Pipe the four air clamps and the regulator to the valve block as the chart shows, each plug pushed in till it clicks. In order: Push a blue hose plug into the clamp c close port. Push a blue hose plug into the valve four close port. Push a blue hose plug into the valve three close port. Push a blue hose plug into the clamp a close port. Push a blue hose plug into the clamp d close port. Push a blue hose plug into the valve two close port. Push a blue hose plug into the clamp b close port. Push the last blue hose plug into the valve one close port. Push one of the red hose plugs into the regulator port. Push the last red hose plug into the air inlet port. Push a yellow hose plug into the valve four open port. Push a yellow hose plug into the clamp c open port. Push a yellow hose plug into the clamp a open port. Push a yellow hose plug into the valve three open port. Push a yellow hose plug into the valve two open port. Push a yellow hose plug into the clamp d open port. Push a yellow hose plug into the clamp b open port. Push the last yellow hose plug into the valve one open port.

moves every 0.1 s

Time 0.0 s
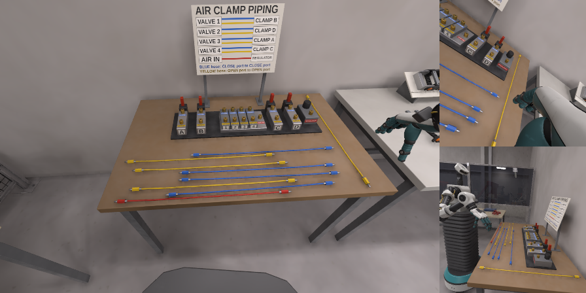C547 R631605351500600500506500600096t515488623i521606624m504606625r487607622l472604602e612593258 E503546

R499498499
Rm500498500
Ri498500500m500481499r500489501l500498501
Ri496500500m500456485r500458494l502476507
Ri495500500m502446462r502437467l506446496
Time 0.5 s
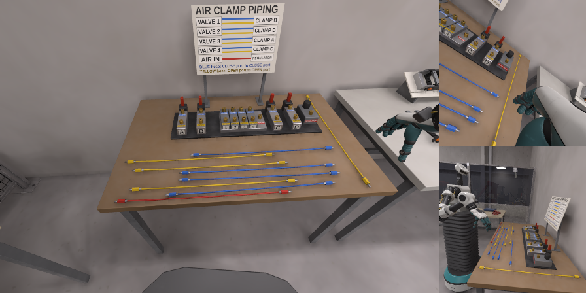C547 R631605351500600500506500600091t515488623i519605624m504582622r487588622l472597606e612593258 E503546

Rm502461457r503451448l507440468
Ri498500500m502484470r502479458l505463455
Rl501490466
Rm500499494
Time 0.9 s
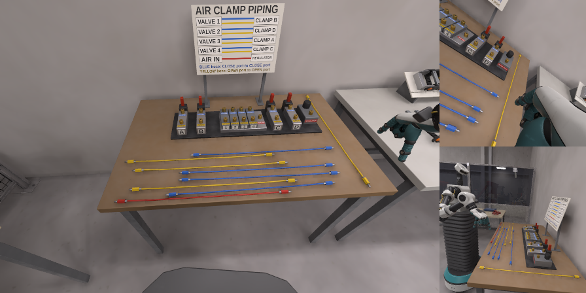C547 R631605351500600500506500600072t515488623i515605624m506544578r490539571l479538566e612593258 E503546

Rt500501500i500499500m500500496r500501495l500501494
R498503502500504501500t500512501i500489501
R497512506501510503500t500515501i500487501
R496522510501517505500t500513498i500485494
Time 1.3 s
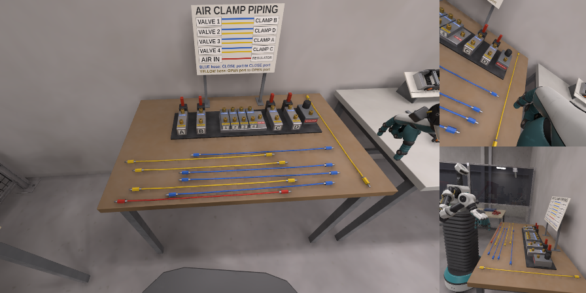C547 R631607352498600500512500599056t515498624i515595625m506544575r490540566l478539560e611595259 E503546

R495530513501522507500t500511492i500486486
R492536514502526508500t501512484i501487484
R489541514502529508500t501510485i501490489
R485543514503531507500t500511490i501490496
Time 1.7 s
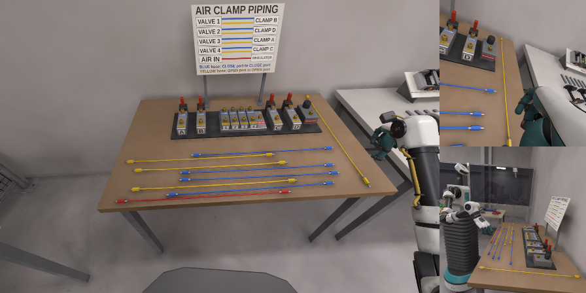C547 R628622358488599505545501589031t517514610i516576608m506544575r490540566l478539560e601605263 E503546

R482545513504532507500t501511496
R478544511505531506500t501507499i501495500
R474544509506531505500t500504500i500499500
R468542508507531504500t500502499i501494498m500500498r500500499l501501499
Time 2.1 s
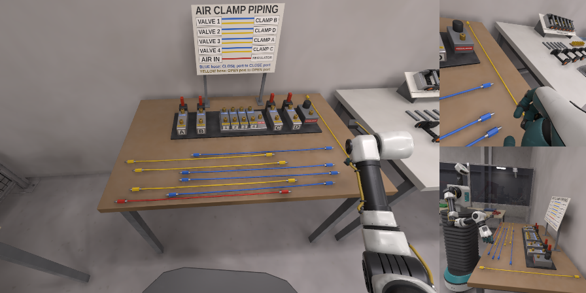C547 R620640363483597518579502562017t517524606i517569608m506544575r490540566l478539560e584618266 E503546

R464539506508530503500t500499500i500497500m500500499r500499500l500501500
R461534505509527503500t500502500m500500501r500500501
R459529503509524502500t500505499i500495499m500500501r500500499l500500499
R462522502508519501500t501514495i502487494m500500497r500500497l501500498
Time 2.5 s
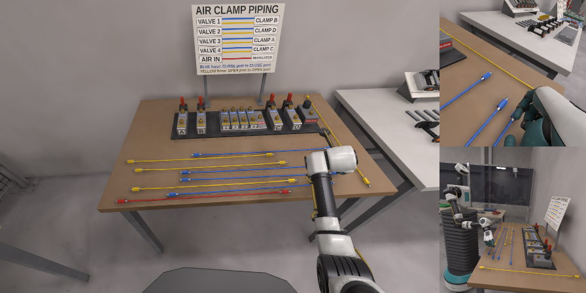C547 R605655366489593534596501528013t517527606i517565607m506544574r490540566l478539559e564626266 E503546

R468515502507514500500t500503499i500497499m500500499r500500499l501500500
R478508501505509500500t500497502i499506502m500500501r500500501
hold
R498499499501501500500
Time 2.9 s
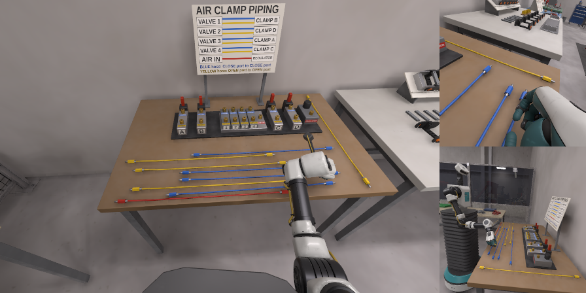C547 R596659367494590542599500514010t517529606i518565607m506543574r490540566l479539559e554629266 E503546

hold
Rt500499500
hold
R498498499
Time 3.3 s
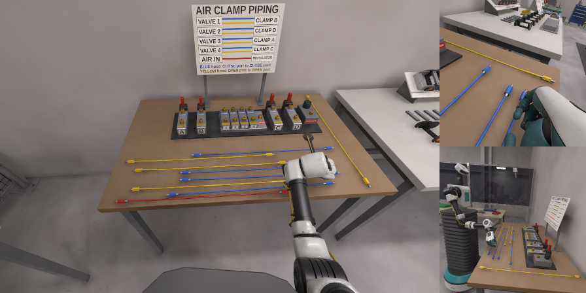C547 R597660367494590542599500514012t517528606i517566607m506543574r490540566l479539559e554629266 E503546

R498497499
hold
R499497499
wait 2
R499498499
hold
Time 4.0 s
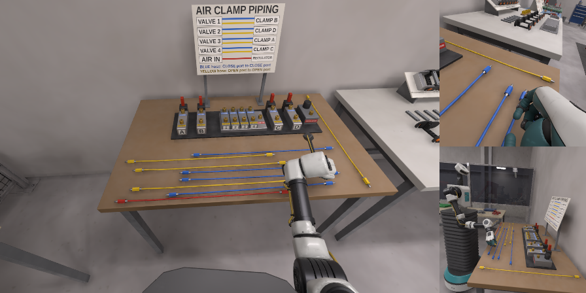C547 R596659367494590542599500514012t517528606i517566607m506543574r490540566l479539559e554629266 E503546

B500497507
B501490520
B502482534
B502476548
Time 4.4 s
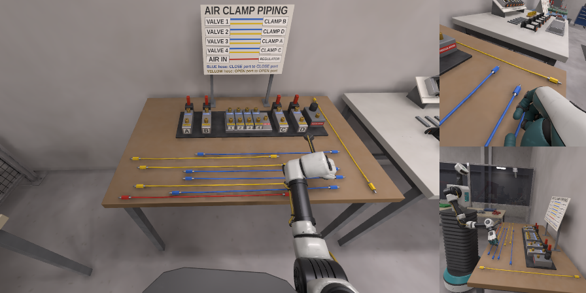C547 R597659367494590542599500514012t517528606i517566607m506543574r490540566l479539559e556629266 E503546

B503471559
B504466567
B505464570
B505464573
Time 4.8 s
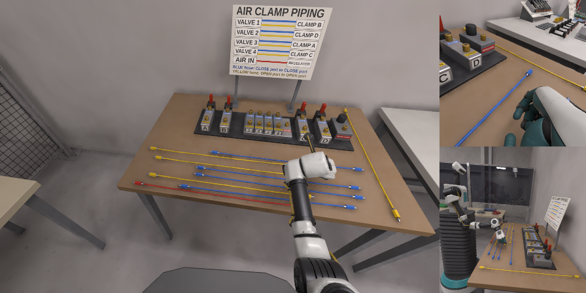C547 R597659367494590542599500514012t517528606i517566607m506543574r490540566l479539559e555629266 E503546

B504466570
B504468564
B503473555
B502479543
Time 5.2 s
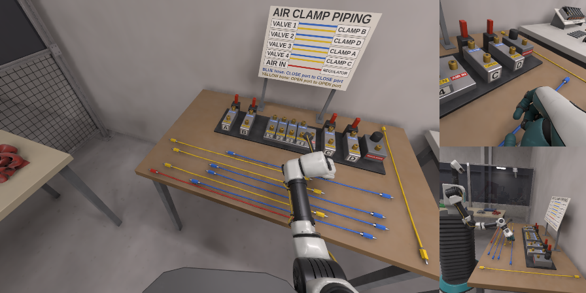C547 R596659367494590542599500514012t517528606i517566607m506543574r490540566l479539559e553629266 E503546

B502485530
B501492515
B499496509
B496493516
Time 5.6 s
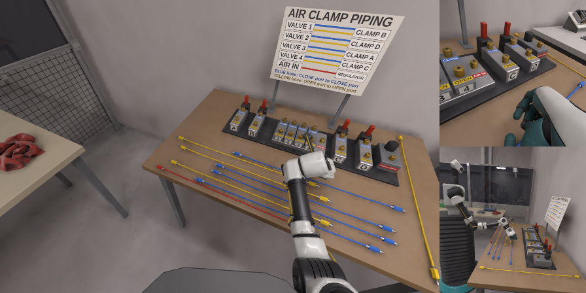C547 R596659367494590542599500514012t517528606i517566607m506543574r490540566l479539559e553629265 E503546

B493487530
B491480544
B489474556
B488471564
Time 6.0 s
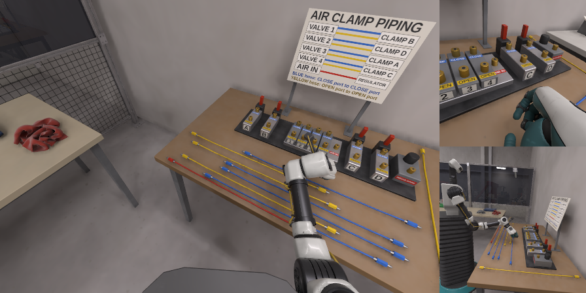C547 R597659367494590542599500514012t517528606i517566607m506543574r490540566l479539559e555629265 E503546

B487468571
B487468572
B487468571
B488470566
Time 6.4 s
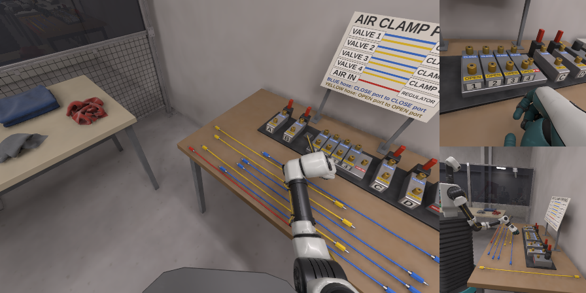C547 R596659367494590542599500514012t517528606i517566607m506543574r490540566l479539559e554629266 E503546

B489474557
B491480546
B494486533
B497491519
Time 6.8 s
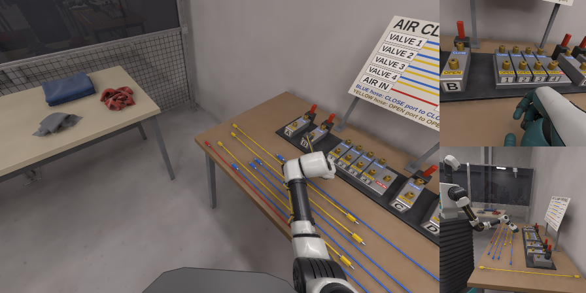C547 R595659367494590542599500514012t517528606i517566607m506543574r490540566l479539559e553629266 E503546

B498496509
B495497513
B489493525
B484488540
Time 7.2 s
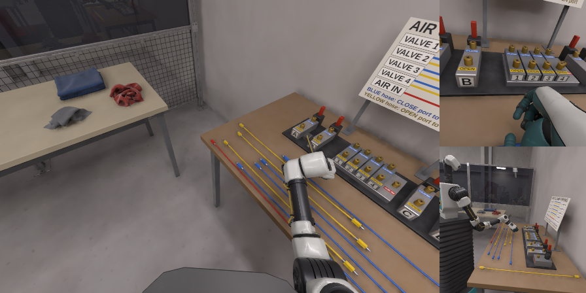C547 R596659366494591542599500514012t517528606i517566607m506543574r490540566l479539559e555629264 E503546

B479484552
B476481562
B474479569
B472477573
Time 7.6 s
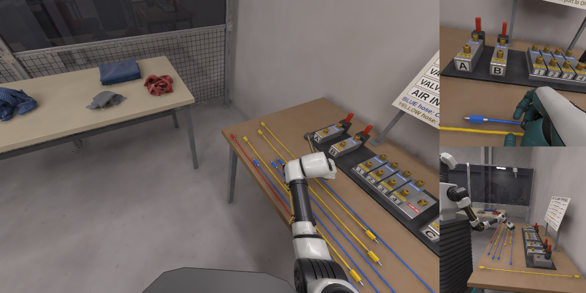C547 R597659367494590542599500514012t517528606i517566607m506543574r490540566l479539559e555629266 E503546

B473478572
B474479569
B477481560
B480484551
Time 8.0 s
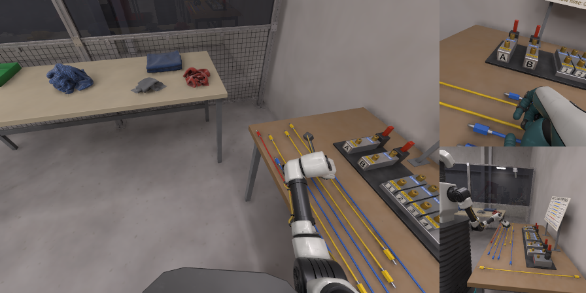C547 R596659367494590542599500514012t517528606i517566607m506543574r490540566l479539559e554629266 E503546

B485488540
B490493525
hold
hold
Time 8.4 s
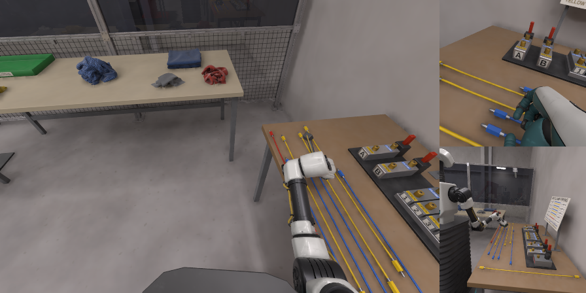C547 R596659368494590542599500514013t517528606i517566607m506543574r490540566l479539559e553629267 E503546

hold
hold
hold
hold
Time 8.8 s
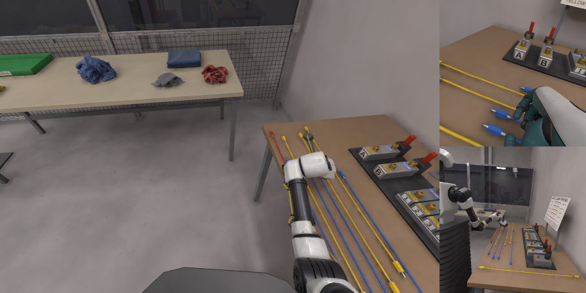C547 R596659367494590542599500514013t517528606i517566607m506543574r490540566l479539559e554629265 E503546

hold
hold
hold
E492500
E469500
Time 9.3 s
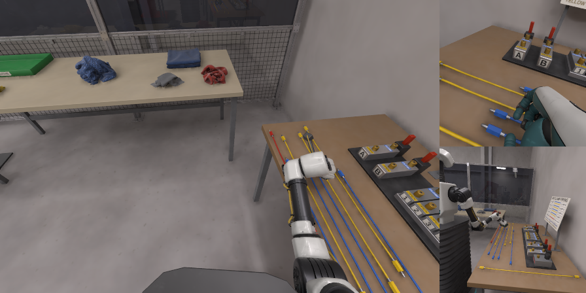C547 R595659368494590542599500515013t517528606i517566607m506543574r490540566l479539559e554629266 E503546

E437500
E404501
E379501
E369501
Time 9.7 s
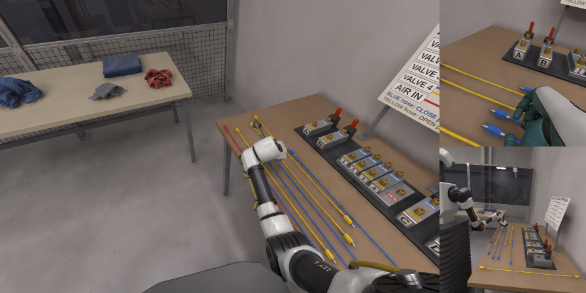C547 R543659392480590538588500547013t517528606i517566607m506543574r490540566l479539559e538629282 E483546

E376500
E398500
E433500
hold
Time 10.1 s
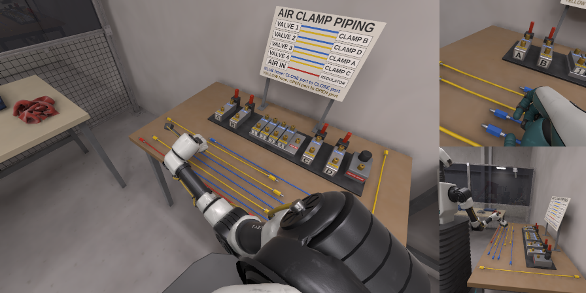C547 R465659393465590524557500582013t517528606i517566607m506543574r490540566l479539559e511629294 E456546

hold
hold
hold
hold
hold
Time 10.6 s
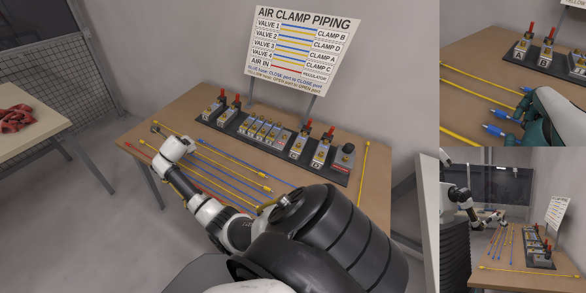C547 R457659392464590523553500585013t517528606i517566607m506543574r490540566l479539559e508629294 E453546

R495506502500501500500
R490513505500502500500
R487517506500503500500
R488517506500503499500
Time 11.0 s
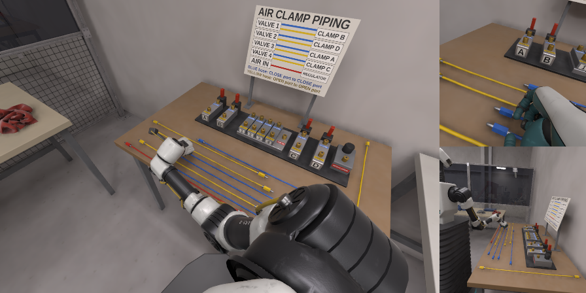C547 R454664394464590523555500583013t517528606i517566607m506543574r490540566l479539559e504627296 E453546

R492517504
R496515502
R499513499
R500509499
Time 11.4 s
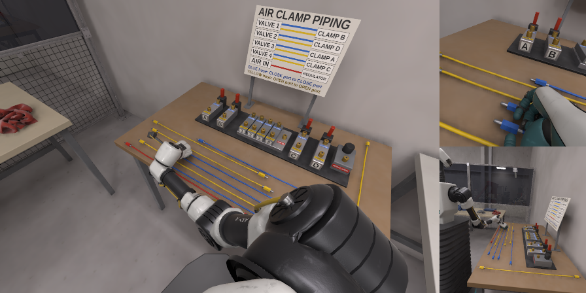C547 R452670395465591524556499583012t517528606i518566607m506543574r490540566l479539559e501625297 E453546

R500510498
R500511498t500505500i500497501
hold
hold
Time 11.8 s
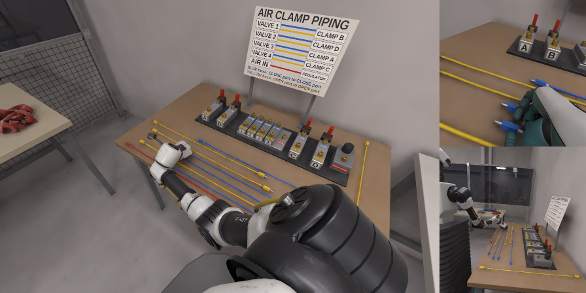C547 R451670397466590526556498583008t517531606i518564606m506543574r490540566l479539559e501625298 E453546

Ri500497501
Rt500501500i500497502
Rt500502500
Rt500502500i500498502
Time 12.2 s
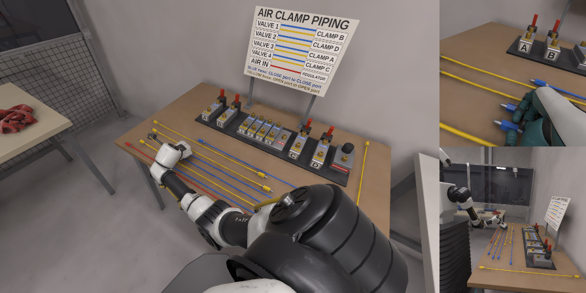C547 R451671396466590526556498583003t517533606i519558606m506543574r490540566l479539559e501625298 E453546

hold
Rt501502498i500499500m500500499r500500499
Rm500500498l500500499
Rr500501498l500500498
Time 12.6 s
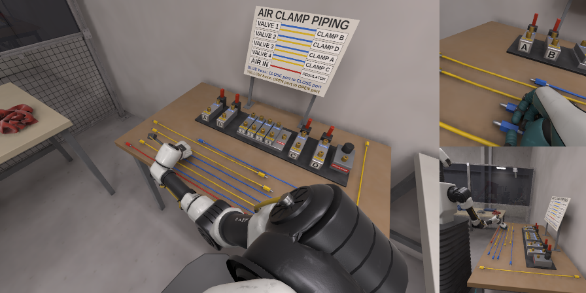C547 R451671396466590526556498583003t518533606i519558605m506543573r490540565l479539559e501625298 E453546

hold
hold
R500507499497500501500
R501505500496500501500
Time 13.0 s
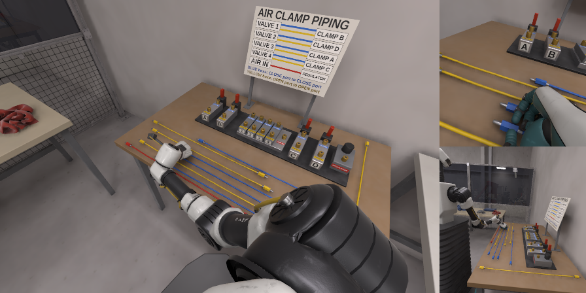C547 R451671396465590525556499582002t518534606i519558605m506544572r490541564l479539557e501625298 E453546

R505504504
R510504508
R513508511t499503499i499500502m500500499r500500499
R514513510i499500502
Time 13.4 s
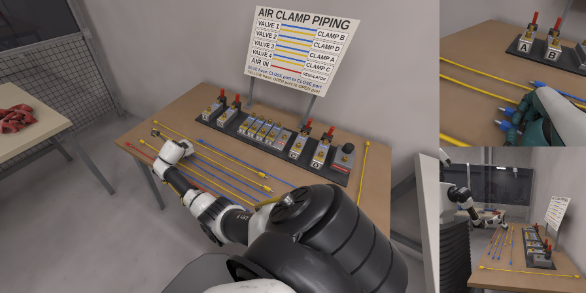C547 R454670399465590524556500583000t518535605i520553603m506543572r490541564l479539557e503625300 E453546

R510514505t500504500i499501503m500500499
R499499499500500500500t500503500l500500499
hold
Rt500503499i499502503
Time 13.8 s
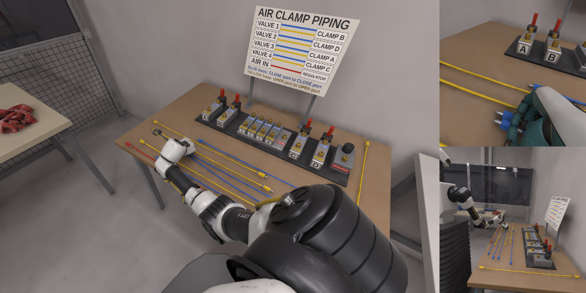C547 R455670400465590525556499583000t518538605i519552605m506543571r490541563l479539557e503624301 E453546

Rt500503499i500500501
Ri500500501
hold
R500496499t500501500i499502502l500500501
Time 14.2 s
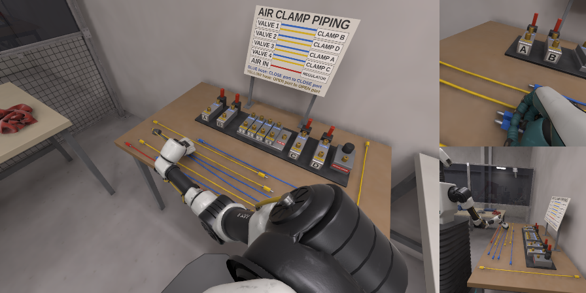C547 R455670400464590525556500583000t518539605i520552605m506543571r490541563l479539556e503624301 E453546

R501488499t500495501i499507502m500500502r500500502l500500502
R507481501499499499500t500490502i498512502
R517479501497498498500t500489503i499511501m500500502r500500502l500500502
R529483501493495496500i499507501m500500502r500500502
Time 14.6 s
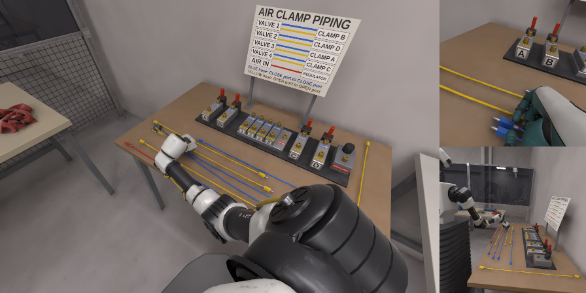C547 R457665400465591523556500583005t518533606i518562607m506543572r490541565l478539558e506625301 E453546

R538489501491492494500t500497499l501500501
R545492499488487493500
R547492495487482492500
R544487490486477491500
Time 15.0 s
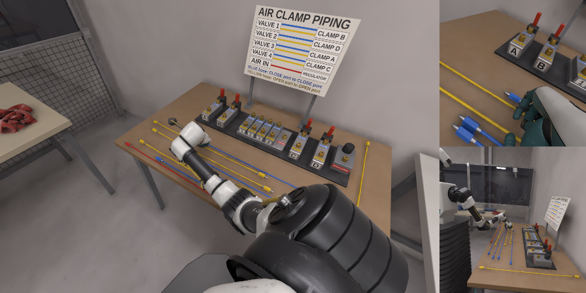C547 R475661400472596503541509591012t518528606i517566608m506543574r490541566l479539560e520625307 E453546

R539484485486474491500
R531481480487473492500
R526481477488472493500
R523480475489471493500
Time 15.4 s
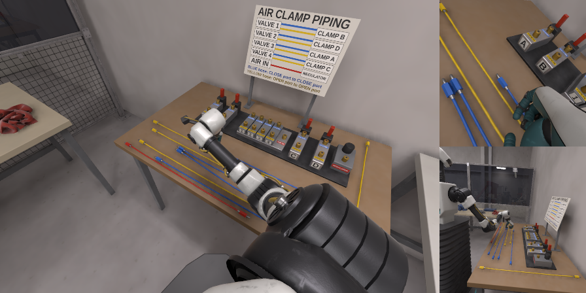C547 R489655391487597478507523597012t518528606i517566608m506543574r490541566l479539560e538621312 E453546

R521480474490470493500
R518481472490470493500
R517481471490470493500
R516482471490471494500
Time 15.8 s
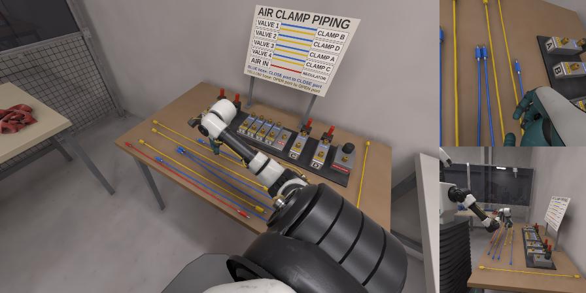C547 R498648380510593464471537588012t518528606i517566608m506543574r490541566l479539560e551614316 E453546

R514483473491474494500
R512485476492478495500
R509488481494482496500
R506492488496489498500
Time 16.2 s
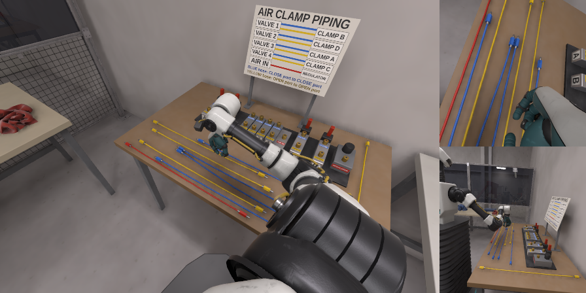C547 R504642370529587461448549570012t518528606i517566608m506543574r490541566l479539560e559608319 E453546

R502496495498496499500
hold
hold
hold
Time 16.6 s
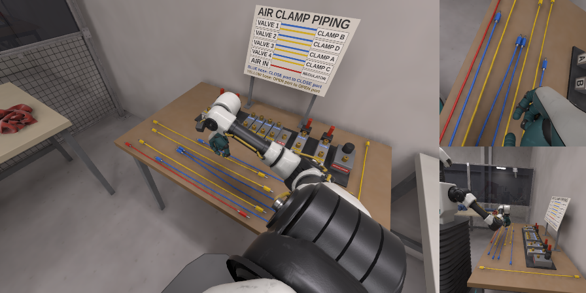C547 R505642369531586460445550567012t518528606i517566608m506543574r490541566l479539560e560607319 E453546

R499499499500500500500
hold
R498499500
hold
hold
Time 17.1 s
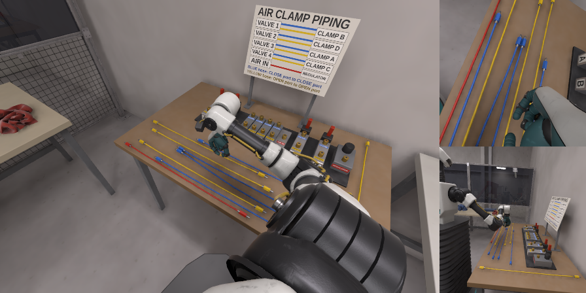C547 R504642369531586460445550567012t518528606i517566608m506543574r490541566l479539560e559608319 E453546

hold
hold
B496496496
B490490490
B483484484
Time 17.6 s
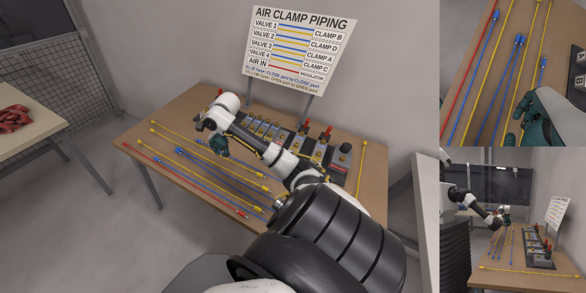C547 R505642370532586460446551567012t518528606i517566608m506543574r490541566l479539560e561608319 E453546

B478480479
B474476475
B472474473
R498498498 B471473472
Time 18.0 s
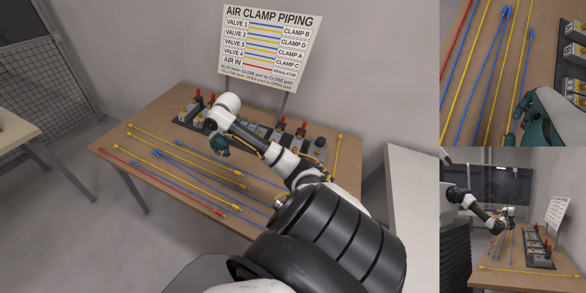C547 R505642369531586460445550567012t518528606i517566608m506543574r490541566l479539560e560607319 E453546

B472474473
B475477476
B479480479
B484485484
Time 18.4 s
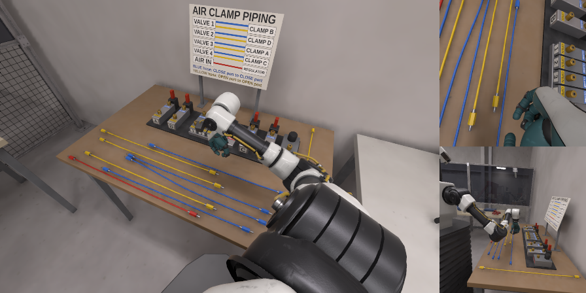C547 R504642369531586460445550567012t518528606i517566608m506543574r490541566l479539560e560608319 E453546

B490491490
hold
hold
hold
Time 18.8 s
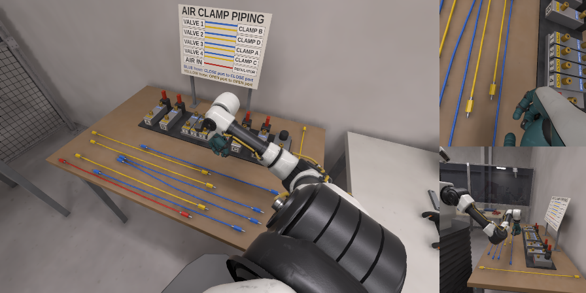C547 R504642369531587461445550567012t518528606i517566608m506543574r490541566l479539560e558608319 E453546

hold
hold
hold
hold
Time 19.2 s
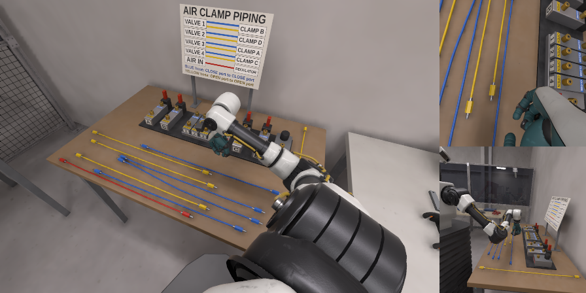C547 R504642369531586460445550567012t518528606i517566608m506543574r490541566l479539560e559608319 E453546

hold
hold
R503502494498494499500
R507506489496487498500
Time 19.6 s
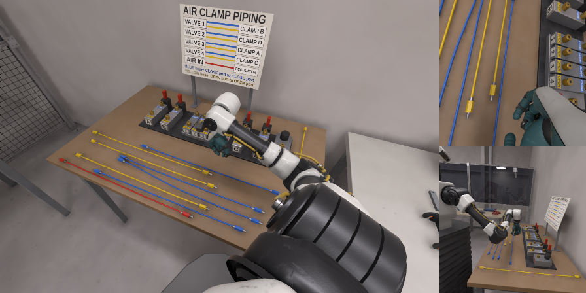C547 R505642369532586460444551565012t518528606i517566608m506543574r490541566l479539560e560608319 E453546

R511509484493480498500
R513511480491475499500
R515512477489471499500
R516512476489469500500
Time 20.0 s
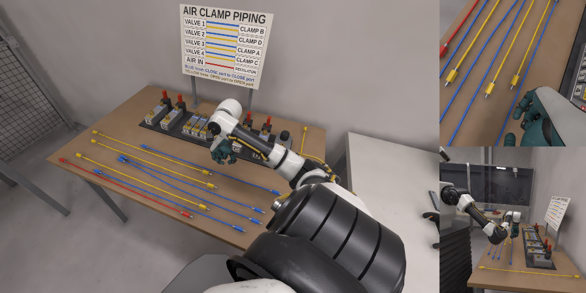C547 R511647362547581464428559537012t518528606i517566608m506543574r490541566l479539560e563607318 E453546

R516511476488469501500
R517510476488469503500
R516510476487469504500
R516509477487470505500
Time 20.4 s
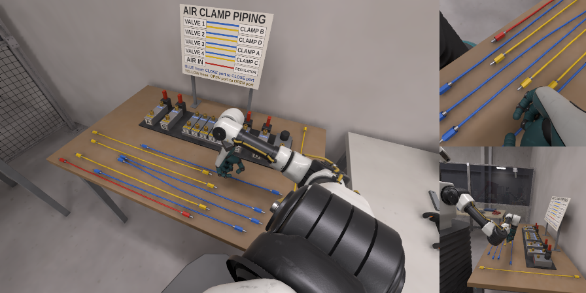C547 R518652353558577475419559493012t518528606i517566608m506543574r490541566l479539560e568605316 E453546

R515509476486470507500
R515507477486471509500
R514506477486471510500
R514506477485471511500
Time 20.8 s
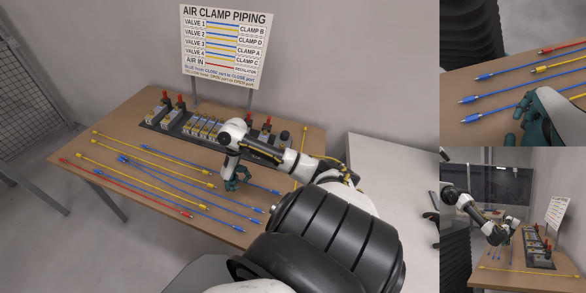C547 R524655344558580484426544450012t518528606i517566608m506543574r490541566l479539560e573602315 E453546

R513506477485472512500
R512505478485474513500
R511503478485476514500
R510503479486478513500
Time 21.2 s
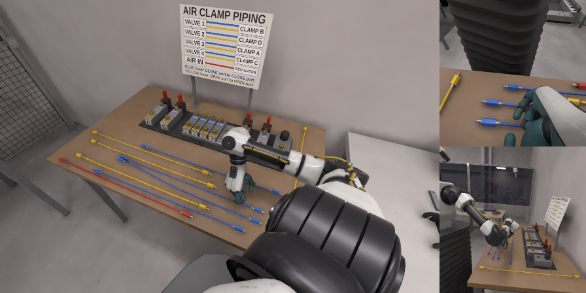C547 R529658335548587487445518418012t518528606i517566608m506543574r490541566l479539560e576600313 E453546

R508502482488482512500
R505501486491487509500
R503499492495493505500
R500499497498497502500
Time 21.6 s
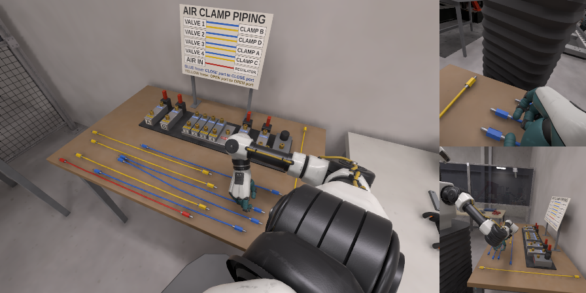C547 R531659329539591484462501408012t518528606i517566608m506543574r490541566l479539560e578599313 E453546

hold
hold
hold
R504505498500501500500
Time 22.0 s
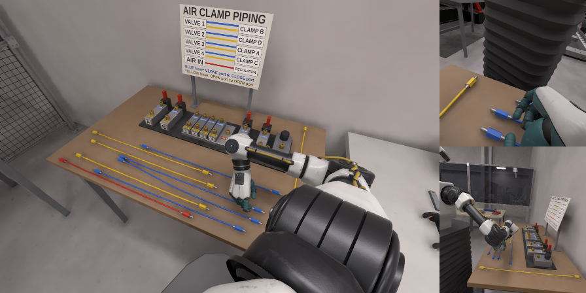C547 R531660329539591484462500407012t518528606i517566608m506543574r490541566l479539560e578599312 E453546

R509513497
R512517496500501499500
R511517495500501499500
R507517496
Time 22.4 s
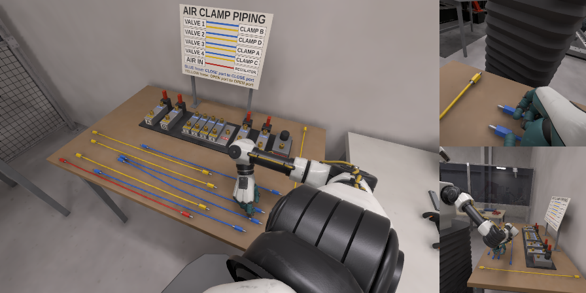C547 R536666328539590483461500408012t518528606i517566608m506543574r490541566l479539560e579601310 E453546

R503516498
R500513499
R499509499500500500500
R500508499
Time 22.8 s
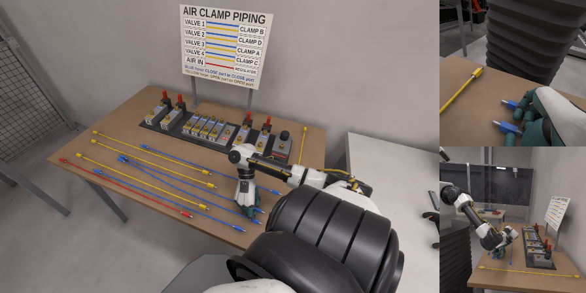C547 R537671328539590483461499408011t518528606i518564607m506543574r490541566l479539560e577606307 E453546

R500508499t500505500i500496501
hold
hold
Ri500496501
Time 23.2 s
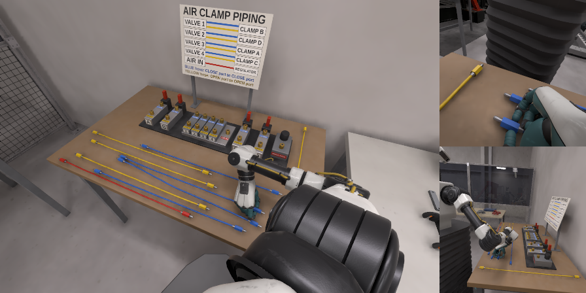C547 R537673328539590483461500408006t518532606i518561607m506543574r490541566l479539560e576607306 E453546

Rt499497501i500496501
Rt499502499i500496499r500500499
Rt500513494i502488493m500500497r500500497l500500498
Rt502522488i504481487
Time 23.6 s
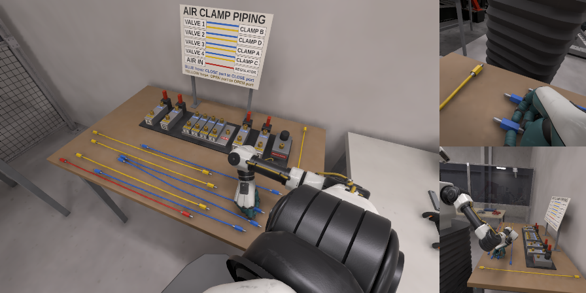C547 R537673328539590483461500408004t518532605i518558607m506543573r490541565l479539559e576607306 E453546

Rt503524486i505479486m500500497r500500497l500500497
Rm500500497r500500497
R499498499m500500497r500500497l501501498
R499492500m500500497r500500497l501501498
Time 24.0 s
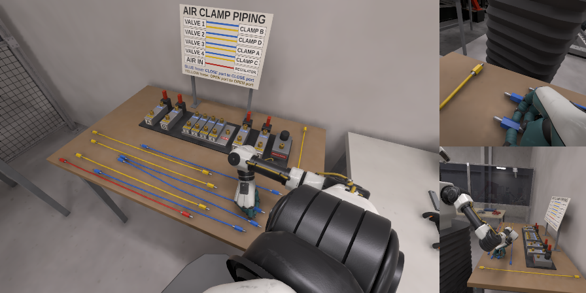C547 R537673328539590483460500408001t519534605i519558606m506543569r490541561l479540556e576607305 E453546

R499484502501501500500m500500497r500500497l500501498
R498475505503501499500t502519489i504482489m500500497l500500498
R496471510506501498500t501514492i503486492m500500497r500501497l500500498
R491469518510503496500t500510495i502490495m500500497l500501498
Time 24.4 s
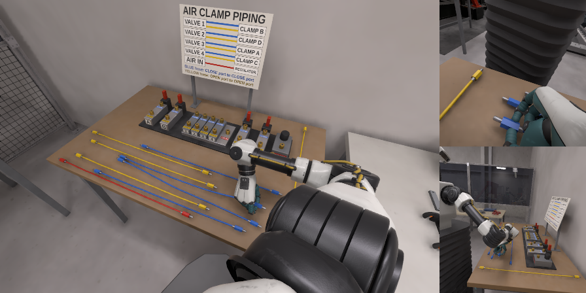C547 R536665330540591487460505409001t518534606i519558607m507543565r490541558l479540553e580598311 E453546

R486469526515505494500r499501498l500501498
R482469534521508493500m500501498r499501498
R481469540525510493500
R482473545527513495500
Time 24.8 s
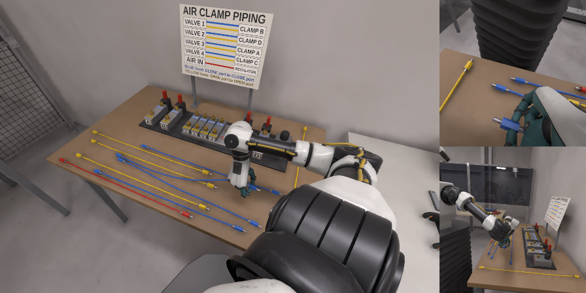C547 R530653344548588506452532418002t517534606i519558607m507544562r490542556l478542551e580591318 E453546

R484478546527515497500t502512493i502489494m500501500r500501500
R487483547527517499500t502514492i502487493
R489487547527518501500t503517490i503485491
R493490548527518502500t503519488i502483489
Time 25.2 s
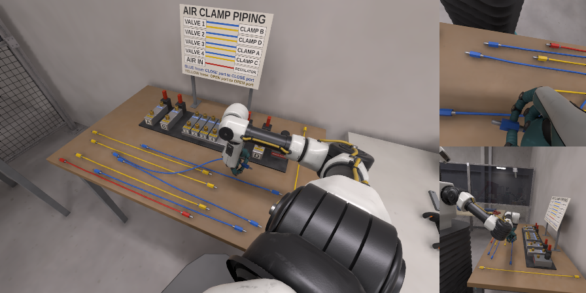C547 R525645364554580526437558449002t517534606i521557607m507545562r490543556l478542551e576592320 E453546

R496492547526518502500t504521486i501481487
R500493547526519502500t505523485i504479486
R502494546526519502500
R505494544526518501500i504479485
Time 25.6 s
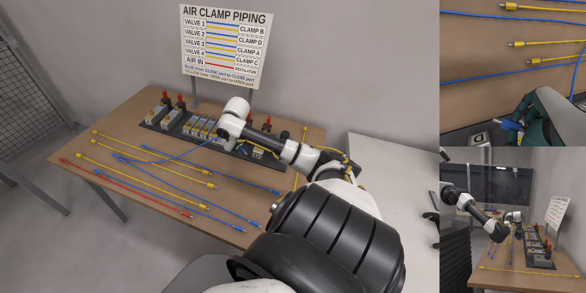C547 R525642384560571538427567490002t517535605i519558607m507545562r490543556l478542551e571599318 E453546

R507494542527518501500
R509494539527518501500
R510495536527518501500
R510497532527518502500
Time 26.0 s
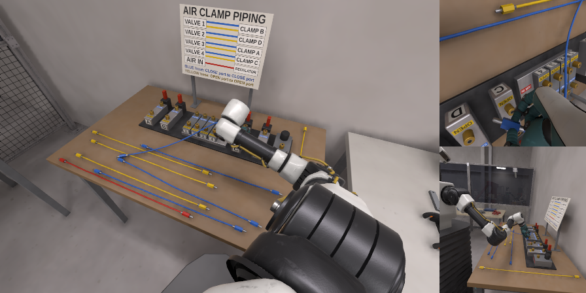C547 R529639400569557544428562533001t517535605i519558607m507545562r490543556l478542551e564608316 E453546

R510499530528517502500
R508498528529515503500
R504496527529513504500t504523485i505477484
R499488527530510506500
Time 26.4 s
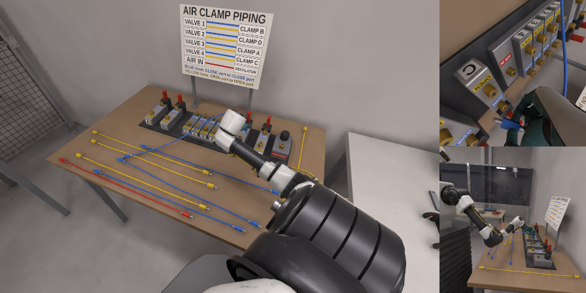C547 R533638413577544547437538568001t517535605i519558607m507545562r490543556l478542551e557615312 E453546

R496480529529507507500
R499482530526504507500
R505491531522502507500
R513504525513500504500
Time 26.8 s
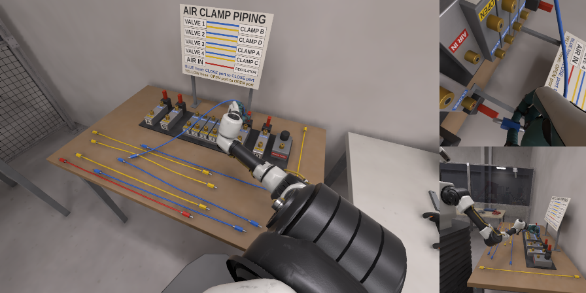C547 R532632426577534555441504580001t517535605i518557607m507545562r490543556l478542551e552617313 E453546

R517512517
R513510508
Rt503520488i504480487
Rt502516492i503484491m500501499r500501498l500501499
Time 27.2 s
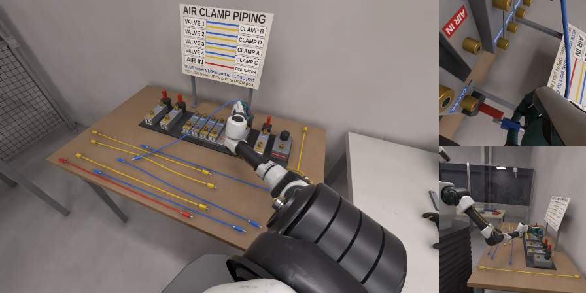C547 R537635431576532556440500580001t517535605i519557608m507545562r490543556l478542551e552616314 E453546

R500498498t502512495i502488494
Rt503511495m500500499r500501499
Rt503512494m500499500r500500501
hold
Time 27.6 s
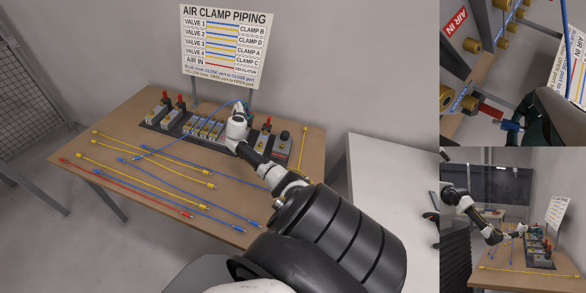C547 R537635431576532556440500580002t516534606i518557608m506546561r490544555l478543550e552616314 E453546

hold
hold
hold
hold
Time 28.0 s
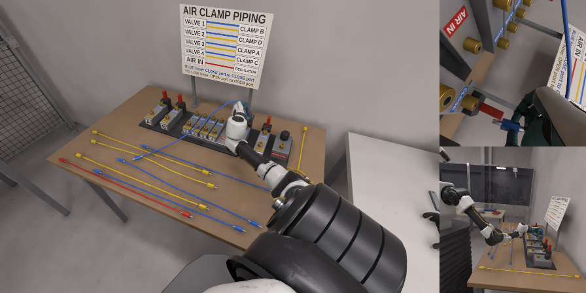C547 R537635431576532556440500580002t516534606i518557608m506545562r490543556l478543550e552616314 E453546

hold
hold
hold
hold
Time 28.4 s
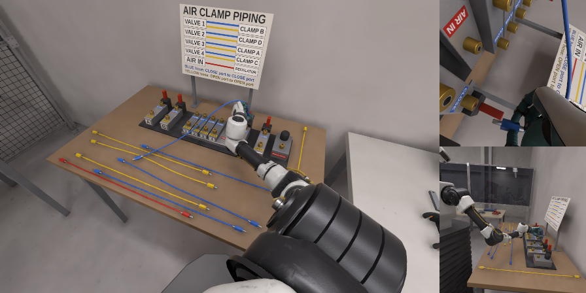C547 R537635431576532556440500580002t516534606i518557608m506545562r490543556l478543550e552616314 E453546

hold
R499501499502500503500
R498505499504500505500
R498508499504500505500
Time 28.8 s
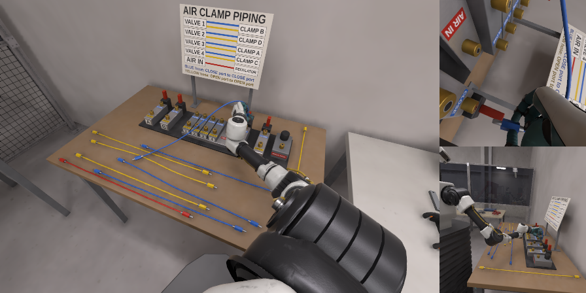C547 R537637431575533557440496580002t516534606i518557608m506545562r490543556l478543550e552616314 E453546

R498508499504500504500
R498507499503500504500
R498507499503500504500
R498506499
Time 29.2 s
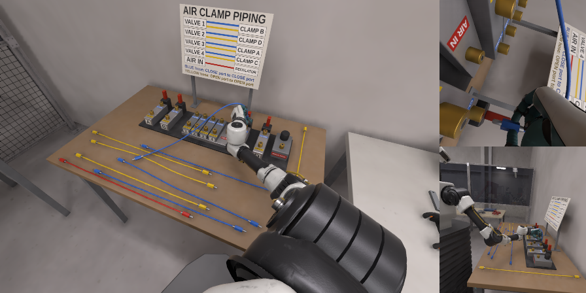C547 R536640431573535559441489580002t516534606i518557608m506545562r490543556l478543550e551617313 E453546

R499506499502500502500
R499505499
R500505499
R500503499
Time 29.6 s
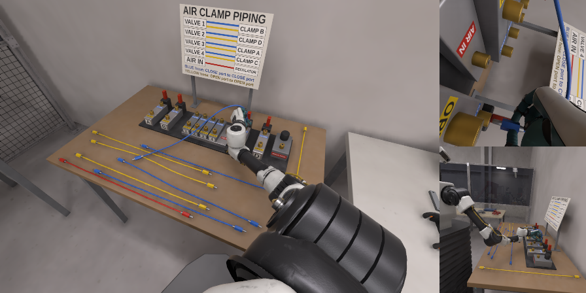C547 R536644431572535559441487580002t516534606i518557608m506545562r490543556l478543550e550618313 E453546

R500503499
R500503499
R499503499
hold
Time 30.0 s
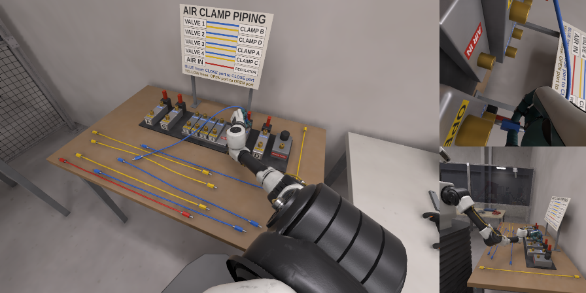C547 R536645431572535559441487580002t516534606i518557608m506545562r490543556l478543550e549618313 E453546

hold
Rt504515492i503486492m500500501l500499501
Rt504517490i504483490
Rt504520488i504482488
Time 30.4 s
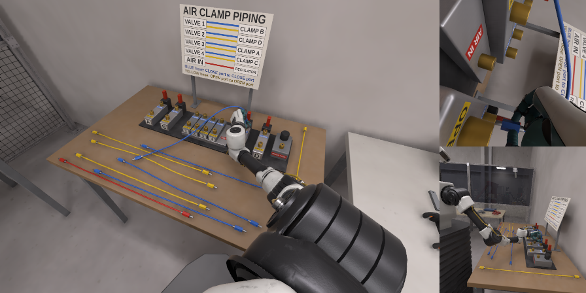C547 R536646431572535559441487580002t516534606i518557608m506545562r490543556l478542551e549618313 E453546

Rt505523485i505479485
R500501499t505525483i505477483
R500504498501500500500
R501506498502501501500
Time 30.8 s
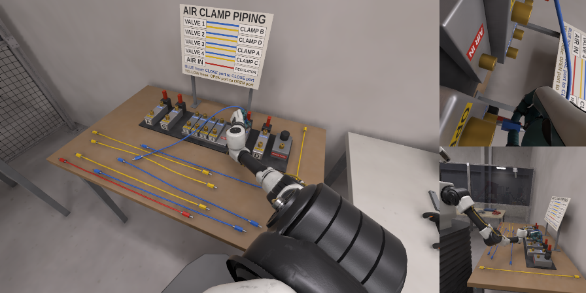C547 R536646432572535560441487579001t515535606i519557608m506545562r490543556l478542551e549618313 E453546

R501507498504501503500t506524484
R501506498504500503500
R501508497503500503500
R501509497502500502500
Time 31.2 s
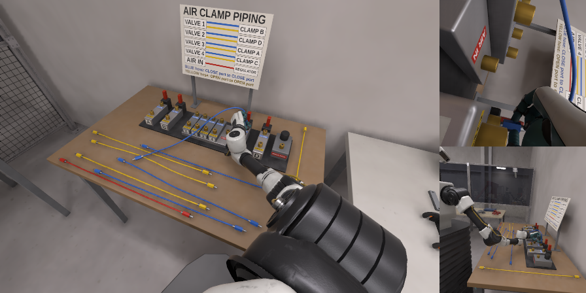C547 R536648432571534561442480579001t514535606i519557608m506545563r490543556l478542551e549618313 E453546

R501511497
R501511497
R501511496
R502512496
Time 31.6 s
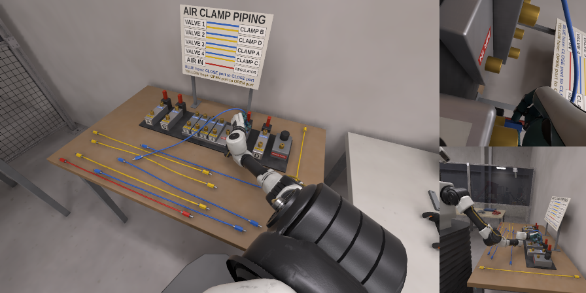C547 R536649432571534562442478579000t513536605i519558608m506545562r490543556l478542551e549618313 E453546

R502514495
R499498500500500500500
R499497499499500500500
R499498499
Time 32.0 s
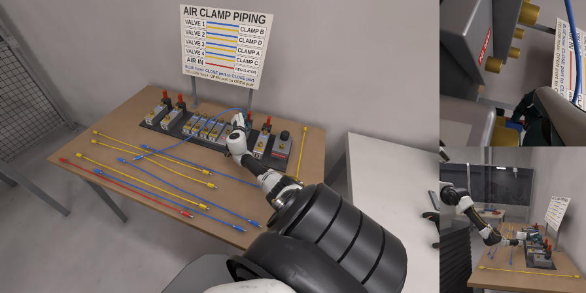C547 R536649432571535562442478579000t512536605i519557608m506545563r490543556l478542551e549618313 E453546

hold
hold
hold
R499497498
R498496499
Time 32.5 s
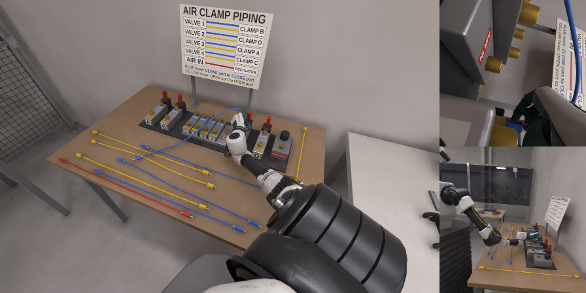C547 R536649431571535561442478579000t513536605i519557608m506545563r490543556l478542551e549618312 E453546

hold
R498496499t508522486i505478484
hold
Rt508523485i505477483
R499496499500500500500
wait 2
R499496499500500500500t507521487i504479485m500500501r500499501
Rt506511495i502490493m500499505r500499502l501500501
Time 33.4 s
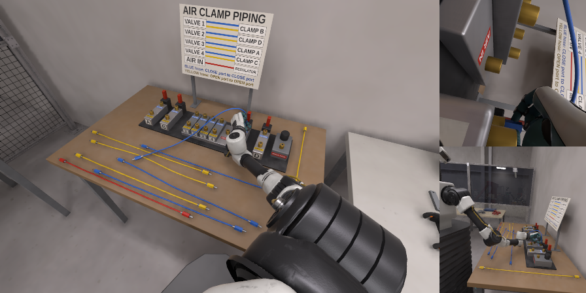C547 R536649431571534561442479579000t513536605i519557608m506545563r490543556l478542551e549618312 E453546

Rt505498500i499504498m500501507r500499505l501499505
Rt504492503i498509500m500499509r500498506l501498505
Rt504491503i498509500m500499507r500499504
Rt502492502i499507501l500500502
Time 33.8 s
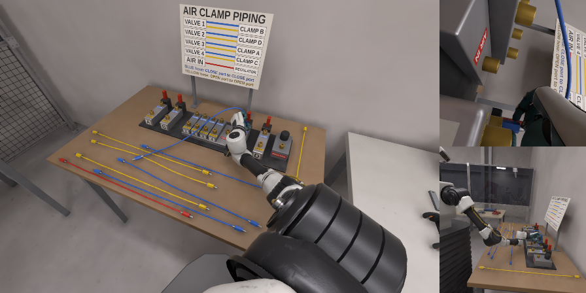C547 R536648431571534562442479579011t517529608i517565608m507544573r490541562l479540556e549618312 E453546

Rt501498499i500502500r500500502l500500503
Rt500501498i500499500l500500502
R497497496r500500502l500500502
R491495492r500500502l501500502
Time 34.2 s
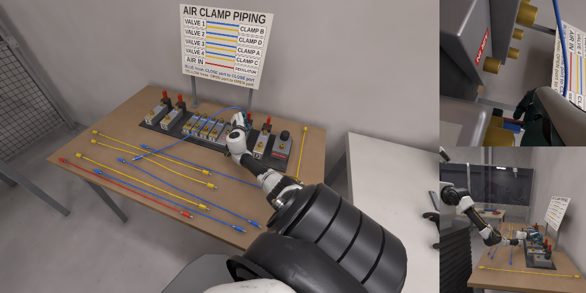C547 R536648431571535561442479579013t518527607i517566608m506544574r490541564l478540558e549618312 E453546

R484492488500500501500l501499502
R479490485500501503500r500499501
R475487483499503507500
R472484484498506514500l500500499
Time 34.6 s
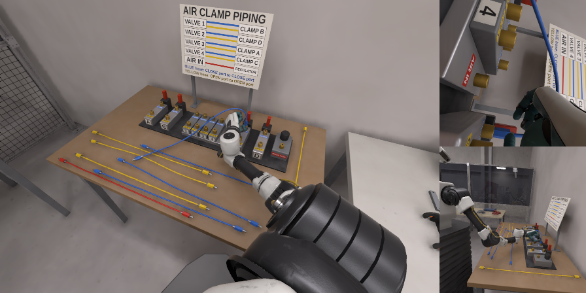C547 R528645426570538560444477580013t518527606i517566608m506544574r490540566l479539560e547621309 E453546

R467483484495507520500
R465485485493507523500
R460487484490506525500
R456487482487505527500
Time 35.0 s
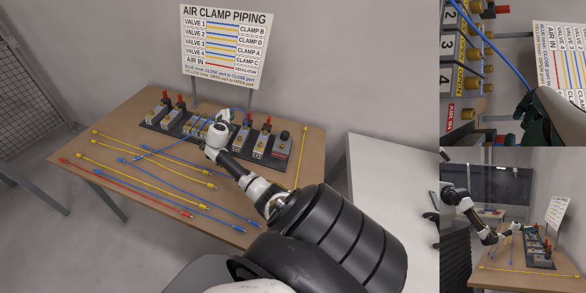C547 R514641419559564549461470587013t518527606i517566608m506544574r490540566l479539559e539623309 E453546

R454487481486502526500
R454487480486499523500
R458489481488497519500
R466489483490497515500
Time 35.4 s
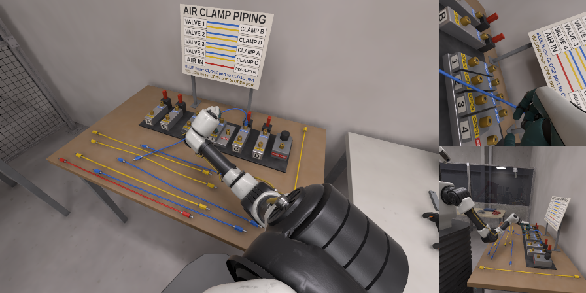C547 R495638411534587535470475592013t518527606i517566608m506544574r490540566l479539559e531623310 E453546

R478492488493498509500
R489494494
R497498498499499501500
hold
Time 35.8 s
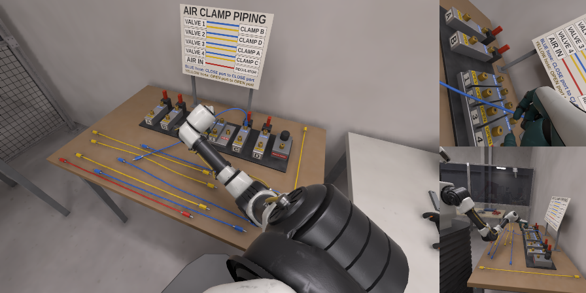C547 R488636408526592530470479593013t518527606i517566608m506544574r490540566l479539559e528623311 E453546

R501498499
hold
hold
R501498498
hold
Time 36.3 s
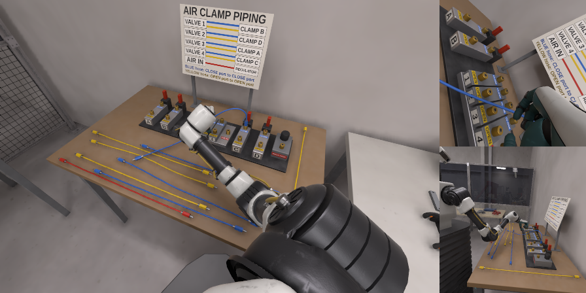C547 R489636408526592530469479593013t518527606i517566608m506544574r490540566l479539559e528623310 E453546

R501497498
hold
hold
hold
B503500500
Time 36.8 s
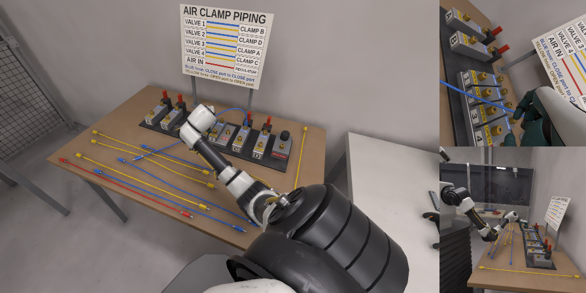C547 R489636408526592530469479593013t518527606i517566608m506544574r490540566l479539559e528623310 E453546

B511499500
B522497500
R497501502 B532496501
B537496501
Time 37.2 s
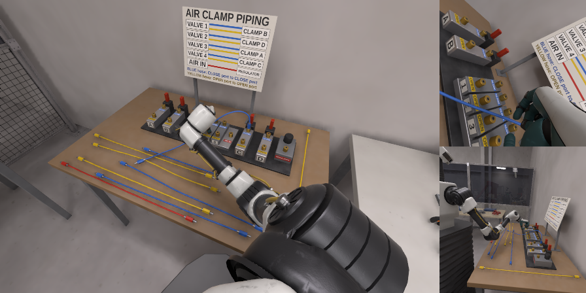C547 R488636409526592530469478593013t518527606i517566608m506544574r490540566l479539559e527623312 E453546

B537497501
B532497501
B524497500
B513498500
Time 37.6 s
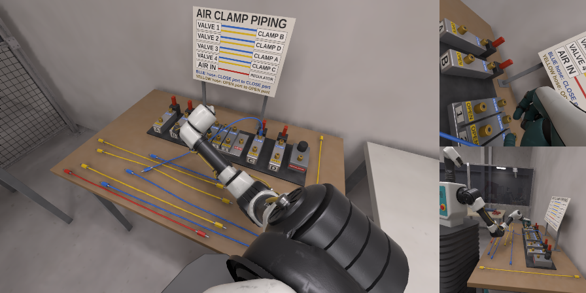C547 R490636407527592529469479593013t518527606i517566608m506544574r490540566l479539559e530623309 E453546

hold
hold
hold
hold
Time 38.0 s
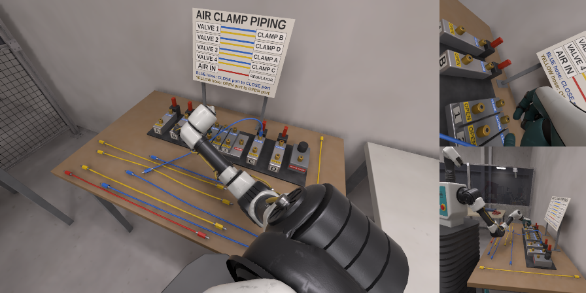C547 R489636408526592530469478593013t518527606i517566608m506544574r490540566l479539559e528623311 E453546

hold
hold
hold
hold
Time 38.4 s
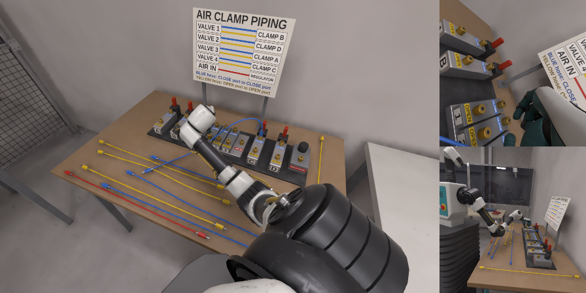C547 R489636408526592530469479593013t518527606i517566608m506544574r490540566l479539559e528623310 E453546

R499498497500500501500
R490503494497499504500
R478509490495497508500
R467514486492496511500
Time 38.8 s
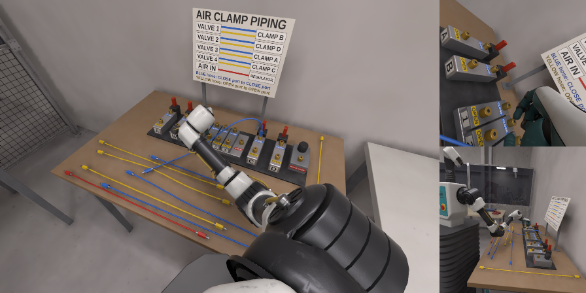C547 R485638407521594527469480593013t518527606i517566608m506544574r490540566l479539559e527623310 E453546

R458516481490495514500
R452514477488495517500
R448513473487494519500
R446512471487494519500
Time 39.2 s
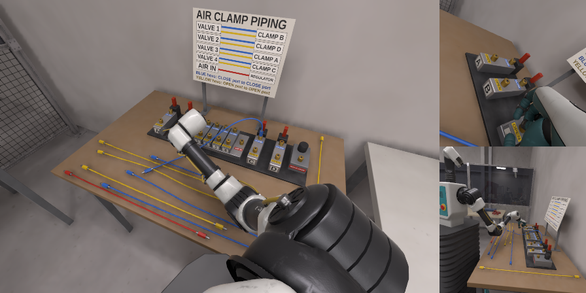C547 R465645398498599512466488593013t518527606i517566608m506544574r490540566l479539559e519625307 E453546

R446510469487493518500
R447507469487493517500
R448507468487494517500
R451509469488495516500
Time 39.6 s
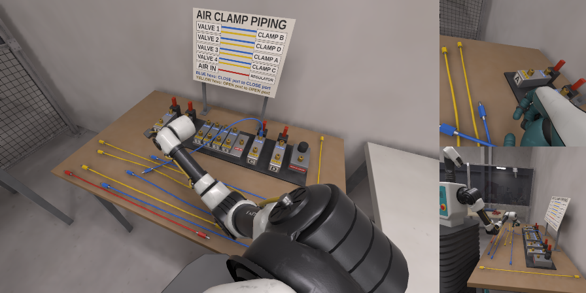C547 R443649385474596492459496591013t518527606i517566608m506544574r490540566l479539559e510625303 E453546

R459514472489495514500
R474521480493497509500
R489525489
R498517495500499501500
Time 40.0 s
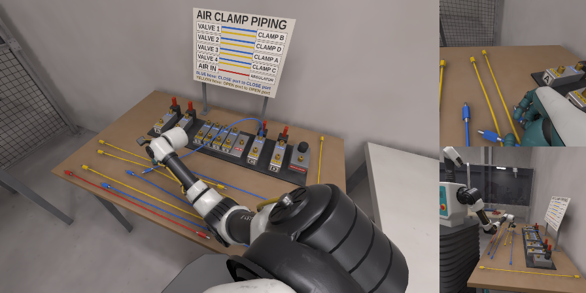C547 R431658376463591481456500590013t518527606i517566608m506544574r490540566l479539559e506626299 E453546

hold
hold
hold
R494506495
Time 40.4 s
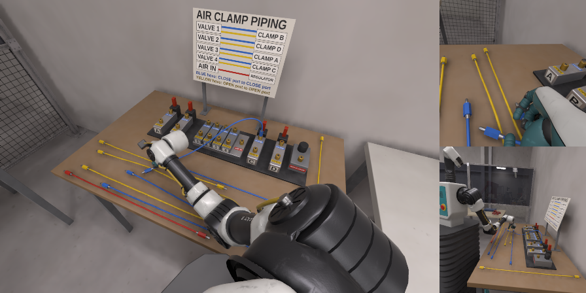C547 R430659376462591481455500589013t518527606i517566608m506544574r490540566l479539559e506627298 E453546

R489513490
R485517487
R487517488
R491517492
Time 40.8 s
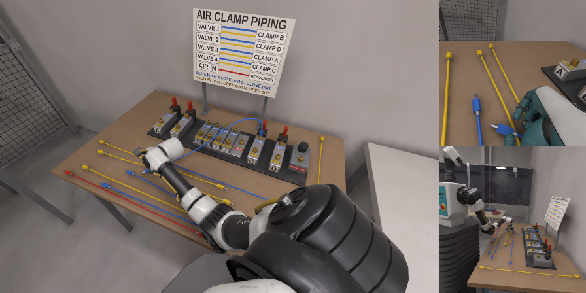C547 R426666372462591481455500589013t518527606i517566608m506544574r490540566l479539559e503627295 E453546

R496516496
R499512499
R500509499
R500506499
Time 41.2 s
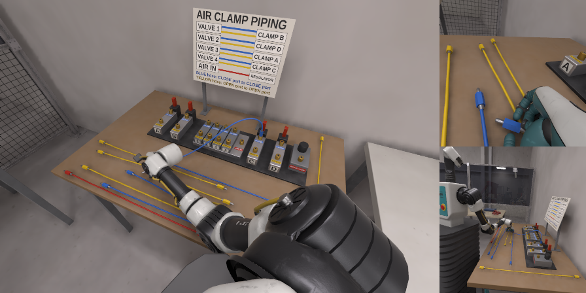C547 R424672372462591481455499589012t518527606i517566607m506544574r490540566l479539559e502627294 E453546

R500505498
R500505497
Ri500502502
R501505497t500505500i500497502
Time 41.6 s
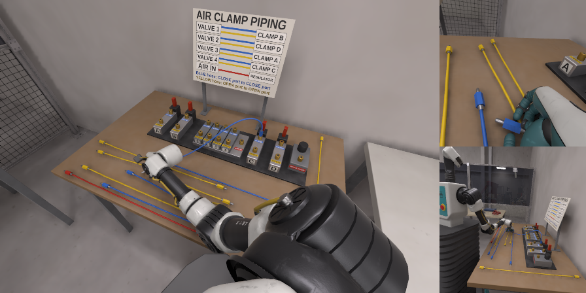C547 R424672372462591482455498589012t518527606i518565606m507544574r490540566l479539559e501627295 E453546

hold
Ri500497501
Rt500503500i500502501
hold
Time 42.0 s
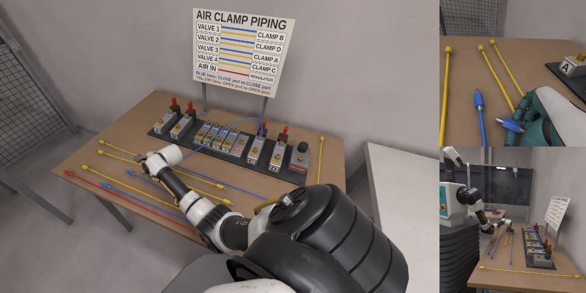C547 R424672373461591482455498589006t518532606i518563607m507544574r490540566l479539559e501627295 E453546

Rt500502500
Rt500502500i499501501
Rt500502500i499501501
Rt500502500
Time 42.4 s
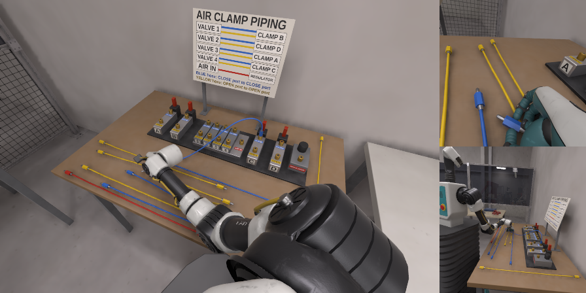C547 R424672372461591482455498589005t518535607i518565606m507544574r490540566l479539559e501627295 E453546

Rt500502500i500502502
hold
Rt500499499i500500501
Rt501508494i501491497m500500498r500501498l500501498
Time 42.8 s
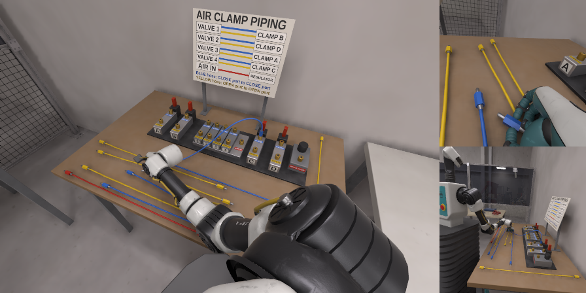C547 R424672372462591482455498589004t518536607i518565606m507544574r490540566l479539559e501627295 E453546

Rt502517488i503483492m500500497r500500497l501500497
Rt503520486i504480489m500500497r500500497l501500497
Rt503520487i503480489m500500497r500500497l501500497
Rm500500497r500500497
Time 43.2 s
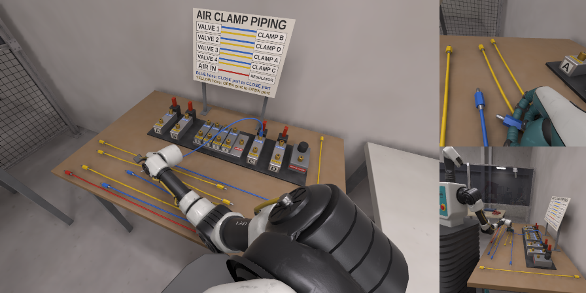C547 R424672372461590482455498589000t518538604i518562605m507544570r490540562l479539556e501627294 E453546

Rm500500497r500500497l500500498
Rm500500497r500500497l500500498
Rt503520487i504480489m500500497l500500498
R502503497
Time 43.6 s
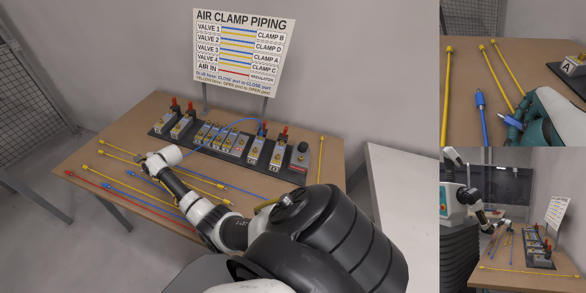C547 R424672372461591482455498589000t518539605i518563606m507544566r491540559l479539553e501627295 E453546

R501497498m500500497r499501498l500501499
R501489498
R505479501501500497500
R511472505505499495500t503520485i504479487m500501499r500502499l500501499
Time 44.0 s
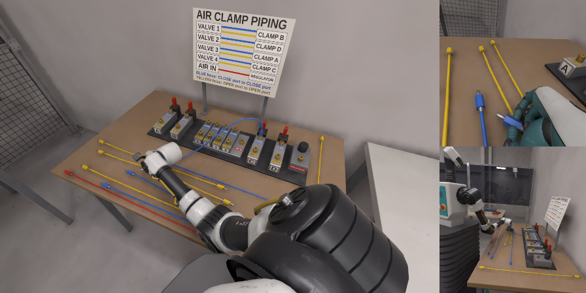C547 R425668372463591482455500589000t518539605i518562607m507544563r490541557l479540552e502627294 E453546

R521473510509497490500
R530478514513495486500
R539481517516495483500
R544482519518495480500
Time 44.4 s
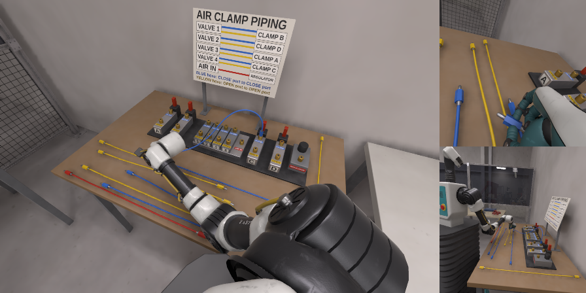C547 R437660378480598496449493586000t518539605i518562607m507545563r490542556l478541551e506628295 E453546

R548481522519495479500
R550481523519495480500
R552481524520495482500
R552481525520494484500
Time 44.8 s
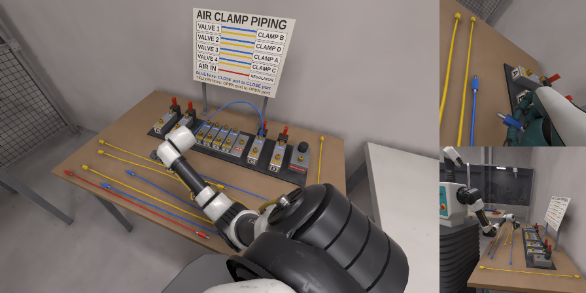C547 R458653389507597522441486579000t518539605i518562607m507545563r490542556l478541551e515629297 E453546

R552482525521495485500
R552483525521498484500
R551486525520502481500
R551487526520505479500
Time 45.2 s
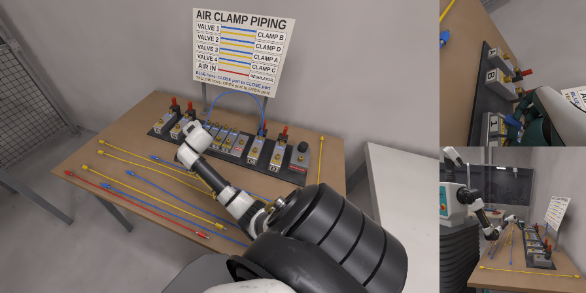C547 R479646401527583549434479572000t519539605i518562607m507545563r490542556l478541551e530629299 E453546

R551488525518504476500
R551486525515501474500
R551484526512500472500
R551484526511499472500
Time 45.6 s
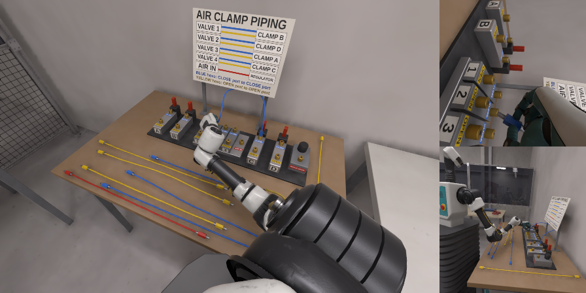C547 R502640412553556563430488570000t519539605i518562607m507545563r490542556l478541551e541626303 E453546

R547489526509499475500
R542495526507499480500
R533505523504500488500
R523511518
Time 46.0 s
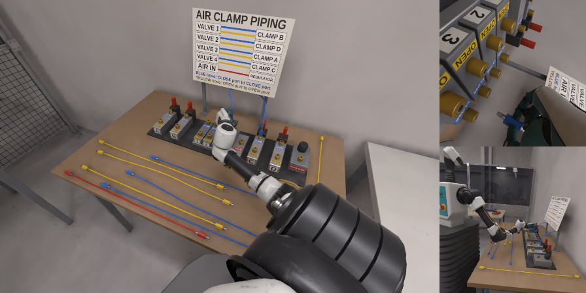C547 R519638423565533568427501569000t519539605i518562607m507545563r490542556l478541551e549621308 E453546

R511509510
R504503503
hold
hold
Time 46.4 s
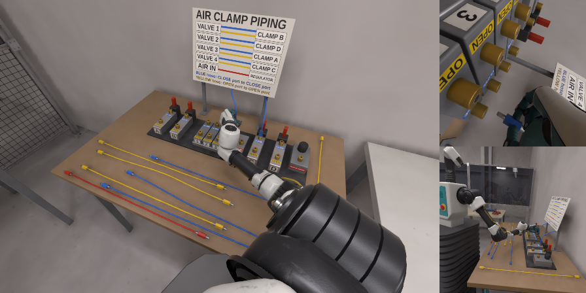C547 R522641426565533568427502569000t519539605i518562607m507545563r490542556l478541551e550620309 E453546

R500499498500499498500
R501500498501499495500
R501501498501500494500
R500502498501500495500t502519487l500501500
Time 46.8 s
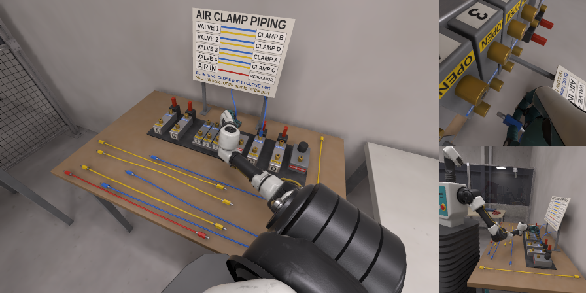C547 R523641426566529569427505568000t519539605i518562607m507545563r490542556l478541551e549621309 E453546

R500502498501500495500
R501502498501500496500
R501501498501500497500
R500501498
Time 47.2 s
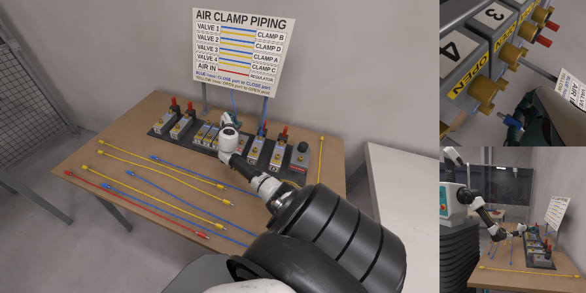C547 R523642426568524569427508568000t518539605i518562607m507545563r490543556l478542551e548621308 E453546

R500503498500500499500
R500503499
R499503499
R499503499
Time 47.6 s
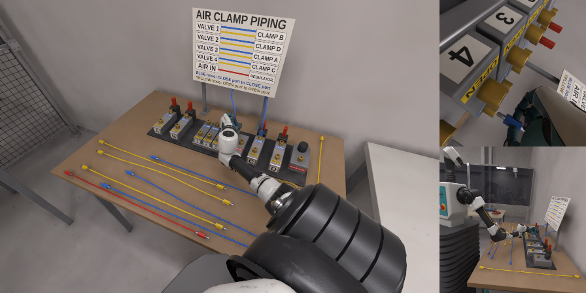C547 R523644425568523569428509568000t518539605i518562607m507545563r490543556l478542551e548622308 E453546

R500503499
R500502499
hold
hold
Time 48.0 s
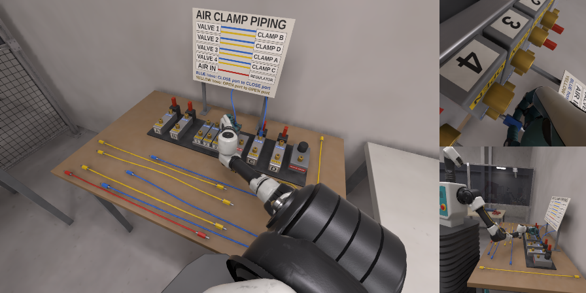C547 R523645426568523569428509568000t518539605i518562607m507545563r490543556l478542551e547622308 E453546

hold
R500501499
R500503499
R500505499501501501500
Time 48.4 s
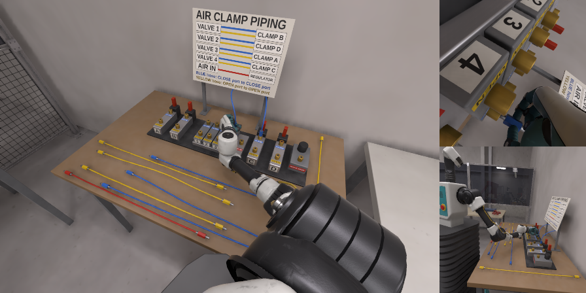C547 R523646426568523569428509568000t518539605i518562607m507545563r490543556l478542551e547622308 E453546

R501507498502501502500
R500506498503500503500
R501508498503500503500
R501509498503500503500
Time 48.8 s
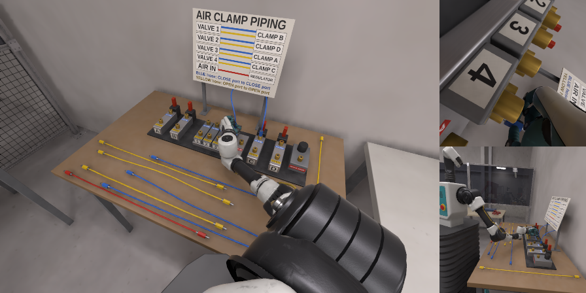C547 R523648426568523570428502569000t516540604i518562607m507545563r490543556l478542551e547622308 E453546

R501510497502500503500
R502511497
R502512497
R502512497
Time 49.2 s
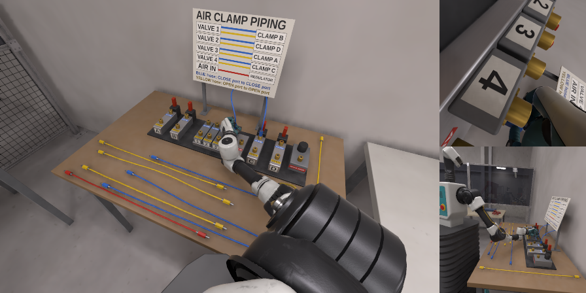C547 R523649426567523571428499569000t515540604i518562607m507545563r490543556l478542551e547622309 E453546

R502514496
R502515496
R499499500499500500500
R499496500499500499500
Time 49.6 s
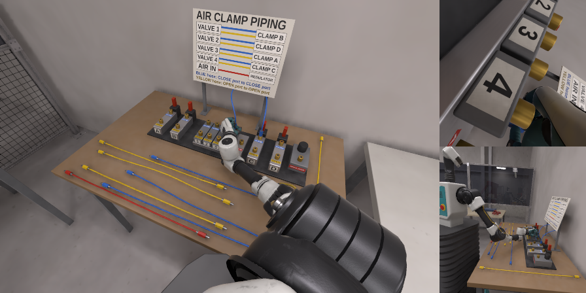C547 R524650426567524570428499569000t515540604i518562607m507545563r490543556l478542551e547622308 E453546

hold
hold
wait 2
R499496499
R498495499
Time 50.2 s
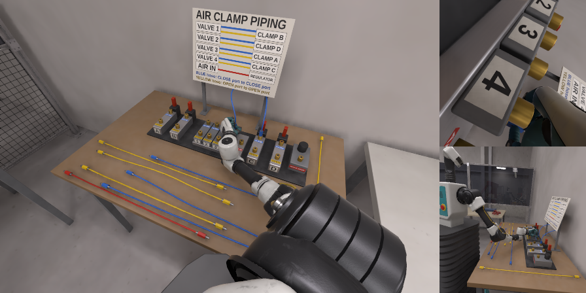C547 R523649426567523570428500569000t516540604i518562607m507545563r490543556l478542551e547622308 E453546

hold
R498495499
hold
R498495499500500500500t504520486
hold
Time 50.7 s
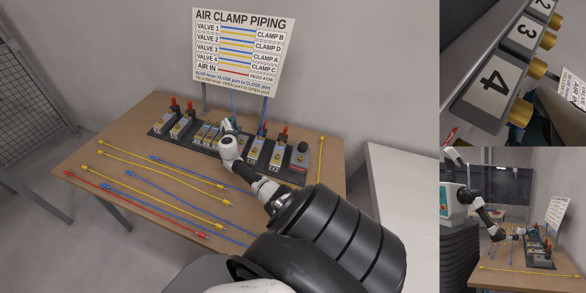C547 R523649425567523570428500569000t516539604i519561607m507545563r490543556l478542551e547622307 E453546

hold
hold
R500497498500500500500
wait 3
Rt502512492i502487493
R499497499t500502499i500497499
Rt500498500i500501500
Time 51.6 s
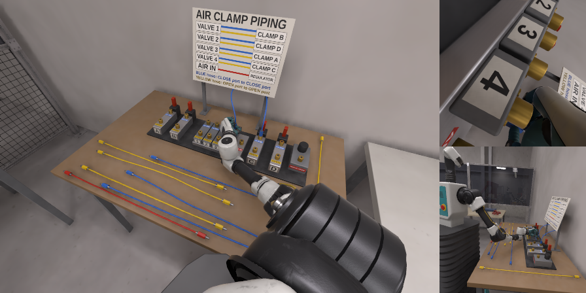C547 R523649425567523570428501569000t516538604i518562607m507545563r490543556l478542551e547622307 E453546

Rt500497501i500503500
Rt500497500i500504499
Ri500503500
Rt500497500i500501500m500500501
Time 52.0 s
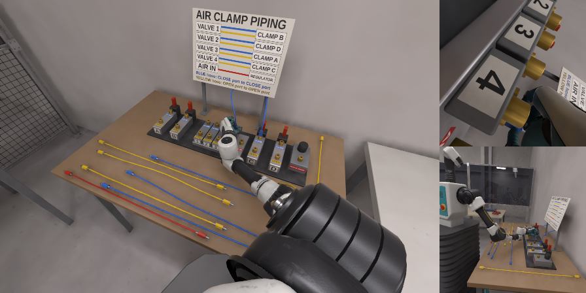C547 R523649426567523570428500569006t516535605i518566607m507545563r490543556l478542551e547622308 E453546

Rt501495502m500499505r500499504l500500503
Rt501495502i499500501m500498507l501498505
Rt501496501m500499507r500497504l501496504
R498497497t501497500m500500506r500499505l501498503
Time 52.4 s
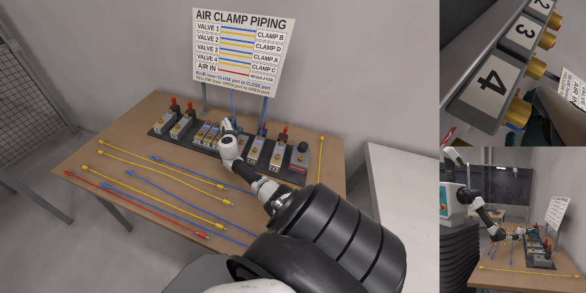C547 R523649426567523570428501569010t517530606i517566608m507543570r490541560l479540556e547622308 E453546

R492495493r500499505l500499504
R486492487m500500503r500501503
R482490481500501501500r500500502
R481487476499503502500
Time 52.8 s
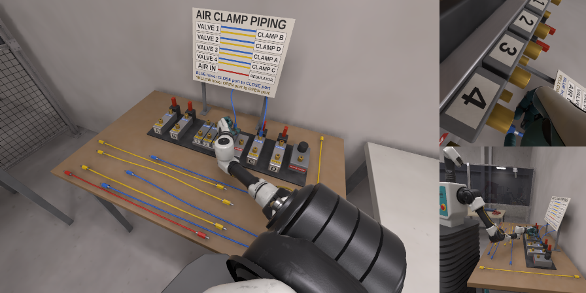C547 R519647421567524570428500569012t517528606i517566608m507543574r490540565l478539559e546624305 E453546

R481485472496507505500
R482485468492511508500
R482488463486513510500
R481492458480511509500
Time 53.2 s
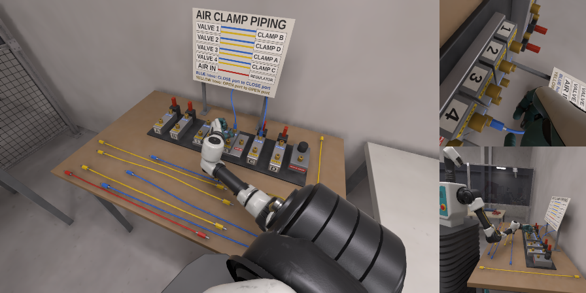C547 R512643408573538558437501578012t517528606i517566608m507543574r490540566l478539560e540628300 E453546

R480495454475507506500
R479497453472502503500
R478497456472497500500
R480497462475494499500
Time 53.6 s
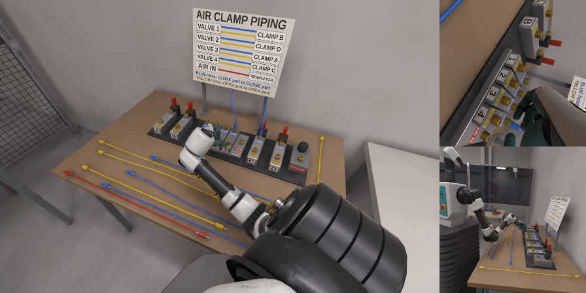C547 R504643390572558537440526575012t517528606i517566608m507543574r490540566l478539560e531630297 E453546

R484496470480493499500
R489496478485493499500
R494497488
hold
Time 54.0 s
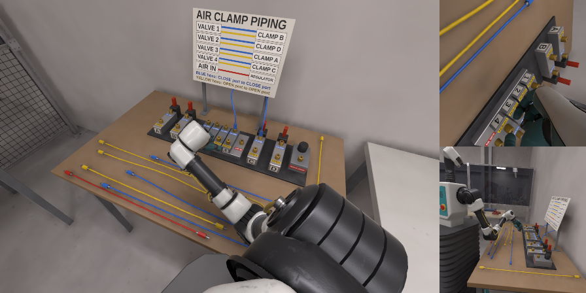C547 R499642380570565531434542562012t517528606i517566608m507543574r490540566l478539560e526630297 E453546

hold
hold
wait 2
B495501502
B484503508
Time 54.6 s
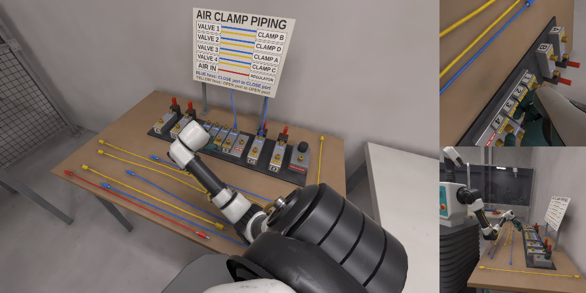C547 R499642380570565530434542562012t517528606i517566608m507543574r490540566l478539560e526630296 E453546

B470506514
B458508519
B448510524
B442511527
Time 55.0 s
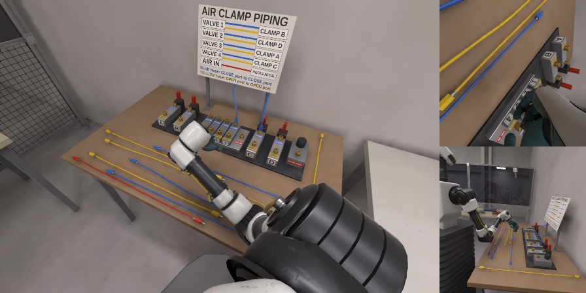C547 R500642379570565530434542562012t517528606i517566608m507543574r490540566l478539560e528631295 E453546

B439511528
B440511528
B445511526
B452509523
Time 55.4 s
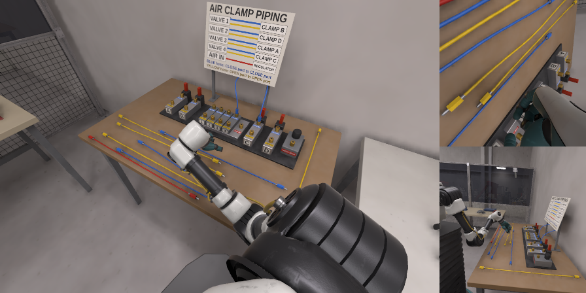C547 R499642381570565531434542562012t517528606i517566608m507543574r490540566l478539560e525630298 E453546

B461507518
B473505512
B487503506
hold
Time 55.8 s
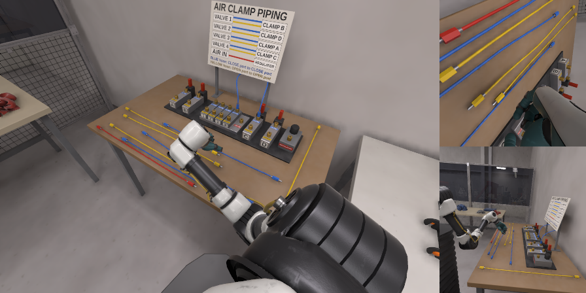C547 R498642382570565531434541562012t517528606i517566608m507543574r490540566l478539560e524630299 E453546

hold
hold
hold
hold
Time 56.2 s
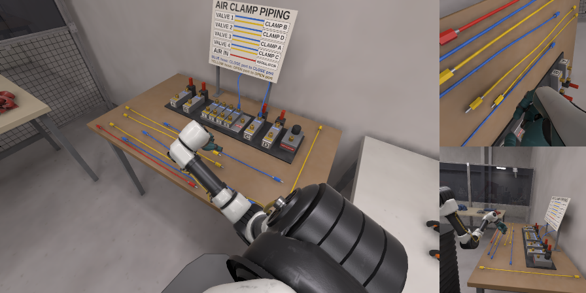C547 R499642380570565531434542562012t517528606i517566608m507543574r490540566l478539560e526630296 E453546

hold
hold
hold
R501500499496496500500
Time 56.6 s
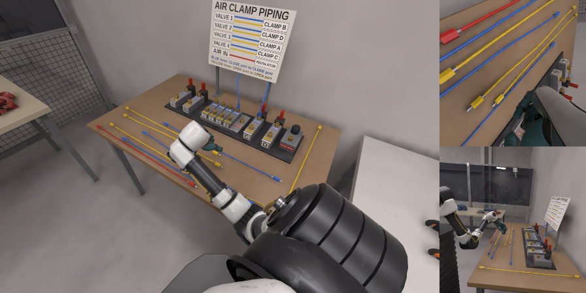C547 R499642380570565531434542562012t517528606i517566608m507543574r490540566l478539560e526630297 E453546

R502501498491492501500
R504501495487487501500
R504500493484483501500
R505500490482479500500
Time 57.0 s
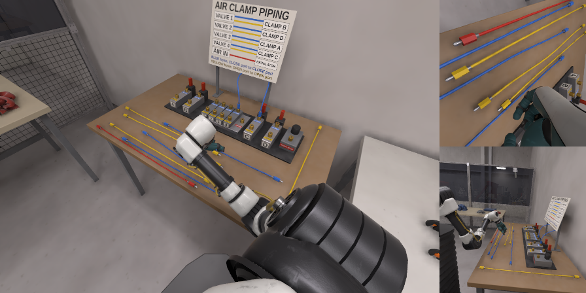C547 R500643379564570531425550543012t517528606i517566608m507543574r490540566l478539560e533628302 E453546

R506499487480477500500
R507501484479475499500
R510503481478474499500
R513506478477475499500
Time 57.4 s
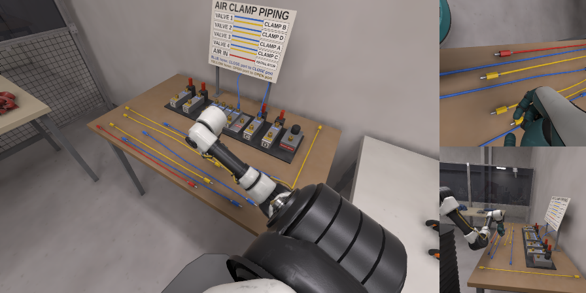C547 R503645373555578530418558500012t517528606i517566608m507543574r490540566l478539560e546622309 E453546

R516507476476475499500
R519509474476476500500
R522509473475479501500
R525508471473482502500
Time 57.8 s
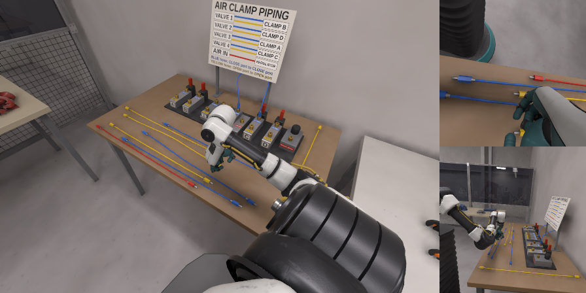C547 R510649363547586521426551456012t517528606i517566608m507543574r490540566l478539560e560611315 E453546

R527507469472484503500
R527503468472487505500
R526500469472490507500
R524501470473493508500
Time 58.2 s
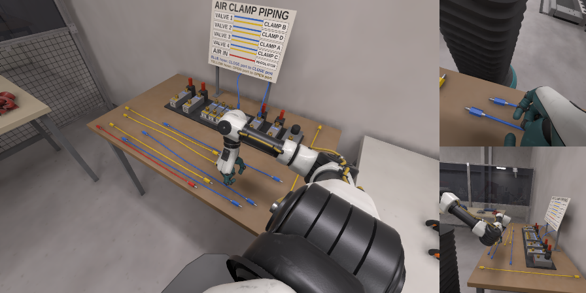C547 R520651350540591495436524427012t517528606i517566608m507543574r490540566l478539560e572598319 E453546

R520506473475496509500
R512516481483498506500
R504524491491499502500
R499518496497500500500
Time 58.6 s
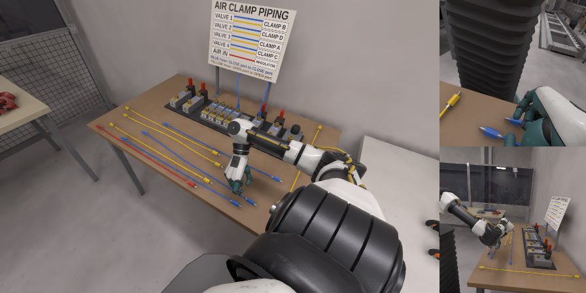C547 R525657341533591474439500421012t517528606i517566608m507543574r490540566l478539560e573599317 E453546

R499507498
hold
hold
hold
hold
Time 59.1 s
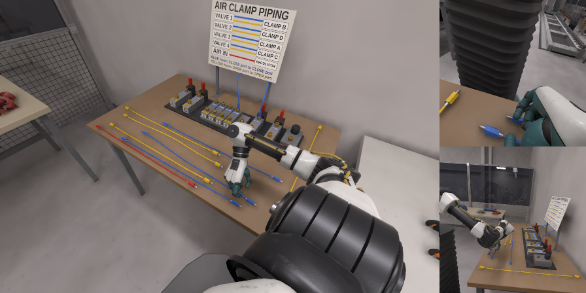C547 R526660341533591474438500421012t517528606i517566608m507543574r490540566l478539560e572601316 E453546

hold
R499499500
R499499501
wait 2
R499498499
hold
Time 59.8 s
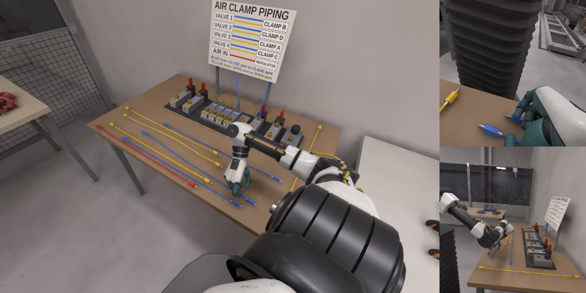C547 R525660341533591474438500421012t517528606i517566608m507543574r490540566l478539560e572602316 E453546

R502502496501500501500
R508509491503500504500
R513514487505500506500
R514515486506500507500
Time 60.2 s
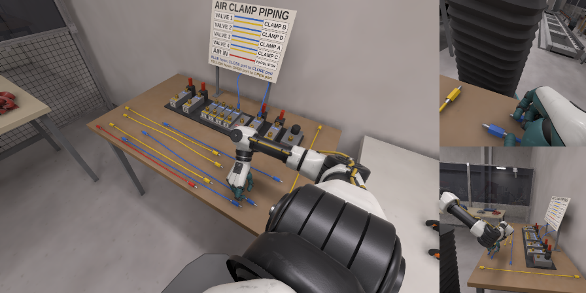C547 R528663339529593477438500421012t517528606i517566608m507543574r490540566l478539560e577597315 E453546

R511515488505500506500
R506516493
R501515497
R499512499
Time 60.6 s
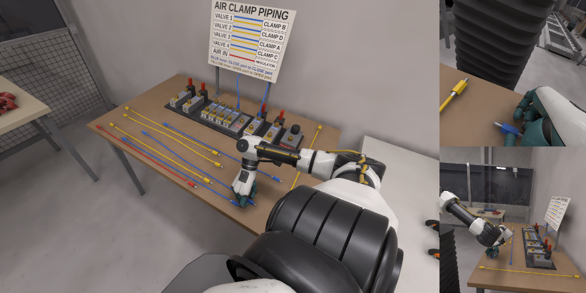C547 R531670336524595481438500421012t517528606i517566608m507543574r490540566l478539560e581595313 E453546

R499508500
R499505500
hold
hold
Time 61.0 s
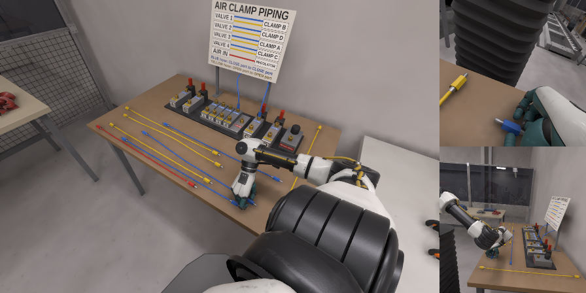C547 R531673336524595481439500421012t518528606i517566608m507543574r490540566l478539560e580598312 E453546

R500501499t500505500i501495500
hold
hold
Ri500496501
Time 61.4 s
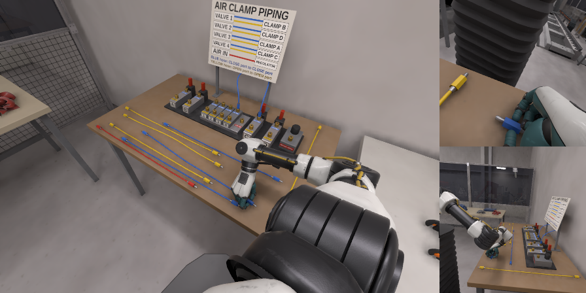C547 R531673336524595481439500421006t518532606i518562607m507543574r490540566l478539560e580598312 E453546

Ri500496501
Rt500501499i500497498
Rt501511494i502489493m500500497r500501498l501501498
Rt502520489i504482488r500500497
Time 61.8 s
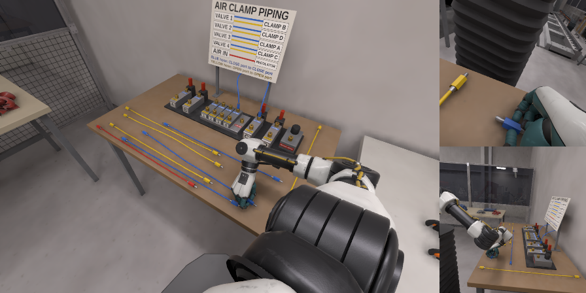C547 R531673336524595481438500421003t518533605i519558606m507543572r490541565l479539558e580598311 E453546

R500496500t502521488i504481488m500500497r500500497l501501497
R500488500t502522488i504481489m500500497r500500497
R500480502501501499500t503521489i504482490m500500497r500500497l500500498
R498473506503501497500t502516492i503485492m500500497r500500497l500500498
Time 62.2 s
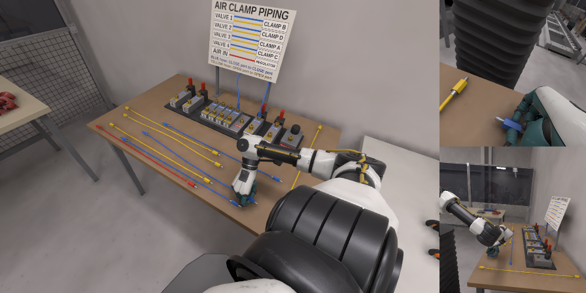C547 R531668337525595482438502422001t518535605i518558607m507543569r490540561l479540555e582593314 E453546

R496470513505501494500t501512494i502488494m500500497r500500497l500500498
R493469524509503489500t501509495i502491496m500500497l500501498
R491472534514506485500m500500497r500501497l500501498
R490475541518509484500m500500497l500501498
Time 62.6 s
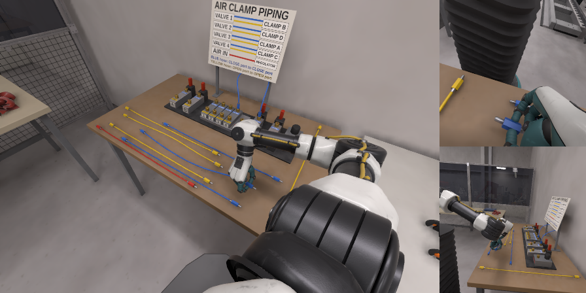C547 R529657348539592494436523427002t518534606i519558607m507543565r490541558l479541553e581587319 E453546

R489478546522513485500t502513493i502488494m500501498l500501498
R488481548524515488500t502515491i502486492r499501499
R488482548526517491500t502517489i501484490m500502499
R488482547527518493500t503519488i501483489r500502499
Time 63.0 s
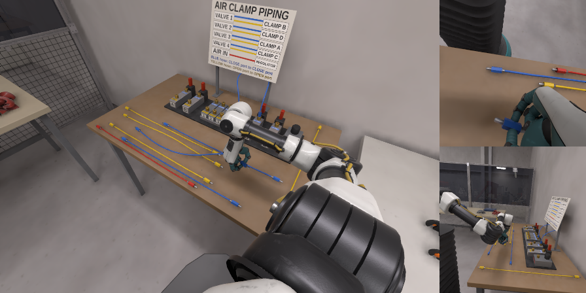C547 R526649368554583513428553456002t517535605i520558607m507545563r490542556l478542551e572597320 E453546

R489481545527518495500t504521486i503481487
R489479543527518497500t504522486i503480486
R490476541527518498500
R491474539527518499500
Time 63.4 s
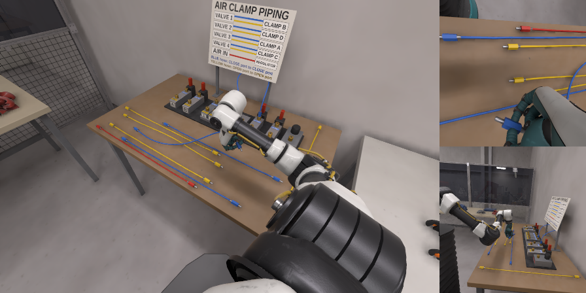C547 R522640387562574526424565497002t518535605i519558607m507545562r490543556l478542551e562605320 E453546

R492473535526517499500
R493472530525516499500
R493472524523514499500
R495475518518512500500
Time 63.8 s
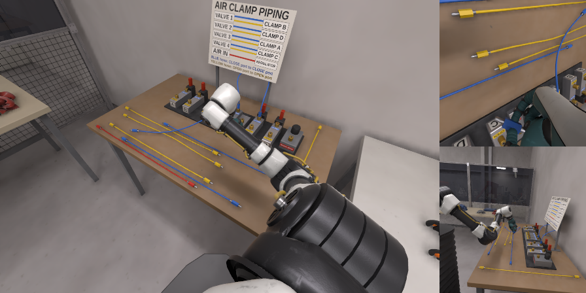C547 R520629399569564534428560534002t518535605i519558607m507545562r490543556l478542551e552610320 E453546

R497482511512508500500
hold
R499497500503501499500t503518489i503482489
Rt503514492i502486492m500500499r499501499l500501499
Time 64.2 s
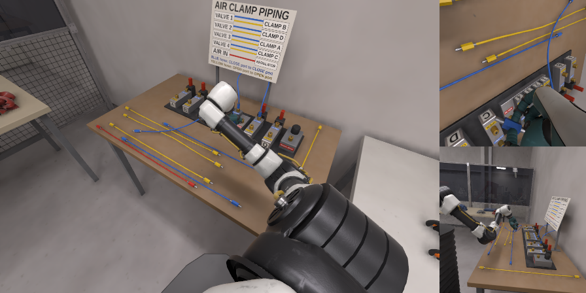C547 R519626401571561535430557543002t517535605i519558607m507545562r490543556l478542551e548612320 E453546

Rt502510495i501490495
Rt502509495i501491495
B502499500
Rt502511494i502489494m500500501r500499500l500499500 B508498500
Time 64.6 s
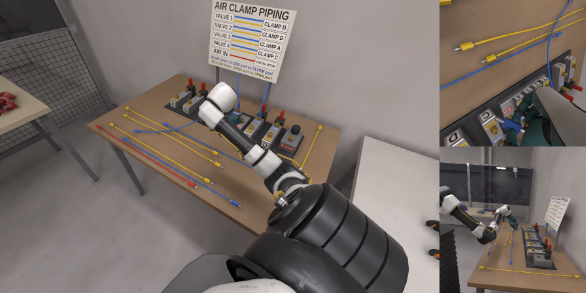C547 R519626401571561536430557543002t518535605i518558607m507545562r490544555l478543550e547612321 E453546

Rt503513493i503487493 B517495500
Rt502510495i502491495 B526492500
B534490500
B540489500
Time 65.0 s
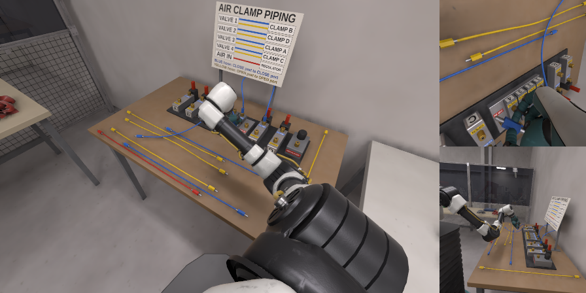C547 R519626402571561536430557543002t519535605i519558607m507545562r490543555l477542550e548612319 E453546

B544487500
B544487500
B543487500
B540488501
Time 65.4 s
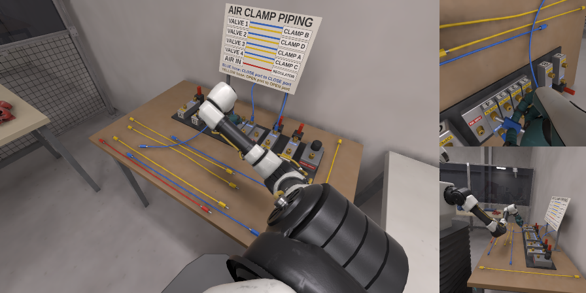C547 R519626401571561535430557543002t519535605i519558607m507545562r490543555l477542550e549612318 E453546

B535490501
B527492500
B519494500
B510497500
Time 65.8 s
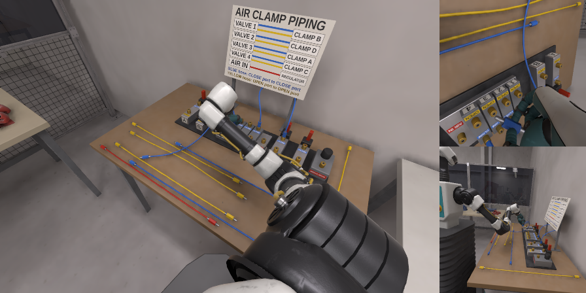C547 R520626400571561535430557543002t519535605i519558607m507545562r490543555l477542550e549612318 E453546

hold
hold
hold
hold
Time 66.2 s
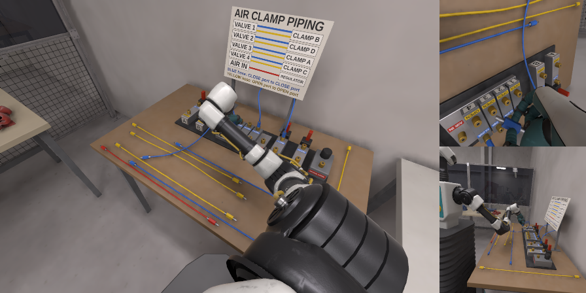C547 R519626401571561535430557543002t519535605i519558607m507545562r490543555l477542550e548612321 E453546

hold
hold
hold
hold
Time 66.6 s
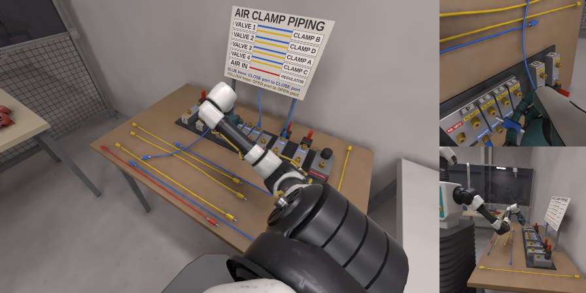C547 R519626401571561535430557543002t519535605i519558607m507545562r490543555l477542550e547612320 E453546

hold
hold
hold
hold
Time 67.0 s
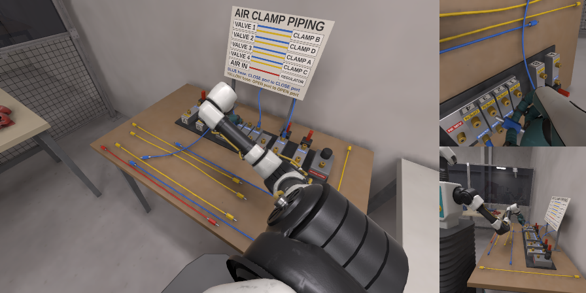C547 R519626401571561535430557543002t519535605i519558607m507545562r490543555l477542550e547612320 E453546

R502501506505504501500
R505505513511507502500
R508508520517510504500
R510509526522511504500i502489494r500500501l501500501
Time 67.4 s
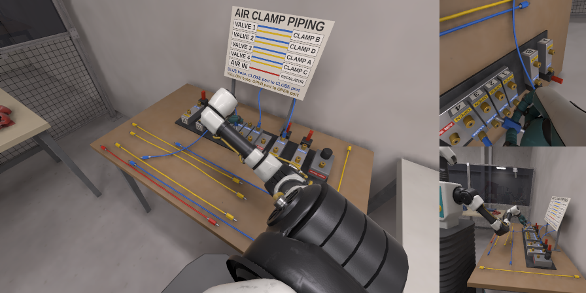C547 R522629408573557538433546559002t519535605i519558607m507545562r490543555l477542550e548613319 E453546

R513509530526511504500t502513493i502487492
R515508532529510504500t502515492i502485491
R519504535530507502500t503518490i502483488
R523503536529504501500t503520488i501481487
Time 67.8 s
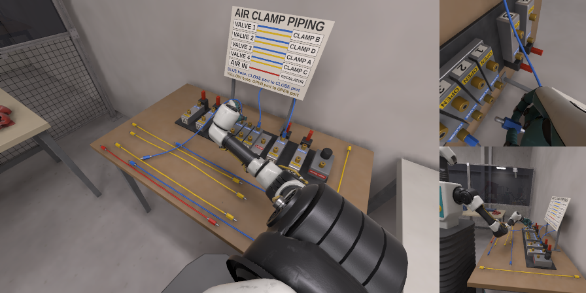C547 R529631422576544548441516579002t518535605i519558607m507545562r490543556l478542551e548616315 E453546

R526508535524500499500t504522487i504480486
R527513532518498498500
R526516525
R522515517
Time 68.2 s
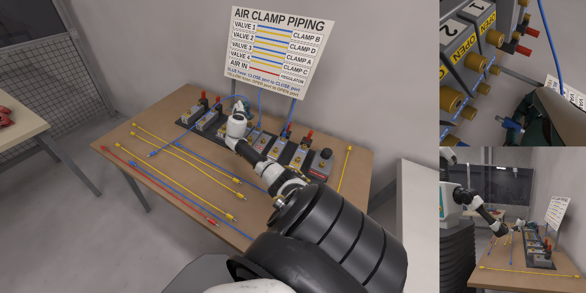C547 R539637434576533556441501581001t518535605i519558607m507545562r490543556l478542551e550615316 E453546

R514509508
Rt503520488i504481488
Rt503516491i503485491m500500499r500501499l500500499
Rt502511494i502489494m500500498r500501498l500501498
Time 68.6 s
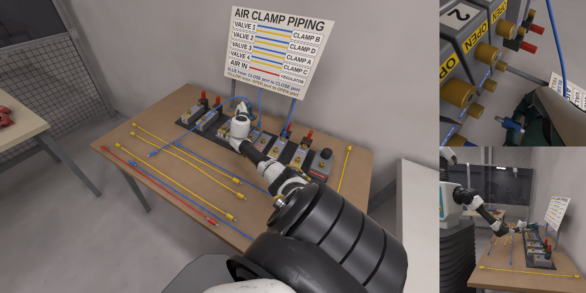C547 R541639436576532556440500580002t519535605i519558607m507545562r490543556l478542551e550614317 E453546

Rt502509495i502491495m500500499l500501499
Ri502491495
Rm500500501r500500501l501499501
hold
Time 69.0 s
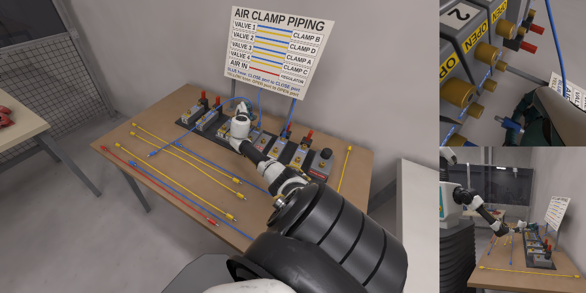C547 R542639436576532556440500580002t519535605i519558607m507545562r490544555l478542550e550614317 E453546

R500497498
hold
hold
hold
R500500499503500498500
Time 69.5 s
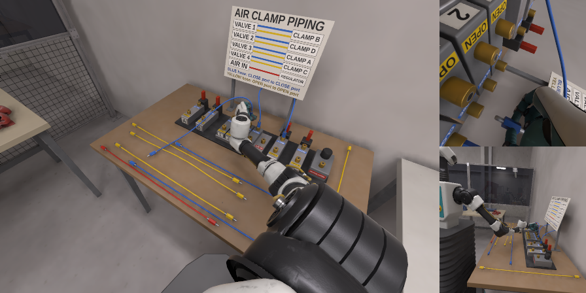C547 R542639436576532556440500580002t519535605i519558607m507546562r490544556l478542551e550614317 E453546

R501503499506500496500
R500505499506500495500
R500505499505500495500
R500505498504500496500
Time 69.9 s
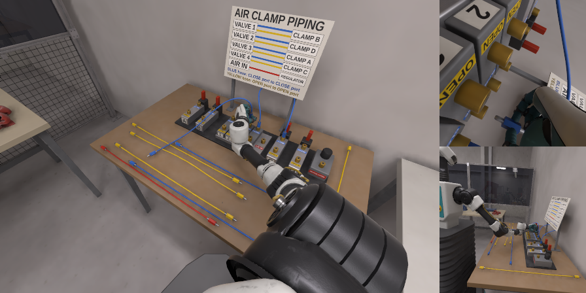C547 R542641436578523558441498580002t519535605i519558607m507546562r490544556l478542551e548615316 E453546

R500505498503500497500
R500504498
R500503499
R500503499
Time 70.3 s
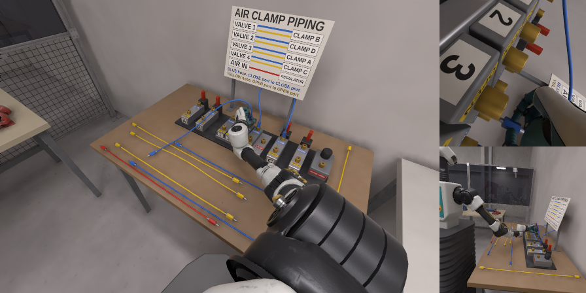C547 R542643436578520559440498580002t519535605i519558607m507546562r490544556l478542551e547616316 E453546

R499503499
R499503498
R500502498
hold
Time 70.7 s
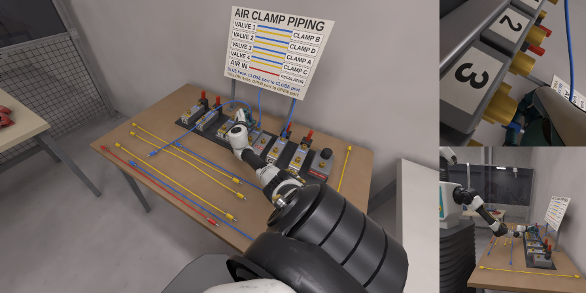C547 R542645436578520559440498580002t519535605i519558607m507546562r490544556l478542551e546616316 E453546

hold
Rt501511495i502489494m500500501
R499499499t501513493i502487492
Rt502515492i503485491
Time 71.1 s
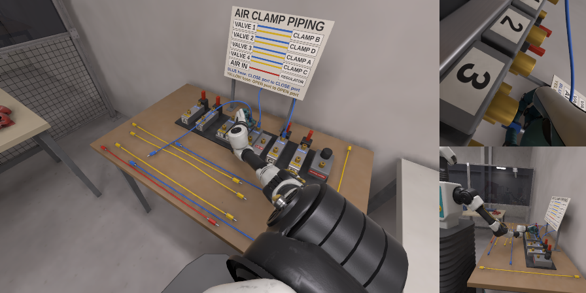C547 R542645436578520559440497580002t519535605i521558607m507545563r490544556l478542551e546616316 E453546

Rt502518490i502483489
Rt503520488i502481487
R500501498t504522486i505480486
R500503498501499500500t503518490i504484490m500500499
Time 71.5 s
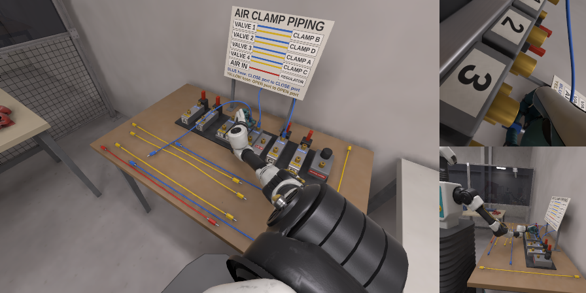C547 R542646436578520559440498580002t518535605i519557607m507546563r490544556l478542551e546616316 E453546

R500505497502500501500t503514493i503487493m500500498r500501499l500501499
R501506497503500503500t502513493i502488493m500500499r500500499
R501506498504500503500t503515491i503486491
R501508498504500503500t503517490i502483489m500500501r500499500l500499501
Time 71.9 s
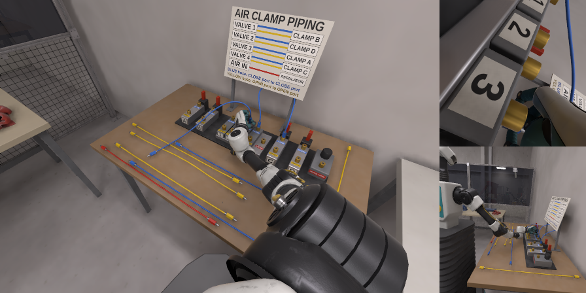C547 R542647436578519560440492580001t518535605i524558608m507546561r490544555l478543550e546616317 E453546

R501510496t504519489i499481485
R501509496501500501500t506521487i503479485
R501510497i505480486r499500501l501500500
R501512497
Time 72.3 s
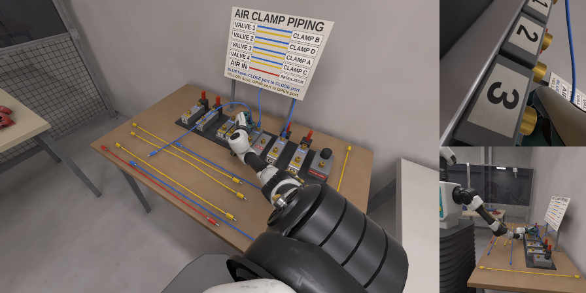C547 R543649436577519560441489580001t515536604i518558607m507546562r490543555l478542551e545616317 E453546

R501512496
R502512495t506520488i505479486
R499498499
hold
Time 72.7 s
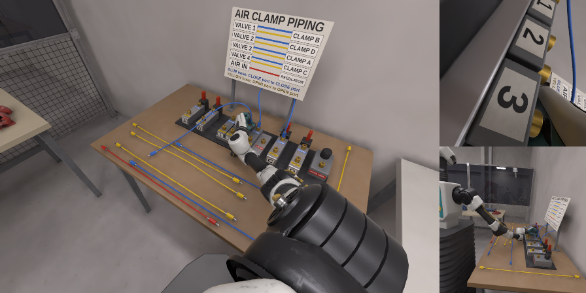C547 R543649436577520560441488580000t514536604i518558607m507546562r489543556l478542551e545616318 E453546

hold
R500499498
hold
hold
R499497498
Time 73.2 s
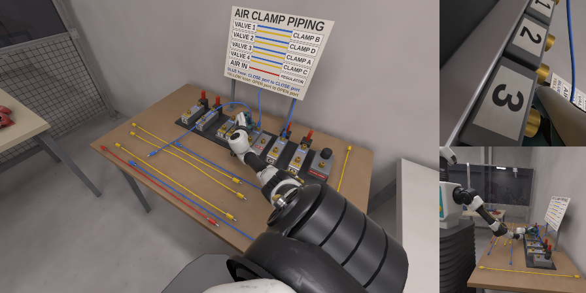C547 R542649436577520560441489580001t515536604i518558607m507546562r489543556l478542551e545616316 E453546

R499496499
R499496499
hold
R499496499t504517490i504483489r500501499
Rt504516490
Rt504518488i504481487
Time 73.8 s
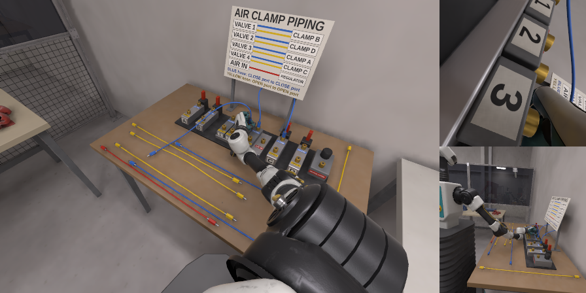C547 R542649436577520560441490580001t515536605i518558607m507546562r490544555l478542550e545616316 E453546

Rt502510495i502490494
Rt500500501i500499500r500499500
Rt500498500i500502500
Rt500496500i499503500
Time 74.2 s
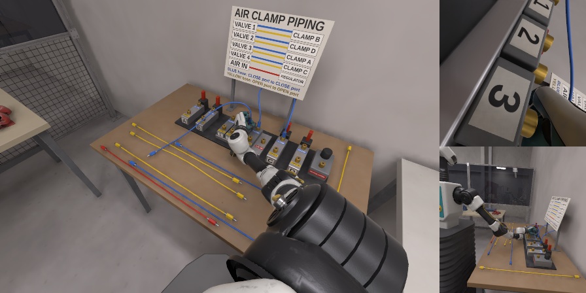C547 R542649436577519560441489580004t515534606i518560608m507546562r490543556l478542550e545616316 E453546

Rt500493500i499507499m500499503r500499502l500499501
Rt501492501i499507500m500498507r500499503l500499503
Rt502496501i500504500m500498507r500498507l501498506
Ri500501500m500499507l501499504
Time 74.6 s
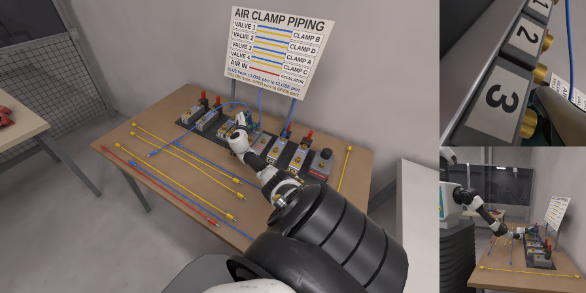C547 R542649436577519560441489580014t516526606i518567608m507543569r490541561l478540555e545616316 E453546

R497497496t501501500m500500505r500500504
R491495493r500500502l500500502
R484492488r500500502
R479490483501500501500m499500501r500500502
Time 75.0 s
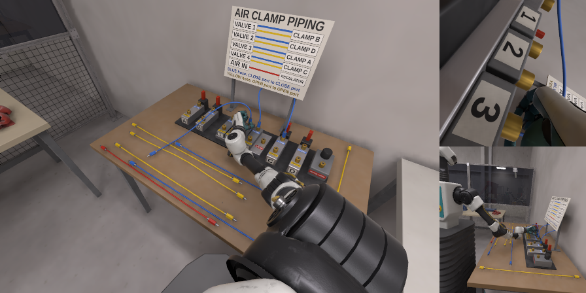C547 R538647433577520560441489580013t517527606i517567607m507543573r490541564l478540557e545618314 E453546

R476488478501500503500r500500502l500500502
R474487473501501506500m500500501
R473486468501502510500l501500501
R472487461500502515500
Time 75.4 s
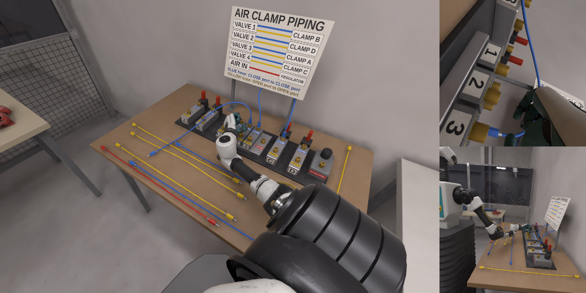C547 R527643422575527560443482580013t517527606i517567607m506543574r490541566l478540559e547622308 E453546

R471494458494501519500
R470506458487499521500
R468516460482497522500
R465522463479494520500
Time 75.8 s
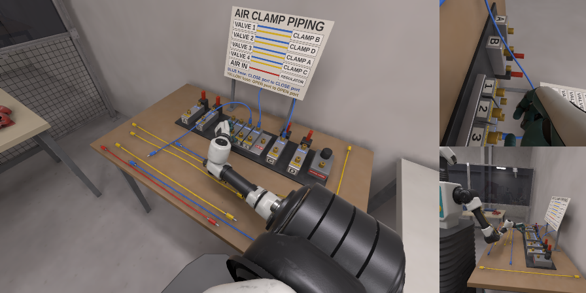C547 R514648405561558553447481582013t517527606i517567607m506543574r490541566l479540559e548627299 E453546

R463523466478491518500
R463520468480489516500
R467515472483489513500
R473510477487490510500
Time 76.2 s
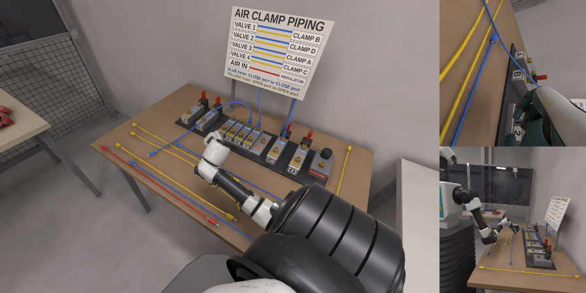C547 R500657393540581542438490578013t517527606i517567607m506543574r490541566l479540559e547629294 E453546

R482506484492493507500
R491502492496497504500
hold
hold
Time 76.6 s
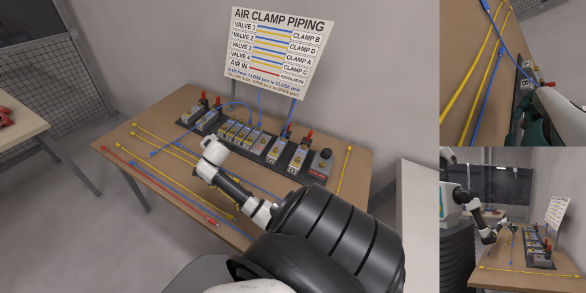C547 R496658390534585539435491575013t517527606i517567607m506543574r490541566l479540559e547630293 E453546

hold
hold
B504500500
B512500500
B521500500
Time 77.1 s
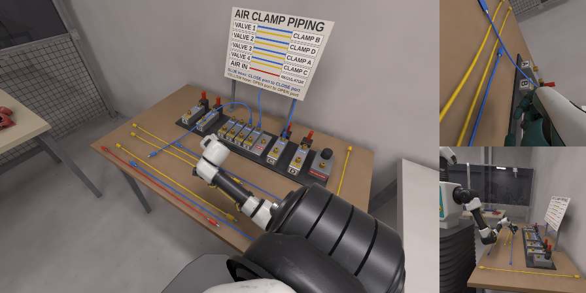C547 R496658390534585540435491575013t517527606i517567607m506543574r490541566l479540559e546630294 E453546

B528501500
B535501500
B540501500
B544501500
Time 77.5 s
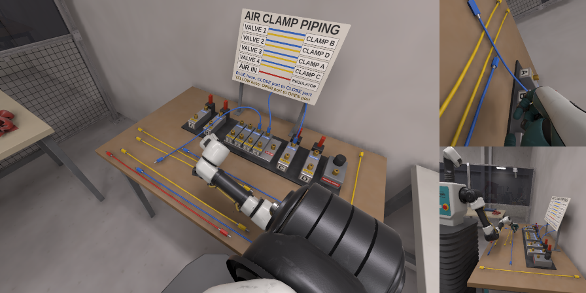C547 R496658390534585539435491575013t517527606i517567607m506543574r490541566l479540559e546630294 E453546

B548501500
B549501500
B548501500
B546501500
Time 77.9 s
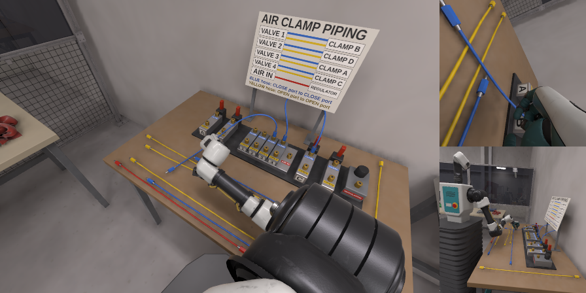C547 R496658390534585539435491575013t517527606i517567607m506543574r490541566l479540559e547629293 E453546

B543500500
B538500500
B532501500
B525501500
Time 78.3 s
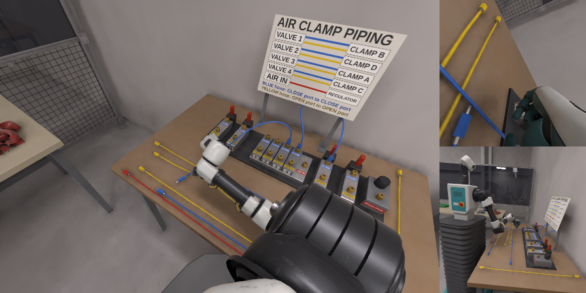C547 R497658389534585539435492575013t517527606i517567607m506543574r490541566l479540559e548629292 E453546

B518500500
B509500500
hold
hold
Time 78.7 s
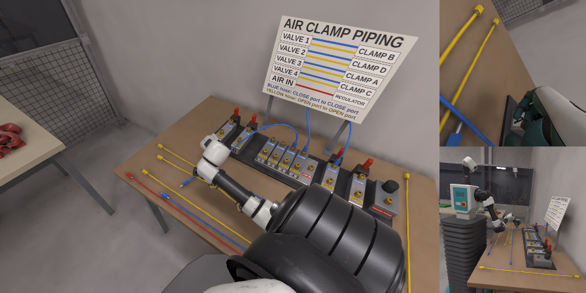C547 R497658389534585539435492575013t517527606i517567607m506543574r490541566l479540559e548629292 E453546

hold
hold
hold
hold
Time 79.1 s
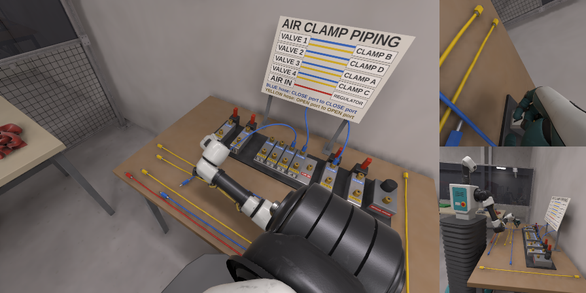C547 R496658390534585539435491575013t517527606i517567607m506543574r490541566l479540559e547629293 E453546

hold
hold
R498497494497499504500
R496496490494499508500
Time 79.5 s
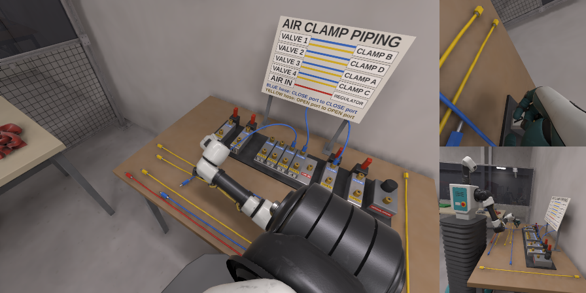C547 R496658389533586538435491575013t517527606i517567607m506543574r490541566l479540559e548629293 E453546

R492494484490498512500
R488493480487497515500
R483492477484496518500
R479491477482496520500
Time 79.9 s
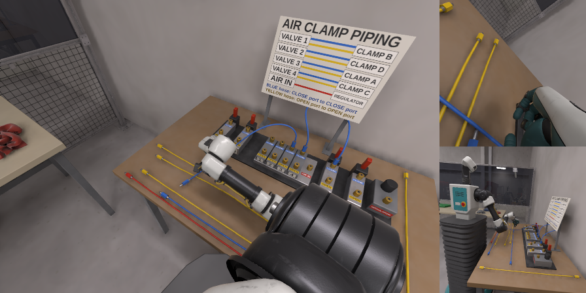C547 R491656382513596524434491574013t517527606i517567607m506543574r490541566l479540559e556625296 E453546

R477490476480497520500
R475489475479498520500
R475488474479498519500
R477489475478498518500
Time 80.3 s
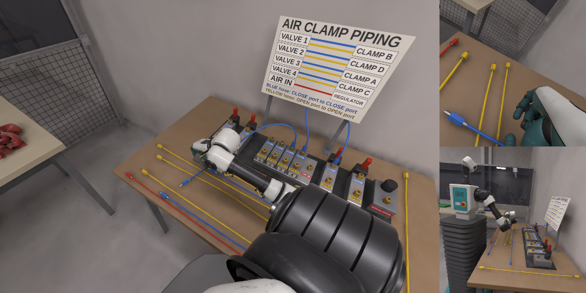C547 R480653371486599496433493574013t517527606i517567607m506543574r490541566l479540559e563619302 E453546

R479497478479499516500
R482507482481500513500
R487517490488500508500
R493521497
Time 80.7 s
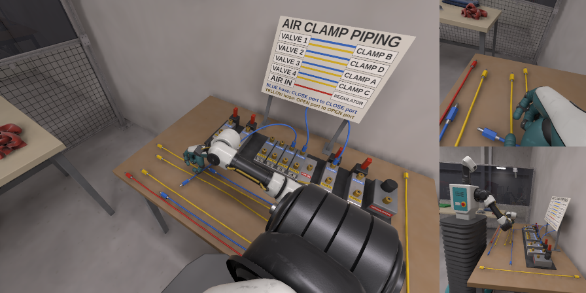C547 R473655363469591473433500574013t517527606i517567607m506543574r490541566l479540559e563618303 E453546

R497516500
hold
hold
hold
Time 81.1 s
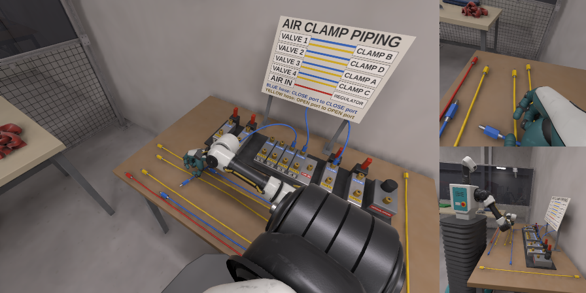C547 R472659363469591472433500574013t517527606i517567607m506543574r490541566l479540559e561620302 E453546

R494506495500501500500
R489513491500502500500
R486518488500503500500
R488517489501503500500
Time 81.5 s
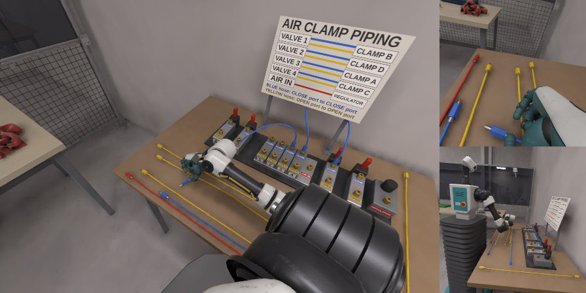C547 R469664360468591472435500576013t517527606i517567607m506543574r490541566l479540559e556625297 E453546

R492517492
R496516495500501500500
R498514498
R499510499
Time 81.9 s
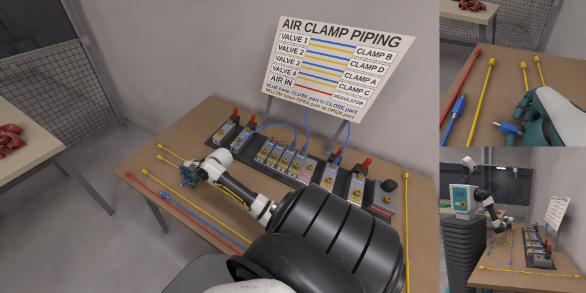C547 R467671358467591473436500577013t517527606i517567607m506543574r490541566l479540559e551629292 E453546

R500506500
R500504499
hold
hold
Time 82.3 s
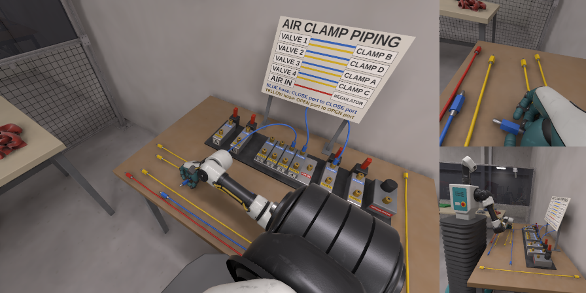C547 R467673359467591474436499577013t517527606i517567607m506543574r490541566l479540559e551629292 E453546

Rt500505500i500495500
hold
Ri500495500
Rt500501500i501495500
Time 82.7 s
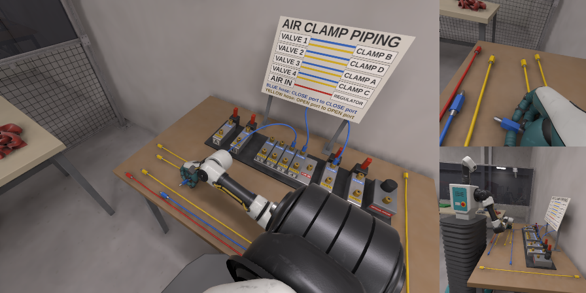C547 R467673359467591474436499577006t518531606i518561608m506543574r490541566l479540559e551629292 E453546

Rt500497500i501495500
Rt500498500i500499500
Rt501509496i502491495m500500498r500500499l500500499
Rt502519492i503484490m500500497r500500497l500500497
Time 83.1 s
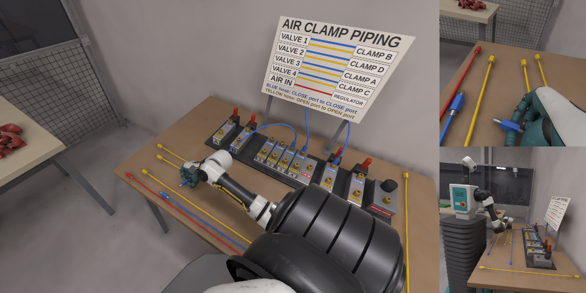C547 R467673359467591474436499577004t518532605i519557607m506543573r490541565l479540558e551629292 E453546

R500501499t503525487i505479485m500500497
Rt503524486m500500497r500500497l501500498
R500500499i504480487m500500497r500500497l501501498
R500494499m500500497l501501498
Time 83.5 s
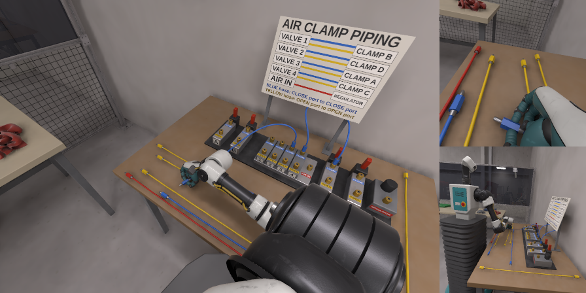C547 R467673359467591473436500577002t518534606i519557607m507543569r490541562l479540555e551629292 E453546

R500487500t503524485i505479486m500500497r500500497l500500498
R501477502502500499500t503522486i505479486m500500497l500500498
R503472504504499497500t502518489i504483489m500500497r500501497l500500498
R507471510509498493500t502514493i503486493m500500497l500501498
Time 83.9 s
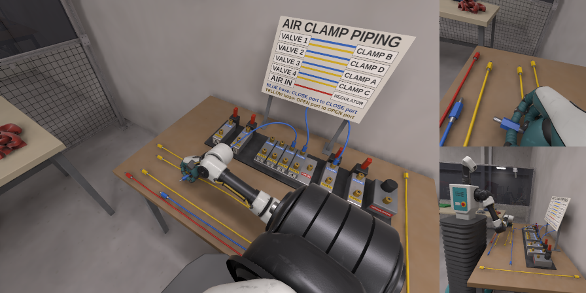C547 R468664360470593477436499577002t518534606i518557607m507543565r490541558l479540553e553627294 E453546

R511472517513497489500t501512494i502488494m500500497r500501497l500501498
R516474523517498486500m500501498
R519476527519499484500t501512493i502489494r500501498l500501499
R524478531520501481500t502513492i503488493m500501499
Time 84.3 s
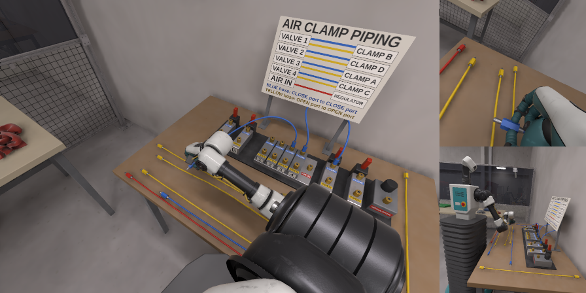C547 R476655371490599499433494574002t517534607i518557607m507544563r490542556l478542551e553626298 E453546

R527479534520503480500t502516491i503486492r500502500
R529482534518507480500t503518489i504483490
R529486532515509482500t503520487i504482488
R525490526512509485500t503522486i504480487
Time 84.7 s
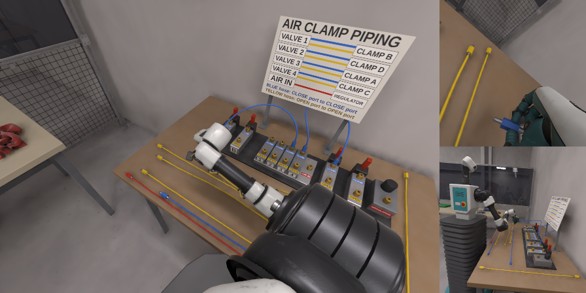C547 R489648385516596521439493579002t518534606i519557607m507545562r490544556l478542551e550625301 E453546

R520492519509508488500t503524484i505478485
R511495510505505492500
Rt503522486i504479486
Rt503518489i504483489m500501499r499500499
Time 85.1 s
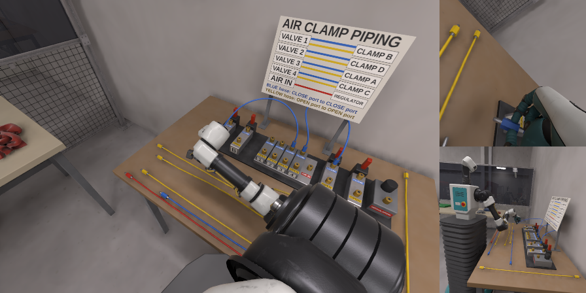C547 R493647389526593526443494582002t518534606i519557608m507545562r490544556l478542551e547626301 E453546

Rt502514492i503487492r499501498l500500499
Rt501511494i502489494r500500499
hold
Rm500500501l501500501
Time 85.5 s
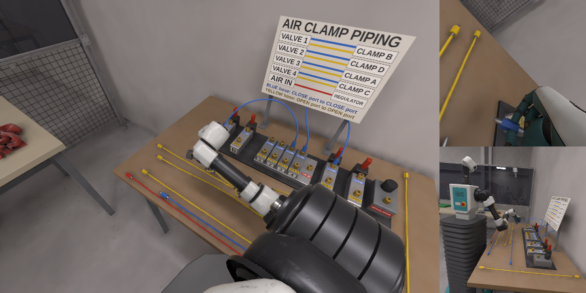C547 R493647389526593526443494582003t517534607i518557608m507546561r490544555l478542550e546626301 E453546

R499499500
hold
R499499499
hold
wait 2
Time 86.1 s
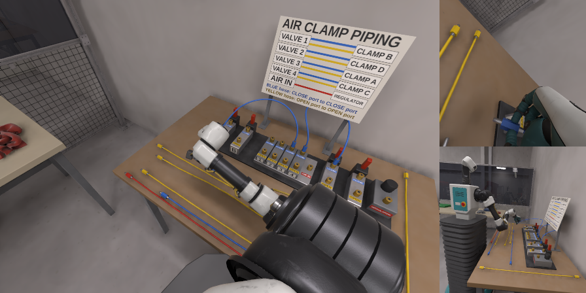C547 R493647390526593526443494582003t517533607i518557608m507546562r490544555l478542550e546626301 E453546

B503500500
B512501500
B523502500
B529503500
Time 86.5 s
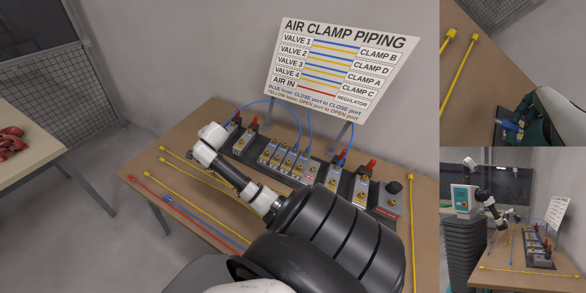C547 R492647390526593526442493582003t517533607i518557608m507546562r490544555l478542550e546626301 E453546

B527503500
B519502500
hold
hold
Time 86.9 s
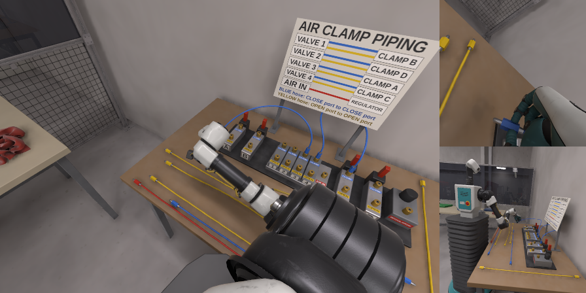C547 R494648389527593526443494582003t517533607i519557608m507546562r490544555l478542550e549626300 E453546

hold
hold
hold
hold
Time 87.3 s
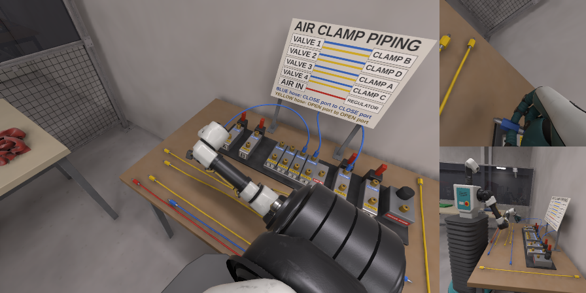C547 R493647390526593526443493582003t517533607i519557608m507546562r490544555l478542550e546626301 E453546

Rt502512493m500499500
hold
hold
hold
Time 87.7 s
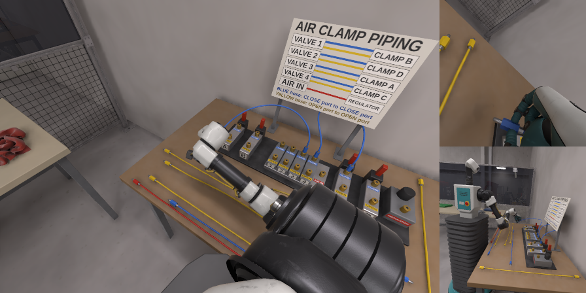C547 R493647390526593526443494582003t517534607i519557608m507545562r490544555l478542550e546626301 E453546

hold
hold
R506496508504501496500
R514494519508503491500
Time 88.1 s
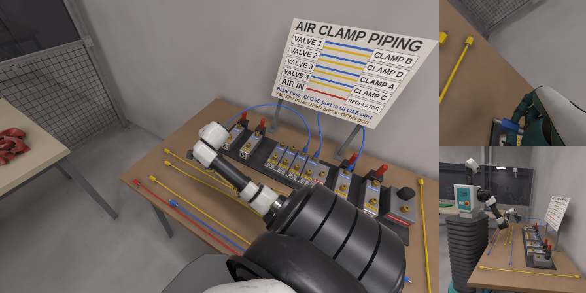C547 R495647392530591529443493582003t518534607i519557608m507545562r490544555l478542550e546626302 E453546

R523490529512504485500
R528487535514504481500t502513492i502488493r500500501
R531483540516504477500t503516491i503486492
R531481542517503474500t503518489i502484489
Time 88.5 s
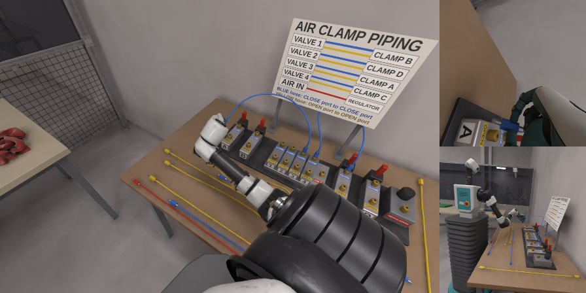C547 R507641407554573542446492584002t517534606i520557607m507545562r490543556l478542551e543625305 E453546

R529480545517500472500t504520488i502482488
R527482546515498471500t504522486i504480487
R529490544512497474500t503524484i505479485
R531500539508496479500t503524484
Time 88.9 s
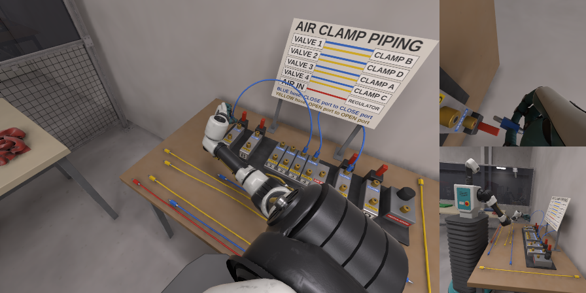C547 R520635426574540554442498581002t519534606i519557607m507545562r490544556l478542551e539621312 E453546

R530509527504497488500
R526512516502499495500
R516509506
R506502501t502520488i504481488r499500499
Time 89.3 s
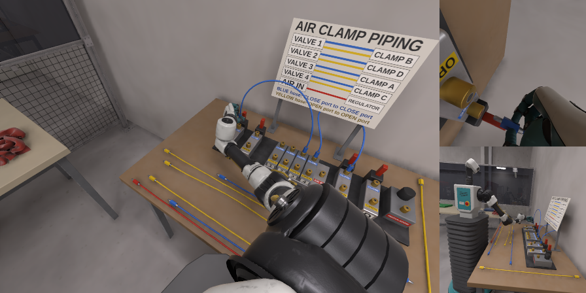C547 R528639433576533556441500581002t519534606i518557607m507545562r490544556l478542551e540618315 E453546

Rt501516491i503485491m500501499r499501498l500500499
Rt501512494i502489494
Rt501511494r500500499
Rr500499500
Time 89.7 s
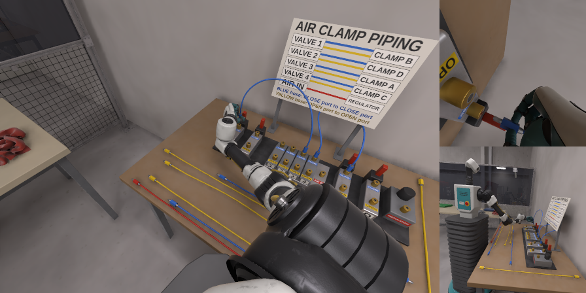C547 R528639433576533556441500580003t518534607i518557608m507546561r490544555l478542550e541618315 E453546

hold
hold
Rm500499501r500500501l500500501
hold
R500499499
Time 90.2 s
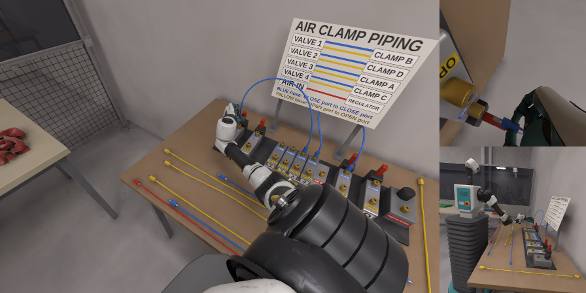C547 R528639433576533556441500580003t518534606i518557608m507545562r490543556l478542551e541618315 E453546

R500502499498500500500
R499504499497500500500
R499506498497500500500
R499505498
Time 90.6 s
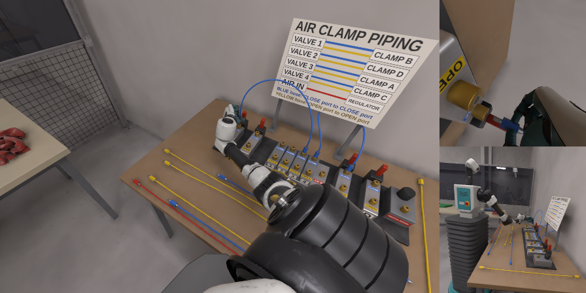C547 R528642433576534555441503580003t518534606i518557608m507545562r490543556l477542551e540618315 E453546

R500504499
R500503499
R500503499
R500503499
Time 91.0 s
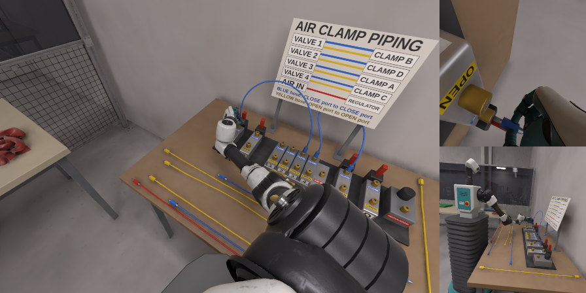C547 R528644433576535555441503580003t518534606i518557608m507545562r490543556l477542551e539618315 E453546

R500503499
R500502498
Rt501513493i502488493
Rt501512494i502489494
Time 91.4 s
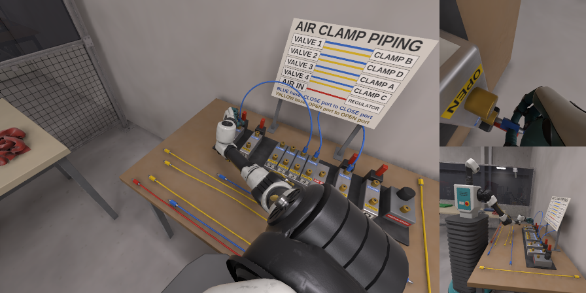C547 R528645433576535555441503580003t518534606i520557608m507545562r490543556l477542551e539619315 E453546

Ri501488493
Rt502515492i501485491
Rt502512494i502488494
R500500499i502489494
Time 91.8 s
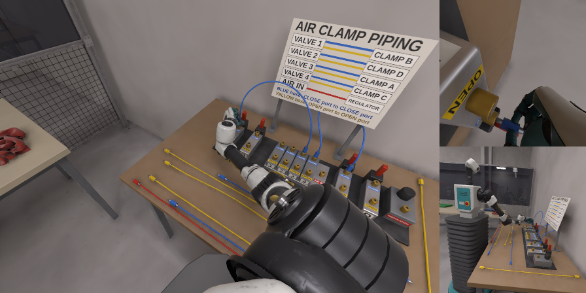C547 R528645433576535555441503580002t518534606i518557608m507545562r490543556l477542551e539619315 E453546

R500502499
R500504498501500501500t502514493i503487492
R500506498503500502500t503516491i504484490
R501507498504500502500t503519489i504482488
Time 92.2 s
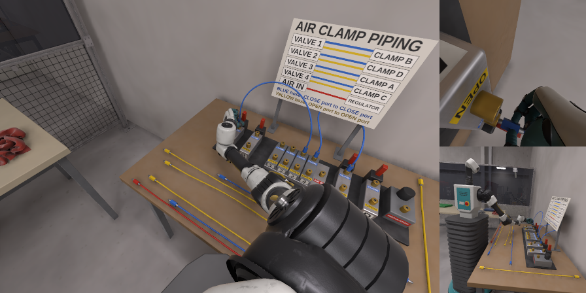C547 R528647433576534556441501580002t517534606i518557608m507545562r490543556l477542551e539619315 E453546

R501507497504500503500t504521487i505481486
R501508497503499503500t504523486i505479485
R501509497t505523485i505478484
R501511497
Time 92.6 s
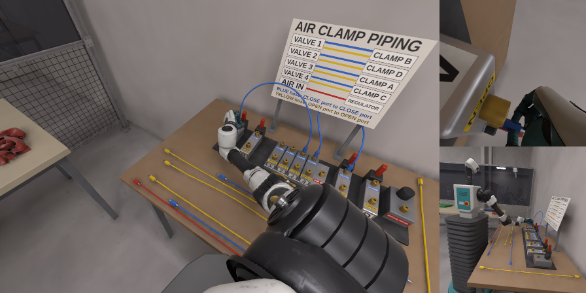C547 R528648433574534558440495580001t515535606i518558608m507545562r490543556l477542551e540619315 E453546

R501512497
R501511496
R501513495
R501515495
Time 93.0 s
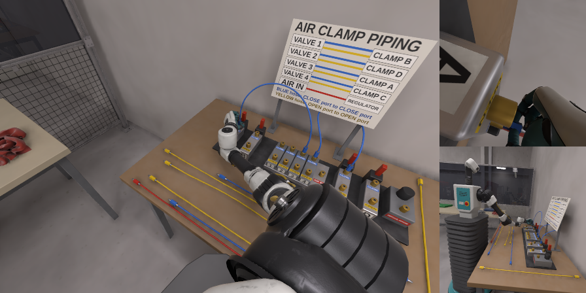C547 R529649433574534558440494580001t515536605i518558608m507545562r490543556l477542551e540619315 E453546

R499498500500500500500
R498497500499500500500
hold
hold
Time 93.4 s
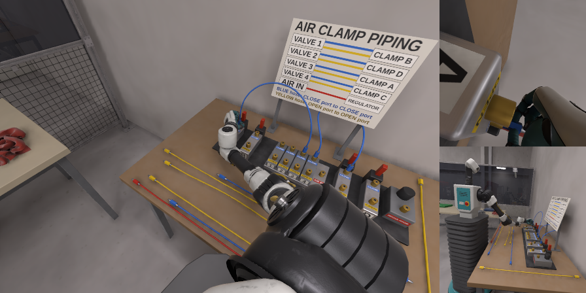C547 R528649433574535558440494580001t516536605i519558608m507545562r490543556l477542551e540619315 E453546

hold
hold
R498498499
R497496499
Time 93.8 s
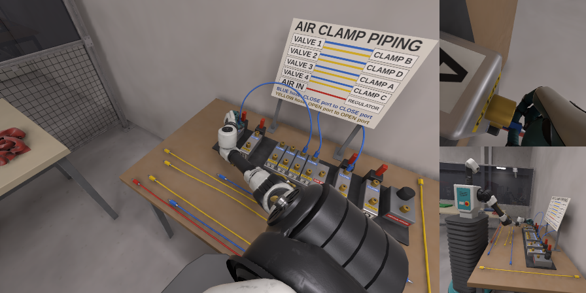C547 R528649433574535558440495580001t516536605i519558608m507545562r490543556l477542551e540619314 E453546

hold
hold
Rt504522485
R497495500
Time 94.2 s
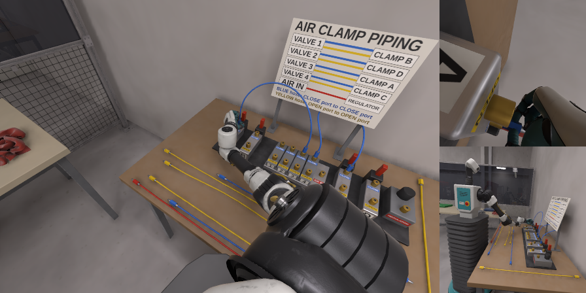C547 R528649432574535558440495580001t516536605i519558608m507545562r490543556l477542551e539619314 E453546

hold
hold
R497494499
hold
hold
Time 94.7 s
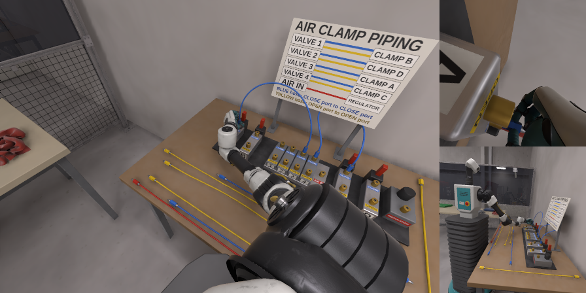C547 R528649432574535557440495580001t515536605i519558608m507545562r490543556l477542551e539619314 E453546

R500497498500500500500
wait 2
R499497499
R500498498
hold
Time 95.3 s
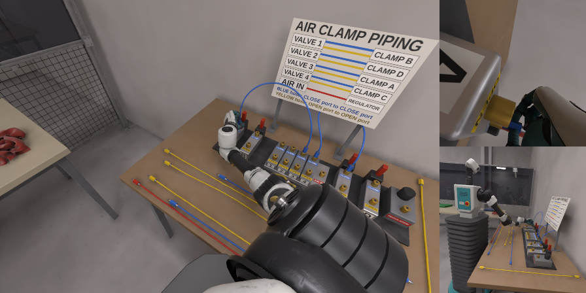C547 R528649432574535558440495580000t515536605i519558608m507545562r490543556l477542551e540619314 E453546

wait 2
Rt505521487i505478484
Rt502511494i502488493
Rt500499500i500499500
Rt500498500i500502500
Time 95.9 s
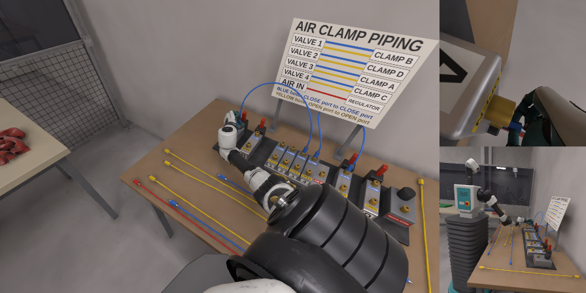C547 R529649432574535557440495580002t515535605i518559609m507545562r490543556l477542551e540619314 E453546

Rt500496500i500503500
Rt501492501i500508499m500499503r500498502l501499502
Rt502492502i499508499m500499506r500497504
Rt502497500i499504499m500500507r500498507l501498505
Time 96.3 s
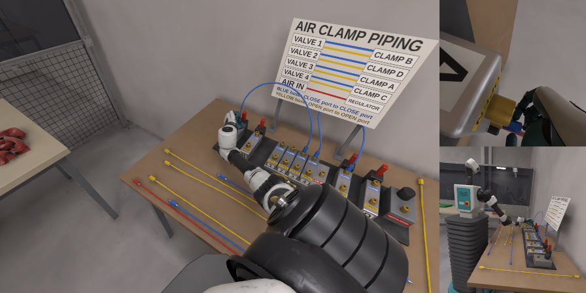C547 R529649432574535557440495580013t516527607i518567608m507544565r490541558l478541552e540619314 E453546

R500497499t501500500m500500506l501497504
R495495497i500499500m500500506r500500504l500499505
R489492494i500499500l500500504
R482490489r500500502l500500502
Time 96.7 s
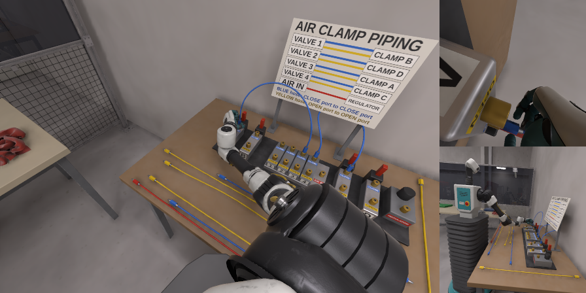C547 R527648431574535557440495580013t517527606i517567608m507544573r490540564l478539558e539620314 E453546

R479489484r500500502l501500501
R477488478498502500500
R476487472495503501500
R475486466490503503500
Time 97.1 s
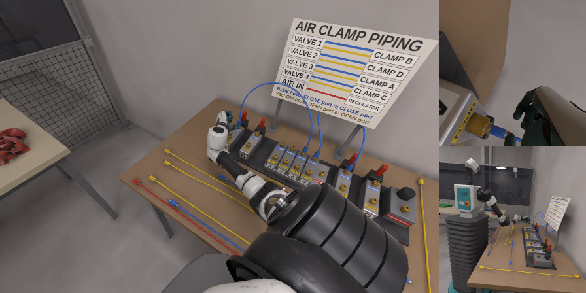C547 R518644424575537555442497581013t517527606i517567608m507544574r490540566l479539559e537623310 E453546

R475488460484503504500
R476492460479502506500
R475496462475500508500
R475498467474499509500
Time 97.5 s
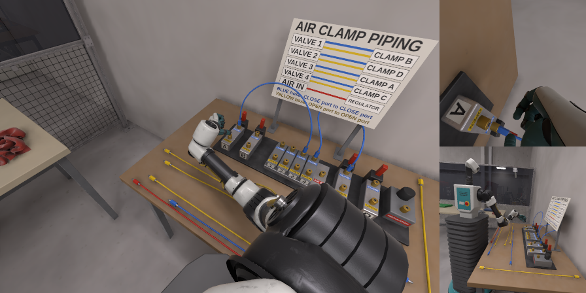C547 R508642408572556541443514581013t517527606i517566608m507544574r490540566l479539559e532626306 E453546

R475499470474497509500
R477498475478496508500
R481496480483496507500
R488496487488497504500
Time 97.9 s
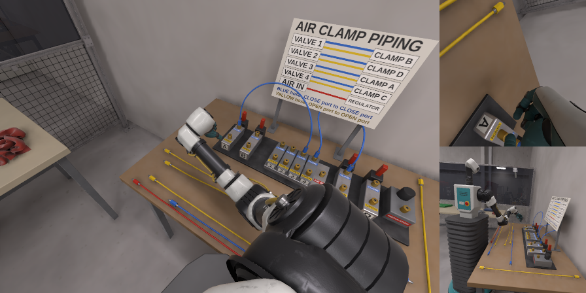C547 R499642397563573525436531571013t517527606i517566608m507544574r490540566l479539559e527624309 E453546

R494497494
hold
hold
hold
hold
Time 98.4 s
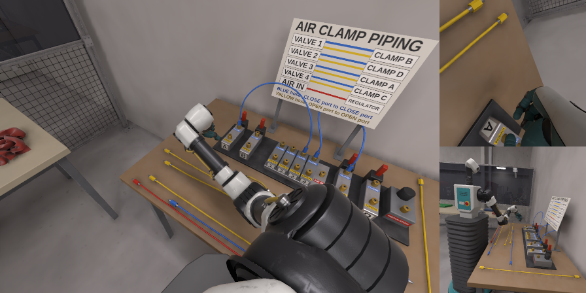C547 R497642395562575522435534568013t517527606i517566608m507544574r490540566l479539559e526623310 E453546

B495501501
B487501503
B478502505
R503496496 B470503506
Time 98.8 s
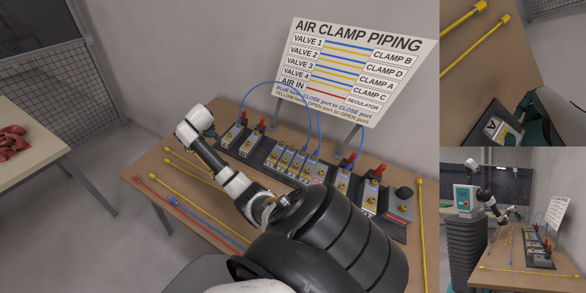C547 R498642395562575522435534568013t517527606i517566608m507544574r490540566l479539559e528623308 E453546

B462504508
B455504510
B448505511
B444506512
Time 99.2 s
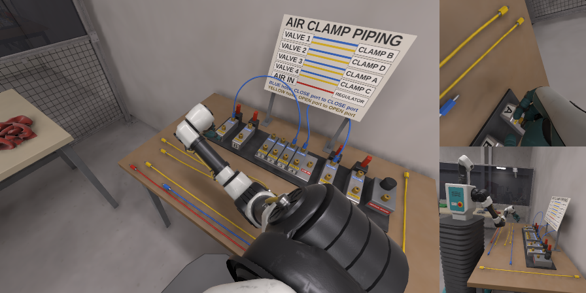C547 R498642395562575522435534568013t517527606i517566608m507544574r490540566l479539559e527623309 E453546

B438506513
B434506514
B432507514
B431507514
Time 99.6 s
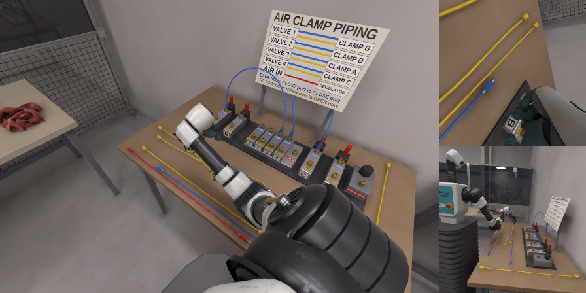C547 R497642395562575522435534568013t517527606i517566608m507544574r490540566l479539559e527623310 E453546

B430507515
B430506515
B432506514
B436506513
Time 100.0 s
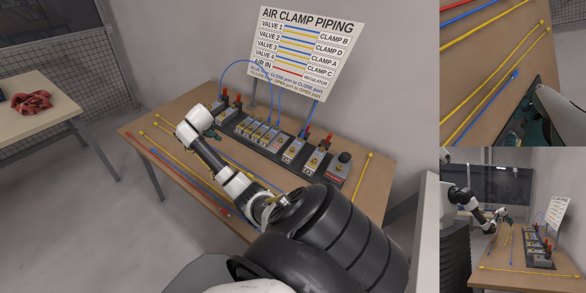C547 R497642396562575522435534568013t517527606i517566608m507544574r490540566l479539559e526623310 E453546

B440506513
R498499500 B444506512
B451505510
B456504509
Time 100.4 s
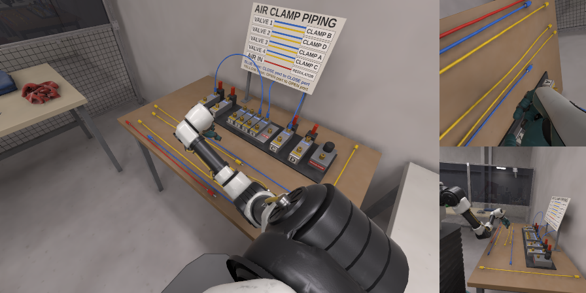C547 R497642396562575522435533568013t517527606i517566608m507544574r490540566l479539559e526623311 E453546

B464504508
B472503506
R498499501500500500500 B480502504
R497500501 B488501503
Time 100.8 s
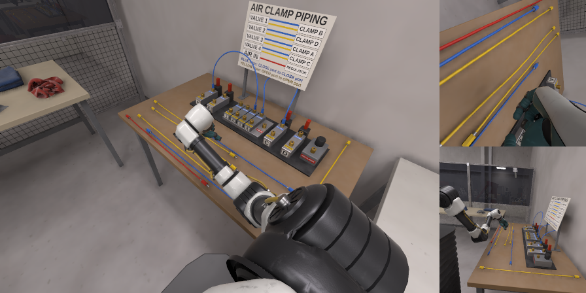C547 R497642396562575522435533568013t517527606i517566608m507544574r490540566l479539559e525623311 E453546

hold
hold
hold
hold
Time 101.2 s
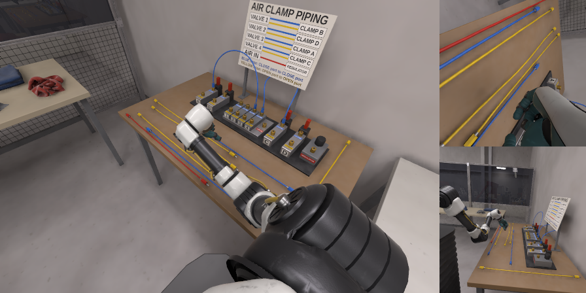C547 R497642395562576522435533568013t517527606i517566608m507544574r490540566l479539559e527623309 E453546

hold
hold
hold
hold
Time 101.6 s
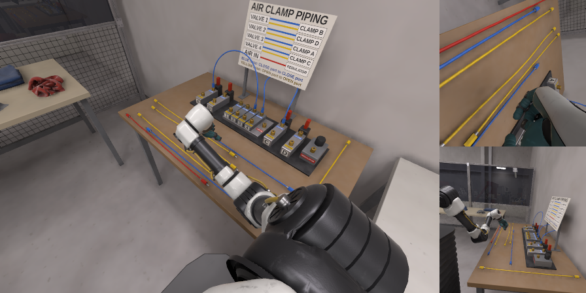C547 R497642395562575522435533568013t517527606i517566608m507544574r490540566l479539559e526623310 E453546

hold
R501499497497495500500
R503500494493490501500
R504500490489484501500
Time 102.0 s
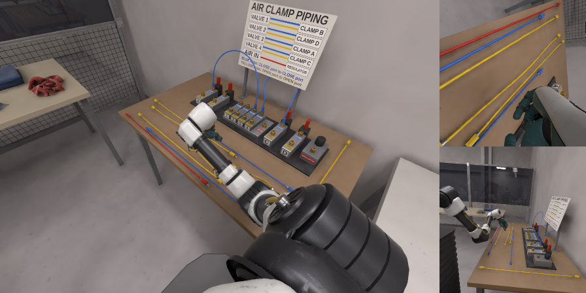C547 R498643394559577523429537560013t517527606i517566608m507544574r490540566l479539559e529623311 E453546

R504501487487480501500
R504501483485476501500
R505503478483474501500
R506504474482474501500
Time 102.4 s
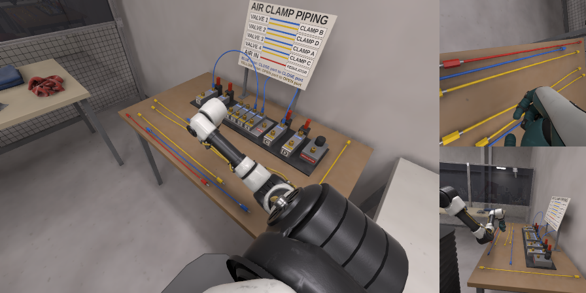C547 R499645387551583524414546524013t517527606i517566608m507544574r490540566l479539559e540619314 E453546

R507507470481474501500
R509508466480475501500
R511509464479476502500
R514509461478476502500
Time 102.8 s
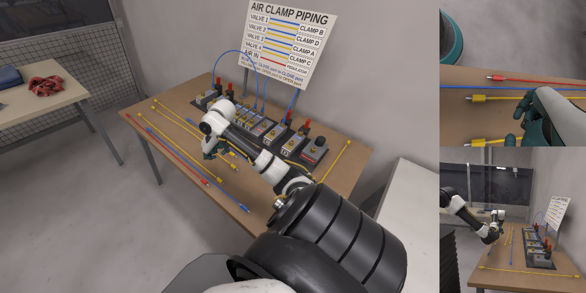C547 R503649374542589517413545480013t517527606i517566608m507544574r490540566l479539559e553613317 E453546

R517508458477478502500
R519505455475479503500
R520502453474480503500
R521499453474482504500
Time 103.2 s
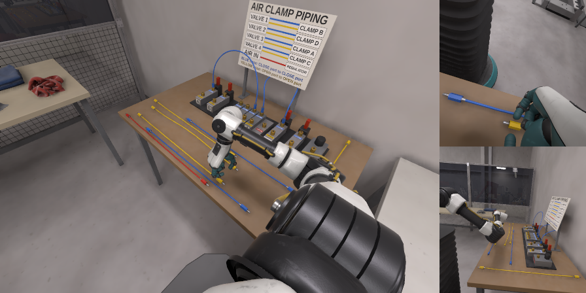C547 R510651355536593498423529443013t517527606i517566608m507544574r490540566l479539559e565605318 E453546

R522497452474483505500
R521501454475485505500
R519508459478488505500
R513519472485494503500
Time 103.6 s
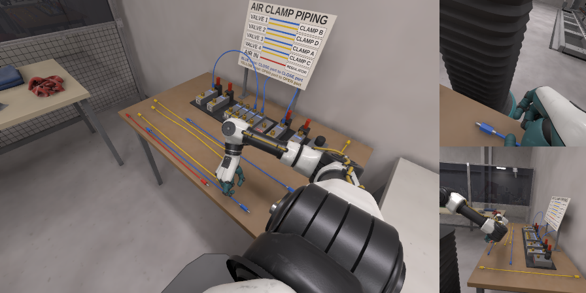C547 R518653337533591476436503423013t517527606i517566608m507544574r490540566l479539559e573598318 E453546

R507524485493498501500
R502517493
R500506497
hold
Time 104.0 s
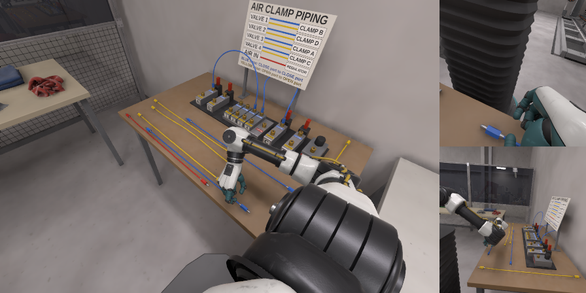C547 R519659334532591473436500423013t517527606i517566608m507544574r490540566l479539559e572603314 E453546

hold
hold
R504506496500502500500
R508513492500504500500
R511517490500505500500
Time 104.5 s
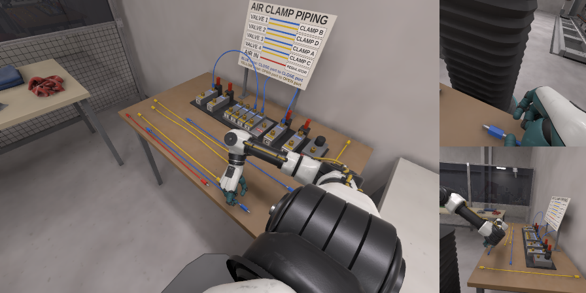C547 R521662333532591472434500425013t517527606i517566608m507544574r490540566l479539559e574603313 E453546

R510517490501505500500
R506517493
R503516496
R500513498
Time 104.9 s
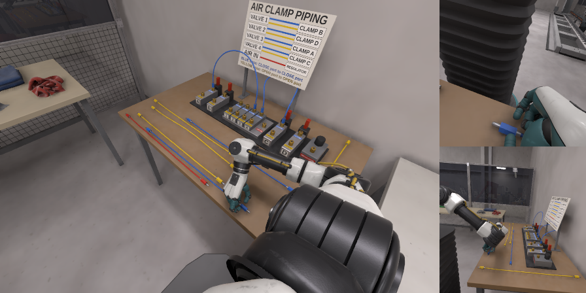C547 R524670330530591471431500428013t517527606i517566608m507544574r490540566l479539559e576604310 E453546

R499509499
R499506500
R499504500
hold
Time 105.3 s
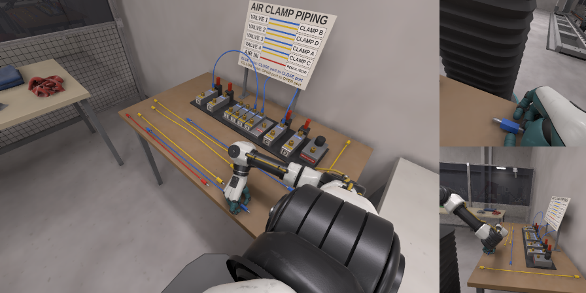C547 R524673330531591471431500428013t518528606i517566607m507544574r490540566l479539559e574607308 E453546

hold
Rt500505501i501496501
hold
Rt500504500i501495500
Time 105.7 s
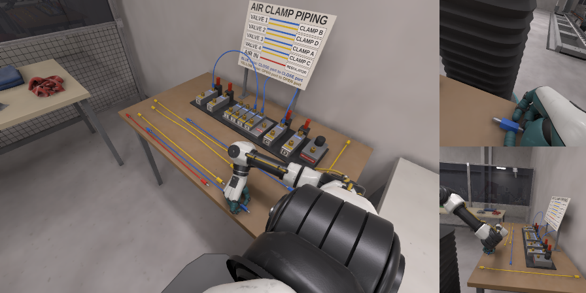C547 R524673331531591472431500428008t518531606i518563608m507544574r490540566l479539559e574607308 E453546

Rt499502500i500495500
Rt499502500i500495500
R500501499t499499500i499500500
Rt500507496i501493496m500500499r500500499l500500499
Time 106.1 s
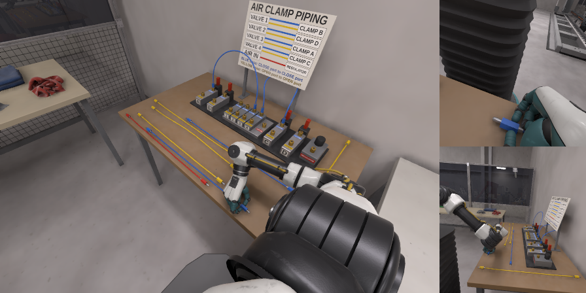C547 R524673331530591471431500428006t518531606i518560607m507544574r490540566l479539559e574607308 E453546

Rt501516491i503485490m500500497r500500497l500500497
R499497500t503523487i505478486
R499489500t502523487m500500497r500500497l501500497
R500480501501501498500t502521488i503481489m500500497r500500497
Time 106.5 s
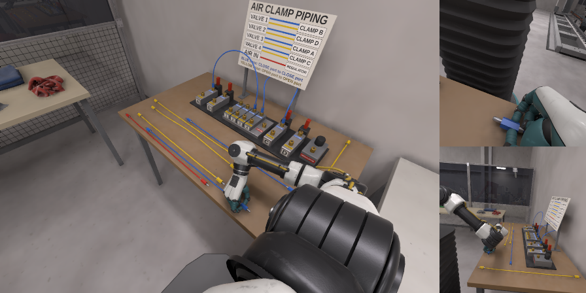C547 R524671331531591471431500428002t518534605i519557606m507544570r490540562l479539556e575606309 E453546

R501476502503503495500t502517491i503485491m500500497l501501498
R501478502505505490500t501512494i502488494m500500497r500500497l500500498
R500484503508508486500t501509495i502490495m500500497l500500498
R500489505511511483500m500500497r500501497l500500498
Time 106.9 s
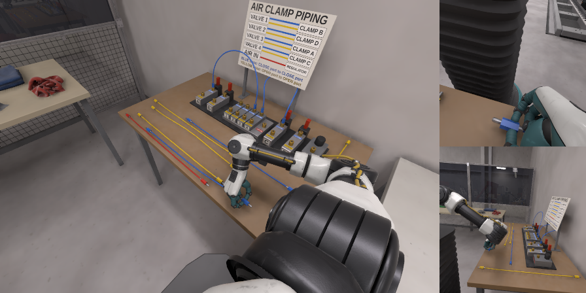C547 R525663332542588476426518435002t517534606i520558607m507544566r490540559l479540553e579598313 E453546

R499492507514513481500m500500497l500501498
R499493511516516481500
R498495516518519483500m500501498r500501499l500501499
R501497522520520485500
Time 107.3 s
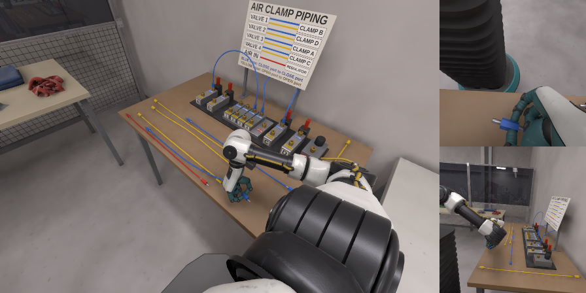C547 R526661338558580483422549461002t517534606i520558607m507545563r490541557l478541551e579599312 E453546

R504498527520521487500
R508499532521522489500t502512493i501488494r499501499l500501499
R511500537521523490500i501489494
R515500541522522490500i499488494r500501499
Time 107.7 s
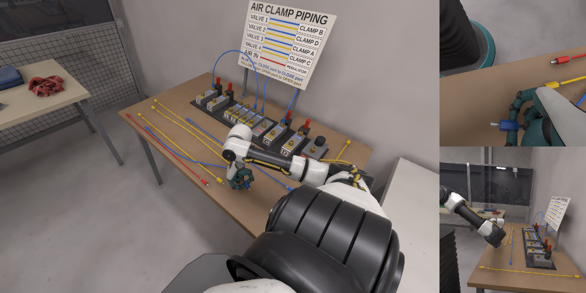C547 R530661352565574486425566502002t516534606i523557607m507545563r490542556l478542551e578601311 E453546

R518499544522522491500t504515491i498487492
R522497545523521492500t504519489i501483489
R527495547524521492500t503521487i504480487
R531494548524519491500t503523486i505479486
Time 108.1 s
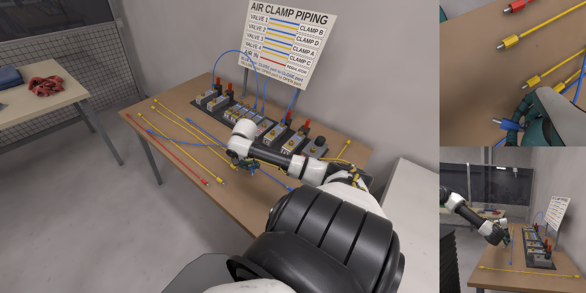C547 R540660371570571488440566545002t517534606i519557607m507545563r490543556l478542550e577601312 E453546

R535492549525518491500t504524485i505478485
R539489549525517491500
R542485547525516490500t505524484i505478484
R544482544525514489500
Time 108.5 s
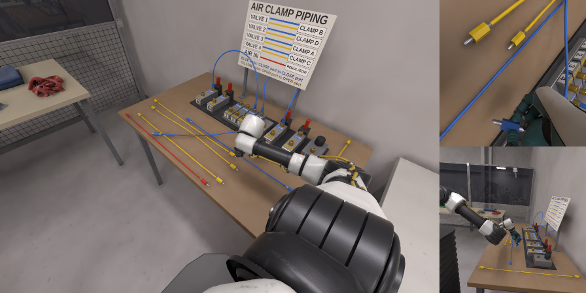C547 R556656390576565493463552577001t516535606i519557607m507545563r490543556l478542550e577600313 E453546

R545480541525512489500
R546477539524510488500
R547473537524508487500
R547471533523507486500
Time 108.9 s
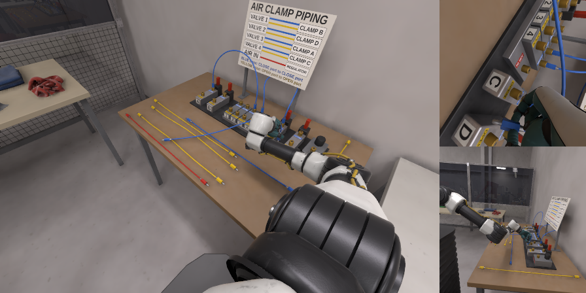C547 R574646407585553501482527594001t516535606i519557607m507545563r490543556l478542550e576599314 E453546

R548470531523505486500
R548474527521504486500
R548481523518502487500
R544492516512501490500
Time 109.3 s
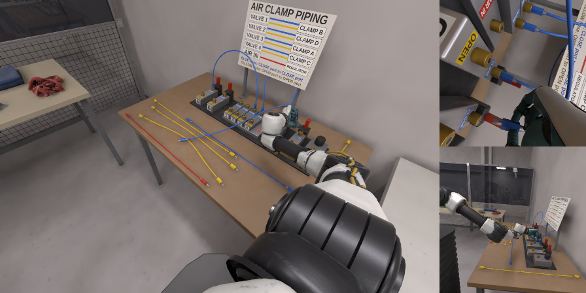C547 R594637418593536509490503599001t516535606i519557607m507545563r490543556l478542550e576598315 E453546

R536505508506500494500
R524510501
R511506498500499499500
R503500498t505522486i505478485
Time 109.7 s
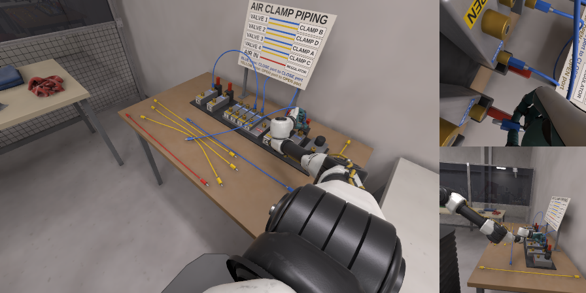C547 R602640419594532510489501599001t516535606i519557607m507545563r490543556l478542550e575599315 E453546

Rt504518490i504482489m500501499r499501499
Rt504514493i503485492m500501498l500501499
Rt503512494i502488494m500500499
hold
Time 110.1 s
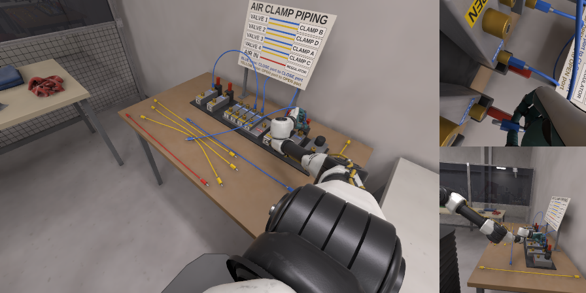C547 R602640419594532510489501599002t516534606i518557608m507546561r489543555l478543550e575599315 E453546

Rm500500501l501499501
hold
R499497498
hold
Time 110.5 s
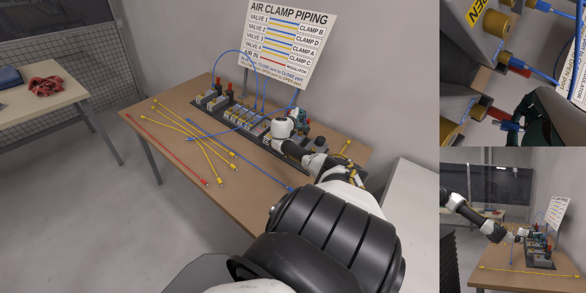C547 R602640419594532510489501599003t516534606i519557608m507546562r489543555l478542550e575599315 E453546

R500497499
hold
hold
hold
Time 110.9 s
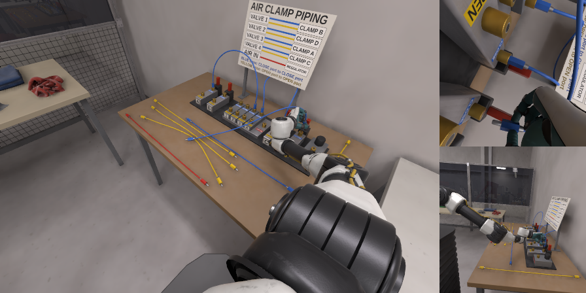C547 R602640419594532510489501599003t516534606i519557608m507546562r489543555l478542550e575599315 E453546

hold
hold
hold
hold
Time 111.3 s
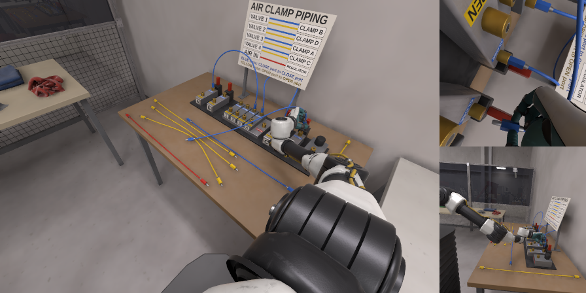C547 R602640419594532510489501599003t516534606i519557608m507546562r489543555l478542550e575599315 E453546

hold
hold
hold
hold
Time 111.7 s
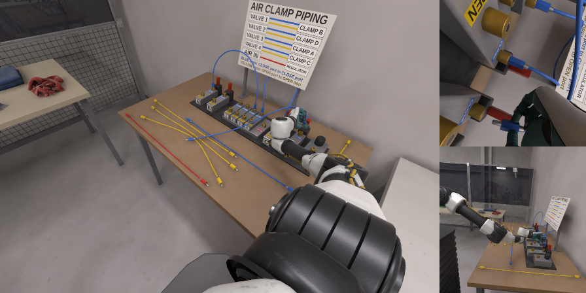C547 R602640419594532510489501599003t516534606i519557608m507546562r489543555l478542550e575599315 E453546

R499499498505500502500
R499500498509500503500
R500501497510500503500
R500502498508500503500
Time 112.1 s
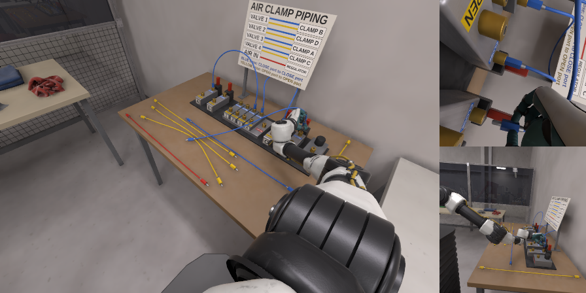C547 R602641419593535514489490599003t516534606i519557608m507546562r489543555l478542550e576599314 E453546

R500502498507500503500
R499502498505500502500
R499502498
R499503499
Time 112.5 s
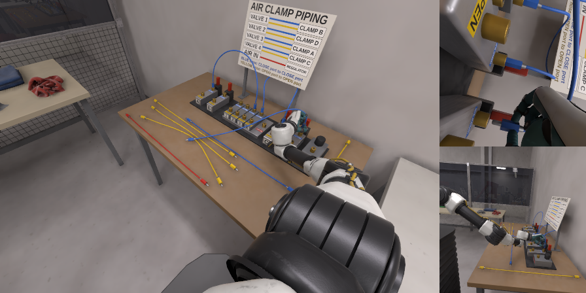C547 R602643419592536516490484598003t516534606i519557608m507546562r489543555l478542550e576601313 E453546

R499503499
R499503499
R499502499
R499502499
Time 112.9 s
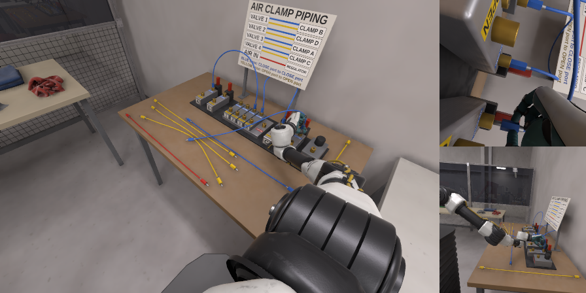C547 R602645419592536516490484598003t516534606i519557608m507546562r489543555l478542550e574603313 E453546

hold
hold
hold
R500499499
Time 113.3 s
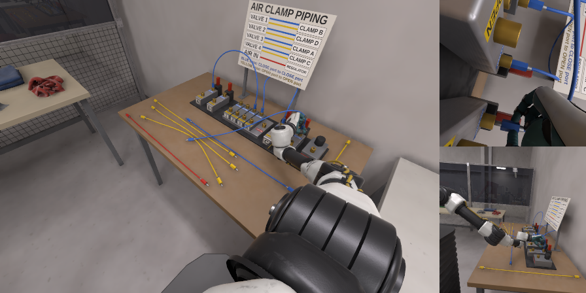C547 R602645419592536516490484598003t515534606i519557608m507546562r489543555l478542550e574603313 E453546

R500502499501500500500t504514493i503486493m500499501r500500501
R499504498t504516491i503484491
R499505498503500501500t505520488i504481488
R500505498505500501500t505522487i505480486
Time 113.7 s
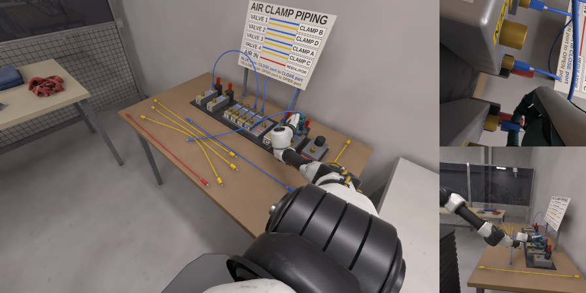C547 R602647419592536517490481598002t515534606i519557608m507545563r490543556l478542551e573604313 E453546

R500506498505500501500t506524485i505478484
R500508497505500501500t506525484i505477483
R499509497
R499510497
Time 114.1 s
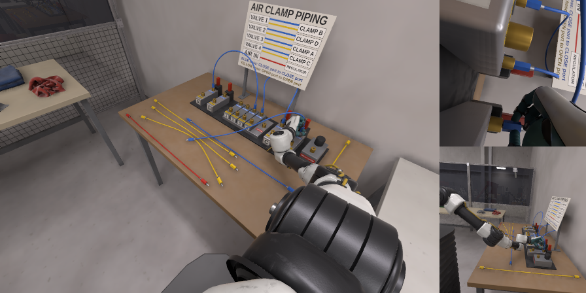C547 R603649419591536519490475596000t513536606i519557608m507545563r490543556l478542551e571606313 E453546

R500509497
R500510496
R500511495
R500513495
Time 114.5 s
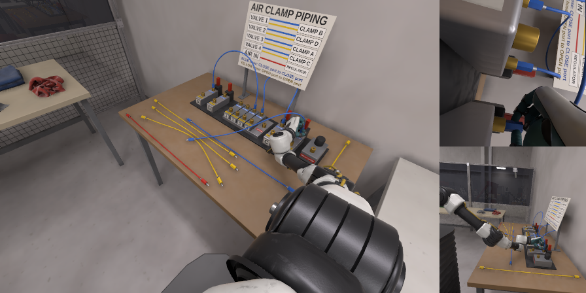C547 R603650420592535519490475596000t510537605i519557608m507545563r490543556l478542551e570607313 E453546

R499499500500500500500
hold
R499498499
hold
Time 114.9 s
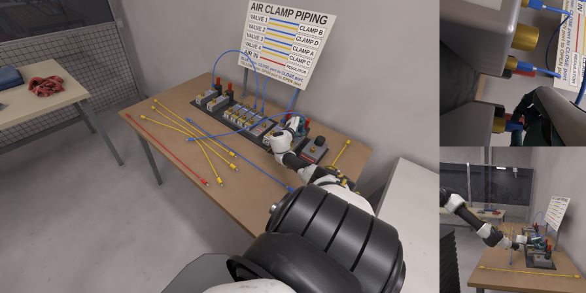C547 R603649419591536519490474596000t510537605i519557608m507545563r490543556l478542551e570606313 E453546

hold
hold
R499497499499500500500
R499495500
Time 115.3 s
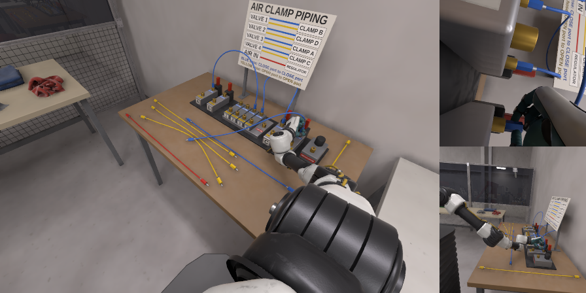C547 R603649419591536519490475596000t511537605i519557608m507545563r490543556l478542551e571606312 E453546

hold
Rt509521487i504478484m500500499r500500499
Rt509522486i505477483
Rt509523485
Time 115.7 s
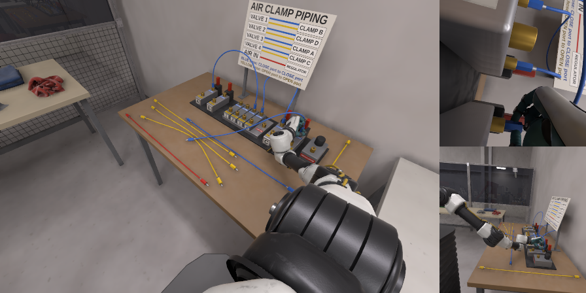C547 R602649419591536519490475596000t511536605i519557608m507545562r490543556l478542551e571606312 E453546

hold
hold
hold
hold
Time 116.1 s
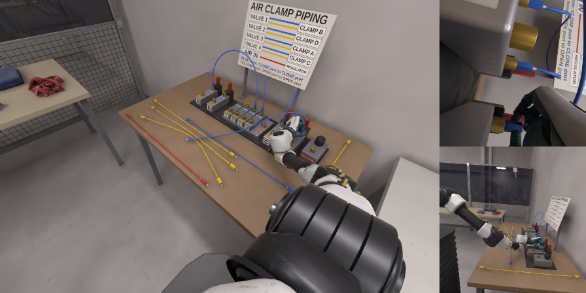C547 R602649419591536519490476596000t511536605i519557608m507545562r490543556l478542550e571606312 E453546

hold
hold
hold
R499497499
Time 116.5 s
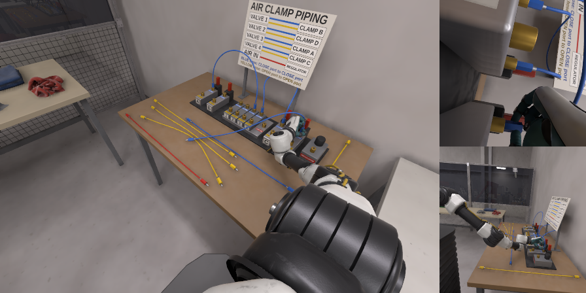C547 R602649419591536519490475596000t511536605i519557608m507545562r490543556l478542550e571606312 E453546

hold
hold
hold
Rm500500501
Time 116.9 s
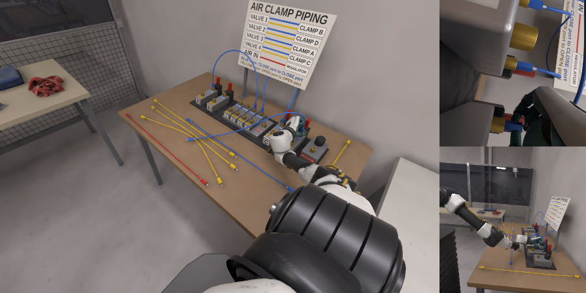C547 R602649419591536519490475596000t511536605i519557608m507545562r490543556l478542550e571606312 E453546

Rt509519489i504482487m500500502r500499502l500499501
Rt507506498i501495495m500499506r500498504l501499503
Rt506494502i499507499m500497508r500498508l501497506
R499498499t505491503i498509500m500499508r500499505l500498505
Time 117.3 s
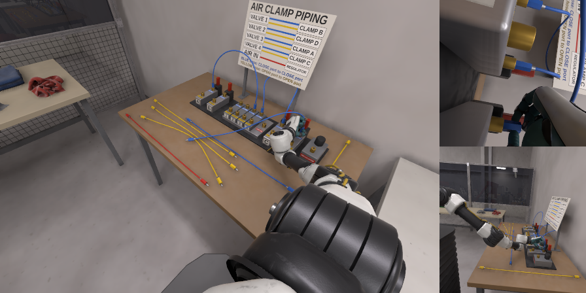C547 R603649419591536519490475596004t515532606i518561607m507542570r490541562l479539555e571606312 E453546

Rt505491502i499509500m499501506r500500504l500499503
Rt502495500r500500504l500500502
Rt500500499i500501500r500500505l501500502
R499498498m500500501r500500505l501500502
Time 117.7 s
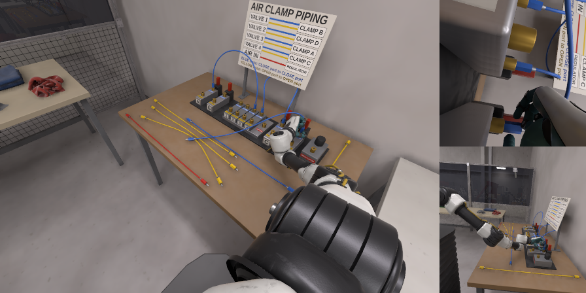C547 R602649419591536519490475596014t518527607i517567608m506544574r490540566l479539558e571606312 E453546

R493496498r500500504
R486493498l500500501
R476490495501500499500r501500500
R470490490501500498500r500500498
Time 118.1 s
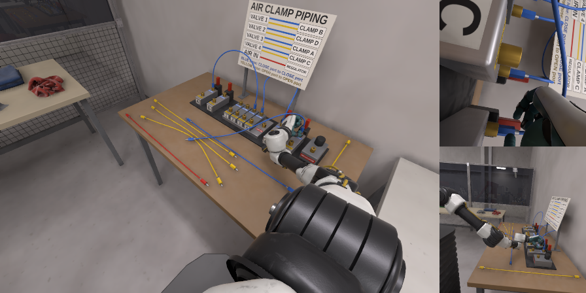C547 R596647418592535519489475596013t517527607i517567608m506544574r490540569l479539559e571606311 E453546

R464490483501500496500
R462490475500499494500r500500498
R459491466500499493500
R456492460500499494500r500500499
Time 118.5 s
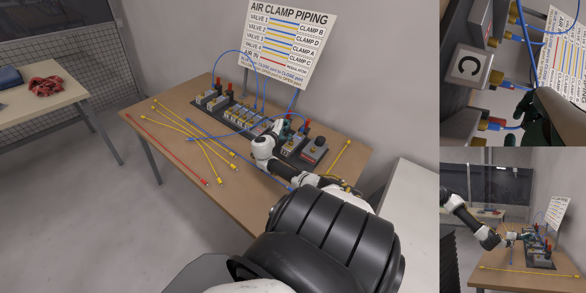C547 R580644407594528521486475596013t517527607i517567608m506544574r490540567l479539559e573609306 E453546

R451499460496496501500
R446507463491493510500
R443513469485490516500
R440516475482488519500
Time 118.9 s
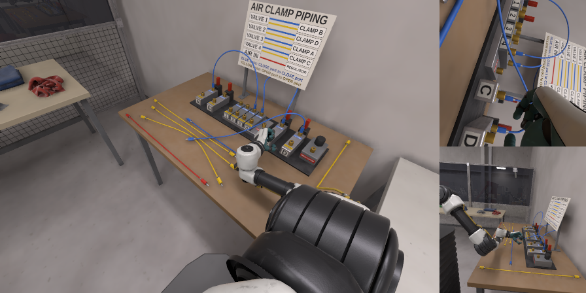C547 R559648394586544526478486597013t517527607i517567608m506544574r490540567l478539559e574614299 E453546

R442514479482486519500
R444511481484485519500
R453507482487486516500
R463503485490489512500
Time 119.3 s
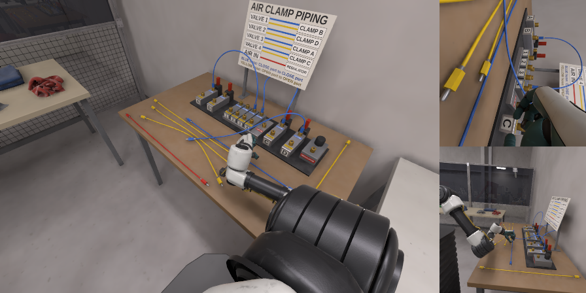C547 R538653386567568529461499592013t517527607i517567608m506544574r490540567l478539559e573616296 E453546

R478501490494493507500
R490499496
R497499499
hold
hold
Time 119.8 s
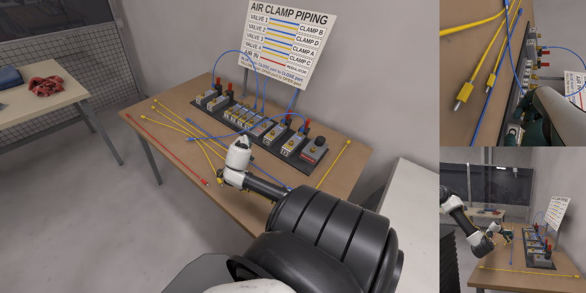C547 R533654385563572529457500590013t517527607i517567608m506544574r490540567l478539559e573617295 E453546

hold
hold
R499499500
hold
hold
R499499500
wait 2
B501500499
B506499497
B515498494
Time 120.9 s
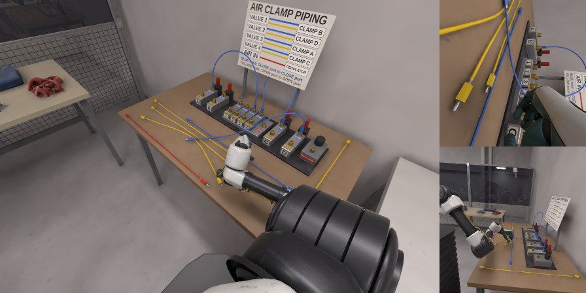C547 R533653385563572530457500590013t517527607i517567608m506544574r490540567l478539559e572617296 E453546

B524497490
B532496487
B538494484
B543493481
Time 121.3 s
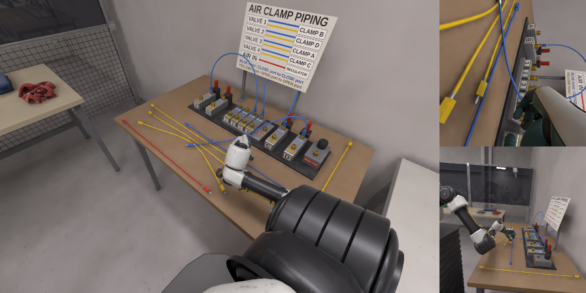C547 R533654386563572530457500590013t517527607i517567608m506544574r490540567l478539559e572617296 E453546

B547493480
B550493479
B549493478
B548493479
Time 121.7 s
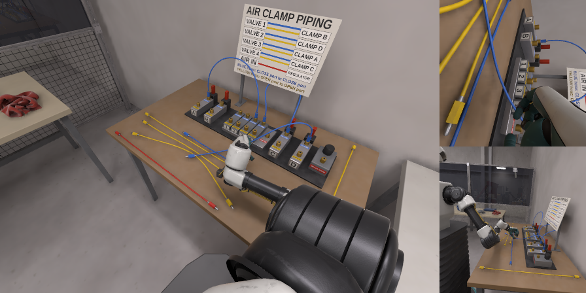C547 R534654385563572529457500590013t517527607i517567608m506544574r490540567l478539559e573617295 E453546

B547493480
B542494482
B535495485
B529496488
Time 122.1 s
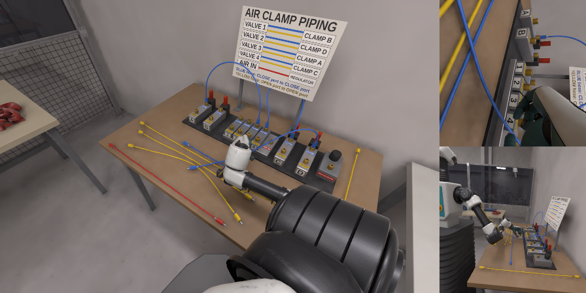C547 R534654384563572529457501590013t517527607i517567608m506544574r490540567l478539559e574617294 E453546

B521497491
B511498495
hold
hold
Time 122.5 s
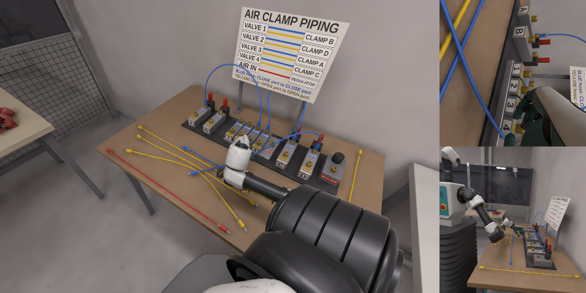C547 R534654384563572529457501590013t517527607i517567608m506544574r490540567l478539559e574616294 E453546

hold
hold
hold
R487502499495501504500
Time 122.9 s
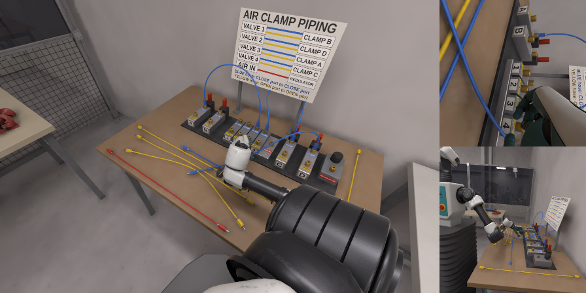C547 R533654385563572530457500590013t517527607i517567608m506544574r490540567l478539559e572617295 E453546

R476505496491502510500
R464505496490501518500
R458504497491501523500
R453502498491501528500
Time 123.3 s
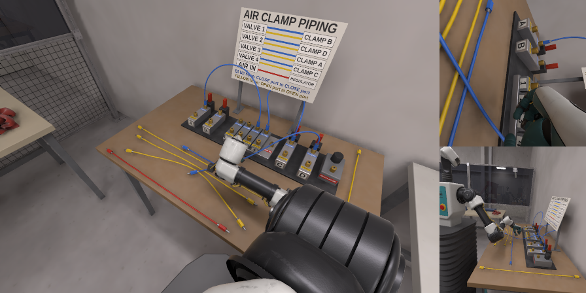C547 R520657383546587519458503591013t517527607i517567608m506544574r490540567l478539559e566620297 E453546

R450499498490502531500
R450494497490502532500
R449490495490503533500
R451487493489503532500
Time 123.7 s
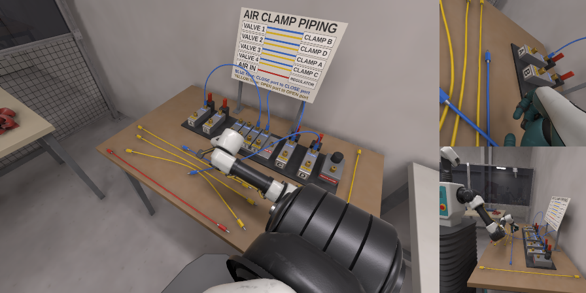C547 R499656382505600505461498592013t517527607i517567608m506544574r490540567l478539559e564619301 E453546

R452486492488503531500
R456490492487503529500
R463499493488503525500
R478513495492503516500
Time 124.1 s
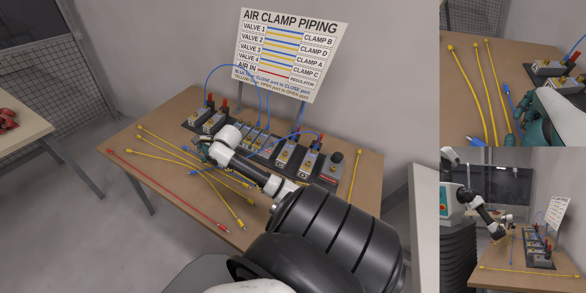C547 R480653378466593488466499594013t517527607i517567608m506544574r490540567l478539559e561619304 E453546

R492523498497502507500
R499519498
hold
hold
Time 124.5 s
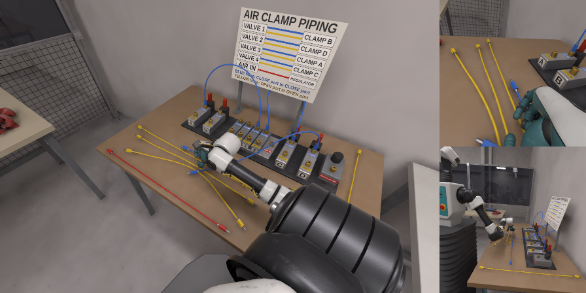C547 R477660377460591486468500595013t517527607i517567608m506544574r490540567l478539559e559622300 E453546

hold
R498505493500501500500
R495512486500503500500
R493516482500505500500
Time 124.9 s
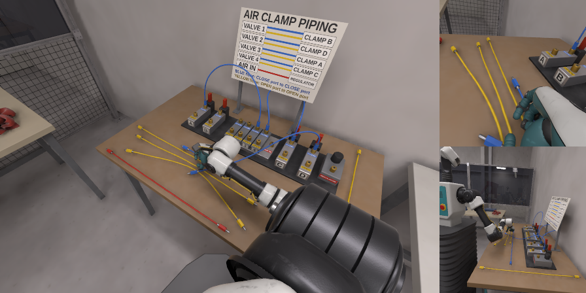C547 R477662375460591487469500595013t517527607i517567608m506544574r490540567l478539559e558624297 E453546

R493516483500505500500
R495517488
R497517494
R498514499
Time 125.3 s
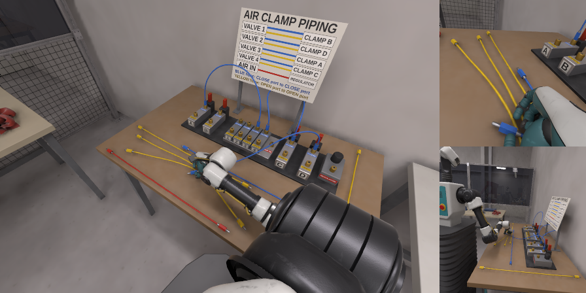C547 R475670371459591488474500596013t517527607i517567608m506544574r490540567l478539559e553629290 E453546

R499510500
R499506500
R500505499
hold
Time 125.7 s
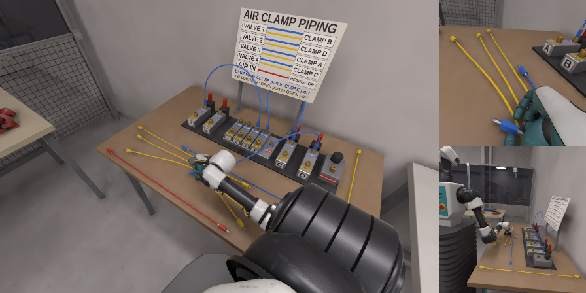C547 R474672371459591489473500596012t517527607i518566606m506544574r490540567l478539559e552629290 E453546

hold
Ri499501503
Rt501505500i500497502
Rt500505500
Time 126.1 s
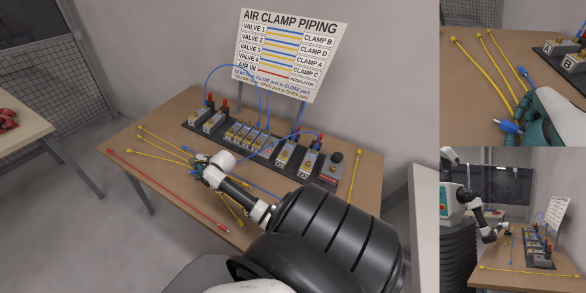C547 R474672371459591489473499596011t517528607i518565606m506544574r490540567l478539559e552629290 E453546

Ri499501501
Rt500502499i499502501
Rt500502499
Rt500499500
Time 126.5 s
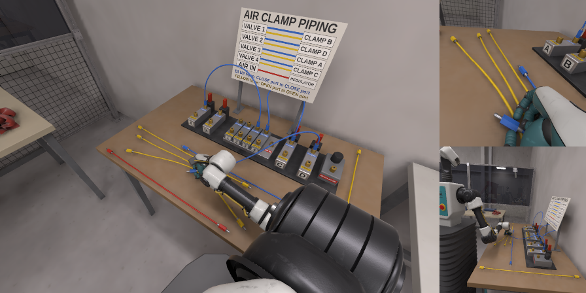C547 R474672371459591489473499596007t518533606i518565606m506544574r490540567l478539559e552629290 E453546

Rt501503498i501495500m500500499r500500498l500500499
Rt501512493i502487495m500500497r500500497l501501498
Rt503520488i504480490r500500497l501501497
Rt503520488i504481489m500500497r500500497
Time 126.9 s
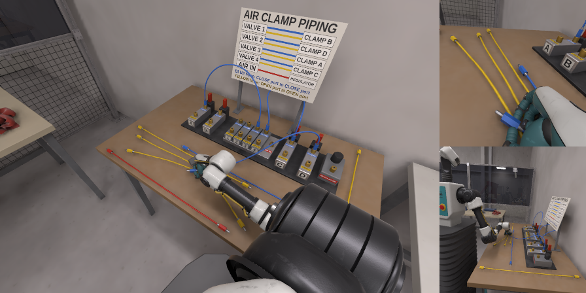C547 R475673371459591489473500596000t519537603i518560605m506544571r490540564l479540557e552629290 E453546

Rt502519490i504482491m500500497r500500497l500500498
Rm500500497r500500497l500500498
Rt502519489i504481490m500500497r500500497l500500498
Ri504480489m500500497r500500497l501501498
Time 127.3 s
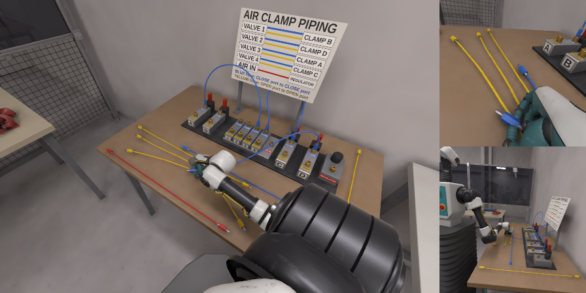C547 R475672371459591489473500596000t519538604i518561605m506544568r490540560l479540555e552629290 E453546

Rm500500497l500501498
R500501498m500500497r500501497l500501498
R500495499
R500487500500500499500t501519488m500501498l500501498
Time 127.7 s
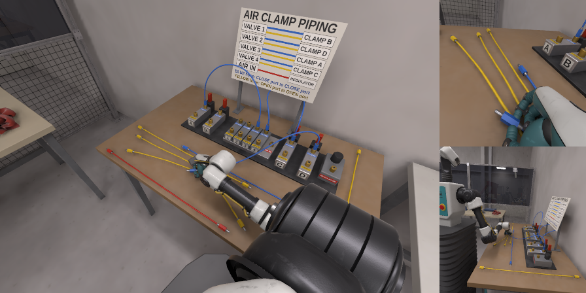C547 R475672371459591489474500596000t519539604i518561606m506544564r490541557l478541552e552629290 E453546

R502478502502499498500i504479487r499501499
R505472504504499495500
R511471509508498491500
R516474514512496486500
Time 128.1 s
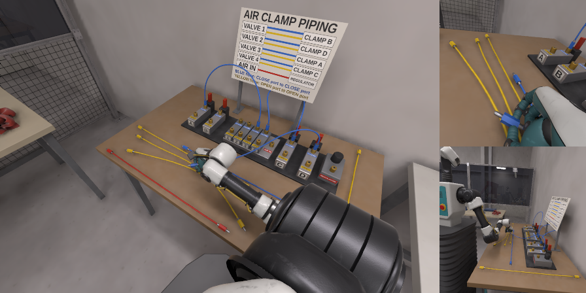C547 R477663373466594494472496596000t518539604i519561607m506545563r490542556l478542551e555627293 E453546

R522476519516495482500
R526476521518496479500
R529473522518496477500
R531469522517496475500
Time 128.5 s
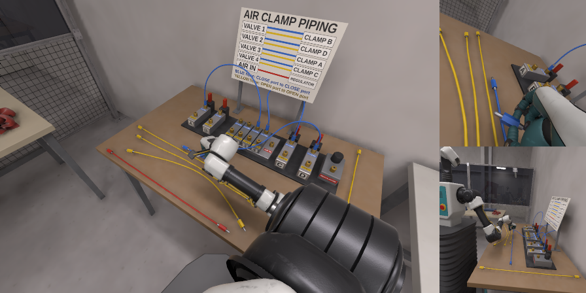C547 R487655381488599512465485592000t518539604i519561607m506545563r490542556l478542551e558624297 E453546

R532463521516497474500
R533461521515498473500
R533465525515498473500
R532472531515498473500
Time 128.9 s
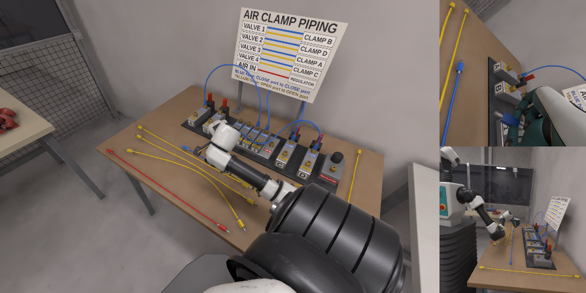C547 R504639393526590536453480586000t518539604i519561607m506545563r490542556l478542551e561619303 E453546

R531484538514497472500
R531493545512496472500
R531499547511496472500
R532499548511498473500
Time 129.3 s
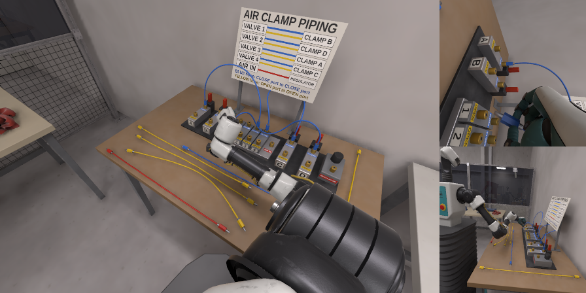C547 R518634411555566551442486580000t518539604i519561607m506545563r490542556l478542551e558617308 E453546

R533500547509500474500
R533500545508502475500
R532506540506502480500
R530512533504501485500
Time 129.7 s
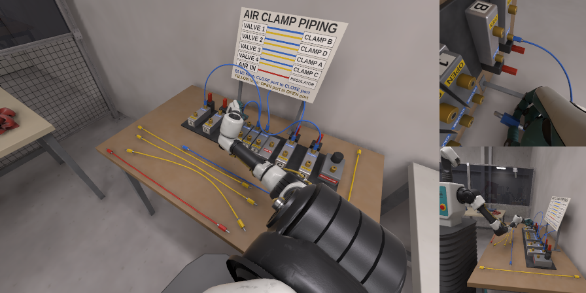C547 R532634429574538556441498580000t518539604i519561607m506545563r490542556l478542551e550616314 E453546

R527516523
R522517515
R513511506500500500500
R504504501
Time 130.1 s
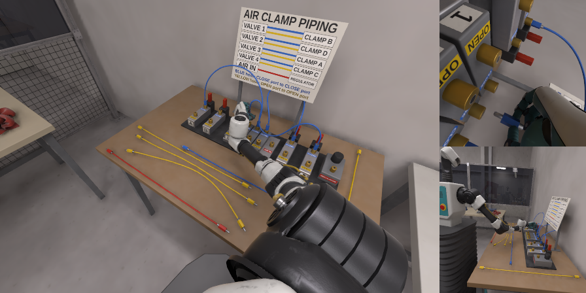C547 R541640437577532556441501581000t517539604i519561607m506545563r490542556l478542551e548614317 E453546

hold
hold
R500498498
hold
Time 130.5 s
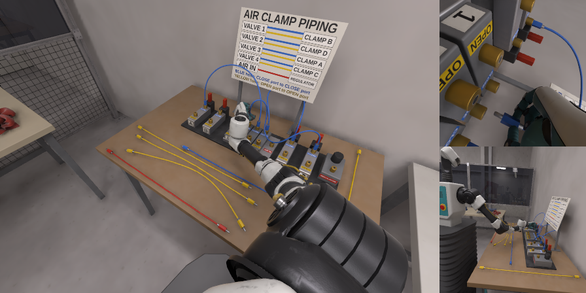C547 R541640437576532556441501581000t517539604i519561607m506545563r490542556l478542551e548614317 E453546

hold
hold
hold
hold
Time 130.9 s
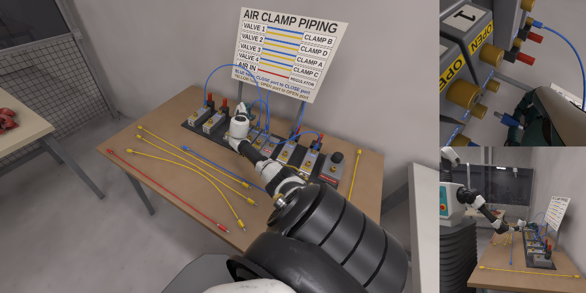C547 R541640437576533556441501581000t517539604i519561607m506545563r490542556l478542551e548614317 E453546

hold
hold
R501499499500500499500
R502500498501500497500
R502500497501500496500
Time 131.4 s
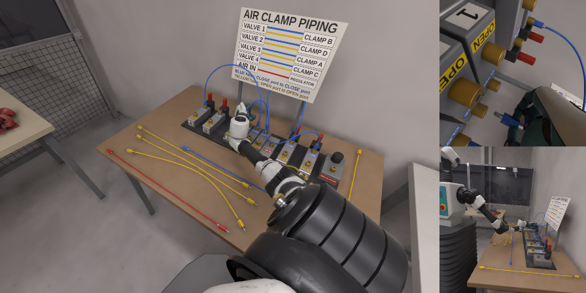C547 R542641437577531556441501581000t517539604i519561607m506545563r490542556l478542551e548615317 E453546

R502501497
R501500498500500498500
R501501498
R500501499
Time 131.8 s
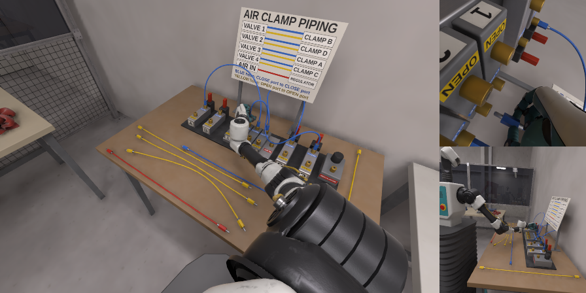C547 R542642436578528556441503581000t517539604i519561607m506545563r490542556l478542551e548615317 E453546

R500503499
R500503499
R500503498
R500502498
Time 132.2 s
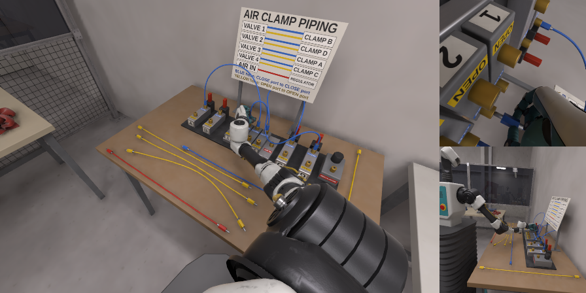C547 R542644436578528556441503581000t517539604i519561607m506545563r490542556l478542551e547615317 E453546

R500502499
R500501499
Rt504519487r500501499
hold
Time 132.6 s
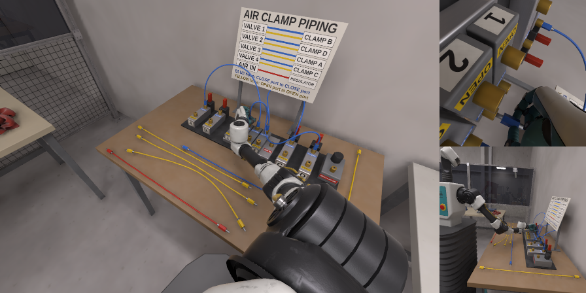C547 R542645437578528556441503581000t517539604i519561607m506545563r490542556l478542551e546615317 E453546

hold
hold
R500501498501500499500
R500504498
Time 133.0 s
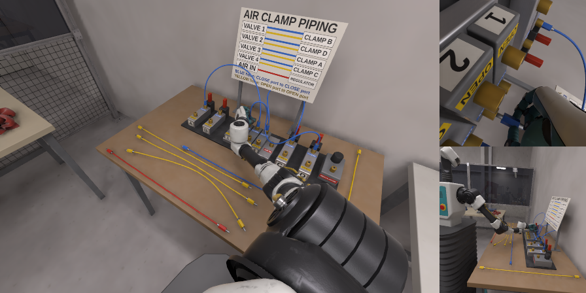C547 R542645437578528556441503581000t517539604i519561607m506545563r490543556l478542551e546615317 E453546

R500506498502500500500
R500506498503500502500
R500506498504500503500
R501508497503500503500
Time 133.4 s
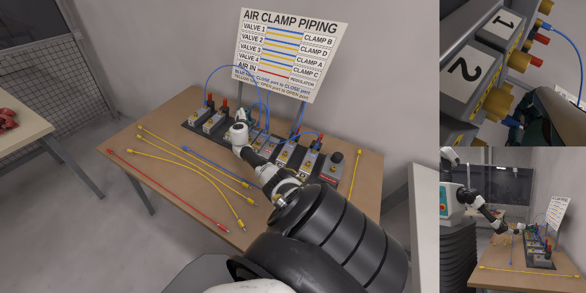C547 R542646437577527557441498581000t516539604i519561607m506545563r490543556l478542551e546616317 E453546

R501509497502500502500
R501511497501500501500
R501512497
R501511497
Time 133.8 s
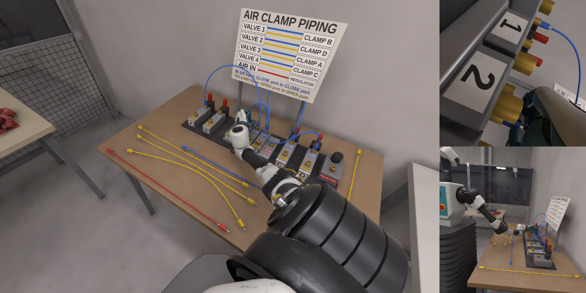C547 R543648437577527558441495581000t515539604i518561607m506545563r490543556l478542551e546616318 E453546

R502512496
R502514496
R499499500499500500500
hold
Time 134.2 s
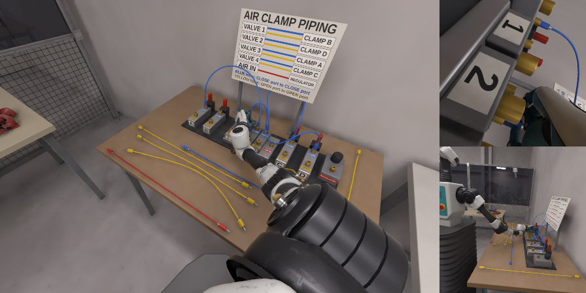C547 R543648438577527558441494580000t515539604i518561607m506545563r490543556l478542551e546616318 E453546

hold
R500500498
hold
hold
R499498498
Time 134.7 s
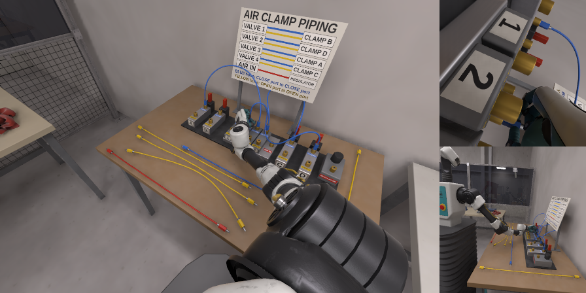C547 R543648437577527558441495580000t516539604i519561607m506545563r490543556l478542551e546616317 E453546

R499497499
R499497499
hold
R499497499
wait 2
R499496499
R499495499
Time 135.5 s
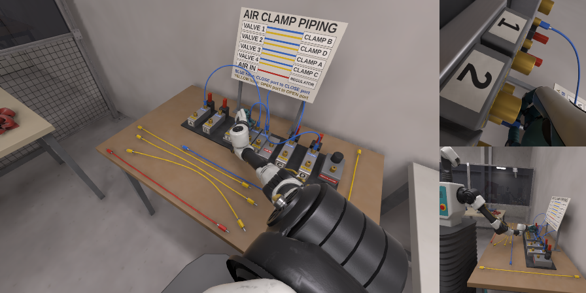C547 R542648437577527558441495580000t516538604i519560607m506545563r490543556l478542551e546616316 E453546

hold
hold
R499497498
Rt503520487
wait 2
Rt503517489i503482489
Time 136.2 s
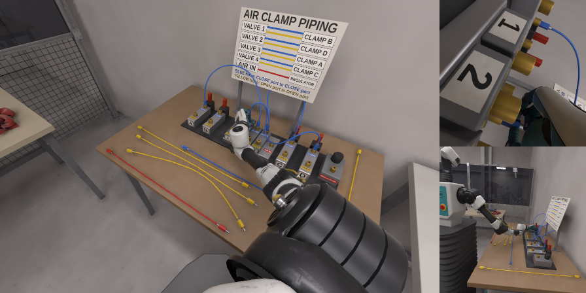C547 R542647436577527558441495580000t516538604i519561607m506545563r490543556l478542551e546616316 E453546

Rt501508496i501492496
Rt500499500i500500501
R500497499t500497501i500502500
Rt500496501i500504499
Rt500493501i499505499m500499504r500499504l500499503
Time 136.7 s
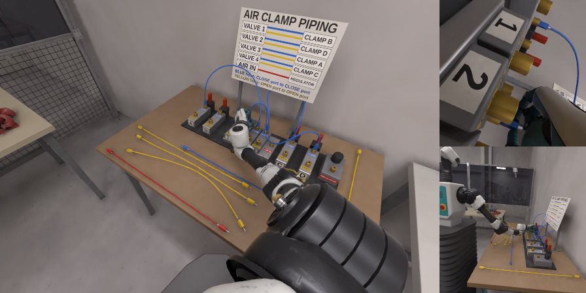C547 R542647437577527558441495580006t516534605i519564607m506545563r490543556l478542551e546616317 E453546

Rt501492501i499504500m500499506
R500499498t501495501i499501501m500500506r500498506l501498506
Rm500500506r500499504l500499503
R494496495m500500505r500500504
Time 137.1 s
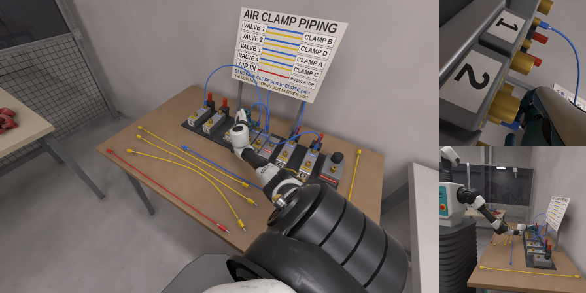C547 R542647436577527558441495580013t517528606i518566608m506544571r490541562l478540556e546616316 E453546

R487492491r500501503l500500502
R480490486m500500502r500500502
R476489481501500500500r500500502
R473489473501500501500r500499501l501500501
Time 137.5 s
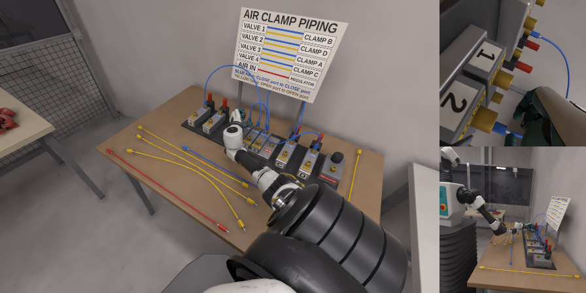C547 R534644431576527558441494580012t517528606i517566608m506544574r490541565l478540558e546618313 E453546

R470489466501500502500r500499501l501500501
R469490459501501507500
R467493454500502513500l500500501
R469500461498505521500
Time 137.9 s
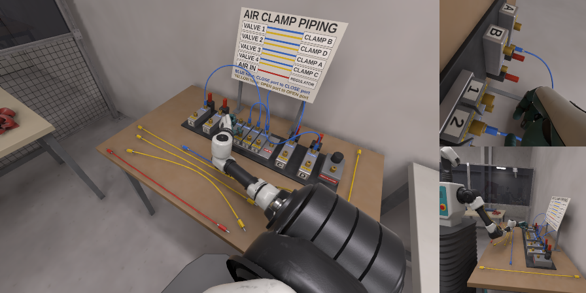C547 R521642414573537557443486581012t517528606i517566608m506544574r490540566l479540559e547624304 E453546

R472508473496508527500
R473513485495510530500
R470513489495511531500
R466509490496513531500
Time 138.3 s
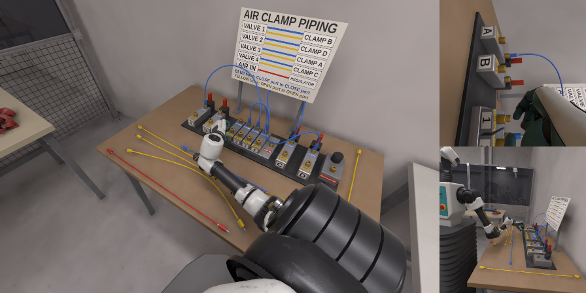C547 R509648407558568545464472589012t517528606i517566608m506544574r490540566l478540559e540628301 E453546

R463504489497514530500
R462501490497515530500
R463499493498515530500
R466498496498515530500
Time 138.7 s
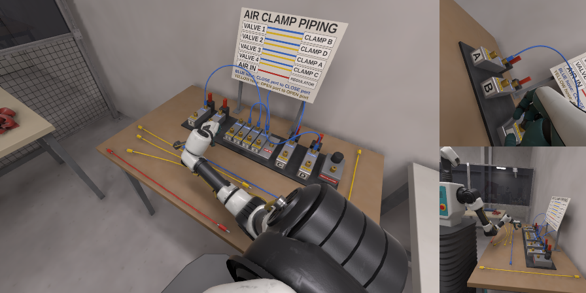C547 R493650404532589532497467594012t517528606i517566608m506544574r490540566l478540559e527628301 E453546

R468497498498515530500
R470496499497515530500
R471495499497514529500
R471495499497515529500
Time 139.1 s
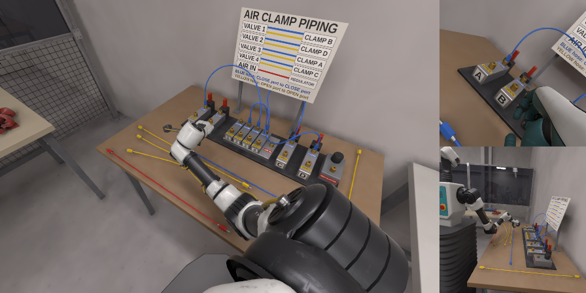C547 R480650404498597525529476593012t517528606i517566608m506544574r490540566l478540559e519627303 E453546

R470495500496515529500
R471501500496515527500
R474509500495514525500
R482520499497509518500
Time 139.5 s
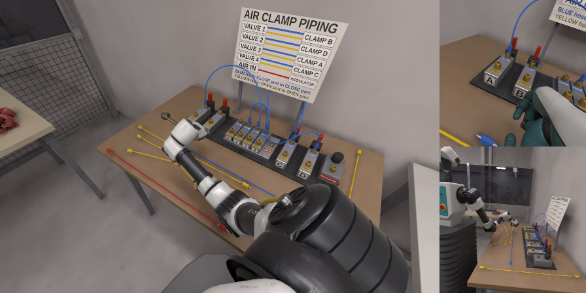C547 R467652404468592523552497585012t517528606i517566608m506544574r490540566l478540559e514625305 E453546

R492525499499504508500
R499521498500501502500
hold
hold
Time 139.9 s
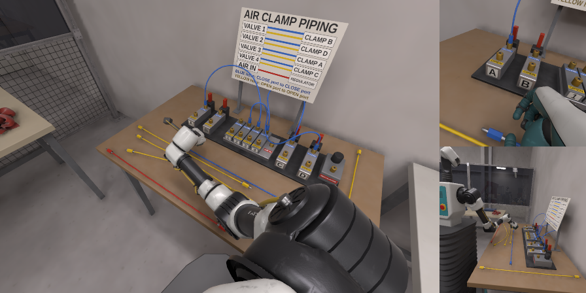C547 R466659404465591523554500584012t517528606i517566608m506544574r490540566l478540559e513626303 E453546

hold
R500498498
hold
R497504501
R494512505500501500500
R492517508499501500500
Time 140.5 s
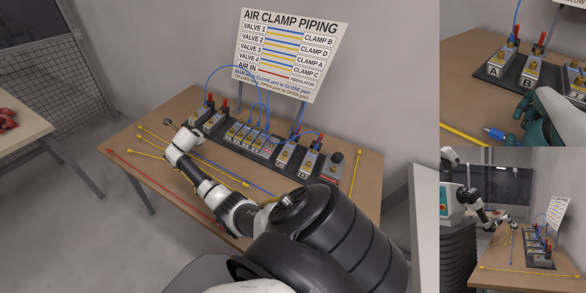C547 R465662405465591523554500584012t517528606i517566608m506544574r490540566l478540559e511625304 E453546

R492517508
R494517506
R496516502
R499513499
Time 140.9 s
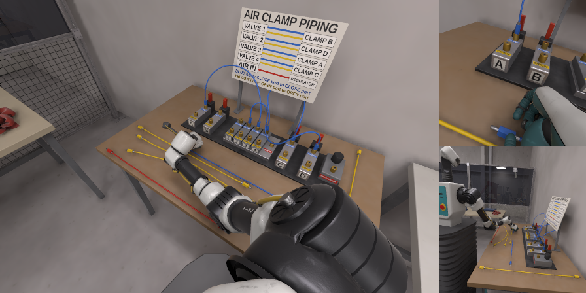C547 R463670408465591522555500584012t517528606i517566608m506544574r490540566l478540559e507623306 E453546

R500509499
R500506499
R500504499
Rt501500500
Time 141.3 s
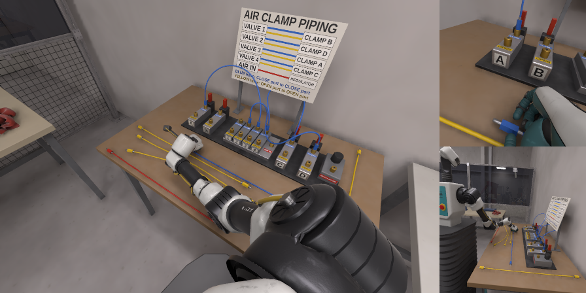C547 R462672408464591523555500584012t517528606i517566608m506544574r490540566l478540559e507623306 E453546

hold
Rt500499501
Rt500504501i500495500
hold
Ri501495500
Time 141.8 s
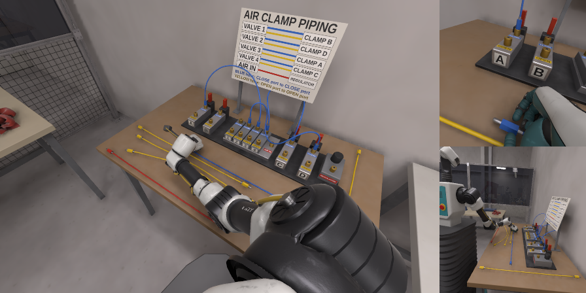C547 R462672408464591523554501584010t518529606i518563608m506544574r490540566l478540559e507623307 E453546

Rt500499500i501495500
Ri501495500
Ri500495500
Ri500495500
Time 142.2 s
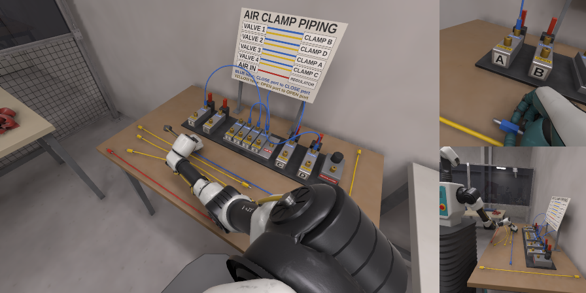C547 R463673408464591523554501584008t518528606i519557608m506544574r490540566l478540559e507622307 E453546

Rt500508498i501493496m500500499r500500499
Rt501518493i503485490m500500497r500500497l500500498
Rt502526486i505479483m500500497l501500497
Rt503525486i505478483m500500497r500500497
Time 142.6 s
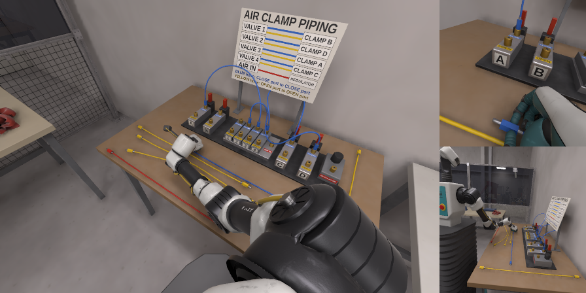C547 R462672408464591523555500584003t518532606i519556608m506544571r490540564l479540558e507623307 E453546

Rt503525485i505477483m500500497r500500497l501501498
Rm500500497r500500497l500500498
Rm500500497r500500497l500500498
hold
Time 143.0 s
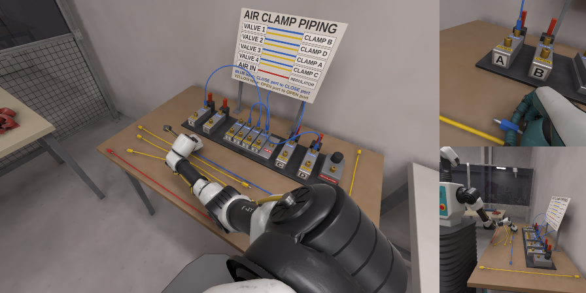C547 R462672408464591523555500584002t518533607i518556608m506544567r490540560l479540554e507622307 E453546

Rt503525484i506476482m500500497r500501497l500501498
R500497499
R500490499i506475481m500500497l500501498
R502480499501499497500
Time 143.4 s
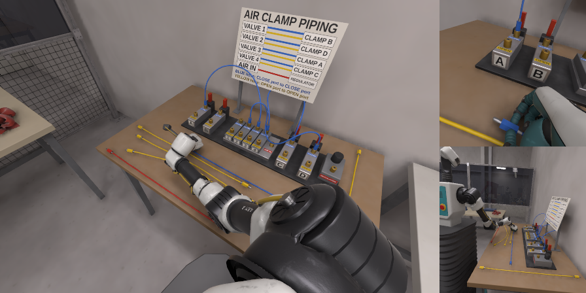C547 R463670408465591523555500584002t518533607i518556609m506544564r490541557l478541552e507623306 E453546

R505472498502496494500t503525482m500501498r500501499l500501498
R510471495502493489500
R515476493503490484500
R519481492503487479500t502522486i506477483r499501499
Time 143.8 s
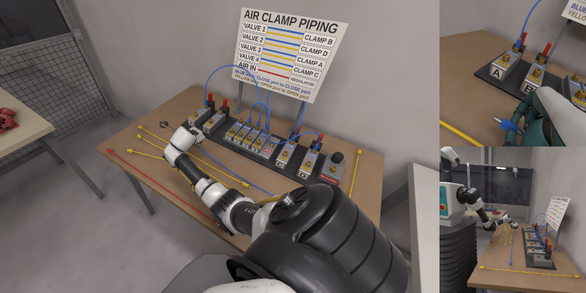C547 R468661406479595523544488589002t519534607i518556609m506545562r490541557l478542551e510624305 E453546

R522482492503485476500t501518489i504480486m500501499l500501499
R524481492503485473500t500513492i503484490m500501498r500501498
R524480491503485472500t500512493i503485491m500500499r500501499
R523477491503485472500m500500501l500499500
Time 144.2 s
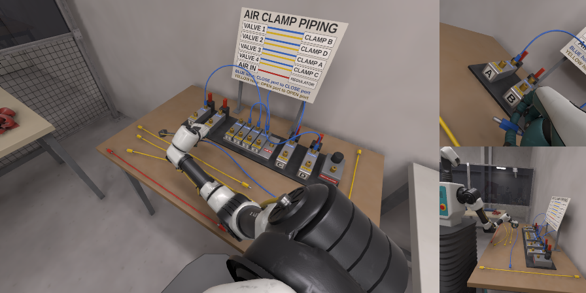C547 R478653403510596526517473595003t518533607i519556610m506545561r490543555l478543550e515626302 E453546

R521473493503484472500
R520471495503484472500
R519470496504483473500
R518473495504484475500
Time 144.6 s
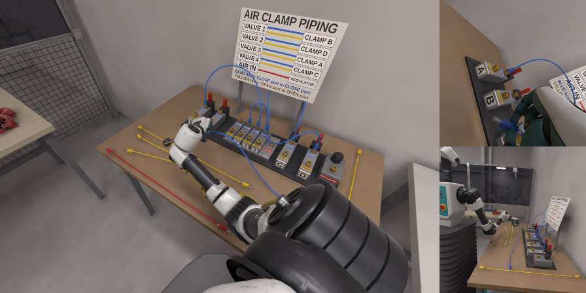C547 R488642402538585536483468593003t518533607i519556610m506546562r490543555l477542550e520628301 E453546

R518477493503485476500
R515483493502487479500
R512487494502490483500
R507491496502494490500
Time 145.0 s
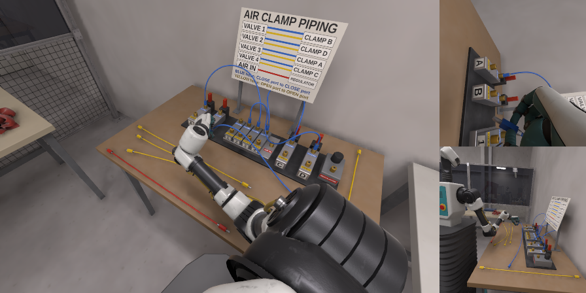C547 R494636400553572546460473588003t518533607i519556610m506546562r490543555l477542550e526630299 E453546

hold
R500498499500500499500
hold
hold
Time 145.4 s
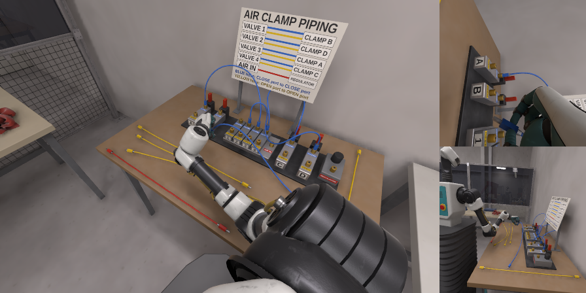C547 R494635400554571546459474587003t518533607i519556610m506546562r490543555l477542550e527630298 E453546

hold
hold
R500498498
R501498498
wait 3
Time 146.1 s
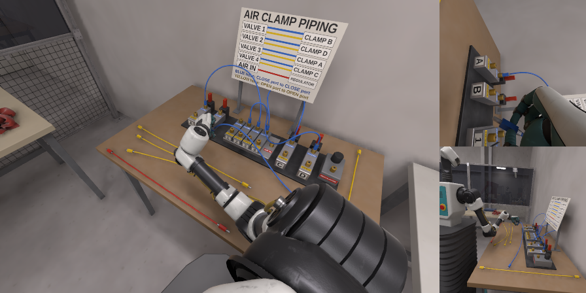C547 R495635400554571546459473587003t518533607i519556610m506546562r490543555l477542550e527630298 E453546

B502500500
B508499500
B518497499
B529495499
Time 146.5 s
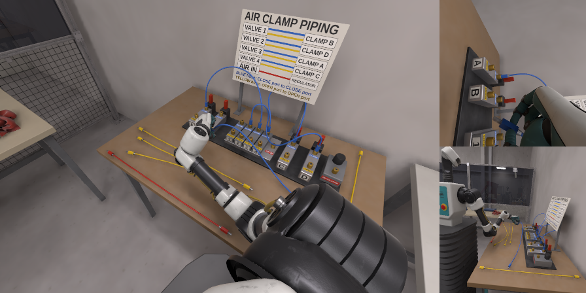C547 R494634401553571547459473587003t518533607i519556610m506546562r490543555l477542550e527630299 E453546

B537494499
B541493499
B541493499
B538494499
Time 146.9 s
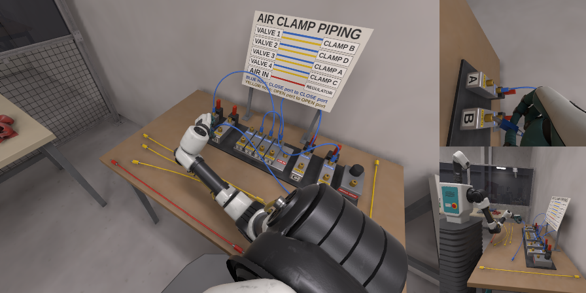C547 R495636400554571546459474587003t518533607i519556610m506546562r490543555l477542550e529630296 E453546

B533495499
B524496499
B514498500
hold
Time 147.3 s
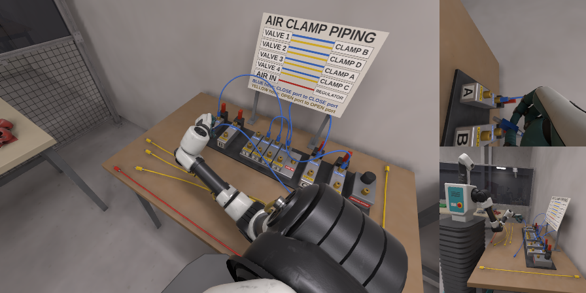C547 R495635399554571546459474587003t518533607i519556610m506546562r490543555l477542550e529630297 E453546

hold
R500497498
hold
hold
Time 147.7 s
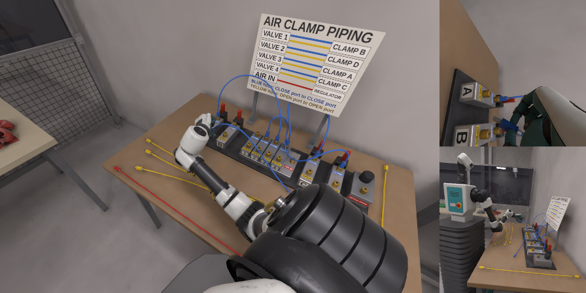C547 R494635400554571546459473587003t518533607i519556610m506546562r490543555l477542550e527630299 E453546

hold
hold
hold
hold
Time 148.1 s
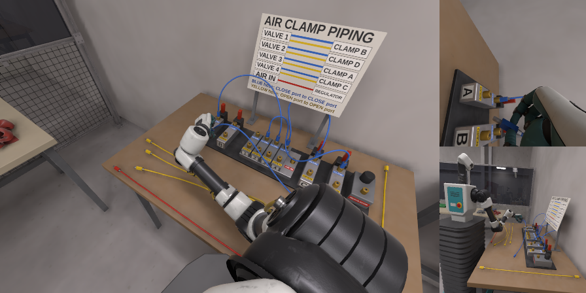C547 R494635400554571546459474587003t518533607i519556610m506546562r490543555l477542550e527630298 E453546

R505498510501498494500
R510498522502497488500
R517498535502495482500
R523497542502494479500t502514492i503485490r500500501l501500501
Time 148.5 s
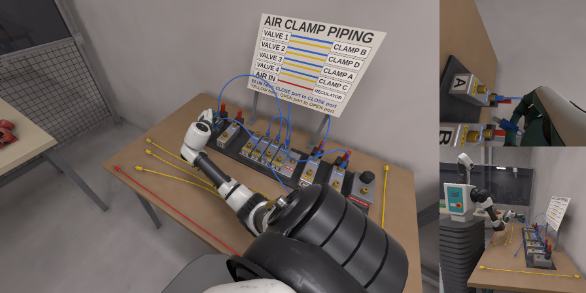C547 R500635411563559550451480585003t518533607i519556610m506546562r490543555l477542550e528627303 E453546

R530497546502494476500
R534498547502494476500t502516490i504483488
R537501543501495479500t502519489i505481486
R537505537500496484500t502521487i505479484
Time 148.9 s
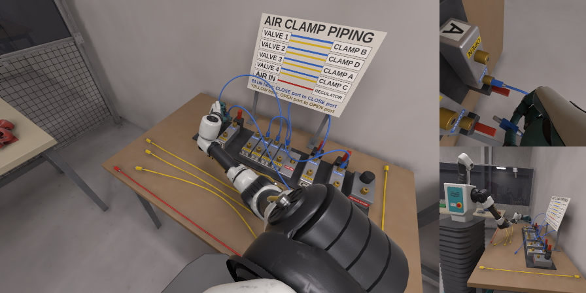C547 R514635429574537556441496581003t519533607i518556610m506546562r490543556l478542551e531621313 E453546

R532510526500498490500t503523485i506477482
R525513517500499496500t503525483i506475480
R514509507
R505502501t502522486i505478483r500501499
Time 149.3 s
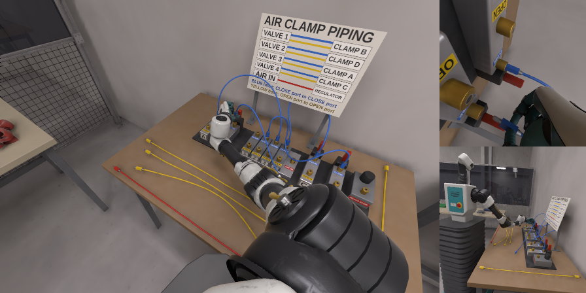C547 R522639436576533556440500580003t519533607i518556610m506546562r490543556l478542551e533617318 E453546

Rt501518489i504482487m500500499r500501498l500501499
Rt501513492i503486490
R500498499t501512493i503486491r500500499
Rl501499500
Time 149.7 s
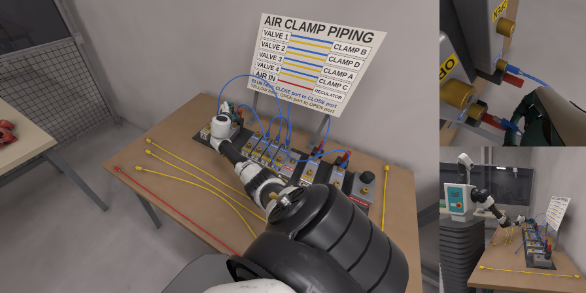C547 R523639436576533557440500580003t519533607i518556610m506546561r490544555l478543550e534617318 E453546

hold
R500498498500500499500
R499500498500500496500
R498502498500500492500m500499501r500500501l500500501
R498503498501500491500
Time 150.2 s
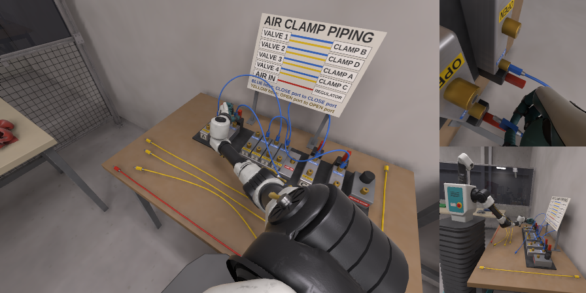C547 R522640436577528557440503580003t519533607i518556610m506545562r490543555l478542550e532617318 E453546

R498504497501500492500
R499504497500499494500
R499503498500499496500
R500503498
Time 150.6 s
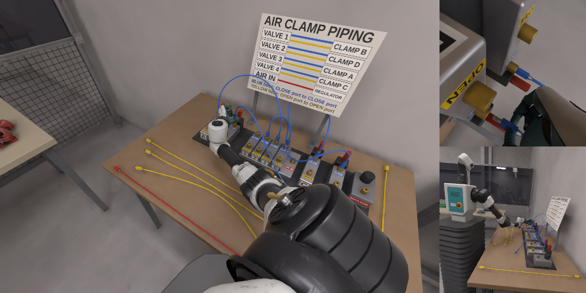C547 R522642436579521557440508580002t519533607i518556610m506545562r490543556l478542551e530617318 E453546

R500503498500500499500
R500503499
R500503499
R500503498
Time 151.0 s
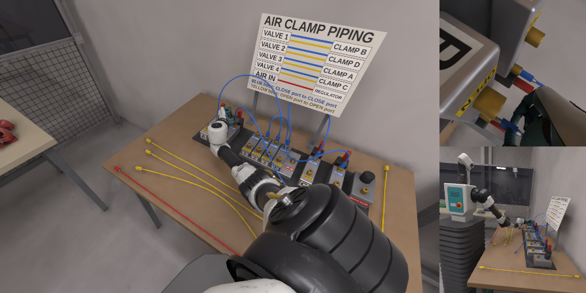C547 R522644436579520557440508580002t519533607i518556610m506545562r490543556l478542551e529617318 E453546

R500502498
hold
R500500499
Rt501515491i504484489
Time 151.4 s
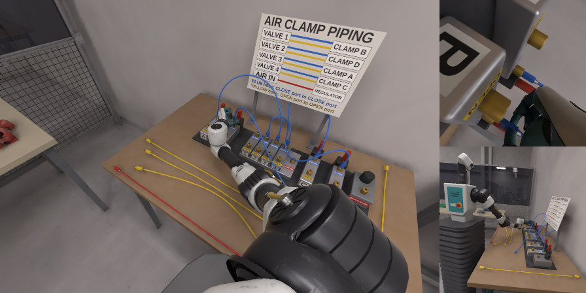C547 R522645436579520557440508580002t519533607i518556610m506545562r490543556l478542551e529617318 E453546

Rt501518490i504482487
Rt502520488i505480485
R501500499501500500500t502523484i506477481
R501503499502501501500t502525482i506475479
R501505498502501501500
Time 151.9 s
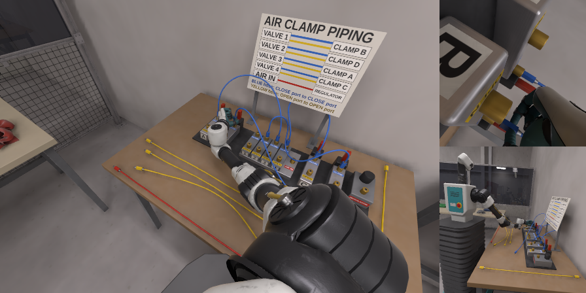C547 R522645436580520557441507580002t519533607i518556610m506545562r490543556l478542551e529617318 E453546

R500506498503500502500
R500506498504500503500
R501507498504500503500
R501509498503500503500
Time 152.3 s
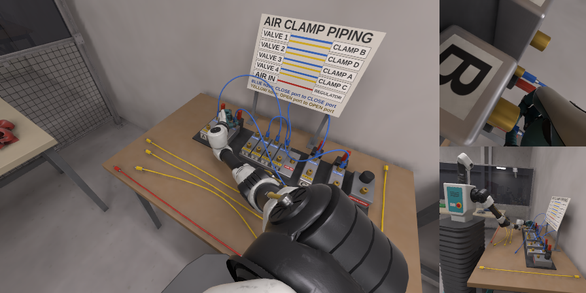C547 R522647436579520558441501581002t517534607i518556610m506545562r490543556l478542551e529617319 E453546

R501510498
R501511498
R501510498
R502512497
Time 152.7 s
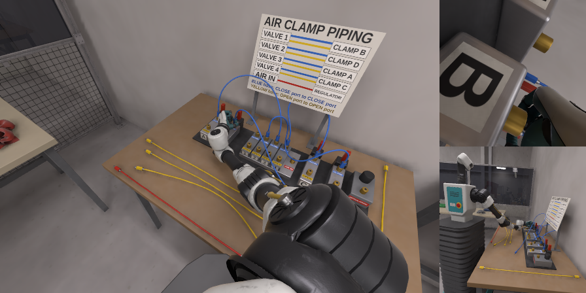C547 R522648436579520558441498581002t516534607i518556610m506545562r490543556l478542551e529617319 E453546

R502514497
R499499501500500500500
R500498500499500500500
R500499500
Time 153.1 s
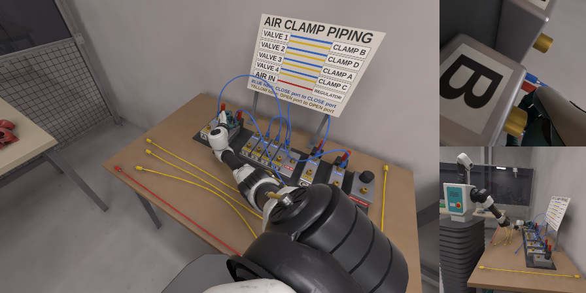C547 R522648436579521558441498580002t516534607i519556610m506545562r490543556l478542551e529617319 E453546

hold
hold
hold
R500497500
R499496501
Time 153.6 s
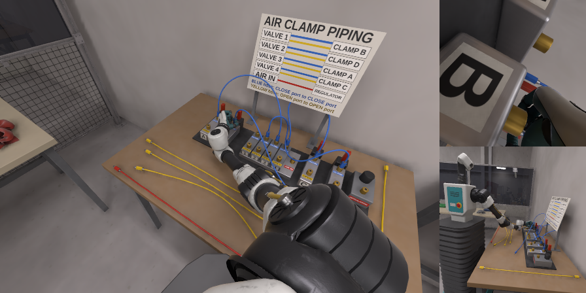C547 R522648436579521558441499580002t516534607i519556610m506545562r490543556l478542551e529617318 E453546

hold
hold
R499495501
R499494501
hold
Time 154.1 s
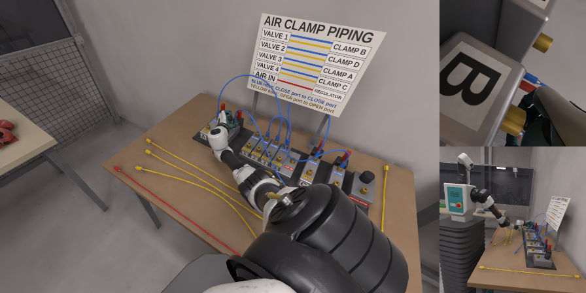C547 R522648436579521558441499581002t516534607i519556610m506545562r490543556l478542551e529617318 E453546

hold
R499498499500500500500
hold
hold
hold
R500498499
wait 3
Rt504524484i506475480
Rt501512493i502487492
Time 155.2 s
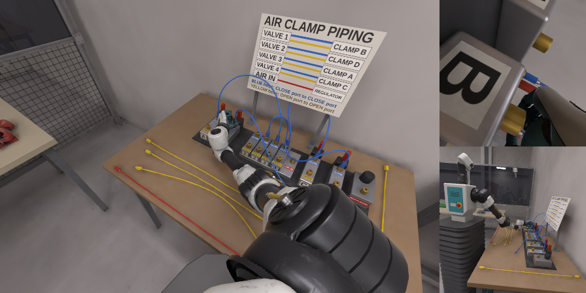C547 R522648436579521558441499580002t516534607i519556610m506545562r490543556l478542551e529618318 E453546

Rt500499500i500499500
Rt500497500i499502500
Rt500495501i499504500
Rt500490499i498512498m500499503r500498502l500499502
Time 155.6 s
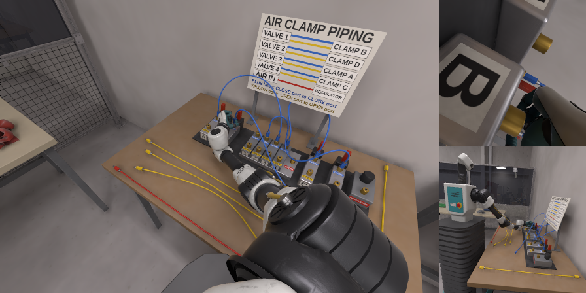C547 R522648436579521558441499580006t516531608i519558610m506545562r490543556l478542551e529618318 E453546

Rt500491499i498511498m500499506r500499504l500499503
Rt501498499i499505498m500500506r500497504l501498506
Rt501503500m500500506r500499506l501499504
R496495496t501504500m500500506r500500504l500500503
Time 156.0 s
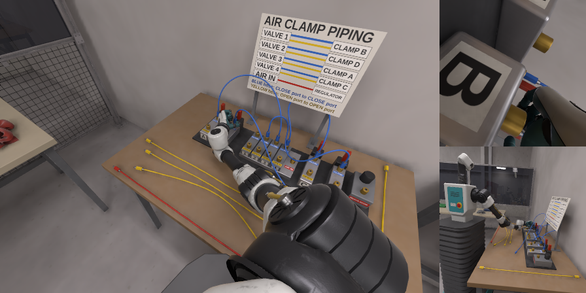C547 R522648436579521558441499580016t517525607i517568608m506544569r490540561l478540556e529617318 E453546

R490492494501500500500i500499500r500500504l500500502
R484489489
R480488485m500500501r500500502
R477488478499501500500r500500501l501500501
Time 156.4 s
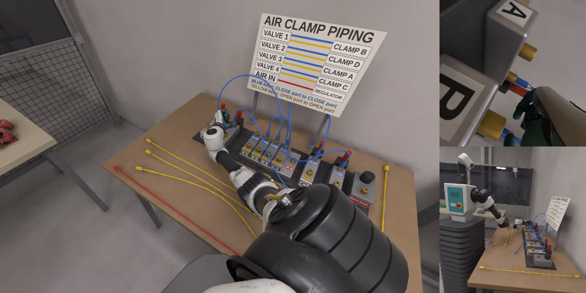C547 R516645432579520558441499580013t517527607i517567608m506544574r490540565l478540558e528620315 E453546

R475487473497502501500
R474487467494502502500
R476489462490501504500l500499501
R475495457485497506500
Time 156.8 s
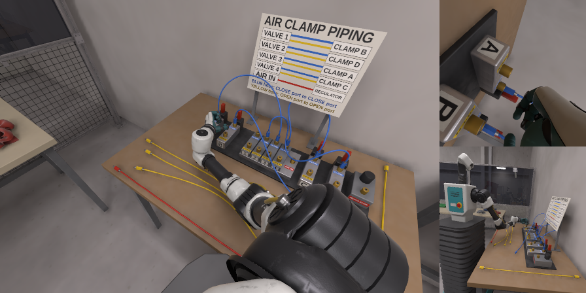C547 R506641420579528555442504581013t517527607i517567608m506544574r490540566l479540559e526625308 E453546

R473501455482493508500
R471505457481490509500
R471506460482487510500
R473505465484486509500
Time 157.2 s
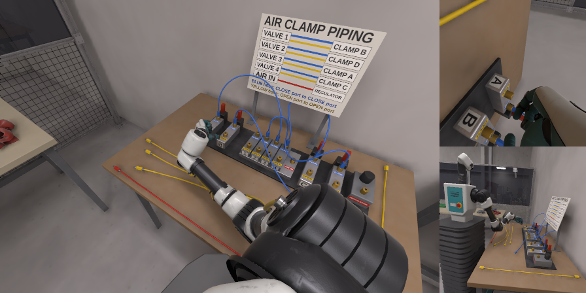C547 R495644403567550555430515570013t517527607i517567608m506544574r490540566l479539560e526630299 E453546

R478504471488487507500
R485501482492492504500
R493500492
R498498498499499501500
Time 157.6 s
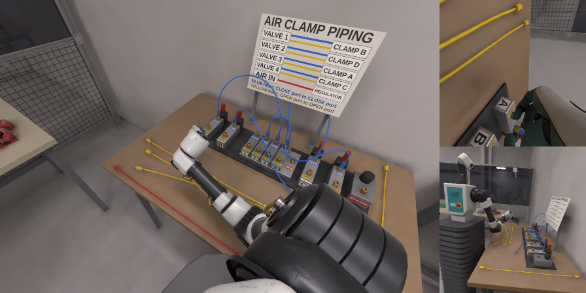C547 R488646395556561556421518559013t517527607i517567608m506544574r490540566l479539560e526631295 E453546

hold
hold
B499500499
B490499492
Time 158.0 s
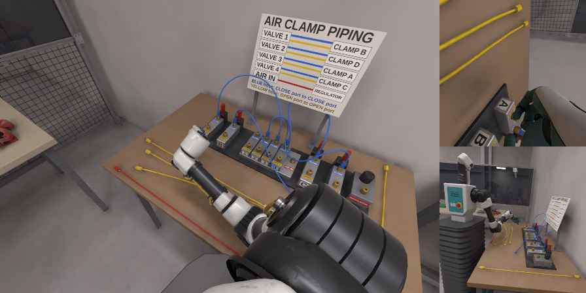C547 R488646395555562556421518558013t518527607i517567608m506544574r490540566l479539560e527631295 E453546

B475497480
B460496468
B450496461
B447495459
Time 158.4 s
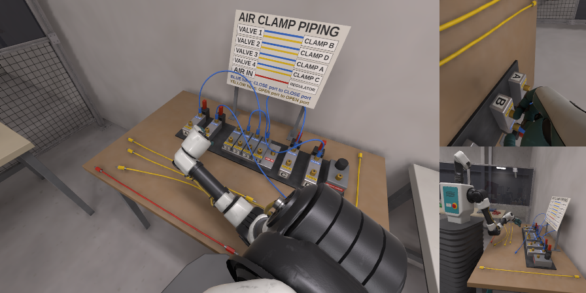C547 R489646394555562556421518558013t518527607i517567608m506544574r490540566l479539560e529631293 E453546

B453495463
B464497471
B480499483
hold
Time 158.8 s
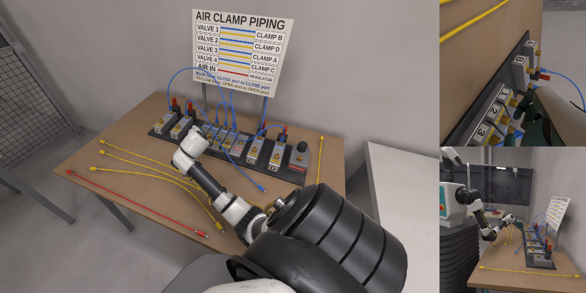C547 R486645396555562557421517558013t517527607i517567608m506544574r490540566l479539560e523631297 E453546

R494502503
hold
hold
hold
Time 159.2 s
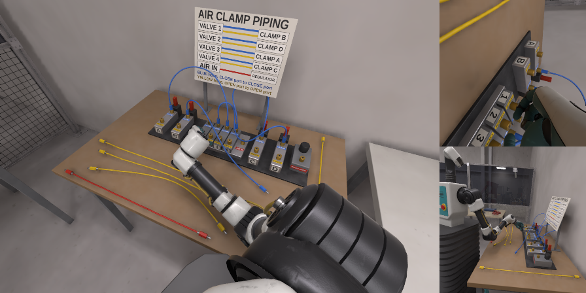C547 R488646395555562556421518558013t517527607i517567608m506544574r490540566l479539560e527631294 E453546

hold
hold
hold
hold
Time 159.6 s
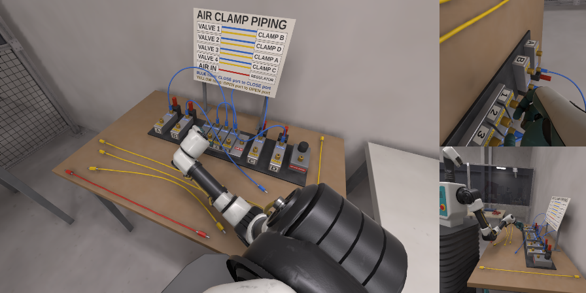C547 R488646395555561556421518558013t517527607i517567608m506544574r490540566l479539560e526631295 E453546

hold
hold
R508495496497500500500
R517491493494501501500
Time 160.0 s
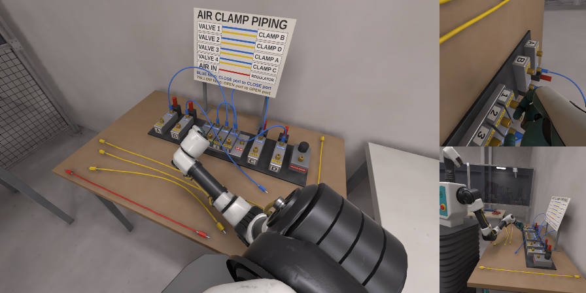C547 R489646395555562555421519558013t518527607i517567608m506544574r490540566l479539560e527631296 E453546

R524486489490500501500
R526485484487498500500
R525481477485495497500
R523480471484493495500
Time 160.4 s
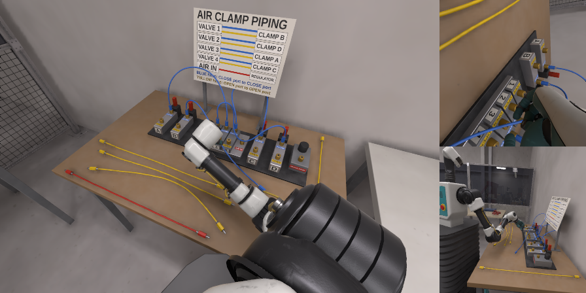C547 R498641388554570546419528552013t518527607i517567608m506544574r490540566l479539560e541627301 E453546

R520479466483491493500
R518480465484490491500
R515483469486491491500
R511487475489492493500
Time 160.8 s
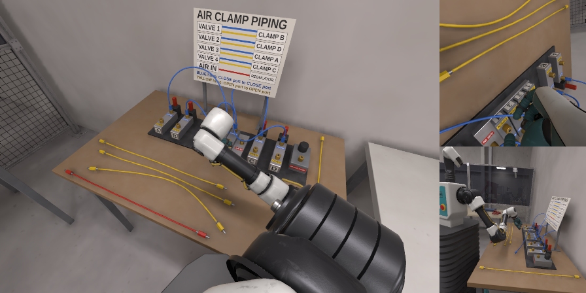C547 R506634375557573539418546534013t518527607i517567608m506544574r490540566l479539560e554620307 E453546

R506492485494495496500
hold
R499498499499500499500
hold
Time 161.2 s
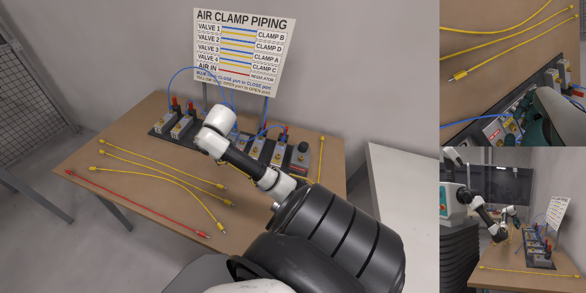C547 R508632372558573538418551527013t518527607i517567608m506544574r490540566l479539560e557618309 E453546

R498499499
hold
B503501500
B512505500
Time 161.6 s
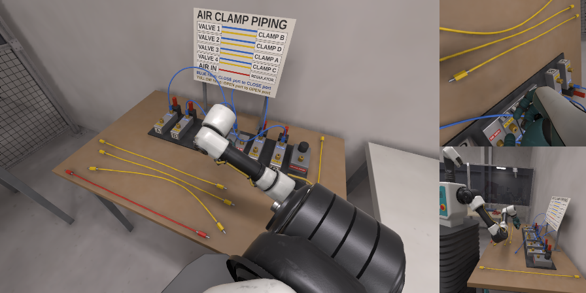C547 R508632372558573537418551527013t518527607i517567608m506544574r490540566l479539560e556618309 E453546

B522509501
B526510501
B521509501
hold
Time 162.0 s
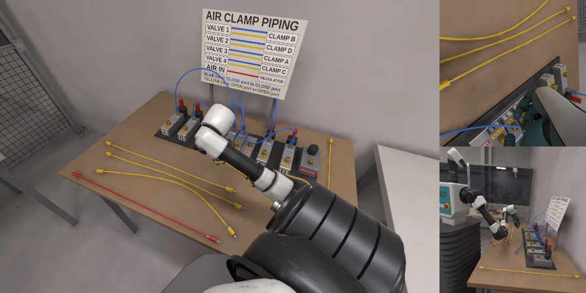C547 R508632371558573537419551527013t518527607i517567608m506544574r490540566l479539560e557618308 E453546

hold
hold
hold
hold
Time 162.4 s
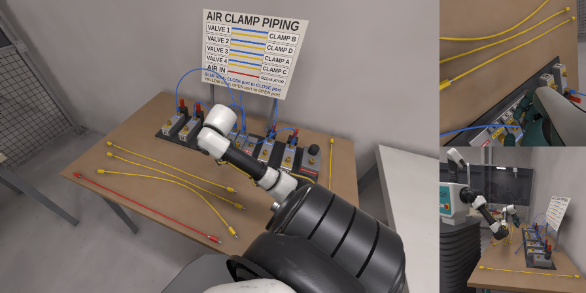C547 R508632372558573537418551527013t518527607i517567608m506544574r490540566l479539560e556617310 E453546

hold
hold
hold
hold
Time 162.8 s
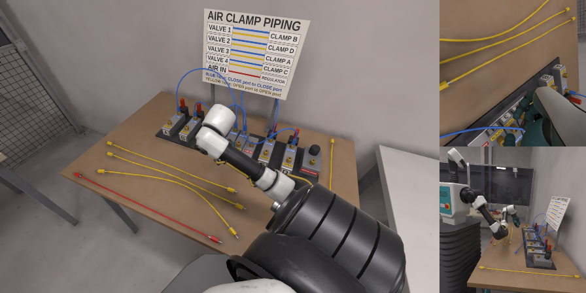C547 R508632372558573537418551527013t518527607i517567608m506544574r490540566l479539560e557618309 E453546

hold
hold
R503507499495497497500
R508517498490493494500
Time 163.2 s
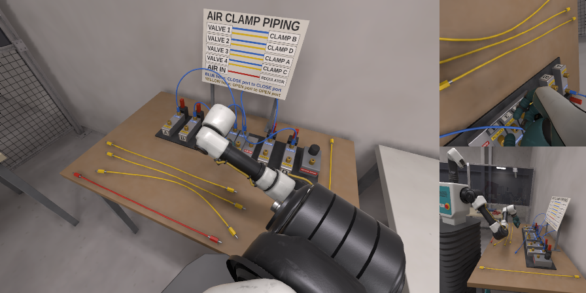C547 R508633372558573536419552525013t518527607i517567608m506544574r490540566l479539560e557618309 E453546

R516528497484489492500
R521533495481486491500
R528536493476484491500
R531535490474484493500
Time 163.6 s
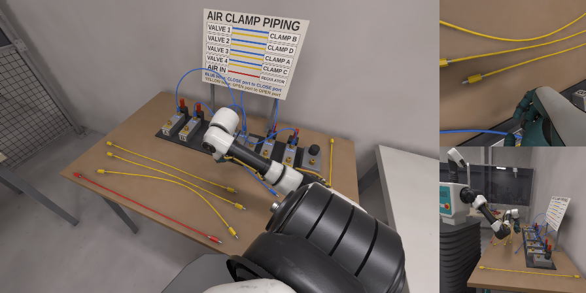C547 R517646370561574528424565495013t518527607i517567608m506544574r490540566l479539560e563612311 E453546

R536533488471485495500
R538530485470486498500
R540524483470488502500
R540518482470490506500
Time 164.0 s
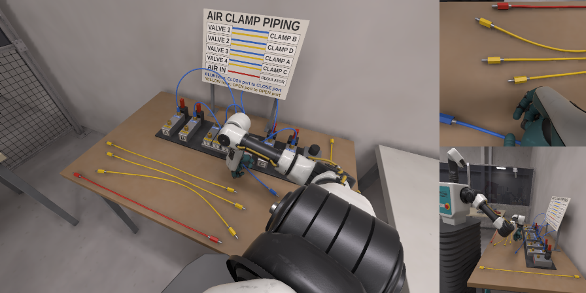C547 R532659363560579509432557454013t518527607i517567608m506544574r490540566l479539560e571603315 E453546

R539511482471492511500
R536504482473495514500
R531497486477498517500
R524492489481501518500
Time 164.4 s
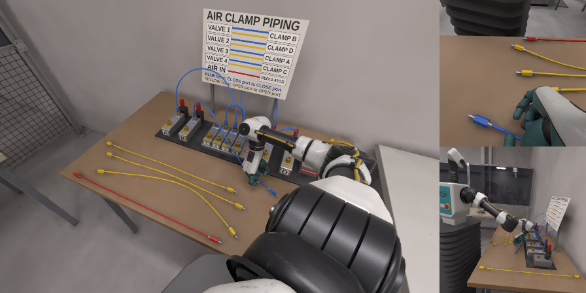C547 R546663356546587483430523433013t518527607i517567608m506544574r490540566l479539560e578591319 E453546

R517489493486502516500
R511489496491503513500
R505492498495502508500
hold
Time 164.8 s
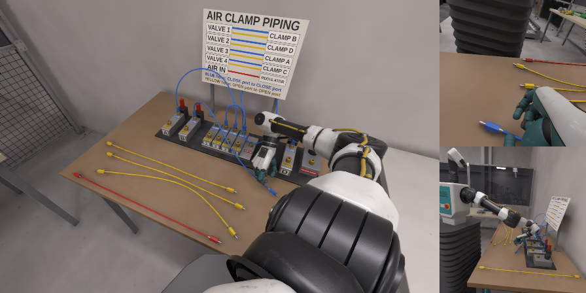C547 R551660354528591469426500433013t518527607i517567608m506544574r490540566l479539560e580584321 E453546

hold
hold
R503505492
R507513485501500499500
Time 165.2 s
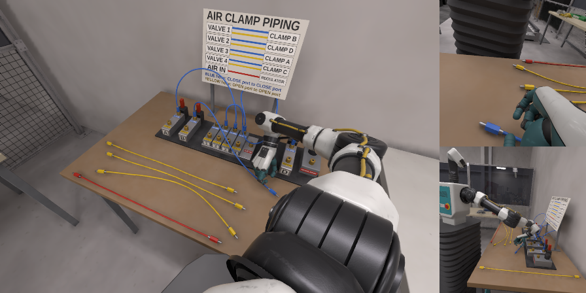C547 R551660353528591468426500433013t517527607i517567608m506544574r490540566l479539560e580584321 E453546

R510517481
R508516482
R505516487
R502516493
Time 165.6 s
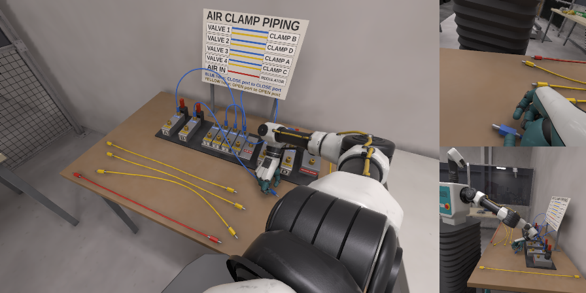C547 R555668347529591469426501433013t518527607i517567608m506544574r490540566l479539560e583584318 E453546

R500513497
R499509499
R499505499
R500503499
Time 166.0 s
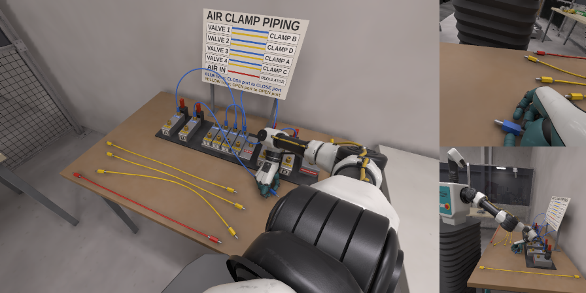C547 R555673346528591469425500433013t518527607i517567608m506544574r490540566l479539560e581590316 E453546

hold
R500501499
hold
Rt499505500i500495500
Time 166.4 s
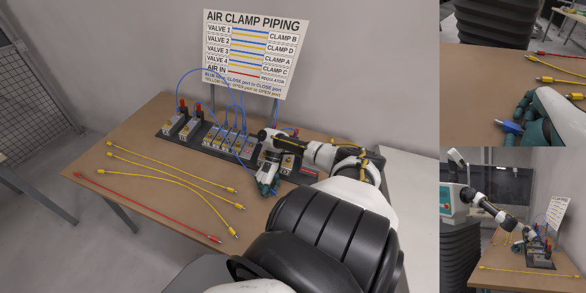C547 R555673347528591469426500433013t518527606i518566607m506544574r490540566l479539560e581591316 E453546

hold
hold
Rt500502500i501496500
Rt499497501i500496501
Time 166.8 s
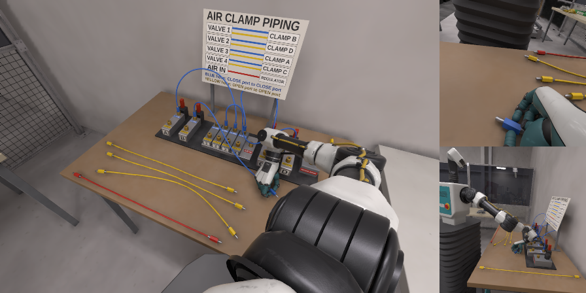C547 R555673347528591469426501433006t518531606i518561607m506544574r490540566l479539560e581591316 E453546

Ri500496501
Rt499503499i500497499
R501500500t501514494i502490494m500500498r500500498l500501498
R501494500t502523488i504483488m500500497r500500497l501500497
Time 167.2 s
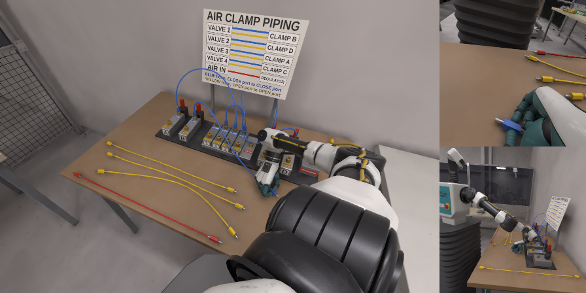C547 R555673347528591469426500433003t518533605i519558606m506544573r490540565l479539558e581591316 E453546

R501486501501501499500t502523487i504481487m500500497l501500497
R497477503502500498500t503522488i504481489m500500497r500500497l501501497
R491471506504499496500t502517491i503485492m500500497r500500497l501500498
R480472512508499492500t502512494i502488495m500500497r500500497l500500498
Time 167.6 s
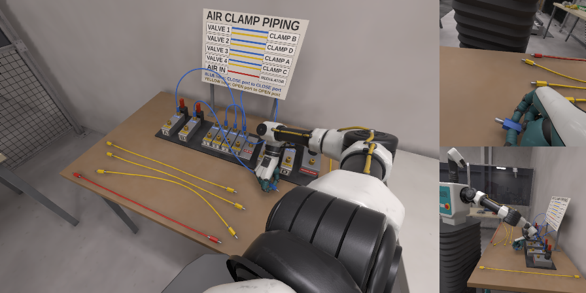C547 R553664349533591473426507433002t517534606i519558607m507544569r491540561l479540555e583580320 E453546

R470476520513499489500t502510495i502491496m500500497r500500497l500500498
R461479528519500488500m500500497l500500498
R455479533524502489500m500500497r500501497l500501498
R451479536526505493500t502512493i501490494m500500497l500501498
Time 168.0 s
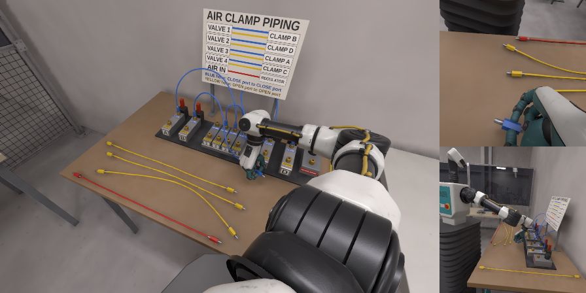C547 R538656362547588497429536440002t518534606i520558607m507544565r491541558l479540552e581582322 E453546

R449478536527507497500t502514492i501487493m500501498
R447477533526508500500t503517490i501485492r499501499l500501499
R446475530525509502500t503519488i502483490m500501499
R445472527522511504500t504521486i504482488r499502499
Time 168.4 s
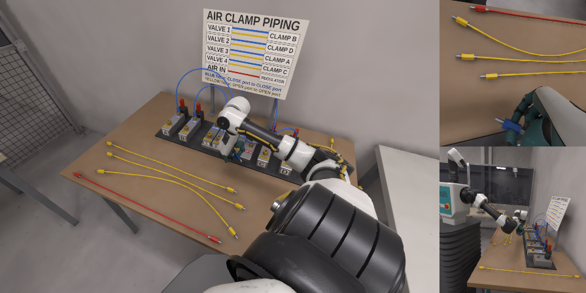C547 R517647376547585522422552465002t518534606i518557607m507545563r490542556l478541551e569599320 E453546

R444469524521512505500t504523484i505480486
R444467522520515506500t503523485
R447466521519518506500
R453467523519522507500
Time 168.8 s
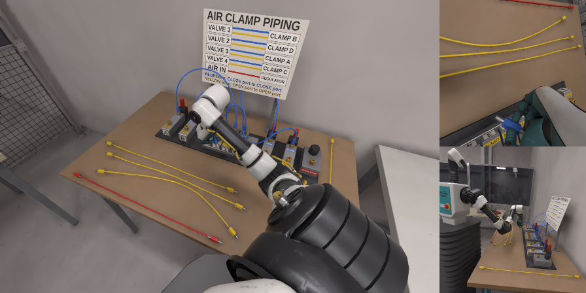C547 R496633386546582533413550498002t519535606i518558607m507545563r490543556l478542551e544614320 E453546

R461472526519525507500
R473482533520526506500
R484493539521526505500
R496503545522524502500
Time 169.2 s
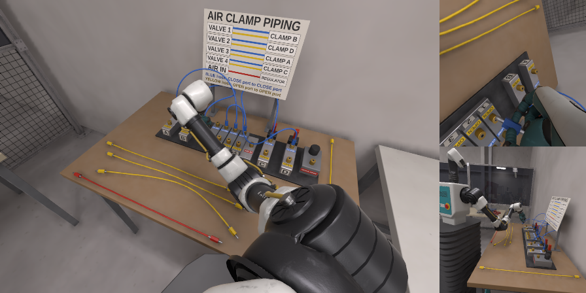C547 R487627401552577537417536542002t519535606i518558607m507545563r490543556l478542551e522617318 E453546

R505510548525522499500
R512512547528518496500
R515510544530514494500
R515507537531507493500
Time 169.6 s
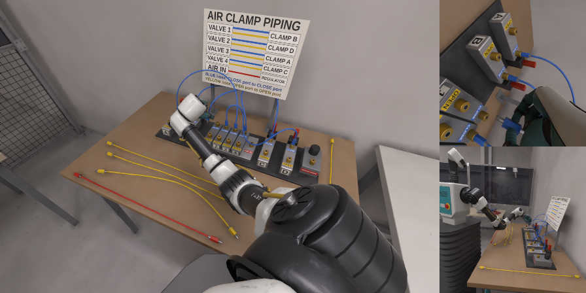C547 R492630420566558548432518571002t519535606i518558607m507545563r490543556l478542551e516617316 E453546

R515507532531501492500
R515514529526495492500
R514520527519492493500
R516524522510493496500
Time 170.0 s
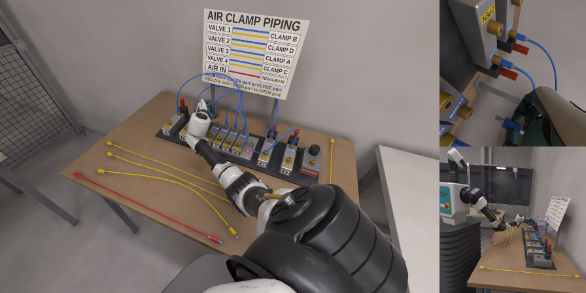C547 R497635433567534566429500571002t519535606i518558607m507545563r490543556l478542551e520619315 E453546

R518523518
R513514510
R506505503500499499500t502519488i504483489
Rt501514491i503486492m500501498r500501498l500501499
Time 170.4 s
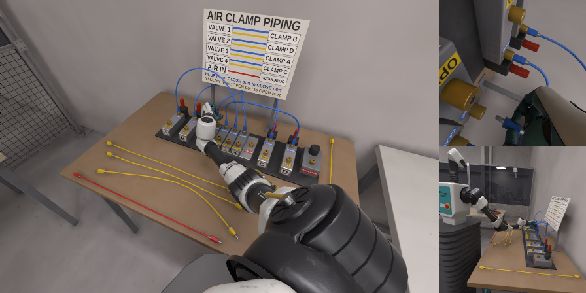C547 R501640437566532568428500569002t519535606i518558607m507545563r490543556l478542551e522617317 E453546

Rt501510494i502490495
Ri502491495m500500499r500501499
Rm500499501
hold
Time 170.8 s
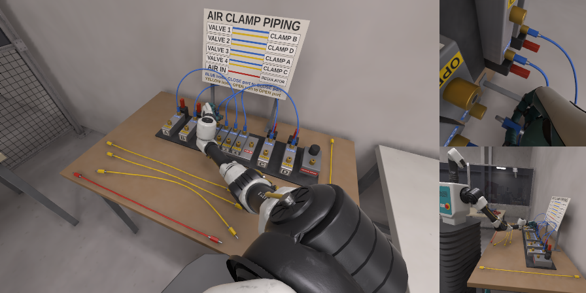C547 R501640437565532568428501569002t519534606i519558607m507545562r490544555l478543550e522617318 E453546

hold
Rt500510495r500500501l500499501
hold
hold
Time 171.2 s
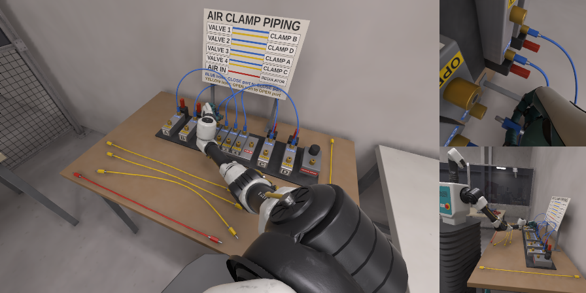C547 R501640437566532568428501569003t519534606i519558607m507545562r490544556l478542551e522617318 E453546

hold
hold
hold
hold
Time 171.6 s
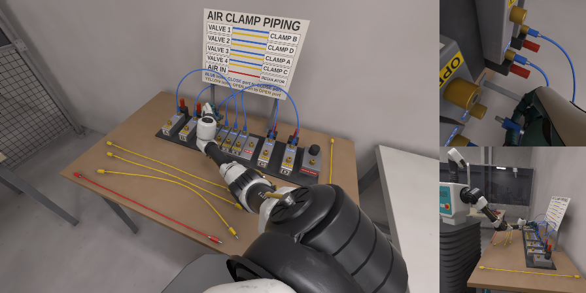C547 R501640437566532568428501569003t519534606i519558607m507545562r490544556l478542551e522617318 E453546

hold
hold
hold
R500500497500500498500
R500503496501500495500
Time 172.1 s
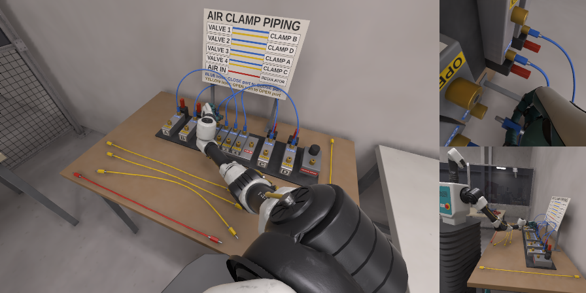C547 R501641437566531568428502569003t519534606i519558607m507545562r490544556l478542551e522617317 E453546

R500506496501500495500
R500505497500500496500
R500504498500500498500
R500503498
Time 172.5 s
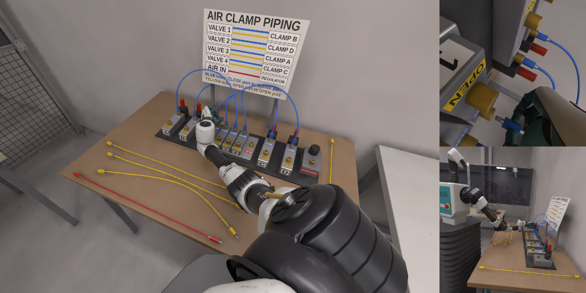C547 R501644436567528568428505569003t519534606i519558607m507545562r490544556l478542551e521618317 E453546

R500503499
R500502499
R500502499
R500502498
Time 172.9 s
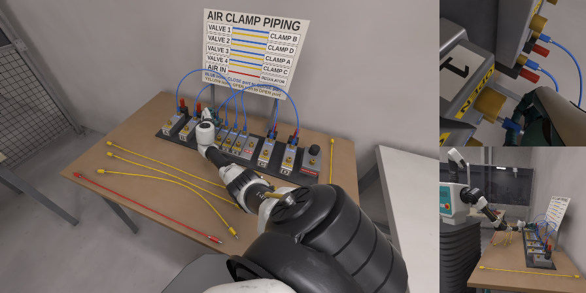C547 R501645437567528568428505569003t518534606i519558607m507545562r490544556l478542551e521617317 E453546

R501501498
hold
Rt501511494i501490495l501500500
Rt502514492i502487493m500500501
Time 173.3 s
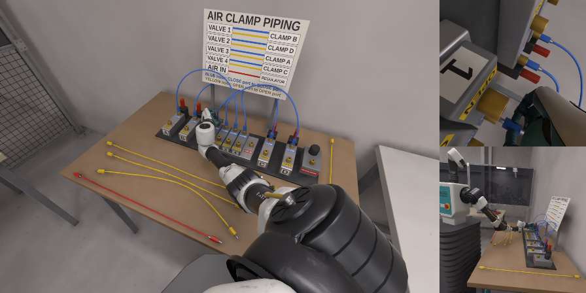C547 R501646437567528568428505569002t518534606i518558607m507545562r490544556l478542551e521617318 E453546

Rt502516491i503485492
R500500498t503519488i504482489
R500503498t503522486i504481487
R500505498501500501500t503523485i505480486
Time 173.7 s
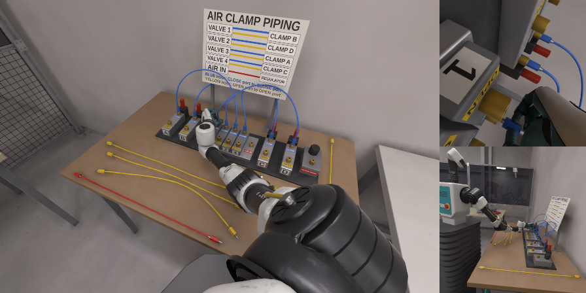C547 R501647437567528568428505569002t519534606i518558607m507545563r490544556l478542551e521617318 E453546

R500506499503500503500
R500506499504500504500
R501507498503500504500t503522485
R501509497502499503500
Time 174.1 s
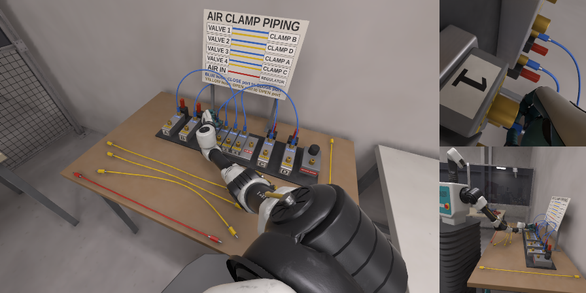C547 R501648437566528570428497569002t517535605i518558607m507545563r490544556l478542551e521617319 E453546

R501510497
R501511497
R501510497500501500500
R502512496
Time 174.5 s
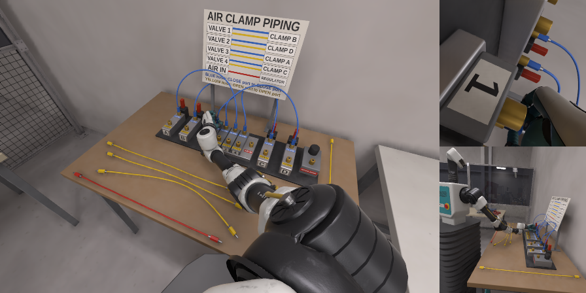C547 R501649437566527570428495569001t516536605i518558607m507545563r490544556l478542551e522617319 E453546

R502514496
R502515496t505520487i505479485
R499499500500500500500
R499498499499500499500
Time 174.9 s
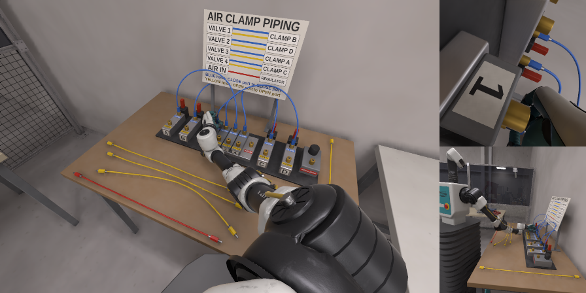C547 R501650437566528570428495569000t515536604i518558607m507545563r490544556l478542551e522617319 E453546

hold
hold
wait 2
R498498499500499500500
R498496499
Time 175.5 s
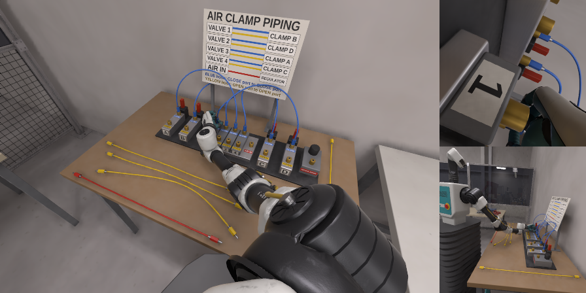C547 R501650437566527570428496569000t515536604i518558607m507545563r490544556l478542551e522617318 E453546

hold
R498496499500500500500
hold
hold
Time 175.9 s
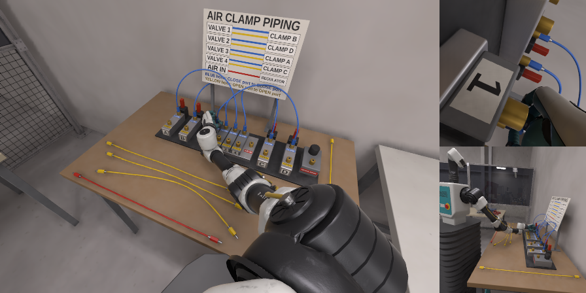C547 R501649437566528570428497569000t516536604i518558607m507545563r490544556l478542551e522617317 E453546

R498495499
hold
R498494499
hold
hold
R500497498500500500500
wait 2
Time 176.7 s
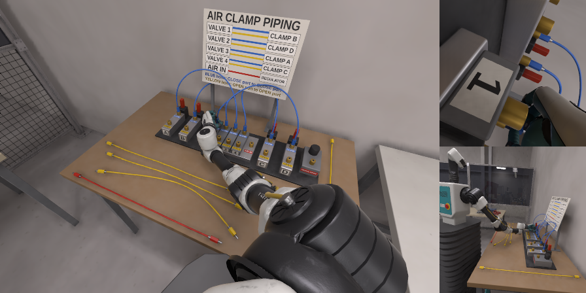C547 R501649436566528570428497569000t516536604i518558607m507545563r490544556l478542551e522618317 E453546

hold
Rt503518491i504481488
Rt501508496i502491496
Rt500499500i499500500
Rt500497500i499502500
Rt500495500i499504499
Rt501492502i500506499m500499504r500498503l500499503
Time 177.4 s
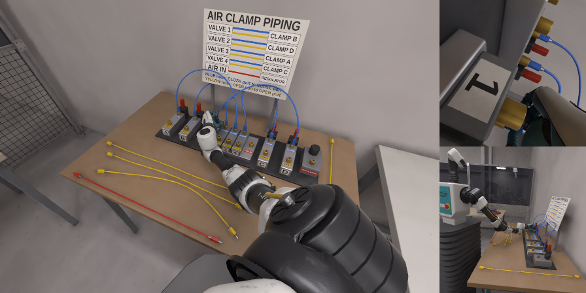C547 R501649436566528570428497569006t515533605i518562608m507545563r490544556l478542551e522618317 E453546

Rt501494501i499506499m500499506r500499503
Rt502497501i500503500m500500506r500499505l501498506
Rt501500500m500500506r500499503
R495495496m500500505r500497504l500500503
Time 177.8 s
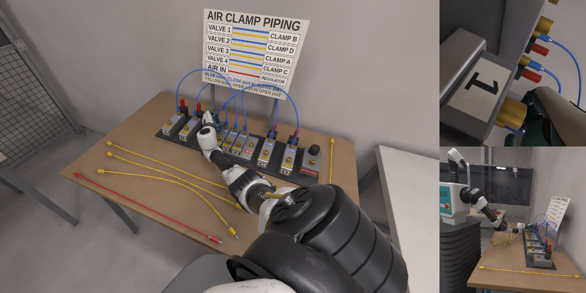C547 R501649436566528570428497569013t517527606i518567608m507544570r490542561l479539557e522618317 E453546

R489492492501500500500r500498503l500500502
R484490486m500500502r500499503
R483489481501501501500r500500502
R482488475499504503500r500500502l501500501
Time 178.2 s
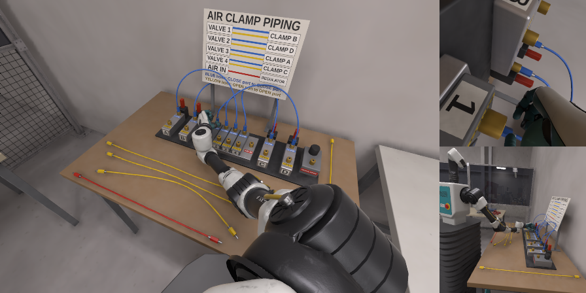C547 R496646432566528570428496569013t517527606i518567608m507544574r490540565l478539559e521620314 E453546

R481486471497507505500
R480486464493510507500
R481489459489512509500
R482494455484511510500
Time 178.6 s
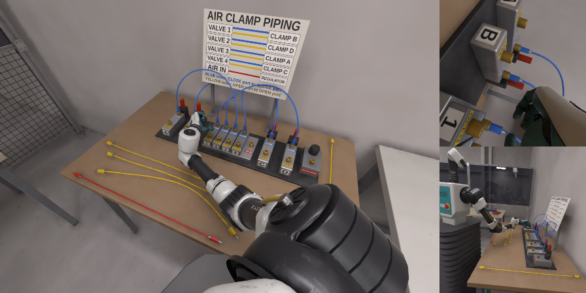C547 R489642418570540559437496578013t517528606i518567608m507544574r490540566l479539559e515624307 E453546

R483499452479509510500
R486503454476503507500
R489505459476497505500
R493505467480494503500
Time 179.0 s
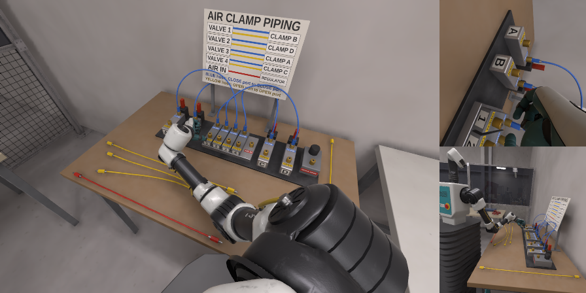C547 R483645400567562540440514579013t517528606i518567608m507544574r490540566l479539559e510626301 E453546

R495503474485494502500
R497501485491496501500
R498499493
hold
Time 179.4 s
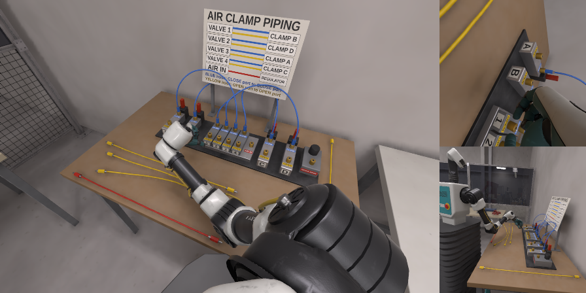C547 R481646393564569535435524573013t517528606i518567608m507544574r490540566l479539559e511627299 E453546

R500498499500500500500
hold
B498501503
B492504516
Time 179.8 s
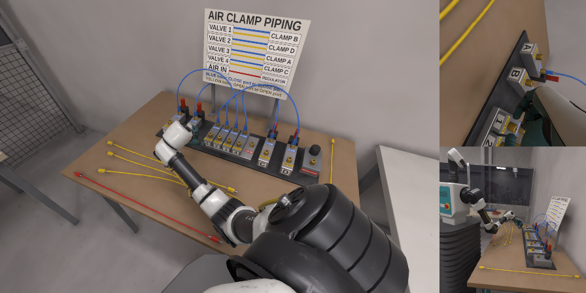C547 R481647393564569534435524572013t517528606i518567608m507544574r490540566l479539559e511627299 E453546

B484509534
B477512547
B475513549
B479511543
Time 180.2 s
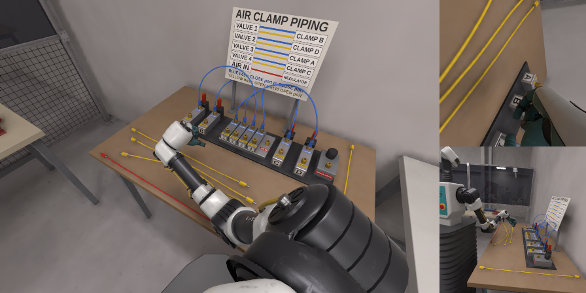C547 R481646393564569535435523573013t517528606i518567608m507544574r490540566l479539559e512628301 E453546

B487507528
B493504514
B492506518
B486511534
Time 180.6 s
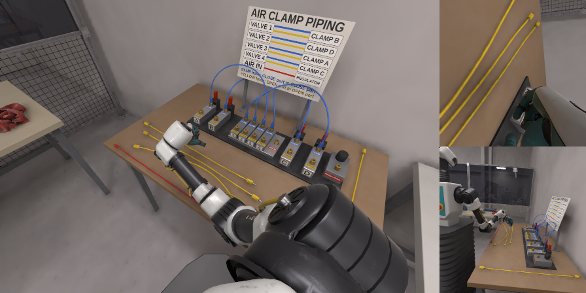C547 R481647393564569534435524572013t517528606i518567608m507544574r490540566l479539559e512627298 E453546

B479515547
B477516549
B481514541
B489509525
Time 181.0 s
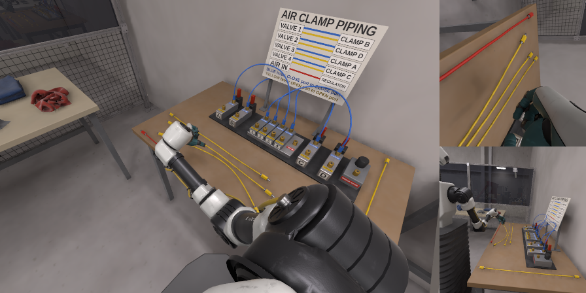C546 R481645394564569535435523573013t517528606i518567608m507544574r490540566l479539559e511628302 E453546

hold
hold
hold
hold
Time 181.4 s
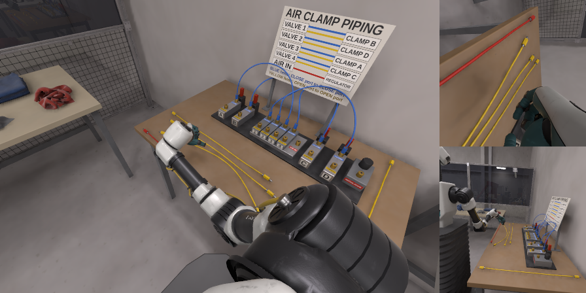C547 R481647393564569534435524572013t517528606i518567608m507544574r490540566l479539559e511627298 E453546

hold
hold
hold
hold
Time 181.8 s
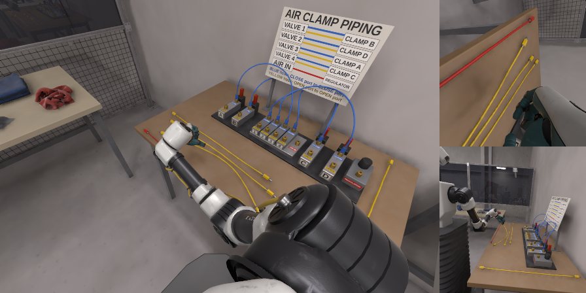C547 R481646393564569535435524572013t517528606i518567608m507544574r490540566l479539559e511627300 E453546

hold
hold
hold
R503501493496498501500
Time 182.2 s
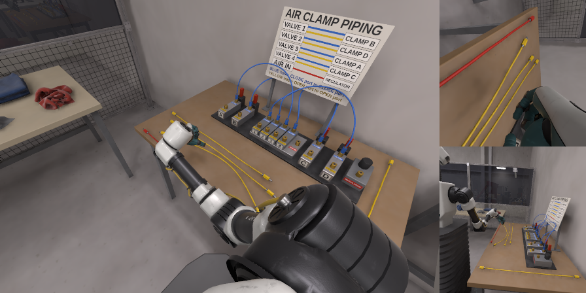C547 R481646393564569534435524572013t517528606i518567608m507544574r490540566l479539559e511627299 E453546

R507505488490497503500
R510509483485494505500
R510509477482491505500
R508507470479486505500
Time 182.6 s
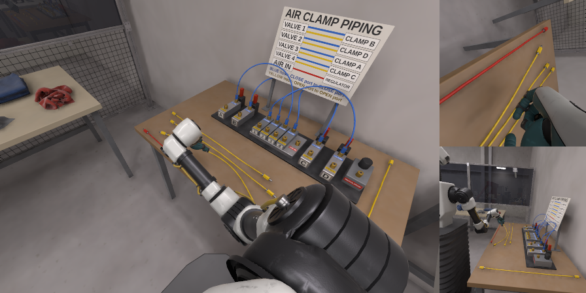C547 R484651385556579525427534559013t517528606i518567608m507544574r490540566l479539559e518628300 E453546

R507505466477483505500
R507503464477480504500
R508502463478477503500
R510501463479475502500
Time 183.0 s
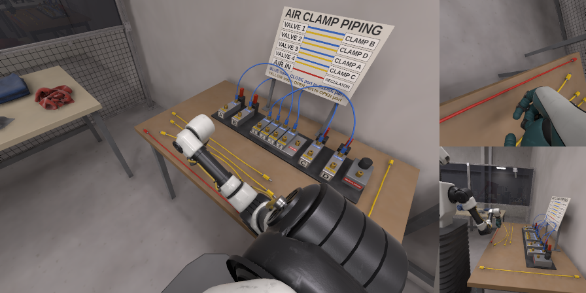C547 R487653371547587515413543523013t517528606i518567608m507544574r490540566l479539559e530627303 E453546

R513501464480475501500
R516501464481474501500
R519501466481474502500
R522500467480474502500
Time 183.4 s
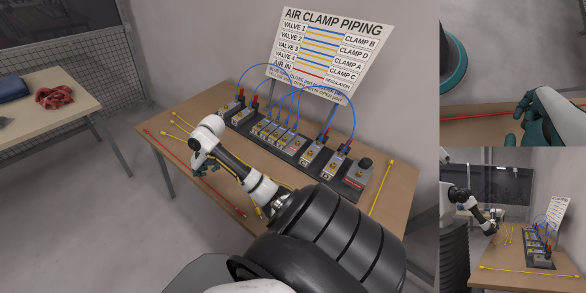C547 R494654357542591508412542479013t517528606i518567608m507544574r490540566l479539559e546623307 E453546

R524499469480476502500
R526498470480478504500
R528497471480480505500
R528494471479483505500
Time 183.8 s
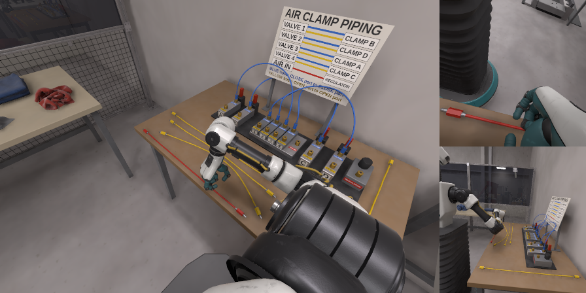C547 R504654344537593495423527443013t517528606i518567608m507544574r490540566l479539559e562612312 E453546

R528492471478485506500
R526494472478488506500
R524501474480491506500
R516513481486495504500
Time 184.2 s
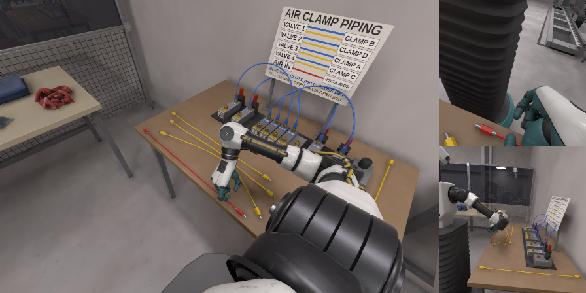C547 R514653333532591475432503426013t517528606i518567608m507544574r490540566l479539559e574600316 E453546

R507522490493498502500
R501518496
hold
hold
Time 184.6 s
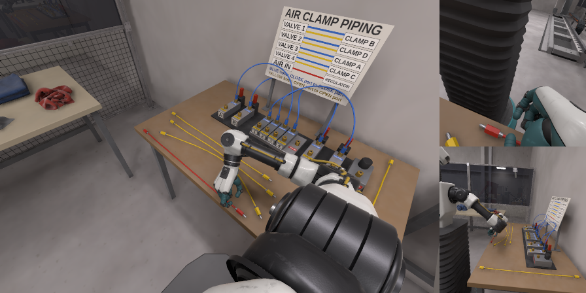C547 R515659331531591472433500426013t517528606i518567608m507544574r490540566l479539559e572605313 E453546

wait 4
R499499500
hold
hold
hold
R504506494500501499500
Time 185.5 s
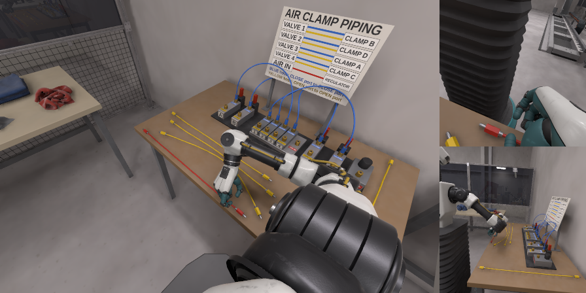C547 R515660331531591472433500426013t517528606i518567608m507544574r490540566l479539559e572605313 E453546

R508513489500502499500
R511517486500502500500
R510517487500502500500
R506517491
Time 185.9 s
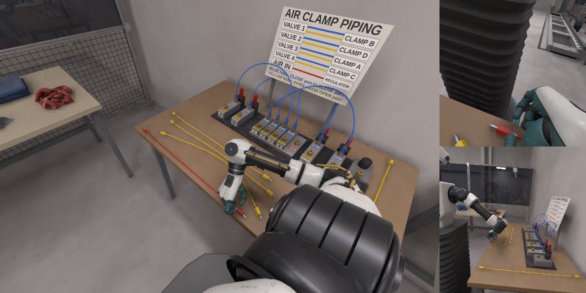C547 R519667326531590471431500428013t517528606i518567608m507544574r490540566l479539559e576604310 E453546

R503516496
R500513498
R499510500
R499506499
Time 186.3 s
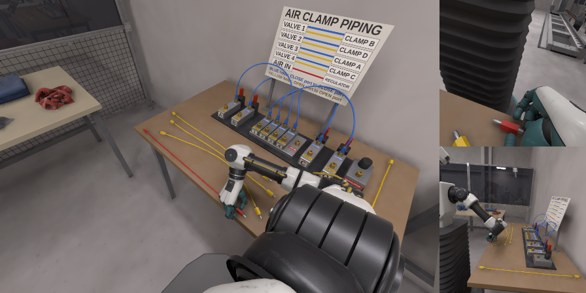C547 R520672326531590470431500428013t517528606i518567608m507544574r490540566l479539559e574609306 E453546

R500503500
R500501500
Rt500500501
hold
Rt500504501i500495500
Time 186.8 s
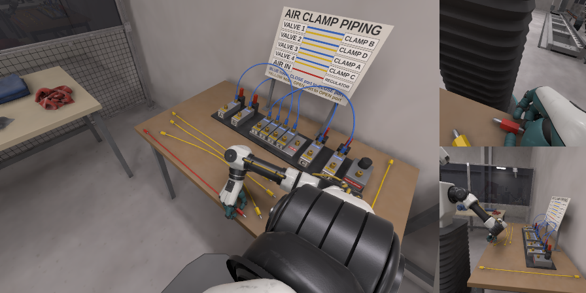C547 R520673326531591471431500428012t517528606i518566607m507544574r490540566l479539559e573610306 E453546

hold
hold
Rt499503501i500496501
Ri500496501
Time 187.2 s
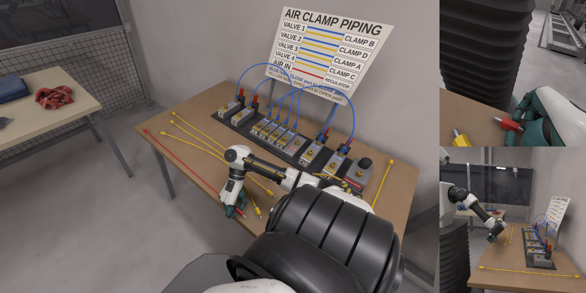C547 R520673326531591471431500428006t518531606i518561607m507544574r490540566l479539559e573610306 E453546

Rt499500500i500498500
Rt500507496i501493496m500500499r500501499l500500499
Rt501516491i503485490m500500497r500500497l500500497
R500497499t503524486i505478485
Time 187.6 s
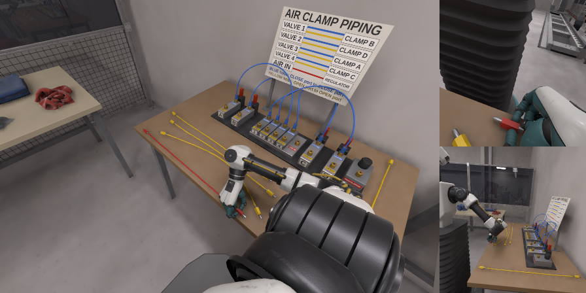C547 R520673326531591471431500428003t518533605i519559606m507544573r490540565l479539558e573610306 E453546

R499491499i504479487m500500497r500500497l501500497
R502485499501498500500t503521488i503481489m500500497r500500497
R506481498501494500500t502517491i502485492m500500497r500500497l501501498
R512480497501489500500t501513493i502488494m500500497r500500497l500500498
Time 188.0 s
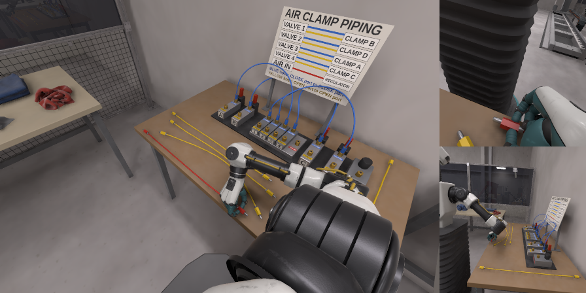C547 R521668326532591473433501426002t518534606i519558607m507544569r490540561l479540555e576605308 E453546

R516482497501485500500t501510495i501491496m500500497l500500498
R520485496501481500500t502510494i500491495m500500497r500501497l500500498
R522485496500478500500m500500497l500501498
R523486497500477500500
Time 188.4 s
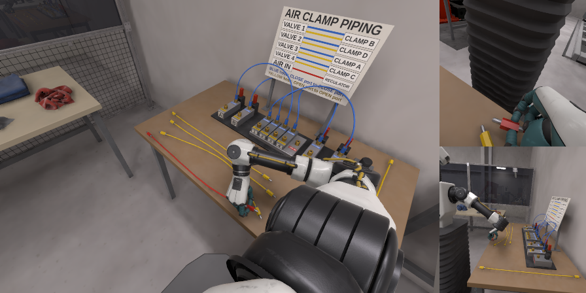C547 R529662325537591483454502411002t517534607i520558607m507544565r490540557l479540552e580598311 E453546

R522486497499477500500m500501498r499501499l500501499
R519487498498480499500
R515489498498484499500
R510492499499489499500r500502499l500501499
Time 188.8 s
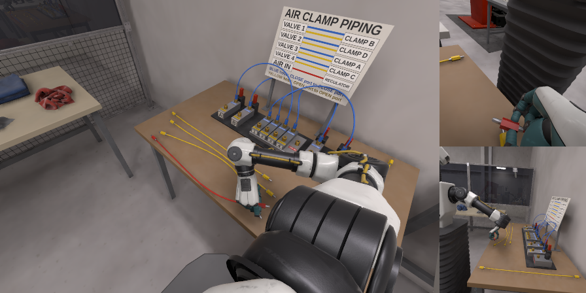C547 R538658325541591492481500402003t517534606i520558607m507545563r490541557l478541551e583592313 E453546

hold
hold
hold
R499499499
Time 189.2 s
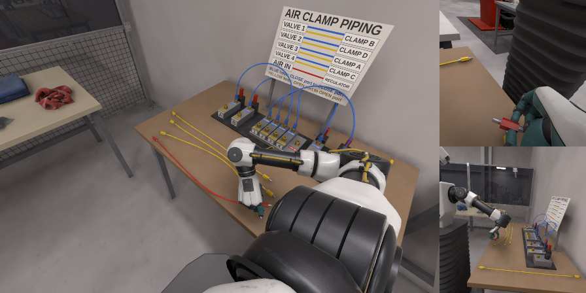C547 R539657325542591494485500401003t517534606i520558607m507545563r490543556l478542551e583591313 E453546

hold
B499501495
B497503482
B495505465
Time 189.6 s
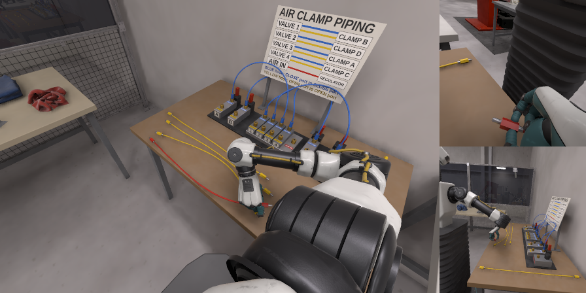C547 R539657324542591494485500401003t517534606i520558607m507545563r490543556l478542551e582591314 E453546

B492507450
B491509441
B490510439
B492508447
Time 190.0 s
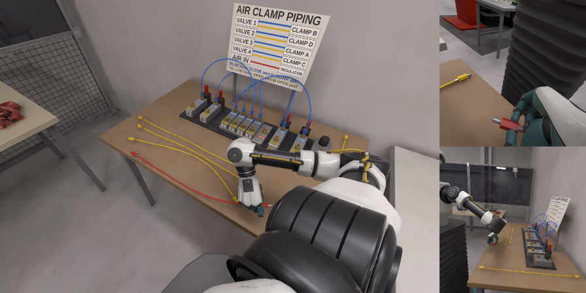C547 R539657325541591494485500401003t517534606i520558607m507545563r490543556l478542551e581592316 E453546

B494506459
B496503476
B498502488
B497502482
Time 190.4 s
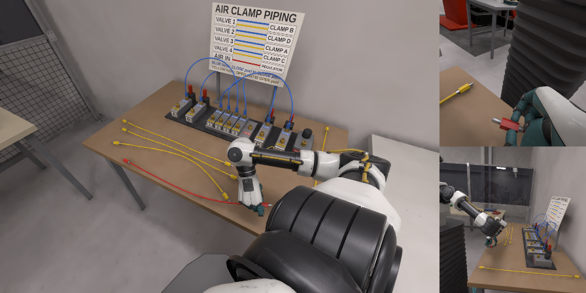C547 R539657325541591494485500401003t517534606i520558607m507545563r490543556l478542551e583592314 E453546

B493504465
B490505450
Rt503511494i501491496 B489506441
B489507440
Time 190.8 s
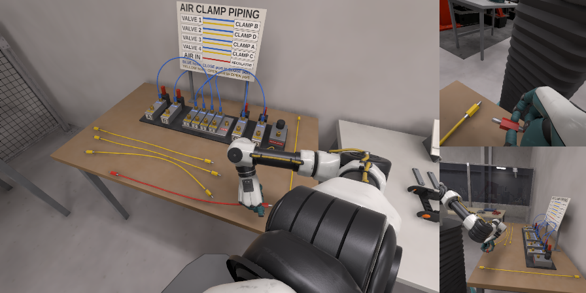C547 R539657324542591494485500401003t518533606i520558607m507545563r490543556l478542551e581591316 E453546

B490506448
B492504460
B496502479
hold
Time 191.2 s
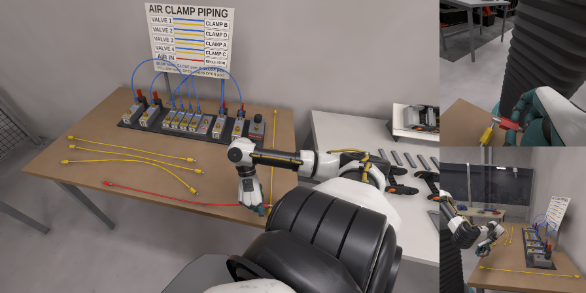C547 R539657325541591494485500401003t518533606i520558607m507545563r490543556l478542551e583592314 E453546

hold
hold
hold
hold
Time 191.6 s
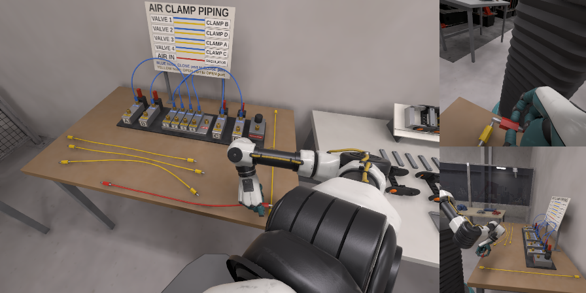C547 R539657325542591494485500401003t518533606i520558607m507545563r490543556l478542551e583591313 E453546

hold
hold
R498501508505503498500
R498503517511507496500
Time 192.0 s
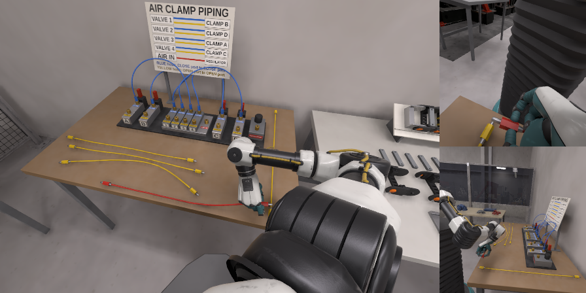C547 R539657327543590497483505402003t518533606i520558607m507545563r490543556l478542551e583592313 E453546

R497504526517512494500
R497505532521515493500
R497504537524517493500
R498503540526518493500t502514492i500489494
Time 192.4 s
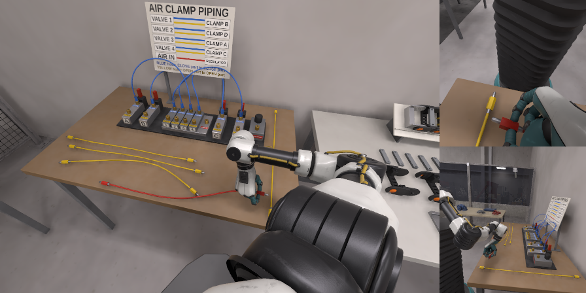C547 R539659341552584512464534413003t518534606i520558607m507545563r490543556l478542551e582594313 E453546

R498500542527519494500t503516490i501487493
R498498541528520495500t503518488i502485491
R498494542528520496500t503520487i504483490
R498492542528520497500t503522486i504481488
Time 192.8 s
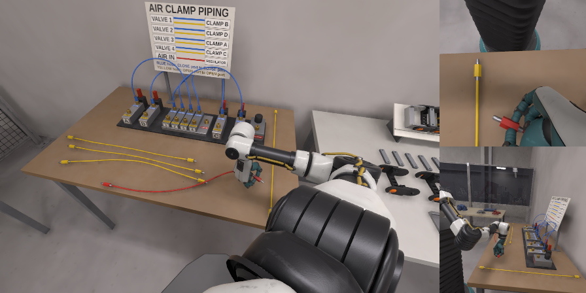C547 R539658358563573525447565445002t519534606i519558607m507545563r490543556l478542551e580596313 E453546

R498489542528520498500t503523485i504480487
R498487541528520500500
R499485540528519501500
R499482540529519502500
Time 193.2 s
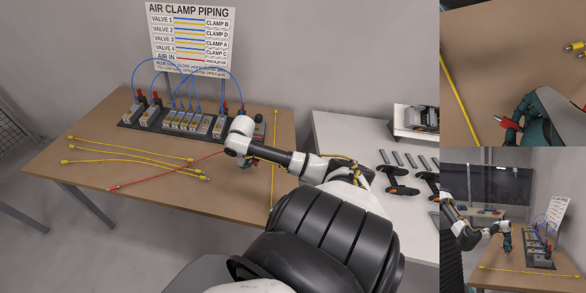C547 R539653375571562532438577489002t519535606i519558607m507545563r490543556l478542551e578598313 E453546

R499479539529519503500
R499477538529518504500
R499475537530517505500t502524484i505478485
R499474535529516506500
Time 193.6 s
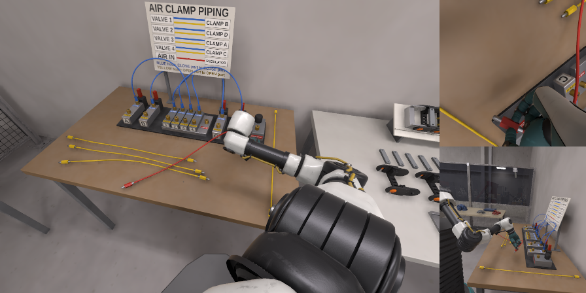C547 R539644391576553536436568535002t519535606i519558607m507545563r490543556l478542551e575601313 E453546

R499472535530515507500
R500471536531514508500
R501472535531512508500
R502473535531510508500
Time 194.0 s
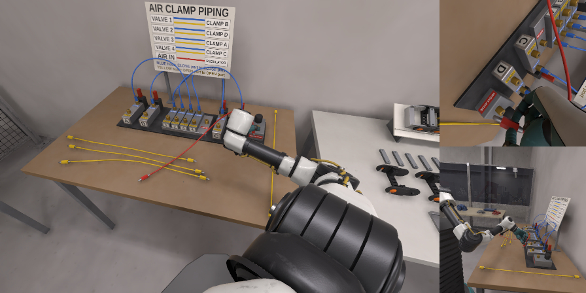C547 R540633405578546542440539570002t519535606i518558607m507545563r490543556l478542551e572605313 E453546

R504480538532507508500
R507490540531504507500
R512505539525500505500
R516517535518497502500
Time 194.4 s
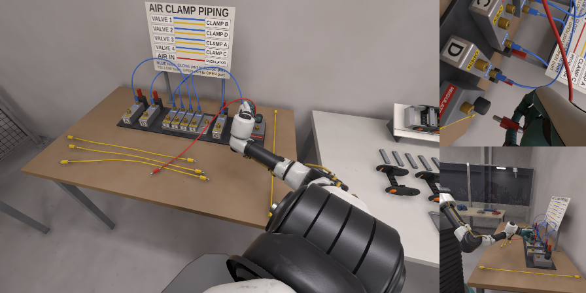C547 R544631422577535553442505581002t519535606i518558607m507545563r490543556l478542550e567609312 E453546

R519522527510497501500
R519520518
R513512509501498500500
hold
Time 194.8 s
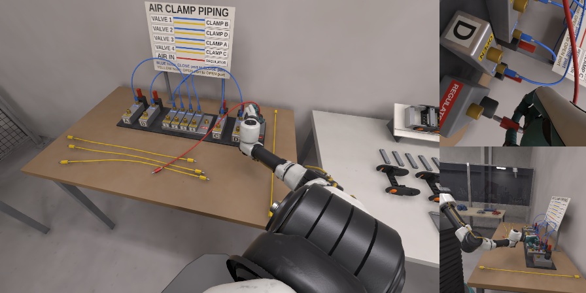C547 R550638429575533557440500580002t519535606i518558607m507545563r490543556l478542550e564611312 E453546

Rt501521488i504480488m500500499
Rt501516491i503484491m500501498r500501498l500500499
Rt500512494i502488494
Rr500501499
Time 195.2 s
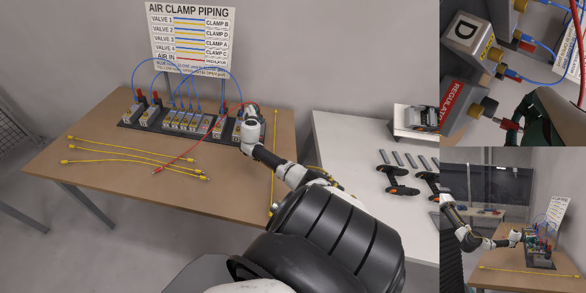C547 R550638429575532557439500579003t517534607i518558608m507546561r490544554l478542550e565610312 E453546

Rm500499501r500500501l500500501
R500497499
hold
hold
hold
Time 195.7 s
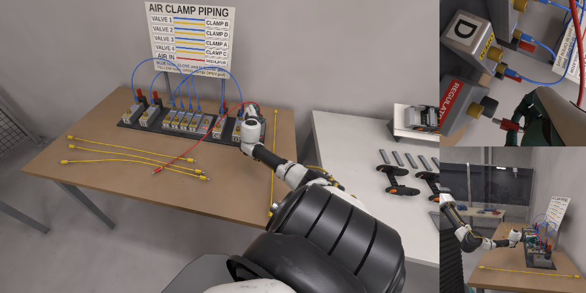C547 R550638429575532557439500580003t517534607i518558608m507545562r490544555l477542551e565610312 E453546

R500501499500500503500
R500504499501500506500
R501506499501500506500
R500506499501500504500
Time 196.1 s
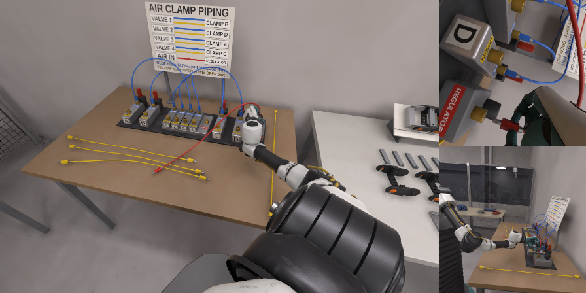C547 R550640429573537558439495579003t517534607i518558608m507545562r490544555l477542551e566610312 E453546

R500506499
R499505499500500501500
R499503499
R499503499
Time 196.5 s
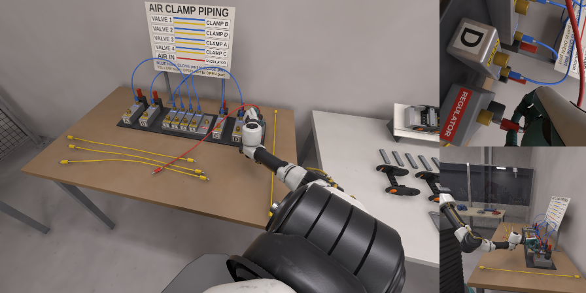C547 R550643429573538558440495579003t517534607i518558608m507545562r490544555l477542551e565611312 E453546

R500503499
R500503499
hold
hold
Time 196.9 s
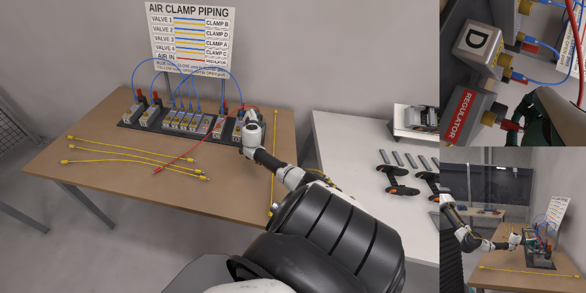C547 R550644429573538558440494580002t517534606i518558608m507545562r490544555l477542551e564612312 E453546

hold
hold
R499502498l501500500
R499504498501500501500t503516491i503485491
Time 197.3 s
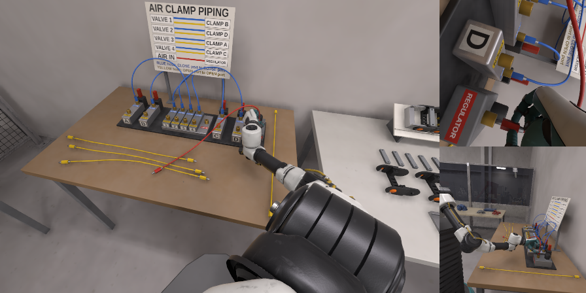C547 R550645429572537558440494579002t516534606i518558608m507545562r490544555l478542551e564612312 E453546

R500505498502500502500t503518490i503483490
R501506499504500503500t504521488i504481488
R500507498504500504500t504523486i504479486
R500508497503500504500t505525483i505477483
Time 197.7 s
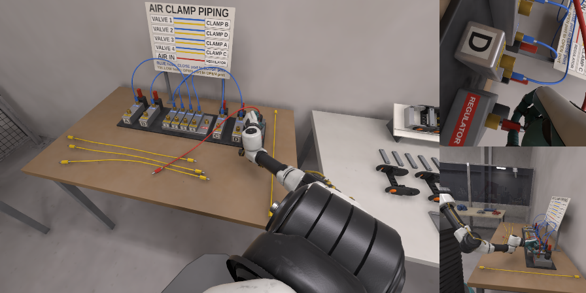C547 R550646429571537560440488579001t515535606i518558608m507545562r490544556l478542551e564613311 E453546

R501509497502500502500
R501510497
R501512497t507523484
R500511497
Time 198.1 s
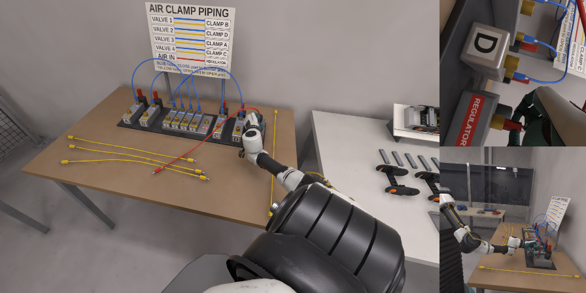C547 R551648429571537561440485579000t513536605i518558608m507545562r490544556l478542551e563613311 E453546

R500512496
R501514496
R499499500500500500500
R499497500499500500500
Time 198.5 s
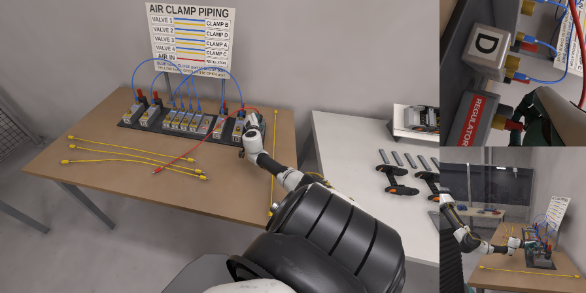C547 R551648429570537561440485579000t513536605i518558608m507545562r490544556l478542550e563613311 E453546

hold
hold
hold
hold
R498497499
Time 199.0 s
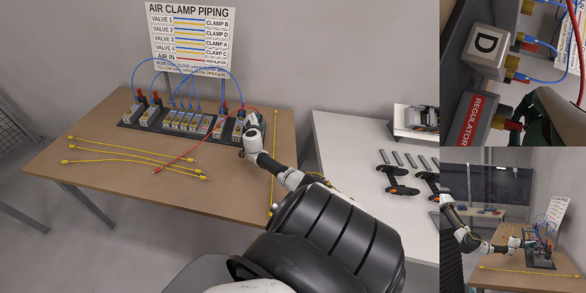C547 R551648429570537560440486579000t513536605i518558608m507545562r490544556l478542550e563613311 E453546

R497496499
hold
R497496500
hold
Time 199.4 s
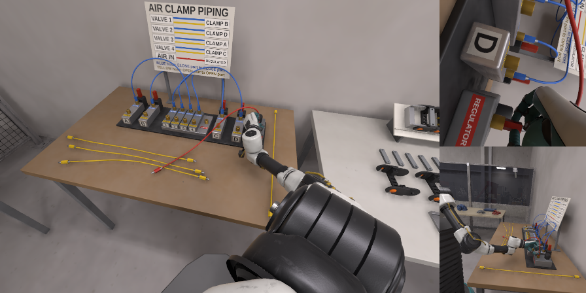C547 R550648429570537560440486579000t514536605i518557608m507545562r490544556l478542550e563613310 E453546

hold
R498495499
hold
R498494500
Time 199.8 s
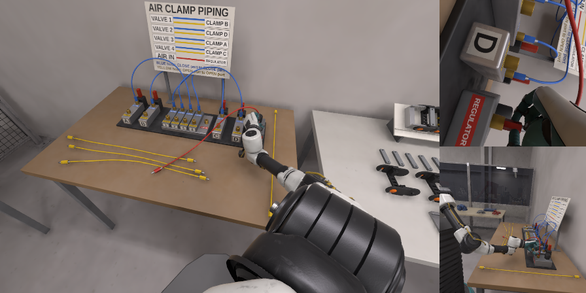C547 R550648429570537560440486579000t514536605i518557608m507545562r490544556l478542550e563613310 E453546

hold
hold
R499498499500500500500
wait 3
R499498499
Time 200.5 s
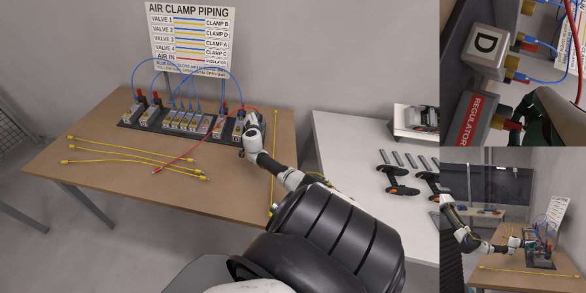C547 R550648429570537560440486579000t514536605i518557608m507545562r490544556l478542550e563613310 E453546

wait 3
Rt507523486m500500501
Rt506516492i504484489m500499504r500498502l500499501
Rt504503499i500498497m500500507r500496505l501499504
Rt503493501i499508499m500499510r500499506l501498508
R500498499t504491502i499509500r500499505l500498505
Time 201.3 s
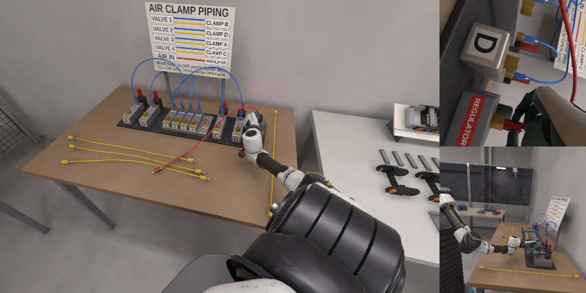C547 R550648429570537560440486579006t516532606i518562607m507544571r490541561l479540556e563613310 E453546

Rt503491502i499508500m499500505l500499503
Rt501497500i500503500r500500502l500499504
Rr500500502
R498497499i500499500m500500501r500500502l500500504
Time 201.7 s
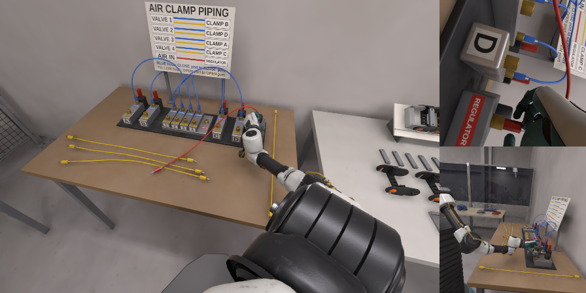C547 R550648429570537560440486579014t518527606i518567607m506544574r490540564l479539560e564613310 E453546

R492494495r500500502
R485491490500501501500
R480491482500502502500l501500500
R478493476499504503500l500500499
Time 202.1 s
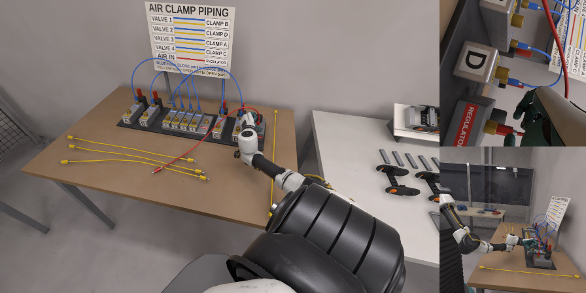C547 R545646424571539559442485580013t518527606i517567608m506543574r490541566l479539562e564614309 E453546

R479499468495508507500l500500498
R481505462491512511500
R482513456487515514500
R480518453483515515500
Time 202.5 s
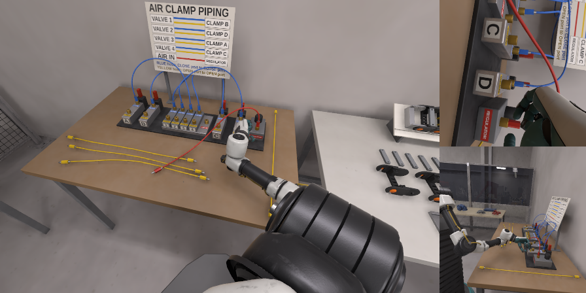C547 R537650408571557541458488590013t518527606i517567608m506543574r490541566l478539560e562619303 E453546

R471519453480512516500
R461516458479507517500
R450510467480501518500
R442504477483496518500
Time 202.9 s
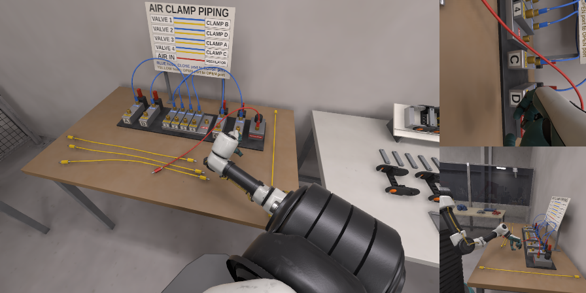C547 R520657391557581517465505593013t518527606i517567608m506543574r490541566l478539560e554624300 E453546

R437496487487492518500
R436491494490490518500
R437486498492489518500
R437486498492488517500
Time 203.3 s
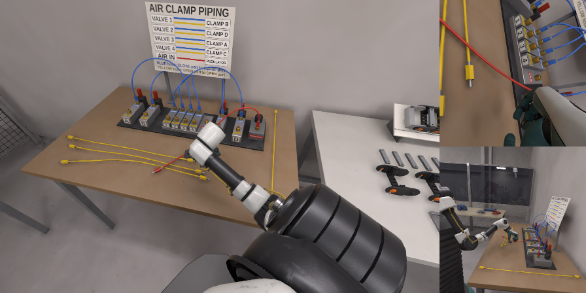C547 R494654389533594511450507586013t518527606i517567608m506543574r490541566l478539560e540627302 E453546

R438491496489489516500
R438497493485490516500
R438499491484491518500
R438498490484494521500
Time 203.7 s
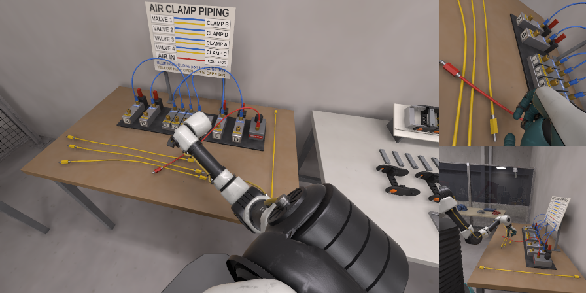C547 R468654385510599495437511577013t518527606i517567608m506543574r490541566l479539560e525625307 E453546

R440493490485497524500
R442489490486499526500
R447493490488500526500
R455502491489500523500
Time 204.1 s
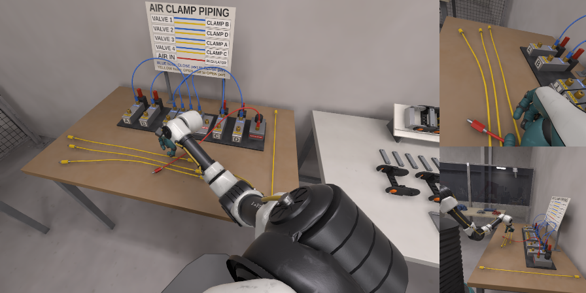C547 R443651381477594476432503574013t518527606i517567608m506543574r490541566l479539560e516622310 E453546

R473516494493500514500
R490523497
R500518498500501502500
hold
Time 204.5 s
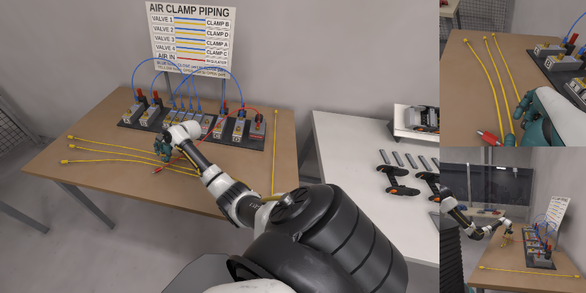C547 R438658380468590471432500574013t518527606i517567608m506543574r490541566l478539560e514622309 E453546

R501499499
hold
hold
R498504495500502499500
R495512489500505499500
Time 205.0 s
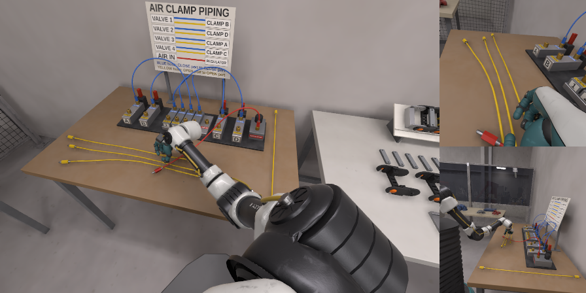C547 R438659380468591472433500574013t518527606i517567608m506543574r490541566l478539560e514623309 E453546

R493518484500506500500
R493519483501507500500
R494518487501505499500
R496518492500503499500
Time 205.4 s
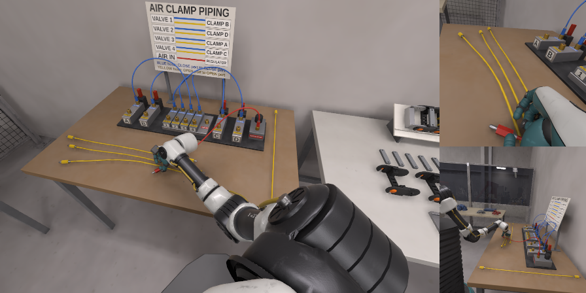C547 R435667374467591475440500580013t518527606i517567608m506543574r490541566l478539560e512627301 E453546

R498515498500501500500
R499511499
R500507499
R501505498
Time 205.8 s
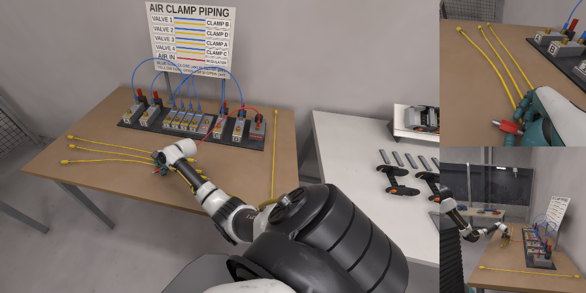C547 R435672374466591476441499580013t518527606i518566607m506543574r490541566l479539560e511627300 E453546

hold
Ri499501502
R501504498t499501500
Rt500505500i500497501
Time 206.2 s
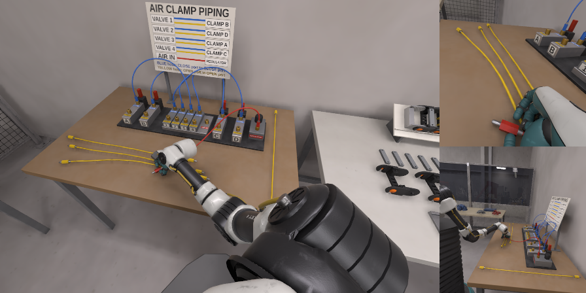C547 R435672374466591476441499580012t517528606i518565606m506543574r490541566l479539560e511627301 E453546

Ri500496501
Rt500504500
Ri500501501
Rt500502500
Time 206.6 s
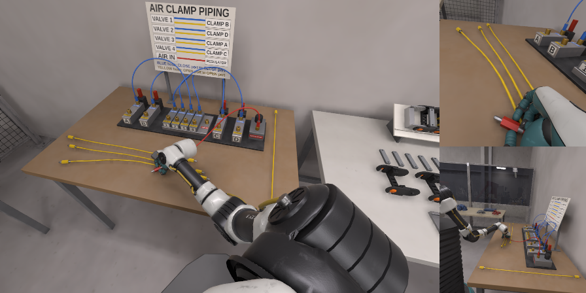C547 R435672374466591476441499580007t517532606i518564607m506544574r490541566l478539560e511627300 E453546

Rt500498500i500500501
Rt501504497i501493498m500500498r500500499l500500498
Rt501513493i502485493m500500497r500500497l501500497
Rt503521488i504479488m500500497
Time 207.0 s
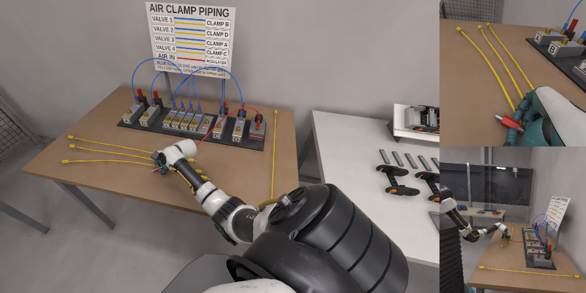C547 R435673374466591476441499580002t518535604i518560605m506544572r490541564l479539558e511627300 E453546

Rt503521488i504480489m500500497r500500497l501501497
Rm500500497r500500497
Rm500500497l500500498
Rt503521486i505479487m500500497r500500497l500500498
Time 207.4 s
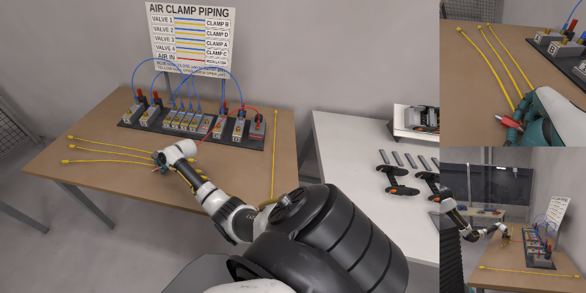C547 R435672374466591476441499580001t518536605i518561607m506544568r490540561l479540555e511627301 E453546

Ri505478486m500500497l500500498
Rm500500497r500501497l500501498
R501502497
R501496497t503521485m500501497r499501498l500501498
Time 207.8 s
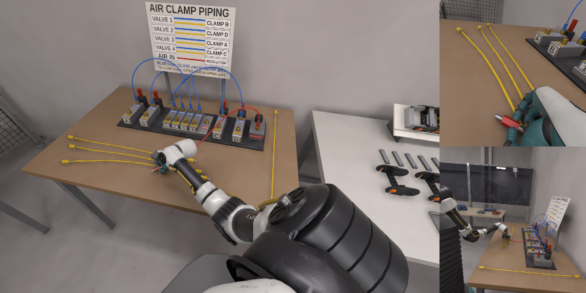C547 R435672374466591476441499580000t518537606i518561607m506544565r490541558l479541553e511627300 E453546

R501488497
R501478497500498499500
R502470495503496497500t503522485i505477485r500501499l500501499
R507467488506491495500
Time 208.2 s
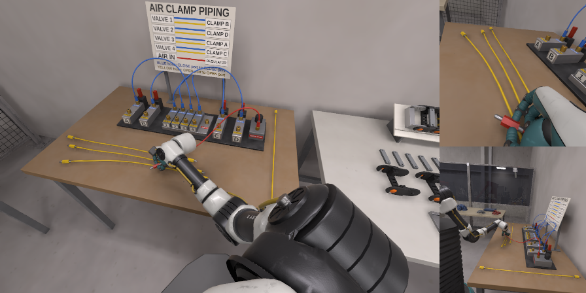C547 R436664373470592477438499578001t518537606i518560608m506545563r490542556l478542551e512627300 E453546

R511467482508487492500
R517468477511483490500
R520469475512481488500
R523471474512480487500
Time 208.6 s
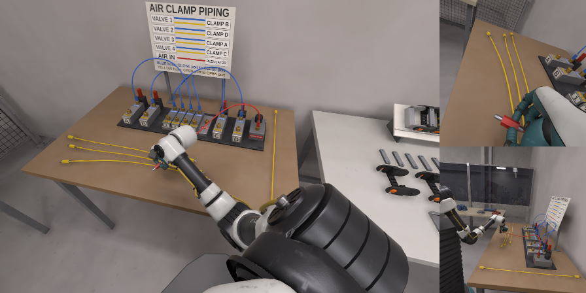C547 R444652364488598486421499561001t518537606i518560608m506545563r490542556l478542551e515629297 E453546

R523472475512481488500
R522477478510484490500
R518483483507488492500
R510490490
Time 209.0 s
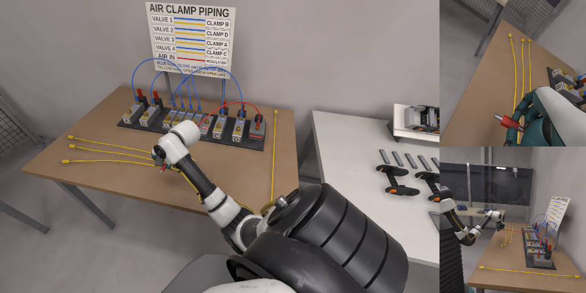C547 R452644357502600498411502545001t518537606i518560608m506545563r490542556l478542551e518631294 E453546

R503496496501498498500
R500498499
hold
hold
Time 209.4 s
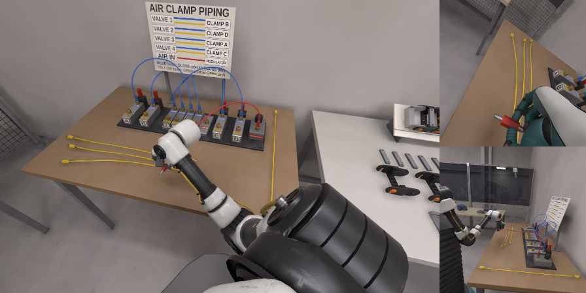C547 R453644357503600499410503544001t518537606i518560608m506545563r490542556l478542551e518631294 E453546

B501500499
B506501490
B515501474
B525501457
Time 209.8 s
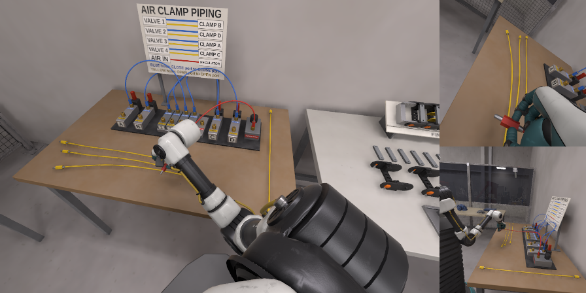C547 R452643358502600499410502544001t518537606i518560608m506545563r490542556l478542551e516631295 E453546

B533502444
B538502436
B539502434
B537502437
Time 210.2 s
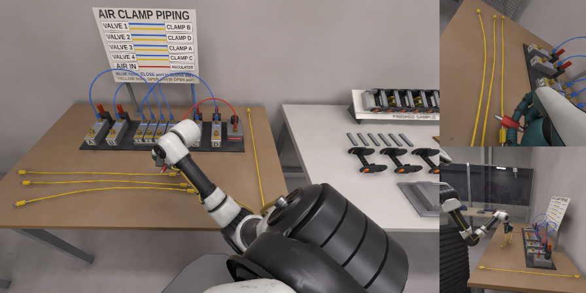C547 R453644357503600498410503544001t518537606i518560608m506545563r490542556l478542551e518631293 E453546

B533501444
B525501456
B517501471
B507501488
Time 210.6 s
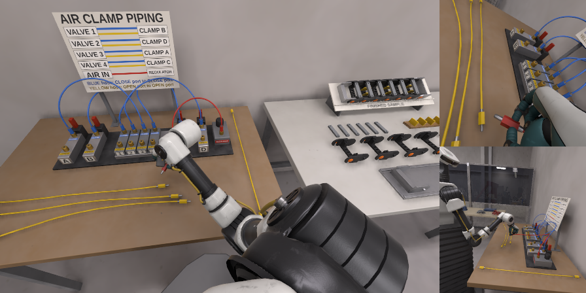C547 R453644357503600498410503544001t518537606i518560608m506545563r490542556l478542551e519631293 E453546

B506503488
B513507475
B523510458
B531513445
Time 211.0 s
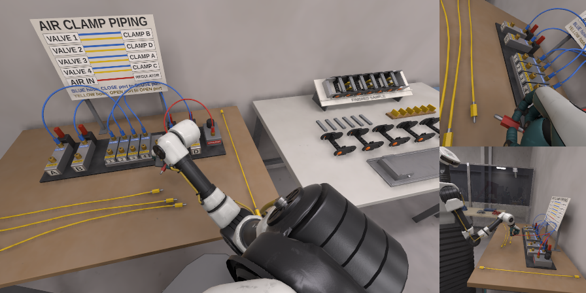C547 R451643357502600499410502544001t518537606i518560608m506545563r490542556l478542551e516631295 E453546

B535515437
B536516434
B534515437
B530513445
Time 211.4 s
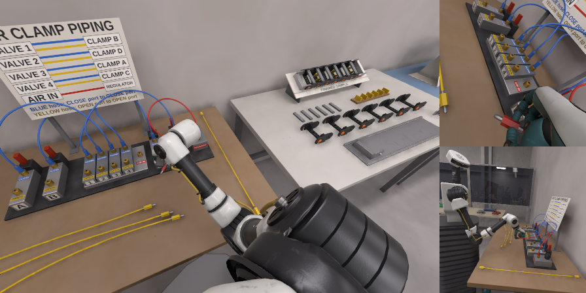C547 R453644357503600498410503544001t518537606i518560608m506545563r490542556l478542551e519631294 E453546

B523510457
B514506474
B506502489
hold
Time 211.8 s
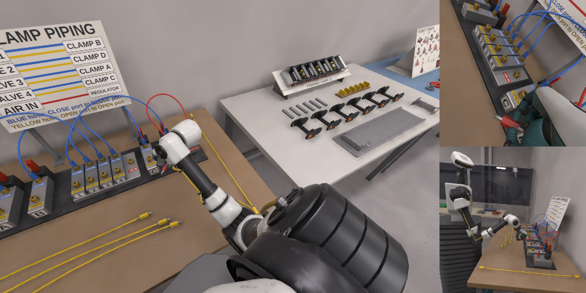C547 R453644357503600498410503544001t518537606i518560608m506545563r490542556l478542551e519631294 E453546

hold
hold
hold
hold
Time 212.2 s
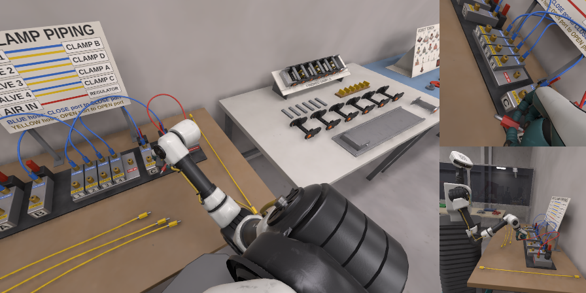C547 R452644357503600498410503544001t518537606i518560608m506545563r490542556l478542551e517631294 E453546

hold
hold
hold
hold
hold
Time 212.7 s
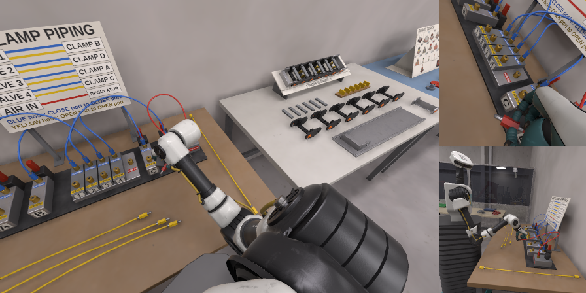C547 R452644357503600499410503544001t518537606i518560608m506545563r490542556l478542551e517631294 E453546

R493497496503495502500
R485495493506490504500
R477492490509484506500
R473489488512481508500
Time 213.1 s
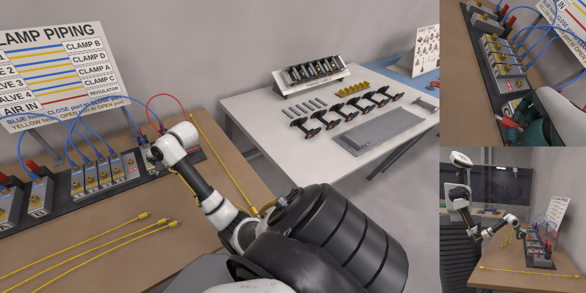C547 R447642355498600506405496532001t518537606i518560608m506545563r490542556l478542551e515631292 E453546

R470487487515479509500
R469486487516477510500
R470485489516476509500
R472485491517475509500
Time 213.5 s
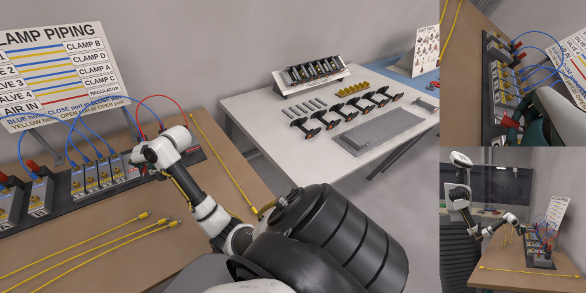C547 R434637352481595523402480499001t518537606i518560608m506545563r490542556l478542551e510632288 E453546

R476486494515475508500
R480487497514474506500
R483489504515474506500
R485492509517476507500
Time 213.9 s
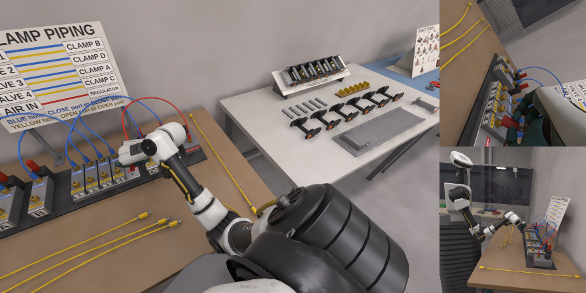C547 R425632351462587532412476460001t518537606i518560608m506545563r490542556l478542551e508629293 E453546

R484497515520482509500
R481502519522489511500
R481508524525495512500
R482511526527500512500
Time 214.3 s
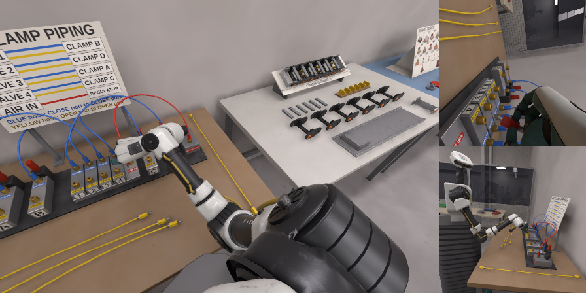C547 R417633360444568547424481438001t518537606i518560608m506545563r490542556l478542551e508628296 E453546

R484515528529504510500
R485518529528506508500
R485521528523505505500
R483522526518504502500
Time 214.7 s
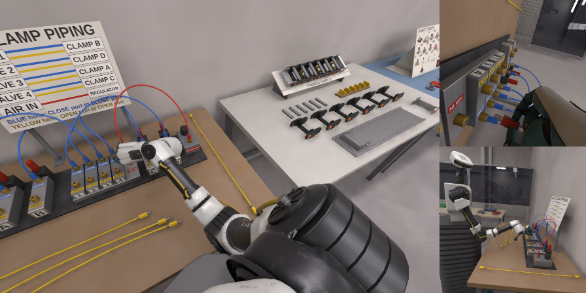C547 R410639373441540570422495438001t518537606i518560608m506545563r490542556l478542551e506628294 E453546

R483519521511502501500
R484515514
R491508507
hold
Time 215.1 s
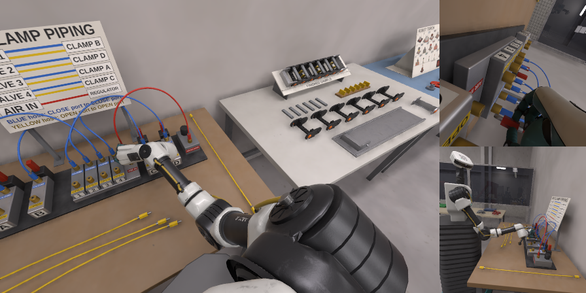C547 R404646380442532575421500439001t518537606i518560608m506545563r490542556l478542551e501625297 E453546

hold
hold
hold
hold
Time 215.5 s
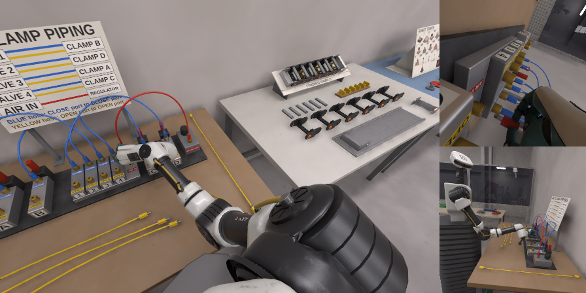C547 R404646380442532575421500439001t518537606i518560608m506545563r490542556l478542551e501625298 E453546

hold
R500500499501496498500
R500501499502491495500
R500503500502489495500
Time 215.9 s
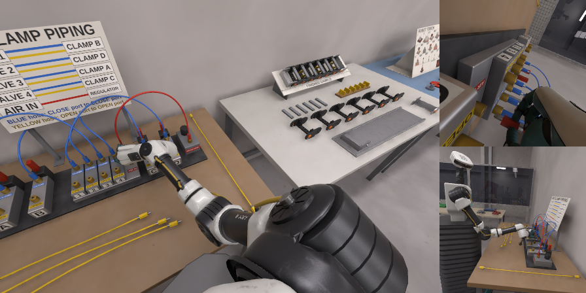C547 R404646380439533572425503434001t518537606i518560608m506545563r490542556l478542551e501624300 E453546

R500503500501491496500
R500503499501493496500
R500502498501495497500
R500503498
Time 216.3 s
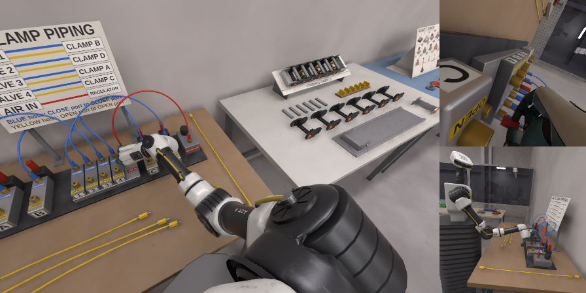C547 R404648380433535566432508427001t518537606i518560608m506545563r490542556l478542551e500621304 E453546

R500504499
R500504499500499500500
R500503499
R500503499
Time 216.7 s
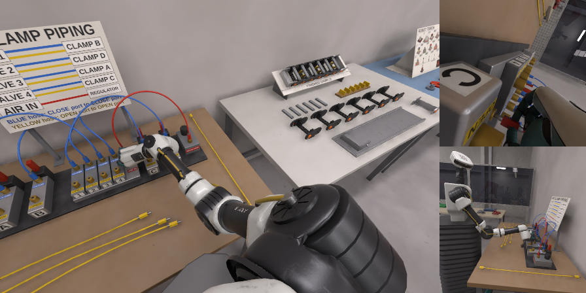C547 R404651380432535565433508426001t518537606i518560608m506545563r490542556l478542551e500621305 E453546

R500502499
hold
hold
hold
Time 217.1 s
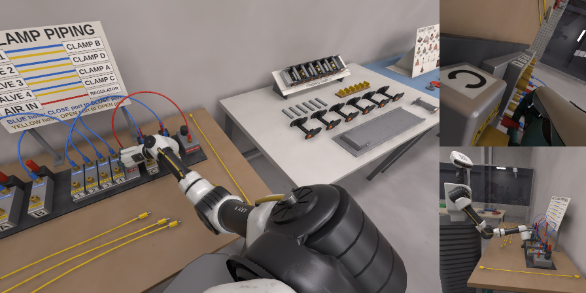C547 R404652380433535565433508426001t518537606i518560608m506545563r490542556l478542551e500621305 E453546

R501501498
R501503498
R502505498500500501500
R501506498498500502500
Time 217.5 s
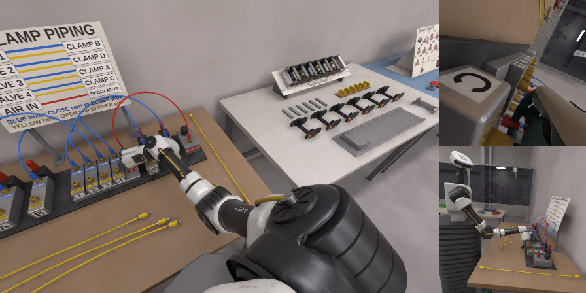C547 R404653380432535565433507426001t518537606i518560608m506545563r490542556l478542551e500621305 E453546

R501507498497500503500
R501507499496500504500
R502509499496500503500
R502510499497500502500
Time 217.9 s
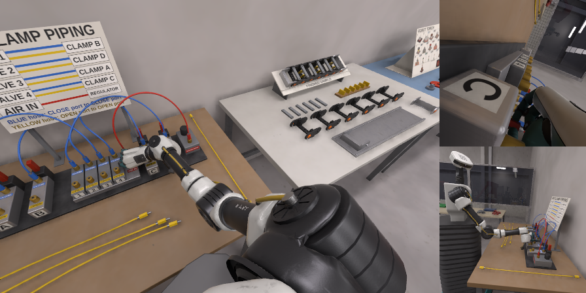C547 R404654380431534563433501426001t516537606i518560608m506545563r490542556l478542551e501620307 E453546

R503511499
R503513499
R503512500
R504513500
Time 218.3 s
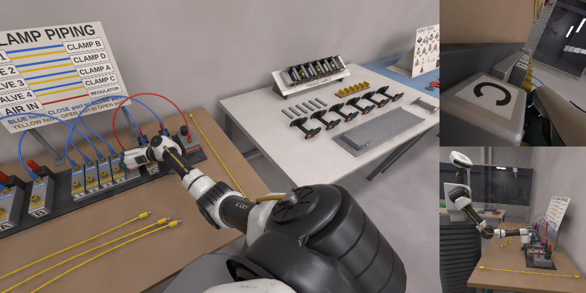C547 R404655381430533563433499426000t515538605i518560608m506545563r490542556l478542551e501620308 E453546

R504515500
R504517500
R499500500500500500500
hold
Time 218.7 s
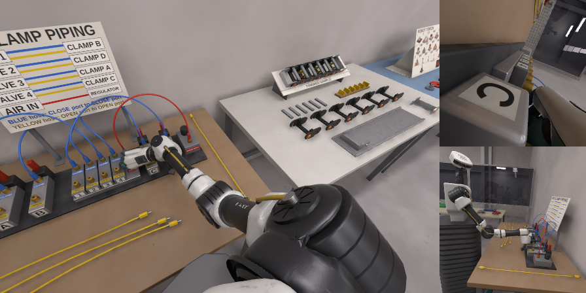C547 R404655381430534563433498426000t515538604i518560608m506545563r490542556l478542551e501619309 E453546

hold
R500500500
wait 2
R499499499
R499497499
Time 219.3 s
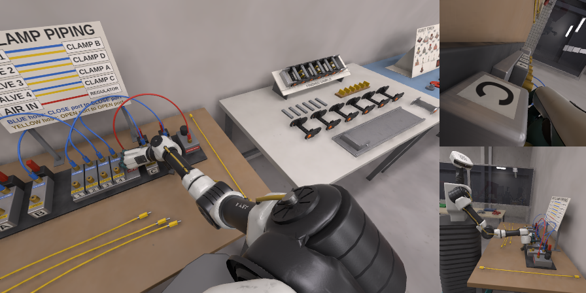C547 R404655381430533563433499426000t515538604i518560608m506545563r490542556l478542551e501619308 E453546

hold
R499497499
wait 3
R499496499
hold
hold
Rt503516490i504482489r500501500
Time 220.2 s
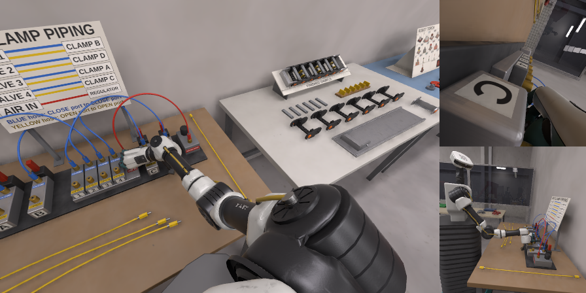C547 R404655380430533563433499426000t516538605i518560608m506545563r490542556l478542551e501620307 E453546

Rt501506497i501493497r500501500
Rt500499500i500501500r500499500
R499496499t500497500i500503500r500499500
Rt500496501i500505500
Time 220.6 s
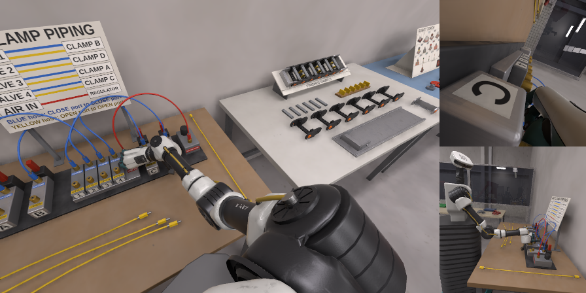C547 R403655380430533563433499426003t516535605i518562608m506545563r490542556l478542551e501620307 E453546

Rt500492502i499505499m500499505r500499504l500498504
Rt501492502m500498507r500499503l500499503
Rt501496501m500499507r500499507l501498506
R501498498m500500506l501500503
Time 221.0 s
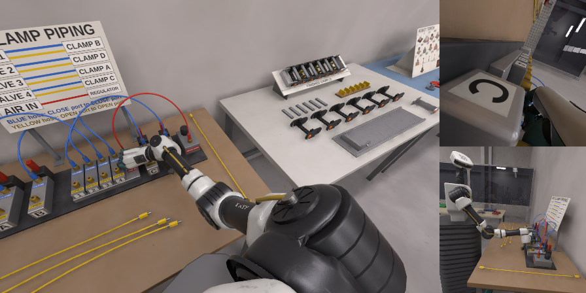C547 R403654380430533563433499426013t517527607i517567607m506543570r490541560l478540555e501620307 E453546

R505498495i500499500l500500503
R509496492m500501503r500500502l500500502
R512494488r500500502
R514489484500499500500m500500501
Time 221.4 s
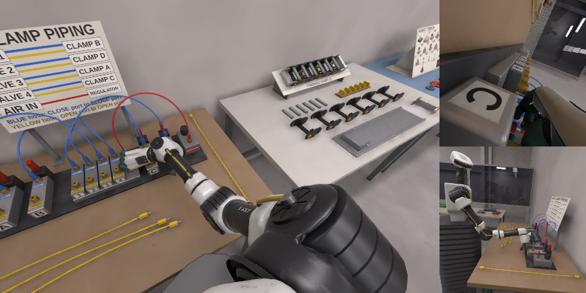C547 R406654378430533563433499426012t517528607i517566607m506544574r490540565l478540558e505623304 E453546

R515483478500497500500l500500501
R516475473500496500500
R518466465499494499500
R520460459499492498500l501499501
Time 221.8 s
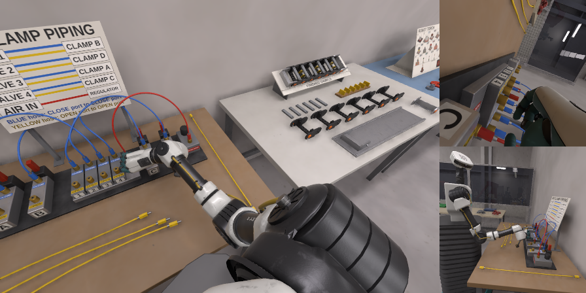C547 R413645367427534559437499422012t517528607i517566607m506543574r490540566l478540559e514629298 E453546

R522457455499492497500
R524457453500493496500
R527457452500494495500
R529459452500494495500
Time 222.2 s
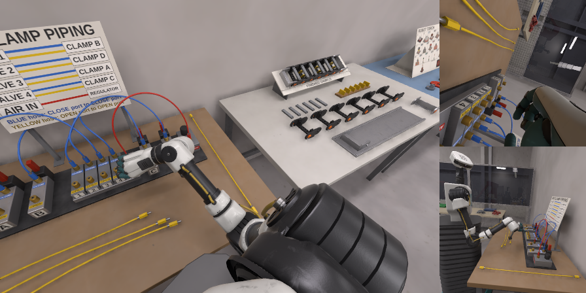C547 R423628349424539552445501417012t517528607i517566607m506543574r490540566l479539560e522633291 E453546

R530463454500496494500
R530468458500498494500
R525475466500499495500
R520481474500499496500
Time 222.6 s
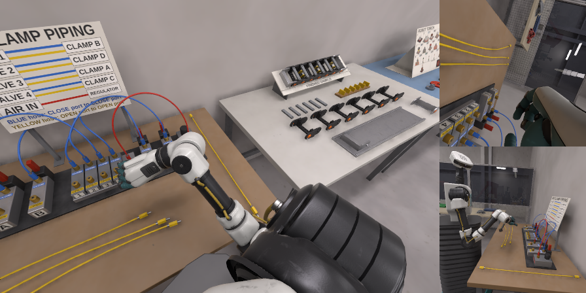C547 R435616332425544549448506415012t517528607i517566607m506543574r490540566l479539560e529634286 E453546

R511489485
hold
hold
hold
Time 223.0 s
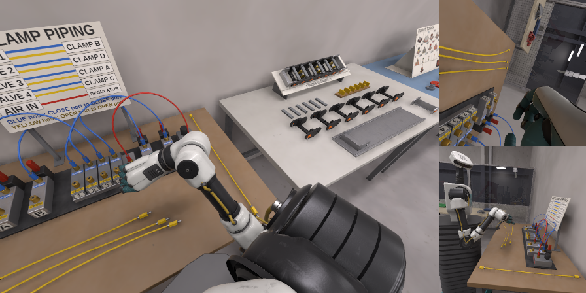C547 R438613329426546549448507415012t517528607i517566607m506543574r490540566l479539560e530635285 E453546

hold
hold
R498499498
hold
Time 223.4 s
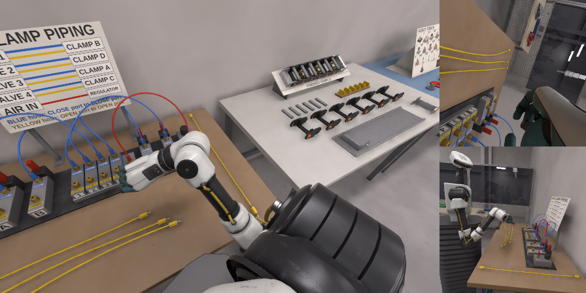C547 R437613329425546549448507415012t517528607i517566607m506543574r490540566l479539560e530635285 E453546

R498499499
hold
hold
hold
B499501505
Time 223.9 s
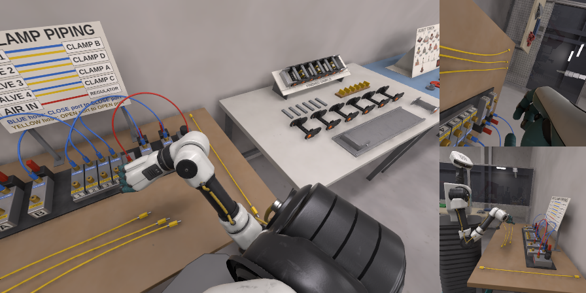C547 R437613329425546549448507415012t517528607i517566607m506543574r490540566l479539560e529635284 E453546

B496505517
B492510534
B489514549
B487517559
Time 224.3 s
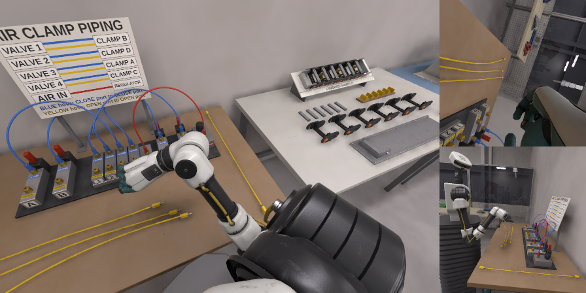C547 R437613328425546548449507415012t517528607i517566607m506543574r490540566l479539560e530635284 E453546

B486518563
B486517560
B488514552
B492510537
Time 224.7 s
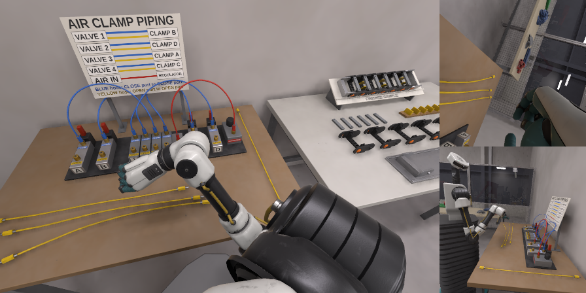C547 R438613329426546549448507415012t517528607i517566607m506543574r490540566l479539560e531635286 E453546

B496505519
B498504512
B497507521
B495513537
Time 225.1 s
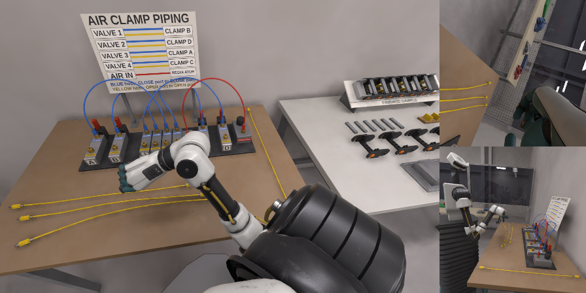C547 R437614329425546548448506415012t517528607i517566607m506543574r490540566l479539560e530634284 E453546

B493518551
B492521560
B491522561
B492520557
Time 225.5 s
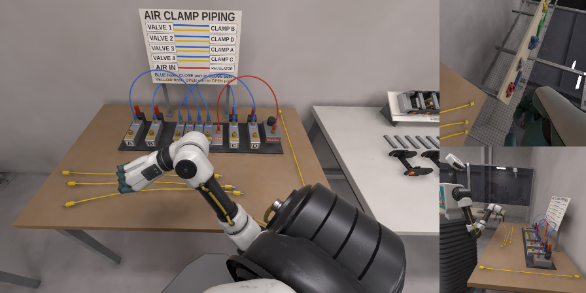C547 R437613329426546549448507415012t517528607i517566607m506543574r490540566l479539560e531635284 E453546

B494516546
B496510529
B498505514
B500504513
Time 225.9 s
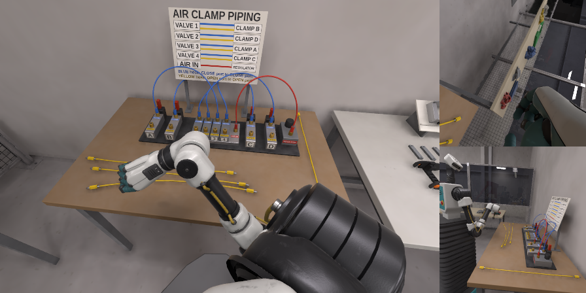C547 R438613329426546549448507415012t517528607i517566607m506543574r490540566l479539560e530635285 E453546

B500509527
B499516544
B498521556
B497523561
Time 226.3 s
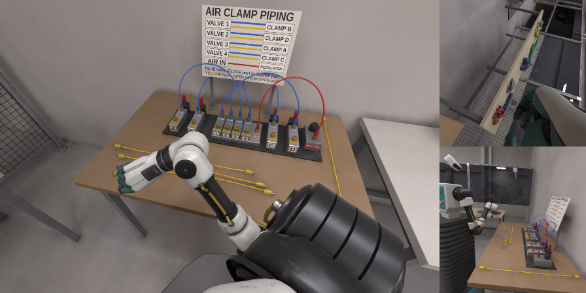C547 R437613328425546548449507414012t517528607i517566607m506543574r490540566l479539560e530635283 E453546

B498523560
B498520553
B499514540
B499507522
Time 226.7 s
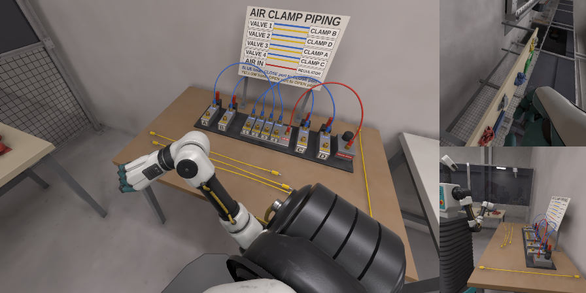C547 R438613329426546549448507415012t517528607i517566607m506543574r490540566l479539560e531635286 E453546

hold
hold
hold
hold
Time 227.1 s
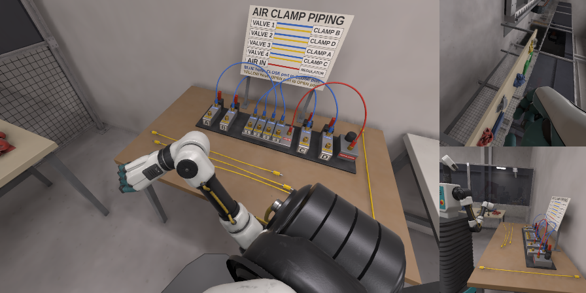C547 R437613329426546549448507415012t517528607i517566607m506543574r490540566l479539560e529635284 E453546

hold
hold
hold
hold
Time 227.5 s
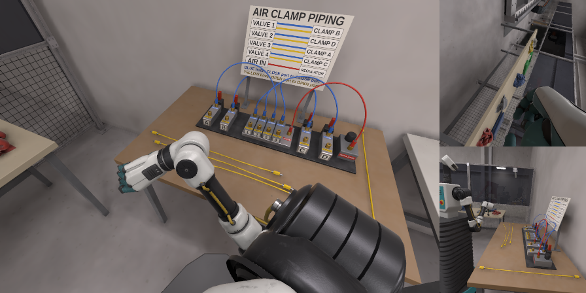C547 R437613329425546549448507415012t517528607i517566607m506543574r490540566l479539560e529635284 E453546

R498502507496505500500
R495505516491510500500
R493509526487515500500
R493511532484519500500
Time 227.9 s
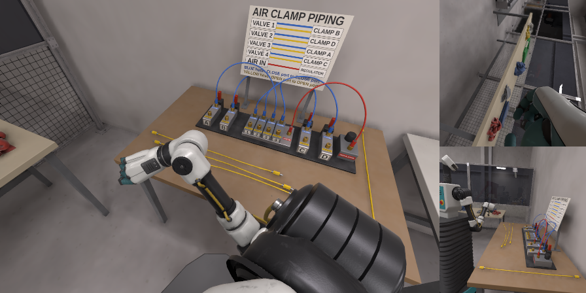C547 R436616337433553553436496423012t517528607i517566607m506543574r490540566l479539560e528634286 E453546

R493513535482522501500
R494514537481524502500
R496515536481525502500
R498515534481525503500
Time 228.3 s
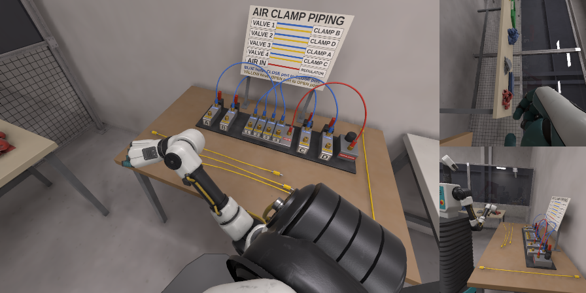C547 R435623352450566556416477452012t517528607i517566607m506543574r490540566l479539560e525634288 E453546

R499515532481526504500
R500516530481526504500
R500515528482526505500
R500514526482526505500
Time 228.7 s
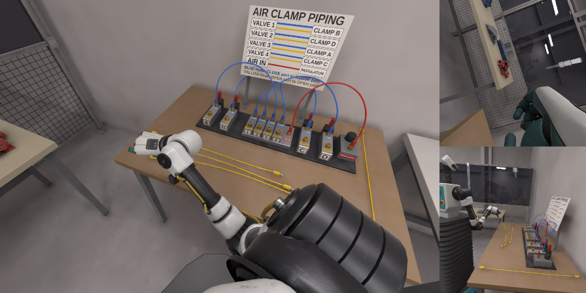C547 R435630364464578551407463492012t517528607i517566607m506543574r490540566l479539560e521633288 E453546

R500513523483526506500
R500513521483526507500
R499513519484526508500
R498512518483526509500
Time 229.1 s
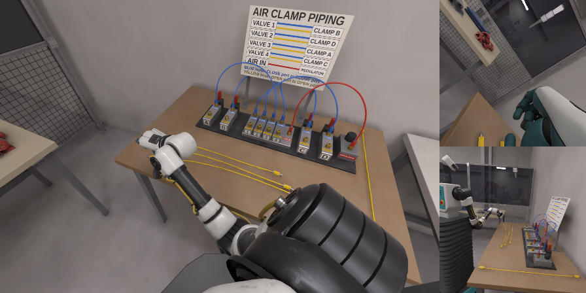C547 R435637373473587542416457534012t517528607i517566607m506543574r490540566l479539560e515633287 E453546

R496511516483525509500
R495510515483524509500
R494510514483523509500
R494509513482523509500
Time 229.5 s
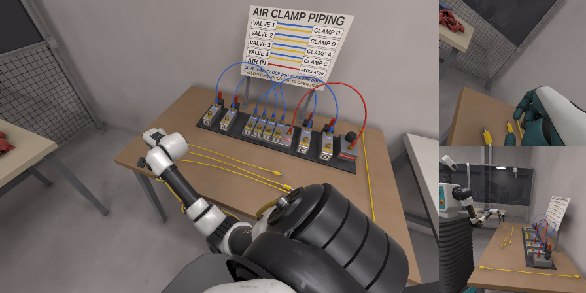C547 R433642379473592528439461569012t517528607i517566607m506543574r490540566l479539560e508631288 E453546

R494508514482524509500
R495508514481524509500
R496506514482524509500
R498505515482525509500
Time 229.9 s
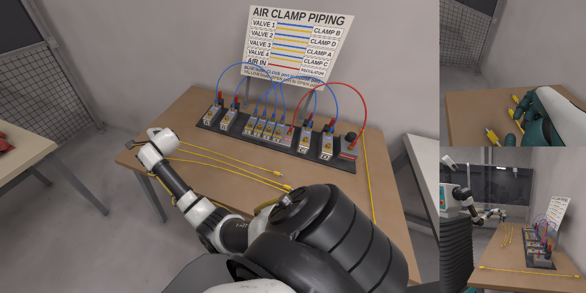C547 R431646385467594513471477593012t517528607i517566607m506543574r490540566l479539560e502627293 E453546

R498504515483525509500
R499505515484526509500
R500512513487524508500
R500521511490521506500
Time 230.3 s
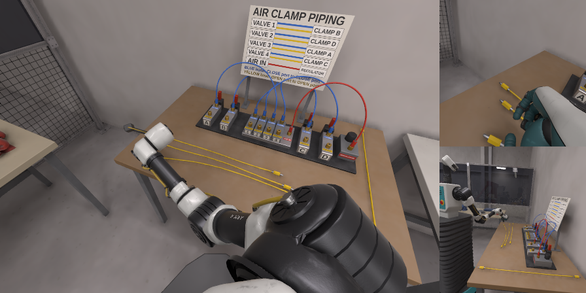C547 R431650391459591506506496600012t517528607i517566607m506543574r490540566l479539560e496623298 E453546

R500528506494513503500
R499527500
R500518497
hold
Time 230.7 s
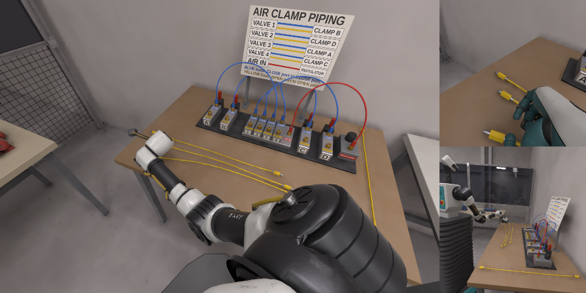C547 R431660391458591506513500599012t517528607i517566607m506543574r490540566l479539560e495622299 E453546

hold
R500498499
hold
R498502499
R495508499500498500500
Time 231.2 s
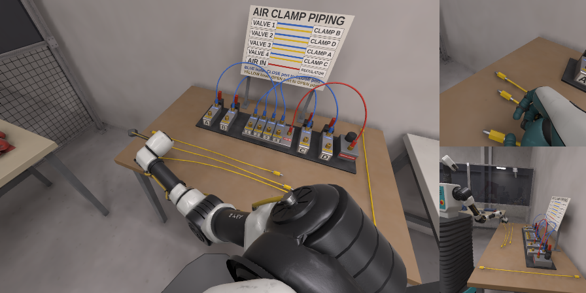C547 R430660392458591506513500599012t517528607i517566607m506543574r490540566l479539560e495622299 E453546

R491514499500497500500
R490516499500497501500
R492516499500498501500
R496516499
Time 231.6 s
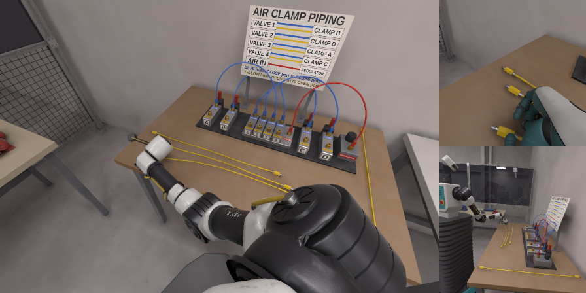C547 R427667392458590504509500600012t517528607i517566607m506543574r490540566l479539560e493620300 E453546

R498514499
R499511499
R500507499
R500504499
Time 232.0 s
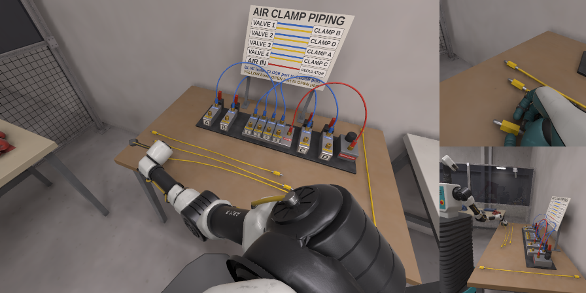C547 R426672392457590504509500600012t517528607i517566607m506543574r490540566l479539560e492619300 E453546

R501502499
hold
hold
hold
Rt500505500i500495500
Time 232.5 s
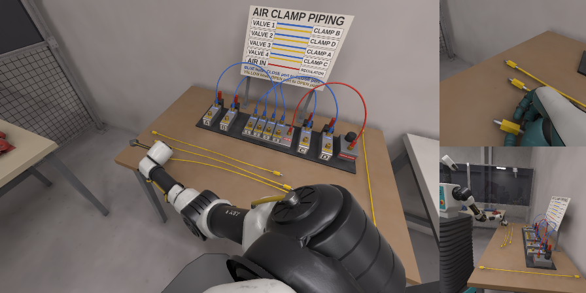C547 R426673392457590504509500600012t517528606i517566607m506543574r490540566l479539560e492619301 E453546

hold
hold
Ri501495500
Rt499497500
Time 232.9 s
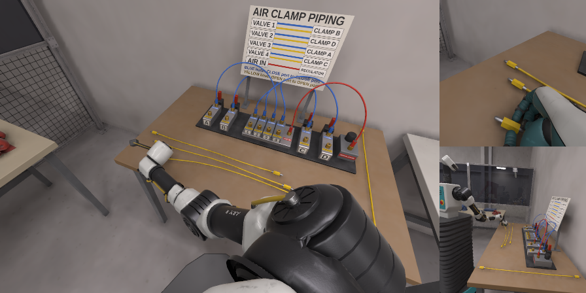C547 R426673392457590504509500600005t518532606i518560608m506543574r490540566l479539560e492619301 E453546

Rt500501499i501497499
Rt501512495i502490494m500500498r500500498l500500498
R500500497t502521489i503483488m500500497r500500497
R500493498t503522487i504481487m500500497l501500497
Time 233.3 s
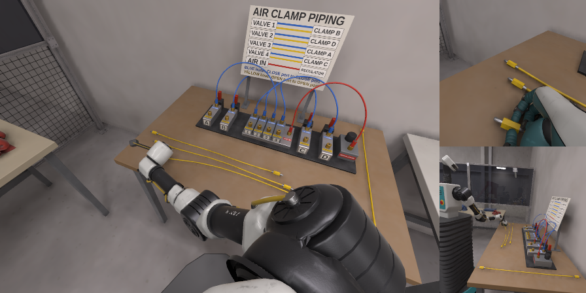C547 R426673392457590504509500600002t518534605i519558606m506543572r490540564l479539558e492619301 E453546

R501485499500499499500t503522487i504480487m500500497r500500497
R502476500502498497500t503519490i503483491m500500497r500500497l501501497
R505472499505496495500t502515492i503487494m500500497r500500497
R508473498508492491500t501510495i502491496m500500497r500500497l500500498
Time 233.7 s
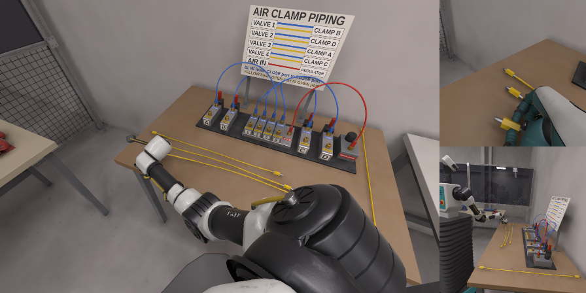C547 R428664392462592506505496600002t518534606i518558607m506543568r490540560l479540555e493620300 E453546

R512476498510489488500m500500497r500500497l500500498
R516479498512487484500m500500497l500500498
R518480498514486482500
R520480498515486480500m500501498r499501498l500501498
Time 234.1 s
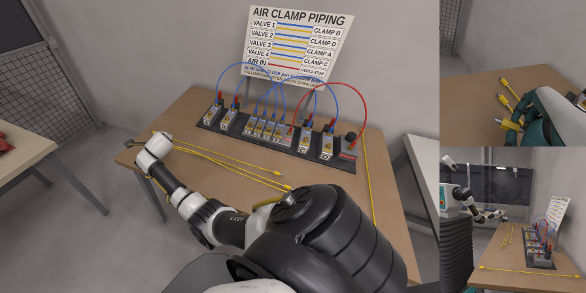C547 R435657392481597518484479597002t518534606i520558607m506544565r491540558l479540552e496623297 E453546

R522480498515486479500
R523479497515486478500
R524479497515486477500t502511494m500501499r500502499l500501499
R525477496515488477500
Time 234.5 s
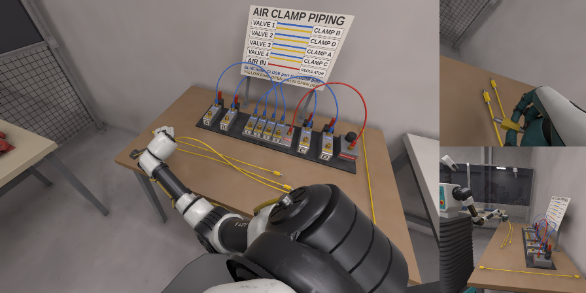C547 R445649392506593536458469585003t518534606i520558607m506545563r490542556l478541551e501627293 E453546

R526476495514489476500
R526474494514490475500
R526474494514490475500t502513492i501489495
R526474493513492476500t502512493i501490496
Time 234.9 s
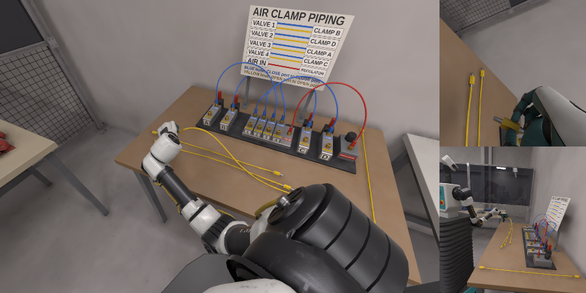C547 R457638391529578556436472572003t518534606i519558607m506545563r490543556l478541550e505630289 E453546

R525475493511493477500i501491496
R520478494509495481500i501490495
R516482495507496485500
R509489496504498492500t501511494i501491496
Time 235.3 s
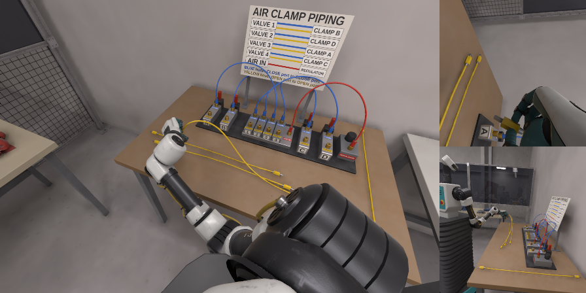C547 R465630390542562567426481564003t519534606i519558607m506545563r490543556l478541550e509632286 E453546

hold
R500498499501500499500
R499498499
hold
hold
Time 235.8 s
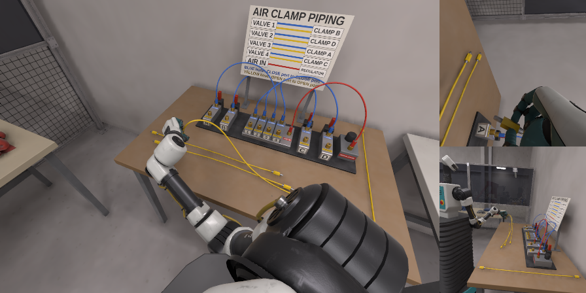C547 R466629390542560568425481564003t519534606i519558607m506545563r490543556l478541550e509632285 E453546

hold
hold
R501498499
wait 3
B499499499
B496495498
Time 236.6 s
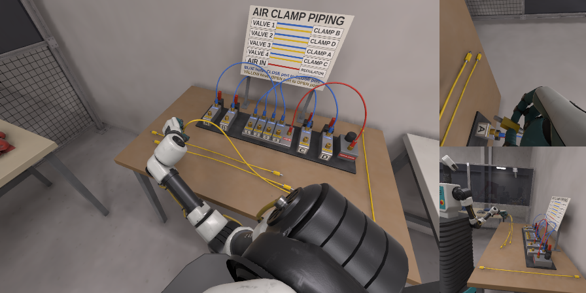C547 R466629390542560567425481564003t519534606i519558607m506545563r490543556l478541550e510632285 E453546

B491490496
B487485493
B483480490
B479476488
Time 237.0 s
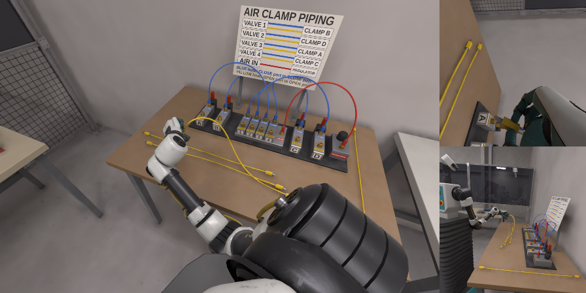C547 R467629390542560568425481564003t519534606i519558607m506545563r490543556l478541550e511632286 E453546

B476472487
B473469485
B471467484
R500498498 B470466483
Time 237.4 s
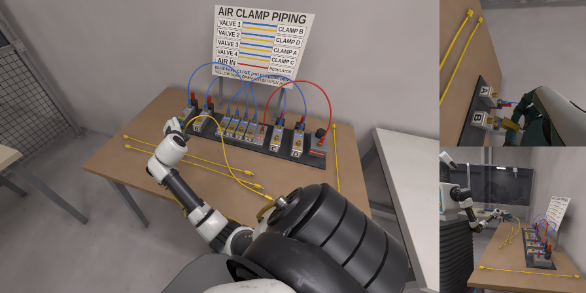C547 R466629390542560567425481564003t519534606i519558607m506545563r490543556l478541550e510632285 E453546

B469465483
B469465483
B471466484
B472468484
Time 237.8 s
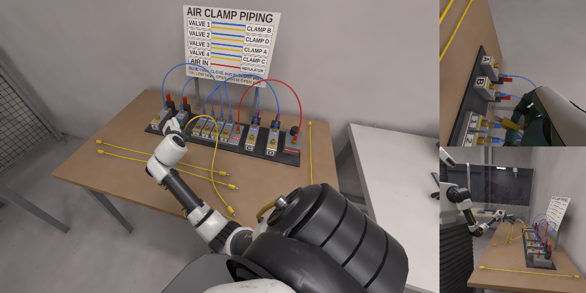C547 R466629390542560568425481564003t519534606i519558607m506545563r490543556l478541550e509632285 E453546

B474470485
B477473487
B481478489
B484482491
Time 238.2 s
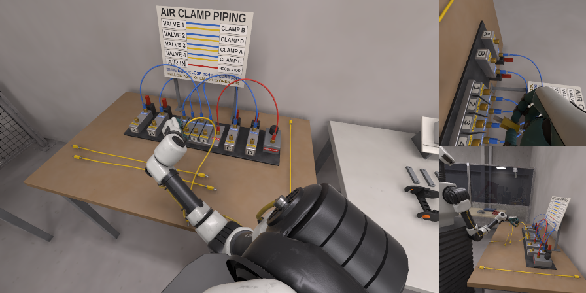C547 R465629389542561568425481564003t519534606i519558607m506545563r490543556l478541550e508632285 E453546

B488487494
B493492496
hold
hold
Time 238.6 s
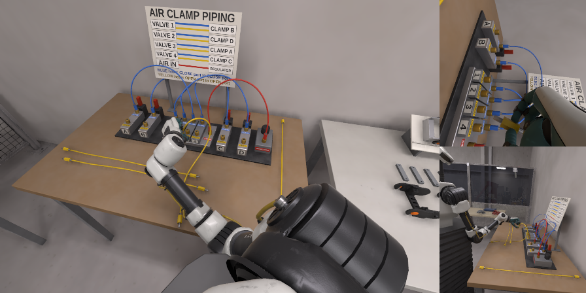C547 R465629389542560568425481564003t519534606i519558607m506545563r490543556l478541550e508632285 E453546

hold
hold
hold
R503500511503499495500
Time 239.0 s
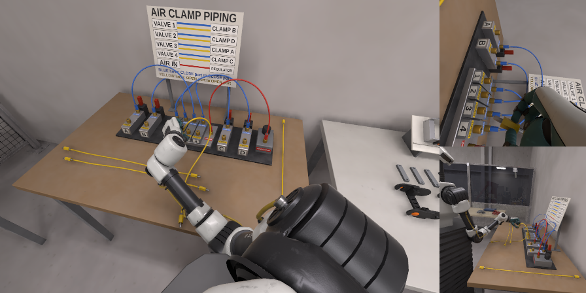C547 R466629390542560567425481564003t519534606i519558607m506545563r490543556l478541550e510632285 E453546

R503502524506497489500
R506505537508495484500
R509508545508495481500t502512493i501490495
R514512548508495482500t503514491i502488493
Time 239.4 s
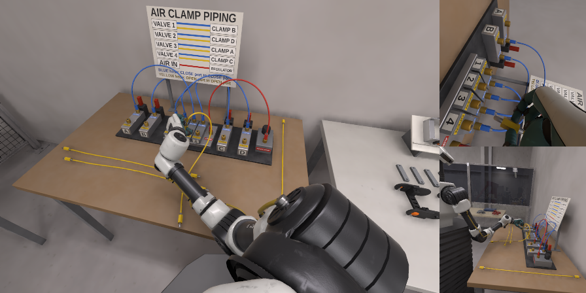C547 R468631404549545575419491558003t519534606i519558607m506545563r490543556l478541550e512630295 E453546

R516515545506496485500t502517490i502486492
R516518535504497491500t502519489i502483490
R513517524502498496500t502521487i499481487
R507511511500499499500t503522485i502480486
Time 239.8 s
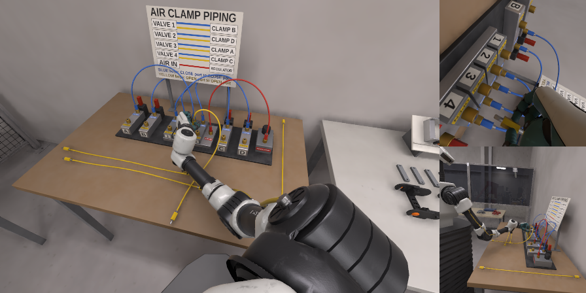C547 R474638419552533579416500555002t519535605i519558607m506545563r490543556l478541550e515626304 E453546

Rt503521487i504482489
Rt502517490i503485492m500500499r500501499l500501500
Rt501512493i502489494m500501498l500501499
Rt501510495i502492496m500500499
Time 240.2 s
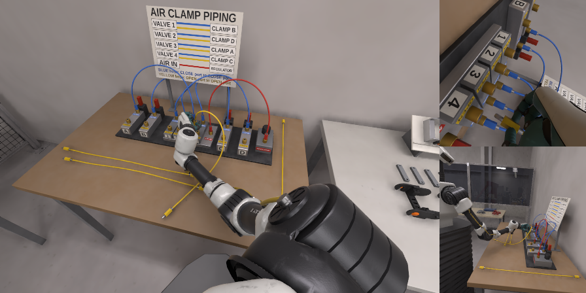C547 R475639420552533579416500555002t520535606i518558607m506546562r490543555l478542550e516625305 E453546

hold
Rl500500501
R501498499
hold
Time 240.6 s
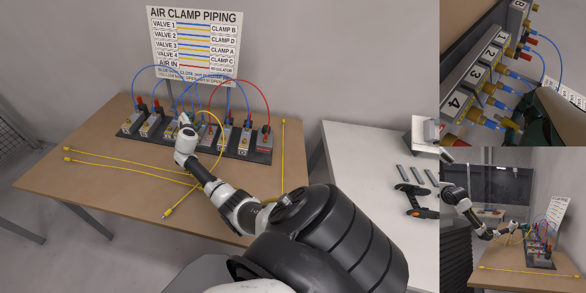C547 R475640420552533579416500555003t520534606i519558607m506545562r490543555l478542550e516625305 E453546

hold
hold
R502499498500500498500
R503500498499500496500
R503501499498500495500
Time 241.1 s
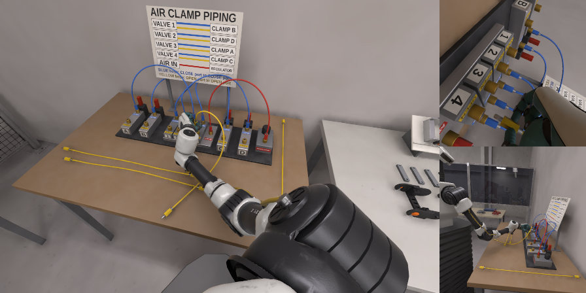C547 R476640420553532579416503555003t520534606i519558607m506545562r490543555l478542551e516625305 E453546

R502501499498500495500
R501501499499500495500
R501502498499500496500
R501501498
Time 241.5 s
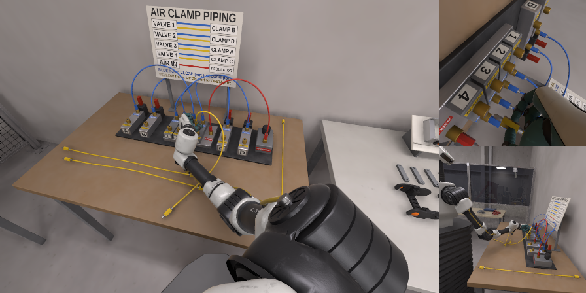C547 R476641420555530578417509555003t520534606i519558607m506545562r490543555l478542551e515625305 E453546

R501501498499500499500
R501502499500500499500
R501503499500500499500
R500503499
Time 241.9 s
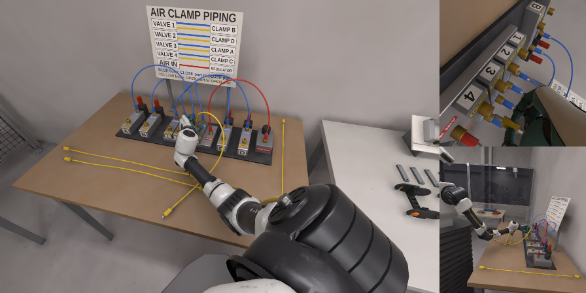C547 R477643420555530578417511555003t520534606i519558607m506545562r490543555l478542551e515625305 E453546

R500503499
R500503498
R500502498
R500501498
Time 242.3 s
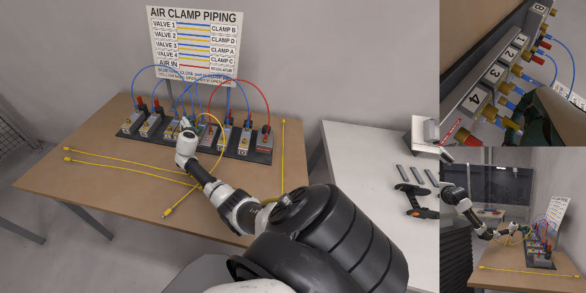C547 R477645420555530578417511555003t520534606i519558607m506545562r490543555l478542551e515625305 E453546

hold
hold
R500500499
R500502499500500501500
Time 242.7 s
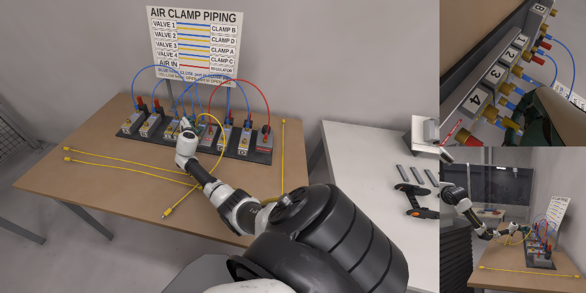C547 R477645420555530578417511555003t520534606i519558607m506545562r490543555l478542551e515625305 E453546

R500503499t500511494i501489494m500500501r500500501
R501505499501500502500t501515492i502486492l501499500
R501506499502500504500t502517490i503484490
R501507499503500504500t503519488i504483489
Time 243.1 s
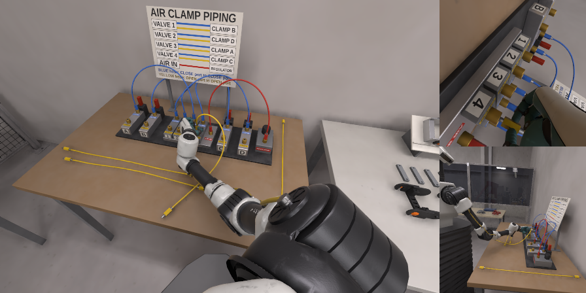C547 R477647421554531578417507555002t519535605i518558607m506545562r490543556l478542551e515625306 E453546

R501507498503500504500t503521486i504481487
R501509498502500503500t504522486i505480487
R501510498t504522486
R502511498
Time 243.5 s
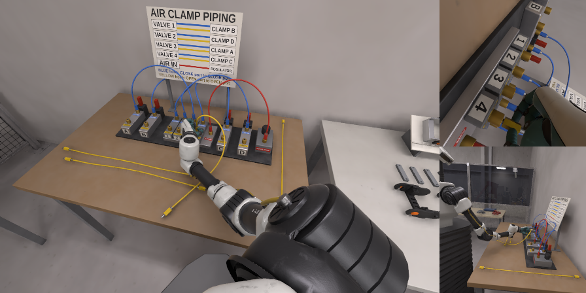C547 R477648421553530579416502555002t518535605i518558607m506545562r490543556l478542551e516625306 E453546

R502510498
R502512498
R503514498
R499500500500500500500t504521487i505479485
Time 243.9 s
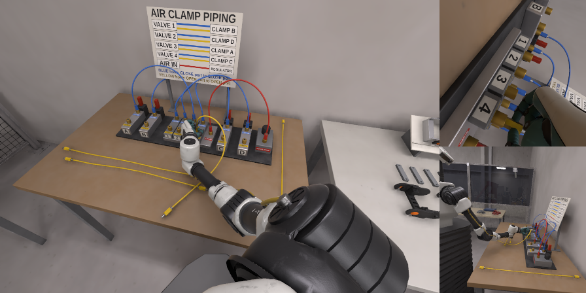C547 R477649421552530580416501555001t516536604i518559607m506545562r490543556l478542551e517625306 E453546

R500498500
R500499500500500499500
hold
hold
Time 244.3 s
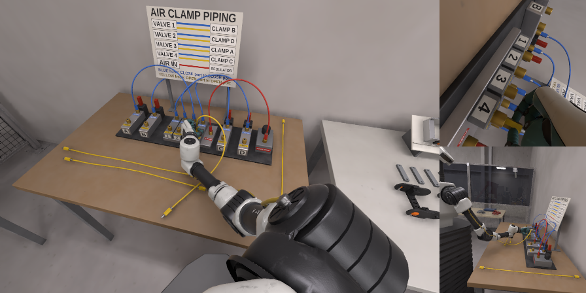C547 R477649420553530580416501555001t516536605i518558607m506545562r490543556l478542551e517626305 E453546

hold
hold
R500498500
R499496500
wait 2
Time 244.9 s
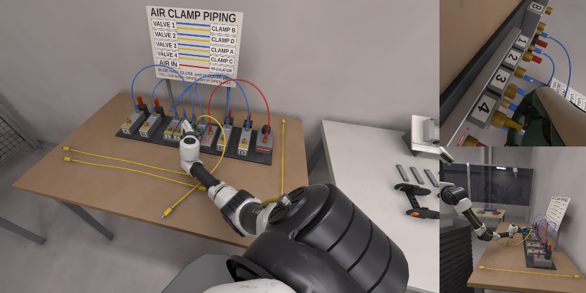C547 R477649420553530579416502555001t517536605i518558607m506545562r490543556l478542551e517626305 E453546

R499495500500500500500
R499494500
hold
hold
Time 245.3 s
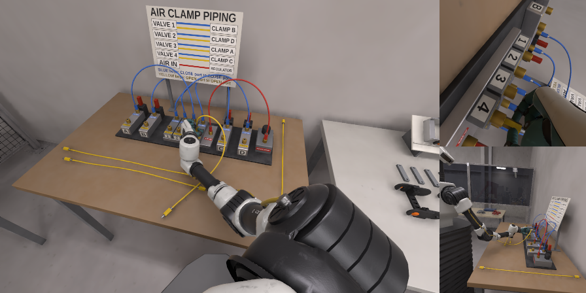C547 R477649420553531579416502555001t517536605i518558607m506545562r490543556l478542551e517626305 E453546

hold
R500498498500500500500
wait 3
Rt502517490i504482489
Rt501507497i502492497
Rt500499500i500501500
Rt500497501i499503500
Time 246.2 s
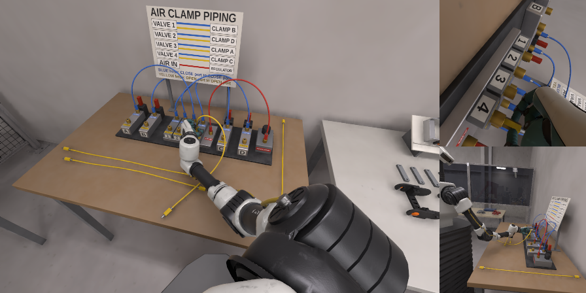C547 R477649420553531579416502555004t517534605i519560608m506545562r490543556l478542551e517626305 E453546

Rt500495501i499504499
Rt500493500i499506499m500499505r500500503l500499501
Rt500495500m500499506r500498506l501498505
Rm500500506r500499504l500499504
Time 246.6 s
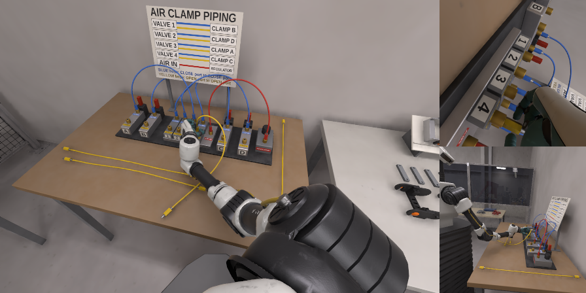C547 R477649420553531579416502555013t517527606i517566607m506544568r490542560l479540554e517626305 E453546

Rm500500506r500498505l501499506
R496494495m500499505r500499504
R491491490501500500500m500499504r500498503l500499504
R487490482501500501500r500500502l500500502
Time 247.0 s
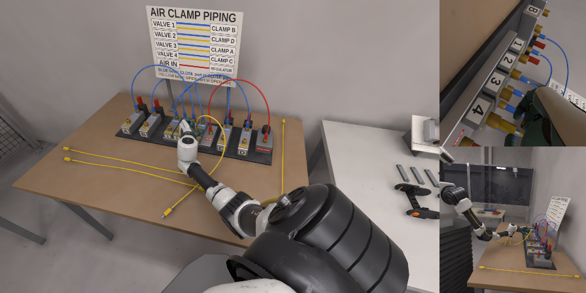C547 R475647418553530579416502555013t517527606i517567607m506543573r490540564l479539559e516626304 E453546

R485490476500501502500r500500502
R484489469498502506500
R484488464496504510500
R487489458493505515500
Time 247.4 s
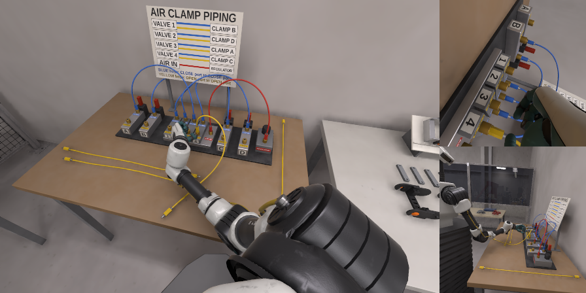C547 R469643405552539576418495558013t517527606i517567607m506543574r490540566l479539560e513629296 E453546

R488489455491506518500
R492491460491506517500
R494493468492505514500
R497496481495503508500
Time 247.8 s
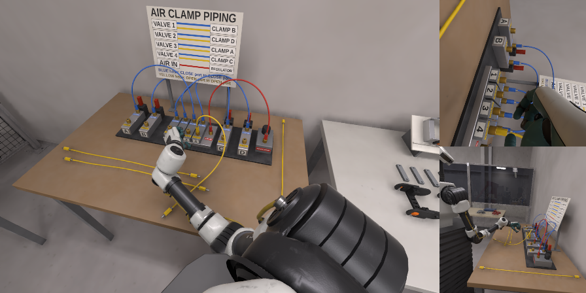C547 R465641391546558567425485564013t517527606i517567607m506543574r490540566l479539560e511633285 E453546

R499498492498501503500
hold
hold
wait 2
R499498499
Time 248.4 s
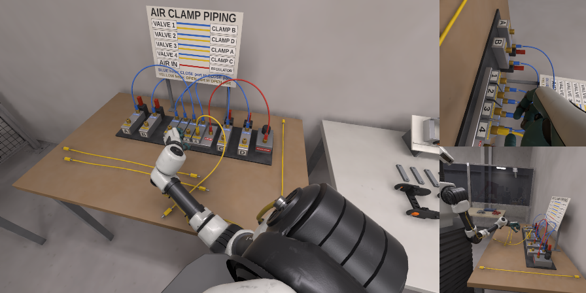C547 R465642390545559566425485565013t517527606i517567607m506543574r490540566l479539560e511633284 E453546

R498498499
hold
hold
hold
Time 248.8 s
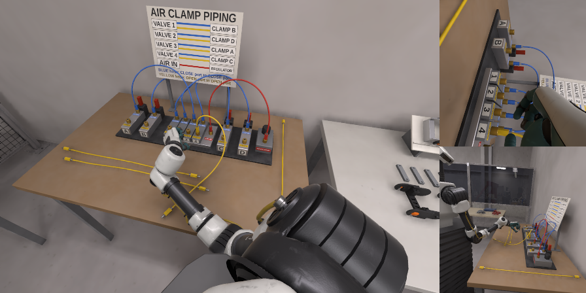C547 R465641390545559566425485565013t517527606i517567607m506543574r490540566l479539560e510633284 E453546

B499503500
B494511500
B487522501
B483531501
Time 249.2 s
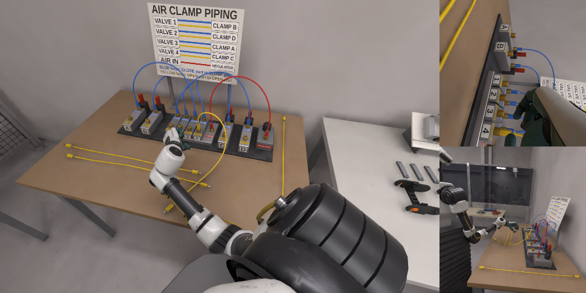C547 R464642388545560566425485565013t517527606i517567607m506543574r490540566l479539560e510633283 E453546

B482533501
B484530501
B489520501
B496508500
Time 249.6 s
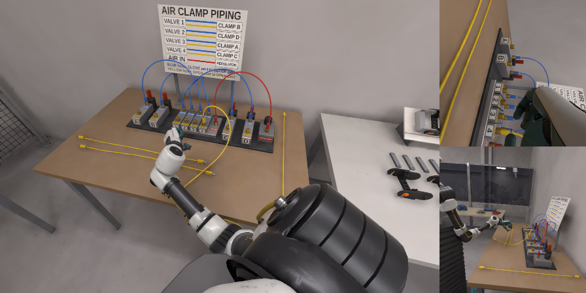C546 R465641391546559567425485564013t517527606i517567607m506543574r490540566l479539560e511633287 E453546

hold
hold
hold
hold
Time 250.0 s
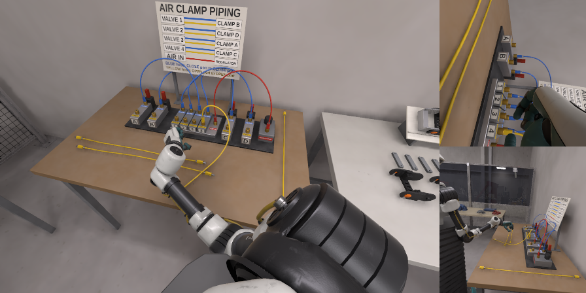C547 R465642389545560566425485565013t517527606i517567607m506543574r490540566l479539560e510633283 E453546

hold
hold
hold
R501499501
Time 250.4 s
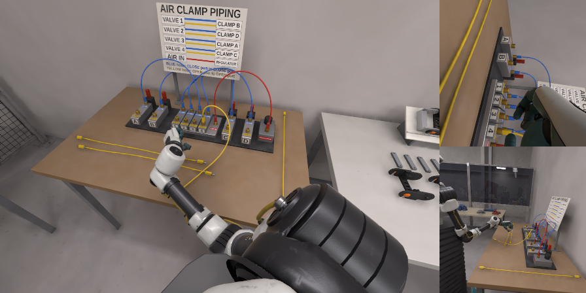C547 R465641390545559566425485565013t517527606i517567607m506543574r490540566l479539560e510633284 E453546

hold
hold
R504502499497501505500
R509507500493501510500
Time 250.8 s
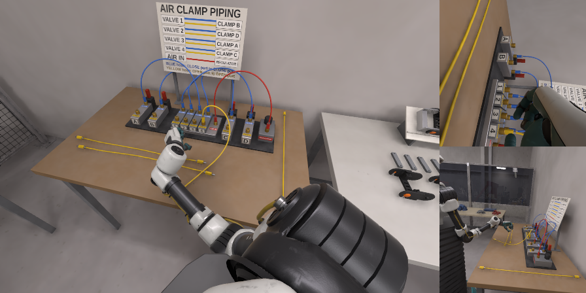C547 R466643390543563565426484566013t517527606i517567607m506543574r490540566l479539560e511633284 E453546

R513511500490501515500
R514512499487501519500
R512511496484501522500
R508510493483500522500
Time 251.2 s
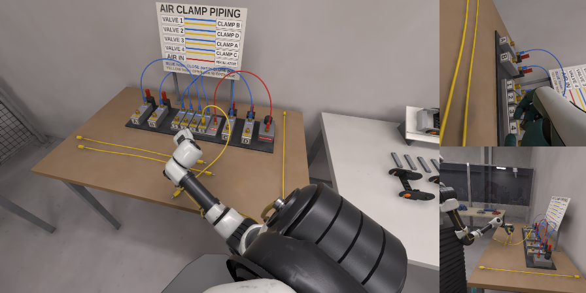C547 R470649389524583550432477570013t517527606i517567607m506543574r490540566l479539560e521633288 E453546

R504508488482499521500
R501505484481498520500
R498501479480497519500
R495499475479495518500
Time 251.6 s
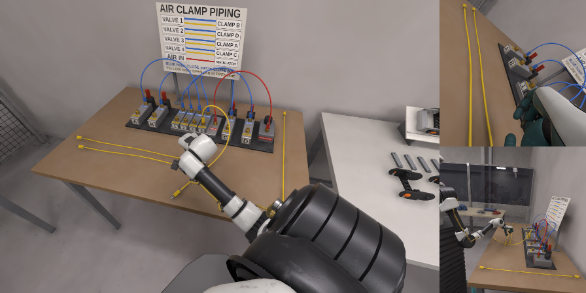C547 R469652381498597526436479574013t517527606i517567607m506543574r490540566l479539560e534632292 E453546

R493497470478494517500
R492495465476493515500
R491492458475492513500
R492493455476491511500
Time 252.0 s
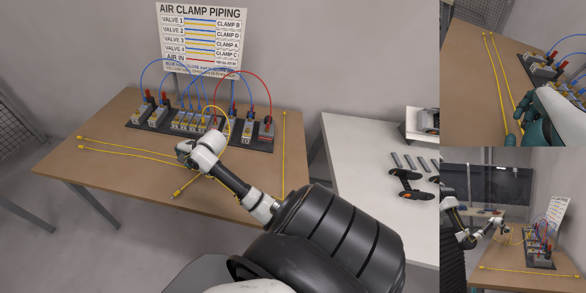C547 R465650365477597493432490573013t517527606i517567607m506543574r490540566l479539560e546628297 E453546

R494502454477491509500
R497512459480492507500
R499522471487495504500
R501525485
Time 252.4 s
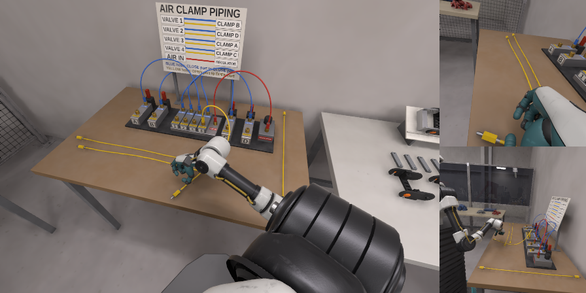C547 R464656351471591469426500568013t517527606i517567607m506543574r490540566l479539560e554626296 E453546

R501518494
R500507498
hold
hold
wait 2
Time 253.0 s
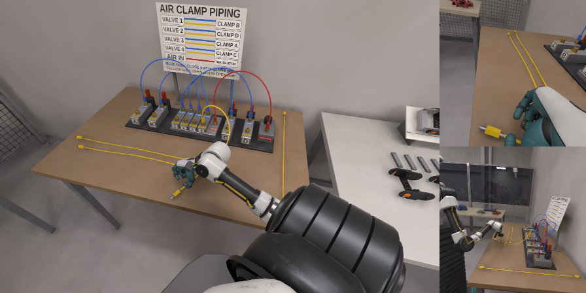C547 R464659350471591469426500568013t517527606i517567607m506543574r490540566l479539560e554627293 E453546

hold
R499499500
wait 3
R495506495500498500500
R490513490500497500500
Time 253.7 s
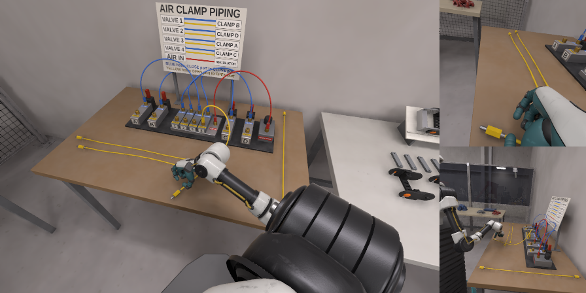C547 R463661349472591468425500566013t517527606i517567607m506543574r490540566l479539560e552628293 E453546

R487518488500497500500
R488517489500497500500
R492517492
R496516496
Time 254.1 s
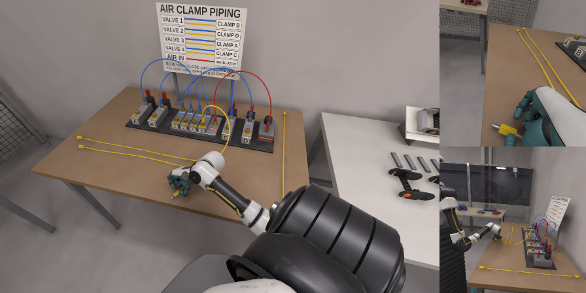C547 R459669345473590467423500564013t517527606i517567607m506543574r490540566l479539560e546632288 E453546

R499513499
R500510499
R500506499
R500504499
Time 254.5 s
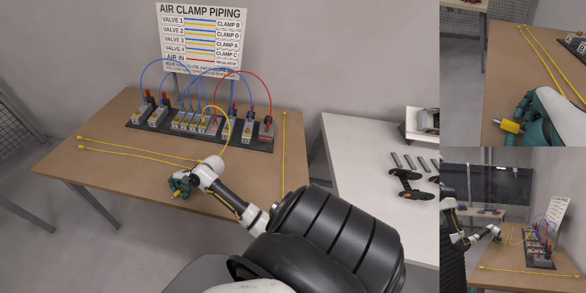C547 R459673345473590467423500564013t517527606i517567607m506543574r490540566l479539560e544632286 E453546

hold
hold
R499501499500500499500t500504500i500496499m500500499r500500499l500500499
Rt501512496i502488495m500500497r500500497l500500498
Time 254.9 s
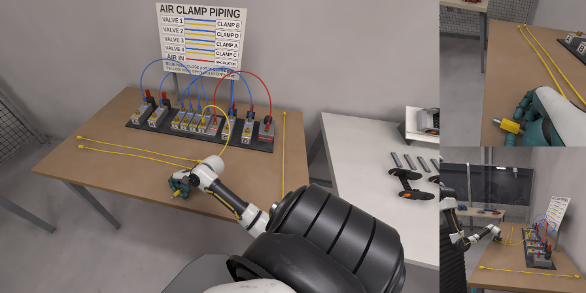C547 R459673345473591467423500564010t518529605i518564607m506543573r490540566l479539559e544632286 E453546

Rt502520491i504482490l501500497
Rt503521489i504482489m500500497r500500497
Rt502514494i501488494m500500497r500500497l501501497
Rt502512496i499489496m500500497
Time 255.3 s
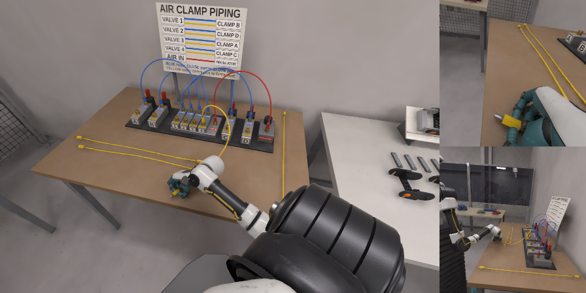C547 R459673345473591467423500564000t518536603i522560605m506544569r491540561l479540555e544633286 E453546

Rt502510496i500490496m500500497r499500497l500500498
Rt501506497i499492496m500500497l500500498
Rt501508496i500489494m500500497r500501497l500500498
Rt501511494i501487492m500500497r500501497l500501498
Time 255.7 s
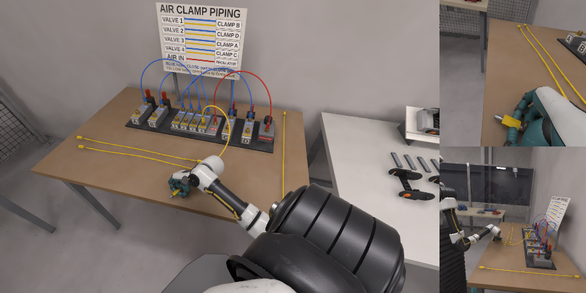C547 R459673345473591467423500564001t518536604i518560606m506544565r490541558l479540553e544633286 E453546

R500496500t502515492i503484490m500501498l500501498
R500489500t502517491i504483489m500501498r500501498
R501481503502500499500t502516491l500501499
R504475507504500498500t502512494i503487493m500501498r500501499l500501499
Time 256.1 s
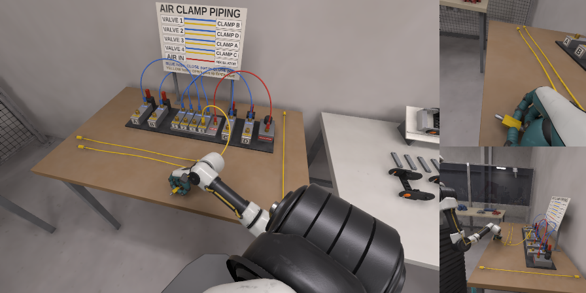C547 R460669346474591469423500564001t518536604i519560606m506545563r490542556l478542551e545632287 E453546

R508475514508500495500t501508496i502491495m500501498r499501498l500501498
R514477523514501491500t501505498i500493497r499501499l500501499
R520479531518501488500i498493496m500500501r500501500
R524480536521502485500t501507497i500492495l500500501
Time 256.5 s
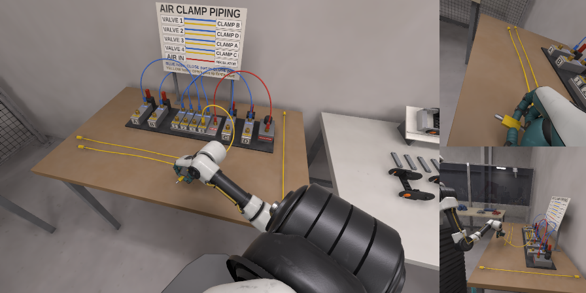C547 R467660357486598488424497565002t518536604i518560606m506545562r490543555l478543550e547630291 E453546

R527478540523502484500t501506497
R529475540523503483500t501508496i502491494
R530471540524503482500t501511495i502489493
R530469539523504482500t501513494i503487492
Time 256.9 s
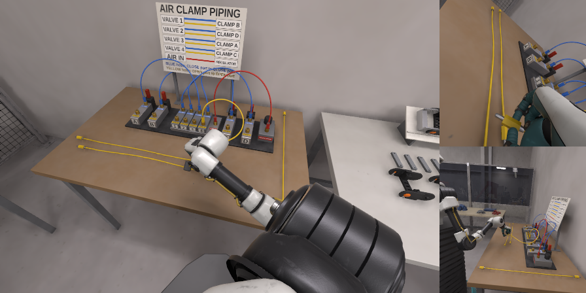C547 R480650375510597520425494566002t518536604i518559606m506545562r490543556l478542551e547628296 E453546

R529468537523505482500t501515492i503485491
R530467538523506482500t502517490i504483489
R529468538522506482500t503518490
R529469540522507481500t503521488i504480487
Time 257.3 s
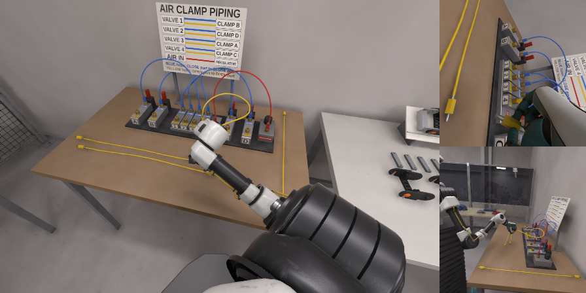C547 R493637392534582546429491570001t517536604i519559605m506545562r490543556l478542551e546627300 E453546

R527473542522506480500
R525480546521505479500
R522490549519503478500
R518502550516501477500
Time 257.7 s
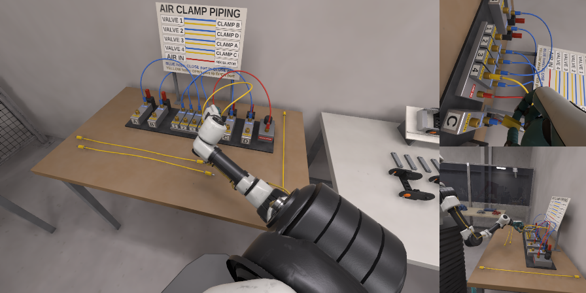C547 R504629412557554562431491572001t517537604i519559606m506545562r490543556l478542551e542625306 E453546

R516512547513499478500
R515520542509497482500
R516522533505497488500
R517521524
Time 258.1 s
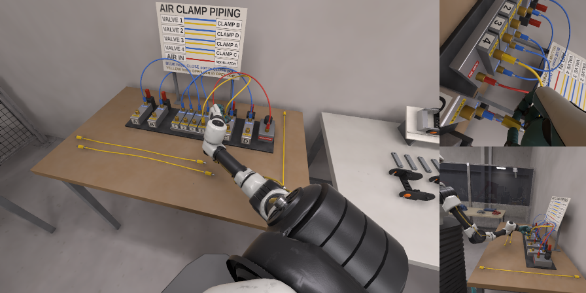C547 R511636428566533568428500570001t517536604i519559606m506545562r490543556l478542551e537622311 E453546

R514515514
R508506505500499500500
Rt502517490i504482489
R500499498t501513493i503485492m500500499r499501499l500500499
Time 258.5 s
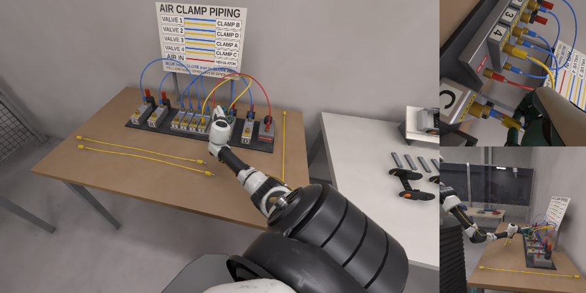C547 R514639431565533568428500569001t517536604i518559606m506545562r490543556l478542551e538621312 E453546

Rt500509496i502489495
Ri502490495
Rt501509496l501500500
hold
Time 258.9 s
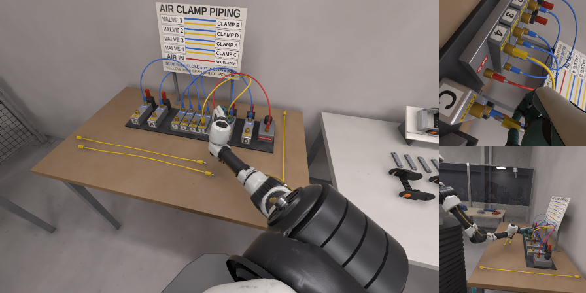C547 R514640431565533568428500569002t516536605i518559607m506545561r489544555l478543550e538621312 E453546

hold
hold
Rm500500501r500500501l500499501
hold
hold
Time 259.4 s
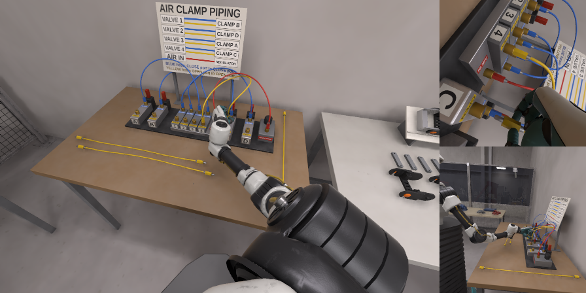C547 R514640431565533568428500569002t516536605i518559607m506545562r489544556l477542551e538621312 E453546

hold
R500500499502500499500
R501503499504500497500
R501506499505500497500
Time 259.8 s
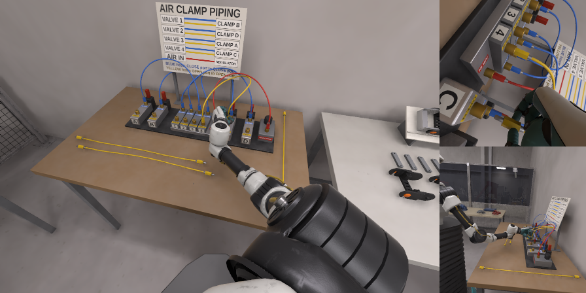C547 R514640431566530569428499569002t516536605i518559607m506545562r489544556l477542551e538621312 E453546

R500506499
R500505499502500499500
R500503499
R500503498
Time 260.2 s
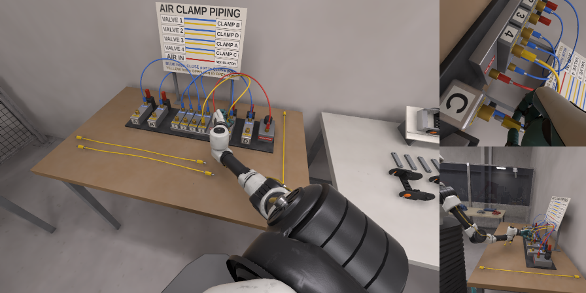C547 R514643431566526570428499569002t516536605i518559607m506545562r489544556l477542551e537621312 E453546

R500503498
R500503499
R500503499
hold
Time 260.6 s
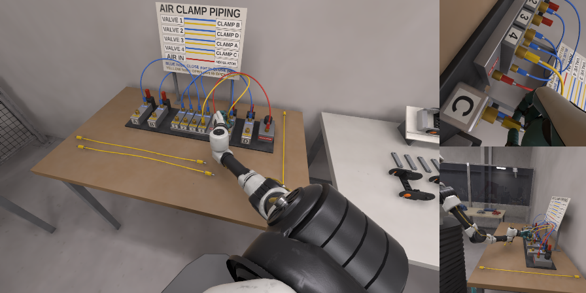C547 R514645431566526570428498569002t516536605i518559607m506545562r489544556l477542551e537621312 E453546

hold
Rt502510496i503488493l501500500
hold
Rt502512494i501486491
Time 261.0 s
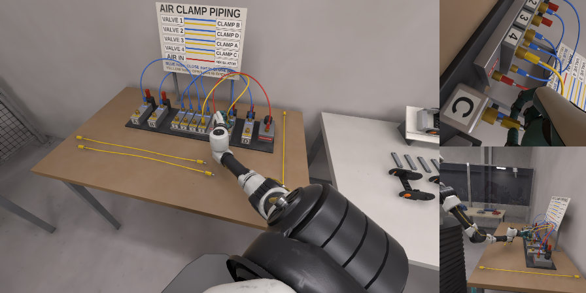C547 R514645431566526570428498569001t517536605i524559608m506545562r489544556l478542551e537621312 E453546

Rt502516492i498484489
R501501497500500501500t503518490i500482487
R501502498t504517490
R502504499501500502500t503513494i503485491m500500499r500500499l500501499
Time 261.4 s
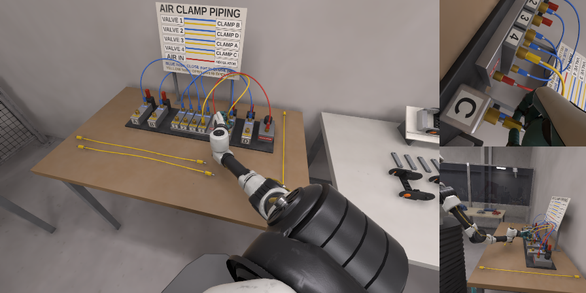C547 R514646431566527570428497569001t515537605i518559606m506545562r490544556l478542551e537621312 E453546

R501506499502500503500t504511495i503487492
R501506499503500503500t504514493i503485490
R502507498503500503500t505516491i504483488m500500501l501500501
R502508497503500503500t505519489i504481487
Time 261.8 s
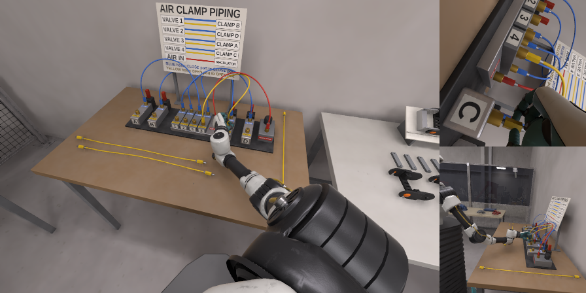C547 R514648431565527571428491569001t514536605i519559606m506545562r490544555l478543550e538621312 E453546

R502510497t506521487i505479485
R502511498t506521488i505479485
R502512497
R502512496
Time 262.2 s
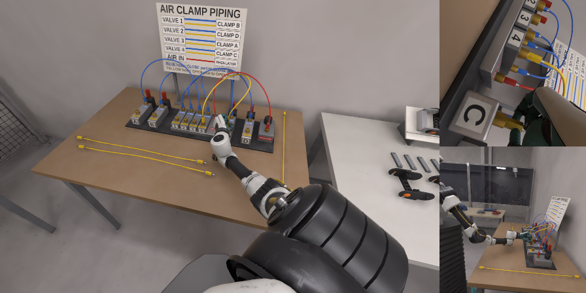C547 R515649432564527572428488569000t513537604i518559606m506545563r490544555l478542551e538621313 E453546

R500498500t507521487i504480487l500499500
R500498499
hold
hold
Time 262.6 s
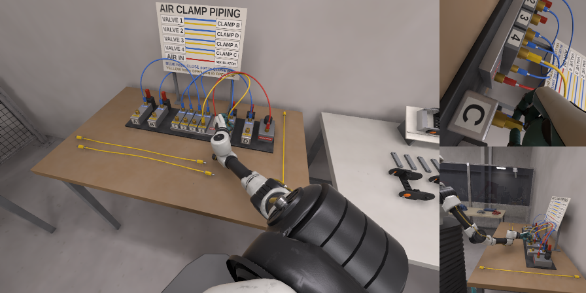C547 R514649431564528572428489569000t514537604i519559606m506545563r490544555l478542551e538621312 E453546

hold
hold
R499498499
R499496499
hold
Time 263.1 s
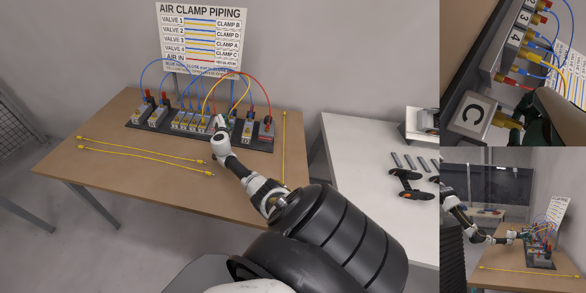C547 R514649431564527572428489569000t514537605i519559606m506545563r490544555l478542551e538621312 E453546

hold
Rt506517489i503483490
Rt505513492i502486493m500500498r500500499l500501499
R499496499t504509495i501490496
R499495499t504510495m500500499
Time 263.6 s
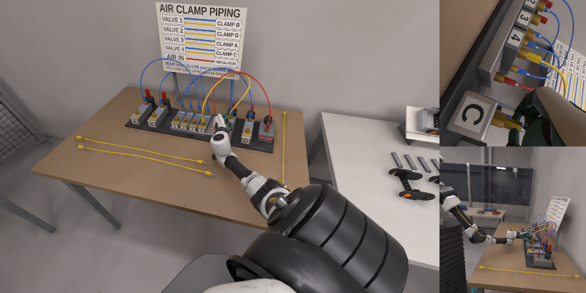C547 R514648431564527572428490569001t515536605i518559607m506546561r490543555l477542550e538621311 E453546

Rt504514493i503488494m500500501r500500501l501500501
Rt504516491i503486492
Rt504518489i502484490
Rt502516491i499486491
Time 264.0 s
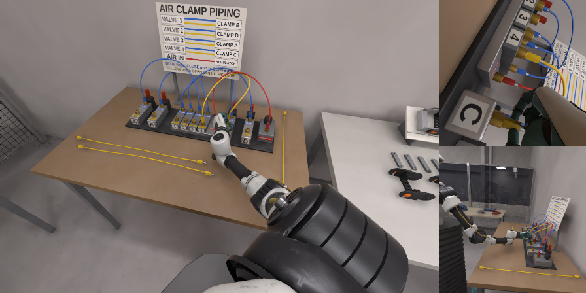C547 R514648431564527572428490569001t515536605i519559607m506546562r490543556l478542551e538621311 E453546

Rt504518489i503484489
R499496499t504519488i503483488
Rt504521486i503481487
R500497498t505522485i504480486
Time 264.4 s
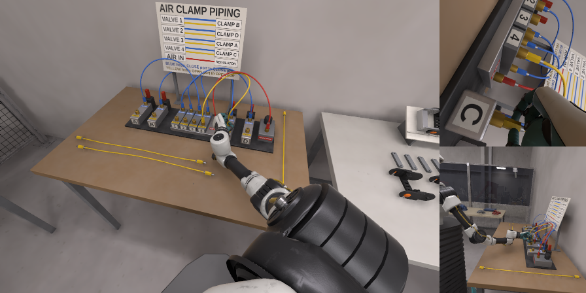C547 R514648431564527571428490569001t515536605i519559607m506546562r490543556l478542551e538621311 E453546

hold
R500497499
hold
Rt504520487i504482488
Rt502510495i502491495
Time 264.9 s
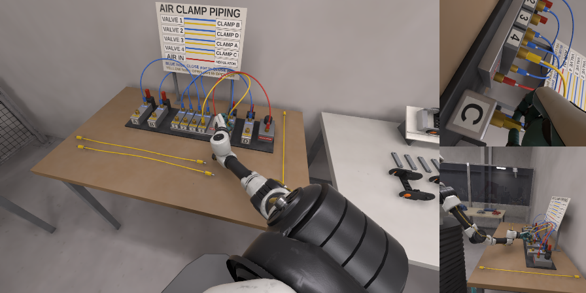C547 R514648431564527572428490569001t515536605i518558607m506546562r490543556l478542551e538621311 E453546

Rt500499500i500499500
Rt500497500i499502500
Rt500496501i499504500
Rt500494500i499506500m500499504r500499502l500499501
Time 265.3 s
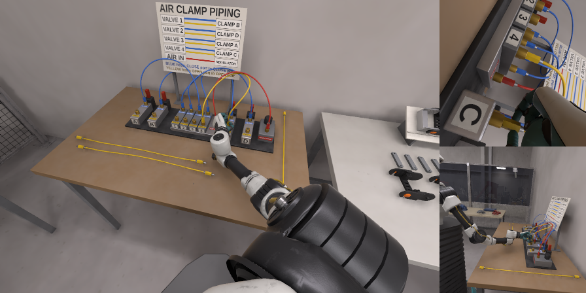C547 R514648431564527572428489569006t515533606i518561607m506546562r490543556l478542551e538621312 E453546

R500499498t501494500i499506500m500498507r500498506l501497503
Rt502497500i500503500m500498507r500499504l501498506
Rm500499507r500498506l501499504
R496497495m500500505
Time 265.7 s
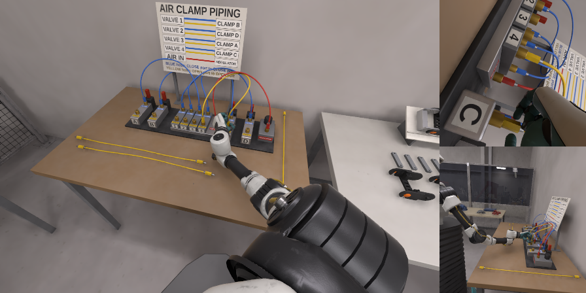C547 R514648431564527572428489569012t517528606i518566607m506543570r490541561l478540556e538621312 E453546

R491494491r500498503l500500502
R486493486r500500502
R484493481500500501500m500500501r500500502l500500502
R482495475500500503500
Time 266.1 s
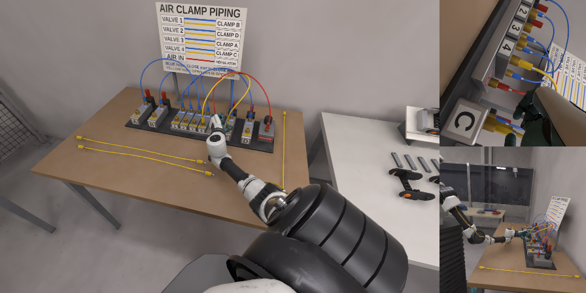C547 R509646426564528572428489569012t517528606i518566607m506543574r490540565l478540558e537624308 E453546

R481496469501501506500
R481498462500503510500l501500501
R481499456499504513500
R484501451499506516500l500499501
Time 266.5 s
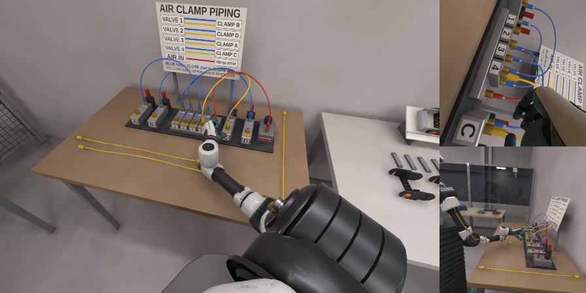C547 R502646412562536570432480571012t517528606i518566607m506543574r490540566l479540559e537629299 E453546

R487501448498507518500
R492500449498508518500
R496499451498508518500
R499498459498507515500l501500500
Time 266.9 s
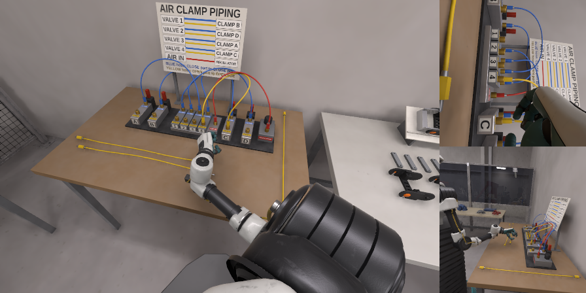C547 R498648391557553563446467577012t517528606i518566607m506543574r490540566l478539560e537634284 E453546

R501498467497506512500
R501498480498505508500
R500499490
hold
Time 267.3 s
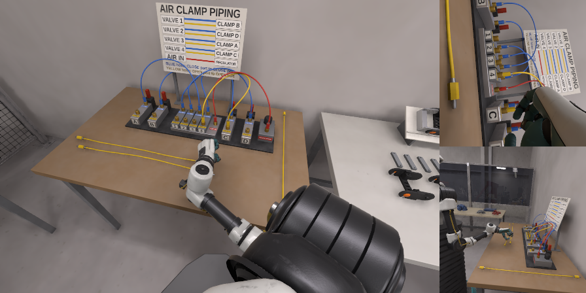C547 R498648382554562558456462581012t517528606i518566607m506543574r490540566l479539560e537635277 E453546

hold
hold
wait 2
R500500500
hold
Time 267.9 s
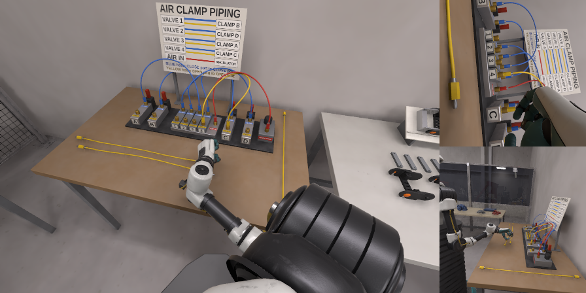C547 R498648382554562557456463582012t517528606i518566607m506543574r490540566l479539560e537635277 E453546

hold
R499499499
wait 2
B504501503
B513502511
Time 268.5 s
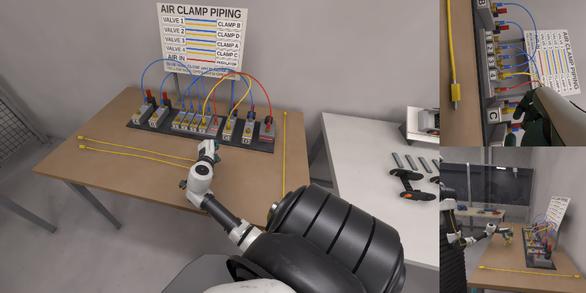C547 R498648382554562558456462581012t517528606i518566607m506543574r490540566l479539560e537636277 E453546

B524504520
B534506527
B540507532
B543507534
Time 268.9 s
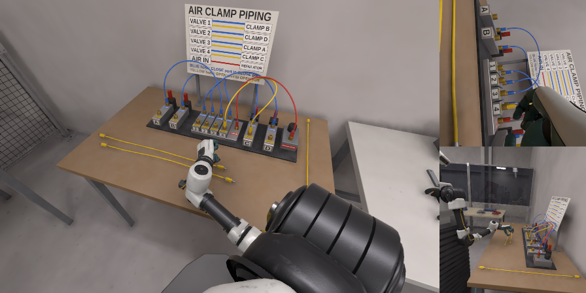C547 R497648382554562557456463582012t517528606i518566607m506543574r490540566l479539560e539636276 E453546

B540507532
B535506528
B525504521
B513502512
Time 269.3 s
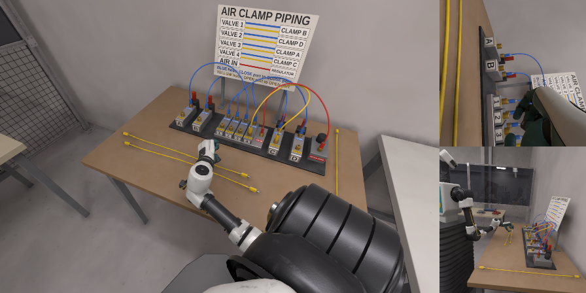C547 R499648381554562557456463582012t517528606i518566607m506543574r490540566l479539560e540635275 E453546

B507501506
B510500508
B520500516
B531500524
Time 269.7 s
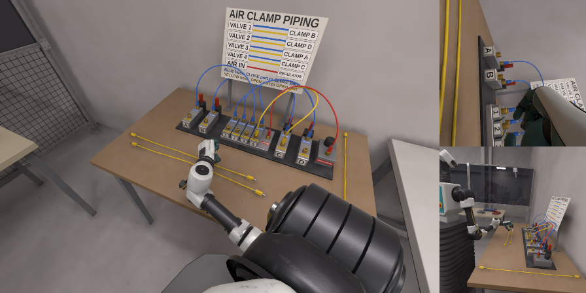C546 R497648383553562558456462581012t517528606i518566607m506543574r490540566l479539560e537636278 E453546

B539500530
B542500532
B541500533
B537500530
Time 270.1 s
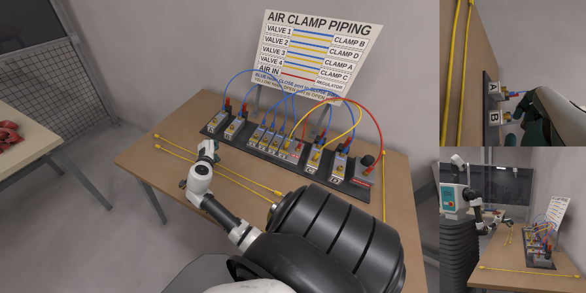C547 R498649382554562557456463582012t517528606i518566607m506543574r490540566l479539560e540635274 E453546

B530500524
B520500515
B509500507
hold
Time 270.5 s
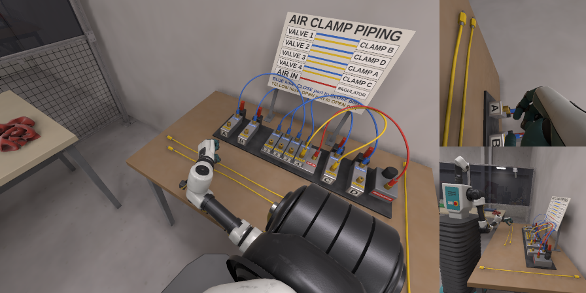C547 R499648381554562557456463582012t517528606i518566607m506543574r490540566l479539560e539635276 E453546

hold
hold
hold
hold
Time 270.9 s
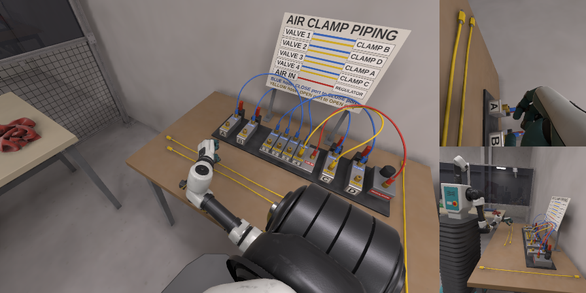C547 R498648382554562557456463582012t517528606i518566607m506543574r490540566l479539560e537635277 E453546

hold
hold
hold
R495500503499502505500
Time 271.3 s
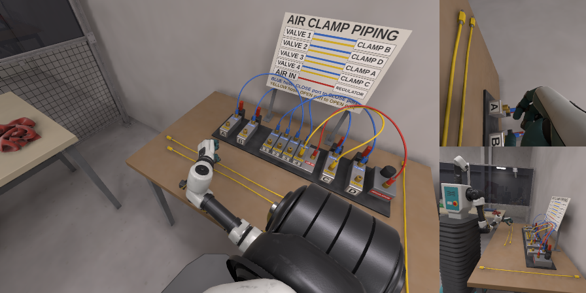C547 R498648382554562557456463582012t517528606i518566607m506543574r490540566l479539560e537635277 E453546

R490503508498505511500
R483505513497507517500
R479506515497509521500
R475505516496510524500
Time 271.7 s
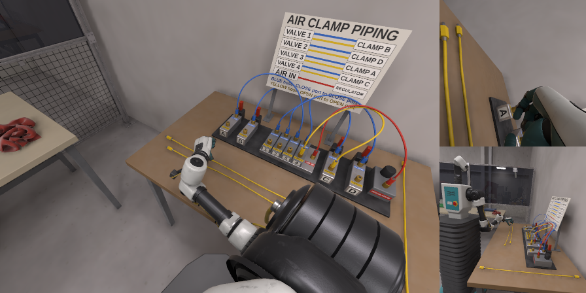C547 R491652387542576549475457587012t517528606i518566607m506543574r490540566l479539560e530635282 E453546

R473504517495511527500
R471502518495512527500
R470500517495513527500
R468498516495514527500
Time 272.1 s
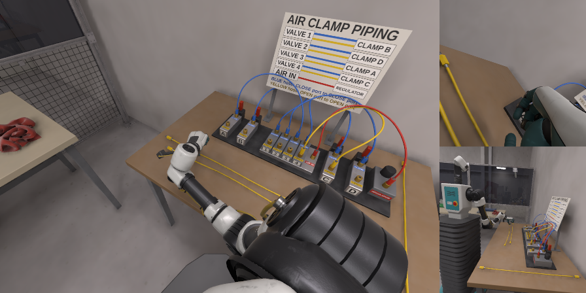C547 R478654394517591538507461592012t517528606i518566607m506543574r490540566l479539560e519632290 E453546

R467496515494514526500
R467494514494513525500
R466492513494514526500
R465492512494514525500
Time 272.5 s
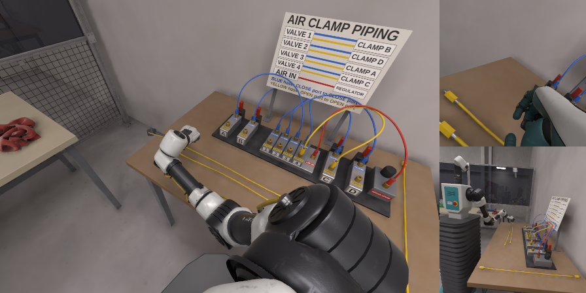C547 R463652400489595529537477590012t517528606i518566607m506543574r490540566l479539560e508627298 E453546

R464493512493514525500
R465499510493514522500
R468507507494512519500
R477517502496507512500
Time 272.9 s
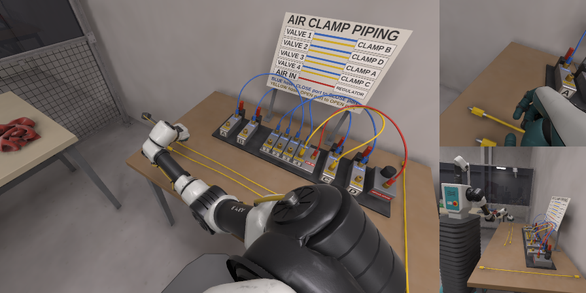C547 R449654404467591524556498583012t517528606i518566607m506543574r490540566l479539560e497620304 E453546

R487522499
R495516497
R499505498
hold
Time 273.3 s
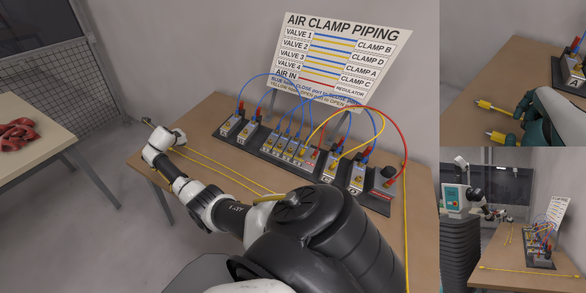C547 R447660404465591524557500582012t517528606i518566607m506543574r490540566l479539560e495618305 E453546

hold
hold
hold
R501498499
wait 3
R498505500500499500500
R495512501500497500500
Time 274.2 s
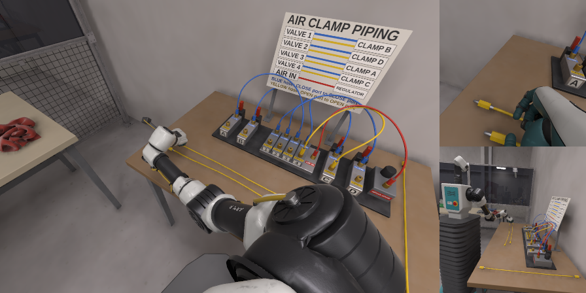C547 R447660404465591524557500582012t517528606i518566607m506543574r490540566l479539560e495618305 E453546

R493516501501496500500
R493516501501497500500
R495516500
R498515500
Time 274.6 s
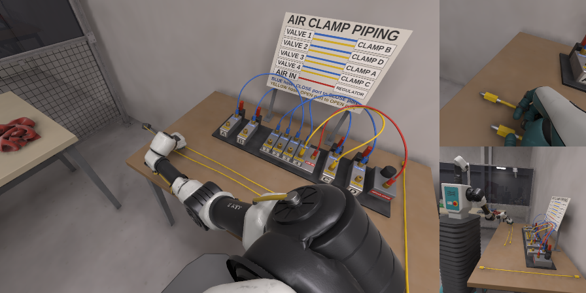C547 R444668405464591523553500585012t517528606i518566607m506543574r490540566l479539560e493617306 E453546

R499512499
R500508499
R500505499
R500503499
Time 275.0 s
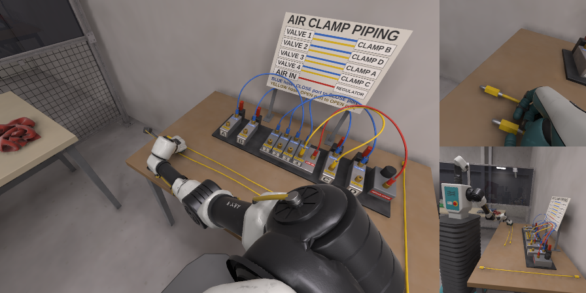C547 R444673405464591523553500585012t517528606i518566607m506543574r490540566l479539560e492616307 E453546

R500501499
Rt500499501
hold
Rt500504501i500496500
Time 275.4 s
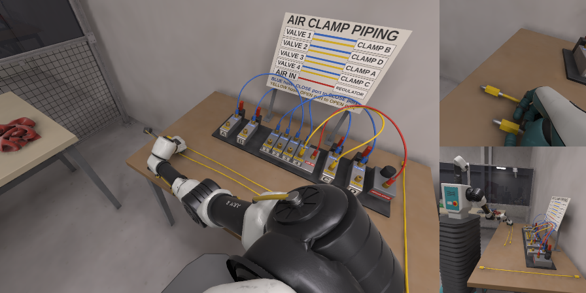C547 R444673405464590523553500585012t517528606i518566607m506543574r490540566l479539560e492615307 E453546

Ri500496501
Ri500496501
Ri501495500
Rt500502500i501495500
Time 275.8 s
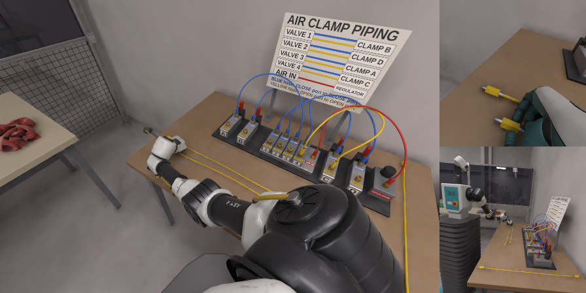C547 R443673405464590523553500585005t518532606i518561608m506543574r490540566l479539560e492615307 E453546

Rt500499500i500499500
Rt500508496i501491495m500500499r500500499l500500499
Rt502517491i503483490m500500497r500500497l500500497
Rt503524486i505478485m500500497l501500497
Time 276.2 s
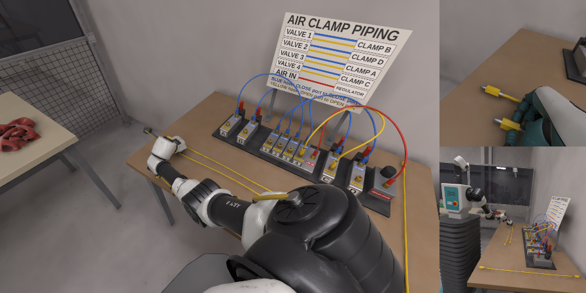C547 R444673405464591523553500585002t518533605i519557606m506543572r490540564l479539558e492615307 E453546

Rm500500497r500500497
R501496499t503523486m500500497r500500497l501501497
R501488499m500500497
R503479501501499498500t502521487i504481487m500500497r500500497l500500498
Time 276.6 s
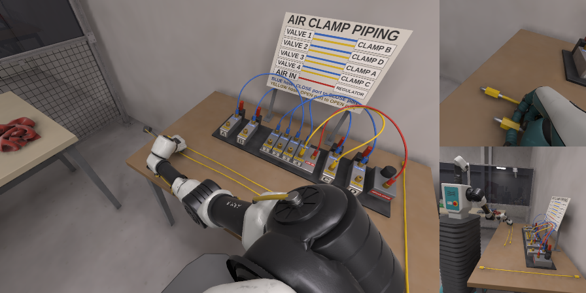C547 R444671405464591523553500585001t518534606i519558607m507543568r490540561l479540554e492616307 E453546

R507474502501497495500t501517490i503484490m500500497r500501497l500500498
R515473505502493491500t501513493i502487493m500500497l500500498
R523475508504490486500t501510495i501490495m500500497r500501497l500501498
R530478511505487482500i500490495m500500497l500501498
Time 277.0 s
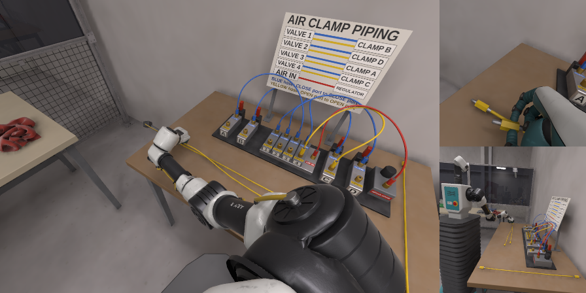C547 R451661408476594523543489590002t517534606i519558607m507543564r490541557l479540552e496618307 E453546

R535479513505485478500m500501498r500501498
R538479513505484475500
R540478512505483473500t502512493i502489494m500501500r499502499l500501500
R540477512505484472500m500501500
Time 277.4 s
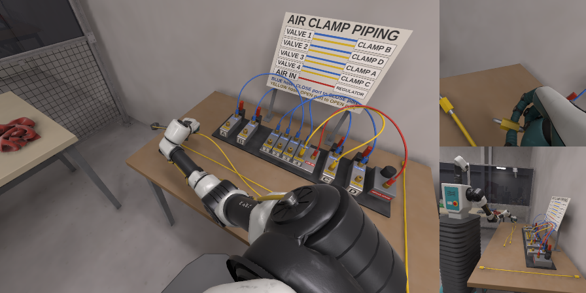C547 R468653414504596527515473595002t517534606i521558607m507545563r490542556l478541551e504620309 E453546

R540476511505484471500t502511494
R538475510504485471500i499490495
R538474509504486470500i499490495
R537472508504487470500
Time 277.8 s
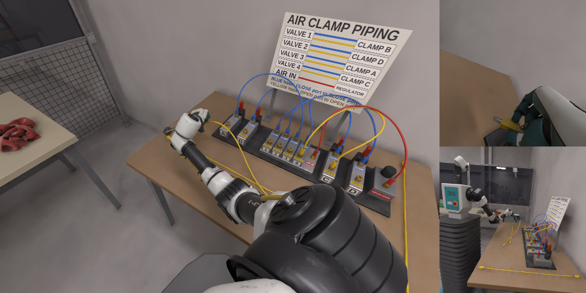C547 R484643419535586537482468593003t518534606i518558607m507545563r490543556l478542551e513621311 E453546

R535472507503487470500t502512493i502489494
R532473508503488469500t502511494i502490495
R530476509502489469500
R526482511502490469500
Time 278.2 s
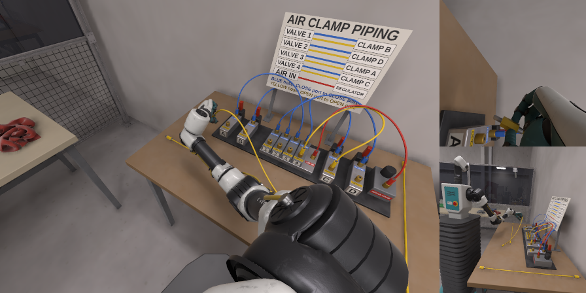C547 R498633423561564547455478587003t519534606i519558607m507545563r490543556l478542551e521621313 E453546

R523489515502490468500
R522501520502491470500
R523512524501493474500
R524519524500495481500
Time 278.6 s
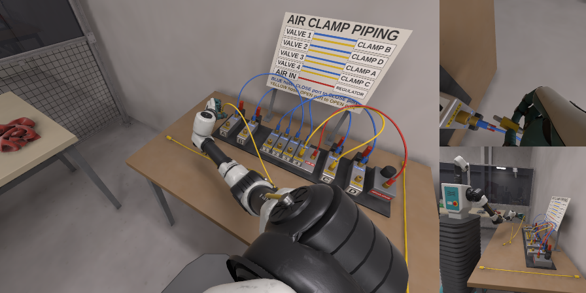C547 R508634433575535556441498581003t519534606i519558607m507545563r490543556l478542551e524618316 E453546

R523520519500497491500t501514492i503488494
R518514512t501516490i503486492
R510506504t501518489i500484490
Rt504520487i498483488
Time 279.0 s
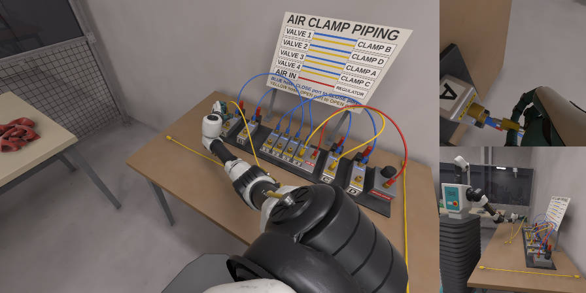C547 R514639437576532557440500580002t517534606i519557607m507545563r490543556l478542551e525616319 E453546

Rt504516490i502485491m500500499l500500499
Rt502512494i502489495r500501499l500501499
Rt501510495i502490495
hold
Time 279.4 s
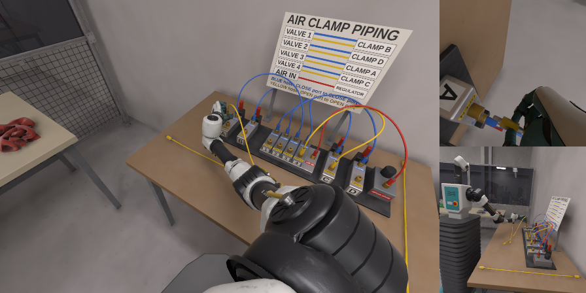C547 R514639437575532557440500580003t519534606i518558607m507545562r490543555l478543550e526616319 E453546

Rm500500501l501499501
hold
hold
hold
R500498499499499500500
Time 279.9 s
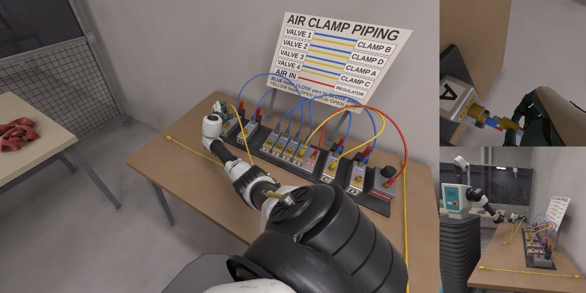C547 R514639437575532557440500580003t519534606i519558607m507545563r490543555l478542551e526616319 E453546

R500499499497500501500
R501501498495500501500
R501501498494500502500
R501502498494500502500
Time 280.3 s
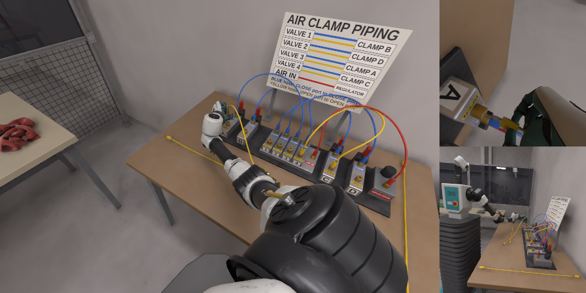C547 R514641437575537555439504579003t519534606i519558607m507545563r490543555l478542551e525616319 E453546

R500501498495500501500
R500502498496500501500
R500503498
R500503498
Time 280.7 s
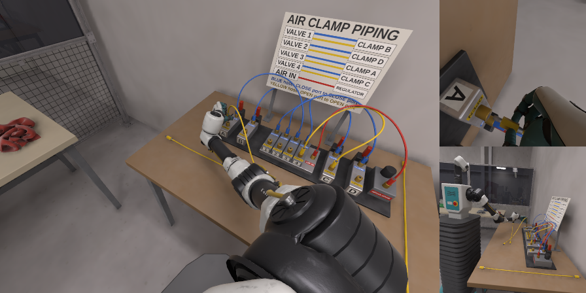C547 R514643437574541553439508579003t519534606i519558607m507545563r490543555l478542551e525615320 E453546

R500503498
R500503498
R500503499
R500502499
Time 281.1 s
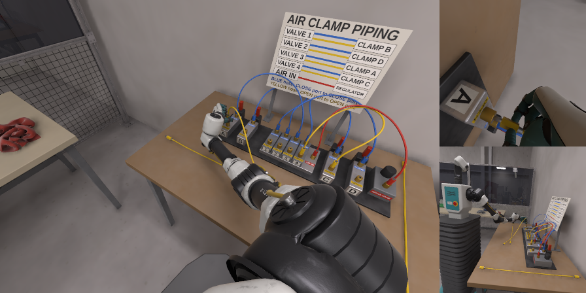C547 R514645437574541553439508579003t519534606i519558607m507545563r490543555l478542551e524615320 E453546

hold
R500500498
hold
hold
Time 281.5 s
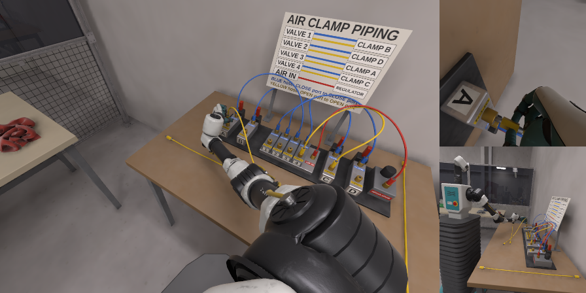C547 R514645437574541553439508579003t519534606i519557607m507545563r490543555l478542551e524615320 E453546

Rt500512493i502489494r500500501
Rt501516491i503486491
R500501498501500500500t502518489i504484489
R500503498t502520488i504482488
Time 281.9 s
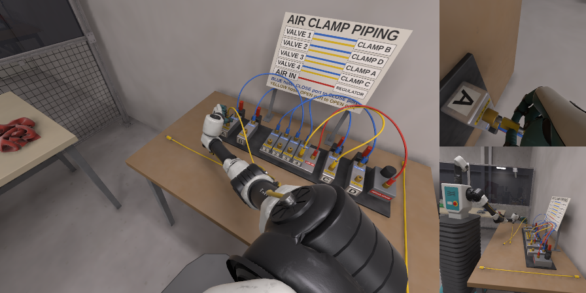C547 R514646437574541553439507579002t518534606i518557607m507545563r490543556l478542551e524615320 E453546

R500505498502500501500t503522486i505480486
R501505498504501503500t503523485i505479485
R501506497505500503500
R501508497504500503500
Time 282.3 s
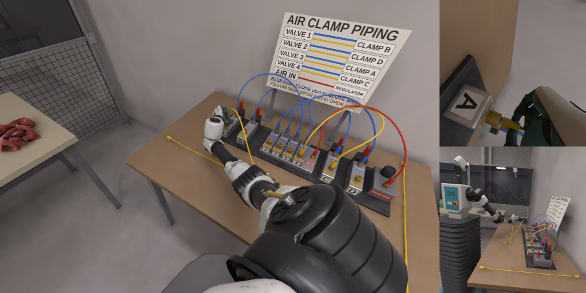C547 R514647437573540556439501579002t517534606i518558607m507545563r490543556l478542551e525616320 E453546

R501509497502500502500
R501510497
R501511497
R501510497
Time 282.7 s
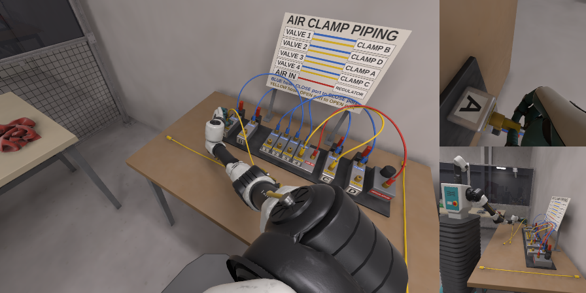C547 R514649438572540556439498579002t516535605i518558607m507545563r490543556l478542551e525616320 E453546

R501512496
R502514496
R499499500500500500500
R499498500
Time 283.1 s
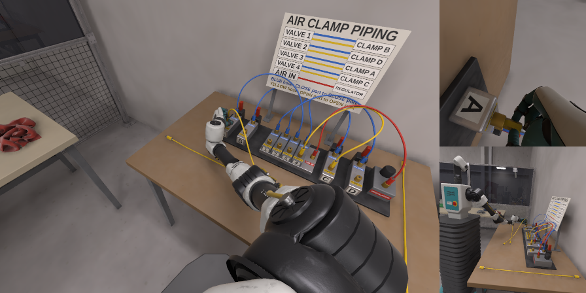C547 R515649438572541556439498579001t516535605i518558608m507545563r490543556l478542551e525616320 E453546

hold
R499499499500500499500
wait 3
R498498499
R498496499
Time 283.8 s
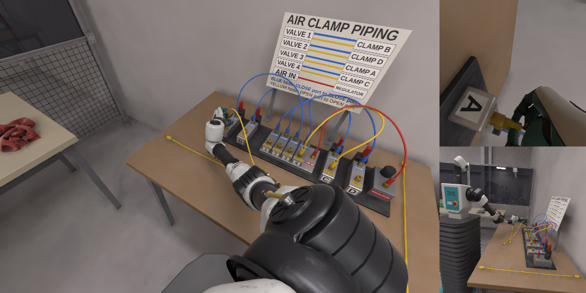C547 R514649437572540556439498579001t516535605i518558608m507545563r490543556l478542551e525616319 E453546

R498496500499500500500
hold
hold
hold
R498495499
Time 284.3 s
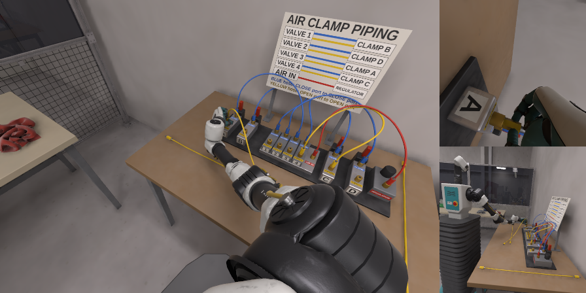C547 R514649437572541556439499579001t516535605i518558608m507545563r490543556l478542551e525616319 E453546

R498494499
hold
R498494499501500500500
hold
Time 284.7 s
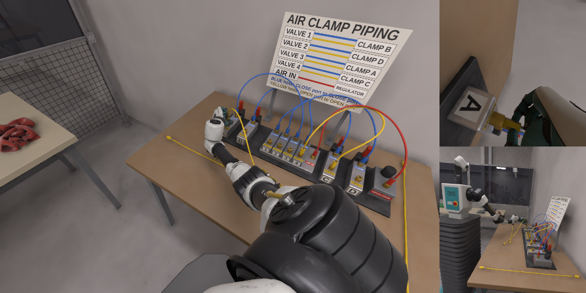C547 R514649437572541556439499580001t517535605i518558608m507545563r490543556l478542551e525616319 E453546

hold
R500497498500500500500t503522485
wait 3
Rt503519489i504481487
Rt501508496i502491496
Rt500499500i500501500
Rt500497500i499502500
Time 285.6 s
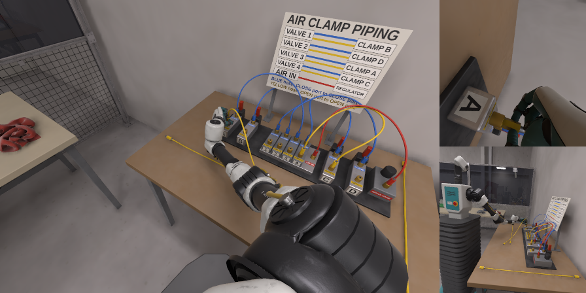C547 R514649437572541556439499580003t516534606i519560609m507545563r490543556l478542551e526617319 E453546

Rt500495499i499504499
Rt500492500i499507499m500499504r500498503l500499503
Rt501494501m500499506r500499503
Rt501498501i500503500m500500506r500498506l501497504
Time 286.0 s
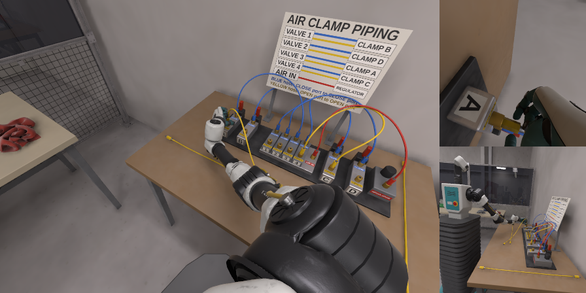C547 R515648437572541556439499580014t517526606i517567608m507544567r490542559l478540554e525616319 E453546

Rm500500506r500499504l501499504
R495496496501500500500m500499505r500500504l500500503
R489492493m500499504r500500502l500500503
R483491488500500500500r500500502
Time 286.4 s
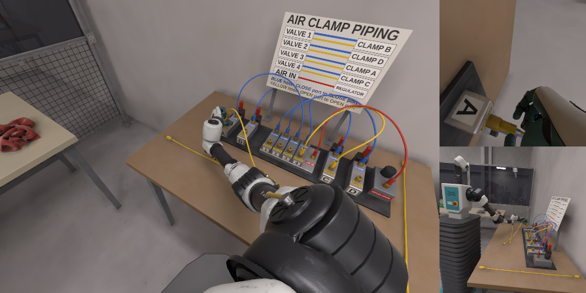C547 R512647435572541556439499580013t517527606i518566608m507543574r490541564l478539558e525617318 E453546

R481491483499501500500r500500502
R481493475496503501500r500500502l501500501
R482495468492504503500r500499501
R483501462486505504500l500500501
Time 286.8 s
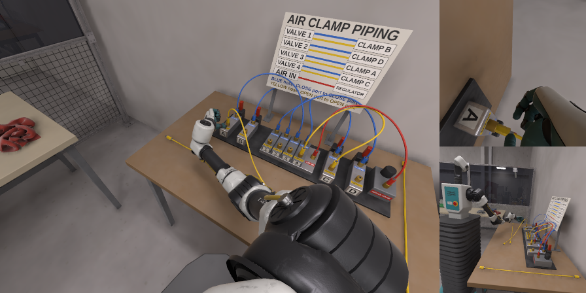C547 R504646425573547550442503582013t517527606i518566608m507543574r490541566l479539559e522621313 E453546

R483507457480504505500
R483509456478501505500
R482510457478498504500
R484509462481497503500
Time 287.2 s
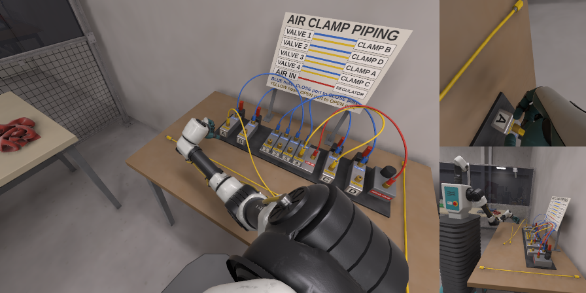C547 R497651407570563534442523578013t517527606i518566608m507543574r490540566l478539560e520624308 E453546

R486505470485496503500
R491502482490497502500
R497500492
hold
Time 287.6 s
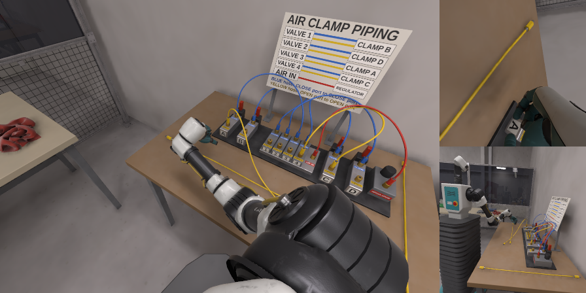C547 R494653401568568528438531572013t517527606i518566608m507543574r490540566l478539560e519625306 E453546

R500498499
hold
B498500500
B490498500
B477495500
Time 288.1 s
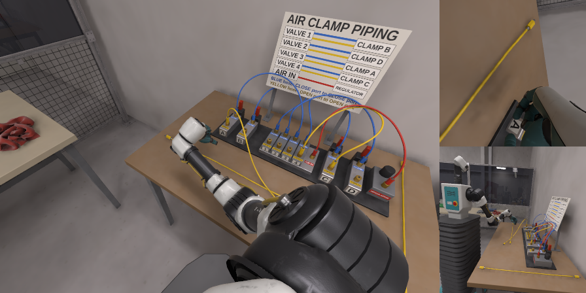C547 R495653400568568528439531573013t517527606i518566608m507543574r490540566l478539560e520625306 E453546

B464493501
B453491501
B446489501
B441488501
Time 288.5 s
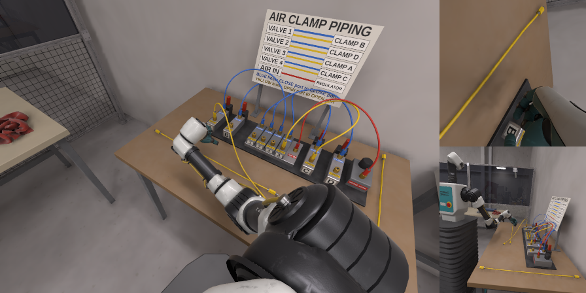C547 R495652401567568528439531573013t517527606i518566608m507543574r490540566l478539560e518625308 E453546

B440489501
B441489501
B448490501
B456491501
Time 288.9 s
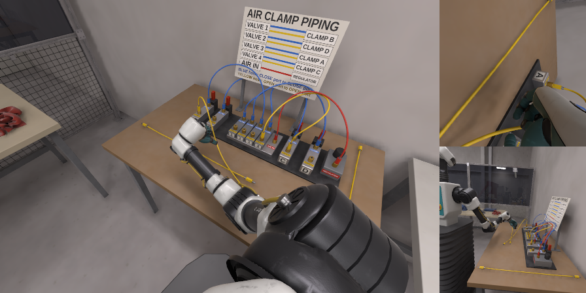C547 R494652401567568528438531573013t517527606i518566608m507543574r490540566l478539560e516625309 E453546

B467493500
B480496500
hold
hold
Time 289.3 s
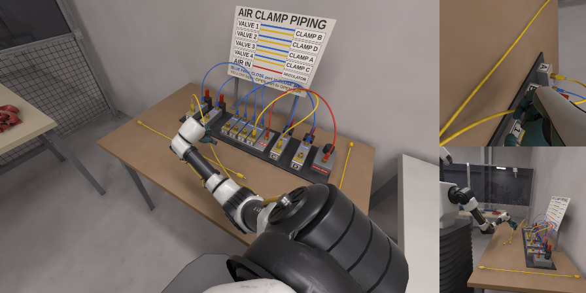C547 R493652402567568528438531573013t517527606i518566608m507543574r490540566l478539560e517625307 E453546

hold
hold
hold
hold
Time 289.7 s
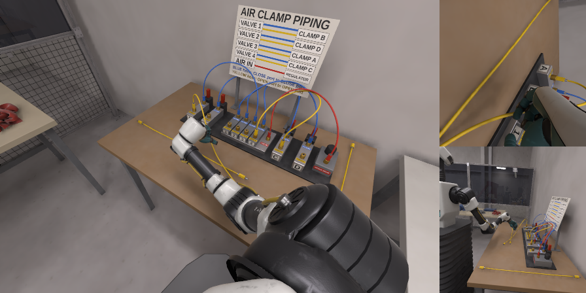C547 R494652401568568528439531573013t517527606i518566608m507543574r490540566l478539560e519625306 E453546

hold
hold
hold
hold
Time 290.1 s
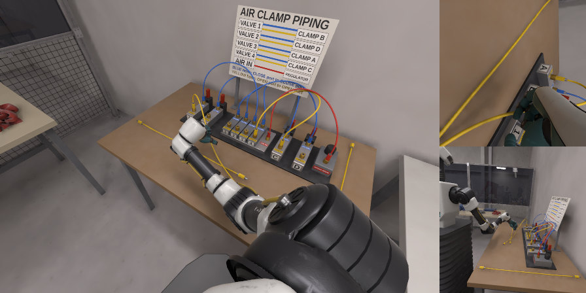C547 R494653401568568528439531573013t517527606i518566608m507543574r490540566l478539560e519625306 E453546

hold
R504500496495498501500
R507502494490495501500
R510502491485491502500
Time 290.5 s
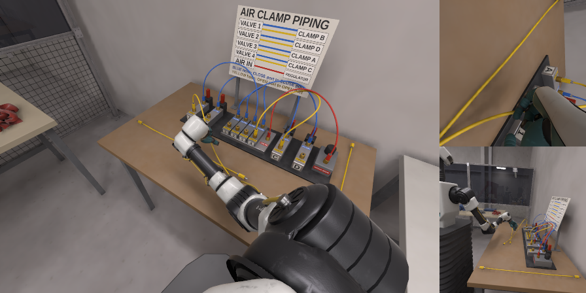C547 R496654400566571525435537567013t517527606i518566608m507543574r490540566l478539560e521624308 E453546

R510502488481488502500
R509500485479485503500
R507499483478482504500
R507496482478479505500
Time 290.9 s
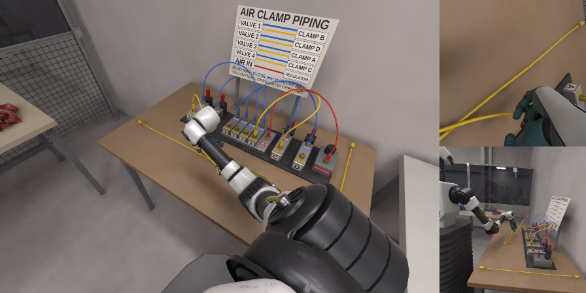C547 R499655394558580517421549538013t517527606i518566608m507543574r490540566l478539560e530621313 E453546

R507494482479478506500
R508493484481478507500
R510493486482480508500
R513493487483482510500
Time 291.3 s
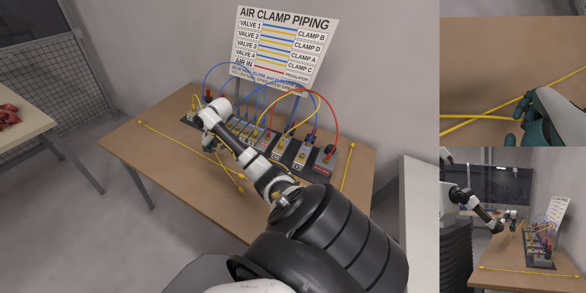C547 R502653388546588511411546499013t517527606i518566608m507543574r490540566l478539560e541615319 E453546

R517492486483485510500
R520491483483487510500
R522490479482489510500
R523487475481491509500
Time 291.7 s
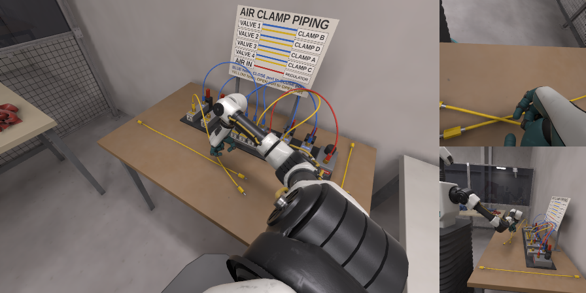C547 R509650380533594496409530473013t517527606i518566608m507543574r490540566l478539560e555605324 E453546

R524483472480492508500
R523479470480492508500
R522477469480493508500
R519483469481494508500
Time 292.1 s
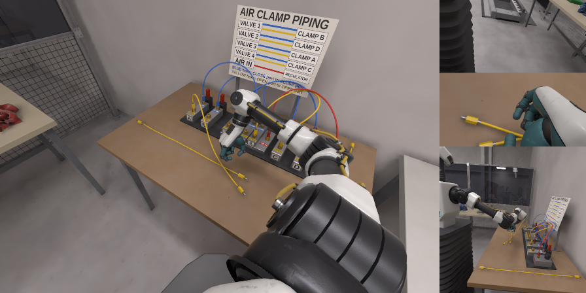C547 R518643367524594474410511457013t517527606i518566608m507543574r490540566l478539560e568593326 E453546

R516493470483496508500
R511509477489498505500
R507520485
R502517492498500500500
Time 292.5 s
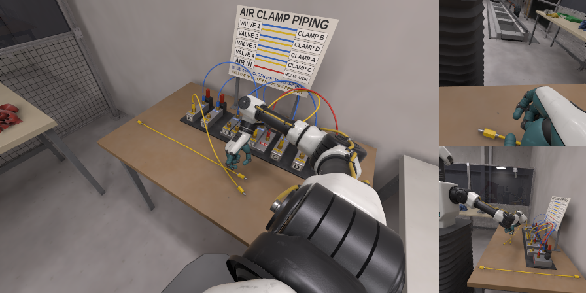C547 R522647359519591463411500454013t517527606i518566608m507543574r490540566l478539560e573589324 E453546

R500506497
hold
hold
hold
R500508495500499500500
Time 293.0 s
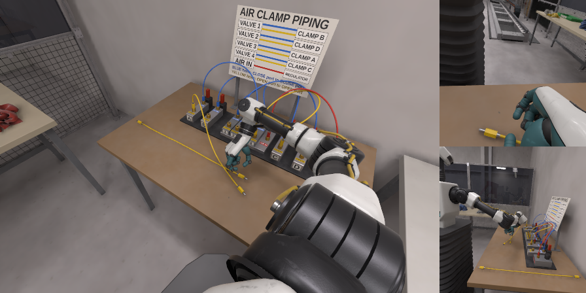C547 R522648359520591462411500453013t517527606i518566608m507543574r490540566l478539560e572591324 E453546

R500517490500497500500
R500522487500496500500
R500521488501497500500
R500522488501497500500
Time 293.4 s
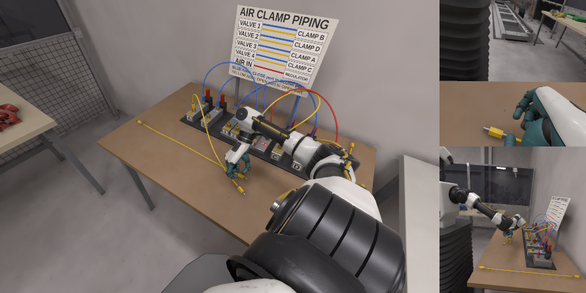C547 R522656355521591463413500450013t517527606i518566608m507543574r490540566l478539560e571596321 E453546

R500522487501496500500
R500522487500496500500
R500521488500497499500
R500519492
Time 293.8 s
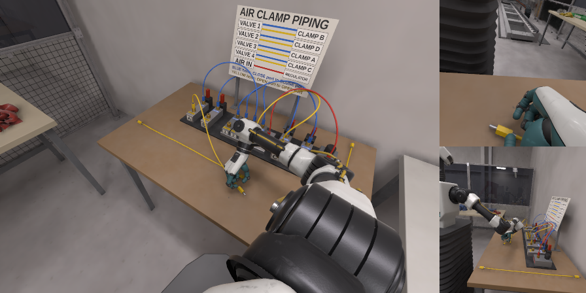C547 R522666350523591465416500446013t517527606i518566608m507543574r490540566l478539560e569603317 E453546

R501517495500499500500
R501513498
R500509499
R499506499
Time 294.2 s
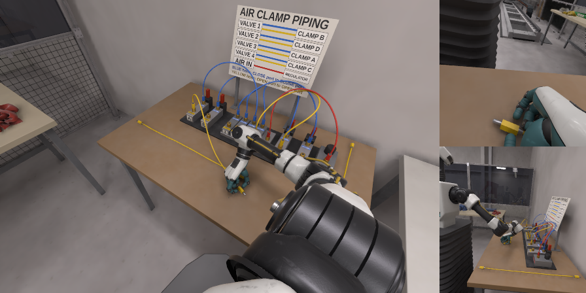C547 R523672349523591465416500445013t517527606i518566608m507543574r490540566l478539560e566607315 E453546

R499504499
hold
hold
hold
Rt500504501i500496501
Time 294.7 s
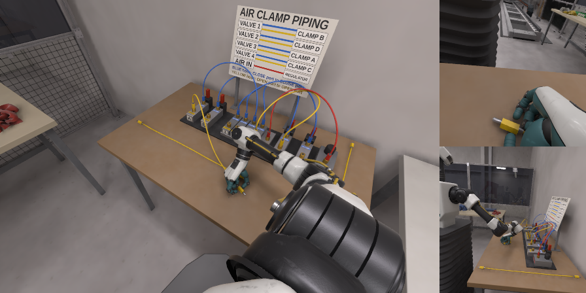C547 R523673350523591465417500445013t518527606i518566607m507543574r490540566l478539560e565608316 E453546

hold
Ri500495501
Rt499503500i500495500
Ri500495500
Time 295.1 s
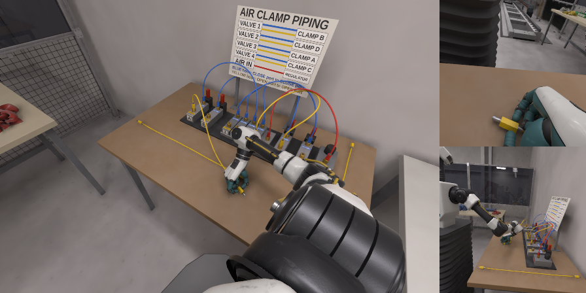C547 R523673350523591465417500445006t518531606i518561608m507543574r490540566l478539560e565608316 E453546

Rt499499500i500498500
Rt500507497i501493496m500500499r500500499l501500499
R500500499t501516492i503485491m500500497r500500497l501500497
R500493500t502524486i505478485m500500497
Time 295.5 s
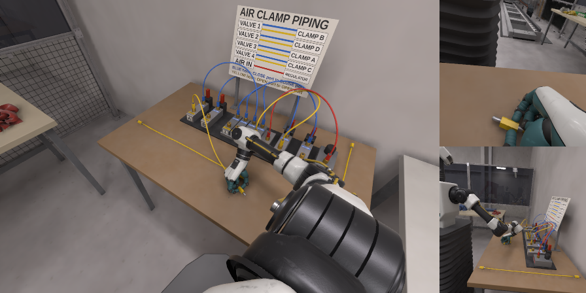C547 R523673350523591465417500445003t518533605i519558606m507543573r490540565l479539559e565608315 E453546

R499484501501500499500i504480487m500500497r500500497l501500497
R497475502503500497500t502521488i503481488m500500497r500500497l501500497
R495470503504500494500t502517491i503484491m500500497
R491469507508501489500t501512494i502487494m500500497r500500497l500500498
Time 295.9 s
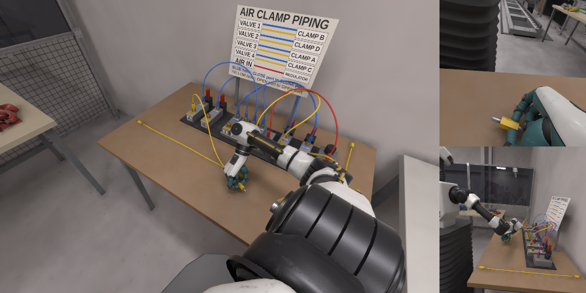C547 R522665350527591468417505445001t518534606i519558607m507543569r490540561l480539555e569603317 E453546

R487471512512503484500t501509495i502490495m500500497l500500498
R483472516517506482500t501512493i502488493m500500497r500501497l500500498
R481473519520509483500t501511493i501489494m500500497l500501498
R481473522523513485500t501510494i500490495
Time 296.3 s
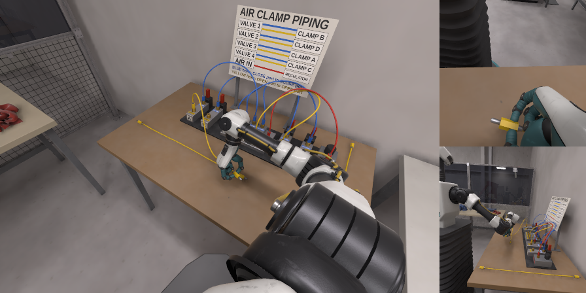C547 R517654357546588484417535456002t517534606i520558607m507543565r490541558l479539552e566604319 E453546

R482474525525515487500t502512493i501488494m500501498r499501499l500501499
R485476525526517490500t503515491i503486491l500501499
R486477525526518492500t503517490i502484490m500501499r500501499
R488478524526519494500t503519488i502482488r500502499l500501499
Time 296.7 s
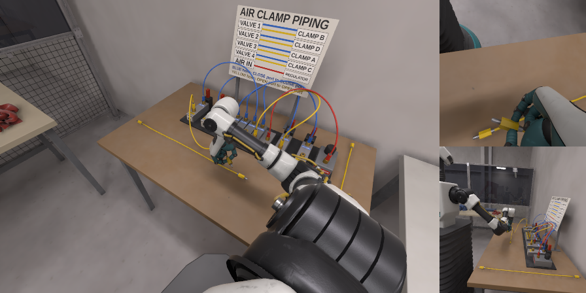C547 R511644369557582502418557492002t517534606i518557607m507544563r490541557l478541551e557610318 E453546

R490478523525520495500t504521486i505480486
R493479521525520496500t504522486i505479486l500501500
R496480521525521497500
R500482521526520498500
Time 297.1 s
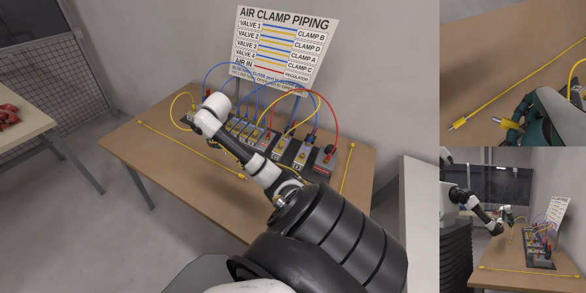C547 R509636378563577512425556536001t518535605i519557607m507545563r490543556l478542551e546617315 E453546

R504486522527518498500
R509492526528515498500t503524485i505477484
R514498531530513497500
R520503537531508494500
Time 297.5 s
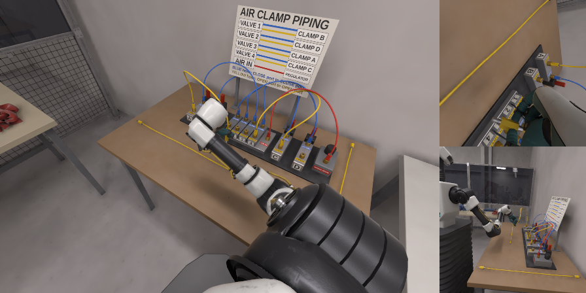C547 R512632390568569525438536570001t517535606i519557608m507545563r490543556l478542551e543621311 E453546

R525507541530503492500
R529505545531499491500
R531503547530498490500
R532507545525497491500
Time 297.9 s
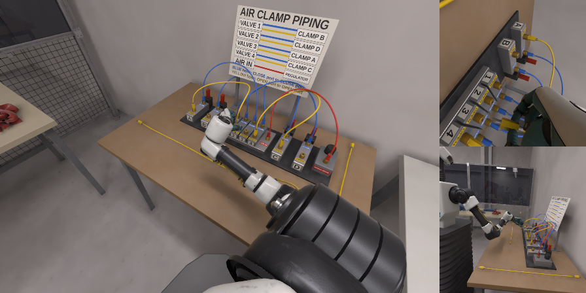C547 R523633409576546547444510582001t516535606i519557608m507545563r490543556l478542551e549622307 E453546

R531513540518496493500
R529518530510496495500
R524518519
R516511509
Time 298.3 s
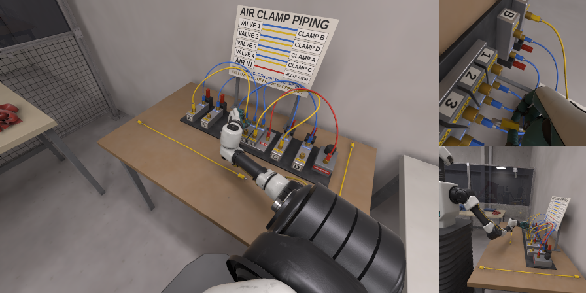C547 R534638422576532556441500581001t516535606i519557608m507545563r490543556l478542551e554619309 E453546

Rt504520488i504480487r500500499
Rt504516491i503484490m500501498r500501498l500501499
Rt503512494i502488494
Rt503511494m500501500
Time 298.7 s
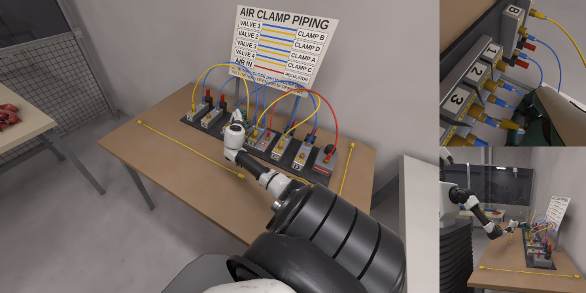C547 R535640423576532556441500580002t517534606i519557608m507545561r490544555l478543550e555618309 E453546

Rm500500501r500500501l501499500
R500499499
hold
hold
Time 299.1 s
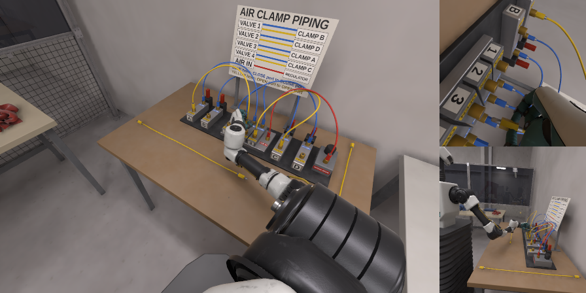C547 R536640423576532556441500580003t517534606i519557608m507546562r490544556l478542550e555618309 E453546

hold
hold
hold
hold
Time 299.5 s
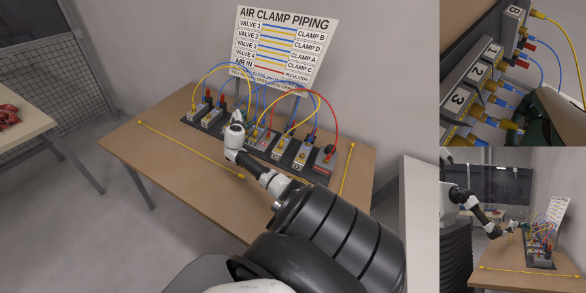C547 R536640423576532556441500580003t517534606i519557608m507546562r490544556l478542550e555618309 E453546

hold
hold
R500500499503500502500
R500502499505500503500
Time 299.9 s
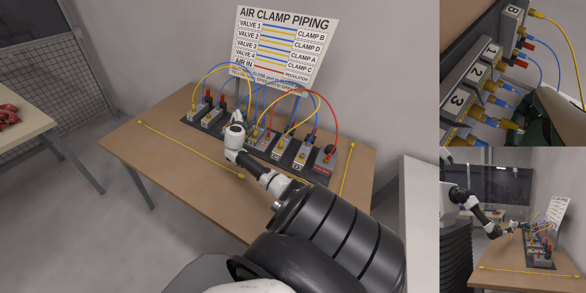C547 R536640423576532557441497580003t517534606i519557608m507546562r490544556l478542550e555618309 E453546

R501504498505500502500
R501504498503500502500
R500504499502500501500
R499504499
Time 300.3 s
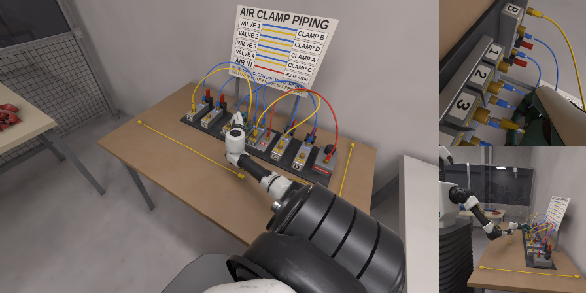C547 R536643423575531558441493580003t517534606i519557608m507546562r490544556l478542550e555619308 E453546

R499504499
R499503499
R500503499
R500503499
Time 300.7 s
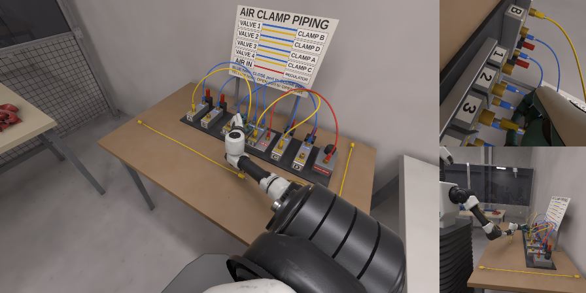C547 R536645423575531558441493580003t517534606i519557608m507546562r490544556l478542550e554620308 E453546

Rt501512494m500500501l500500501
hold
Rt502515492i503486492
Rt502517490i503484490
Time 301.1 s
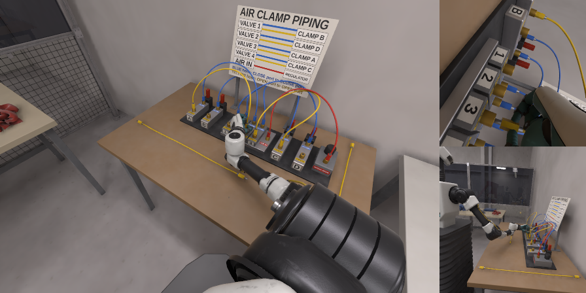C547 R536645423575531558441493580002t516534606i518557608m507546563r490544556l478542551e554620308 E453546

Rt503519488i504482488
R500500499t504522485i505479485
R501502499501500501500t504524484i505477483
R500505498
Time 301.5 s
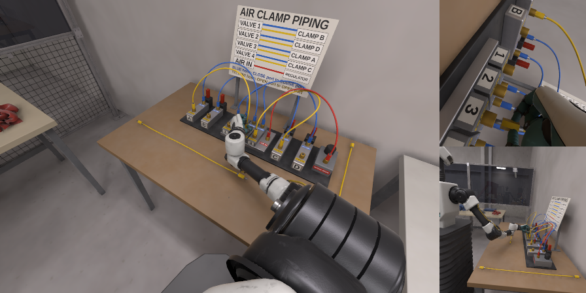C547 R536645423575531559441491580001t515535606i519557608m507546563r490544556l478542551e554620308 E453546

R501506498503500502500
R501507498504500503500
R501507498503500503500
R501509498502500502500
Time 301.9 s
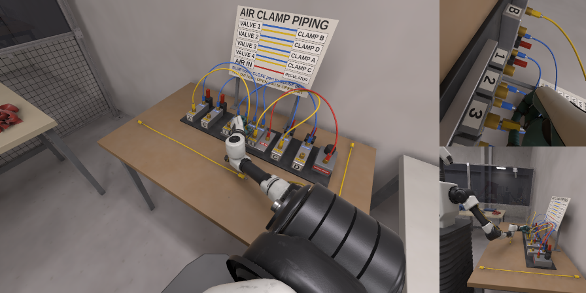C547 R536647423574531560441486580001t514536605i518557608m507546563r490544556l478542551e554620308 E453546

R501510497
R502511497
R502512497
R502511497
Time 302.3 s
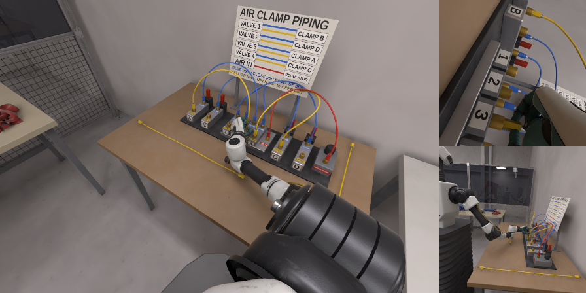C547 R536649423573531561441484579000t513536605i518557608m507546563r490544556l478542551e554620307 E453546

R502513497
R502514496
R499499500500500500500
R500498500499500500500
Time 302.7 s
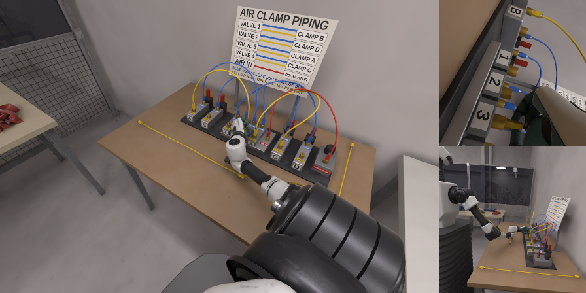C547 R536649423573532561441483579000t512537604i519557608m507546563r490544556l478542551e554620308 E453546

hold
hold
hold
hold
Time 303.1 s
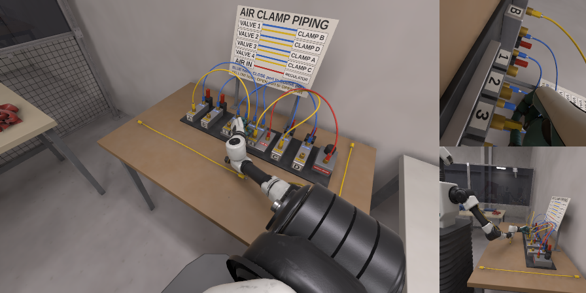C547 R536649423573532561441484579000t512537604i519557608m507546563r490544556l478542551e554620307 E453546

R499498500
R499496500
hold
R499497500500500499500
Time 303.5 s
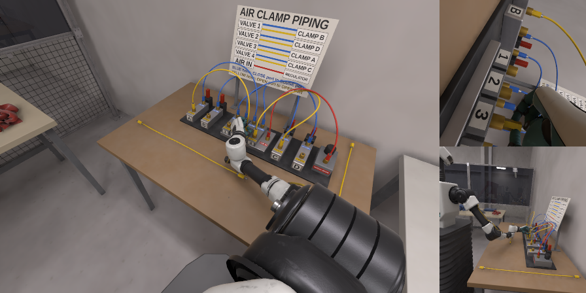C547 R536649423573531560441485579000t513536605i519557608m507546563r490544556l478542551e554620307 E453546

hold
hold
R499496500
R499495500
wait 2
R499498499
hold
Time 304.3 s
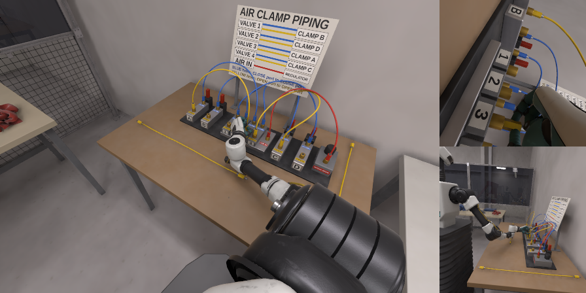C547 R536648422573531560441485579000t513536605i519557608m507546563r490544556l478542551e554620306 E453546

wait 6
Rt504516491i503483489
Rt501505498i501494498
R500498499t500499500i500501500
Rt500497500i499503500
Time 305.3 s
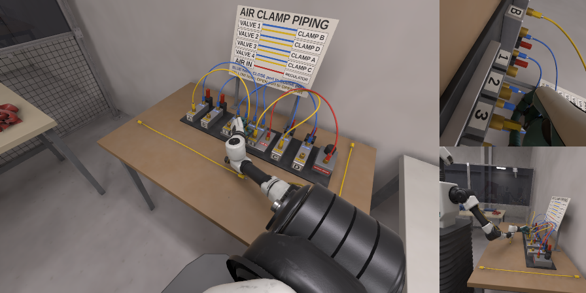C547 R536648423573531561441485579003t513535605i519559609m507546563r490544556l478542551e554620307 E453546

Rt500495500i499505499
Rt503491501i499508499m500499505r500500503l500499501
Rt504492501i499506499m500499506r500499504l501498505
Rt503497501i499503500m500500506r500497507l501499504
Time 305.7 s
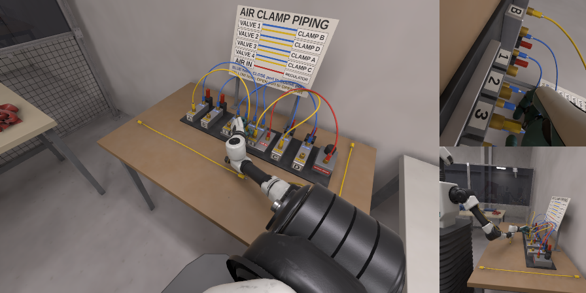C547 R536648423573531560441485579015t516526606i517567608m507544568r490543559l478540554e554620307 E453546

R498498498t502501500m500500506r500498504l501499506
R493495495t501502500i500499500m500499505
R486492491r500500502l500499503
R481491486500501501500
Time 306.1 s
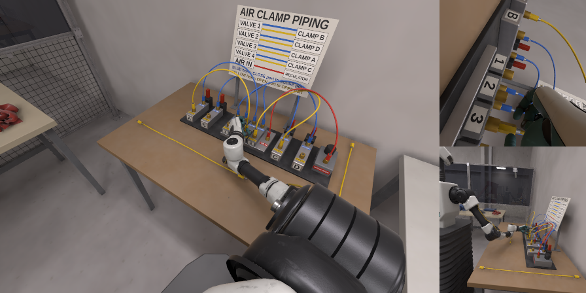C547 R533647420573531560441485579013t517527606i517566608m507544573r490541564l478539559e553621306 E453546

R477492481500501502500r500500502l500500501
R474493475501501505500m500500501r500500502
R471493469501502508500
R468493463501504512500r500499501
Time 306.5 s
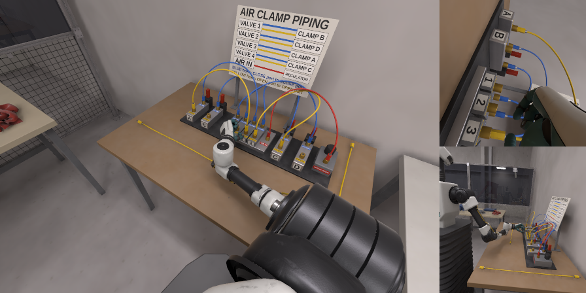C547 R522645410572537559445479581012t517528606i517566608m507543574r490541566l478539559e550625300 E453546

R467492458501506515500
R470492456501508516500
R474491457500508517500
R481491463500507515500
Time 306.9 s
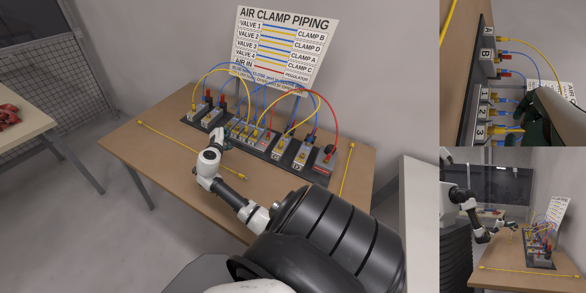C547 R511643393567553553459467585012t517528606i517566608m507543574r490540566l478539559e543632290 E453546

R488492472500506512500
R494496484
hold
hold
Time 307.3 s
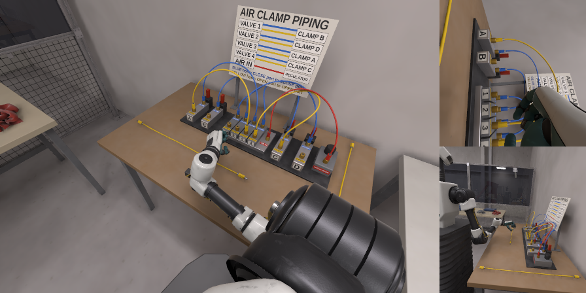C547 R508642387564558550465464587012t517528606i517566608m507543574r490540566l478539559e540633285 E453546

R499498500
hold
B502500501
B508500503
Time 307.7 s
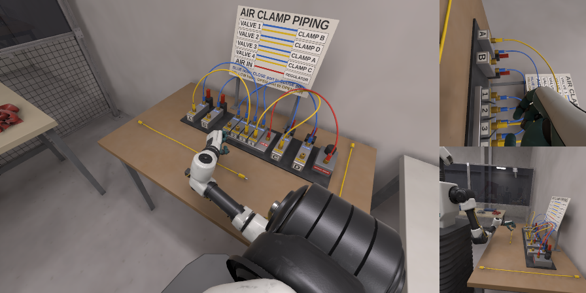C547 R508641388564558550465464587012t517528606i517566608m507543574r490540566l478539559e540634285 E453546

B516500506
R497500501499500500500 B523501508
B530501511
B537501514
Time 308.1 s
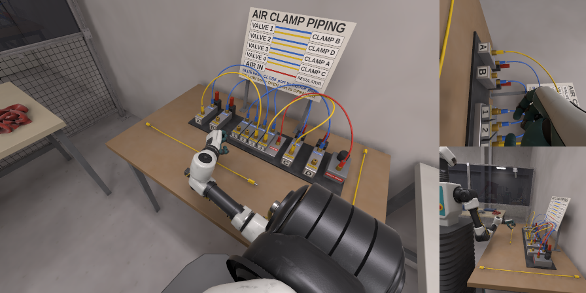C547 R507641388564558550465465587012t517528606i517566608m507543574r490540566l478539559e540634285 E453546

B542501516
B545502517
R500499500 B549502518
B550502518
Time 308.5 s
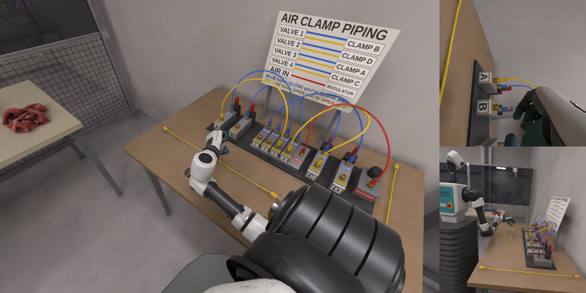C547 R508641387564558550465465587012t517528606i517566608m507543574r490540566l478539559e542633283 E453546

B550502518
B549502518
B546501517
B542501516
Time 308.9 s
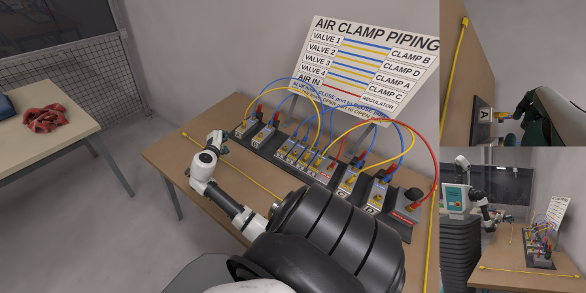C547 R508642387564558549465465587012t517528606i517566608m507543574r490540566l478539559e542633283 E453546

B538501514
B532501512
B525501509
B518501507
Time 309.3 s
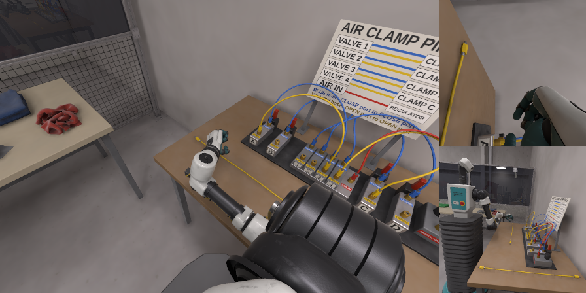C547 R509642387564558549465465587012t517528606i517566608m507543574r490540566l478539559e542633284 E453546

B510500504
hold
hold
hold
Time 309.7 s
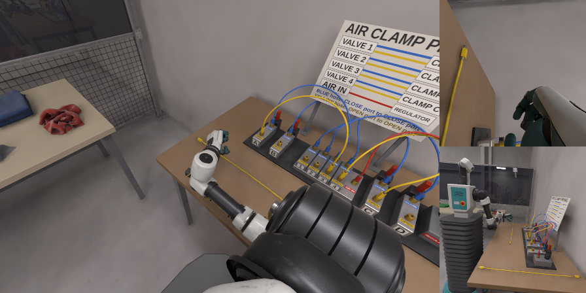C547 R508642387564558549465465587012t517528606i517566608m507543574r490540566l478539559e540633285 E453546

hold
hold
hold
hold
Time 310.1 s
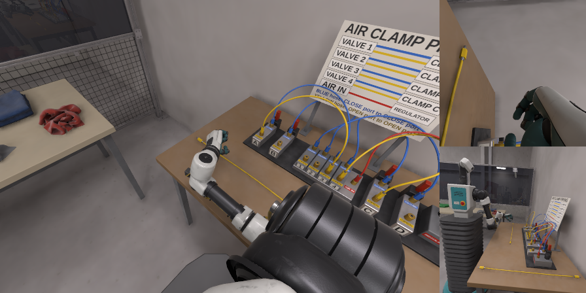C547 R508642387564558549465465587012t517528606i517566608m507543574r490540566l478539559e540633285 E453546

hold
R497501503500502506500
R494504509500504512500
R490506514500507519500
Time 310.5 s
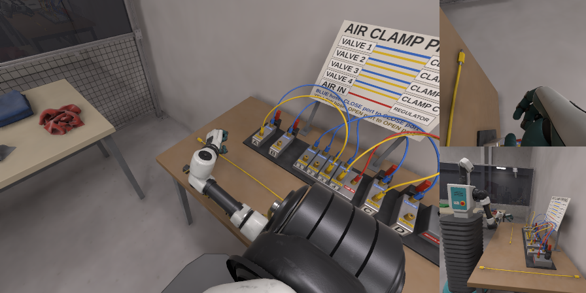C547 R506643390559565547472462588012t517528606i517566608m507543574r490540566l478539559e538633287 E453546

R488506517499509523500
R486506519499511526500
R484506521499512528500
R484505521500513529500
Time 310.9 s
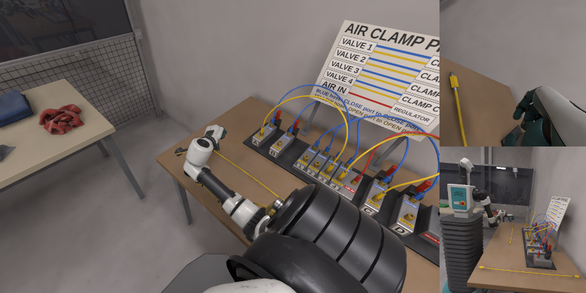C547 R500648398538584538502458591012t517528606i517566608m507543574r490540566l478539559e532631294 E453546

R484503520500514528500
R485501519499515528500
R484500518499516528500
R485499518499516527500
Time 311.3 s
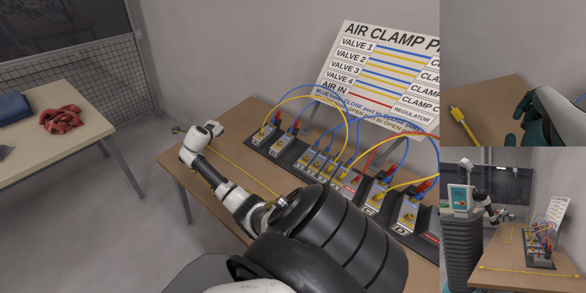C547 R493649406509594532537467587012t517528606i517566608m507543574r490540566l478539559e525628302 E453546

R484498518498516526500
R485497518498517526500
R485499517498518526500
R486506516498517524500
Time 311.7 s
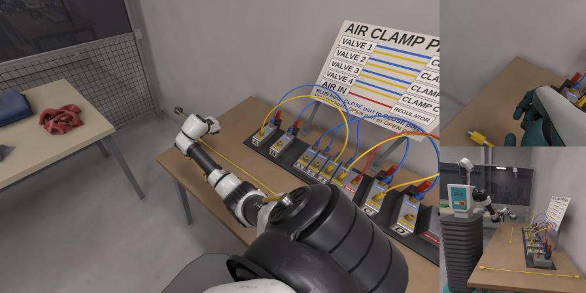C547 R486650413482594530565488575012t517528606i517566608m507543574r490540566l478539559e519623310 E453546

R486513514498515520500
R490521508499510513500
R494524502
R498517498
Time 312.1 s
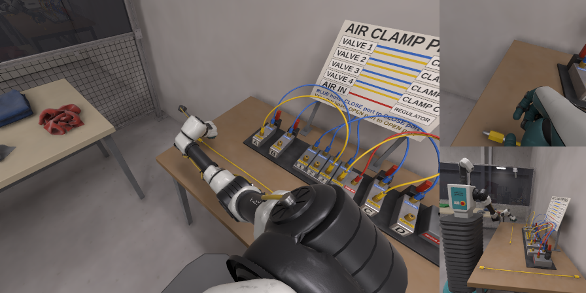C547 R482659416472591531574500567012t517528606i517566608m507543574r490540566l478539559e514620312 E453546

R499505498
hold
hold
hold
R497505502500498500500
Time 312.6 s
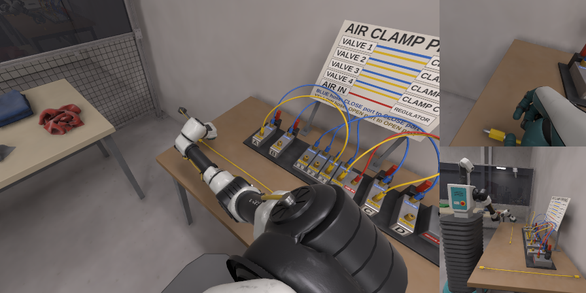C547 R481660416472591532574500567012t517528606i517566608m507543574r490540566l478539559e514620312 E453546

R495513505500496500500
R494517506499495500500
R495516506500496500500
R496515504500497500500
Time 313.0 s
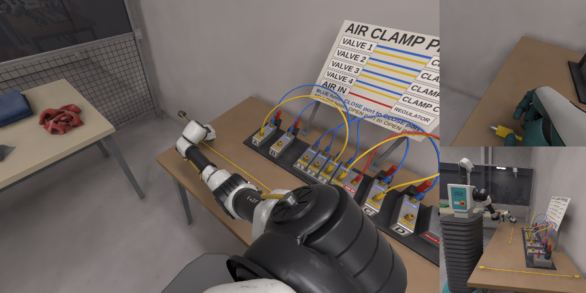C547 R479666419470591529570500571012t517528606i517566608m507543574r490540566l478539559e511618314 E453546

R498515501
R499511499
R500509498
R500505499
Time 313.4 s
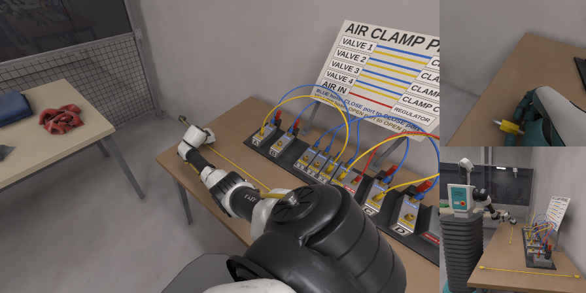C547 R478672420470591529569500572012t517528606i517566608m507543574r490540566l478539559e509617314 E453546

R500503499
hold
hold
Rt500500501
Rt500504501i500496501
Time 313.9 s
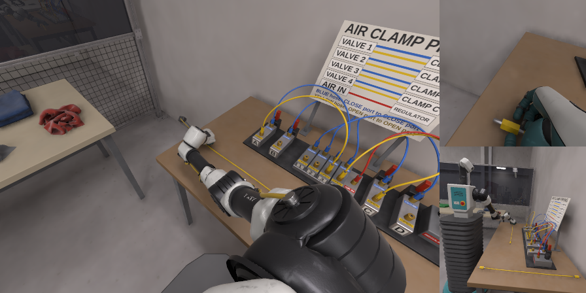C547 R478673420470591529569500572012t517528606i517566607m507543574r490540566l478539559e509617315 E453546

hold
Rt500504500i500495500
Rt500503500i501495500
Ri501495500
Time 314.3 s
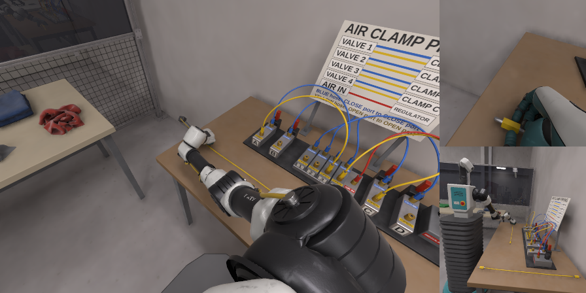C547 R478673420470591529569500572005t518532606i518560608m507543574r490540566l478539559e509617315 E453546

Rt500501499i501497499
Rt501511494i502489493m500500497r500500498l501500498
Rt502520488i504482487r500500497
R500497498t502522487i504480486m500500497r500500497l501500497
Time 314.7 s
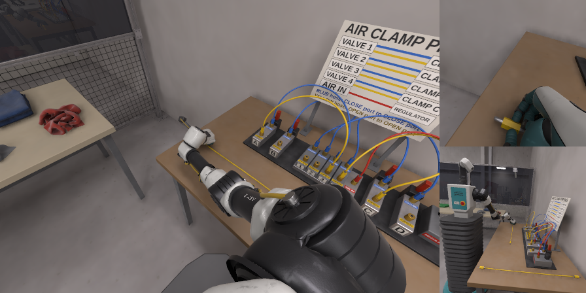C547 R478673420470591529569500572002t518534605i519558605m507544571r490540564l479539558e509617315 E453546

R501489499t502523487i504480488m500500497r500500497
R500480499501500499500t502521488i504481489m500500497r500500497l500500498
R499472497501498498500t502516491i503484492m500500497r500500497l500500498
R497470492501494495500t502512494i502488494m500500497r500500497l500501498
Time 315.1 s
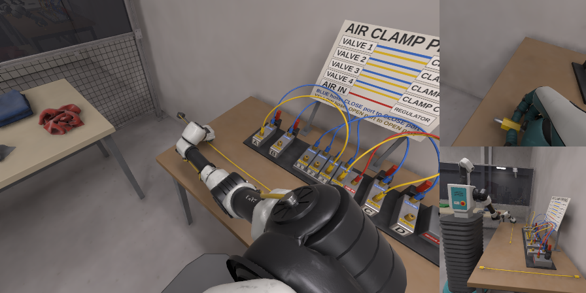C547 R478665419471591529568498573002t517534606i519558607m507544568r490540560l479540555e510618314 E453546

R496469487502489490500t502509495i502490495m500500497r500500497l500501498
R494472482502485485500t501511494i502489495m500500497l500501498
R494474479502482482500t501514492i502487493m500500497r500501498l500501498
R495476477502481480500t502516490i503485491m500501498l500501498
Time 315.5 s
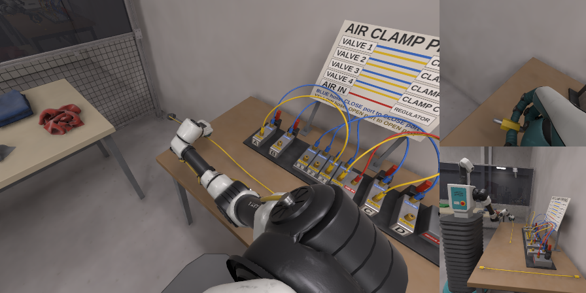C547 R477655412485595527549484586002t517534606i521557607m507544564r491541557l478541552e513622310 E453546

R497477477502481478500t502518488i502483489
R498479477501481476500t504520487i502481488m500501499r499501499
R498481478501481475500t504522485i504479485
R495483477501481476500t504519489i504482489r499501499
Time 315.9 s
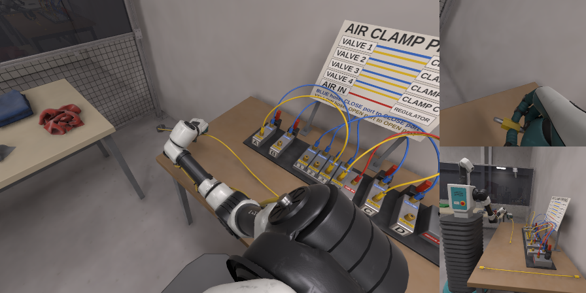C547 R477647404510596528517471594002t517534606i518558607m507545563r490541556l478542551e514626304 E453546

R494485475501481476500t502514492i503486492m500501498r500501498l500501499
R492485472502481476500t501510495i502490495
R492484469503481476500t501509495m500500499r500502499
R494483468504482477500t501511494i502489494m500499501
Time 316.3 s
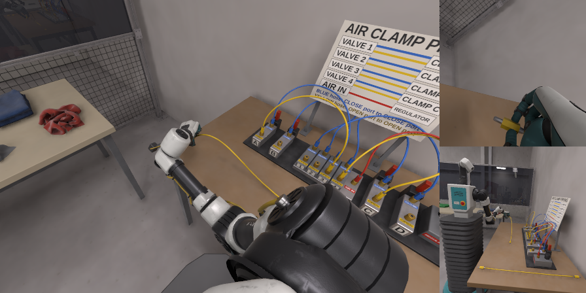C547 R474641393532587536481468593003t518534607i519558607m507546561r490543555l478543550e512629295 E453546

R497483469504484478500r500501501
R499484472504487480500t502514491i503487492l500499501
R500485477503490484500t502516490i503485491
R501489484502493489500t502519488i504483489
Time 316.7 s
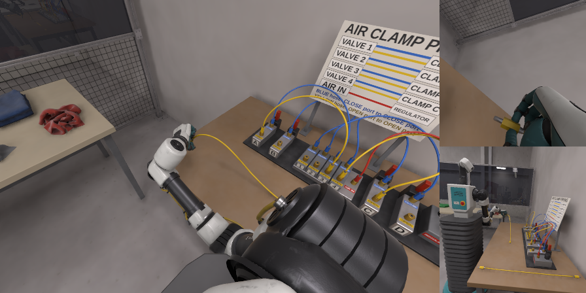C547 R475635383546575547458471586002t518534606i519557607m507545562r490544556l478542551e510633284 E453546

R501494492t501515491i503487492r500500499l501500500
Rt501510495i502491495m500501500
hold
hold
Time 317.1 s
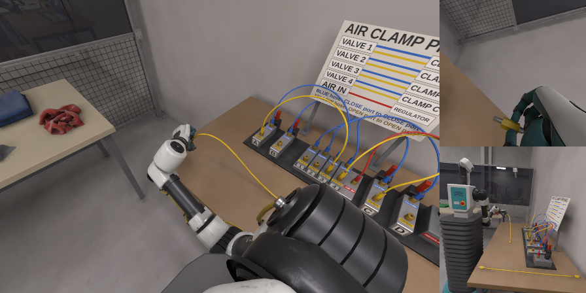C547 R475635383547574548456472585003t518534606i520558607m507546562r490543555l478542551e511633282 E453546

hold
hold
hold
R499499498
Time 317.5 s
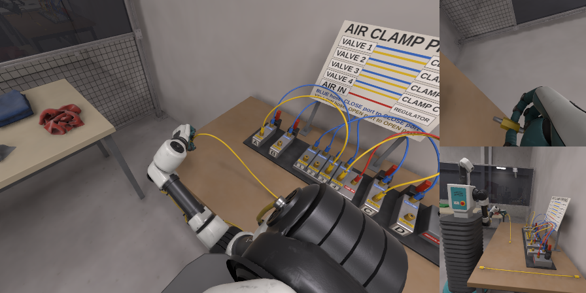C547 R475635383547574548456472585003t518534606i520558607m507546562r490543555l478542551e510633282 E453546

hold
hold
hold
B498500499
B489500491
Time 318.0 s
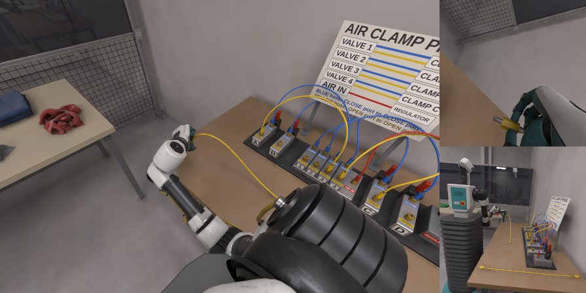C547 R475635382547574548456472585003t518534606i520558607m507546562r490543555l478542551e511633282 E453546

B475499479
R503495496501500500500 B461499468
B451499461
B449499460
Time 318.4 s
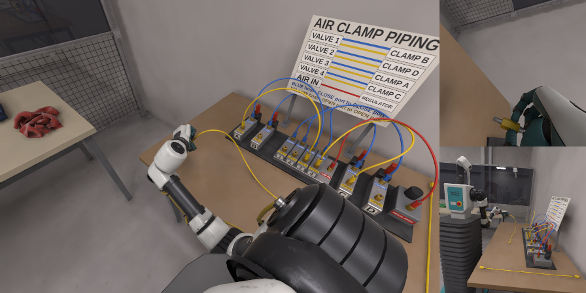C547 R476634381547574548456472585003t518534606i520558607m507546562r490543555l478542551e512633280 E453546

B455499464
B467499473
B484499486
B490499490
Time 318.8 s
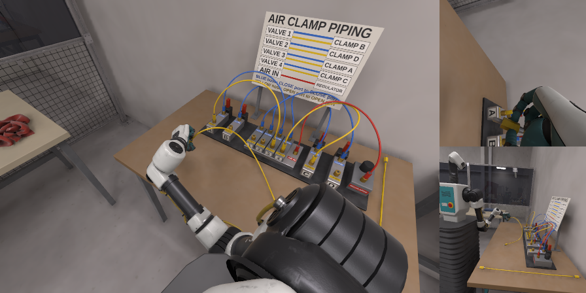C546 R473634384547574549456471585003t518534606i520558607m507546562r490543555l478542551e507633284 E453546

B481496483
B466493471
B454491462
B449490459
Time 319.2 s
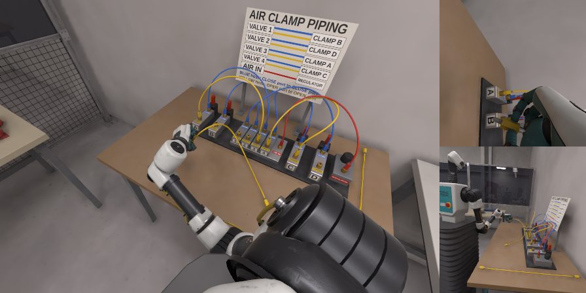C547 R477635381547574548456472585003t518534606i520558607m507546562r490543555l478542551e514633280 E453546

B452490461
R496500500 B464493470
B480496482
hold
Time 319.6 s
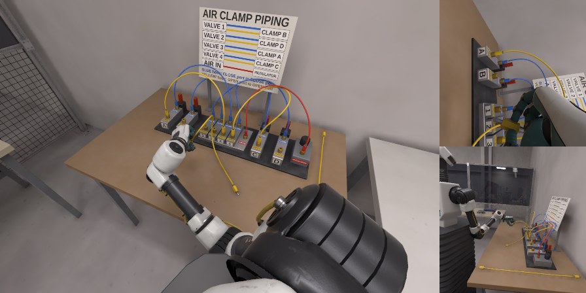C547 R473634383546574549456471585003t518534606i520558607m507546562r490543555l478542551e506633284 E453546

hold
hold
hold
hold
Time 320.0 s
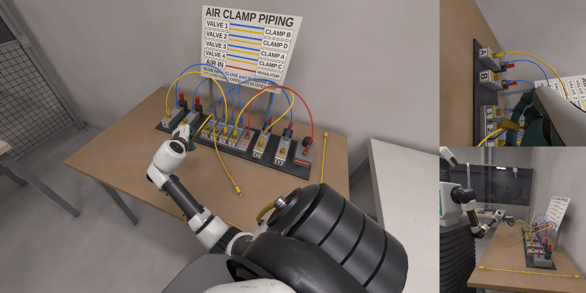C547 R475635382547574548456472585003t518534606i520558607m507546562r490543555l478542551e511633281 E453546

hold
hold
hold
R501499509501498495500
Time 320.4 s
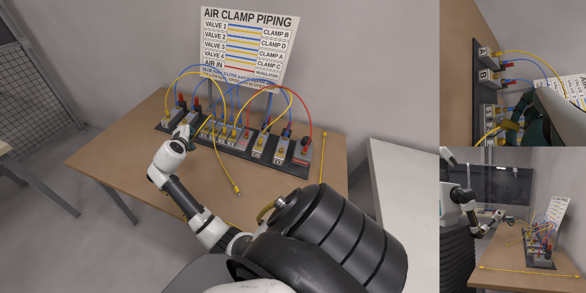C547 R475635382547574549456472585003t518534606i520558607m507546562r490543555l478542551e510633282 E453546

R504499519503495490500
R508499529504492485500
R510499536504491482500t502512493i501490495m500499501r500500501
R515499543504490478500t502514491i501487493
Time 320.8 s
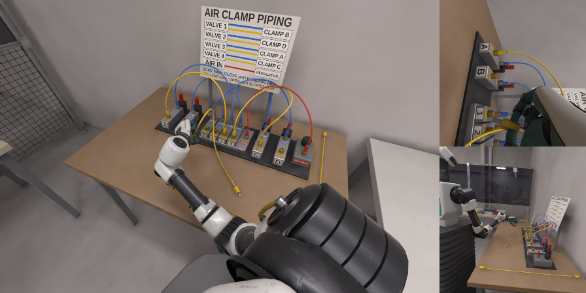C547 R478634394555562556443478579003t518534606i520558607m507546562r490543555l478542551e514632290 E453546

R518498546505490477500t503516490i501485492
R523499546505491478500t503518489i501483490
R526500545504493480500t503520487i503481487
R528505540502495485500t503522485i504480485
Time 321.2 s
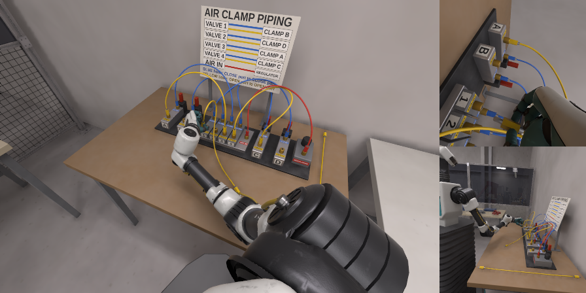C547 R487634413564540566430494571002t518534606i519557607m507545563r490543556l478542551e520627302 E453546

R528508534501497489500
R525511525t503522486
R520511516
R512506508t503520487i504481487r499500499
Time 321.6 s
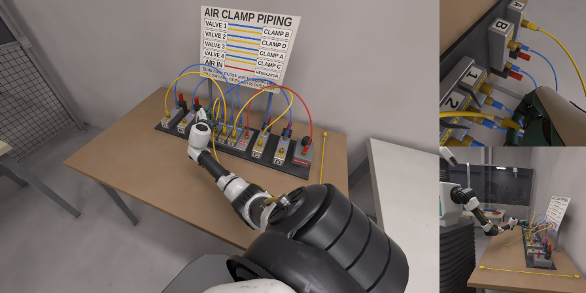C547 R497639425566533568428500569002t518535605i519558607m507545563r490543556l478542551e525624309 E453546

Rt502516490i503484490m500501499l500501499
Rt501512493i502488493m500501498r500501498
Rt501509495i501490495
Rr500500499
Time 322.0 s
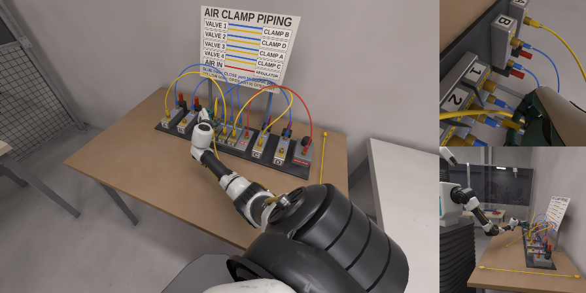C547 R498639426565533568428500569002t518535606i518558607m507546561r490544555l478543550e526623310 E453546

Rm500499501r500499501l500499501
hold
hold
R500500498
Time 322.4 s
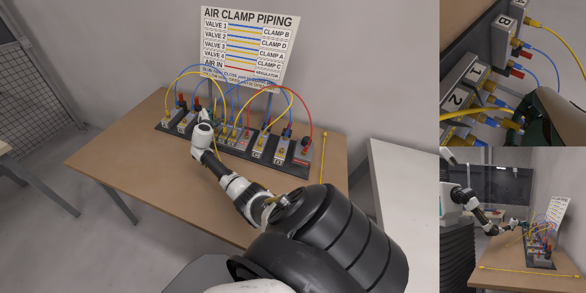C547 R498639425565533568428500569002t518534606i518558607m507545562r490543556l478542551e526623310 E453546

R501503498
R502505498499500500500
R502506498
R501505498
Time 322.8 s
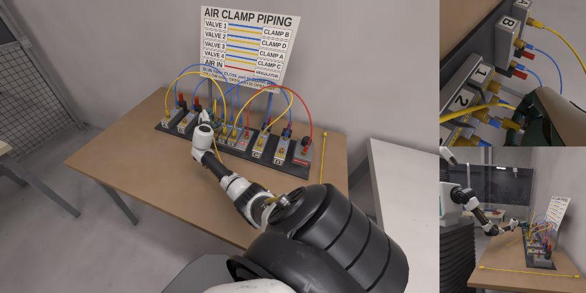C547 R498642425565534568428501569002t518534606i518558607m507545562r490543556l478542551e526624309 E453546

R500504498
R500503499500500500500
R500503499
R500503499
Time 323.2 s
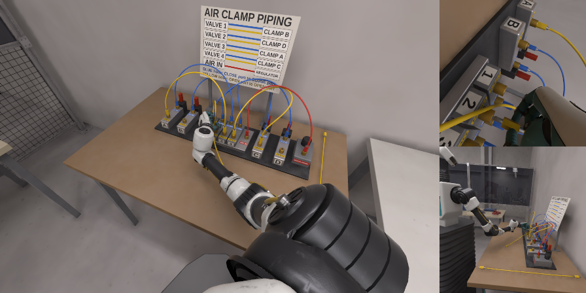C547 R499644425566534568428501569002t518534606i518558607m507545562r490543556l478542551e526624309 E453546

R500503498
R500502498
hold
hold
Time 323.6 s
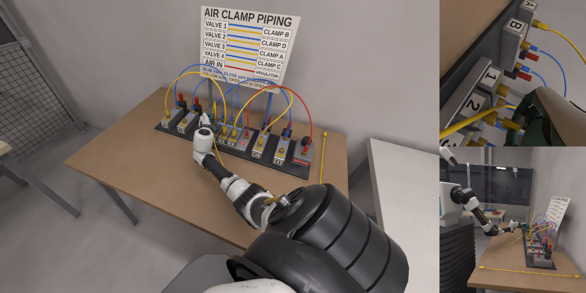C547 R498645425565534568428501569002t518534606i518558607m507545562r490543556l478542551e526624309 E453546

Rt501512493i503487492l501500500
R500500499t502515492i504484490
R501503499t502517490i504482488
R501505499501500501500t503520488i505480486
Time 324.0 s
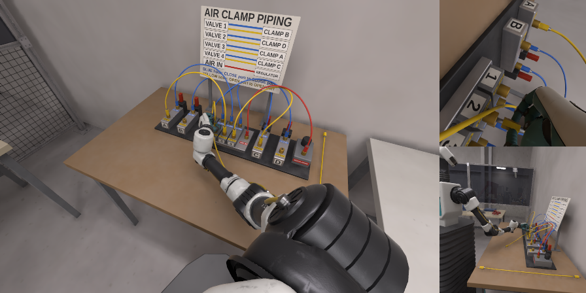C547 R498646425565534568428501569002t517534605i518558607m507545562r490543556l478542551e526624309 E453546

R501506499502500503500t503522487i505479485
R501505498504500504500
R501507497503500504500
R501509497502500503500
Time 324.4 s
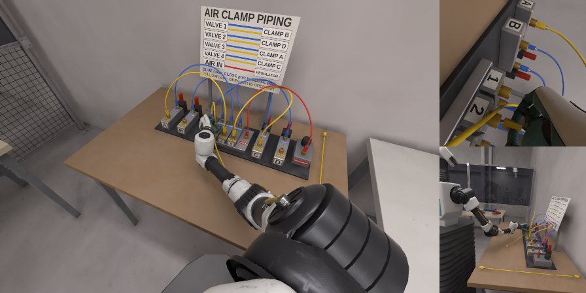C547 R498647426564534569428494569001t516535605i518558607m507545562r490543556l478542551e527624309 E453546

R502510497
R502511497500500500500
R502512497
R502511497
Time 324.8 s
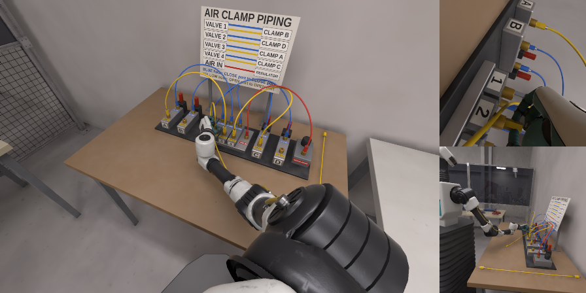C547 R499649426563534570428492569001t514536605i518558607m507545562r490543556l478542551e527624309 E453546

R503512496
R503514496
R503516496
R499498500500500500500
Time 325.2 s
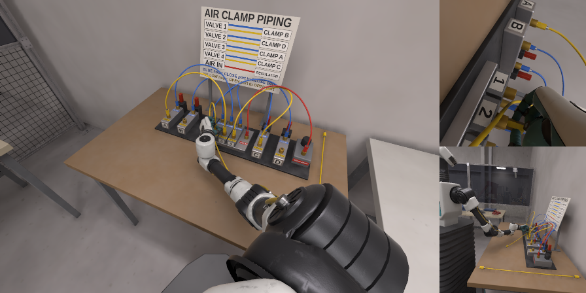C547 R499650426563534570428491569000t513537604i518558608m507545562r490543556l478542551e527624310 E453546

R499496500499500499500
hold
hold
hold
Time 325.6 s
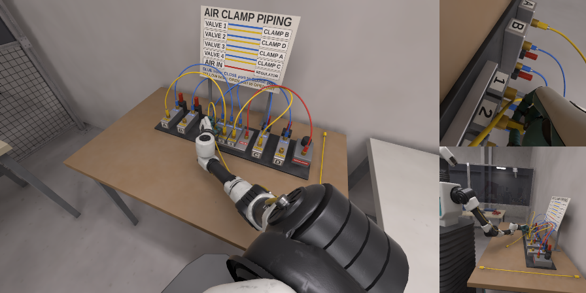C547 R499650425563534569428493569000t514536604i518558607m507545562r490543556l478542551e527624308 E453546

hold
R499495499t505517490i504481487
R499494499t504513493i503485491m500501499r500501498l500501499
R499494500t504509496i502489494
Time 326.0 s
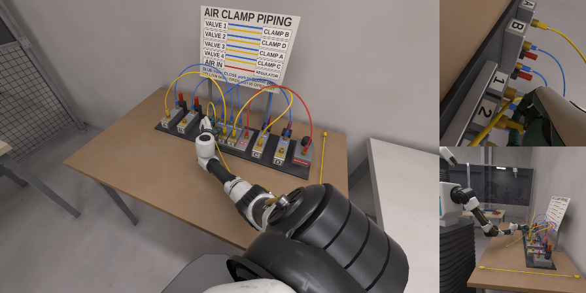C547 R499650425563534569428493569001t515536604i519558608m507545562r490543555l478542550e527624308 E453546

Rt503511494i502487492r500501499
Rt504514492i503484490m500500501r500500501l500500501
Rt504517490i503483488
Rt504519488i503481486l501499501
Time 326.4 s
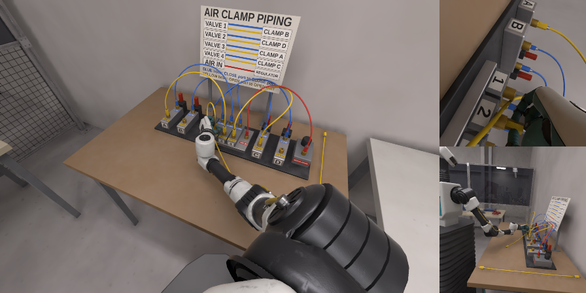C547 R499650425563534569428493569001t515535605i519558608m507546562r490544555l478543550e527624308 E453546

R500497498t504520488i504480486
hold
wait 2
Rt502512493i502487492
Rt500502499i500497499
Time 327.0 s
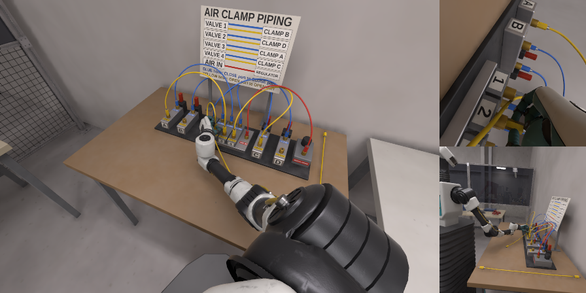C547 R499650425563534570428493569001t515536605i520558608m507546562r490544556l478542551e527624308 E453546

Rt500498500i499501500
R500498499t500496501i499503499
Rt500493500i499507499m500499502r500499501l500499501
Rt501492500i499507499m500498506r500497503
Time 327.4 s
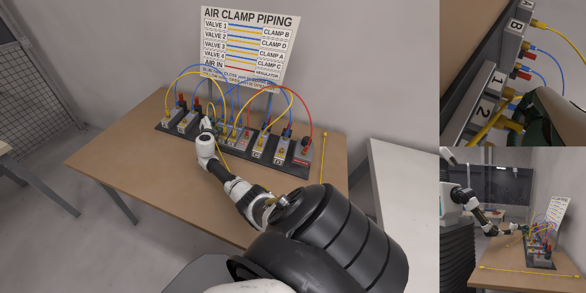C547 R499649425563534570428493569008t515531605i519562608m507545563r490543556l478541551e527624308 E453546

Rt502496501m500498507r500496505l500499504
Ri500501500m500499507r500498506l501498505
R498497497t501501501m499500506l501499505
R492494492i500499500m499500503l500500503
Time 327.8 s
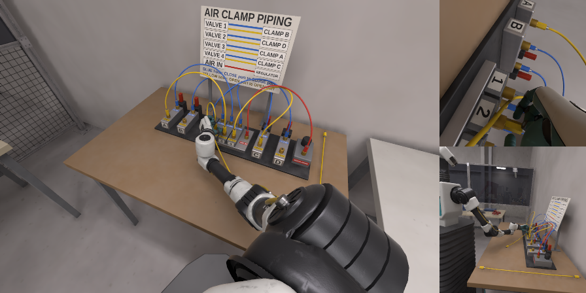C547 R499649425563534570428493569013t517527606i518567607m506543572r490540562l479539556e527624308 E453546

R487492487m500500503r500500502l500500503
R483491480499501500500r500500502
R482492473497501501500r500500502
R483495467492502502500r500500502
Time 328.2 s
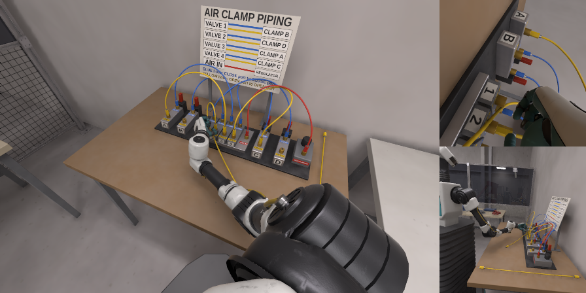C547 R493647418564536568429494570012t517528606i518566607m506543574r490540565l478539559e525627304 E453546

R486499462487502502500
R486505457481500503500
R487510455477497503500
R488510457474493503500
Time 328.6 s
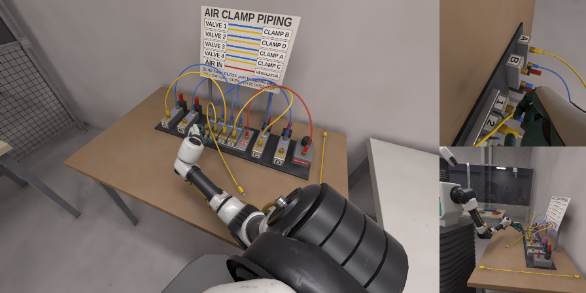C547 R487650402562553558428507569012t517528606i518566607m506543574r490540566l479539559e522631295 E453546

R489509459473489502500
R490506465474485501500
R492505469474482500500
R495503474475480499500
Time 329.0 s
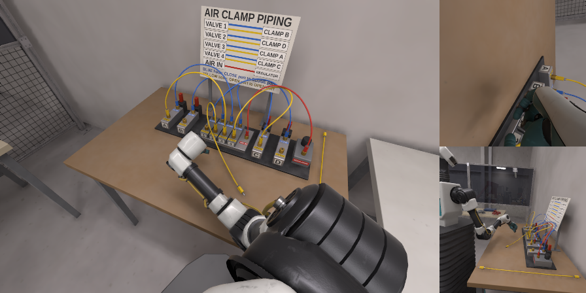C547 R483654387550573546416528547012t517528606i518566607m506543574r490540566l479539559e524631294 E453546

R498503477477479499500
R501504481478478499500
R505506483478478500500
R508505486478480500500
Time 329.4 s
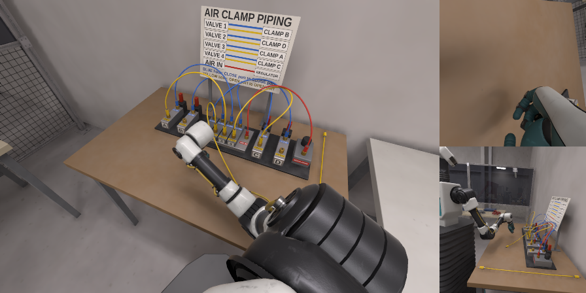C547 R482657378539585536408539509012t517528606i518566607m506543574r490540566l479539559e531628302 E453546

R512504488478482501500
R515501490479484502500
R519497492479486503500
R521492493479490504500
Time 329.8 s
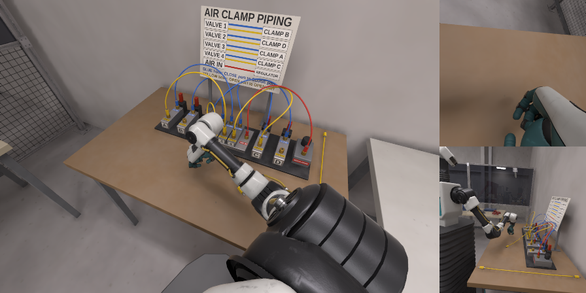C547 R487659372531593518409534476012t517528606i518566607m506543574r490540566l479539559e540621312 E453546

R521486495479494505500
R522480498478500506500
R523474501478506507500
R523467506478513507500
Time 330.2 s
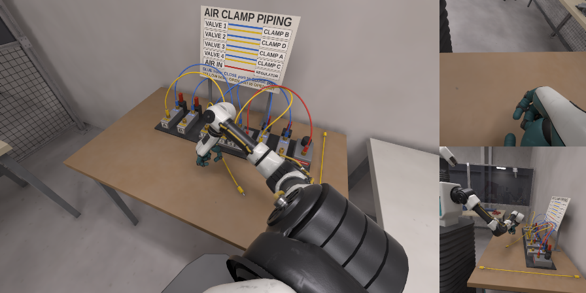C547 R495652370523597490408518465012t517528606i518566607m506543574r490540566l479539559e550610321 E453546

R521465509479517507500
R519471512480519507500
R515486510484516506500
R508507505490510504500
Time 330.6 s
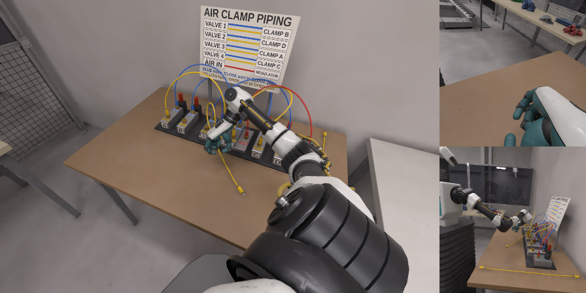C547 R502642373508592461401502484012t517528606i518566607m506543574r490540566l479539559e558598328 E453546

R502518500
R500514498
hold
hold
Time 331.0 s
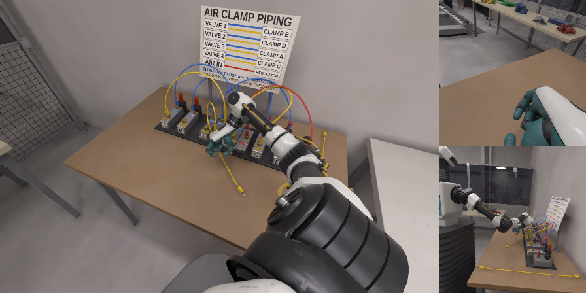C547 R502647373505590458401500487012t517528606i518566607m506543574r490540566l479539559e557600327 E453546

R500498498
hold
R499501490501499499500
R498504479502497499500
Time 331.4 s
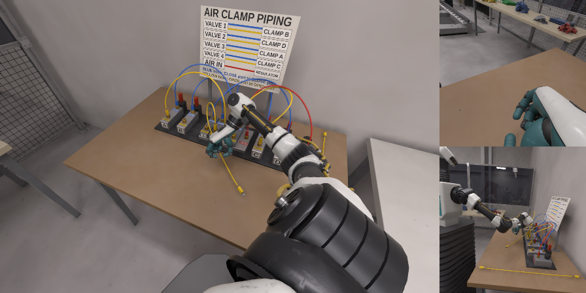C547 R502648371506591458401500486012t517528606i518566607m506543574r490540566l479539559e558600326 E453546

R500508464502493499500
R505512454501489499500
R518517459500484499500
R533520474499481500500
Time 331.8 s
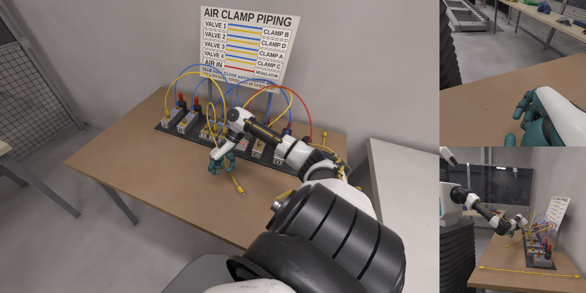C547 R507654356515591462405502469012t517528606i518566607m506543574r490540566l479539559e567600321 E453546

R538517490498482501500
R534513498498485501500
R521506500499491500500
hold
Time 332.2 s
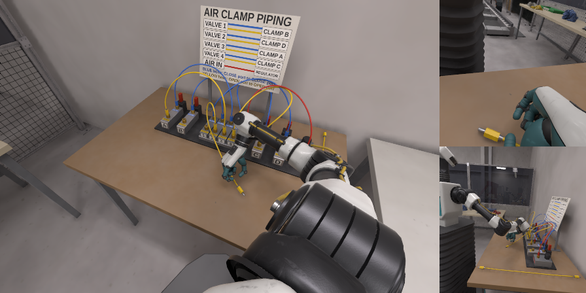C547 R519659355520591463412500453012t517528606i518566607m506543574r490540566l479539559e569600320 E453546

hold
R499498499500499500500
hold
R500499499500500500500
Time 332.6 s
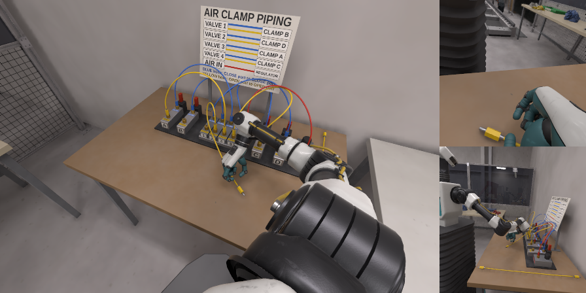C547 R519659355520591463412500452012t517528606i518566607m506543574r490540566l479539559e568600320 E453546

R501502497
R503508493
R506514489
R507517487
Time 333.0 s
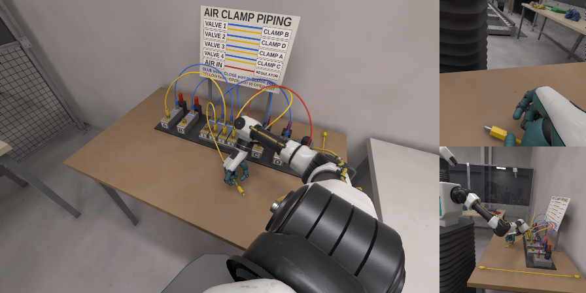C547 R521664352520591463412500452012t517528606i518566607m506543574r490540566l479539559e570601319 E453546

R506517488
R503517492
R501516495
R500512498
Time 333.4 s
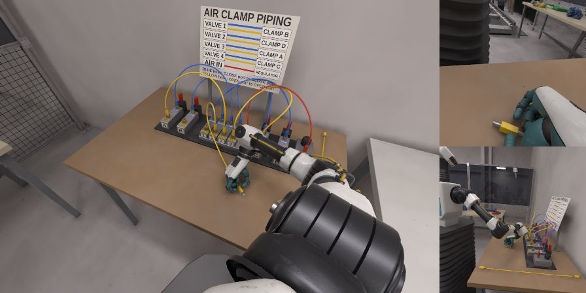C547 R522671349520591463412500452012t517528606i518566607m506543574r490540566l479539559e570604316 E453546

R500508499
R500505500
R499503499
hold
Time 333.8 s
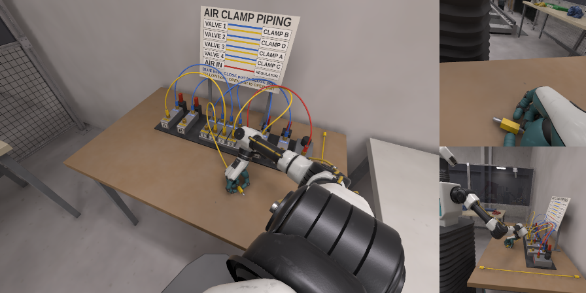C547 R522673350520591463412500452012t518528606i518566607m506543574r490540566l479539559e568606315 E453546

Rt499503501i500497501
R500501499499500500500t499505501i500496501
Ri500496501
Ri500495500
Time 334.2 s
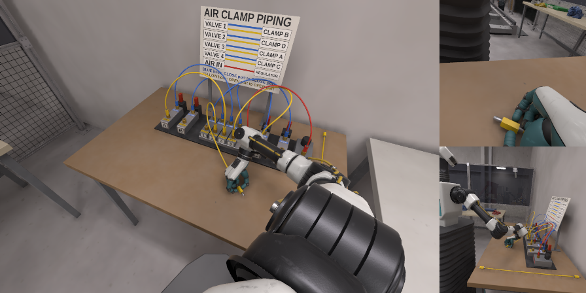C547 R522673350520591463412500452007t518531606i518562608m506543574r490540566l479539559e568606316 E453546

Rt499502500i500495500
Rt499498500i500498500
Rt500506497i502493497m500500499r500500499
Rt501516492i503485491m500500497r500500497l500500498
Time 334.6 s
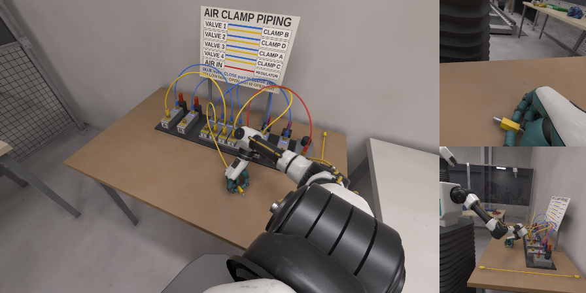C547 R522673350520591463412500452004t519532605i519558607m507543574r490540565l479539559e567606316 E453546

R500498499t502524486i504479485m500500497l501500497
R500491499t502524487i504479486m500500497r500500497
R500482500501500499500t502522487i503480488m500500497r500500497l501501498
R499474501502500497500t502518490i503484491m500500497r500500497l501501498
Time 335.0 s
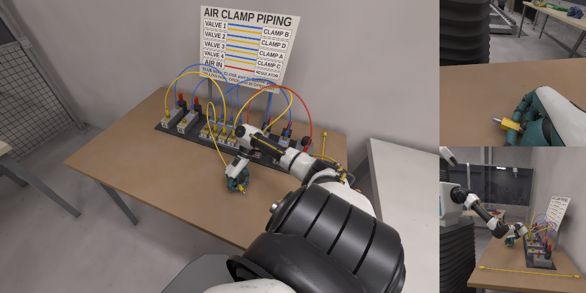C547 R523669350521591464412501452002t518534606i519557607m507543569r490540561l479540556e570604316 E453546

R497471500504500493500t502514492i503487493m500500497r500500497l500500498
R495472500508499488500t501510494i502490495m500500497r500500497l500500498
R493474501512500483500m500500497l500500498
R491476503516502482500t501513493i502488494m500500497r500501498l500501498
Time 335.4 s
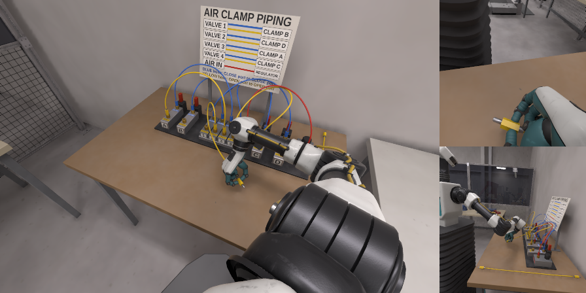C547 R521658351538589475414523454002t517534606i519557607m507543566r491540558l479540553e574597318 E453546

R489477505520504483500t502516491i503486492m500500497l500501498
R487479506524506485500t502513492i503488493m500501498r499501498
R487482507526508487500t502515491i503486492r499501499l500501499
R488485507526510491500t503518489i504484490m500501499r499501499
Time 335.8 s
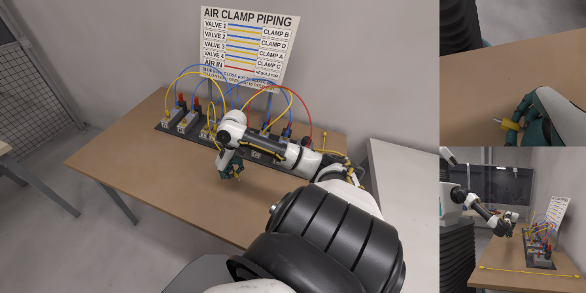C547 R517651355554584500419552475002t517534606i519557607m507544563r490541556l478542551e574599317 E453546

R489487507525511494500t503520487i504482488r500502499
R491488507524510496500t503522486i504480487
R493489505521510498500t504523485i505479485
R495490503517508499500
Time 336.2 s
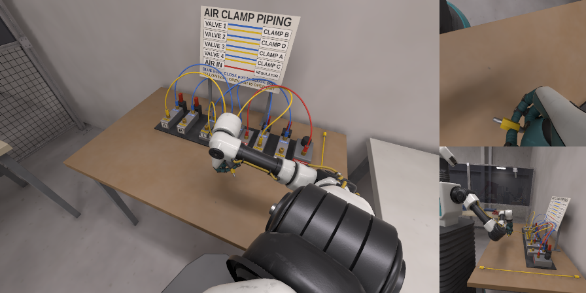C547 R514646358559579517419559504002t518534606i519557607m507545562r490543556l478542551e571608311 E453546

R497492502511506499500t503522486i504480486
R498495501506503499500t502518489i503483489m500501499l500500499
Rt502513493i503487493m500501498r500501498l500501499
Rt501510495i501490495m500501499
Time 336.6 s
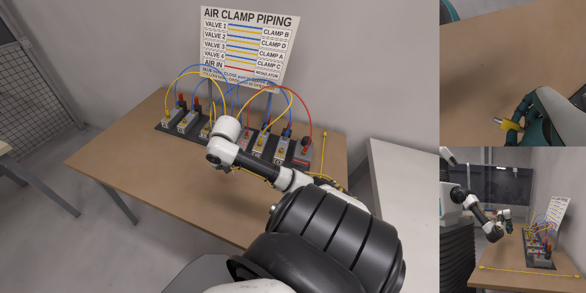C547 R514645359560577520420559512003t517534606i518558607m507546561r490543555l478542550e569612308 E453546

R499499499500500500500r500501500
Rm500500501l500499501
hold
hold
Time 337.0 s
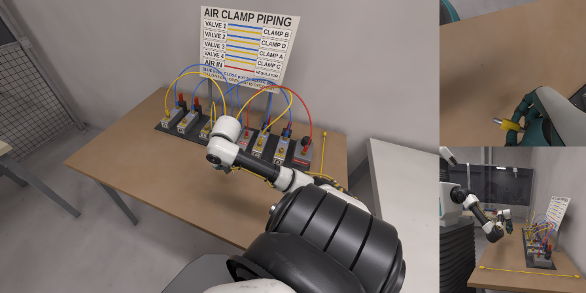C547 R514645359560578520420559512003t517534606i518558607m507546562r490544555l478542551e569612308 E453546

hold
R498499500
hold
R498500500
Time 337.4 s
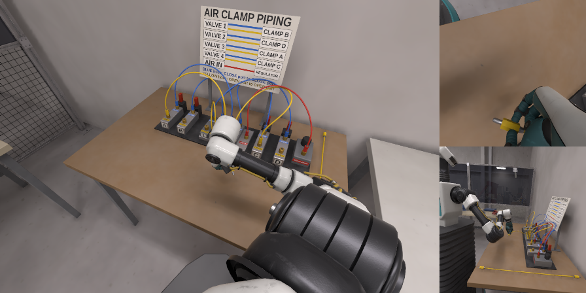C547 R514645359560578520420559512003t517534606i518558607m507546562r490544555l478542551e568612308 E453546

hold
R499499500
hold
hold
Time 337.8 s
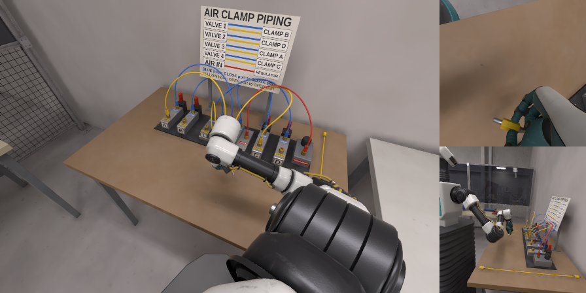C547 R514645359560578520420559512003t517534606i518558607m507546562r490544555l478542551e568612308 E453546

B497499496
B488497483
B475494465
B465492451
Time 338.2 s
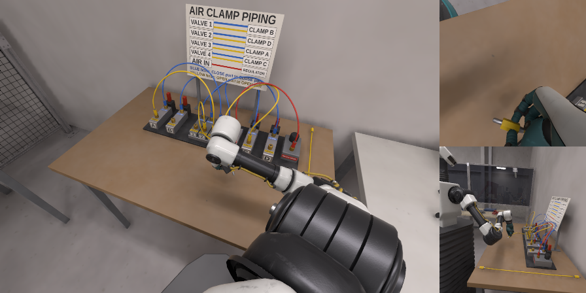C547 R515645358560577520420559512003t517534606i518558607m507546562r490544555l478542551e568612308 E453546

Rt503513493i503487492m500499501r499499500l501500500 B462491447
B467492453
Rt503510495i502490494 B478495469
B492498488
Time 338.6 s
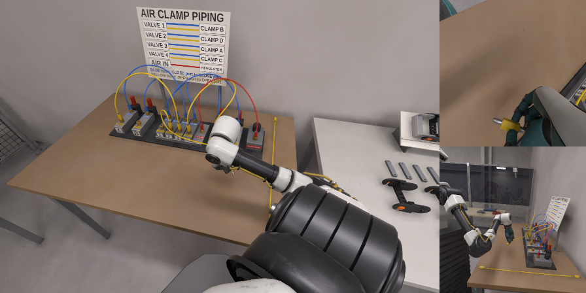C547 R512645360559578520420558512002t517534606i518558607m507545563r489543556l478542551e564612310 E453546

Rt502511495i502489494
Rt502510495i502490494
hold
Rt502512494i502488493
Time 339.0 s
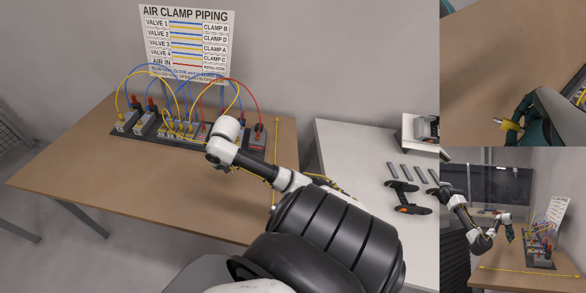C547 R514645359560577520420559512003t517534606i518557607m507545563r489543556l478542551e569612307 E453546

Rt502510495i502490494
hold
hold
hold
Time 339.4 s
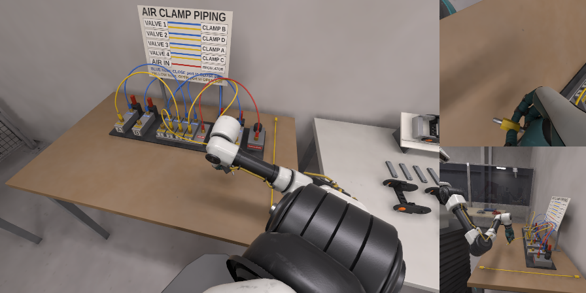C547 R514645359560577520420559512003t517534606i518558607m507545563r489543556l478542551e568612308 E453546

hold
hold
R495497500505501502500
R491495502510502504500
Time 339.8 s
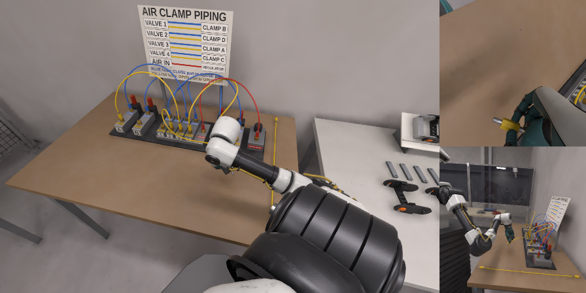C547 R513645360559578523419557515003t517534606i518557607m507545563r489543556l478542551e568613307 E453546

R487493502515503505500
R486489504519504506500
R489485506523507506500t502511494i502489493
R493481510525509506500t502514493i503486492
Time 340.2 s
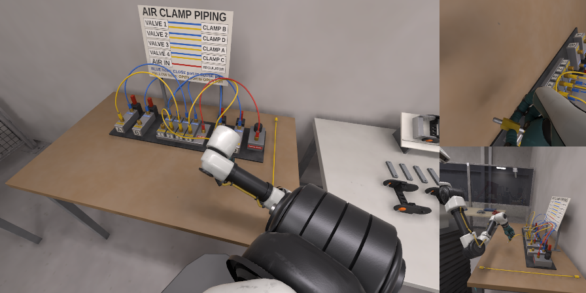C547 R508640363555574539417543535002t517534606i518557607m507545563r489543556l478542551e562622298 E453546

R499481518527512505500t503516491i504484490
R503481529528514503500t503518489i504483488
R507486542529514501500t504521488i505481487
R510490552529512500500t504522486i505479485
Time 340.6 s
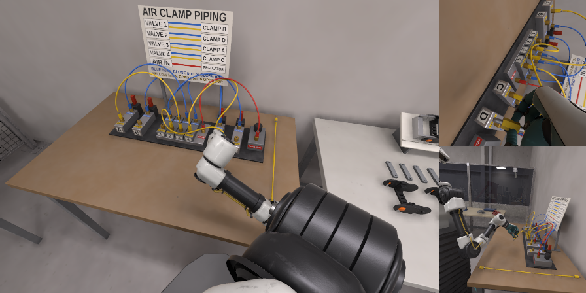C547 R510633377560559554424520562002t517534606i519557607m507545563r489543556l478542551e555628291 E453546

R512496560528508498500
R513500562526504497500
R516507558520500496500
R518512551515498496500
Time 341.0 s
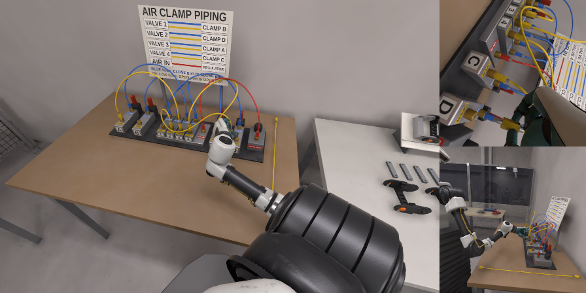C547 R516634401565537566428502570001t517535605i519557607m507545563r489543556l478542551e557625296 E453546

R520515538509498497500
R519516526
R513510513501499500500
Rt504520488i505481486
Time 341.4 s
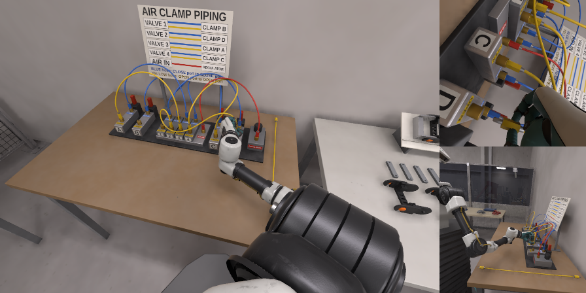C547 R522639410565532569427500569001t517535605i519557607m507545563r489543556l478542551e559622300 E453546

Rt503516491i504484489m500501499r500501499l500501499
Rt503511494i503488492m500501498
Rt502509496i502490494
Rm500499500
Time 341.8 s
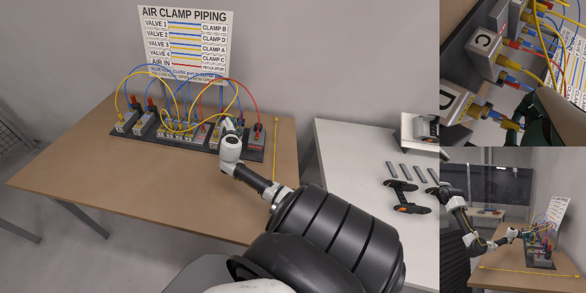C547 R522639410565532569427500568003t518534606i519557607m507546561r490544555l478543550e560621301 E453546

Rm500500501r500500501l501499501
R500498500
hold
hold
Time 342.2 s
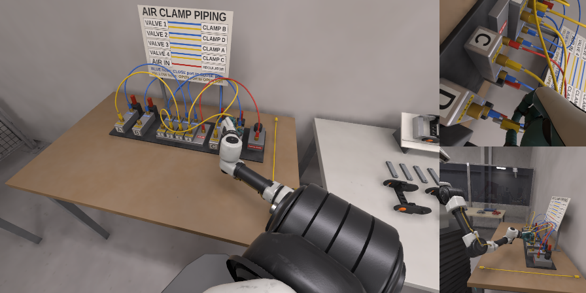C547 R523639411565532569427500569003t518534606i519557607m507546562r490544556l478542551e560621301 E453546

Rt501512494i502489495
hold
hold
hold
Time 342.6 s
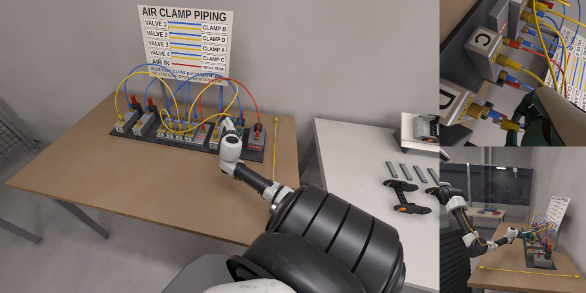C547 R523639411565532569427500569003t517534606i518557607m507546562r490544556l478542551e560621301 E453546

hold
hold
hold
hold
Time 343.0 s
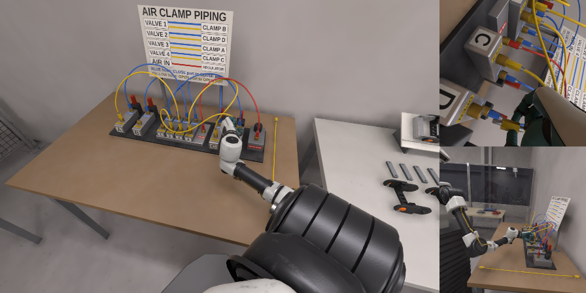C547 R523639411565532569427500569003t517534606i518557608m507546562r490544556l478542551e560621301 E453546

hold
hold
hold
hold
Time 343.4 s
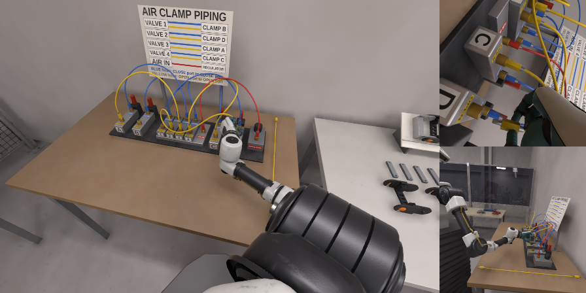C547 R523639411565532569427500569003t517534606i518557608m507546562r490544556l478542551e560621301 E453546

hold
hold
hold
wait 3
R500501499502500504500
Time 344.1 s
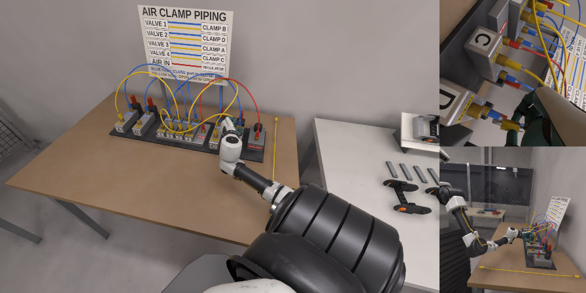C547 R523639411565533569427499569003t517534606i518557608m507546562r490544556l478542551e560621301 E453546

R501504498505500507500
R501506498505500507500
R501507499504500506500
R500505499
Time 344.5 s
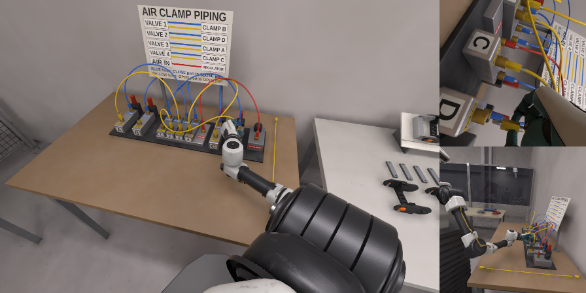C547 R523642410562534571428488568003t517534606i518557608m507546562r490544556l478542551e562621300 E453546

R500505499501500501500
R499504499
R499503499
R499503499
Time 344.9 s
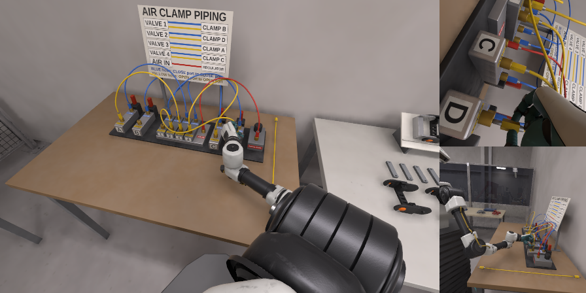C547 R523644410561534571428488568003t517534606i519557608m507546562r490544556l478542551e561622299 E453546

R499503500
hold
hold
R500499499
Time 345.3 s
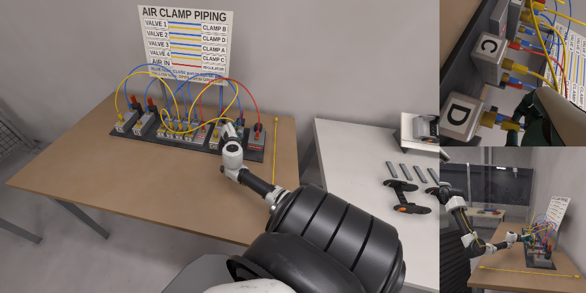C547 R523645411561534571428488568003t516534606i519557608m507546562r490544556l478542551e561622299 E453546

hold
hold
R500500499501500500500t503516491i503485491m500499501
R500503499t504518490i504483490
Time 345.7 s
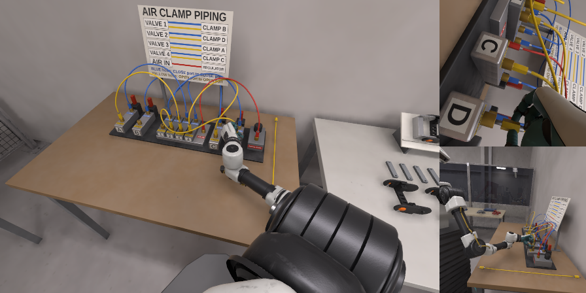C547 R523645410561534571428487568002t516534606i519557608m507545563r490544556l478542551e561622299 E453546

R500505499502500501500t504520488i504481488
R501506500503500503500t505522486i505479486
R501506499503500504500t505524484i505478484
R501507499503500504500
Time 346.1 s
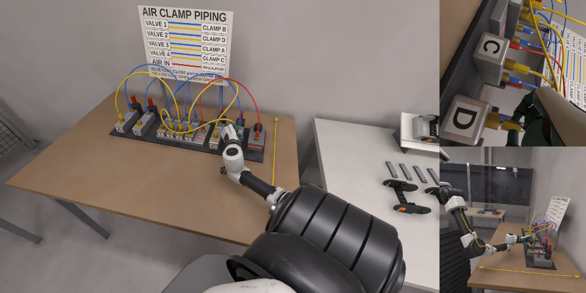C547 R523647411560533573428482567001t515535606i519557607m507545563r490544556l478542551e561622299 E453546

R501508499503500503500
R501510498501500502500
R501511498500500501500
R502510498
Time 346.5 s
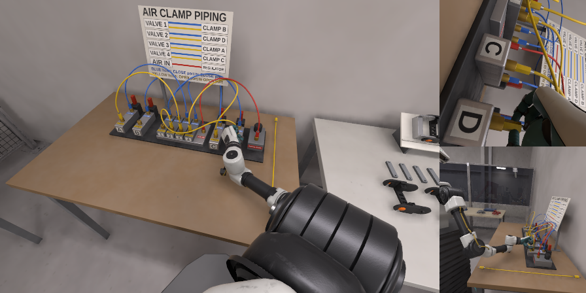C547 R523649411559533574429478567000t514536605i519557607m507545563r490544556l478542551e561622299 E453546

R502511498
R502513497
R503514497
R499498500
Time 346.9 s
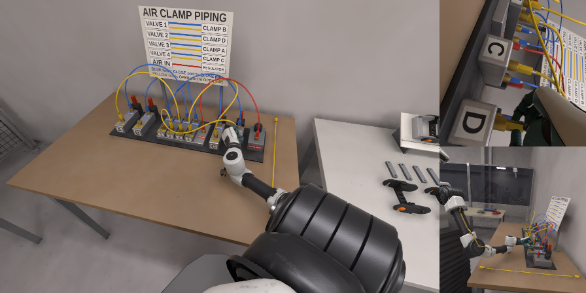C547 R524650411559533574429478567000t511537604i519558608m507545563r490544556l478542551e561623299 E453546

R499497500
hold
hold
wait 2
R499497500
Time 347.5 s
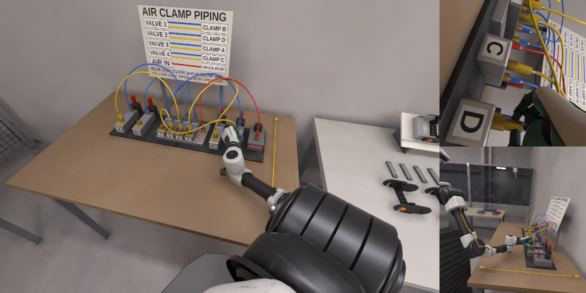C547 R523649411559533573429479567000t513536605i519557608m507545563r490544556l478542551e561622298 E453546

R499496500
R498496500
R498496500t507520488i504478486
Rt507523486i505477484
hold
Rt507523485i505477483
R499498499
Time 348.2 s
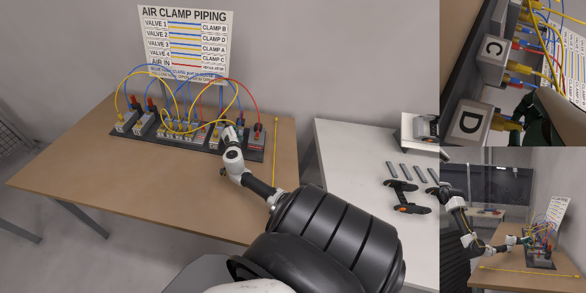C547 R523649410559533573429479567000t513536605i519557608m507545563r490544556l478542551e561622298 E453546

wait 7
Rt505517490i503483489
Rt502505498i501494498
Rt500499500i500501500
Rt500497500i499503500
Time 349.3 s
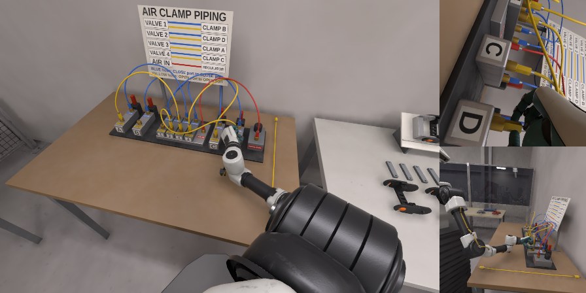C547 R523649410559533574429479567003t513534606i519559609m507545563r490544556l478542551e561623298 E453546

Rt500495500i499505499
R500499500t502491500i498508498m500499505r500500503l500499501
Rt504492501i499507499m500500506r500499504l501498505
Rt504498501i500503500m500500506r500497507l500499504
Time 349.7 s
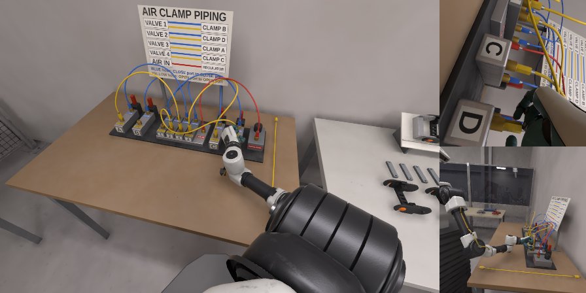C547 R523649410559533573429479567015t516525606i517567607m507544568r490543559l478540554e561622298 E453546

R498498498m500500506r500498504l501498504
R494496493m500499505r500500502l501498503
R488493487r500500502l501499503
R484493480499501500500
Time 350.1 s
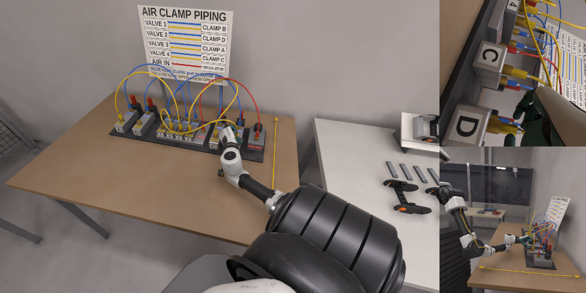C547 R520647407559533573429479567013t517527607i518566608m507543574r490541564l479538558e560623296 E453546

R483495474496502502500r500500502
R485503467491503504500r500500501l500501501
R487510461485504506500r500499501
R489518458478504507500r500499501
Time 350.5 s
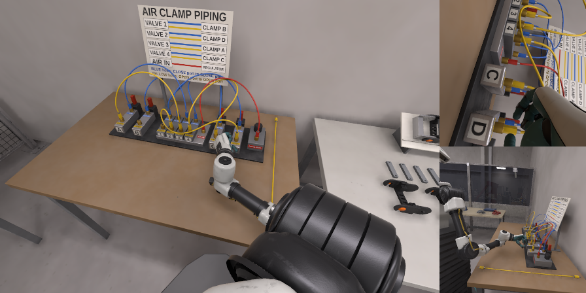C547 R515650393560548564433485573013t517527607i518566608m507543574r490541565l478539559e557628288 E453546

R490522458474504508500
R491522459471504507500
R490517462469502505500
R489510464468500502500
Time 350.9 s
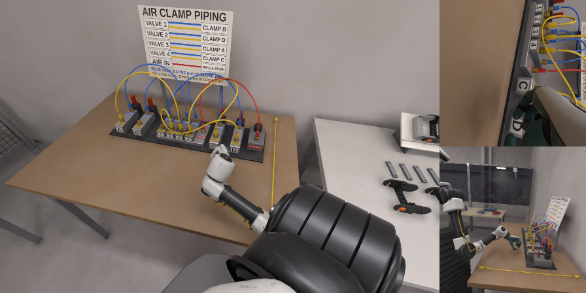C547 R512660378557572541436506577013t517527607i518566608m507543574r490540566l478539559e554631283 E453546

R489503466468497500500
R490497468470494498500
R492492472473492497500
R494491477478492497500
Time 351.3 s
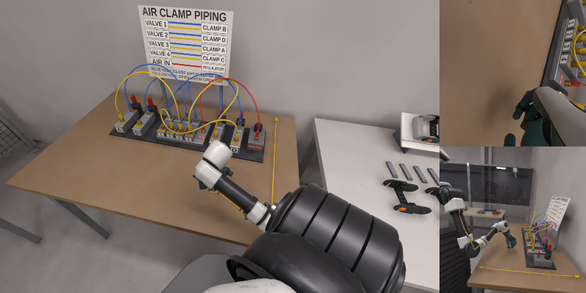C547 R508660363557582511431540560013t517527607i518566608m507543574r490540566l478539559e551630289 E453546

R496491482484494498500
R497493490491497498500
R499496496496499499500
hold
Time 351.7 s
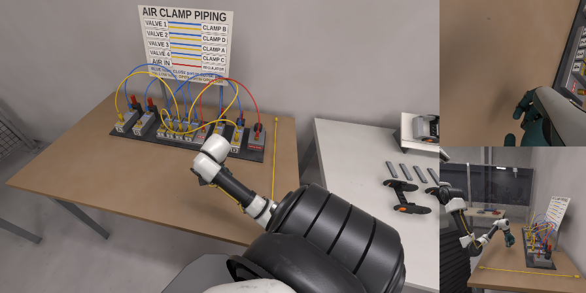C547 R507658359558581504429548552013t517527607i518566608m507543574r490540566l478539559e550629292 E453546

hold
hold
B498503496
B491512486
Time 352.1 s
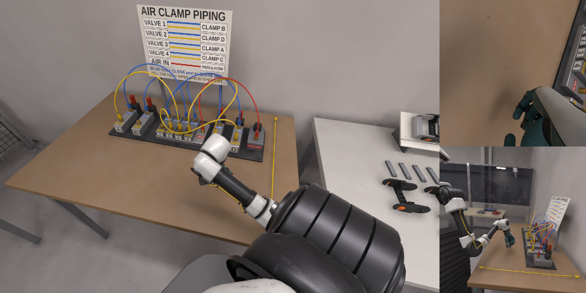C547 R507659358558582504429548552013t517527607i518566608m507543574r490540566l478539559e550629292 E453546

B484523473
B479532464
B476536459
B477534461
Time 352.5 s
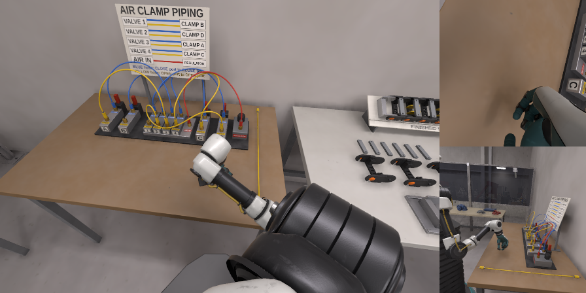C547 R507658358558582504429548552013t517527607i518566608m507543574r490540566l478539559e549629296 E453546

B481528467
B488518479
B494508490
B493508489
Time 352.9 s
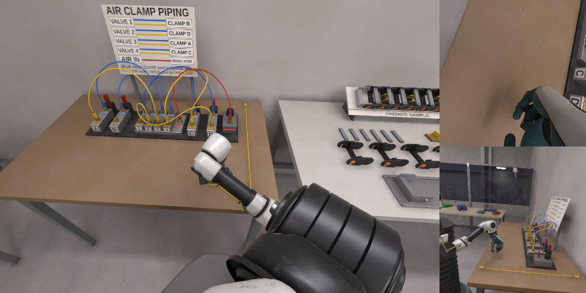C547 R507658360558582504429548552013t517527607i518566608m507543574r490540566l478539559e550629295 E453546

R499500502 B485515479
B476524468
B471530462
B469532460
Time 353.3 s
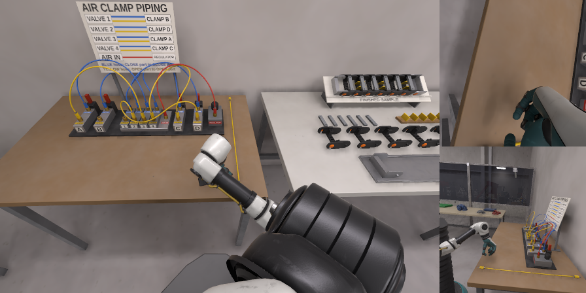C547 R507658358558582504429548552013t517527607i518566608m507543574r490540566l478539559e548629295 E453546

B473528464
B481519474
B491509487
hold
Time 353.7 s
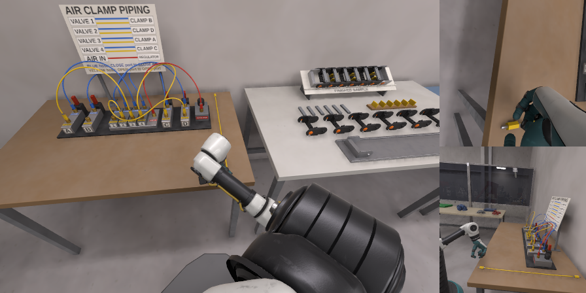C546 R507658361558582505429547552013t517527607i518566608m507543574r490540566l478539559e550629296 E453546

hold
hold
hold
hold
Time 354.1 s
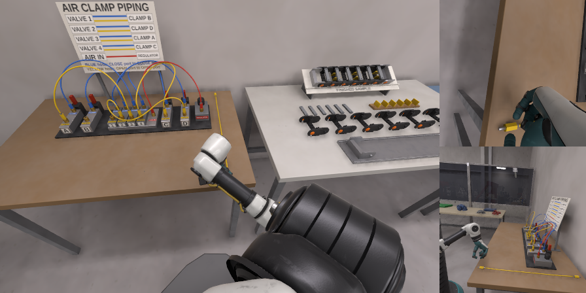C547 R507658359558582504429548552013t517527607i518566608m507543574r490540566l478539559e550629292 E453546

hold
hold
hold
R499501503496495500500
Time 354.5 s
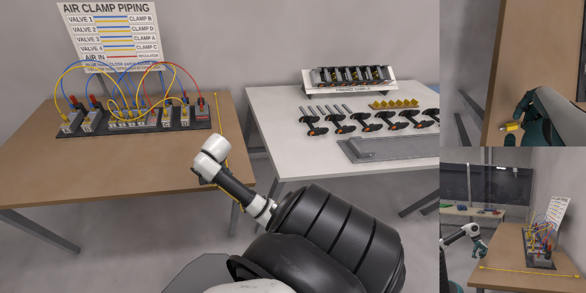C547 R507659359558582504429548551013t517527607i518566608m507543574r490540566l478539559e550629293 E453546

R498502505491490500500
R499502508486485500500
R499502510483482502500
R500500512482481504500
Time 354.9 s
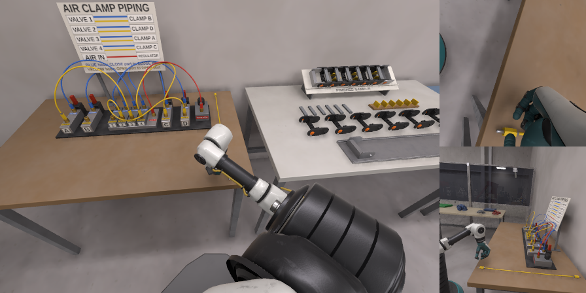C547 R507660363556583500420555524013t517527607i518566608m507543574r490540566l478539559e552624302 E453546

R502497512480481506500
R504495510480484509500
R505493509480487512500
R505491509481492515500
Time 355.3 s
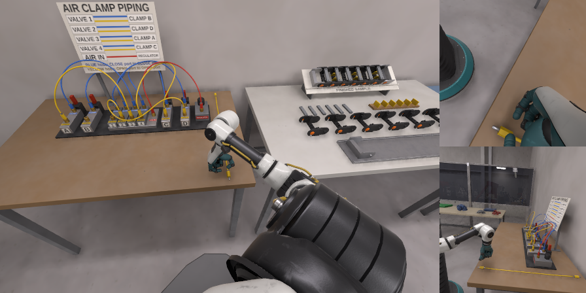C547 R508659366547588488411546491013t517527607i518566608m507543574r490540566l478539559e556614314 E453546

R505488510482497518500
R505485512483502521500
R505484515484506522500
R505487519487510522500
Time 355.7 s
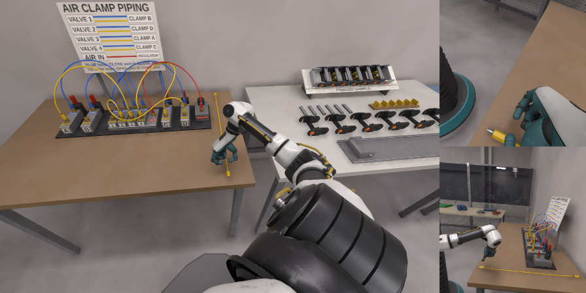C547 R509654371520592466402516487013t517527607i518566608m507543574r490540566l478539559e560603323 E453546

R505495520490511521500
R504510513494507513500
R503521505497503505500
R500518499
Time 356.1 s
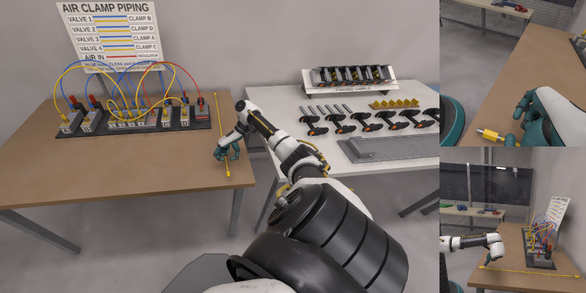C547 R510659376502590457400500495013t517527607i518566608m507543574r490540566l478539559e557601326 E453546

R500506498
hold
hold
hold
hold
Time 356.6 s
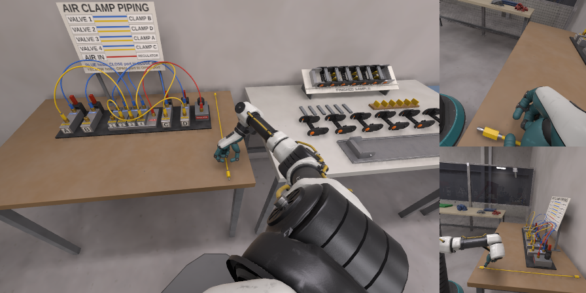C547 R510660376503591458400500495013t517527607i518566608m507543574r490540566l478539559e556602326 E453546

hold
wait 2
R501505492500499501500
R501512485500498501500
R501517481500497500500
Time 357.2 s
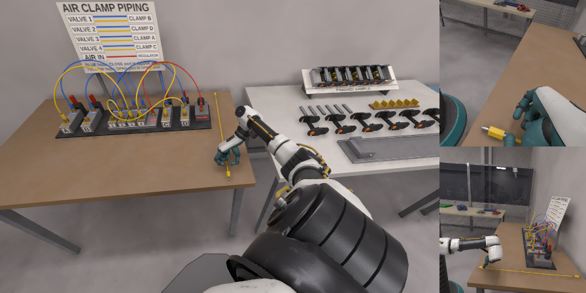C547 R510663372503590458400500493013t517527607i518566608m507543574r490540566l478539559e558603324 E453546

R501516482501497500500
R501516487
R500516493
R499513497
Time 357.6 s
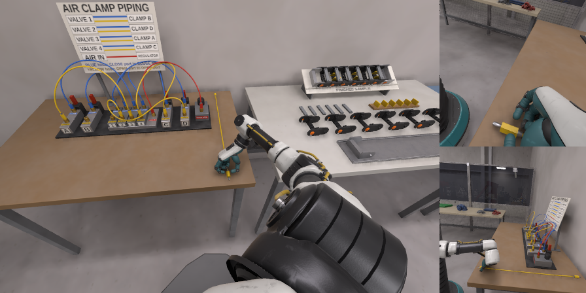C547 R511670368503591458400500491013t517527607i518566608m507543574r490540566l478539559e558606321 E453546

R499509499
R500506499
R500503499
R500501499
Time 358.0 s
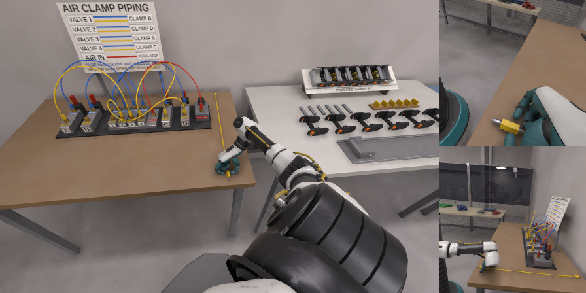C547 R511673369504591458400500491012t518528606i518566608m507543574r490540566l478539559e556607321 E453546

hold
Ri499500500
Rt499505500i500495500
hold
hold
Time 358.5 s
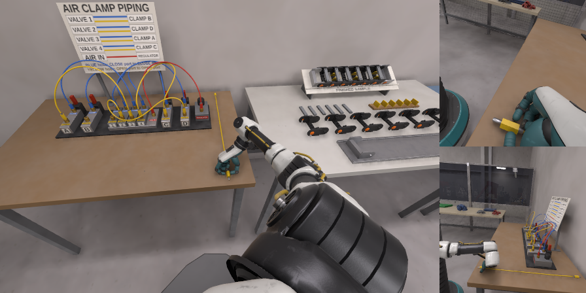C547 R511673369504591458400500491008t518531606i518563607m507543574r490540566l478539559e556607321 E453546

Ri500496501
Ri500496501
R500501498t499497500i500500501
Rt501507497i502493496m500500499r500500499l500500499
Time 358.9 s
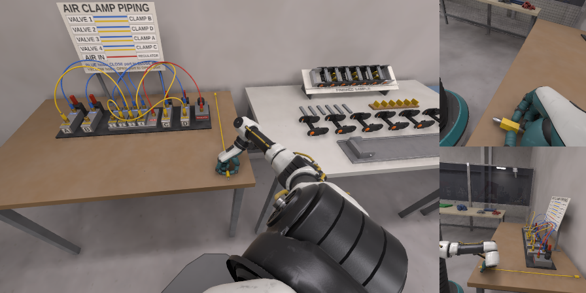C547 R511673369503591459400499491006t518531606i518560608m507543574r490540566l478539559e556607321 E453546

Rt502517491i503485490m500500497r500500497l501500497
R500496498t503524487i505479485
R500489498i503480487m500500497r500500497l501501497
R499482499499501498500t503521488i503481489m500500497r500500497
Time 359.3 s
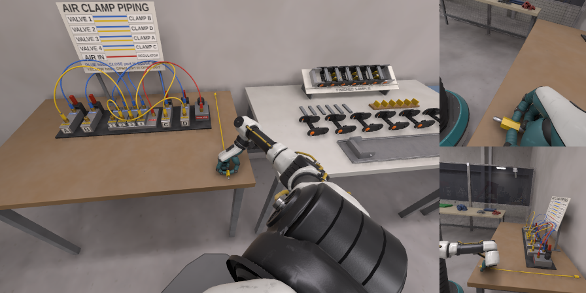C547 R511671368504591458400500491001t518534605i519558606m507543570r490540562l479540556e557607321 E453546

R498480498499503495500t502516491i503485492m500500497l500500498
R495483497498505492500t501512494i502488495m500500497r500500497l500500498
R494486497498507488500t501509495i502491496m500500497l500500498
R492488497497510486500m500500497r500501497l500501498
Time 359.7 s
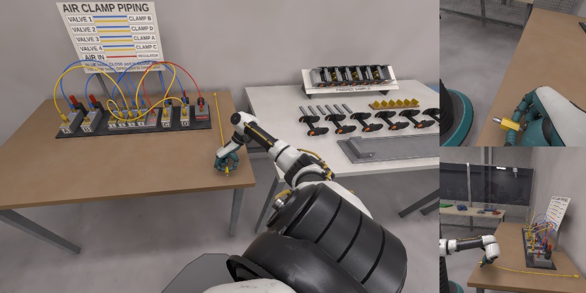C547 R509665368512589455401513499002t518534606i519558607m507543566r490540559l479540553e560605321 E453546

R491489497498513484500m500500497l500501498
R489489498499516483500
R488488499501518483500m500501498r500501499l500501499
R487486501503520484500
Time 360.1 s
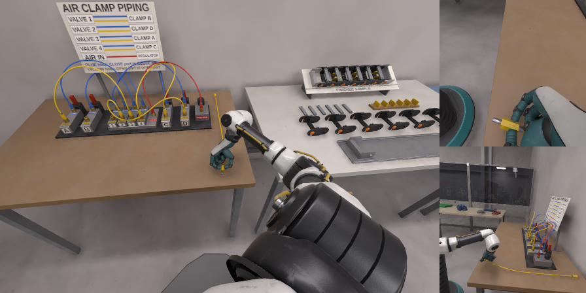C547 R505660367521584451409535521002t517534606i520558607m507544563r490542557l478542551e559607320 E453546

R486485501504521486500t502512493i501488494m500501499r500501499
R485483501505523488500t502515491i502486492r499501499
R484482502506524489500t502517489i503484490
R484481503506524491500t503519488i504483489
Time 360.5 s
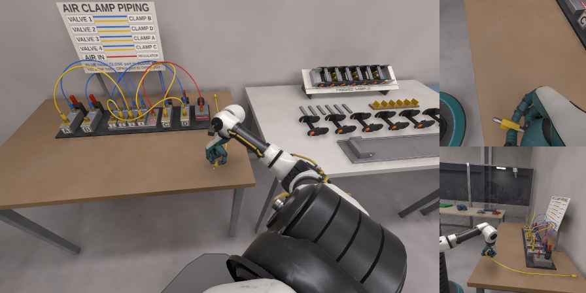C547 R499654369519585450427546551002t517534606i519558607m507545562r490543556l478542551e558609319 E453546

R484480503507524494500t503521486i504481487
R486481502507521496500t503522486i504480486
R489484501506517498500t503518489i504483489r500501499l500500499
R492489501504512499500t503515492i503486492
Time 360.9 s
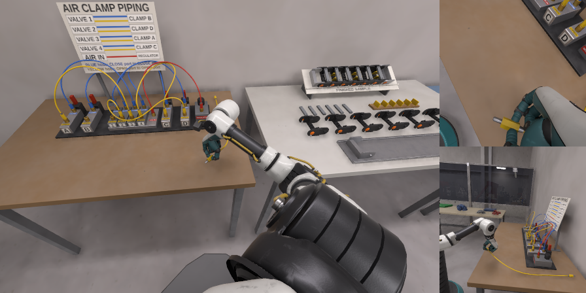C547 R494648370510588454447544572002t518535606i518558607m507545562r490543556l478542551e557611318 E453546

R496494500t502510495i502490495m500501499
Rt502509495i502491495
hold
Rm500500501
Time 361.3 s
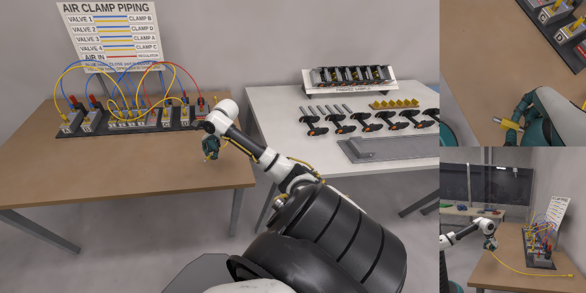C547 R493647370509588454449544574003t518534606i519558607m507546562r490543555l478542550e556611317 E453546

hold
B502500504
B508499518
B517498535
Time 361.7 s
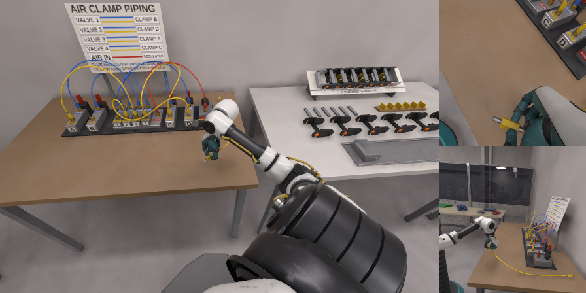C547 R493647371508589454449543574003t518534606i519558607m507546563r490543555l478542550e557611317 E453546

B525497550
B530497559
B531497563
B528498558
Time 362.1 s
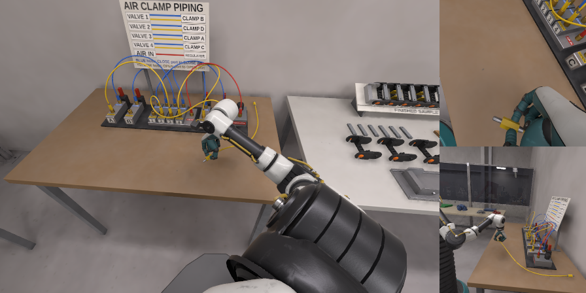C547 R493648370509588454449544574003t518534606i519558607m507546563r490543555l478542550e559611314 E453546

B522498546
B515499531
B507499515
B506498513
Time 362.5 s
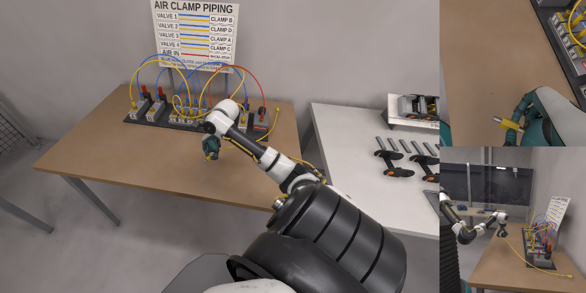C547 R494647369509588454449544574003t518534606i519558607m507546563r490543555l478542550e559611316 E453546

B512494527
B520491544
B525489556
B528489562
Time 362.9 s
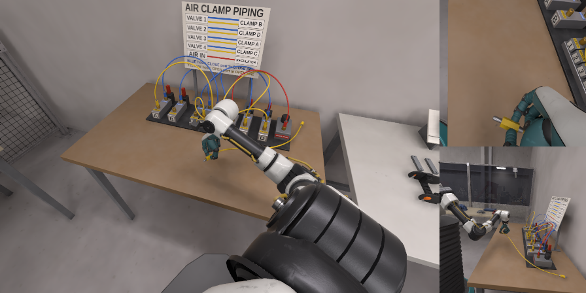C547 R493647371509588454449544574003t518534606i519558607m507546563r490543555l478542550e558611315 E453546

B528489560
B524491551
B516493537
B508496520
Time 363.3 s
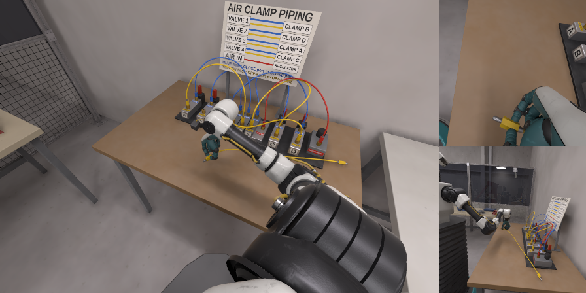C547 R494647369509588454449544574003t518534606i519558607m507546563r490543555l478542550e558611315 E453546

B505497512
B508494520
B514489537
B520484552
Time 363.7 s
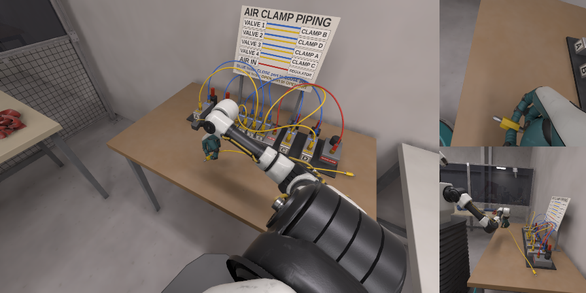C546 R493647371509589454449543574003t519534606i519558607m507546563r490543555l478542550e558611317 E453546

B524482559
B524481561
Rl501500501 B522483556
Rt500510495 B517487543
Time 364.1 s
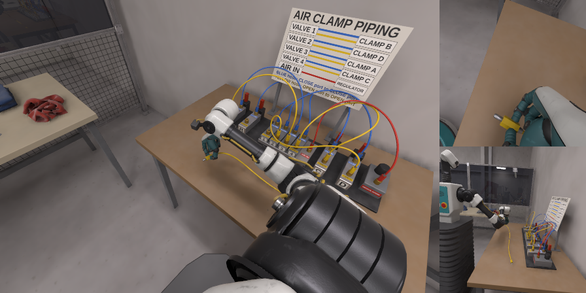C547 R493648369509588454449544574003t519534606i519558607m507546563r490543555l478542551e558611313 E453546

B510492526
hold
hold
hold
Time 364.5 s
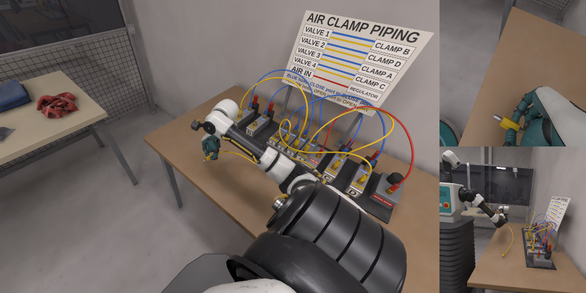C547 R494647370509588454449544574003t519534606i519558607m507546563r490543555l478542551e557611317 E453546

hold
hold
hold
hold
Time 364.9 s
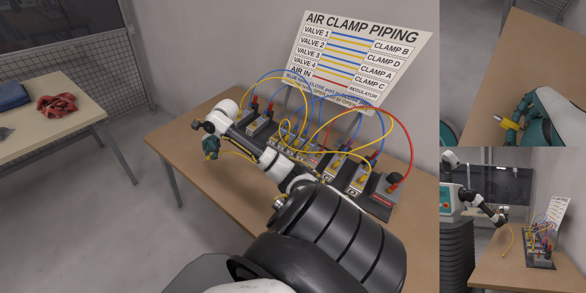C547 R493647370509588454449544574003t519534606i519558607m507546563r490543555l478542551e557611317 E453546

R500498498
hold
hold
hold
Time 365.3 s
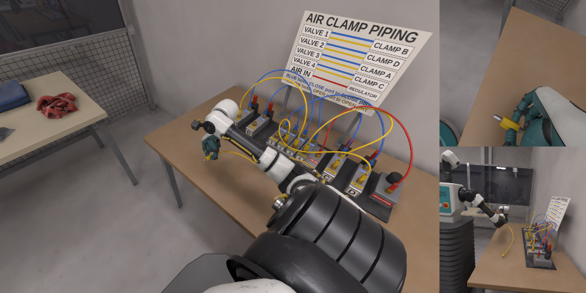C547 R493647370509588454449544574003t519534606i519558607m507546563r490543555l478542551e557611317 E453546

R496503503502506501500
R491509507504512502500
R487514510506518502500
R484516513508522503500t500511494i501490494
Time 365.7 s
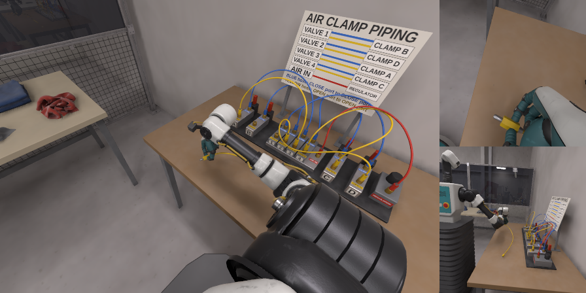C547 R489652374499591458462538584003t519534606i519558607m507546563r490543555l478542551e553615315 E453546

R482519514510526504500t500513493i502487493
R480519513511528505500t501516491i503485491
R480518510512529506500t502518490i504483490
R479516508513528506500t503520488i503482488
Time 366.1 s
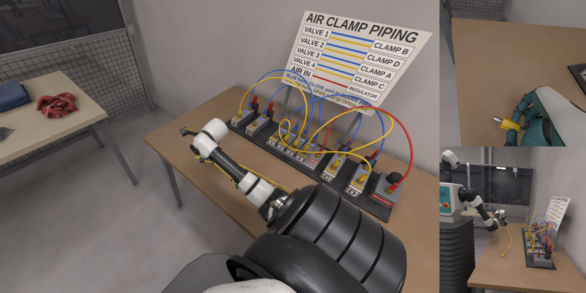C547 R481660380478595477496523597002t517534606i519557606m507546563r490543555l478542551e543624306 E453546

R478514505513527507500t503522486i504480487
R475509502513525507500
R475505498513522507500
R476502495513519507500
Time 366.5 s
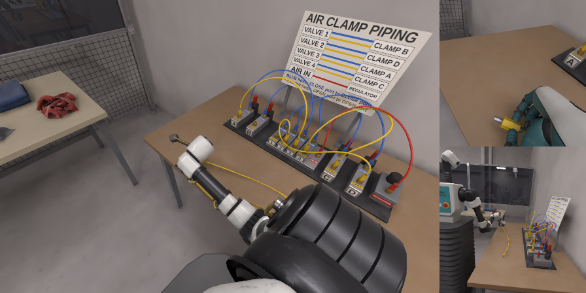C547 R471664382466594502526507596002t517535606i519557607m507546563r490543555l478542551e530632294 E453546

R479500493511515507500
R483498493508511505500
R490498495505506503500t503520487i504482487
R496498498t503516491i503485491m500500499l500500499
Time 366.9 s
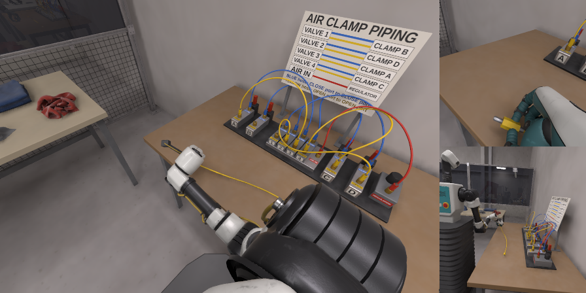C547 R466664380461591516539500592002t517535605i519557607m507546563r490543555l478542551e522634285 E453546

Rt502511494i502489494m500500498r500501499l500501499
Rt502509495i501491495m500500499
Ri502491495
R501498500501499499500m500500501r500499500l501499501
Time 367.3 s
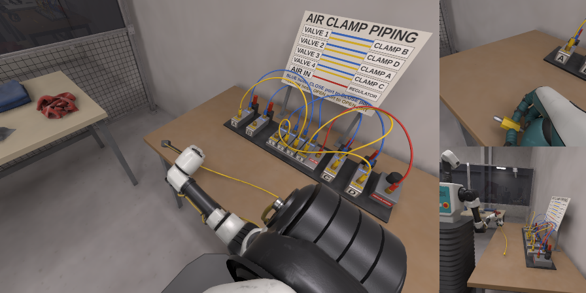C547 R465664381461591516539500592002t518534606i519558607m507546561r490544555l478543550e522634285 E453546

R508495505502497494500
R518491511503494488500
R527486517505491482500
R534482520506488478500
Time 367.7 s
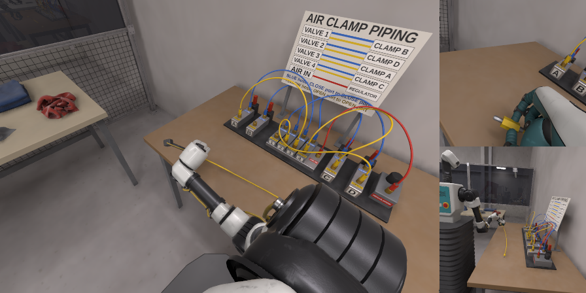C547 R474660386477596518528489595003t518534606i519558607m507546562r490543555l478542550e525633289 E453546

R538479523507487475500
R541476524507487472500
R541474523506486471500t502512493i502488493
R540472523505486471500t502514492i502486492
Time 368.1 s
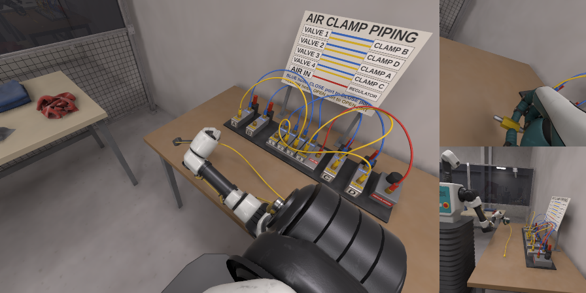C547 R492651396510596525502474597002t518534606i519558607m507546562r490543555l478542550e534630297 E453546

R538473522505486471500t502512494i502489493
R536474521504486471500t501510495i501490494
R534475521504486471500t501513493i500487492
R533475521503486471500t501512494i500488493
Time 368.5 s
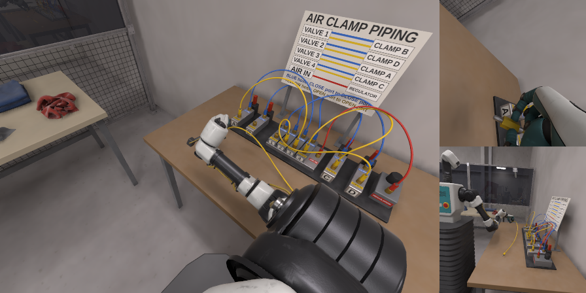C547 R508641406541584536472474593002t518534606i522557607m507546562r490543555l478542551e543625305 E453546

R532476522502486471500t501510495i500490494
R532479524502487471500
R534488529502492471500t503509496
R537496535502497472500t503512494i502489494
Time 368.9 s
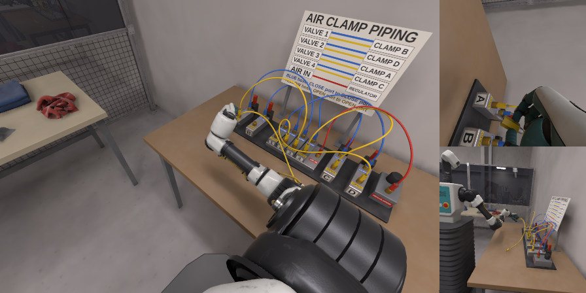C547 R522634417565561545451488587003t519534606i518558607m507546562r490543555l478542551e549619311 E453546

R539499540503502474500t502514492i503487492
R541499541505504476500t502517490i504485490
R541503536505504481500t502519489i504483489
R539508530504502486500t502521487i504481487
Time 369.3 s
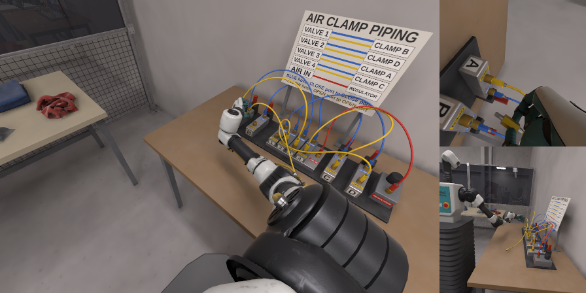C547 R540634433582536543454499589002t519535605i519558606m507546562r490543555l478542551e544615318 E453546

R533513521502501492500t502521487i505480486
R524514512t502523486i505478485
R513509504
Rt501521488i504480487
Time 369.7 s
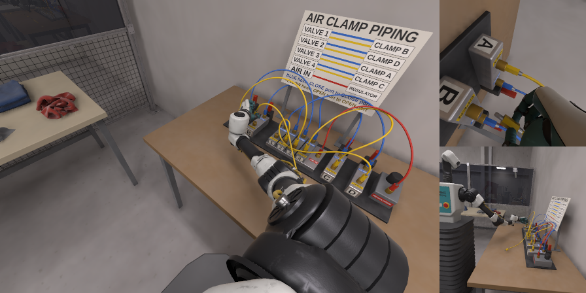C547 R548639438584532543454500589002t519535606i519557607m507546562r490543555l478542551e543612321 E453546

R500499498t501517491i504484490r500501499l500501500
Rt500512494i502487493m500500499l500501499
Rt500510495i502489494
R500498499
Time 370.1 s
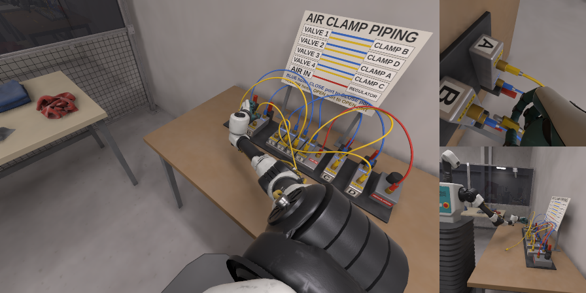C547 R548639438584532543454500589003t518534606i519557607m507546561r490544555l478543550e543613321 E453546

Rm500500501r500500501l500499501
hold
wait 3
R500499498500499497500
R501500498500499493500
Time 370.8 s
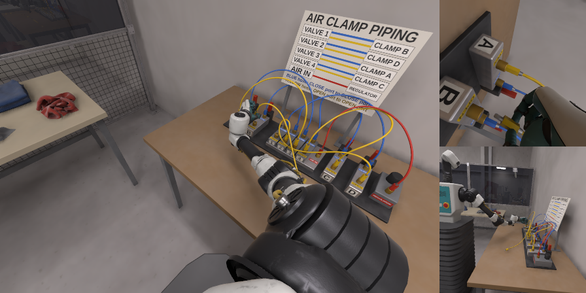C547 R548639438584531544454500589003t518534606i519557607m507546562r490544556l477542551e543613321 E453546

R501502498501500491500
R500501498501500492500
R500502497501500493500
R500502498501500494500
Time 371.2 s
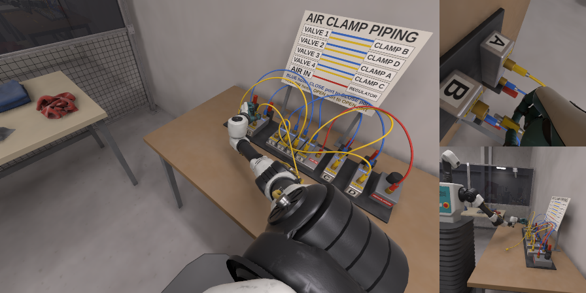C547 R549640438587521544454505589003t518534606i519557607m507546562r490544556l477542551e541613321 E453546

R500502498500500496500
R500501498500500497500
R500502498
R500503498
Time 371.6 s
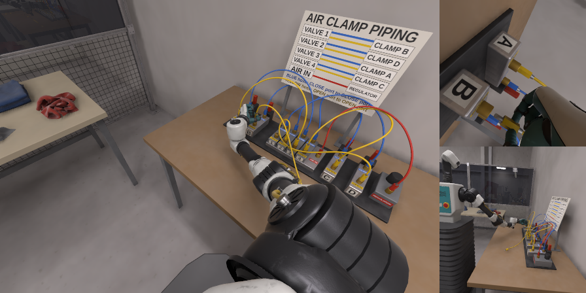C547 R549642438588517544455507589003t518534606i519557607m507546562r490544556l477542551e539613321 E453546

R500503498
R500503498
R500502499
R500502499
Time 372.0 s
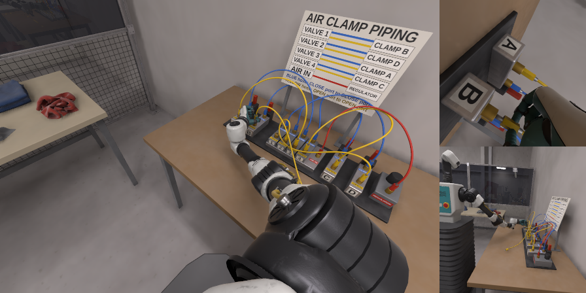C547 R549644438588517544455507589003t518534606i519557607m507546562r490544556l477542551e538613321 E453546

hold
hold
Rt501514493i503487492r500499500l501500500
Rt501516491i503485490
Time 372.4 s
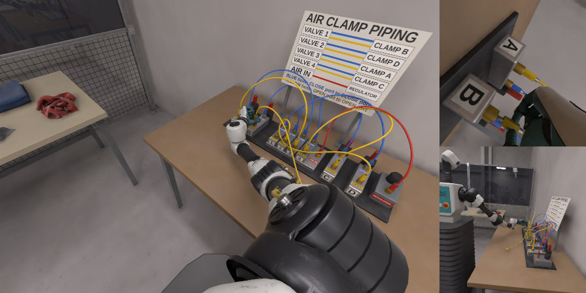C547 R549645438588517544454507589003t518534606i519557607m507546562r490544556l478542551e538613322 E453546

Rt502519490i504483489
R500500498t503522487i505480486
R500502497501500500500t503524485i505478484
R500504497502500500500t503523485
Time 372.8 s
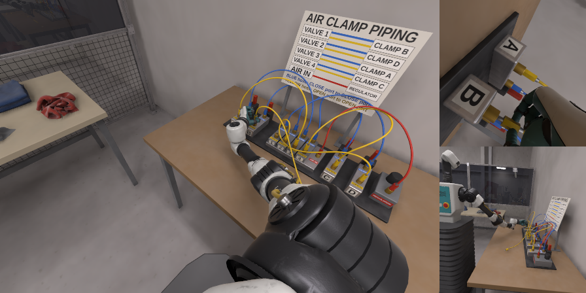C547 R549645438588517544454506589002t518535606i519557607m507546562r490543556l478542551e538613322 E453546

R500506497504500501500
R500506497505500502500
R500507497504500502500
R501509497503500502500
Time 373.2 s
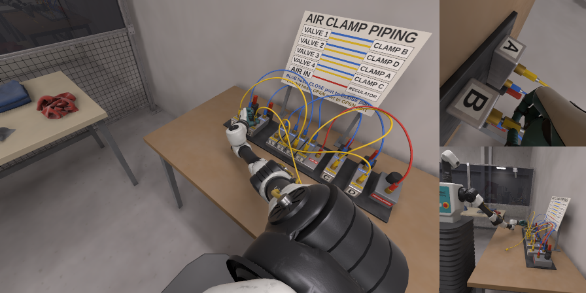C547 R549646438588516545454500589001t516535605i518557607m507546562r490543556l478542551e537613322 E453546

R501510497
R501511496
R501512496
R501511495
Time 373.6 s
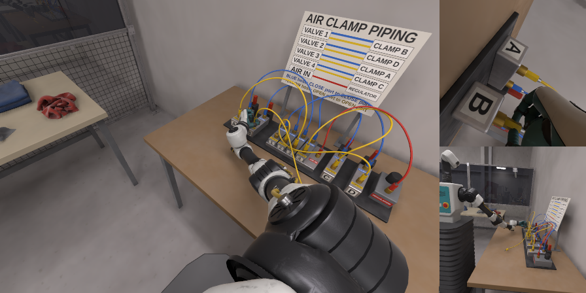C547 R550648438588516545455497589001t515536605i518558607m507546562r490543556l478542551e537613323 E453546

R501513495
R501515495
R500499500500500500500
R499497499499500499500
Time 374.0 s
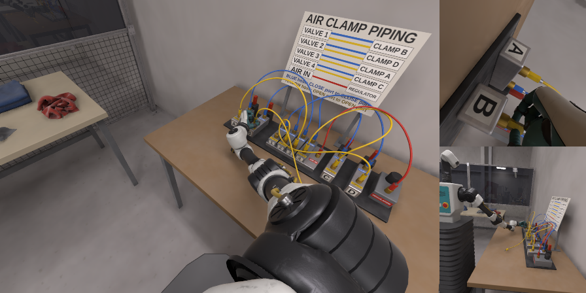C547 R550649438588517545455496589001t514536605i518558608m507546562r490543556l478542551e537613323 E453546

hold
hold
hold
hold
R499496499
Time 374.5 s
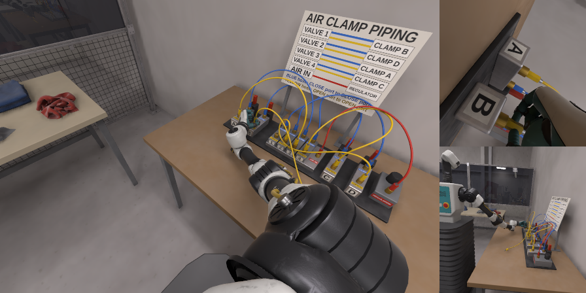C547 R549649438588516545455498589001t515536605i519557608m507546562r490543556l478542551e537613322 E453546

R499495499
R499495500t505521487i505480486
hold
R499495499t505523485i505479484
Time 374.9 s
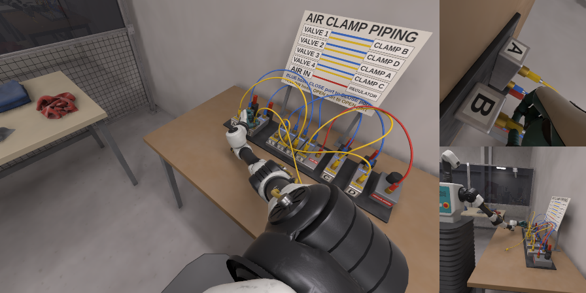C547 R549649438588516545455498589001t515535605i518557607m507546562r490543556l478542551e537613322 E453546

hold
R499495499500500500500
hold
hold
R500497498
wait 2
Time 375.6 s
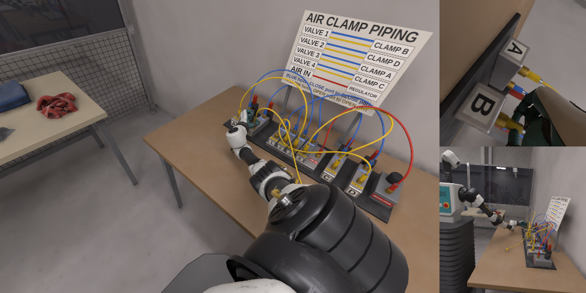C547 R549649437588516545455498589001t515536605i519557607m507546562r490543556l478542551e537613321 E453546

hold
Rt503514492i503486491
Rt500503499i500497499
Rt500498500i500501500
Rt500496500i500503500
Rt500493500i499507499m500499502r500499502l500499501
Rt501492501i499508499m500498506
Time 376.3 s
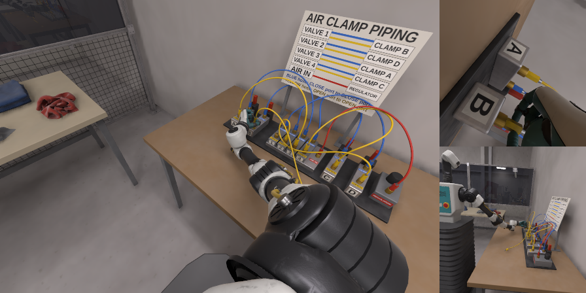C547 R549648438588516545455498589008t515531605i518562608m507545563r490543556l478541551e537613322 E453546

Rt502496501i499505500m500498507r500498506l500499504
Rt502500500i500501500m500499507r500499504l501499503
R497497497m500500506l501499506
R490494495t501501500r500500502
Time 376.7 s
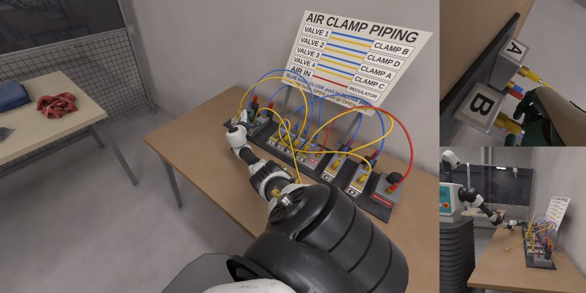C547 R549648437588516545455498589013t517527606i517567607m507543572r490541561l478540555e537613321 E453546

R482491492l500499504
R477490488r500500502l500500502
R474492483499501502500r500500502
R472497476495501505500r500500502
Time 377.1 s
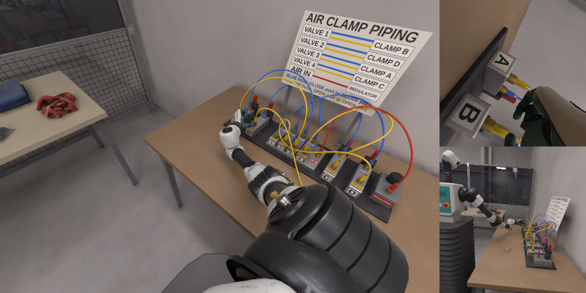C547 R540646433588517545455498589012t517528606i517566607m507543574r490541564l478539559e536617318 E453546

R471502470491501507500r500500502
R469509464486500509500
R467514460481498511500
R464516456477495511500
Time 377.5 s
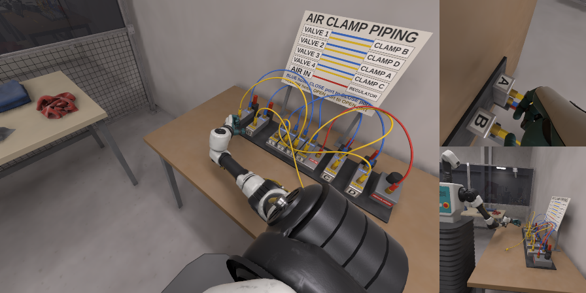C547 R528650420584536540454509588012t517528606i517566607m507543574r490541566l478539559e536623310 E453546

R462515452474493510500
R461510450473490509500r500499500
R462504450472486507500
R463499451473483505500
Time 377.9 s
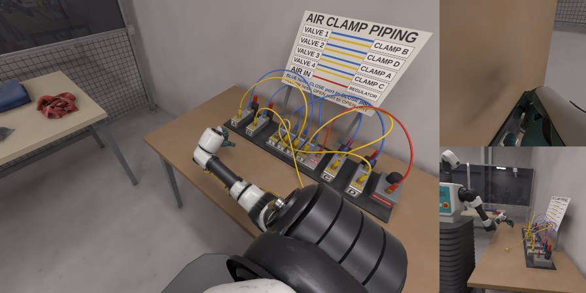C547 R512656400573559534440532573012t517528606i517566607m507543574r490540566l478539559e536627303 E453546

R466494452475480503500
R469489454477478502500
R472486457478477502500
R476485460481477501500
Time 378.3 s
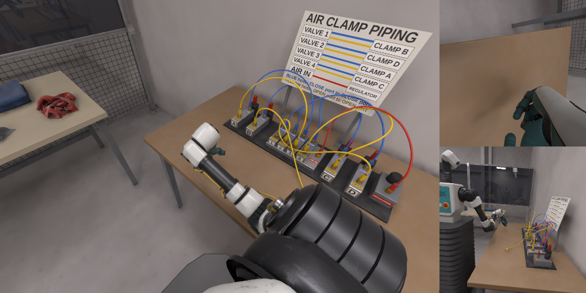C547 R499654382560572533421549537012t517528606i517566607m507543574r490540566l478539559e535628300 E453546

R481485465485479500500
R486487472489482500500
R490490480492487500500
R495495490495494500500
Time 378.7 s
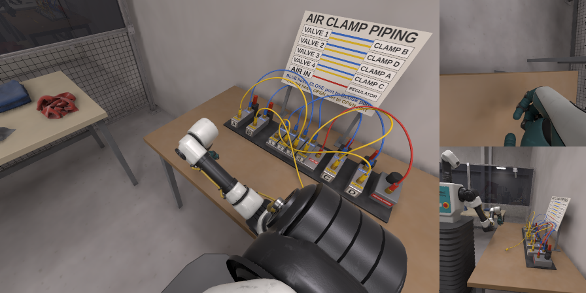C547 R492650370551578536415552507012t517528606i517566607m507543574r490540566l478539559e535629300 E453546

R498497497498498500500
hold
hold
hold
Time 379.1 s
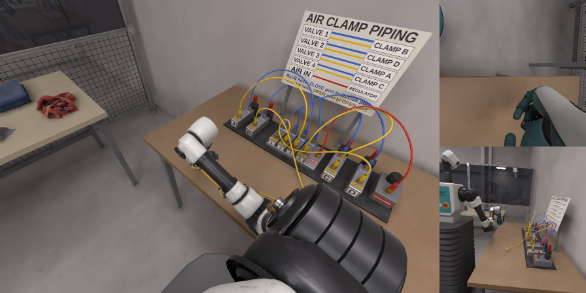C547 R492649369551579535415553504012t517528606i517566607m507543574r490540566l478539559e534629300 E453546

B497497491
B491490475
B485484459
B481481451
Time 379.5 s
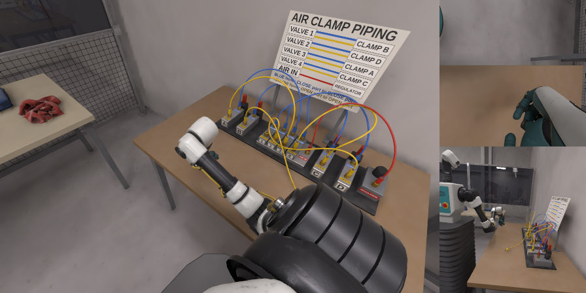C547 R493649370551578535415553505012t517528606i517566607m507543574r490540566l478539559e537629300 E453546

B482482453
B487486465
B494493483
B496494486
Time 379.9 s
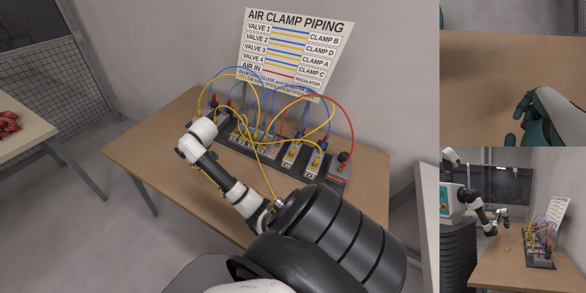C547 R491649369550579535415552505012t517528606i517566607m507543574r490540566l478539559e531629300 E453546

B493488473
B488481458
B485478451
B486479455
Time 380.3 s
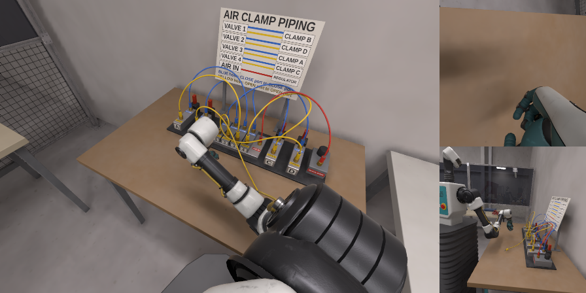C547 R493649369551579535415553505012t517528606i517566607m507543574r490540566l478539559e537628300 E453546

B491485470
B496494488
hold
hold
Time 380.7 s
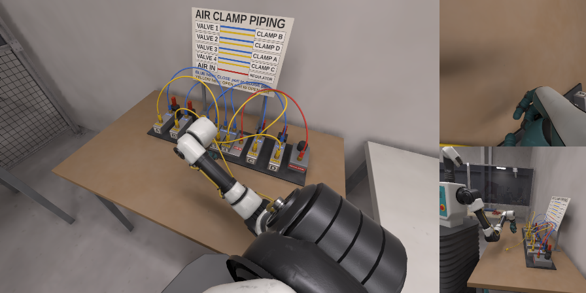C547 R491649369550579535415552505012t517528606i517566607m507543574r490540566l478539559e532629299 E453546

hold
hold
hold
hold
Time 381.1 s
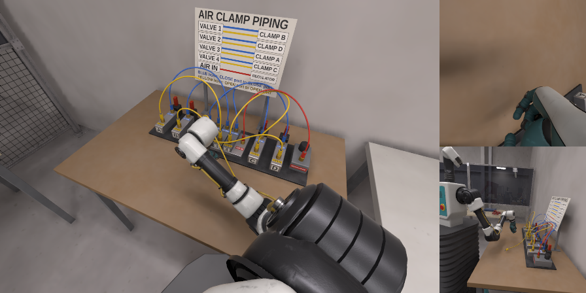C547 R492649370551579535415553505012t517528606i517566607m507543574r490540566l478539559e535629300 E453546

hold
hold
hold
hold
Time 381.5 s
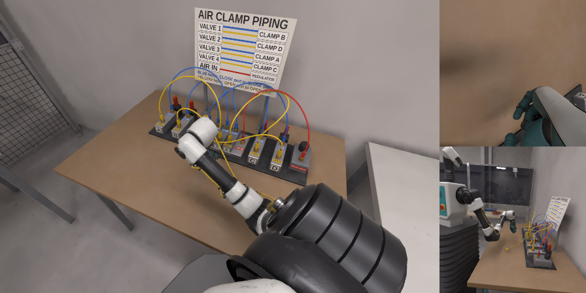C547 R492649369551579535415553505012t517528606i517566607m507543574r490540566l478539559e534629300 E453546

R508500496497498499500
R517501491493495498500
R527501484489491496500
R532500479486489495500
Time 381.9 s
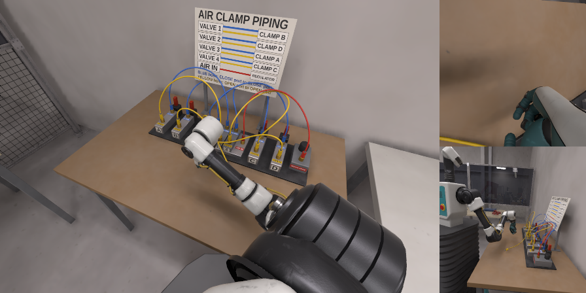C547 R498650366551580532417555494012t517528606i517566607m507543574r490540566l478539559e544626303 E453546

R536498473483487493500
R538495468481486491500
R539493465478485490500
R539491465476485489500
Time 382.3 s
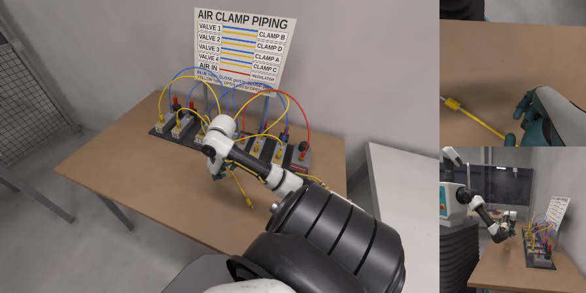C547 R513649354555581522427559465012t517528606i517566607m507543574r490540566l478539559e565613310 E453546

R539489469474485489500
R538488474473486491500
R536486483472489495500
R533485493472492500500
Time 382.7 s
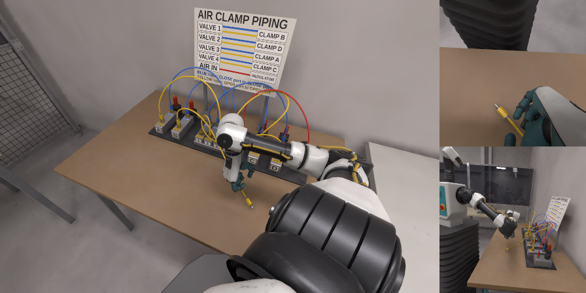C547 R529645343562578505445548432012t517528606i517566607m507543574r490540566l478539559e578592319 E453546

R526485509473497509500
R518486523476503517500
R512491532483507523500
R508500532490508523500
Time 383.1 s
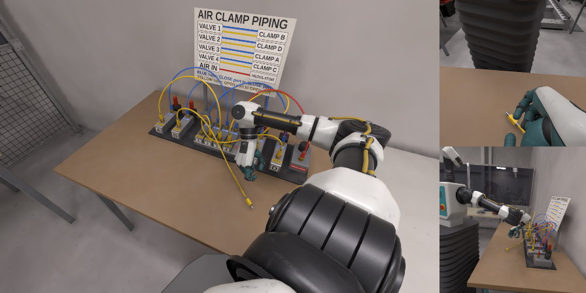C547 R537641349545587479439512422012t517528606i517566607m507543574r490540566l478539559e580577325 E453546

R504514521495506515500
R500523507
R498518500499500500500
hold
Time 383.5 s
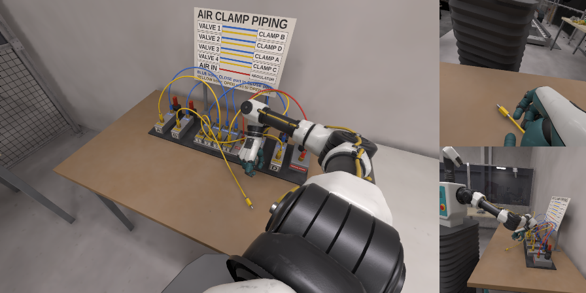C547 R537648354531591472434499425012t517528606i517566607m507543574r490540566l478539559e576587323 E453546

hold
hold
hold
R497499492501500500500
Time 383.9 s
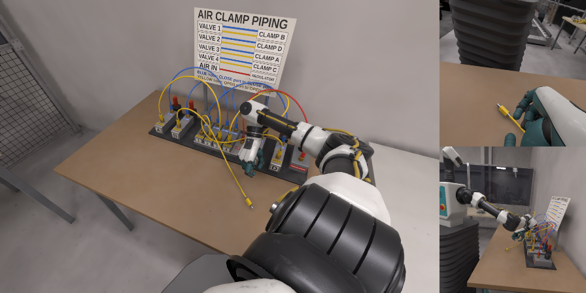C547 R537648355532591472434500425012t517528606i517566607m507543574r490540566l478539559e575588323 E453546

R492499484502500500500
R488498473
R485498467
R486498467499500500500
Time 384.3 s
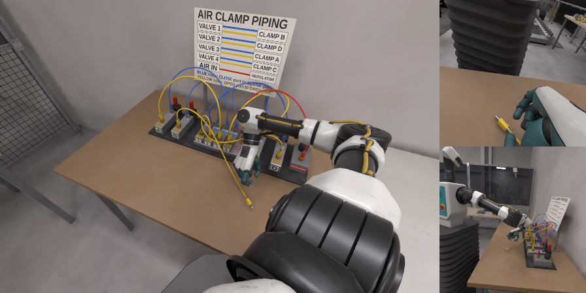C547 R532648344532591474434501425012t517528606i517566607m507543574r490540566l478539559e580579323 E453546

R489498473
R494498484
R498499494499501501500
R499499499
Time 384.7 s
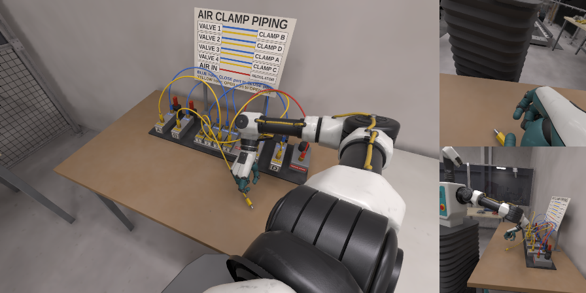C547 R530648339532591472434500425012t517528606i517566607m507543574r490540566l478539559e582573324 E453546

hold
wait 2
B500500499
B504503489
B510507472
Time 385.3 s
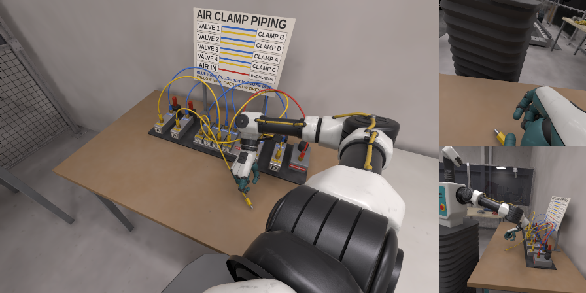C547 R530648339531591472434500425012t517528606i517566607m507543574r490540566l478539559e582573323 E453546

B515511457
R497498499 B517512450
B516511454
B511508467
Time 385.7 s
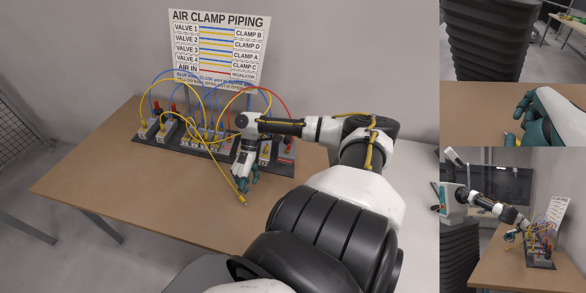C547 R530648339532591472434500425012t517528606i517566607m507543574r490540566l478539559e583573324 E453546

B505504485
hold
hold
hold
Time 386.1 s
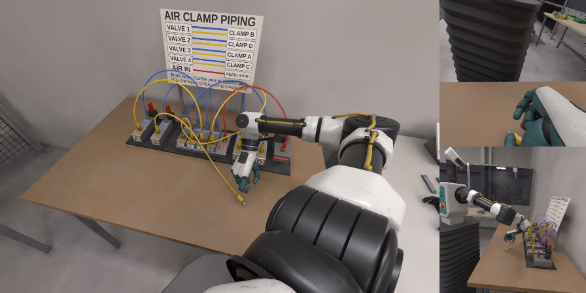C547 R531648339531591472434500425012t517528606i517566607m507543574r490540566l478539559e582573324 E453546

hold
hold
hold
hold
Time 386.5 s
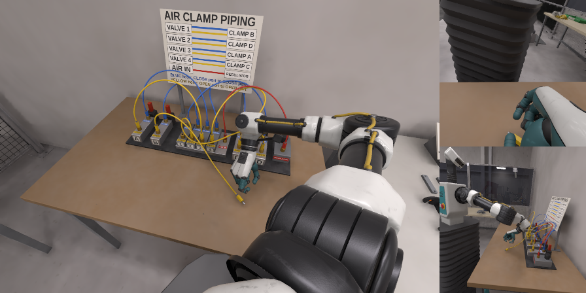C547 R530648339531591472434500425012t517528606i517566607m507543574r490540566l478539559e582573324 E453546

hold
R495504504501504500500
R489511510502509500500
R481518513501513500500
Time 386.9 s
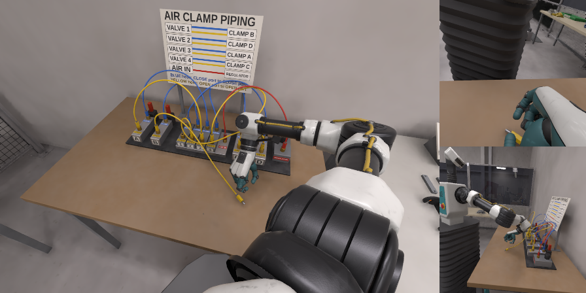C547 R528650341530591471430501429012t517528606i517566607m507543574r490540566l478539559e581579323 E453546

R476522514500515500500
R474520510499514500500
R478514506499510500500
R487507502500505500500
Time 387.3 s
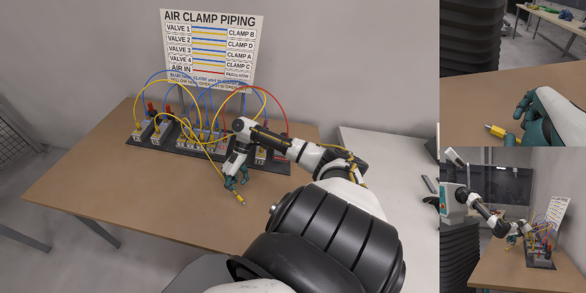C547 R519658345524591465418499443012t517528606i517566607m507543574r490540566l478539559e574597318 E453546

R495502500
R499499499
hold
hold
R503506494
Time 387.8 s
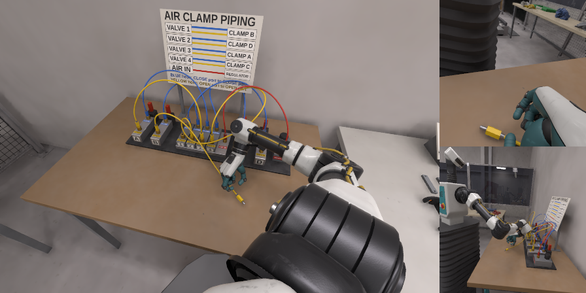C547 R518659345523591465417500444012t517528606i517566607m507543574r490540566l478539559e573599318 E453546

R506513489
R507518486
R506517487
R504517491
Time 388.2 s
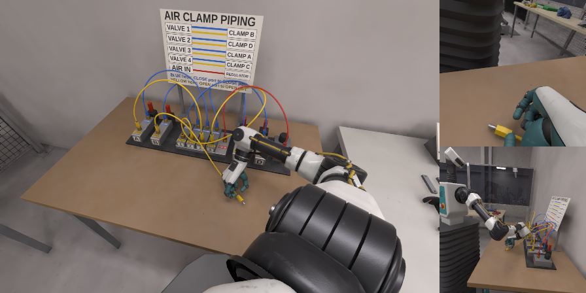C547 R520666341523591465417500444012t517528606i517566607m507543574r490540566l478539559e575600315 E453546

R502516495
R500514498
R499509499501499499500
R499506500
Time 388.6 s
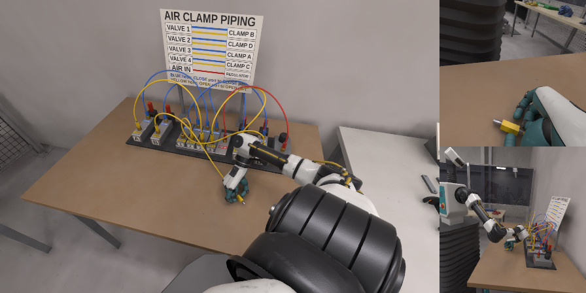C547 R521672339524591465417500444012t517528606i517566607m507543574r490540566l478539559e573605312 E453546

R500503500
hold
R500501499i500500501
Rt499504501i500496501
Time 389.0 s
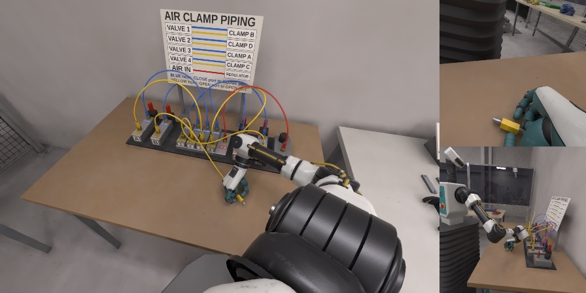C547 R521673340524591466418501443012t518528606i518566607m507543574r490540566l478539559e572606312 E453546

hold
Ri500496500
Rt500503500i501495500
hold
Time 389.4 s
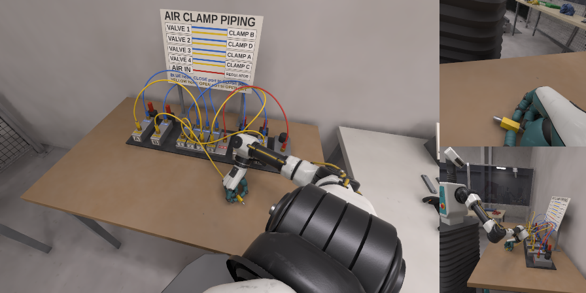C547 R521673340524591466418501443005t518532606i518561607m507543574r490540566l478539559e572606312 E453546

Ri500500501
Rt500506497i501493497m500500499r500501499l501500499
Rt501516491i503485491m500500497r500500497l501500497
R500497499t502522487i504479486
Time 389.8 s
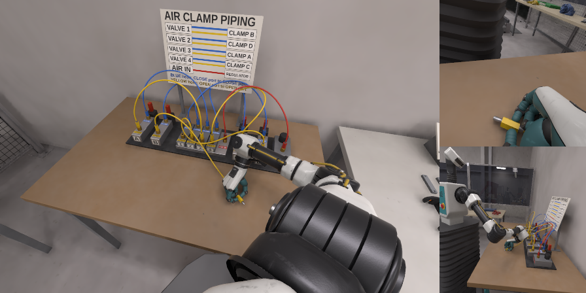C547 R521673340524591466417501443002t518534605i518558606m507544571r490540564l479540557e572606312 E453546

R500489500m500500497r500500497l500500497
R498479501501500499500i504481489m500500497r500500497
R494472500503498498500t502517491i503485492m500500497r500500497l500500498
R487469499506495495500t501512494i502488495m500500497r500500497l501501498
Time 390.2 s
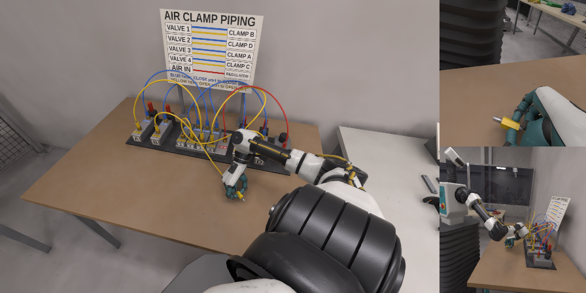C547 R520665340526591469419504442002t518534606i519558606m507544568r491540560l479540555e575601314 E453546

R479469500511493491500t501510495i502491496m500500497r500500497l501501498
R472469504517494489500t501511493i501490495m500500497l500501498
R468468509522498489500t502514491i501487493m500500497r499501498l500500498
R463468514524504492500t503517490i503486492m500501498l500501498
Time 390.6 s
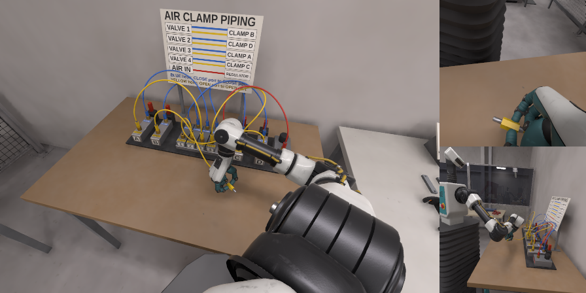C547 R510653344541591494424530442002t518534606i519558607m507544564r490540557l479541552e570605315 E453546

R458470518525509497500t503519488i504484490l500501499
R454472520524513502500t503521487i504482489m500501499r500502499
R449474520523517507500t503523485i504480487
R446476519520518511500
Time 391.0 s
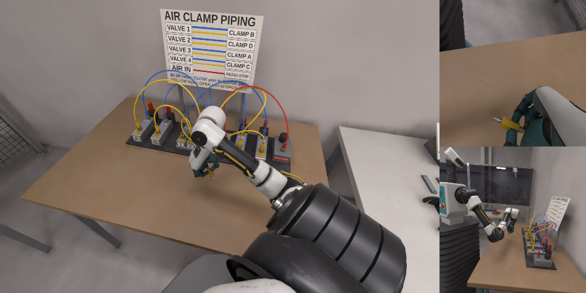C547 R491642353537592515413540471002t518535606i519558607m507545563r490542556l478542551e551618311 E453546

R444478518518519513500t504524484i505478486r500501499
R443478517516518514500
R443479515514518513500
R446479514513517511500
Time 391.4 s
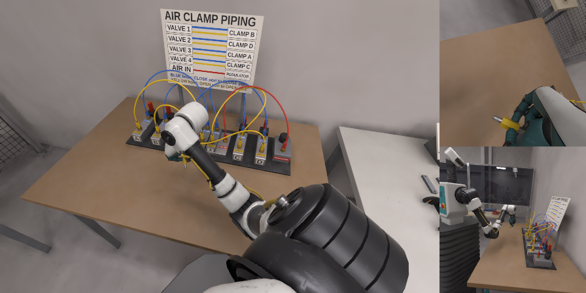C547 R468633360526593525403526502002t519535606i518557607m507545563r490543556l478542551e523627303 E453546

R451480513512518509500
R456483514512518505500
R462487516511519501500
R469494519511519496500
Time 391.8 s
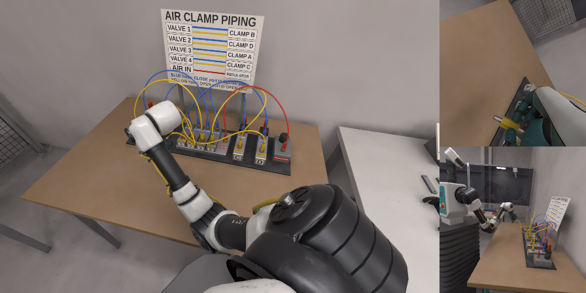C547 R451627367528591532407518531002t519535606i518558607m507545563r490543556l478542551e498625295 E453546

R477502524512520490500
R486507529514519486500
R494508534518518485500
R502508539523515486500
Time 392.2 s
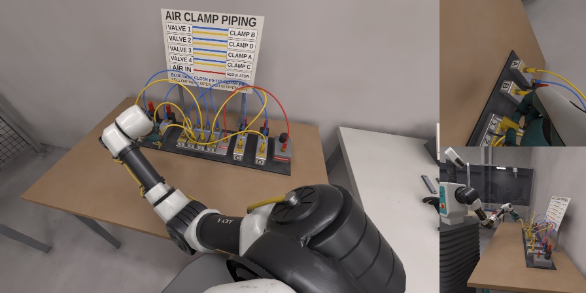C547 R448629380552576538423524559002t519535606i518557607m507545563r490543556l478542551e485619293 E453546

R508507544527512487500
R513507547529508488500
R514507549530503490500
R515513548528498491500
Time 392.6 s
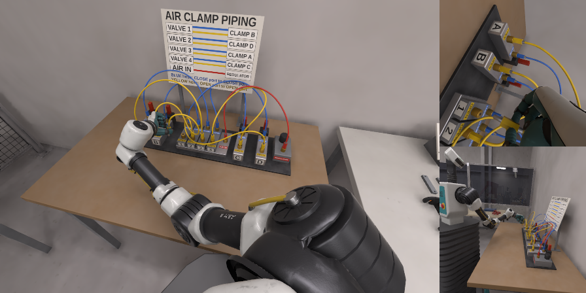C547 R453630400567549556433508573002t519535606i518557607m507545563r490543556l478542551e487618297 E453546

R515521545522493492500
R517526537514492494500
R519525527507495496500
R517518516
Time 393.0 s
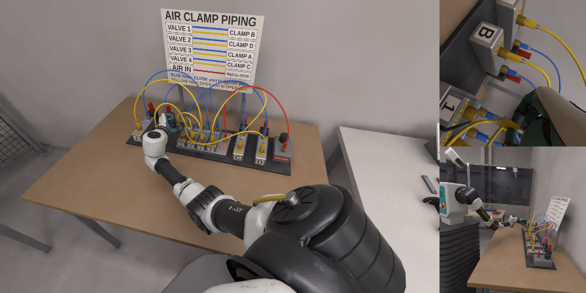C547 R459639414566533568428500569002t519535606i518558607m507545563r490543556l478542551e495619304 E453546

R510509507t502522486i505480486
Rt501518490i504483490m500501499l500501499
Rt500514493i503487493m500501498r499501498
Rt500511494i502489494r499501499
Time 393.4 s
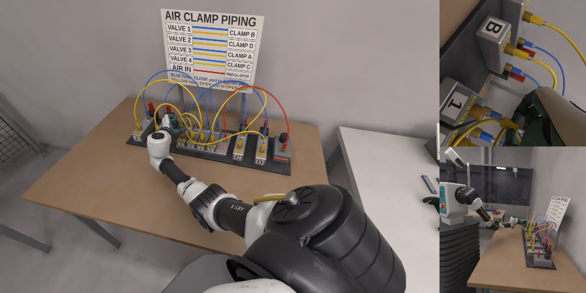C547 R460640415565533568428500569003t519534606i518558608m507546561r490543555l478543550e497619305 E453546

Rm500499500
Rr500500501l500499500
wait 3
R500500498499500500500
R500501497497500499500
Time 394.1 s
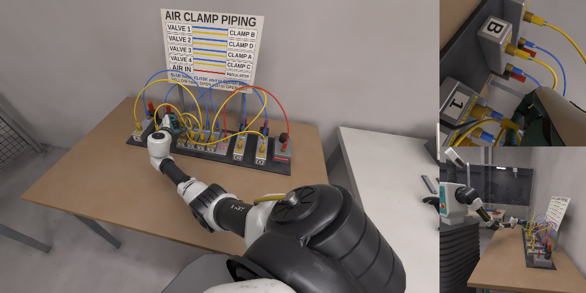C547 R460641415565533568428501569002t518534606i518558608m507545562r490543556l478542550e497619305 E453546

R500502497
R500502498498500499500
R500504498
R500503498
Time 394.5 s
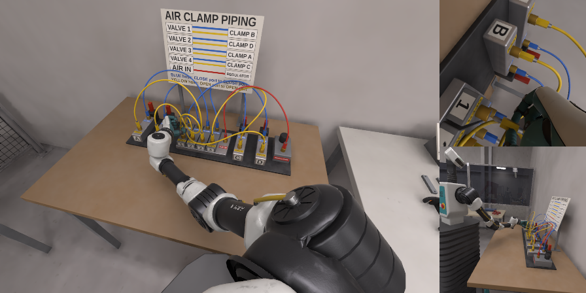C547 R460643415566534567428504569002t518534606i518557608m507545562r490543556l478542550e496619305 E453546

R500503498
R501503499
R501503499
R501503499
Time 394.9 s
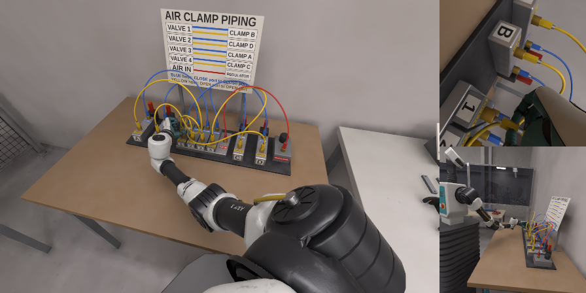C547 R460645415566534567428504569002t518534606i518558608m507545562r490543556l478542550e496619305 E453546

hold
hold
Rt501514492i503487492m500500501l501500501
R500499499t501513493i502488493
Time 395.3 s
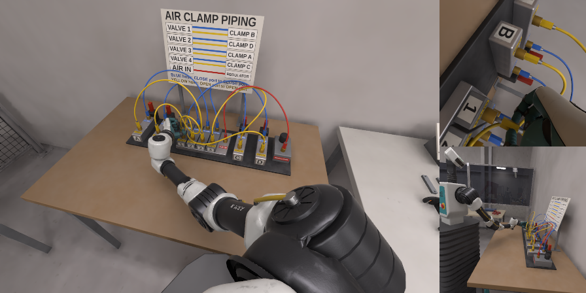C547 R460645415566534567428504569002t518534606i518557607m507545562r490543556l478542551e496619306 E453546

Rt501515492i503486492
R500500499500500501500t502519489i504483489
R500502498501500501500t502521487i504481487
R500505498502499502500t503524485i505479485
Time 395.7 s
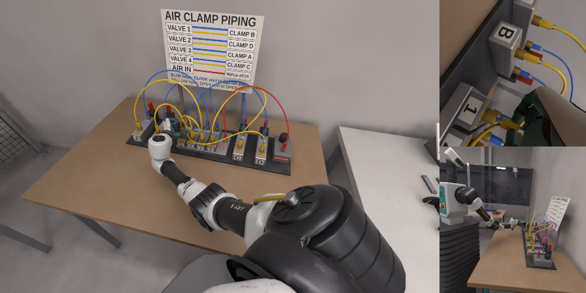C547 R460646415565534567428502569002t518534606i519557607m507545562r490543556l478542551e496619306 E453546

R500506498503499503500t503524484
R500507498504500504500
R501507498503500504500
R501508498502500503500
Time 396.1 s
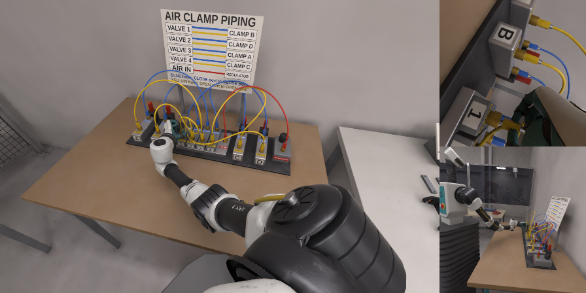C547 R460647415563535569427496569001t516535605i518558608m507545563r490543556l478542551e497619306 E453546

R501509497501500501500
R501511497
R502512497
R502513497t507522486i505478484
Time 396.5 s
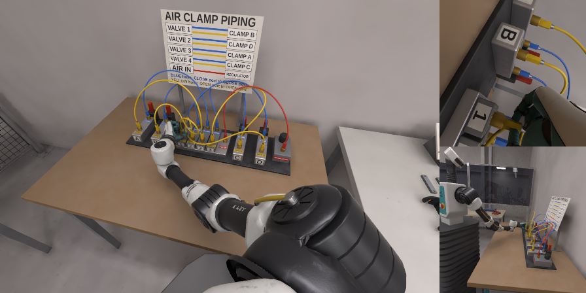C547 R460649415563534570428494569001t515536605i518558608m507545563r490543556l478542551e498620306 E453546

R502512496
R502514496
R502516496
R499498499499500499500
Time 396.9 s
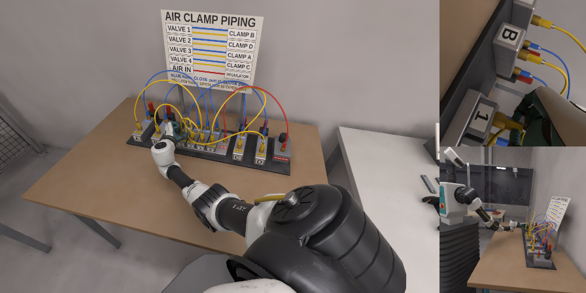C547 R460650415563534570428493569000t513536604i518558608m507545563r490543556l478542551e498619307 E453546

hold
hold
hold
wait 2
R498497499
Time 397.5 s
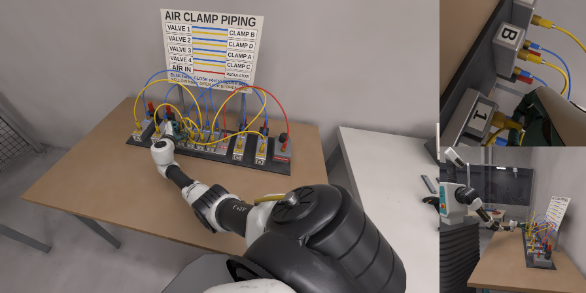C547 R460649415564534569428495569000t515536605i519558608m507545563r490543556l478542551e498620306 E453546

R497496499
Rt505522486
hold
hold
R498495499
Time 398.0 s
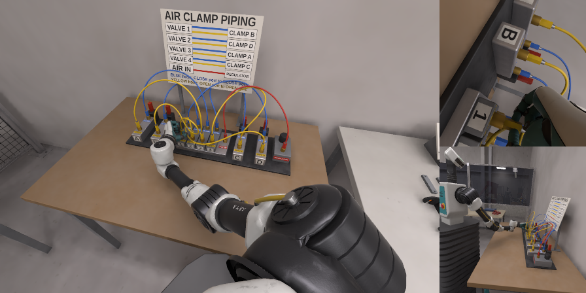C547 R460649415564534569428495569000t515536605i519558608m507545563r490543556l478542551e498620305 E453546

R498494499
hold
hold
R500498498500500500500
hold
hold
hold
R500498499
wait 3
Rt505521487i505479485
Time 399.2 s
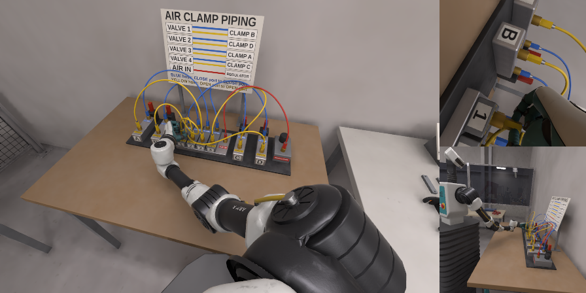C547 R461649415564534569428495569000t515536605i519558608m507545562r490543556l478542551e498620305 E453546

Rt502511495i502489494
Rt500499500i500499500
Rt500497500i500502500
Rt500495501i500503499
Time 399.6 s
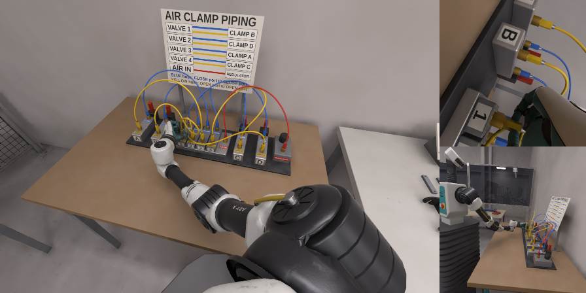C547 R461649415564534569428495569004t514533605i518560609m507545563r490543556l478542551e498620305 E453546

Rt501492500i499507499m500499503r500498502l500499502
Rt502492501i499507499m500499506r500499503l501498503
Rt502497501i499504500m500500506r500498507l501498505
Rt502501501m499500506r500500504l500499503
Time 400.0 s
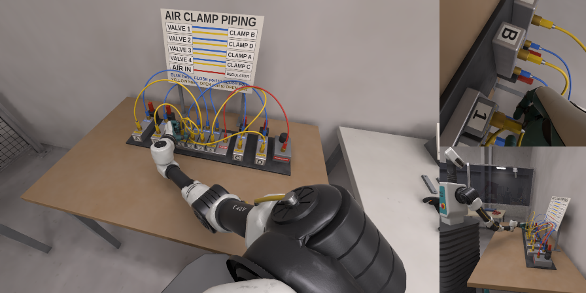C547 R461649415564534569428495569014t516526606i517567608m507544569r490541561l478539555e498620305 E453546

R497495495m499500506r500500504l500500502
R491492491r500500502l500500502
R485490486m500500502r500500502
R482489482501499500500m500500501r500500502l501500502
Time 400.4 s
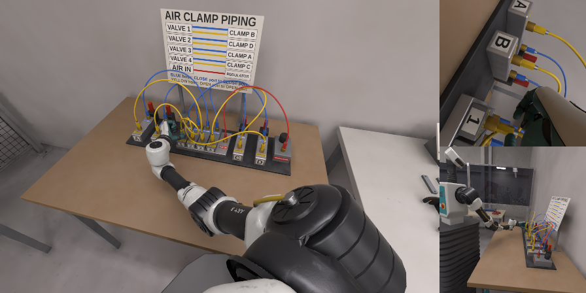C547 R456646411563534569428495569013t517528607i517567608m506544573r490542564l478539558e496620303 E453546

R480486477l501500502
R478482473501499500500r500499501
R477476468501499500500
R478471464502499499500r500499501
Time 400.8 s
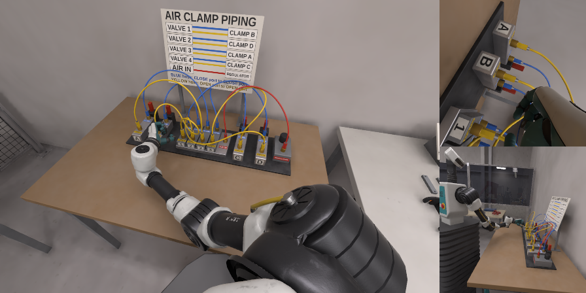C547 R448639400562534571426494567012t517528607i517567608m506543574r490541565l479539559e492622296 E453546

R482467460
R486463457
R492463459
R497474471
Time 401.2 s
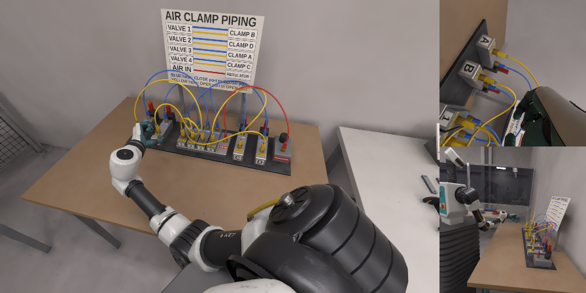C547 R443625384562533571426494567012t517528607i517567608m506543574r490540566l479539559e488624283 E453546

R500489487500501500500
hold
hold
R500498499500500500500
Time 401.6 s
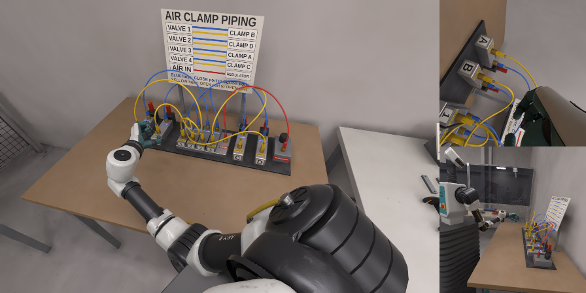C547 R443625383562533571426494568012t517528607i517567608m506543574r490540566l479539559e487624280 E453546

hold
hold
hold
hold
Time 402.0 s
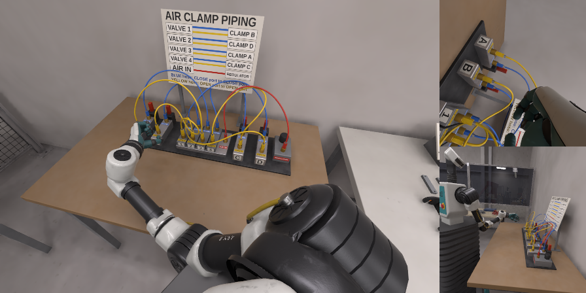C547 R443624383562533571426494567012t517528607i517567608m506543574r490540566l479539559e487624280 E453546

hold
hold
R500498499
hold
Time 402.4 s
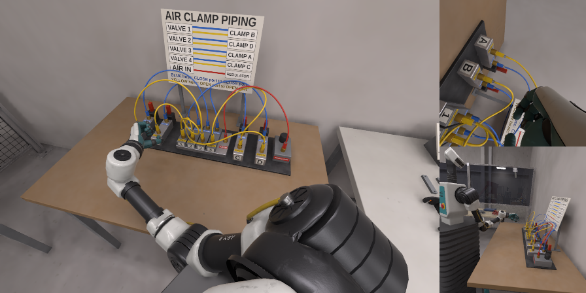C547 R443624383562533571426494567012t517528607i517567608m506543574r490540566l479539559e487624280 E453546

hold
hold
hold
hold
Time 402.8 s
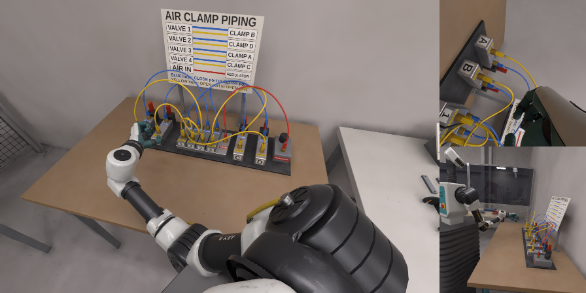C547 R443624383562533571426494567012t517528607i517567608m506543574r490540566l479539559e487624280 E453546

done
